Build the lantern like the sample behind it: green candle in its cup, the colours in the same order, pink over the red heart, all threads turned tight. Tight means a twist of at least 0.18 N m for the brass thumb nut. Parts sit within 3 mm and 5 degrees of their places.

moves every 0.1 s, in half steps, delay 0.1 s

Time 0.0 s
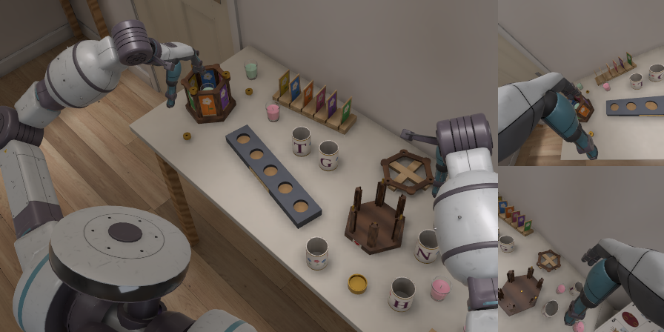C551 R588739434501600500551500586119t521486652i530630654m506630655e567712300 L434746523500600500449500414119t521514652i530370654m506370654e319747491

hold
Li499500500m500502500
Li497500500m500524498
Li494500500m500554482
Li493500499m502567454
Lm503549448
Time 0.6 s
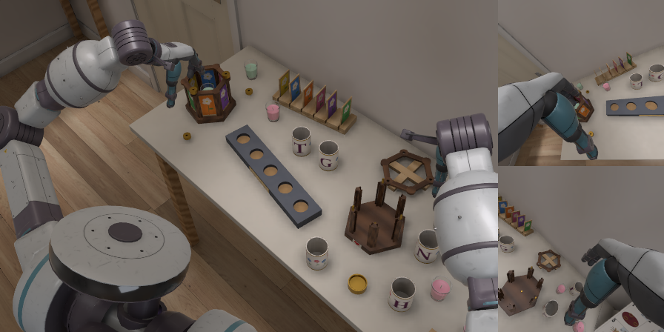C551 R588739434501600500551500586119t521486652i530630654m506630655e567712300 L434746523500600500449500414095t521514652i524372653m506424635e319747491

Lm502521463
hold
Lm500502492
Lm500501494
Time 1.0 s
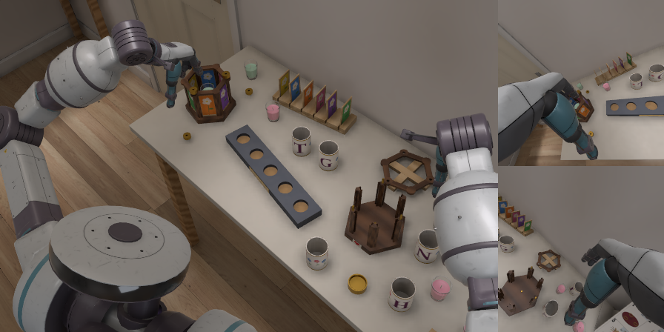C551 R588739434501600500551500586119t521486652i530630654m506630655e567712300 L434746523500600500449500414083t522514652i522374654m508445598e319747491

B502502495
B509509483
B518517466
B526523452
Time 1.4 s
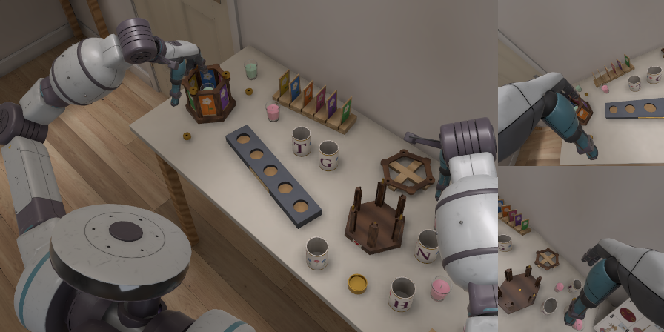C551 R592739429501600500555499584119t521486652i530630654m506630655e564712297 L442746525500600501444500417083t522514652i522375654m508446593e326747500

B531527443
B532529440
B531527442
B527524450
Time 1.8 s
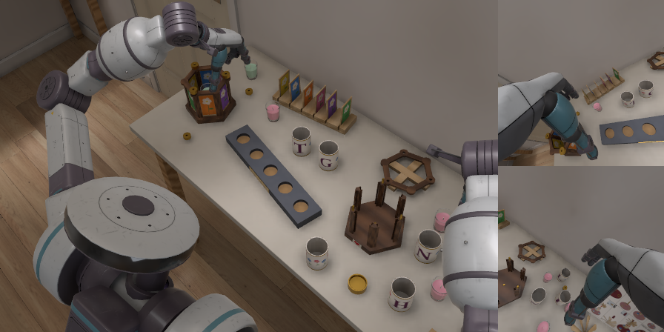C551 R603739413501600500569500573119t521486652i530630654m506630655e552712287 L473747534500600500431500428083t522514652i522375654m508446593e354747529

B520518462
B511511477
hold
hold
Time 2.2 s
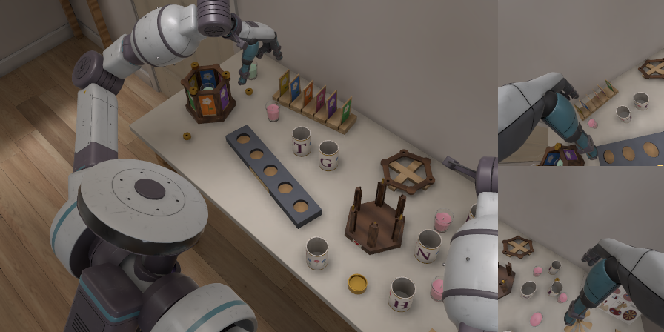C551 R607739406501600499574500567119t521486652i530630654m506630655e546712284 L487747537499600500425499434083t522514652i522375654m508446593e368747541

hold
hold
hold
hold
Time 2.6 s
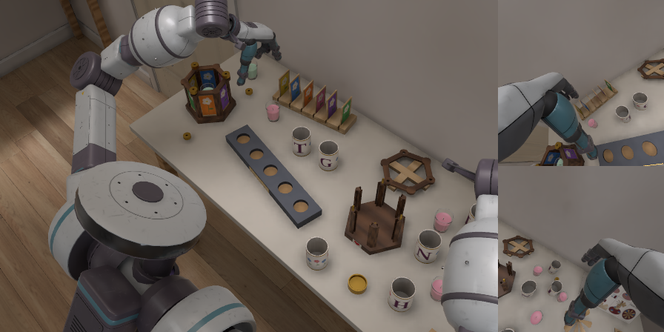C551 R607739405501600500574500567119t521486652i530630654m506630655e546712284 L486746535500600500425500433083t522514652i522375654m508446593e367747540

hold
hold
L511506474t500497501i499503501
L526514448500502500500t500494501i500507500
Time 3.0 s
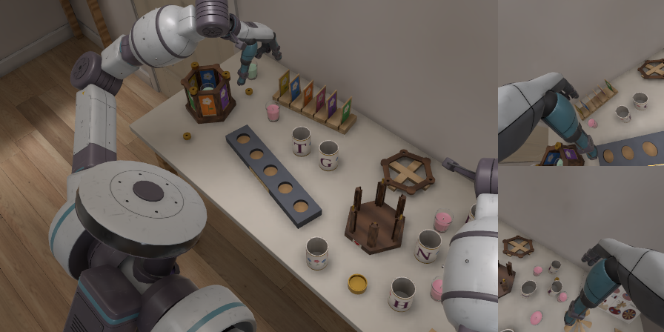C551 R606739405501600499574500567119t521486652i530630654m506630655e546712284 L487747534500600500425500433082t521513652i522375654m508446593e368747540

L537522421500504500500t500491501i500509500
L544524405500506500500t500490501i500510500e554490503
L547526397t500490500i500509500
L548528391500504500500t500489500i500510500
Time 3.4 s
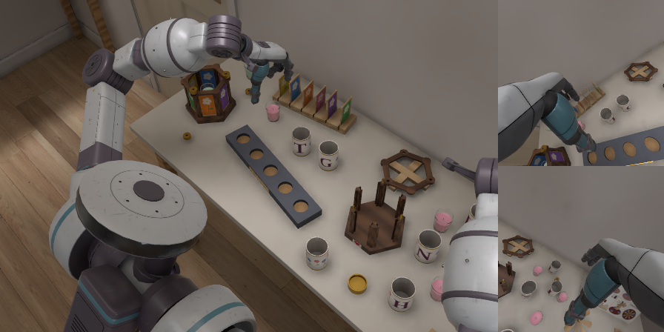C551 R607739405501600499574500567119t521486652i530630654m506630655e546712284 L494751517500600500423500436066t522503653i522386655m508446593e376747541

L551530388500506500500t500489500i500509500e584490498
L552530390499506501500t500490500i500504500e588486494
L550528391499506501500t500496500i500503500
L550526391499506499500t500497500
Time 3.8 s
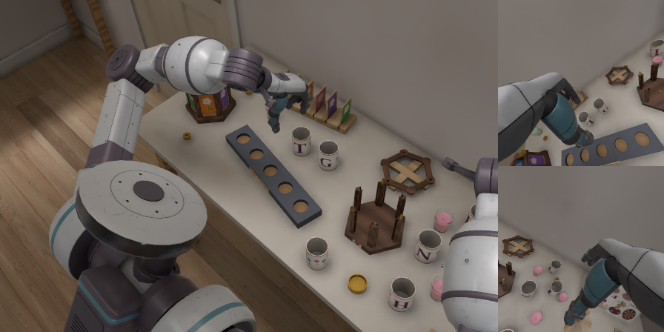C551 R607739405501600499574500567119t521486652i530630654m506630655e546712284 L506758490499600501421500439048t522490653i522396655m508446593e399744540

L551528388499506499500i500503500e599486479
Re500500500 L551528388500506500500t500491500i501510500m500500497e590458471
L549528390t500498500i499500500m500499500e588454467
L549528390499504499500i499497500e597474462
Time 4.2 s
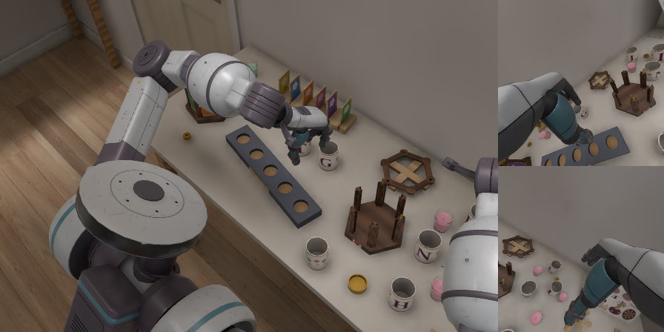C551 R607739405501600499574500567119t521486652i530630654m506630655e546712284 L516764468499600501419500442041t522485653i522402655m508446592e415739536

L550528391499506499500e603488457
L550528391499506499500e603492451
L551530388499506499500e593466442
L551528388500506500500e587456436
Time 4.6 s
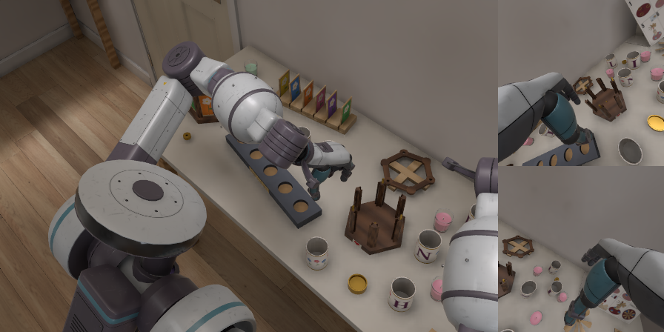C551 R607739405501600499574500567119t521486652i530630654m506630655e546712284 L527770444500600500416500445045t522487653i521397655m508445593e438735526

L549524390500506500500e592474429
L549530390499506499500e592496429
L547542397e586510431
L542558409499504499500e578520434
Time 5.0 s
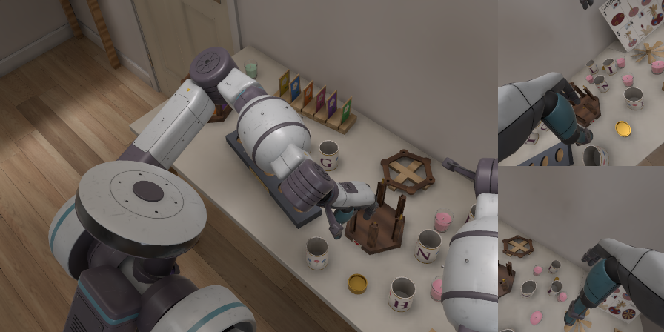C551 R607739405501600499574500567119t521486652i530630654m506630655e546712284 L539778417500600500414500449045t522487653i521397655m508445593e463729506

Re500498500 L529586439e555540459
L514608471499502499500e532556485
L503614495e517564501
L500604503e510558505
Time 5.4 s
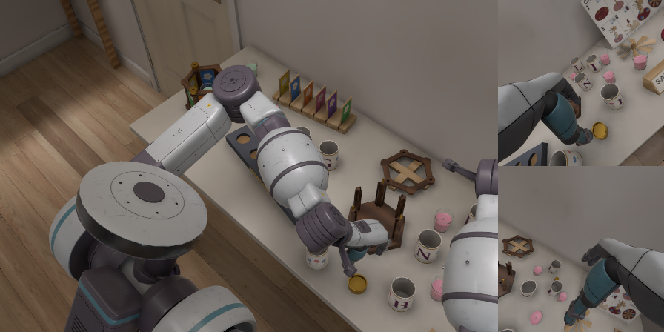C551 R607739405501600499574500567119t521486652i530630654m506630655e546713284 L543797408499600500413500450045t522487653i521397655m508445593e472736500

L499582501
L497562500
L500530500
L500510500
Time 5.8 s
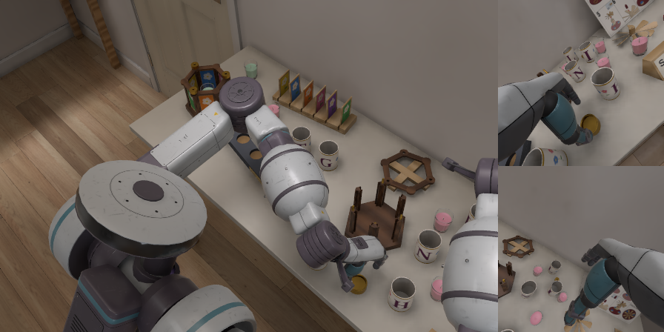C551 R607739405501600499574500567119t521486652i530630654m506630655e546712284 L543813408500600500413500450045t522487653i521397655m508445593e473747501

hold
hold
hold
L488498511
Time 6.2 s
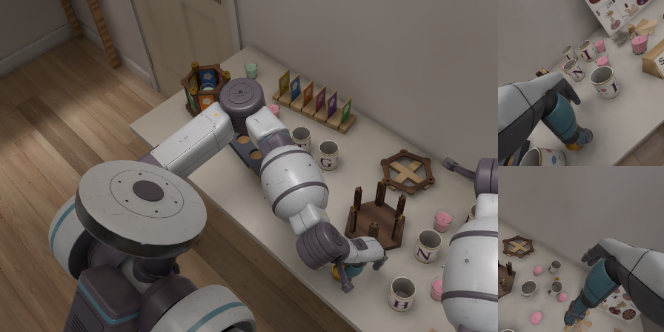C551 R607739405501600499574500567119t521486652i530630654m506630655e546712284 L543813408500600500413500450045t522487653i521397655m508445593e473748501

L475496520
L464496526e473490527
L459498529
L463500525
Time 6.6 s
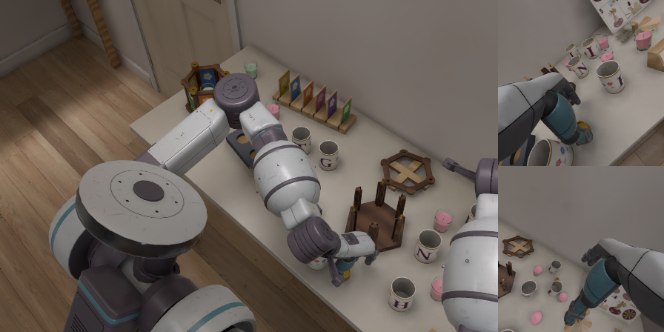C551 R607739405501600499574500567119t521486652i530630654m506630655e546712284 L536813413500600500413500450045t522487653i521397655m508445593e468747507

L472500520
L487500512
hold
hold
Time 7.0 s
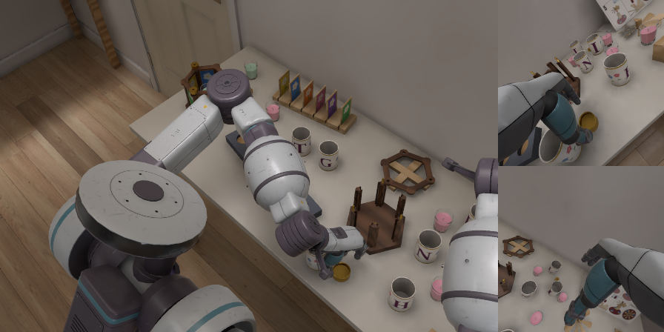C551 R607739405501600499574500567119t521486652i530630654m506630655e546712284 L532813416500600500413500450045t522487653i521397655m508445593e465748510

hold
L500504500
L500510500
L500512500
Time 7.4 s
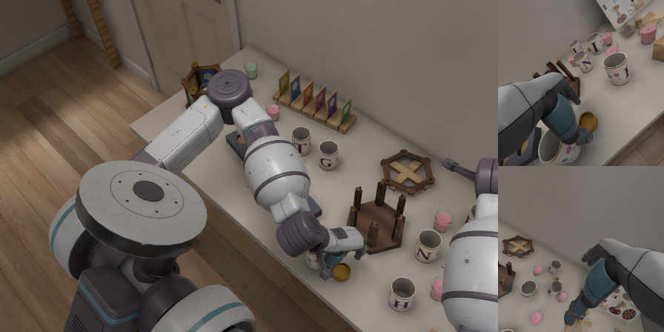C551 R607739405501600499574500567119t521486652i530630654m506630655e546712284 L532813416500600500413500450045t522487653i521397655m508445593e465748510

L501512499
L499512499
L499512499
L500510500
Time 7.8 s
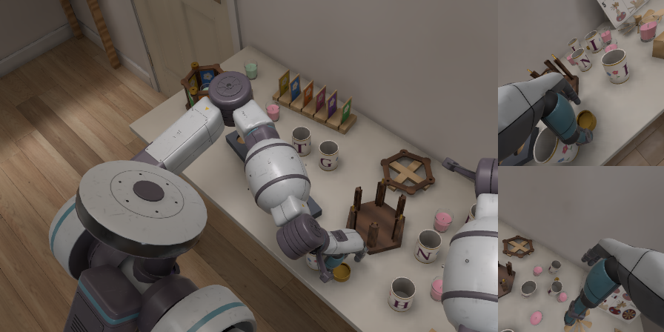C551 R607739405501600499574500567119t521486652i530630654m506630655e546712284 L532816416500600500413500450045t522487653i521397655m508445593e465750510

L500510500
L500512500
L500512500e500496500
L500510500e500496500
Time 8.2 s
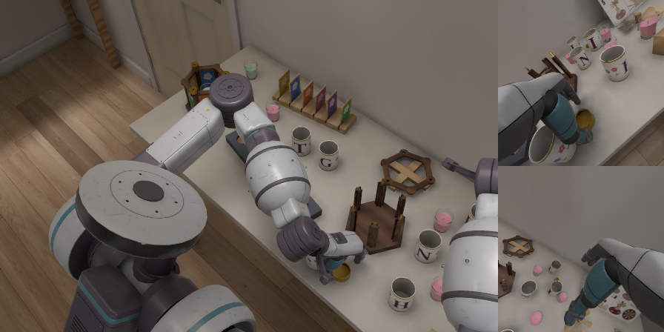C551 R607739405501600499574500567119t521486652i530630654m506630655e546712284 L532819416500600500413500450045t522487653i521397655m508445593e466751510

L500508500e501504499
L500508500
L501506501
L500506500
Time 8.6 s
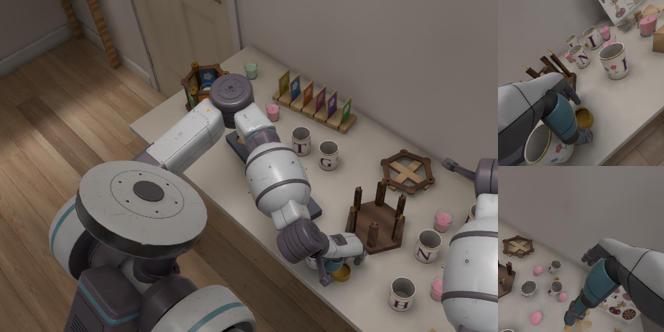C551 R607739405501600499574500567119t521486652i530630654m506630655e546712284 L532820416500600500413500450045t522487653i521397655m508445593e466751510

L500500500
Lt499501500
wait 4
L497498500
Lt500498500i500501500
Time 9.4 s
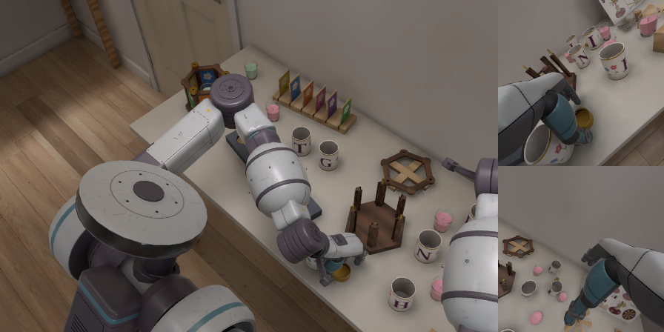C551 R607739405501600499574500567119t521486652i530630654m506630655e546712284 L532820416500600500413500450046t521487653i521397655m508445593e466752510

Lt500495500i500504500
hold
Lt500496500i500504500
Lt500496500i500505500
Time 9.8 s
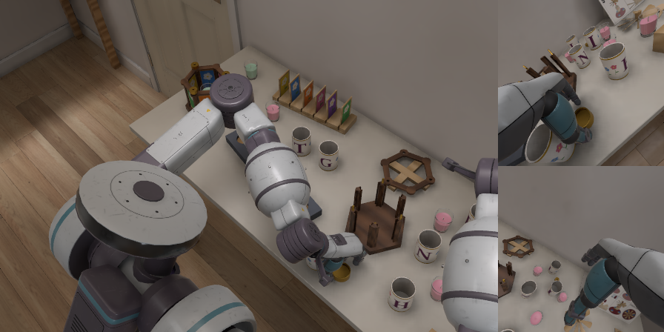C551 R607739405501600499574500567119t521486652i530630654m506630655e546712284 L532820416500600500413500450041t521484653i521400655m508445593e466751510

Li500505500
Lt500496500i500506500
Lt500496500i501506500
Lt500496500i501506500
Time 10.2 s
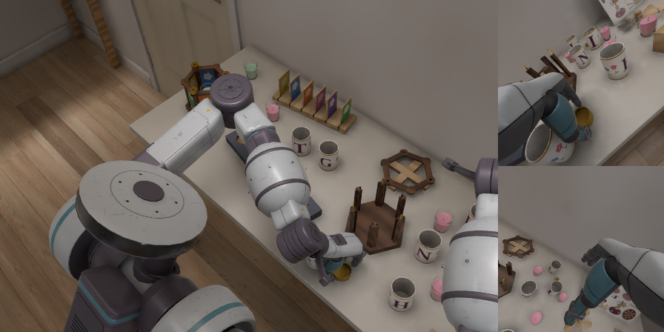C551 R607739405501600499574500567119t521486652i530630654m506630655e546712284 L532820416500600500413500450034t521480653i521406655m508445593e466751510

Lt500496500i501506500
Lt500496500i500506500
Lt500500499i500502500
Lt501495499i501505499m500501499
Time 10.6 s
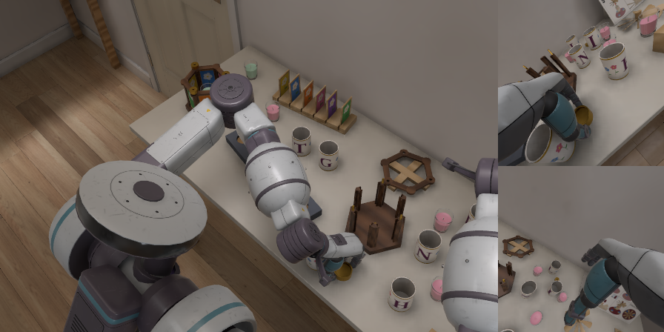C551 R607739405501600499574500567119t521486652i530630654m506630655e546712284 L532820416500600500413500450028t521477654i522410655m508445593e466751510

Lt501491499i501509498m500501496
Lt501487498i501512497
Lm500500496
L500498500t501487498i501512498m500500496
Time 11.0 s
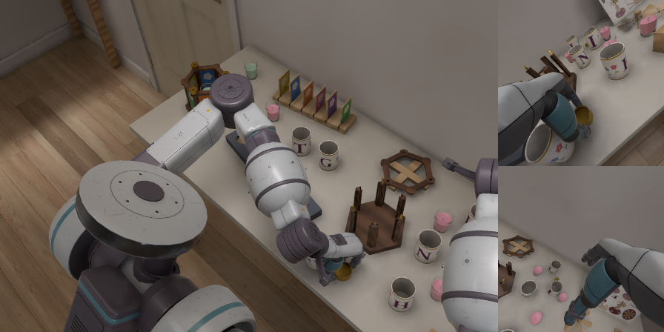C551 R607739405501600499574500567119t521486652i530630654m506630655e546712284 L532820416500600500413500450026t521476653i522412654m508446589e466751510

Lm500500496
Lm500500496
L500496500m500500496
L500474500
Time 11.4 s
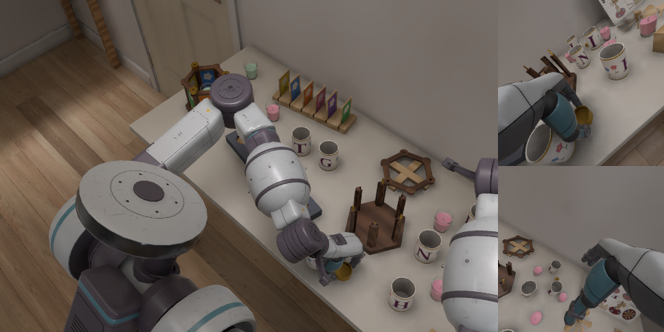C551 R607739405501600499574500567119t521486652i530630654m506630655e546712284 L532820416500600500413500450026t521476653i522412655m508446584e466751510

L500448500m501500496
L500422500e492452499
L499404499e490442498
L499390499m500499498e487438498
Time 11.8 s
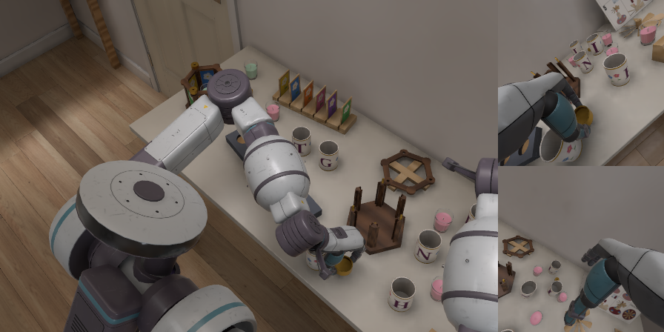C551 R607739405501600499574500567119t521486652i530630654m506630655e546712284 L532810416500600500413500450026t521476653i522412655m509446580e465746510

Re499498499 L501388501499502501500e483438499
L510392515499510501500
L522406531501522501500
L546440558500540500500
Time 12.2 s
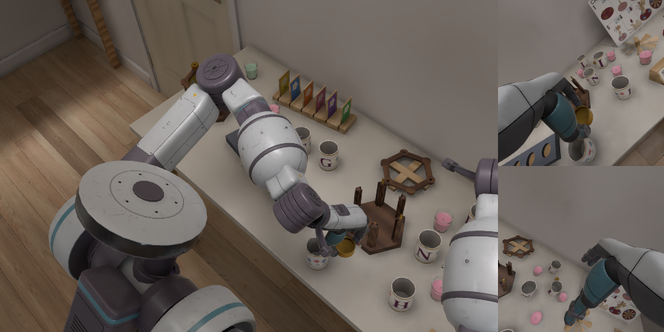C551 R607739405501600500574500567119t521486652i530630654m506630655e546712284 L533783418500600500411500455027t521476653i522412655m509445579e458732512

L562478582500556500500e435542563
L571498595499564499500e434556561
L571500595499564499500e450562547
L566502586499560499500e465560533
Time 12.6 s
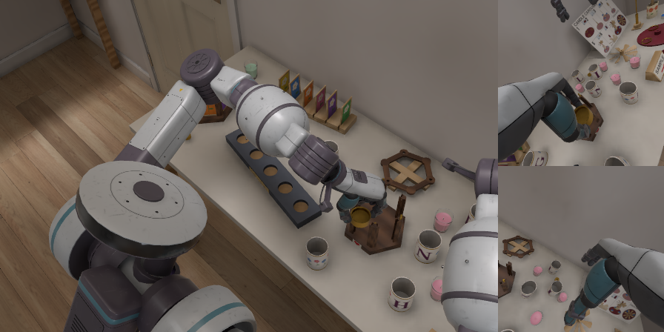C551 R607739405501600499574500567119t521486652i530630654m506630655e546713284 L547778435499600500400499495027t521476653i522412655m509445579e446742523

L558506571499552499500e480550520
L538518549499534499500e489540512
L520532525499518499500e494532508
L508522509e500522503
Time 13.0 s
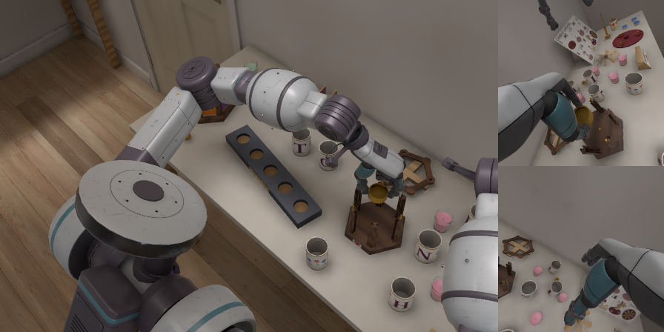C551 R607739405501600499574500567119t521486652i530630654m506630655e546712284 L557779448499600500404499526027t521476653i522412655m509445579e444749525

L501508501e497508503
hold
hold
L501524499
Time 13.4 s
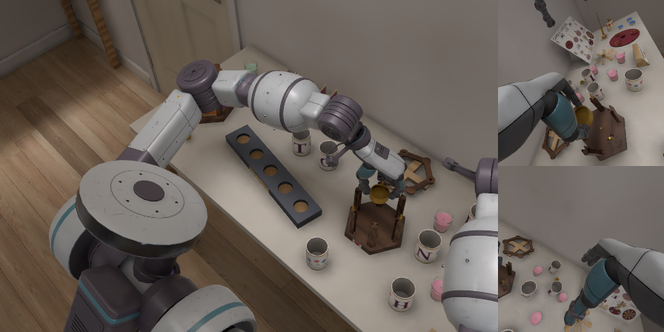C551 R607739405501600499574500567119t521486652i530630654m506630655e546712284 L558782449500600500404500529026t521476653i522412655m509445579e444751526

L503546497
L503560497
L503562500
L500564500e496530504
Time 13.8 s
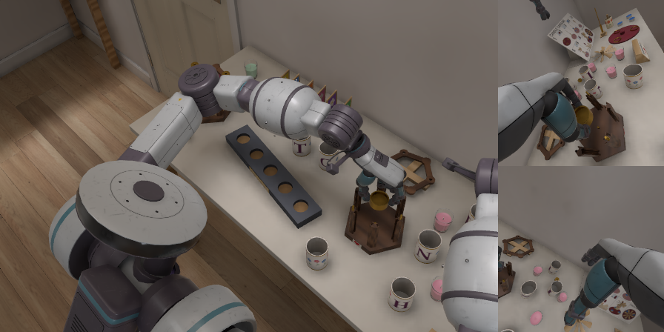C551 R607739405501600499574500567119t521486652i530630654m506630655e546712284 L558792448500600500404500529026t521476653i522412655m509445579e444758526

L500564500e496528504
L500564500e493532504
L500562500
L500550500
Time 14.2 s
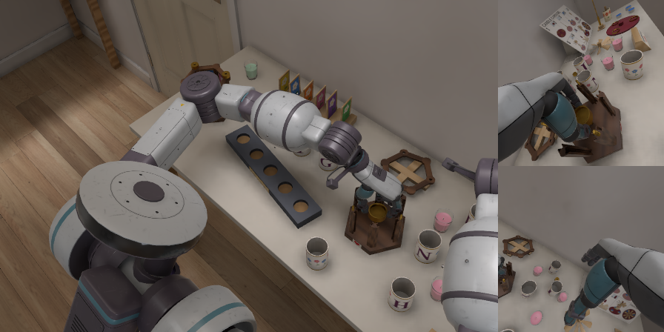C551 R607739405501600499574500567119t521486652i530630654m506630655e546712284 L558804448500600500404500529026t521476653i522412655m509445579e443763527

L499540501
L500520500
L500506500
hold
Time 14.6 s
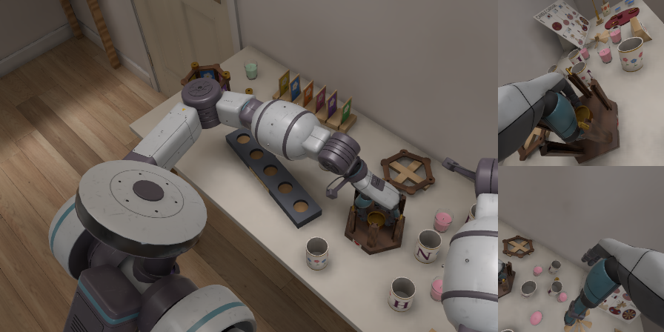C551 R607739405501600499574500567119t521486652i530630654m506630655e546712284 L558813448500600500404500529026t521476653i522412655m509445579e442768527

hold
L500502500
L499506501
L499508501
L500506500
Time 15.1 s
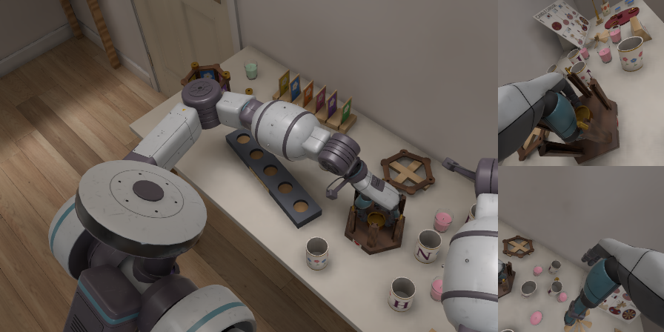C551 R607739405501600499574500567119t521486652i530630654m506630655e546712284 L558814448500600500404500529026t521476653i522412655m509445579e442769527

L500506500
L500506500
L500506500
L500504500
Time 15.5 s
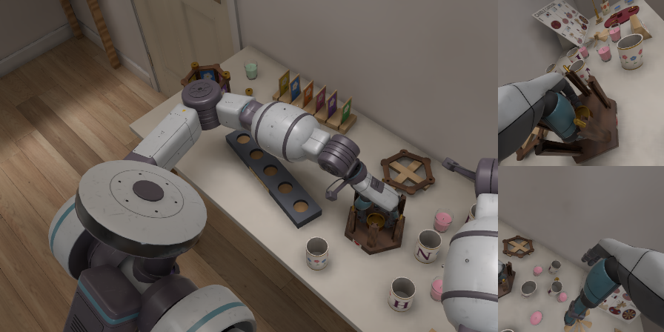C551 R607739405501600499574500567119t521486652i530630654m506630655e546712284 L558815448500600500404500529027t521476653i522412655m509445579e442770527

L500500500
hold
hold
hold
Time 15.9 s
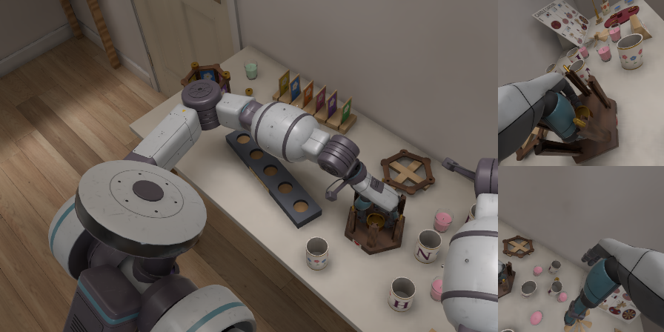C551 R607739405501600499574500567119t521486652i530630654m506630655e546712284 L558815448500600500404500529026t521476653i522412655m509445579e442770527

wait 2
Lt501489499i502511498m500499500
Lt501495499i501505499
Lt500501500i500499500m500501500
Lm500501500
hold
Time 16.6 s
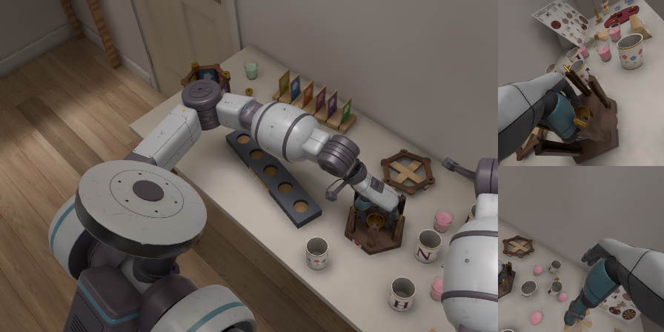C551 R607739405501600499574500567119t521486652i530630654m506630655e546712284 L558815448500600500404500529028t521477653i522412655m509444579e442770527

Lt500501500i500499500
Lt500502500i499498500
Lt500503500i499497500
Lt500502500
Lt501500500i500499500
Lt500498500
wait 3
L500470500
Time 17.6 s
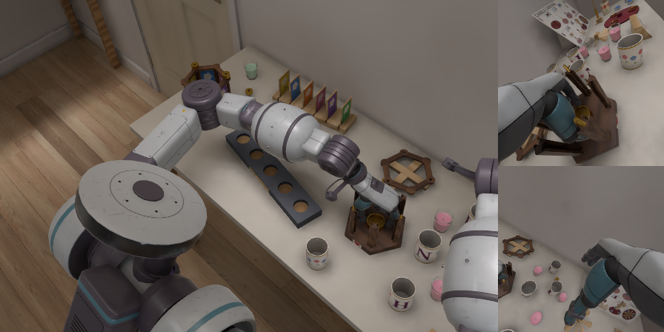C551 R607739405501600499574500567119t521486652i530630654m506630655e546712284 L558815448500600500404500529031t521478653i522408655m509445579e442770527

L500440500
L500410500i500498500m500501506
L500396500t500499500m500502509e507440496
L500390500i500499500m499500511e504430496
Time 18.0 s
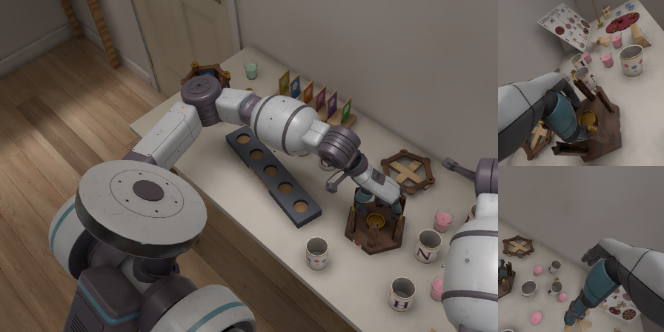C551 R607739405501600499574500567119t521486652i530630654m506630655e546712284 L558804449500600500404500529031t521478653i522408655m509446580e443764527

L499396499m499499508
L499418499
L500442500m500500503
L500472500
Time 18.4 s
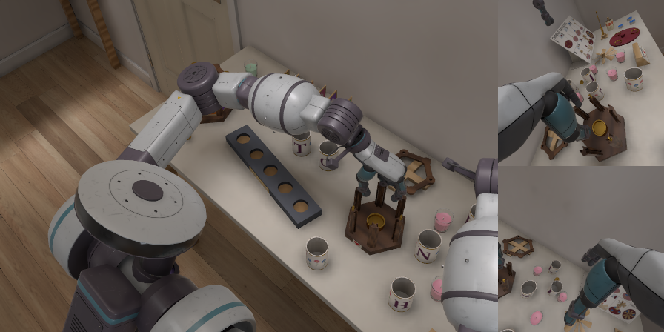C551 R607739405501600499574500567119t521486652i530630654m506630655e546712284 L558781448500600500404500529031t521477653i522406655m508446591e444751525

L500490500m500500501
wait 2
Lt500501500i500498500m500500501
Lt500508502i501489502m500498514
Lt500521501i502481501m498488538
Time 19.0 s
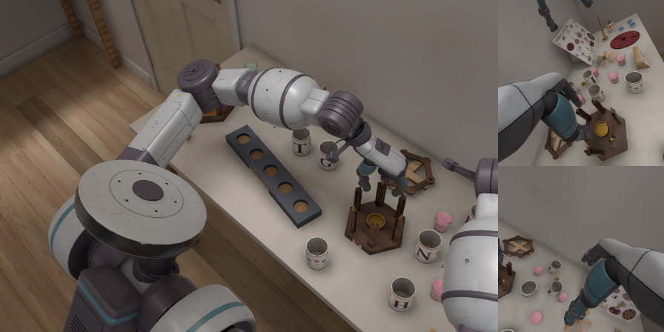C551 R607739405501600499574500567119t521486652i530630654m506630655e546712284 L558778449500600500404500529032t521478653i522405655m508446593e444750525

Lt500530500i505474500m497453556
Lt501525498i507476497m498429545
Lt501517497i506483497m500437522
hold
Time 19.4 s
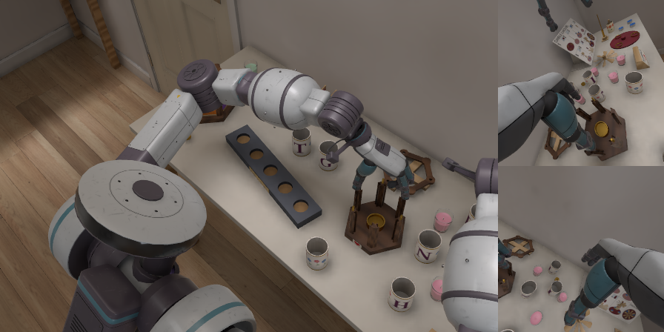C551 R607739405501600499574500567119t521486652i530630654m506630655e546712284 L558778449500600500404500529095t521506654i526377655m505405651e444750525

Lt500504499
Lm500497500
hold
Lm499500500
L493500517t500496501i500504501m500504500
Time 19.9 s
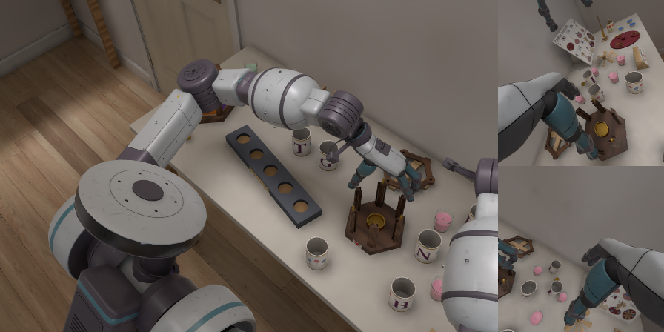C551 R607739405501600499574500567119t521486652i530630654m506630655e546712284 L558778448500600500404500529119t522514652i530370653m506370655e444750525

L481500541500496500500t500493501i500507501m500508500
L463500570500492500500t500490501i500510501m500510500e439502533
L451500592500490500500t500490500i500510500m500511500e418502540
L444498606500488500500t499490500i500510500m500511500e410506540
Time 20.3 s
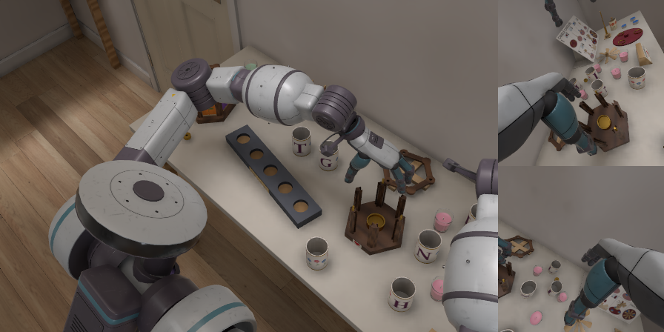C551 R607739405501600500574500567119t521486652i530630654m506630655e546712284 L554778457500600500403500526109t522507653i530378655m506377655e437751529

L442500610500488500500t499489500i500510500m500511500e409510536
L442500613500488500500t500489500i500510500m500511500e407512531
L442500613501488501500t500494500i500504500m500505500e411508526
L441500611500486503500t500495500i500504500m500505500e408510523
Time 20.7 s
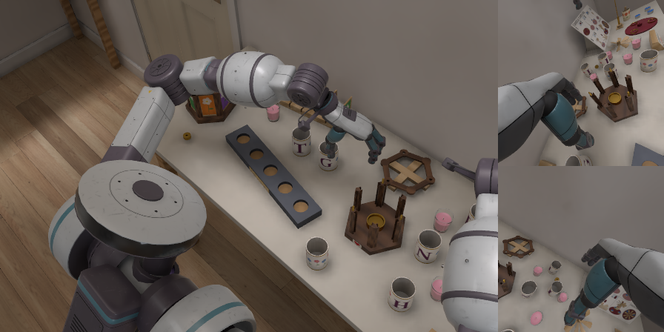C551 R607739405501600500574500567119t521486652i530630654m506630655e546712284 L540778484501600500401501516079t521492653i530392655m506393655e412753539

L441500611499486501500t500499500i500501500m500501500e411508517
L442500613500488500500t500495500i500503500m500502500e413508513
L441500611501488501500t500499500i500501500m500502500e420510509
L441500611501488501500t500499500m500501500e425506505
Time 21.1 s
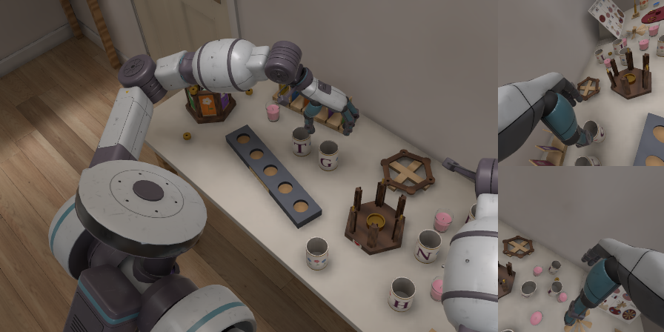C551 R607739405501600500574500567119t521486652i530630654m506630655e546712284 L527778508501600500400501507073t521488653i530395655m506395655e393756542

L442500613501488501500t500495500i500503500m500503500e428504503
L442498613500486500500t500499500i500501500m500501500e431504500
L441500611500486500500t500497500i500502500m500501500e439504498
L441498611501488501500t500502500m500499500e444504497
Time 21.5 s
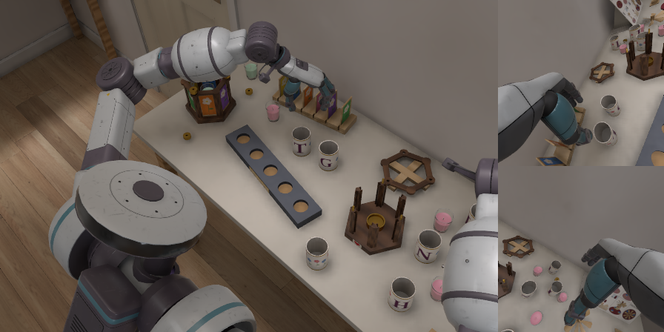C551 R607739405501600500574500567119t521486652i530630654m506630655e546712284 L516778530500600499400500498068t521486653i530397655m506397655e381757542

L441502611501488501500e452506497
L442502613500486500500e453506496
L442500613500486500500e458502495
L441498611501488501500e462498494
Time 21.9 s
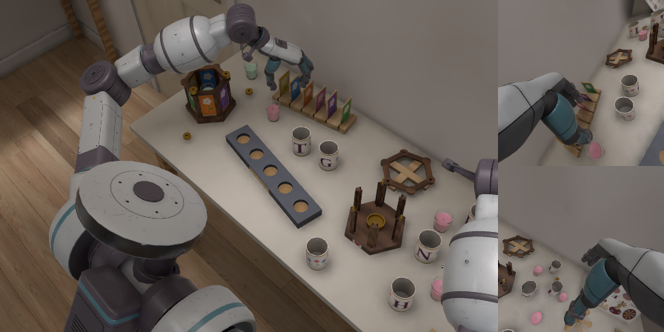C551 R607739405501600499574500567119t521486652i530630654m506630655e546712284 L503778555500600499401500488070t521487653i530397655m506397655e369758541

L441502611501488501500e472502496
L442500613501486501500e478502496
L442502613501486501500e483502496
L441500611501488499500e487498498
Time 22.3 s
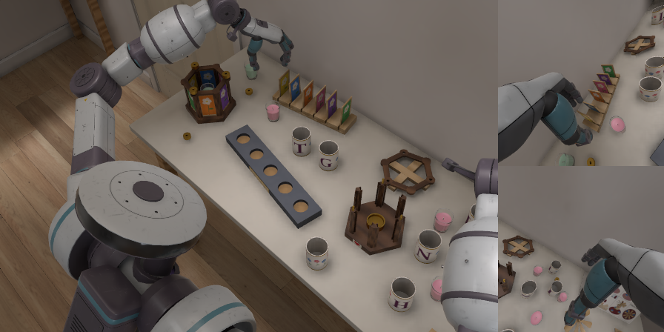C551 R607739405501600499574500567119t521486652i530630654m506630655e546712284 L490778580500600499402500479070t521487653i530397655m506397655e363758540

L441500611501488499500e494494500
L444514606501488501500
L452536596501488501500
L466568567503492500500
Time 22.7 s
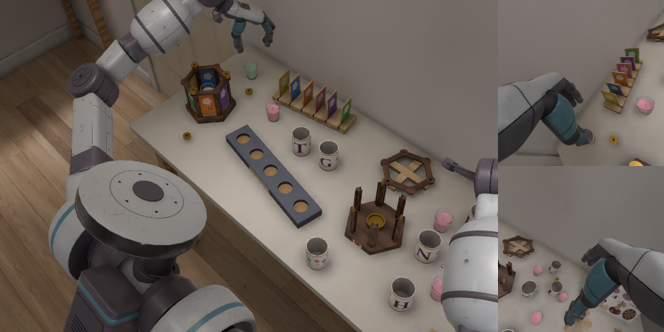C551 R606739405501600499574500567119t521486652i530630654m506630655e546712284 L477779604500600499405500470070t521487653i530397655m506397655e361758540

L484592533503496500500
L497592508e483526496
L500572500
L501542499
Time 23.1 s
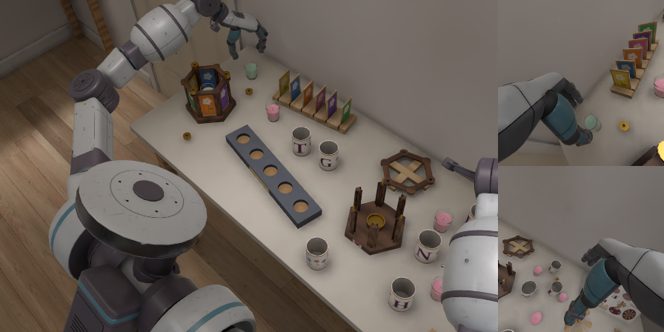C551 R607739405501600499574500567119t521486652i530630654m506630655e546712284 L472797614500600499406500466070t521487653i530397655m506396655e359764540

L501518499
hold
hold
L503516503
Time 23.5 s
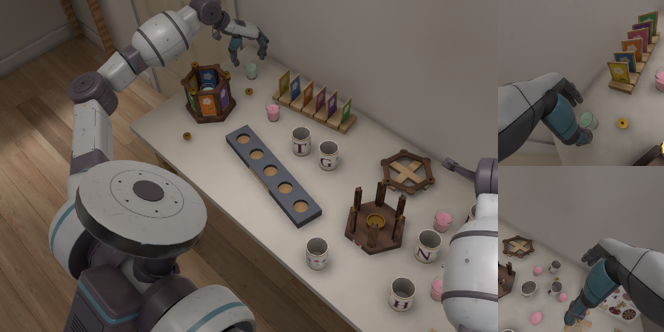C551 R607739405501600499574500567119t521486652i530630654m506630655e546712284 L472802613500600500406500466070t521487653i530397655m506396655e358765539

L505530506
L505536503
L501530501
L500518500
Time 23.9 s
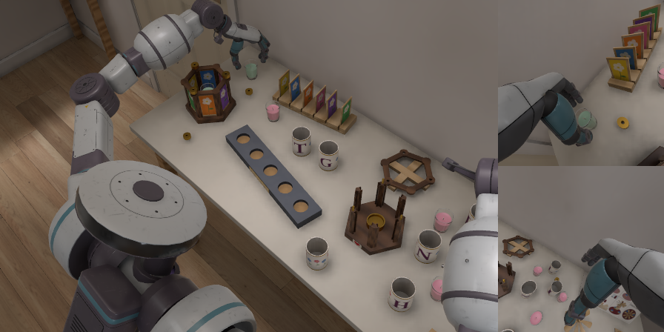C551 R607739405501600499574500567119t521486652i530630654m506630655e546712284 L473807614500600500406500466070t521487653i530397655m506396655e359767540

L500504500501500499500
hold
Lt500498500i500501500m500502500
Lt500495500i500505500m500505500
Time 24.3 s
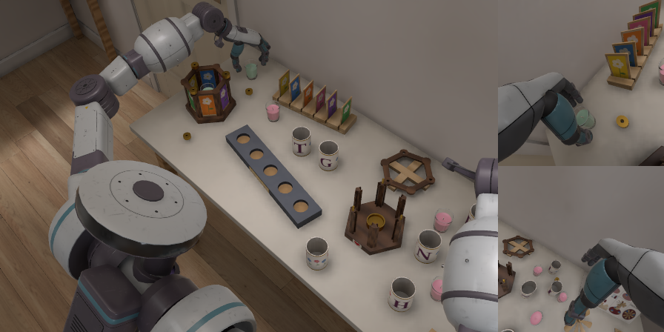C551 R607739405501600499574500567119t521486652i530630654m506630655e546712284 L473810614500600500406501466070t521487653i530397655m506396655e359768539

hold
Lt500495500i500505500m500505500
Lt500496500i500505500m500505500
Lt500496500i500505500m500505500
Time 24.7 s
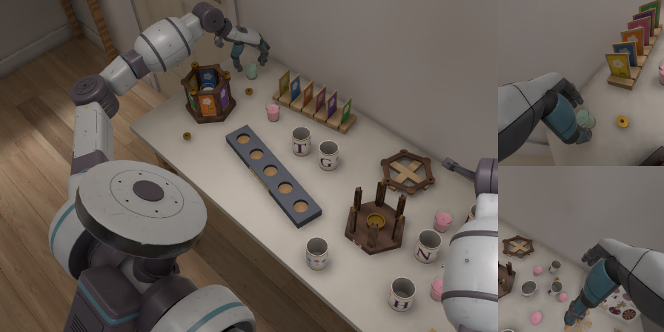C551 R607739405501600499574500567119t521486652i530630654m506630655e546712284 L473810614500600500406501466059t521482653i529403655m506402655e359768539

Lt500496500i500505500m500505500
Lt500496500i500506500m500505500
Lt500496500i500506500m500505500
Lt500496500i500506500m500505500
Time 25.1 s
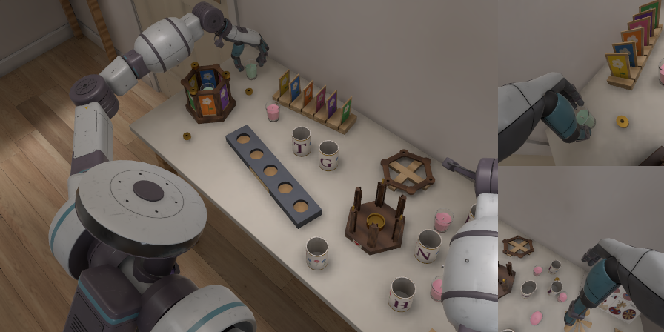C551 R607739405501600499574500567119t521486652i530630654m506630655e546712284 L473810614500600500406501466048t522477653i529410655m506409655e359768539

Lt500496500i500506500m500505500
Lt500496500i500501500m500505500
Lt500499500i500502500m500501500
Lt500496499i500504499
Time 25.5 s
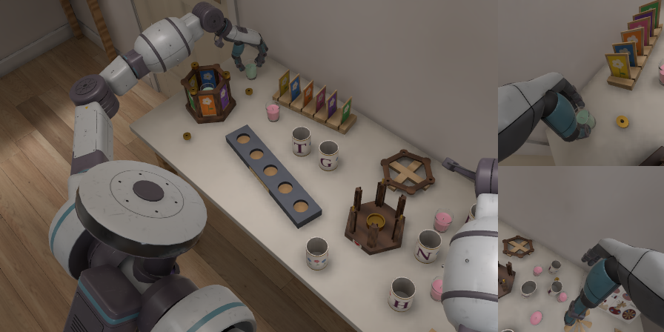C551 R607739405501600499574500567119t521486652i530630654m506630655e546712284 L473810614500600500406501466042t522476653i529413655m506413655e359768539

Lt500492499i500507499m500502499
Lt500490498i500507498
Lm500503499
Lt501490499i500508499m500504499
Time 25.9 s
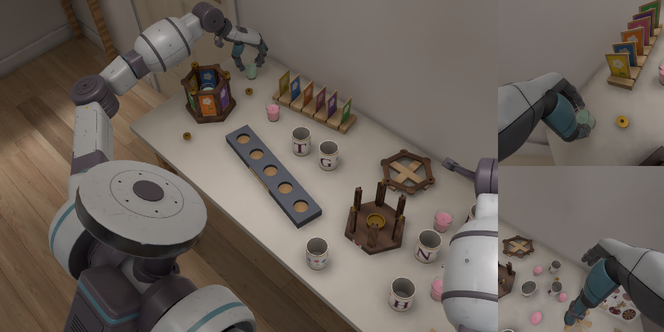C551 R607739405501600499574500567119t521486652i530630654m506630655e546712284 L473810614500600500406500466040t521475653i530414655m506413655e359768539

Li500508499
hold
hold
L500474500
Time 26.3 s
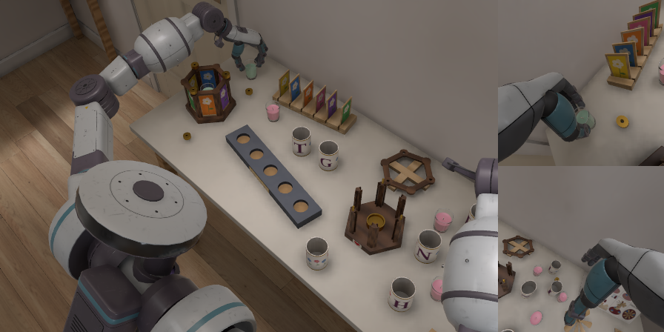C551 R607739405501600499574500567119t521486652i530630654m506630655e546712284 L473810614500600500406501466040t521475653i530415655m506414655e359768539

L499442499
L499410499e507466502
L499394499e514458504
L501380499e522458504
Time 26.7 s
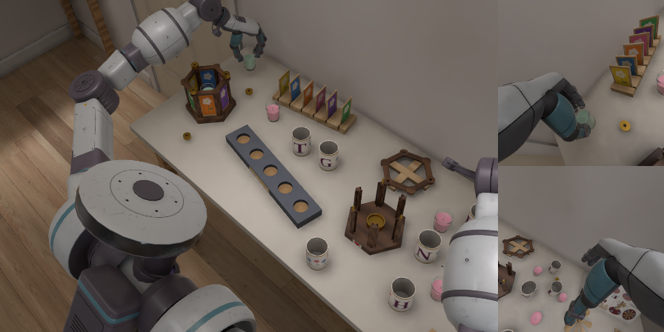C551 R607739405501600499574500567119t521486652i530630654m506630655e546712284 L473792614501600500406501466040t521475653i530415655m506414655e360762540

L505384493e529462506
L517400468500504500500e522466504
L531426438501508501500e513474502
L546460411501510501500t502489498e503486500
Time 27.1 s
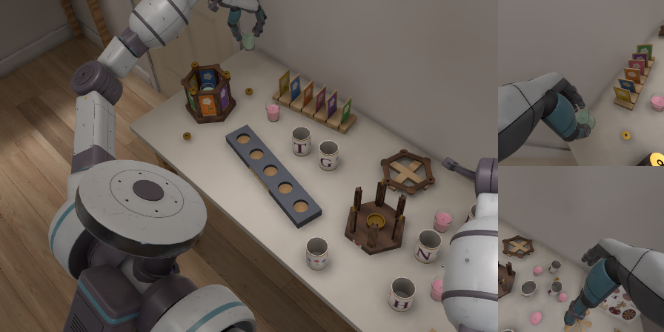C551 R607739405501600499574500567119t521486652i530630654m506630655e546712284 L476773610501600500405501468040t521475653i530415655m506414655e364756540

L554486396500512500500e501494501
L557500393499512501500e503502500
L557500393497514500500e510502502
L558500390499514499500e513500502
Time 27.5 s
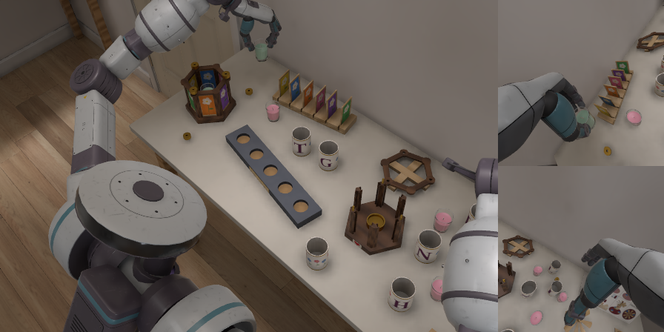C551 R607739405501600499574500567119t521486652i530630654m506630655e546712284 L489769584500600501402500478040t522475653i530415655m506414655e365755541

L556500389499514499500e515500502
L558498390497514500500
L556500391499512501500
L559500392500512500500
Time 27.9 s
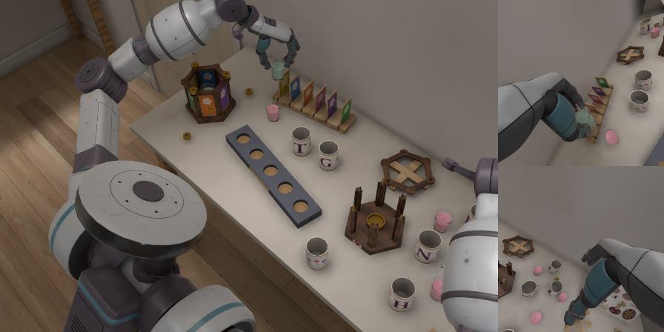C551 R607739405501600499574500567119t521486652i530630654m506630655e546712284 L499769563500600501401500486040t522475653i530415655m506414655e368755541

L558500390499514499500e541496504
L558500390497514500500e545492503
L556498391497514500500e552490502
L556498391499514499500e557492501
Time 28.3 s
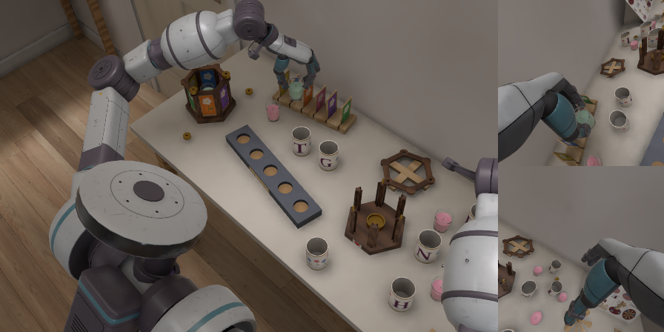C551 R607739405501600499574500567119t521486652i530630654m506630655e546712284 L514769536500600500400500498040t522475653i530415655m506414655e381753542

L556502391500512500500e561494499
L556500391500512500500e567490497
L556500391499514501500e573490494
L558500390497514500500e576490492
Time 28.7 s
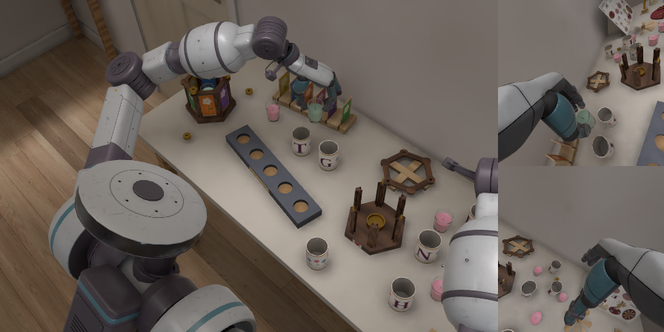C551 R607739405501600499574500567119t521486652i530630654m506630655e546712284 L524769515500600501400500506040t522475653i530415655m506414655e391752542

L558500390499514499500
L556498391499512499500
L556498391500512500500e580490482
L556500391500514500500e584484477
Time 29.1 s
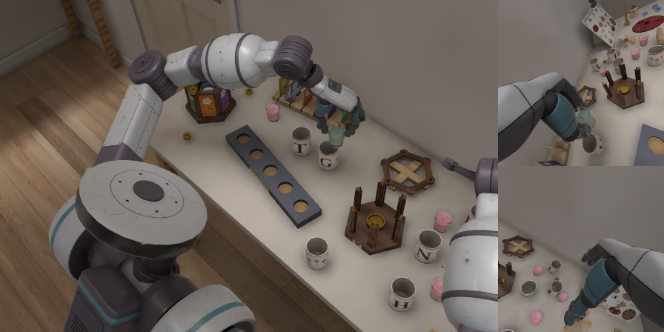C551 R607739405501600499574500567119t521486652i530630654m506630655e546712284 L537769491500600500401500516040t522475653i530415655m506414655e409750539

L556498391499514499500e585488472
L556498391499512499500e588488467
L555500393500512500500e586488464
L551500398500512500500e583490461
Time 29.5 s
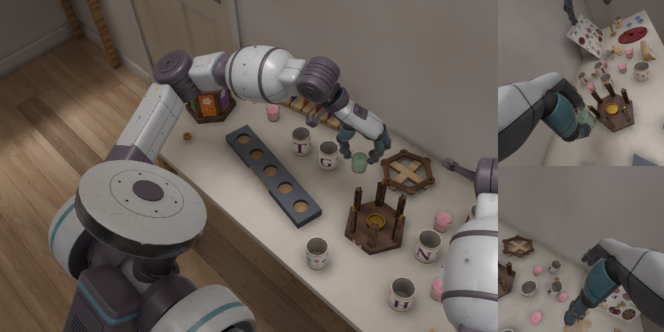C551 R607739405501600499574500567119t521486652i530630654m506630655e546712284 L549769467499600500403499526040t522475653i530415655m506414655e428747533

L548502409499512499500e570496464
L534508435499508499500
L519514461500504497500
L508512485
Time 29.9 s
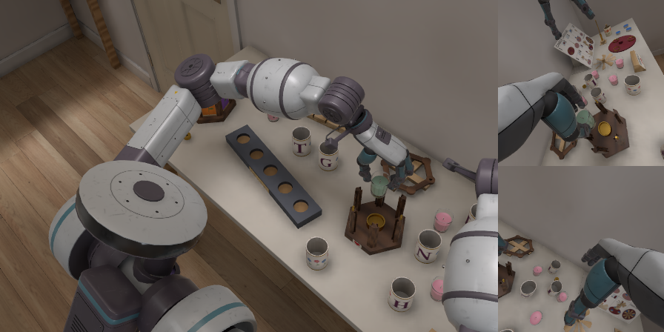C551 R607739405501600499574500567119t521486652i530630654m506630655e546712284 L558771449500600500406500533040t522475653i530415655m506414655e445746524

hold
hold
hold
L499524499499500501500
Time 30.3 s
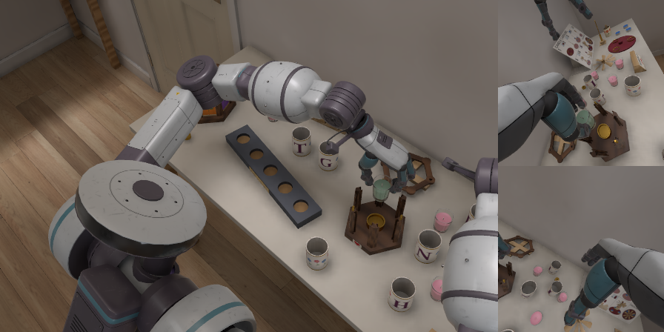C551 R607739405501600499574500567119t521486652i530630654m506630655e546712284 L558772448500600500406500533040t522475653i530415655m506414655e445746524

L497550497
L497566497
L499568499e495536507
L500572500e493530507
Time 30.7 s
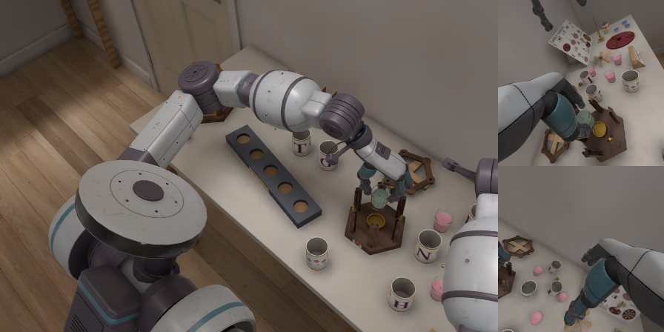C551 R607739405501600499574500567119t521486652i530630654m506630655e546712284 L558783448500600499406500533040t522475653i530415655m506414655e445752525

L500568500
L500556500
L500544500
L500524500
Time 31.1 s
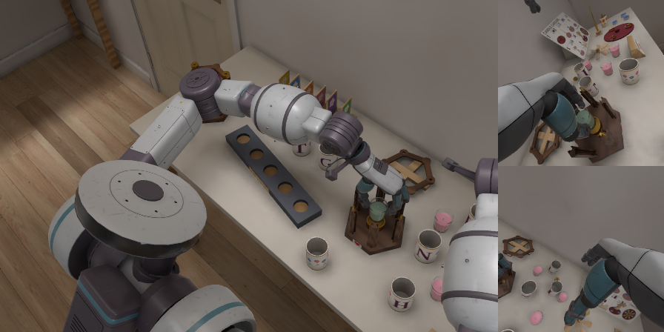C551 R607739405501600499574500567119t521486652i530630654m506630655e546712284 L558796447500600499406500533040t522475653i530415655m506414655e444759526

hold
hold
hold
hold
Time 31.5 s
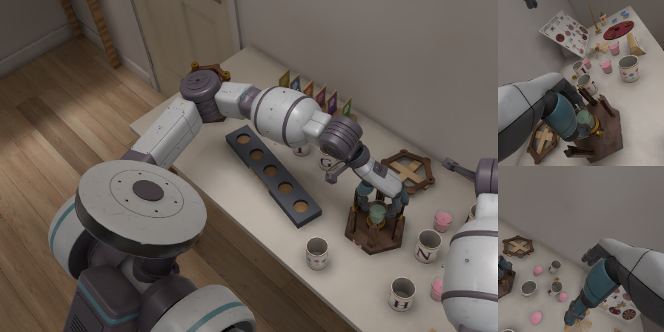C551 R607739405501600499574500567119t521486652i530630654m506630655e546712284 L558798447500600499406500533040t522475653i530415655m506414655e443761527

hold
L500504500
L500508500
L500510500
L500510500
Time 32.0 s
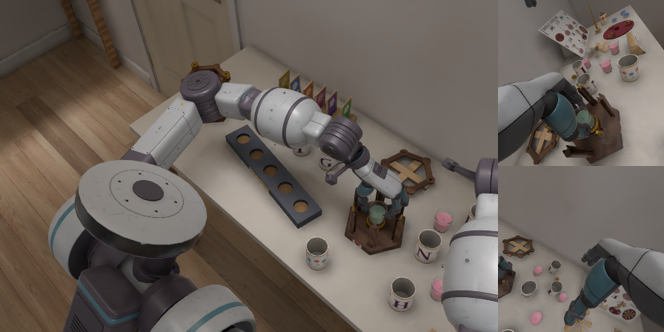C551 R607739405501600499574500567119t521486652i530630654m506630655e546712284 L558800447500600499406500533040t522475653i530415655m506414655e443761527

L500510500
L500508500
L499506501
L499504501
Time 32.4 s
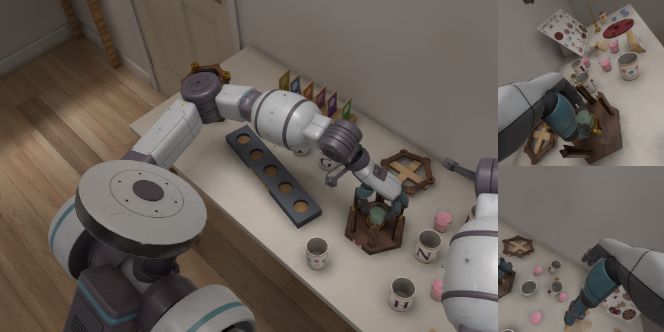C551 R607739405501600499574500567119t521486652i530630654m506630655e546712284 L558802448500600499406500533040t522475653i530415655m506414655e443763527

L500504500
L500504500
L500504500
L500500500
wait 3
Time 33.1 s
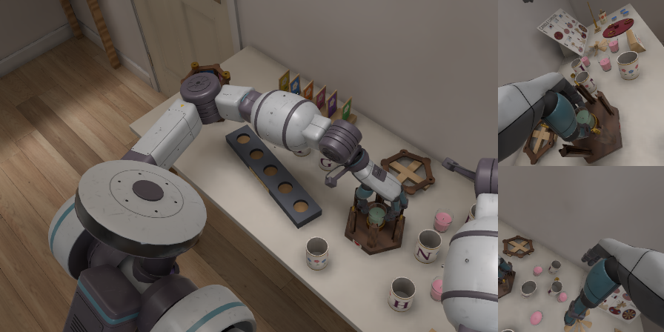C551 R607739405501600499574500567119t521486652i530630654m506630655e546712284 L558802448500600499406500533040t522475653i530415655m506414655e443763527

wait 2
Lt501494499i500505499m500502500
Lt500499500i500501500m500501500
Lt500501500i500499500m500499500
hold
L500500500i500499500m500498500
Lt500501500i500499500
Lt500504500i500496500m500496500
Li500496500
Lt500502500i500496500m500497500
Lt500499500i500497500
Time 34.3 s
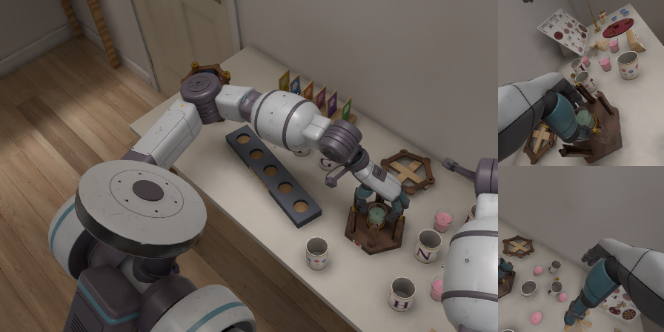C551 R607739405501600499574500567119t521486652i530630654m506630655e546712284 L558802448500600499406500533050t522480653i530410655m506409655e443763527

Lt500497500
Lt500497500
Li500500499
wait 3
L500472500i500499500
L500440500
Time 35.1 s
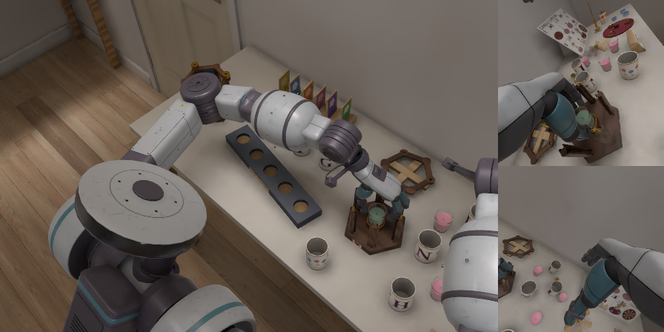C551 R607739405501600499574500567119t521486652i530630654m506630655e546712284 L558802448500600499406500533048t522477653i530408654m506408655e443763527

L500416497
L499412499e507448493
L500420500e503448495
L500442500
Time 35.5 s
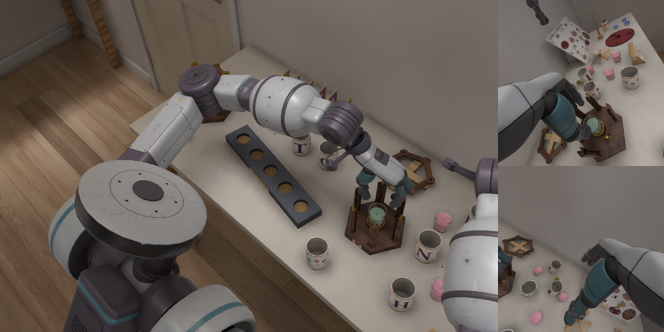C551 R607739405501600499574500567119t521486652i530630654m506630655e546712284 L558784448500600500406500533048t522477653i530408654m506408655e444755526

L501470499
hold
hold
hold
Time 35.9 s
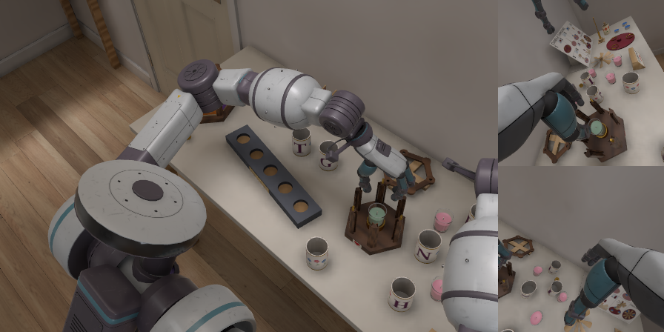C551 R607739405501600499574500567119t521486652i530630654m506630655e546712284 L558778448500600499406500533048t522477653i530408654m506408655e445750525

hold
B501503498
B504509495
L499500501 B507516491
B510522488
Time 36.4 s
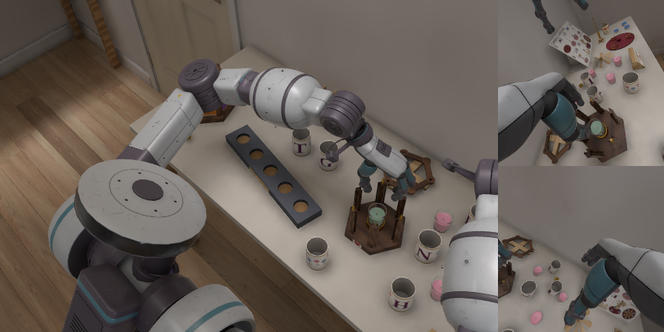C551 R607739405501600500575500567119t521486652i530630654m506630655e545712284 L558778448500600500406500534048t522477653i530408654m506408655e445750526

B512526485
B514530483
B515533481
B516534480
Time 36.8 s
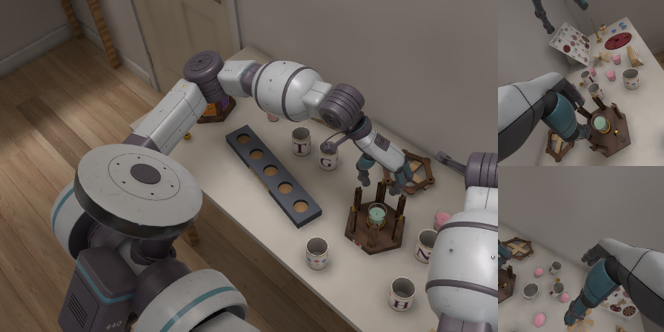C551 R604739408501600499577500563119t521486652i530630654m506630655e538712290 L558778453500600500407500538048t522477653i530408654m506408655e449750536

B516534480
B516533481
B515531482
B513527483
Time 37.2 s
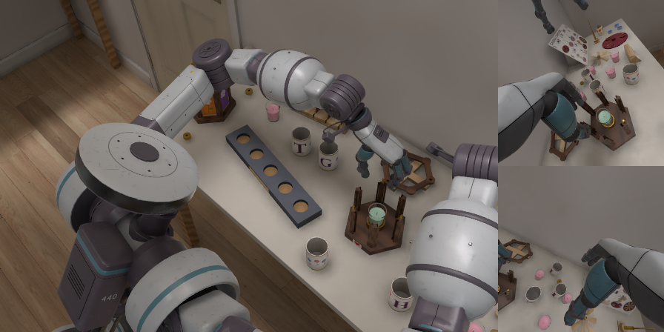C551 R602739412501600499581500559119t521486652i530630654m506630655e528712297 L558778459500600499410500543048t522477653i530408654m506408655e454750549

B510523486
B508518490
B506512493
B503506496
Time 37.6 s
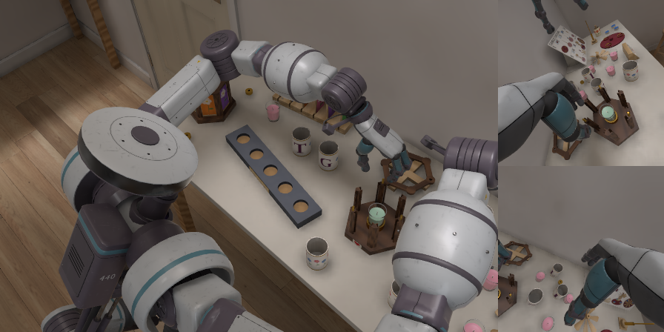C551 R600739414501600499584500555119t521486652i530630654m506630655e521712304 L558778464500600499412500547048t522477653i530408654m506408655e459750558

hold
hold
hold
hold
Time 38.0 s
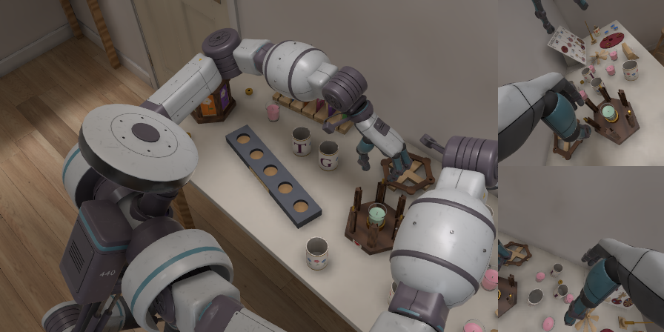C551 R600739414501600499584500554119t521486652i530630654m506630655e521712304 L559778464500600500412500548048t522477653i530408654m506408655e459750558

hold
L489500526t500497500i500502501m500503500
L474500552500502500500t500494500i500505501m500507500
L461500577500504500500t500491500i500508500m500510500
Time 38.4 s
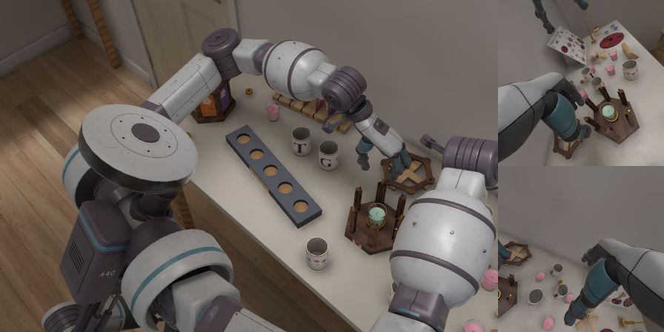C551 R600739414501600499584500554119t521486652i530630654m506630655e521712304 L558778466500600500412500548048t522476653i530408655m506409655e458750560

L452500593500504500500t500489500i500510500m500511500e426516552
L450500606500504500500t499490500m500506500e415514554
L447502609499504501500t499496500i500506500m500504500e408514553
L447500609499504501500t500497500i500504500e408518547
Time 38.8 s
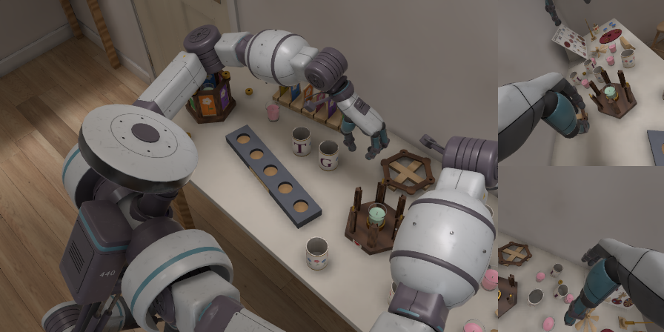C551 R600739414501600499584500554119t521486652i530630654m506630655e521712304 L547778488500600500414500550023t521464653i530419655m506421655e437755574

L445500610501506501500t500498499i500505499m500503499e408514541
L447500612t500499500i500502500m500501500e413514535
L448500610500504503500e416514529
L448500610499504501500i500499500e419512524
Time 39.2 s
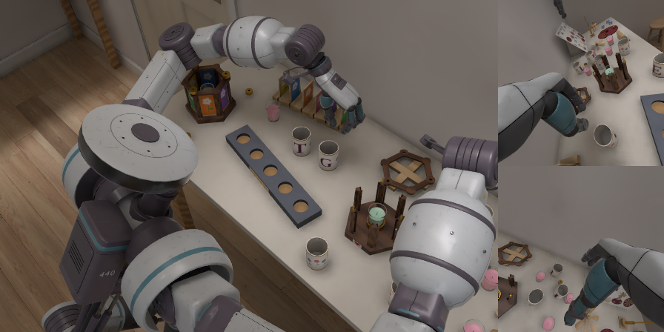C551 R600739414501600500584500554119t521486652i530630654m506630655e521712304 L536778509500600500415501553018t521462653i530423655m506423654e422758580

L447502612501504501500e419514521
L445502610501504501500e421510517
L447500609500506503500t500499500e426506513
L448500610e433506509
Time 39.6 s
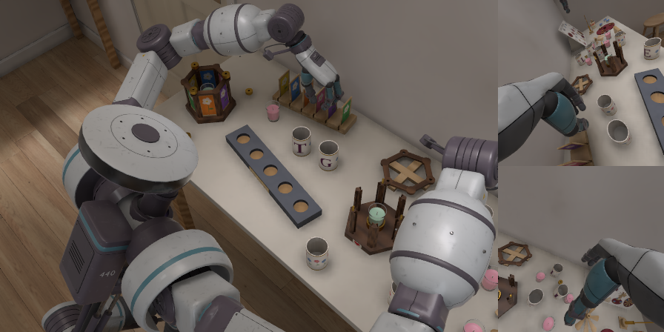C551 R600739414501600499584500554119t521486652i530630654m506630655e521712304 L523779537500600499417501556020t521462653i530422655m506422655e399761585

L448502610500504500500e439508506
L447502609500504500500e437504505
L447500609501504501500
L447500609501504501500
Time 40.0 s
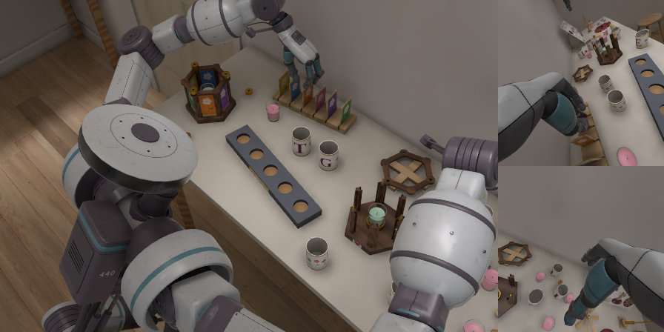C551 R600739414501600499584500554119t521486652i530630654m506630655e521712304 L513779558501600499419501559019t521462653i530422655m506422655e388762586

L450506606501504501500
L461530586501504501500e467506499
L474554558e472512498
L486562529e480516499
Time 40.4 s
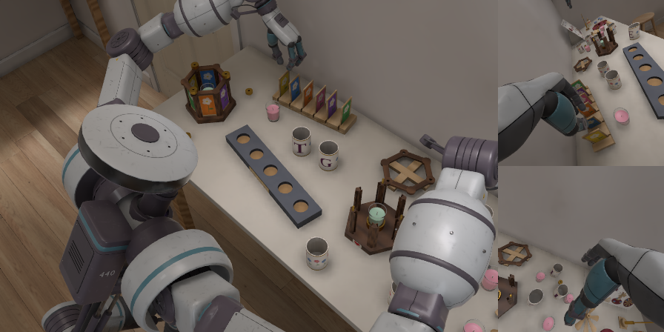C551 R600739414501600499584500554119t521486652i530630654m506630655e521712304 L502781580500600499421501561019t521462653i530422655m506422655e379764586

L497552508e489514499
L500530500
hold
hold
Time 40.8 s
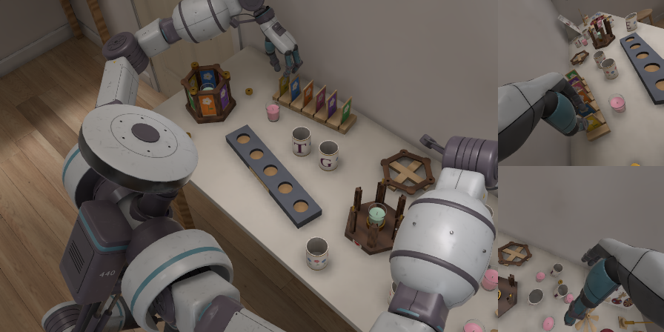C551 R600739414501600499584500554119t521486652i530630654m506630655e521712304 L501792584500600499421500561019t521462653i530422655m506422655e376767586

hold
L501500499
hold
L503500497
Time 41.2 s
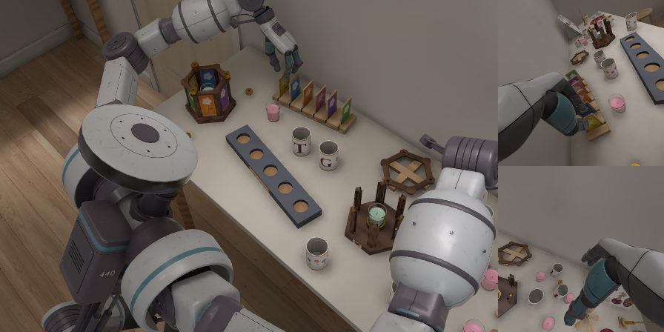C551 R600739414501600499584500554119t521486652i530630654m506630655e521712304 L501792584500600499421500561019t521462653i530422655m506422655e376767586

hold
hold
hold
L500514503500502500500
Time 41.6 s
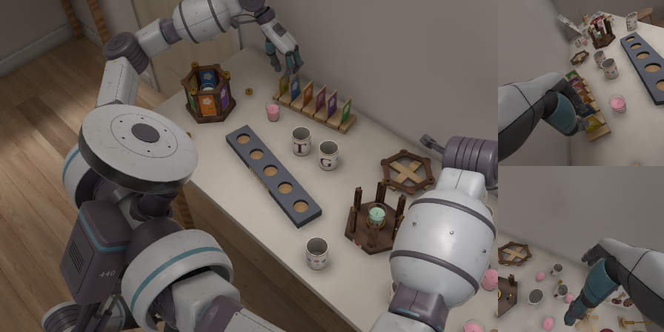C551 R600739414501600499584500554119t521486652i530630654m506630655e521712304 L501792583500600499421500561019t521462653i530422655m506422655e376767586

L501528504501504499500
L501532504
L500526503
L500514500
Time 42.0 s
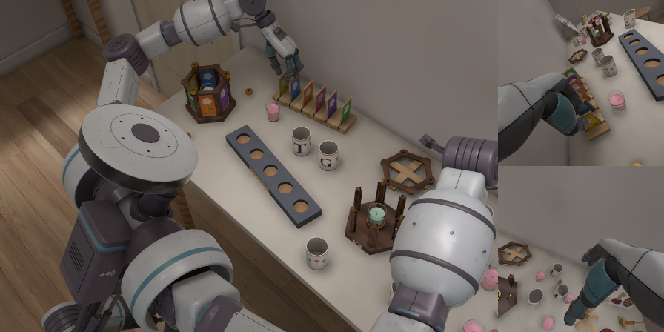C551 R600739414501600499584500554119t521486652i530630654m506630655e521712304 L501797584500600500422500563019t521462653i530422655m506422655e376769586

Lt500496500i500503500m500503500
Lt500494500i500505500m500505500
Li500505500
Lt500495500i500505500m500504501
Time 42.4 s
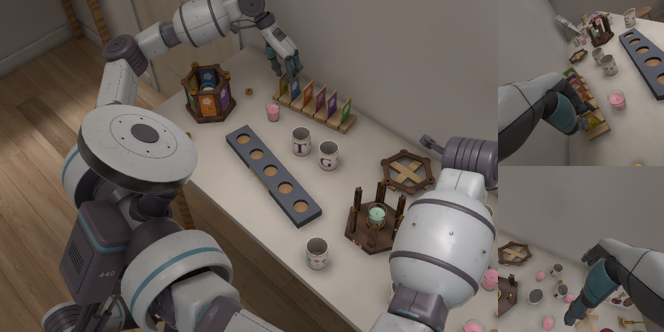C551 R600739414501600499584500554119t521486652i530630654m506630655e521712304 L501797584502600500422501563010t521457653i530426655m506427654e375769586

L499512501t500495500i500505500m500504501
Lt500495500i500505500m500505500
Lt500495500i500506500m500506500
Lt500496499i500503499m500502499
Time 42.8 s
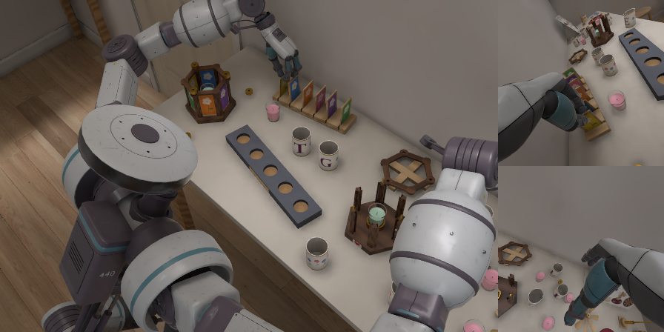C551 R600739414501600499584500554119t521486652i530630654m506630655e521712304 L501798584501600500422501563001t522453654i530431655m506431655e375769586

Lt501487495i499507496m500504497
Lt502478491i499512494m500506496
Lt503477490i499514494m501507496
Lm501508496
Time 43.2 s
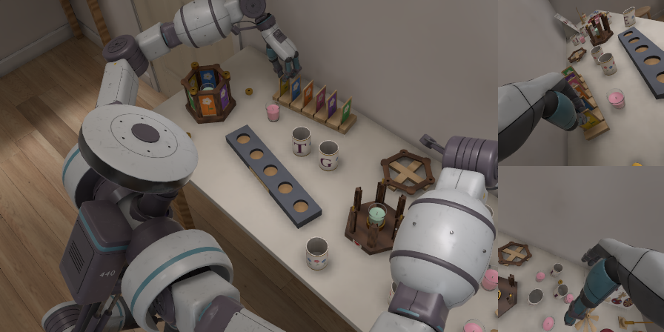C551 R600739414501600499584500554119t521486652i530630654m506630655e521712304 L501798584500600500422500563000t521451653i529432654m506432654e375769586

Li500515494
hold
hold
hold
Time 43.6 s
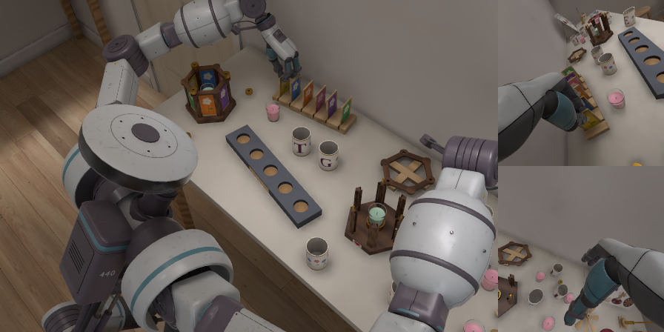C551 R600739414501600499584500554119t521486652i530630654m506630655e521712304 L501798584500600500422500563000t522451653i530432654m506432654e376769586

hold
L499500501
hold
hold
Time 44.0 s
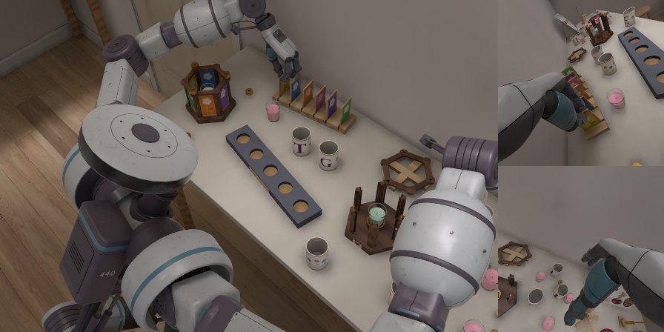C551 R600739414501600499584500554119t521486652i530630654m506630655e521712304 L501798584500600500422500563000t522451653i530432654m506432654e375769586

hold
L500474500
L500442500
L500414500e518468502
L500396500e524458503
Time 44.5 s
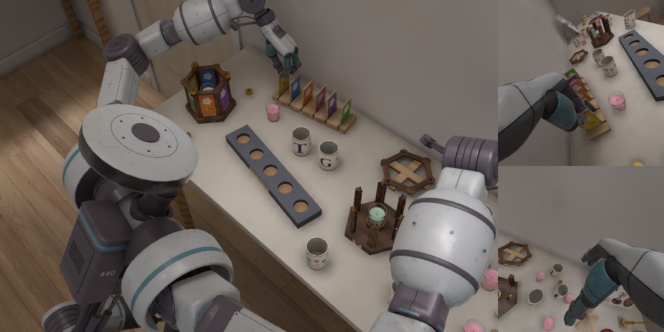C551 R600739414501600499584500554119t521486652i530630654m506630655e521712304 L501790584501600500422500563000t522451653i530432654m506432654e377766586

L500384500e531458502
L503386492e538462501
L521408463500496500500e537466499
L538440429500494500500e538474498
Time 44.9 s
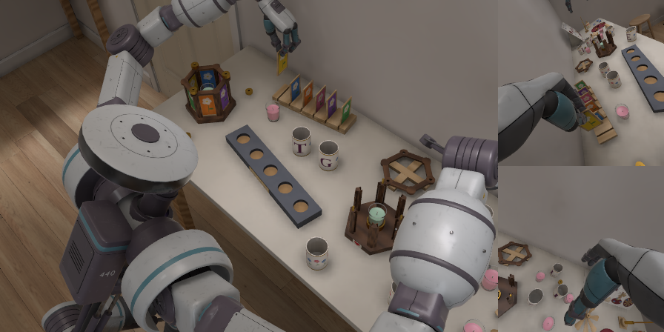C551 R600739414501600499584500554119t521486652i530630654m506630655e521712304 L501768584501600500422500563000t522451653i530432654m506432654e382759586

L550470405500492500500e538484498
L553490394499492499500e538494498
L555502393499492499500e543496497
L556500391499492499500e551492495
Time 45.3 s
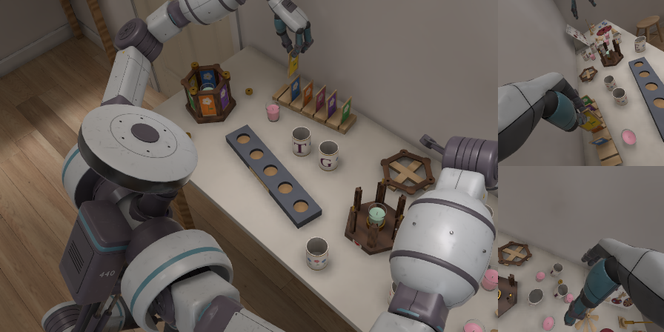C551 R600739414501600499584500554119t521486652i530630654m506630655e521712304 L511760565500600500419500558000t522451653i530432654m506432654e391755586

L555500390499492499500e553490493
L555500393499492499500e559490491
L555500393499492499500e562486488
L556500391499492499500e565484485
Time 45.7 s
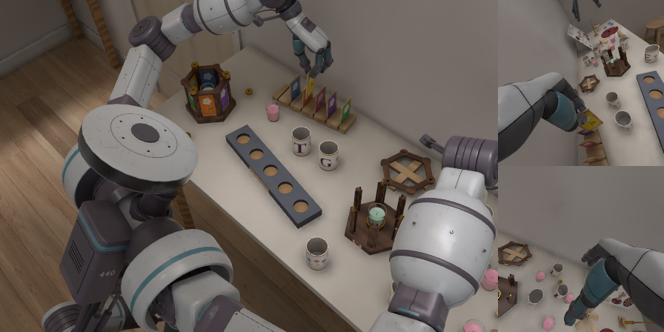C551 R600739414501600499584500554119t521486652i530630654m506630655e521711304 L524760538501600500415501553000t522451653i530432654m506432654e407752584

L556502391499490499500e568486483
L556500391499490496500e574484477
L555500393500492497500e575480473
L553498391499492499500e577478469
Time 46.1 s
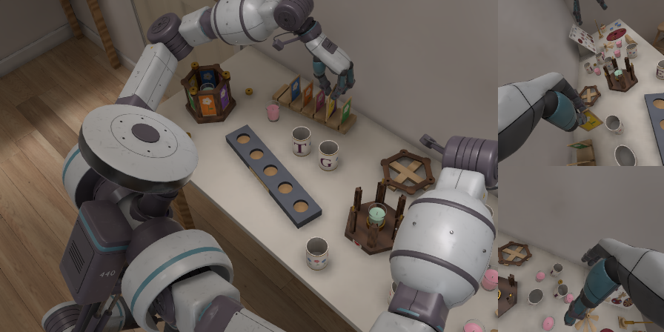C551 R600739414501600499584500554119t521486652i530630654m506630655e521712304 L536760514502600500411502547000t522451653i530432654m506432654e424747579

L555500390499492499500e580478464
L556500391500492497500e585480457
L555498393499492496500e582482454
L555500393497492497500e582480448
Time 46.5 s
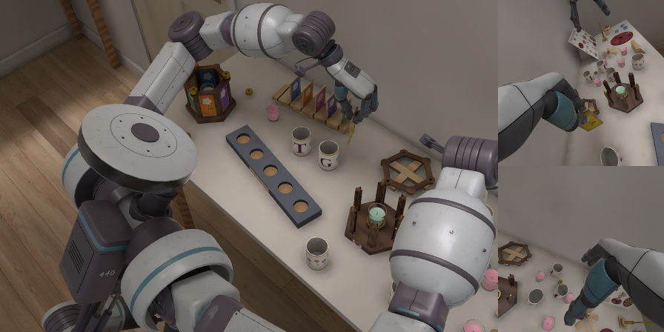C551 R600739414501600499584500554119t521486652i530630654m506630655e521711304 L548759490502600499409502541000t522451653i530432654m506432654e442742569

L555502393499492499500e581472441
L556500391500492497500
L556496391500492497500
L553502394499492499500e574480429
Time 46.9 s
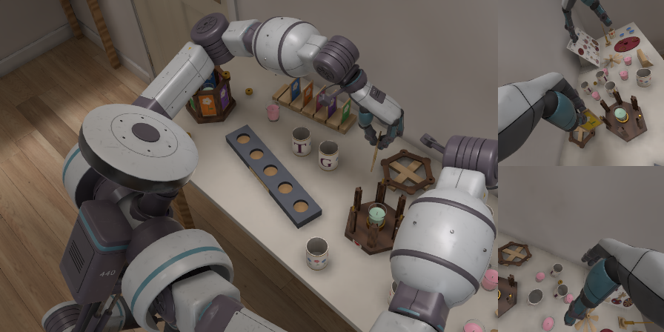C551 R600739414501600499584500554119t521486652i530630654m506630655e521711304 L559759469503600499407503536000t522451653i530432654m506432654e456738559

L551500401499492499500e567476427
L546502413500492497500e556482434
L529516442e538496456
L514528471500498497500
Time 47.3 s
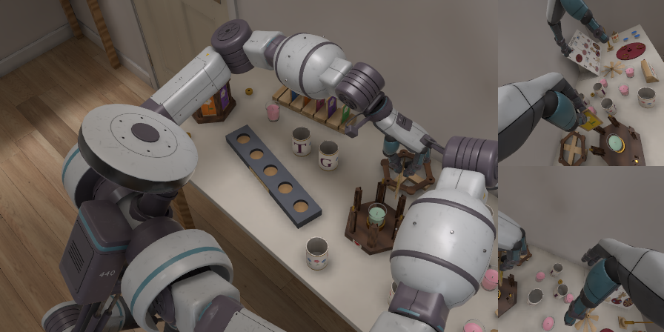C551 R600739414501600499584500554119t521486652i530630654m506630655e521712304 L571760446503600499405503530000t522451653i530432654m506432654e473733541

L505522493
hold
L500500503499500499500
hold
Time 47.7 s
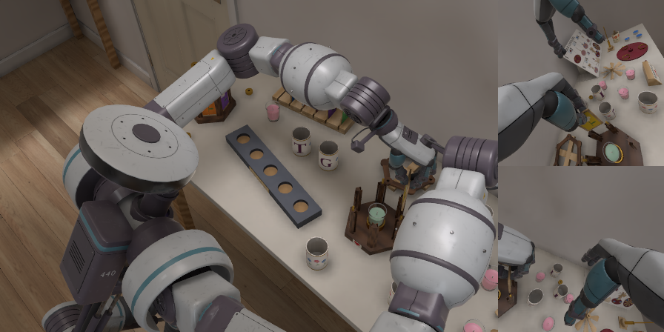C551 R600739414501600499584500554119t521486652i530630654m506630655e521712304 L572764444504600499405504529000t522451653i530432654m506432654e474734541

L500502500
L499512499499498499500
L497522497
L497526497501498499500
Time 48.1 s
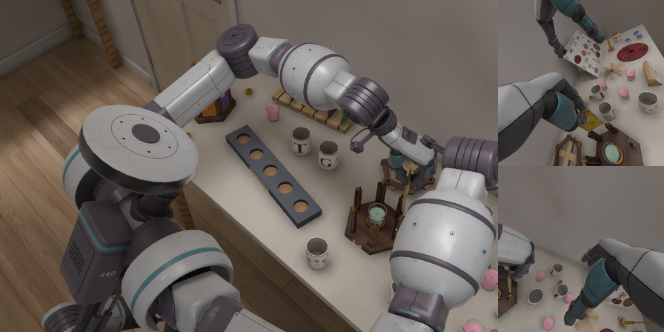C551 R600739414501600499584500554119t521486652i530630654m506630655e521712304 L572765443505600498404505529000t522451653i530432654m506432654e473735541

L499522499
L500514500
hold
L500500500
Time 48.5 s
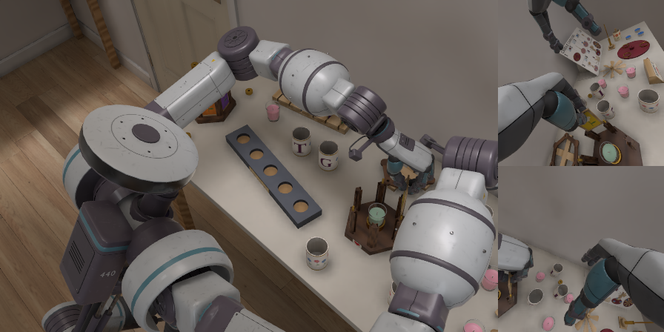C551 R600739414501600499584500554119t521486652i530630654m506630655e521712304 L571769443505600499404505528000t522451653i530432654m506432654e474738542

hold
hold
L500502500500502500500
L501504499
L500506500
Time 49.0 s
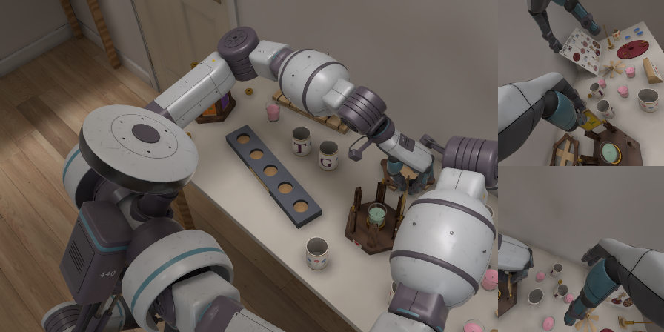C551 R600739414501600499584500554119t521486652i530630654m506630655e521712304 L571770443505600499404505529000t522451653i530432654m506432654e474738542

L500506500
L500506500
L500506500
L500506500
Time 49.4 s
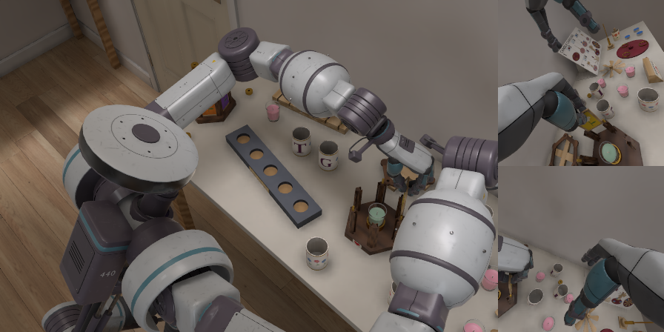C551 R600739414501600499584500554119t521486652i530630654m506630655e521712304 L571771443505600499404505529000t522451653i530432654m506432654e474739542

L500500500
hold
hold
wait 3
L500496497500504500500
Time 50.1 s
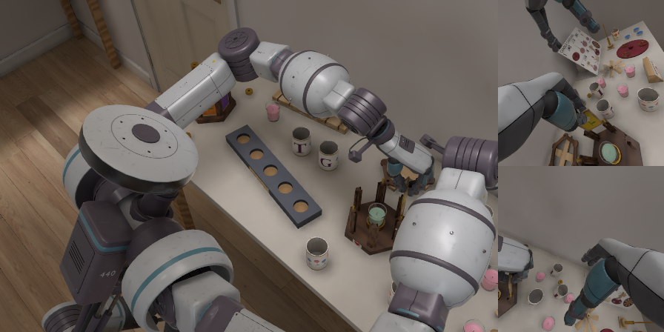C551 R600739414501600499584500554119t521486652i530630654m506630655e521712304 L571771443505600499404505529000t522451653i530432654m506432654e474739542

L500492497
L500494500
hold
hold
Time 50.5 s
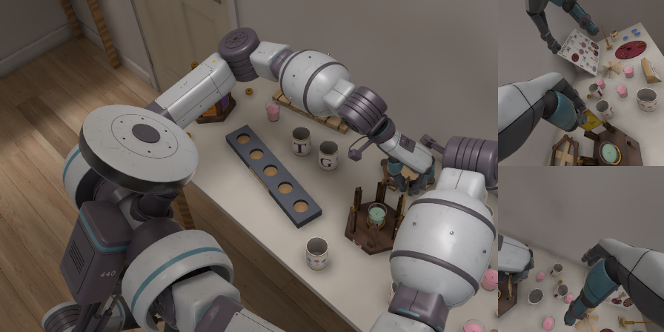C551 R600739414501600499584500554119t521486652i530630654m506630655e521712304 L571770443505600499405505531000t522451653i530432654m506432654e474739542

L500500500500502500500
hold
hold
hold
L501502501501498501500
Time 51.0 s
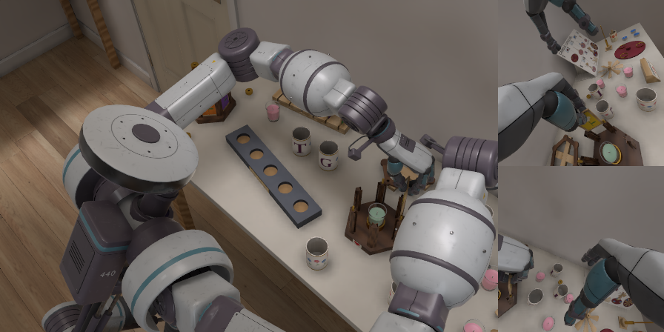C551 R600739414501600499584500554119t521486652i530630654m506630655e521712304 L571770443505600499405505531000t522451653i530432654m506432654e474739542

L501504501
L500504500
L500506500
hold
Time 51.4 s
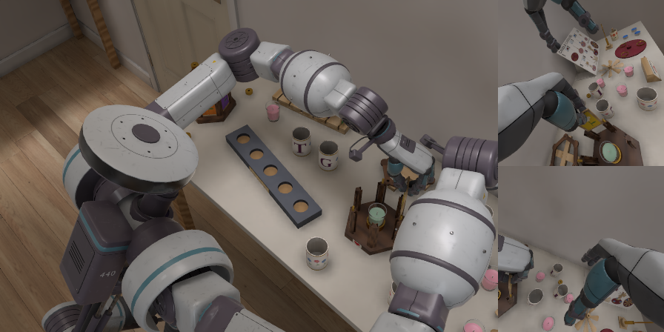C551 R600739414501600499584500554119t521486652i530630654m506630655e521712304 L571770443505600499405505531000t522451653i530432654m506432654e474739541

L500506500
L500500500
hold
hold
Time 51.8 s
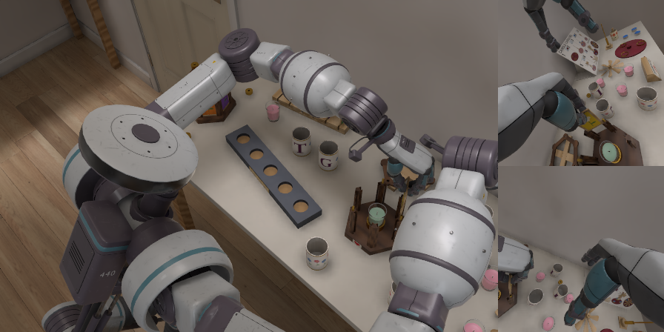C551 R600739414501600499584500554119t521486652i530630654m506630655e521712304 L571771443505600499405505531000t522451653i530432654m506432654e474739542

hold
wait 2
L500494500500504500500
L499490501499506499500
L499492501
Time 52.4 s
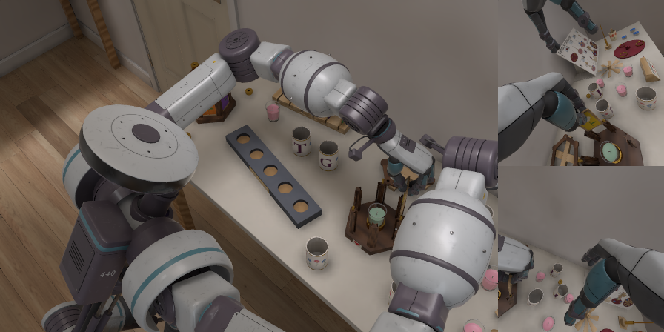C551 R600739414501600499584500554119t521486652i530630654m506630655e521712304 L572770443505600499405505532000t522451653i530432654m506432654e474739542

hold
hold
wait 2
L501502499501498501500
L501504499501496501500
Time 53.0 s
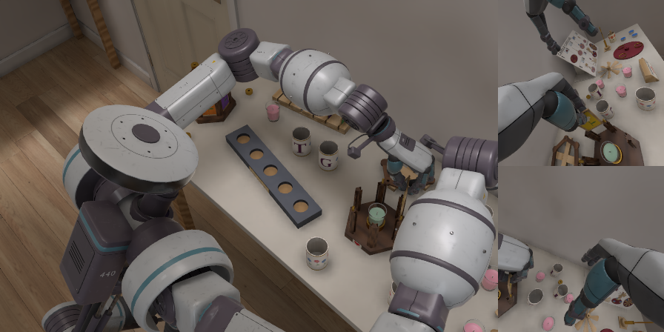C551 R600739414501600499584500554119t521486652i530630654m506630655e521712304 L571769443505600499406505533000t522451653i530432654m506432654e474739542

L501504499500498500500
L500504500
L499506501
L500506500
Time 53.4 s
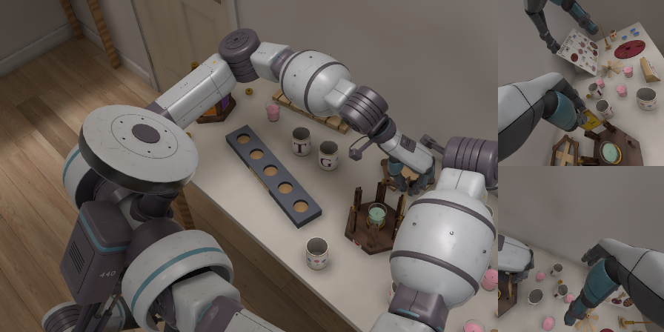C551 R600739414501600499584500554119t521486652i530630654m506630655e521712304 L572770443505600499405505532000t522451653i530432654m506432654e474739542

L500504500
L500504500
L500500500
hold
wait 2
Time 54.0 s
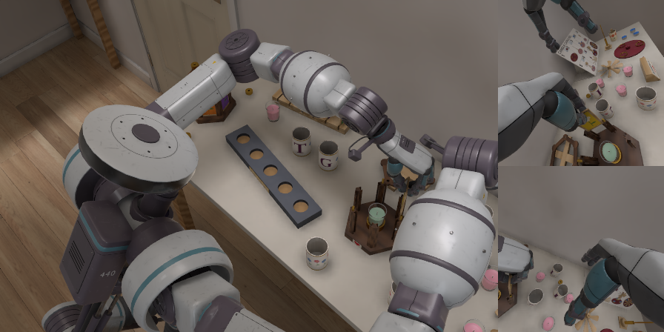C551 R600739414501600499584500554119t521486652i530630654m506630655e521712304 L571771443505600499405505532000t522451653i530432654m506432654e474740542

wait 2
L501496499500498500500
L501492499
L500492500500498497500
hold
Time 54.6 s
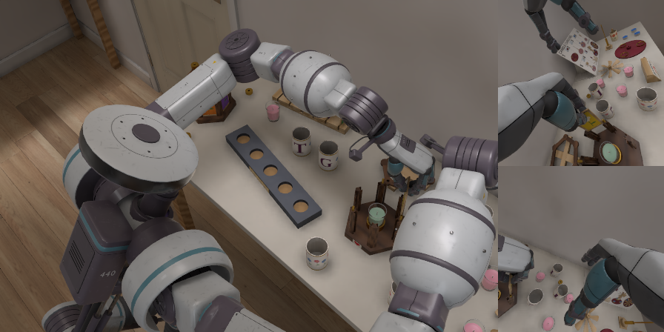C551 R600739414501600499584500554119t521486652i530630654m506630655e521712304 L572770443505600499405505531000t522451653i530432654m506432654e474739541

hold
Lt503479492m500508496
hold
L500502500
L501504501500502503500
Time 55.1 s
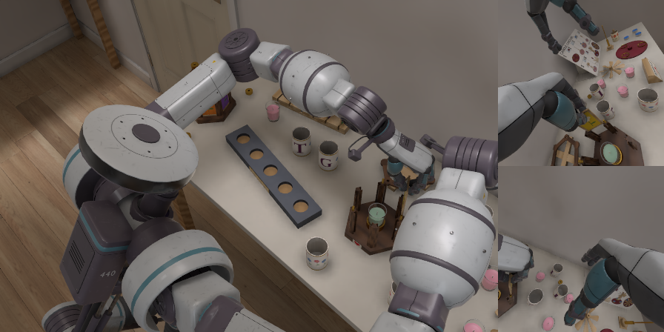C551 R600739414501600499584500554119t521486652i530630654m506630655e521712304 L572770443506600499405506530000t522451653i530432654m506432654e474739542

L501504501
L501504499
L500506500
L500506500
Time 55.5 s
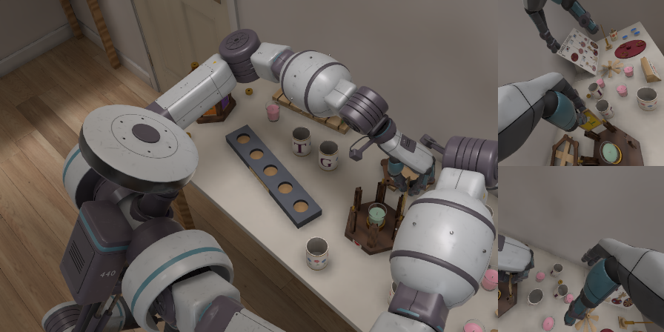C551 R600739414501600499584500554119t521486652i530630654m506630655e521712304 L572771443505600499405505531000t522451653i530432654m506432654e474740542

L500504500
L500504500
L500506500
L500506500
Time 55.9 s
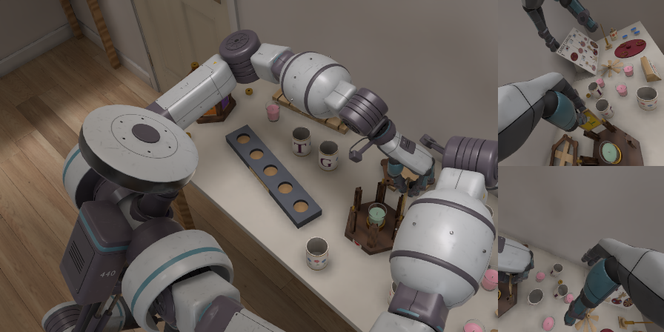C551 R600739414501600499584500554119t521486652i530630654m506630655e521712304 L572772443505600499405505531000t522451653i530432654m506432654e474740542

hold
hold
hold
L497524500
L497548500
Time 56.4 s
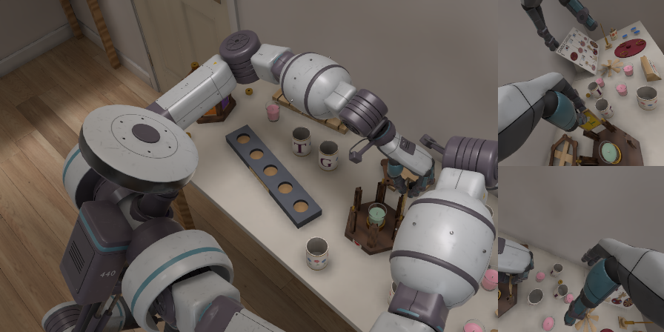C551 R600739414501600499584500554119t521486652i530630654m506630655e521712304 L572772443505600499405505531000t522451653i530432654m506432654e474741542

L499560501e498532510
L500560500e500526506
L500558500e500528506
L500558500e501532504
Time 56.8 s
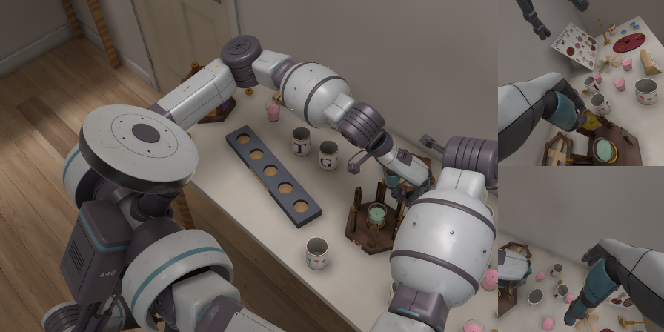C551 R600739414501600499584500554119t521486652i530630654m506630655e521712304 L571784443505600499405505531000t522451653i530432654m506432654e474747543

L500550500e498530507
L500540500e500520503
L500524500
hold
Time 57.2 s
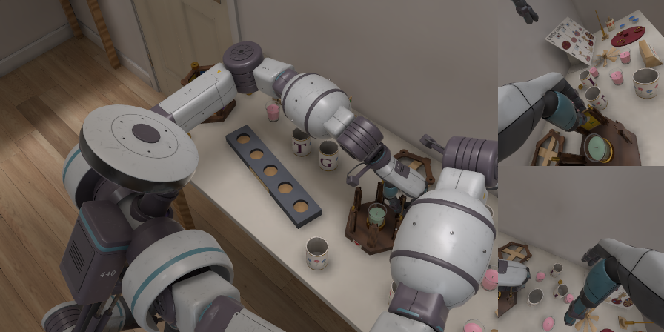C551 R600739414501600499584500554119t521486652i530630654m506630655e521712304 L571795443505600499405505531000t522451653i530432654m506432654e474753544

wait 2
Lt502484495i499511496m501506498
Lt500495498i500504499m500502499
Lt500500499i500499500m500499500
Lt500501500
Li500499500m500499500
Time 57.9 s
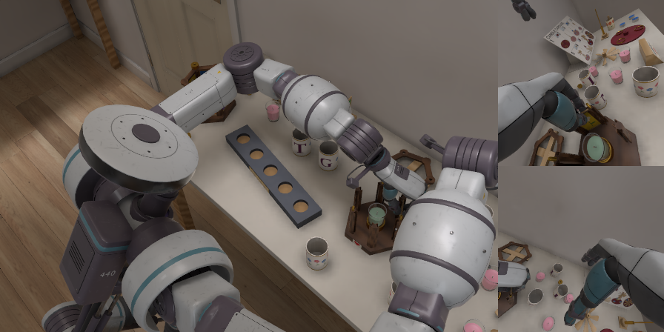C551 R600739414501600499584500554119t521486652i530630654m506630655e521712304 L571796443505600499405505531000t522453653i530432654m506432654e474753544

Lt501500500i500499500m500499500
Lt500502500i500497500m500497500
Lt500507500i500492500m500493500
Lt500508500m500493500
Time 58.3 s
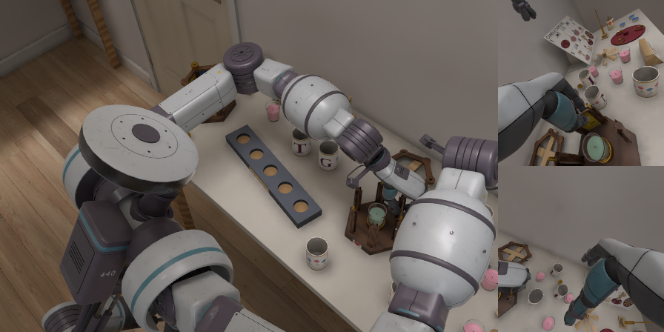C551 R600739414501600499584500554119t521486652i530630654m506630655e521712304 L571796443505600499405505531004t522454653i530430654m506430654e474753544

Lt500506500
hold
Lm500499500
hold
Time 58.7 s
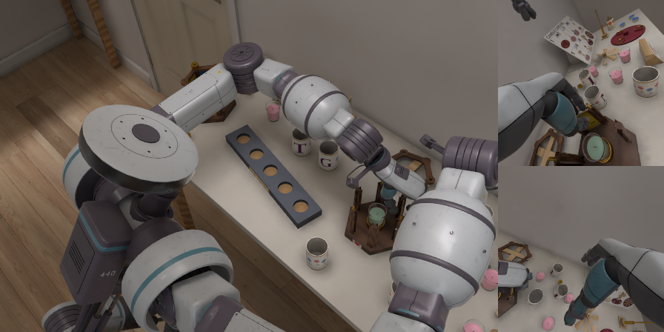C551 R600739414501600499584500554119t521486652i530630654m506630655e521712304 L571796443505600499405505531018t522461653i530423654m506423654e474753544

hold
hold
hold
L500472500
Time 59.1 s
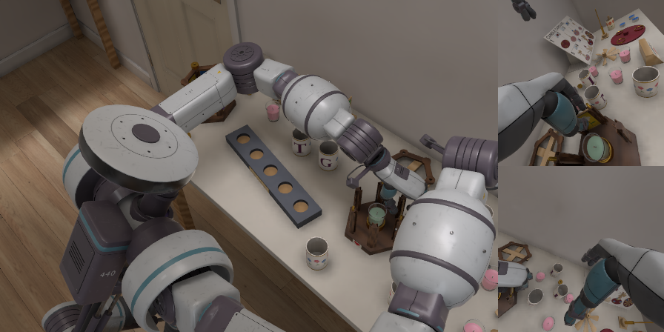C551 R600739414501600499584500554119t521486652i530630654m506630655e521712304 L571796443505600499405505531018t522462653i530423654m506422654e474753544

L497442503
L490420519500502500500
L479422543500504500500e470460527
L466448576500506500500e447478552
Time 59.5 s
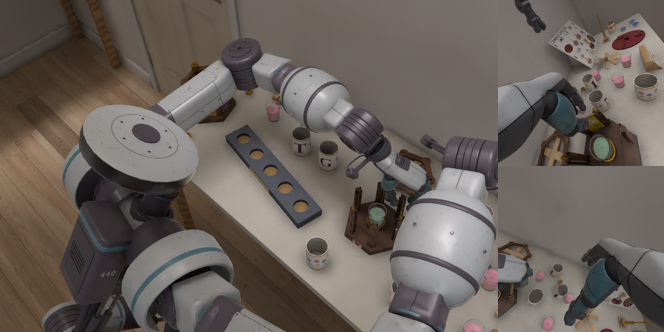C551 R600739414501600499584500554119t521486652i530630654m506630655e521712304 L571785445505600499405505532018t522462653i530423654m506422654e473749545

L453480601499508501500e429508571
L448500613500508503500e419522577
L446504614500508503500e414516571
L447504612500508503500
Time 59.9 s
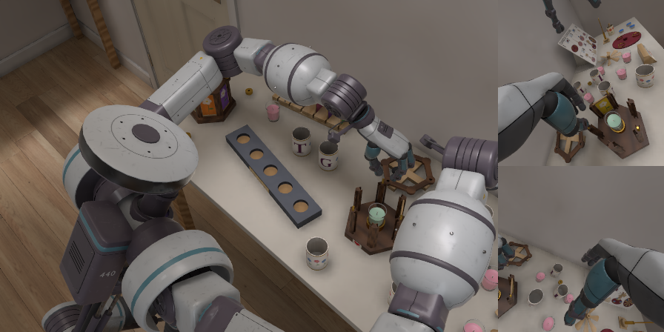C551 R600739414501600499584500554119t521486652i530630654m506630655e521712304 L561778464505600499407505537018t522462653i530422654m506422654e459748559

L447498612500508503500
L448506613501508504500e412520554
L449502615500510503500e414518547
L448502613500510503500e414522542
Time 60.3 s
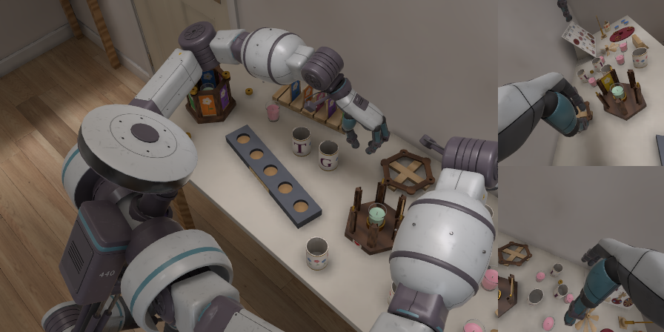C551 R600739414501600500584500554119t521486652i530630654m506630655e521712304 L550778489504600499409504542018t522462653i530422654m506422654e439752572

L447502612500508503500e416514535
L447500612500508503500
L447502612503508503500
L449502612503508503500e421514522
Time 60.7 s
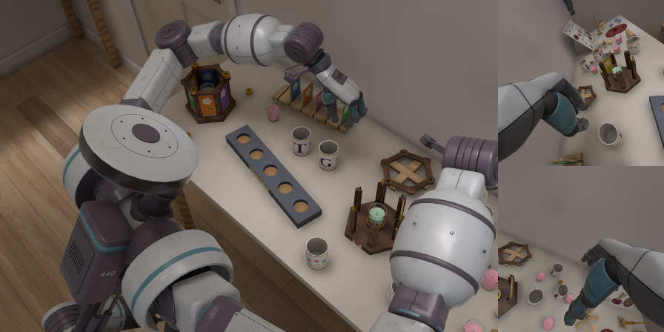C551 R600739414501600499584500554119t521486652i530630654m506630655e521712304 L538778513503600498412503548018t522462653i530422654m506422654e419756581

L449502612500508503500e427508517
L448500613500508503500e434510513
L447500612500508503500e437510510
L447502612500508503500e443508508
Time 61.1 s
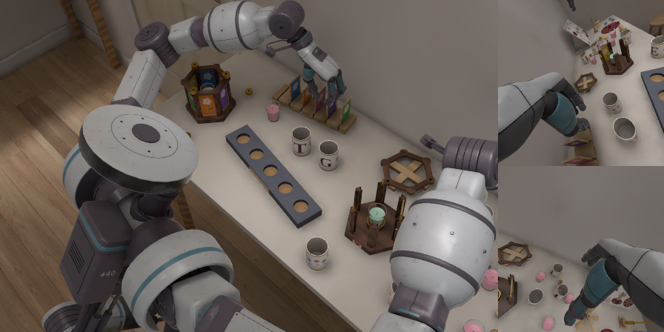C551 R600739414501600499584500554119t521486652i530630654m506630655e521712304 L527778538502600499416502554018t522462653i530422654m506422654e402759585

L449502612501508501500e449504505
L449500612503508503500e457506503
L450504606503508503500e462504502
L461530586500506503500e469512501
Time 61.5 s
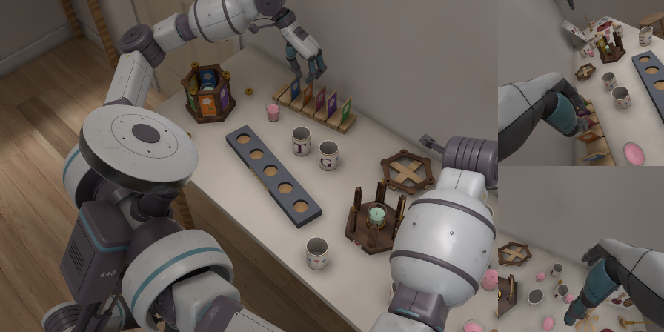C551 R600739414501600499584500554119t521486652i530630654m506630655e521712304 L515779563501600499419501559018t522462653i530422654m506422654e390761586

L474556561500504503500e474518501
L487562530e482518500
L497552508
L501528499
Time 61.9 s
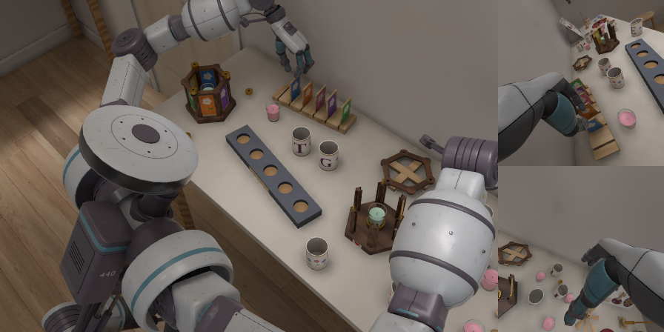C551 R600739414501600499584500554119t521486652i530630654m506630655e521712304 L509788577500600498421501562018t522462653i530423654m506422654e384765587

hold
hold
L500500500
hold
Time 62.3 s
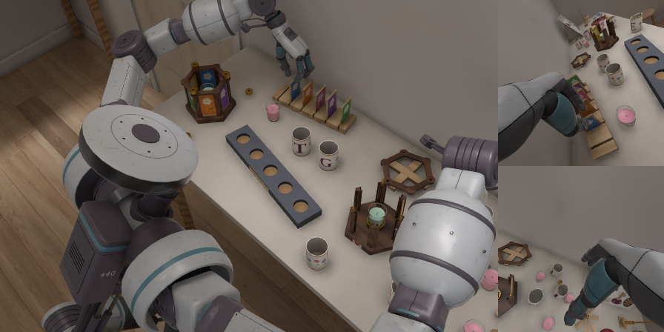C551 R600739414501600499584500554119t521486652i530630654m506630655e521712304 L509792577499600499421500561018t522462653i530422654m506422654e383766586

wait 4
L504514504501502499500
L505528506
L504532504
L501528501
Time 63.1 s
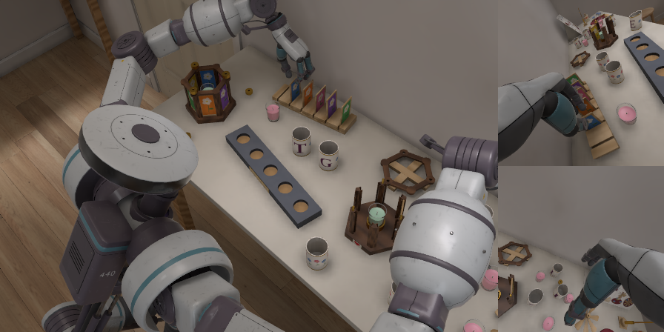C551 R600739414501600499584500554119t521486652i530630654m506630655e521712304 L510796577500600500422500562018t522462653i530422654m506422654e383768586

L500516500
hold
hold
Lt500497500i500503500m500503500
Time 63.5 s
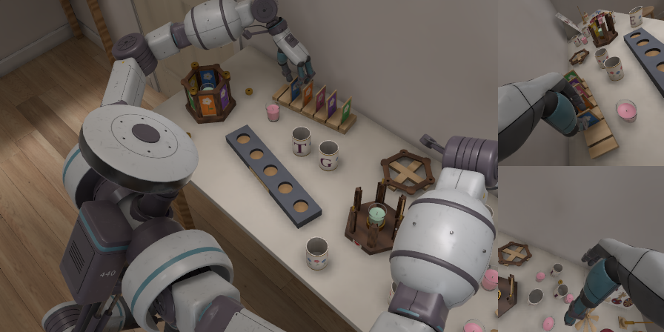C551 R600739414501600499584500554119t521486652i530630654m506630655e521712304 L510799578500600500422500562018t522462653i530422654m506422654e383769586

Lt500496500i500504500m500504500
Lt500496500i500504500m500505500
Lt500496500i500505500m500505500
Lt500496500i500505500m500505500
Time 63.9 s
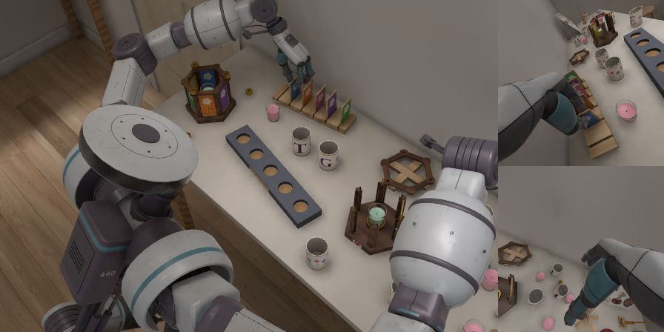C551 R600739414501600499584500554119t521486652i530630654m506630655e521712304 L510799578500600500422500562011t522458653i530426655m506427654e383768586

Li500505500m500505500
Lt499496500i500505500m500505500
Lt499496500i500505500m500505500
Lt500497499i499502499m500501499
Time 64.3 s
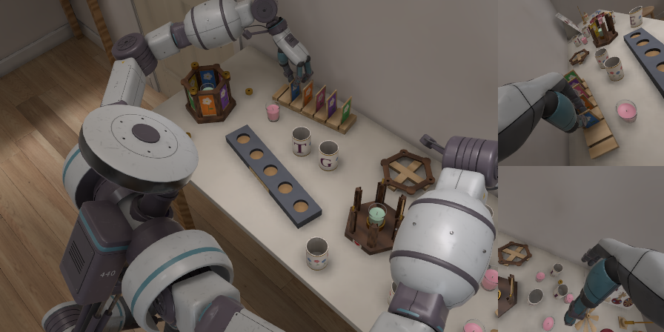C551 R600739414501600499584500554119t521486652i530630654m506630655e521712304 L510799577500600500422500562002t522454653i530432655m506432655e383768586

Lt501489496i499507497m500503498
Lt502480492i499511494m501505496
Lt503478491i500514494m501507496
Lm501508497
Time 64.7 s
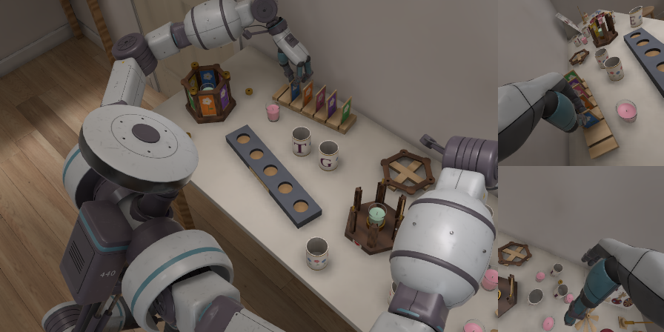C551 R600739414501600499584500554119t521486652i530630654m506630655e521712304 L510799578500600500422500562000t522452652i530433654m506433654e383768586

hold
Lm500508497
Lt502480492
hold
L500484500
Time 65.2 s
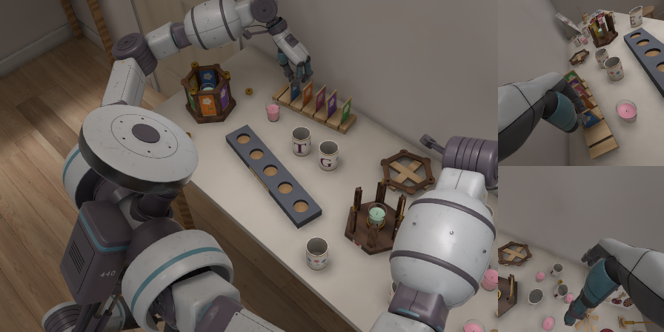C551 R600739414501600499584500554119t521486652i530630654m506630655e521712304 L510799577500600500422500562000t522452652i531434654m506433654e383768586

L500458500
L500426500e511472501
L500400500e520456501
L501382499
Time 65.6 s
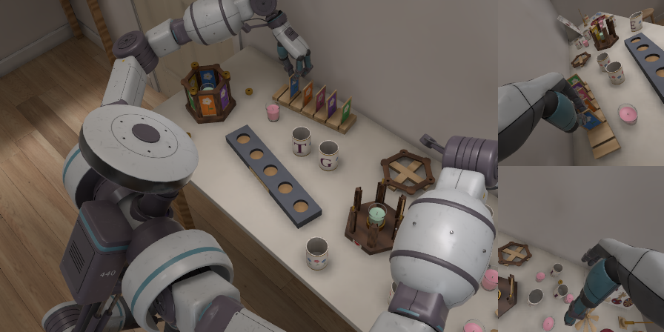C551 R600739414501600499584500554119t521486652i530630654m506630655e521712304 L510790578500600500422500562000t522452652i531433654m506433654e384766586

L502376496
L512394471500504500500
L525432429500510500500e544468496
L537466397500514500500e546478494
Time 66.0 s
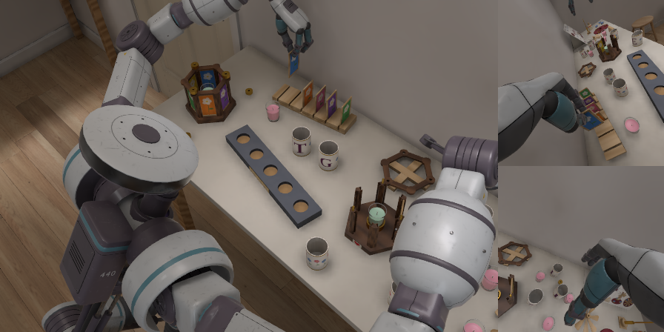C551 R600739414501600499584500554119t521486652i530630654m506630655e521712304 L511765575501600500422501563000t522452652i531433654m506433654e391757586

L542486385500516500500e550490493
L542498382500516500500e554498492
L542502382497516500500e560498489
L542500382497516500500e563498487
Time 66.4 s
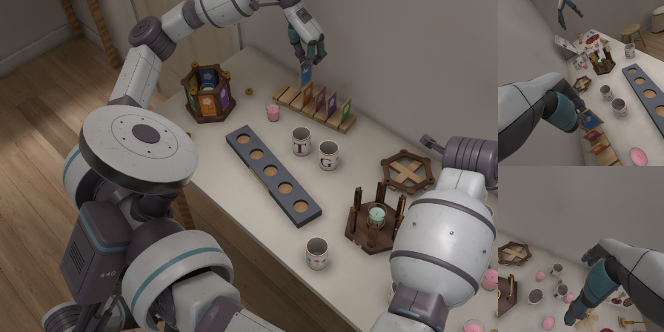C551 R600739414501600499584500554119t521486652i530630654m506630655e521712304 L519760551500600500430500571000t522452652i531433654m506433654e403753585

L541500381497516500500e570496483
L543500379499516499500e575494479
L544500381499516499500e575498476
L541500381497516500500e577496472
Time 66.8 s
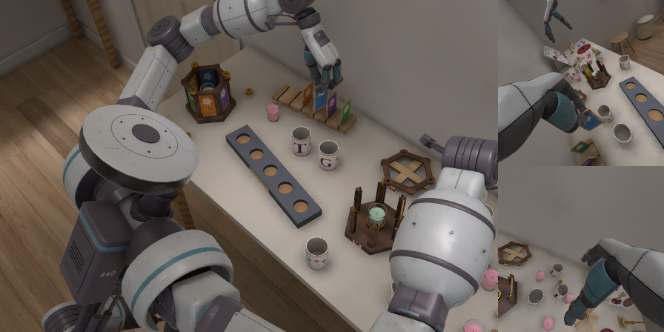C551 R600739414501600499584500554119t521486652i530630654m506630655e521712304 L528760525500600499439501579000t522452652i531433654m506433654e418752581

L542500382496516498500e578496468
L544498381497516497500e582494462
L542500382499516499500e586494456
L542500382499516499500e587492450
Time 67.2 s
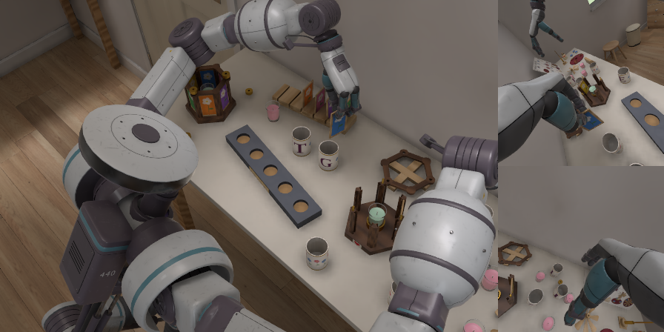C551 R600739414501600499584500554119t521486652i530630654m506630655e521712304 L539760495501600497451503587000t522452652i531433654m506433654e441750571

L541500381499516499500e585494446
L541500381497516500500e581490441
L542500382497516500500e583492434
L541498381497516497500e578490431
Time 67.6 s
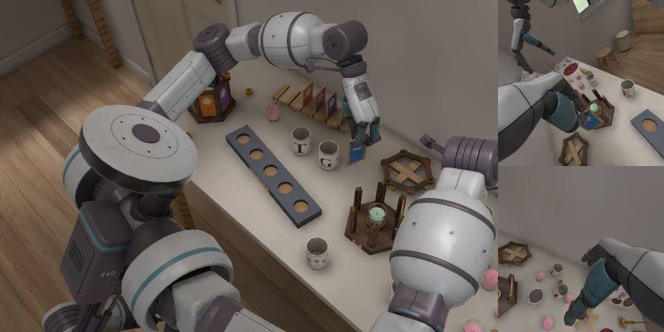C551 R600739414501600499584500554119t521486652i530630654m506630655e521712304 L547760472500600497460503592000t522452652i531433654m506433654e456748561

L541500381497516497500e578496425
L541498386499516499500e576494419
L539502393499514499500m501508496e567496422
L529506415499510499500e546498440
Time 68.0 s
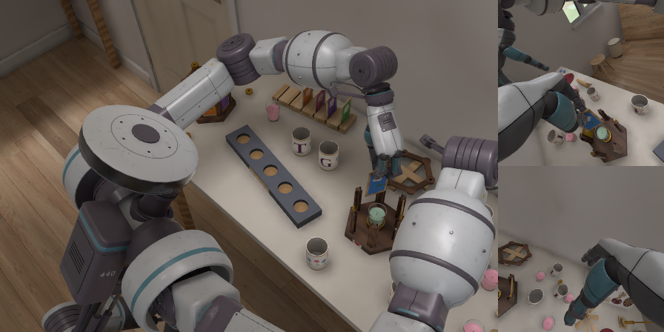C551 R600739414501600499584500554119t521486652i530630654m506630655e521712304 L556760446500600495472504596000t522452652i531433654m506433654e473746544

L516526451499506499500e526512469
L508528482e508514491
L501518499
hold
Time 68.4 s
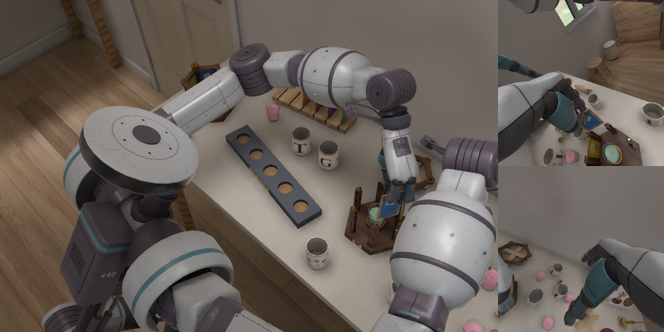C551 R600739414501600499584500554119t521486652i530630654m506630655e521711304 L561764434500600495477505597000t522452652i531433654m506433654e480747535

hold
hold
hold
L500510500502504496500
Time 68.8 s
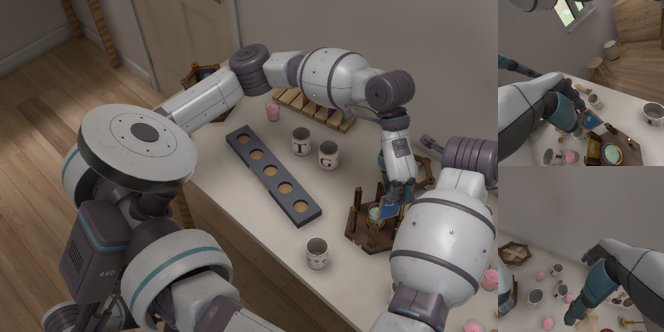C551 R600739414501600499584500554119t521486652i530630654m506630655e521711304 L560764433501600495477505597000t522452652i531433654m506433654e480748535

L501520499502506493500
L501522499
L500518500
L499512499
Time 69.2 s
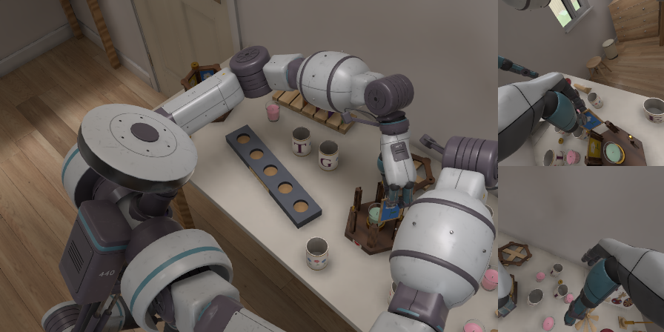C551 R600739414501600499584500554119t521486652i530630654m506630655e521711304 L561768433504600495480505598000t522452652i531433654m506433654e480750536

hold
L500500500
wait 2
L500502500
L500504500499500499500
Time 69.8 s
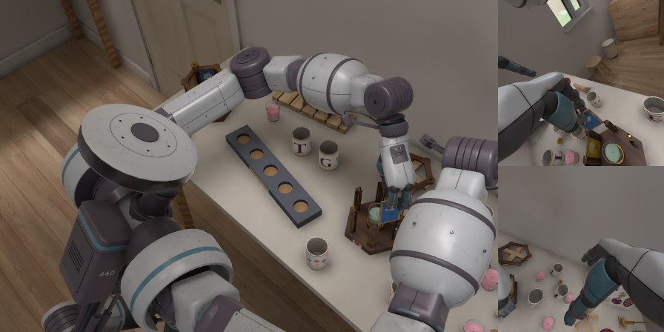C551 R600739414501600499584500554119t521486652i530630654m506630655e521711304 L560769433504600495480505598000t522452652i531433654m506433654e480751536

L500506500
L500506500
L500506500
L500506500
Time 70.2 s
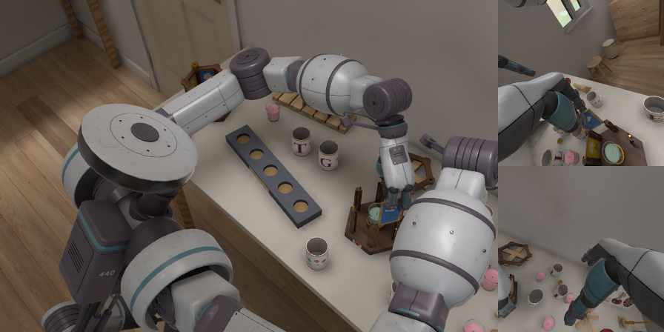C551 R600739414501600499584500554119t521486652i530630654m506630655e521711304 L560770433504600495480506598000t522452652i531433654m506433654e480752537

L500504500t503480493m500509495
L500506500
L500500500
hold
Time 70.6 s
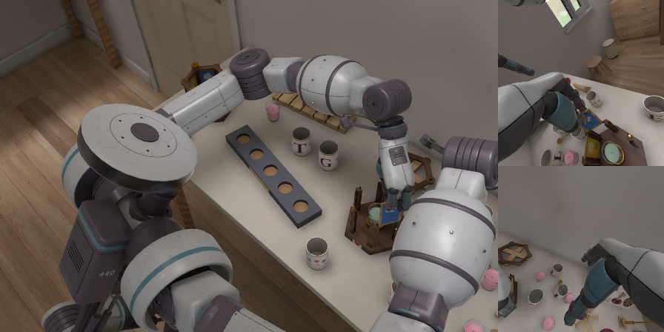C551 R600739414501600499584500554119t521486652i530630654m506630655e521711304 L560771433504600495480506598000t522452652i531434654m505434654e480753537

hold
hold
hold
hold
L500494500498504504500
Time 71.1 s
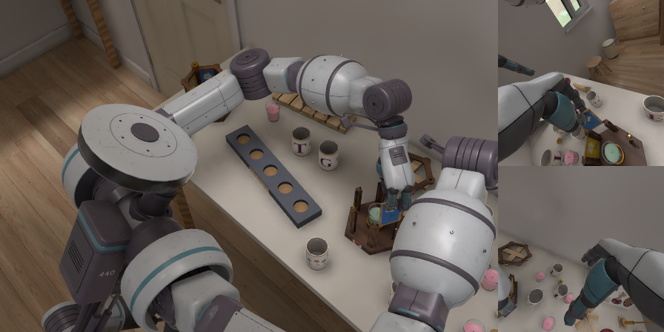C551 R600739414501600499584500554119t521486652i530630654m506630655e521711304 L560771433504600495480506598000t522452653i531433654m505434654e480753537

L500490500498504507500
L501492499500502506500
hold
hold
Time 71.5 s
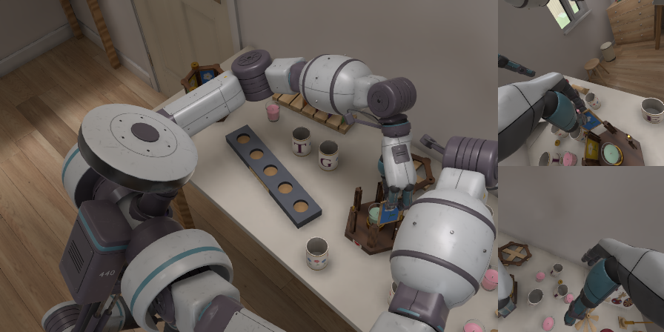C551 R600739414501600499584500554119t521486652i530630654m506630655e521711304 L560769433500600494482506598000t522452653i531433654m505434654e481752535

hold
L500502500
L500504500501500499500
L500504500501498499500
L500504500
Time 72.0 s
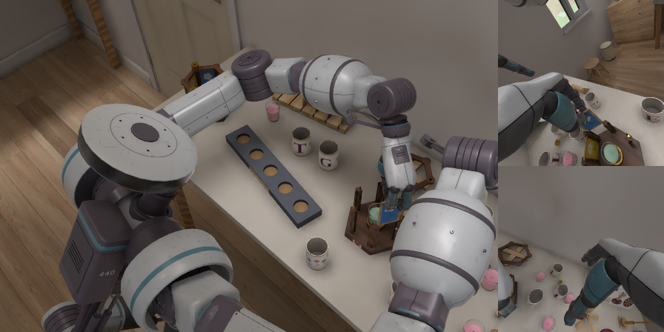C551 R600739414501600499584500554119t521486652i530630654m506630655e521711304 L560770433501600495482505598000t522452653i531433654m505434654e481752535

L500506500
L500506500
L500506500
hold
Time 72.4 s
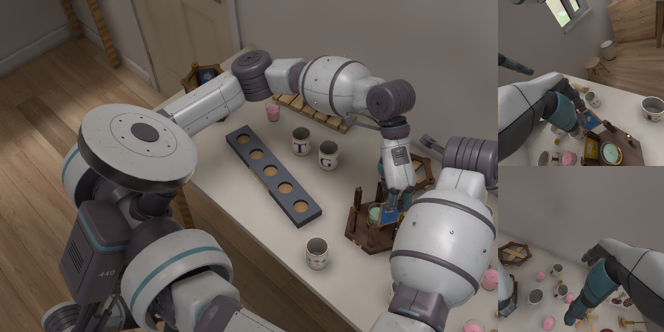C551 R600739414501600499584500554119t521486652i530630654m506630655e521711304 L560771433501600495481505598000t522452653i531433654m505434654e481753535

L499504501
L500506500
L500506500
hold
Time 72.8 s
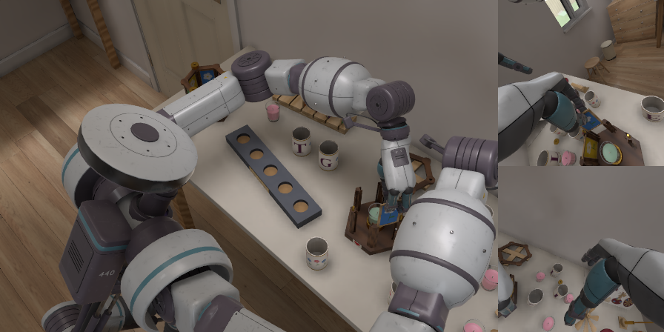C551 R600739414501600499584500554119t521486652i530630654m506630655e521711304 L560772433501600495481505598000t522452653i531433654m505434654e481754536

hold
L500518500
L501538501497502500500
L501548501e495528510
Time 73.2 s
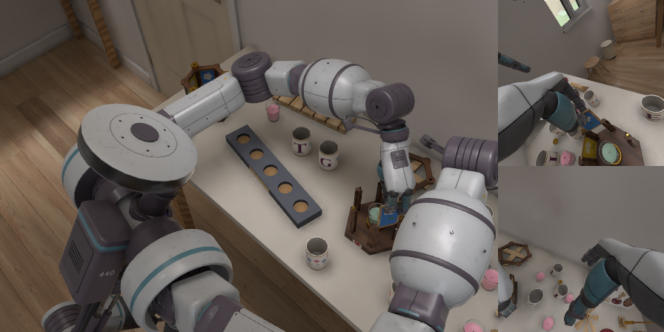C551 R600739414501600499584500554119t521486652i530630654m506630655e521711304 L560775433501600495481505598000t522452653i531433654m505434654e481755536

L501550501
L500548500
L499546499
L499546499
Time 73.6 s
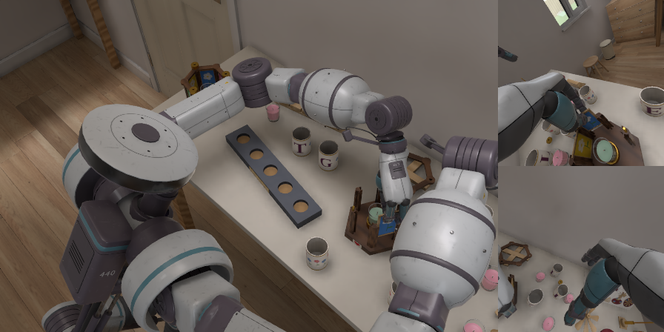C551 R600739414501600499584500554119t521486652i530630654m506630655e521712304 L560787433501600494482507598000t522452653i531433654m505434654e480763538

L500546500
L500542500e496518504
L500530500
L500514500
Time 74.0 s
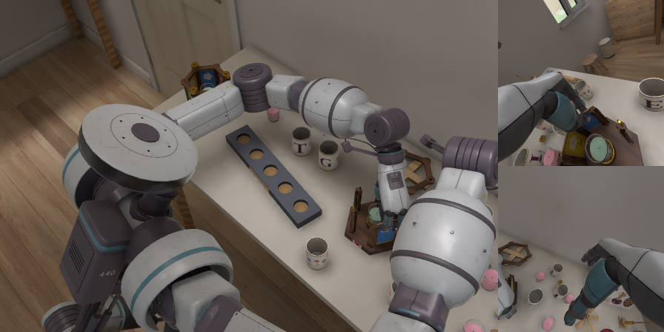C551 R600739414501600499584500554119t521486652i530630654m506630655e521711304 L560795433501600494482506598000t522452653i531433654m505434654e479767538

L500506500
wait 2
Lt501489496i499507497m501504498
Lt499500500i500501500m500501500
Lt500501500i500499500m500499500
hold
Lt500500499i500499500m500499500
Lt500501500i500499500m500499500
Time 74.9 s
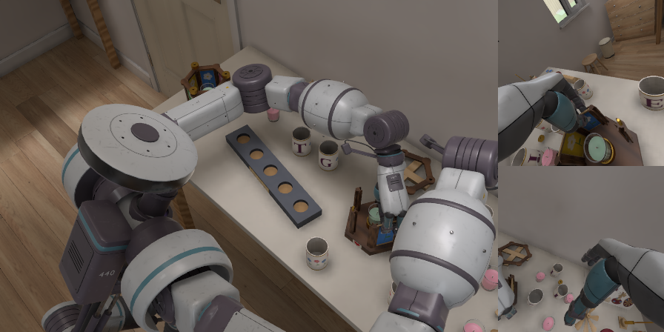C551 R600739414501600499584500554119t521486652i530630654m506630655e521711304 L560796433501600494482507598002t522454653i531432654m505432654e479767538

Lt500505500i500494500m500494500
Lt500509500i500491500m500490500
Lt500507500i499492500
Lt499503500
hold
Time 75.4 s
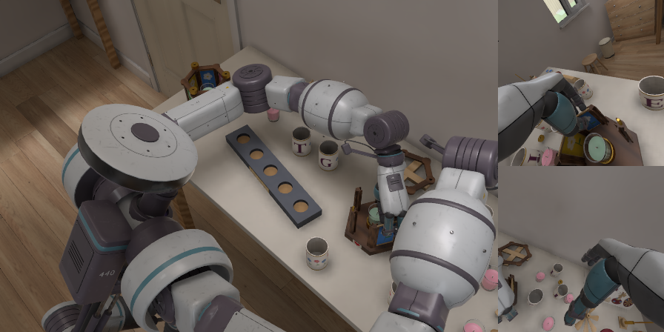C551 R600739414501600499584500554119t521486652i530630654m506630655e521711304 L560796433501600494482507598017t522462653i531424654m505424654e479768538

hold
hold
L500498500
hold
hold
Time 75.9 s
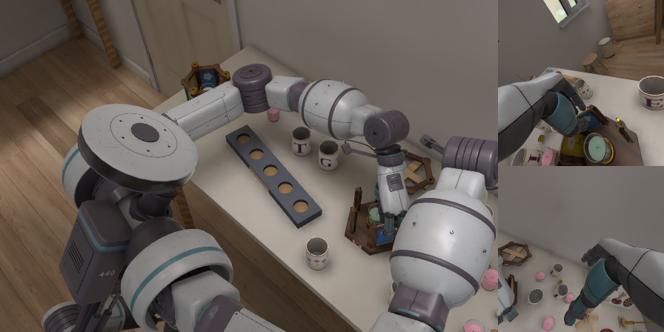C551 R600739414501600499584500554119t521486652i530630654m506630655e521711304 L560796433501600494482507598019t521462653i530422654m505422654e479767538

hold
L500474500
L500446503
L495422518500498500500e497456505
L488420538500494500500e483450523
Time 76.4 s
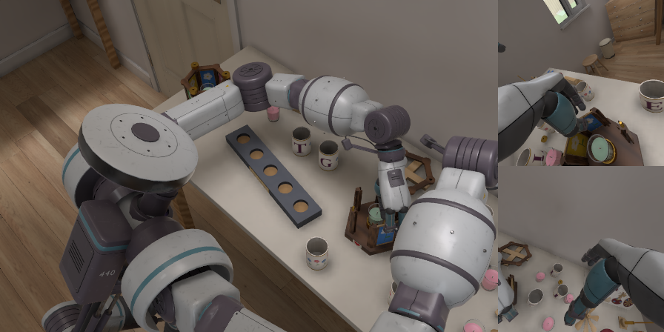C551 R600739414501600499584500554119t521486652i530630654m506630655e521711304 L560790434501600493482507598019t521462653i530422654m505422654e479765538

L479446572500488500500e459468550
L469480600501484501500e438492571
L465498617501482501500e427504578
L465502617501482501500e426508574
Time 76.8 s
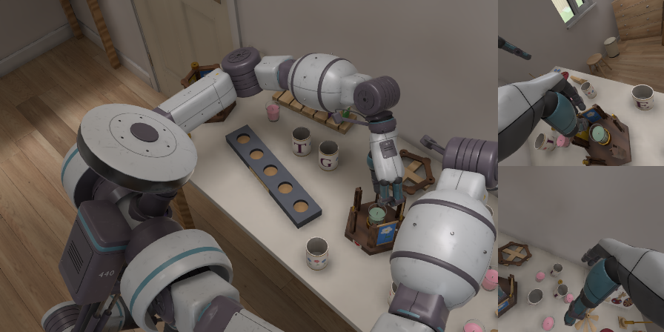C551 R600739414501600499584500554119t521486652i530630654m506630655e521711304 L555778451502600494472506596019t521462653i530422654m505422654e467758552

L465500614501484501500e424504568
L465500611503484503500e421502562
L466498613503482503500e422502556
L465500614501482501500e420504552
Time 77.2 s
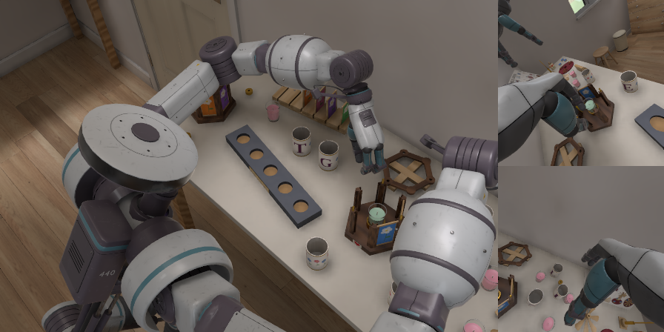C551 R600739414501600500584500554119t521486652i530630654m506630655e521711304 L547778476502600496460505592019t521462653i530422654m505422654e449760567

L465502614501482501500e418504549
L466500613501484501500e422500542
L466500613503484503500e421500538
L466500613503482503500e424500532
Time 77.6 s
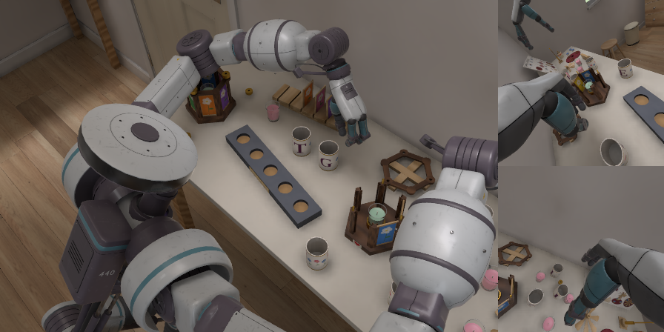C551 R600739414501600499584500554119t521486652i530630654m506630655e521712304 L541779498502600496449504586019t521462653i530422654m505422654e435760574

L465500614501482501500e425500530
L465502614501482501500e425500527
L466500616501482501500e431500521
L466500613501482501500e435500517
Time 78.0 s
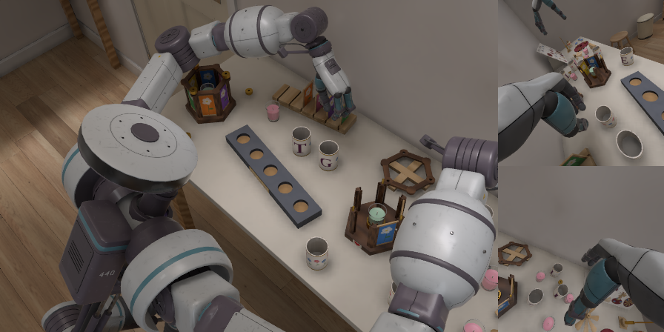C551 R600739414501600499584500554119t521486652i530630654m506630655e521711304 L532779527501600497437503577019t521462653i530422654m505422654e415761582

L465502611503484503500e438498515
L465502614503484503500e441498512
L466500613501482501500e444498509
L468506609503482500500e453500507
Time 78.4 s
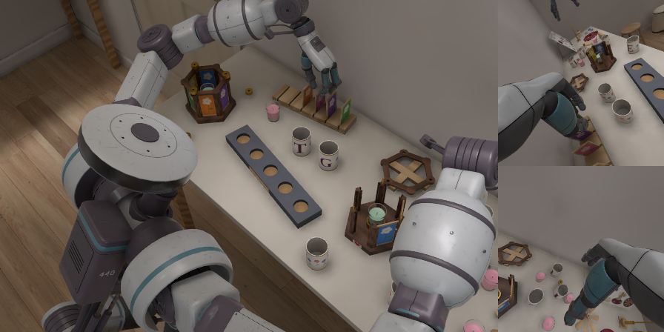C551 R600739414501600499584500554119t521486652i530630654m506630655e521711304 L526779549500600498428501570019t521462653i530422654m505422654e404761585

L474530585504486502500e457508506
L483554556501492501500e469518504
L493560528501496501500
L499550508
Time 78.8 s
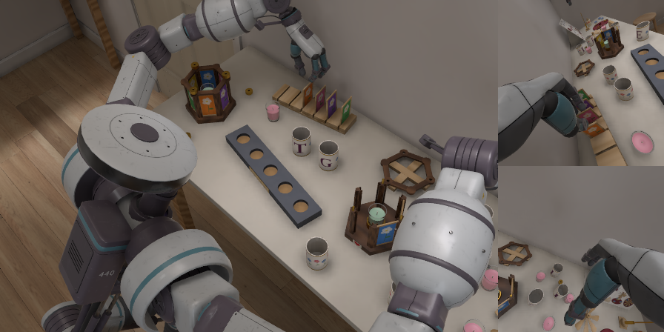C551 R600739414501600499584500554119t521486652i530630654m506630655e521712304 L520785568499600499422500562019t521462653i530422654m505422654e395763586

L500530497
hold
L500500500
hold
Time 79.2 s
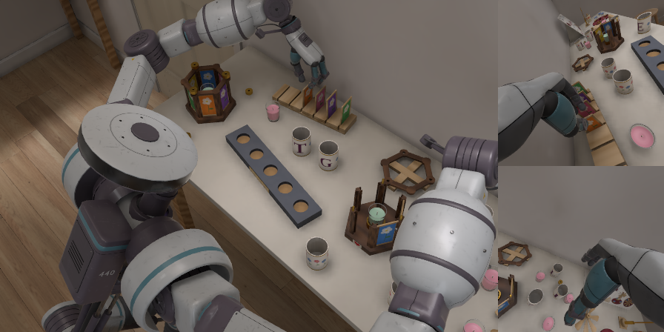C551 R600739414501600499584500554119t521486652i530630654m506630655e521711304 L520792569499600499421500561019t521462653i530422654m505422654e393766586

L500502500
L501514501500500497500
L504526504
L501530504
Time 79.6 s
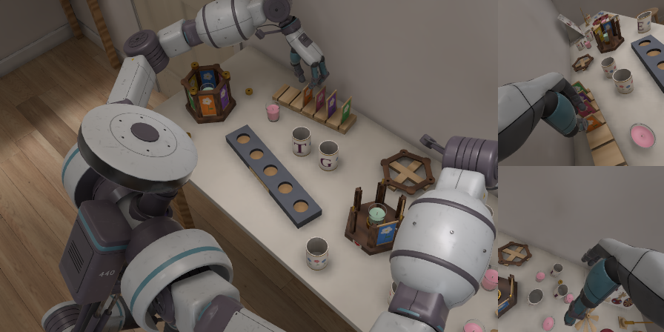C551 R600739414501600499584500554119t521486652i530630654m506630655e521711304 L520793569500600500421500561019t521462653i530422654m505422654e393766586

L501526501
L500516500
hold
hold
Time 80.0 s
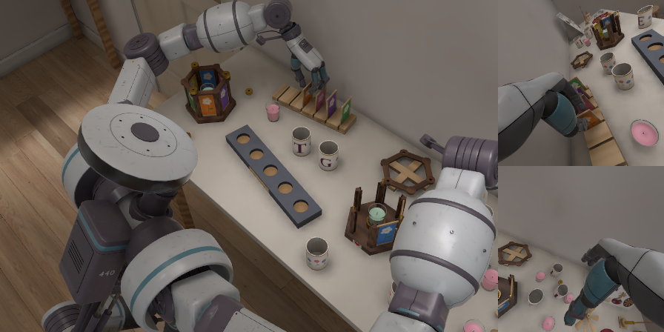C551 R600739414501600499584500554119t521486652i530630654m506630655e521711304 L520799569500600499421501561019t521462653i530422654m505422654e392769586

Li500501500m500501500
Lt500496500i500504500m500504500
hold
Li500504500m500504500
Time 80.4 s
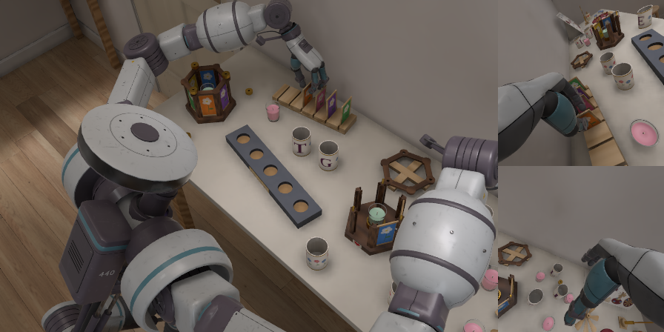C551 R600739414501600499584500554119t521486652i530630654m506630655e521711304 L520799569500600499421501561015t521460653i530424654m505424654e392769586

Lt500497500i500504500m500504500
Lt500497500i500504500m500504500
Li500505500m500504500
Lt500497500i500505500m500505500
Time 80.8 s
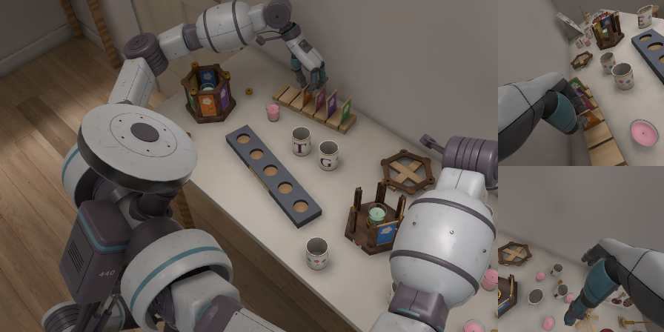C551 R600739414501600499584500554119t521486652i530630654m506630655e521711304 L520799569500600499421501561006t521456653i530429655m505429654e392769586

Lt500497500i500505500m500505500
Lt500497500i500504500m500505500
Lt500497499i500502499m501500499
Lt501488496i499507497m501502498
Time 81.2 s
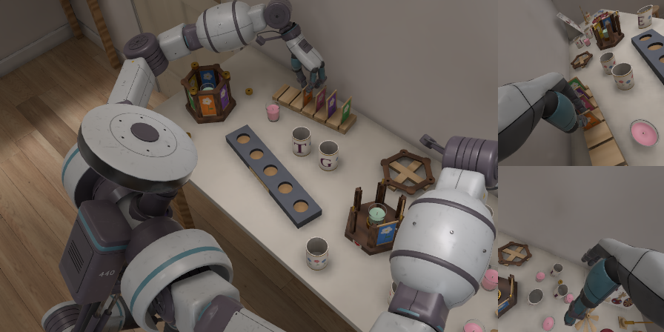C551 R600739414501600499584500554119t521486652i530630654m506630655e521711304 L520798569500600499421501561001t521455653i530434655m505434655e392769586

Lt502479492i499512494m501505497
Lt502479492i499514494m500507497
Lt503479492m500508497
hold
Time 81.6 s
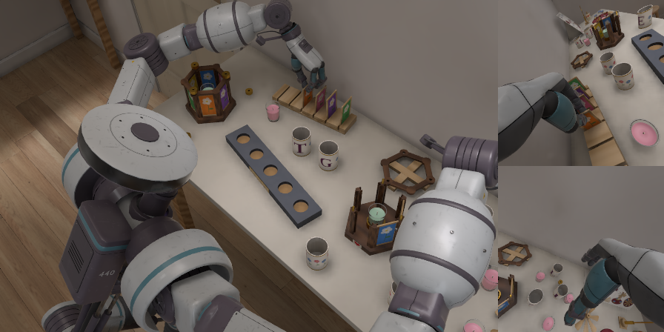C551 R600739414501600499584500554119t521486652i530630654m506630655e521711304 L520799569500600499421501561000t521453652i530434654m506433654e392769586

Lm501507497
hold
hold
L500474500e503486500
L500444500e508474501
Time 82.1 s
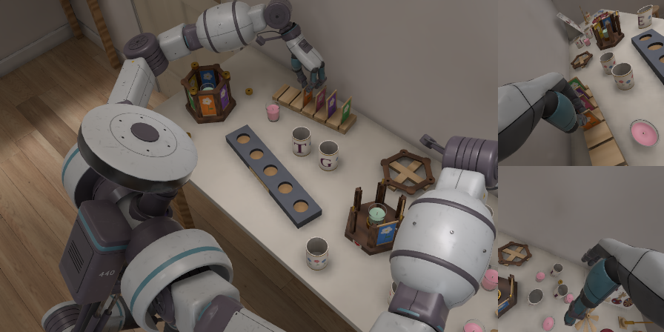C551 R600739414501600499584500554119t521486652i530630654m506630655e521711304 L520798569500600499421501561000t522453652i529434654m506434654e392769586

L500416500e514466501
L500402500e518460500
L501390499
L503388492500502500500
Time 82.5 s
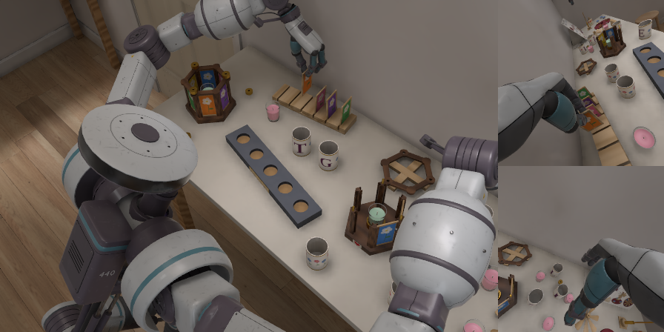C551 R600739414501600499584500554119t521486652i530630654m506630655e521712304 L520779570501600499421501561000t522453652i529434654m506434654e395762586

L510406467500508500500
L522430435500512500500e543466491
L531464408500516500500e547476490
L533488393500520500500e552492489
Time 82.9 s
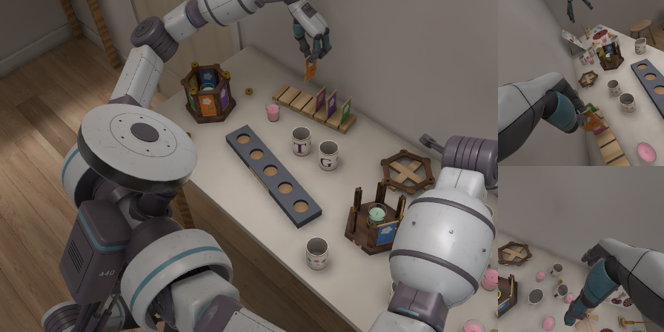C551 R600739414501600499584500554119t521486652i530630654m506630655e521711304 L523760560501600499425501566000t522453652i529434654m506434654e403754585

L536502387499522501500e557502486
L538502389497520500500e563500484
L535500389497520500500e563498481
L535500389497520500500e566500478
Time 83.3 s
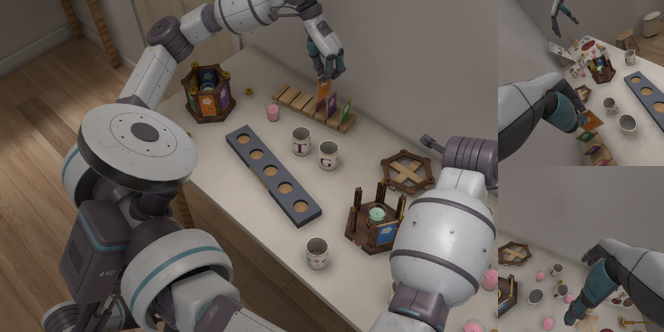C551 R600739414501600499584500554119t521486652i530630654m506630655e521711304 L532760532500600498438501579000t522453652i529434654m506434654e419752580

L536498387497520497500e571498474
L535502389499520499500e571502472
L535498389499522499500e574496466
L535500389497522500500e576498462
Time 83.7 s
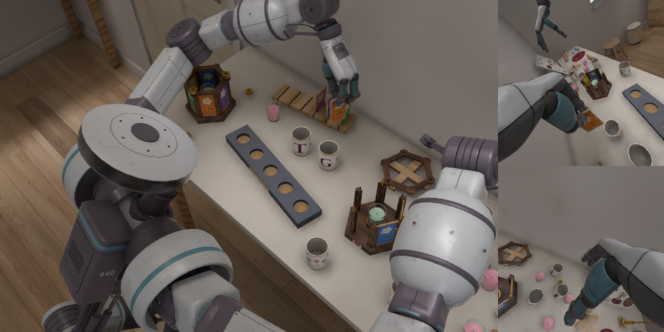C551 R600739414501600499584500554119t521486652i530630654m506630655e521711304 L540760507501600498451503587000t522453652i529434654m506434654e436751574

L535500389497520500500e579498457
L535500389497520500500e578494452
L536498387497520497500e575494449
L536498390497520497500e574496445
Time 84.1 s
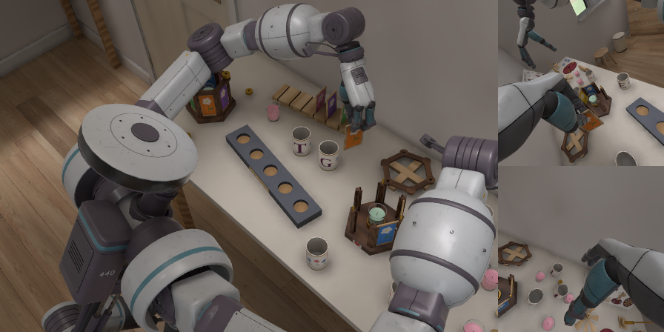C551 R600739414501600499584500554119t521486652i530630654m506630655e521711304 L547760483501600496466504594000t522453652i529434654m506434654e453750563

L532500397499518499500e568496445
L528504411499516499500e557498450
L518518442499510499500
L509528474499504499500
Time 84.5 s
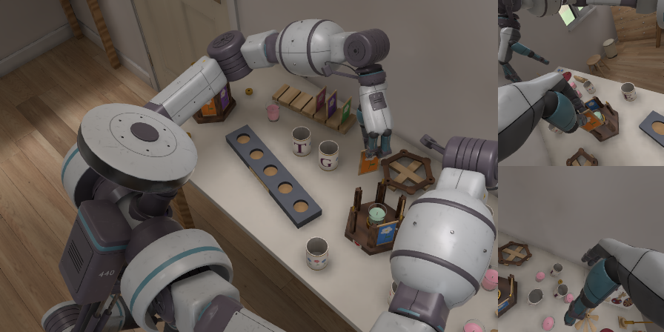C551 R600739414501600499584500554119t521486652i530630654m506630655e521711304 L553760464501600495477505597000t522453652i529434654m506434654e464749554

L500524494
hold
hold
hold
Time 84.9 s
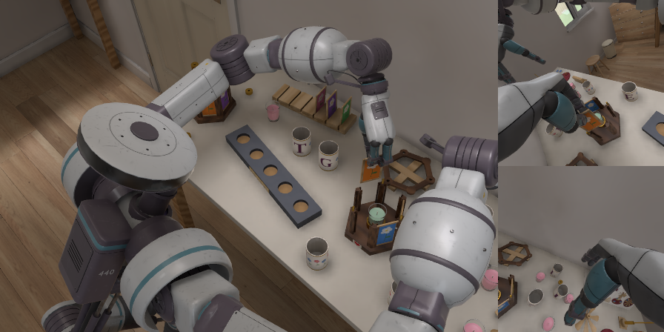C551 R600739414501600499584500554119t521486652i530630654m506630655e521711304 L553764463501600495477505597000t522453652i529434654m506434654e466752553

L501500499
hold
hold
L501500501
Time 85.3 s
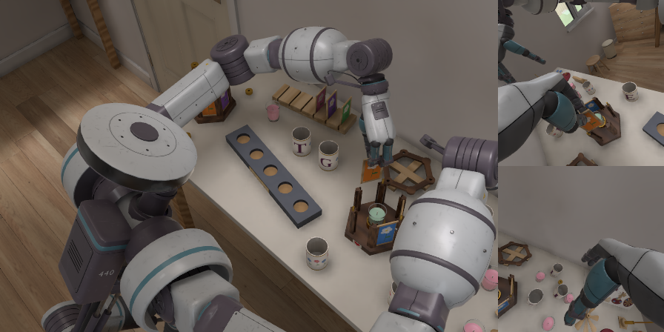C551 R600739414501600499584500554119t521486652i530630654m506630655e521711304 L553764462501600495477506597000t522453652i529434654m506434654e466752553

hold
hold
Re501512501 L500510500499502499500
L499522501497502497500
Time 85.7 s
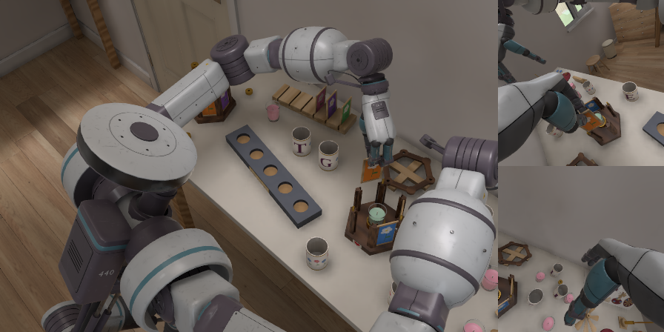C551 R600739414501600499584500554119t521486652i530630654m506630655e521712304 L554765462502600494478506597000t522453652i529434654m506434654e466753553

L500526503
L500516500
L499512499
L499504499
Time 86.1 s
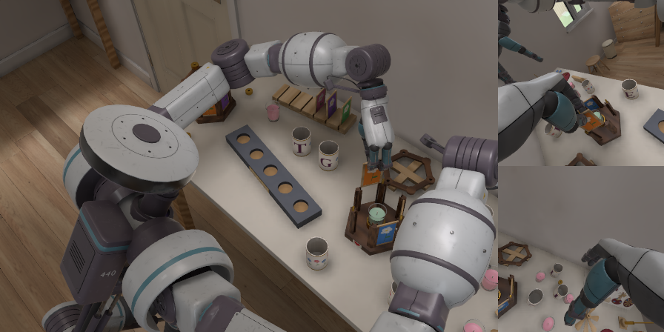C551 R600739414501600499584500554119t521486652i530630654m506630655e521712304 L554769463503600493478507597000t522453652i529434654m506434654e466756554

hold
hold
hold
L500502503
L500504503499500499500
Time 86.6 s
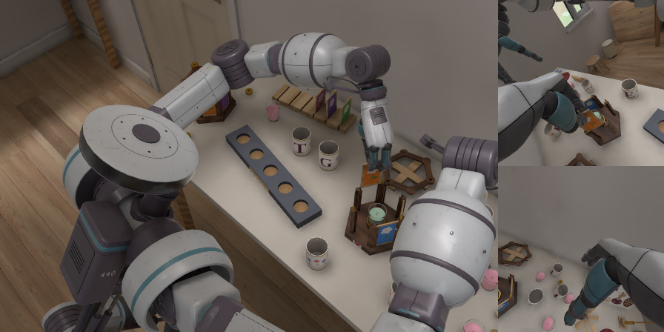C551 R600739414501600499584500554119t521486652i530630654m506630655e521712304 L553769463503600493478507597000t522453652i529434654m506434654e466757554

L501504501
L500504500
L500504500
L500504500
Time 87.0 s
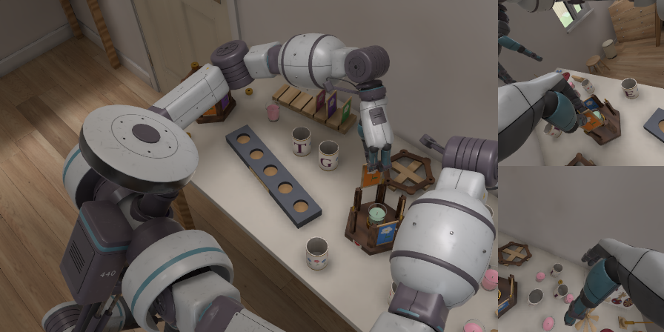C551 R600739414501600499584500554119t521486652i530630654m506630655e521712304 L553770463503600493478508597000t522453652i529434654m506434654e465758554

L500504500
L500506500
L500500500
hold
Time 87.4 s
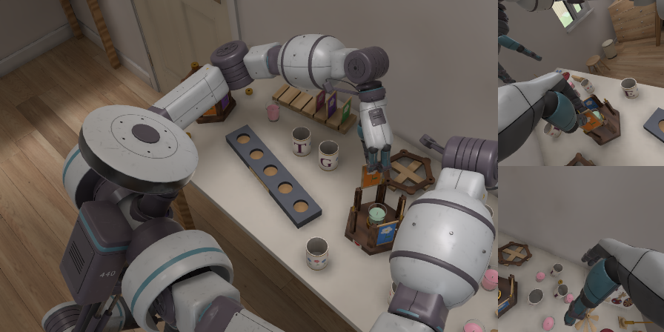C551 R600739414501600499584500554119t521486652i530630654m506630655e521712304 L553771463503600493478508597000t522453652i529434654m506434654e465758554

hold
hold
Li500513495m500508496
hold
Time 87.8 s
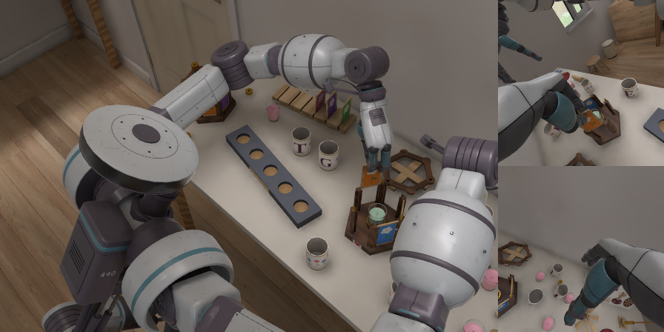C551 R600739414501600499584500554119t521486652i530630654m506630655e521712304 L553771463503600493478508597000t522453652i529434654m506434654e465758554

hold
L501496499
L501492499501500501500
L501492499
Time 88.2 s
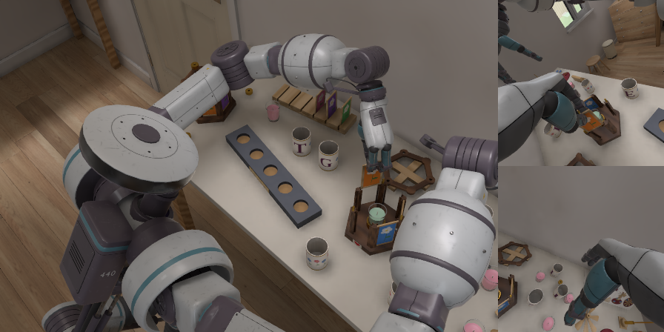C551 R600739414501600499584500554119t521486652i530630654m506630655e521712304 L554770463503600493478508597000t522453652i531434654m506434654e465758554

hold
hold
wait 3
L497500500
hold
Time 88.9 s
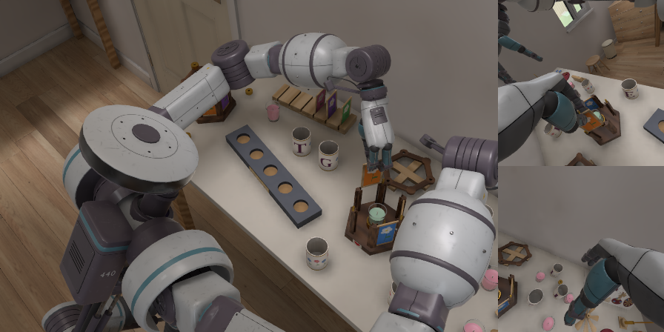C551 R600739414501600499584500554119t521486652i530630654m506630655e521712304 L554769463502600493478507597000t522453652i531434654m506434654e466757554

hold
hold
hold
L503502500499502501500
L503504500
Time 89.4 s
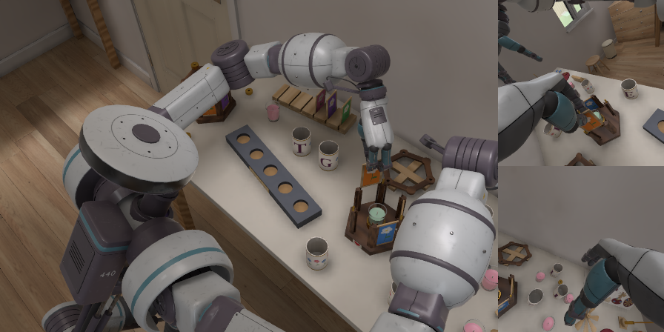C551 R600739414501600499584500554119t521486652i530630654m506630655e521712304 L553769463502600493478507597000t522453652i531434654m506434654e466757554

hold
L500504500
L499504501
L499504501
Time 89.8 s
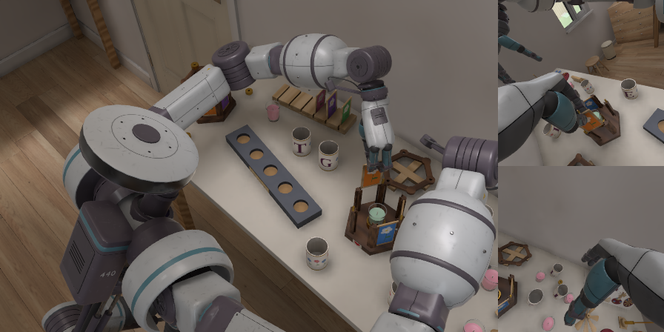C551 R600739414501600499584500554119t521486652i530630654m506630655e521712304 L554770463502600493479508597000t522453652i531434654m506434654e466758554

L500504500
L501506499
L500506500
L500504500
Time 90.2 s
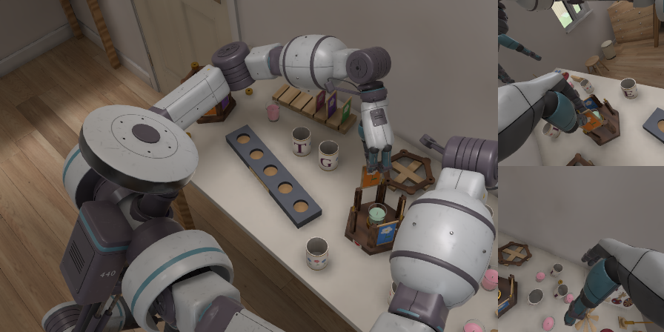C551 R600739414501600499584500554119t521486652i530630654m506630655e521712304 L554771463502600493479508597000t522453652i531434654m506434654e466759554

L500504500
L500504500
hold
hold
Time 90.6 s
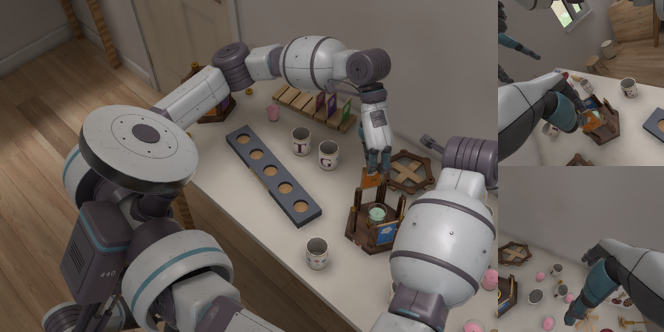C551 R600739414501600499584500554119t521486652i530630654m506630655e521712304 L554772463502600493479508597000t522453652i531434654m506434654e466759554

L500520500
L500538500
L500548500e493526507
L500548500499500499500e493524507
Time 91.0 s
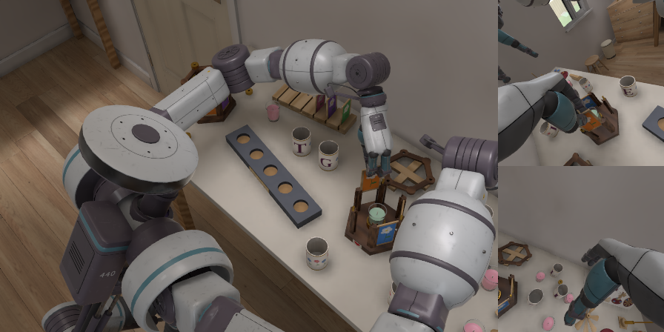C551 R600739414501600499584500554119t521486652i530630654m506630655e521712304 L554776463502600493479508597000t522453652i531434654m506434654e465762554

L500548500e493526507
L500548500e496526504
L500546500e493528504
L500546500e494526502
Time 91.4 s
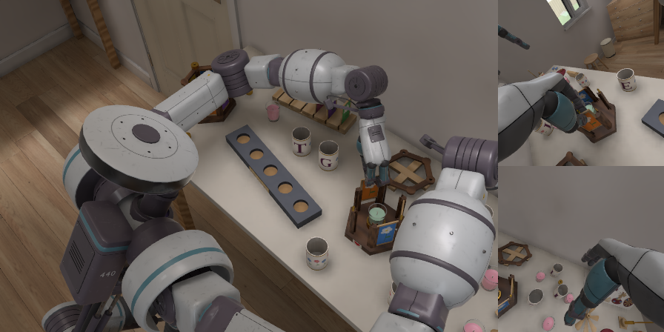C551 R600739414501600499584500554119t521486652i530630654m506630655e521712304 L554787463502600492479508597000t522453652i531434654m506434654e464767556

L500540500e494522502
L500532500e499516501
L500516500
hold
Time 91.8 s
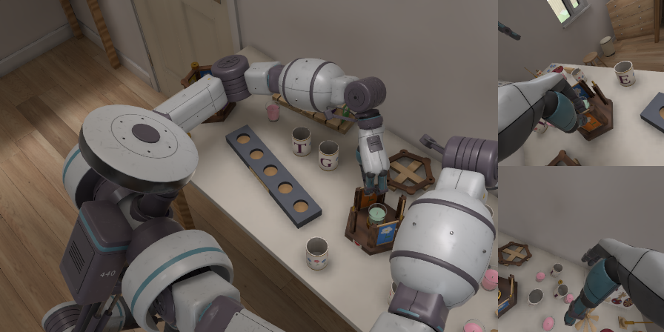C551 R600739414501600499584500554119t521486652i530630654m506630655e521712304 L554795463502600492479508597000t522453652i531434654m506434654e463772556

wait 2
Lt502485495i499510496m500506497
Lt501495499i500503499m500502499
Lt500501500i500499500m500499500
hold
Li500499500m500499500
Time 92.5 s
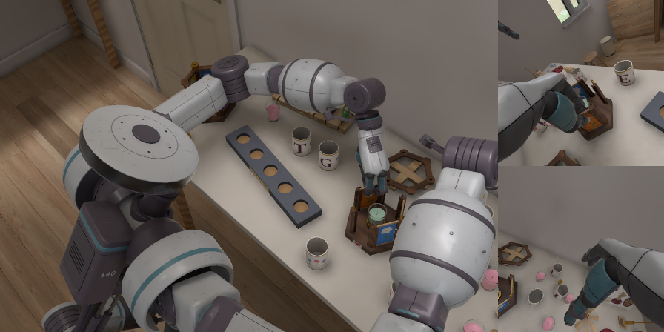C551 R600739414501600499584500554119t521486652i530630654m506630655e521712304 L553796463503600492479508597001t522455653i531433655m506433654e462773556

Lt500500499i500499500m500499500
Lt500503500i500497500m500497500
Lt500508500i500490500m500490500
Lt500509501
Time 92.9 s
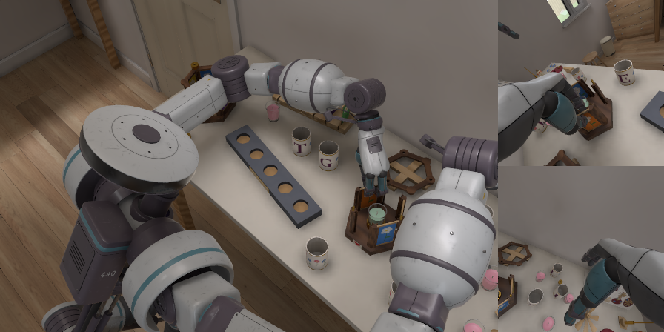C551 R600739414501600499584500554119t521486652i530630654m506630655e521712304 L553796463503600492479508597005t522456652i531431655m505430654e462773556

Lt500505501i499493500
Lt500501500i499498500
Lt500499500
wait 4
L500478500
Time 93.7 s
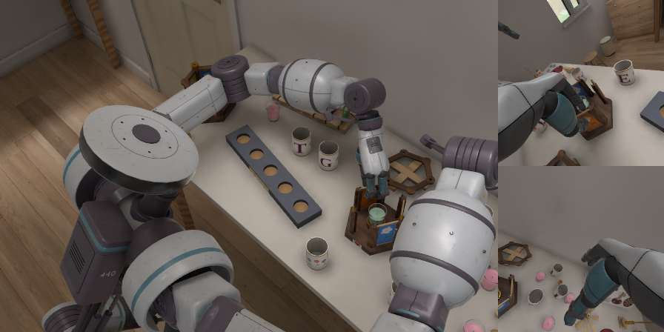C551 R600739414501600499584500554119t521486652i530630654m506630655e521712304 L553796463503600492479508597019t522462653i530422655m505422654e462773556

L500454500
L500438500
L500438500e509460495
L500444500
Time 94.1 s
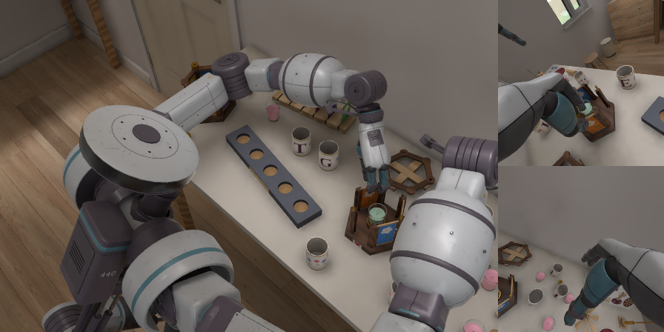C551 R600739414501600499584500554119t521486652i530630654m506630655e521712304 L554788463503600492479508597019t522462653i530422655m505422654e464769556

L500458500
L501478501
hold
L500500500
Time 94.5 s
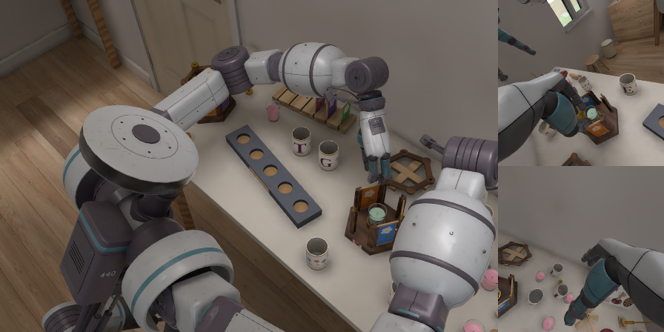C551 R600739414501600499584500554119t521486652i530630654m506630655e521712304 L554778463503600492479508597019t522462653i530422655m505422654e465763555

hold
hold
Le496474504
Le490452509
L500498500e487444509
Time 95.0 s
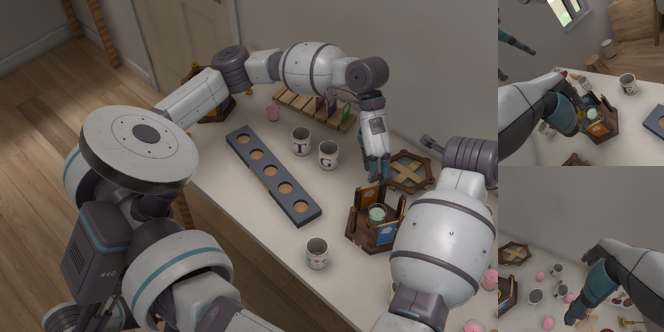C551 R600739414501600499584500554119t521486652i530630654m506630655e521712304 L554778463502600492479508597019t522462653i530422655m505422654e464761555

Le485444508
L500498500e486442505
Le491462502
hold
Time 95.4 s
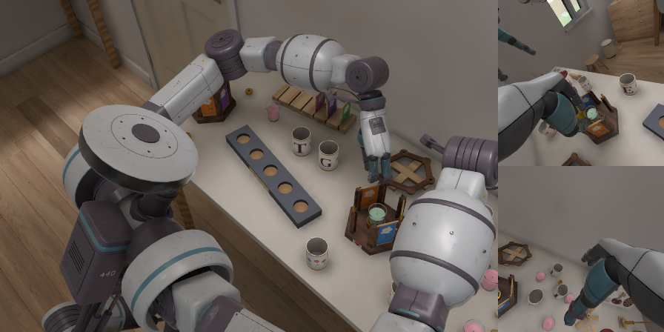C551 R600739414501600499584500554119t521486652i530630654m506630655e521712304 L554778463502600492479508597019t522462653i530422655m505422654e461749557

hold
hold
hold
hold
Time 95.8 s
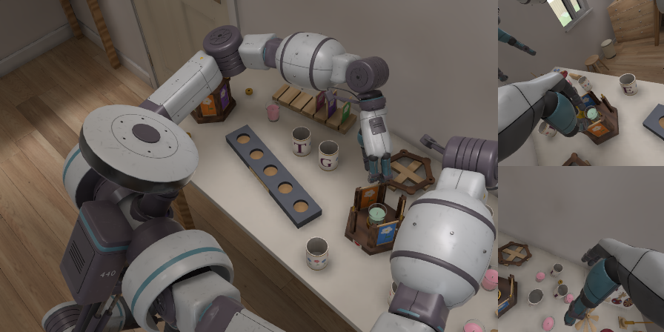C551 R600739414501600499584500554119t521486652i530630654m506630655e521712304 L554778463502600492479508597019t522462653i530422655m505422654e461747557

L493500525500496500500
L487500554501490501500
L481500581501484501500e442494543
L476500596501480501500e429492550
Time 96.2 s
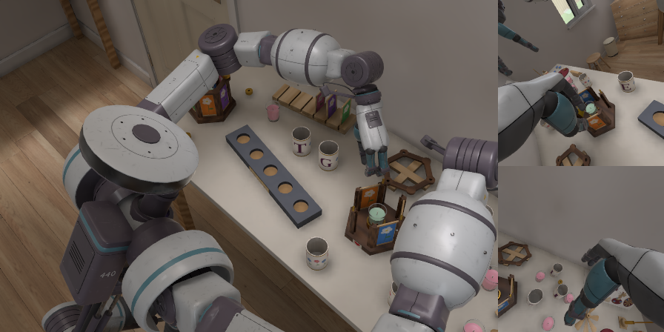C551 R600739414501600499584500554119t521486652i530630654m506630655e521712304 L551778473502600493472507596019t522462653i530422655m505422654e454747563

L472498607501478501500e426498549
L471500612503476503500e424500546
L472500613503476503500e422498542
L472498613501478501500e426498537
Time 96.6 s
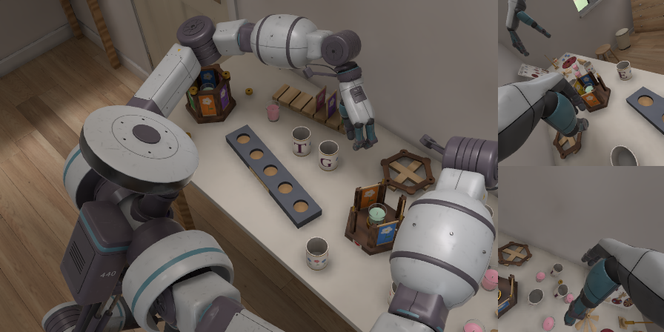C551 R600739414501600499584500554119t521486652i530630654m506630655e521713304 L546778494502600495458506590019t522462653i530422655m505422654e441747571

L471500614503478503500e427498533
L471502614503476503500e427502530
L472502613503476503500e429500526
L472500613503476503500e434502522
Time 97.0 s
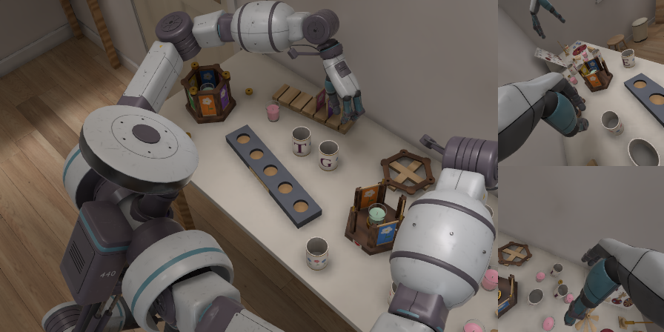C551 R600739414501600499584500554119t521486652i530630654m506630655e521712304 L540779519501600496442504581019t522462653i530422655m505422654e424747578

L472500613504476502500e441500518
L472502613504478502500e441498515
L472500613503478503500e444498512
L474504609503478503500e450500510
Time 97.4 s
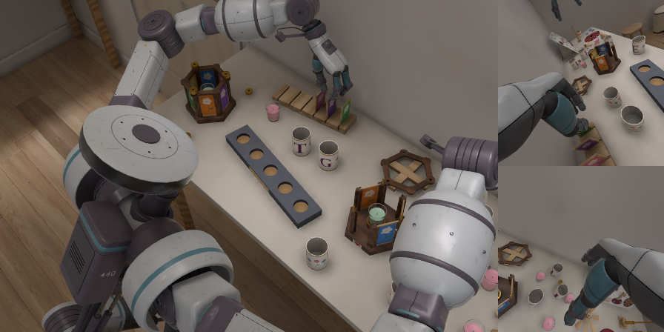C551 R600739414501600499584500554119t521486652i530630654m506630655e521713304 L534779545500600498429502570019t522462653i530422655m505422654e410747583

L479532585503482500500
L487554554503488500500
L494562527
L500550506
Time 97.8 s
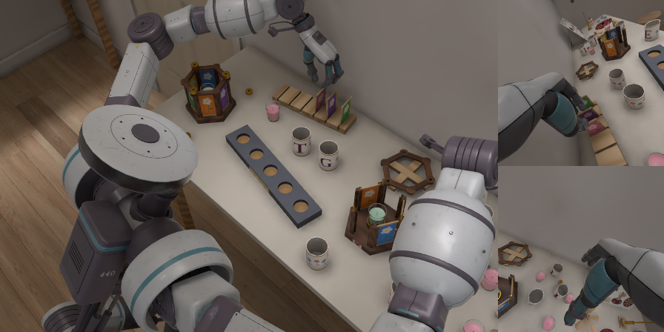C551 R600739414501600499584500554119t521486652i530630654m506630655e521712304 L529787561500600499421500561019t522462653i530422655m505422654e401750585

L500528497
hold
hold
hold
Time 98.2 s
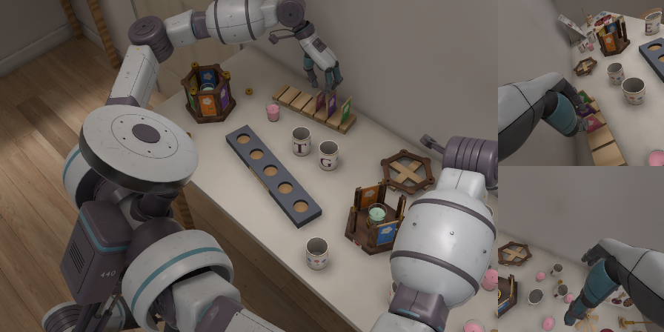C551 R600739414501600499584500554119t521486652i530630654m506630655e521712304 L529792561500600499421500561019t522462653i530422655m505422654e400753585

L503516503e500498500
L505530503501500499500
L503532503
L501526501
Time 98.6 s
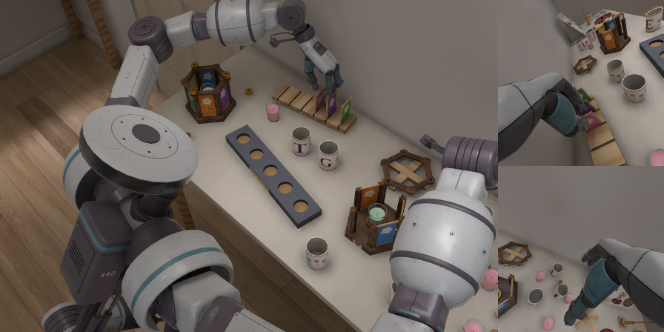C551 R600739414501600499584500554119t521486652i530630654m506630655e521712304 L530797562500600500421500561019t522462653i530422655m505422654e400754585

L500516500
hold
Lt500497500i500503500m500502501
Lt500496500i500505500m500503501
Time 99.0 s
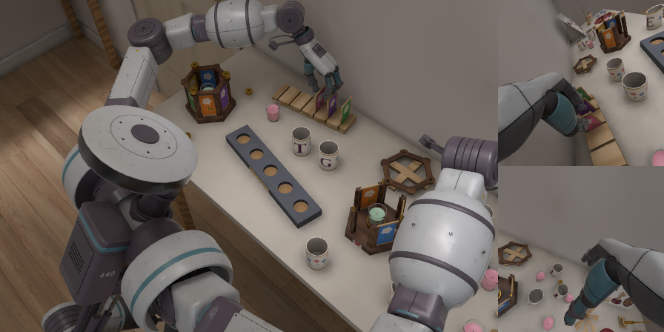C551 R600739414501600499584500554119t521486652i530630654m506630655e521712304 L530797561502600500421501561018t522462653i530423655m505423654e399755585

Lt500496500i500505500m500503501
Lt500496500i500505500m500504501
Lt500496500i500505500m500503501
Lt500496500i500505500m500504501
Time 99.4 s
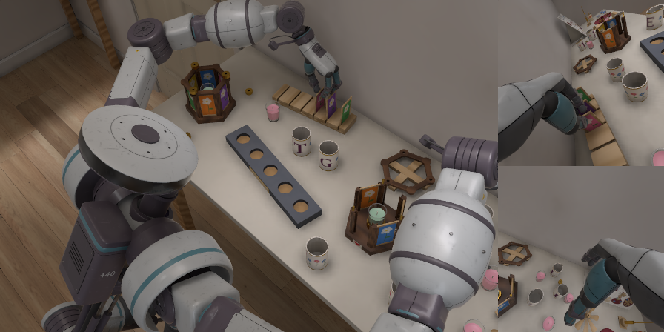C551 R600739414501600499584500554119t521486652i530630654m506630655e521712304 L530797561502600500421502561006t522456653i530429655m506430654e399755585

Lt500496500i500505500m500504500
Lt500496500i500505500m500504500
Lt500497499i500503499m500501500
Lt501488496i500508497m501502499
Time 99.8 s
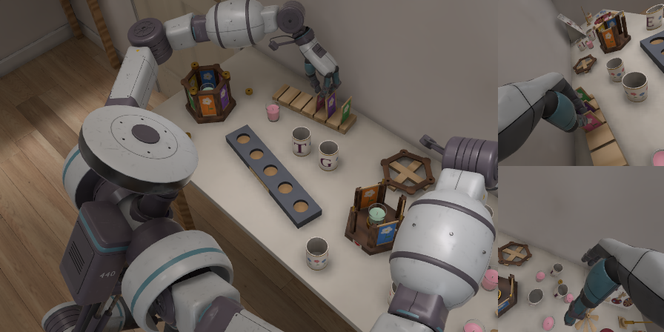C551 R600739414501600499584500554119t521486652i530630654m506630655e521712304 L530798561501600500421501561001t522455654i530433655m505433655e399755585

Lt502479492i499512494m501505497
L500500500t502478491i499514493m501506496
Lt502478492i499515494m500507497
hold
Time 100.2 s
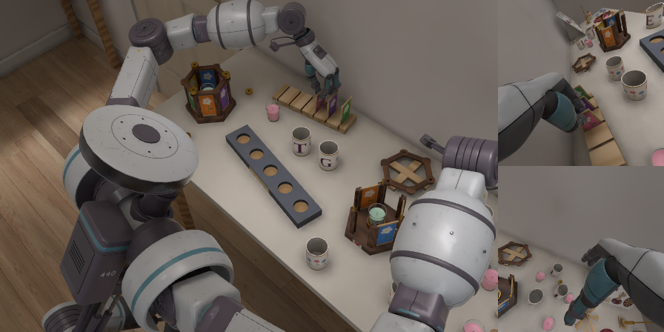C551 R600739414501600499584500554119t521486652i530630654m506630655e521712304 L530799562500600500421500561000t522452652i529434654m506433654e400755585

Lm500508497
hold
hold
hold
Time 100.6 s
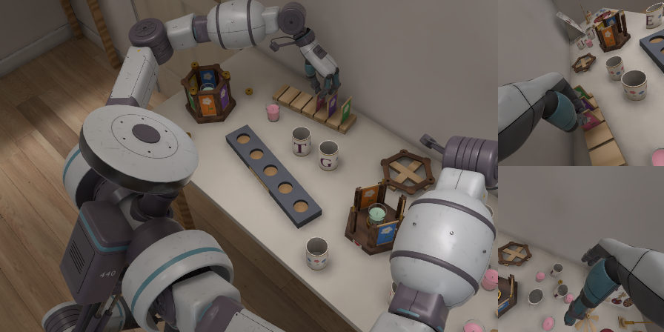C551 R600739414501600499584500554119t521486652i530630654m506630655e521712304 L530799562500600500421500561000t521452653i529434655m506433654e400755585

hold
hold
hold
L500470500
L500438500
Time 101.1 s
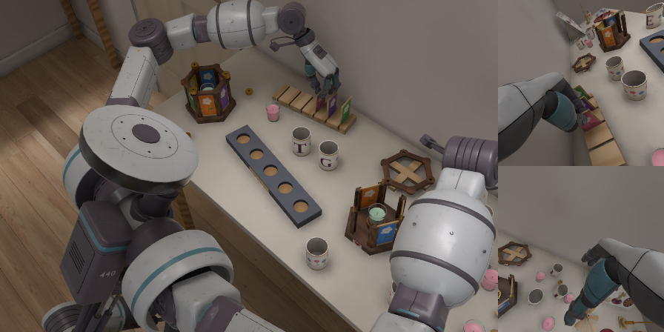C551 R600739414501600499584500554119t521486652i530630654m506630655e521712304 L530799562500600500421500561000t521452653i529434655m506433654e400755585

L500408500e512460495
L500392500e510452494
L502378496500498500500e517446493
L502384485500496500500e520450490
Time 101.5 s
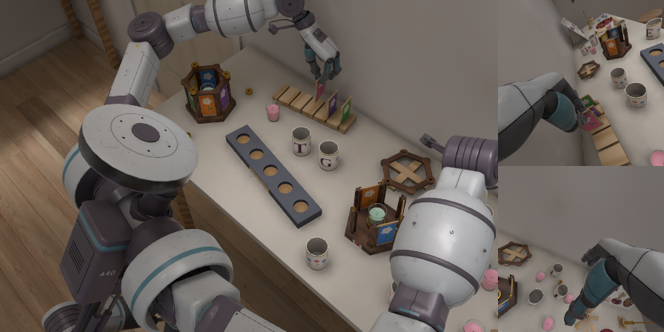C551 R600739414501600499584500554119t521486652i530630654m506630655e521712304 L530780562501600500421500561000t521452653i529434655m506433654e401748584

L509408450500484500500e508452491
L512448409500470500500e501456492
L517478383501462499500e501462492
L517494375500460497500e509462489
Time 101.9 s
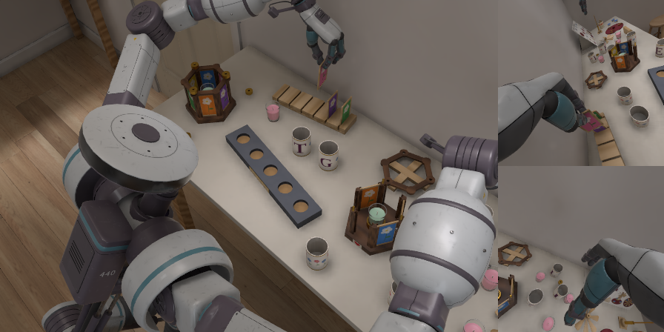C551 R600739414501600499584500554119t521486652i530630654m506630655e521712304 L532760548500600500412500548000t521452653i529434655m506433654e404735582

L519500374500458497500e519458486
L519500374500458497500e532450479
L517500372499460499500e547444472
L517500372500460497500e563454468
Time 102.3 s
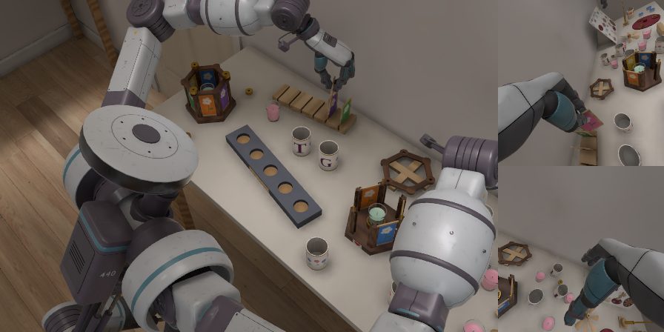C551 R600739414501600499584500554119t521486652i530630654m506630655e521712304 L536760524501600501402501522000t521452653i529434655m506433654e408728579

L517500372500458497500e580466464
L517502372500458497500e599476455
L519498374500458497500e608476444
L519500374499458499500e608460428
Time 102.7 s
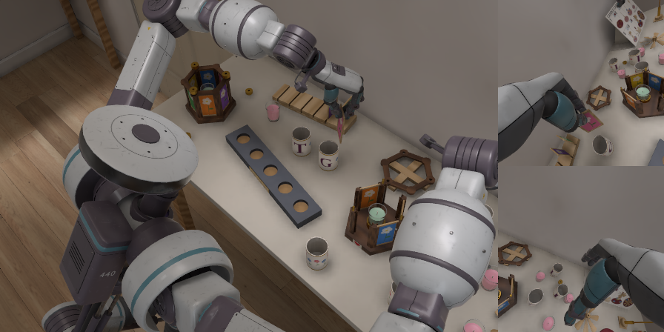C551 R600739414501600499584500554119t521486652i530630654m506630655e521712304 L540760493502600502401503487000t521452653i529434655m506433654e432718567

L517500372499460499500e618472416
L517498372500460497500e619478408
L519500374500458497500e613466389
L519500374501458499500e601454376
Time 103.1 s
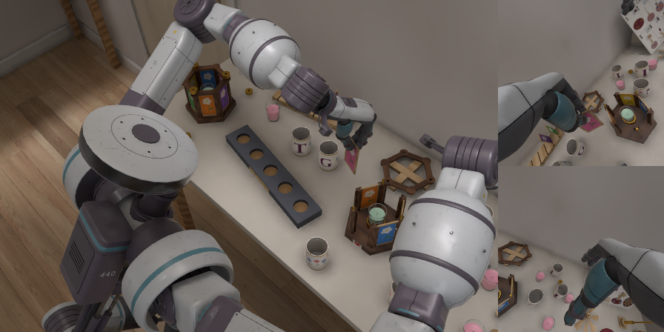C551 R600739414501600499584500554119t521486652i530630654m506630655e521712304 L543760468503600502408504461000t521452653i529434655m506433654e451713553

L517500381501462499500e587456372
L515502393501466499500e571466381
L508516428500478500500
L504530465500490500500
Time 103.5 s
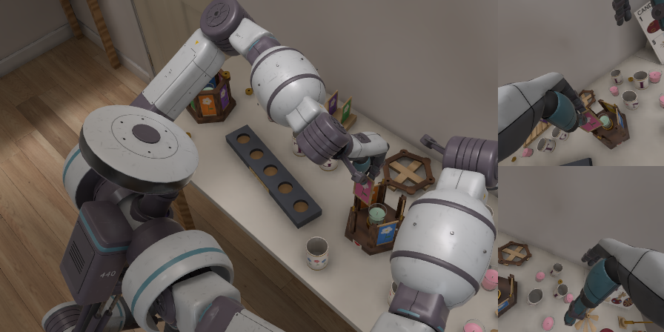C551 R600739414501600499584500554119t521486652i530630654m506630655e521712304 L547760440504600504425505434000t521452653i529434655m506433654e472704523

L503522492499496499500
L501508501
hold
L499500499
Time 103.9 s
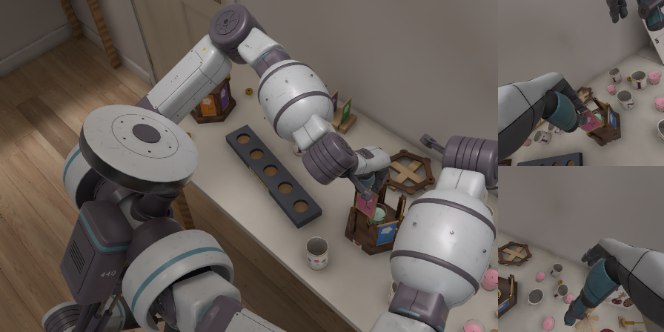C551 R600739414501600499584500554119t521486652i530630654m506630655e521712304 L548764438504600504427505432000t521452653i529434655m506433654e474706521

hold
hold
L499510499503502497500
L496522498503502495500
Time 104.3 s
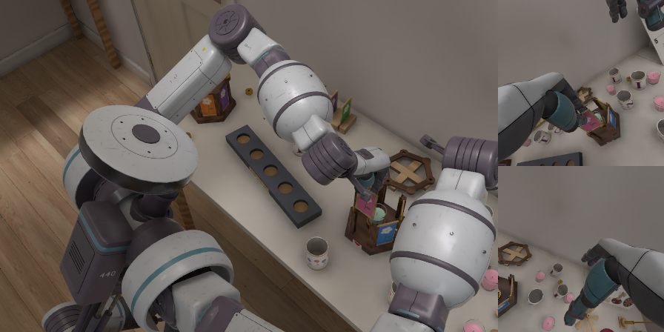C551 R600739414501600499584500554119t521486652i530630654m506630655e521712304 L547764438504600504427505432000t521452653i529434655m506433654e474706521

L497526497
L500522500501500499500
L500512500
hold
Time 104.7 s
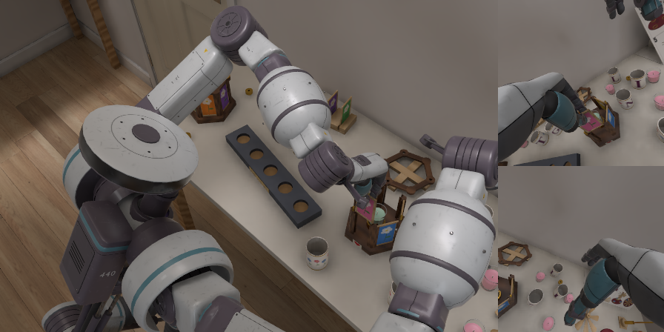C551 R600739414501600499584500554119t521486652i530630654m506630655e521712304 L547769438506600505426508433000t521452653i529434655m506433654e475707521

hold
L500500500
L500502500
L501504501500502500500
L501506501
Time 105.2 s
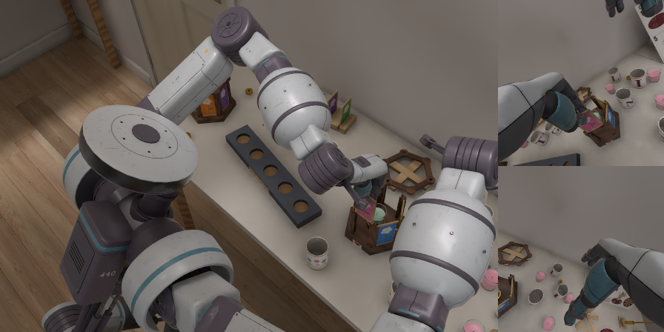C551 R600739414501600499584500554119t521486652i530630654m506630655e521712304 L547770438506600506426509433000t521452653i529434655m506433654e475708521

L499506501
Le499496499
L500504500
L500506500
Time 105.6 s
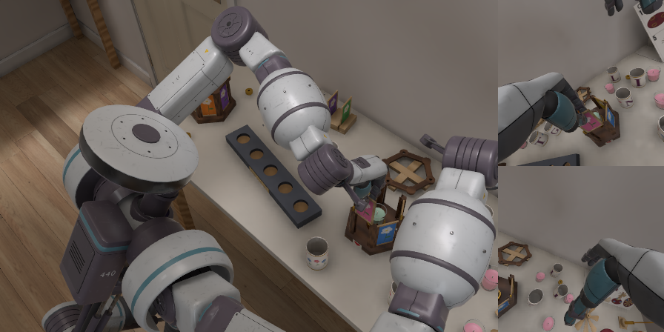C551 R600739414501600499584500554119t521486652i530630654m506630655e521712304 L547770438507600506426509434000t521452653i529434655m506433654e475708522

L500506500
L500506500
hold
L500502500
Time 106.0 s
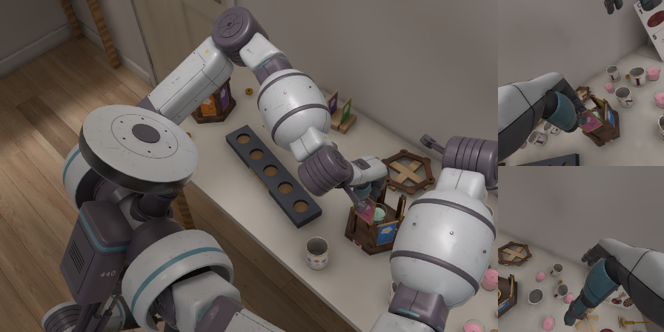C551 R600739414501600499584500554119t521486652i530630654m506630655e521712304 L547772438506600505426509434000t521452653i529434655m506433654e475708522

hold
hold
L500520500
L501540501
L501548501e510518499
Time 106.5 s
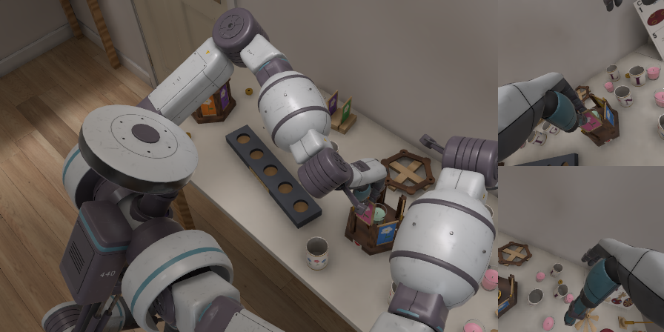C551 R600739414501600499584500554119t521486652i530630654m506630655e521712304 L547775438507600506426509434000t521452653i529434655m506433654e476709522

L500546500e509514498
L499548499501500499500
L499548499
L500548500
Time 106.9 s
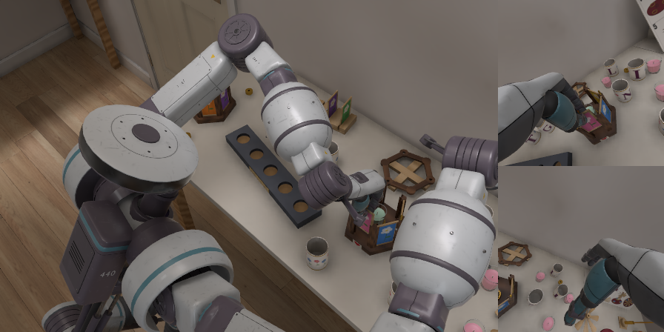C551 R600739414501600499584500554119t521486652i530630654m506630655e521712304 L547785438507600506426509434000t521452653i529434655m506433654e478713522

L501546501
L500540500e509516498
L500530500
L500516500
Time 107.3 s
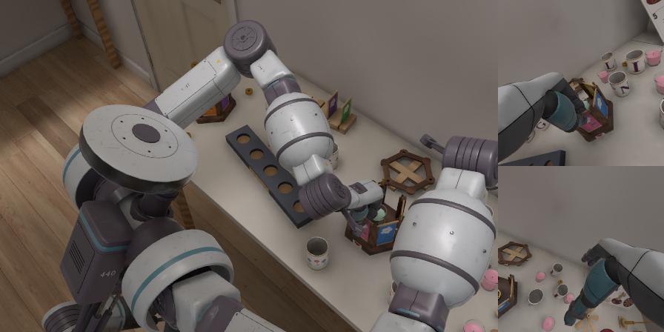C551 R600739414501600499584500554119t521486652i530630654m506630655e521712304 L547795438507600506426509434000t521452653i529434655m506433654e481718521

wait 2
Lt502484494i500511495m501505497
Lt501494498i500504498m500502499
L500500500t500501500i500499500m500499500
hold
Lt500501500i500499500m500499500
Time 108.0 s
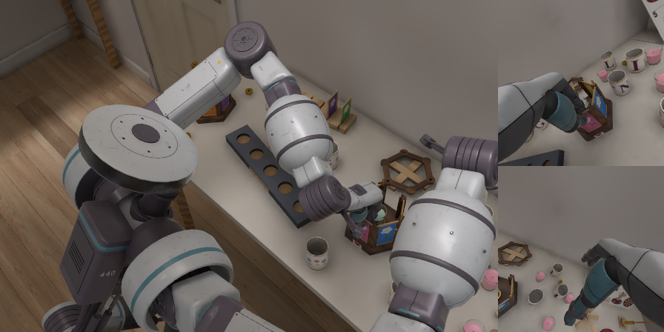C551 R600739414501600499584500554119t521486652i530630654m506630655e521712304 L547796438507600506426509434001t521454653i529433655m506432654e481719521

Lm500499500
Lt500503500i500497500m500497500
Lt500507500i500491500m500493500
Lt500509500i500490500m500491500
Lt500505500i500493500
Lt500501500m500497500
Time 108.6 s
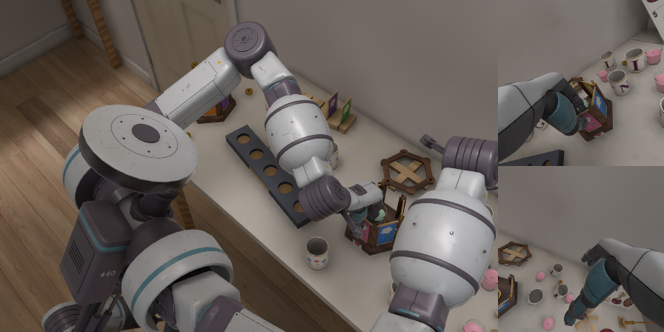C551 R600739414501600499584500554119t521486652i530630654m506630655e521712304 L547796438507600506426509434015t521461653i529425655m506425654e481719521

hold
hold
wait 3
L500472500
L500444503
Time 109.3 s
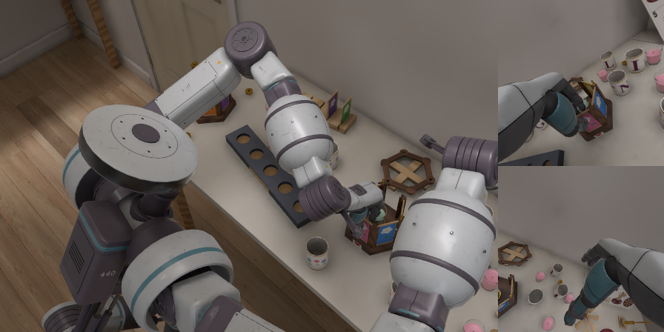C551 R600739414501600499584500554119t521486652i530630654m506630655e521712304 L547796438507600506426509434019t521462653i529422655m506422654e481719521

L498422518500506500500e469464522
L496418541499514501500e450462547
L494444578500526503500e431484588
L491478610500536503500e414514620
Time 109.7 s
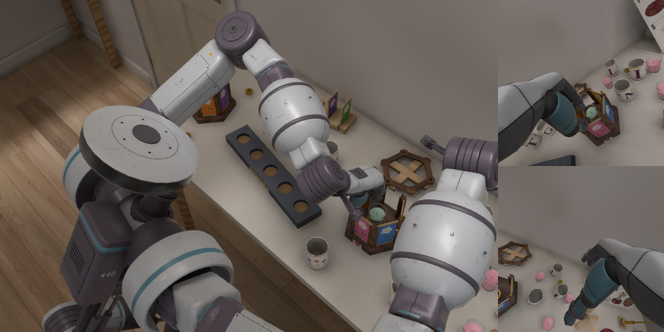C551 R600739414501600499584500554119t521486652i530630654m506630655e521712304 L547779444507600506421509439019t521462653i529422655m506422654e470712532

L490500624498540504500e400536634
L490502627498542504500e392542625
L490500624499542501500e389548612
L489502620499540501500e388556602
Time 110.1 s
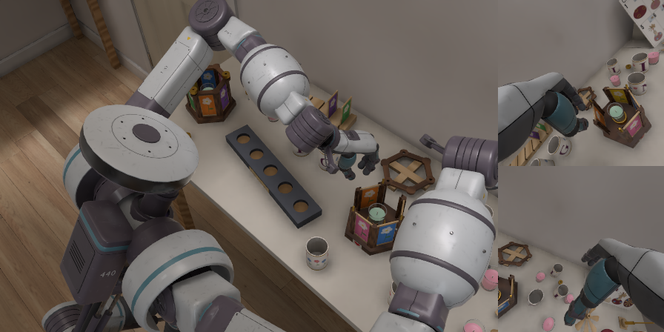C551 R600739414501600499584500554119t521486652i530630654m506630655e521712304 L545778467506600504407507463019t521462653i529422655m506422654e454718553

L490502621498540504500e390554587
L490502624498542504500e392550572
L490502624500542503500e402550558
L490502621500542503500e411548547
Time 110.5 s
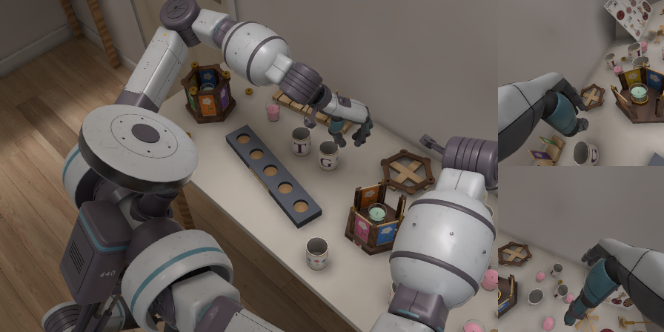C551 R600739414501600500584500554119t521486652i530630654m506630655e521712304 L542778493504600502400505493019t521462653i529422655m506422654e430729572

L491500620500542503500e426548537
L490500621498540504500e437546529
L491502623498540504500e453544520
L491502623500542503500e472540514
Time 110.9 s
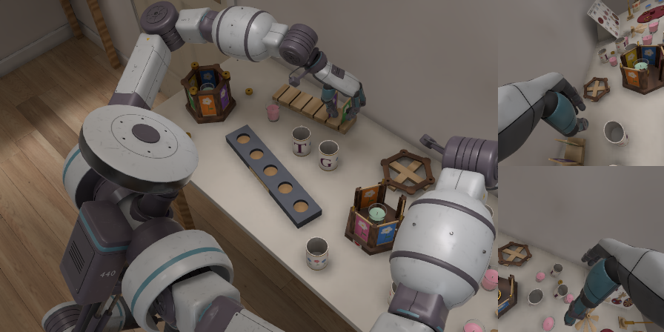C551 R600739414501600499584500554119t521486652i530630654m506630655e521712304 L540778523502600500404502528019t521462653i529422655m506422654e411742582

L491504620500542503500e484532509
L490504616500540503500
L493528592503532503500
L496556562503522503500
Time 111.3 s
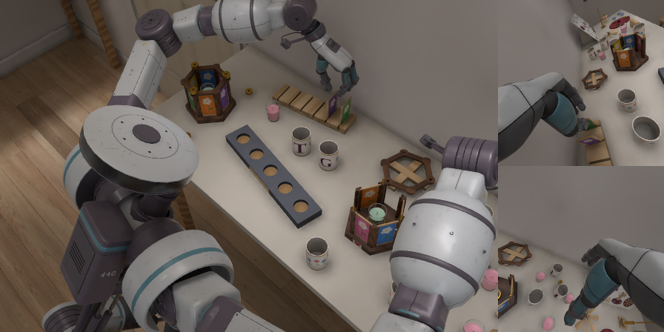C551 R600739414501600499584500554119t521486652i530630654m506630655e521712304 L538779546501600498415502553019t521462653i529422655m506422654e408747583

L498562528501512501500
L499552508e494518502
L500530500
hold
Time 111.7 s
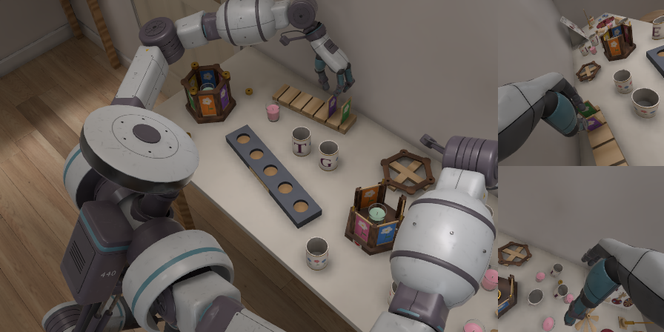C551 R600739414501600499584500554119t521486652i530630654m506630655e521712304 L537792555500600499421501561019t521462653i529422655m506422654e408754584

hold
hold
L503516500501500501500
L506530500503502500500
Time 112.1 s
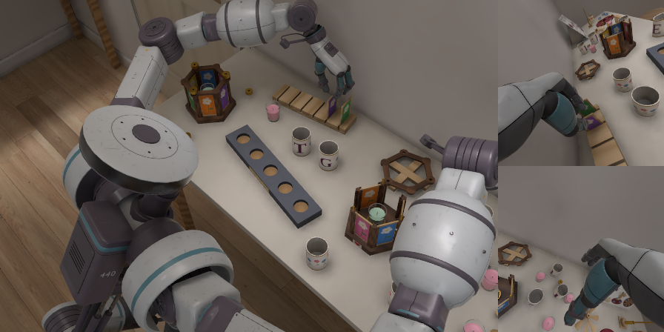C551 R600739414501600499584500554119t521486652i530630654m506630655e521712304 L538792555500600499421500561019t521462653i529422655m506422654e409755584

L504532499
L501526499
L500516500
hold
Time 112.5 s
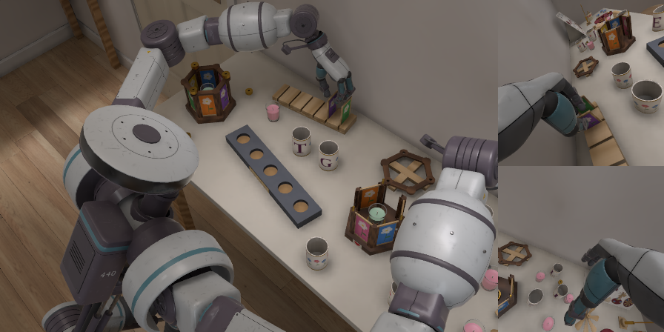C551 R600739414501600499584500554119t521486652i530630654m506630655e521712304 L538799555500600500422500562019t521462653i529422655m506422654e409757584

hold
Lt500499500i500502500m500501500
Lt500495500i500505500m500505500
hold
Lt500496500i500505500m500505500
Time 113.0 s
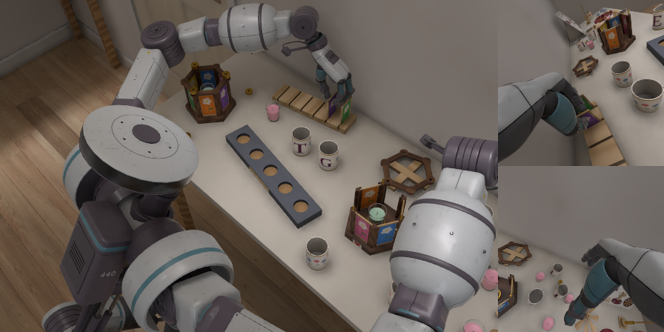C551 R600739414501600499584500554119t521486652i530630654m506630655e521712304 L538799555500600500421500562012t521458653i529426655m506426654e409757584

Lt500496500i500505500m500505500
Li500505500m500505500
Lt500496500i501506500m500505500
Lt500496500i501506500m500505500
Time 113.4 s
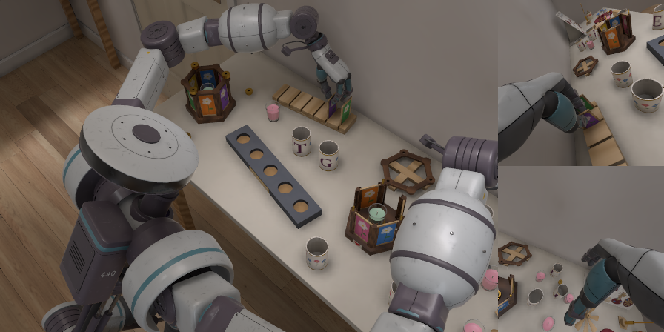C551 R600739414501600499584500554119t521486652i530630654m506630655e521712304 L538799555500600500421500562002t522455653i530431655m506432655e409757584

Lt500500499i500501500m500501500
Lt501491497i499505497m501502498
Lt502482494i499510495m501504497
Lt503477491i499514493m501506496
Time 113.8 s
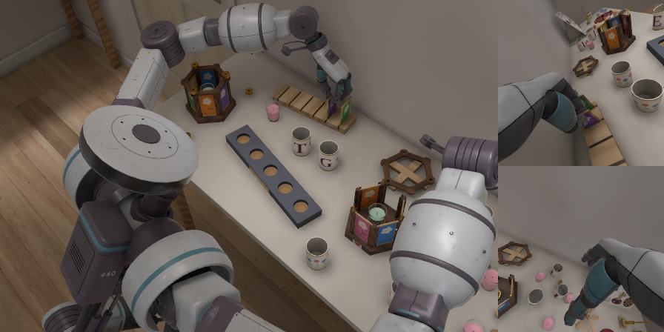C551 R600739414501600499584500554119t521486652i530630654m506630655e521712304 L538799555500600500421500562000t522454653i530433654m506433654e409757584

Lt502479492m500507497
Lt502479492i500515494
hold
hold
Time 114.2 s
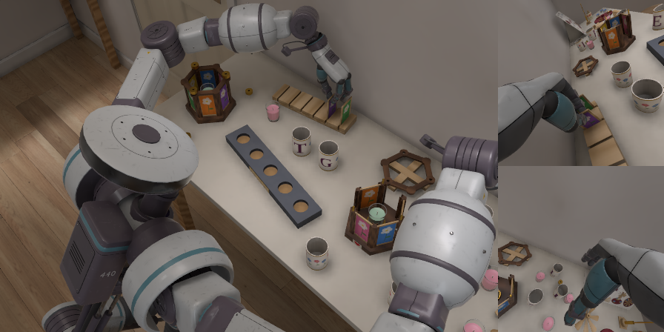C551 R600739414501600499584500554119t521486652i530630654m506630655e521712304 L538799555500600500421500562000t521452652i530433654m506433654e409757584

L500472500
L500442500e503472497
L500414500e512458495
L500396500e515452492
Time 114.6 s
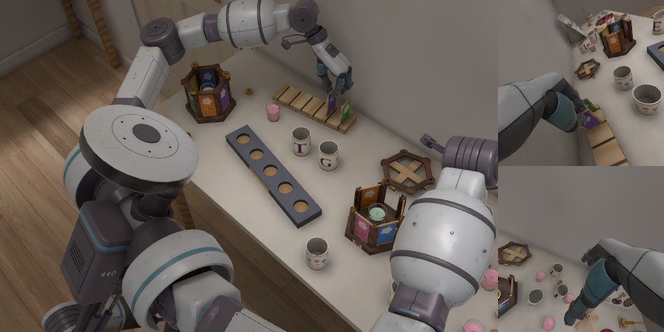C551 R600739414501600499584500554119t521486652i530630654m506630655e521712304 L538791555500600500421500562000t522452652i531434654m506433654e409755584

L501384499e513452491
L502384493e518448490
L501410459500496500500
L505434421499492499500
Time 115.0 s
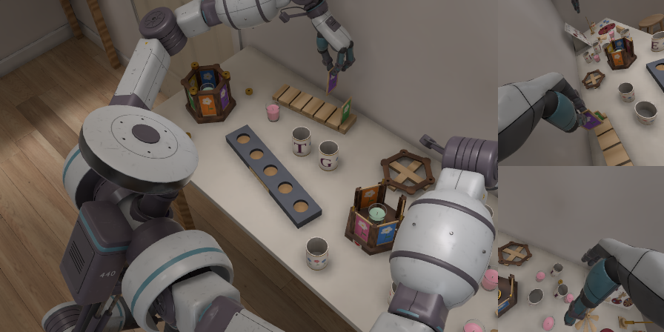C551 R600739414501600499584500554119t521486652i530630654m506630655e521712304 L538766554500600500421500561000t522452652i531434654m506433654e412744582

L506466396499490499500e509472492
L505488386499488499500e509472492
L504500378499488499500t503479492m501508496
L504500378497488497500
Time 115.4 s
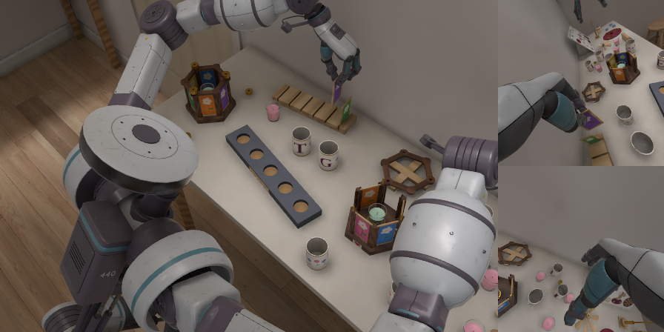C551 R600739414501600499584500554119t521486652i530630654m506630655e521712304 L540760530501600500416501555000t522452652i531434654m506433654e415737580

L506502380497486497500e525474486
L506500380497488497500e531464481
L504498378499488496500
L504500378497488497500
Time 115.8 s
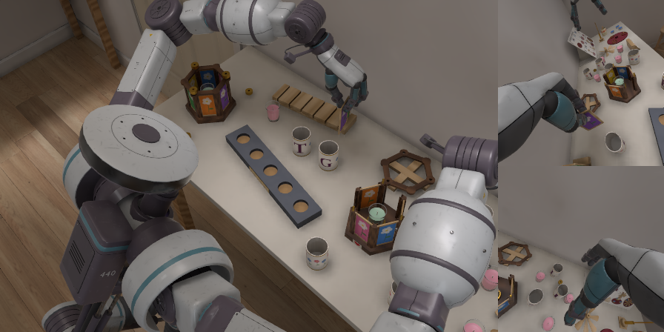C551 R600739414501600499584500554119t521486652i530630654m506630655e521712304 L541760500503600499411503545000t522452652i531434654m506433654e423729575

L506498380497488497500e552460465
L506500380499488499500e553456461
L504498378500488497500e555454457
L506498380499488496500e560456450
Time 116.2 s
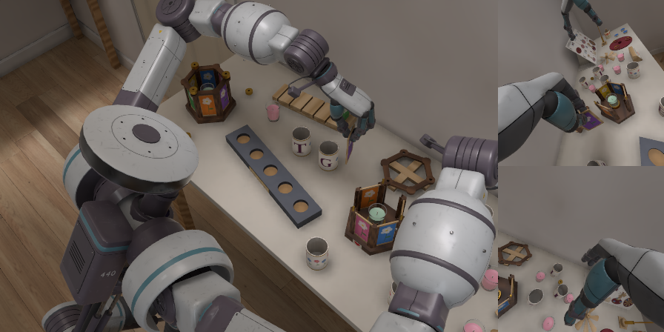C551 R600739414501600499584500554119t521486652i530630654m506630655e521712304 L542760477504600499407504538000t522452652i531434654m506433654e432723569

L507498387497488497500e558458448
L504504403497490497500e553466451
L502518436499494499500
L500530470
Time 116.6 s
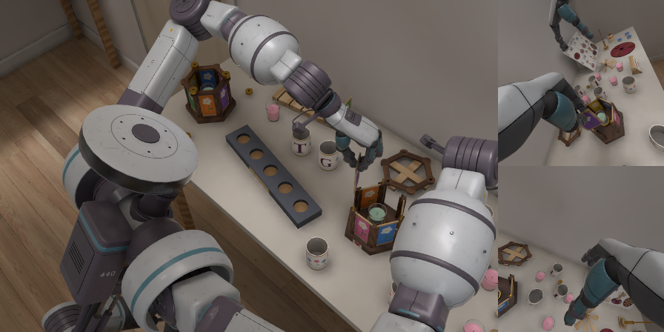C551 R600739414501600499584500554119t521486652i530630654m506630655e521712304 L543760454506600499405506530000t522452652i531434654m506433654e444713558

L501522492499498499500
hold
hold
hold
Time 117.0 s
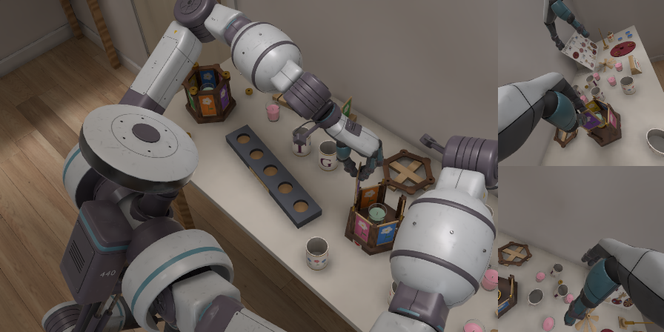C551 R600739414501600499584500554119t521486652i530630654m506630655e521712304 L543764452507600498404507529000t522452652i531434654m506433654e447714556

L500512500503502503500
L500524500505504503500
L501528499504504502500
L500522500
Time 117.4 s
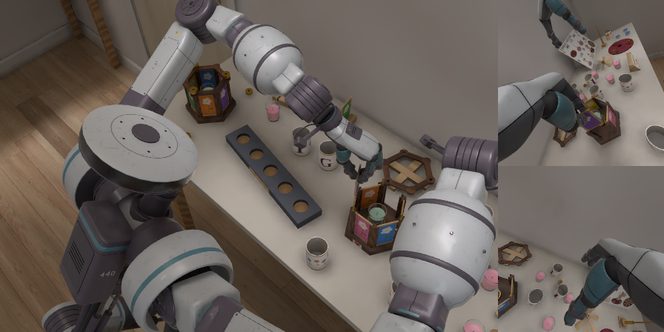C551 R600739414501600499584500554119t521486652i530630654m506630655e521712304 L543767452505600501405505531000t522452652i531434654m506433654e448715556

L500512500
hold
L500500500
Le497492497
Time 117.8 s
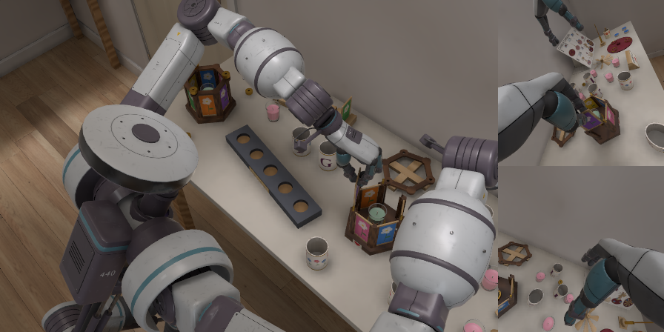C551 R600739414501600499584500554119t521486652i530630654m506630655e521712304 L543769452505600501405505531000t522452652i531434654m506433654e449716556

hold
hold
hold
L500502500500498500500
L500504500500496500500
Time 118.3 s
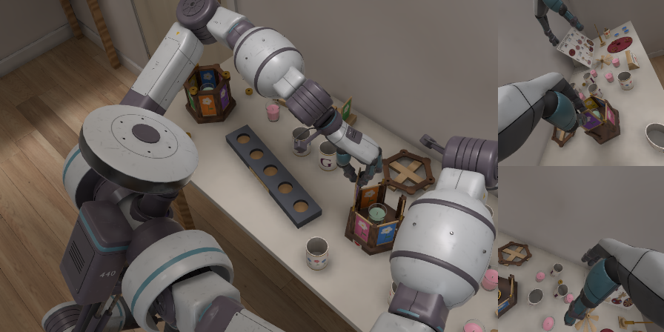C551 R600739414501600499584500554119t521486652i530630654m506630655e521712304 L543769452505600501405505531000t522452652i531434654m506433654e449715556

L500504500
L500504500
L500506500
L500506500t504479492
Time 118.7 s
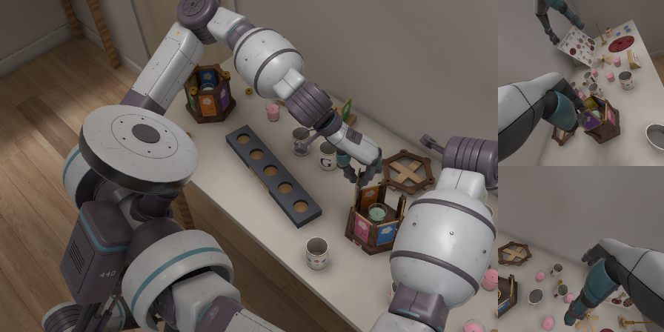C551 R600739414501600499584500554119t521486652i530630654m506630655e521712304 L543770452505600501405505530000t522452652i531434654m506433654e449715555

L500506500
L499506501
L500500500
hold
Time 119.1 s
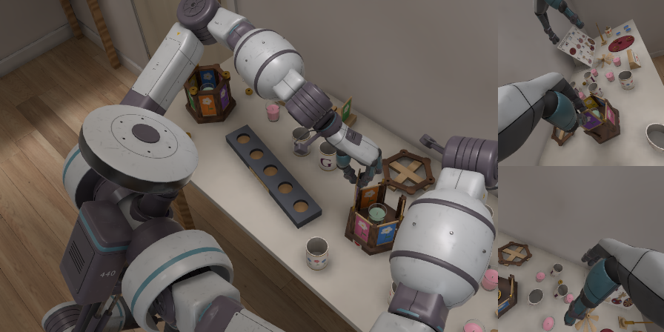C551 R600739414501600499584500554119t521486652i530630654m506630655e521712304 L543771452505600501405505530000t522452652i531434654m506433654e449716556

hold
hold
hold
hold
L499494501
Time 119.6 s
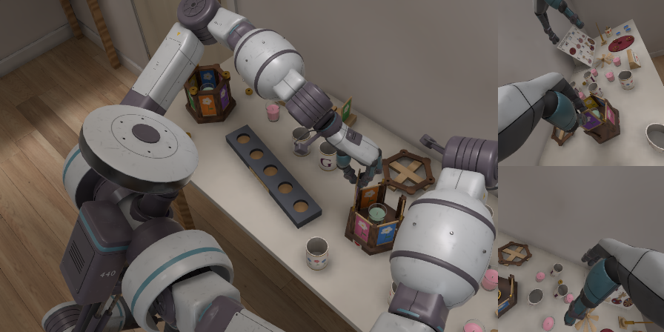C551 R600739414501600499584500554119t521486652i530630654m506630655e521712304 L543771452505600501405505530000t522452652i531434654m506433654e449716556

L500492503
L501494501
hold
hold
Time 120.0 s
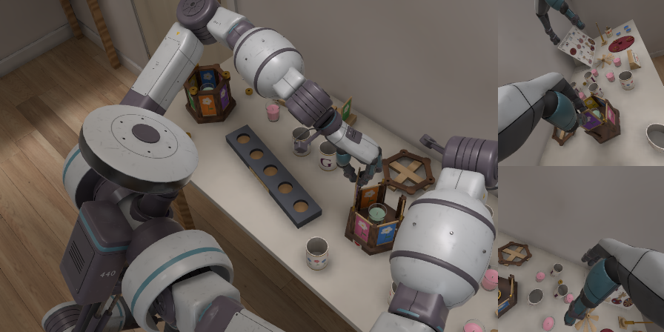C551 R600739414501600499584500554119t521486652i530630654m506630655e521712304 L543770452505600501405505530000t522452652i531434654m506433654e449715556

hold
L500502500499498501500
L500504500
L501504499
L501504499
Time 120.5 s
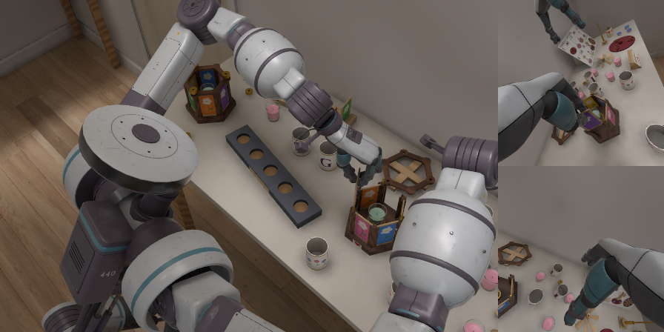C551 R600739414501600499584500554119t521486652i530630654m506630655e521712304 L543770452504600500404504529000t522452652i531434654m506433654e449716556

L500506500
L500506500
L500500500
hold
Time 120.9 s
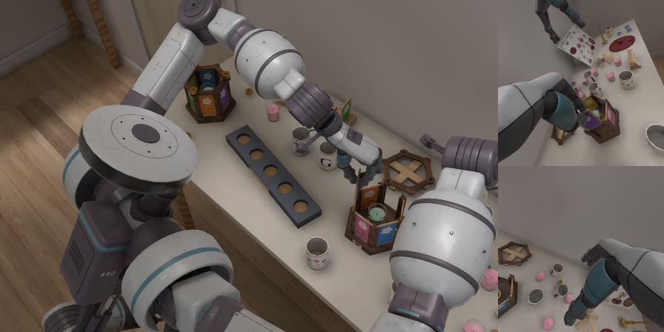C551 R600739414501600499584500554119t521486652i530630654m506630655e521712304 L543771452505600500404504529000t522452652i531434654m506433654e449716556

hold
hold
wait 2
L500494500500500497500
L500490500
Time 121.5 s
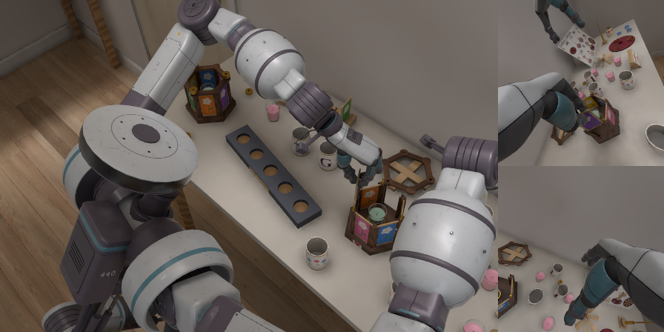C551 R600739414501600499584500554119t521486652i530630654m506630655e521712304 L543771452505600500404504529000t522452652i531434654m506433654e449716556

hold
hold
hold
L500502500500502500500
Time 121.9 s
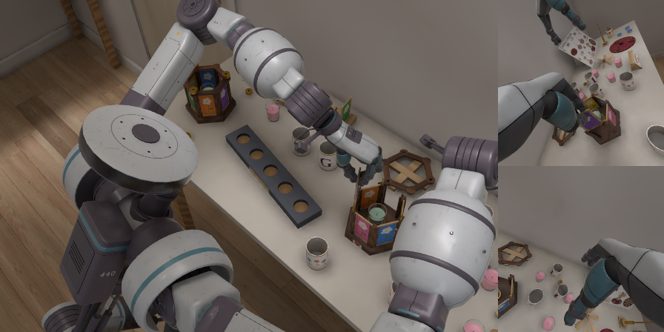C551 R600739414501600499584500554119t521486652i530630654m506630655e521712304 L543770452506600500404505529000t522452652i531434654m506433654e449716556

L500502500
L500504500
L500504500
L500504500
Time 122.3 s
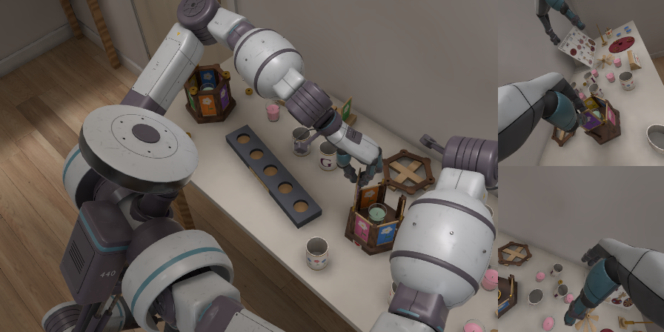C551 R600739414501600499584500554119t521486652i530630654m506630655e521712304 L543770452506600500405505530000t522452652i531434654m506433654e449716556

L500504500
L500506500
hold
L500504500
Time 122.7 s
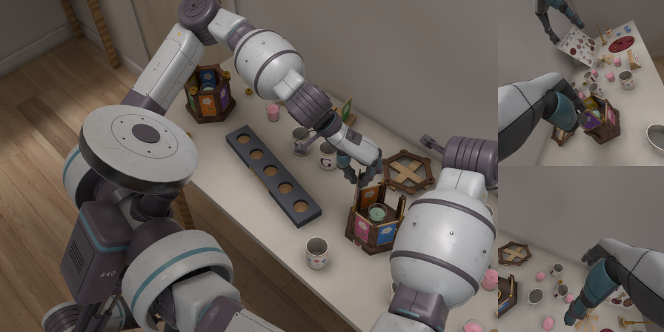C551 R600739414501600499584500554119t521486652i530630654m506630655e521712304 L543771452506600500405505530000t522452652i531434654m506433654e449717556

L500504500
L500506500
L500506500
hold
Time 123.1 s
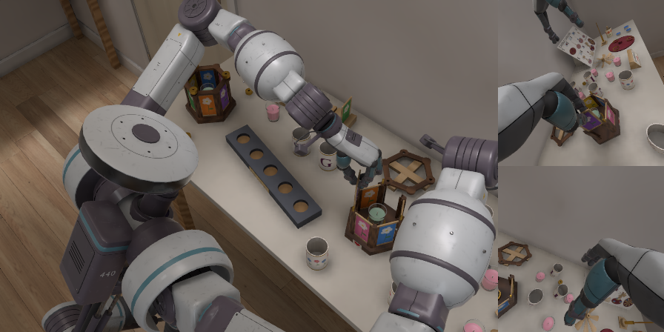C551 R600739414501600499584500554119t521486652i530630654m506630655e521712304 L543772452506600500405505530000t522452652i531434654m506433654e449717556

hold
hold
L500520500
L499538501
L499548501e504516504
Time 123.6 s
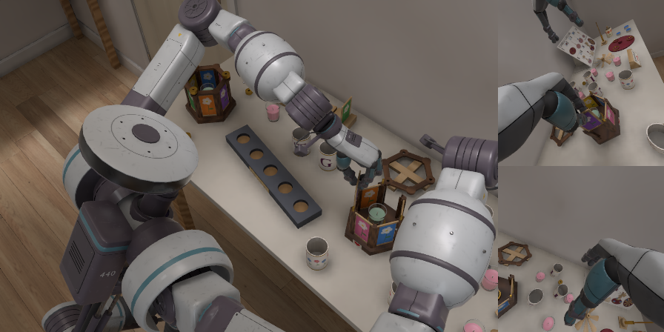C551 R600739414501600499584500554119t521486652i530630654m506630655e521712304 L543774452506600500405505529000t522452652i531434654m506433654e450718556

L500548500
L500546497
L500548500
L500548500
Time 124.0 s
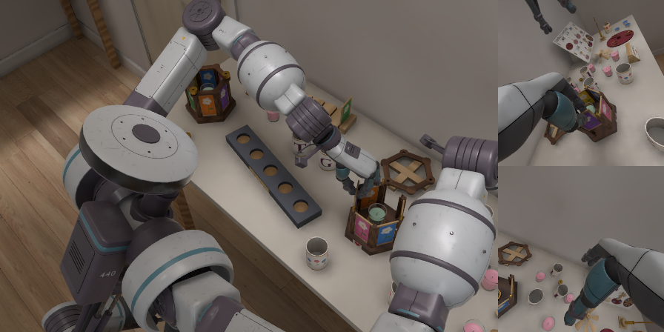C551 R600739414501600499584500554119t521486652i530630654m506630655e521712304 L543784452506600500405505530000t522452652i531434654m506433654e451723557

L500546500e508524503
L500540500e505518503
L500530500e506514500
L500516500e504508499
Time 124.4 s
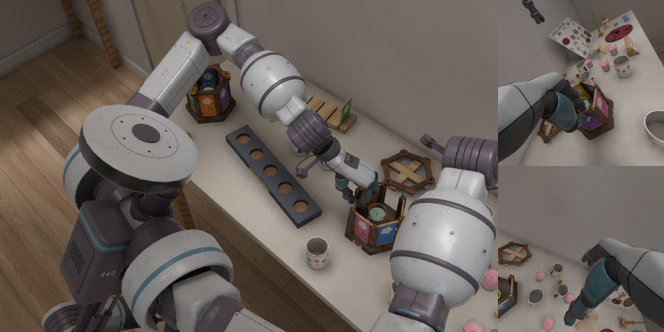C551 R600739414501600499584500554119t521486652i530630654m506630655e521712304 L543795452506600500405505530000t522452652i531434654m506433654e453729558

hold
L500502500
hold
Lt503484495i498511496m500507497
Lt501495499i499504499m500502499
Lt500501500i501500500m500499500
L500502500i501499500
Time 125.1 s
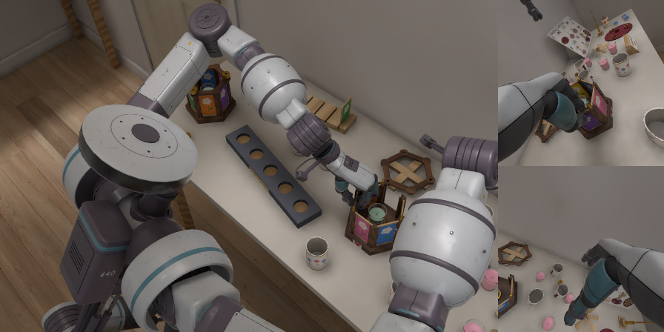C551 R600739414501600499584500554119t521486652i530630654m506630655e521712304 L543796452506600500405506530000t522453653i530433655m506433654e453729558

Lm500499500
Lt500500499i500499500m500499500
Lt500502500i500497500m500497500
Lt500507500i500490500m500492500
Lt500509500m500492500
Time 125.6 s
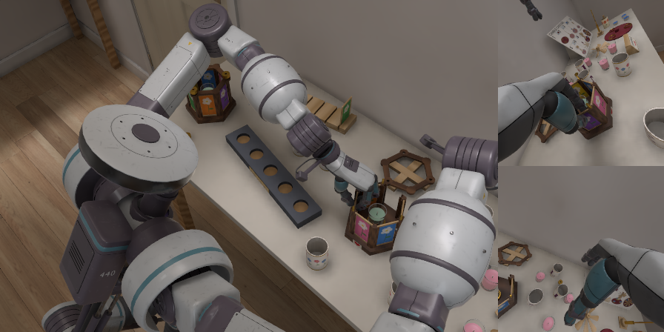C551 R600739414501600499584500554119t521486652i530630654m506630655e521712304 L543796452506600500405505530007t522457653i531429655m506428654e453729558

Lt500506500i499494500
Lt499502500
hold
hold
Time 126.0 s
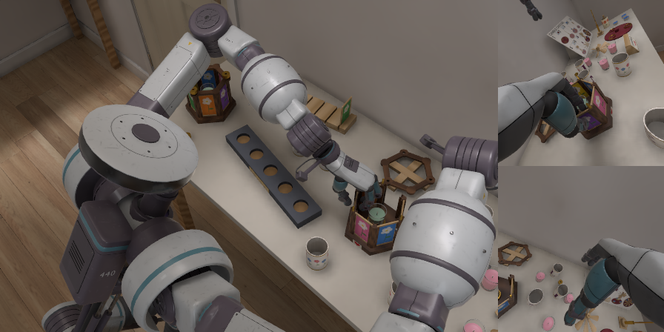C551 R600739414501600499584500554119t521486652i530630654m506630655e521712304 L543796452506600500405505530019t522462653i530423655m506423654e453729558

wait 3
L500470500
L500440503
L500420521500502500500e470458505
L501420547500506500500
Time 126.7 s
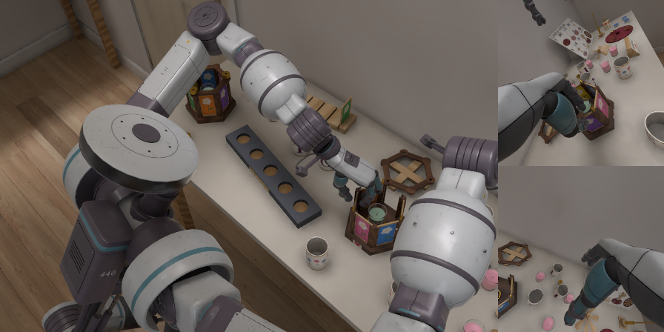C551 R600739414501600499584500554119t521486652i530630654m506630655e521712304 L543788453506600500405505530019t521462653i530423655m506423654e450724559

L504444582499510501500
L506480612500512503500
L509500628500512503500e432538553
L508502629500514503500e434534546
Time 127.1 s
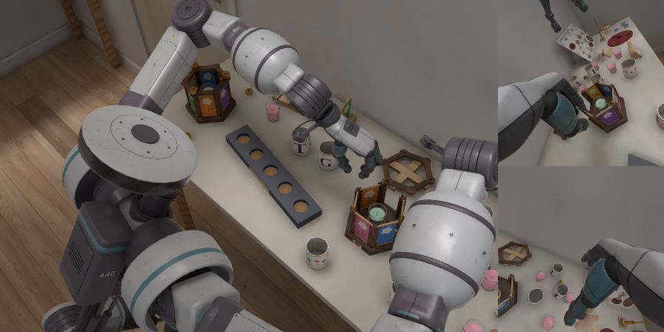C551 R600739414501600500584500554119t521486652i530630654m506630655e521712304 L544778468505600500407505536019t521462653i530423655m506423654e440726566

L505502626500514503500
L505500624500514503500
L507502625501514504500e459536526
L508502627501514504500e466528519
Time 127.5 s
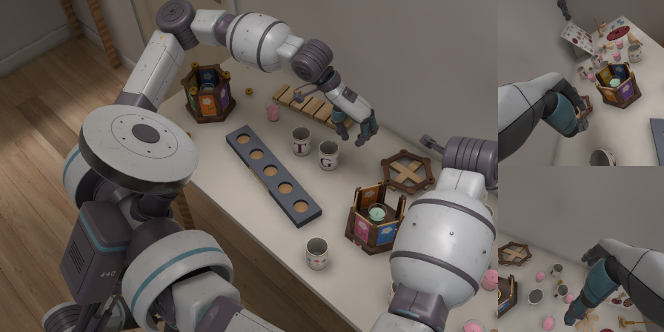C551 R600739414501600499584500554119t521486652i530630654m506630655e521712304 L545778496503600499411504545019t521462653i530423655m506423654e427735575

L507502625500514503500e472532517
L507502625501512501500e479530513
L508500624501512501500e487526509
L507504619503514503500e494524505
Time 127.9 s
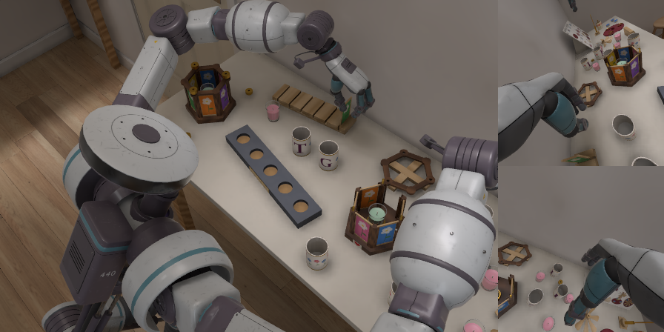C551 R600739414501600499584500554119t521486652i530630654m506630655e521712304 L547779524501600499416502554019t521462653i530423655m506423654e420742579

L506530597503512503500e498526504
L504554568501508501500e498526504
L502564536
L501552510
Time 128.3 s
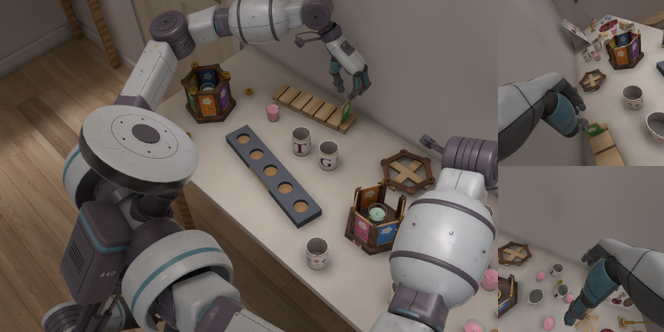C551 R600739414501600499584500554119t521486652i530630654m506630655e521712304 L548785546500600499421501561019t521462653i530423655m506423654e419748580

L499530499
L500508497
hold
hold
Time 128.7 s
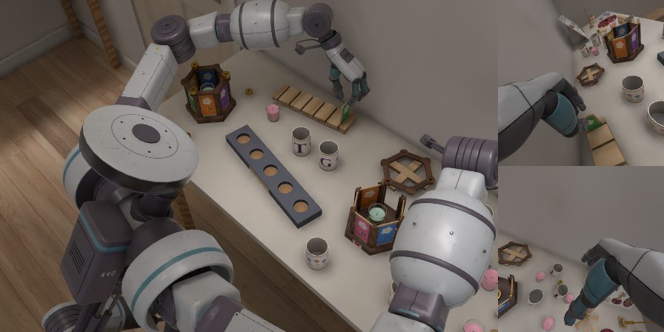C551 R600739414501600499584500554119t521486652i530630654m506630655e521712304 L548792547500600499421500562019t521462653i530423655m506423654e419751581

L503516503
L505530503
L504534502
L501526499
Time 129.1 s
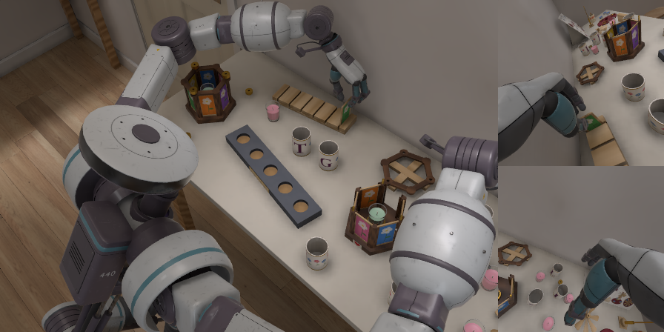C551 R600739414501600499584500554119t521486652i530630654m506630655e521712304 L548795547500600499421500562019t521462653i530423655m506423654e419753581

L499516499
hold
hold
Li500502500m500501500
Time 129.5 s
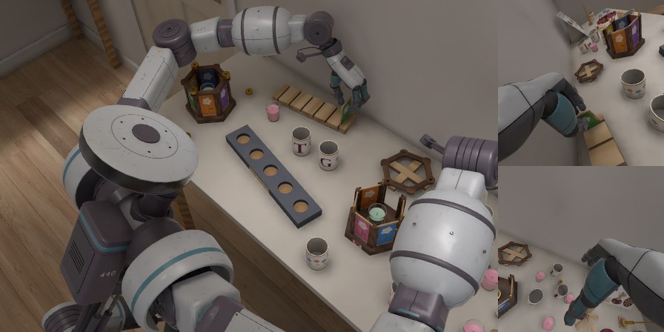C551 R600739414501600499584500554119t521486652i530630654m506630655e521712304 L548799547500600499421500562019t521462653i530423655m506423654e419755581

Lt500496501i500506500m500505500
hold
Lt500496500i500506500m500505500
Lt500494500i500506500m500505500
Li500506500m500505500
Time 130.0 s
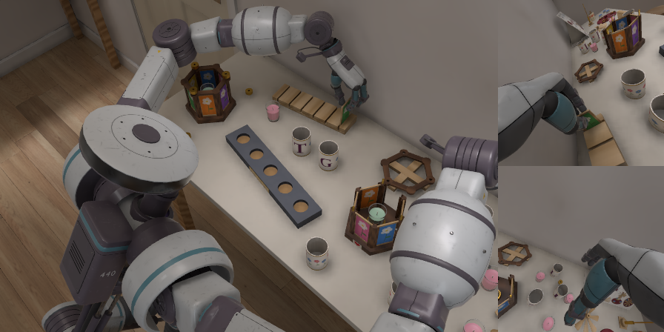C551 R600739414501600499584500554119t521486652i530630654m506630655e521712304 L548799547500600499421500562010t521458654i530428655m506427654e419755581

Lt500495500i500506500m500505500
Lm500505500
Lt501492497i500506497m500501499
Lt502483494i499511495m500503498
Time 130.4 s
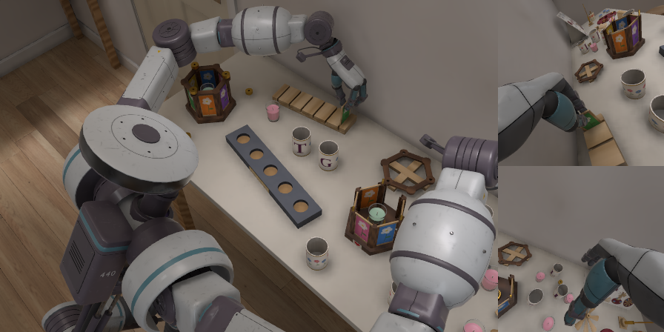C551 R600739414501600499584500554119t521486652i530630654m506630655e521712304 L548799547500600499421500562001t521455654i530434656m506433655e419755581

Lt503475490i499515493m500505496
Lt503477491
Li499516493m500507496
Lm500507497
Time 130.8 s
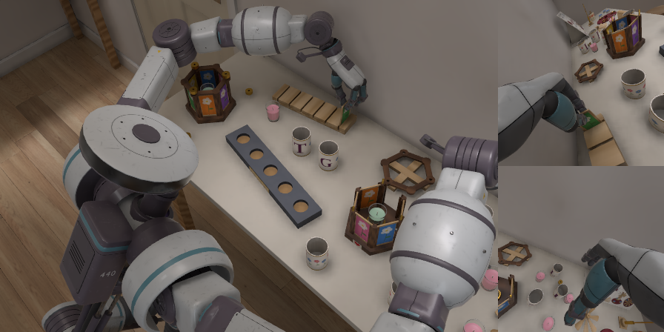C551 R600739414501600499584500554119t521486652i530630654m506630655e521712304 L548799547500600499421500561000t521452653i530434655m506433654e419755581

hold
L500496500
L500472500e506480498
L500444500e504466496
L500416500
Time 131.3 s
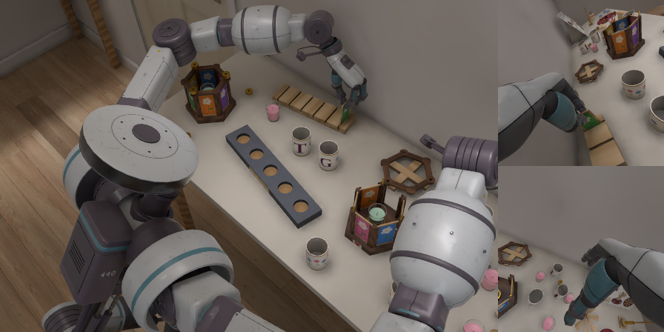C551 R600739414501600499584500554119t521486652i530630654m506630655e521712304 L549797547500600499421500562000t521452653i530434655m505433654e419753581

L500398500
L500388500501502501500e513448488
L493388495e505444488
L467404478
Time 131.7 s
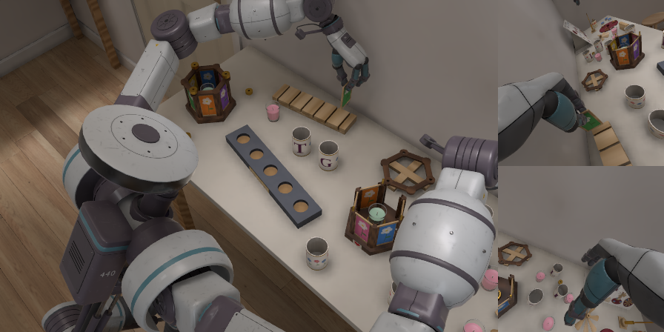C551 R600739414501600499584500554119t521486652i530630654m506630655e521712304 L549776547500600500422500562000t521452653i530434655m505433654e421744579

L437432459
L421466453e438486515
L419490451e434494516
L434500459e443502514
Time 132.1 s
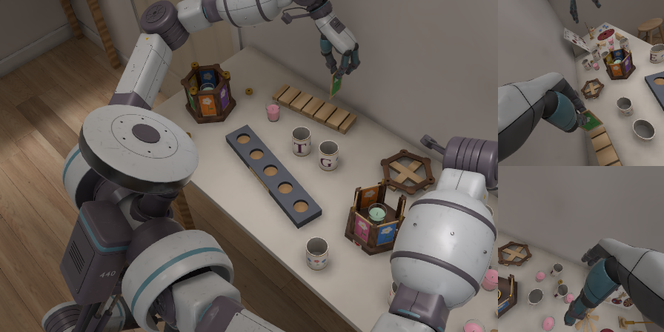C551 R600739414501600499584500554119t521486652i530630654m506630655e521712304 L537760540500600500422500562000t521452653i530434655m505433654e413737580

L454500469e461498508
L477504483499500501500e480502504
hold
L500502500
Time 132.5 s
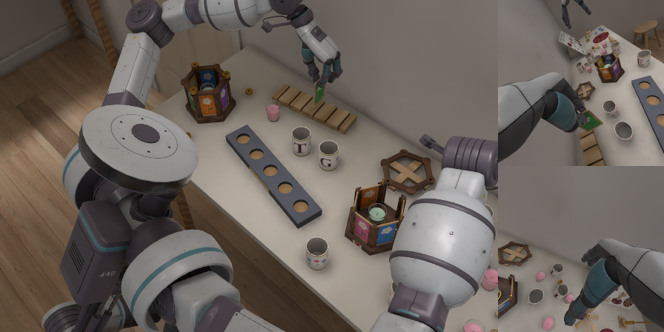C551 R600739414501600499584500554119t521486652i530630654m506630655e521712304 L526760533500600500421500562000t521452653i530434655m505433654e404737582

hold
hold
B500498500
B499495501
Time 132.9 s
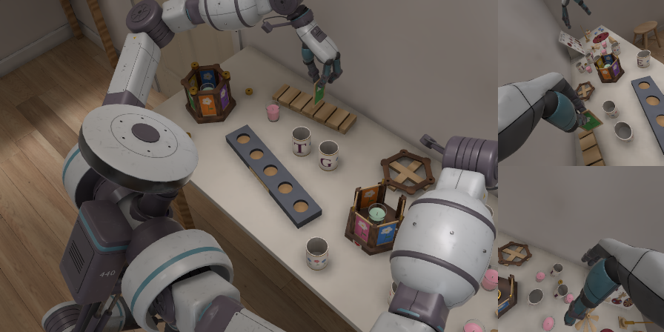C551 R600739414501600499584500554119t521486652i530630654m506630655e521712304 L526760533500600500422500562000t521452653i530434655m505433654e404737582

Lt502478492 B498491502
B498488503
B497484504
B496481505
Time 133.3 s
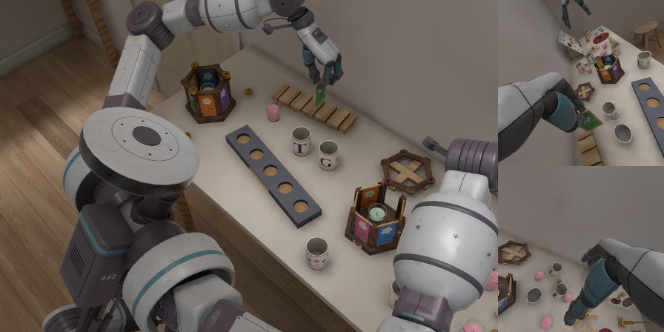C551 R602739412501600499584500555119t521486652i530630654m506630655e524712300 L527760530500600500421500561000t521452653i530434655m505433654e405737577

B496478506
B496475507
B495473507
B494470507
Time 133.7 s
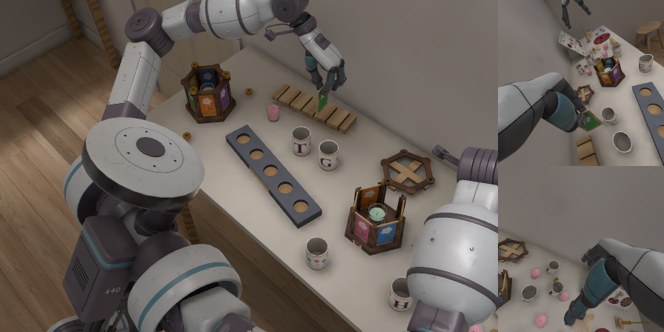C551 R606739406501600499582500557119t521486652i530630654m506630655e530712293 L529760523500600500420500560000t521452653i530434655m505433654e406737568

B494468508
B494466509
B493465509
B493463509
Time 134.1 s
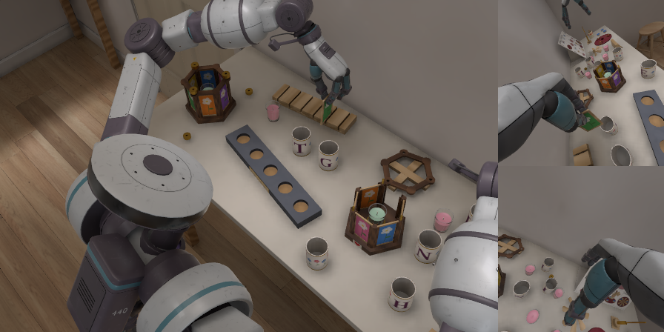C551 R611739398501600499581500559119t521486652i530630654m506630655e539712282 L531760513500600500418500558000t521452653i530434655m505433654e407737554

B493462510
B493462510
B493462510
B493461510
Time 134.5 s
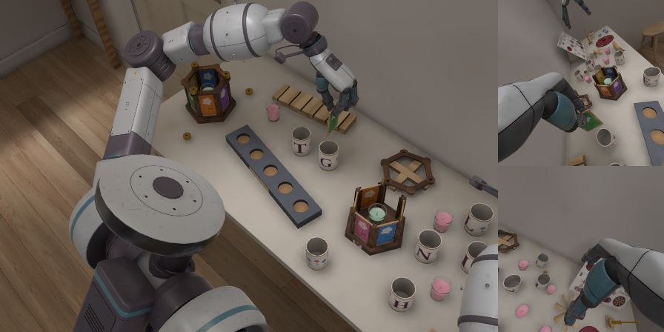C551 R617739390501600499579500561119t521486652i530630654m506630655e547712274 L534760503500600500417500556000t521452653i530434655m505433654e409737542

B493461510
L500500500 B493462509
B493464509
B494465509
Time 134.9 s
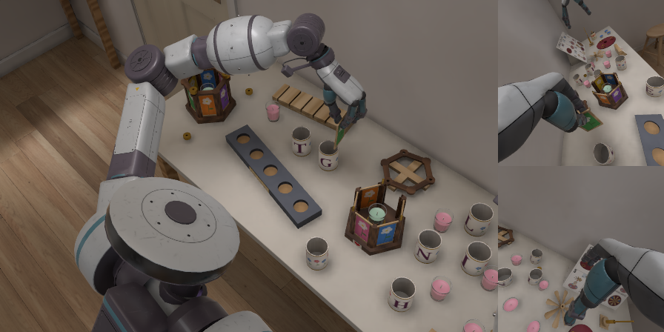C551 R624739381501600499578500563119t521486652i530630654m506630655e557712263 L538760491500600500415500553000t521452653i530434655m505433654e411737527

B494467509
B494469508
B494471507
B495473507
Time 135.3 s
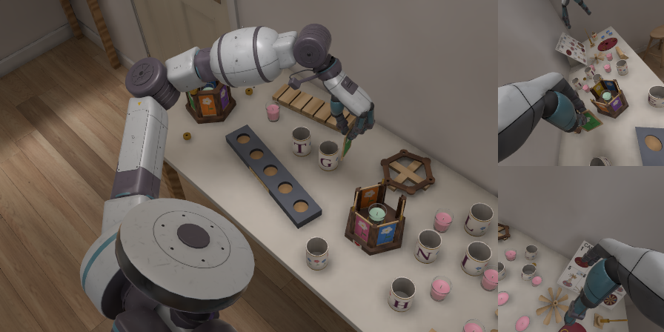C551 R631739373501600499576500565119t521486652i530630654m506630655e569712252 L542760480500600500414500551000t521452653i530434655m505433654e415737511

B496476507
B496479506
B496482504
B497485503
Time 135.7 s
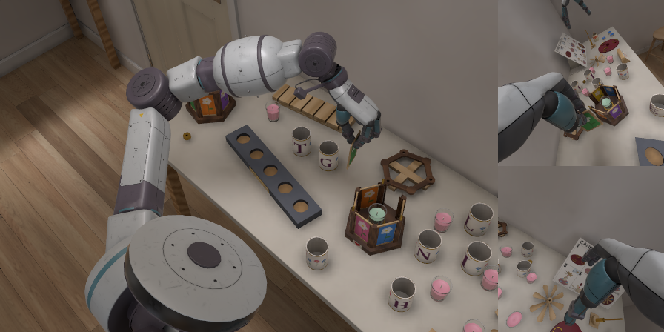C551 R636739368501600500575500567119t521486652i530630654m506630655e574712247 L544760474500600500413500549000t521452653i530434655m505433654e416737504

B498488503
B499492502
B499496501
hold
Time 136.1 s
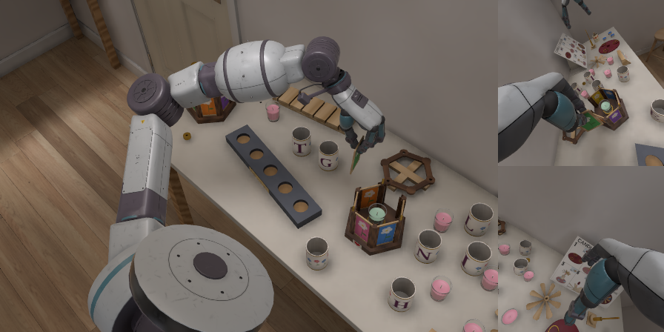C551 R638739365501600500574500567119t521486652i530630654m506630655e578712244 L546760470500600500413500549000t521452653i530434655m505433654e417737499

hold
hold
hold
hold
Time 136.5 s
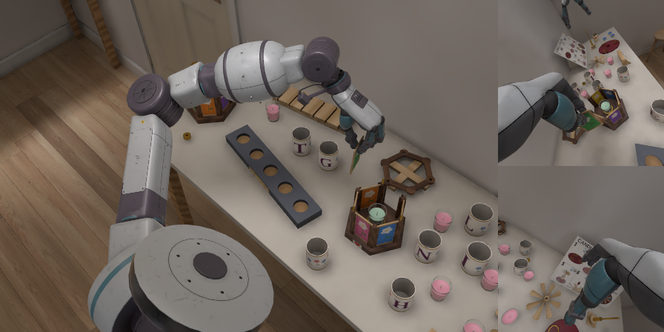C551 R638739365501600499574500567119t521486652i530630654m506630655e578712243 L546760471500600500413500548000t521452653i530434655m505433654e417737499

L509500495500486500500
L519500491499472499500
L528498486500460497500
L532498482500450497500e503466492
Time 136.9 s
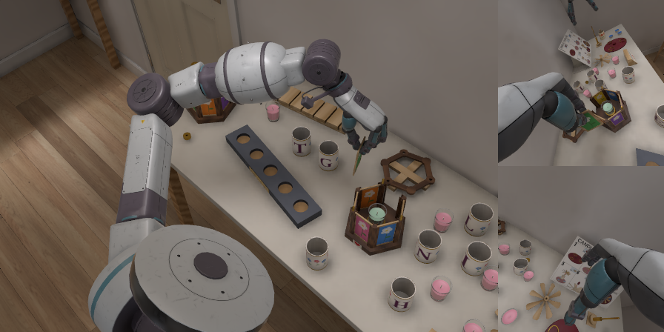C551 R638739365501600499574500567119t521486652i530630654m506630655e578712243 L548760469500600499408500539000t521452653i530434655m505433654e417736499

L538500477502442496500e511454488
L541500477502438496500
L544498477502436496500
L542498478502436496500e549466486
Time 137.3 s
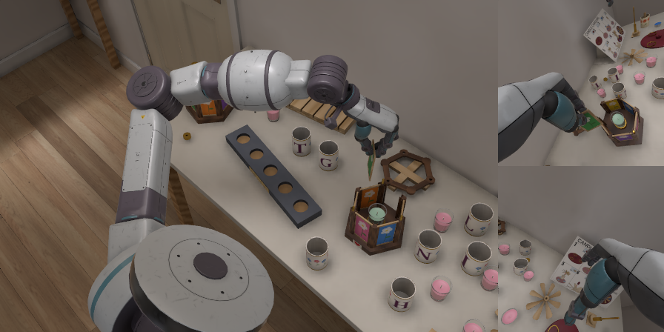C551 R638739365501600499574500567119t521486652i530630654m506630655e578712243 L557760465502600500400502492000t521452653i530434655m505433654e423725496

L542500478502436496500e565476485
L542500478502438496500
L540500478503444497500
L534502481503452497500
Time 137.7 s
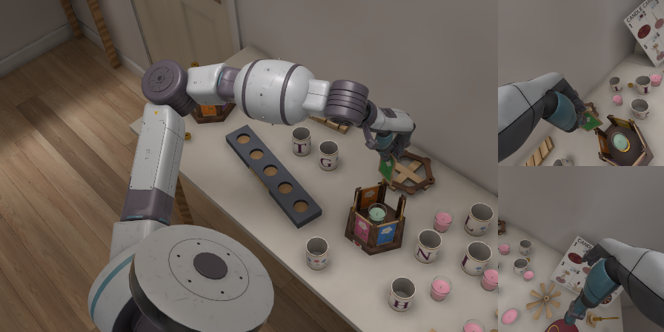C551 R638739365501600499574500567119t521486652i530630654m506630655e578712243 L565760461504600501412504453000t521452653i530434655m505433654e433721493

L521516487501468499500
L509530495501484499500
L503524500
hold
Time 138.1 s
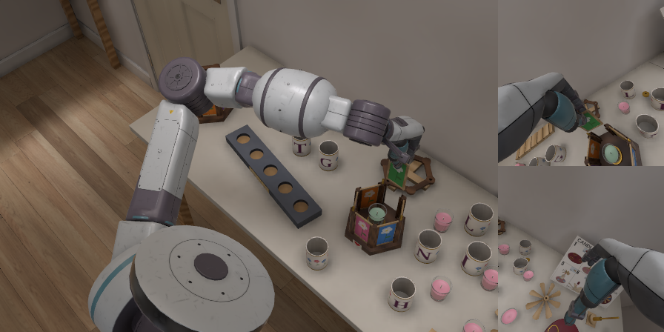C551 R638739365501600499574500567119t521486652i530630654m506630655e578712243 L570764458504600503427505432000t521452653i530434655m505433654e443719490

L499500499
hold
hold
hold
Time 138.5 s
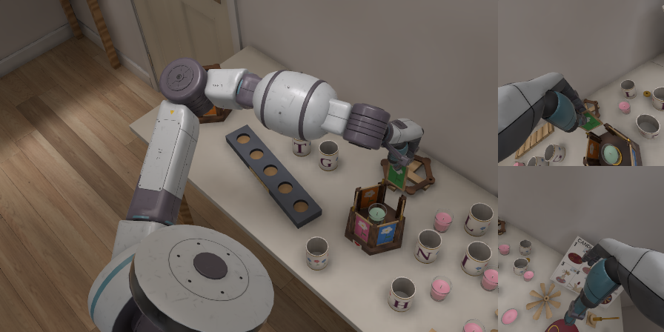C551 R638739365501600499574500567119t521486652i530630654m506630655e578712243 L570764458505600503427506432000t521452653i530434655m505433654e443719490

L500512500501496501500e504494496
L500522500504494502500e509494495
L500524500
L500520500503498500500
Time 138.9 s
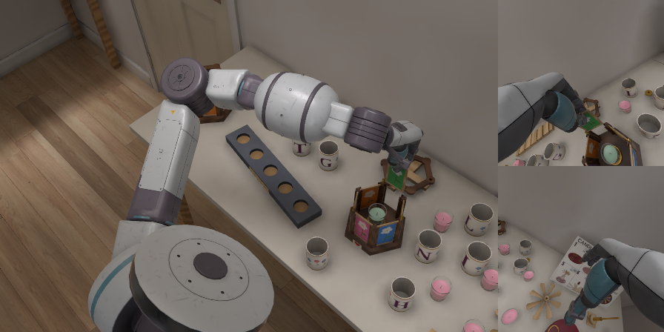C551 R638739365501600499574500567119t521486652i530630654m506630655e578712243 L570767458504600505428506431000t521452653i530434655m505433654e444718490

hold
L500504500
hold
hold
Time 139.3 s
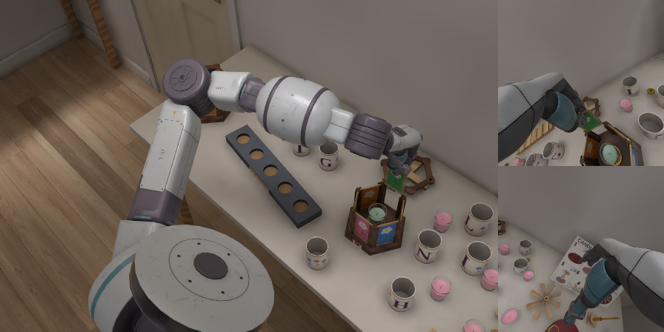C551 R638739365501600499574500567119t521486652i530630654m506630655e578712243 L570770458504600506429507430000t521452653i530434655m505433654e445719490

L500502500
L500504500499500499500
L500504500
L500504500
L501506499
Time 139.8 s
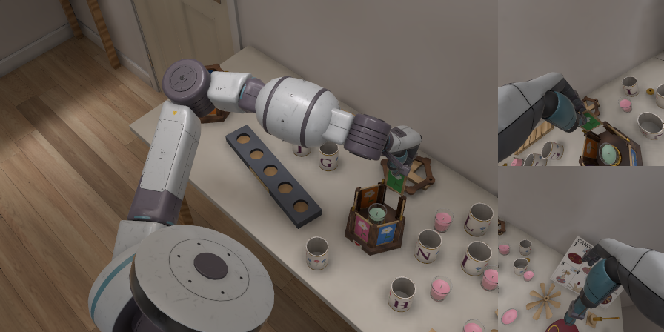C551 R638739365501600499574500567119t521486652i530630654m506630655e578712243 L570770458504600505429507430000t521452653i530434655m505433654e444719490

L501506499
L500506500
L500500500
hold
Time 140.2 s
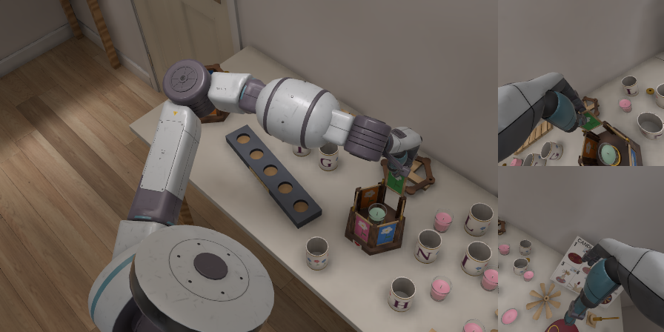C551 R638739365501600499574500567119t521486652i530630654m506630655e578712243 L570771458504600505429507430000t521452653i530434655m505433654e445720490

hold
hold
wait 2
L499496501
L497492503501498499500
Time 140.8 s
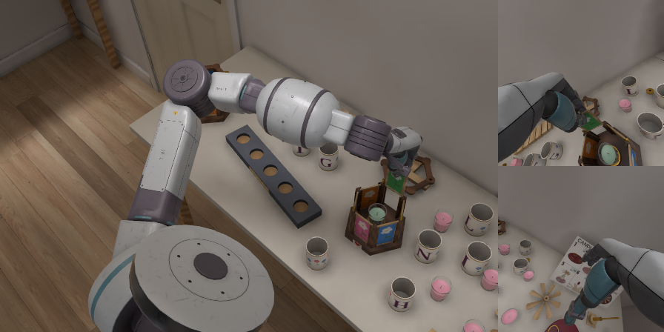C551 R638739365501600499574500567119t521486652i530630654m506630655e578712243 L570771458504600505429507430000t521452653i530434655m505433654e445720490

Lt501479492i499517493
L500498500
hold
hold
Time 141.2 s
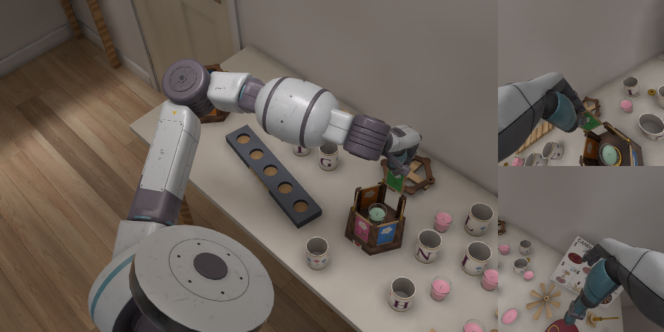C551 R638739365501600499574500567119t521486652i530630654m506630655e578712243 L570770458505600506430508429000t520452653i528434655m505433654e444719490

hold
L501502499
L500502497500498500500
L500504497
L501506499
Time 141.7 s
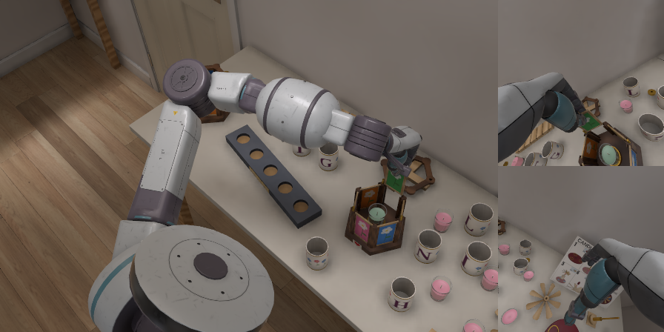C551 R638739365501600499574500567119t521486652i530630654m506630655e578712243 L570770458505600506430508429000t520452653i528434655m505433654e445720490

hold
L500504500
L500506500
L500506500
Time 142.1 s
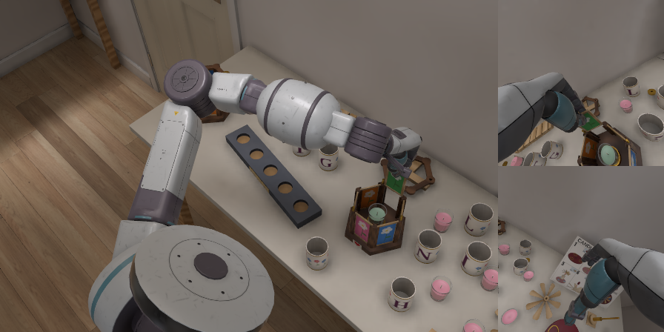C551 R638739365501600499574500567119t521486652i530630654m506630655e578712243 L570771458505600506430508429000t520452653i528434655m505433654e445720490

L500506500
hold
L500502500
hold
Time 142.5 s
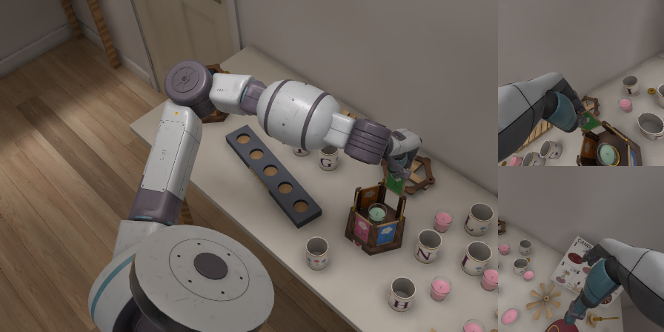C551 R638739365501600499574500567119t521486652i530630654m506630655e578712243 L570772458505600506430508429000t520452653i528435655m505433654e445721490

hold
L499520501501500499500
L499540501
L499550501e501520507
L501550501e502518506
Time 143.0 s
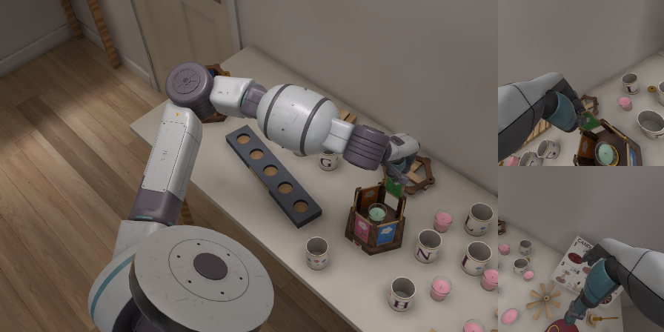C551 R638739365501600499574500567119t521486652i530630654m506630655e578712243 L570778458505600507430508429000t520452653i528435655m505433654e445723491

L501548499e502518506
L500548500e502520506
L500548500e501520507
L500548500
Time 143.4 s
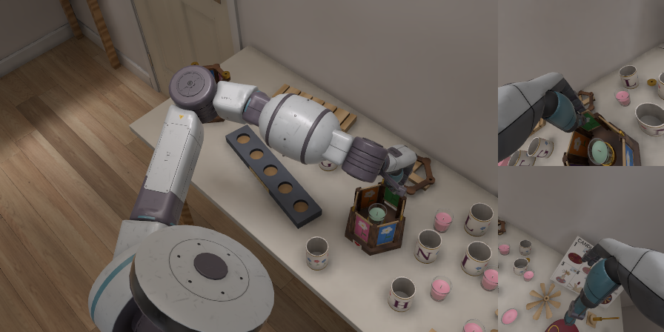C551 R638739365501600499574500567119t521486652i530630654m506630655e578712243 L570788458505600506430508429000t520452653i528435655m505433654e446727492

L500540500
L500532500
L500516500
hold
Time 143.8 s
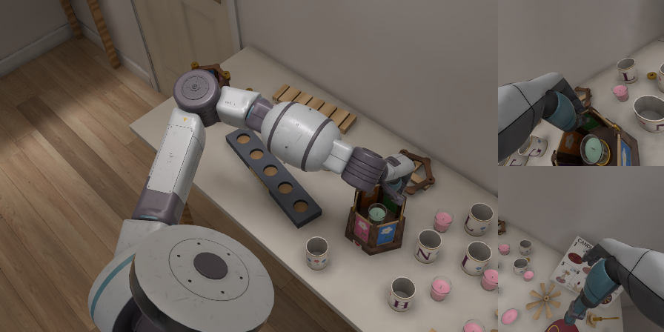C551 R638739365501600499574500567119t521486652i530630654m506630655e578712243 L570796458505600506430508429000t520452653i528435655m505433654e447731493

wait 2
Lt502484495i501513495m501506497
Lt501495498i501504498m500502499
Lt500501500i499500500m500499500
Li499499500
Li499499500m500499500
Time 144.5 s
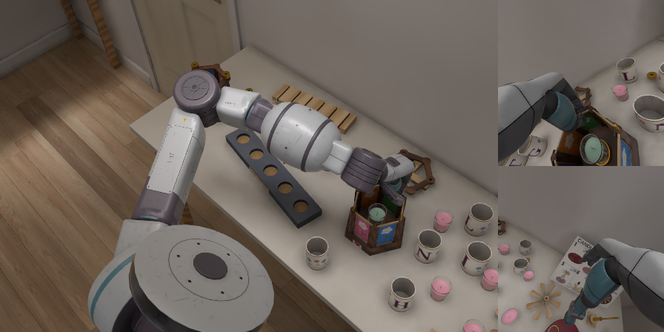C551 R638739365501600499574500567119t521486652i530630654m506630655e578712243 L570796458505600506430508429002t520455653i528433655m505431654e447732493

Lt500500499i500499500m500499500
L500500500t500502500i500497500m500497500
Lt500507500i500490500m500492500
Lt501509500i501489499m500492500
Lt501506500i502493500
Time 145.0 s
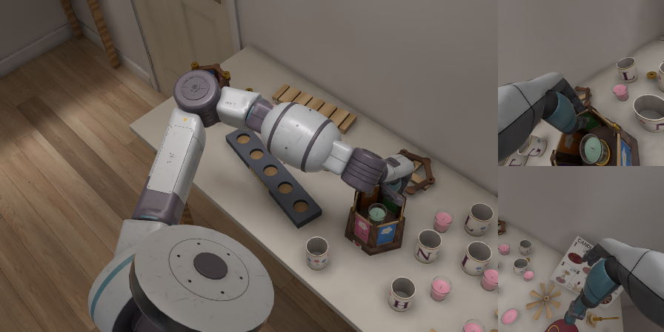C551 R638739365501600499574500567119t521486652i530630654m506630655e578712243 L570796458505600506430508429015t520460653i528425655m505425654e447732493

Lt501502500
hold
Lm501500500
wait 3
L500478500
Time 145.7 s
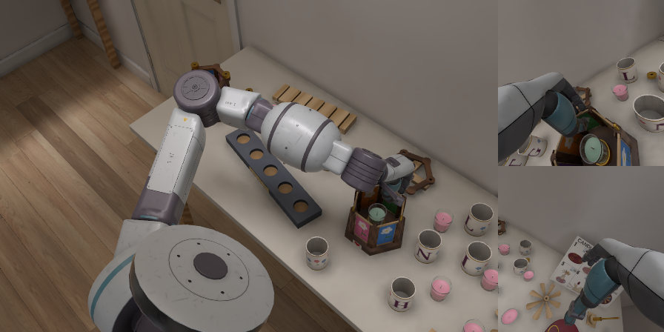C551 R638739365501600499574500567119t521486652i530630654m506630655e578712243 L570796458505600506430508429019t521462653i530422655m506422654e447732493

L500454500e493476495
L500438500e491464492
L500434500e495468491
L500442500e495476494
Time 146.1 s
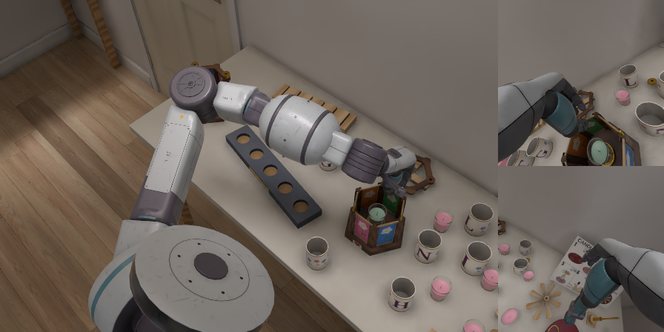C551 R638739365501600499574500567119t521486652i530630654m506630655e578712243 L570784458506600507430509429019t521462653i530422655m506422654e446726492

L500458500e496482496
L500478500e497488497
hold
hold
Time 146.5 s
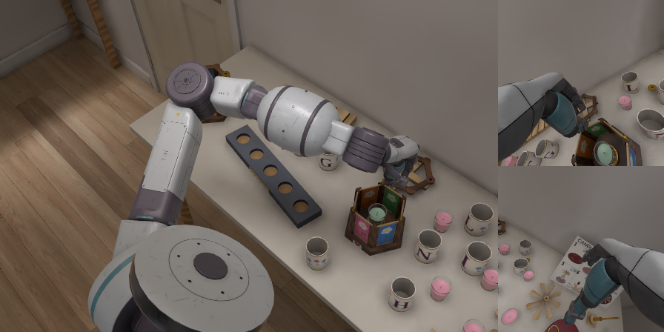C551 R638739365501600499574500567119t521486652i530630654m506630655e578712243 L570778458505600506430508429019t521462653i530422655m506422654e445723491

hold
Lt500502501i500495500m500499500
Lt500521503i501474500m499485501
Lt498548499i500444492m499457498
Lt499564487i500432480m499435487
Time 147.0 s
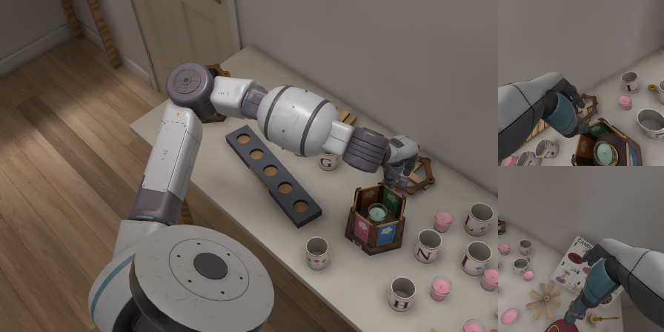C551 R638739365501600499574500567119t521486652i530630654m506630655e578712243 L570779458505600507430508429043t521474655i530407655m506414655e445723491

Lt501561475i500445476m500437478
Lt500536480m501461481
Lt501517487
Lt504511491m500493494
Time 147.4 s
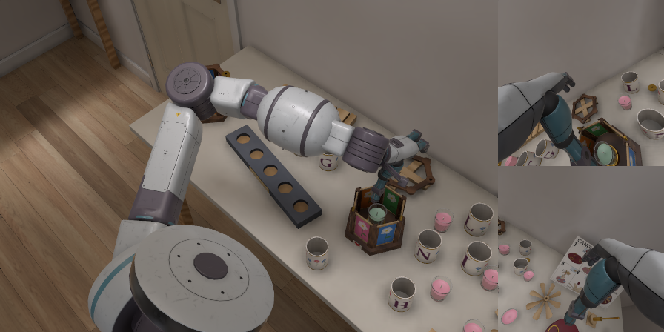C551 R638739365501600499574500567119t521486652i530630654m506630655e578712243 L570779458505600507430508429119t518538637i530342632m506345635e445723491

Lm500496497
Lt501502498
L501500501t500496503i500501501m500500501
L510500518500512500500t500490509i500505504m500504504
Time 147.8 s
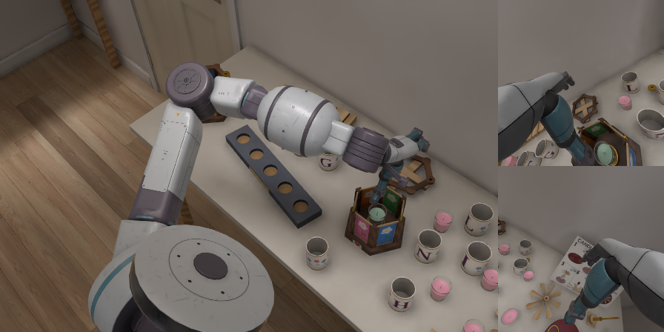C551 R638739365501600499574500567119t521486652i530630654m506630655e578712243 L570779458505600507430508429119t522544631i530341631m506340632e445723491

L520500538499526501500t500488510i500508508m500508508
L530500564497542503500t500489508i500510510m500510510e469528517
L540502582497554503500t500497502i500510509m500511509e472534517
L543502588497556503500i500505504m500505504
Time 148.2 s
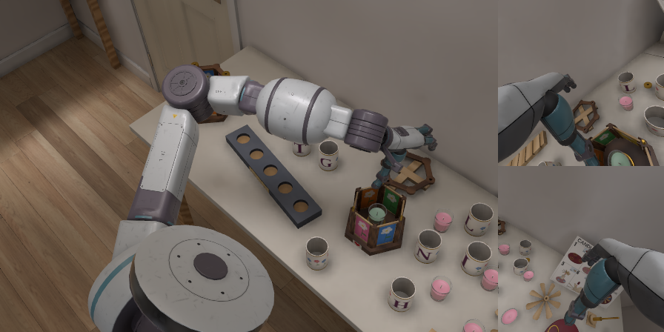C551 R638739365501600500574500567119t521486652i530630654m506630655e578712243 L576779470504600504412505452119t522531641i530351641m506350642e441729494

L542500586496556501500i500504503m500504503
L543510585497556500500t499500500
L543534585497554500500t500499500e527558506
L534564569497544500500t500498501e530560503
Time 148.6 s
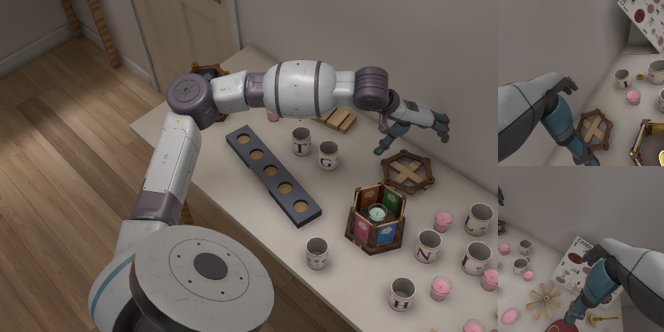C551 R638739365501600499574500567119t521486652i530630654m506630655e578712243 L586782488503600500400503492119t521532641i530355644m506354645e444740496

L519594539499524499500t500498501e518558505
L506606513501508499500t501500500i500502500m500501500e501556507
L499602501t500499501i499500500e495550507
L499584499e496536504
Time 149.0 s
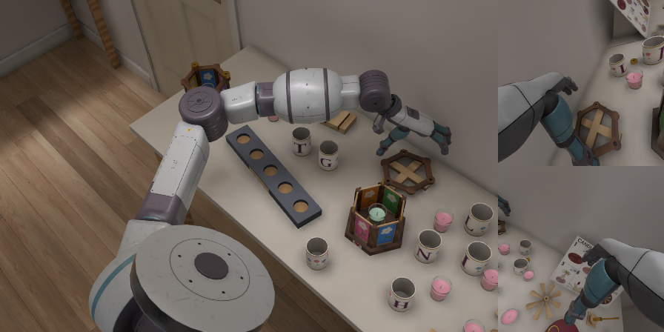C551 R638739365501600499574500567119t521486652i530630654m506630655e578712243 L588800493503600499400503504119t521530642i530356644m506355645e447749497

L500564500i500499500e494526502
L500542500e499518501
L500520500m500499500
L500502500
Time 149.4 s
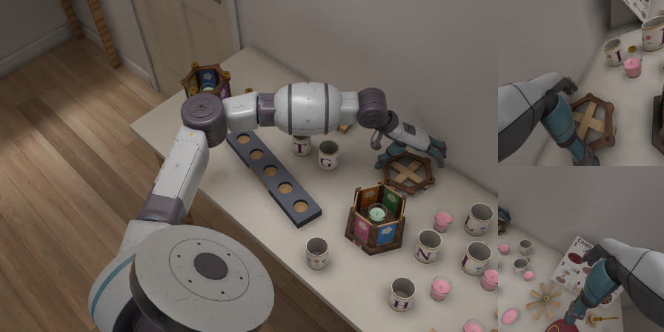C551 R638739365501600499574500567119t521486652i530630654m506630655e578712243 L588813493503600499400503503119t521529643i530355644m506355645e446756497

Lt500500499
hold
L500508500
L503524500
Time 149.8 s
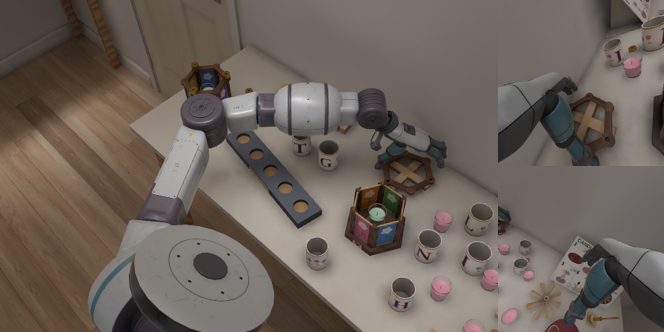C551 R638739365501600499574500567119t521486652i530630654m506630655e578712243 L588813493503600499400503503119t521529642i530355644m506354645e446756497

L503536500501502499500
L501536501
L499526501
L500512500
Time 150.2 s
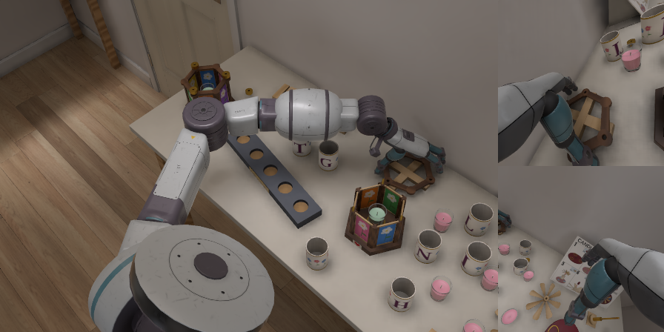C551 R638739365501600499574500567119t521486652i530630654m506630655e578712243 L588820493504600500400504504119t521529642i530355644m506354645e446759497

hold
hold
Lt500497503i500504503m500504503
Lt500496504i500506504m500506504
Li500506504
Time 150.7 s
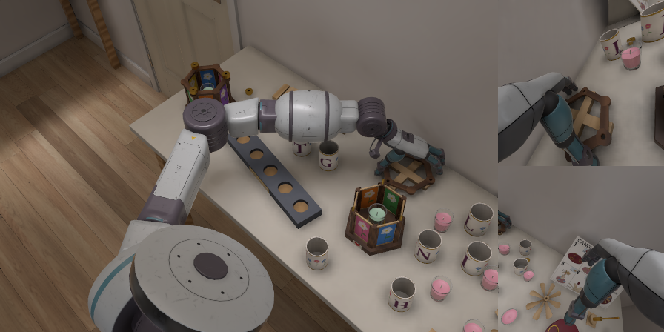C551 R638739365501600499574500567119t521486652i530630654m506630655e578712243 L588821493504600500400504504119t521528643i530356645m506355646e446760497

Lt500497502i500507504m500506504
Lt500497501i500506503m500505503
Li500506503m500505503
Lt500498501i500505503m500506503
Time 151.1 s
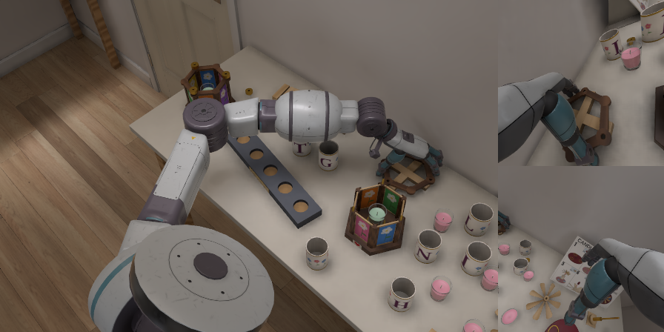C551 R638739365501600499574500567119t521486652i530630654m506630655e578712243 L588821493504600500400504504119t521524647i530364650m506363651e446760497

Lt500501500i500499500m500505503
Lt500501499m500505502
Lt500496501i500504501m500500499
Lt500490503i500508503m500501499
Lt500485505i500511504m500503500
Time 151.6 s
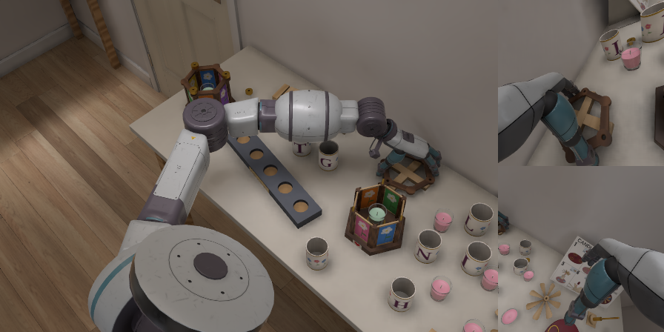C551 R638739365501600499574500567119t521486652i530630654m506630655e578712243 L588821493504600500400504504119t521523646i530366651m506368654e446760497

Lt500487504i500511504m500506501
Li499513504m500507501
L500502500
Lt499490502m500508501
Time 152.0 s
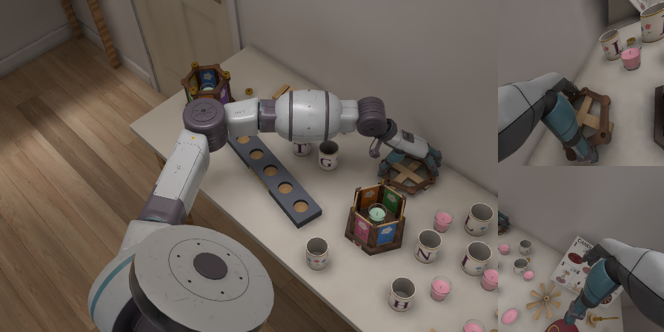C551 R638739365501600499574500567119t521486652i530630654m506630655e578712243 L588820493503600500400503504119t522518649i530365651m506366653e447760497

hold
L500492500
L500468500e500478500
L500438500e497466500
L500412500e499460499
L500398500t498491502e504456496
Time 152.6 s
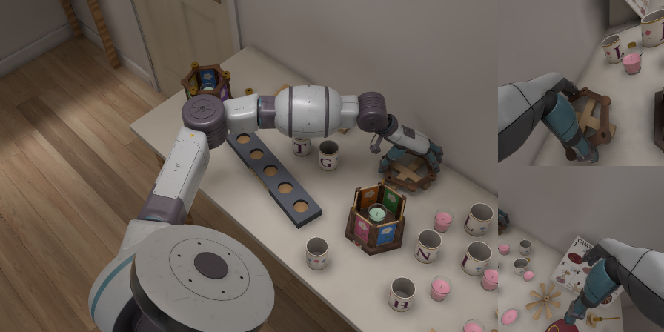C551 R638739365501600499574500567119t521486652i530630654m506630655e578712243 L588814493504600500400504504119t522518649i530365651m506366653e446756497

L501390501e503452495
L495394491i500514505e499454496
L482406471499504501500e487460498
L466426447499510501500e472466501
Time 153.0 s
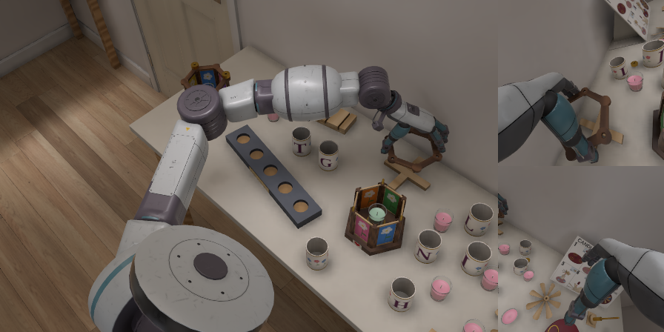C551 R638739365501600499574500567119t521486652i530630654m506630655e578712243 L588791492504600500400504504119t521519649i530365651m506366653e446746497

L448460426500514500500e460478506
L437488411499514501500e450494510
L436502407499516501500e453498510
L439504407499516501500e456498507
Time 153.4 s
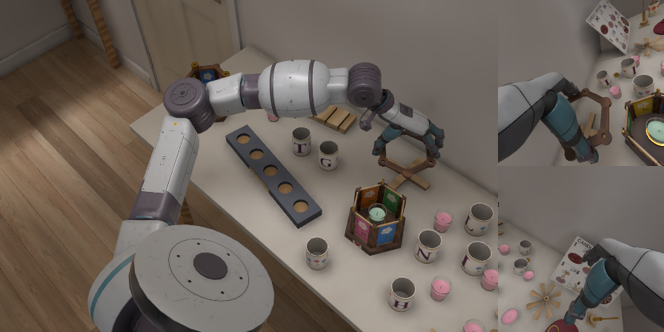C551 R638739365501600500574500567119t521486652i530630654m506630655e578712243 L578781477504600500401504513119t521519649i530365652m506366653e438741498

L438502406497516503500t498491502i500513504e460500506
L439500410497516503500e467504505
L445500417499514501500e473498503
L457510437497510503500t498493501i499504501m501510502e479502503
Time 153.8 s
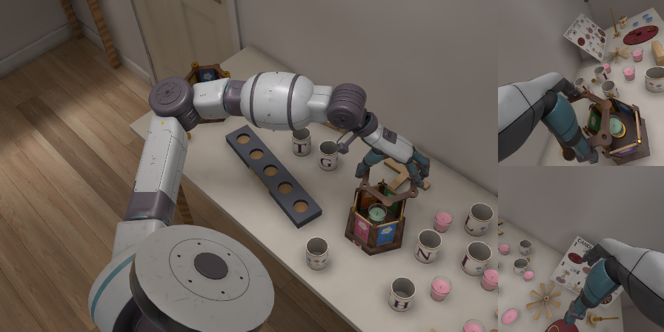C551 R638739365501600499574500567119t521486652i530630654m506630655e578712243 L564781457503600499403503525119t521518649i530374655m505365652e429741499

L475524463497506503500m501512503e490512504
L491530484e496514504
L499520496497502500500e499506501
Lt503495501i500495498m502514502e499504501
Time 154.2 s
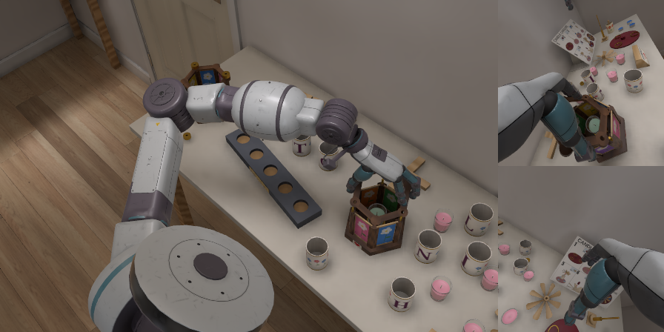C551 R638739365501600499574500567119t521486652i530630654m506630655e578712243 L558784448502600498404503529119t517516649i530382657m505363653e426742499

Lt502495501
Li500496498
hold
hold
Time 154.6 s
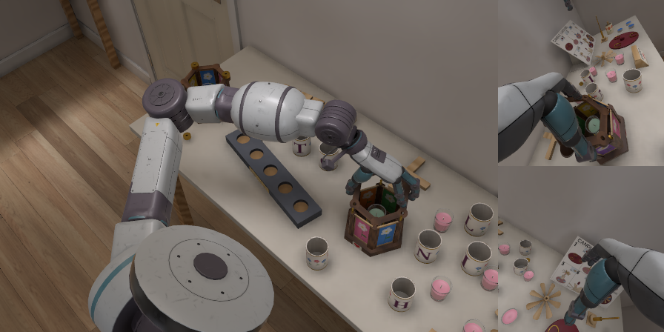C551 R638739365501600499574500567119t521486652i530630654m506630655e578712243 L557785448503600497405504530119t520516649i530382657m505364653e425742500

L500502497
L501490499497500503500
L500476500494500502500
L501468501491500502500
L500470503487500503500
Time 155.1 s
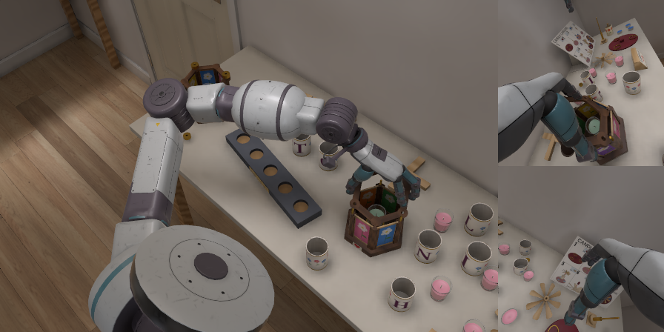C551 R638739365501600499574500567119t521486652i530630654m506630655e578712243 L557782448502600495405504530119t521517649i529383657m506364653e426742500

L500480503481498503500
L500492506477498504500
L500500506474500504500
L501500504474500504500
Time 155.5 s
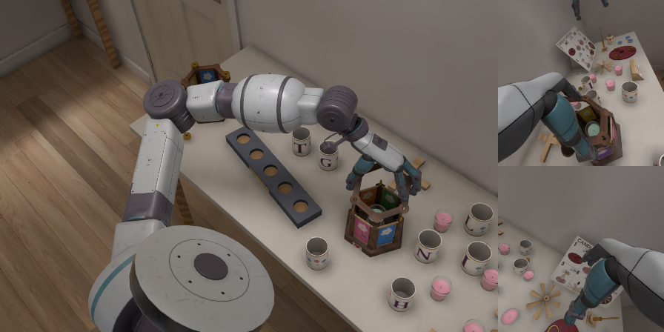C551 R638739365501600499574500567119t521486652i530630654m506630655e578712243 L557778448500598482404505528119t522517649i529383657m506364653e426744500

L500504503474500504500e497520503
L499506501474500504500
L499510501474498504500
L498512504474498504500t498495501i500496499
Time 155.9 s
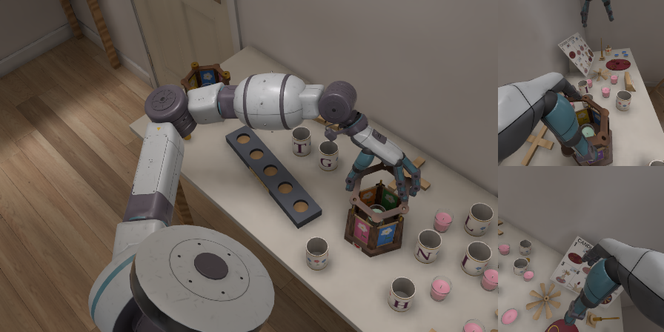C551 R638739365501600499574500567119t521486652i530630654m506630655e578712243 L557778447497593464404507527119t522517649i529383657m506364653e425750501

L498516504474500504500
L498516504474500504500
L500516503477500504500
L500514503480498504500
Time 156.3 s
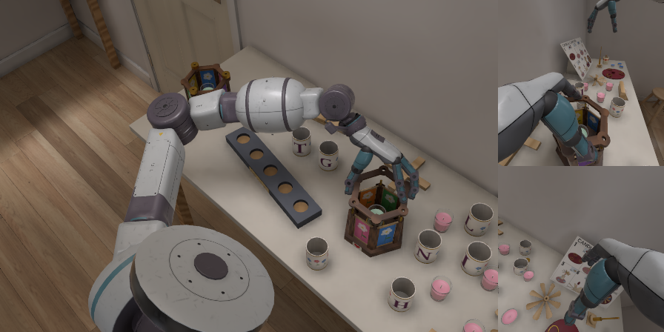C551 R638739365501600499574500567119t521486652i530630654m506630655e578712243 L557781447494584446404509525119t521517649i529382657m506364653e424758501

hold
L500502500496500501500
hold
hold
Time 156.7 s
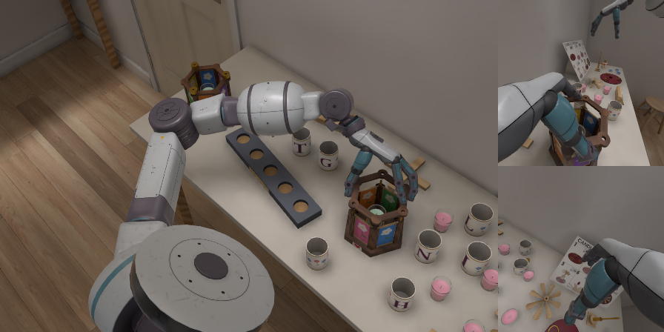C551 R638739365501600499574500567119t521486652i530630654m506630655e578712243 L557782447493578438403510524119t521517649i529382657m506364653e424762501

hold
L499504501499500499500
L499510501496500498500
L499512501494500500500
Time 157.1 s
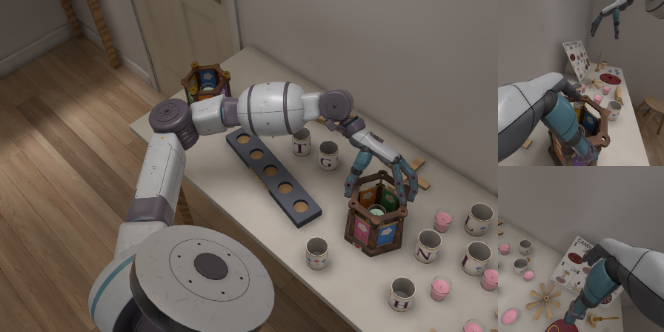C551 R638739365501600499574500567119t521486652i530630654m506630655e578712243 L556783447493578438403510524119t521517649i529382657m506364653e424762501

L500512503494498500500
L500512503494498500500
L500510500
L500510500
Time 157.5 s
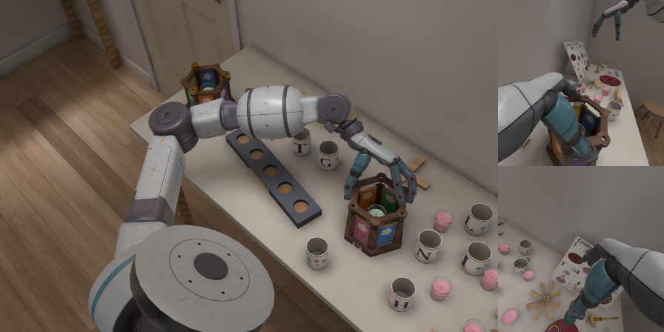C551 R638739365501600499574500567119t521486652i530630654m506630655e578712243 L556786448494575434403512522119t521517649i529382657m506364653e423766501

L500510500i500498499
L500512500e497498500
L500510500
L500510500
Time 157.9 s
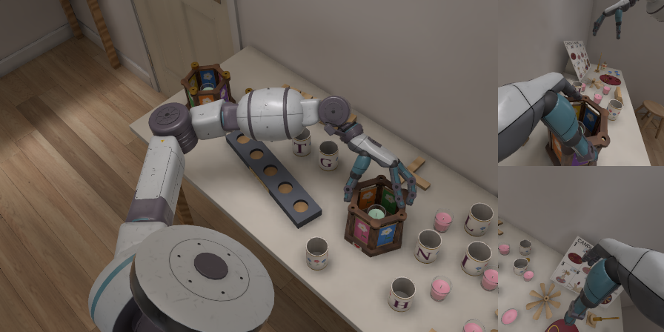C551 R638739365501600499574500567119t521486652i530630654m506630655e578712243 L556788448494575434403512522119t521517649i529384657m506364653e423766501

L500512500
L500510500
L500508500
L500508500
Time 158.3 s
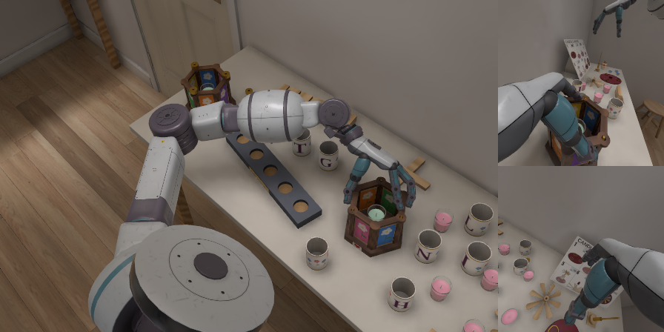C551 R638739365501600499574500567119t521486652i530630654m506630655e578712243 L556790448494575434403512522119t521517649i529384657m506364653e423767501

L500508500
L500508500
L500506500
L500506500
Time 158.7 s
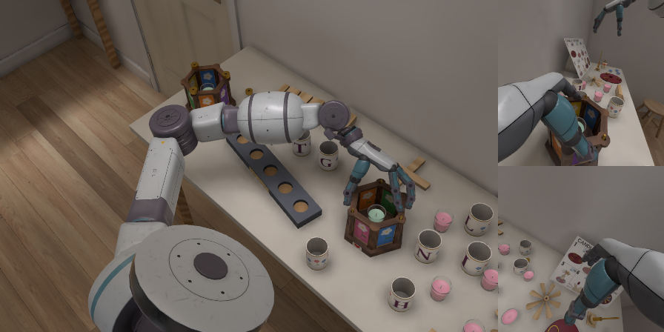C551 R638739365501600499574500567119t521486652i530630654m506630655e578712243 L556792448494575434403512522119t521517649i529384657m506364653e423768501

L500506500
L500500500
hold
hold
hold
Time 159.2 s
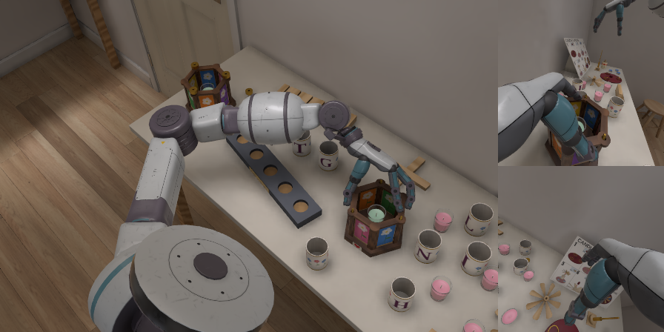C551 R638739365501600499574500567119t521486652i530630654m506630655e578712243 L556792448494575434403511522119t522517649i530384657m506365653e423768501

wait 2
Li501492498m500512502
Lt499497500i500497499m500506501
Lt500501500i500501500m501500500
Li500501500m500499500
Lt500501500i500498500m500499500
Lt500500499i500495499m500499499
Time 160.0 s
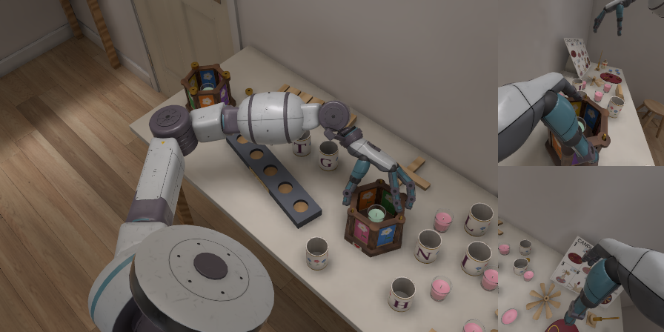C551 R638739365501600499574500567119t521486652i530630654m506630655e578712243 L556792448494575434403512522119t522519649i530387658m506363653e423768501

Lt500501499i500494499m500498499
Lt498505496i499489496m500494495
Lt500509495i499478490m500492493
Lt501510495i500478489
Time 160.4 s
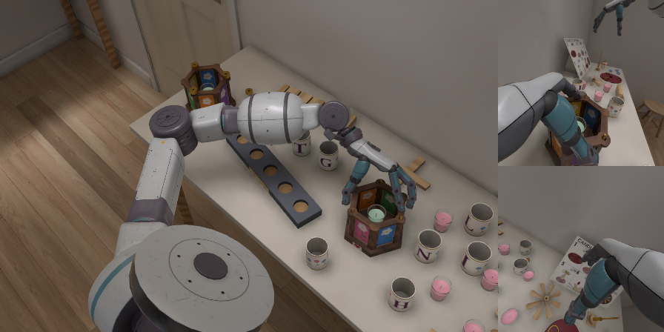C551 R638739365501600499574500567119t521486652i530630654m506630655e578712243 L556792448494575434403512522119t521524645i529374655m506358648e423768501

Lt498505497i500484492m500497497
Lt500501499i501491495
hold
Li500498498
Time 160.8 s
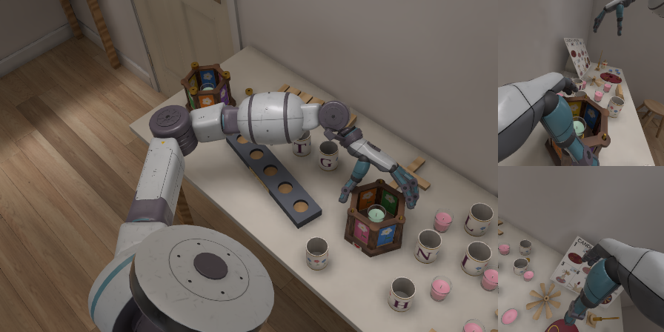C551 R638739365501600499574500567119t521486652i530630654m506630655e578712243 L556792448494575434403512522119t521529643i530358646m506355645e423768501

Li500499499
Li500499499
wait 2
L500472497513500499500
L500448494528498499500
L499444490547498496500
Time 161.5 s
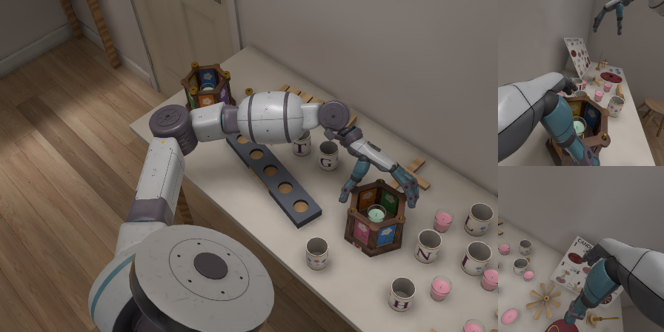C551 R638739365501600499574500567119t521486652i530630654m506630655e578712243 L556791448494577437403511523119t522528643i530356644m506355645e423766501

L498458489560498495500e504406496
L498466489563496495500e510400491
L499470490558496496500
L501476492548496497500
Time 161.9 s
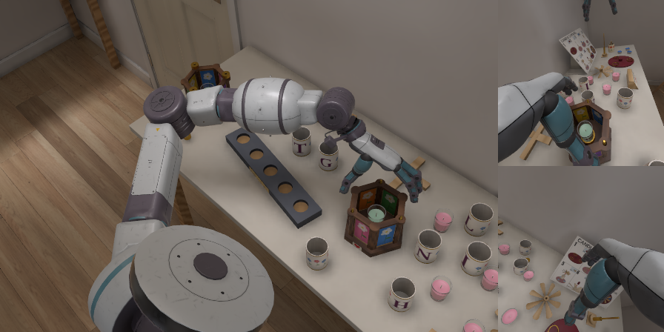C551 R638739365501600499574500567119t521486652i530630654m506630655e578712243 L556781447498597478403503524119t522528643i530356644m506355645e425743500

L500484494536498498500
L500492497518500500500
hold
hold
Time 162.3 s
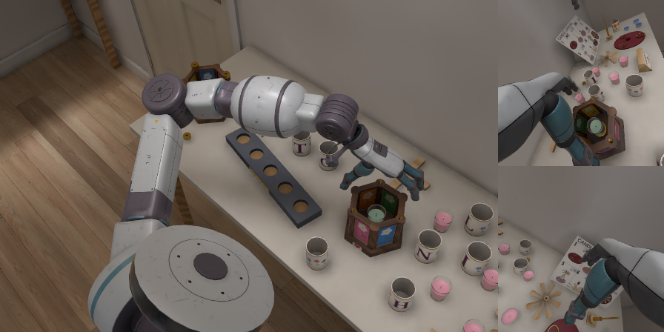C551 R638739365501600499574500567119t521486652i530630654m506630655e578712243 L556778447499600499403499523119t522528643i530356644m506355645e427737498

L500500500
Lt500499502i501502502m500501501
Lt500495504i502507505m501505503
Lt500488507i503505505m502510506
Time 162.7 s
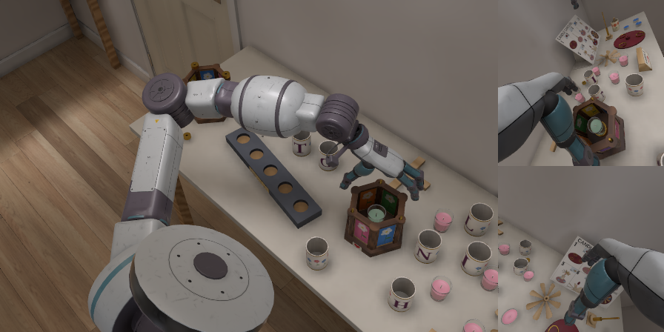C551 R638739365501600499574500567119t521486652i530630654m506630655e578712243 L556778447499600499403499523119t522528643i530356645m506355645e427737498

Lt501487507i503512507m503512507
Lt502490505i502512506m502510506
L500500500501500499500t500494503i501508504
Lt499498501
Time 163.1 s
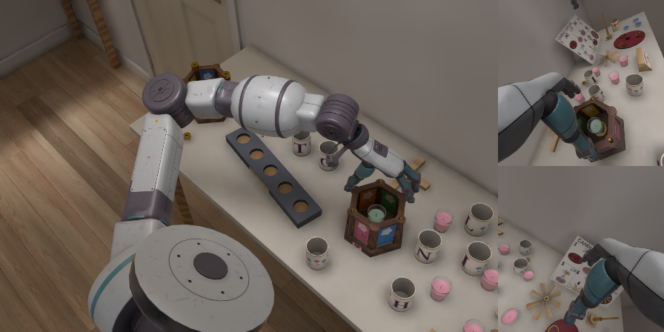C551 R638739365501600499574500567119t521486652i530630654m506630655e578712243 L556778447499600499403499523119t522516651i534368652m509367653e427737498

hold
L498500504500498500500t499494501i500501500m500502500
L486502523500490500500t500491501i500504500m500506500
L470502548500480500500t500489501i500506500m500509500e456496502
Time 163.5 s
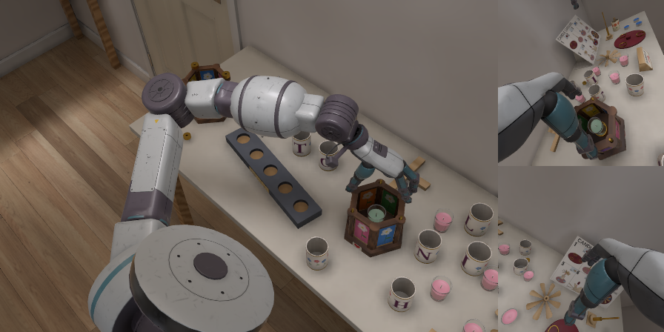C551 R638739365501600499574500567119t521486652i530630654m506630655e578712243 L556778448500600500402500521118t521510653i534374655m509370654e425737499

L455500572499470501500t500490500i500507499m500511500e433500503
L445500589500462500500t500489500i500506498m500511500e423502501
L440502598500458500500t500489500i500507499m500511500e416504499
L439502603500456500500t500489500i500508500m500511500e419508497
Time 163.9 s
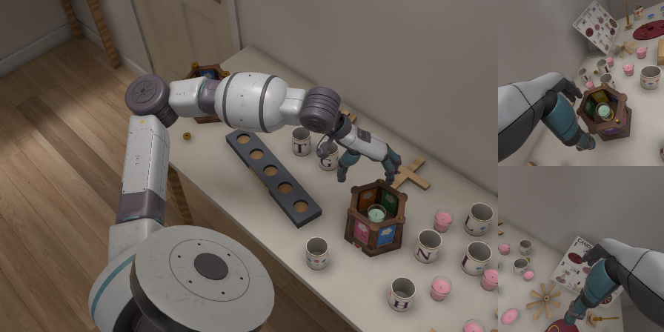C551 R638739365501600500574500567119t521486652i530630654m506630655e578712243 L548778462500600499400500501095t522498653i533383655m509382654e413737499

L437504604501456501500t500489500i500510500m500511500e425508494
L439504605501456501500t500489500i500511500m500511500e434506492
L439502605501456501500t500490500i500511500m500511500
L436504605501456501500t500491500i500511500m500511500
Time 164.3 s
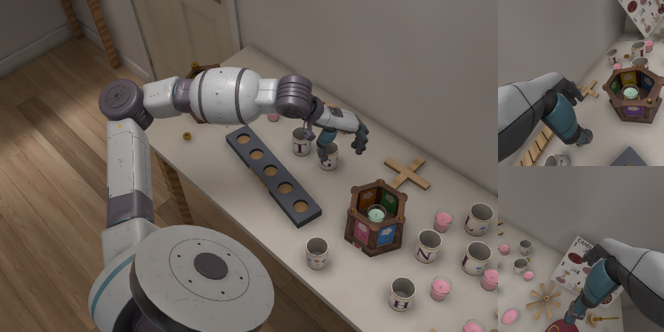C551 R638739365501600500574500567119t521486652i530630654m506630655e578712243 L534779485500600499405499468069t522485653i533394654m509396654e396739498

L437502604501454501500t500492500i500511500m500511500e450512491
L439502605501454501500t500499500i500506500m500505500e454506490
L439502605501456501500t500499500i500505500m500504500e465504491
L439502605503456503500t500498500i500504500e469506493
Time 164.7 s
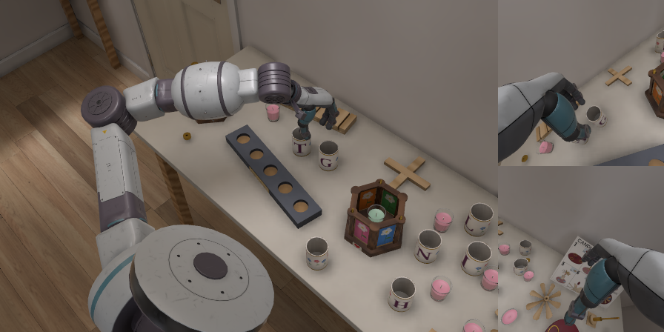C551 R638739365501600500574500567119t521486652i530630654m506630655e578712243 L519779511500600498424499435048t522476653i533407655m509409654e382742495

L439502605503456503500t500498500i500501500e476508494
L439504605501456501500t499500500i500501500e479506495
L439504605501456501500t500499500e486506496
L439504605503456503500t500494499i500503499m500502499e493504498
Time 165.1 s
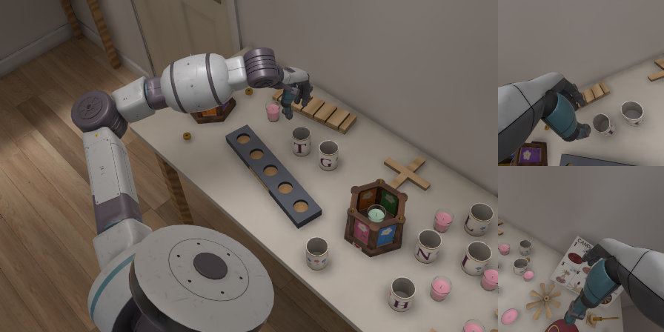C551 R638739365501600500574500567119t521486652i530630654m506630655e578712243 L507780531500600498446498416044t522475653i533410655m509410654e378744494

L439504605503454503500t500499500i500501500m501500500e500502500
L439502605503454500500t500497500i500501500m500501500e504500502
L440502604501456501500t500502501i500499501m500499501e507498502
L439502605503456503500t500501500e514496504
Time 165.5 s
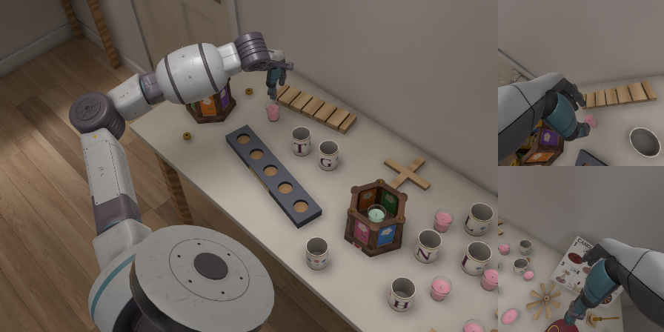C551 R638739365501600499574500567119t521486652i530630654m506630655e578712243 L493781554500600498478498402041t521472653i533411654m509411654e377745494

L439504605503454503500e521496505
L440504604501456501500e529496509
L441514603501456501500e536498511
L445530594503460503500e536502511
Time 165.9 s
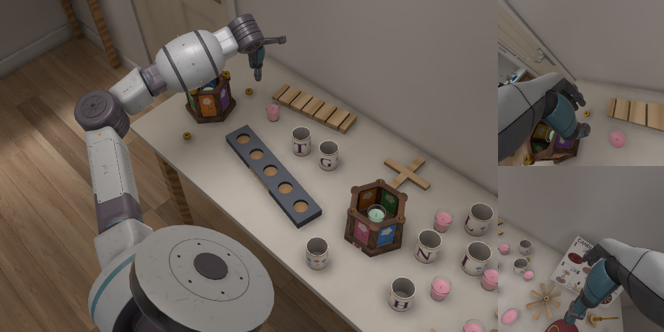C551 R638739365501600499574500567119t521486652i530630654m506630655e578712243 L479781577500600498511498401042t521473653i533410655m509410655e381744495

L462566566503472503500e524514508
L481596536504484502500e508526506
L494610514e500532506
L498602504e498528504
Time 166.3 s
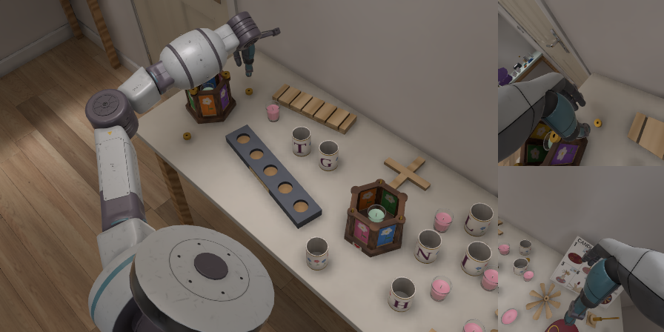C551 R638739365501600499574500567119t521486652i530630654m506630655e578712243 L470798592499600499534499406042t521473653i533410655m509410655e386748497

L500580500
L501556499
L501528499
hold
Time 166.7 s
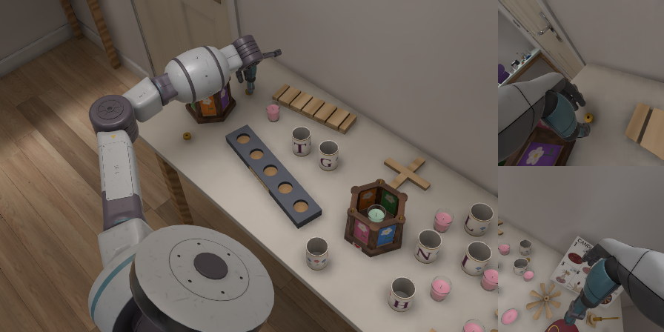C551 R638739365501600499574500567119t521486652i530630654m506630655e578712243 L470813592499600499533500406042t521473653i533410655m509410655e386752497

L500500500
hold
L500504500
L503514503
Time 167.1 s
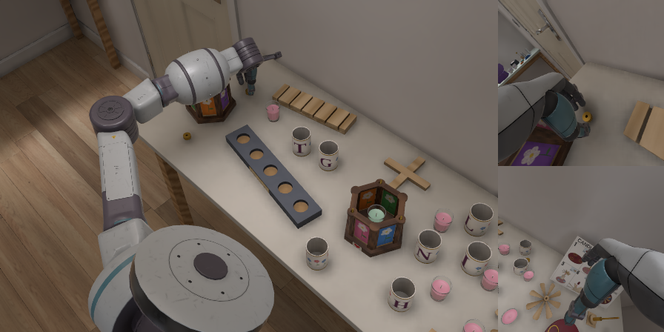C551 R638739365501600499574500567119t521486652i530630654m506630655e578712243 L470814592499600499533500406042t521473653i533410655m509410655e386752497

L504524504
L504528504
L501526501501500499500
L500516500
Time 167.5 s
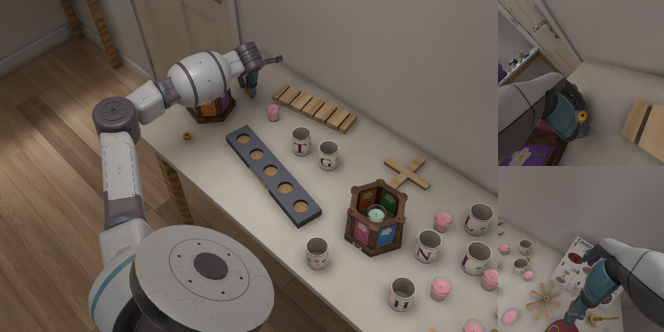C551 R638739365501600499574500567119t521486652i530630654m506630655e578712243 L471819593499600499533500406042t521473653i533410655m509410655e387754498

hold
hold
Lt500498500i500503500m500502500
Lt500495500i500506500m500505500
Li500506500m500505500
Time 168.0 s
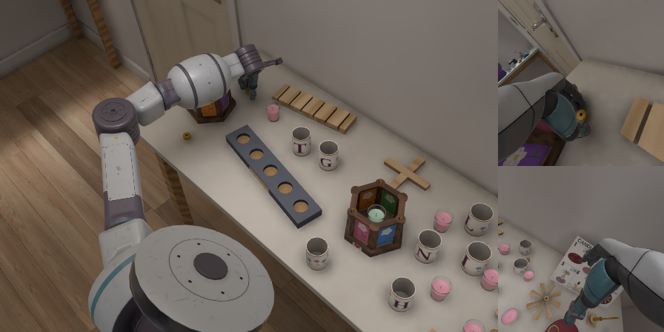C551 R638739365501600499574500567119t521486652i530630654m506630655e578712243 L471820593500600500533500406042t521473653i533411655m509411655e386755498

Lt500496500i500506500m500505500
Lt500496500i500506500m500505500
Li500506500m500505500
Lt500496500i500507500m500505500
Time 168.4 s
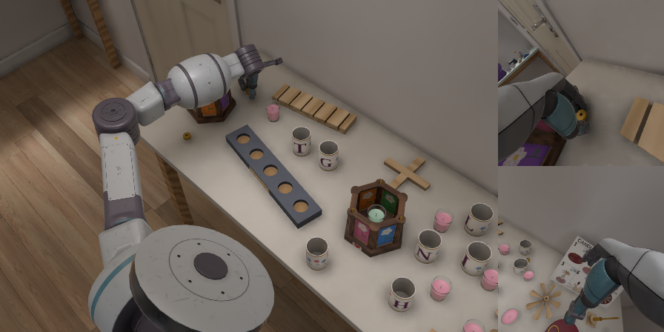C551 R638739365501600499574500567119t521486652i530630654m506630655e578712243 L471820593500600500533500406029t522468653i533419655m509417655e386755498

Lt500496500i500507500m500505500
Lt500496500i500507500m500505500
Lt500501500i500502499m500505500
Lt500501500m500506500
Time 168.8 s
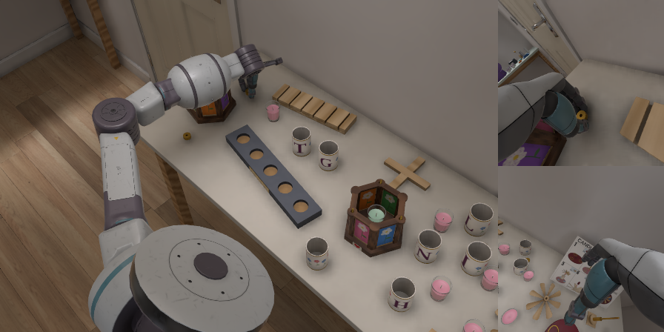C551 R638739365501600499574500567119t521486652i530630654m506630655e578712243 L471820593500600500533500406019t521464653i534426656m509423655e386755498

Lt500498499i500503499m500501499
Lt500493499i500505500m500500499
Lt501490498i499506499m500501498
hold
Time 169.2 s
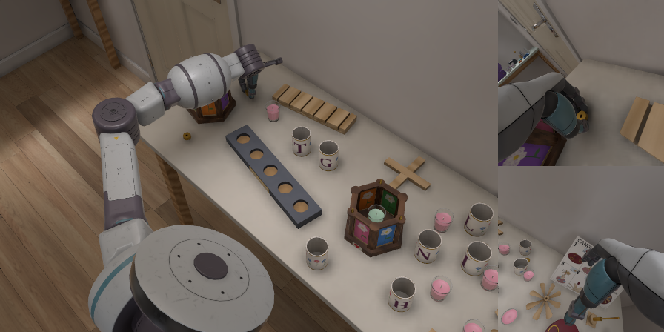C551 R638739365501600499574500567119t521486652i530630654m506630655e578712243 L471820593500600500533500406017t521464653i534428655m509425654e386755498

Lm500504498
Lm500504499
hold
Lt501491498
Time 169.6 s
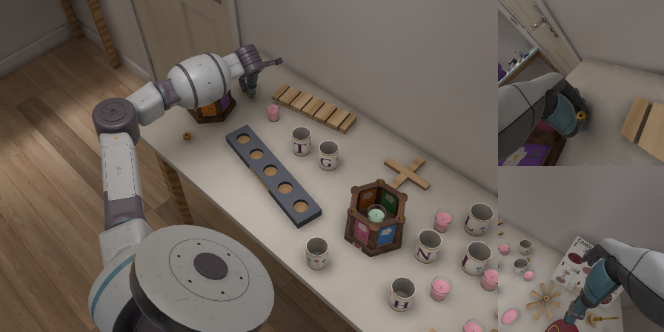C551 R638739365501600499574500567119t521486652i530630654m506630655e578712243 L471820593500600500533500406016t521464653i534428655m509426654e386755498

L500496500
L500474500
L500444500
L501414499e501468499
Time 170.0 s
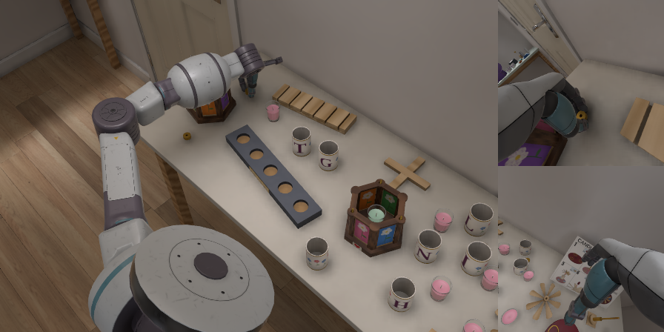C551 R638739365501600499574500567119t521486652i530630654m506630655e578712243 L471818593500600500533500406016t521464653i534428655m509426654e386754498

L501394499
L503382500i499505498
L504386496e511464498
L521400473499502501500t502490497i499506498e510462496
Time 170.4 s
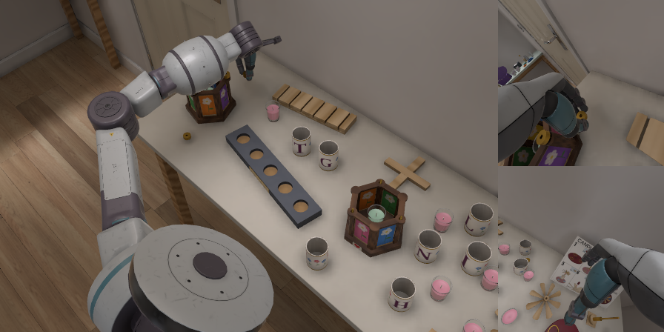C551 R638739365501600499574500567119t521486652i530630654m506630655e578711243 L471796593500600500533500406016t521464653i534428655m509426654e387748497

L540422446499504501500t502489497m500504498e507472496
L558456421500508500500e504486499
L568486405500510500500t501490498e506490500
L572500401499510501500e513494502
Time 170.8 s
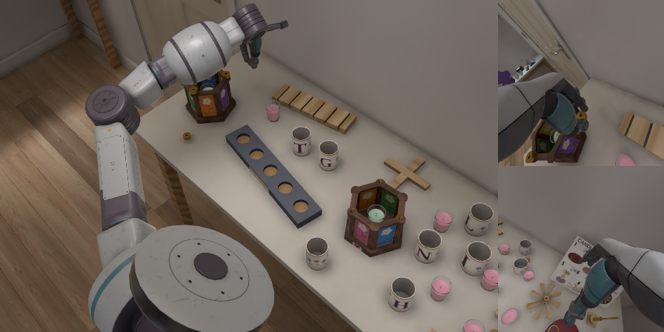C551 R638739365501600499574500567119t521486652i530630654m506630655e578712243 L479779582500600500530500405016t521463653i534428655m509426654e388742497

L572504401499508501500e518492502
L572504401499510501500e524488503
L573502398497510500500e531490505
L573500398497510500500e534492505
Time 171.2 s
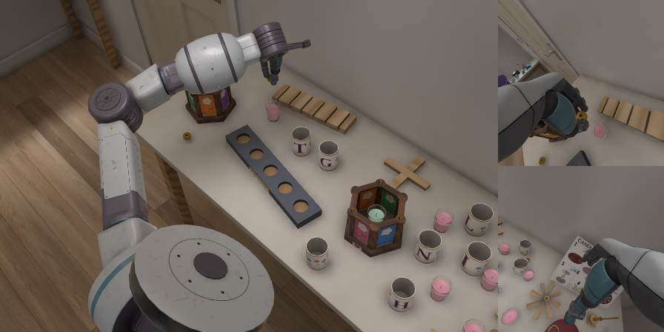C551 R638739365501600499574500567119t521486652i530630654m506630655e578712243 L496779558499600501522501403016t521463653i534428655m509426654e393739497

L574500400497510500500e545488505
L574502400497510500500e547486504
L574502400497510500500e552488505
L571502399499508501500e559488504
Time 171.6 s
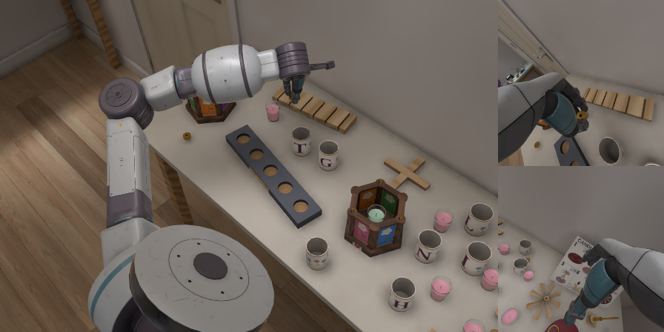C551 R638739365501600499574500567119t521486652i530630654m506630655e578712243 L510779538500600500516500401016t521463653i534428655m509426654e399737498

L572500401499510501500e562482501
L572500401499510501500e564484500
L574500400499510499500e570484497
L572500401499510499500e575484495
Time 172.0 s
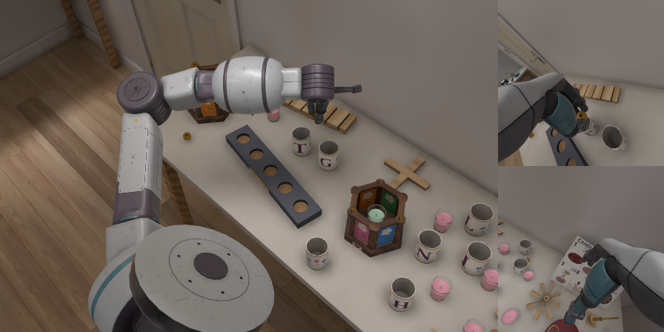C551 R638739365501600499574500567119t521486652i530630654m506630655e578712243 L525779516499600500509500400016t521463653i534428655m509426654e413734498

L571498399497510500500e576482492
L572498401499508501500e581486489
L571500402499508501500e586488485
L572500401500510500500e586482480
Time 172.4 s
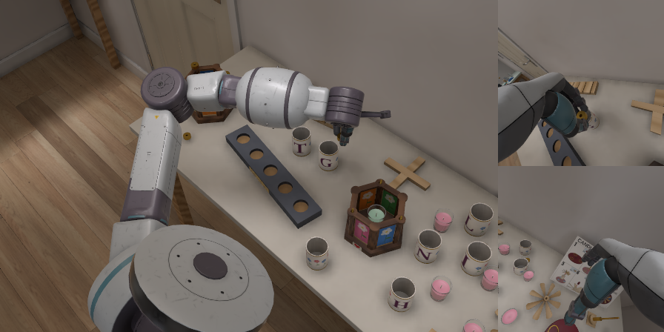C551 R638739365501600499574500567119t521486652i530630654m506630655e578712243 L543779492499600500501500400016t521463653i534428655m509426654e435730496

L571500402499510499500e588484475
L565500408499510499500e581486474
L559500418500508500500e567462467
L540514443e548468473
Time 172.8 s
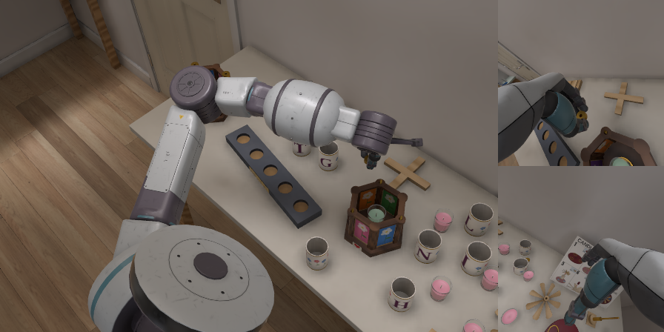C551 R638739365501600499574500567119t521486652i530630654m506630655e578712243 L558779471499600500494500400016t521463653i534428655m509426654e453724489

L520520469499502499500e526492487
L506520489497502500500
hold
hold
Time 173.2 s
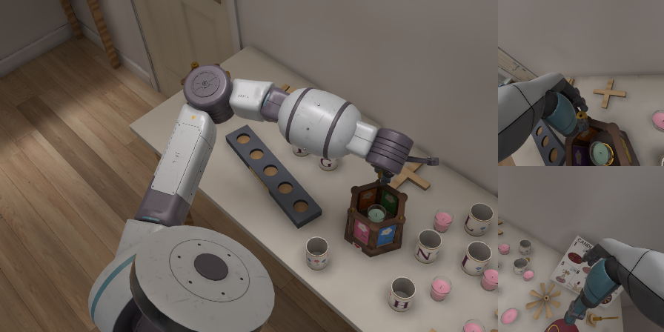C551 R638739365501600499574500567119t521486652i530630654m506630655e578712243 L562782464499600499493499400016t521463653i534428655m509426654e456723488

L500500500
hold
L500504500
L497508500501500499500
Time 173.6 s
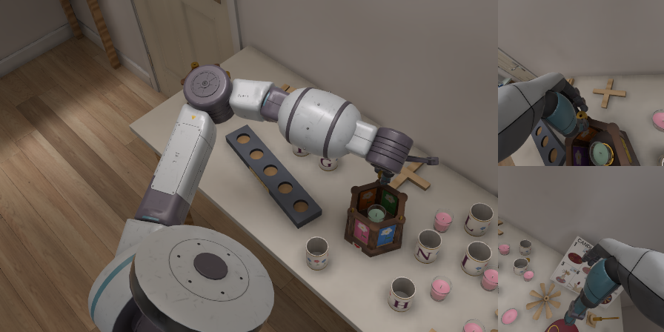C551 R638739365501600499574500567119t521486652i530630654m506630655e578712243 L562783464499600499492499400016t521463653i534428655m509426654e456723488

L497510500
L499510501
L500510500
L500510500
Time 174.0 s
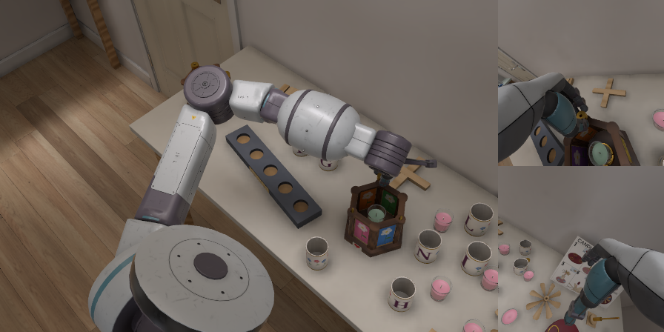C551 R638739365501600499574500567119t521486652i530630654m506630655e578712243 L562785465500600500492500400016t521463653i534428655m509426654e456725488

L500508500t502489498
L500506500
L500506500
L500506500
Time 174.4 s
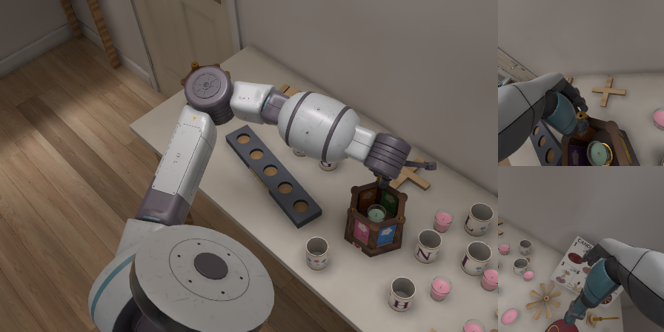C551 R638739365501600499574500567119t521486652i530630654m506630655e578712243 L562787464500600500492500400016t522463653i534428655m509426654e456726488

L500504500
L500504500
L500506500
L500500500
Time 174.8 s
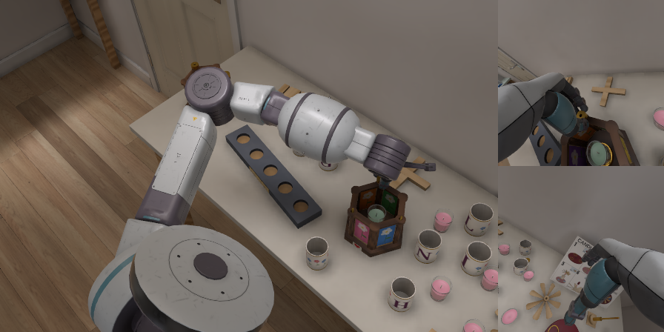C551 R638739365501600499574500567119t521486652i530630654m506630655e578712243 L562787464500600500492500400015t522463653i534428655m509425654e456726489

hold
hold
hold
hold
hold
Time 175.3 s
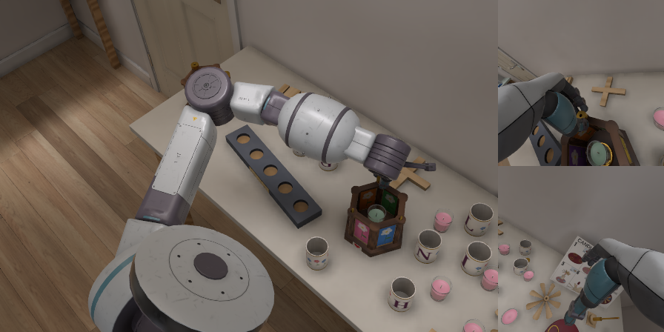C551 R638739365501600499574500567119t521486652i530630654m506630655e578712243 L562787464500600500492500400015t522463653i534428655m509425654e456726489

hold
L500500500500540500500
L500502500499582501500t502487496i498507498m499506498e423516531
L497502500497598500500t502488497
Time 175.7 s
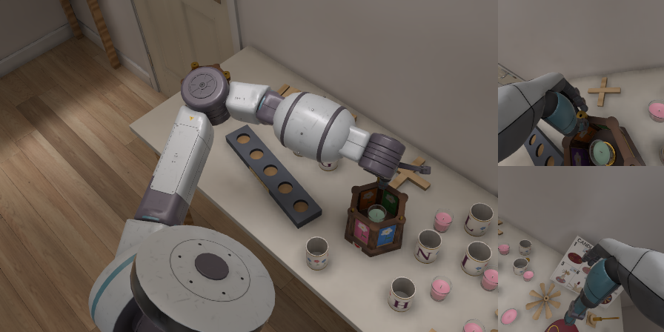C551 R638739365501600500574500567119t521486652i530630654m506630655e578712243 L562787464499600500472499404015t522463653i534428655m509425654e453727490

L497500500497598497500t501487496i498508498e407532531
L499502501497596497500m500506498
L500502500499594499500i499509497e422528521
L499502501497588497500
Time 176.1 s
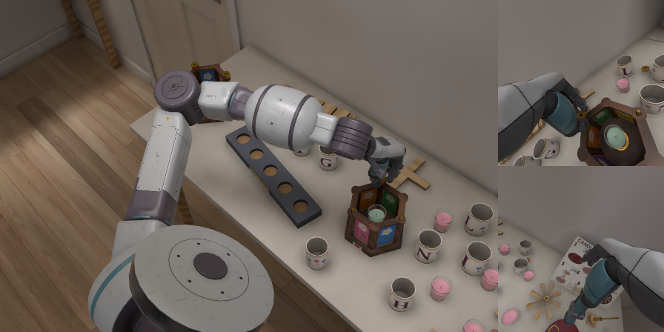C551 R638739365501600500574500567119t521486652i530630654m506630655e578712243 L562787464498600500415498447015t523462653i534428656m508426654e435733496

L497502500497580497500e457528512
L499502501497576497500
L499502501497576500500
L499502501497576500500
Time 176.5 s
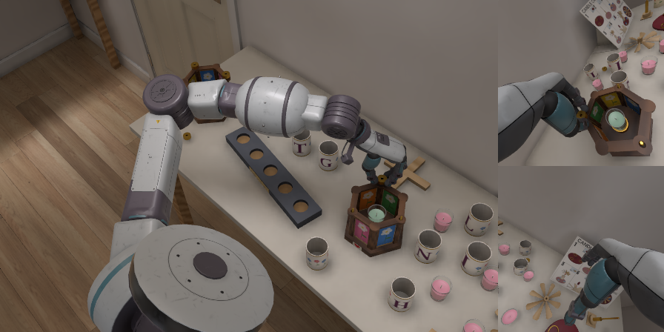C551 R638739365501600499574500567119t521486652i530630654m506630655e578711243 L562787464499600500400499504014t523462653i535428655m509426655e426738499

L499502501497578500500
L499502501497578500500e538540501
L500502500497580500500
L500502500499586501500e570532491
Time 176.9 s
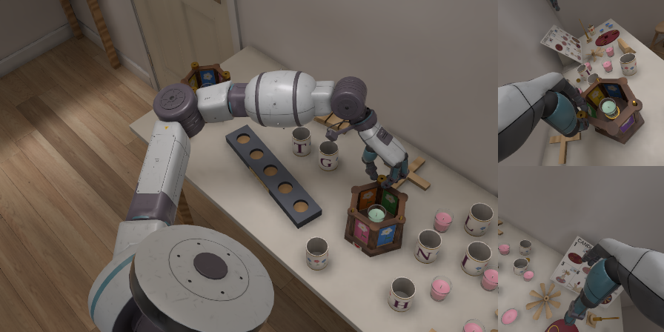C551 R638739365501600499574500567119t521486652i530630654m506630655e578712243 L562787464500600500419500558014t523462653i535428655m508426655e431748500

L500502500499582501500t500491498i498506498m500504498
L500500500499550501500t500497500i500502500m500501500
Lt500501500i500499500m500499500
hold
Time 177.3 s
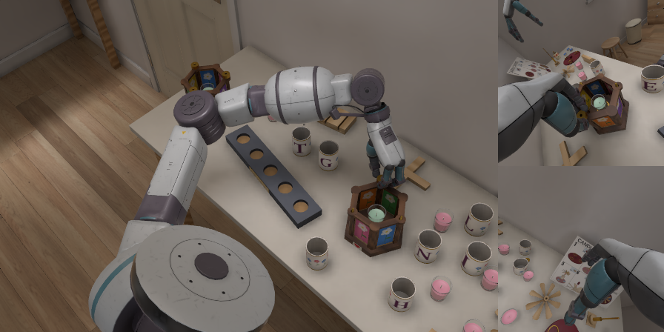C551 R638739365501600499574500567119t521486652i530630654m506630655e578712243 L562787464500600499453501588017t523463653i535427656m509425655e444754498

L500498500501498501500i500499500m500499500
L500496500t500501500i500499500m500499500
L500496500500488500500t500503500i500497500m500496500
L500496500500456500500t500508499i500490499m500491499e454484509
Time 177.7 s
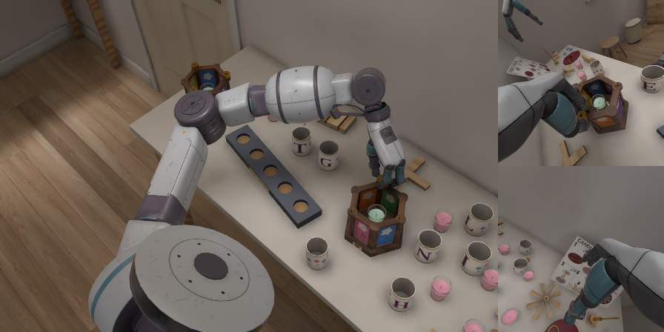C551 R638739365501600499574500567119t521486652i530630654m506630655e578712243 L562787464499600499450500586020t522465653i535425655m508423655e443753498

L500498500500424500500t499507500i499488499m500493500
L497498500500416500500t499504500i499492499e427462508
L499498499501420499500t499499500i499498500
L501498499501424499500t500497500
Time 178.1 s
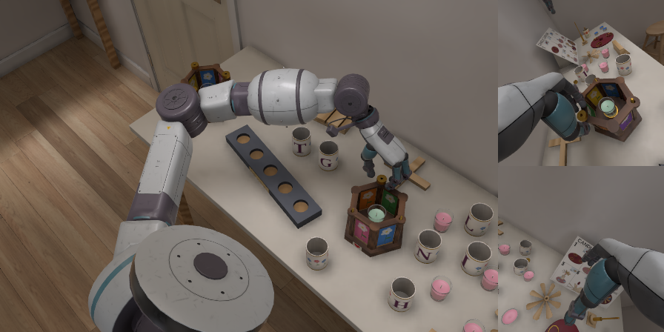C551 R638739365501600499574500567119t521486652i530630654m506630655e578712243 L561787464498600499414499551035t522471653i534415654m508416655e433748499

L501500499500426497500t500497500e468458497
L500500500500426497500i500501500
L499498501501426499500
L499500501500424500500e516494497
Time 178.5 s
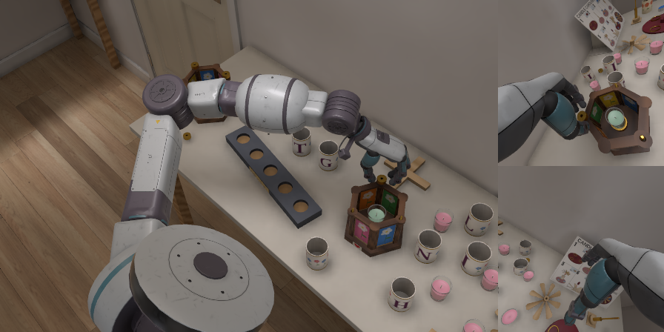C551 R638739365501600499574500567119t521486652i530630654m506630655e578712243 L561787464499600499400499491031t522468653i534416655m508416655e426737498

L501500499501424499500e533508498
L503502500503418500500
L503498500501412501500
L500500497503406503500e582462475
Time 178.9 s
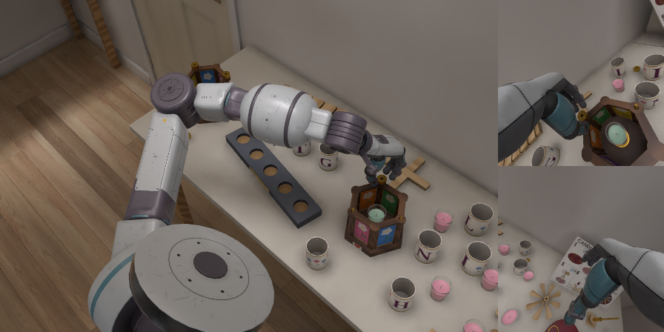C551 R638739365501600499574500567119t521486652i530630654m506630655e578711243 L562787464500600498419499441031t522468653i534416655m508416655e432737498

L500500497503400503500e594456467
L503500497503398503500
L501500499503398503500e603452451
L501502499504398504500t500498500i500504500m501504500e599424436
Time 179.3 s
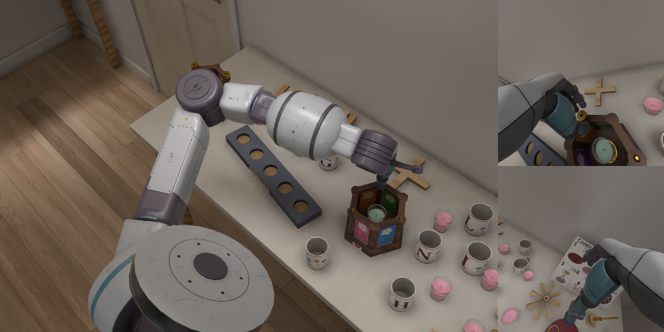C551 R638739365501600499574500567119t521486652i530630654m506630655e578712243 L562787464501600497480497402031t522468653i534416655m508416655e450730492

L501500499504396504500t500496500i500505500m501506500e591414427
L502498496503418503500i500505500e569440442
L501500499503460503500t500496500i500505500m500506499
Lt500497500i500502500m500502499
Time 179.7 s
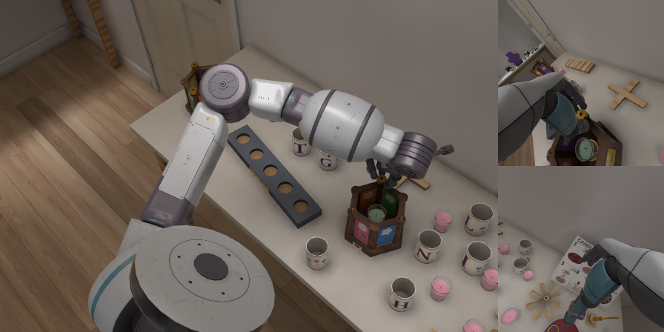C551 R638739365501600499574500567119t521486652i530630654m506630655e578712243 L562787464500600499544499410023t522464653i534421655m510420655e468715479

L499500501500498503500t500497500i499500500
Lt499496500i500499500
L501500499500500500500t500498499i500503499m499502499
Lt500494498i500506498m499505498
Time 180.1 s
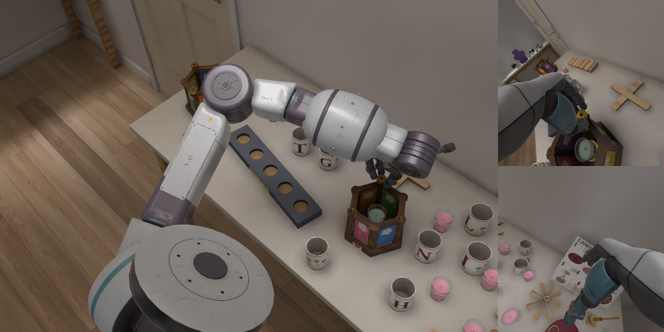C551 R638739365501600499574500567119t521486652i530630654m506630655e578712243 L562787464499600499545500411020t522462653i534422655m509422654e469715479

L499500501500524500500t501490497i499508498m499507498
L497500500500564500500t500492498i499506499e446492524
L497500500499592499500t500492498
L497500500499602499500t500491498e407508543
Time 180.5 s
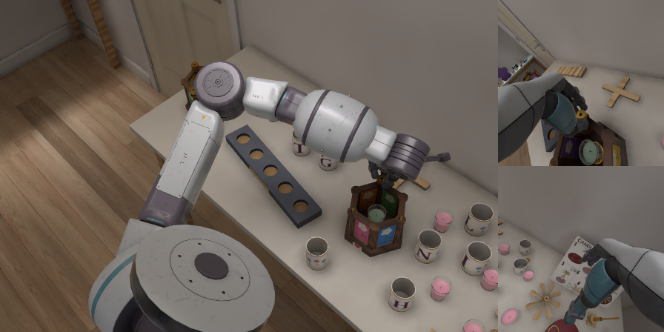C551 R638739365501600500574500567119t521486652i530630654m506630655e578712243 L562787464499600499515499401016t522461653i534425654m508424654e464715481

L497500500499604499500t500490497
L497500500497604497500i499505498e391530546
L497500503497602497500t500489497i499506498m500506498
L497500503497596497500e410544534
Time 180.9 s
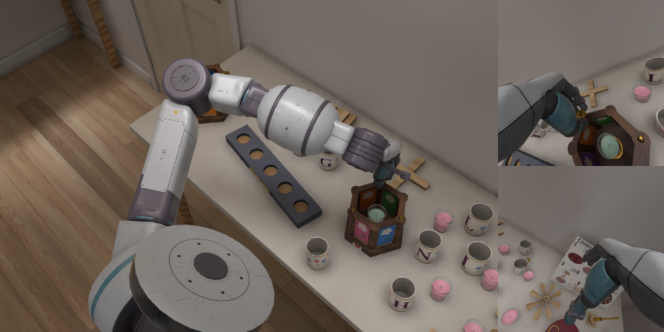C551 R638739365501600500574500567119t521486652i530630654m506630655e578712243 L561787464498600500441498419016t522461652i534425654m508424654e444718490

L497500503497590497500
L498500504497582497500e439542522
L498500504497576497500
L500500503496574498500
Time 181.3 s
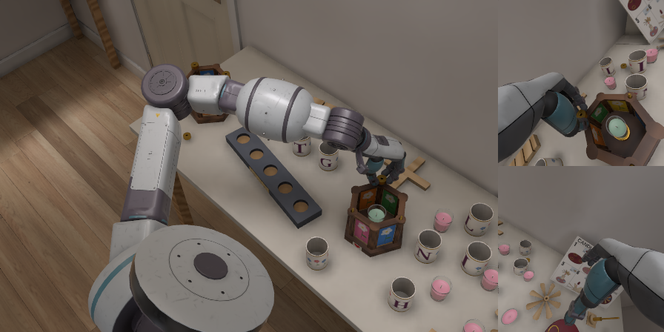C551 R638739365501600500574500567119t521486652i530630654m506630655e578712243 L561787464499600501402499479016t522461653i534425654m508424654e426729497

L498500504496572498500e487542512
L500502503496572498500
L500502503497572500500
L501500504497572500500
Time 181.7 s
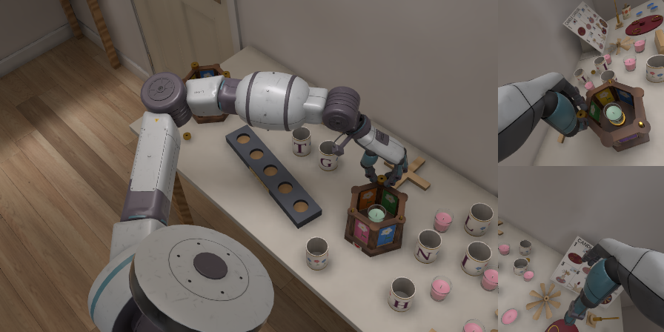C551 R638739365501600499574500567119t521486652i530630654m506630655e578712243 L561787464499600500403499526015t522461653i534425654m508424654e425736498

L501502504497574500500e542544503
L501502501499580501500
L501500501499588501500e580530491
L501500501499572501500t500495499i499503499m500503499
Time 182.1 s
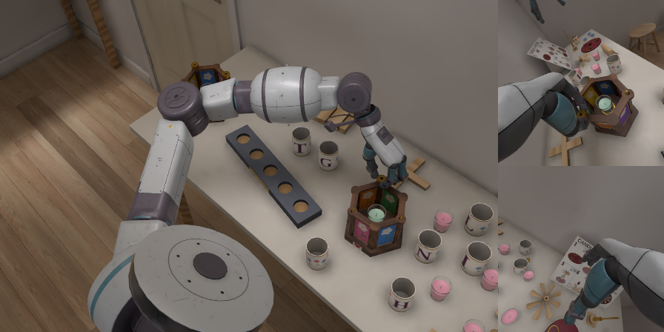C551 R638739365501600499574500567119t521486652i530630654m506630655e578712243 L561787465500600500434500575015t522461653i534425654m508424654e434746499

L503500500499536501500t501500500i500499500m500501500
L500500500499508501500t500501500m500499500
L500498500i500499500
L500498500500496503500t499500500i500499500m500499500
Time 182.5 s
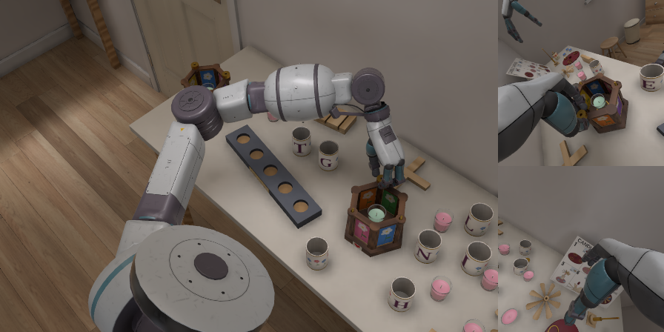C551 R638739365501600499574500567119t521486652i530630654m506630655e578712243 L561787465500600499453501588018t523462653i534423655m508423655e443749498

L500496500t499501500i500499500m500498500
L500496500500478500500t499505500i500495500m500494500
L500498500500440500500t499507500i500494500m500493500e441478509
L497498500500418500500t499506500m500495500
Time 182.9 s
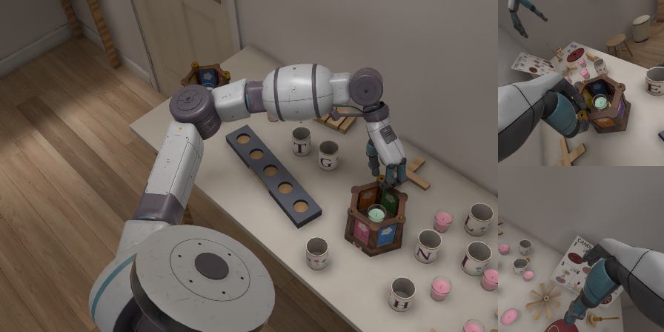C551 R638739365501600499574500567119t521486652i530630654m506630655e578712243 L562787465499600499435500576028t522467653i534419655m508418655e438746499

L496496498501418499500t499502500e433458503
L499498499501422499500t500499500m501500500
L500500497500424497500e458450495
L500502497500426497500i499500500
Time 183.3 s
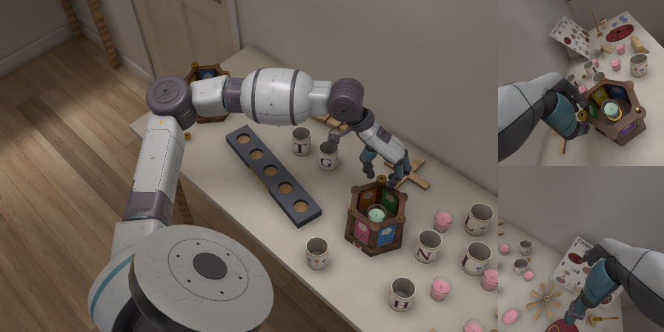C551 R638739365501600499574500567119t521486652i530630654m506630655e578712243 L561787465498600499406499533032t522469653i534417655m509416655e428739499

L499498499501428499500
L499498499500428500500e503478495
L500500500500426500500e520500498
L503502500503422500500
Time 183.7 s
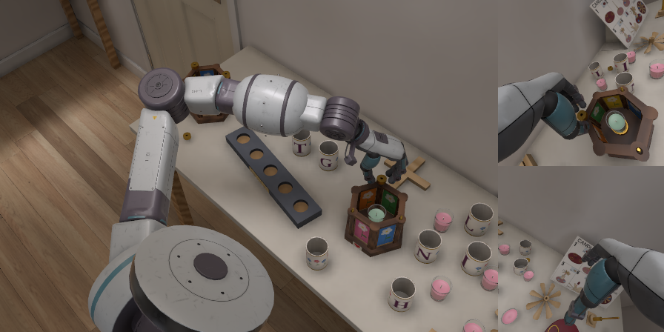C551 R638739365501600499574500567119t521486652i530630654m506630655e578712243 L561787464499600498404499472031t522468653i533417655m509416655e426732497

L501500499503416500500
L503500497501410501500e568458477
L503498497503404503500
L501498499503400503500e599454461
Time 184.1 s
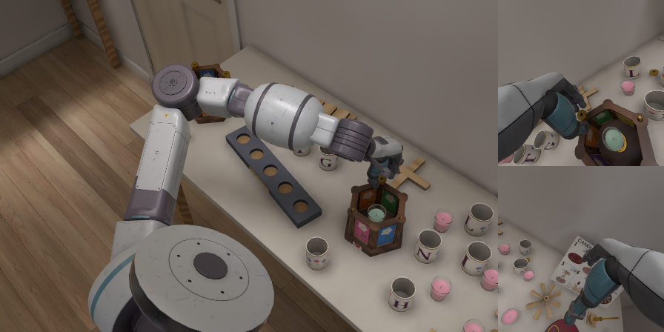C551 R638739365501600499574500567119t521486652i530630654m506630655e578712243 L561787464500600497434498425031t522468653i533417655m509416655e435727495

L501500499503398503500
L503500500503396503500i500501500m500501500e609478454
L503502500504396504500t500496500i500505500m500505500e602474449
L501504499504400504500m500505500e593456439
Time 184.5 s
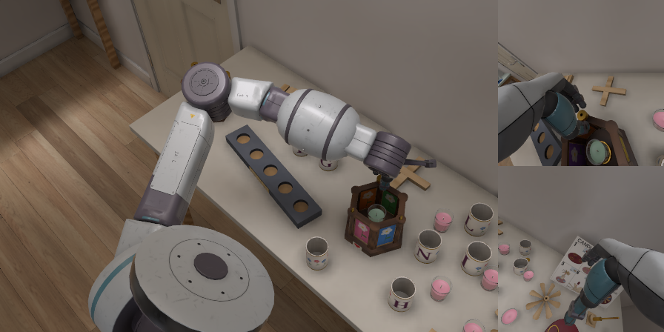C551 R638739365501600499574500567119t521486652i530630654m506630655e578712243 L562787464501600498515498401029t522467653i533418655m509417655e461719484

L503502497503432503500t500496500i500505500m500505500e561454448
L501498499503470503500t500496500i500505500m500506500e527464468
Li500505500m500501500
Lt499496500i500500499
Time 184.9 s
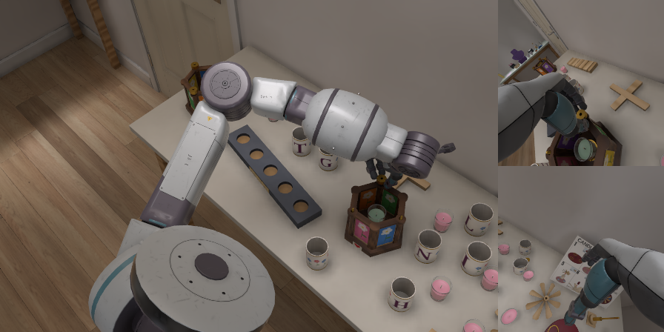C551 R638739365501600499574500567119t521486652i530630654m506630655e578712243 L562787464500600499545500411019t522462653i534423655m510421655e468712477

Lt499500500i500502499m499503499
Lt500495499i500504499m499505498
L500500500500502500500t501492498i499507499m499507498
L499500499500534500500t501489497i499507498m500508497
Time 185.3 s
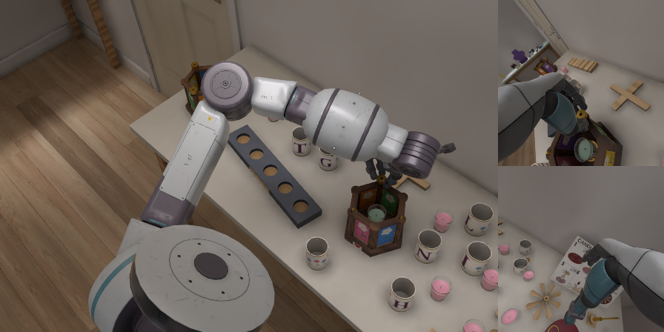C551 R638739365501600499574500567119t521486652i530630654m506630655e578712243 L562787464500600499544500410017t522461653i534424655m509423655e468712477

L499500499500576500500t501490497m500506498e437494529
L499500499499600499500i499506498m500506498e414498539
L497500497499604499500t501489497e403536557
L497500500499604499500t500489497i499507498
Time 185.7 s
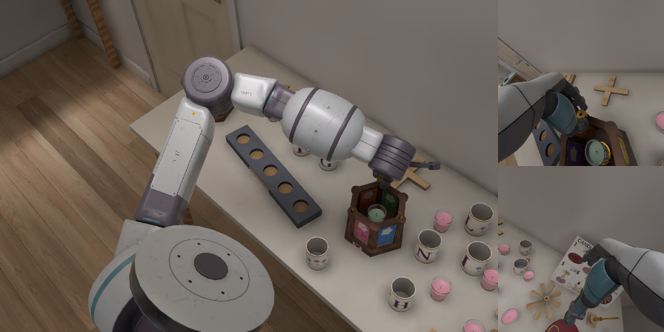C551 R638739365501600500574500567119t521486652i530630654m506630655e578712243 L562787464499600499490499401016t522461653i534425654m509423655e458711482

L497502503497604497500
L496500501497600497500e401550542
L496500501497594497500
L499502501497588497500e431542524
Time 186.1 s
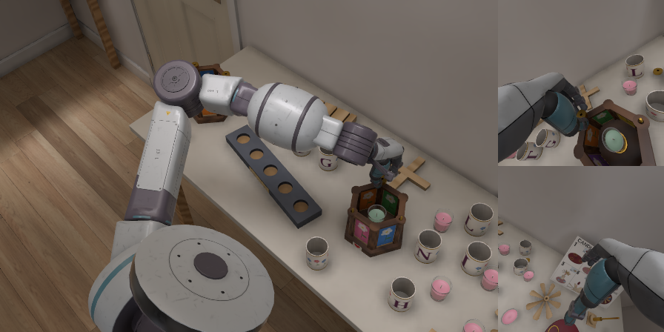C551 R638739365501600500574500567119t521486652i530630654m506630655e578712243 L561787464498600500424499435016t523461653i534425655m509424655e437722493

L499500501497580497500
L499500501497576497500
L499502501496574498500
L499502501497572500500e491540511
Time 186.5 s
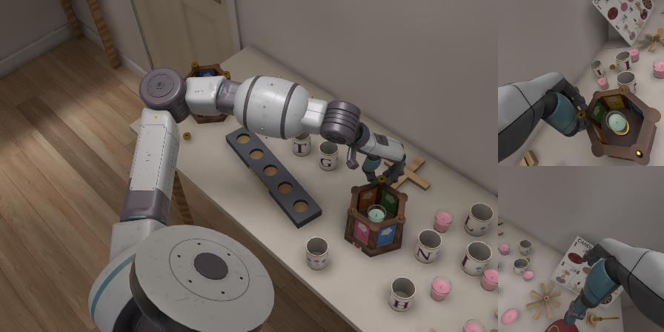C551 R638739365501600500574500567119t521486652i530630654m506630655e578712243 L561787464499600500401499490016t522461653i534425655m509424655e426731497

L499500501497572500500
L499500501497574500500
L500502503497576500500e534546505
L501500501497578500500
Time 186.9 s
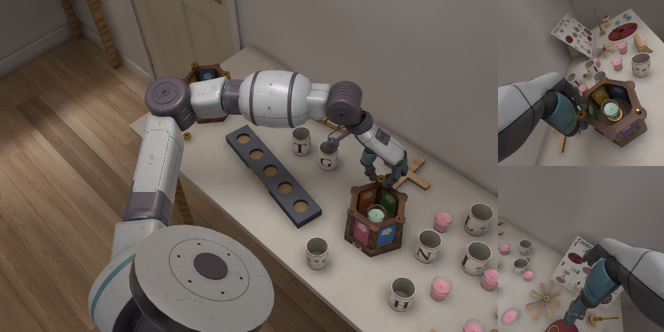C551 R638739365501600499574500567119t521486652i530630654m506630655e578712243 L561788464499600500410500543016t522461653i534425654m509424655e427741499

L501500501500584500500
L501502501500586500500t500491497i499505498m500505498e581530489
L501500501499558501500t500497499i499502499m500502499
Lt500501500i500499500m500499500
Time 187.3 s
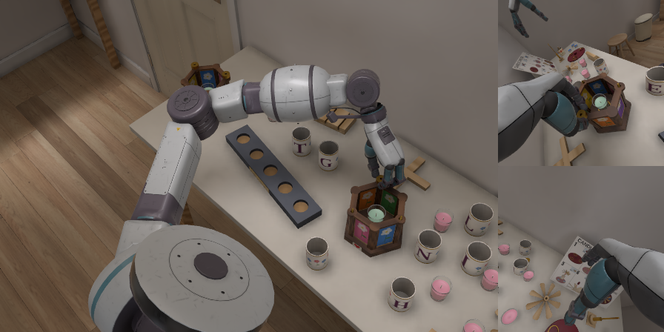C551 R638739365501600499574500567119t521486652i530630654m506630655e578712243 L561788465500600499450501587016t522461653i534425654m509424655e440749498

hold
L500498500501496501500i500499500m500499500
L500496500t499501500m500499500
L500496500501492501500t499503500i500497500m500497500
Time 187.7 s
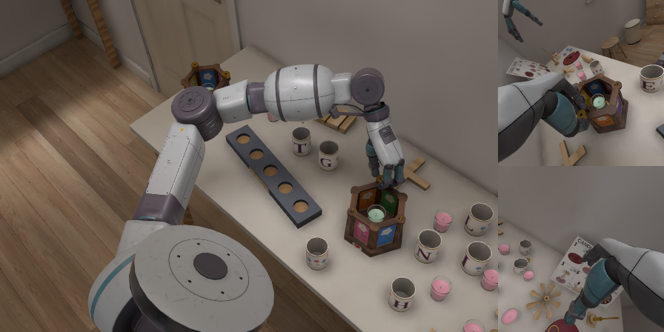C551 R638739365501600499574500567119t521486652i530630654m506630655e578712243 L561787465500600499453501588019t523463653i534423655m509422655e443749498

L500498500501462501500t499506500i500493500m500493500e463486506
L500498500500428500500m500494500
L497496500501416499500t500503500m500497500e429462507
L496498498501420499500
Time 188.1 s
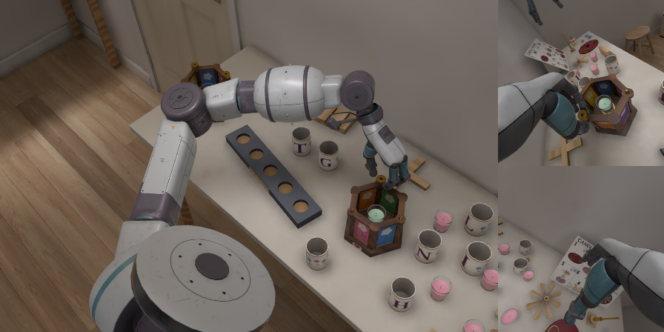C551 R638739365501600499574500567119t521486652i530630654m506630655e578712243 L561787465498600500420499560031t521468653i534416655m509416655e432744499

L499500496500424497500e449450497
L501502499500426497500
L501498499501428499500
L500500497500428500500
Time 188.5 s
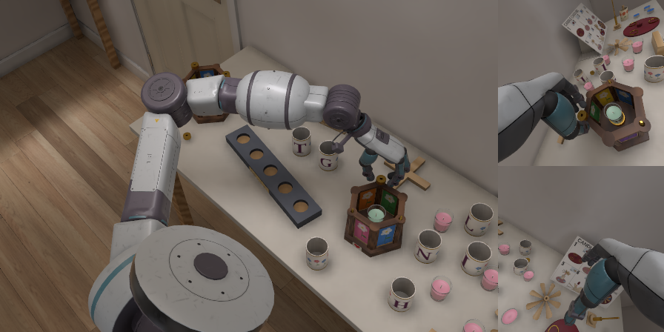C551 R638739365501600499574500567119t521486652i530630654m506630655e578712243 L561787464499600499400499508031t522468653i534416655m509416655e425734498

L499500499501426499500e510490496
L500498500501424499500
L503500500503420500500
L504500499503414500500
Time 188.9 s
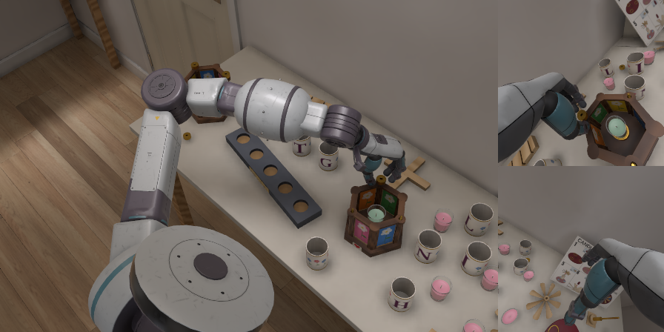C551 R638739365501600499574500567119t521486652i530630654m506630655e578712243 L561787464499600498412499453031t522468653i534416655m509416655e430730496

L503500497501408501500
L501498499503402503500e594460467
L503498500503398503500
L501500499503396503500e607468455
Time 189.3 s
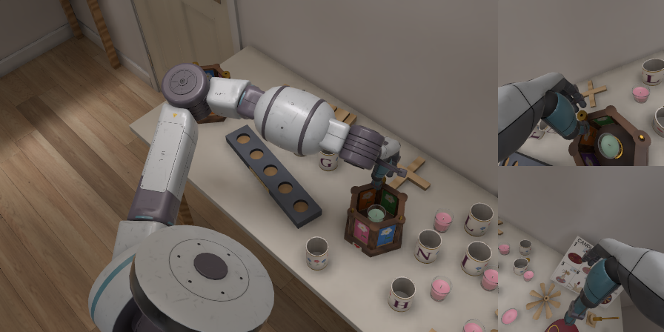C551 R638739365501600499574500567119t521486652i530630654m506630655e578712243 L561787464500600498456498410031t522468653i534416655m509416655e442725493

L501502499504396504500t500497500i499503500m500503500
L503502497504398504500t500495500i499505500m500506500e598466445
L501506499503410503500i500505500e577450442
L503500500503448503500t500496500i500505500m500506500e545456457
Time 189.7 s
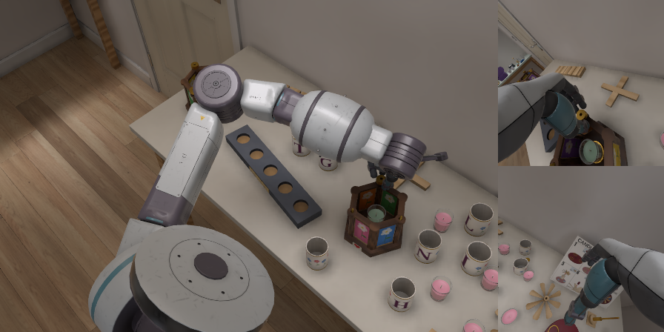C551 R638739365501600499574500567119t521486652i530630654m506630655e578712243 L562788464501600498538498407023t522464653i533420655m509421655e466716480

L500498500503482503500t500497500i500505500m500506499e520474477
Lt499497500i500505500m500502499
Lt499497500i500505500
Lt500497499i500501499m500503498
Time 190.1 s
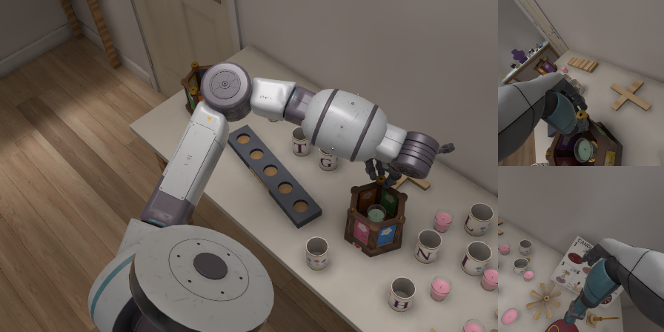C551 R638739365501600499574500567119t521486652i530630654m506630655e578712243 L561788464500600499545500411018t522462653i534424655m509423655e468713478

Lt501493498i499503498m500506498
L500500500500512500500t501492498
L500500500499552499500i499504499m500506498e459492517
L500498500499588499500
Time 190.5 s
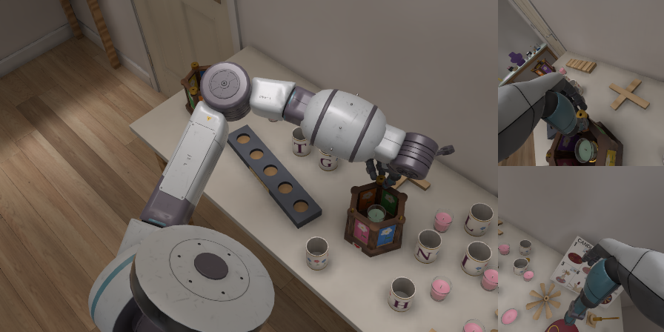C551 R638739365501600499574500567119t521486652i530630654m506630655e578712243 L562788464499600499537500407016t522461653i534424654m509423655e468713478

L497498500499602499500t500492498i499505499m500506498e408504541
L497500500499604499500t499491497i499506498e402540555
L497500500500604497500t499489497i499507498m499507498
L499500501499602496500
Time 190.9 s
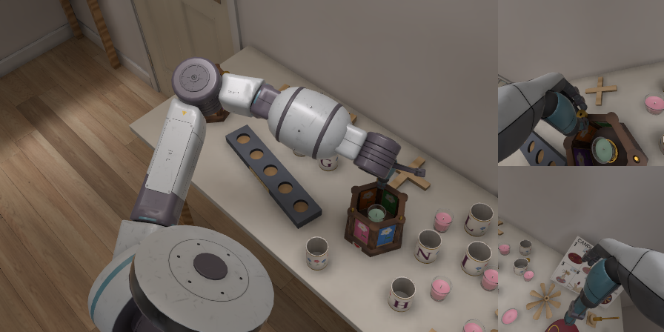C551 R638739365501600500574500567119t521486652i530630654m506630655e578712243 L562788464498600499463499407016t523460653i534424655m509424655e450716487

L497500500497596497500i499506498
L497500500497592497500e419546529
L499500501497584497500
L499500501497578497500
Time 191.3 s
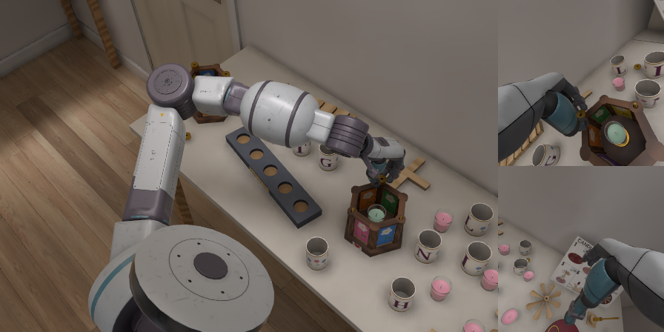C551 R638739365501600500574500567119t521486652i530630654m506630655e578712243 L561788464499600500408499461015t523460653i534425654m508424655e429728496

L499500501496574498500e469540514
L500500503496572498500
L500500503497572500500
L500500503497572500500
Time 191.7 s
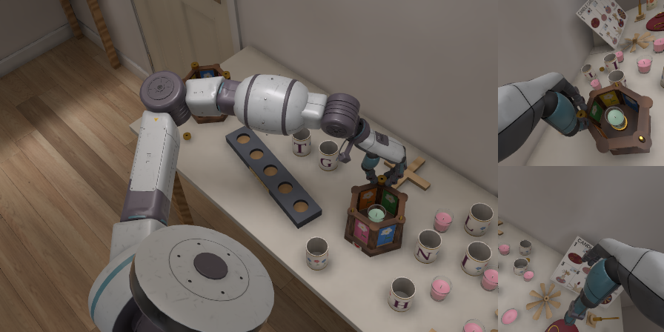C551 R638739365501600499574500567119t521486652i530630654m506630655e578712243 L561788464499600500401499515015t523461653i534425654m508424655e426737499

L500500503497574500500e527540506
L500500503497576500500
L500500500497582500500
L501500501499588501500e576536492
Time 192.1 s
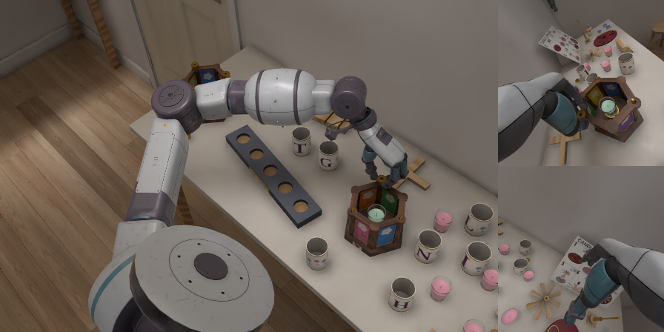C551 R638739365501600499574500567119t521486652i530630654m506630655e578712243 L561788465500600500420500560015t523461653i534425654m508424655e430744499

L501500501499578501500t499493498i499504499m500504498
L501500499499542501500t500499500i500501500m500501500
Lt500501500i500499500m500499500
L500496500
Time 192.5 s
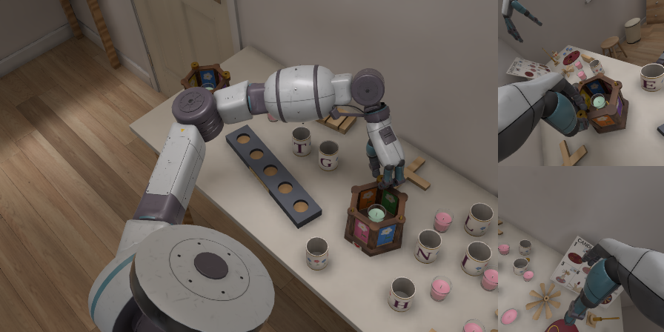C551 R638739365501600499574500567119t521486652i530630654m506630655e578712243 L561788465500600499453501588018t523462653i534424655m508424655e443750498

L500496500499498501500t500501500i500499500m500499500
L500496500500496500500i500499500m500499500
L500496500501482501500t500504500i500496500m500496500
L499498499501448501500t499506500i500494500m500493500e449476508
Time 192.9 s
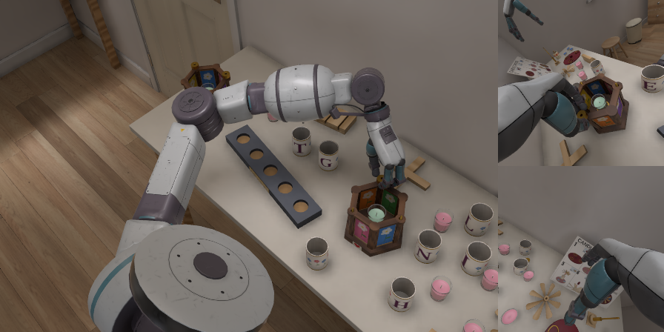C551 R638739365501600499574500567119t521486652i530630654m506630655e578712243 L562787465500600499451500587020t523463653i534423654m508422655e443750498

L497498500500422500500
L497498500499416499500t499502500i500497500m501497499e430460506
L499498499499420499500
L499500499501424499500i500499500
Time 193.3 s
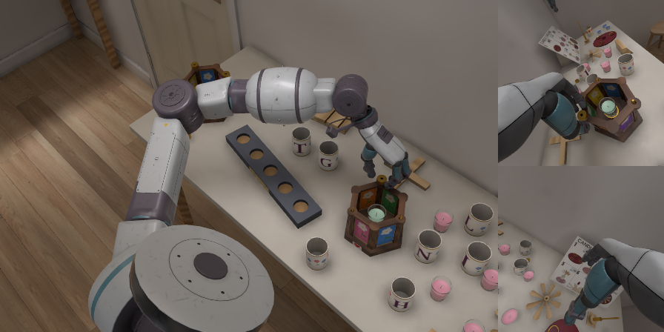C551 R638739365501600500574500567119t521486652i530630654m506630655e578712243 L561787465499600499412499548031t522469653i534417654m509416655e431743499

L499502499501428499500e472452493
L501500499501430499500
L500498500501428499500e501466492
L499498499501426499500
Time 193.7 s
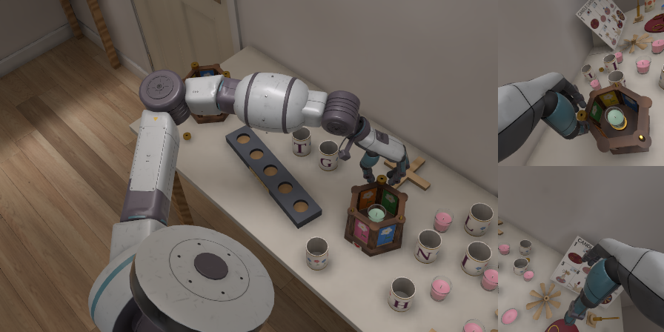C551 R638739365501600499574500567119t521486652i530630654m506630655e578712243 L561787464499600499400499496031t522468653i534416654m509416654e425733498

L500500497501424499500
L503500497501418501500
L501500499501410501500e567454476
L501500499504404502500
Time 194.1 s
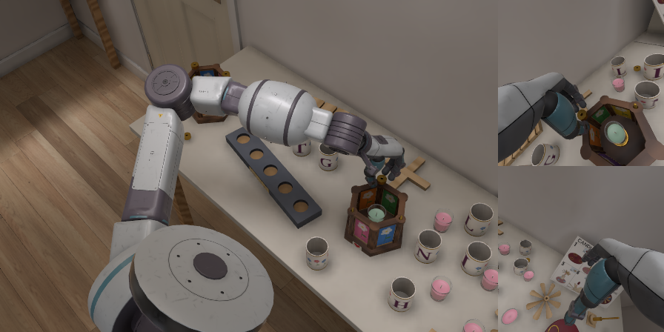C551 R638739365501600499574500567119t521486652i530630654m506630655e578712243 L561787464500600497426498433031t522468653i534416654m509416654e434725494

L501500499503400503500e597456462
L503500497503398503500
L503500500503398503500t500499500e608472453
L503502500503398503500t500496500i500503500m500503500
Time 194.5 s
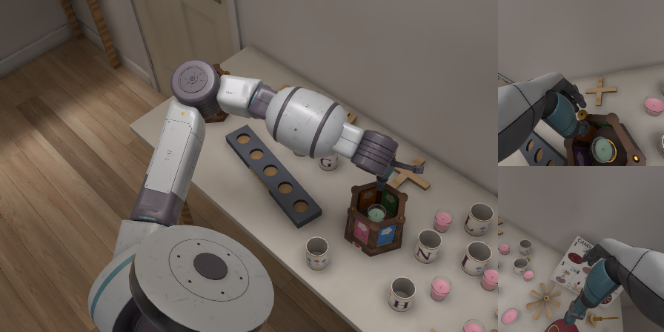C551 R638739365501600499574500567119t521486652i530630654m506630655e578712243 L561787464501600498482498402031t522468653i534416654m509416654e449719489

L501504499502398506500t500495500i500505500m500504500e595478448
L500506497502424506500t500495500m500504500e571468450
L501500499503464503500t499495500i500505500m500504500
L500498500501490501500t499496500i500505500m500504500
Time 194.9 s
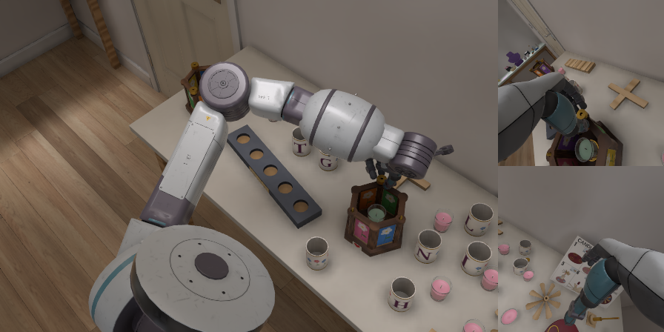C551 R638739365501600499574500567119t521486652i530630654m506630655e578712243 L562788464500600499543499410022t522463653i534421655m509420654e467714479

Lt500496500i499500500m500505500
Lt500499500i500501500m499500500
Lt500494498i499503499m500501499
Lt501490497i499506498m500502498
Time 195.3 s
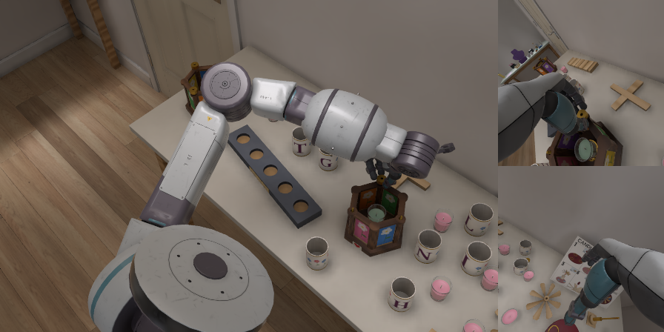C551 R638739365501600499574500567119t521486652i530630654m506630655e578712243 L562787464500600499545499411019t521462654i534422655m509423655e468713478

L497500500500526500500t500492498i499505499m500503499
L497500500500568500500i499505499e445494525
L496500501499596499500t500492498i499506499m500504499e419494535
L497500503499604499500t501490497i499506498
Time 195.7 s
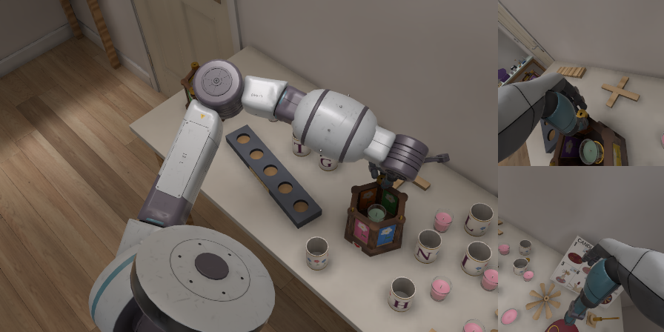C551 R638739365501600500574500567119t521486652i530630654m506630655e578712243 L562788464499600499513500401017t521460653i533422655m509423654e463713480

L497500503499604499500t501489497i499507498m500504498e397552559
L497502503499604499500t501488496
L498502504497600497500m499505498
L498500504497596497500e410548534
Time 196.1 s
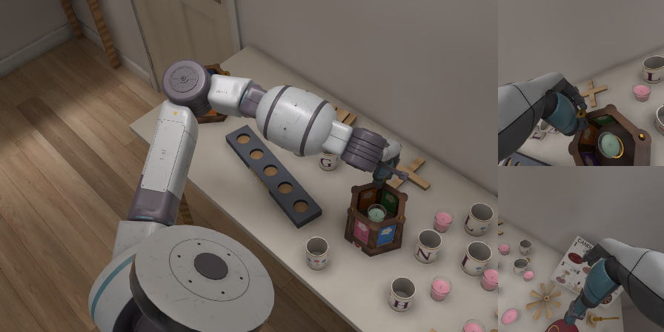C551 R638739365501600500574500567119t521486652i530630654m506630655e578712243 L561788464498600500440499420016t522460653i533423655m509423654e443720491

L498500504497590497500
L500500503497582497500e445542519
L500500503497576497500
L500500503497574497500
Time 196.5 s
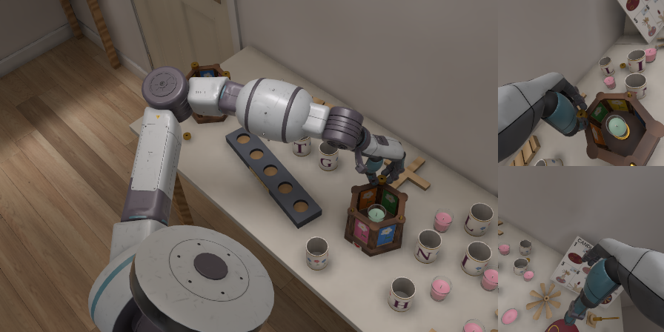C551 R638739365501600500574500567119t521486652i530630654m506630655e578712243 L561788464498600500404499473016t522460653i533423655m508424654e428730496

L501500504496572498500e488540511
L503502503497572500500
L503500503497574500500
L501500501497576500500e531544505
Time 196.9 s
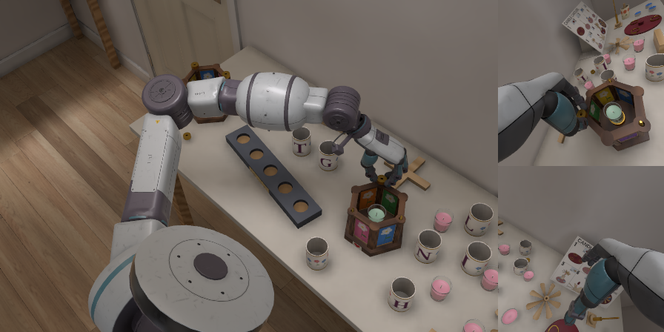C551 R638739365501600499574500567119t521486652i530630654m506630655e578712243 L561788465499600500406499534016t522460653i533423655m508424654e427741499

L503502500497578500500t500489497m500504499
L503500500499584501500
L503500500499588501500t500490497i499506498m500503499e579532489
L503500500497564500500t500496499i500503499m500502499
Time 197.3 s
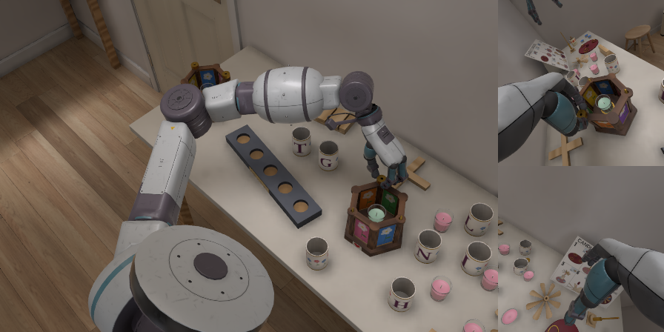C551 R638739365501600499574500567119t521486652i530630654m506630655e578712243 L561788465500600500437500577016t521460653i533423655m508424654e436748499

L501500499499528501500t501500500i500499500m500500499
Lt501500500m500499500
L500498500501498501500t500501500i500499500m500499500
L500496500i500499500m500499500
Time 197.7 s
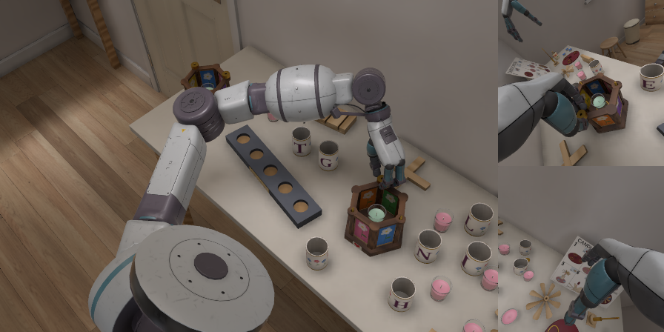C551 R638739365501600499574500567119t521486652i530630654m506630655e578712243 L562788465499600499453500588019t522462653i534422655m508423654e443750498

L500496500500496500500t500502500i500498500m500498500
L500496500500470500500t500505500i500494500m500494500e470488505
L499498499500434500500t500506500i500495500
L496498498500416500500t500504500i500497500e423466510
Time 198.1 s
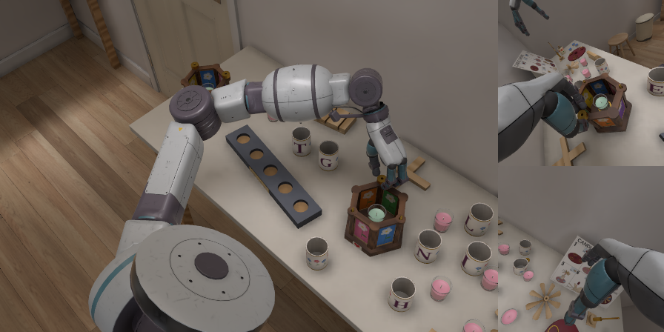C551 R638739365501600499574500567119t521486652i530630654m506630655e578712243 L562787465499600500439499579026t521465653i534418655m508419654e441749498

L494500500500418500500
L499498499500422497500e448450498
L501500499500424497500
L500498500501428499500m501500501
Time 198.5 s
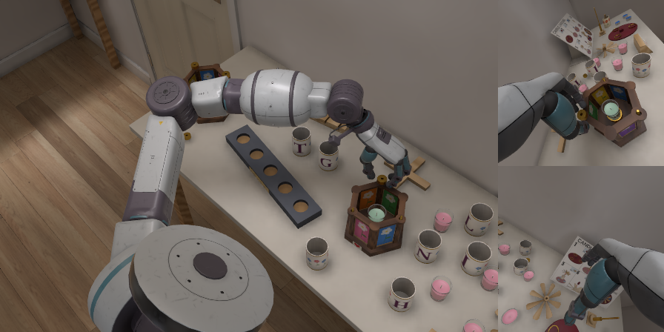C551 R638739365501600499574500567119t521486652i530630654m506630655e578712243 L561787465499600499405499530031t521468653i534416655m508416654e428740499

L499500499501430499500
L499500499501428499500
L500500497501424499500
L503498497501420499500
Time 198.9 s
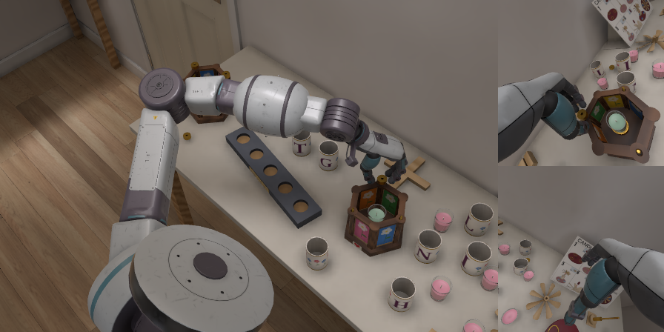C551 R638739365501600499574500567119t521486652i530630654m506630655e578712243 L561787465499600499405499470031t521468653i534416655m509416655e427730497

L503500497501416501500
L501500499501410501500e572456473
L501498499501402501500
L501498499503398503500e600456459
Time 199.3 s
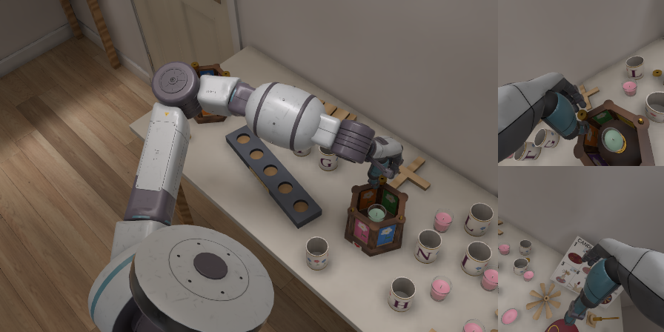C551 R638739365501600499574500567119t521486652i530630654m506630655e578712243 L561787464500600497445498417031t521468653i534416655m509416655e440722492

L503498497503398503500
L503500497504396504500t500499501i500503500m500503500e608476453
L503504500504396504500t500496501i500506500m500506500
L504504499504404504500t500495500e590476447
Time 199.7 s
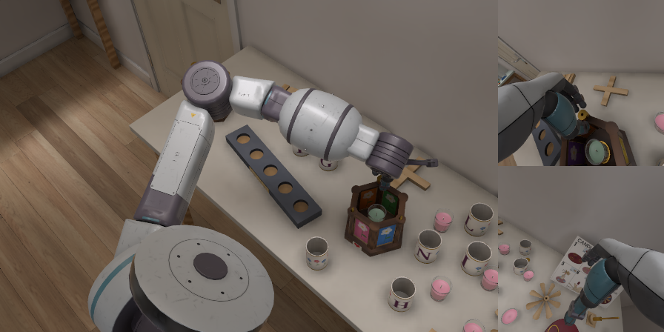C551 R638739365501600499574500567119t521486652i530630654m506630655e578712243 L562787464501600498510498400029t521468653i534418655m509418655e456718485

L501506499501440504500t500494500i500506500m500506500e555472459
L501500499501478501500t500494500i500506500m500506500
L497498500501496501500t500495500i500501500m500501500
Lt500497499i499503499m499503498
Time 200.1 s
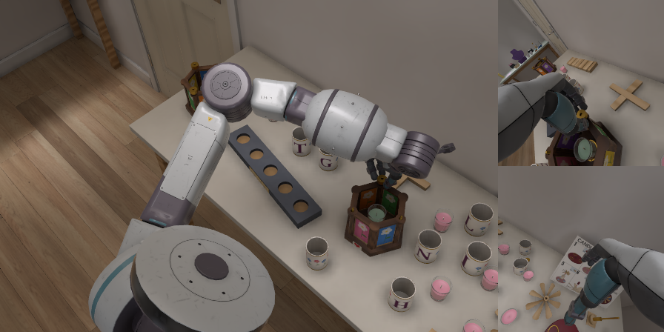C551 R638739365501600499574500567119t521486652i530630654m506630655e578712243 L562788464500600499545499411018t521462654i534423655m510423656e468714478

L501500499t500492497i499505498m499504497
L501500499t501489496i499507498m499507497
Lt501491497i499506498m500505498
hold
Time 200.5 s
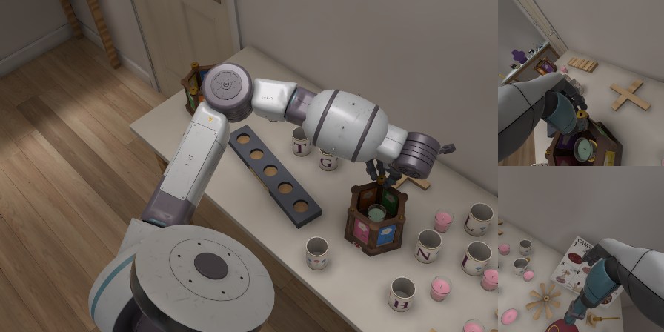C551 R638739365501600499574500567119t521486652i530630654m506630655e578712243 L562788464499600499545500411016t522461653i534424655m509424654e469714478

L499498499500522500500
L499498499499564499500t500492498e449490521
L499498499499594499500
L496498498499602499500t500491497i499506498
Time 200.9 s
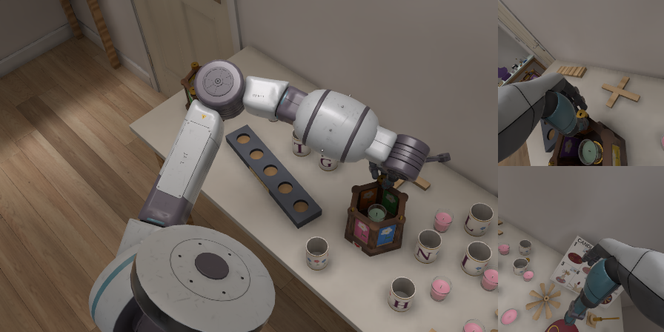C551 R638739365501600500574500567119t521486652i530630654m506630655e578712243 L562788464499600499515499401016t522461653i534424655m509424654e464713480

L496500498499604499500t500489497i499507498m500506498e399548558
L497500500497604497500t500488497
L496500501497602497500
L496500501497596497500e407544534
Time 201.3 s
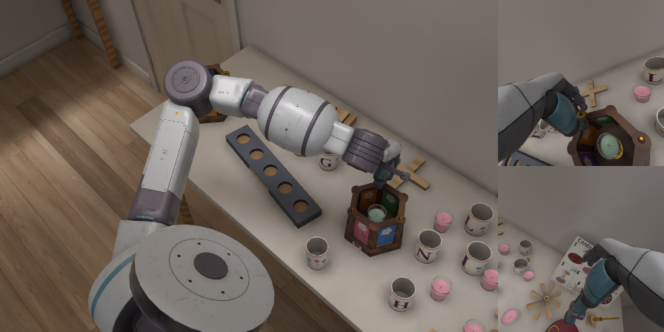C551 R638739365501600500574500567119t521486652i530630654m506630655e578712243 L562788464498600500441499419016t522461653i534424655m509424654e444721491

L496500501497590497500
L497500500497582497500
L499500501497576497500e458542516
L500500500496574498500
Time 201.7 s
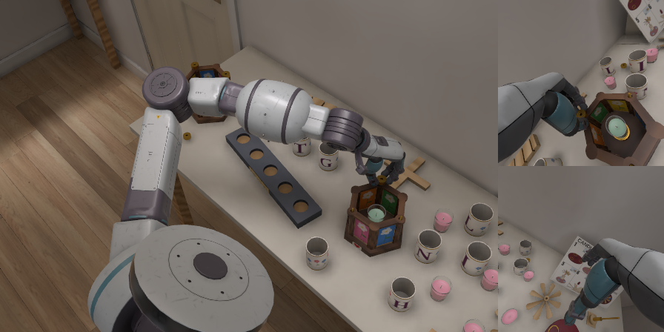C551 R638739365501600500574500567119t521486652i530630654m506630655e578712243 L561788464499600500404499472016t522460653i534424655m509424655e428730497

L500500500497572500500
L500500503497572500500e499538508
L499500501497572500500
L500500500497574500500
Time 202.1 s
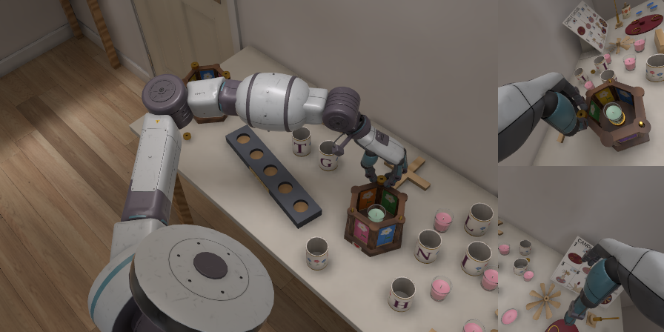C551 R638739365501600499574500567119t521486652i530630654m506630655e578712243 L561788465499600500403499526016t521461653i534424655m509424655e426738499

L501500501497576500500
L501500501500584500500e558536496
L501500501500590500500t500489497
L501500499499568501500t500495499i499503499m500503499
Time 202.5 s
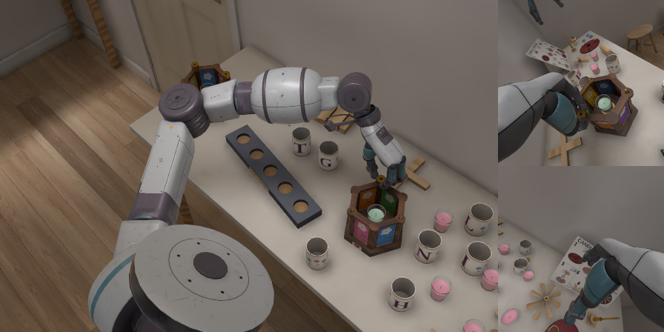C551 R638739365501600499574500567119t521486652i530630654m506630655e578712243 L561788465500600499442501582016t521461653i534424655m509424655e439750499

L501500499500530503500t500501500i499500500m500501500
L500498500i500499500m500499500
L499496501501498501500i500499500
L499496501t500501500i500499500m500499500
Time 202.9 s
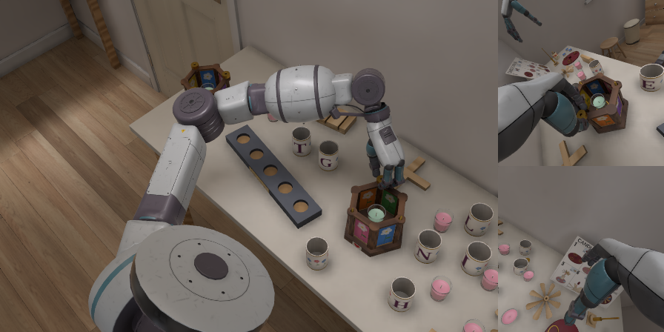C551 R638739365501600499574500567119t521486652i530630654m506630655e578712243 L561788465500600499453501588019t521463653i534423655m509423655e443751498

L500496500500496500500i500498500m500498500
L499496499500472500500t500505500i500494500m500494500e470484505
L499498499501436501500t500505500i500494500m500493499
L497498500501416501500m500495500e427466508
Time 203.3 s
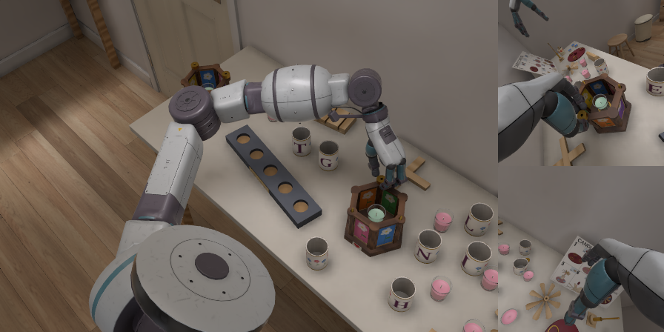C551 R638739365501600499574500567119t521486652i530630654m506630655e578712243 L561787465499600499434500575028t521466653i534418655m509417655e437748499

L497498500501418499500m500499500
L499498499500424497500e448452498
L500502497499426499500
L501500499501426499500
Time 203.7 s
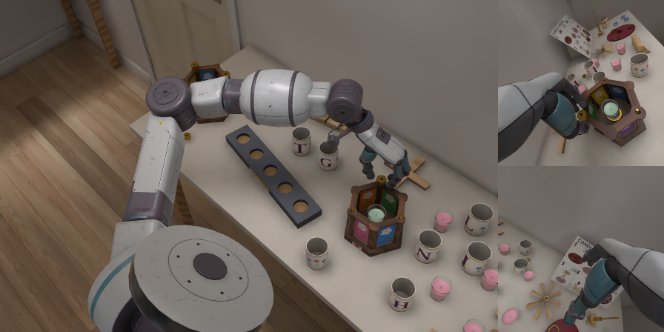C551 R638739365501600499574500567119t521486652i530630654m506630655e578712243 L561787465498600499405499532031t521468653i534416655m509416655e428741499

L501500499501428499500
L500500497501426499500e506478495
L499500499501424499500e523514501
L501502499503422500500e544526501
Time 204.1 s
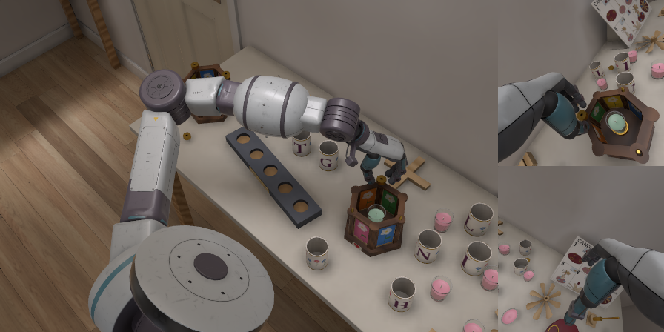C551 R638739365501600499574500567119t521486652i530630654m506630655e578712243 L561787464499600499403499477031t521468653i534416655m509416655e426733498

L503504500501416501500
L504500499501408501500e572470482
L503498497504402502500
L503498497504398502500e601466466
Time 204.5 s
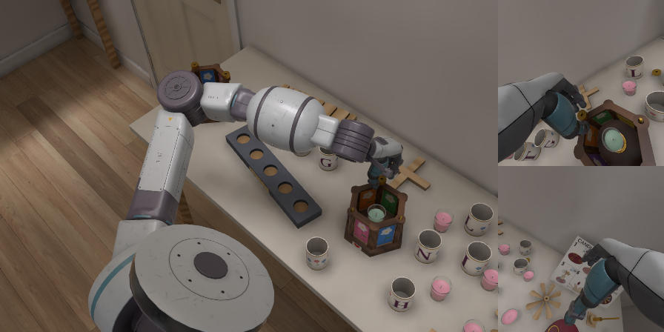C551 R638739365501600499574500567119t521486652i530630654m506630655e578712243 L561787464500600498444498417031t521468653i534416655m509416655e442732495

L501502499503396503500e607468458
L503502500503396503500e602446447
L503500500504396504500e595418432
L503496500504396504500t500498500i500502500m500502500e588408422
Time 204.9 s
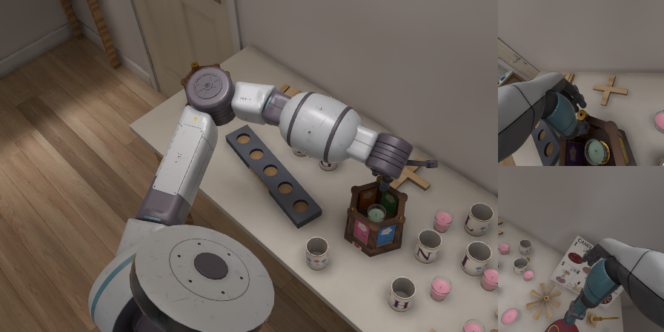C551 R638739365501600499574500567119t521486652i530630654m506630655e578712243 L562788464501600498509498400031t521468653i534416655m509416655e457726488

L501498499501396504500t500495500i500506500m500505500e581420420
L501502499501398504500t500494500i500506500m500506500e571436423
L501502501503430503500t500495500i500506500m500506500e549460446
L503500503501470501500t500496500i500502500m500506500
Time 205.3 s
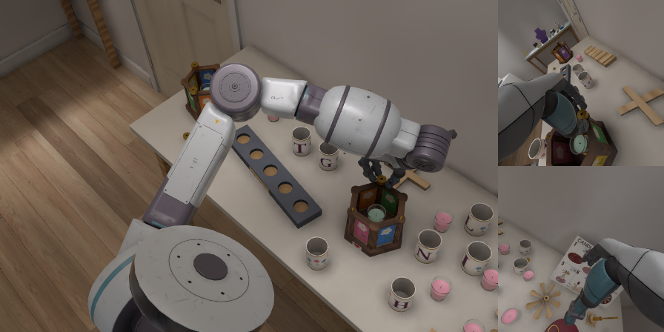C551 R638739365501600499574500567119t521486652i530630654m506630655e578712243 L562788464500600499574499433021t521463653i534421655m509421655e474709472

Lt500496500m500501500
Lt500499500i499503499m500502499
Lt501494498i499505499m500504498
Lt501490497i499506498m499506497
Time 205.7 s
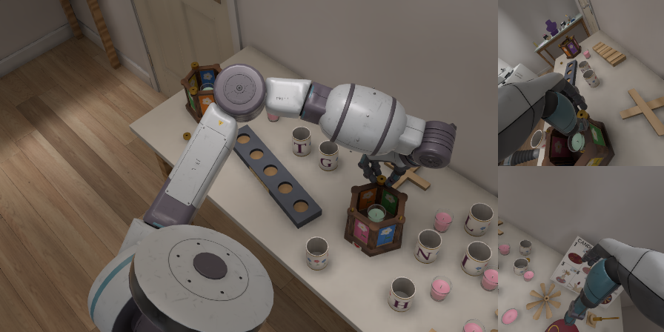C551 R638739365501600499574500567119t521486652i530630654m506630655e578712243 L562788464500600499578500438018t521462654i534423655m509423655e476707470

L500500500500502500500t501490497i499506498
L499500499500532500500t501485495i499509497m499509496
L499500499500572500500t501483495e458482516
L497498500501592499500t501482494i498510497m500510496
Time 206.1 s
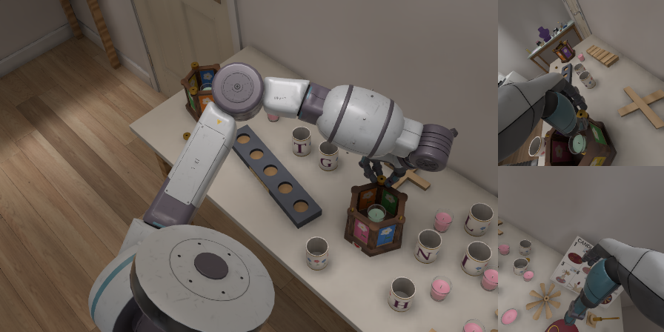C551 R638739365501600499574500567119t521486652i530630654m506630655e578712243 L562788464499600499559500420015t522460653i534424654m508424654e472706471

L497498500500596497500t502480494i498511497m500511496e424488535
L499500501499596499500t502477492i498512496e416522556
L499500501499598499500t502476492i498513496m500512495e411562574
L497500503497598497500e404594582
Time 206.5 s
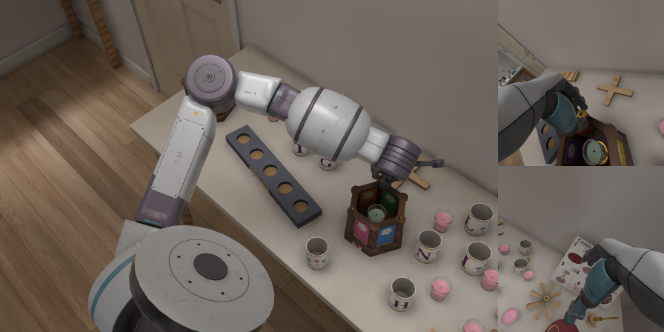C551 R638739365501600500574500567119t521486652i530630654m506630655e578712243 L562788464498600499499499400014t522460653i534425655m509425654e460706478

L497500503497596497500
L497500503499582496500
L499498501499566496500
L499500501499556499500
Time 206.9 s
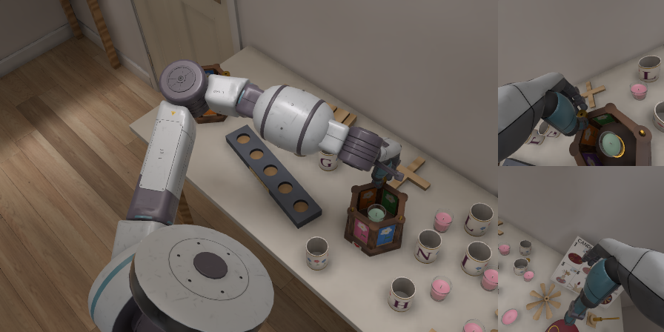C551 R638739365501600500574500567119t521486652i530630654m506630655e578712243 L561788464499600500434499425014t522460653i534424655m509425654e438723493

L500500503499554499500
L500500503496554498500e455530516
L500500503496554498500
L500500503499556499500e465528512
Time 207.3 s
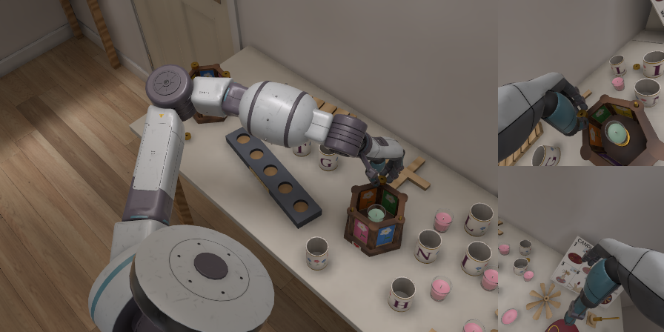C551 R638739365501600500574500567119t521486652i530630654m506630655e578712243 L561788464499600500411499453014t523460653i534424655m509425654e431728496

L500500503499556499500
L499500501497554500500t499476491m499510496
L500500503497554500500e490524506
L501500501497556500500
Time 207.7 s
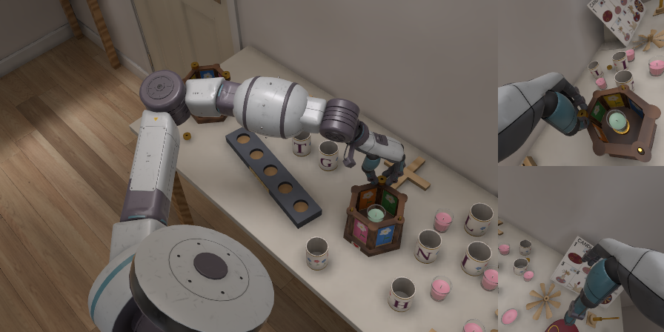C551 R638739365501600499574500567119t521486652i530630654m506630655e578712243 L561788465499600500400499499014t524459653i534424655m509426654e425735498

L501500501497554500500
L500500500500500500500t497477492m500509496
hold
hold
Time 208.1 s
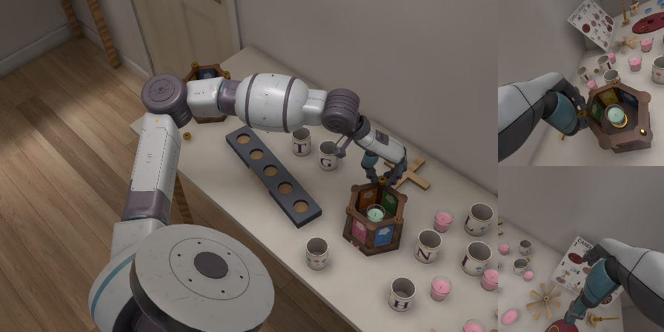C551 R638739365501600499574500567119t521486652i530630654m506630655e578712243 L561788465500600500401500510014t524459653i534423655m508426654e425737499

hold
hold
Lt498479492
L500500500500500500500t499490497i499507498m500504498
L500500500500498500500t501500500i500499500m500501500
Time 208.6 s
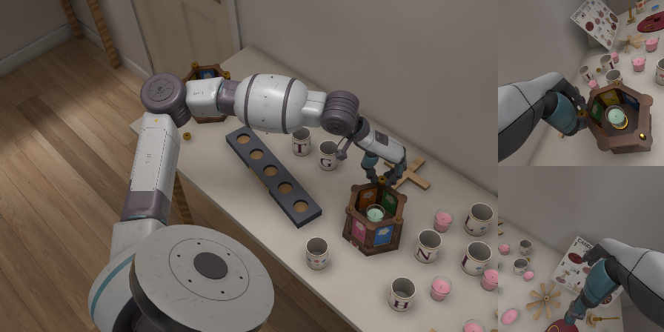C551 R638739365501600499574500567119t521486652i530630654m506630655e578712243 L561788465500600500400500509014t523459653i535424655m509426654e425737499

L500498500t500501500m500499500
L500496500500498500500
L500496500t499500500i500499500m500499500
L500496500500494500500t499501500i500499500m500499500
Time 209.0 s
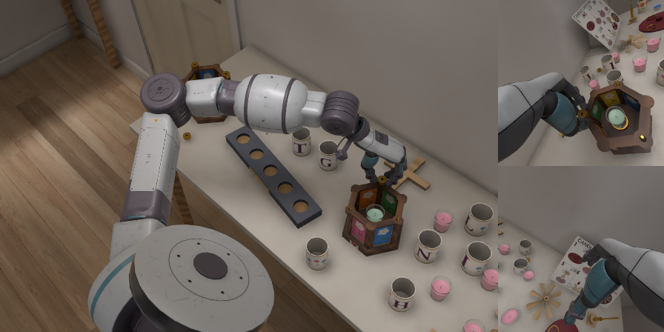C551 R638739365501600499574500567119t521486652i530630654m506630655e578712243 L561787465500600500400500507018t523461653i535422655m509424655e425736499

L499496499500468500500t499505500i499494500m500494500
L500498497500442500500t499508499i499493499m500491499e509492498
L500500497500428500500t499505500i499496499m500494499e528522502
L501502499500418500500m500498500e549536502
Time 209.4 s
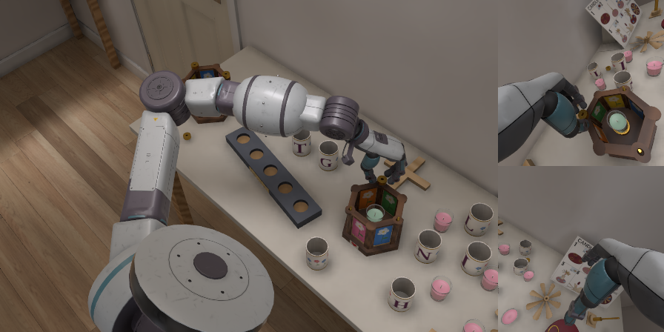C551 R638739365501600499574500567119t521486652i530630654m506630655e578712243 L561787464500600500401500485027t522466653i534417655m509419655e426735498

L504504499501410501500t499495501i500505500m500504501
L504504496501406501500
L503502495503424500500t500495500i500505500m500505500
L501502499504460502500t500495500i500505500m501506500
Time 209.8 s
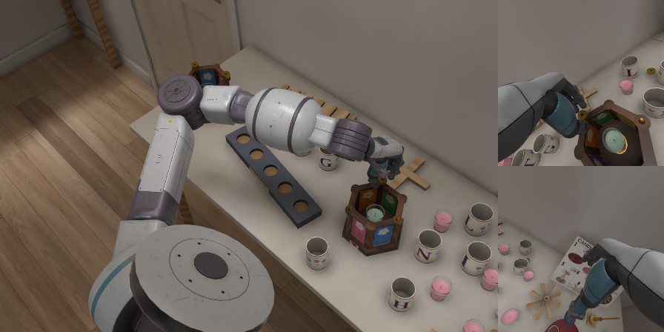C551 R638739365501600499574500567119t521486652i530630654m506630655e578712243 L562787464500600498431499428025t521465654i534419655m509419655e438737497

Lt500495500i500505500m501506500
L499502501501498501500t500500499i500505500m500506500
Lt500500499i500505500m500501499
Lt500492498i499502499m499504498
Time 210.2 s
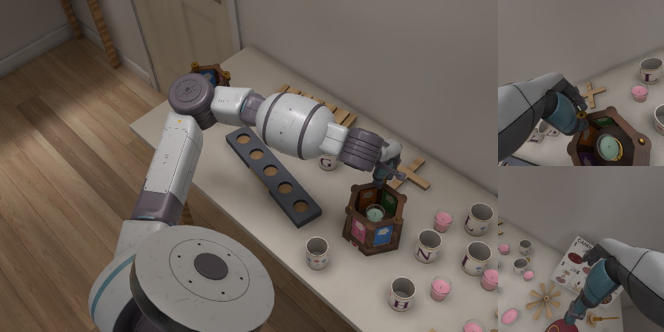C551 R638739365501600499574500567119t521486652i530630654m506630655e578712243 L562788464500600500445500416018t522463654i534424655m510423656e443736495

Lt501479495i498506498m499509496
Lt503468489i498511495m499514494
L500500500500506500500t504466487i498515494m499517492
L501504501500520500500
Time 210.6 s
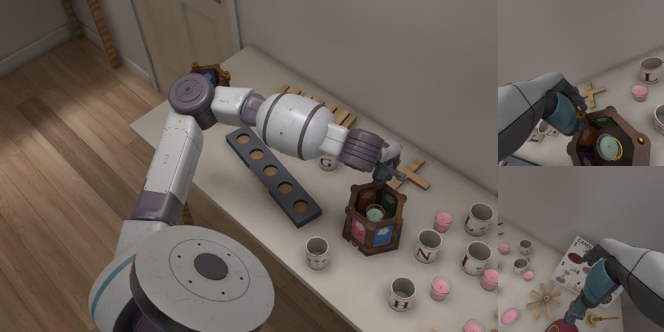C551 R638739365501600499574500567119t521486652i530630654m506630655e578712243 L562788464500600500445500416015t521460653i533425654m509424655e444736495

L501504501500532500500
L500506500500536500500
L499506501499536499500m499516493
L500506500499536499500
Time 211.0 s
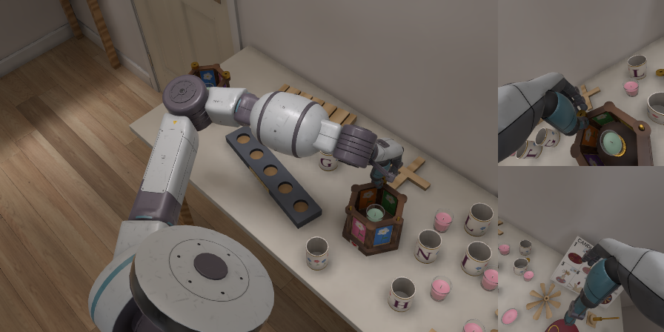C551 R638739365501600500574500567119t521486652i530630654m506630655e578712243 L562788464500600501427500432013t525459653i534425654m509425654e437740498

L500506500499536501500t499469488
L500506500499536501500
L500508500499536499500t496470488i496516494m500514494
L500508500499536499500
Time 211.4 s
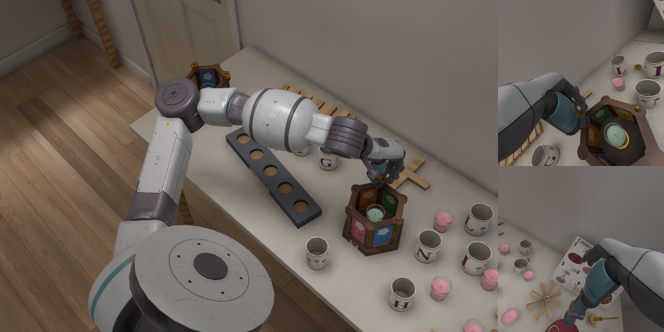C551 R638739365501600500574500567119t521486652i530630654m506630655e578712243 L562788464500600500412500453011t528458653i535425654m508427654e431743499

L500506500499538501500t492471488
L500506500499538501500
L500506500500532500500
L500506500500524500500t490471488m500512494
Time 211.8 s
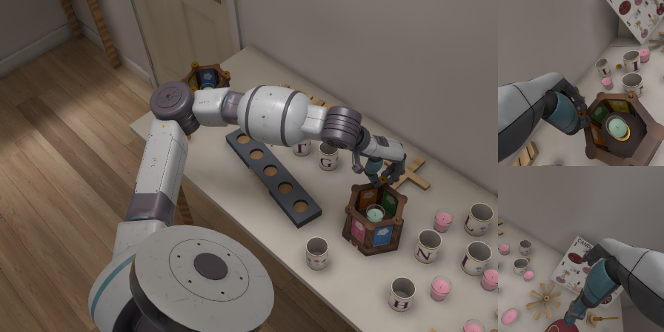C551 R638739365501600499574500567119t521486652i530630654m506630655e578712243 L562788464500600500402500478011t529458653i533424654m508427654e428747500

L500508500499516501500
L500500500500498500500
Lt488471488i498518494m500512495
hold
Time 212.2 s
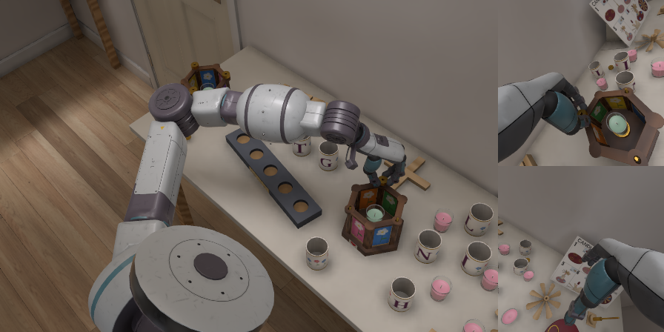C551 R638739365501600499574500567119t521486652i530630654m506630655e578712243 L562788464500600501402500483012t528458653i533424654m508427654e428747500

hold
Lt488471488
hold
L500500500500496500500t495482494i497511496m500509496
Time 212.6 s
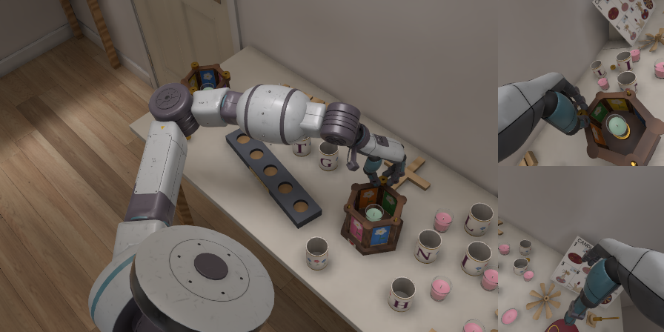C551 R638739365501600499574500567119t521486652i530630654m506630655e578712243 L562788464500600501402500482011t527458653i535425655m508427654e428747500

L500500500500482500500t498495499i499502499m500502499
L500498500500472500500t501500500i500499500m500499500
L500498500500472500500t501500500
L500498500500480500500t501500499i500499500
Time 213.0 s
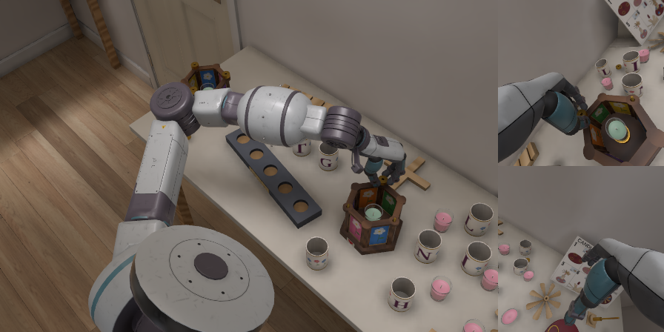C551 R638739365501600499574500567119t521486652i530630654m506630655e578712243 L562788464500600501405500470014t527459653i535424655m507425655e429746500

L500500500500490500500t500500499i500499500m500500499
Lt500503499i500496500m500497499
Lt498507500i499493500m501492500
Lt495508500m501491500
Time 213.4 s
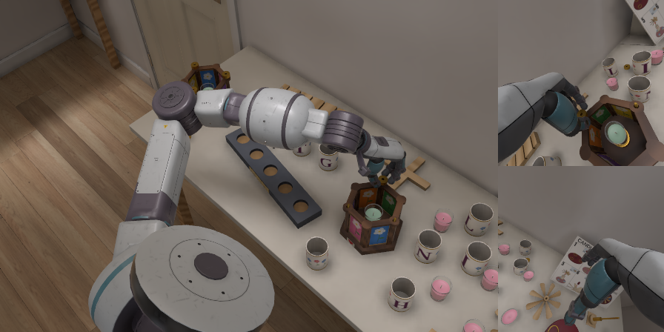C551 R638739365501600499574500567119t521486652i530630654m506630655e578712243 L562788464500600500408500461018t527461653i535422655m507423654e431746499

Lt495504501i499497500m501495500
L500494500m501499500e499488499
L500476500
L500460500
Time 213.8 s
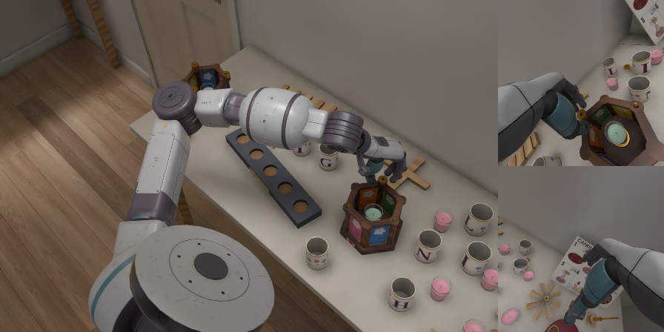C551 R638739365501600499574500567119t521486652i530630654m506630655e578712243 L562787464500600501408500461031t522468653i534416655m509416654e431745499

L500460500
L500466500
hold
L500496500
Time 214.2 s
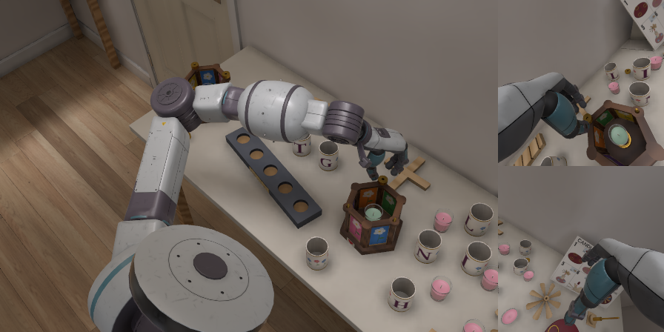C551 R638739365501600499574500567119t521486652i530630654m506630655e578712243 L562779464500600501408500461031t522467654i534416655m509416654e431741499

hold
hold
Le500490497
Le495468494
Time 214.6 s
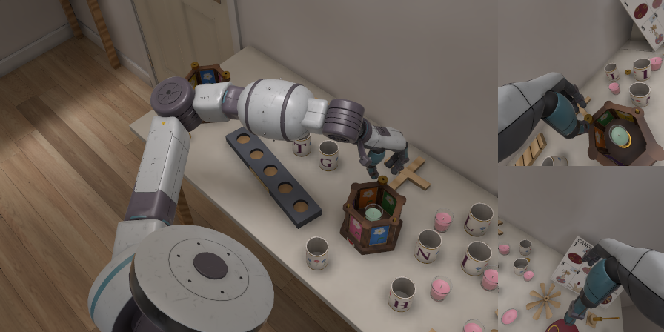C551 R638739365501600499574500567119t521486652i530630654m506630655e578712243 L562779464500600501408500461031t522467654i534416655m509416654e431741499

Le492454491
Le489444488
Le491446487
Le492448485
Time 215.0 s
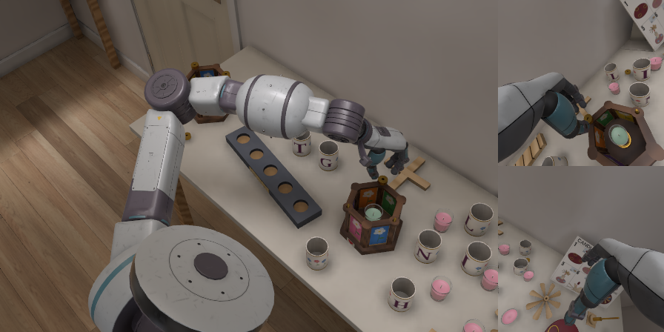C551 R638739365501600499574500567119t521486652i530630654m506630655e578712243 L562779464500600501408500461031t522467654i534416655m509416654e430732497

L501498499e494448484
Le495450483
Le494448481
Le493446480
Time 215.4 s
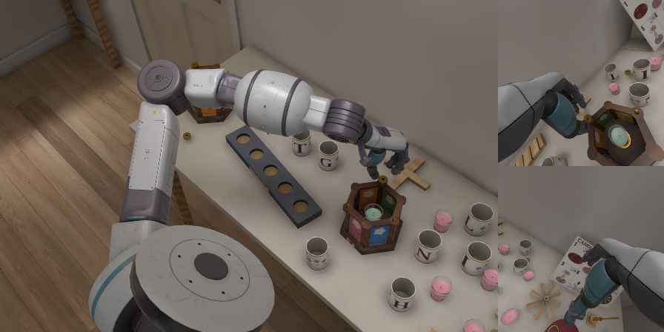C551 R638739365501600499574500567119t521486652i530630654m506630655e578712243 L562779464500600501408500461031t522467654i534416655m509416654e428718493

Le499448477
Le500460482
hold
hold
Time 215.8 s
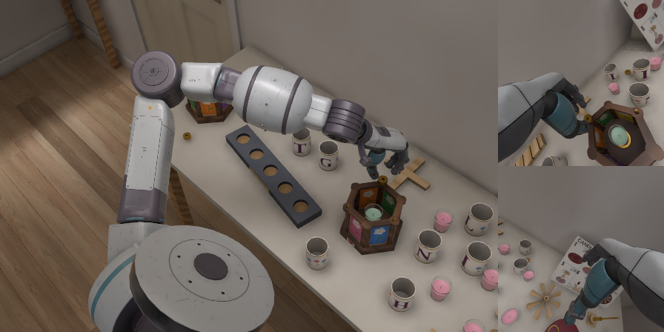C551 R638739365501600499574500567119t521486652i530630654m506630655e578712243 L562778464500600501408500461031t522467654i534416655m509416654e427710489

hold
hold
hold
L525500486500510500500t499502500i500499500m500499500e524524508
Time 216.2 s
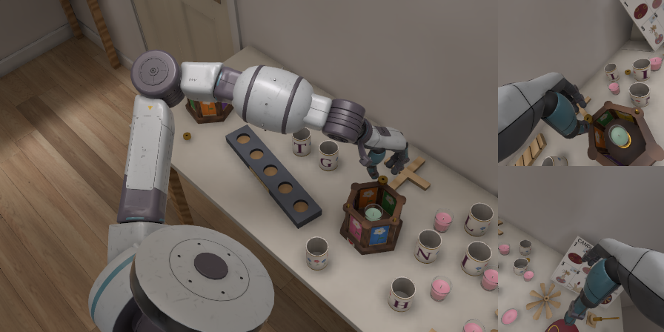C551 R638739365501600499574500567119t521486652i530630654m506630655e578712243 L562779464500600501408500461031t522467654i534416655m509416654e427710489

L550500472500522500500t499505500i500495500m500495500e547552517
L576504459500530500500t500506500e575576519
L592502450500538500500m500496500e595570507
L601502445500542500500e603542489
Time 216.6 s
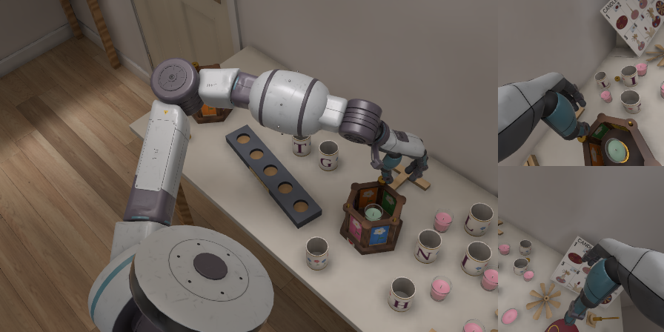C551 R638739365501600499574500567119t521486652i530630654m506630655e578712243 L577779456499600501402500482041t521473654i534411655m509411655e442723492

L604500440500544500500e603528478
L606498438499546499500e609530470
L607500440499546499500e611534463
L608502441499544499500e610538456
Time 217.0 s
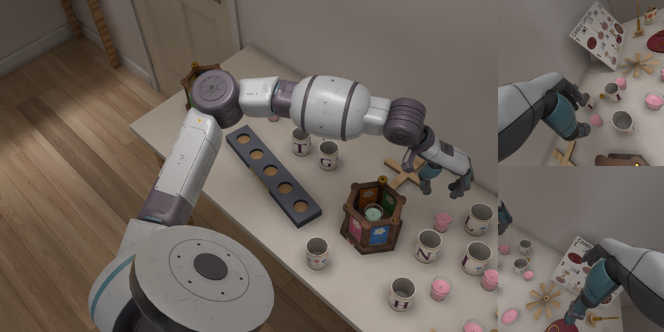C551 R638739365501600499574500567119t521486652i530630654m506630655e578712243 L597778444499600501401499512042t522473654i534411655m509411655e460727487

L607504440499544499500e617540445
L601518442499544499500e610550440
L591538449500538497500e597556441
L559576467500524497500e562560464
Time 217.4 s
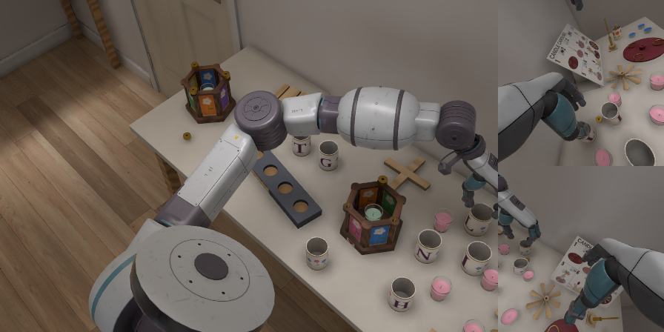C551 R638739365501600499574500567119t521486652i530630654m506630655e578712244 L619781431499600500410499544042t522473654i534411655m509411655e486737476

L525604486501512499500e528558489
L506614500e507560505
L500600503e494552511
L499582501e492542509
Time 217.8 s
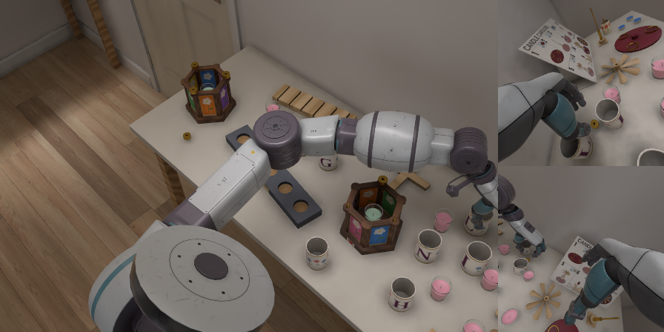C551 R638739365501600499574500567119t521486652i530630654m506630655e578712243 L625805428499600500414499551042t522473654i534411655m509411655e495752471

L499558499e498528504
L500528500
hold
hold
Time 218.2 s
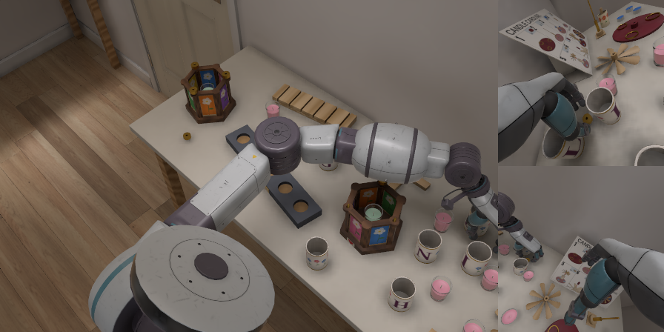C551 R638739365501600499574500567119t521486652i530630654m506630655e578712243 L625813428500600500414500551042t522473654i534411655m509411655e494756472

L500500500
L500504500
L500516500
L500528500
L500534500
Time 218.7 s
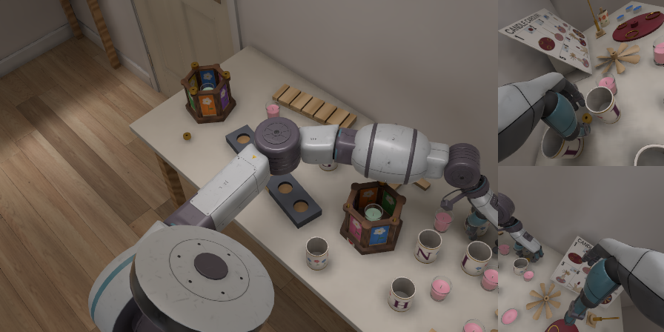C551 R638739365501600499574500567119t521486652i530630654m506630655e578712243 L625815428500600500414500551042t522473654i534411655m509411655e494758472

L500530500
hold
L500504500
hold
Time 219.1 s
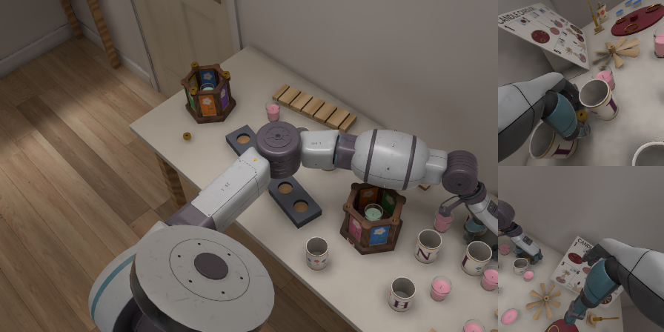C551 R638739365501600499574500567119t521486652i530630654m506630655e578712243 L625820428500600500414500551042t522473654i534411655m509411655e494761472

Lt500494500i499504500m500504500
Lt500493500i499506500m500505500
Lt500493500m500505500
Lt500494500i500505500m500505500
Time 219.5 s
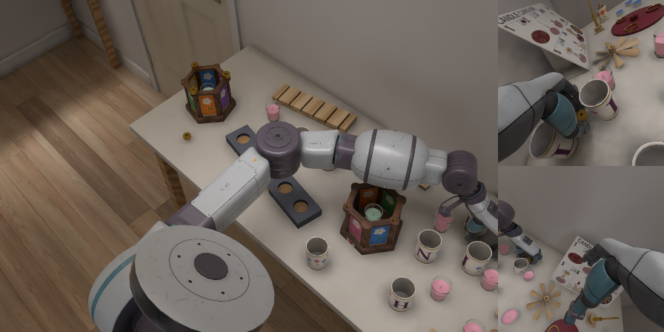C551 R638739365501600499574500567119t521486652i530630654m506630655e578712243 L625820428500600500414500551032t522468654i533416655m509415655e494761472

Lt500495500i500505500m500505500
Lt499495500i500505500m500505500
Lt499495500i500506500m500505500
Lt500495500i500506500m500505500
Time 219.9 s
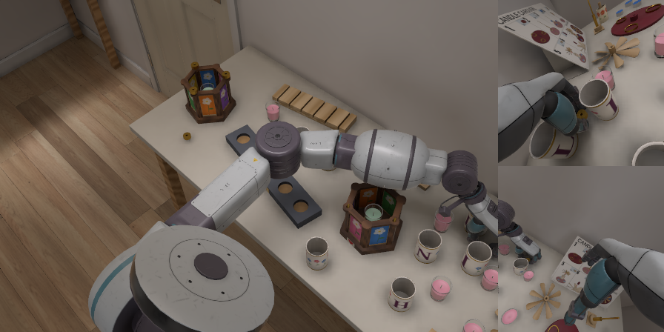C551 R638739365501600499574500567119t521486652i530630654m506630655e578712243 L625820428500600500414500551020t521462654i533422655m509421655e494761472

Lt500500499i500501500m500505500
Lt501496499i500502499m500501499
Lt501492498i500503499m500501499
Lt501489497i499505498m500502498
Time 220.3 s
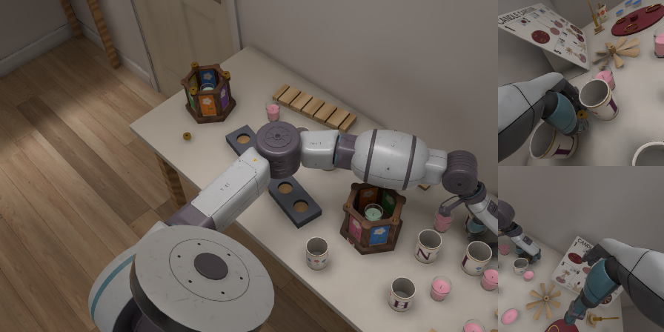C551 R638739365501600499574500567119t521486652i530630654m506630655e578712243 L625820428500600500414500551018t521461654i534423655m509423655e494761472

Lt500491498i499504499
Lt500493498
hold
Lt501493498
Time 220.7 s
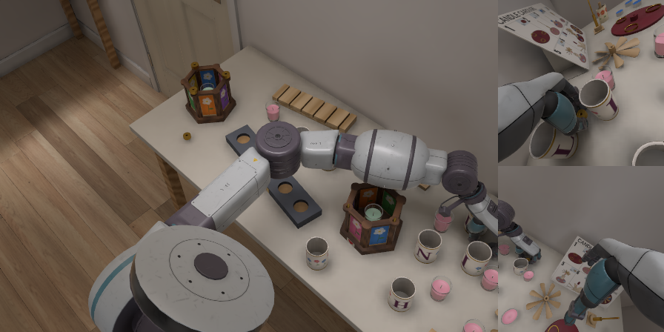C551 R638739365501600499574500567119t521486652i530630654m506630655e578712243 L625820428500600500414500551017t521460653i534423655m509423654e494761472

hold
L500486500
L500460500e496476501
L499428499e497458500
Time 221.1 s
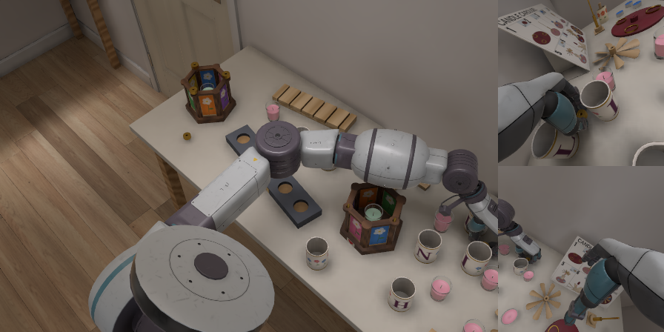C551 R638739365501600499574500567119t521486652i530630654m506630655e578712243 L625816428500600500414500551017t521460653i534423655m509423654e494758472

L499404499e497450497
L499388499e502446493
L500382500e503442489
L493390501e496442493
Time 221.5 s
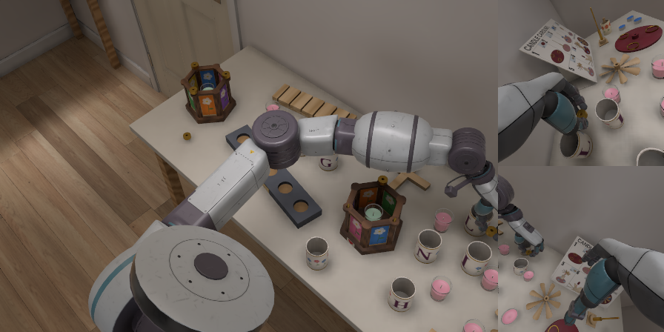C551 R638739365501600499574500567119t521486652i530630654m506630655e578712243 L625797428500600500414500551017t521460653i534423655m509423654e494750471

L480404507e480450504
L467434514i499505498e469464517
L456470517t501492498
L464496516499500501500t501491498
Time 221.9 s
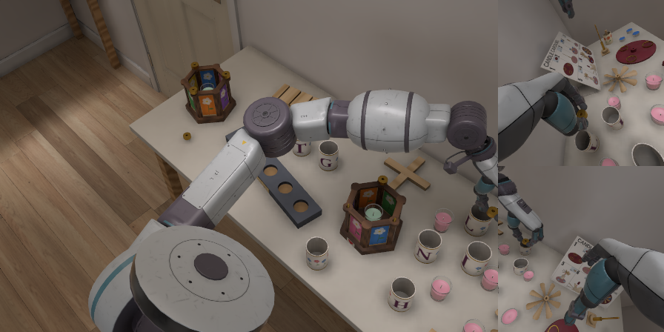C551 R638739365501600500574500567119t521486652i530630654m506630655e578712243 L620779430500600501414500551017t521460653i533423655m509423654e491739472

hold
Li500506499m500504499
hold
hold
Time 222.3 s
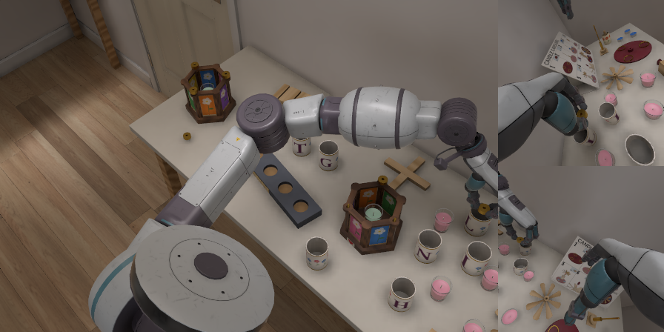C551 R638739365501600499574500567119t521486652i530630654m506630655e578712243 L616779432500600500414500551016t521460653i534423655m509423654e487739475

hold
hold
B497496503
B492490507
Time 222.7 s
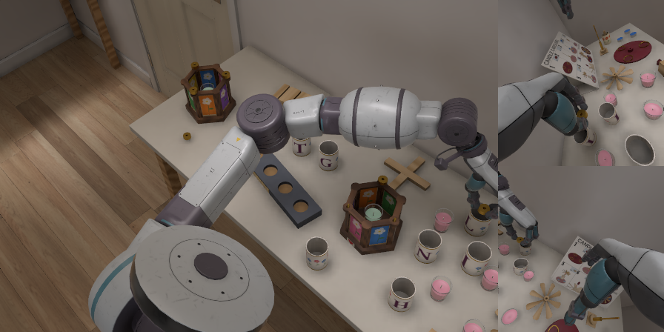C551 R638739365501600499574500567119t521486652i530630654m506630655e578712243 L616779432500600500414500551016t521460653i534424655m509423654e487739475

B487483512
L499496493 B483477516
B479472520
B476468523
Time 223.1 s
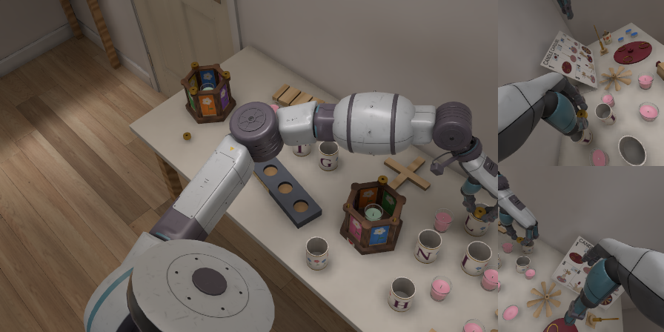C551 R637739363501600499571500571119t521486652i530630654m506630655e583712238 L612779428500600500412500547016t521460653i534424655m509423654e481739465

L500500500 B474466525
B474466525
B476468523
B478470521
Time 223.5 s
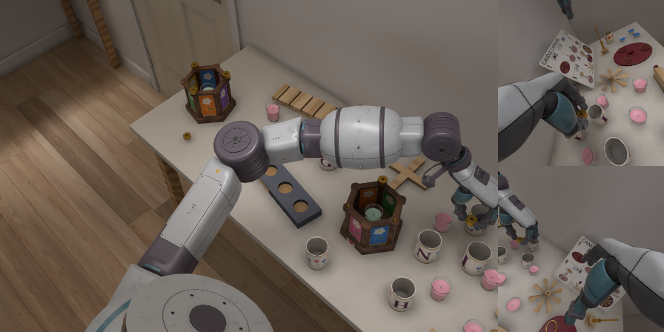C551 R636739360501600499566500575119t521486652i530630654m506630655e589712233 L606779423500600500409500541016t521460653i534424655m509423654e474739454

B481474519
B485480515
B489486510
B494493505
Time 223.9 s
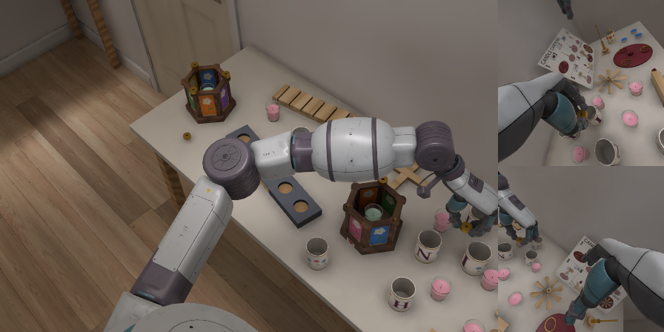C551 R635739357501600500562500579119t521486652i530630654m506630655e596712228 L603779419500600500407500536016t521460653i534424655m509423654e468739442

hold
Lt502490497i498506498
hold
hold
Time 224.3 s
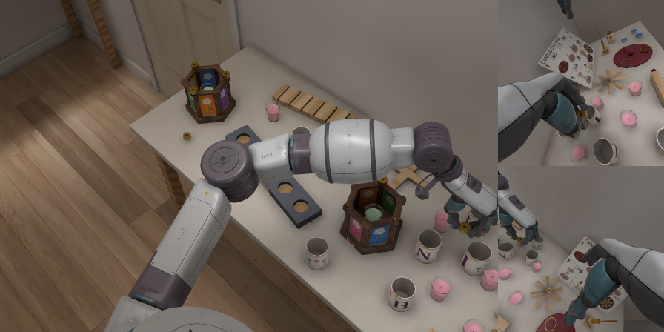C551 R635739358501600499561500579119t521486652i530630654m506630655e596712227 L602779419500600500406500535016t521460653i534424655m509423654e467739440

hold
L483498505500484500500
L462500515500466500500
L442498525500450500500
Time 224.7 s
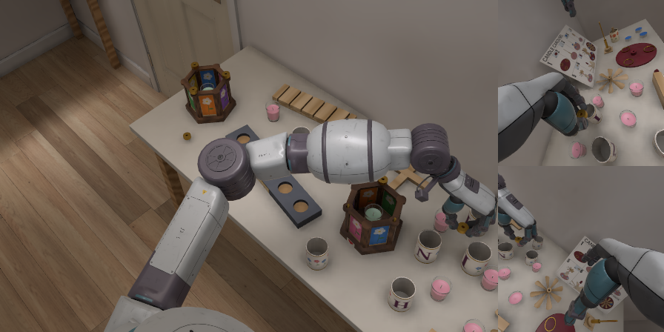C551 R635739357501600500561500579119t521486652i530630654m506630655e596712227 L598779420499600500403499523016t521460653i534423655m509423654e461736442

L430498527500440500500e412442519
L425496530501434499500e413430510
L425498530500430500500e426432501
L423498531500428500500e438442496
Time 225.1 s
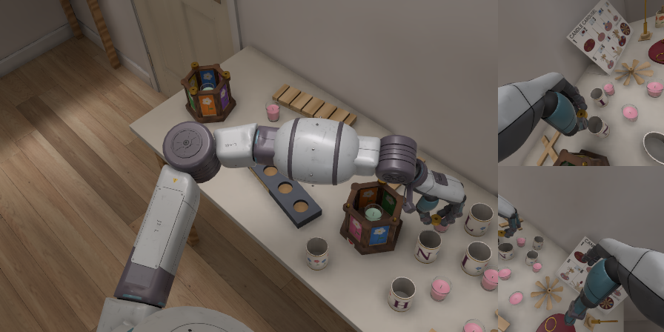C551 R635739357501600500561500579119t521486652i530630654m506630655e596712227 L584779426500600500402500482016t521460653i534423655m509423654e447726445

L423498531500428500500e448448493
L423498531501428501500e460472498
L423498531500428503500e473492503
L422500532500428503500e480508507
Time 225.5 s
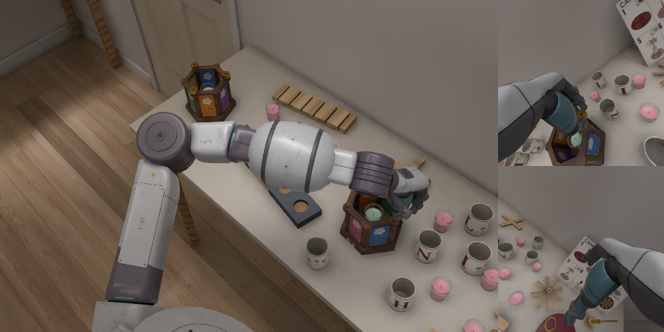C551 R635739357501600500561500579119t521486652i530630654m506630655e596712227 L565778434501600500430500428016t521460653i534423655m509423654e433717445

L423498531500428503500e485512508
L423500531500428503500e490498501
L425500530501428504500
L428498527501432504500
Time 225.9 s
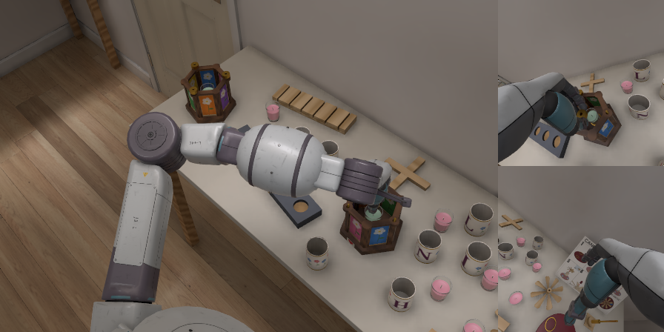C551 R635739357501600500561500579119t521486652i530630654m506630655e596712227 L550778440501600500471500404016t521460653i534423655m509423654e430718446

L436500525500440503500
L455516519500458503500e501498499
L475528511500478506500e507500499
L493522504498490504500
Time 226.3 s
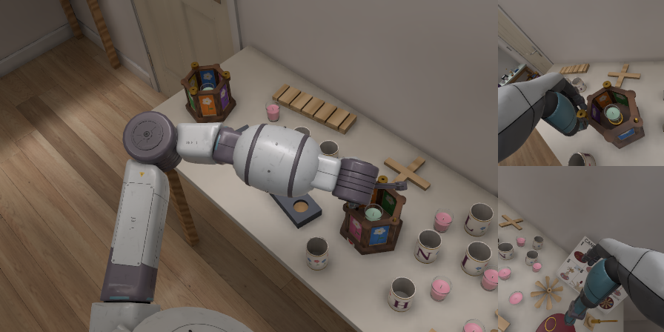C551 R635739357501600500561500579119t521486652i530630654m506630655e596712227 L538781445501600500509500400016t522460653i534423655m509423654e428717445

hold
L499500499500500503500
L499498499
L500500500
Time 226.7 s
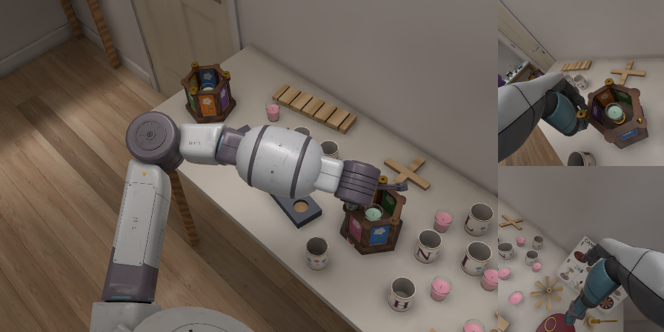C551 R635739357501600500561500579119t521486652i530630654m506630655e596712227 L537782445499600500511500401016t522460653i534423655m509423654e429717445

L501504501
L501508504
L501510504
L500510503501500501500
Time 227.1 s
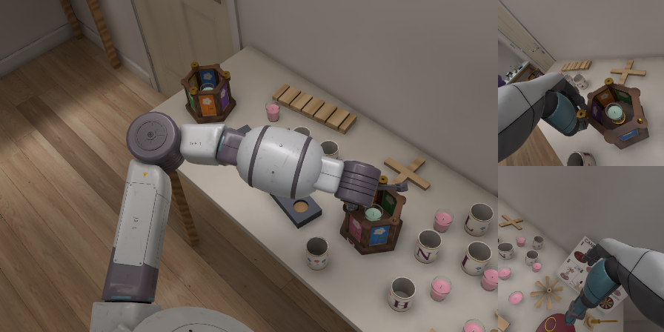C551 R635739357501600500561500579119t521486652i530630654m506630655e596712227 L538783446499600500510500401016t522460653i534423655m509423654e429717446

L500510500
L500510500
L500510500
L500510500
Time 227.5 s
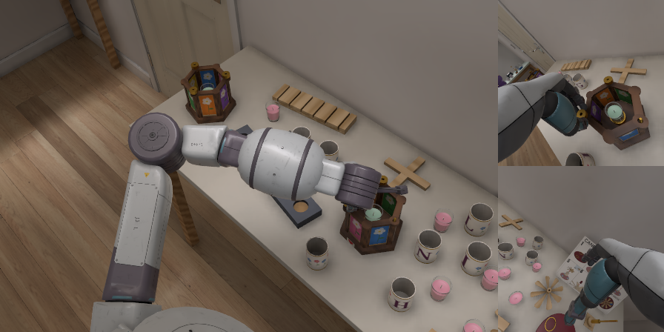C551 R635739357501600500561500579119t521486652i530630654m506630655e596712227 L538785446498600500510501401016t522460653i534423655m509423654e430718446

L500508500
L500498500t501491498m499504498
hold
hold
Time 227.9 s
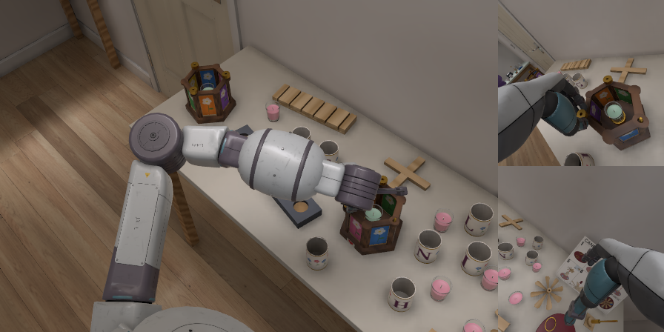C551 R635739357501600500561500579119t521486652i530630654m506630655e596712227 L538786446498600500510501401016t522460653i534423655m509423654e430719446

hold
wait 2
L500494500500500497500
L500488500
L499490501
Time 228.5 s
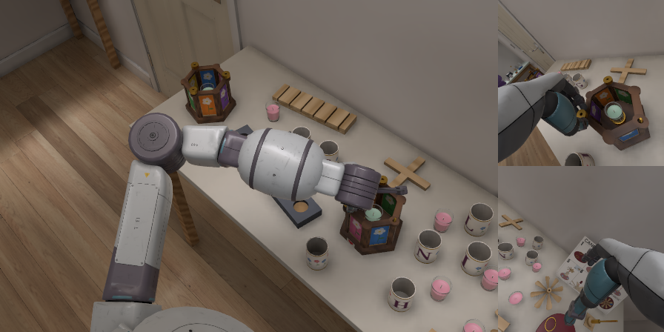C551 R635739357501600500561500579119t521486652i530630654m506630655e596712227 L538785446500600500510501401016t521460653i533424655m509424654e429719446

hold
hold
hold
L501502499
L501504499
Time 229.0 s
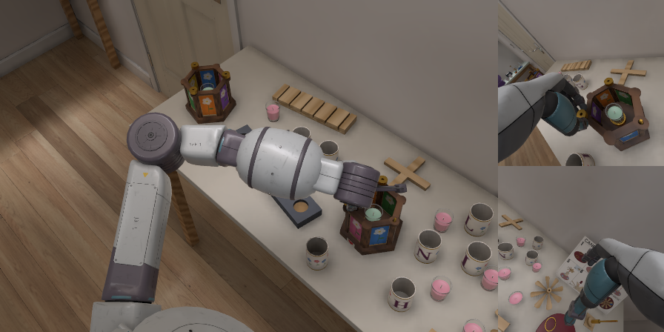C551 R635739357501600500561500579119t521486652i530630654m506630655e596712227 L538784446500600500510500401016t521460653i533424655m509424654e429719446

L501508499
L500510500
L500508500
L500506500
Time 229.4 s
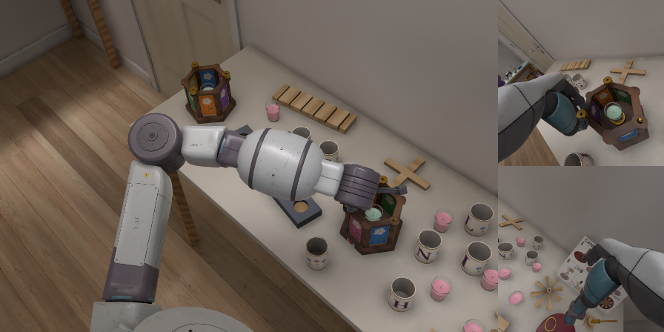C551 R635739357501600500561500579119t521486652i530630654m506630655e596712227 L538786446500600501510501401016t521460653i533424655m509424654e429719446

L500506500
L500506500t500491498m500503499
L500506500
L500506500
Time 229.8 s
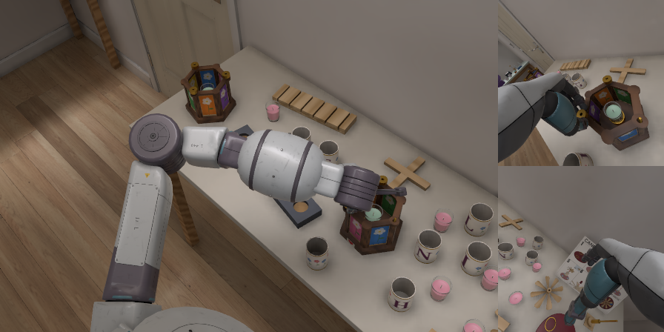C551 R635739357501600500561500579119t521486652i530630654m506630655e596712227 L538787446500600501510501401016t521460653i533424655m509424654e429720447

L500506500
L500500500
hold
hold
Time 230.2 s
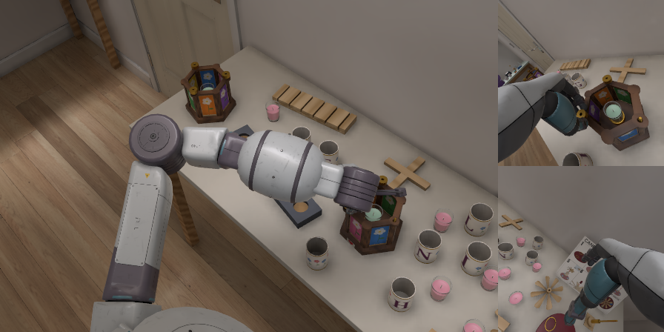C551 R635739357501600500561500579119t521486652i530630654m506630655e596712227 L538787446500600501510501401016t521460653i533424655m509423654e429721447

hold
hold
hold
hold
L500500500499546501500t501489497i499507498m500504499
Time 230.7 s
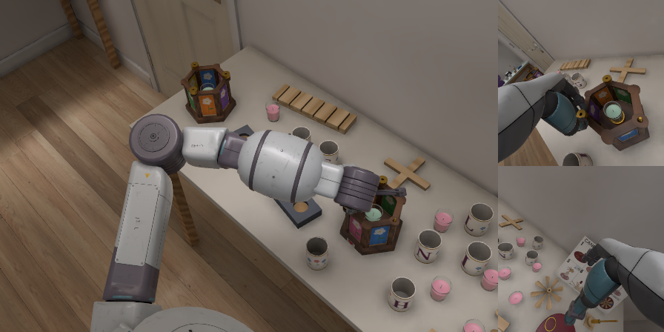C551 R635739357501600500561500579119t521486652i530630654m506630655e596712227 L538787446500600500510501401016t521460653i533424655m509423654e429721447

L500500500499592501500t501487497i499508498e405522517
L497500503499606499500m500505498
L497500503499604499500e393542515
L497502503499596499500t501487496
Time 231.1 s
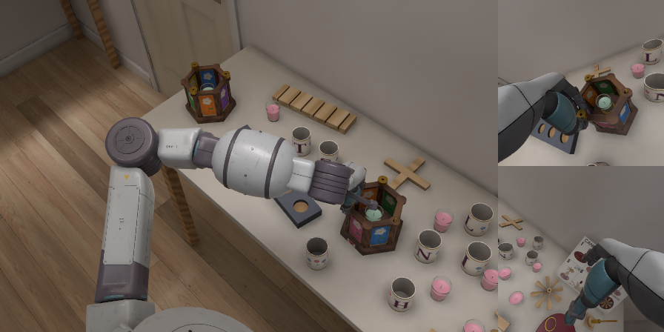C551 R635739357501600500561500579119t521486652i530630654m506630655e596712227 L538787446498600500450499414016t521460654i534424655m509424654e415725449

L500502503497586497500e426540507
L500502503497580497500
L499500501497576497500
L500500503499572499500e478534506
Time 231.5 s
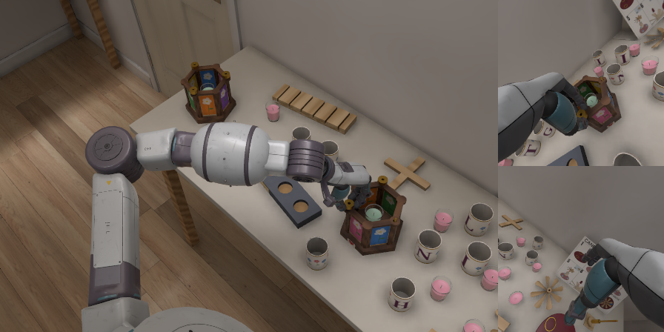C551 R635739357501600500561500579119t521486652i530630654m506630655e596712227 L538787446499600501408499461015t521460653i534424655m509424654e400733451

L500502503499572499500
Re500500500 L500502503497574500500e511562512
L500502503497576500500
L500502503497578500500
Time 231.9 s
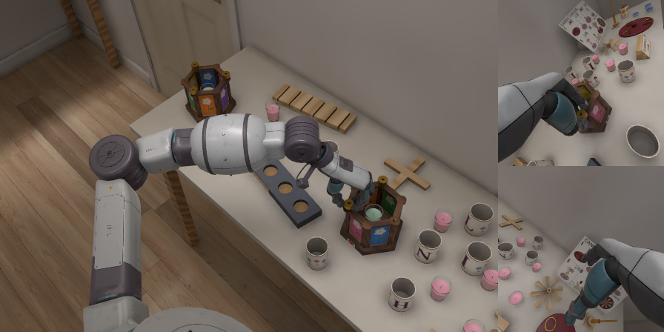C551 R635739357501600500561500579119t521486652i530630654m506630655e596712227 L538787446500600501402499522015t521460653i534424655m509424654e400746454

L501502501499582501500
L503502500499586501500e572530506
L501502499499568501500t500494498i499504498m500502499
L501500499499534501500t500499500i500499500m500501500
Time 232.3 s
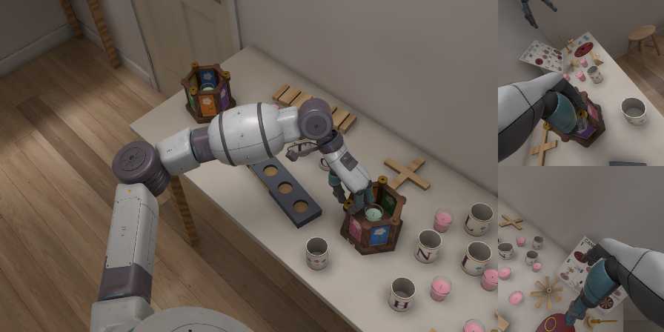C551 R635739357501600500561500579119t521486652i530630654m506630655e596712227 L538787447501600500427500568015t521460653i534424655m509424654e410752455

L500500500500508503500t501500500m500499500
L500496500500498503500t500501500m500499500
L500496500i500499500m500499500
L500494500500498500500t500501500i500499500m500499500
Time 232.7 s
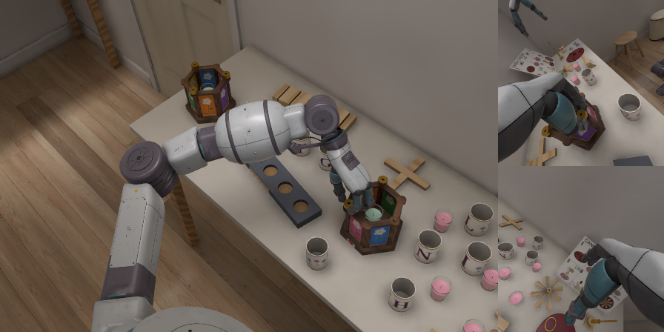C551 R635739357501600500561500579119t521486652i530630654m506630655e596712227 L538787447499600500432500574019t521462653i534422655m509422654e414753455

L500494500500478500500t500505500i500495500m500495500
L499496499500442500500t500506500i500494500m500493500e448482498
L497500497500420500500m500495500
L497498497501418499500m500499500e434464492
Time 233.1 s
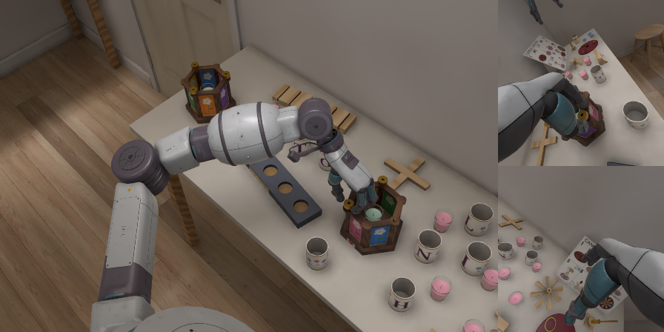C551 R635739357501600500561500579119t521486652i530630654m506630655e596712227 L538787447498600500414499552029t521467653i534417655m509416654e409751455

L499498499501422499500
L501500499500424497500e461456489
L501502499500424497500
L500500500501426499500
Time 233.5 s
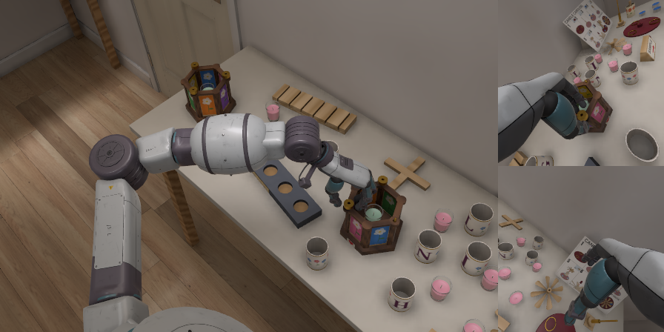C551 R635739357501600500561500579119t521486652i530630654m506630655e596712227 L538787446499600499401499488031t521468653i534416655m509417654e398740452

L499500499501424499500e510490499
L500500497501420499500e531508505
L501500499503416500500
L504500499503410500500
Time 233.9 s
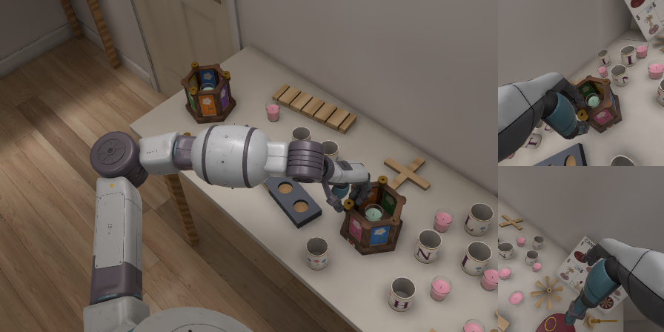C551 R635739357501600500561500579119t521486652i530630654m506630655e596712227 L537786446500600499419499441031t521468653i534416655m509417654e401739453

L503500497501402501500e587466495
L503500497501398501500
L503500500503398503500e610464485
L503500500503398503500e609448475
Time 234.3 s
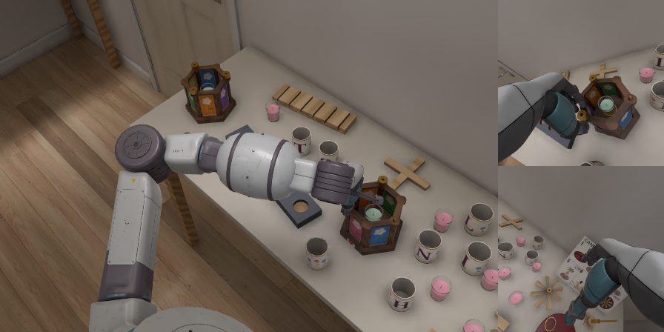C551 R635739357501600499561500579119t521486652i530630654m506630655e596712227 L538787446501600498480499402031t521468653i534416655m509417654e417734452

L503498497503396503500t500497500i500504499m500502500e606418460
L503500497501396504500t500494500i500507499m500504500e604408448
L501500499501406504500i500506500m500504500e591418446
L500500500503442503500t500495500i500504500m500504500e556450464
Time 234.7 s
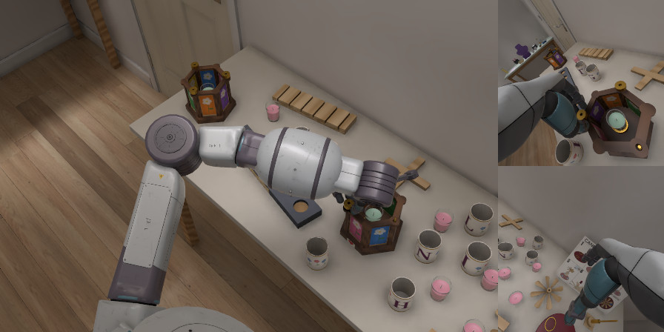C551 R635739357501600499561500579119t521486652i530630654m506630655e596712227 L538787446501600499553499415024t521464653i534421654m509419654e439720445

L499500501t500495500i499499500m500505500
L499502501500496503500m501500500
Lt501500500i500501500m500501500
Lt501495498i500504499m500502499
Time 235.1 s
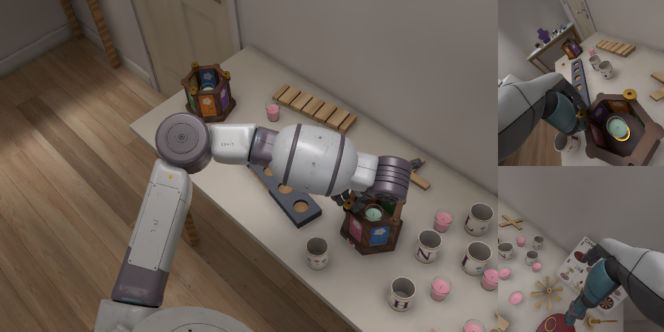C551 R635739357501600500561500579119t521486652i530630654m506630655e596712227 L538787446500600500567500426019t521461654i533420654m509422655e446713440

Lt501490497i500506499m499505498
L500500500500510500500t501487496i499507498m500506497
L499500501500548500500t500492498i499504499m500504499
L497500500499586499500i499504499e425492515
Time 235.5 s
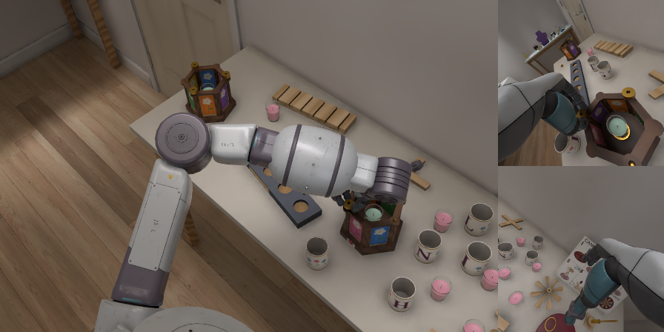C551 R635739357501600500561500579119t521486652i530630654m506630655e596712227 L538787446499600500561501421016t522459653i534423654m509423654e445713440

L496500501499602499500m500504499
L496500501499604499500t501490497i499505498e390534533
L497502503500604497500t501489497m500505498
L497500503500604497500t501488497i499506499
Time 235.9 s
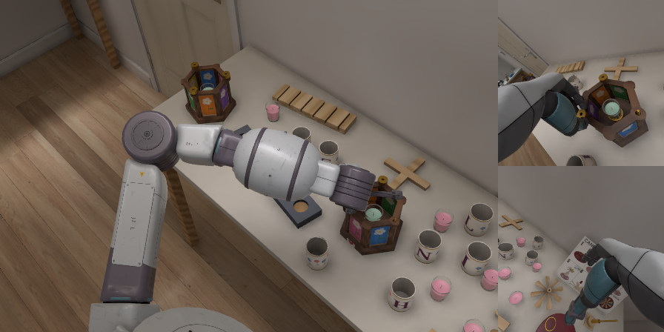C551 R635739357501600500561500579119t521486652i530630654m506630655e596712227 L538787446498600500490500400016t522460653i533423654m509423654e427716445

L497500503499600499500
L498500504499596499500t500488497e408550514
L498500504497588497500
L498500504497580497500e444540507
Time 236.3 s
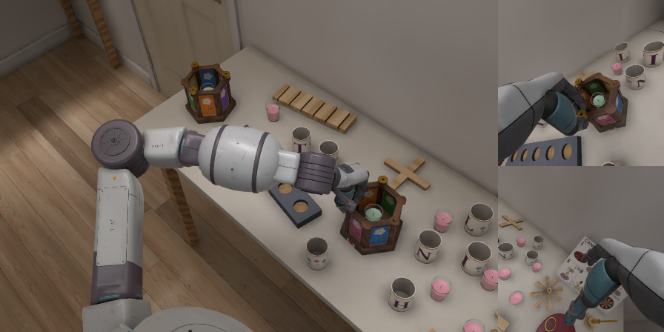C551 R635739357501600500561500579119t521486652i530630654m506630655e596712227 L537787446498600501421499439016t522459653i534423655m509423654e403728450

L500502506497576497500
L500500503497574497500
L501502504497574500500e494538508
L501502504497572500500
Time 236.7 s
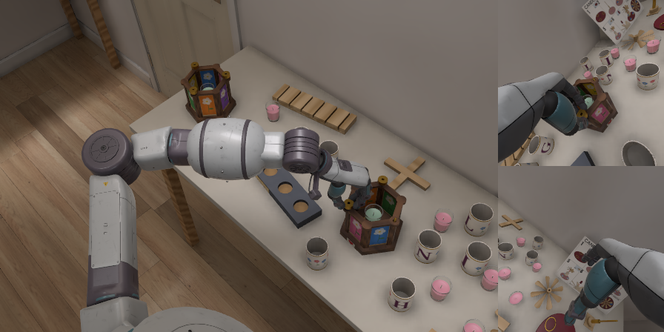C551 R635739357501600500561500579119t521486652i530630654m506630655e596712227 L537787446499600501401499484016t522459653i534423655m509423654e397735451

L503500503497572500500
L503502503497574500500e535538512
L503502503497578500500
L504500502499584501500
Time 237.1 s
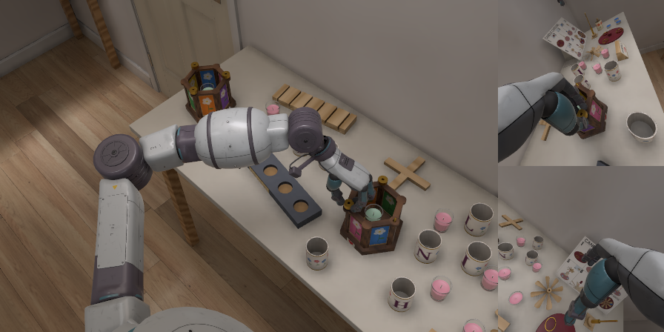C551 R635739357501600500561500579119t521486652i530630654m506630655e596713227 L537787447500600501411500545016t522459653i534423655m509423654e404745454

L503502500499578501500t499493498i499504499m500503499e575524506
L503502500499546501500t500498500i500501500m500501500
Lt500501500i500499500m500499500
L500500500500500503500
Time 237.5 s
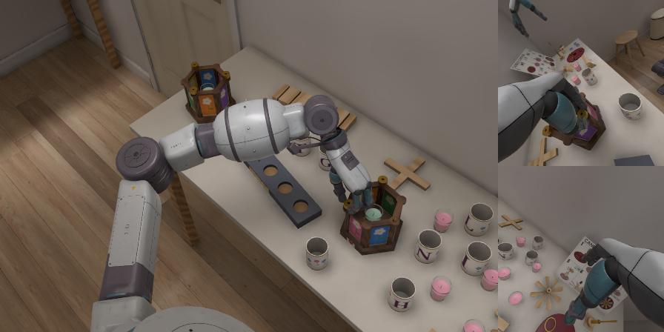C551 R635739357501600500561500579119t521486652i530630654m506630655e596712227 L538787447501600501433500574018t522461654i534422655m509423654e413748454

L500498500499496501500i500499500m500499500
Lt500501500i500499500m500499500
L501496499500486500500t500503500i500496500m500496500
L501496499501454501500t499507500i500494500m500493500
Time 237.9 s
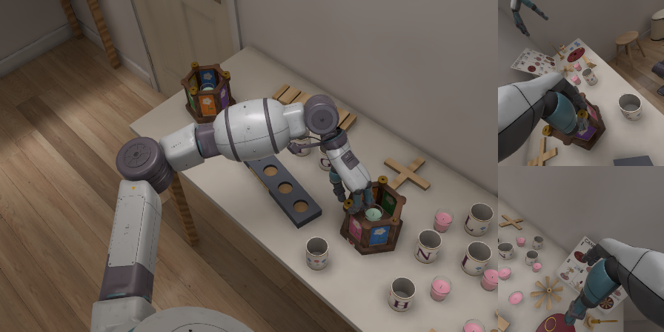C551 R635739357501600500561500579119t521486652i530630654m506630655e596712227 L538787447500600500431500572020t522462653i534421655m509421654e413748454

Re499500499 L499498499500426500500t499507499i500496499m500495500e435472493
L496498498499418499500t499504500m500498500
L496498498500422497500t500501500
L499500499501426499500e460456488
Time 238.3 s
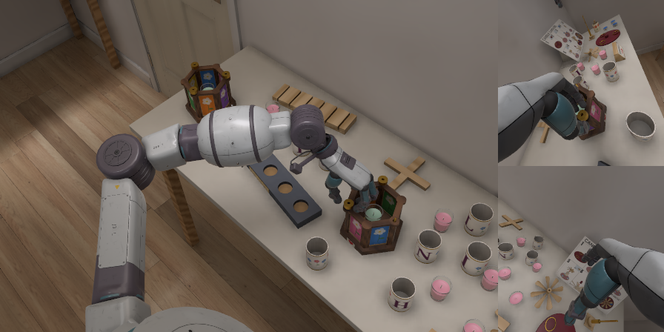C551 R635739357501600500561500579119t521486652i530630654m506630655e596712227 L538787447499600500404499528032t521469653i534416654m509416654e403743453

L501500499501428499500t500499500
L501498499501428499500
L499500499501428499500
L499500499501426499500
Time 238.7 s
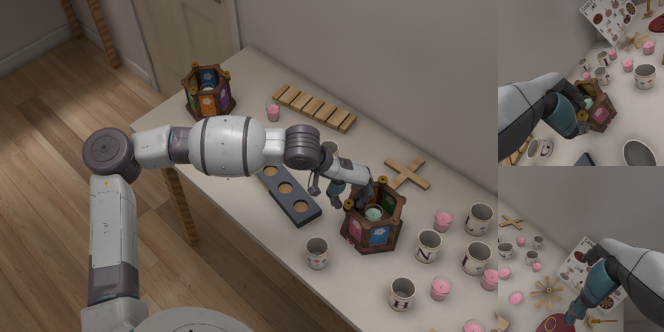C551 R635739357501600500561500579119t521486652i530630654m506630655e596712227 L538787446499600499405499468031t522468653i534416654m509416654e398732451

L501500499501424499500
L503500500503420500500
L501500499501412501500e570458491
L503500497501406501500
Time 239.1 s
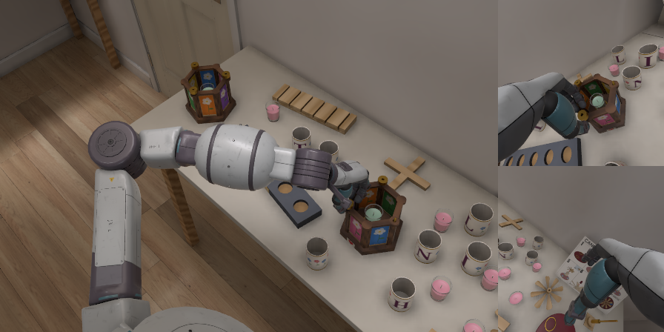C551 R635739357501600499561500579119t521486652i530630654m506630655e596712227 L538787446500600499441499419031t522468653i534416654m509416654e407725449

L504498499503402500500e603458483
L503500500503398503500e610462480
L503500500501396504500e615468476
L504500499501396504500t500497500i500501500m500503500
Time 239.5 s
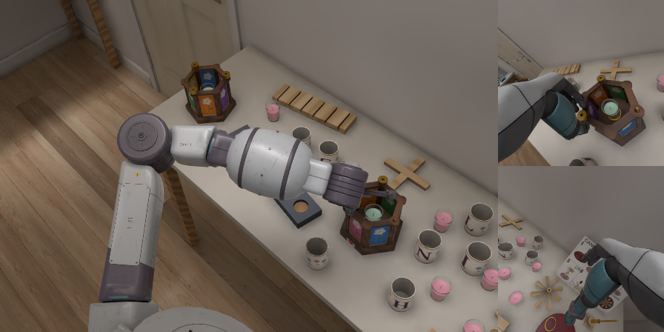C551 R635739357501600499561500579119t521486652i530630654m506630655e596712227 L538787446501600499512499401031t521468653i534416654m509416654e429718446

L503504500501396504500t500495500i500503500m500505500e607480469
L501506501501412504500t500495500e586474467
L501500499503452503500t500495500i500503500m500505500
L499498499501484501500t500496500i500503500m500505500
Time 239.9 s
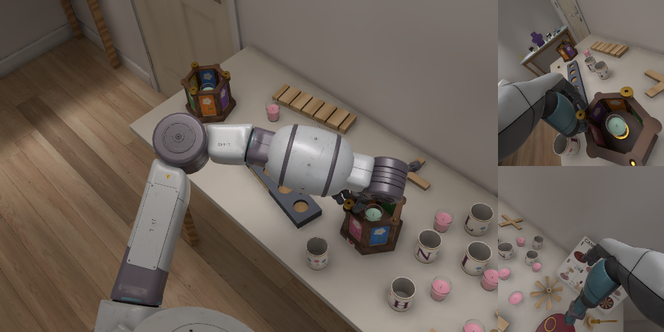C551 R635739357501600499561500579119t521486652i530630654m506630655e596712227 L539788446500600500565499424023t522463653i534419654m509420654e444715441

Lt500496500i500503501m499500500
Lt499500500i500503501
Li500504500m500499499
Li500506500
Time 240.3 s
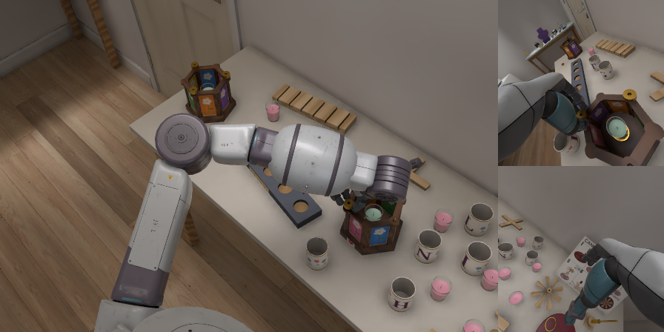C551 R635739357501600500561500579119t521486652i530630654m506630655e596712227 L538787446500600500567500426020t522462654i534422655m509421655e445715441

L500502500501516501500t500497499i500502499m500501499
L500502500500556500500t501494499i499503499m500503500e458490507
L499500499500590500500t501490497i499504498m500504499
L496498498500602500500t501488496i499505498m500506498e402502523
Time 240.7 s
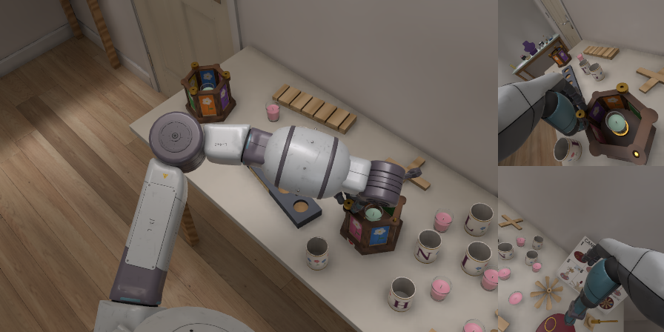C551 R635739357501600500561500579119t521486652i530630654m506630655e596712227 L539788446499600500535501406017t522460653i534424655m509422654e437713442

L497500500499604499500t500487496i499506498e392534532
L499500501499606499500
L497500503499604499500m500506498
L497500503497600497500
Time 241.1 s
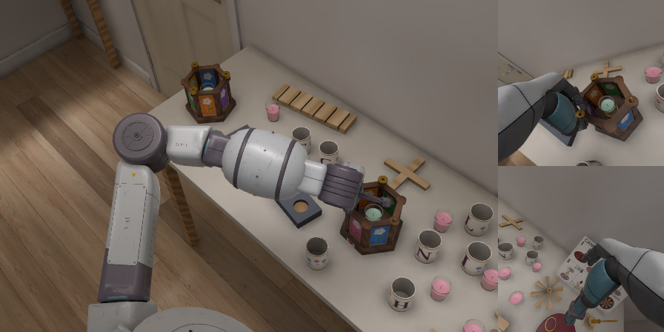C551 R635739357501600500561500579119t521486652i530630654m506630655e596712227 L538788446498600500467500406015t522460653i534425654m509422654e421719447

L499498501497594497500e408550514
L499500501497586497500
L500500503497580497500e444540507
L500500503497576497500
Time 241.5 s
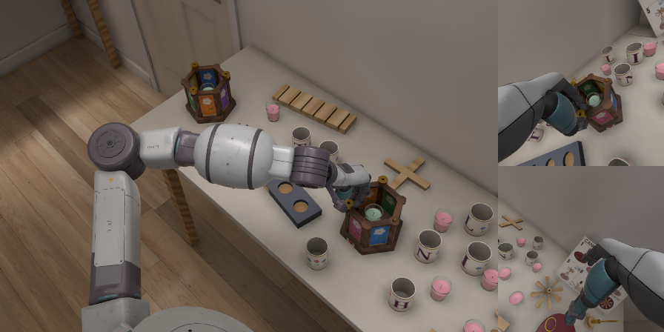C551 R635739357501600500561500579119t521486652i530630654m506630655e596712227 L538788446498600501411499454015t522460653i534425654m509422654e400731451

L500500503497574497500
L500500503497572497500e494540508
L501500501497572500500
L501500501497574500500
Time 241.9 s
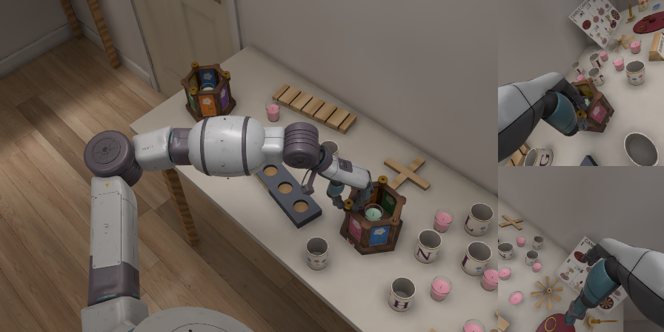C551 R635739357501600500561500579119t521486652i530630654m506630655e596712227 L537788446499600501400499500015t522460653i534425654m509422654e398737452

L501500501497576500500e536540511
L503500503497580500500
L503500500499586501500e572534508
L503500500499572501500t499493498i500502499m500503499
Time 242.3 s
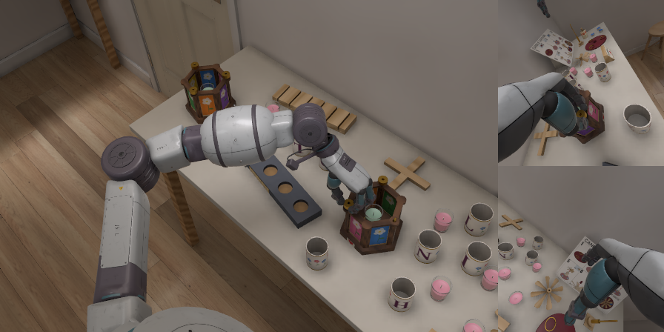C551 R635739357501600500561500579119t521486652i530630654m506630655e596712227 L537788446500600501417500556015t522460653i534425654m509422654e405746454

L503498500499536501500t500499500i500501500m500501500
Lt500501500i500499500m500499500
hold
L501496499499498501500t499500500i500499500m500498500
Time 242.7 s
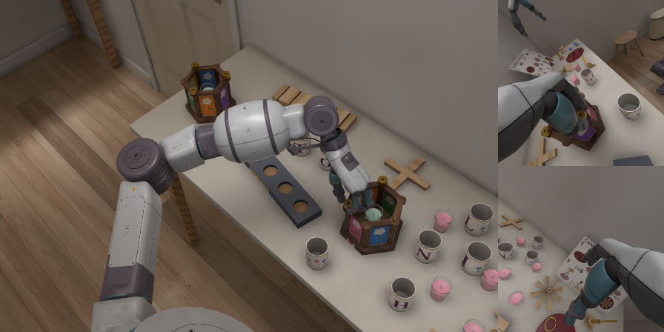C551 R635739357501600500561500579119t521486652i530630654m506630655e596712227 L537788446500600501433500574018t522462653i534424654m509422654e413749455

L503496500499496501500t499500500i500498500
L501496499500480500500t500504500i500495500m500495500e483488499
L501498499500446500500t499506499i500494500
L499498499500422500500t499506499i500495500m500497500e435468493
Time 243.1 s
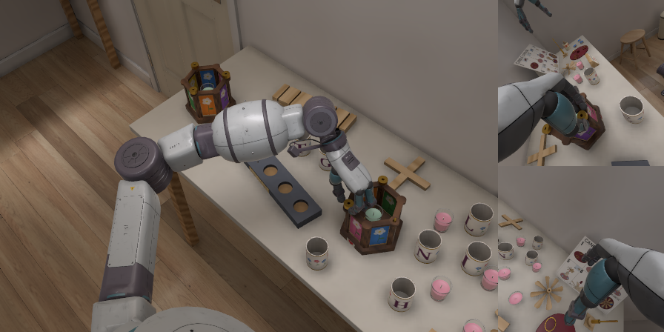C551 R635739357501600499561500579119t521486652i530630654m506630655e596712227 L538787446499600500424499565025t522465653i534421654m509418654e412748455

L497498500501420499500t499503500i500497500
L497498500501424499500e450458489
L500500500500426497500t500499500
L501500499500428497500t500499500e475452487
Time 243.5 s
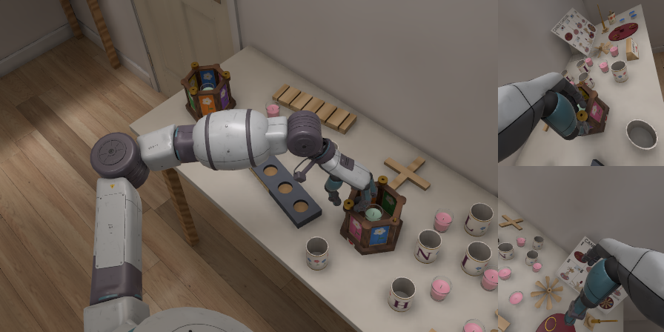C551 R635739357501600500561500579119t521486652i530630654m506630655e596712227 L538787446499600500401499512032t521469653i534417654m509416654e400740453

L499504499501428499500
L500500500501428499500e509488498
L500500500503424500500e525530510
L501502501503420500500e539526511
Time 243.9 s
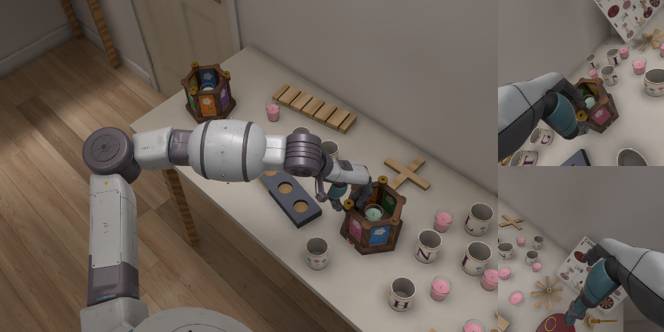C551 R635739357501600500561500579119t521486652i530630654m506630655e596712227 L538787446499600499409499459031t521468653i534417654m509416654e398733451

L501502501503414500500
L501498499501406501500e577466496
L503498497501402501500
L504500499503398503500e607466488
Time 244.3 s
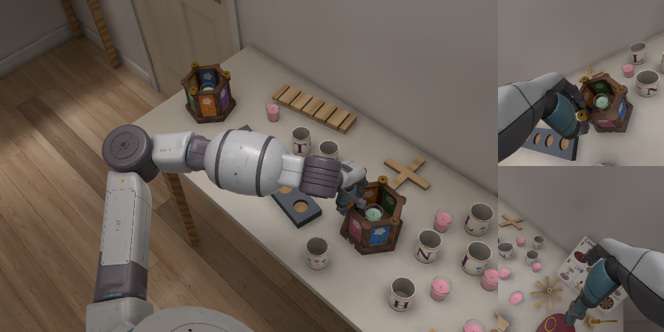C551 R635739357501600499561500579119t521486652i530630654m506630655e596712227 L538787446500600499454499411031t521468653i534417654m509416654e410734452

L503500500503396503500
L503500500503396503500e609446470
L501504499501398504500t500496500i500503500m500504500e605414452
L501500499501398504500t500495500i500504500e598412445
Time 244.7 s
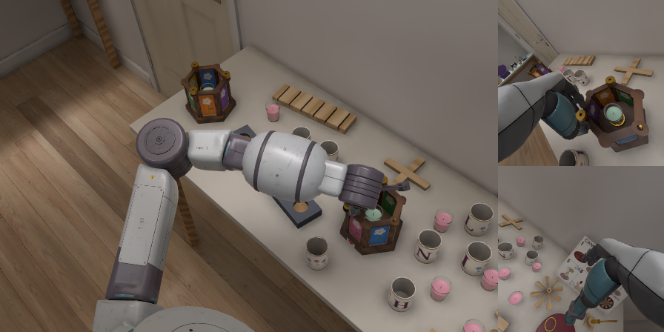C551 R635739358501600499561500579119t521486652i530630654m506630655e596712227 L538788446501600499529499404031t521468653i534417654m509416654e431726448

L501500499501426504500m500505500e570446459
L501500501501468504500t500496500i500504500m500505500
L497500503501492501500t500496500i500499500m500500499
L499500501m500499500
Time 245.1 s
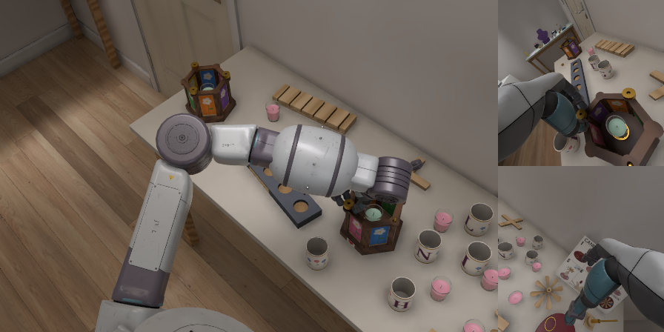C551 R635739357501600500561500579119t521486652i530630654m506630655e596712227 L538788446500600500567500425021t521462653i534421654m509421655e445714440

Lt500501500i499500500m500501500
Lt500496499i499503500m500504500
Lt501491497i499506499m500506498
hold
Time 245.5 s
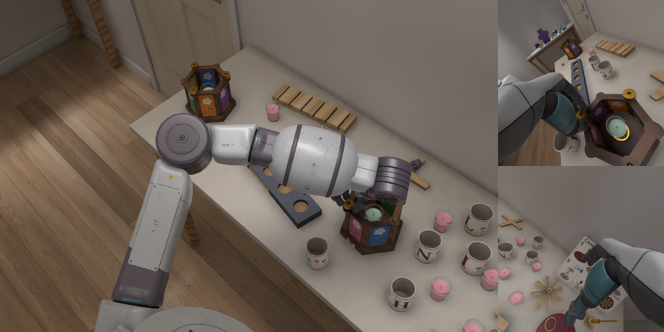C551 R635739357501600500561500579119t521486652i530630654m506630655e596712227 L538788446500600500567500426018t522460653i533422654m509422655e446714440

L500500500499512501500m500505498
L500500500499552501500e458490507
L499500499500588500500t500493499
L497500500500602497500e404500521
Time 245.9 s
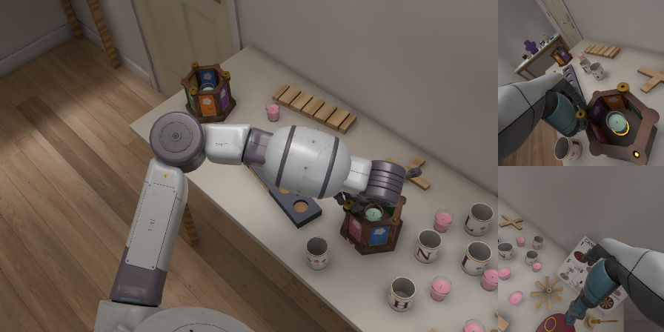C551 R635739357501600500561500579119t521486652i530630654m506630655e596712227 L538788446499600500545500411017t522460652i533423654m509422654e442713441

L497500500499604499500t500492498i500504499e393536533
L497502500499604499500t501490497m500506498
L499502501499602499500t500489497i499505499
L499500501497598497500e396546518
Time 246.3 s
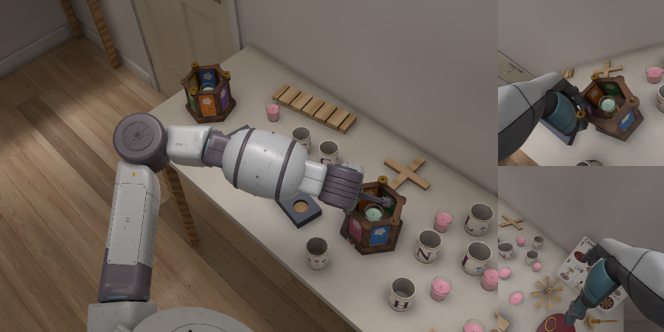C551 R635739357501600500561500579119t521486652i530630654m506630655e596712227 L538788446498600500469500405016t522460653i534423654m509423654e421719447

L499500501497594497500
L499502501497586497500
L500502503497580497500e447540507
L500502503497576497500
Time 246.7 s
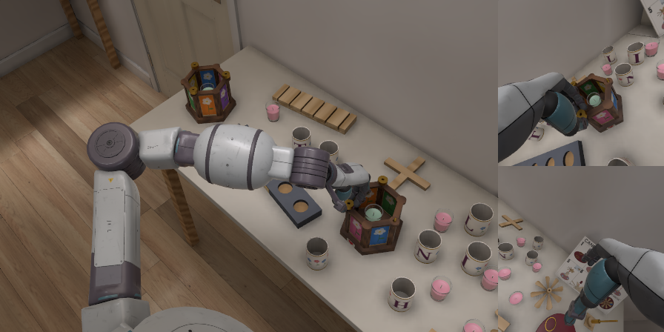C551 R635739357501600500561500579119t521486652i530630654m506630655e596712227 L538788446498600501416499446016t522460653i533423654m509423654e403729450

L500500503496574498500
L500502503497572500500e494538508
L501502501497572500500
L501500501497572500500
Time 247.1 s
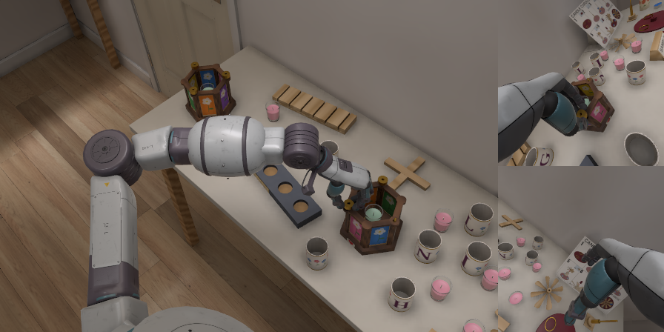C551 R635739357501600500561500579119t521486652i530630654m506630655e596712227 L537788446499600502400499506016t522460653i533423654m509423654e398738452

L501502501496574501500
L501502501496578501500e549538510
L501502501497584503500
L503502500499574501500t500493498i500503499m500503499
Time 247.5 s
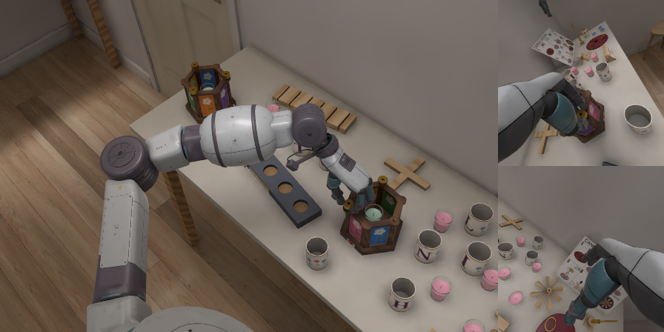C551 R635739357501600500561500579119t521486652i530630654m506630655e596712227 L537788447500600501421500561016t522460653i533423654m509423654e408747454

L501502499497540503500t500499500i500501500m500501500e541508501
L501500499t499500500i500499500m500499500
Lt500501500
L500498497499498501500i500499500m500499500
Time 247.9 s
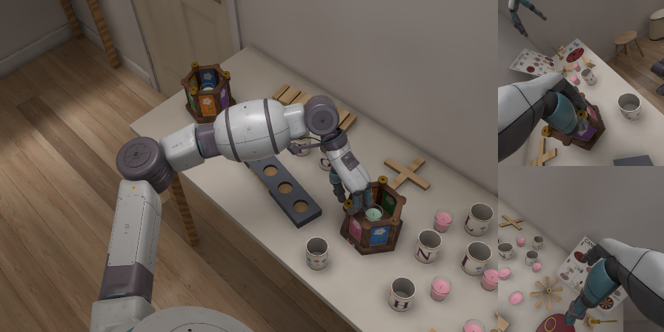C551 R635739357501600500561500579119t521486652i530630654m506630655e596711227 L538788447500600500433500574019t522462653i534422655m509422654e413748454

L501496499500498500500t500501500i500498500m500498500
L500496500500484500500t500503500i500496500m500495500
L499496499500450500500t499505500i500495500m500495500
Re499500501 L499498499500422500500t499505499e432470493
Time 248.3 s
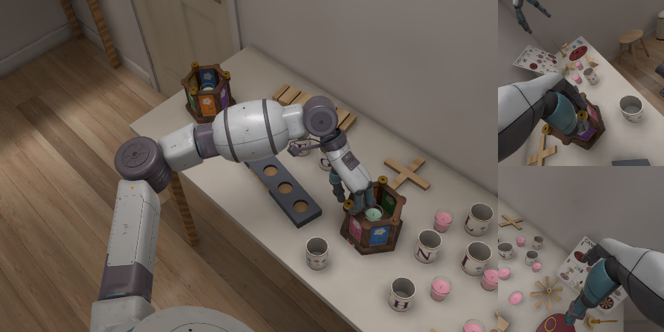C551 R635739357501600500561500579119t521486652i530630654m506630655e596711227 L538787446499600500421499561026t522465653i534419654m509417654e409747454

L497498500501418499500t500503500
L499498499501424499500t500501500
L501498499500426497500e462456488
L501500499500426497500
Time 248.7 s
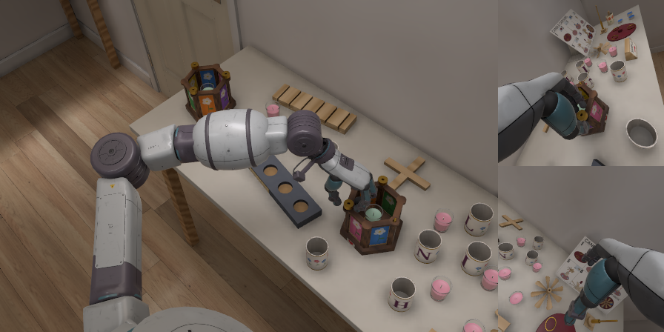C551 R635739357501600500561500579119t521486652i530630654m506630655e596711227 L538787446499600500401499513031t521468653i534417655m509416654e400741453

L499500499501428499500
L499500499501428499500
L500500500501426499500
L503500500501424499500
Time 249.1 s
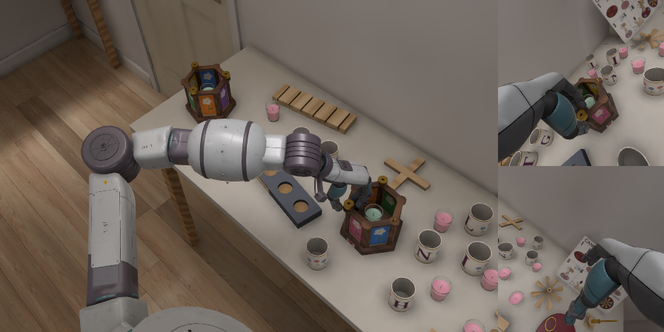C551 R635739357501600500561500579119t521486652i530630654m506630655e596711227 L537787446500600499408499460031t521468653i534417655m509416654e398732451

L503500500501418501500
L501498499501412501500e571456490
L501500499501406501500
L503500500503400503500e604454482
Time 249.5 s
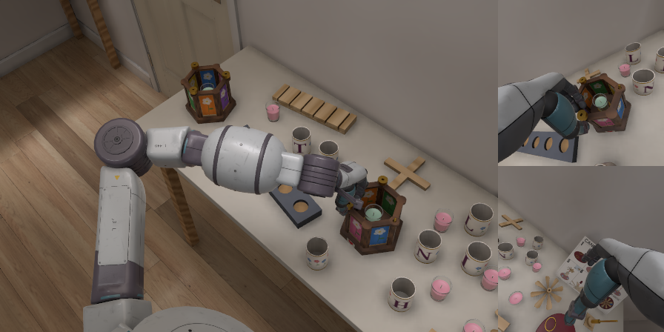C551 R635739357501600499561500579119t521486652i530630654m506630655e596711227 L538787446500600498450499414031t521468653i534417655m509416654e408725449

L503500500503398503500
L504498499503396503500e613474477
L503502500503396503500t500497500i500503500m500503500
L503504500501396504500t500495500i500505500m500505500e605478468
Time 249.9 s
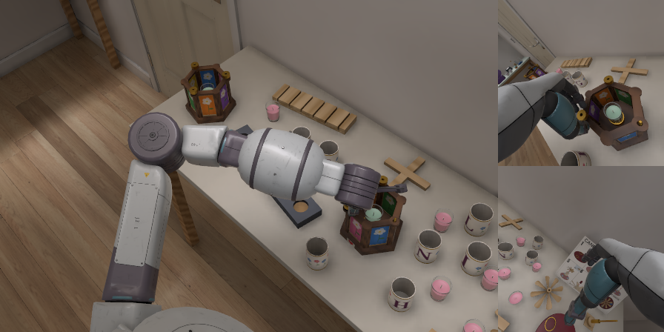C551 R635739357501600499561500579119t521486652i530630654m506630655e596712227 L538787446501600499533499406030t521468653i534417655m509417654e435718445

L501504499501416504500t500495500i500505500m500505500e581466465
L501498499501456504500t500496500i500505500m500505500
L499498499500486503500t500496500i500505500m500501500
Lt500496500i500501500
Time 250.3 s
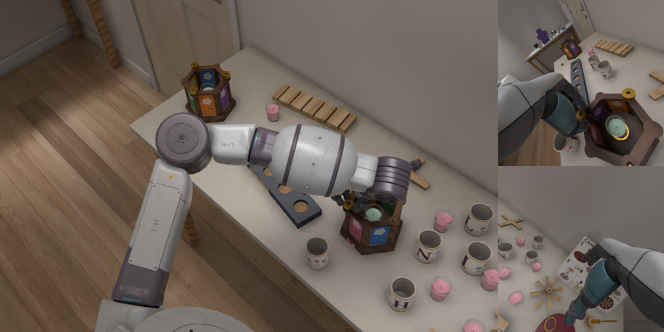C551 R635739357501600500561500579119t521486652i530630654m506630655e596711227 L538788446500600500567500426020t522462653i534423655m509421655e446714440

Lt500496500
Lt500497499i499503499m500503499
Lt500493497i499506498m499506498
L499502501500520500500t500493497i499507498
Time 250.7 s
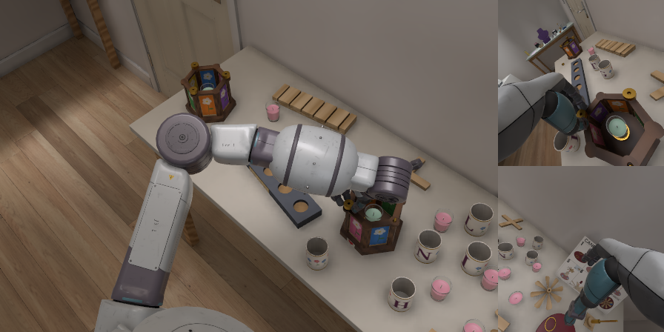C551 R635739357501600500561500579119t521486652i530630654m506630655e596711227 L538788446500600500567500426018t522460653i534423655m509421655e446714440

L497502500500560500500t501492498e450492510
L499500499500592500500
L496500498500602500500e402504523
L497500500499604499500t500491498i499506499e388534533
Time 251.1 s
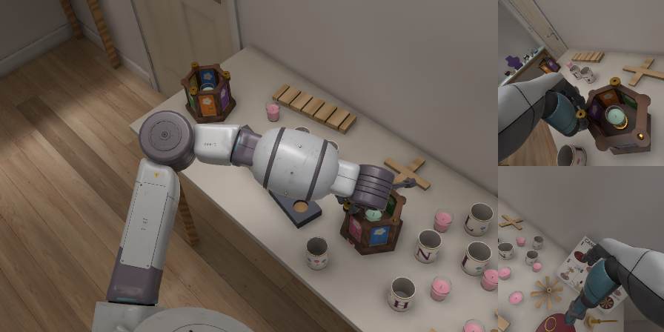C551 R635739357501600500561500579119t521486652i530630654m506630655e596712227 L538788446498600500524500403016t522460653i534424654m508423654e437713442

L497500500499604499500t500489497m500505498
L496500501499602496500i499507498
L499502501499600496500
L499500501499594499500t500489497e413550513
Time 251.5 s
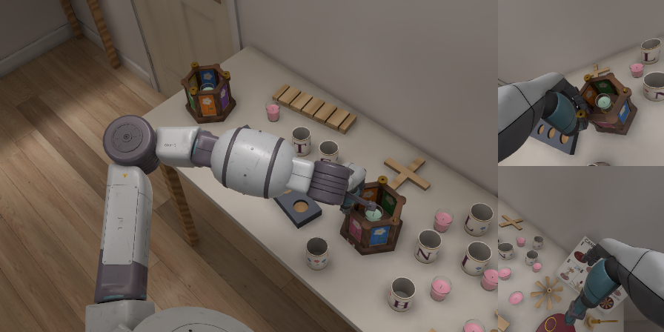C551 R635739357501600500561500579119t521486652i530630654m506630655e596712227 L538788446498600500449500414016t522460653i534424655m508423654e414722448

L497500503499586499500
L499502501497580497500e447542507
L500502503496576498500
L500500503496574498500
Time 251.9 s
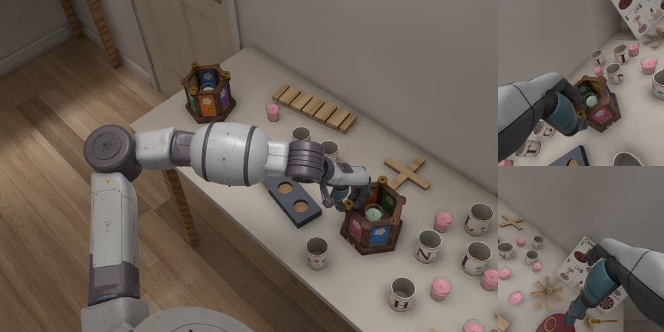C551 R635739357501600500561500579119t521486652i530630654m506630655e596711227 L537788446499600501405499468016t521460653i534425655m508423654e398733451

L500500503497572500500e494538508
L500502503497572500500
L500502503497574500500
L500500503497574500500e536540511
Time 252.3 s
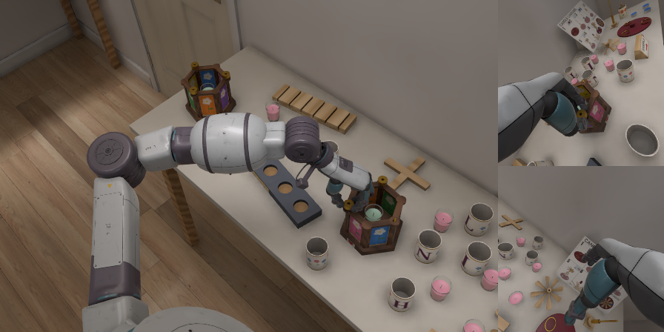C551 R635739357501600500561500579119t521486652i530630654m506630655e596711227 L537788446499600501401499516016t521460653i534425655m508423654e398739452

L501502501497580500500
L501502501499586501500e575534509
L501500501499568501500t500494498i499503499m500502499
L503500500499532501500t500499500i500499500m500501500
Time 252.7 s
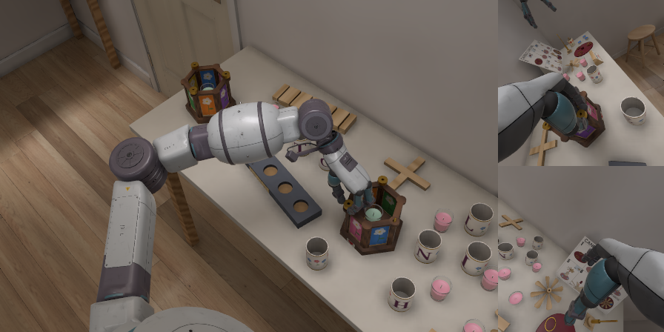C551 R635739357501600500561500579119t521486652i530630654m506630655e596712227 L538788446500600501427500569016t522460653i534425655m508423654e409748454

Lt500501500m500499500
L500498500i500499500
L500496500499498501500t500501500m500498500
L500496500499496501500i500499500
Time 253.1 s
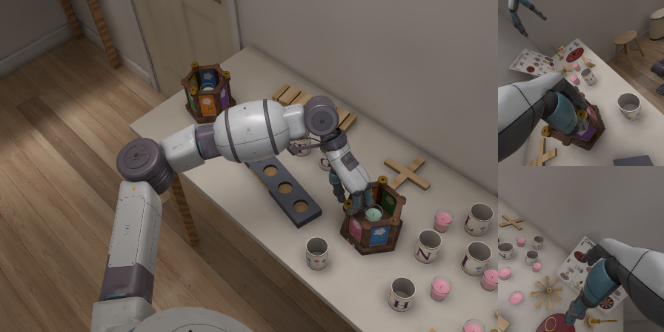C551 R635739357501600500561500579119t521486652i530630654m506630655e596712227 L538788447500600500433500574019t522462653i534423655m508422654e413749455

L500496500500478500500t500505500i500495500m500495500e480488499
L499498499500444500500t500506500i499492500m500495500
L497498500500420500500i499494500e432462493
L499498499501418499500t500502500i500498500
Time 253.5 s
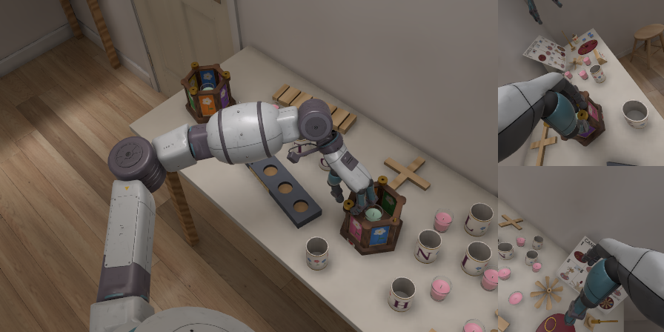C551 R635739357501600500561500579119t521486652i530630654m506630655e596712227 L538787447499600500411499545031t522468653i534416655m508416654e405744454

L499498499501424499500
L500498497500426497500i500501500
L500500497500428497500m501500500e481454488
L500500500501428499500
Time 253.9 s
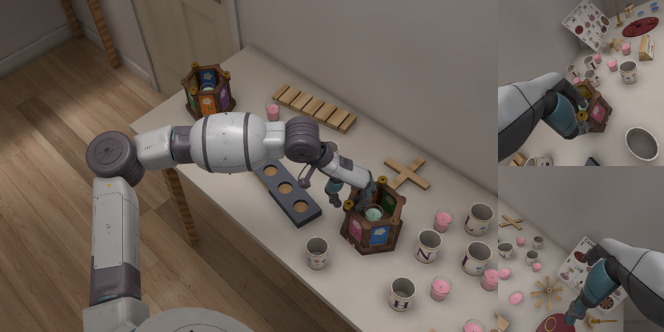C551 R635739357501600500561500579119t521486652i530630654m506630655e596712227 L538787446499600500400499497031t521468653i534416655m508416654e398738452

L500498500501428499500e510470494
L501502499501426499500
L503502500501422499500
L503500500503416500500e556460493
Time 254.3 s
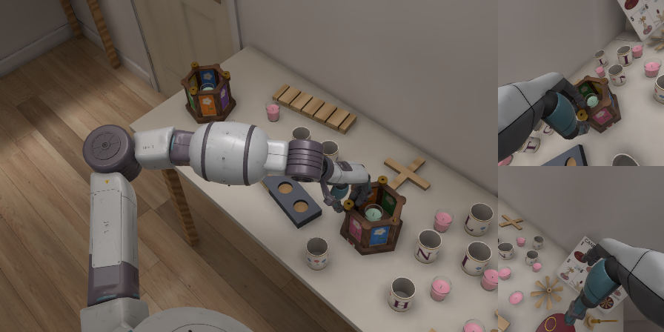C551 R635739357501600500561500579119t521486652i530630654m506630655e596712227 L537787446500600499416499445031t521468653i534416655m509416654e399731450

L501498499501410501500
L501498499501404501500e592452486
L503500500503400503500
L503500500503398503500e613468480
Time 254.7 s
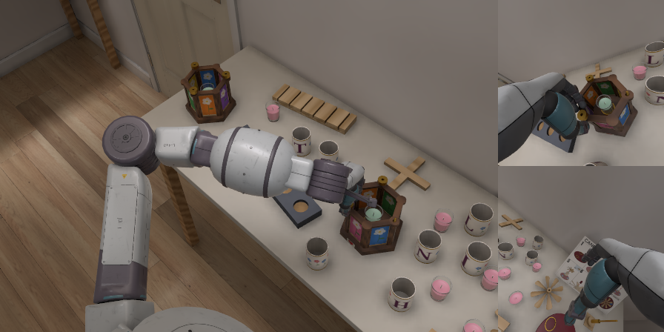C551 R635739357501600499561500579119t521486652i530630654m506630655e596711227 L538787446501600499479499402031t521468653i534416655m509416654e419721448

L503502500503396503500i500501500e613476477
L503500500503396503500t500496500i500504500m500504500
L503502500501398504500t500495500i500506500m500505500e602478468
L500504500501424504500i500506500m500505500e576470468
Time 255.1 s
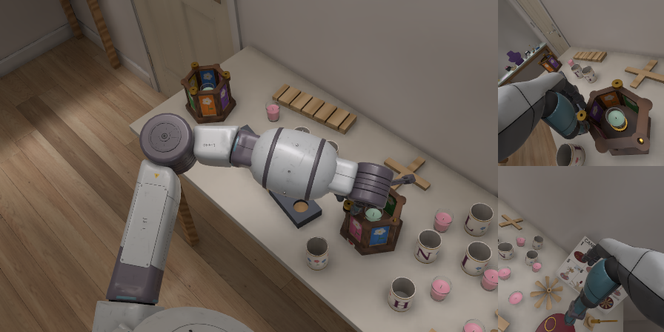C551 R635739357501600499561500579119t521486652i530630654m506630655e596711227 L538788446501600499554499416025t522465653i534420655m509419654e441717443

L500500500503462503500t500496500i500506500m500505500
Lt500496500i500506500m500505500
Li500503500m499500500
Lt500498499i499502499m499502499
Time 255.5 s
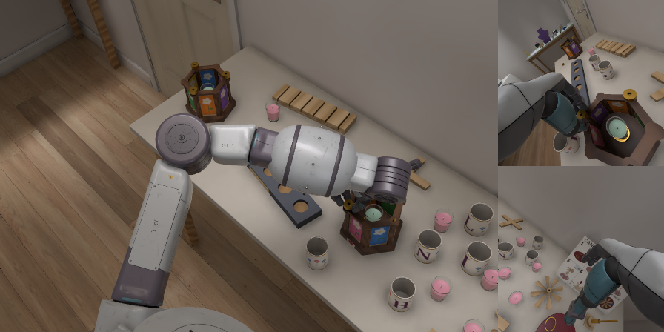C551 R635739357501600500561500579119t521486652i530630654m506630655e596711227 L538788446500600500567500426018t522463653i534425655m510423655e445715441

Lt500492497i499503498m499503498
Li499504498m500504498
L500500500499528501500t500495499i500503499m500503499
L500500500500570500500t501494499i499504499e444492512
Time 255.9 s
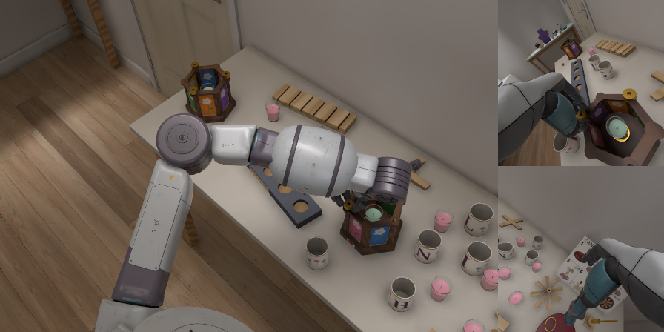C551 R635739357501600500561500579119t521486652i530630654m506630655e596712227 L538788446499600500565501424017t521461652i534425654m509423654e446715441

L500500500499596499500t501493499i499505499m500503499
L497500500499602499500t501491498m500504499e401504521
L499502501499604499500t500490497i499506498e392540532
L500500500499604499500t500489497m500504498
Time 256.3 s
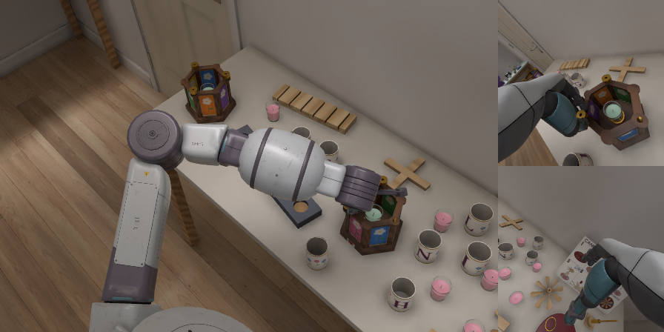C551 R635739357501600500561500579119t521486652i530630654m506630655e596712227 L538788446498600500500500400016t522461653i534425655m509424654e430714444

L500502503500600497500m500505498
L500500503499598496500
L500500503497592497500m500504499e419546511
L500500503497584497500
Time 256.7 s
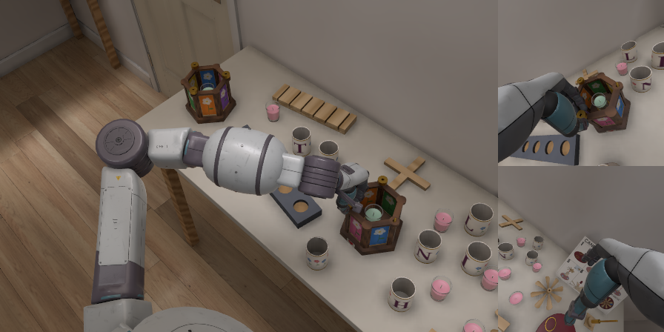C551 R635739357501600500561500579119t521486652i530630654m506630655e596712227 L538788446498600501431499427016t522461653i534426654m509424654e409726450

L501500501497578497500
L501500501496576498500e468538507
L501502501496574498500
L501500501497572500500
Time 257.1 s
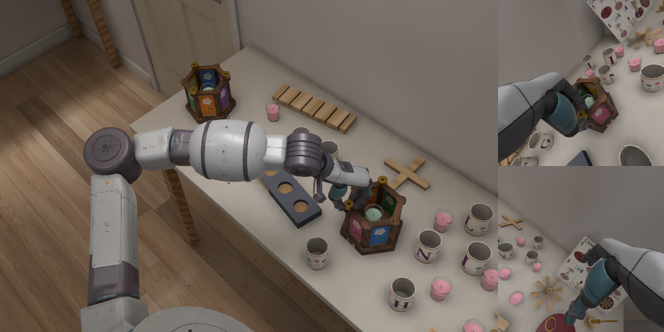C551 R635739357501600500561500579119t521486652i530630654m506630655e596711227 L538788446499600501401499485016t522462653i533426654m509425654e398736452

L501500501497572500500e514540509
L501502501497572500500
L501502501497574500500
L501502501496582501500e556536509
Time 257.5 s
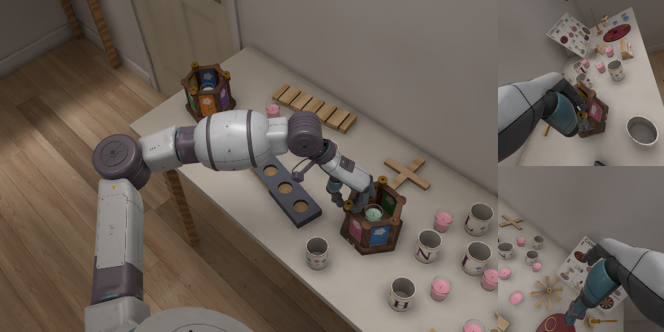C551 R635739357501600500561500579119t521486652i530630654m506630655e596712227 L538788446500600501405499532016t523462653i534426654m509424654e401742453

L503500500497586503500t499490497i499505499m500503499
L503500500499562501500t499496499i500502499m500502499
Lt500501500i500501500m500500499
Li500499500m500499500
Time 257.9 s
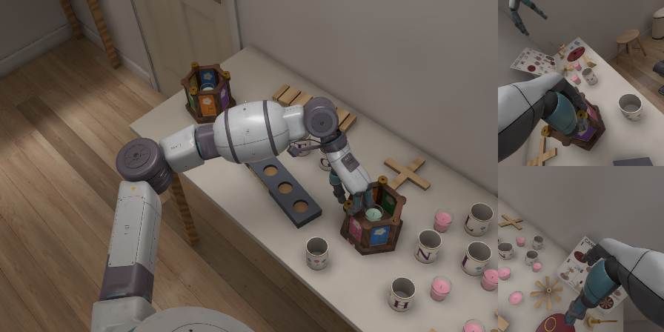C551 R635739357501600499561500579119t521486652i530630654m506630655e596712227 L538788446500600501433500574017t523462653i534425654m509424654e413749455

L501498499t500501500m500499500
L501496499499498501500t500501500i500499500m500499501
L500496500499496501500t500502500i500498500m500498500
L500496500500470500500t499505500i500494500m500494500e472486498
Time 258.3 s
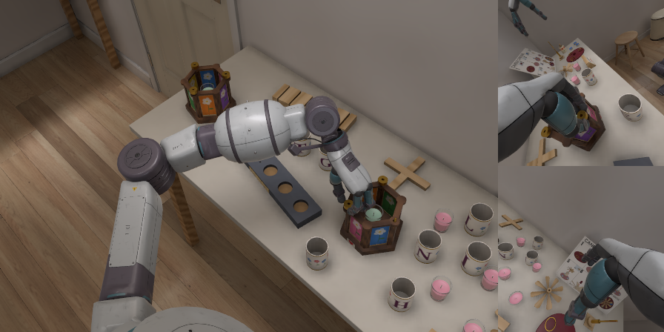C551 R635739357501600500561500579119t521486652i530630654m506630655e596712227 L538788446500600500432500573020t523464653i534424655m509423654e414749455

L500498500500436500500t499505500i500493500m500494500
Re500500500 L497498500500418500500t499503500e431464492
L497500500501418499500t499500500
L500498500500422497500e453458489
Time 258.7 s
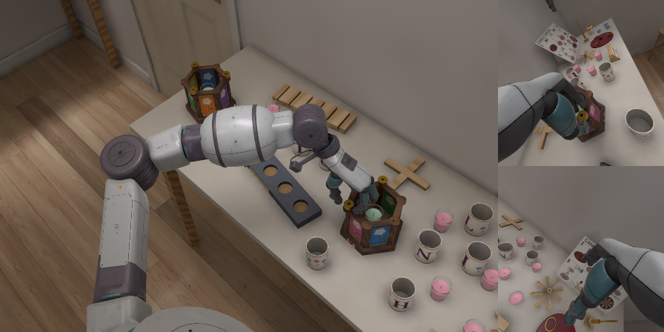C551 R635739357501600500561500579119t521486652i530630654m506630655e596712227 L538787446498600500406498534031t522469653i534417655m509417654e405744454

Re503504500 L501500499500426497500
L501500499501428499500e484452488
L500502500501428499500
L500498500501426499500e510502502
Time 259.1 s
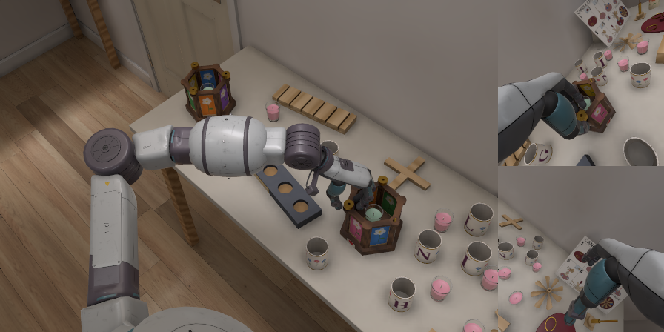C551 R635739357501600500561500579119t521486652i530630654m506630655e597712227 L538787446499600500402499480031t521468653i534417655m509417654e398735451

L497500500501422499500e531532510
L499502501501416499500
L503500500501410501500
L503500497501404501500
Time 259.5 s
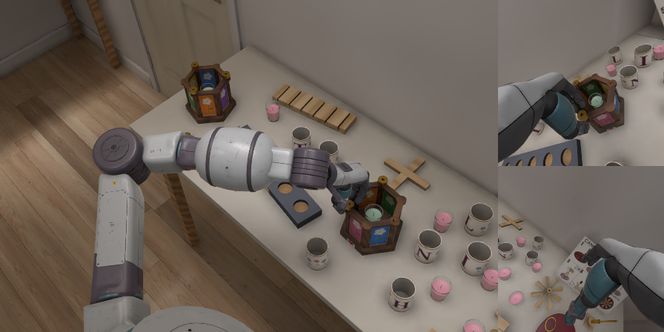C551 R635739358501600499561500579119t521486652i530630654m506630655e596712227 L538787446500600499431499428031t521468653i534416655m509417654e403736452

L503500497503398503500e600468492
L500500500503394503500
L501500499503394503500e612454475
L501500499503396503500e609424460
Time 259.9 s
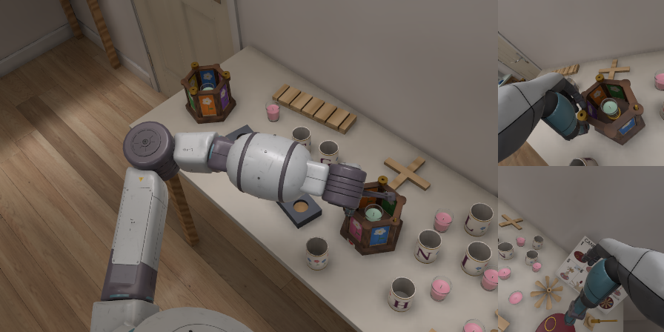C551 R635739357501600499561500579119t521486652i530630654m506630655e596712227 L538787446501600499500499400031t521468653i534416655m509417654e423731451

L503498497501396504500e604412448
L501498499501396504500t500498500i500502500m500501500e597420443
L501500501501394504500t500495500i500505500m500505500e591432440
L501500501500402503500t500495500i500505500e578448447
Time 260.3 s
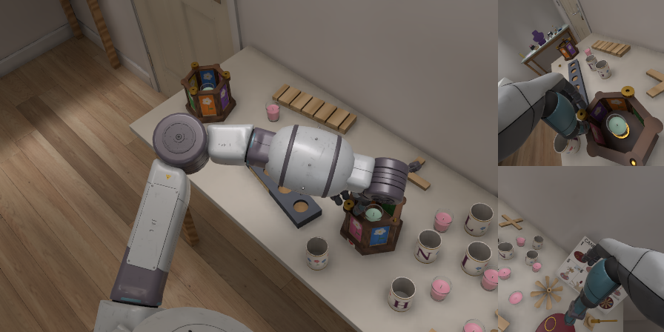C551 R635739357501600499561500579119t521486652i530630654m506630655e596712227 L538788446501600499570499429029t521467653i534417655m509417654e444715441

L501500501501438501500t500495500i500506500m500505500
L500500500501476501500t500496500i500501500m500505500
Lt500496500m501500500
L500500500t500496500m500499500
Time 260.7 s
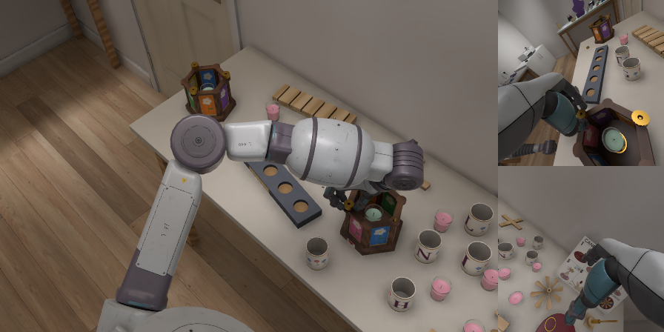C551 R635739357501600500561500579119t521486652i530630654m506630655e597712227 L538788446500600500592500461019t522462653i534421655m509423655e454709434

Lt500497499i499504499m500502499
Lt500492497i499507498m500506498
L499500501500506500500t501488496i499510498m500508497
L497500500500540500500t502480493i498513496m499511495e479484500
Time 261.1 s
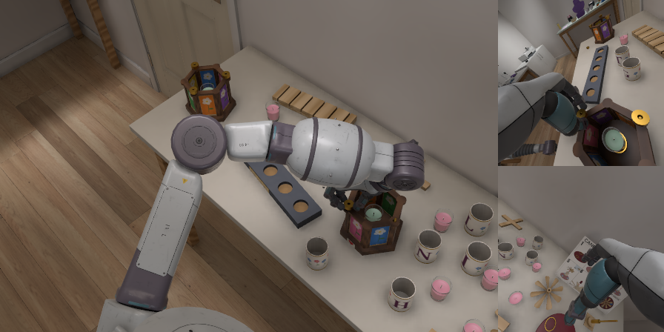C551 R635739357501600500561500579119t521486652i530630654m506630655e597712227 L538788446500600500592500460017t522460653i534422655m509423654e454709434

L499498499500578500500t502477492i498513496m499511495
L499498499500596500500t502476492m499511496e434480513
L497498500500598500500i498513496
L497498500499598499500e406520536
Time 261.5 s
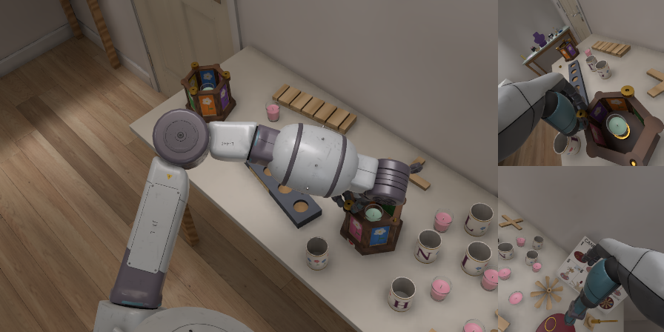C551 R635739357501600500561500579119t521486652i530630654m506630655e596712227 L538788446499600500547501412014t522459653i534424655m509425654e442705437

L496500501499598499500e394558552
L496500501499598499500e389590559
L496500504500596497500e390586547
L496498504500580497500
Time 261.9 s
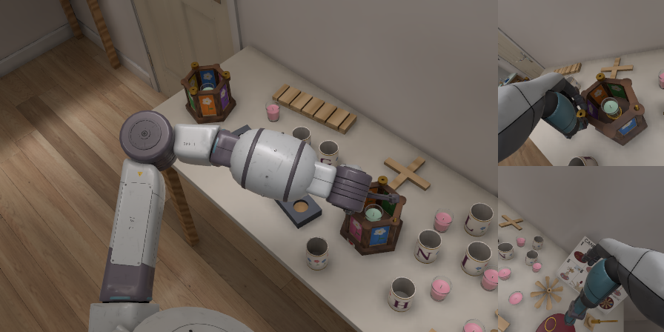C551 R635739357501600500561500579119t521486652i530630654m506630655e597712227 L538788446498600500485500401014t522459653i534424655m508425654e425716445

L497498503499564499500
L500500500497556497500
L500500500497556497500e444528507
L500498503499556499500
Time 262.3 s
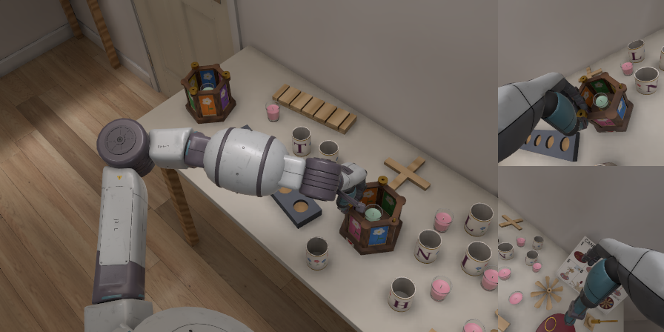C551 R635739357501600500561500579119t521486652i530630654m506630655e596712227 L537788446499600501440500420014t522459653i534424655m508425654e409725450

L500498503499554499500
L500500503499554499500e466526504
L500500503497556500500
L501498501497556500500
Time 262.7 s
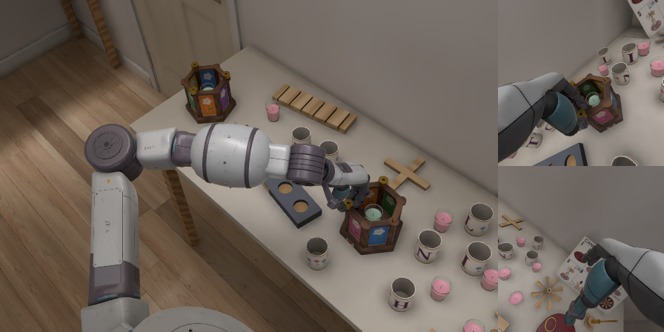C551 R635739357501600500561500579119t521486652i530630654m506630655e596712227 L537788446499600501413500452014t524459653i534424655m508425654e400731450

L501500501499556499500e486528505
L501498501499554499500
L500498500497552500500t497477492m500509496
L500498500497540500500e504518504
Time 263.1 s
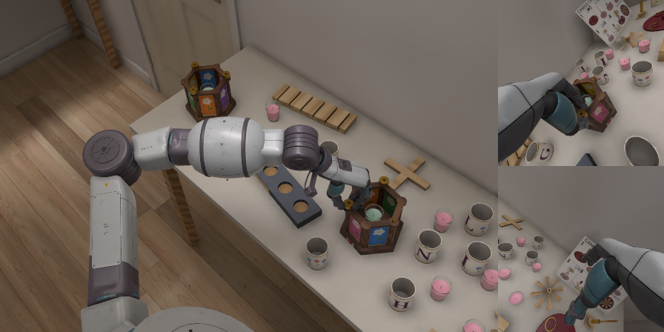C551 R635739357501600500561500579119t521486652i530630654m506630655e597712227 L537788447500600501400500490013t525459653i534424655m508426654e397736451

L501500499500528500500
L501498499500522500500
L499498499500494500500
Lt495477491i497514495m500507496
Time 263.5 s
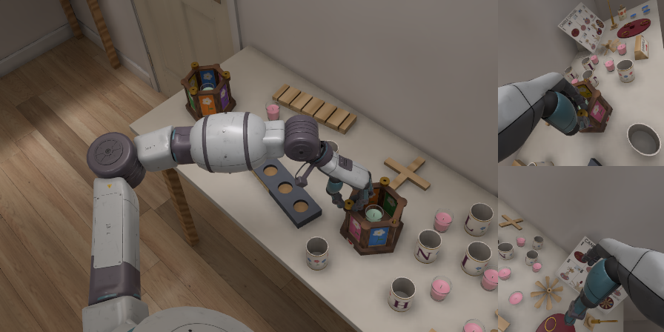C551 R635739357501600500561500579119t521486652i530630654m506630655e596712227 L537788447500600500400500506013t525459653i534424655m508426654e398739452

L499498499
hold
hold
Lt495478492m501509496
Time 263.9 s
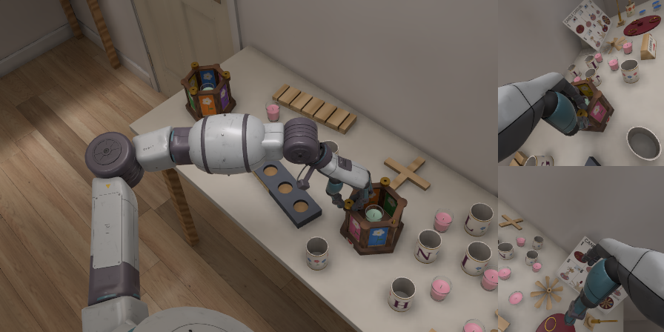C551 R635739357501600500561500579119t521486652i530630654m506630655e596712227 L537788447500600500400500503013t524458653i534424655m508425654e397739452

Lt496480493i498512496m500508497
Lt498491497i499506498m500504498
L501498499497500500500t501500500i500499500m499500500
L500496500497498500500
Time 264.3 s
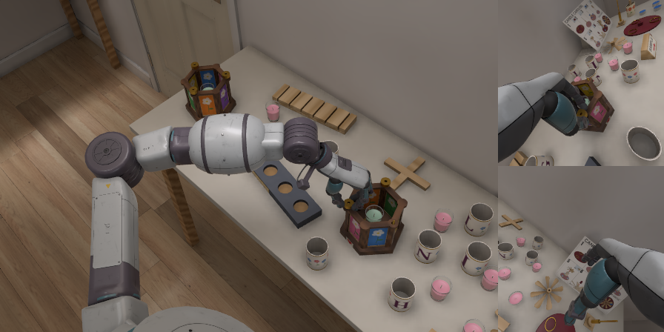C551 R635739357501600500561500579119t521486652i530630654m506630655e596712227 L537788447500600500400500503015t524460653i534423655m507425654e397739452

L500494500500498500500t500501500i500499500m500499500
L499494499m501499500
L499494499500498500500t499501500i500499500m501498500
L500496500500476500500t499505500i499494500m500494500
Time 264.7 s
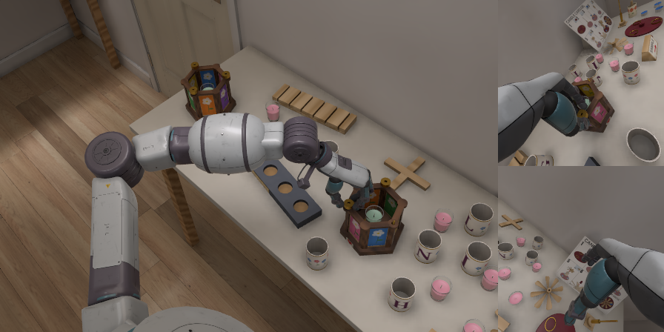C551 R635739357501600500561500579119t521486652i530630654m506630655e596712227 L537787447500600499400500501019t524461653i535421655m508423654e397739452

L501498499500448500500t498506500i499493499m501492499e495462491
L502498496500432500500t498505500i499495499m501494500e503472495
L502498496501426501500i500499500m501498500e521512505
R500500500 L501502499501422501500t498499500e539542514
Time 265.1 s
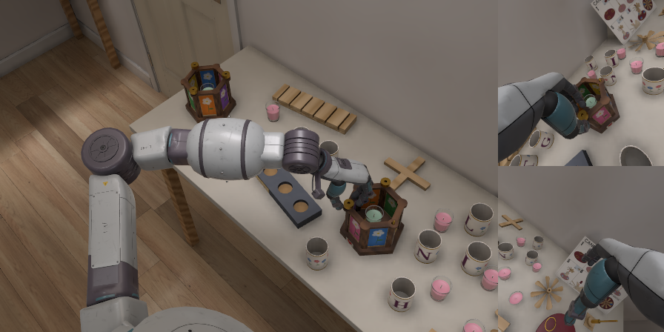C551 R635739357501600500561500579119t521486652i530630654m506630655e596712227 L537786446500600499410499456031t523467653i534415654m509416654e399736452

L501506501501416501500t499495500i500504500m500504500
L503506500501412501500i500505500
L503502497503438500500t500496500i500505500m500504500
L501500499503474500500t500497500i500505500m500504500
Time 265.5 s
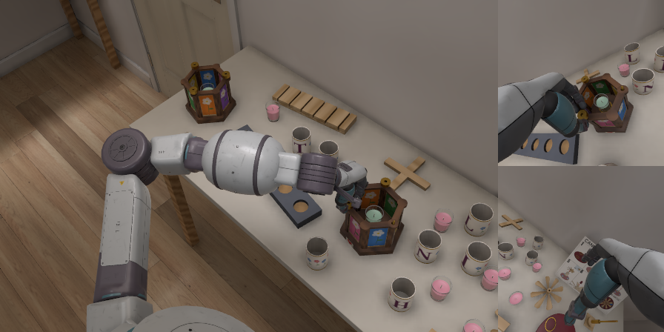C551 R635739357501600499561500579119t521486652i530630654m506630655e596712227 L538787446501600498445499416023t522463653i534419655m509419654e408738453

Lt500497500i500505500m500504500
Lt500501500i500505500m500504500
L500502500501500501500i500505500m500499500
Lt500490497i499504498m500503498
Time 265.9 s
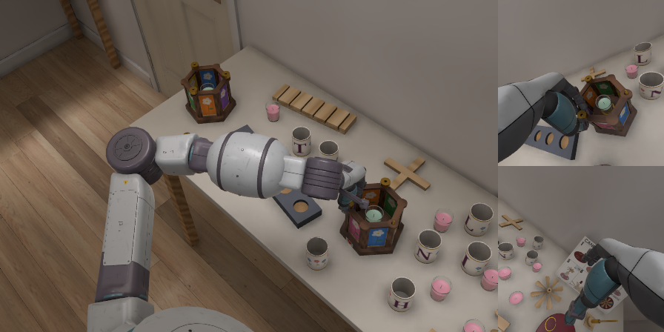C551 R635739357501600500561500579119t521486652i530630654m506630655e596712227 L538787446501600500450500413019t522463653i534425655m509422654e411737453

Lt502477493i498508496m500508496
Lm500509497
L499502501500512500500t501483495i499507498m500507498
L501504501500526500500t501481494i499509498m499509497
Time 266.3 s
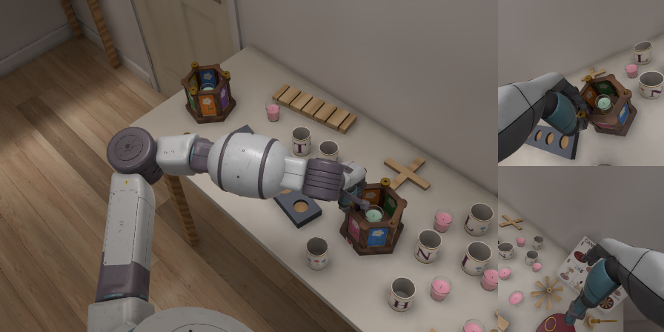C551 R635739357501600500561500579119t521486652i530630654m506630655e596712227 L538787446500600500447500415015t522459653i533425654m509422654e410737453

L499506501500534500500t502478493i498511497m499511496
L499508501500536500500t502475491i498512496m499512495
L500506500500536500500t501472489i498515494m500513494
L500506500497536500500t500471488i498516494
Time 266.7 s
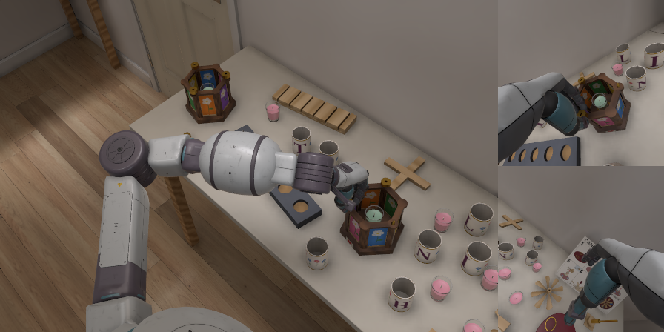C551 R635739357501600500561500579119t521486652i530630654m506630655e596712227 L538788446500600501430500429014t524459653i534424655m508424653e406740453

L500506500497538500500
L500506500499538499500t498472489
L501506499500536500500
L501506499499536501500t494473489
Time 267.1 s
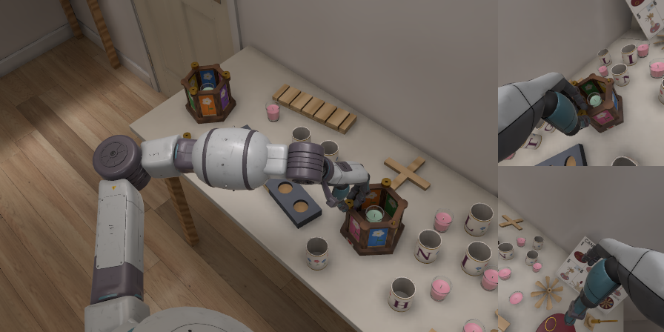C551 R635739357501600500561500579119t521486652i530630654m506630655e596712227 L538788447500600500413500450012t528457652i535424654m508425653e401743453

L501506499497538500500
L501506499499538499500
L500506497499530499500
L500506497497520500500t491473489m500510496
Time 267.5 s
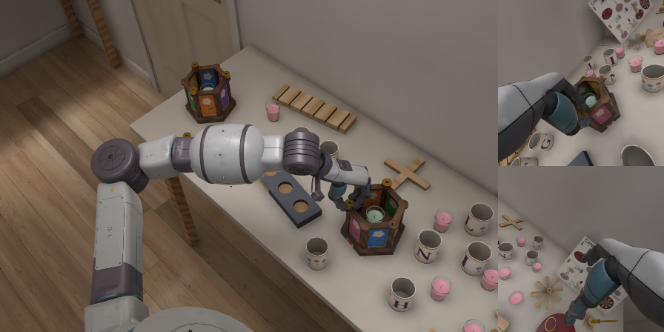C551 R635739357501600500561500579119t521486652i530630654m506630655e596712227 L538788447500600501403501476012t529457652i535424654m508426653e398748454

L500506497499516501500
L500500500500496500500
Lt489474490i496517494
hold
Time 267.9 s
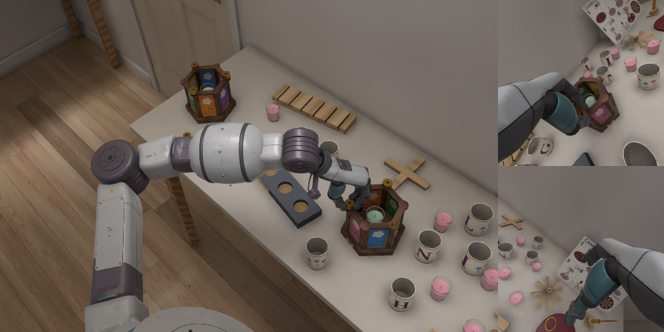C551 R635739357501600500561500579119t521486652i530630654m506630655e596712227 L538788447501600501403501476011t528457652i535424654m508425653e398748454

hold
L501502499
Lt493476490i497516494
L501500499500492500500t495488496i498508498m500505498
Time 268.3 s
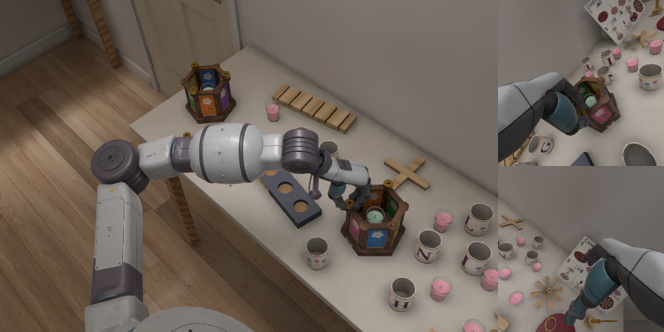C551 R635739357501600500561500579119t521486652i530630654m506630655e596712227 L538788447501600501403501476012t527457652i535424654m508425653e398748454

L500498500500478500500t501500500i500499500m500501500
L500498500500472500500t500501500m500499500
L500498500500474500500i500499500
L500498500500482500500t500500499i500499500e504486499
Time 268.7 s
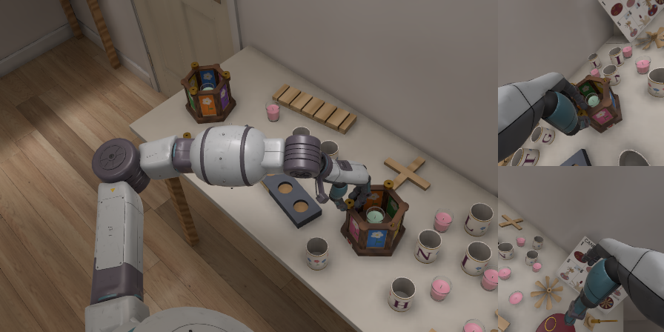C551 R635739357501600500561500579119t521486652i530630654m506630655e596712227 L538787447500600501409500459016t527459653i535422655m507423654e400746454

L500498500500492500500t500501500i500499500m500499500
Lt500505500i500495500m500495500
Lt497507501i499494500m501493500
Lt496506500i499496499
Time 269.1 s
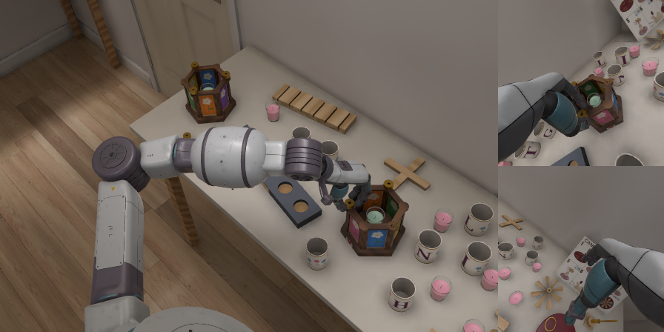C551 R635739357501600500561500579119t521486652i530630654m506630655e596712227 L538787447500600501410501456025t526464653i535418655m508418654e400745453

Lt496502500i499500499m501499500
L499484501t497504500i499498500m501498500
L496456504500498500500t498507500i500495500m500495500
L472450522500488500500i500494500
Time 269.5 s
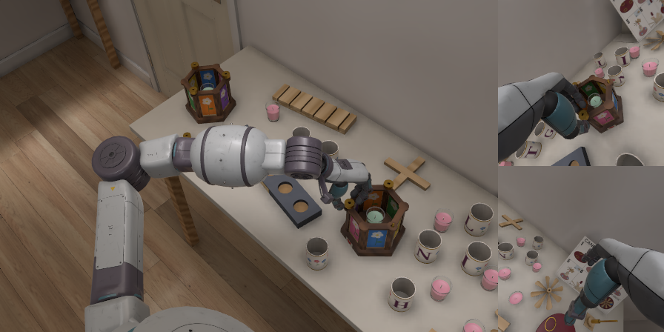C551 R635739357501600500561500579119t521486652i530630654m506630655e596712227 L538785447500600500411500455031t522468653i534416654m509415654e400745453

L438468550500474500500i500496500e447490491
L414490571500462500500e427494487
L403498581500458500500e422498484
L403500581499458501500e424508484
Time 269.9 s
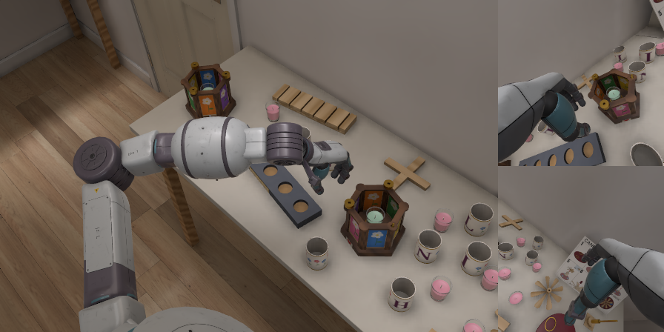C551 R635739357501600500561500579119t521486652i530630654m506630655e597712227 L523779459501600501422501437041t522473653i534411654m509411654e390742451

L406500581499458501500e432508483
L406500581501458501500e439506482
L403500581501458501500e444510483
L402502579501458501500e446510481
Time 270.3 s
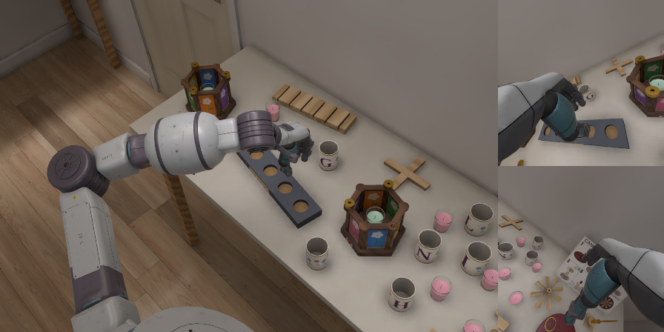C551 R635739357501600500561500579119t521486652i530630654m506630655e596712227 L502779476501600500446500416042t522473653i534411654m509411654e375744448

L403502581501458501500e452506482
L404500582499456501500e458506483
L404498582499456501500e465504485
L403502581501458501500e470510487
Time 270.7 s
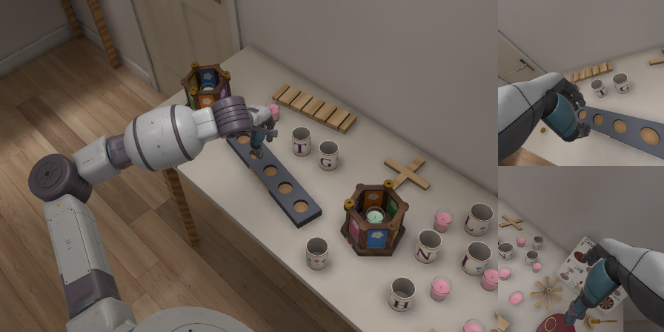C551 R635739357501600500561500579119t521486652i530630654m506630655e596712227 L481779494501600499476499403042t522473653i534411654m509411654e363746443

L403500581501458501500e472506487
L402502582501458501500e477506489
L404500582501458501500e486506494
L404502582500458503500e490504495
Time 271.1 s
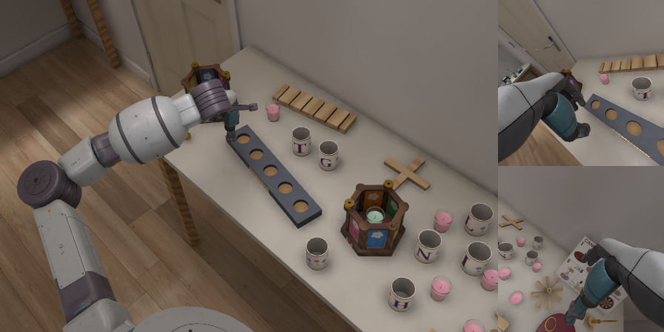C551 R635739357501600500561500579119t521486652i530630654m506630655e596712227 L460779512501600499507499400042t522473653i534411654m509411654e357747440

L404500582500456503500e495500497
L404500582503456503500
L404500582503458503500
L406510581501458501500e508498503
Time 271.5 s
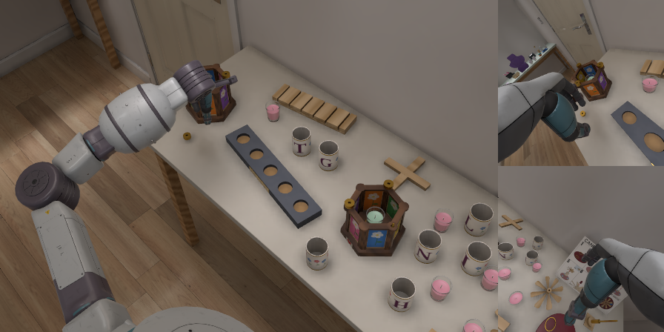C551 R635739357501600500561500579119t521486652i530630654m506630655e596712227 L438779530501600499539499408042t522473653i534411654m509411654e355748440

L409522578501460501500
L431552561503470503500
L461594535503482503500
L485616516501492501500e496532501
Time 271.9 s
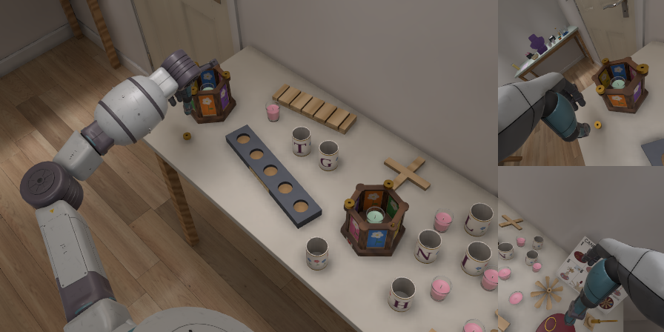C551 R635739357501600500561500579119t521486652i530630654m506630655e596712227 L421787544501600499561499421042t522473653i534411654m509411654e357749441

L495614507e494526500
L500594500e493520498
L500572497
L501540499
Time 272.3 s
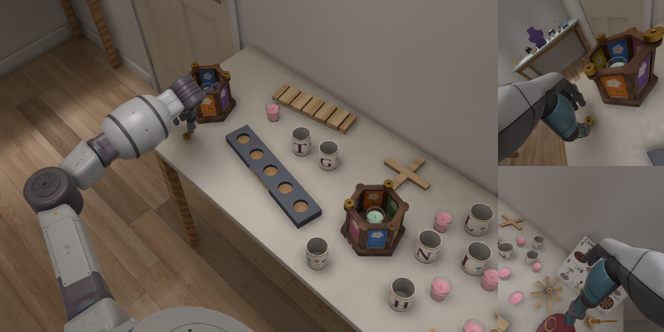C551 R635739357501600500561500579119t521486652i530630654m506630655e596712227 L420810545500600499563499422042t522473653i534411654m509411654e356755441

L503514500
hold
hold
L500502500
L497514500501500501500
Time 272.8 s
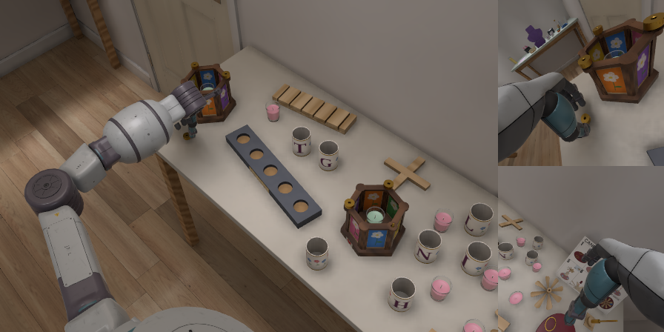C551 R635739357501600500561500579119t521486652i530630654m506630655e596712227 L420813545500600500563500422042t522473653i534411654m509411654e356757441

L495528497
L496532498
L497528500
L500516500
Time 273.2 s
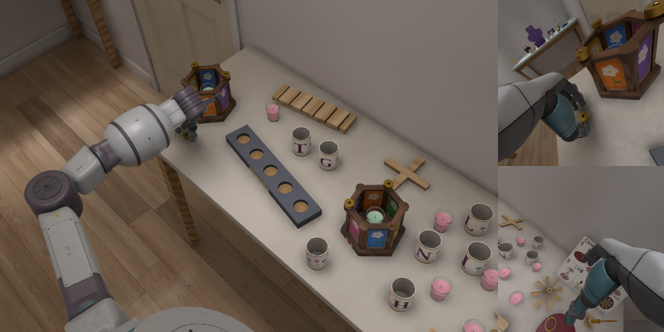C551 R635739357501600500561500579119t521486652i530630654m506630655e596712227 L420818545500600500563500422042t522473653i534411654m509411654e355758440

hold
hold
Lt500498500i500501500m501501500
Lt500495500i500504500m501504500
hold
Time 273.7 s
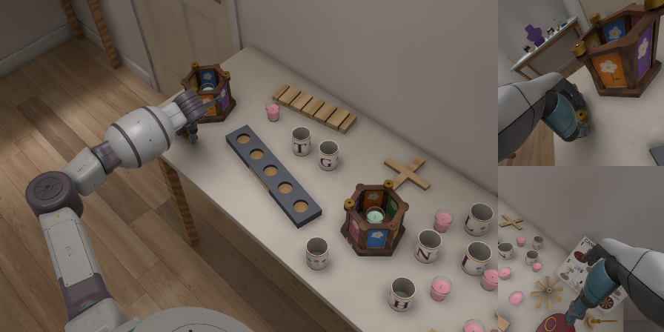C551 R635739357501600500561500579119t521486652i530630654m506630655e596712227 L420820545500600500563500422041t522473653i534411654m509411654e355759440

Lt500496500i500504500m500504500
Lt500497500i500504500m500504500
Lt500497500i500504500m500504500
Li500504500m500504500
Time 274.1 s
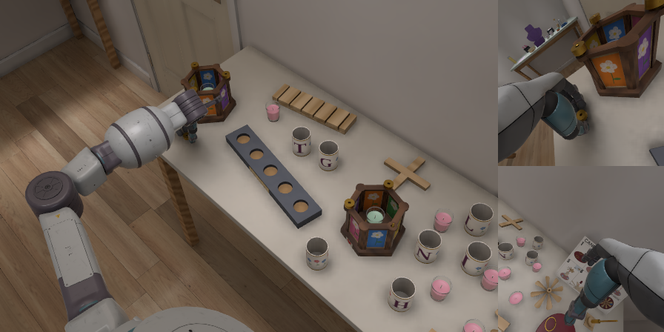C551 R635739357501600500561500579119t521486652i530630654m506630655e596712227 L420820545500600500563500422031t522468653i534416654m509416654e355759440

Lt500497500i500504500m500504500
Lt500497500i500504500m500504500
Lt499497500i500504500m500504500
Lt499497500i500504500m500504500
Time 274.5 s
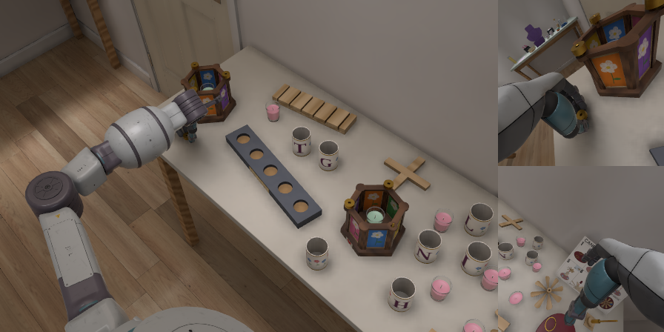C551 R635739357501600500561500579119t521486652i530630654m506630655e596712227 L420820545500600500563500422022t522464653i534421654m509422654e355759440

Lt500497500i500504500m500505500
Lt500501500i500505500m499500500
Lt500499500i499500500m499500500
Lt501494499i500501499m500502499
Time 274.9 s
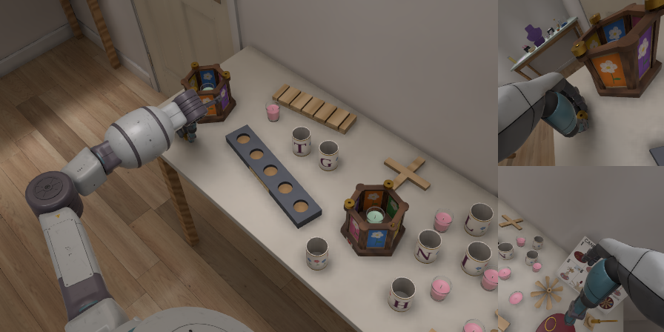C551 R635739357501600500561500579119t521486652i530630654m506630655e596712227 L420820545500600500563500422019t521464653i534425655m509424655e355759440

Lt501490498i499501499m500504499
Lt501493498i500502499m500503499
Li499503500m500504499
Lt500494499i500504499
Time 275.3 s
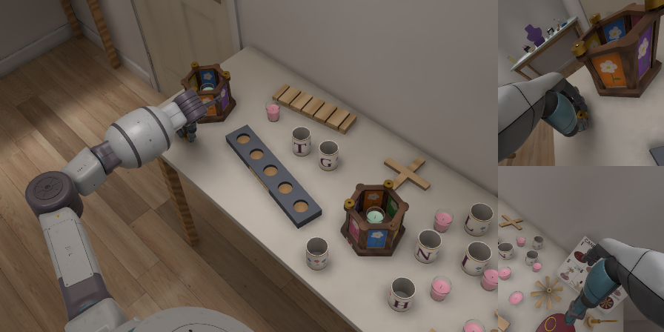C551 R635739357501600500561500579119t521486652i530630654m506630655e596712227 L420820545500600500563500422017t522462653i533424654m509424655e355759440

hold
hold
L500472500t501492498
L500442500
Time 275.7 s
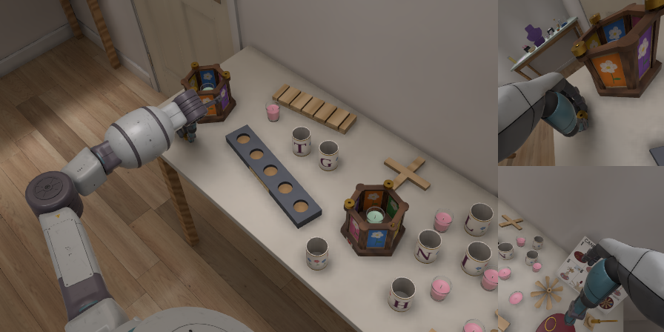C551 R635739357501600500561500579119t521486652i530630654m506630655e596712227 L419820545500600500563500422017t521462653i534425654m509425655e355759440

L500412500e504472502
L500394500t501492498m499504498e504466502
L501382499t501491498i499504499m499505498e513466502
L505384493499500501500e514468504
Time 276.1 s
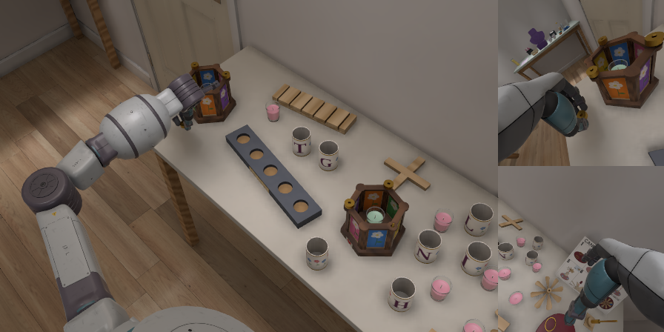C551 R635739357501600500561500579119t521486652i530630654m506630655e596712227 L420802545500600501563501422017t522462653i534425654m509425655e355754440

L528394480499502501500
L551420460499504501500
L574454442500506500500
L591486430500508500500e517488507
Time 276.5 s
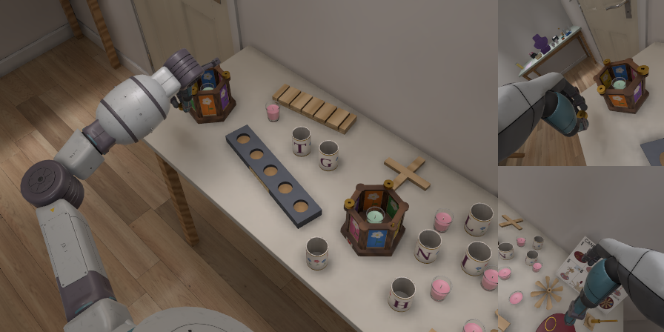C551 R635739357501600500561500579119t521486652i530630654m506630655e596712227 L427779539500600500561500421016t522462653i534425655m509425655e359747442

L598502426499508501500e525488510
L599502425499506501500e535492515
L600504422499506501500e539494516
L600500422499508499500e542492517
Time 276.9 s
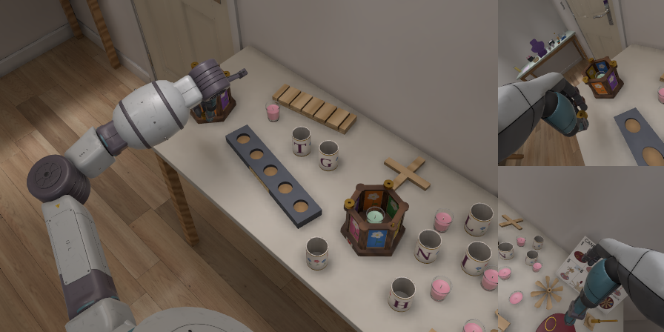C551 R635739357501600499561500579119t521486652i530630654m506630655e596712227 L448778523499600501557501418016t522462653i534425655m509425655e365745444

L600500422499508499500e547488517
L598502424497508500500e554490519
L599502425497508500500e556488517
L599502425497508500500e563482516
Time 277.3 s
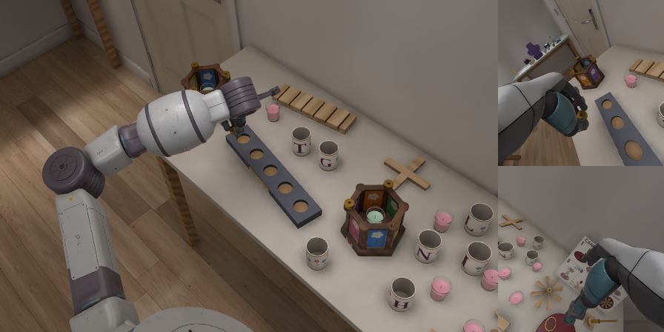C551 R635739357501600499561500579119t521486652i530630654m506630655e596712227 L466778508499600501553501415016t522462653i534425655m509425655e373744447

L598502424499508499500e567466512
L598500424500508500500e570462510
L597498422500508500500e576448505
L598502424497508500500e578456503
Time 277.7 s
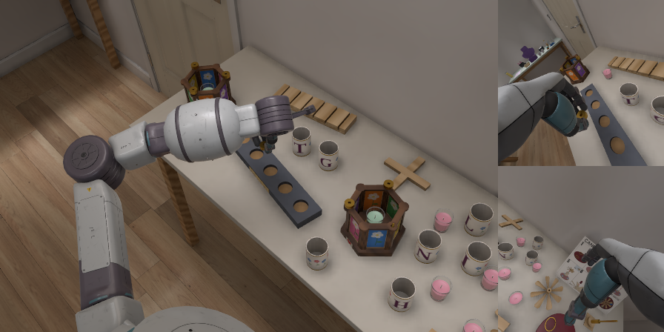C551 R635739357501600499561500579119t521486652i530630654m506630655e596712227 L488778491499600501547501412016t522462653i534425655m509425655e388737450

L598498424499508499500e583470504
L597502425499506499500e587464498
L597500425499506499500e590458493
L597498425500508500500e594470491
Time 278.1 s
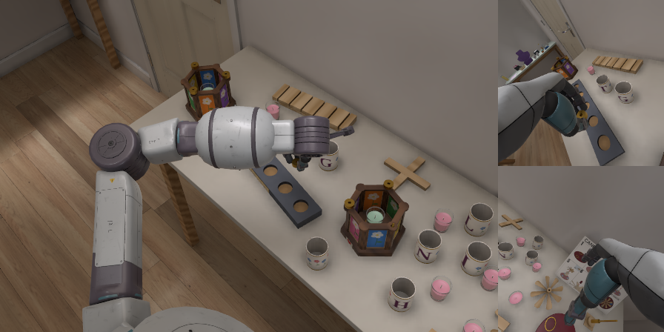C551 R635739357501600499561500579119t521486652i530630654m506630655e596712227 L509779474500600501543501410016t522462653i534425655m509425655e406728450

L597498425500508500500e596472487
L597500425497508500500e596456476
L597500425499508499500t500492498e595466474
L595498423500508500500e596484476
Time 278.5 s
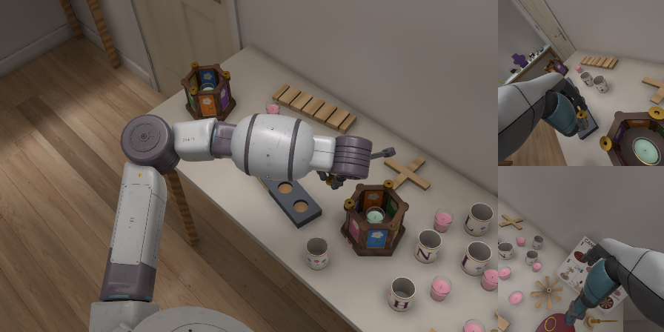C551 R635739357501600499561500579119t521486652i530630654m506630655e596712227 L533779456499600500537500407016t522462653i534425655m509425655e432719445

L597500425500508500500e599492473
L597500425499508499500e595492469
L589500429499508499500e591498467
L579500438501506499500e577500469
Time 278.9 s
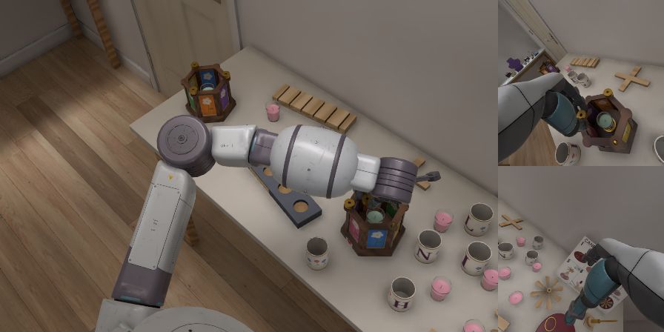C551 R635739357501600499561500579119t521486652i530630654m506630655e596712227 L552779441499600500532500405016t521462653i534425655m509425655e449717441

L553514458501504499500e554506479
L528526478e530514492
L510520494e510510499
hold
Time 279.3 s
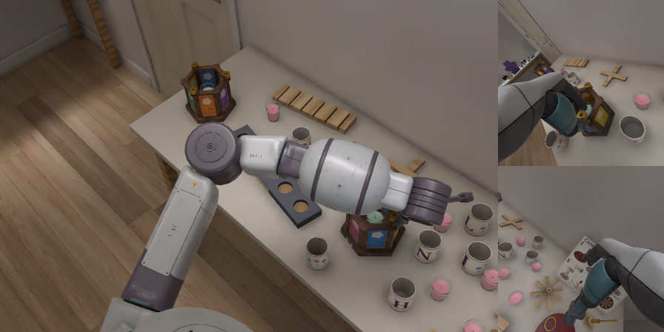C551 R635739357501600500561500579119t521486652i530630654m506630655e596712227 L564782431499600501529501404016t521462653i534425655m509425655e462719436

hold
hold
hold
hold
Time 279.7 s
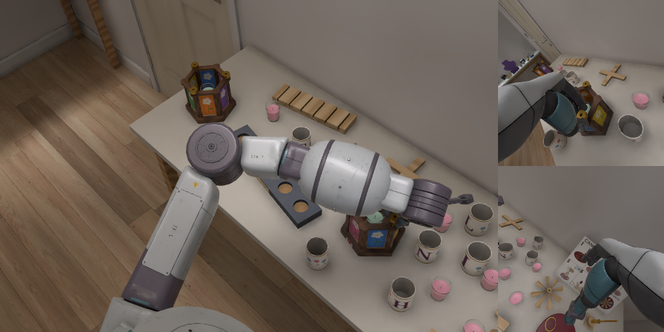C551 R635739357501600500561500579119t521486652i530630654m506630655e596712227 L564782431500600500529501404016t521462653i534425655m509425655e462719436

L500504500
L499506496e499490496
L498508494e496480493
L499506496e496480493
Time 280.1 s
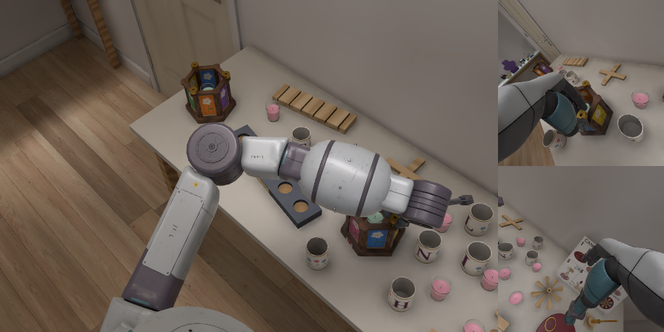C551 R635739357501600500561500579119t521486652i530630654m506630655e596712227 L564783431500600500529500404016t521462653i534425655m509425655e462718435

L499510499e500488494
L500510500e499496499
L501510501499500499500
L500508500
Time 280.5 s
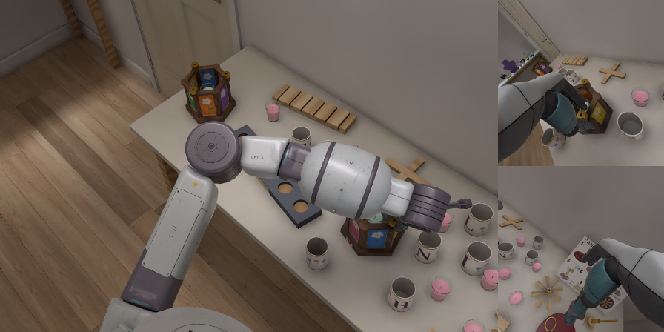C551 R635739357501600500561500579119t521486652i530630654m506630655e596712227 L564785430500600500529500404016t521462653i534425655m509425655e462716434

L500508500
L500506500
L500506500
L500506500
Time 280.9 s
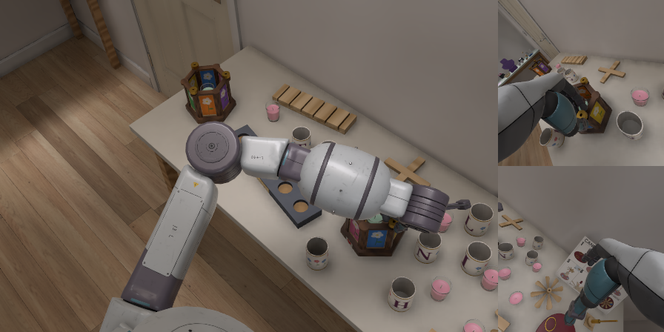C551 R635739357501600500561500579119t521486652i530630654m506630655e596712227 L564787430500600500529500404016t521462653i534425655m508425655e462717435

L501506499
L500500500
hold
hold
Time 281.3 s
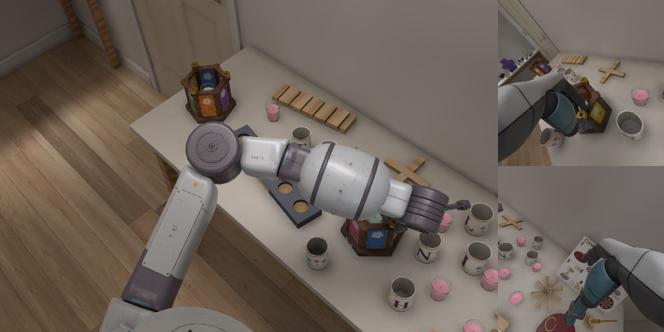C551 R635739357501600500561500579119t521486652i530630654m506630655e596712227 L564787430500600500529500404016t521462653i534425655m508425654e462717435

hold
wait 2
L501500499500544500500t500490497i499505498
L501500499501588501500t500488496i499506498m500506497e423500534
L497500503500604500500t500488497e404506540
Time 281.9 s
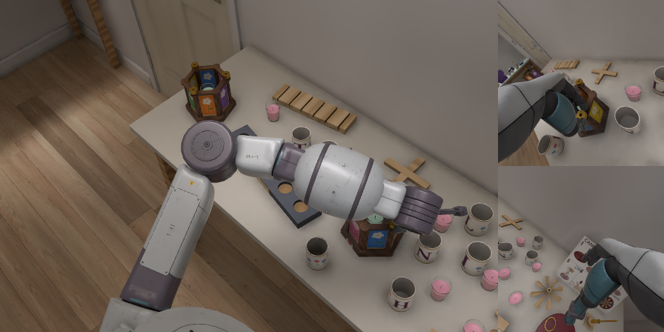C551 R635739357501600500561500579119t521486652i530630654m506630655e596712227 L564787430499600500507500400016t521461653i534426654m508425654e459717436

L499500501499606499500
L499500501499604499500e397536543
L499500501499600499500e406536536
L499500501497592497500e421526525
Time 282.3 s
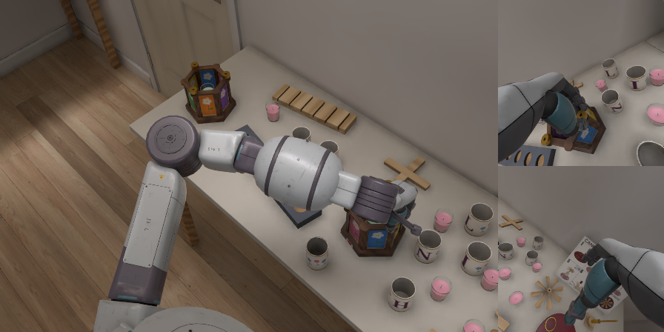C551 R635739357501600500561500579119t521486652i530630654m506630655e596712227 L564787430498600501434500425015t521461653i534426654m509425654e439721445

L497500503497584497500
L500500503497578497500
L500500503497574500500e475548517
L500500503497572500500
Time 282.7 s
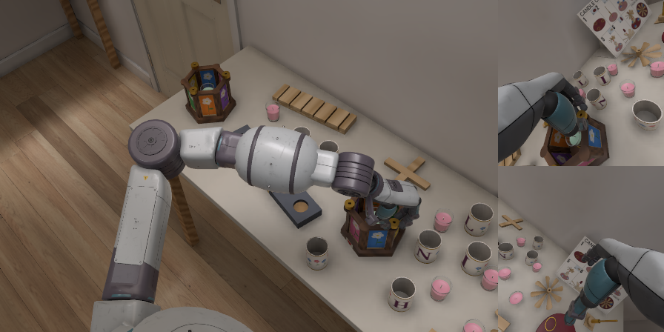C551 R635739357501600500561500579119t521486652i530630654m506630655e596712227 L564787430499600501401499484015t521461653i534425654m509425654e426730450

L500500503497570500500
L500500503497570500500e515558511
L500502503497572500500
L500500503497576500500e542552503
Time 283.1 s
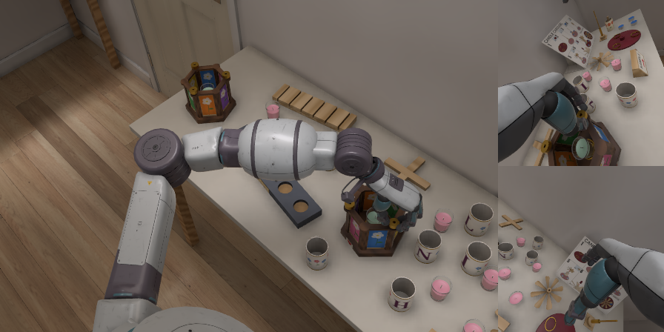C551 R635739357501600500561500579119t521486652i530630654m506630655e596712227 L564787430500600501405499530015t521461653i534425654m509425654e427739452

L501500501499582501500
L501502501499582501500t500491498i499504499m500505499e574536490
L501502501499554501500t500497499i500502499m500502499
Lt500501500i500500499m500500499
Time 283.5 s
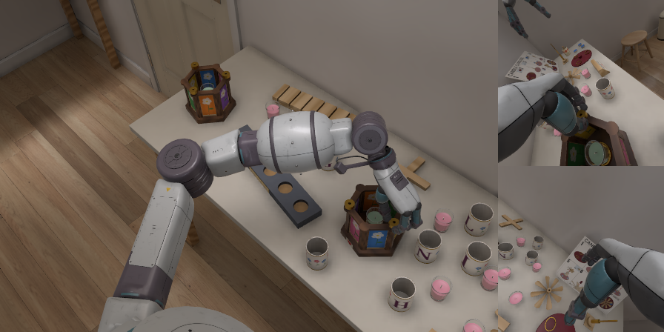C551 R635739357501600500561500579119t521486652i530630654m506630655e596712227 L564787430501600500437500577016t522461653i534425654m509425654e438749452

L500498500i500499500m500499500
L500496500500498503500t499501500m500499500
L500496500i500499500m500499500
L500494500500494500500t499503500i500498500m500497500
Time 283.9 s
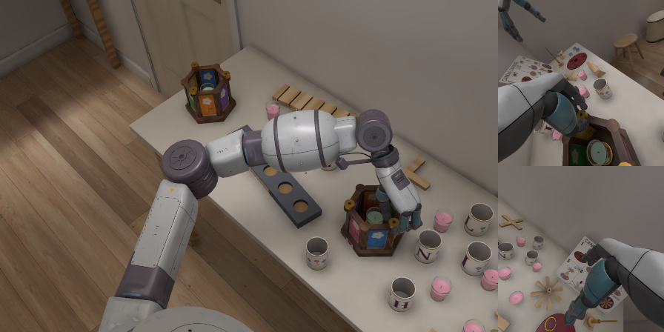C551 R635739357501600500561500579119t521486652i530630654m506630655e596712227 L564787430500600500439500579019t522463653i534423654m509423654e441750451

L500496500500464500500t500506500i499493500m500493500
L499498499500430500500t500506500e439468509
L496498498500420500500t500503500m500496500
L497498500500422497500e445446501
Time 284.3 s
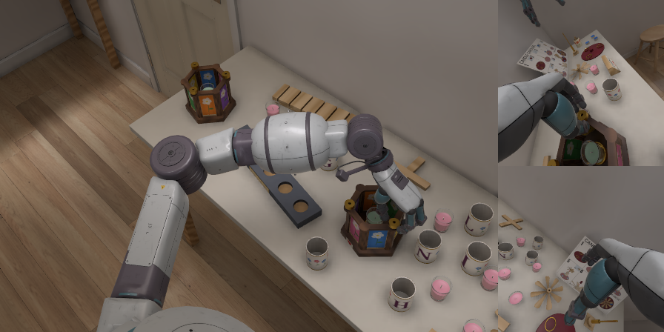C551 R635739357501600500561500579119t521486652i530630654m506630655e596712227 L564787430499600501416499554031t521468653i534417654m509416654e434746452

L501498499500426497500t500499500
L501500499500428497500
L500500497500430497500e484442488
L499500499501430499500e498454489
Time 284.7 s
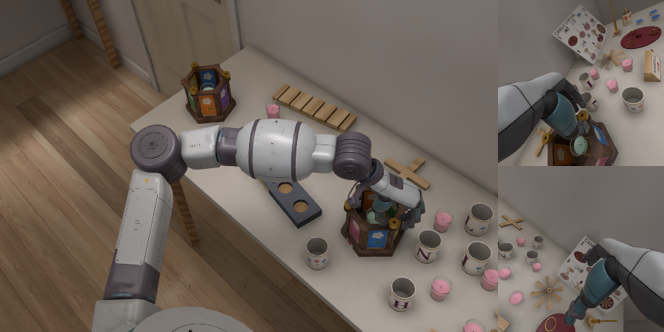C551 R635739357501600500561500579119t521486652i530630654m506630655e596712227 L564786430499600500400499495031t521468653i533416654m509416654e425731451

L499500499501426499500e514498498
L500502500501420499500e532528503
L501504501500414500500
L503500500501410501500
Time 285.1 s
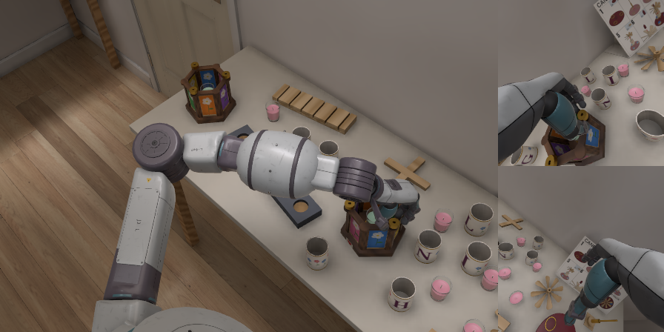C551 R635739357501600499561500579119t521486652i530630654m506630655e596712227 L563787430500600499420499440031t521468653i533416654m509416654e431732450

L502498496503404500500e584460471
L502498496503400500500
L503500497503398503500e603468459
L503502500501398504500e603470454
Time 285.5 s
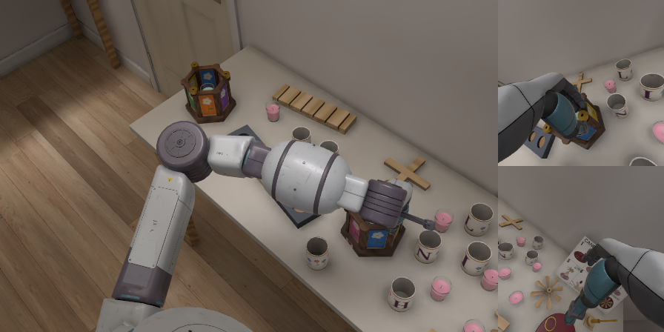C551 R635739357501600500561500579119t521486652i530630654m506630655e596712227 L564786430501600499481499402031t521468653i533416654m509416654e449725444

L503502500503398503500t500497500i500502500m500502500e600452441
L501504499503398503500t500495500i500504500m500505500e593444433
L502498496503414503500t500495500i500504500e575466446
L500500497503452503500t500495500i500504500m500505500
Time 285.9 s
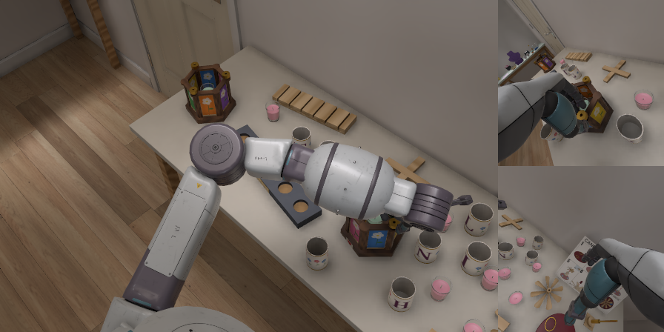C551 R635739357501600499561500579119t521486652i530630654m506630655e596712227 L564787430501600500545499411025t522464653i533419654m509419654e464718435

L499504501500484503500t500496500i500504500m500505500
Lt500496500i500499500
Lt500499500i501500500m501500500
Lt500493498i500502499m500501499
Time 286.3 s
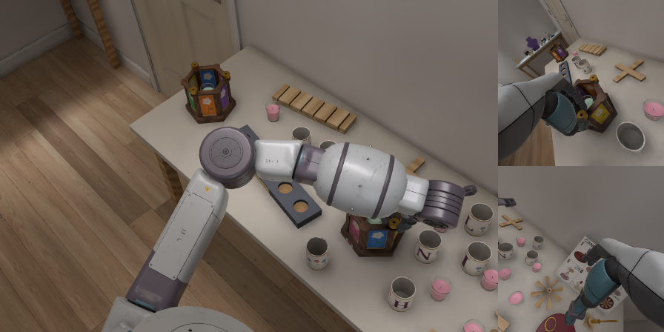C551 R635739357501600500561500579119t521486652i530630654m506630655e596712227 L564787430500600500557500417019t522462654i533421654m509424655e469717431

Lt501488496i499505499m500503498
L500502500500516500500t500494498i499502499m500502499
L499500501500556500500t500494498i499502499m500502499e459488517
L498500504500588500500t500493498i500503499m500503499
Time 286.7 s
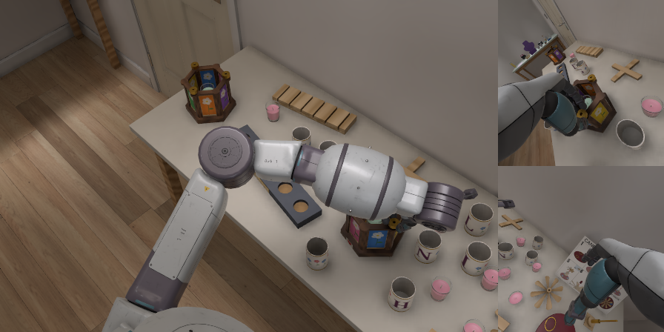C551 R635739357501600500561500579119t521486652i530630654m506630655e596712227 L564787429500600500547500412017t522460653i533422654m509423654e469717432

L497500503500600500500t501492498m500504499e410494540
L498500504500602497500t501490498i500504500
L498500504499602499500t501489497i499504499m500504498e395516545
L498500504499602499500t500488497i499505499
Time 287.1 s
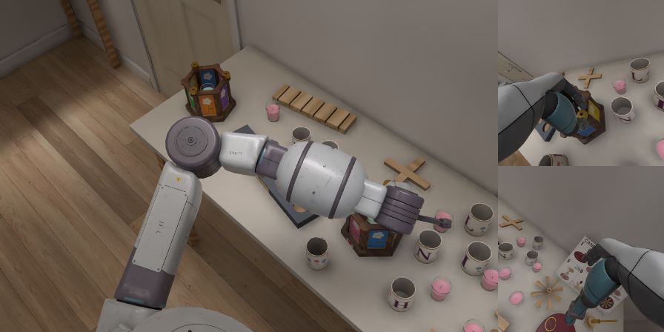C551 R635739357501600500561500579119t521486652i530630654m506630655e596712227 L564787430499600500475500403016t522460653i534423654m509424654e451716439

L498500504499598499500e406538538
L500500506497592497500
L501500504497586497500e430544527
L501500504497580497500
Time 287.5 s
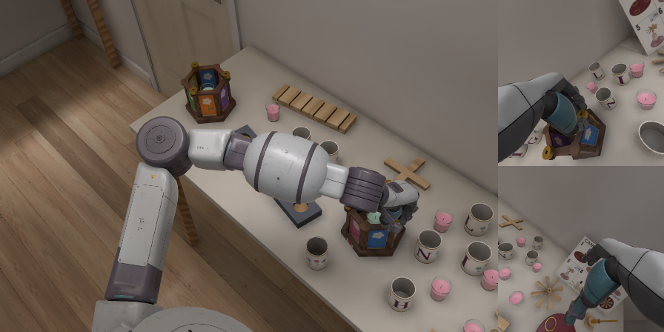C551 R635739357501600500561500579119t521486652i530630654m506630655e596712227 L564787430499600501413499451016t523460653i534423654m509424653e429726448

L501500504496574498500
L501500504497572500500e484546515
L503500503499572499500
L501500501497572500500
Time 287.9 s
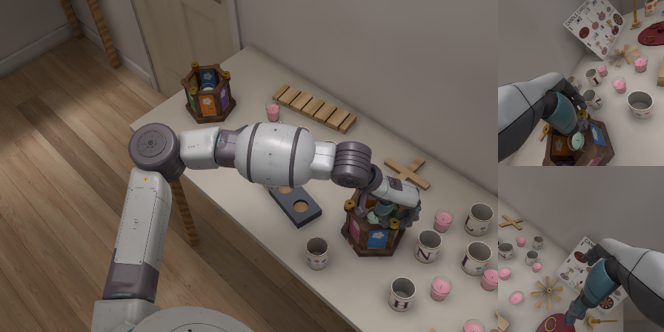C551 R635739357501600500561500579119t521486652i530630654m506630655e596712227 L564787430499600501400499497016t523460653i534422654m509424653e425733451

L501502501497572500500
L501502501497572500500e541552504
L503500500499578501500
L503500500499584501500e573538492
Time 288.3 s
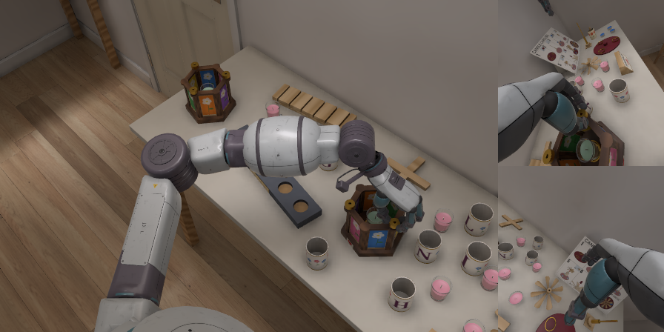C551 R635739357501600499561500579119t521486652i530630654m506630655e596712227 L564787431500600501413500550016t522459653i534422654m509423654e430745453

L501502499499570501500t499494498i500503499m500503499
L500502497499536501500t500499500i500501500m500501500
L500500497t500501500i500499500m500499500
L499498499500498503500
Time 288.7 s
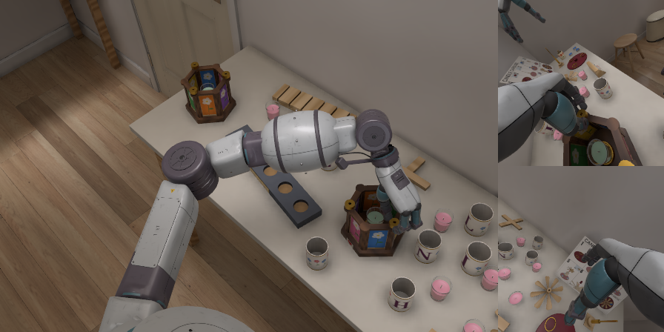C551 R635739357501600500561500579119t521486652i530630654m506630655e596712227 L564787430501600500440500580018t522461653i534422655m509423654e441751451

L499498499t500500499i500498500m500498500
L500496500t500501500i500498500
L500496500500480500500t500504500i500495500m500495500
L500498500500446500500t500506500i500496500m500494500e451474508
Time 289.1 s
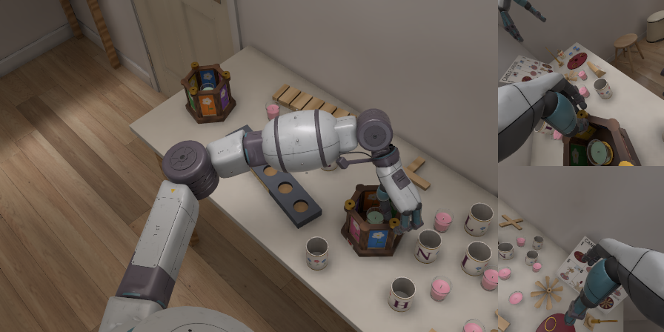C551 R635739357501600500561500579119t521486652i530630654m506630655e596712227 L564787430500600500437500578022t522463653i534420655m509421654e441751451

L497500500500422500500t500506500m500496500
L497496500500420497500t500503500
L499496499500424497500e449448500
L500500497500426497500
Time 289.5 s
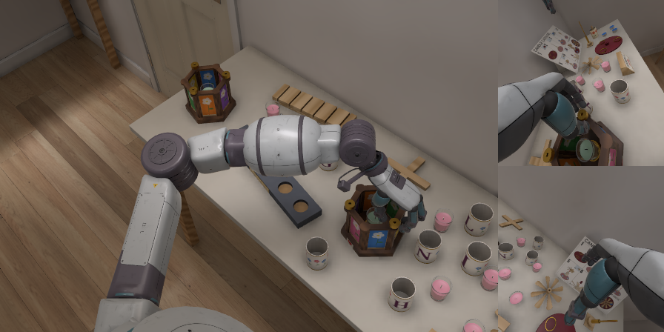C551 R634739357501600500561500579119t521486652i530630654m506630655e596712227 L564787430499600500404499528031t522468653i534416655m509416654e428740452

L501500499500428497500m500500501e475440490
L500500500501428499500
L499498499501426499500e503458489
L500498497501424499500
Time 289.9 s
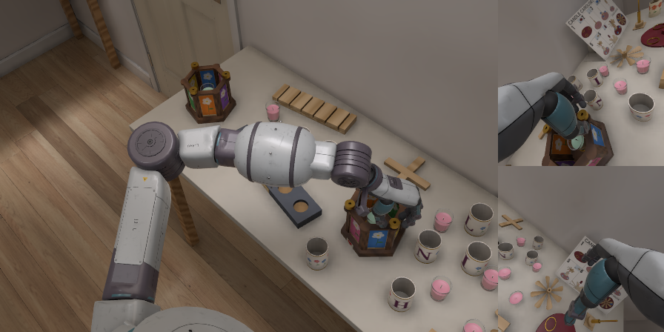C551 R635739357501600500561500579119t521486652i530630654m506630655e596712227 L564787430499600500402499481031t522468653i534416655m509416655e425731451

L501498499501422499500
L501500499503414500500e555450475
L503498497503406500500
L503498497501402501500e587454463
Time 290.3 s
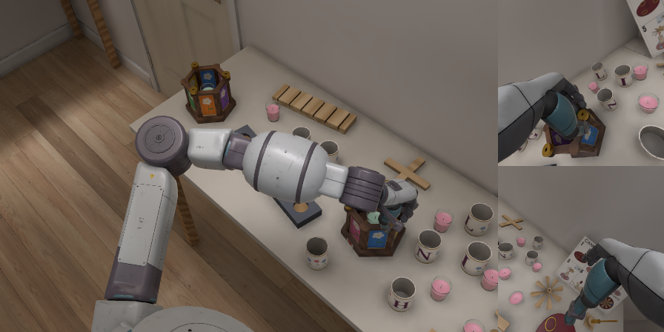C551 R635739357501600499561500579119t521486652i530630654m506630655e596712227 L563787430500600499432499427031t522468653i534416655m509416655e432723447

L504500499501400501500
L504500499503398503500e603472454
L504500499503398503500t500499500i500501500m500502500
L504500499503398503500t500496500i500504500m500505500e601498454
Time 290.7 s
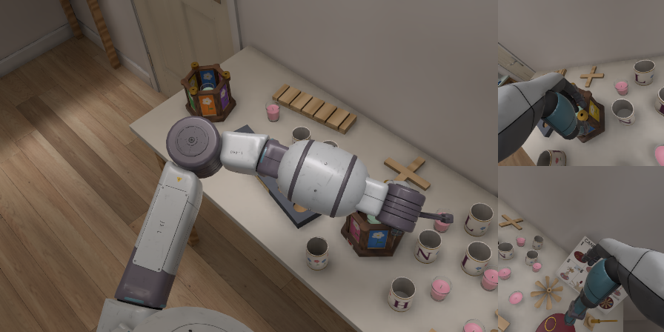C551 R635739357501600499561500579119t521486652i530630654m506630655e596712227 L564787430501600499500499400031t522468653i534416655m509416655e452716439

L501504499503400503500t500495500i500505500m500506500
L501504499503432503500i500505500m500506500
L501502499501472501500t499496500i500505500m500506500
Lt499496500i500505500m500501499
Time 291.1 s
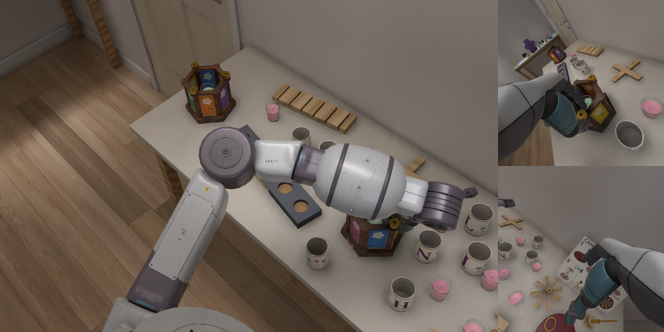C551 R635739357501600499561500579119t521486652i530630654m506630655e596712227 L565787430501600500556500417020t522463653i534422655m509422655e469718432

L499500499i500505500m500500499
L501502499500500503500t500499500i499501500m500503499
Lt500495499i499502499m500505499
Lt500492497i499504498m500506498
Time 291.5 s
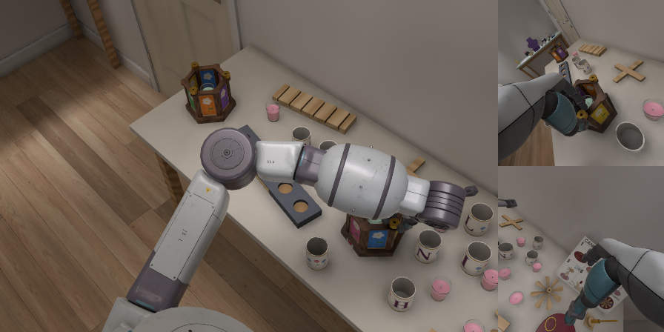C551 R635739357501600500561500579119t521486652i530630654m506630655e596712227 L564787430500600500557500418018t522462654i534424655m509423655e470718431

L500500500500502500500t501491497i499505498m500506498
L500500500500534500500t501491497i499505498e473484508
L499500499499576499500m500506498
L499500499499598499500t501490498i499505499e416488538
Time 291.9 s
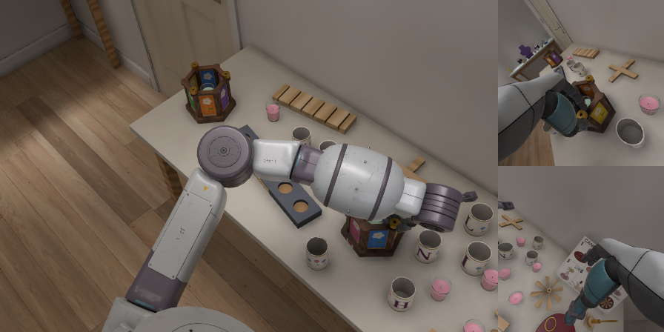C551 R635739357501600500561500579119t521486652i530630654m506630655e596712227 L565787430499600500540501408016t522461653i534424654m509424655e468717432

L499500499499602499500t500489497i499506498m499507497
L499500499500602497500i499507498e398512545
L499500499499602499500
L499500499499600499500t499489497m500506498e403534541
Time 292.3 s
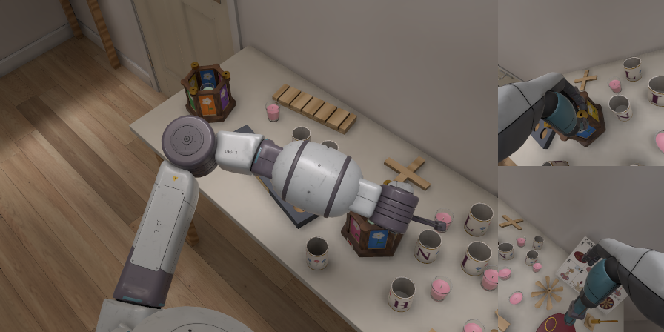C551 R635739357501600500561500579119t521486652i530630654m506630655e597712227 L564788429498600501457500410015t523460653i534424654m508425654e444718443

L497500500497598497500
L497500500497592497500e423546531
L496500501496582498500
L497500500497576500500
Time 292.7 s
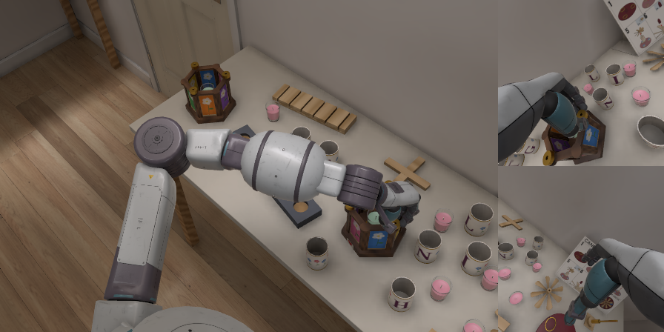C551 R635739357501600500561500579119t521486652i530630654m506630655e596712227 L564787429499600501412500452016t522460653i534424654m509424655e431725448

L499500501497574500500e472548517
L497502503496572498500
L498502504497570500500e502550511
L498500504497572500500
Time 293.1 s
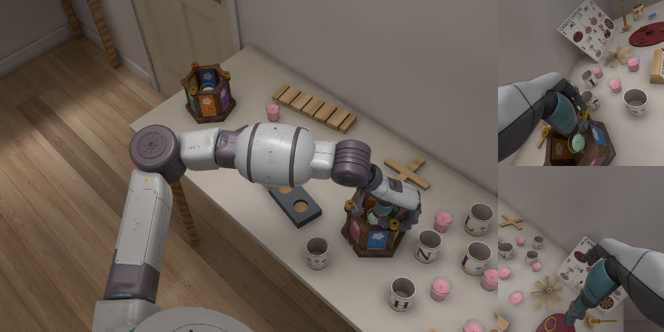C551 R635739357501600500561500579119t521486652i530630654m506630655e596712227 L564788429500600501400500505016t522460653i534424654m509424655e425735452

L498500504497572500500
L498502504497574503500e547550501
L498502504497582503500
L500502506499582501500t499492498i499505499m500505499
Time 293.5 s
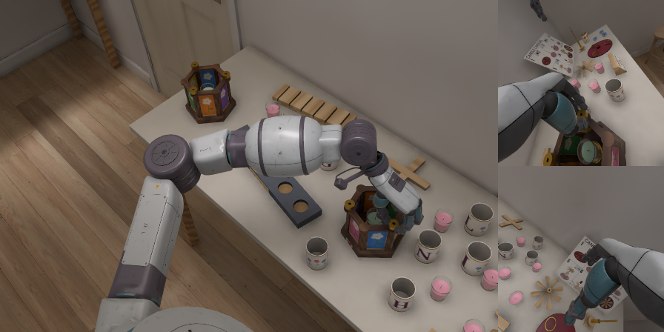C551 R635739357501600500561500579119t521486652i530630654m506630655e596712227 L563787429500600501418499558015t522460653i534424654m509424655e431746453

L500502506499550501500t500497499i500502499m500502499e551518492
L500500503t500501500i500500499m500499500
Li500500499
L498498504500498503500t499501500i499500500m500499500
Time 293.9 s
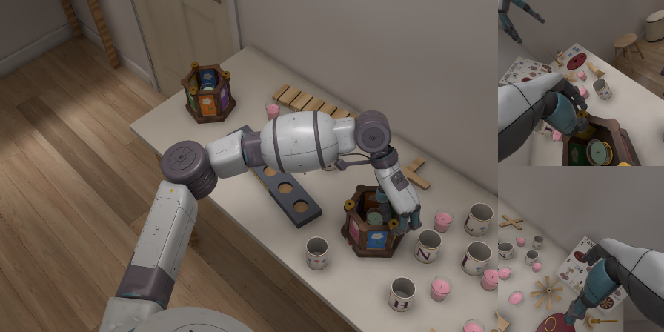C551 R635739357501600500561500579119t521486652i530630654m506630655e596712227 L563787430501600500439500580018t523461653i534422654m509423655e440751452

Lt500501500i499500500
L499496501499490501500t500504500i500498500m500498499
L500496500500460500500t500506500i500495500m500494499
L500498500500430500500t499505500i500495500m500493499e440464508
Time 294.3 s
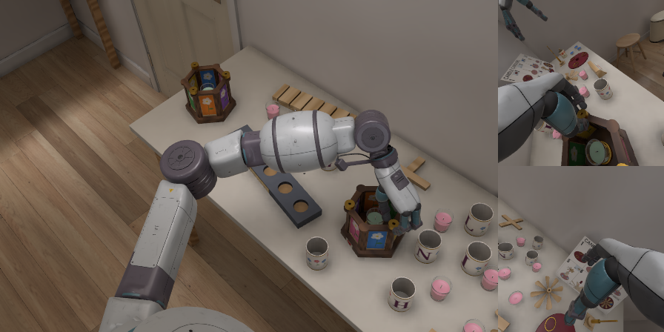C551 R635739357501600500561500579119t521486652i530630654m506630655e596712227 L564787430499600500429499571025t522465653i534419655m509420654e437750452

L499498499500420500500i499496500m500496500
L499498496500422497500i499499500
L502500496500426497500e456446496
L501498499500428497500i500501500m500501500
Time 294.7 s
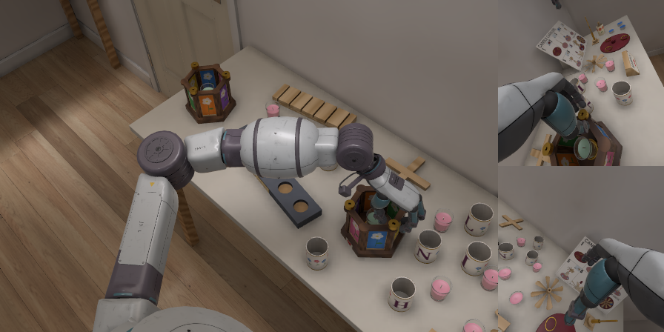C551 R635739357501600500561500579119t521486652i530630654m506630655e596712227 L563787430499600500402499520031t522467653i533415655m509416654e426738452

L501498499501428499500
L500500497501426499500
L500500497501424499500
L501500499501422499500
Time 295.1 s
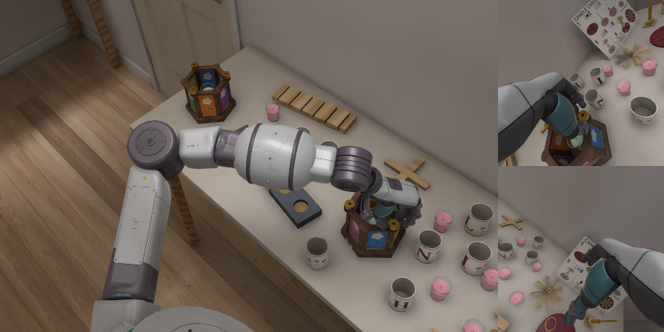C551 R635739357501600500561500579119t521486652i530630654m506630655e596712227 L563787430499600500404499472031t522467653i533416655m509416654e425730450

L501500499500418500500
L501498499500410500500e567458473
L503500497503404500500
L503498497504400502500e599458458
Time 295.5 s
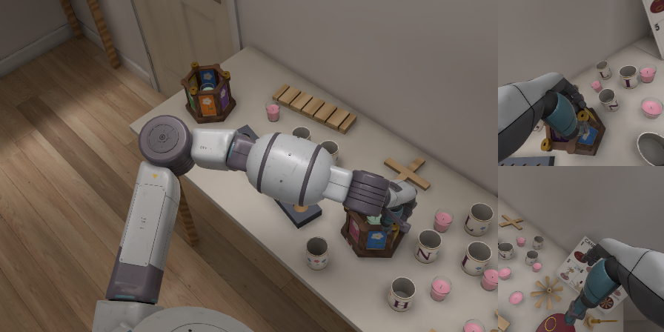C551 R635739357501600499561500579119t521486652i530630654m506630655e596712227 L564787430500600499440499420030t522467653i533416655m509416654e434722446

L501500499503398503500
L501498499501398501500e605478452
L501502499501398501500t500498500i500503500m500502500
L501502499503398503500t500497500i500505500m500504500e598506456
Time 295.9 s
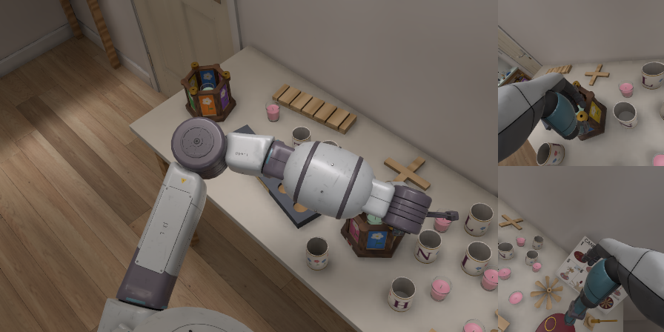C551 R635739357501600499561500579119t521486652i530630654m506630655e596712227 L564787430501600499511499401030t522467653i533416655m509416654e454716438

L501506499501416504500i500505500m500504500
L501504499501456504500t500497500i500505500m500504500
L500502500500486503500t500497500i500505500m500504500
Li500505500m500504500
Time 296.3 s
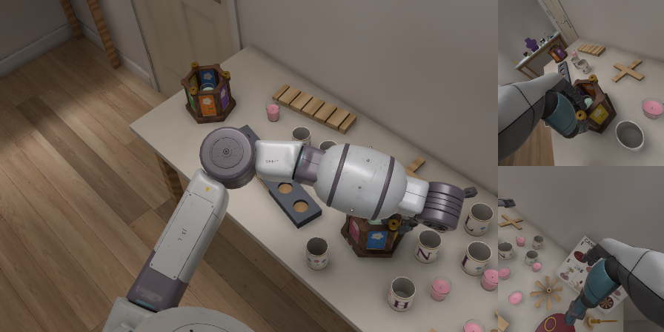C551 R635739357501600500561500579119t521486652i530630654m506630655e596712227 L564788430500600500556500417021t522464653i533423655m509422654e469718432

Lt499502500i500505500m500505500
Li500505500m501500500
Lt500498500i500501500m500501500
Lt500492499i499503499m500503499
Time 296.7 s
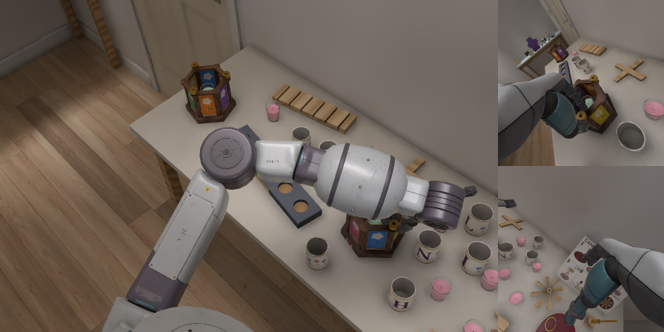C551 R635739357501600500561500579119t521486652i530630654m506630655e596712227 L564787430500600500556500417019t521465653i534427655m509423655e469718432

L500500497500520500500t501488498i499504498m499505498e489490502
L501500499500560500500t501492498m500504498
L500500500500590500500t500493498e424486532
L499500501500600497500t500493498i499505498m500505498
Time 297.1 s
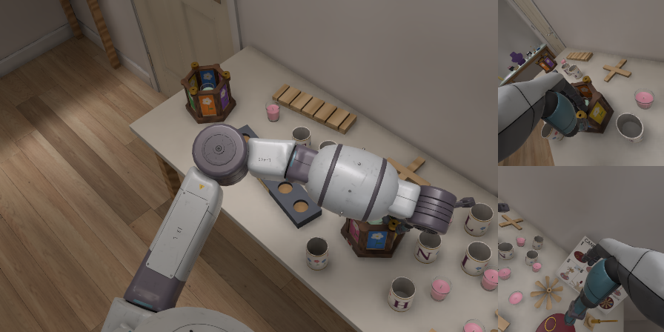C551 R635739357501600500561500579119t521486652i530630654m506630655e596712227 L564788429499600500520500402016t522462653i533428654m509424654e461716435

L500500503499602499500t500491498m500505498e404506542
L500500503499602499500t500489497m500506498
L500500503499600499500m500505498e400532544
L498500504499598499500e404540540
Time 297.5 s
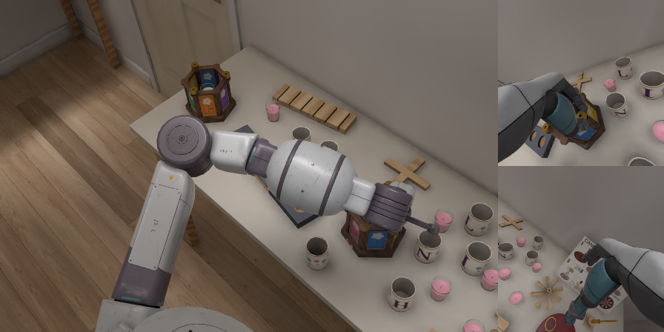C551 R635739357501600500561500579119t521486652i530630654m506630655e596712227 L564788429498600501455500411015t522462653i533428654m509425654e446718442

L498500504497594497500e417544533
L498500504497586497500
L498500507497578497500
L498502507496574498500e465546518
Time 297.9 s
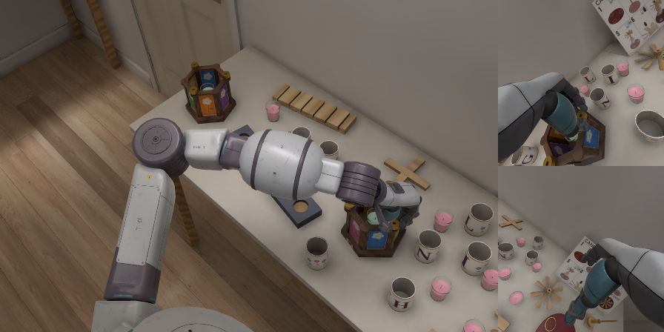C551 R635739357501600500561500579119t521486652i530630654m506630655e596712227 L564788429499600502408500460015t523462653i533427654m509425654e430726449

L500500506497572500500
L500500506497570500500
L500502506497570500500t498490497
L500502506497572500500e525554507
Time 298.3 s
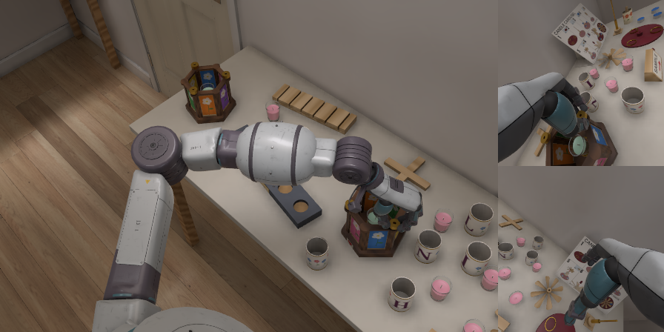C551 R635739357501600500561500579119t521486652i530630654m506630655e596712227 L564788429500600502402500520015t523462653i534427654m509424654e427739452

L498502504497572503500
L498502504497578503500
L498502504497584503500t497491498e573542492
L500502503497564503500t499496499i500503499m500503499
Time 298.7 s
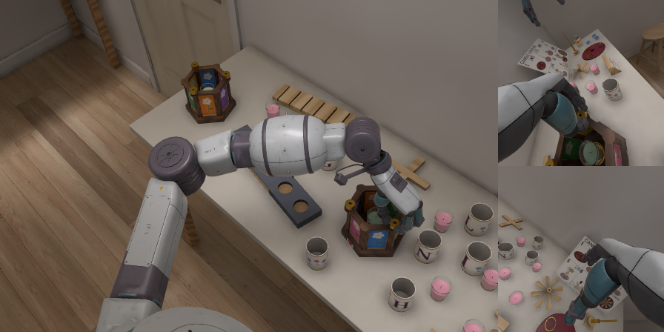C551 R635739357501600500561500579119t521486652i530630654m506630655e596712227 L564788429501600501424500565015t523461652i534427654m509424654e433748453

L500500503499528501500t500501500i500501500m500501500
Li500499500m500499500
L497498503500498503500t500501500
L499498501t500501500i499499500
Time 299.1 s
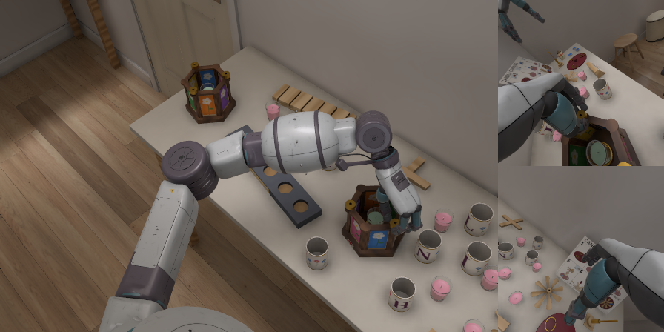C551 R635739357501600500561500579119t521486652i530630654m506630655e596712227 L564788430501600501439500580018t523462653i534425655m509422655e441751451

L500496500499496501500t500502500i499499500m500499500
L500496500499474501500t500505500i500495499m500495499
L499498501500440500500i500491499m500494499e444474509
L499498501500420500500t499503501i500491500m500496500
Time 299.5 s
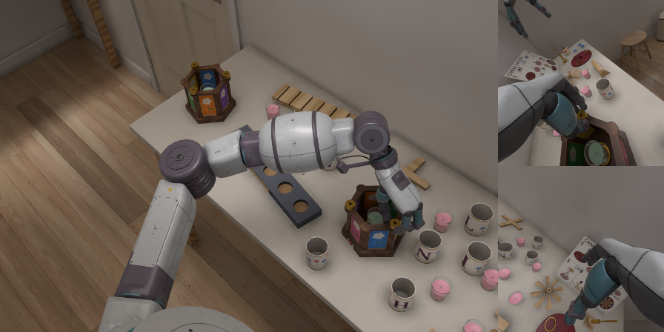C551 R635739357501600500561500579119t521486652i530630654m506630655e596712227 L564787430499600501423499564027t522466653i534420654m509417654e436748452

L497496500499420499500i500495500e443448502
L500498497500426497500i500500501
L500500497500426497500
L501502499500426497500e482442489
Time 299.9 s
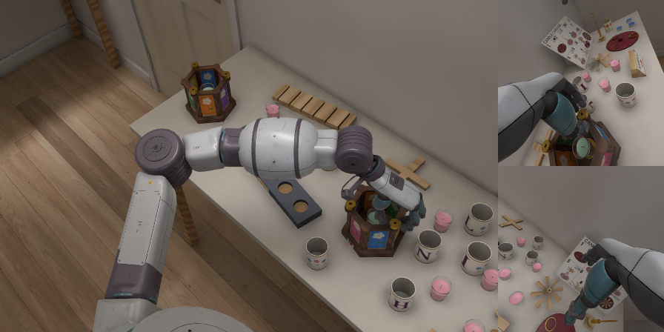C551 R635739357501600500561500579119t521486652i530630654m506630655e596712227 L564787430499600500402499519031t522468654i534415655m509416655e427739452

L501500499501428499500
L499498499500426500500e512456487
L501498499500422500500
L501500499501420499500
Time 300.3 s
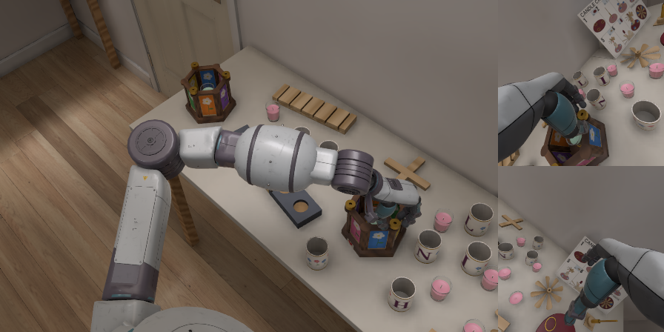C551 R635739357501600500561500579119t521486652i530630654m506630655e596712227 L564787430499600499410499457031t522467654i534416655m509416655e428727449

L501500499503414500500e558454475
L501500499501406501500
L502500496503400500500e593456460
L503502497504398502500
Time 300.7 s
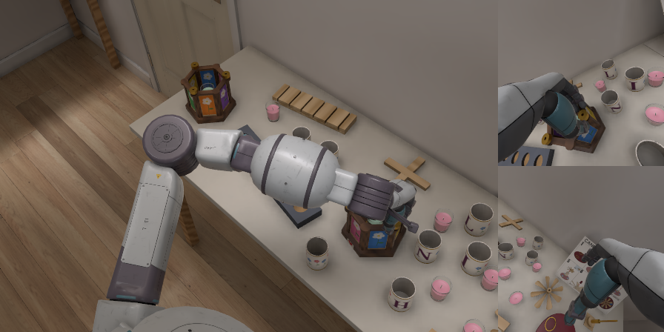C551 R635739357501600499561500579119t521486652i530630654m506630655e596712227 L564787429501600499457499410031t522467654i534416655m509416655e442718443

L503498497503398503500e605474452
L503500497500398503500t500497500i500503500m500502500
L501502499503398503500t500494500i500506500m500505500e599500455
L501506499503404503500t500494500i500507500m500505500
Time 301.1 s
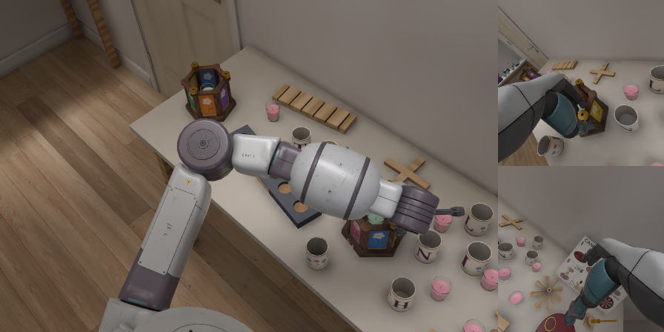C551 R635739357501600499561500579119t521486652i530630654m506630655e596712227 L564787429501600499522499403028t522466654i534418655m509417655e458716437

L500502497503438503500t500494500i500507500m500505500
L500504497500476503500t500498500i500502500m500505500
L499502499t500500499i500501499m500505500
Lm500505500
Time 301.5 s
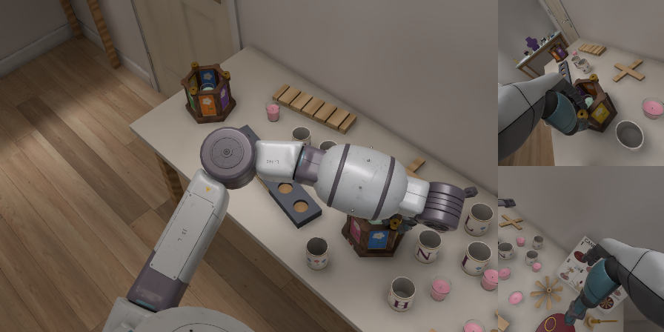C551 R635739357501600500561500579119t521486652i530630654m506630655e596712227 L564787429501600500557500418019t521462654i534422656m509423655e469718432

Lt500498499i499503499m500501499
Lt500493499i499506499m500501499
L501500499501508501500t501488497i499508498m500503498
L500500500500542500500t501487497i499508498m500505498e468482509
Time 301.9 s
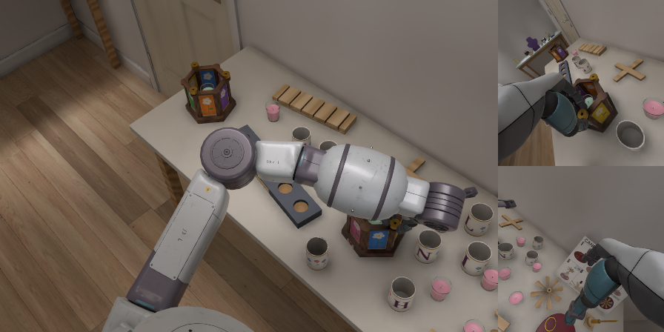C551 R635739357501600500561500579119t521486652i530630654m506630655e596712227 L564788429500600500556500417017t521461653i534422655m509425654e470718431

L497500503500580500500i499509498
L496500504500598500500t502488497m499506498e408492541
L496500504499602499500t502487497
L498500504499602499500i498509497e394514546
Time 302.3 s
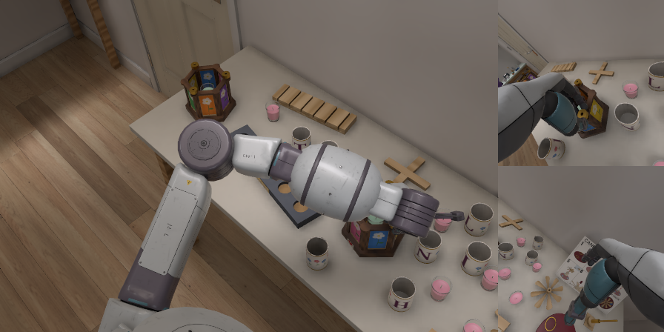C551 R635739357501600500561500579119t521486652i530630654m506630655e596712227 L564788429499600500490500400015t522460653i535423655m509426654e453716439

L497502505499602499500m500504498
L497500505499600499500e400536541
L497500505499594499500
L500502506497586497500e427548530
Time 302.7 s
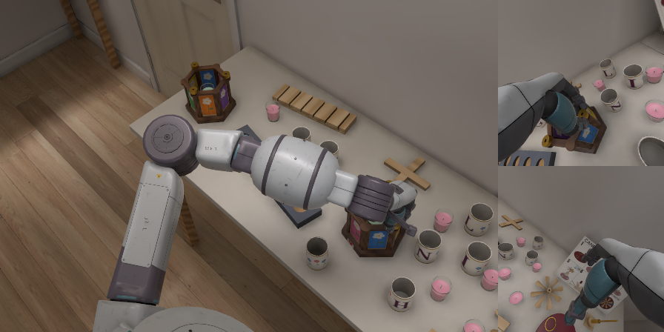C551 R635739357501600500561500579119t521486652i530630654m506630655e596712227 L564788430498600501431500428015t522460653i534422655m509427654e437720445

L500502506496580498500
L500502506497576500500e461546519
L500502506497574500500t499488496i498510497m500503499
L500502506497572500500
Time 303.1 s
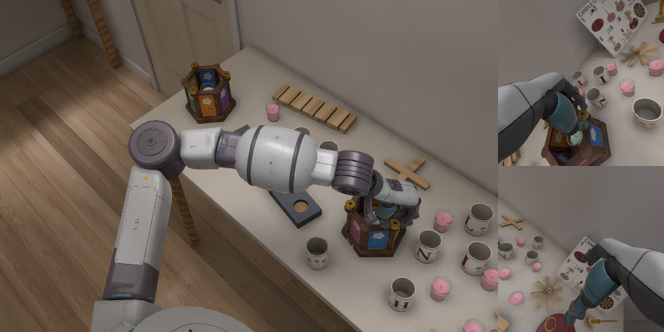C551 R635739357501600500561500579119t521486652i530630654m506630655e596712227 L564788430499600501401499487015t522460653i534422655m509427654e425732451

L500502506497570500500e502554511
L500502506497570500500
L501502504497572500500
L501502504497576503500e551552500
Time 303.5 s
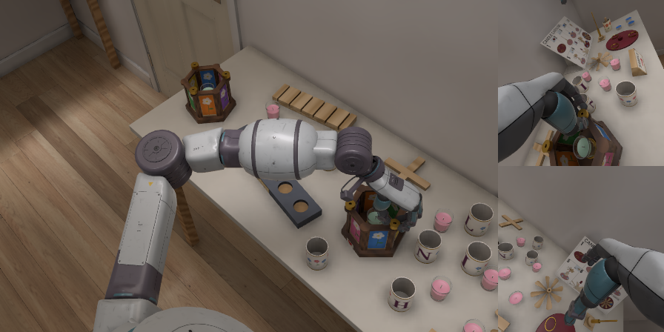C551 R635739357501600500561500579119t521486652i530630654m506630655e596712227 L564788430501600501408500539015t522460653i534422655m509426654e429744453

L501502504497582503500
L503502503499578501500t500492498i499508498m500503499e576532489
L500502503499548501500t500498500i500502500m500501500
Lt500501500i500499500m500499500
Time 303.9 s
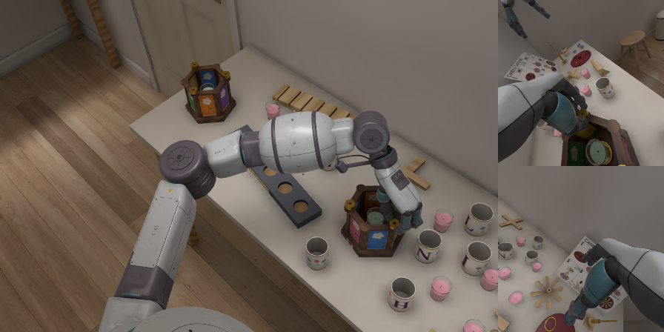C551 R635739357501600500561500579119t521486652i530630654m506630655e596712227 L565788431501600500439500579016t522460653i535421656m509426654e441751451

L497500503500500503500
L499498501500496503500t500501500i499499500m500499500
L499498501t500501500m500499500
L499498501499488501500t500503500i500497500m500497500
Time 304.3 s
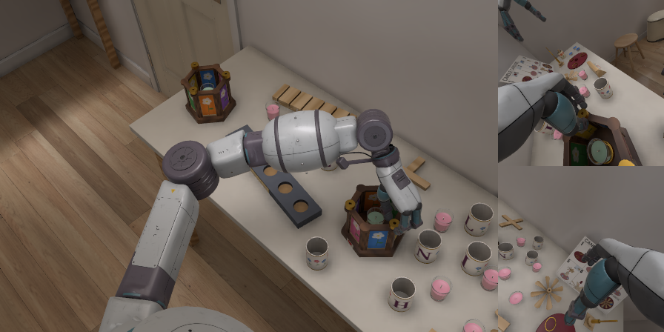C551 R635739357501600500561500579119t521486652i530630654m506630655e596712227 L564787431500600500439500579019t522461653i534419656m509424655e441751451

L499498501500458500500t500506500i500495499m500492499
L497498500500428500500i499496498m500491499e436460509
L496496498500420500500i499499499m500495500
L497496497500422497500t500502500
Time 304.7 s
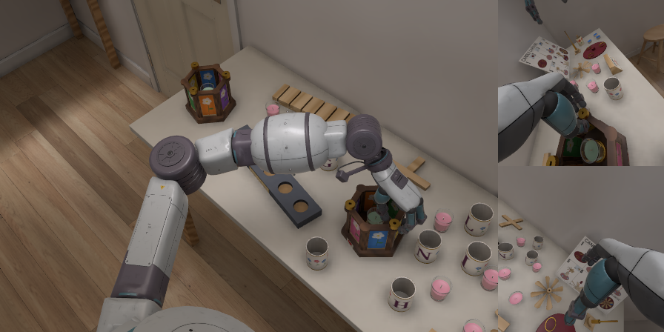C551 R635739357501600500561500579119t521486652i530630654m506630655e596712227 L564787431499600500414499551030t522466653i534415654m509416654e434747452

L500498497500426497500i500501500
L500500497500428497500i500501500e471440491
L500500497501430499500
L499498499501430499500
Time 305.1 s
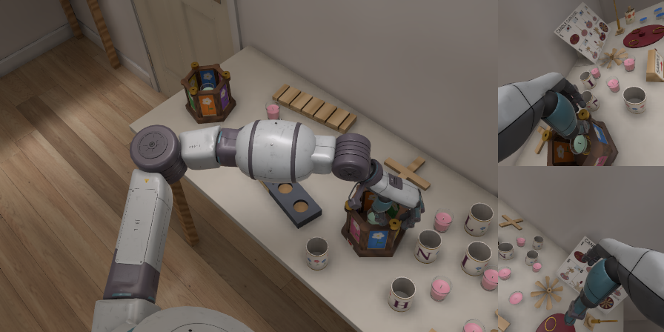C551 R635739357501600500561500579119t521486652i530630654m506630655e596712227 L564787431499600500400499492031t522467653i534416654m509416654e425732451

L500500497500426500500e518462487
L502500496501422499500
L503500497501416499500
L503496497501410499500e568454471
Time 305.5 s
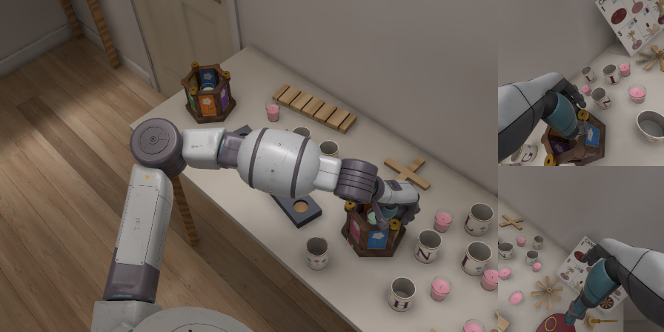C551 R635739357501600499561500579119t521486652i530630654m506630655e596712227 L564787430500600499421500439031t522467653i534416654m509416654e431724448

L502500496501404501500e587450463
L504498496501400501500
L506498498503398503500e605470455
L506500498503398503500
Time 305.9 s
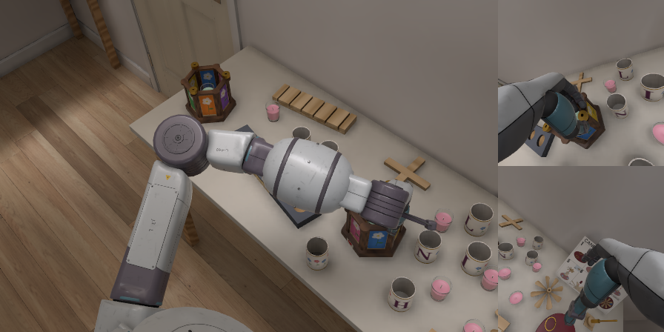C551 R635739357501600499561500579119t521486652i530630654m506630655e596712227 L564787430501600499483499402031t522467653i534416654m509416654e450716440

L504502499503398503500t500497500i500503500m500503500e605494452
L503504497503398503500t500496500i500504500m500505500
L503502497503416503500t500496500i500504500e577510463
L501502499501456504500t499496500i500505500m500505500
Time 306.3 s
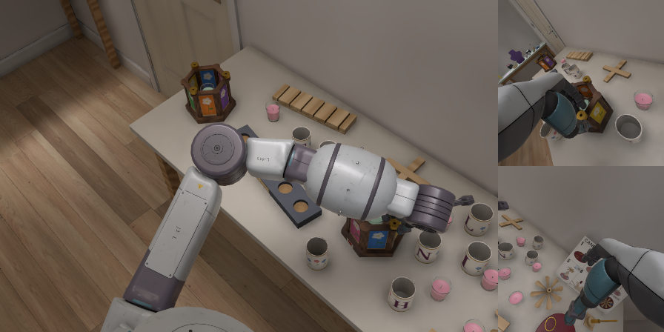C551 R635739357501600499561500579119t521486652i530630654m506630655e596712227 L565787429501600500546499411025t522465653i534419654m509419654e465717433

L500502500500486503500t499496500i500505500m500505500
Li500505500m500499500
Lt500501500i500505500m500499500
Lt500498499i500501499m500502499
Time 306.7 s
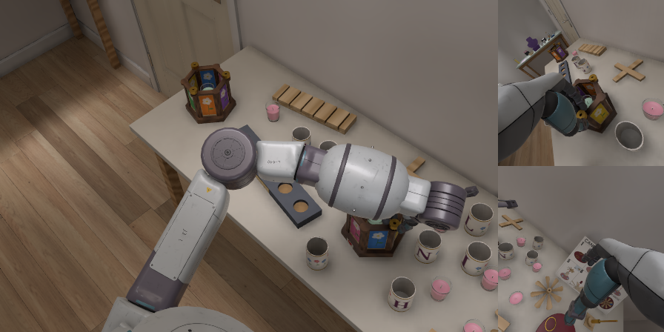C551 R635739357501600500561500579119t521486652i530630654m506630655e596712227 L565788429500600500557500418019t521462653i534424655m509420655e470718431

Lt501493499i499502499m500505499
L500500500500520500500t501492498i499503499m500506499
L500500500500560500500t501491498i499504499m500506498e453486520
L497500500500590500500
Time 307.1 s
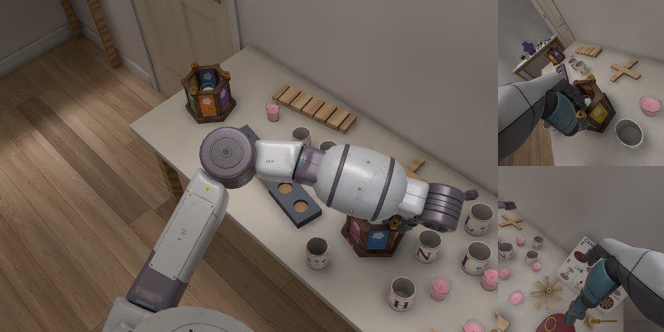C551 R635739357501600500561500579119t521486652i530630654m506630655e596712227 L565788429499600500546500411017t522460653i533424655m509422655e469717431

L496500501499600499500e410494540
L499500501499602499500t499490497i499505498
L499500501499604499500t499488496m500505498e394518546
L497500503499602499500
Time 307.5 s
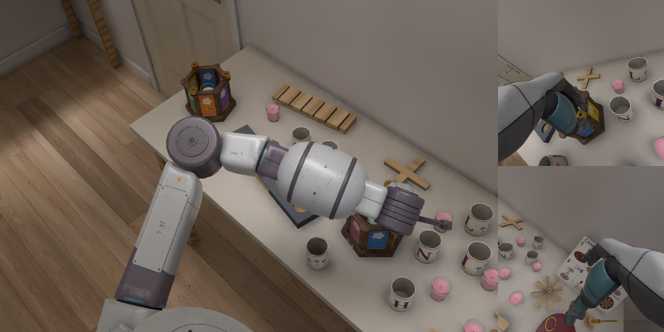C551 R635739357501600500561500579119t521486652i530630654m506630655e596712227 L565788429498600500473500404016t522461653i533425654m509423654e452716439

L496500504497598497500e400540541
L496500504497594497500t499488497
L498500504497586497500e433546527
L498500504497578497500
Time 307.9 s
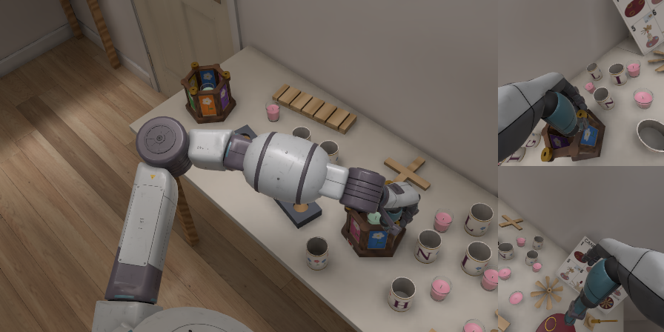C551 R635739357501600500561500579119t521486652i530630654m506630655e596712227 L564788429499600501415499447016t523460653i533424654m509423654e432724447

L498500504497574500500
L500500506497572500500e479550516
L500500506497570500500
L500500506497570500500
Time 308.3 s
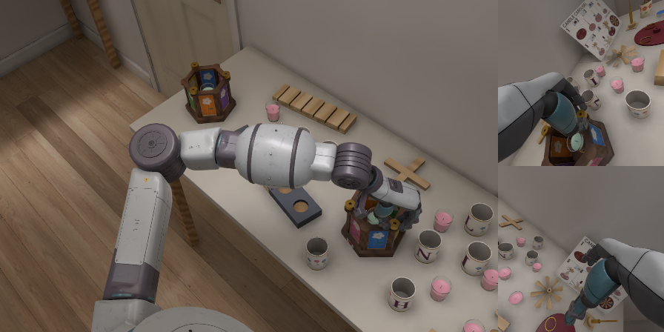C551 R635739357501600500561500579119t521486652i530630654m506630655e596712227 L564788429499600501400499500016t523460653i533424654m509423654e425733451

L500502506497572500500e521556508
L500500506497574500500
L500500506497580503500
L500500506497584503500t498491497m500506498e573542492
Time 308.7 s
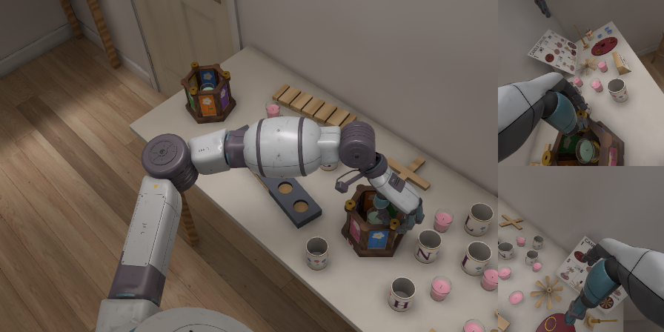C551 R635739357501600500561500579119t521486652i530630654m506630655e597713227 L564788430500600501415500552016t523459653i533424654m509422654e430745453

L500502503497564503500t499496499i500503499m500503499
L501500501499528501500t500501500i500501500m500501500
Li500499500m500499500
L499498501t500501500
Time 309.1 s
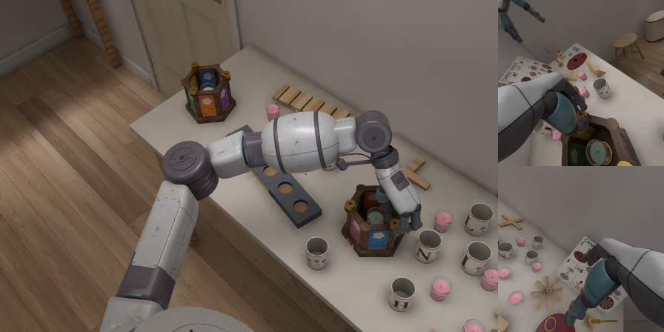C551 R635739357501600500561500579119t521486652i530630654m506630655e597712227 L564788430501600500439500580018t523461653i534423655m509421655e441751452

L499498501500498503500i500499500m500499500
L499496501500496503500t500502500i500499500m500499500
L499496499500474500500t500505500i499495500m500496499
L499498499500440500500t499506500i499494500m500495499e443468508
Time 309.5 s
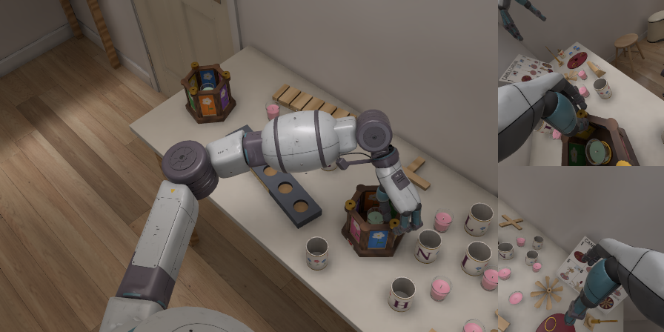C551 R635739357501600500561500579119t521486652i530630654m506630655e596712227 L564787430499600500433499574023t523463653i534420655m509419655e439750452

L499498499500420500500i500496500m500497499
L499496499500418497500
Re500504500 L500500497500424497500m500501500e452446497
L503500497500426497500
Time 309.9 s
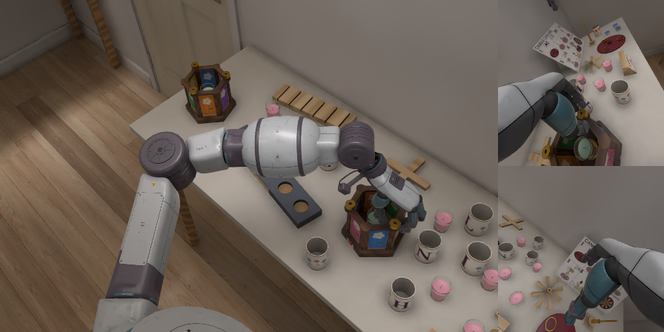C551 R634739357501600500561500579119t521486652i530630654m506630655e596712227 L563787430499600500405499531031t522467653i534416655m509415654e429743453

L503498497500428497500
L500498497501430499500
L499500499501426499500e512486495
L500500497501420499500e534526502
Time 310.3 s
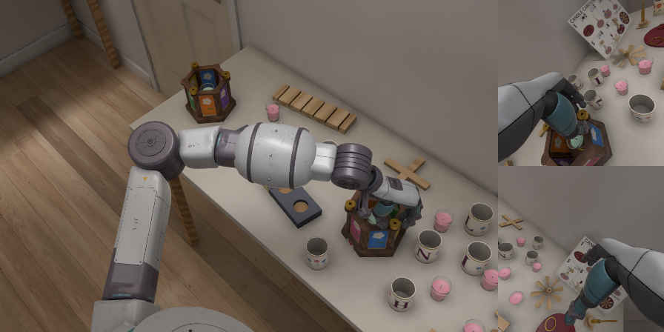C551 R635739357501600500561500579119t521486652i530630654m506630655e596712227 L564787430499600500403499478031t522467653i534416655m509416654e425731450

L504500499501416499500
L504500499503410500500
L504498496503404500500
L503498495501400501500e593470469
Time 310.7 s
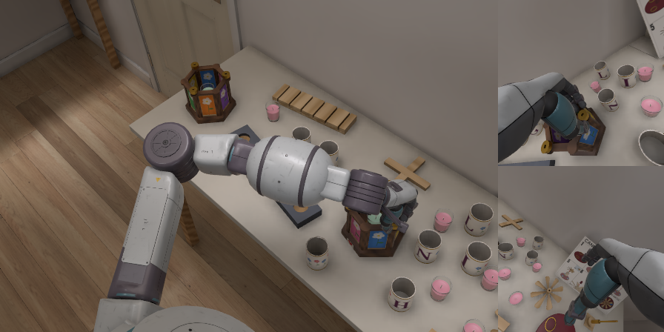C551 R635739357501600499561500579119t521486652i530630654m506630655e596712227 L564787430500600499436499423031t522467653i534416655m509416654e434731449

L503500497501398501500
L503500497503396503500e608470453
L503502497503396503500e602432434
L503498497503398503500e595432429
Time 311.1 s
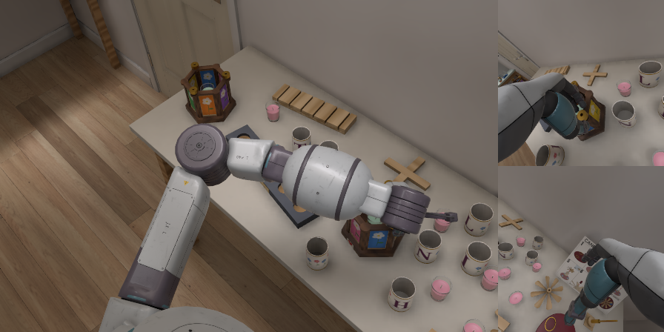C551 R635739357501600499561500579119t521486652i530630654m506630655e596712227 L565788430501600499517499402031t522467653i534416655m509416654e459722438

L503496497501398504500t499499500i500502500m500501500e589458434
L501500499500396503500t499496500i500505500m500504500e586462431
L503504500500402503500i500505500e572468436
L503500500501438501500t500496500i500505500m500504500
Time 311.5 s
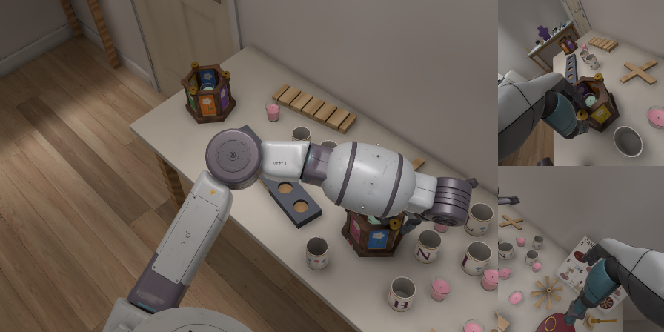C551 R635739357501600499561500579119t521486652i530630654m506630655e596712227 L565788429501600500581499441024t521464653i534420655m509419654e476713425

L501500499501478501500t500497500i500505500m500504500
Lt500497500i500501500m500504500
Lt500497500m500505500
Lt500501500i500502499m499500500
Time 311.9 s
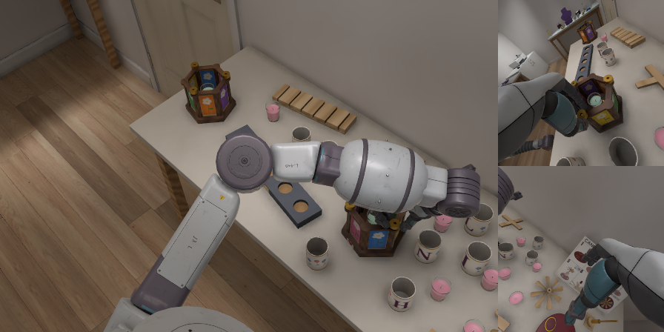C551 R634739357501600500561500579119t521486652i530630654m506630655e596712227 L565788430500600500586500449019t521462653i534422655m509422654e478713423

Lt500496499i499505499m500501499
L500500500500506500500t501492498i499508498m500503498e496492498
L500500500500538500500t501486496i498510497m500507497e477480504
L499500499500574500500t502481493i498512496m499509496
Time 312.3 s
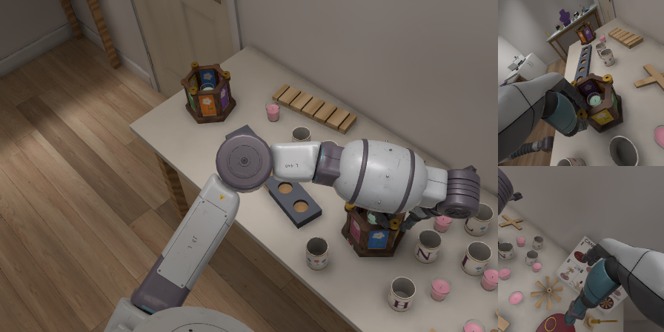C551 R635739357501600500561500579119t521486652i530630654m506630655e596712227 L565788430500600500579500439016t521460653i534423655m509423654e476711424

L496498498500592500500t502480493i498512496m499510496e436470525
L496498498500596500500t503478493i498513496m499510496
L497498500500596500500t502478493e414484539
L496498501499596499500e409520557
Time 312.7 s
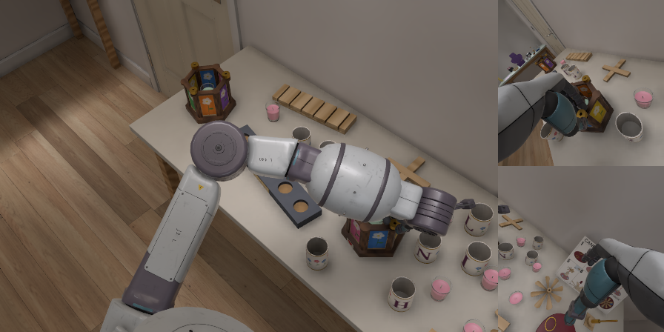C551 R635739357501600500561500579119t521486652i530630654m506630655e596712227 L564788429499600500529501404014t522459652i534424655m508424653e466707428

L494498502499594499500i498513496
L496498504499592499500
L496498504499578499500
L496498504497562497500e432526531
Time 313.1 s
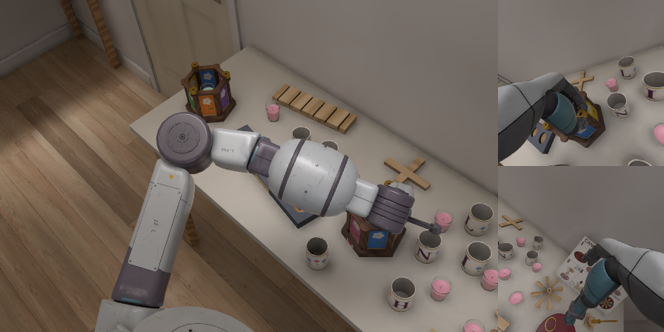C551 R635739357501600500561500579119t521486652i530630654m506630655e596712227 L564788429498600501455500411014t522459653i534424655m508424654e443714441

L498498504497556497500
L500498503499556499500
L498498504499556499500e451526520
L498498504499554499500
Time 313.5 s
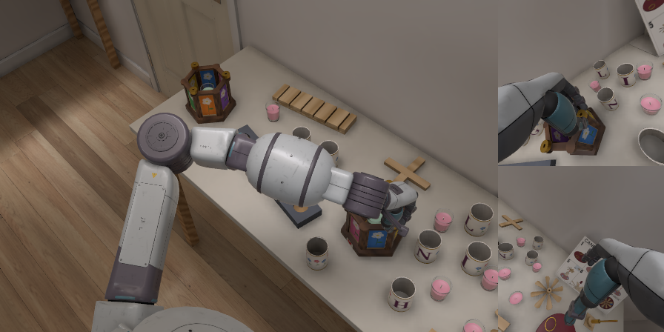C551 R635739357501600500561500579119t521486652i530630654m506630655e596712227 L564788429499600501425500433014t522459653i534424655m508424654e434718445

L498498504499554499500
L500500503497554500500e466534516
L500498503497556500500
L501498504497556500500
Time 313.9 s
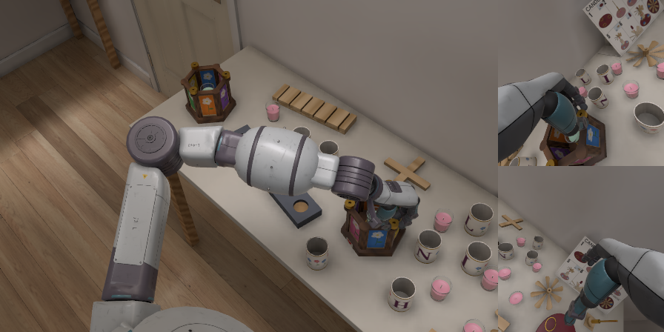C551 R635739357501600500561500579119t521486652i530630654m506630655e596712227 L563788430499600501405500469014t523459653i534424655m508425654e427724448

L501498504497554500500t499479492e488542513
L500498503497552500500
L501498501499540499500
L500500500500488500500
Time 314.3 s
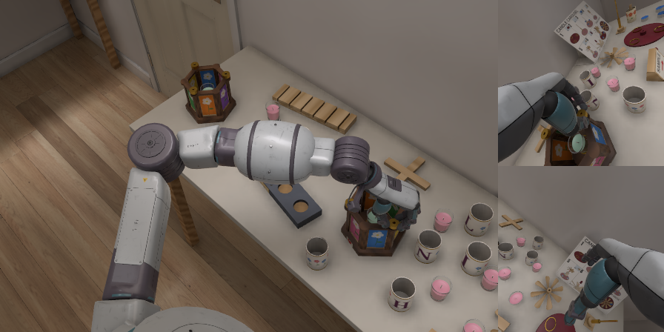C551 R635739357501600500561500579119t521486652i530630654m506630655e596712227 L563788430500600501401500510014t525459652i534424655m508426653e425735452

Lt496478492m501507497
hold
hold
hold
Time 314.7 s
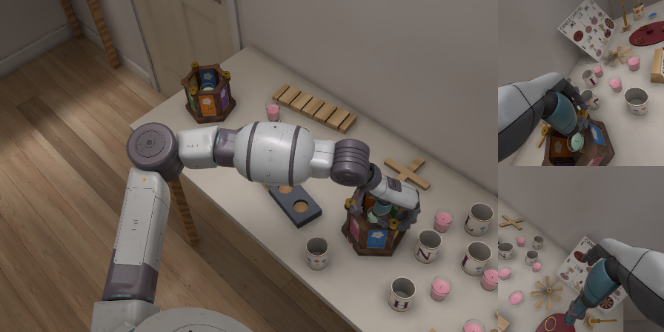C551 R635739357501600500561500579119t521486652i530630654m506630655e596712227 L563788430500600501400500499014t523459652i534424655m509425654e424732451

L500500500500502500500
Lt497480493
Lt499490497i499506498m500504498
L500500500497498500500t501500500i500499500m500501500
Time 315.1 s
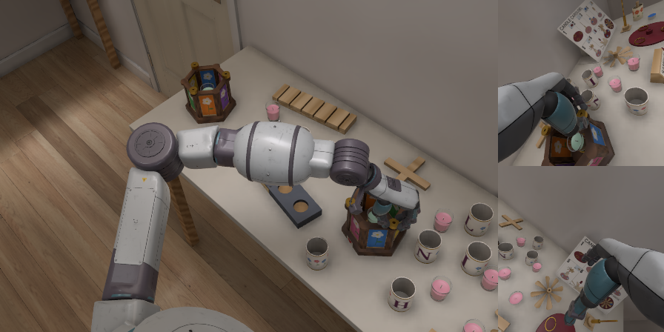C551 R635739357501600500561500579119t521486652i530630654m506630655e596712227 L563788430500600501400500499014t523459652i534424655m509425654e424732451

L500498500t500501500m500499500
L500496500i500499500
L501494499500498500500t499500500i500499500m500499500
L501494499t499501500i500499500m500498500
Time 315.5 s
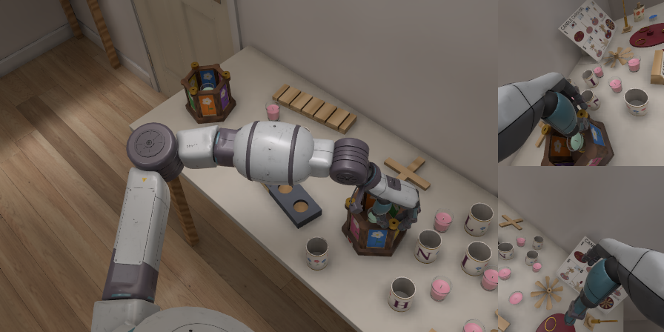C551 R635739357501600500561500579119t521486652i530630654m506630655e596712227 L563788430500600500400500498018t524461653i535422655m509423654e424732451

L500494500500480500500t499505500i499494500m500494500
L500498500500452500500t499507500m500493500e505476493
L500500497500434500500t499505500m500495500e517500498
L501502499501422501500t499502500e534532505
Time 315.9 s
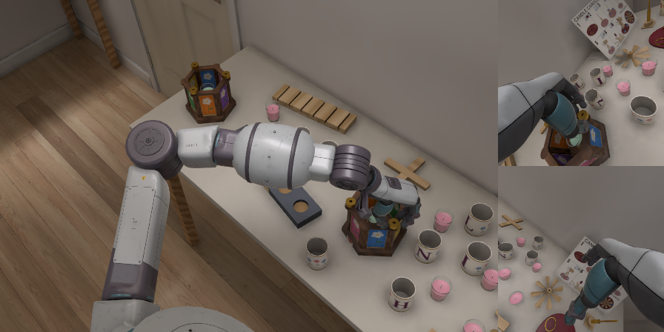C551 R635739357501600500561500579119t521486652i530630654m506630655e596712227 L563787430500600499403500474029t522467653i534417655m509417654e425729450

L503502500503414500500t499498500i500503499m500501500e554520498
L503504500503410500500t499495500i500506499m500504500
L503502497501412501500i500506500
L503502497503442500500t500496500m500504500
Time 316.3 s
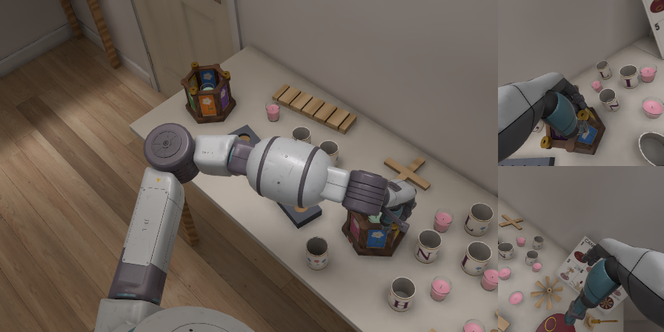C551 R635739357501600499561500579119t521486652i530630654m506630655e596712227 L563788430500600499438499421025t521465653i534420654m509418654e434732449

L501502499504476502500t500497500i500504500m500504500
Lt500500501i500505500m500504500
Lt500502500i500505500m500504500
Li499500500m500504500
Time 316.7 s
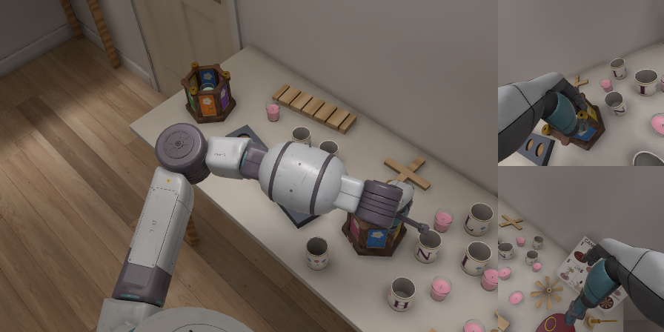C551 R635739357501600500561500579119t521486652i530630654m506630655e596712227 L564787430500600500454500411019t521464654i534425655m509423654e442730447

Lm500504500
Lt500498499i499502499m500499500
L499500499500502500500t501487497i499508498m500504498
L500502500500514500500t501483496i499510497m500506497
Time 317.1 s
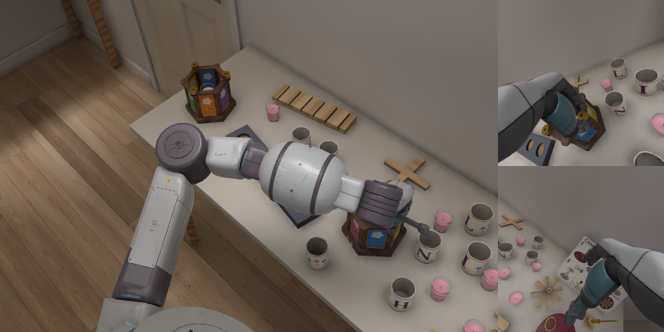C551 R635739357501600500561500579119t521486652i530630654m506630655e596712227 L564788430500600500454500411019t521464653i533425655m509425654e442730447

L500504500500528500500t502481495i499511497m500508497
L499506501499534499500t502479494i498511496m500509496
L499506501497536500500t501477493i498513496m499510496
L500506500499536501500t501474491i497515495m499510495
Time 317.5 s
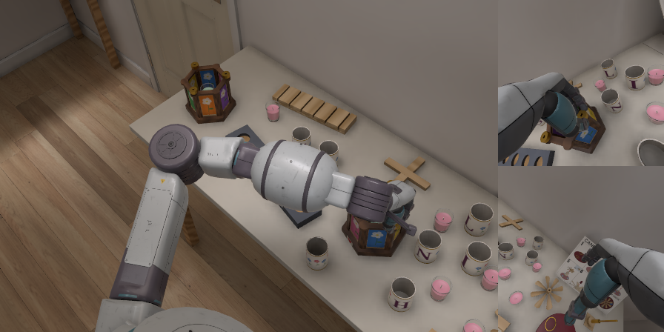C551 R635739357501600500561500579119t521486652i530630654m506630655e596712227 L563788430500600500437500422015t523462653i534426655m509427653e438733449

L501506501500536500500t500471489i497517494m499511495
L500506500500536500500t500470488i496518493
L500506500499538499500
L501506501499538499500t498471489
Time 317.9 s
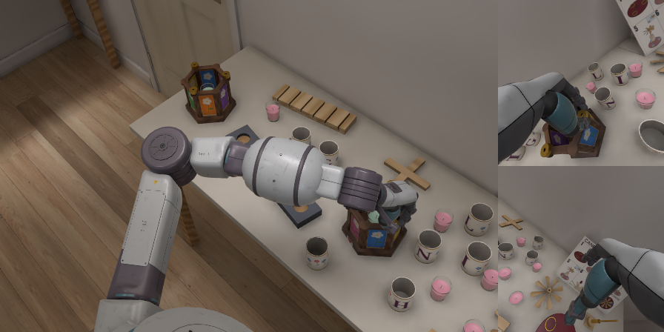C551 R635739357501600500561500579119t521486652i530630654m506630655e596712227 L563788430500600500417500445013t526460653i533425655m508429653e430738451

L500506500499536501500
L500506500499528501500
L501506501500518500500t494471489i497520492
L500506500500514500500
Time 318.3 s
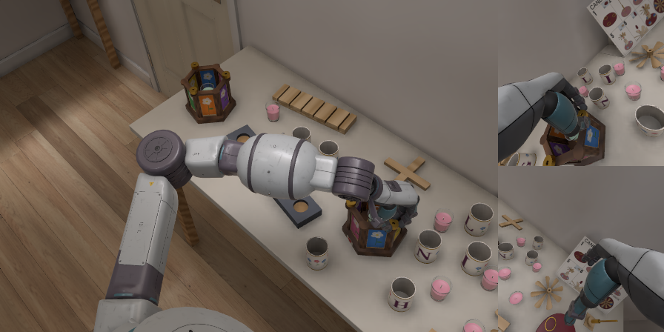C551 R635739357501600500561500579119t521486652i530630654m506630655e596712227 L563788430500600500408500461013t528460653i533425655m508429653e428741452

L500506500500514500500
L501506501499514501500
L501506501499512501500t492471489m501508497
L501506501500512500500
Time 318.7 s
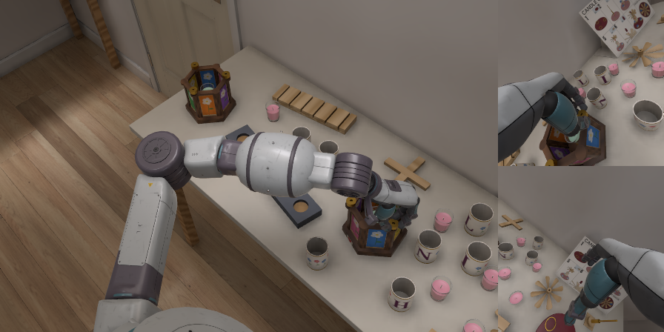C551 R635739357501600500561500579119t521486652i530630654m506630655e596712227 L563788430500600500404500471012t528460652i533425655m508429653e427743453

L500506500500514500500t491472489i497519493
L500508500500514500500
L501508501500514500500t490472489m500508496
L500500500500500500500
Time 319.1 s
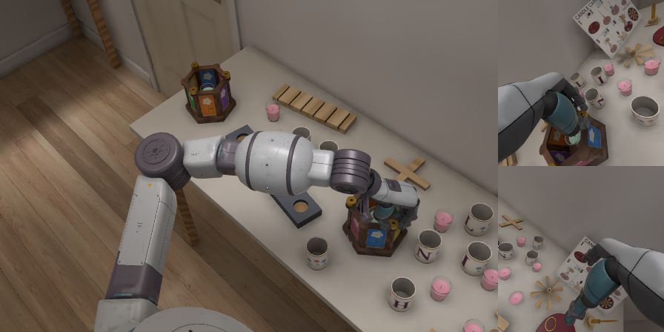C551 R635739357501600500561500579119t521486652i530630654m506630655e596712227 L563788430500600501402500479012t528460652i534426655m508429653e426744453

hold
Lt489472489
L501502501
hold
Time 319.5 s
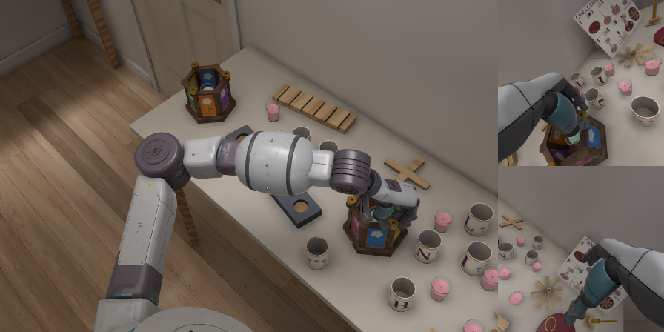C551 R635739357501600500561500579119t521486652i530630654m506630655e596712227 L563788430500600501403500477012t526460653i534426655m508428653e426744453

hold
L501500501500486500500t493479493i498513496m500507497
L501498501500472500500t497493498i499504499m500503499
L501498499500470500500t501500500i500499500m500501500
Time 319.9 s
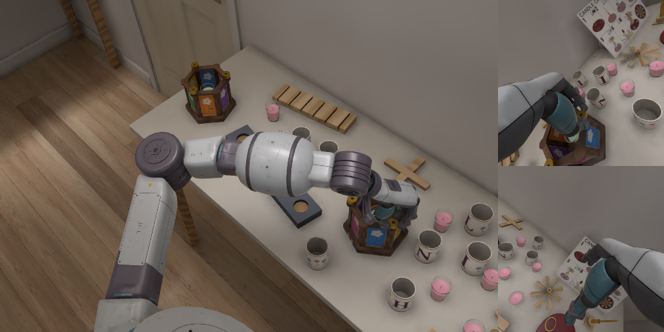C551 R635739357501600500561500579119t521486652i530630654m506630655e596712227 L563788430500600500405500469013t524461653i534427655m508427654e427743453

L501498499500476500500t501500500m500500499
L500498500500488500500t501500500i500499500e507484496
Lt501500499i499499499m500500499
Lt501502499i499497500m500498500
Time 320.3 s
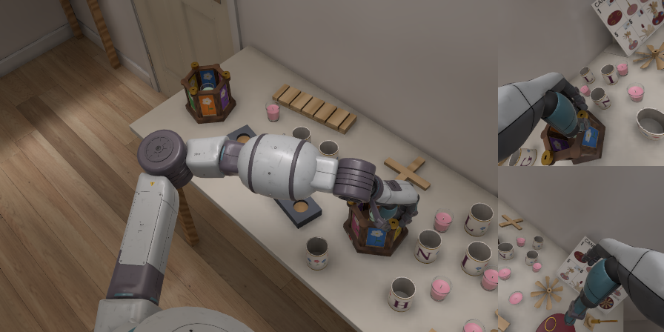C551 R635739357501600500561500579119t521486652i530630654m506630655e596712227 L564788430500600500410500456018t525463653i534424655m508425653e428740452

Lt499505499i499491499m500492500
Lt497506500m501490501
Lt497503501i500495500m501493501
L500492500t498500501m501498501
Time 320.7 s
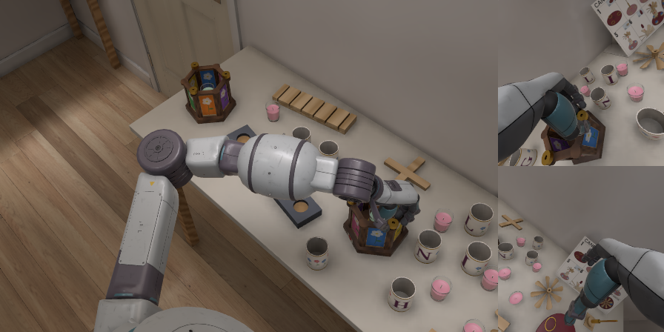C551 R635739357501600500561500579119t521486652i530630654m506630655e596712227 L564788430500600500410500456031t524468652i533416654m509417654e428740452

L500468500i500501500
L497442500t499499500i500501500
L489420499
L469414501e478460493
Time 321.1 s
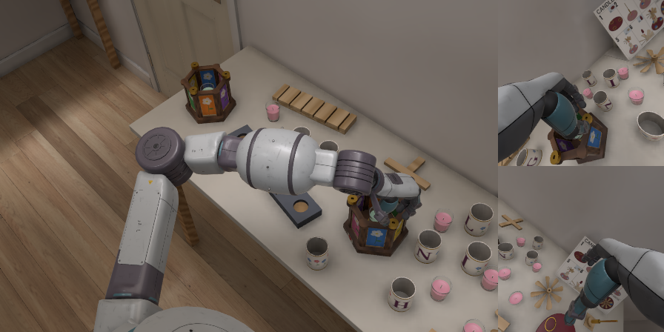C551 R635739357501600500561500579119t521486652i530630654m506630655e596712227 L563779430500600500410500456030t522468653i533417654m509416655e428738452

L436430506e442468498
L407448510e413484502
L392462513e399494501
L392466513e401498497
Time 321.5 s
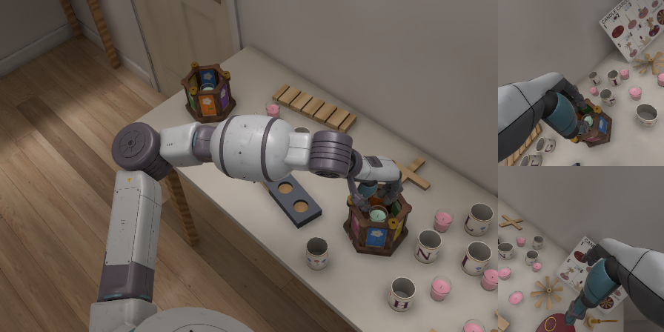C551 R635739357501600500561500579119t521486652i530630654m506630655e596712227 L545764432501600501410501456030t522467653i533417654m509416655e411731451

L393466512e398504494
L396468509e403506490
L404472510e413504486
L419476511e429504486
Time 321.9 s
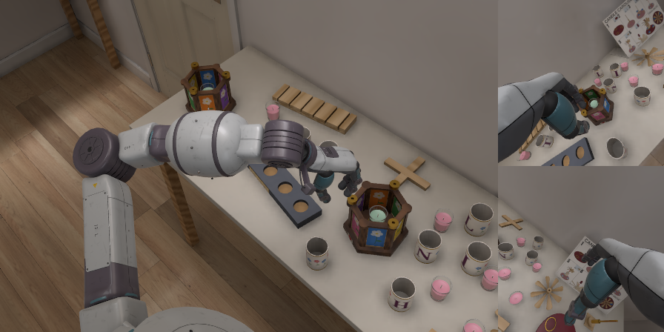C551 R635739357501600500561500579119t521486652i530630654m506630655e596712227 L525757434501600501410501456030t522467653i533417654m509416655e394732450

L437482508e444504488
L459488505
L481494503
hold
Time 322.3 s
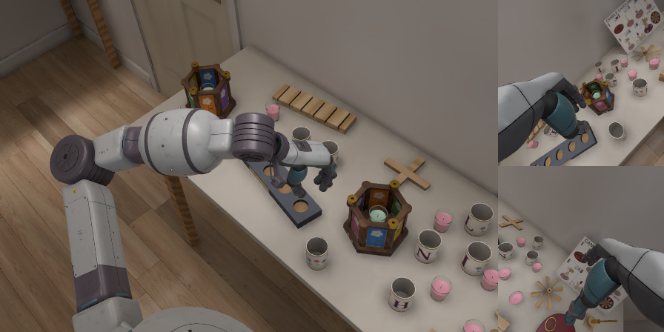C551 R635739357501600500561500579119t521486652i530630654m506630655e596712227 L513753436501600501410501456030t522467653i533417654m509416655e381733447

L503500500499500501500
hold
L500500500
hold
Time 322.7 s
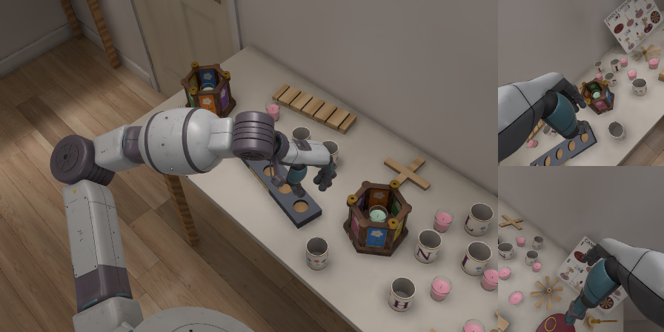C551 R635739357501600500561500579119t521486652i530630654m506630655e596712227 L513753436500600500410500456030t522467653i533417654m509416655e381733447

hold
hold
hold
hold
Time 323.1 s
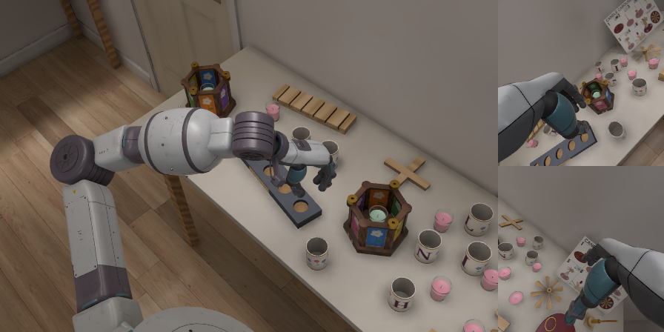C551 R635739357501600500561500579119t521486652i530630654m506630655e596712227 L513753436500600500410500456030t522467653i533417654m509416655e381733447

hold
hold
hold
hold
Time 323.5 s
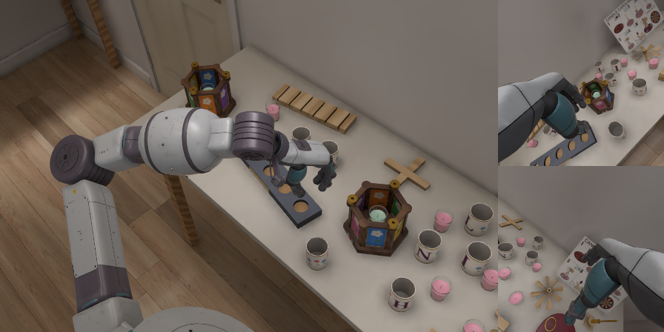C551 R635739357501600500561500579119t521486652i530630654m506630655e596712227 L513753436500600500410500456030t522467653i533417654m509416655e381733447

done
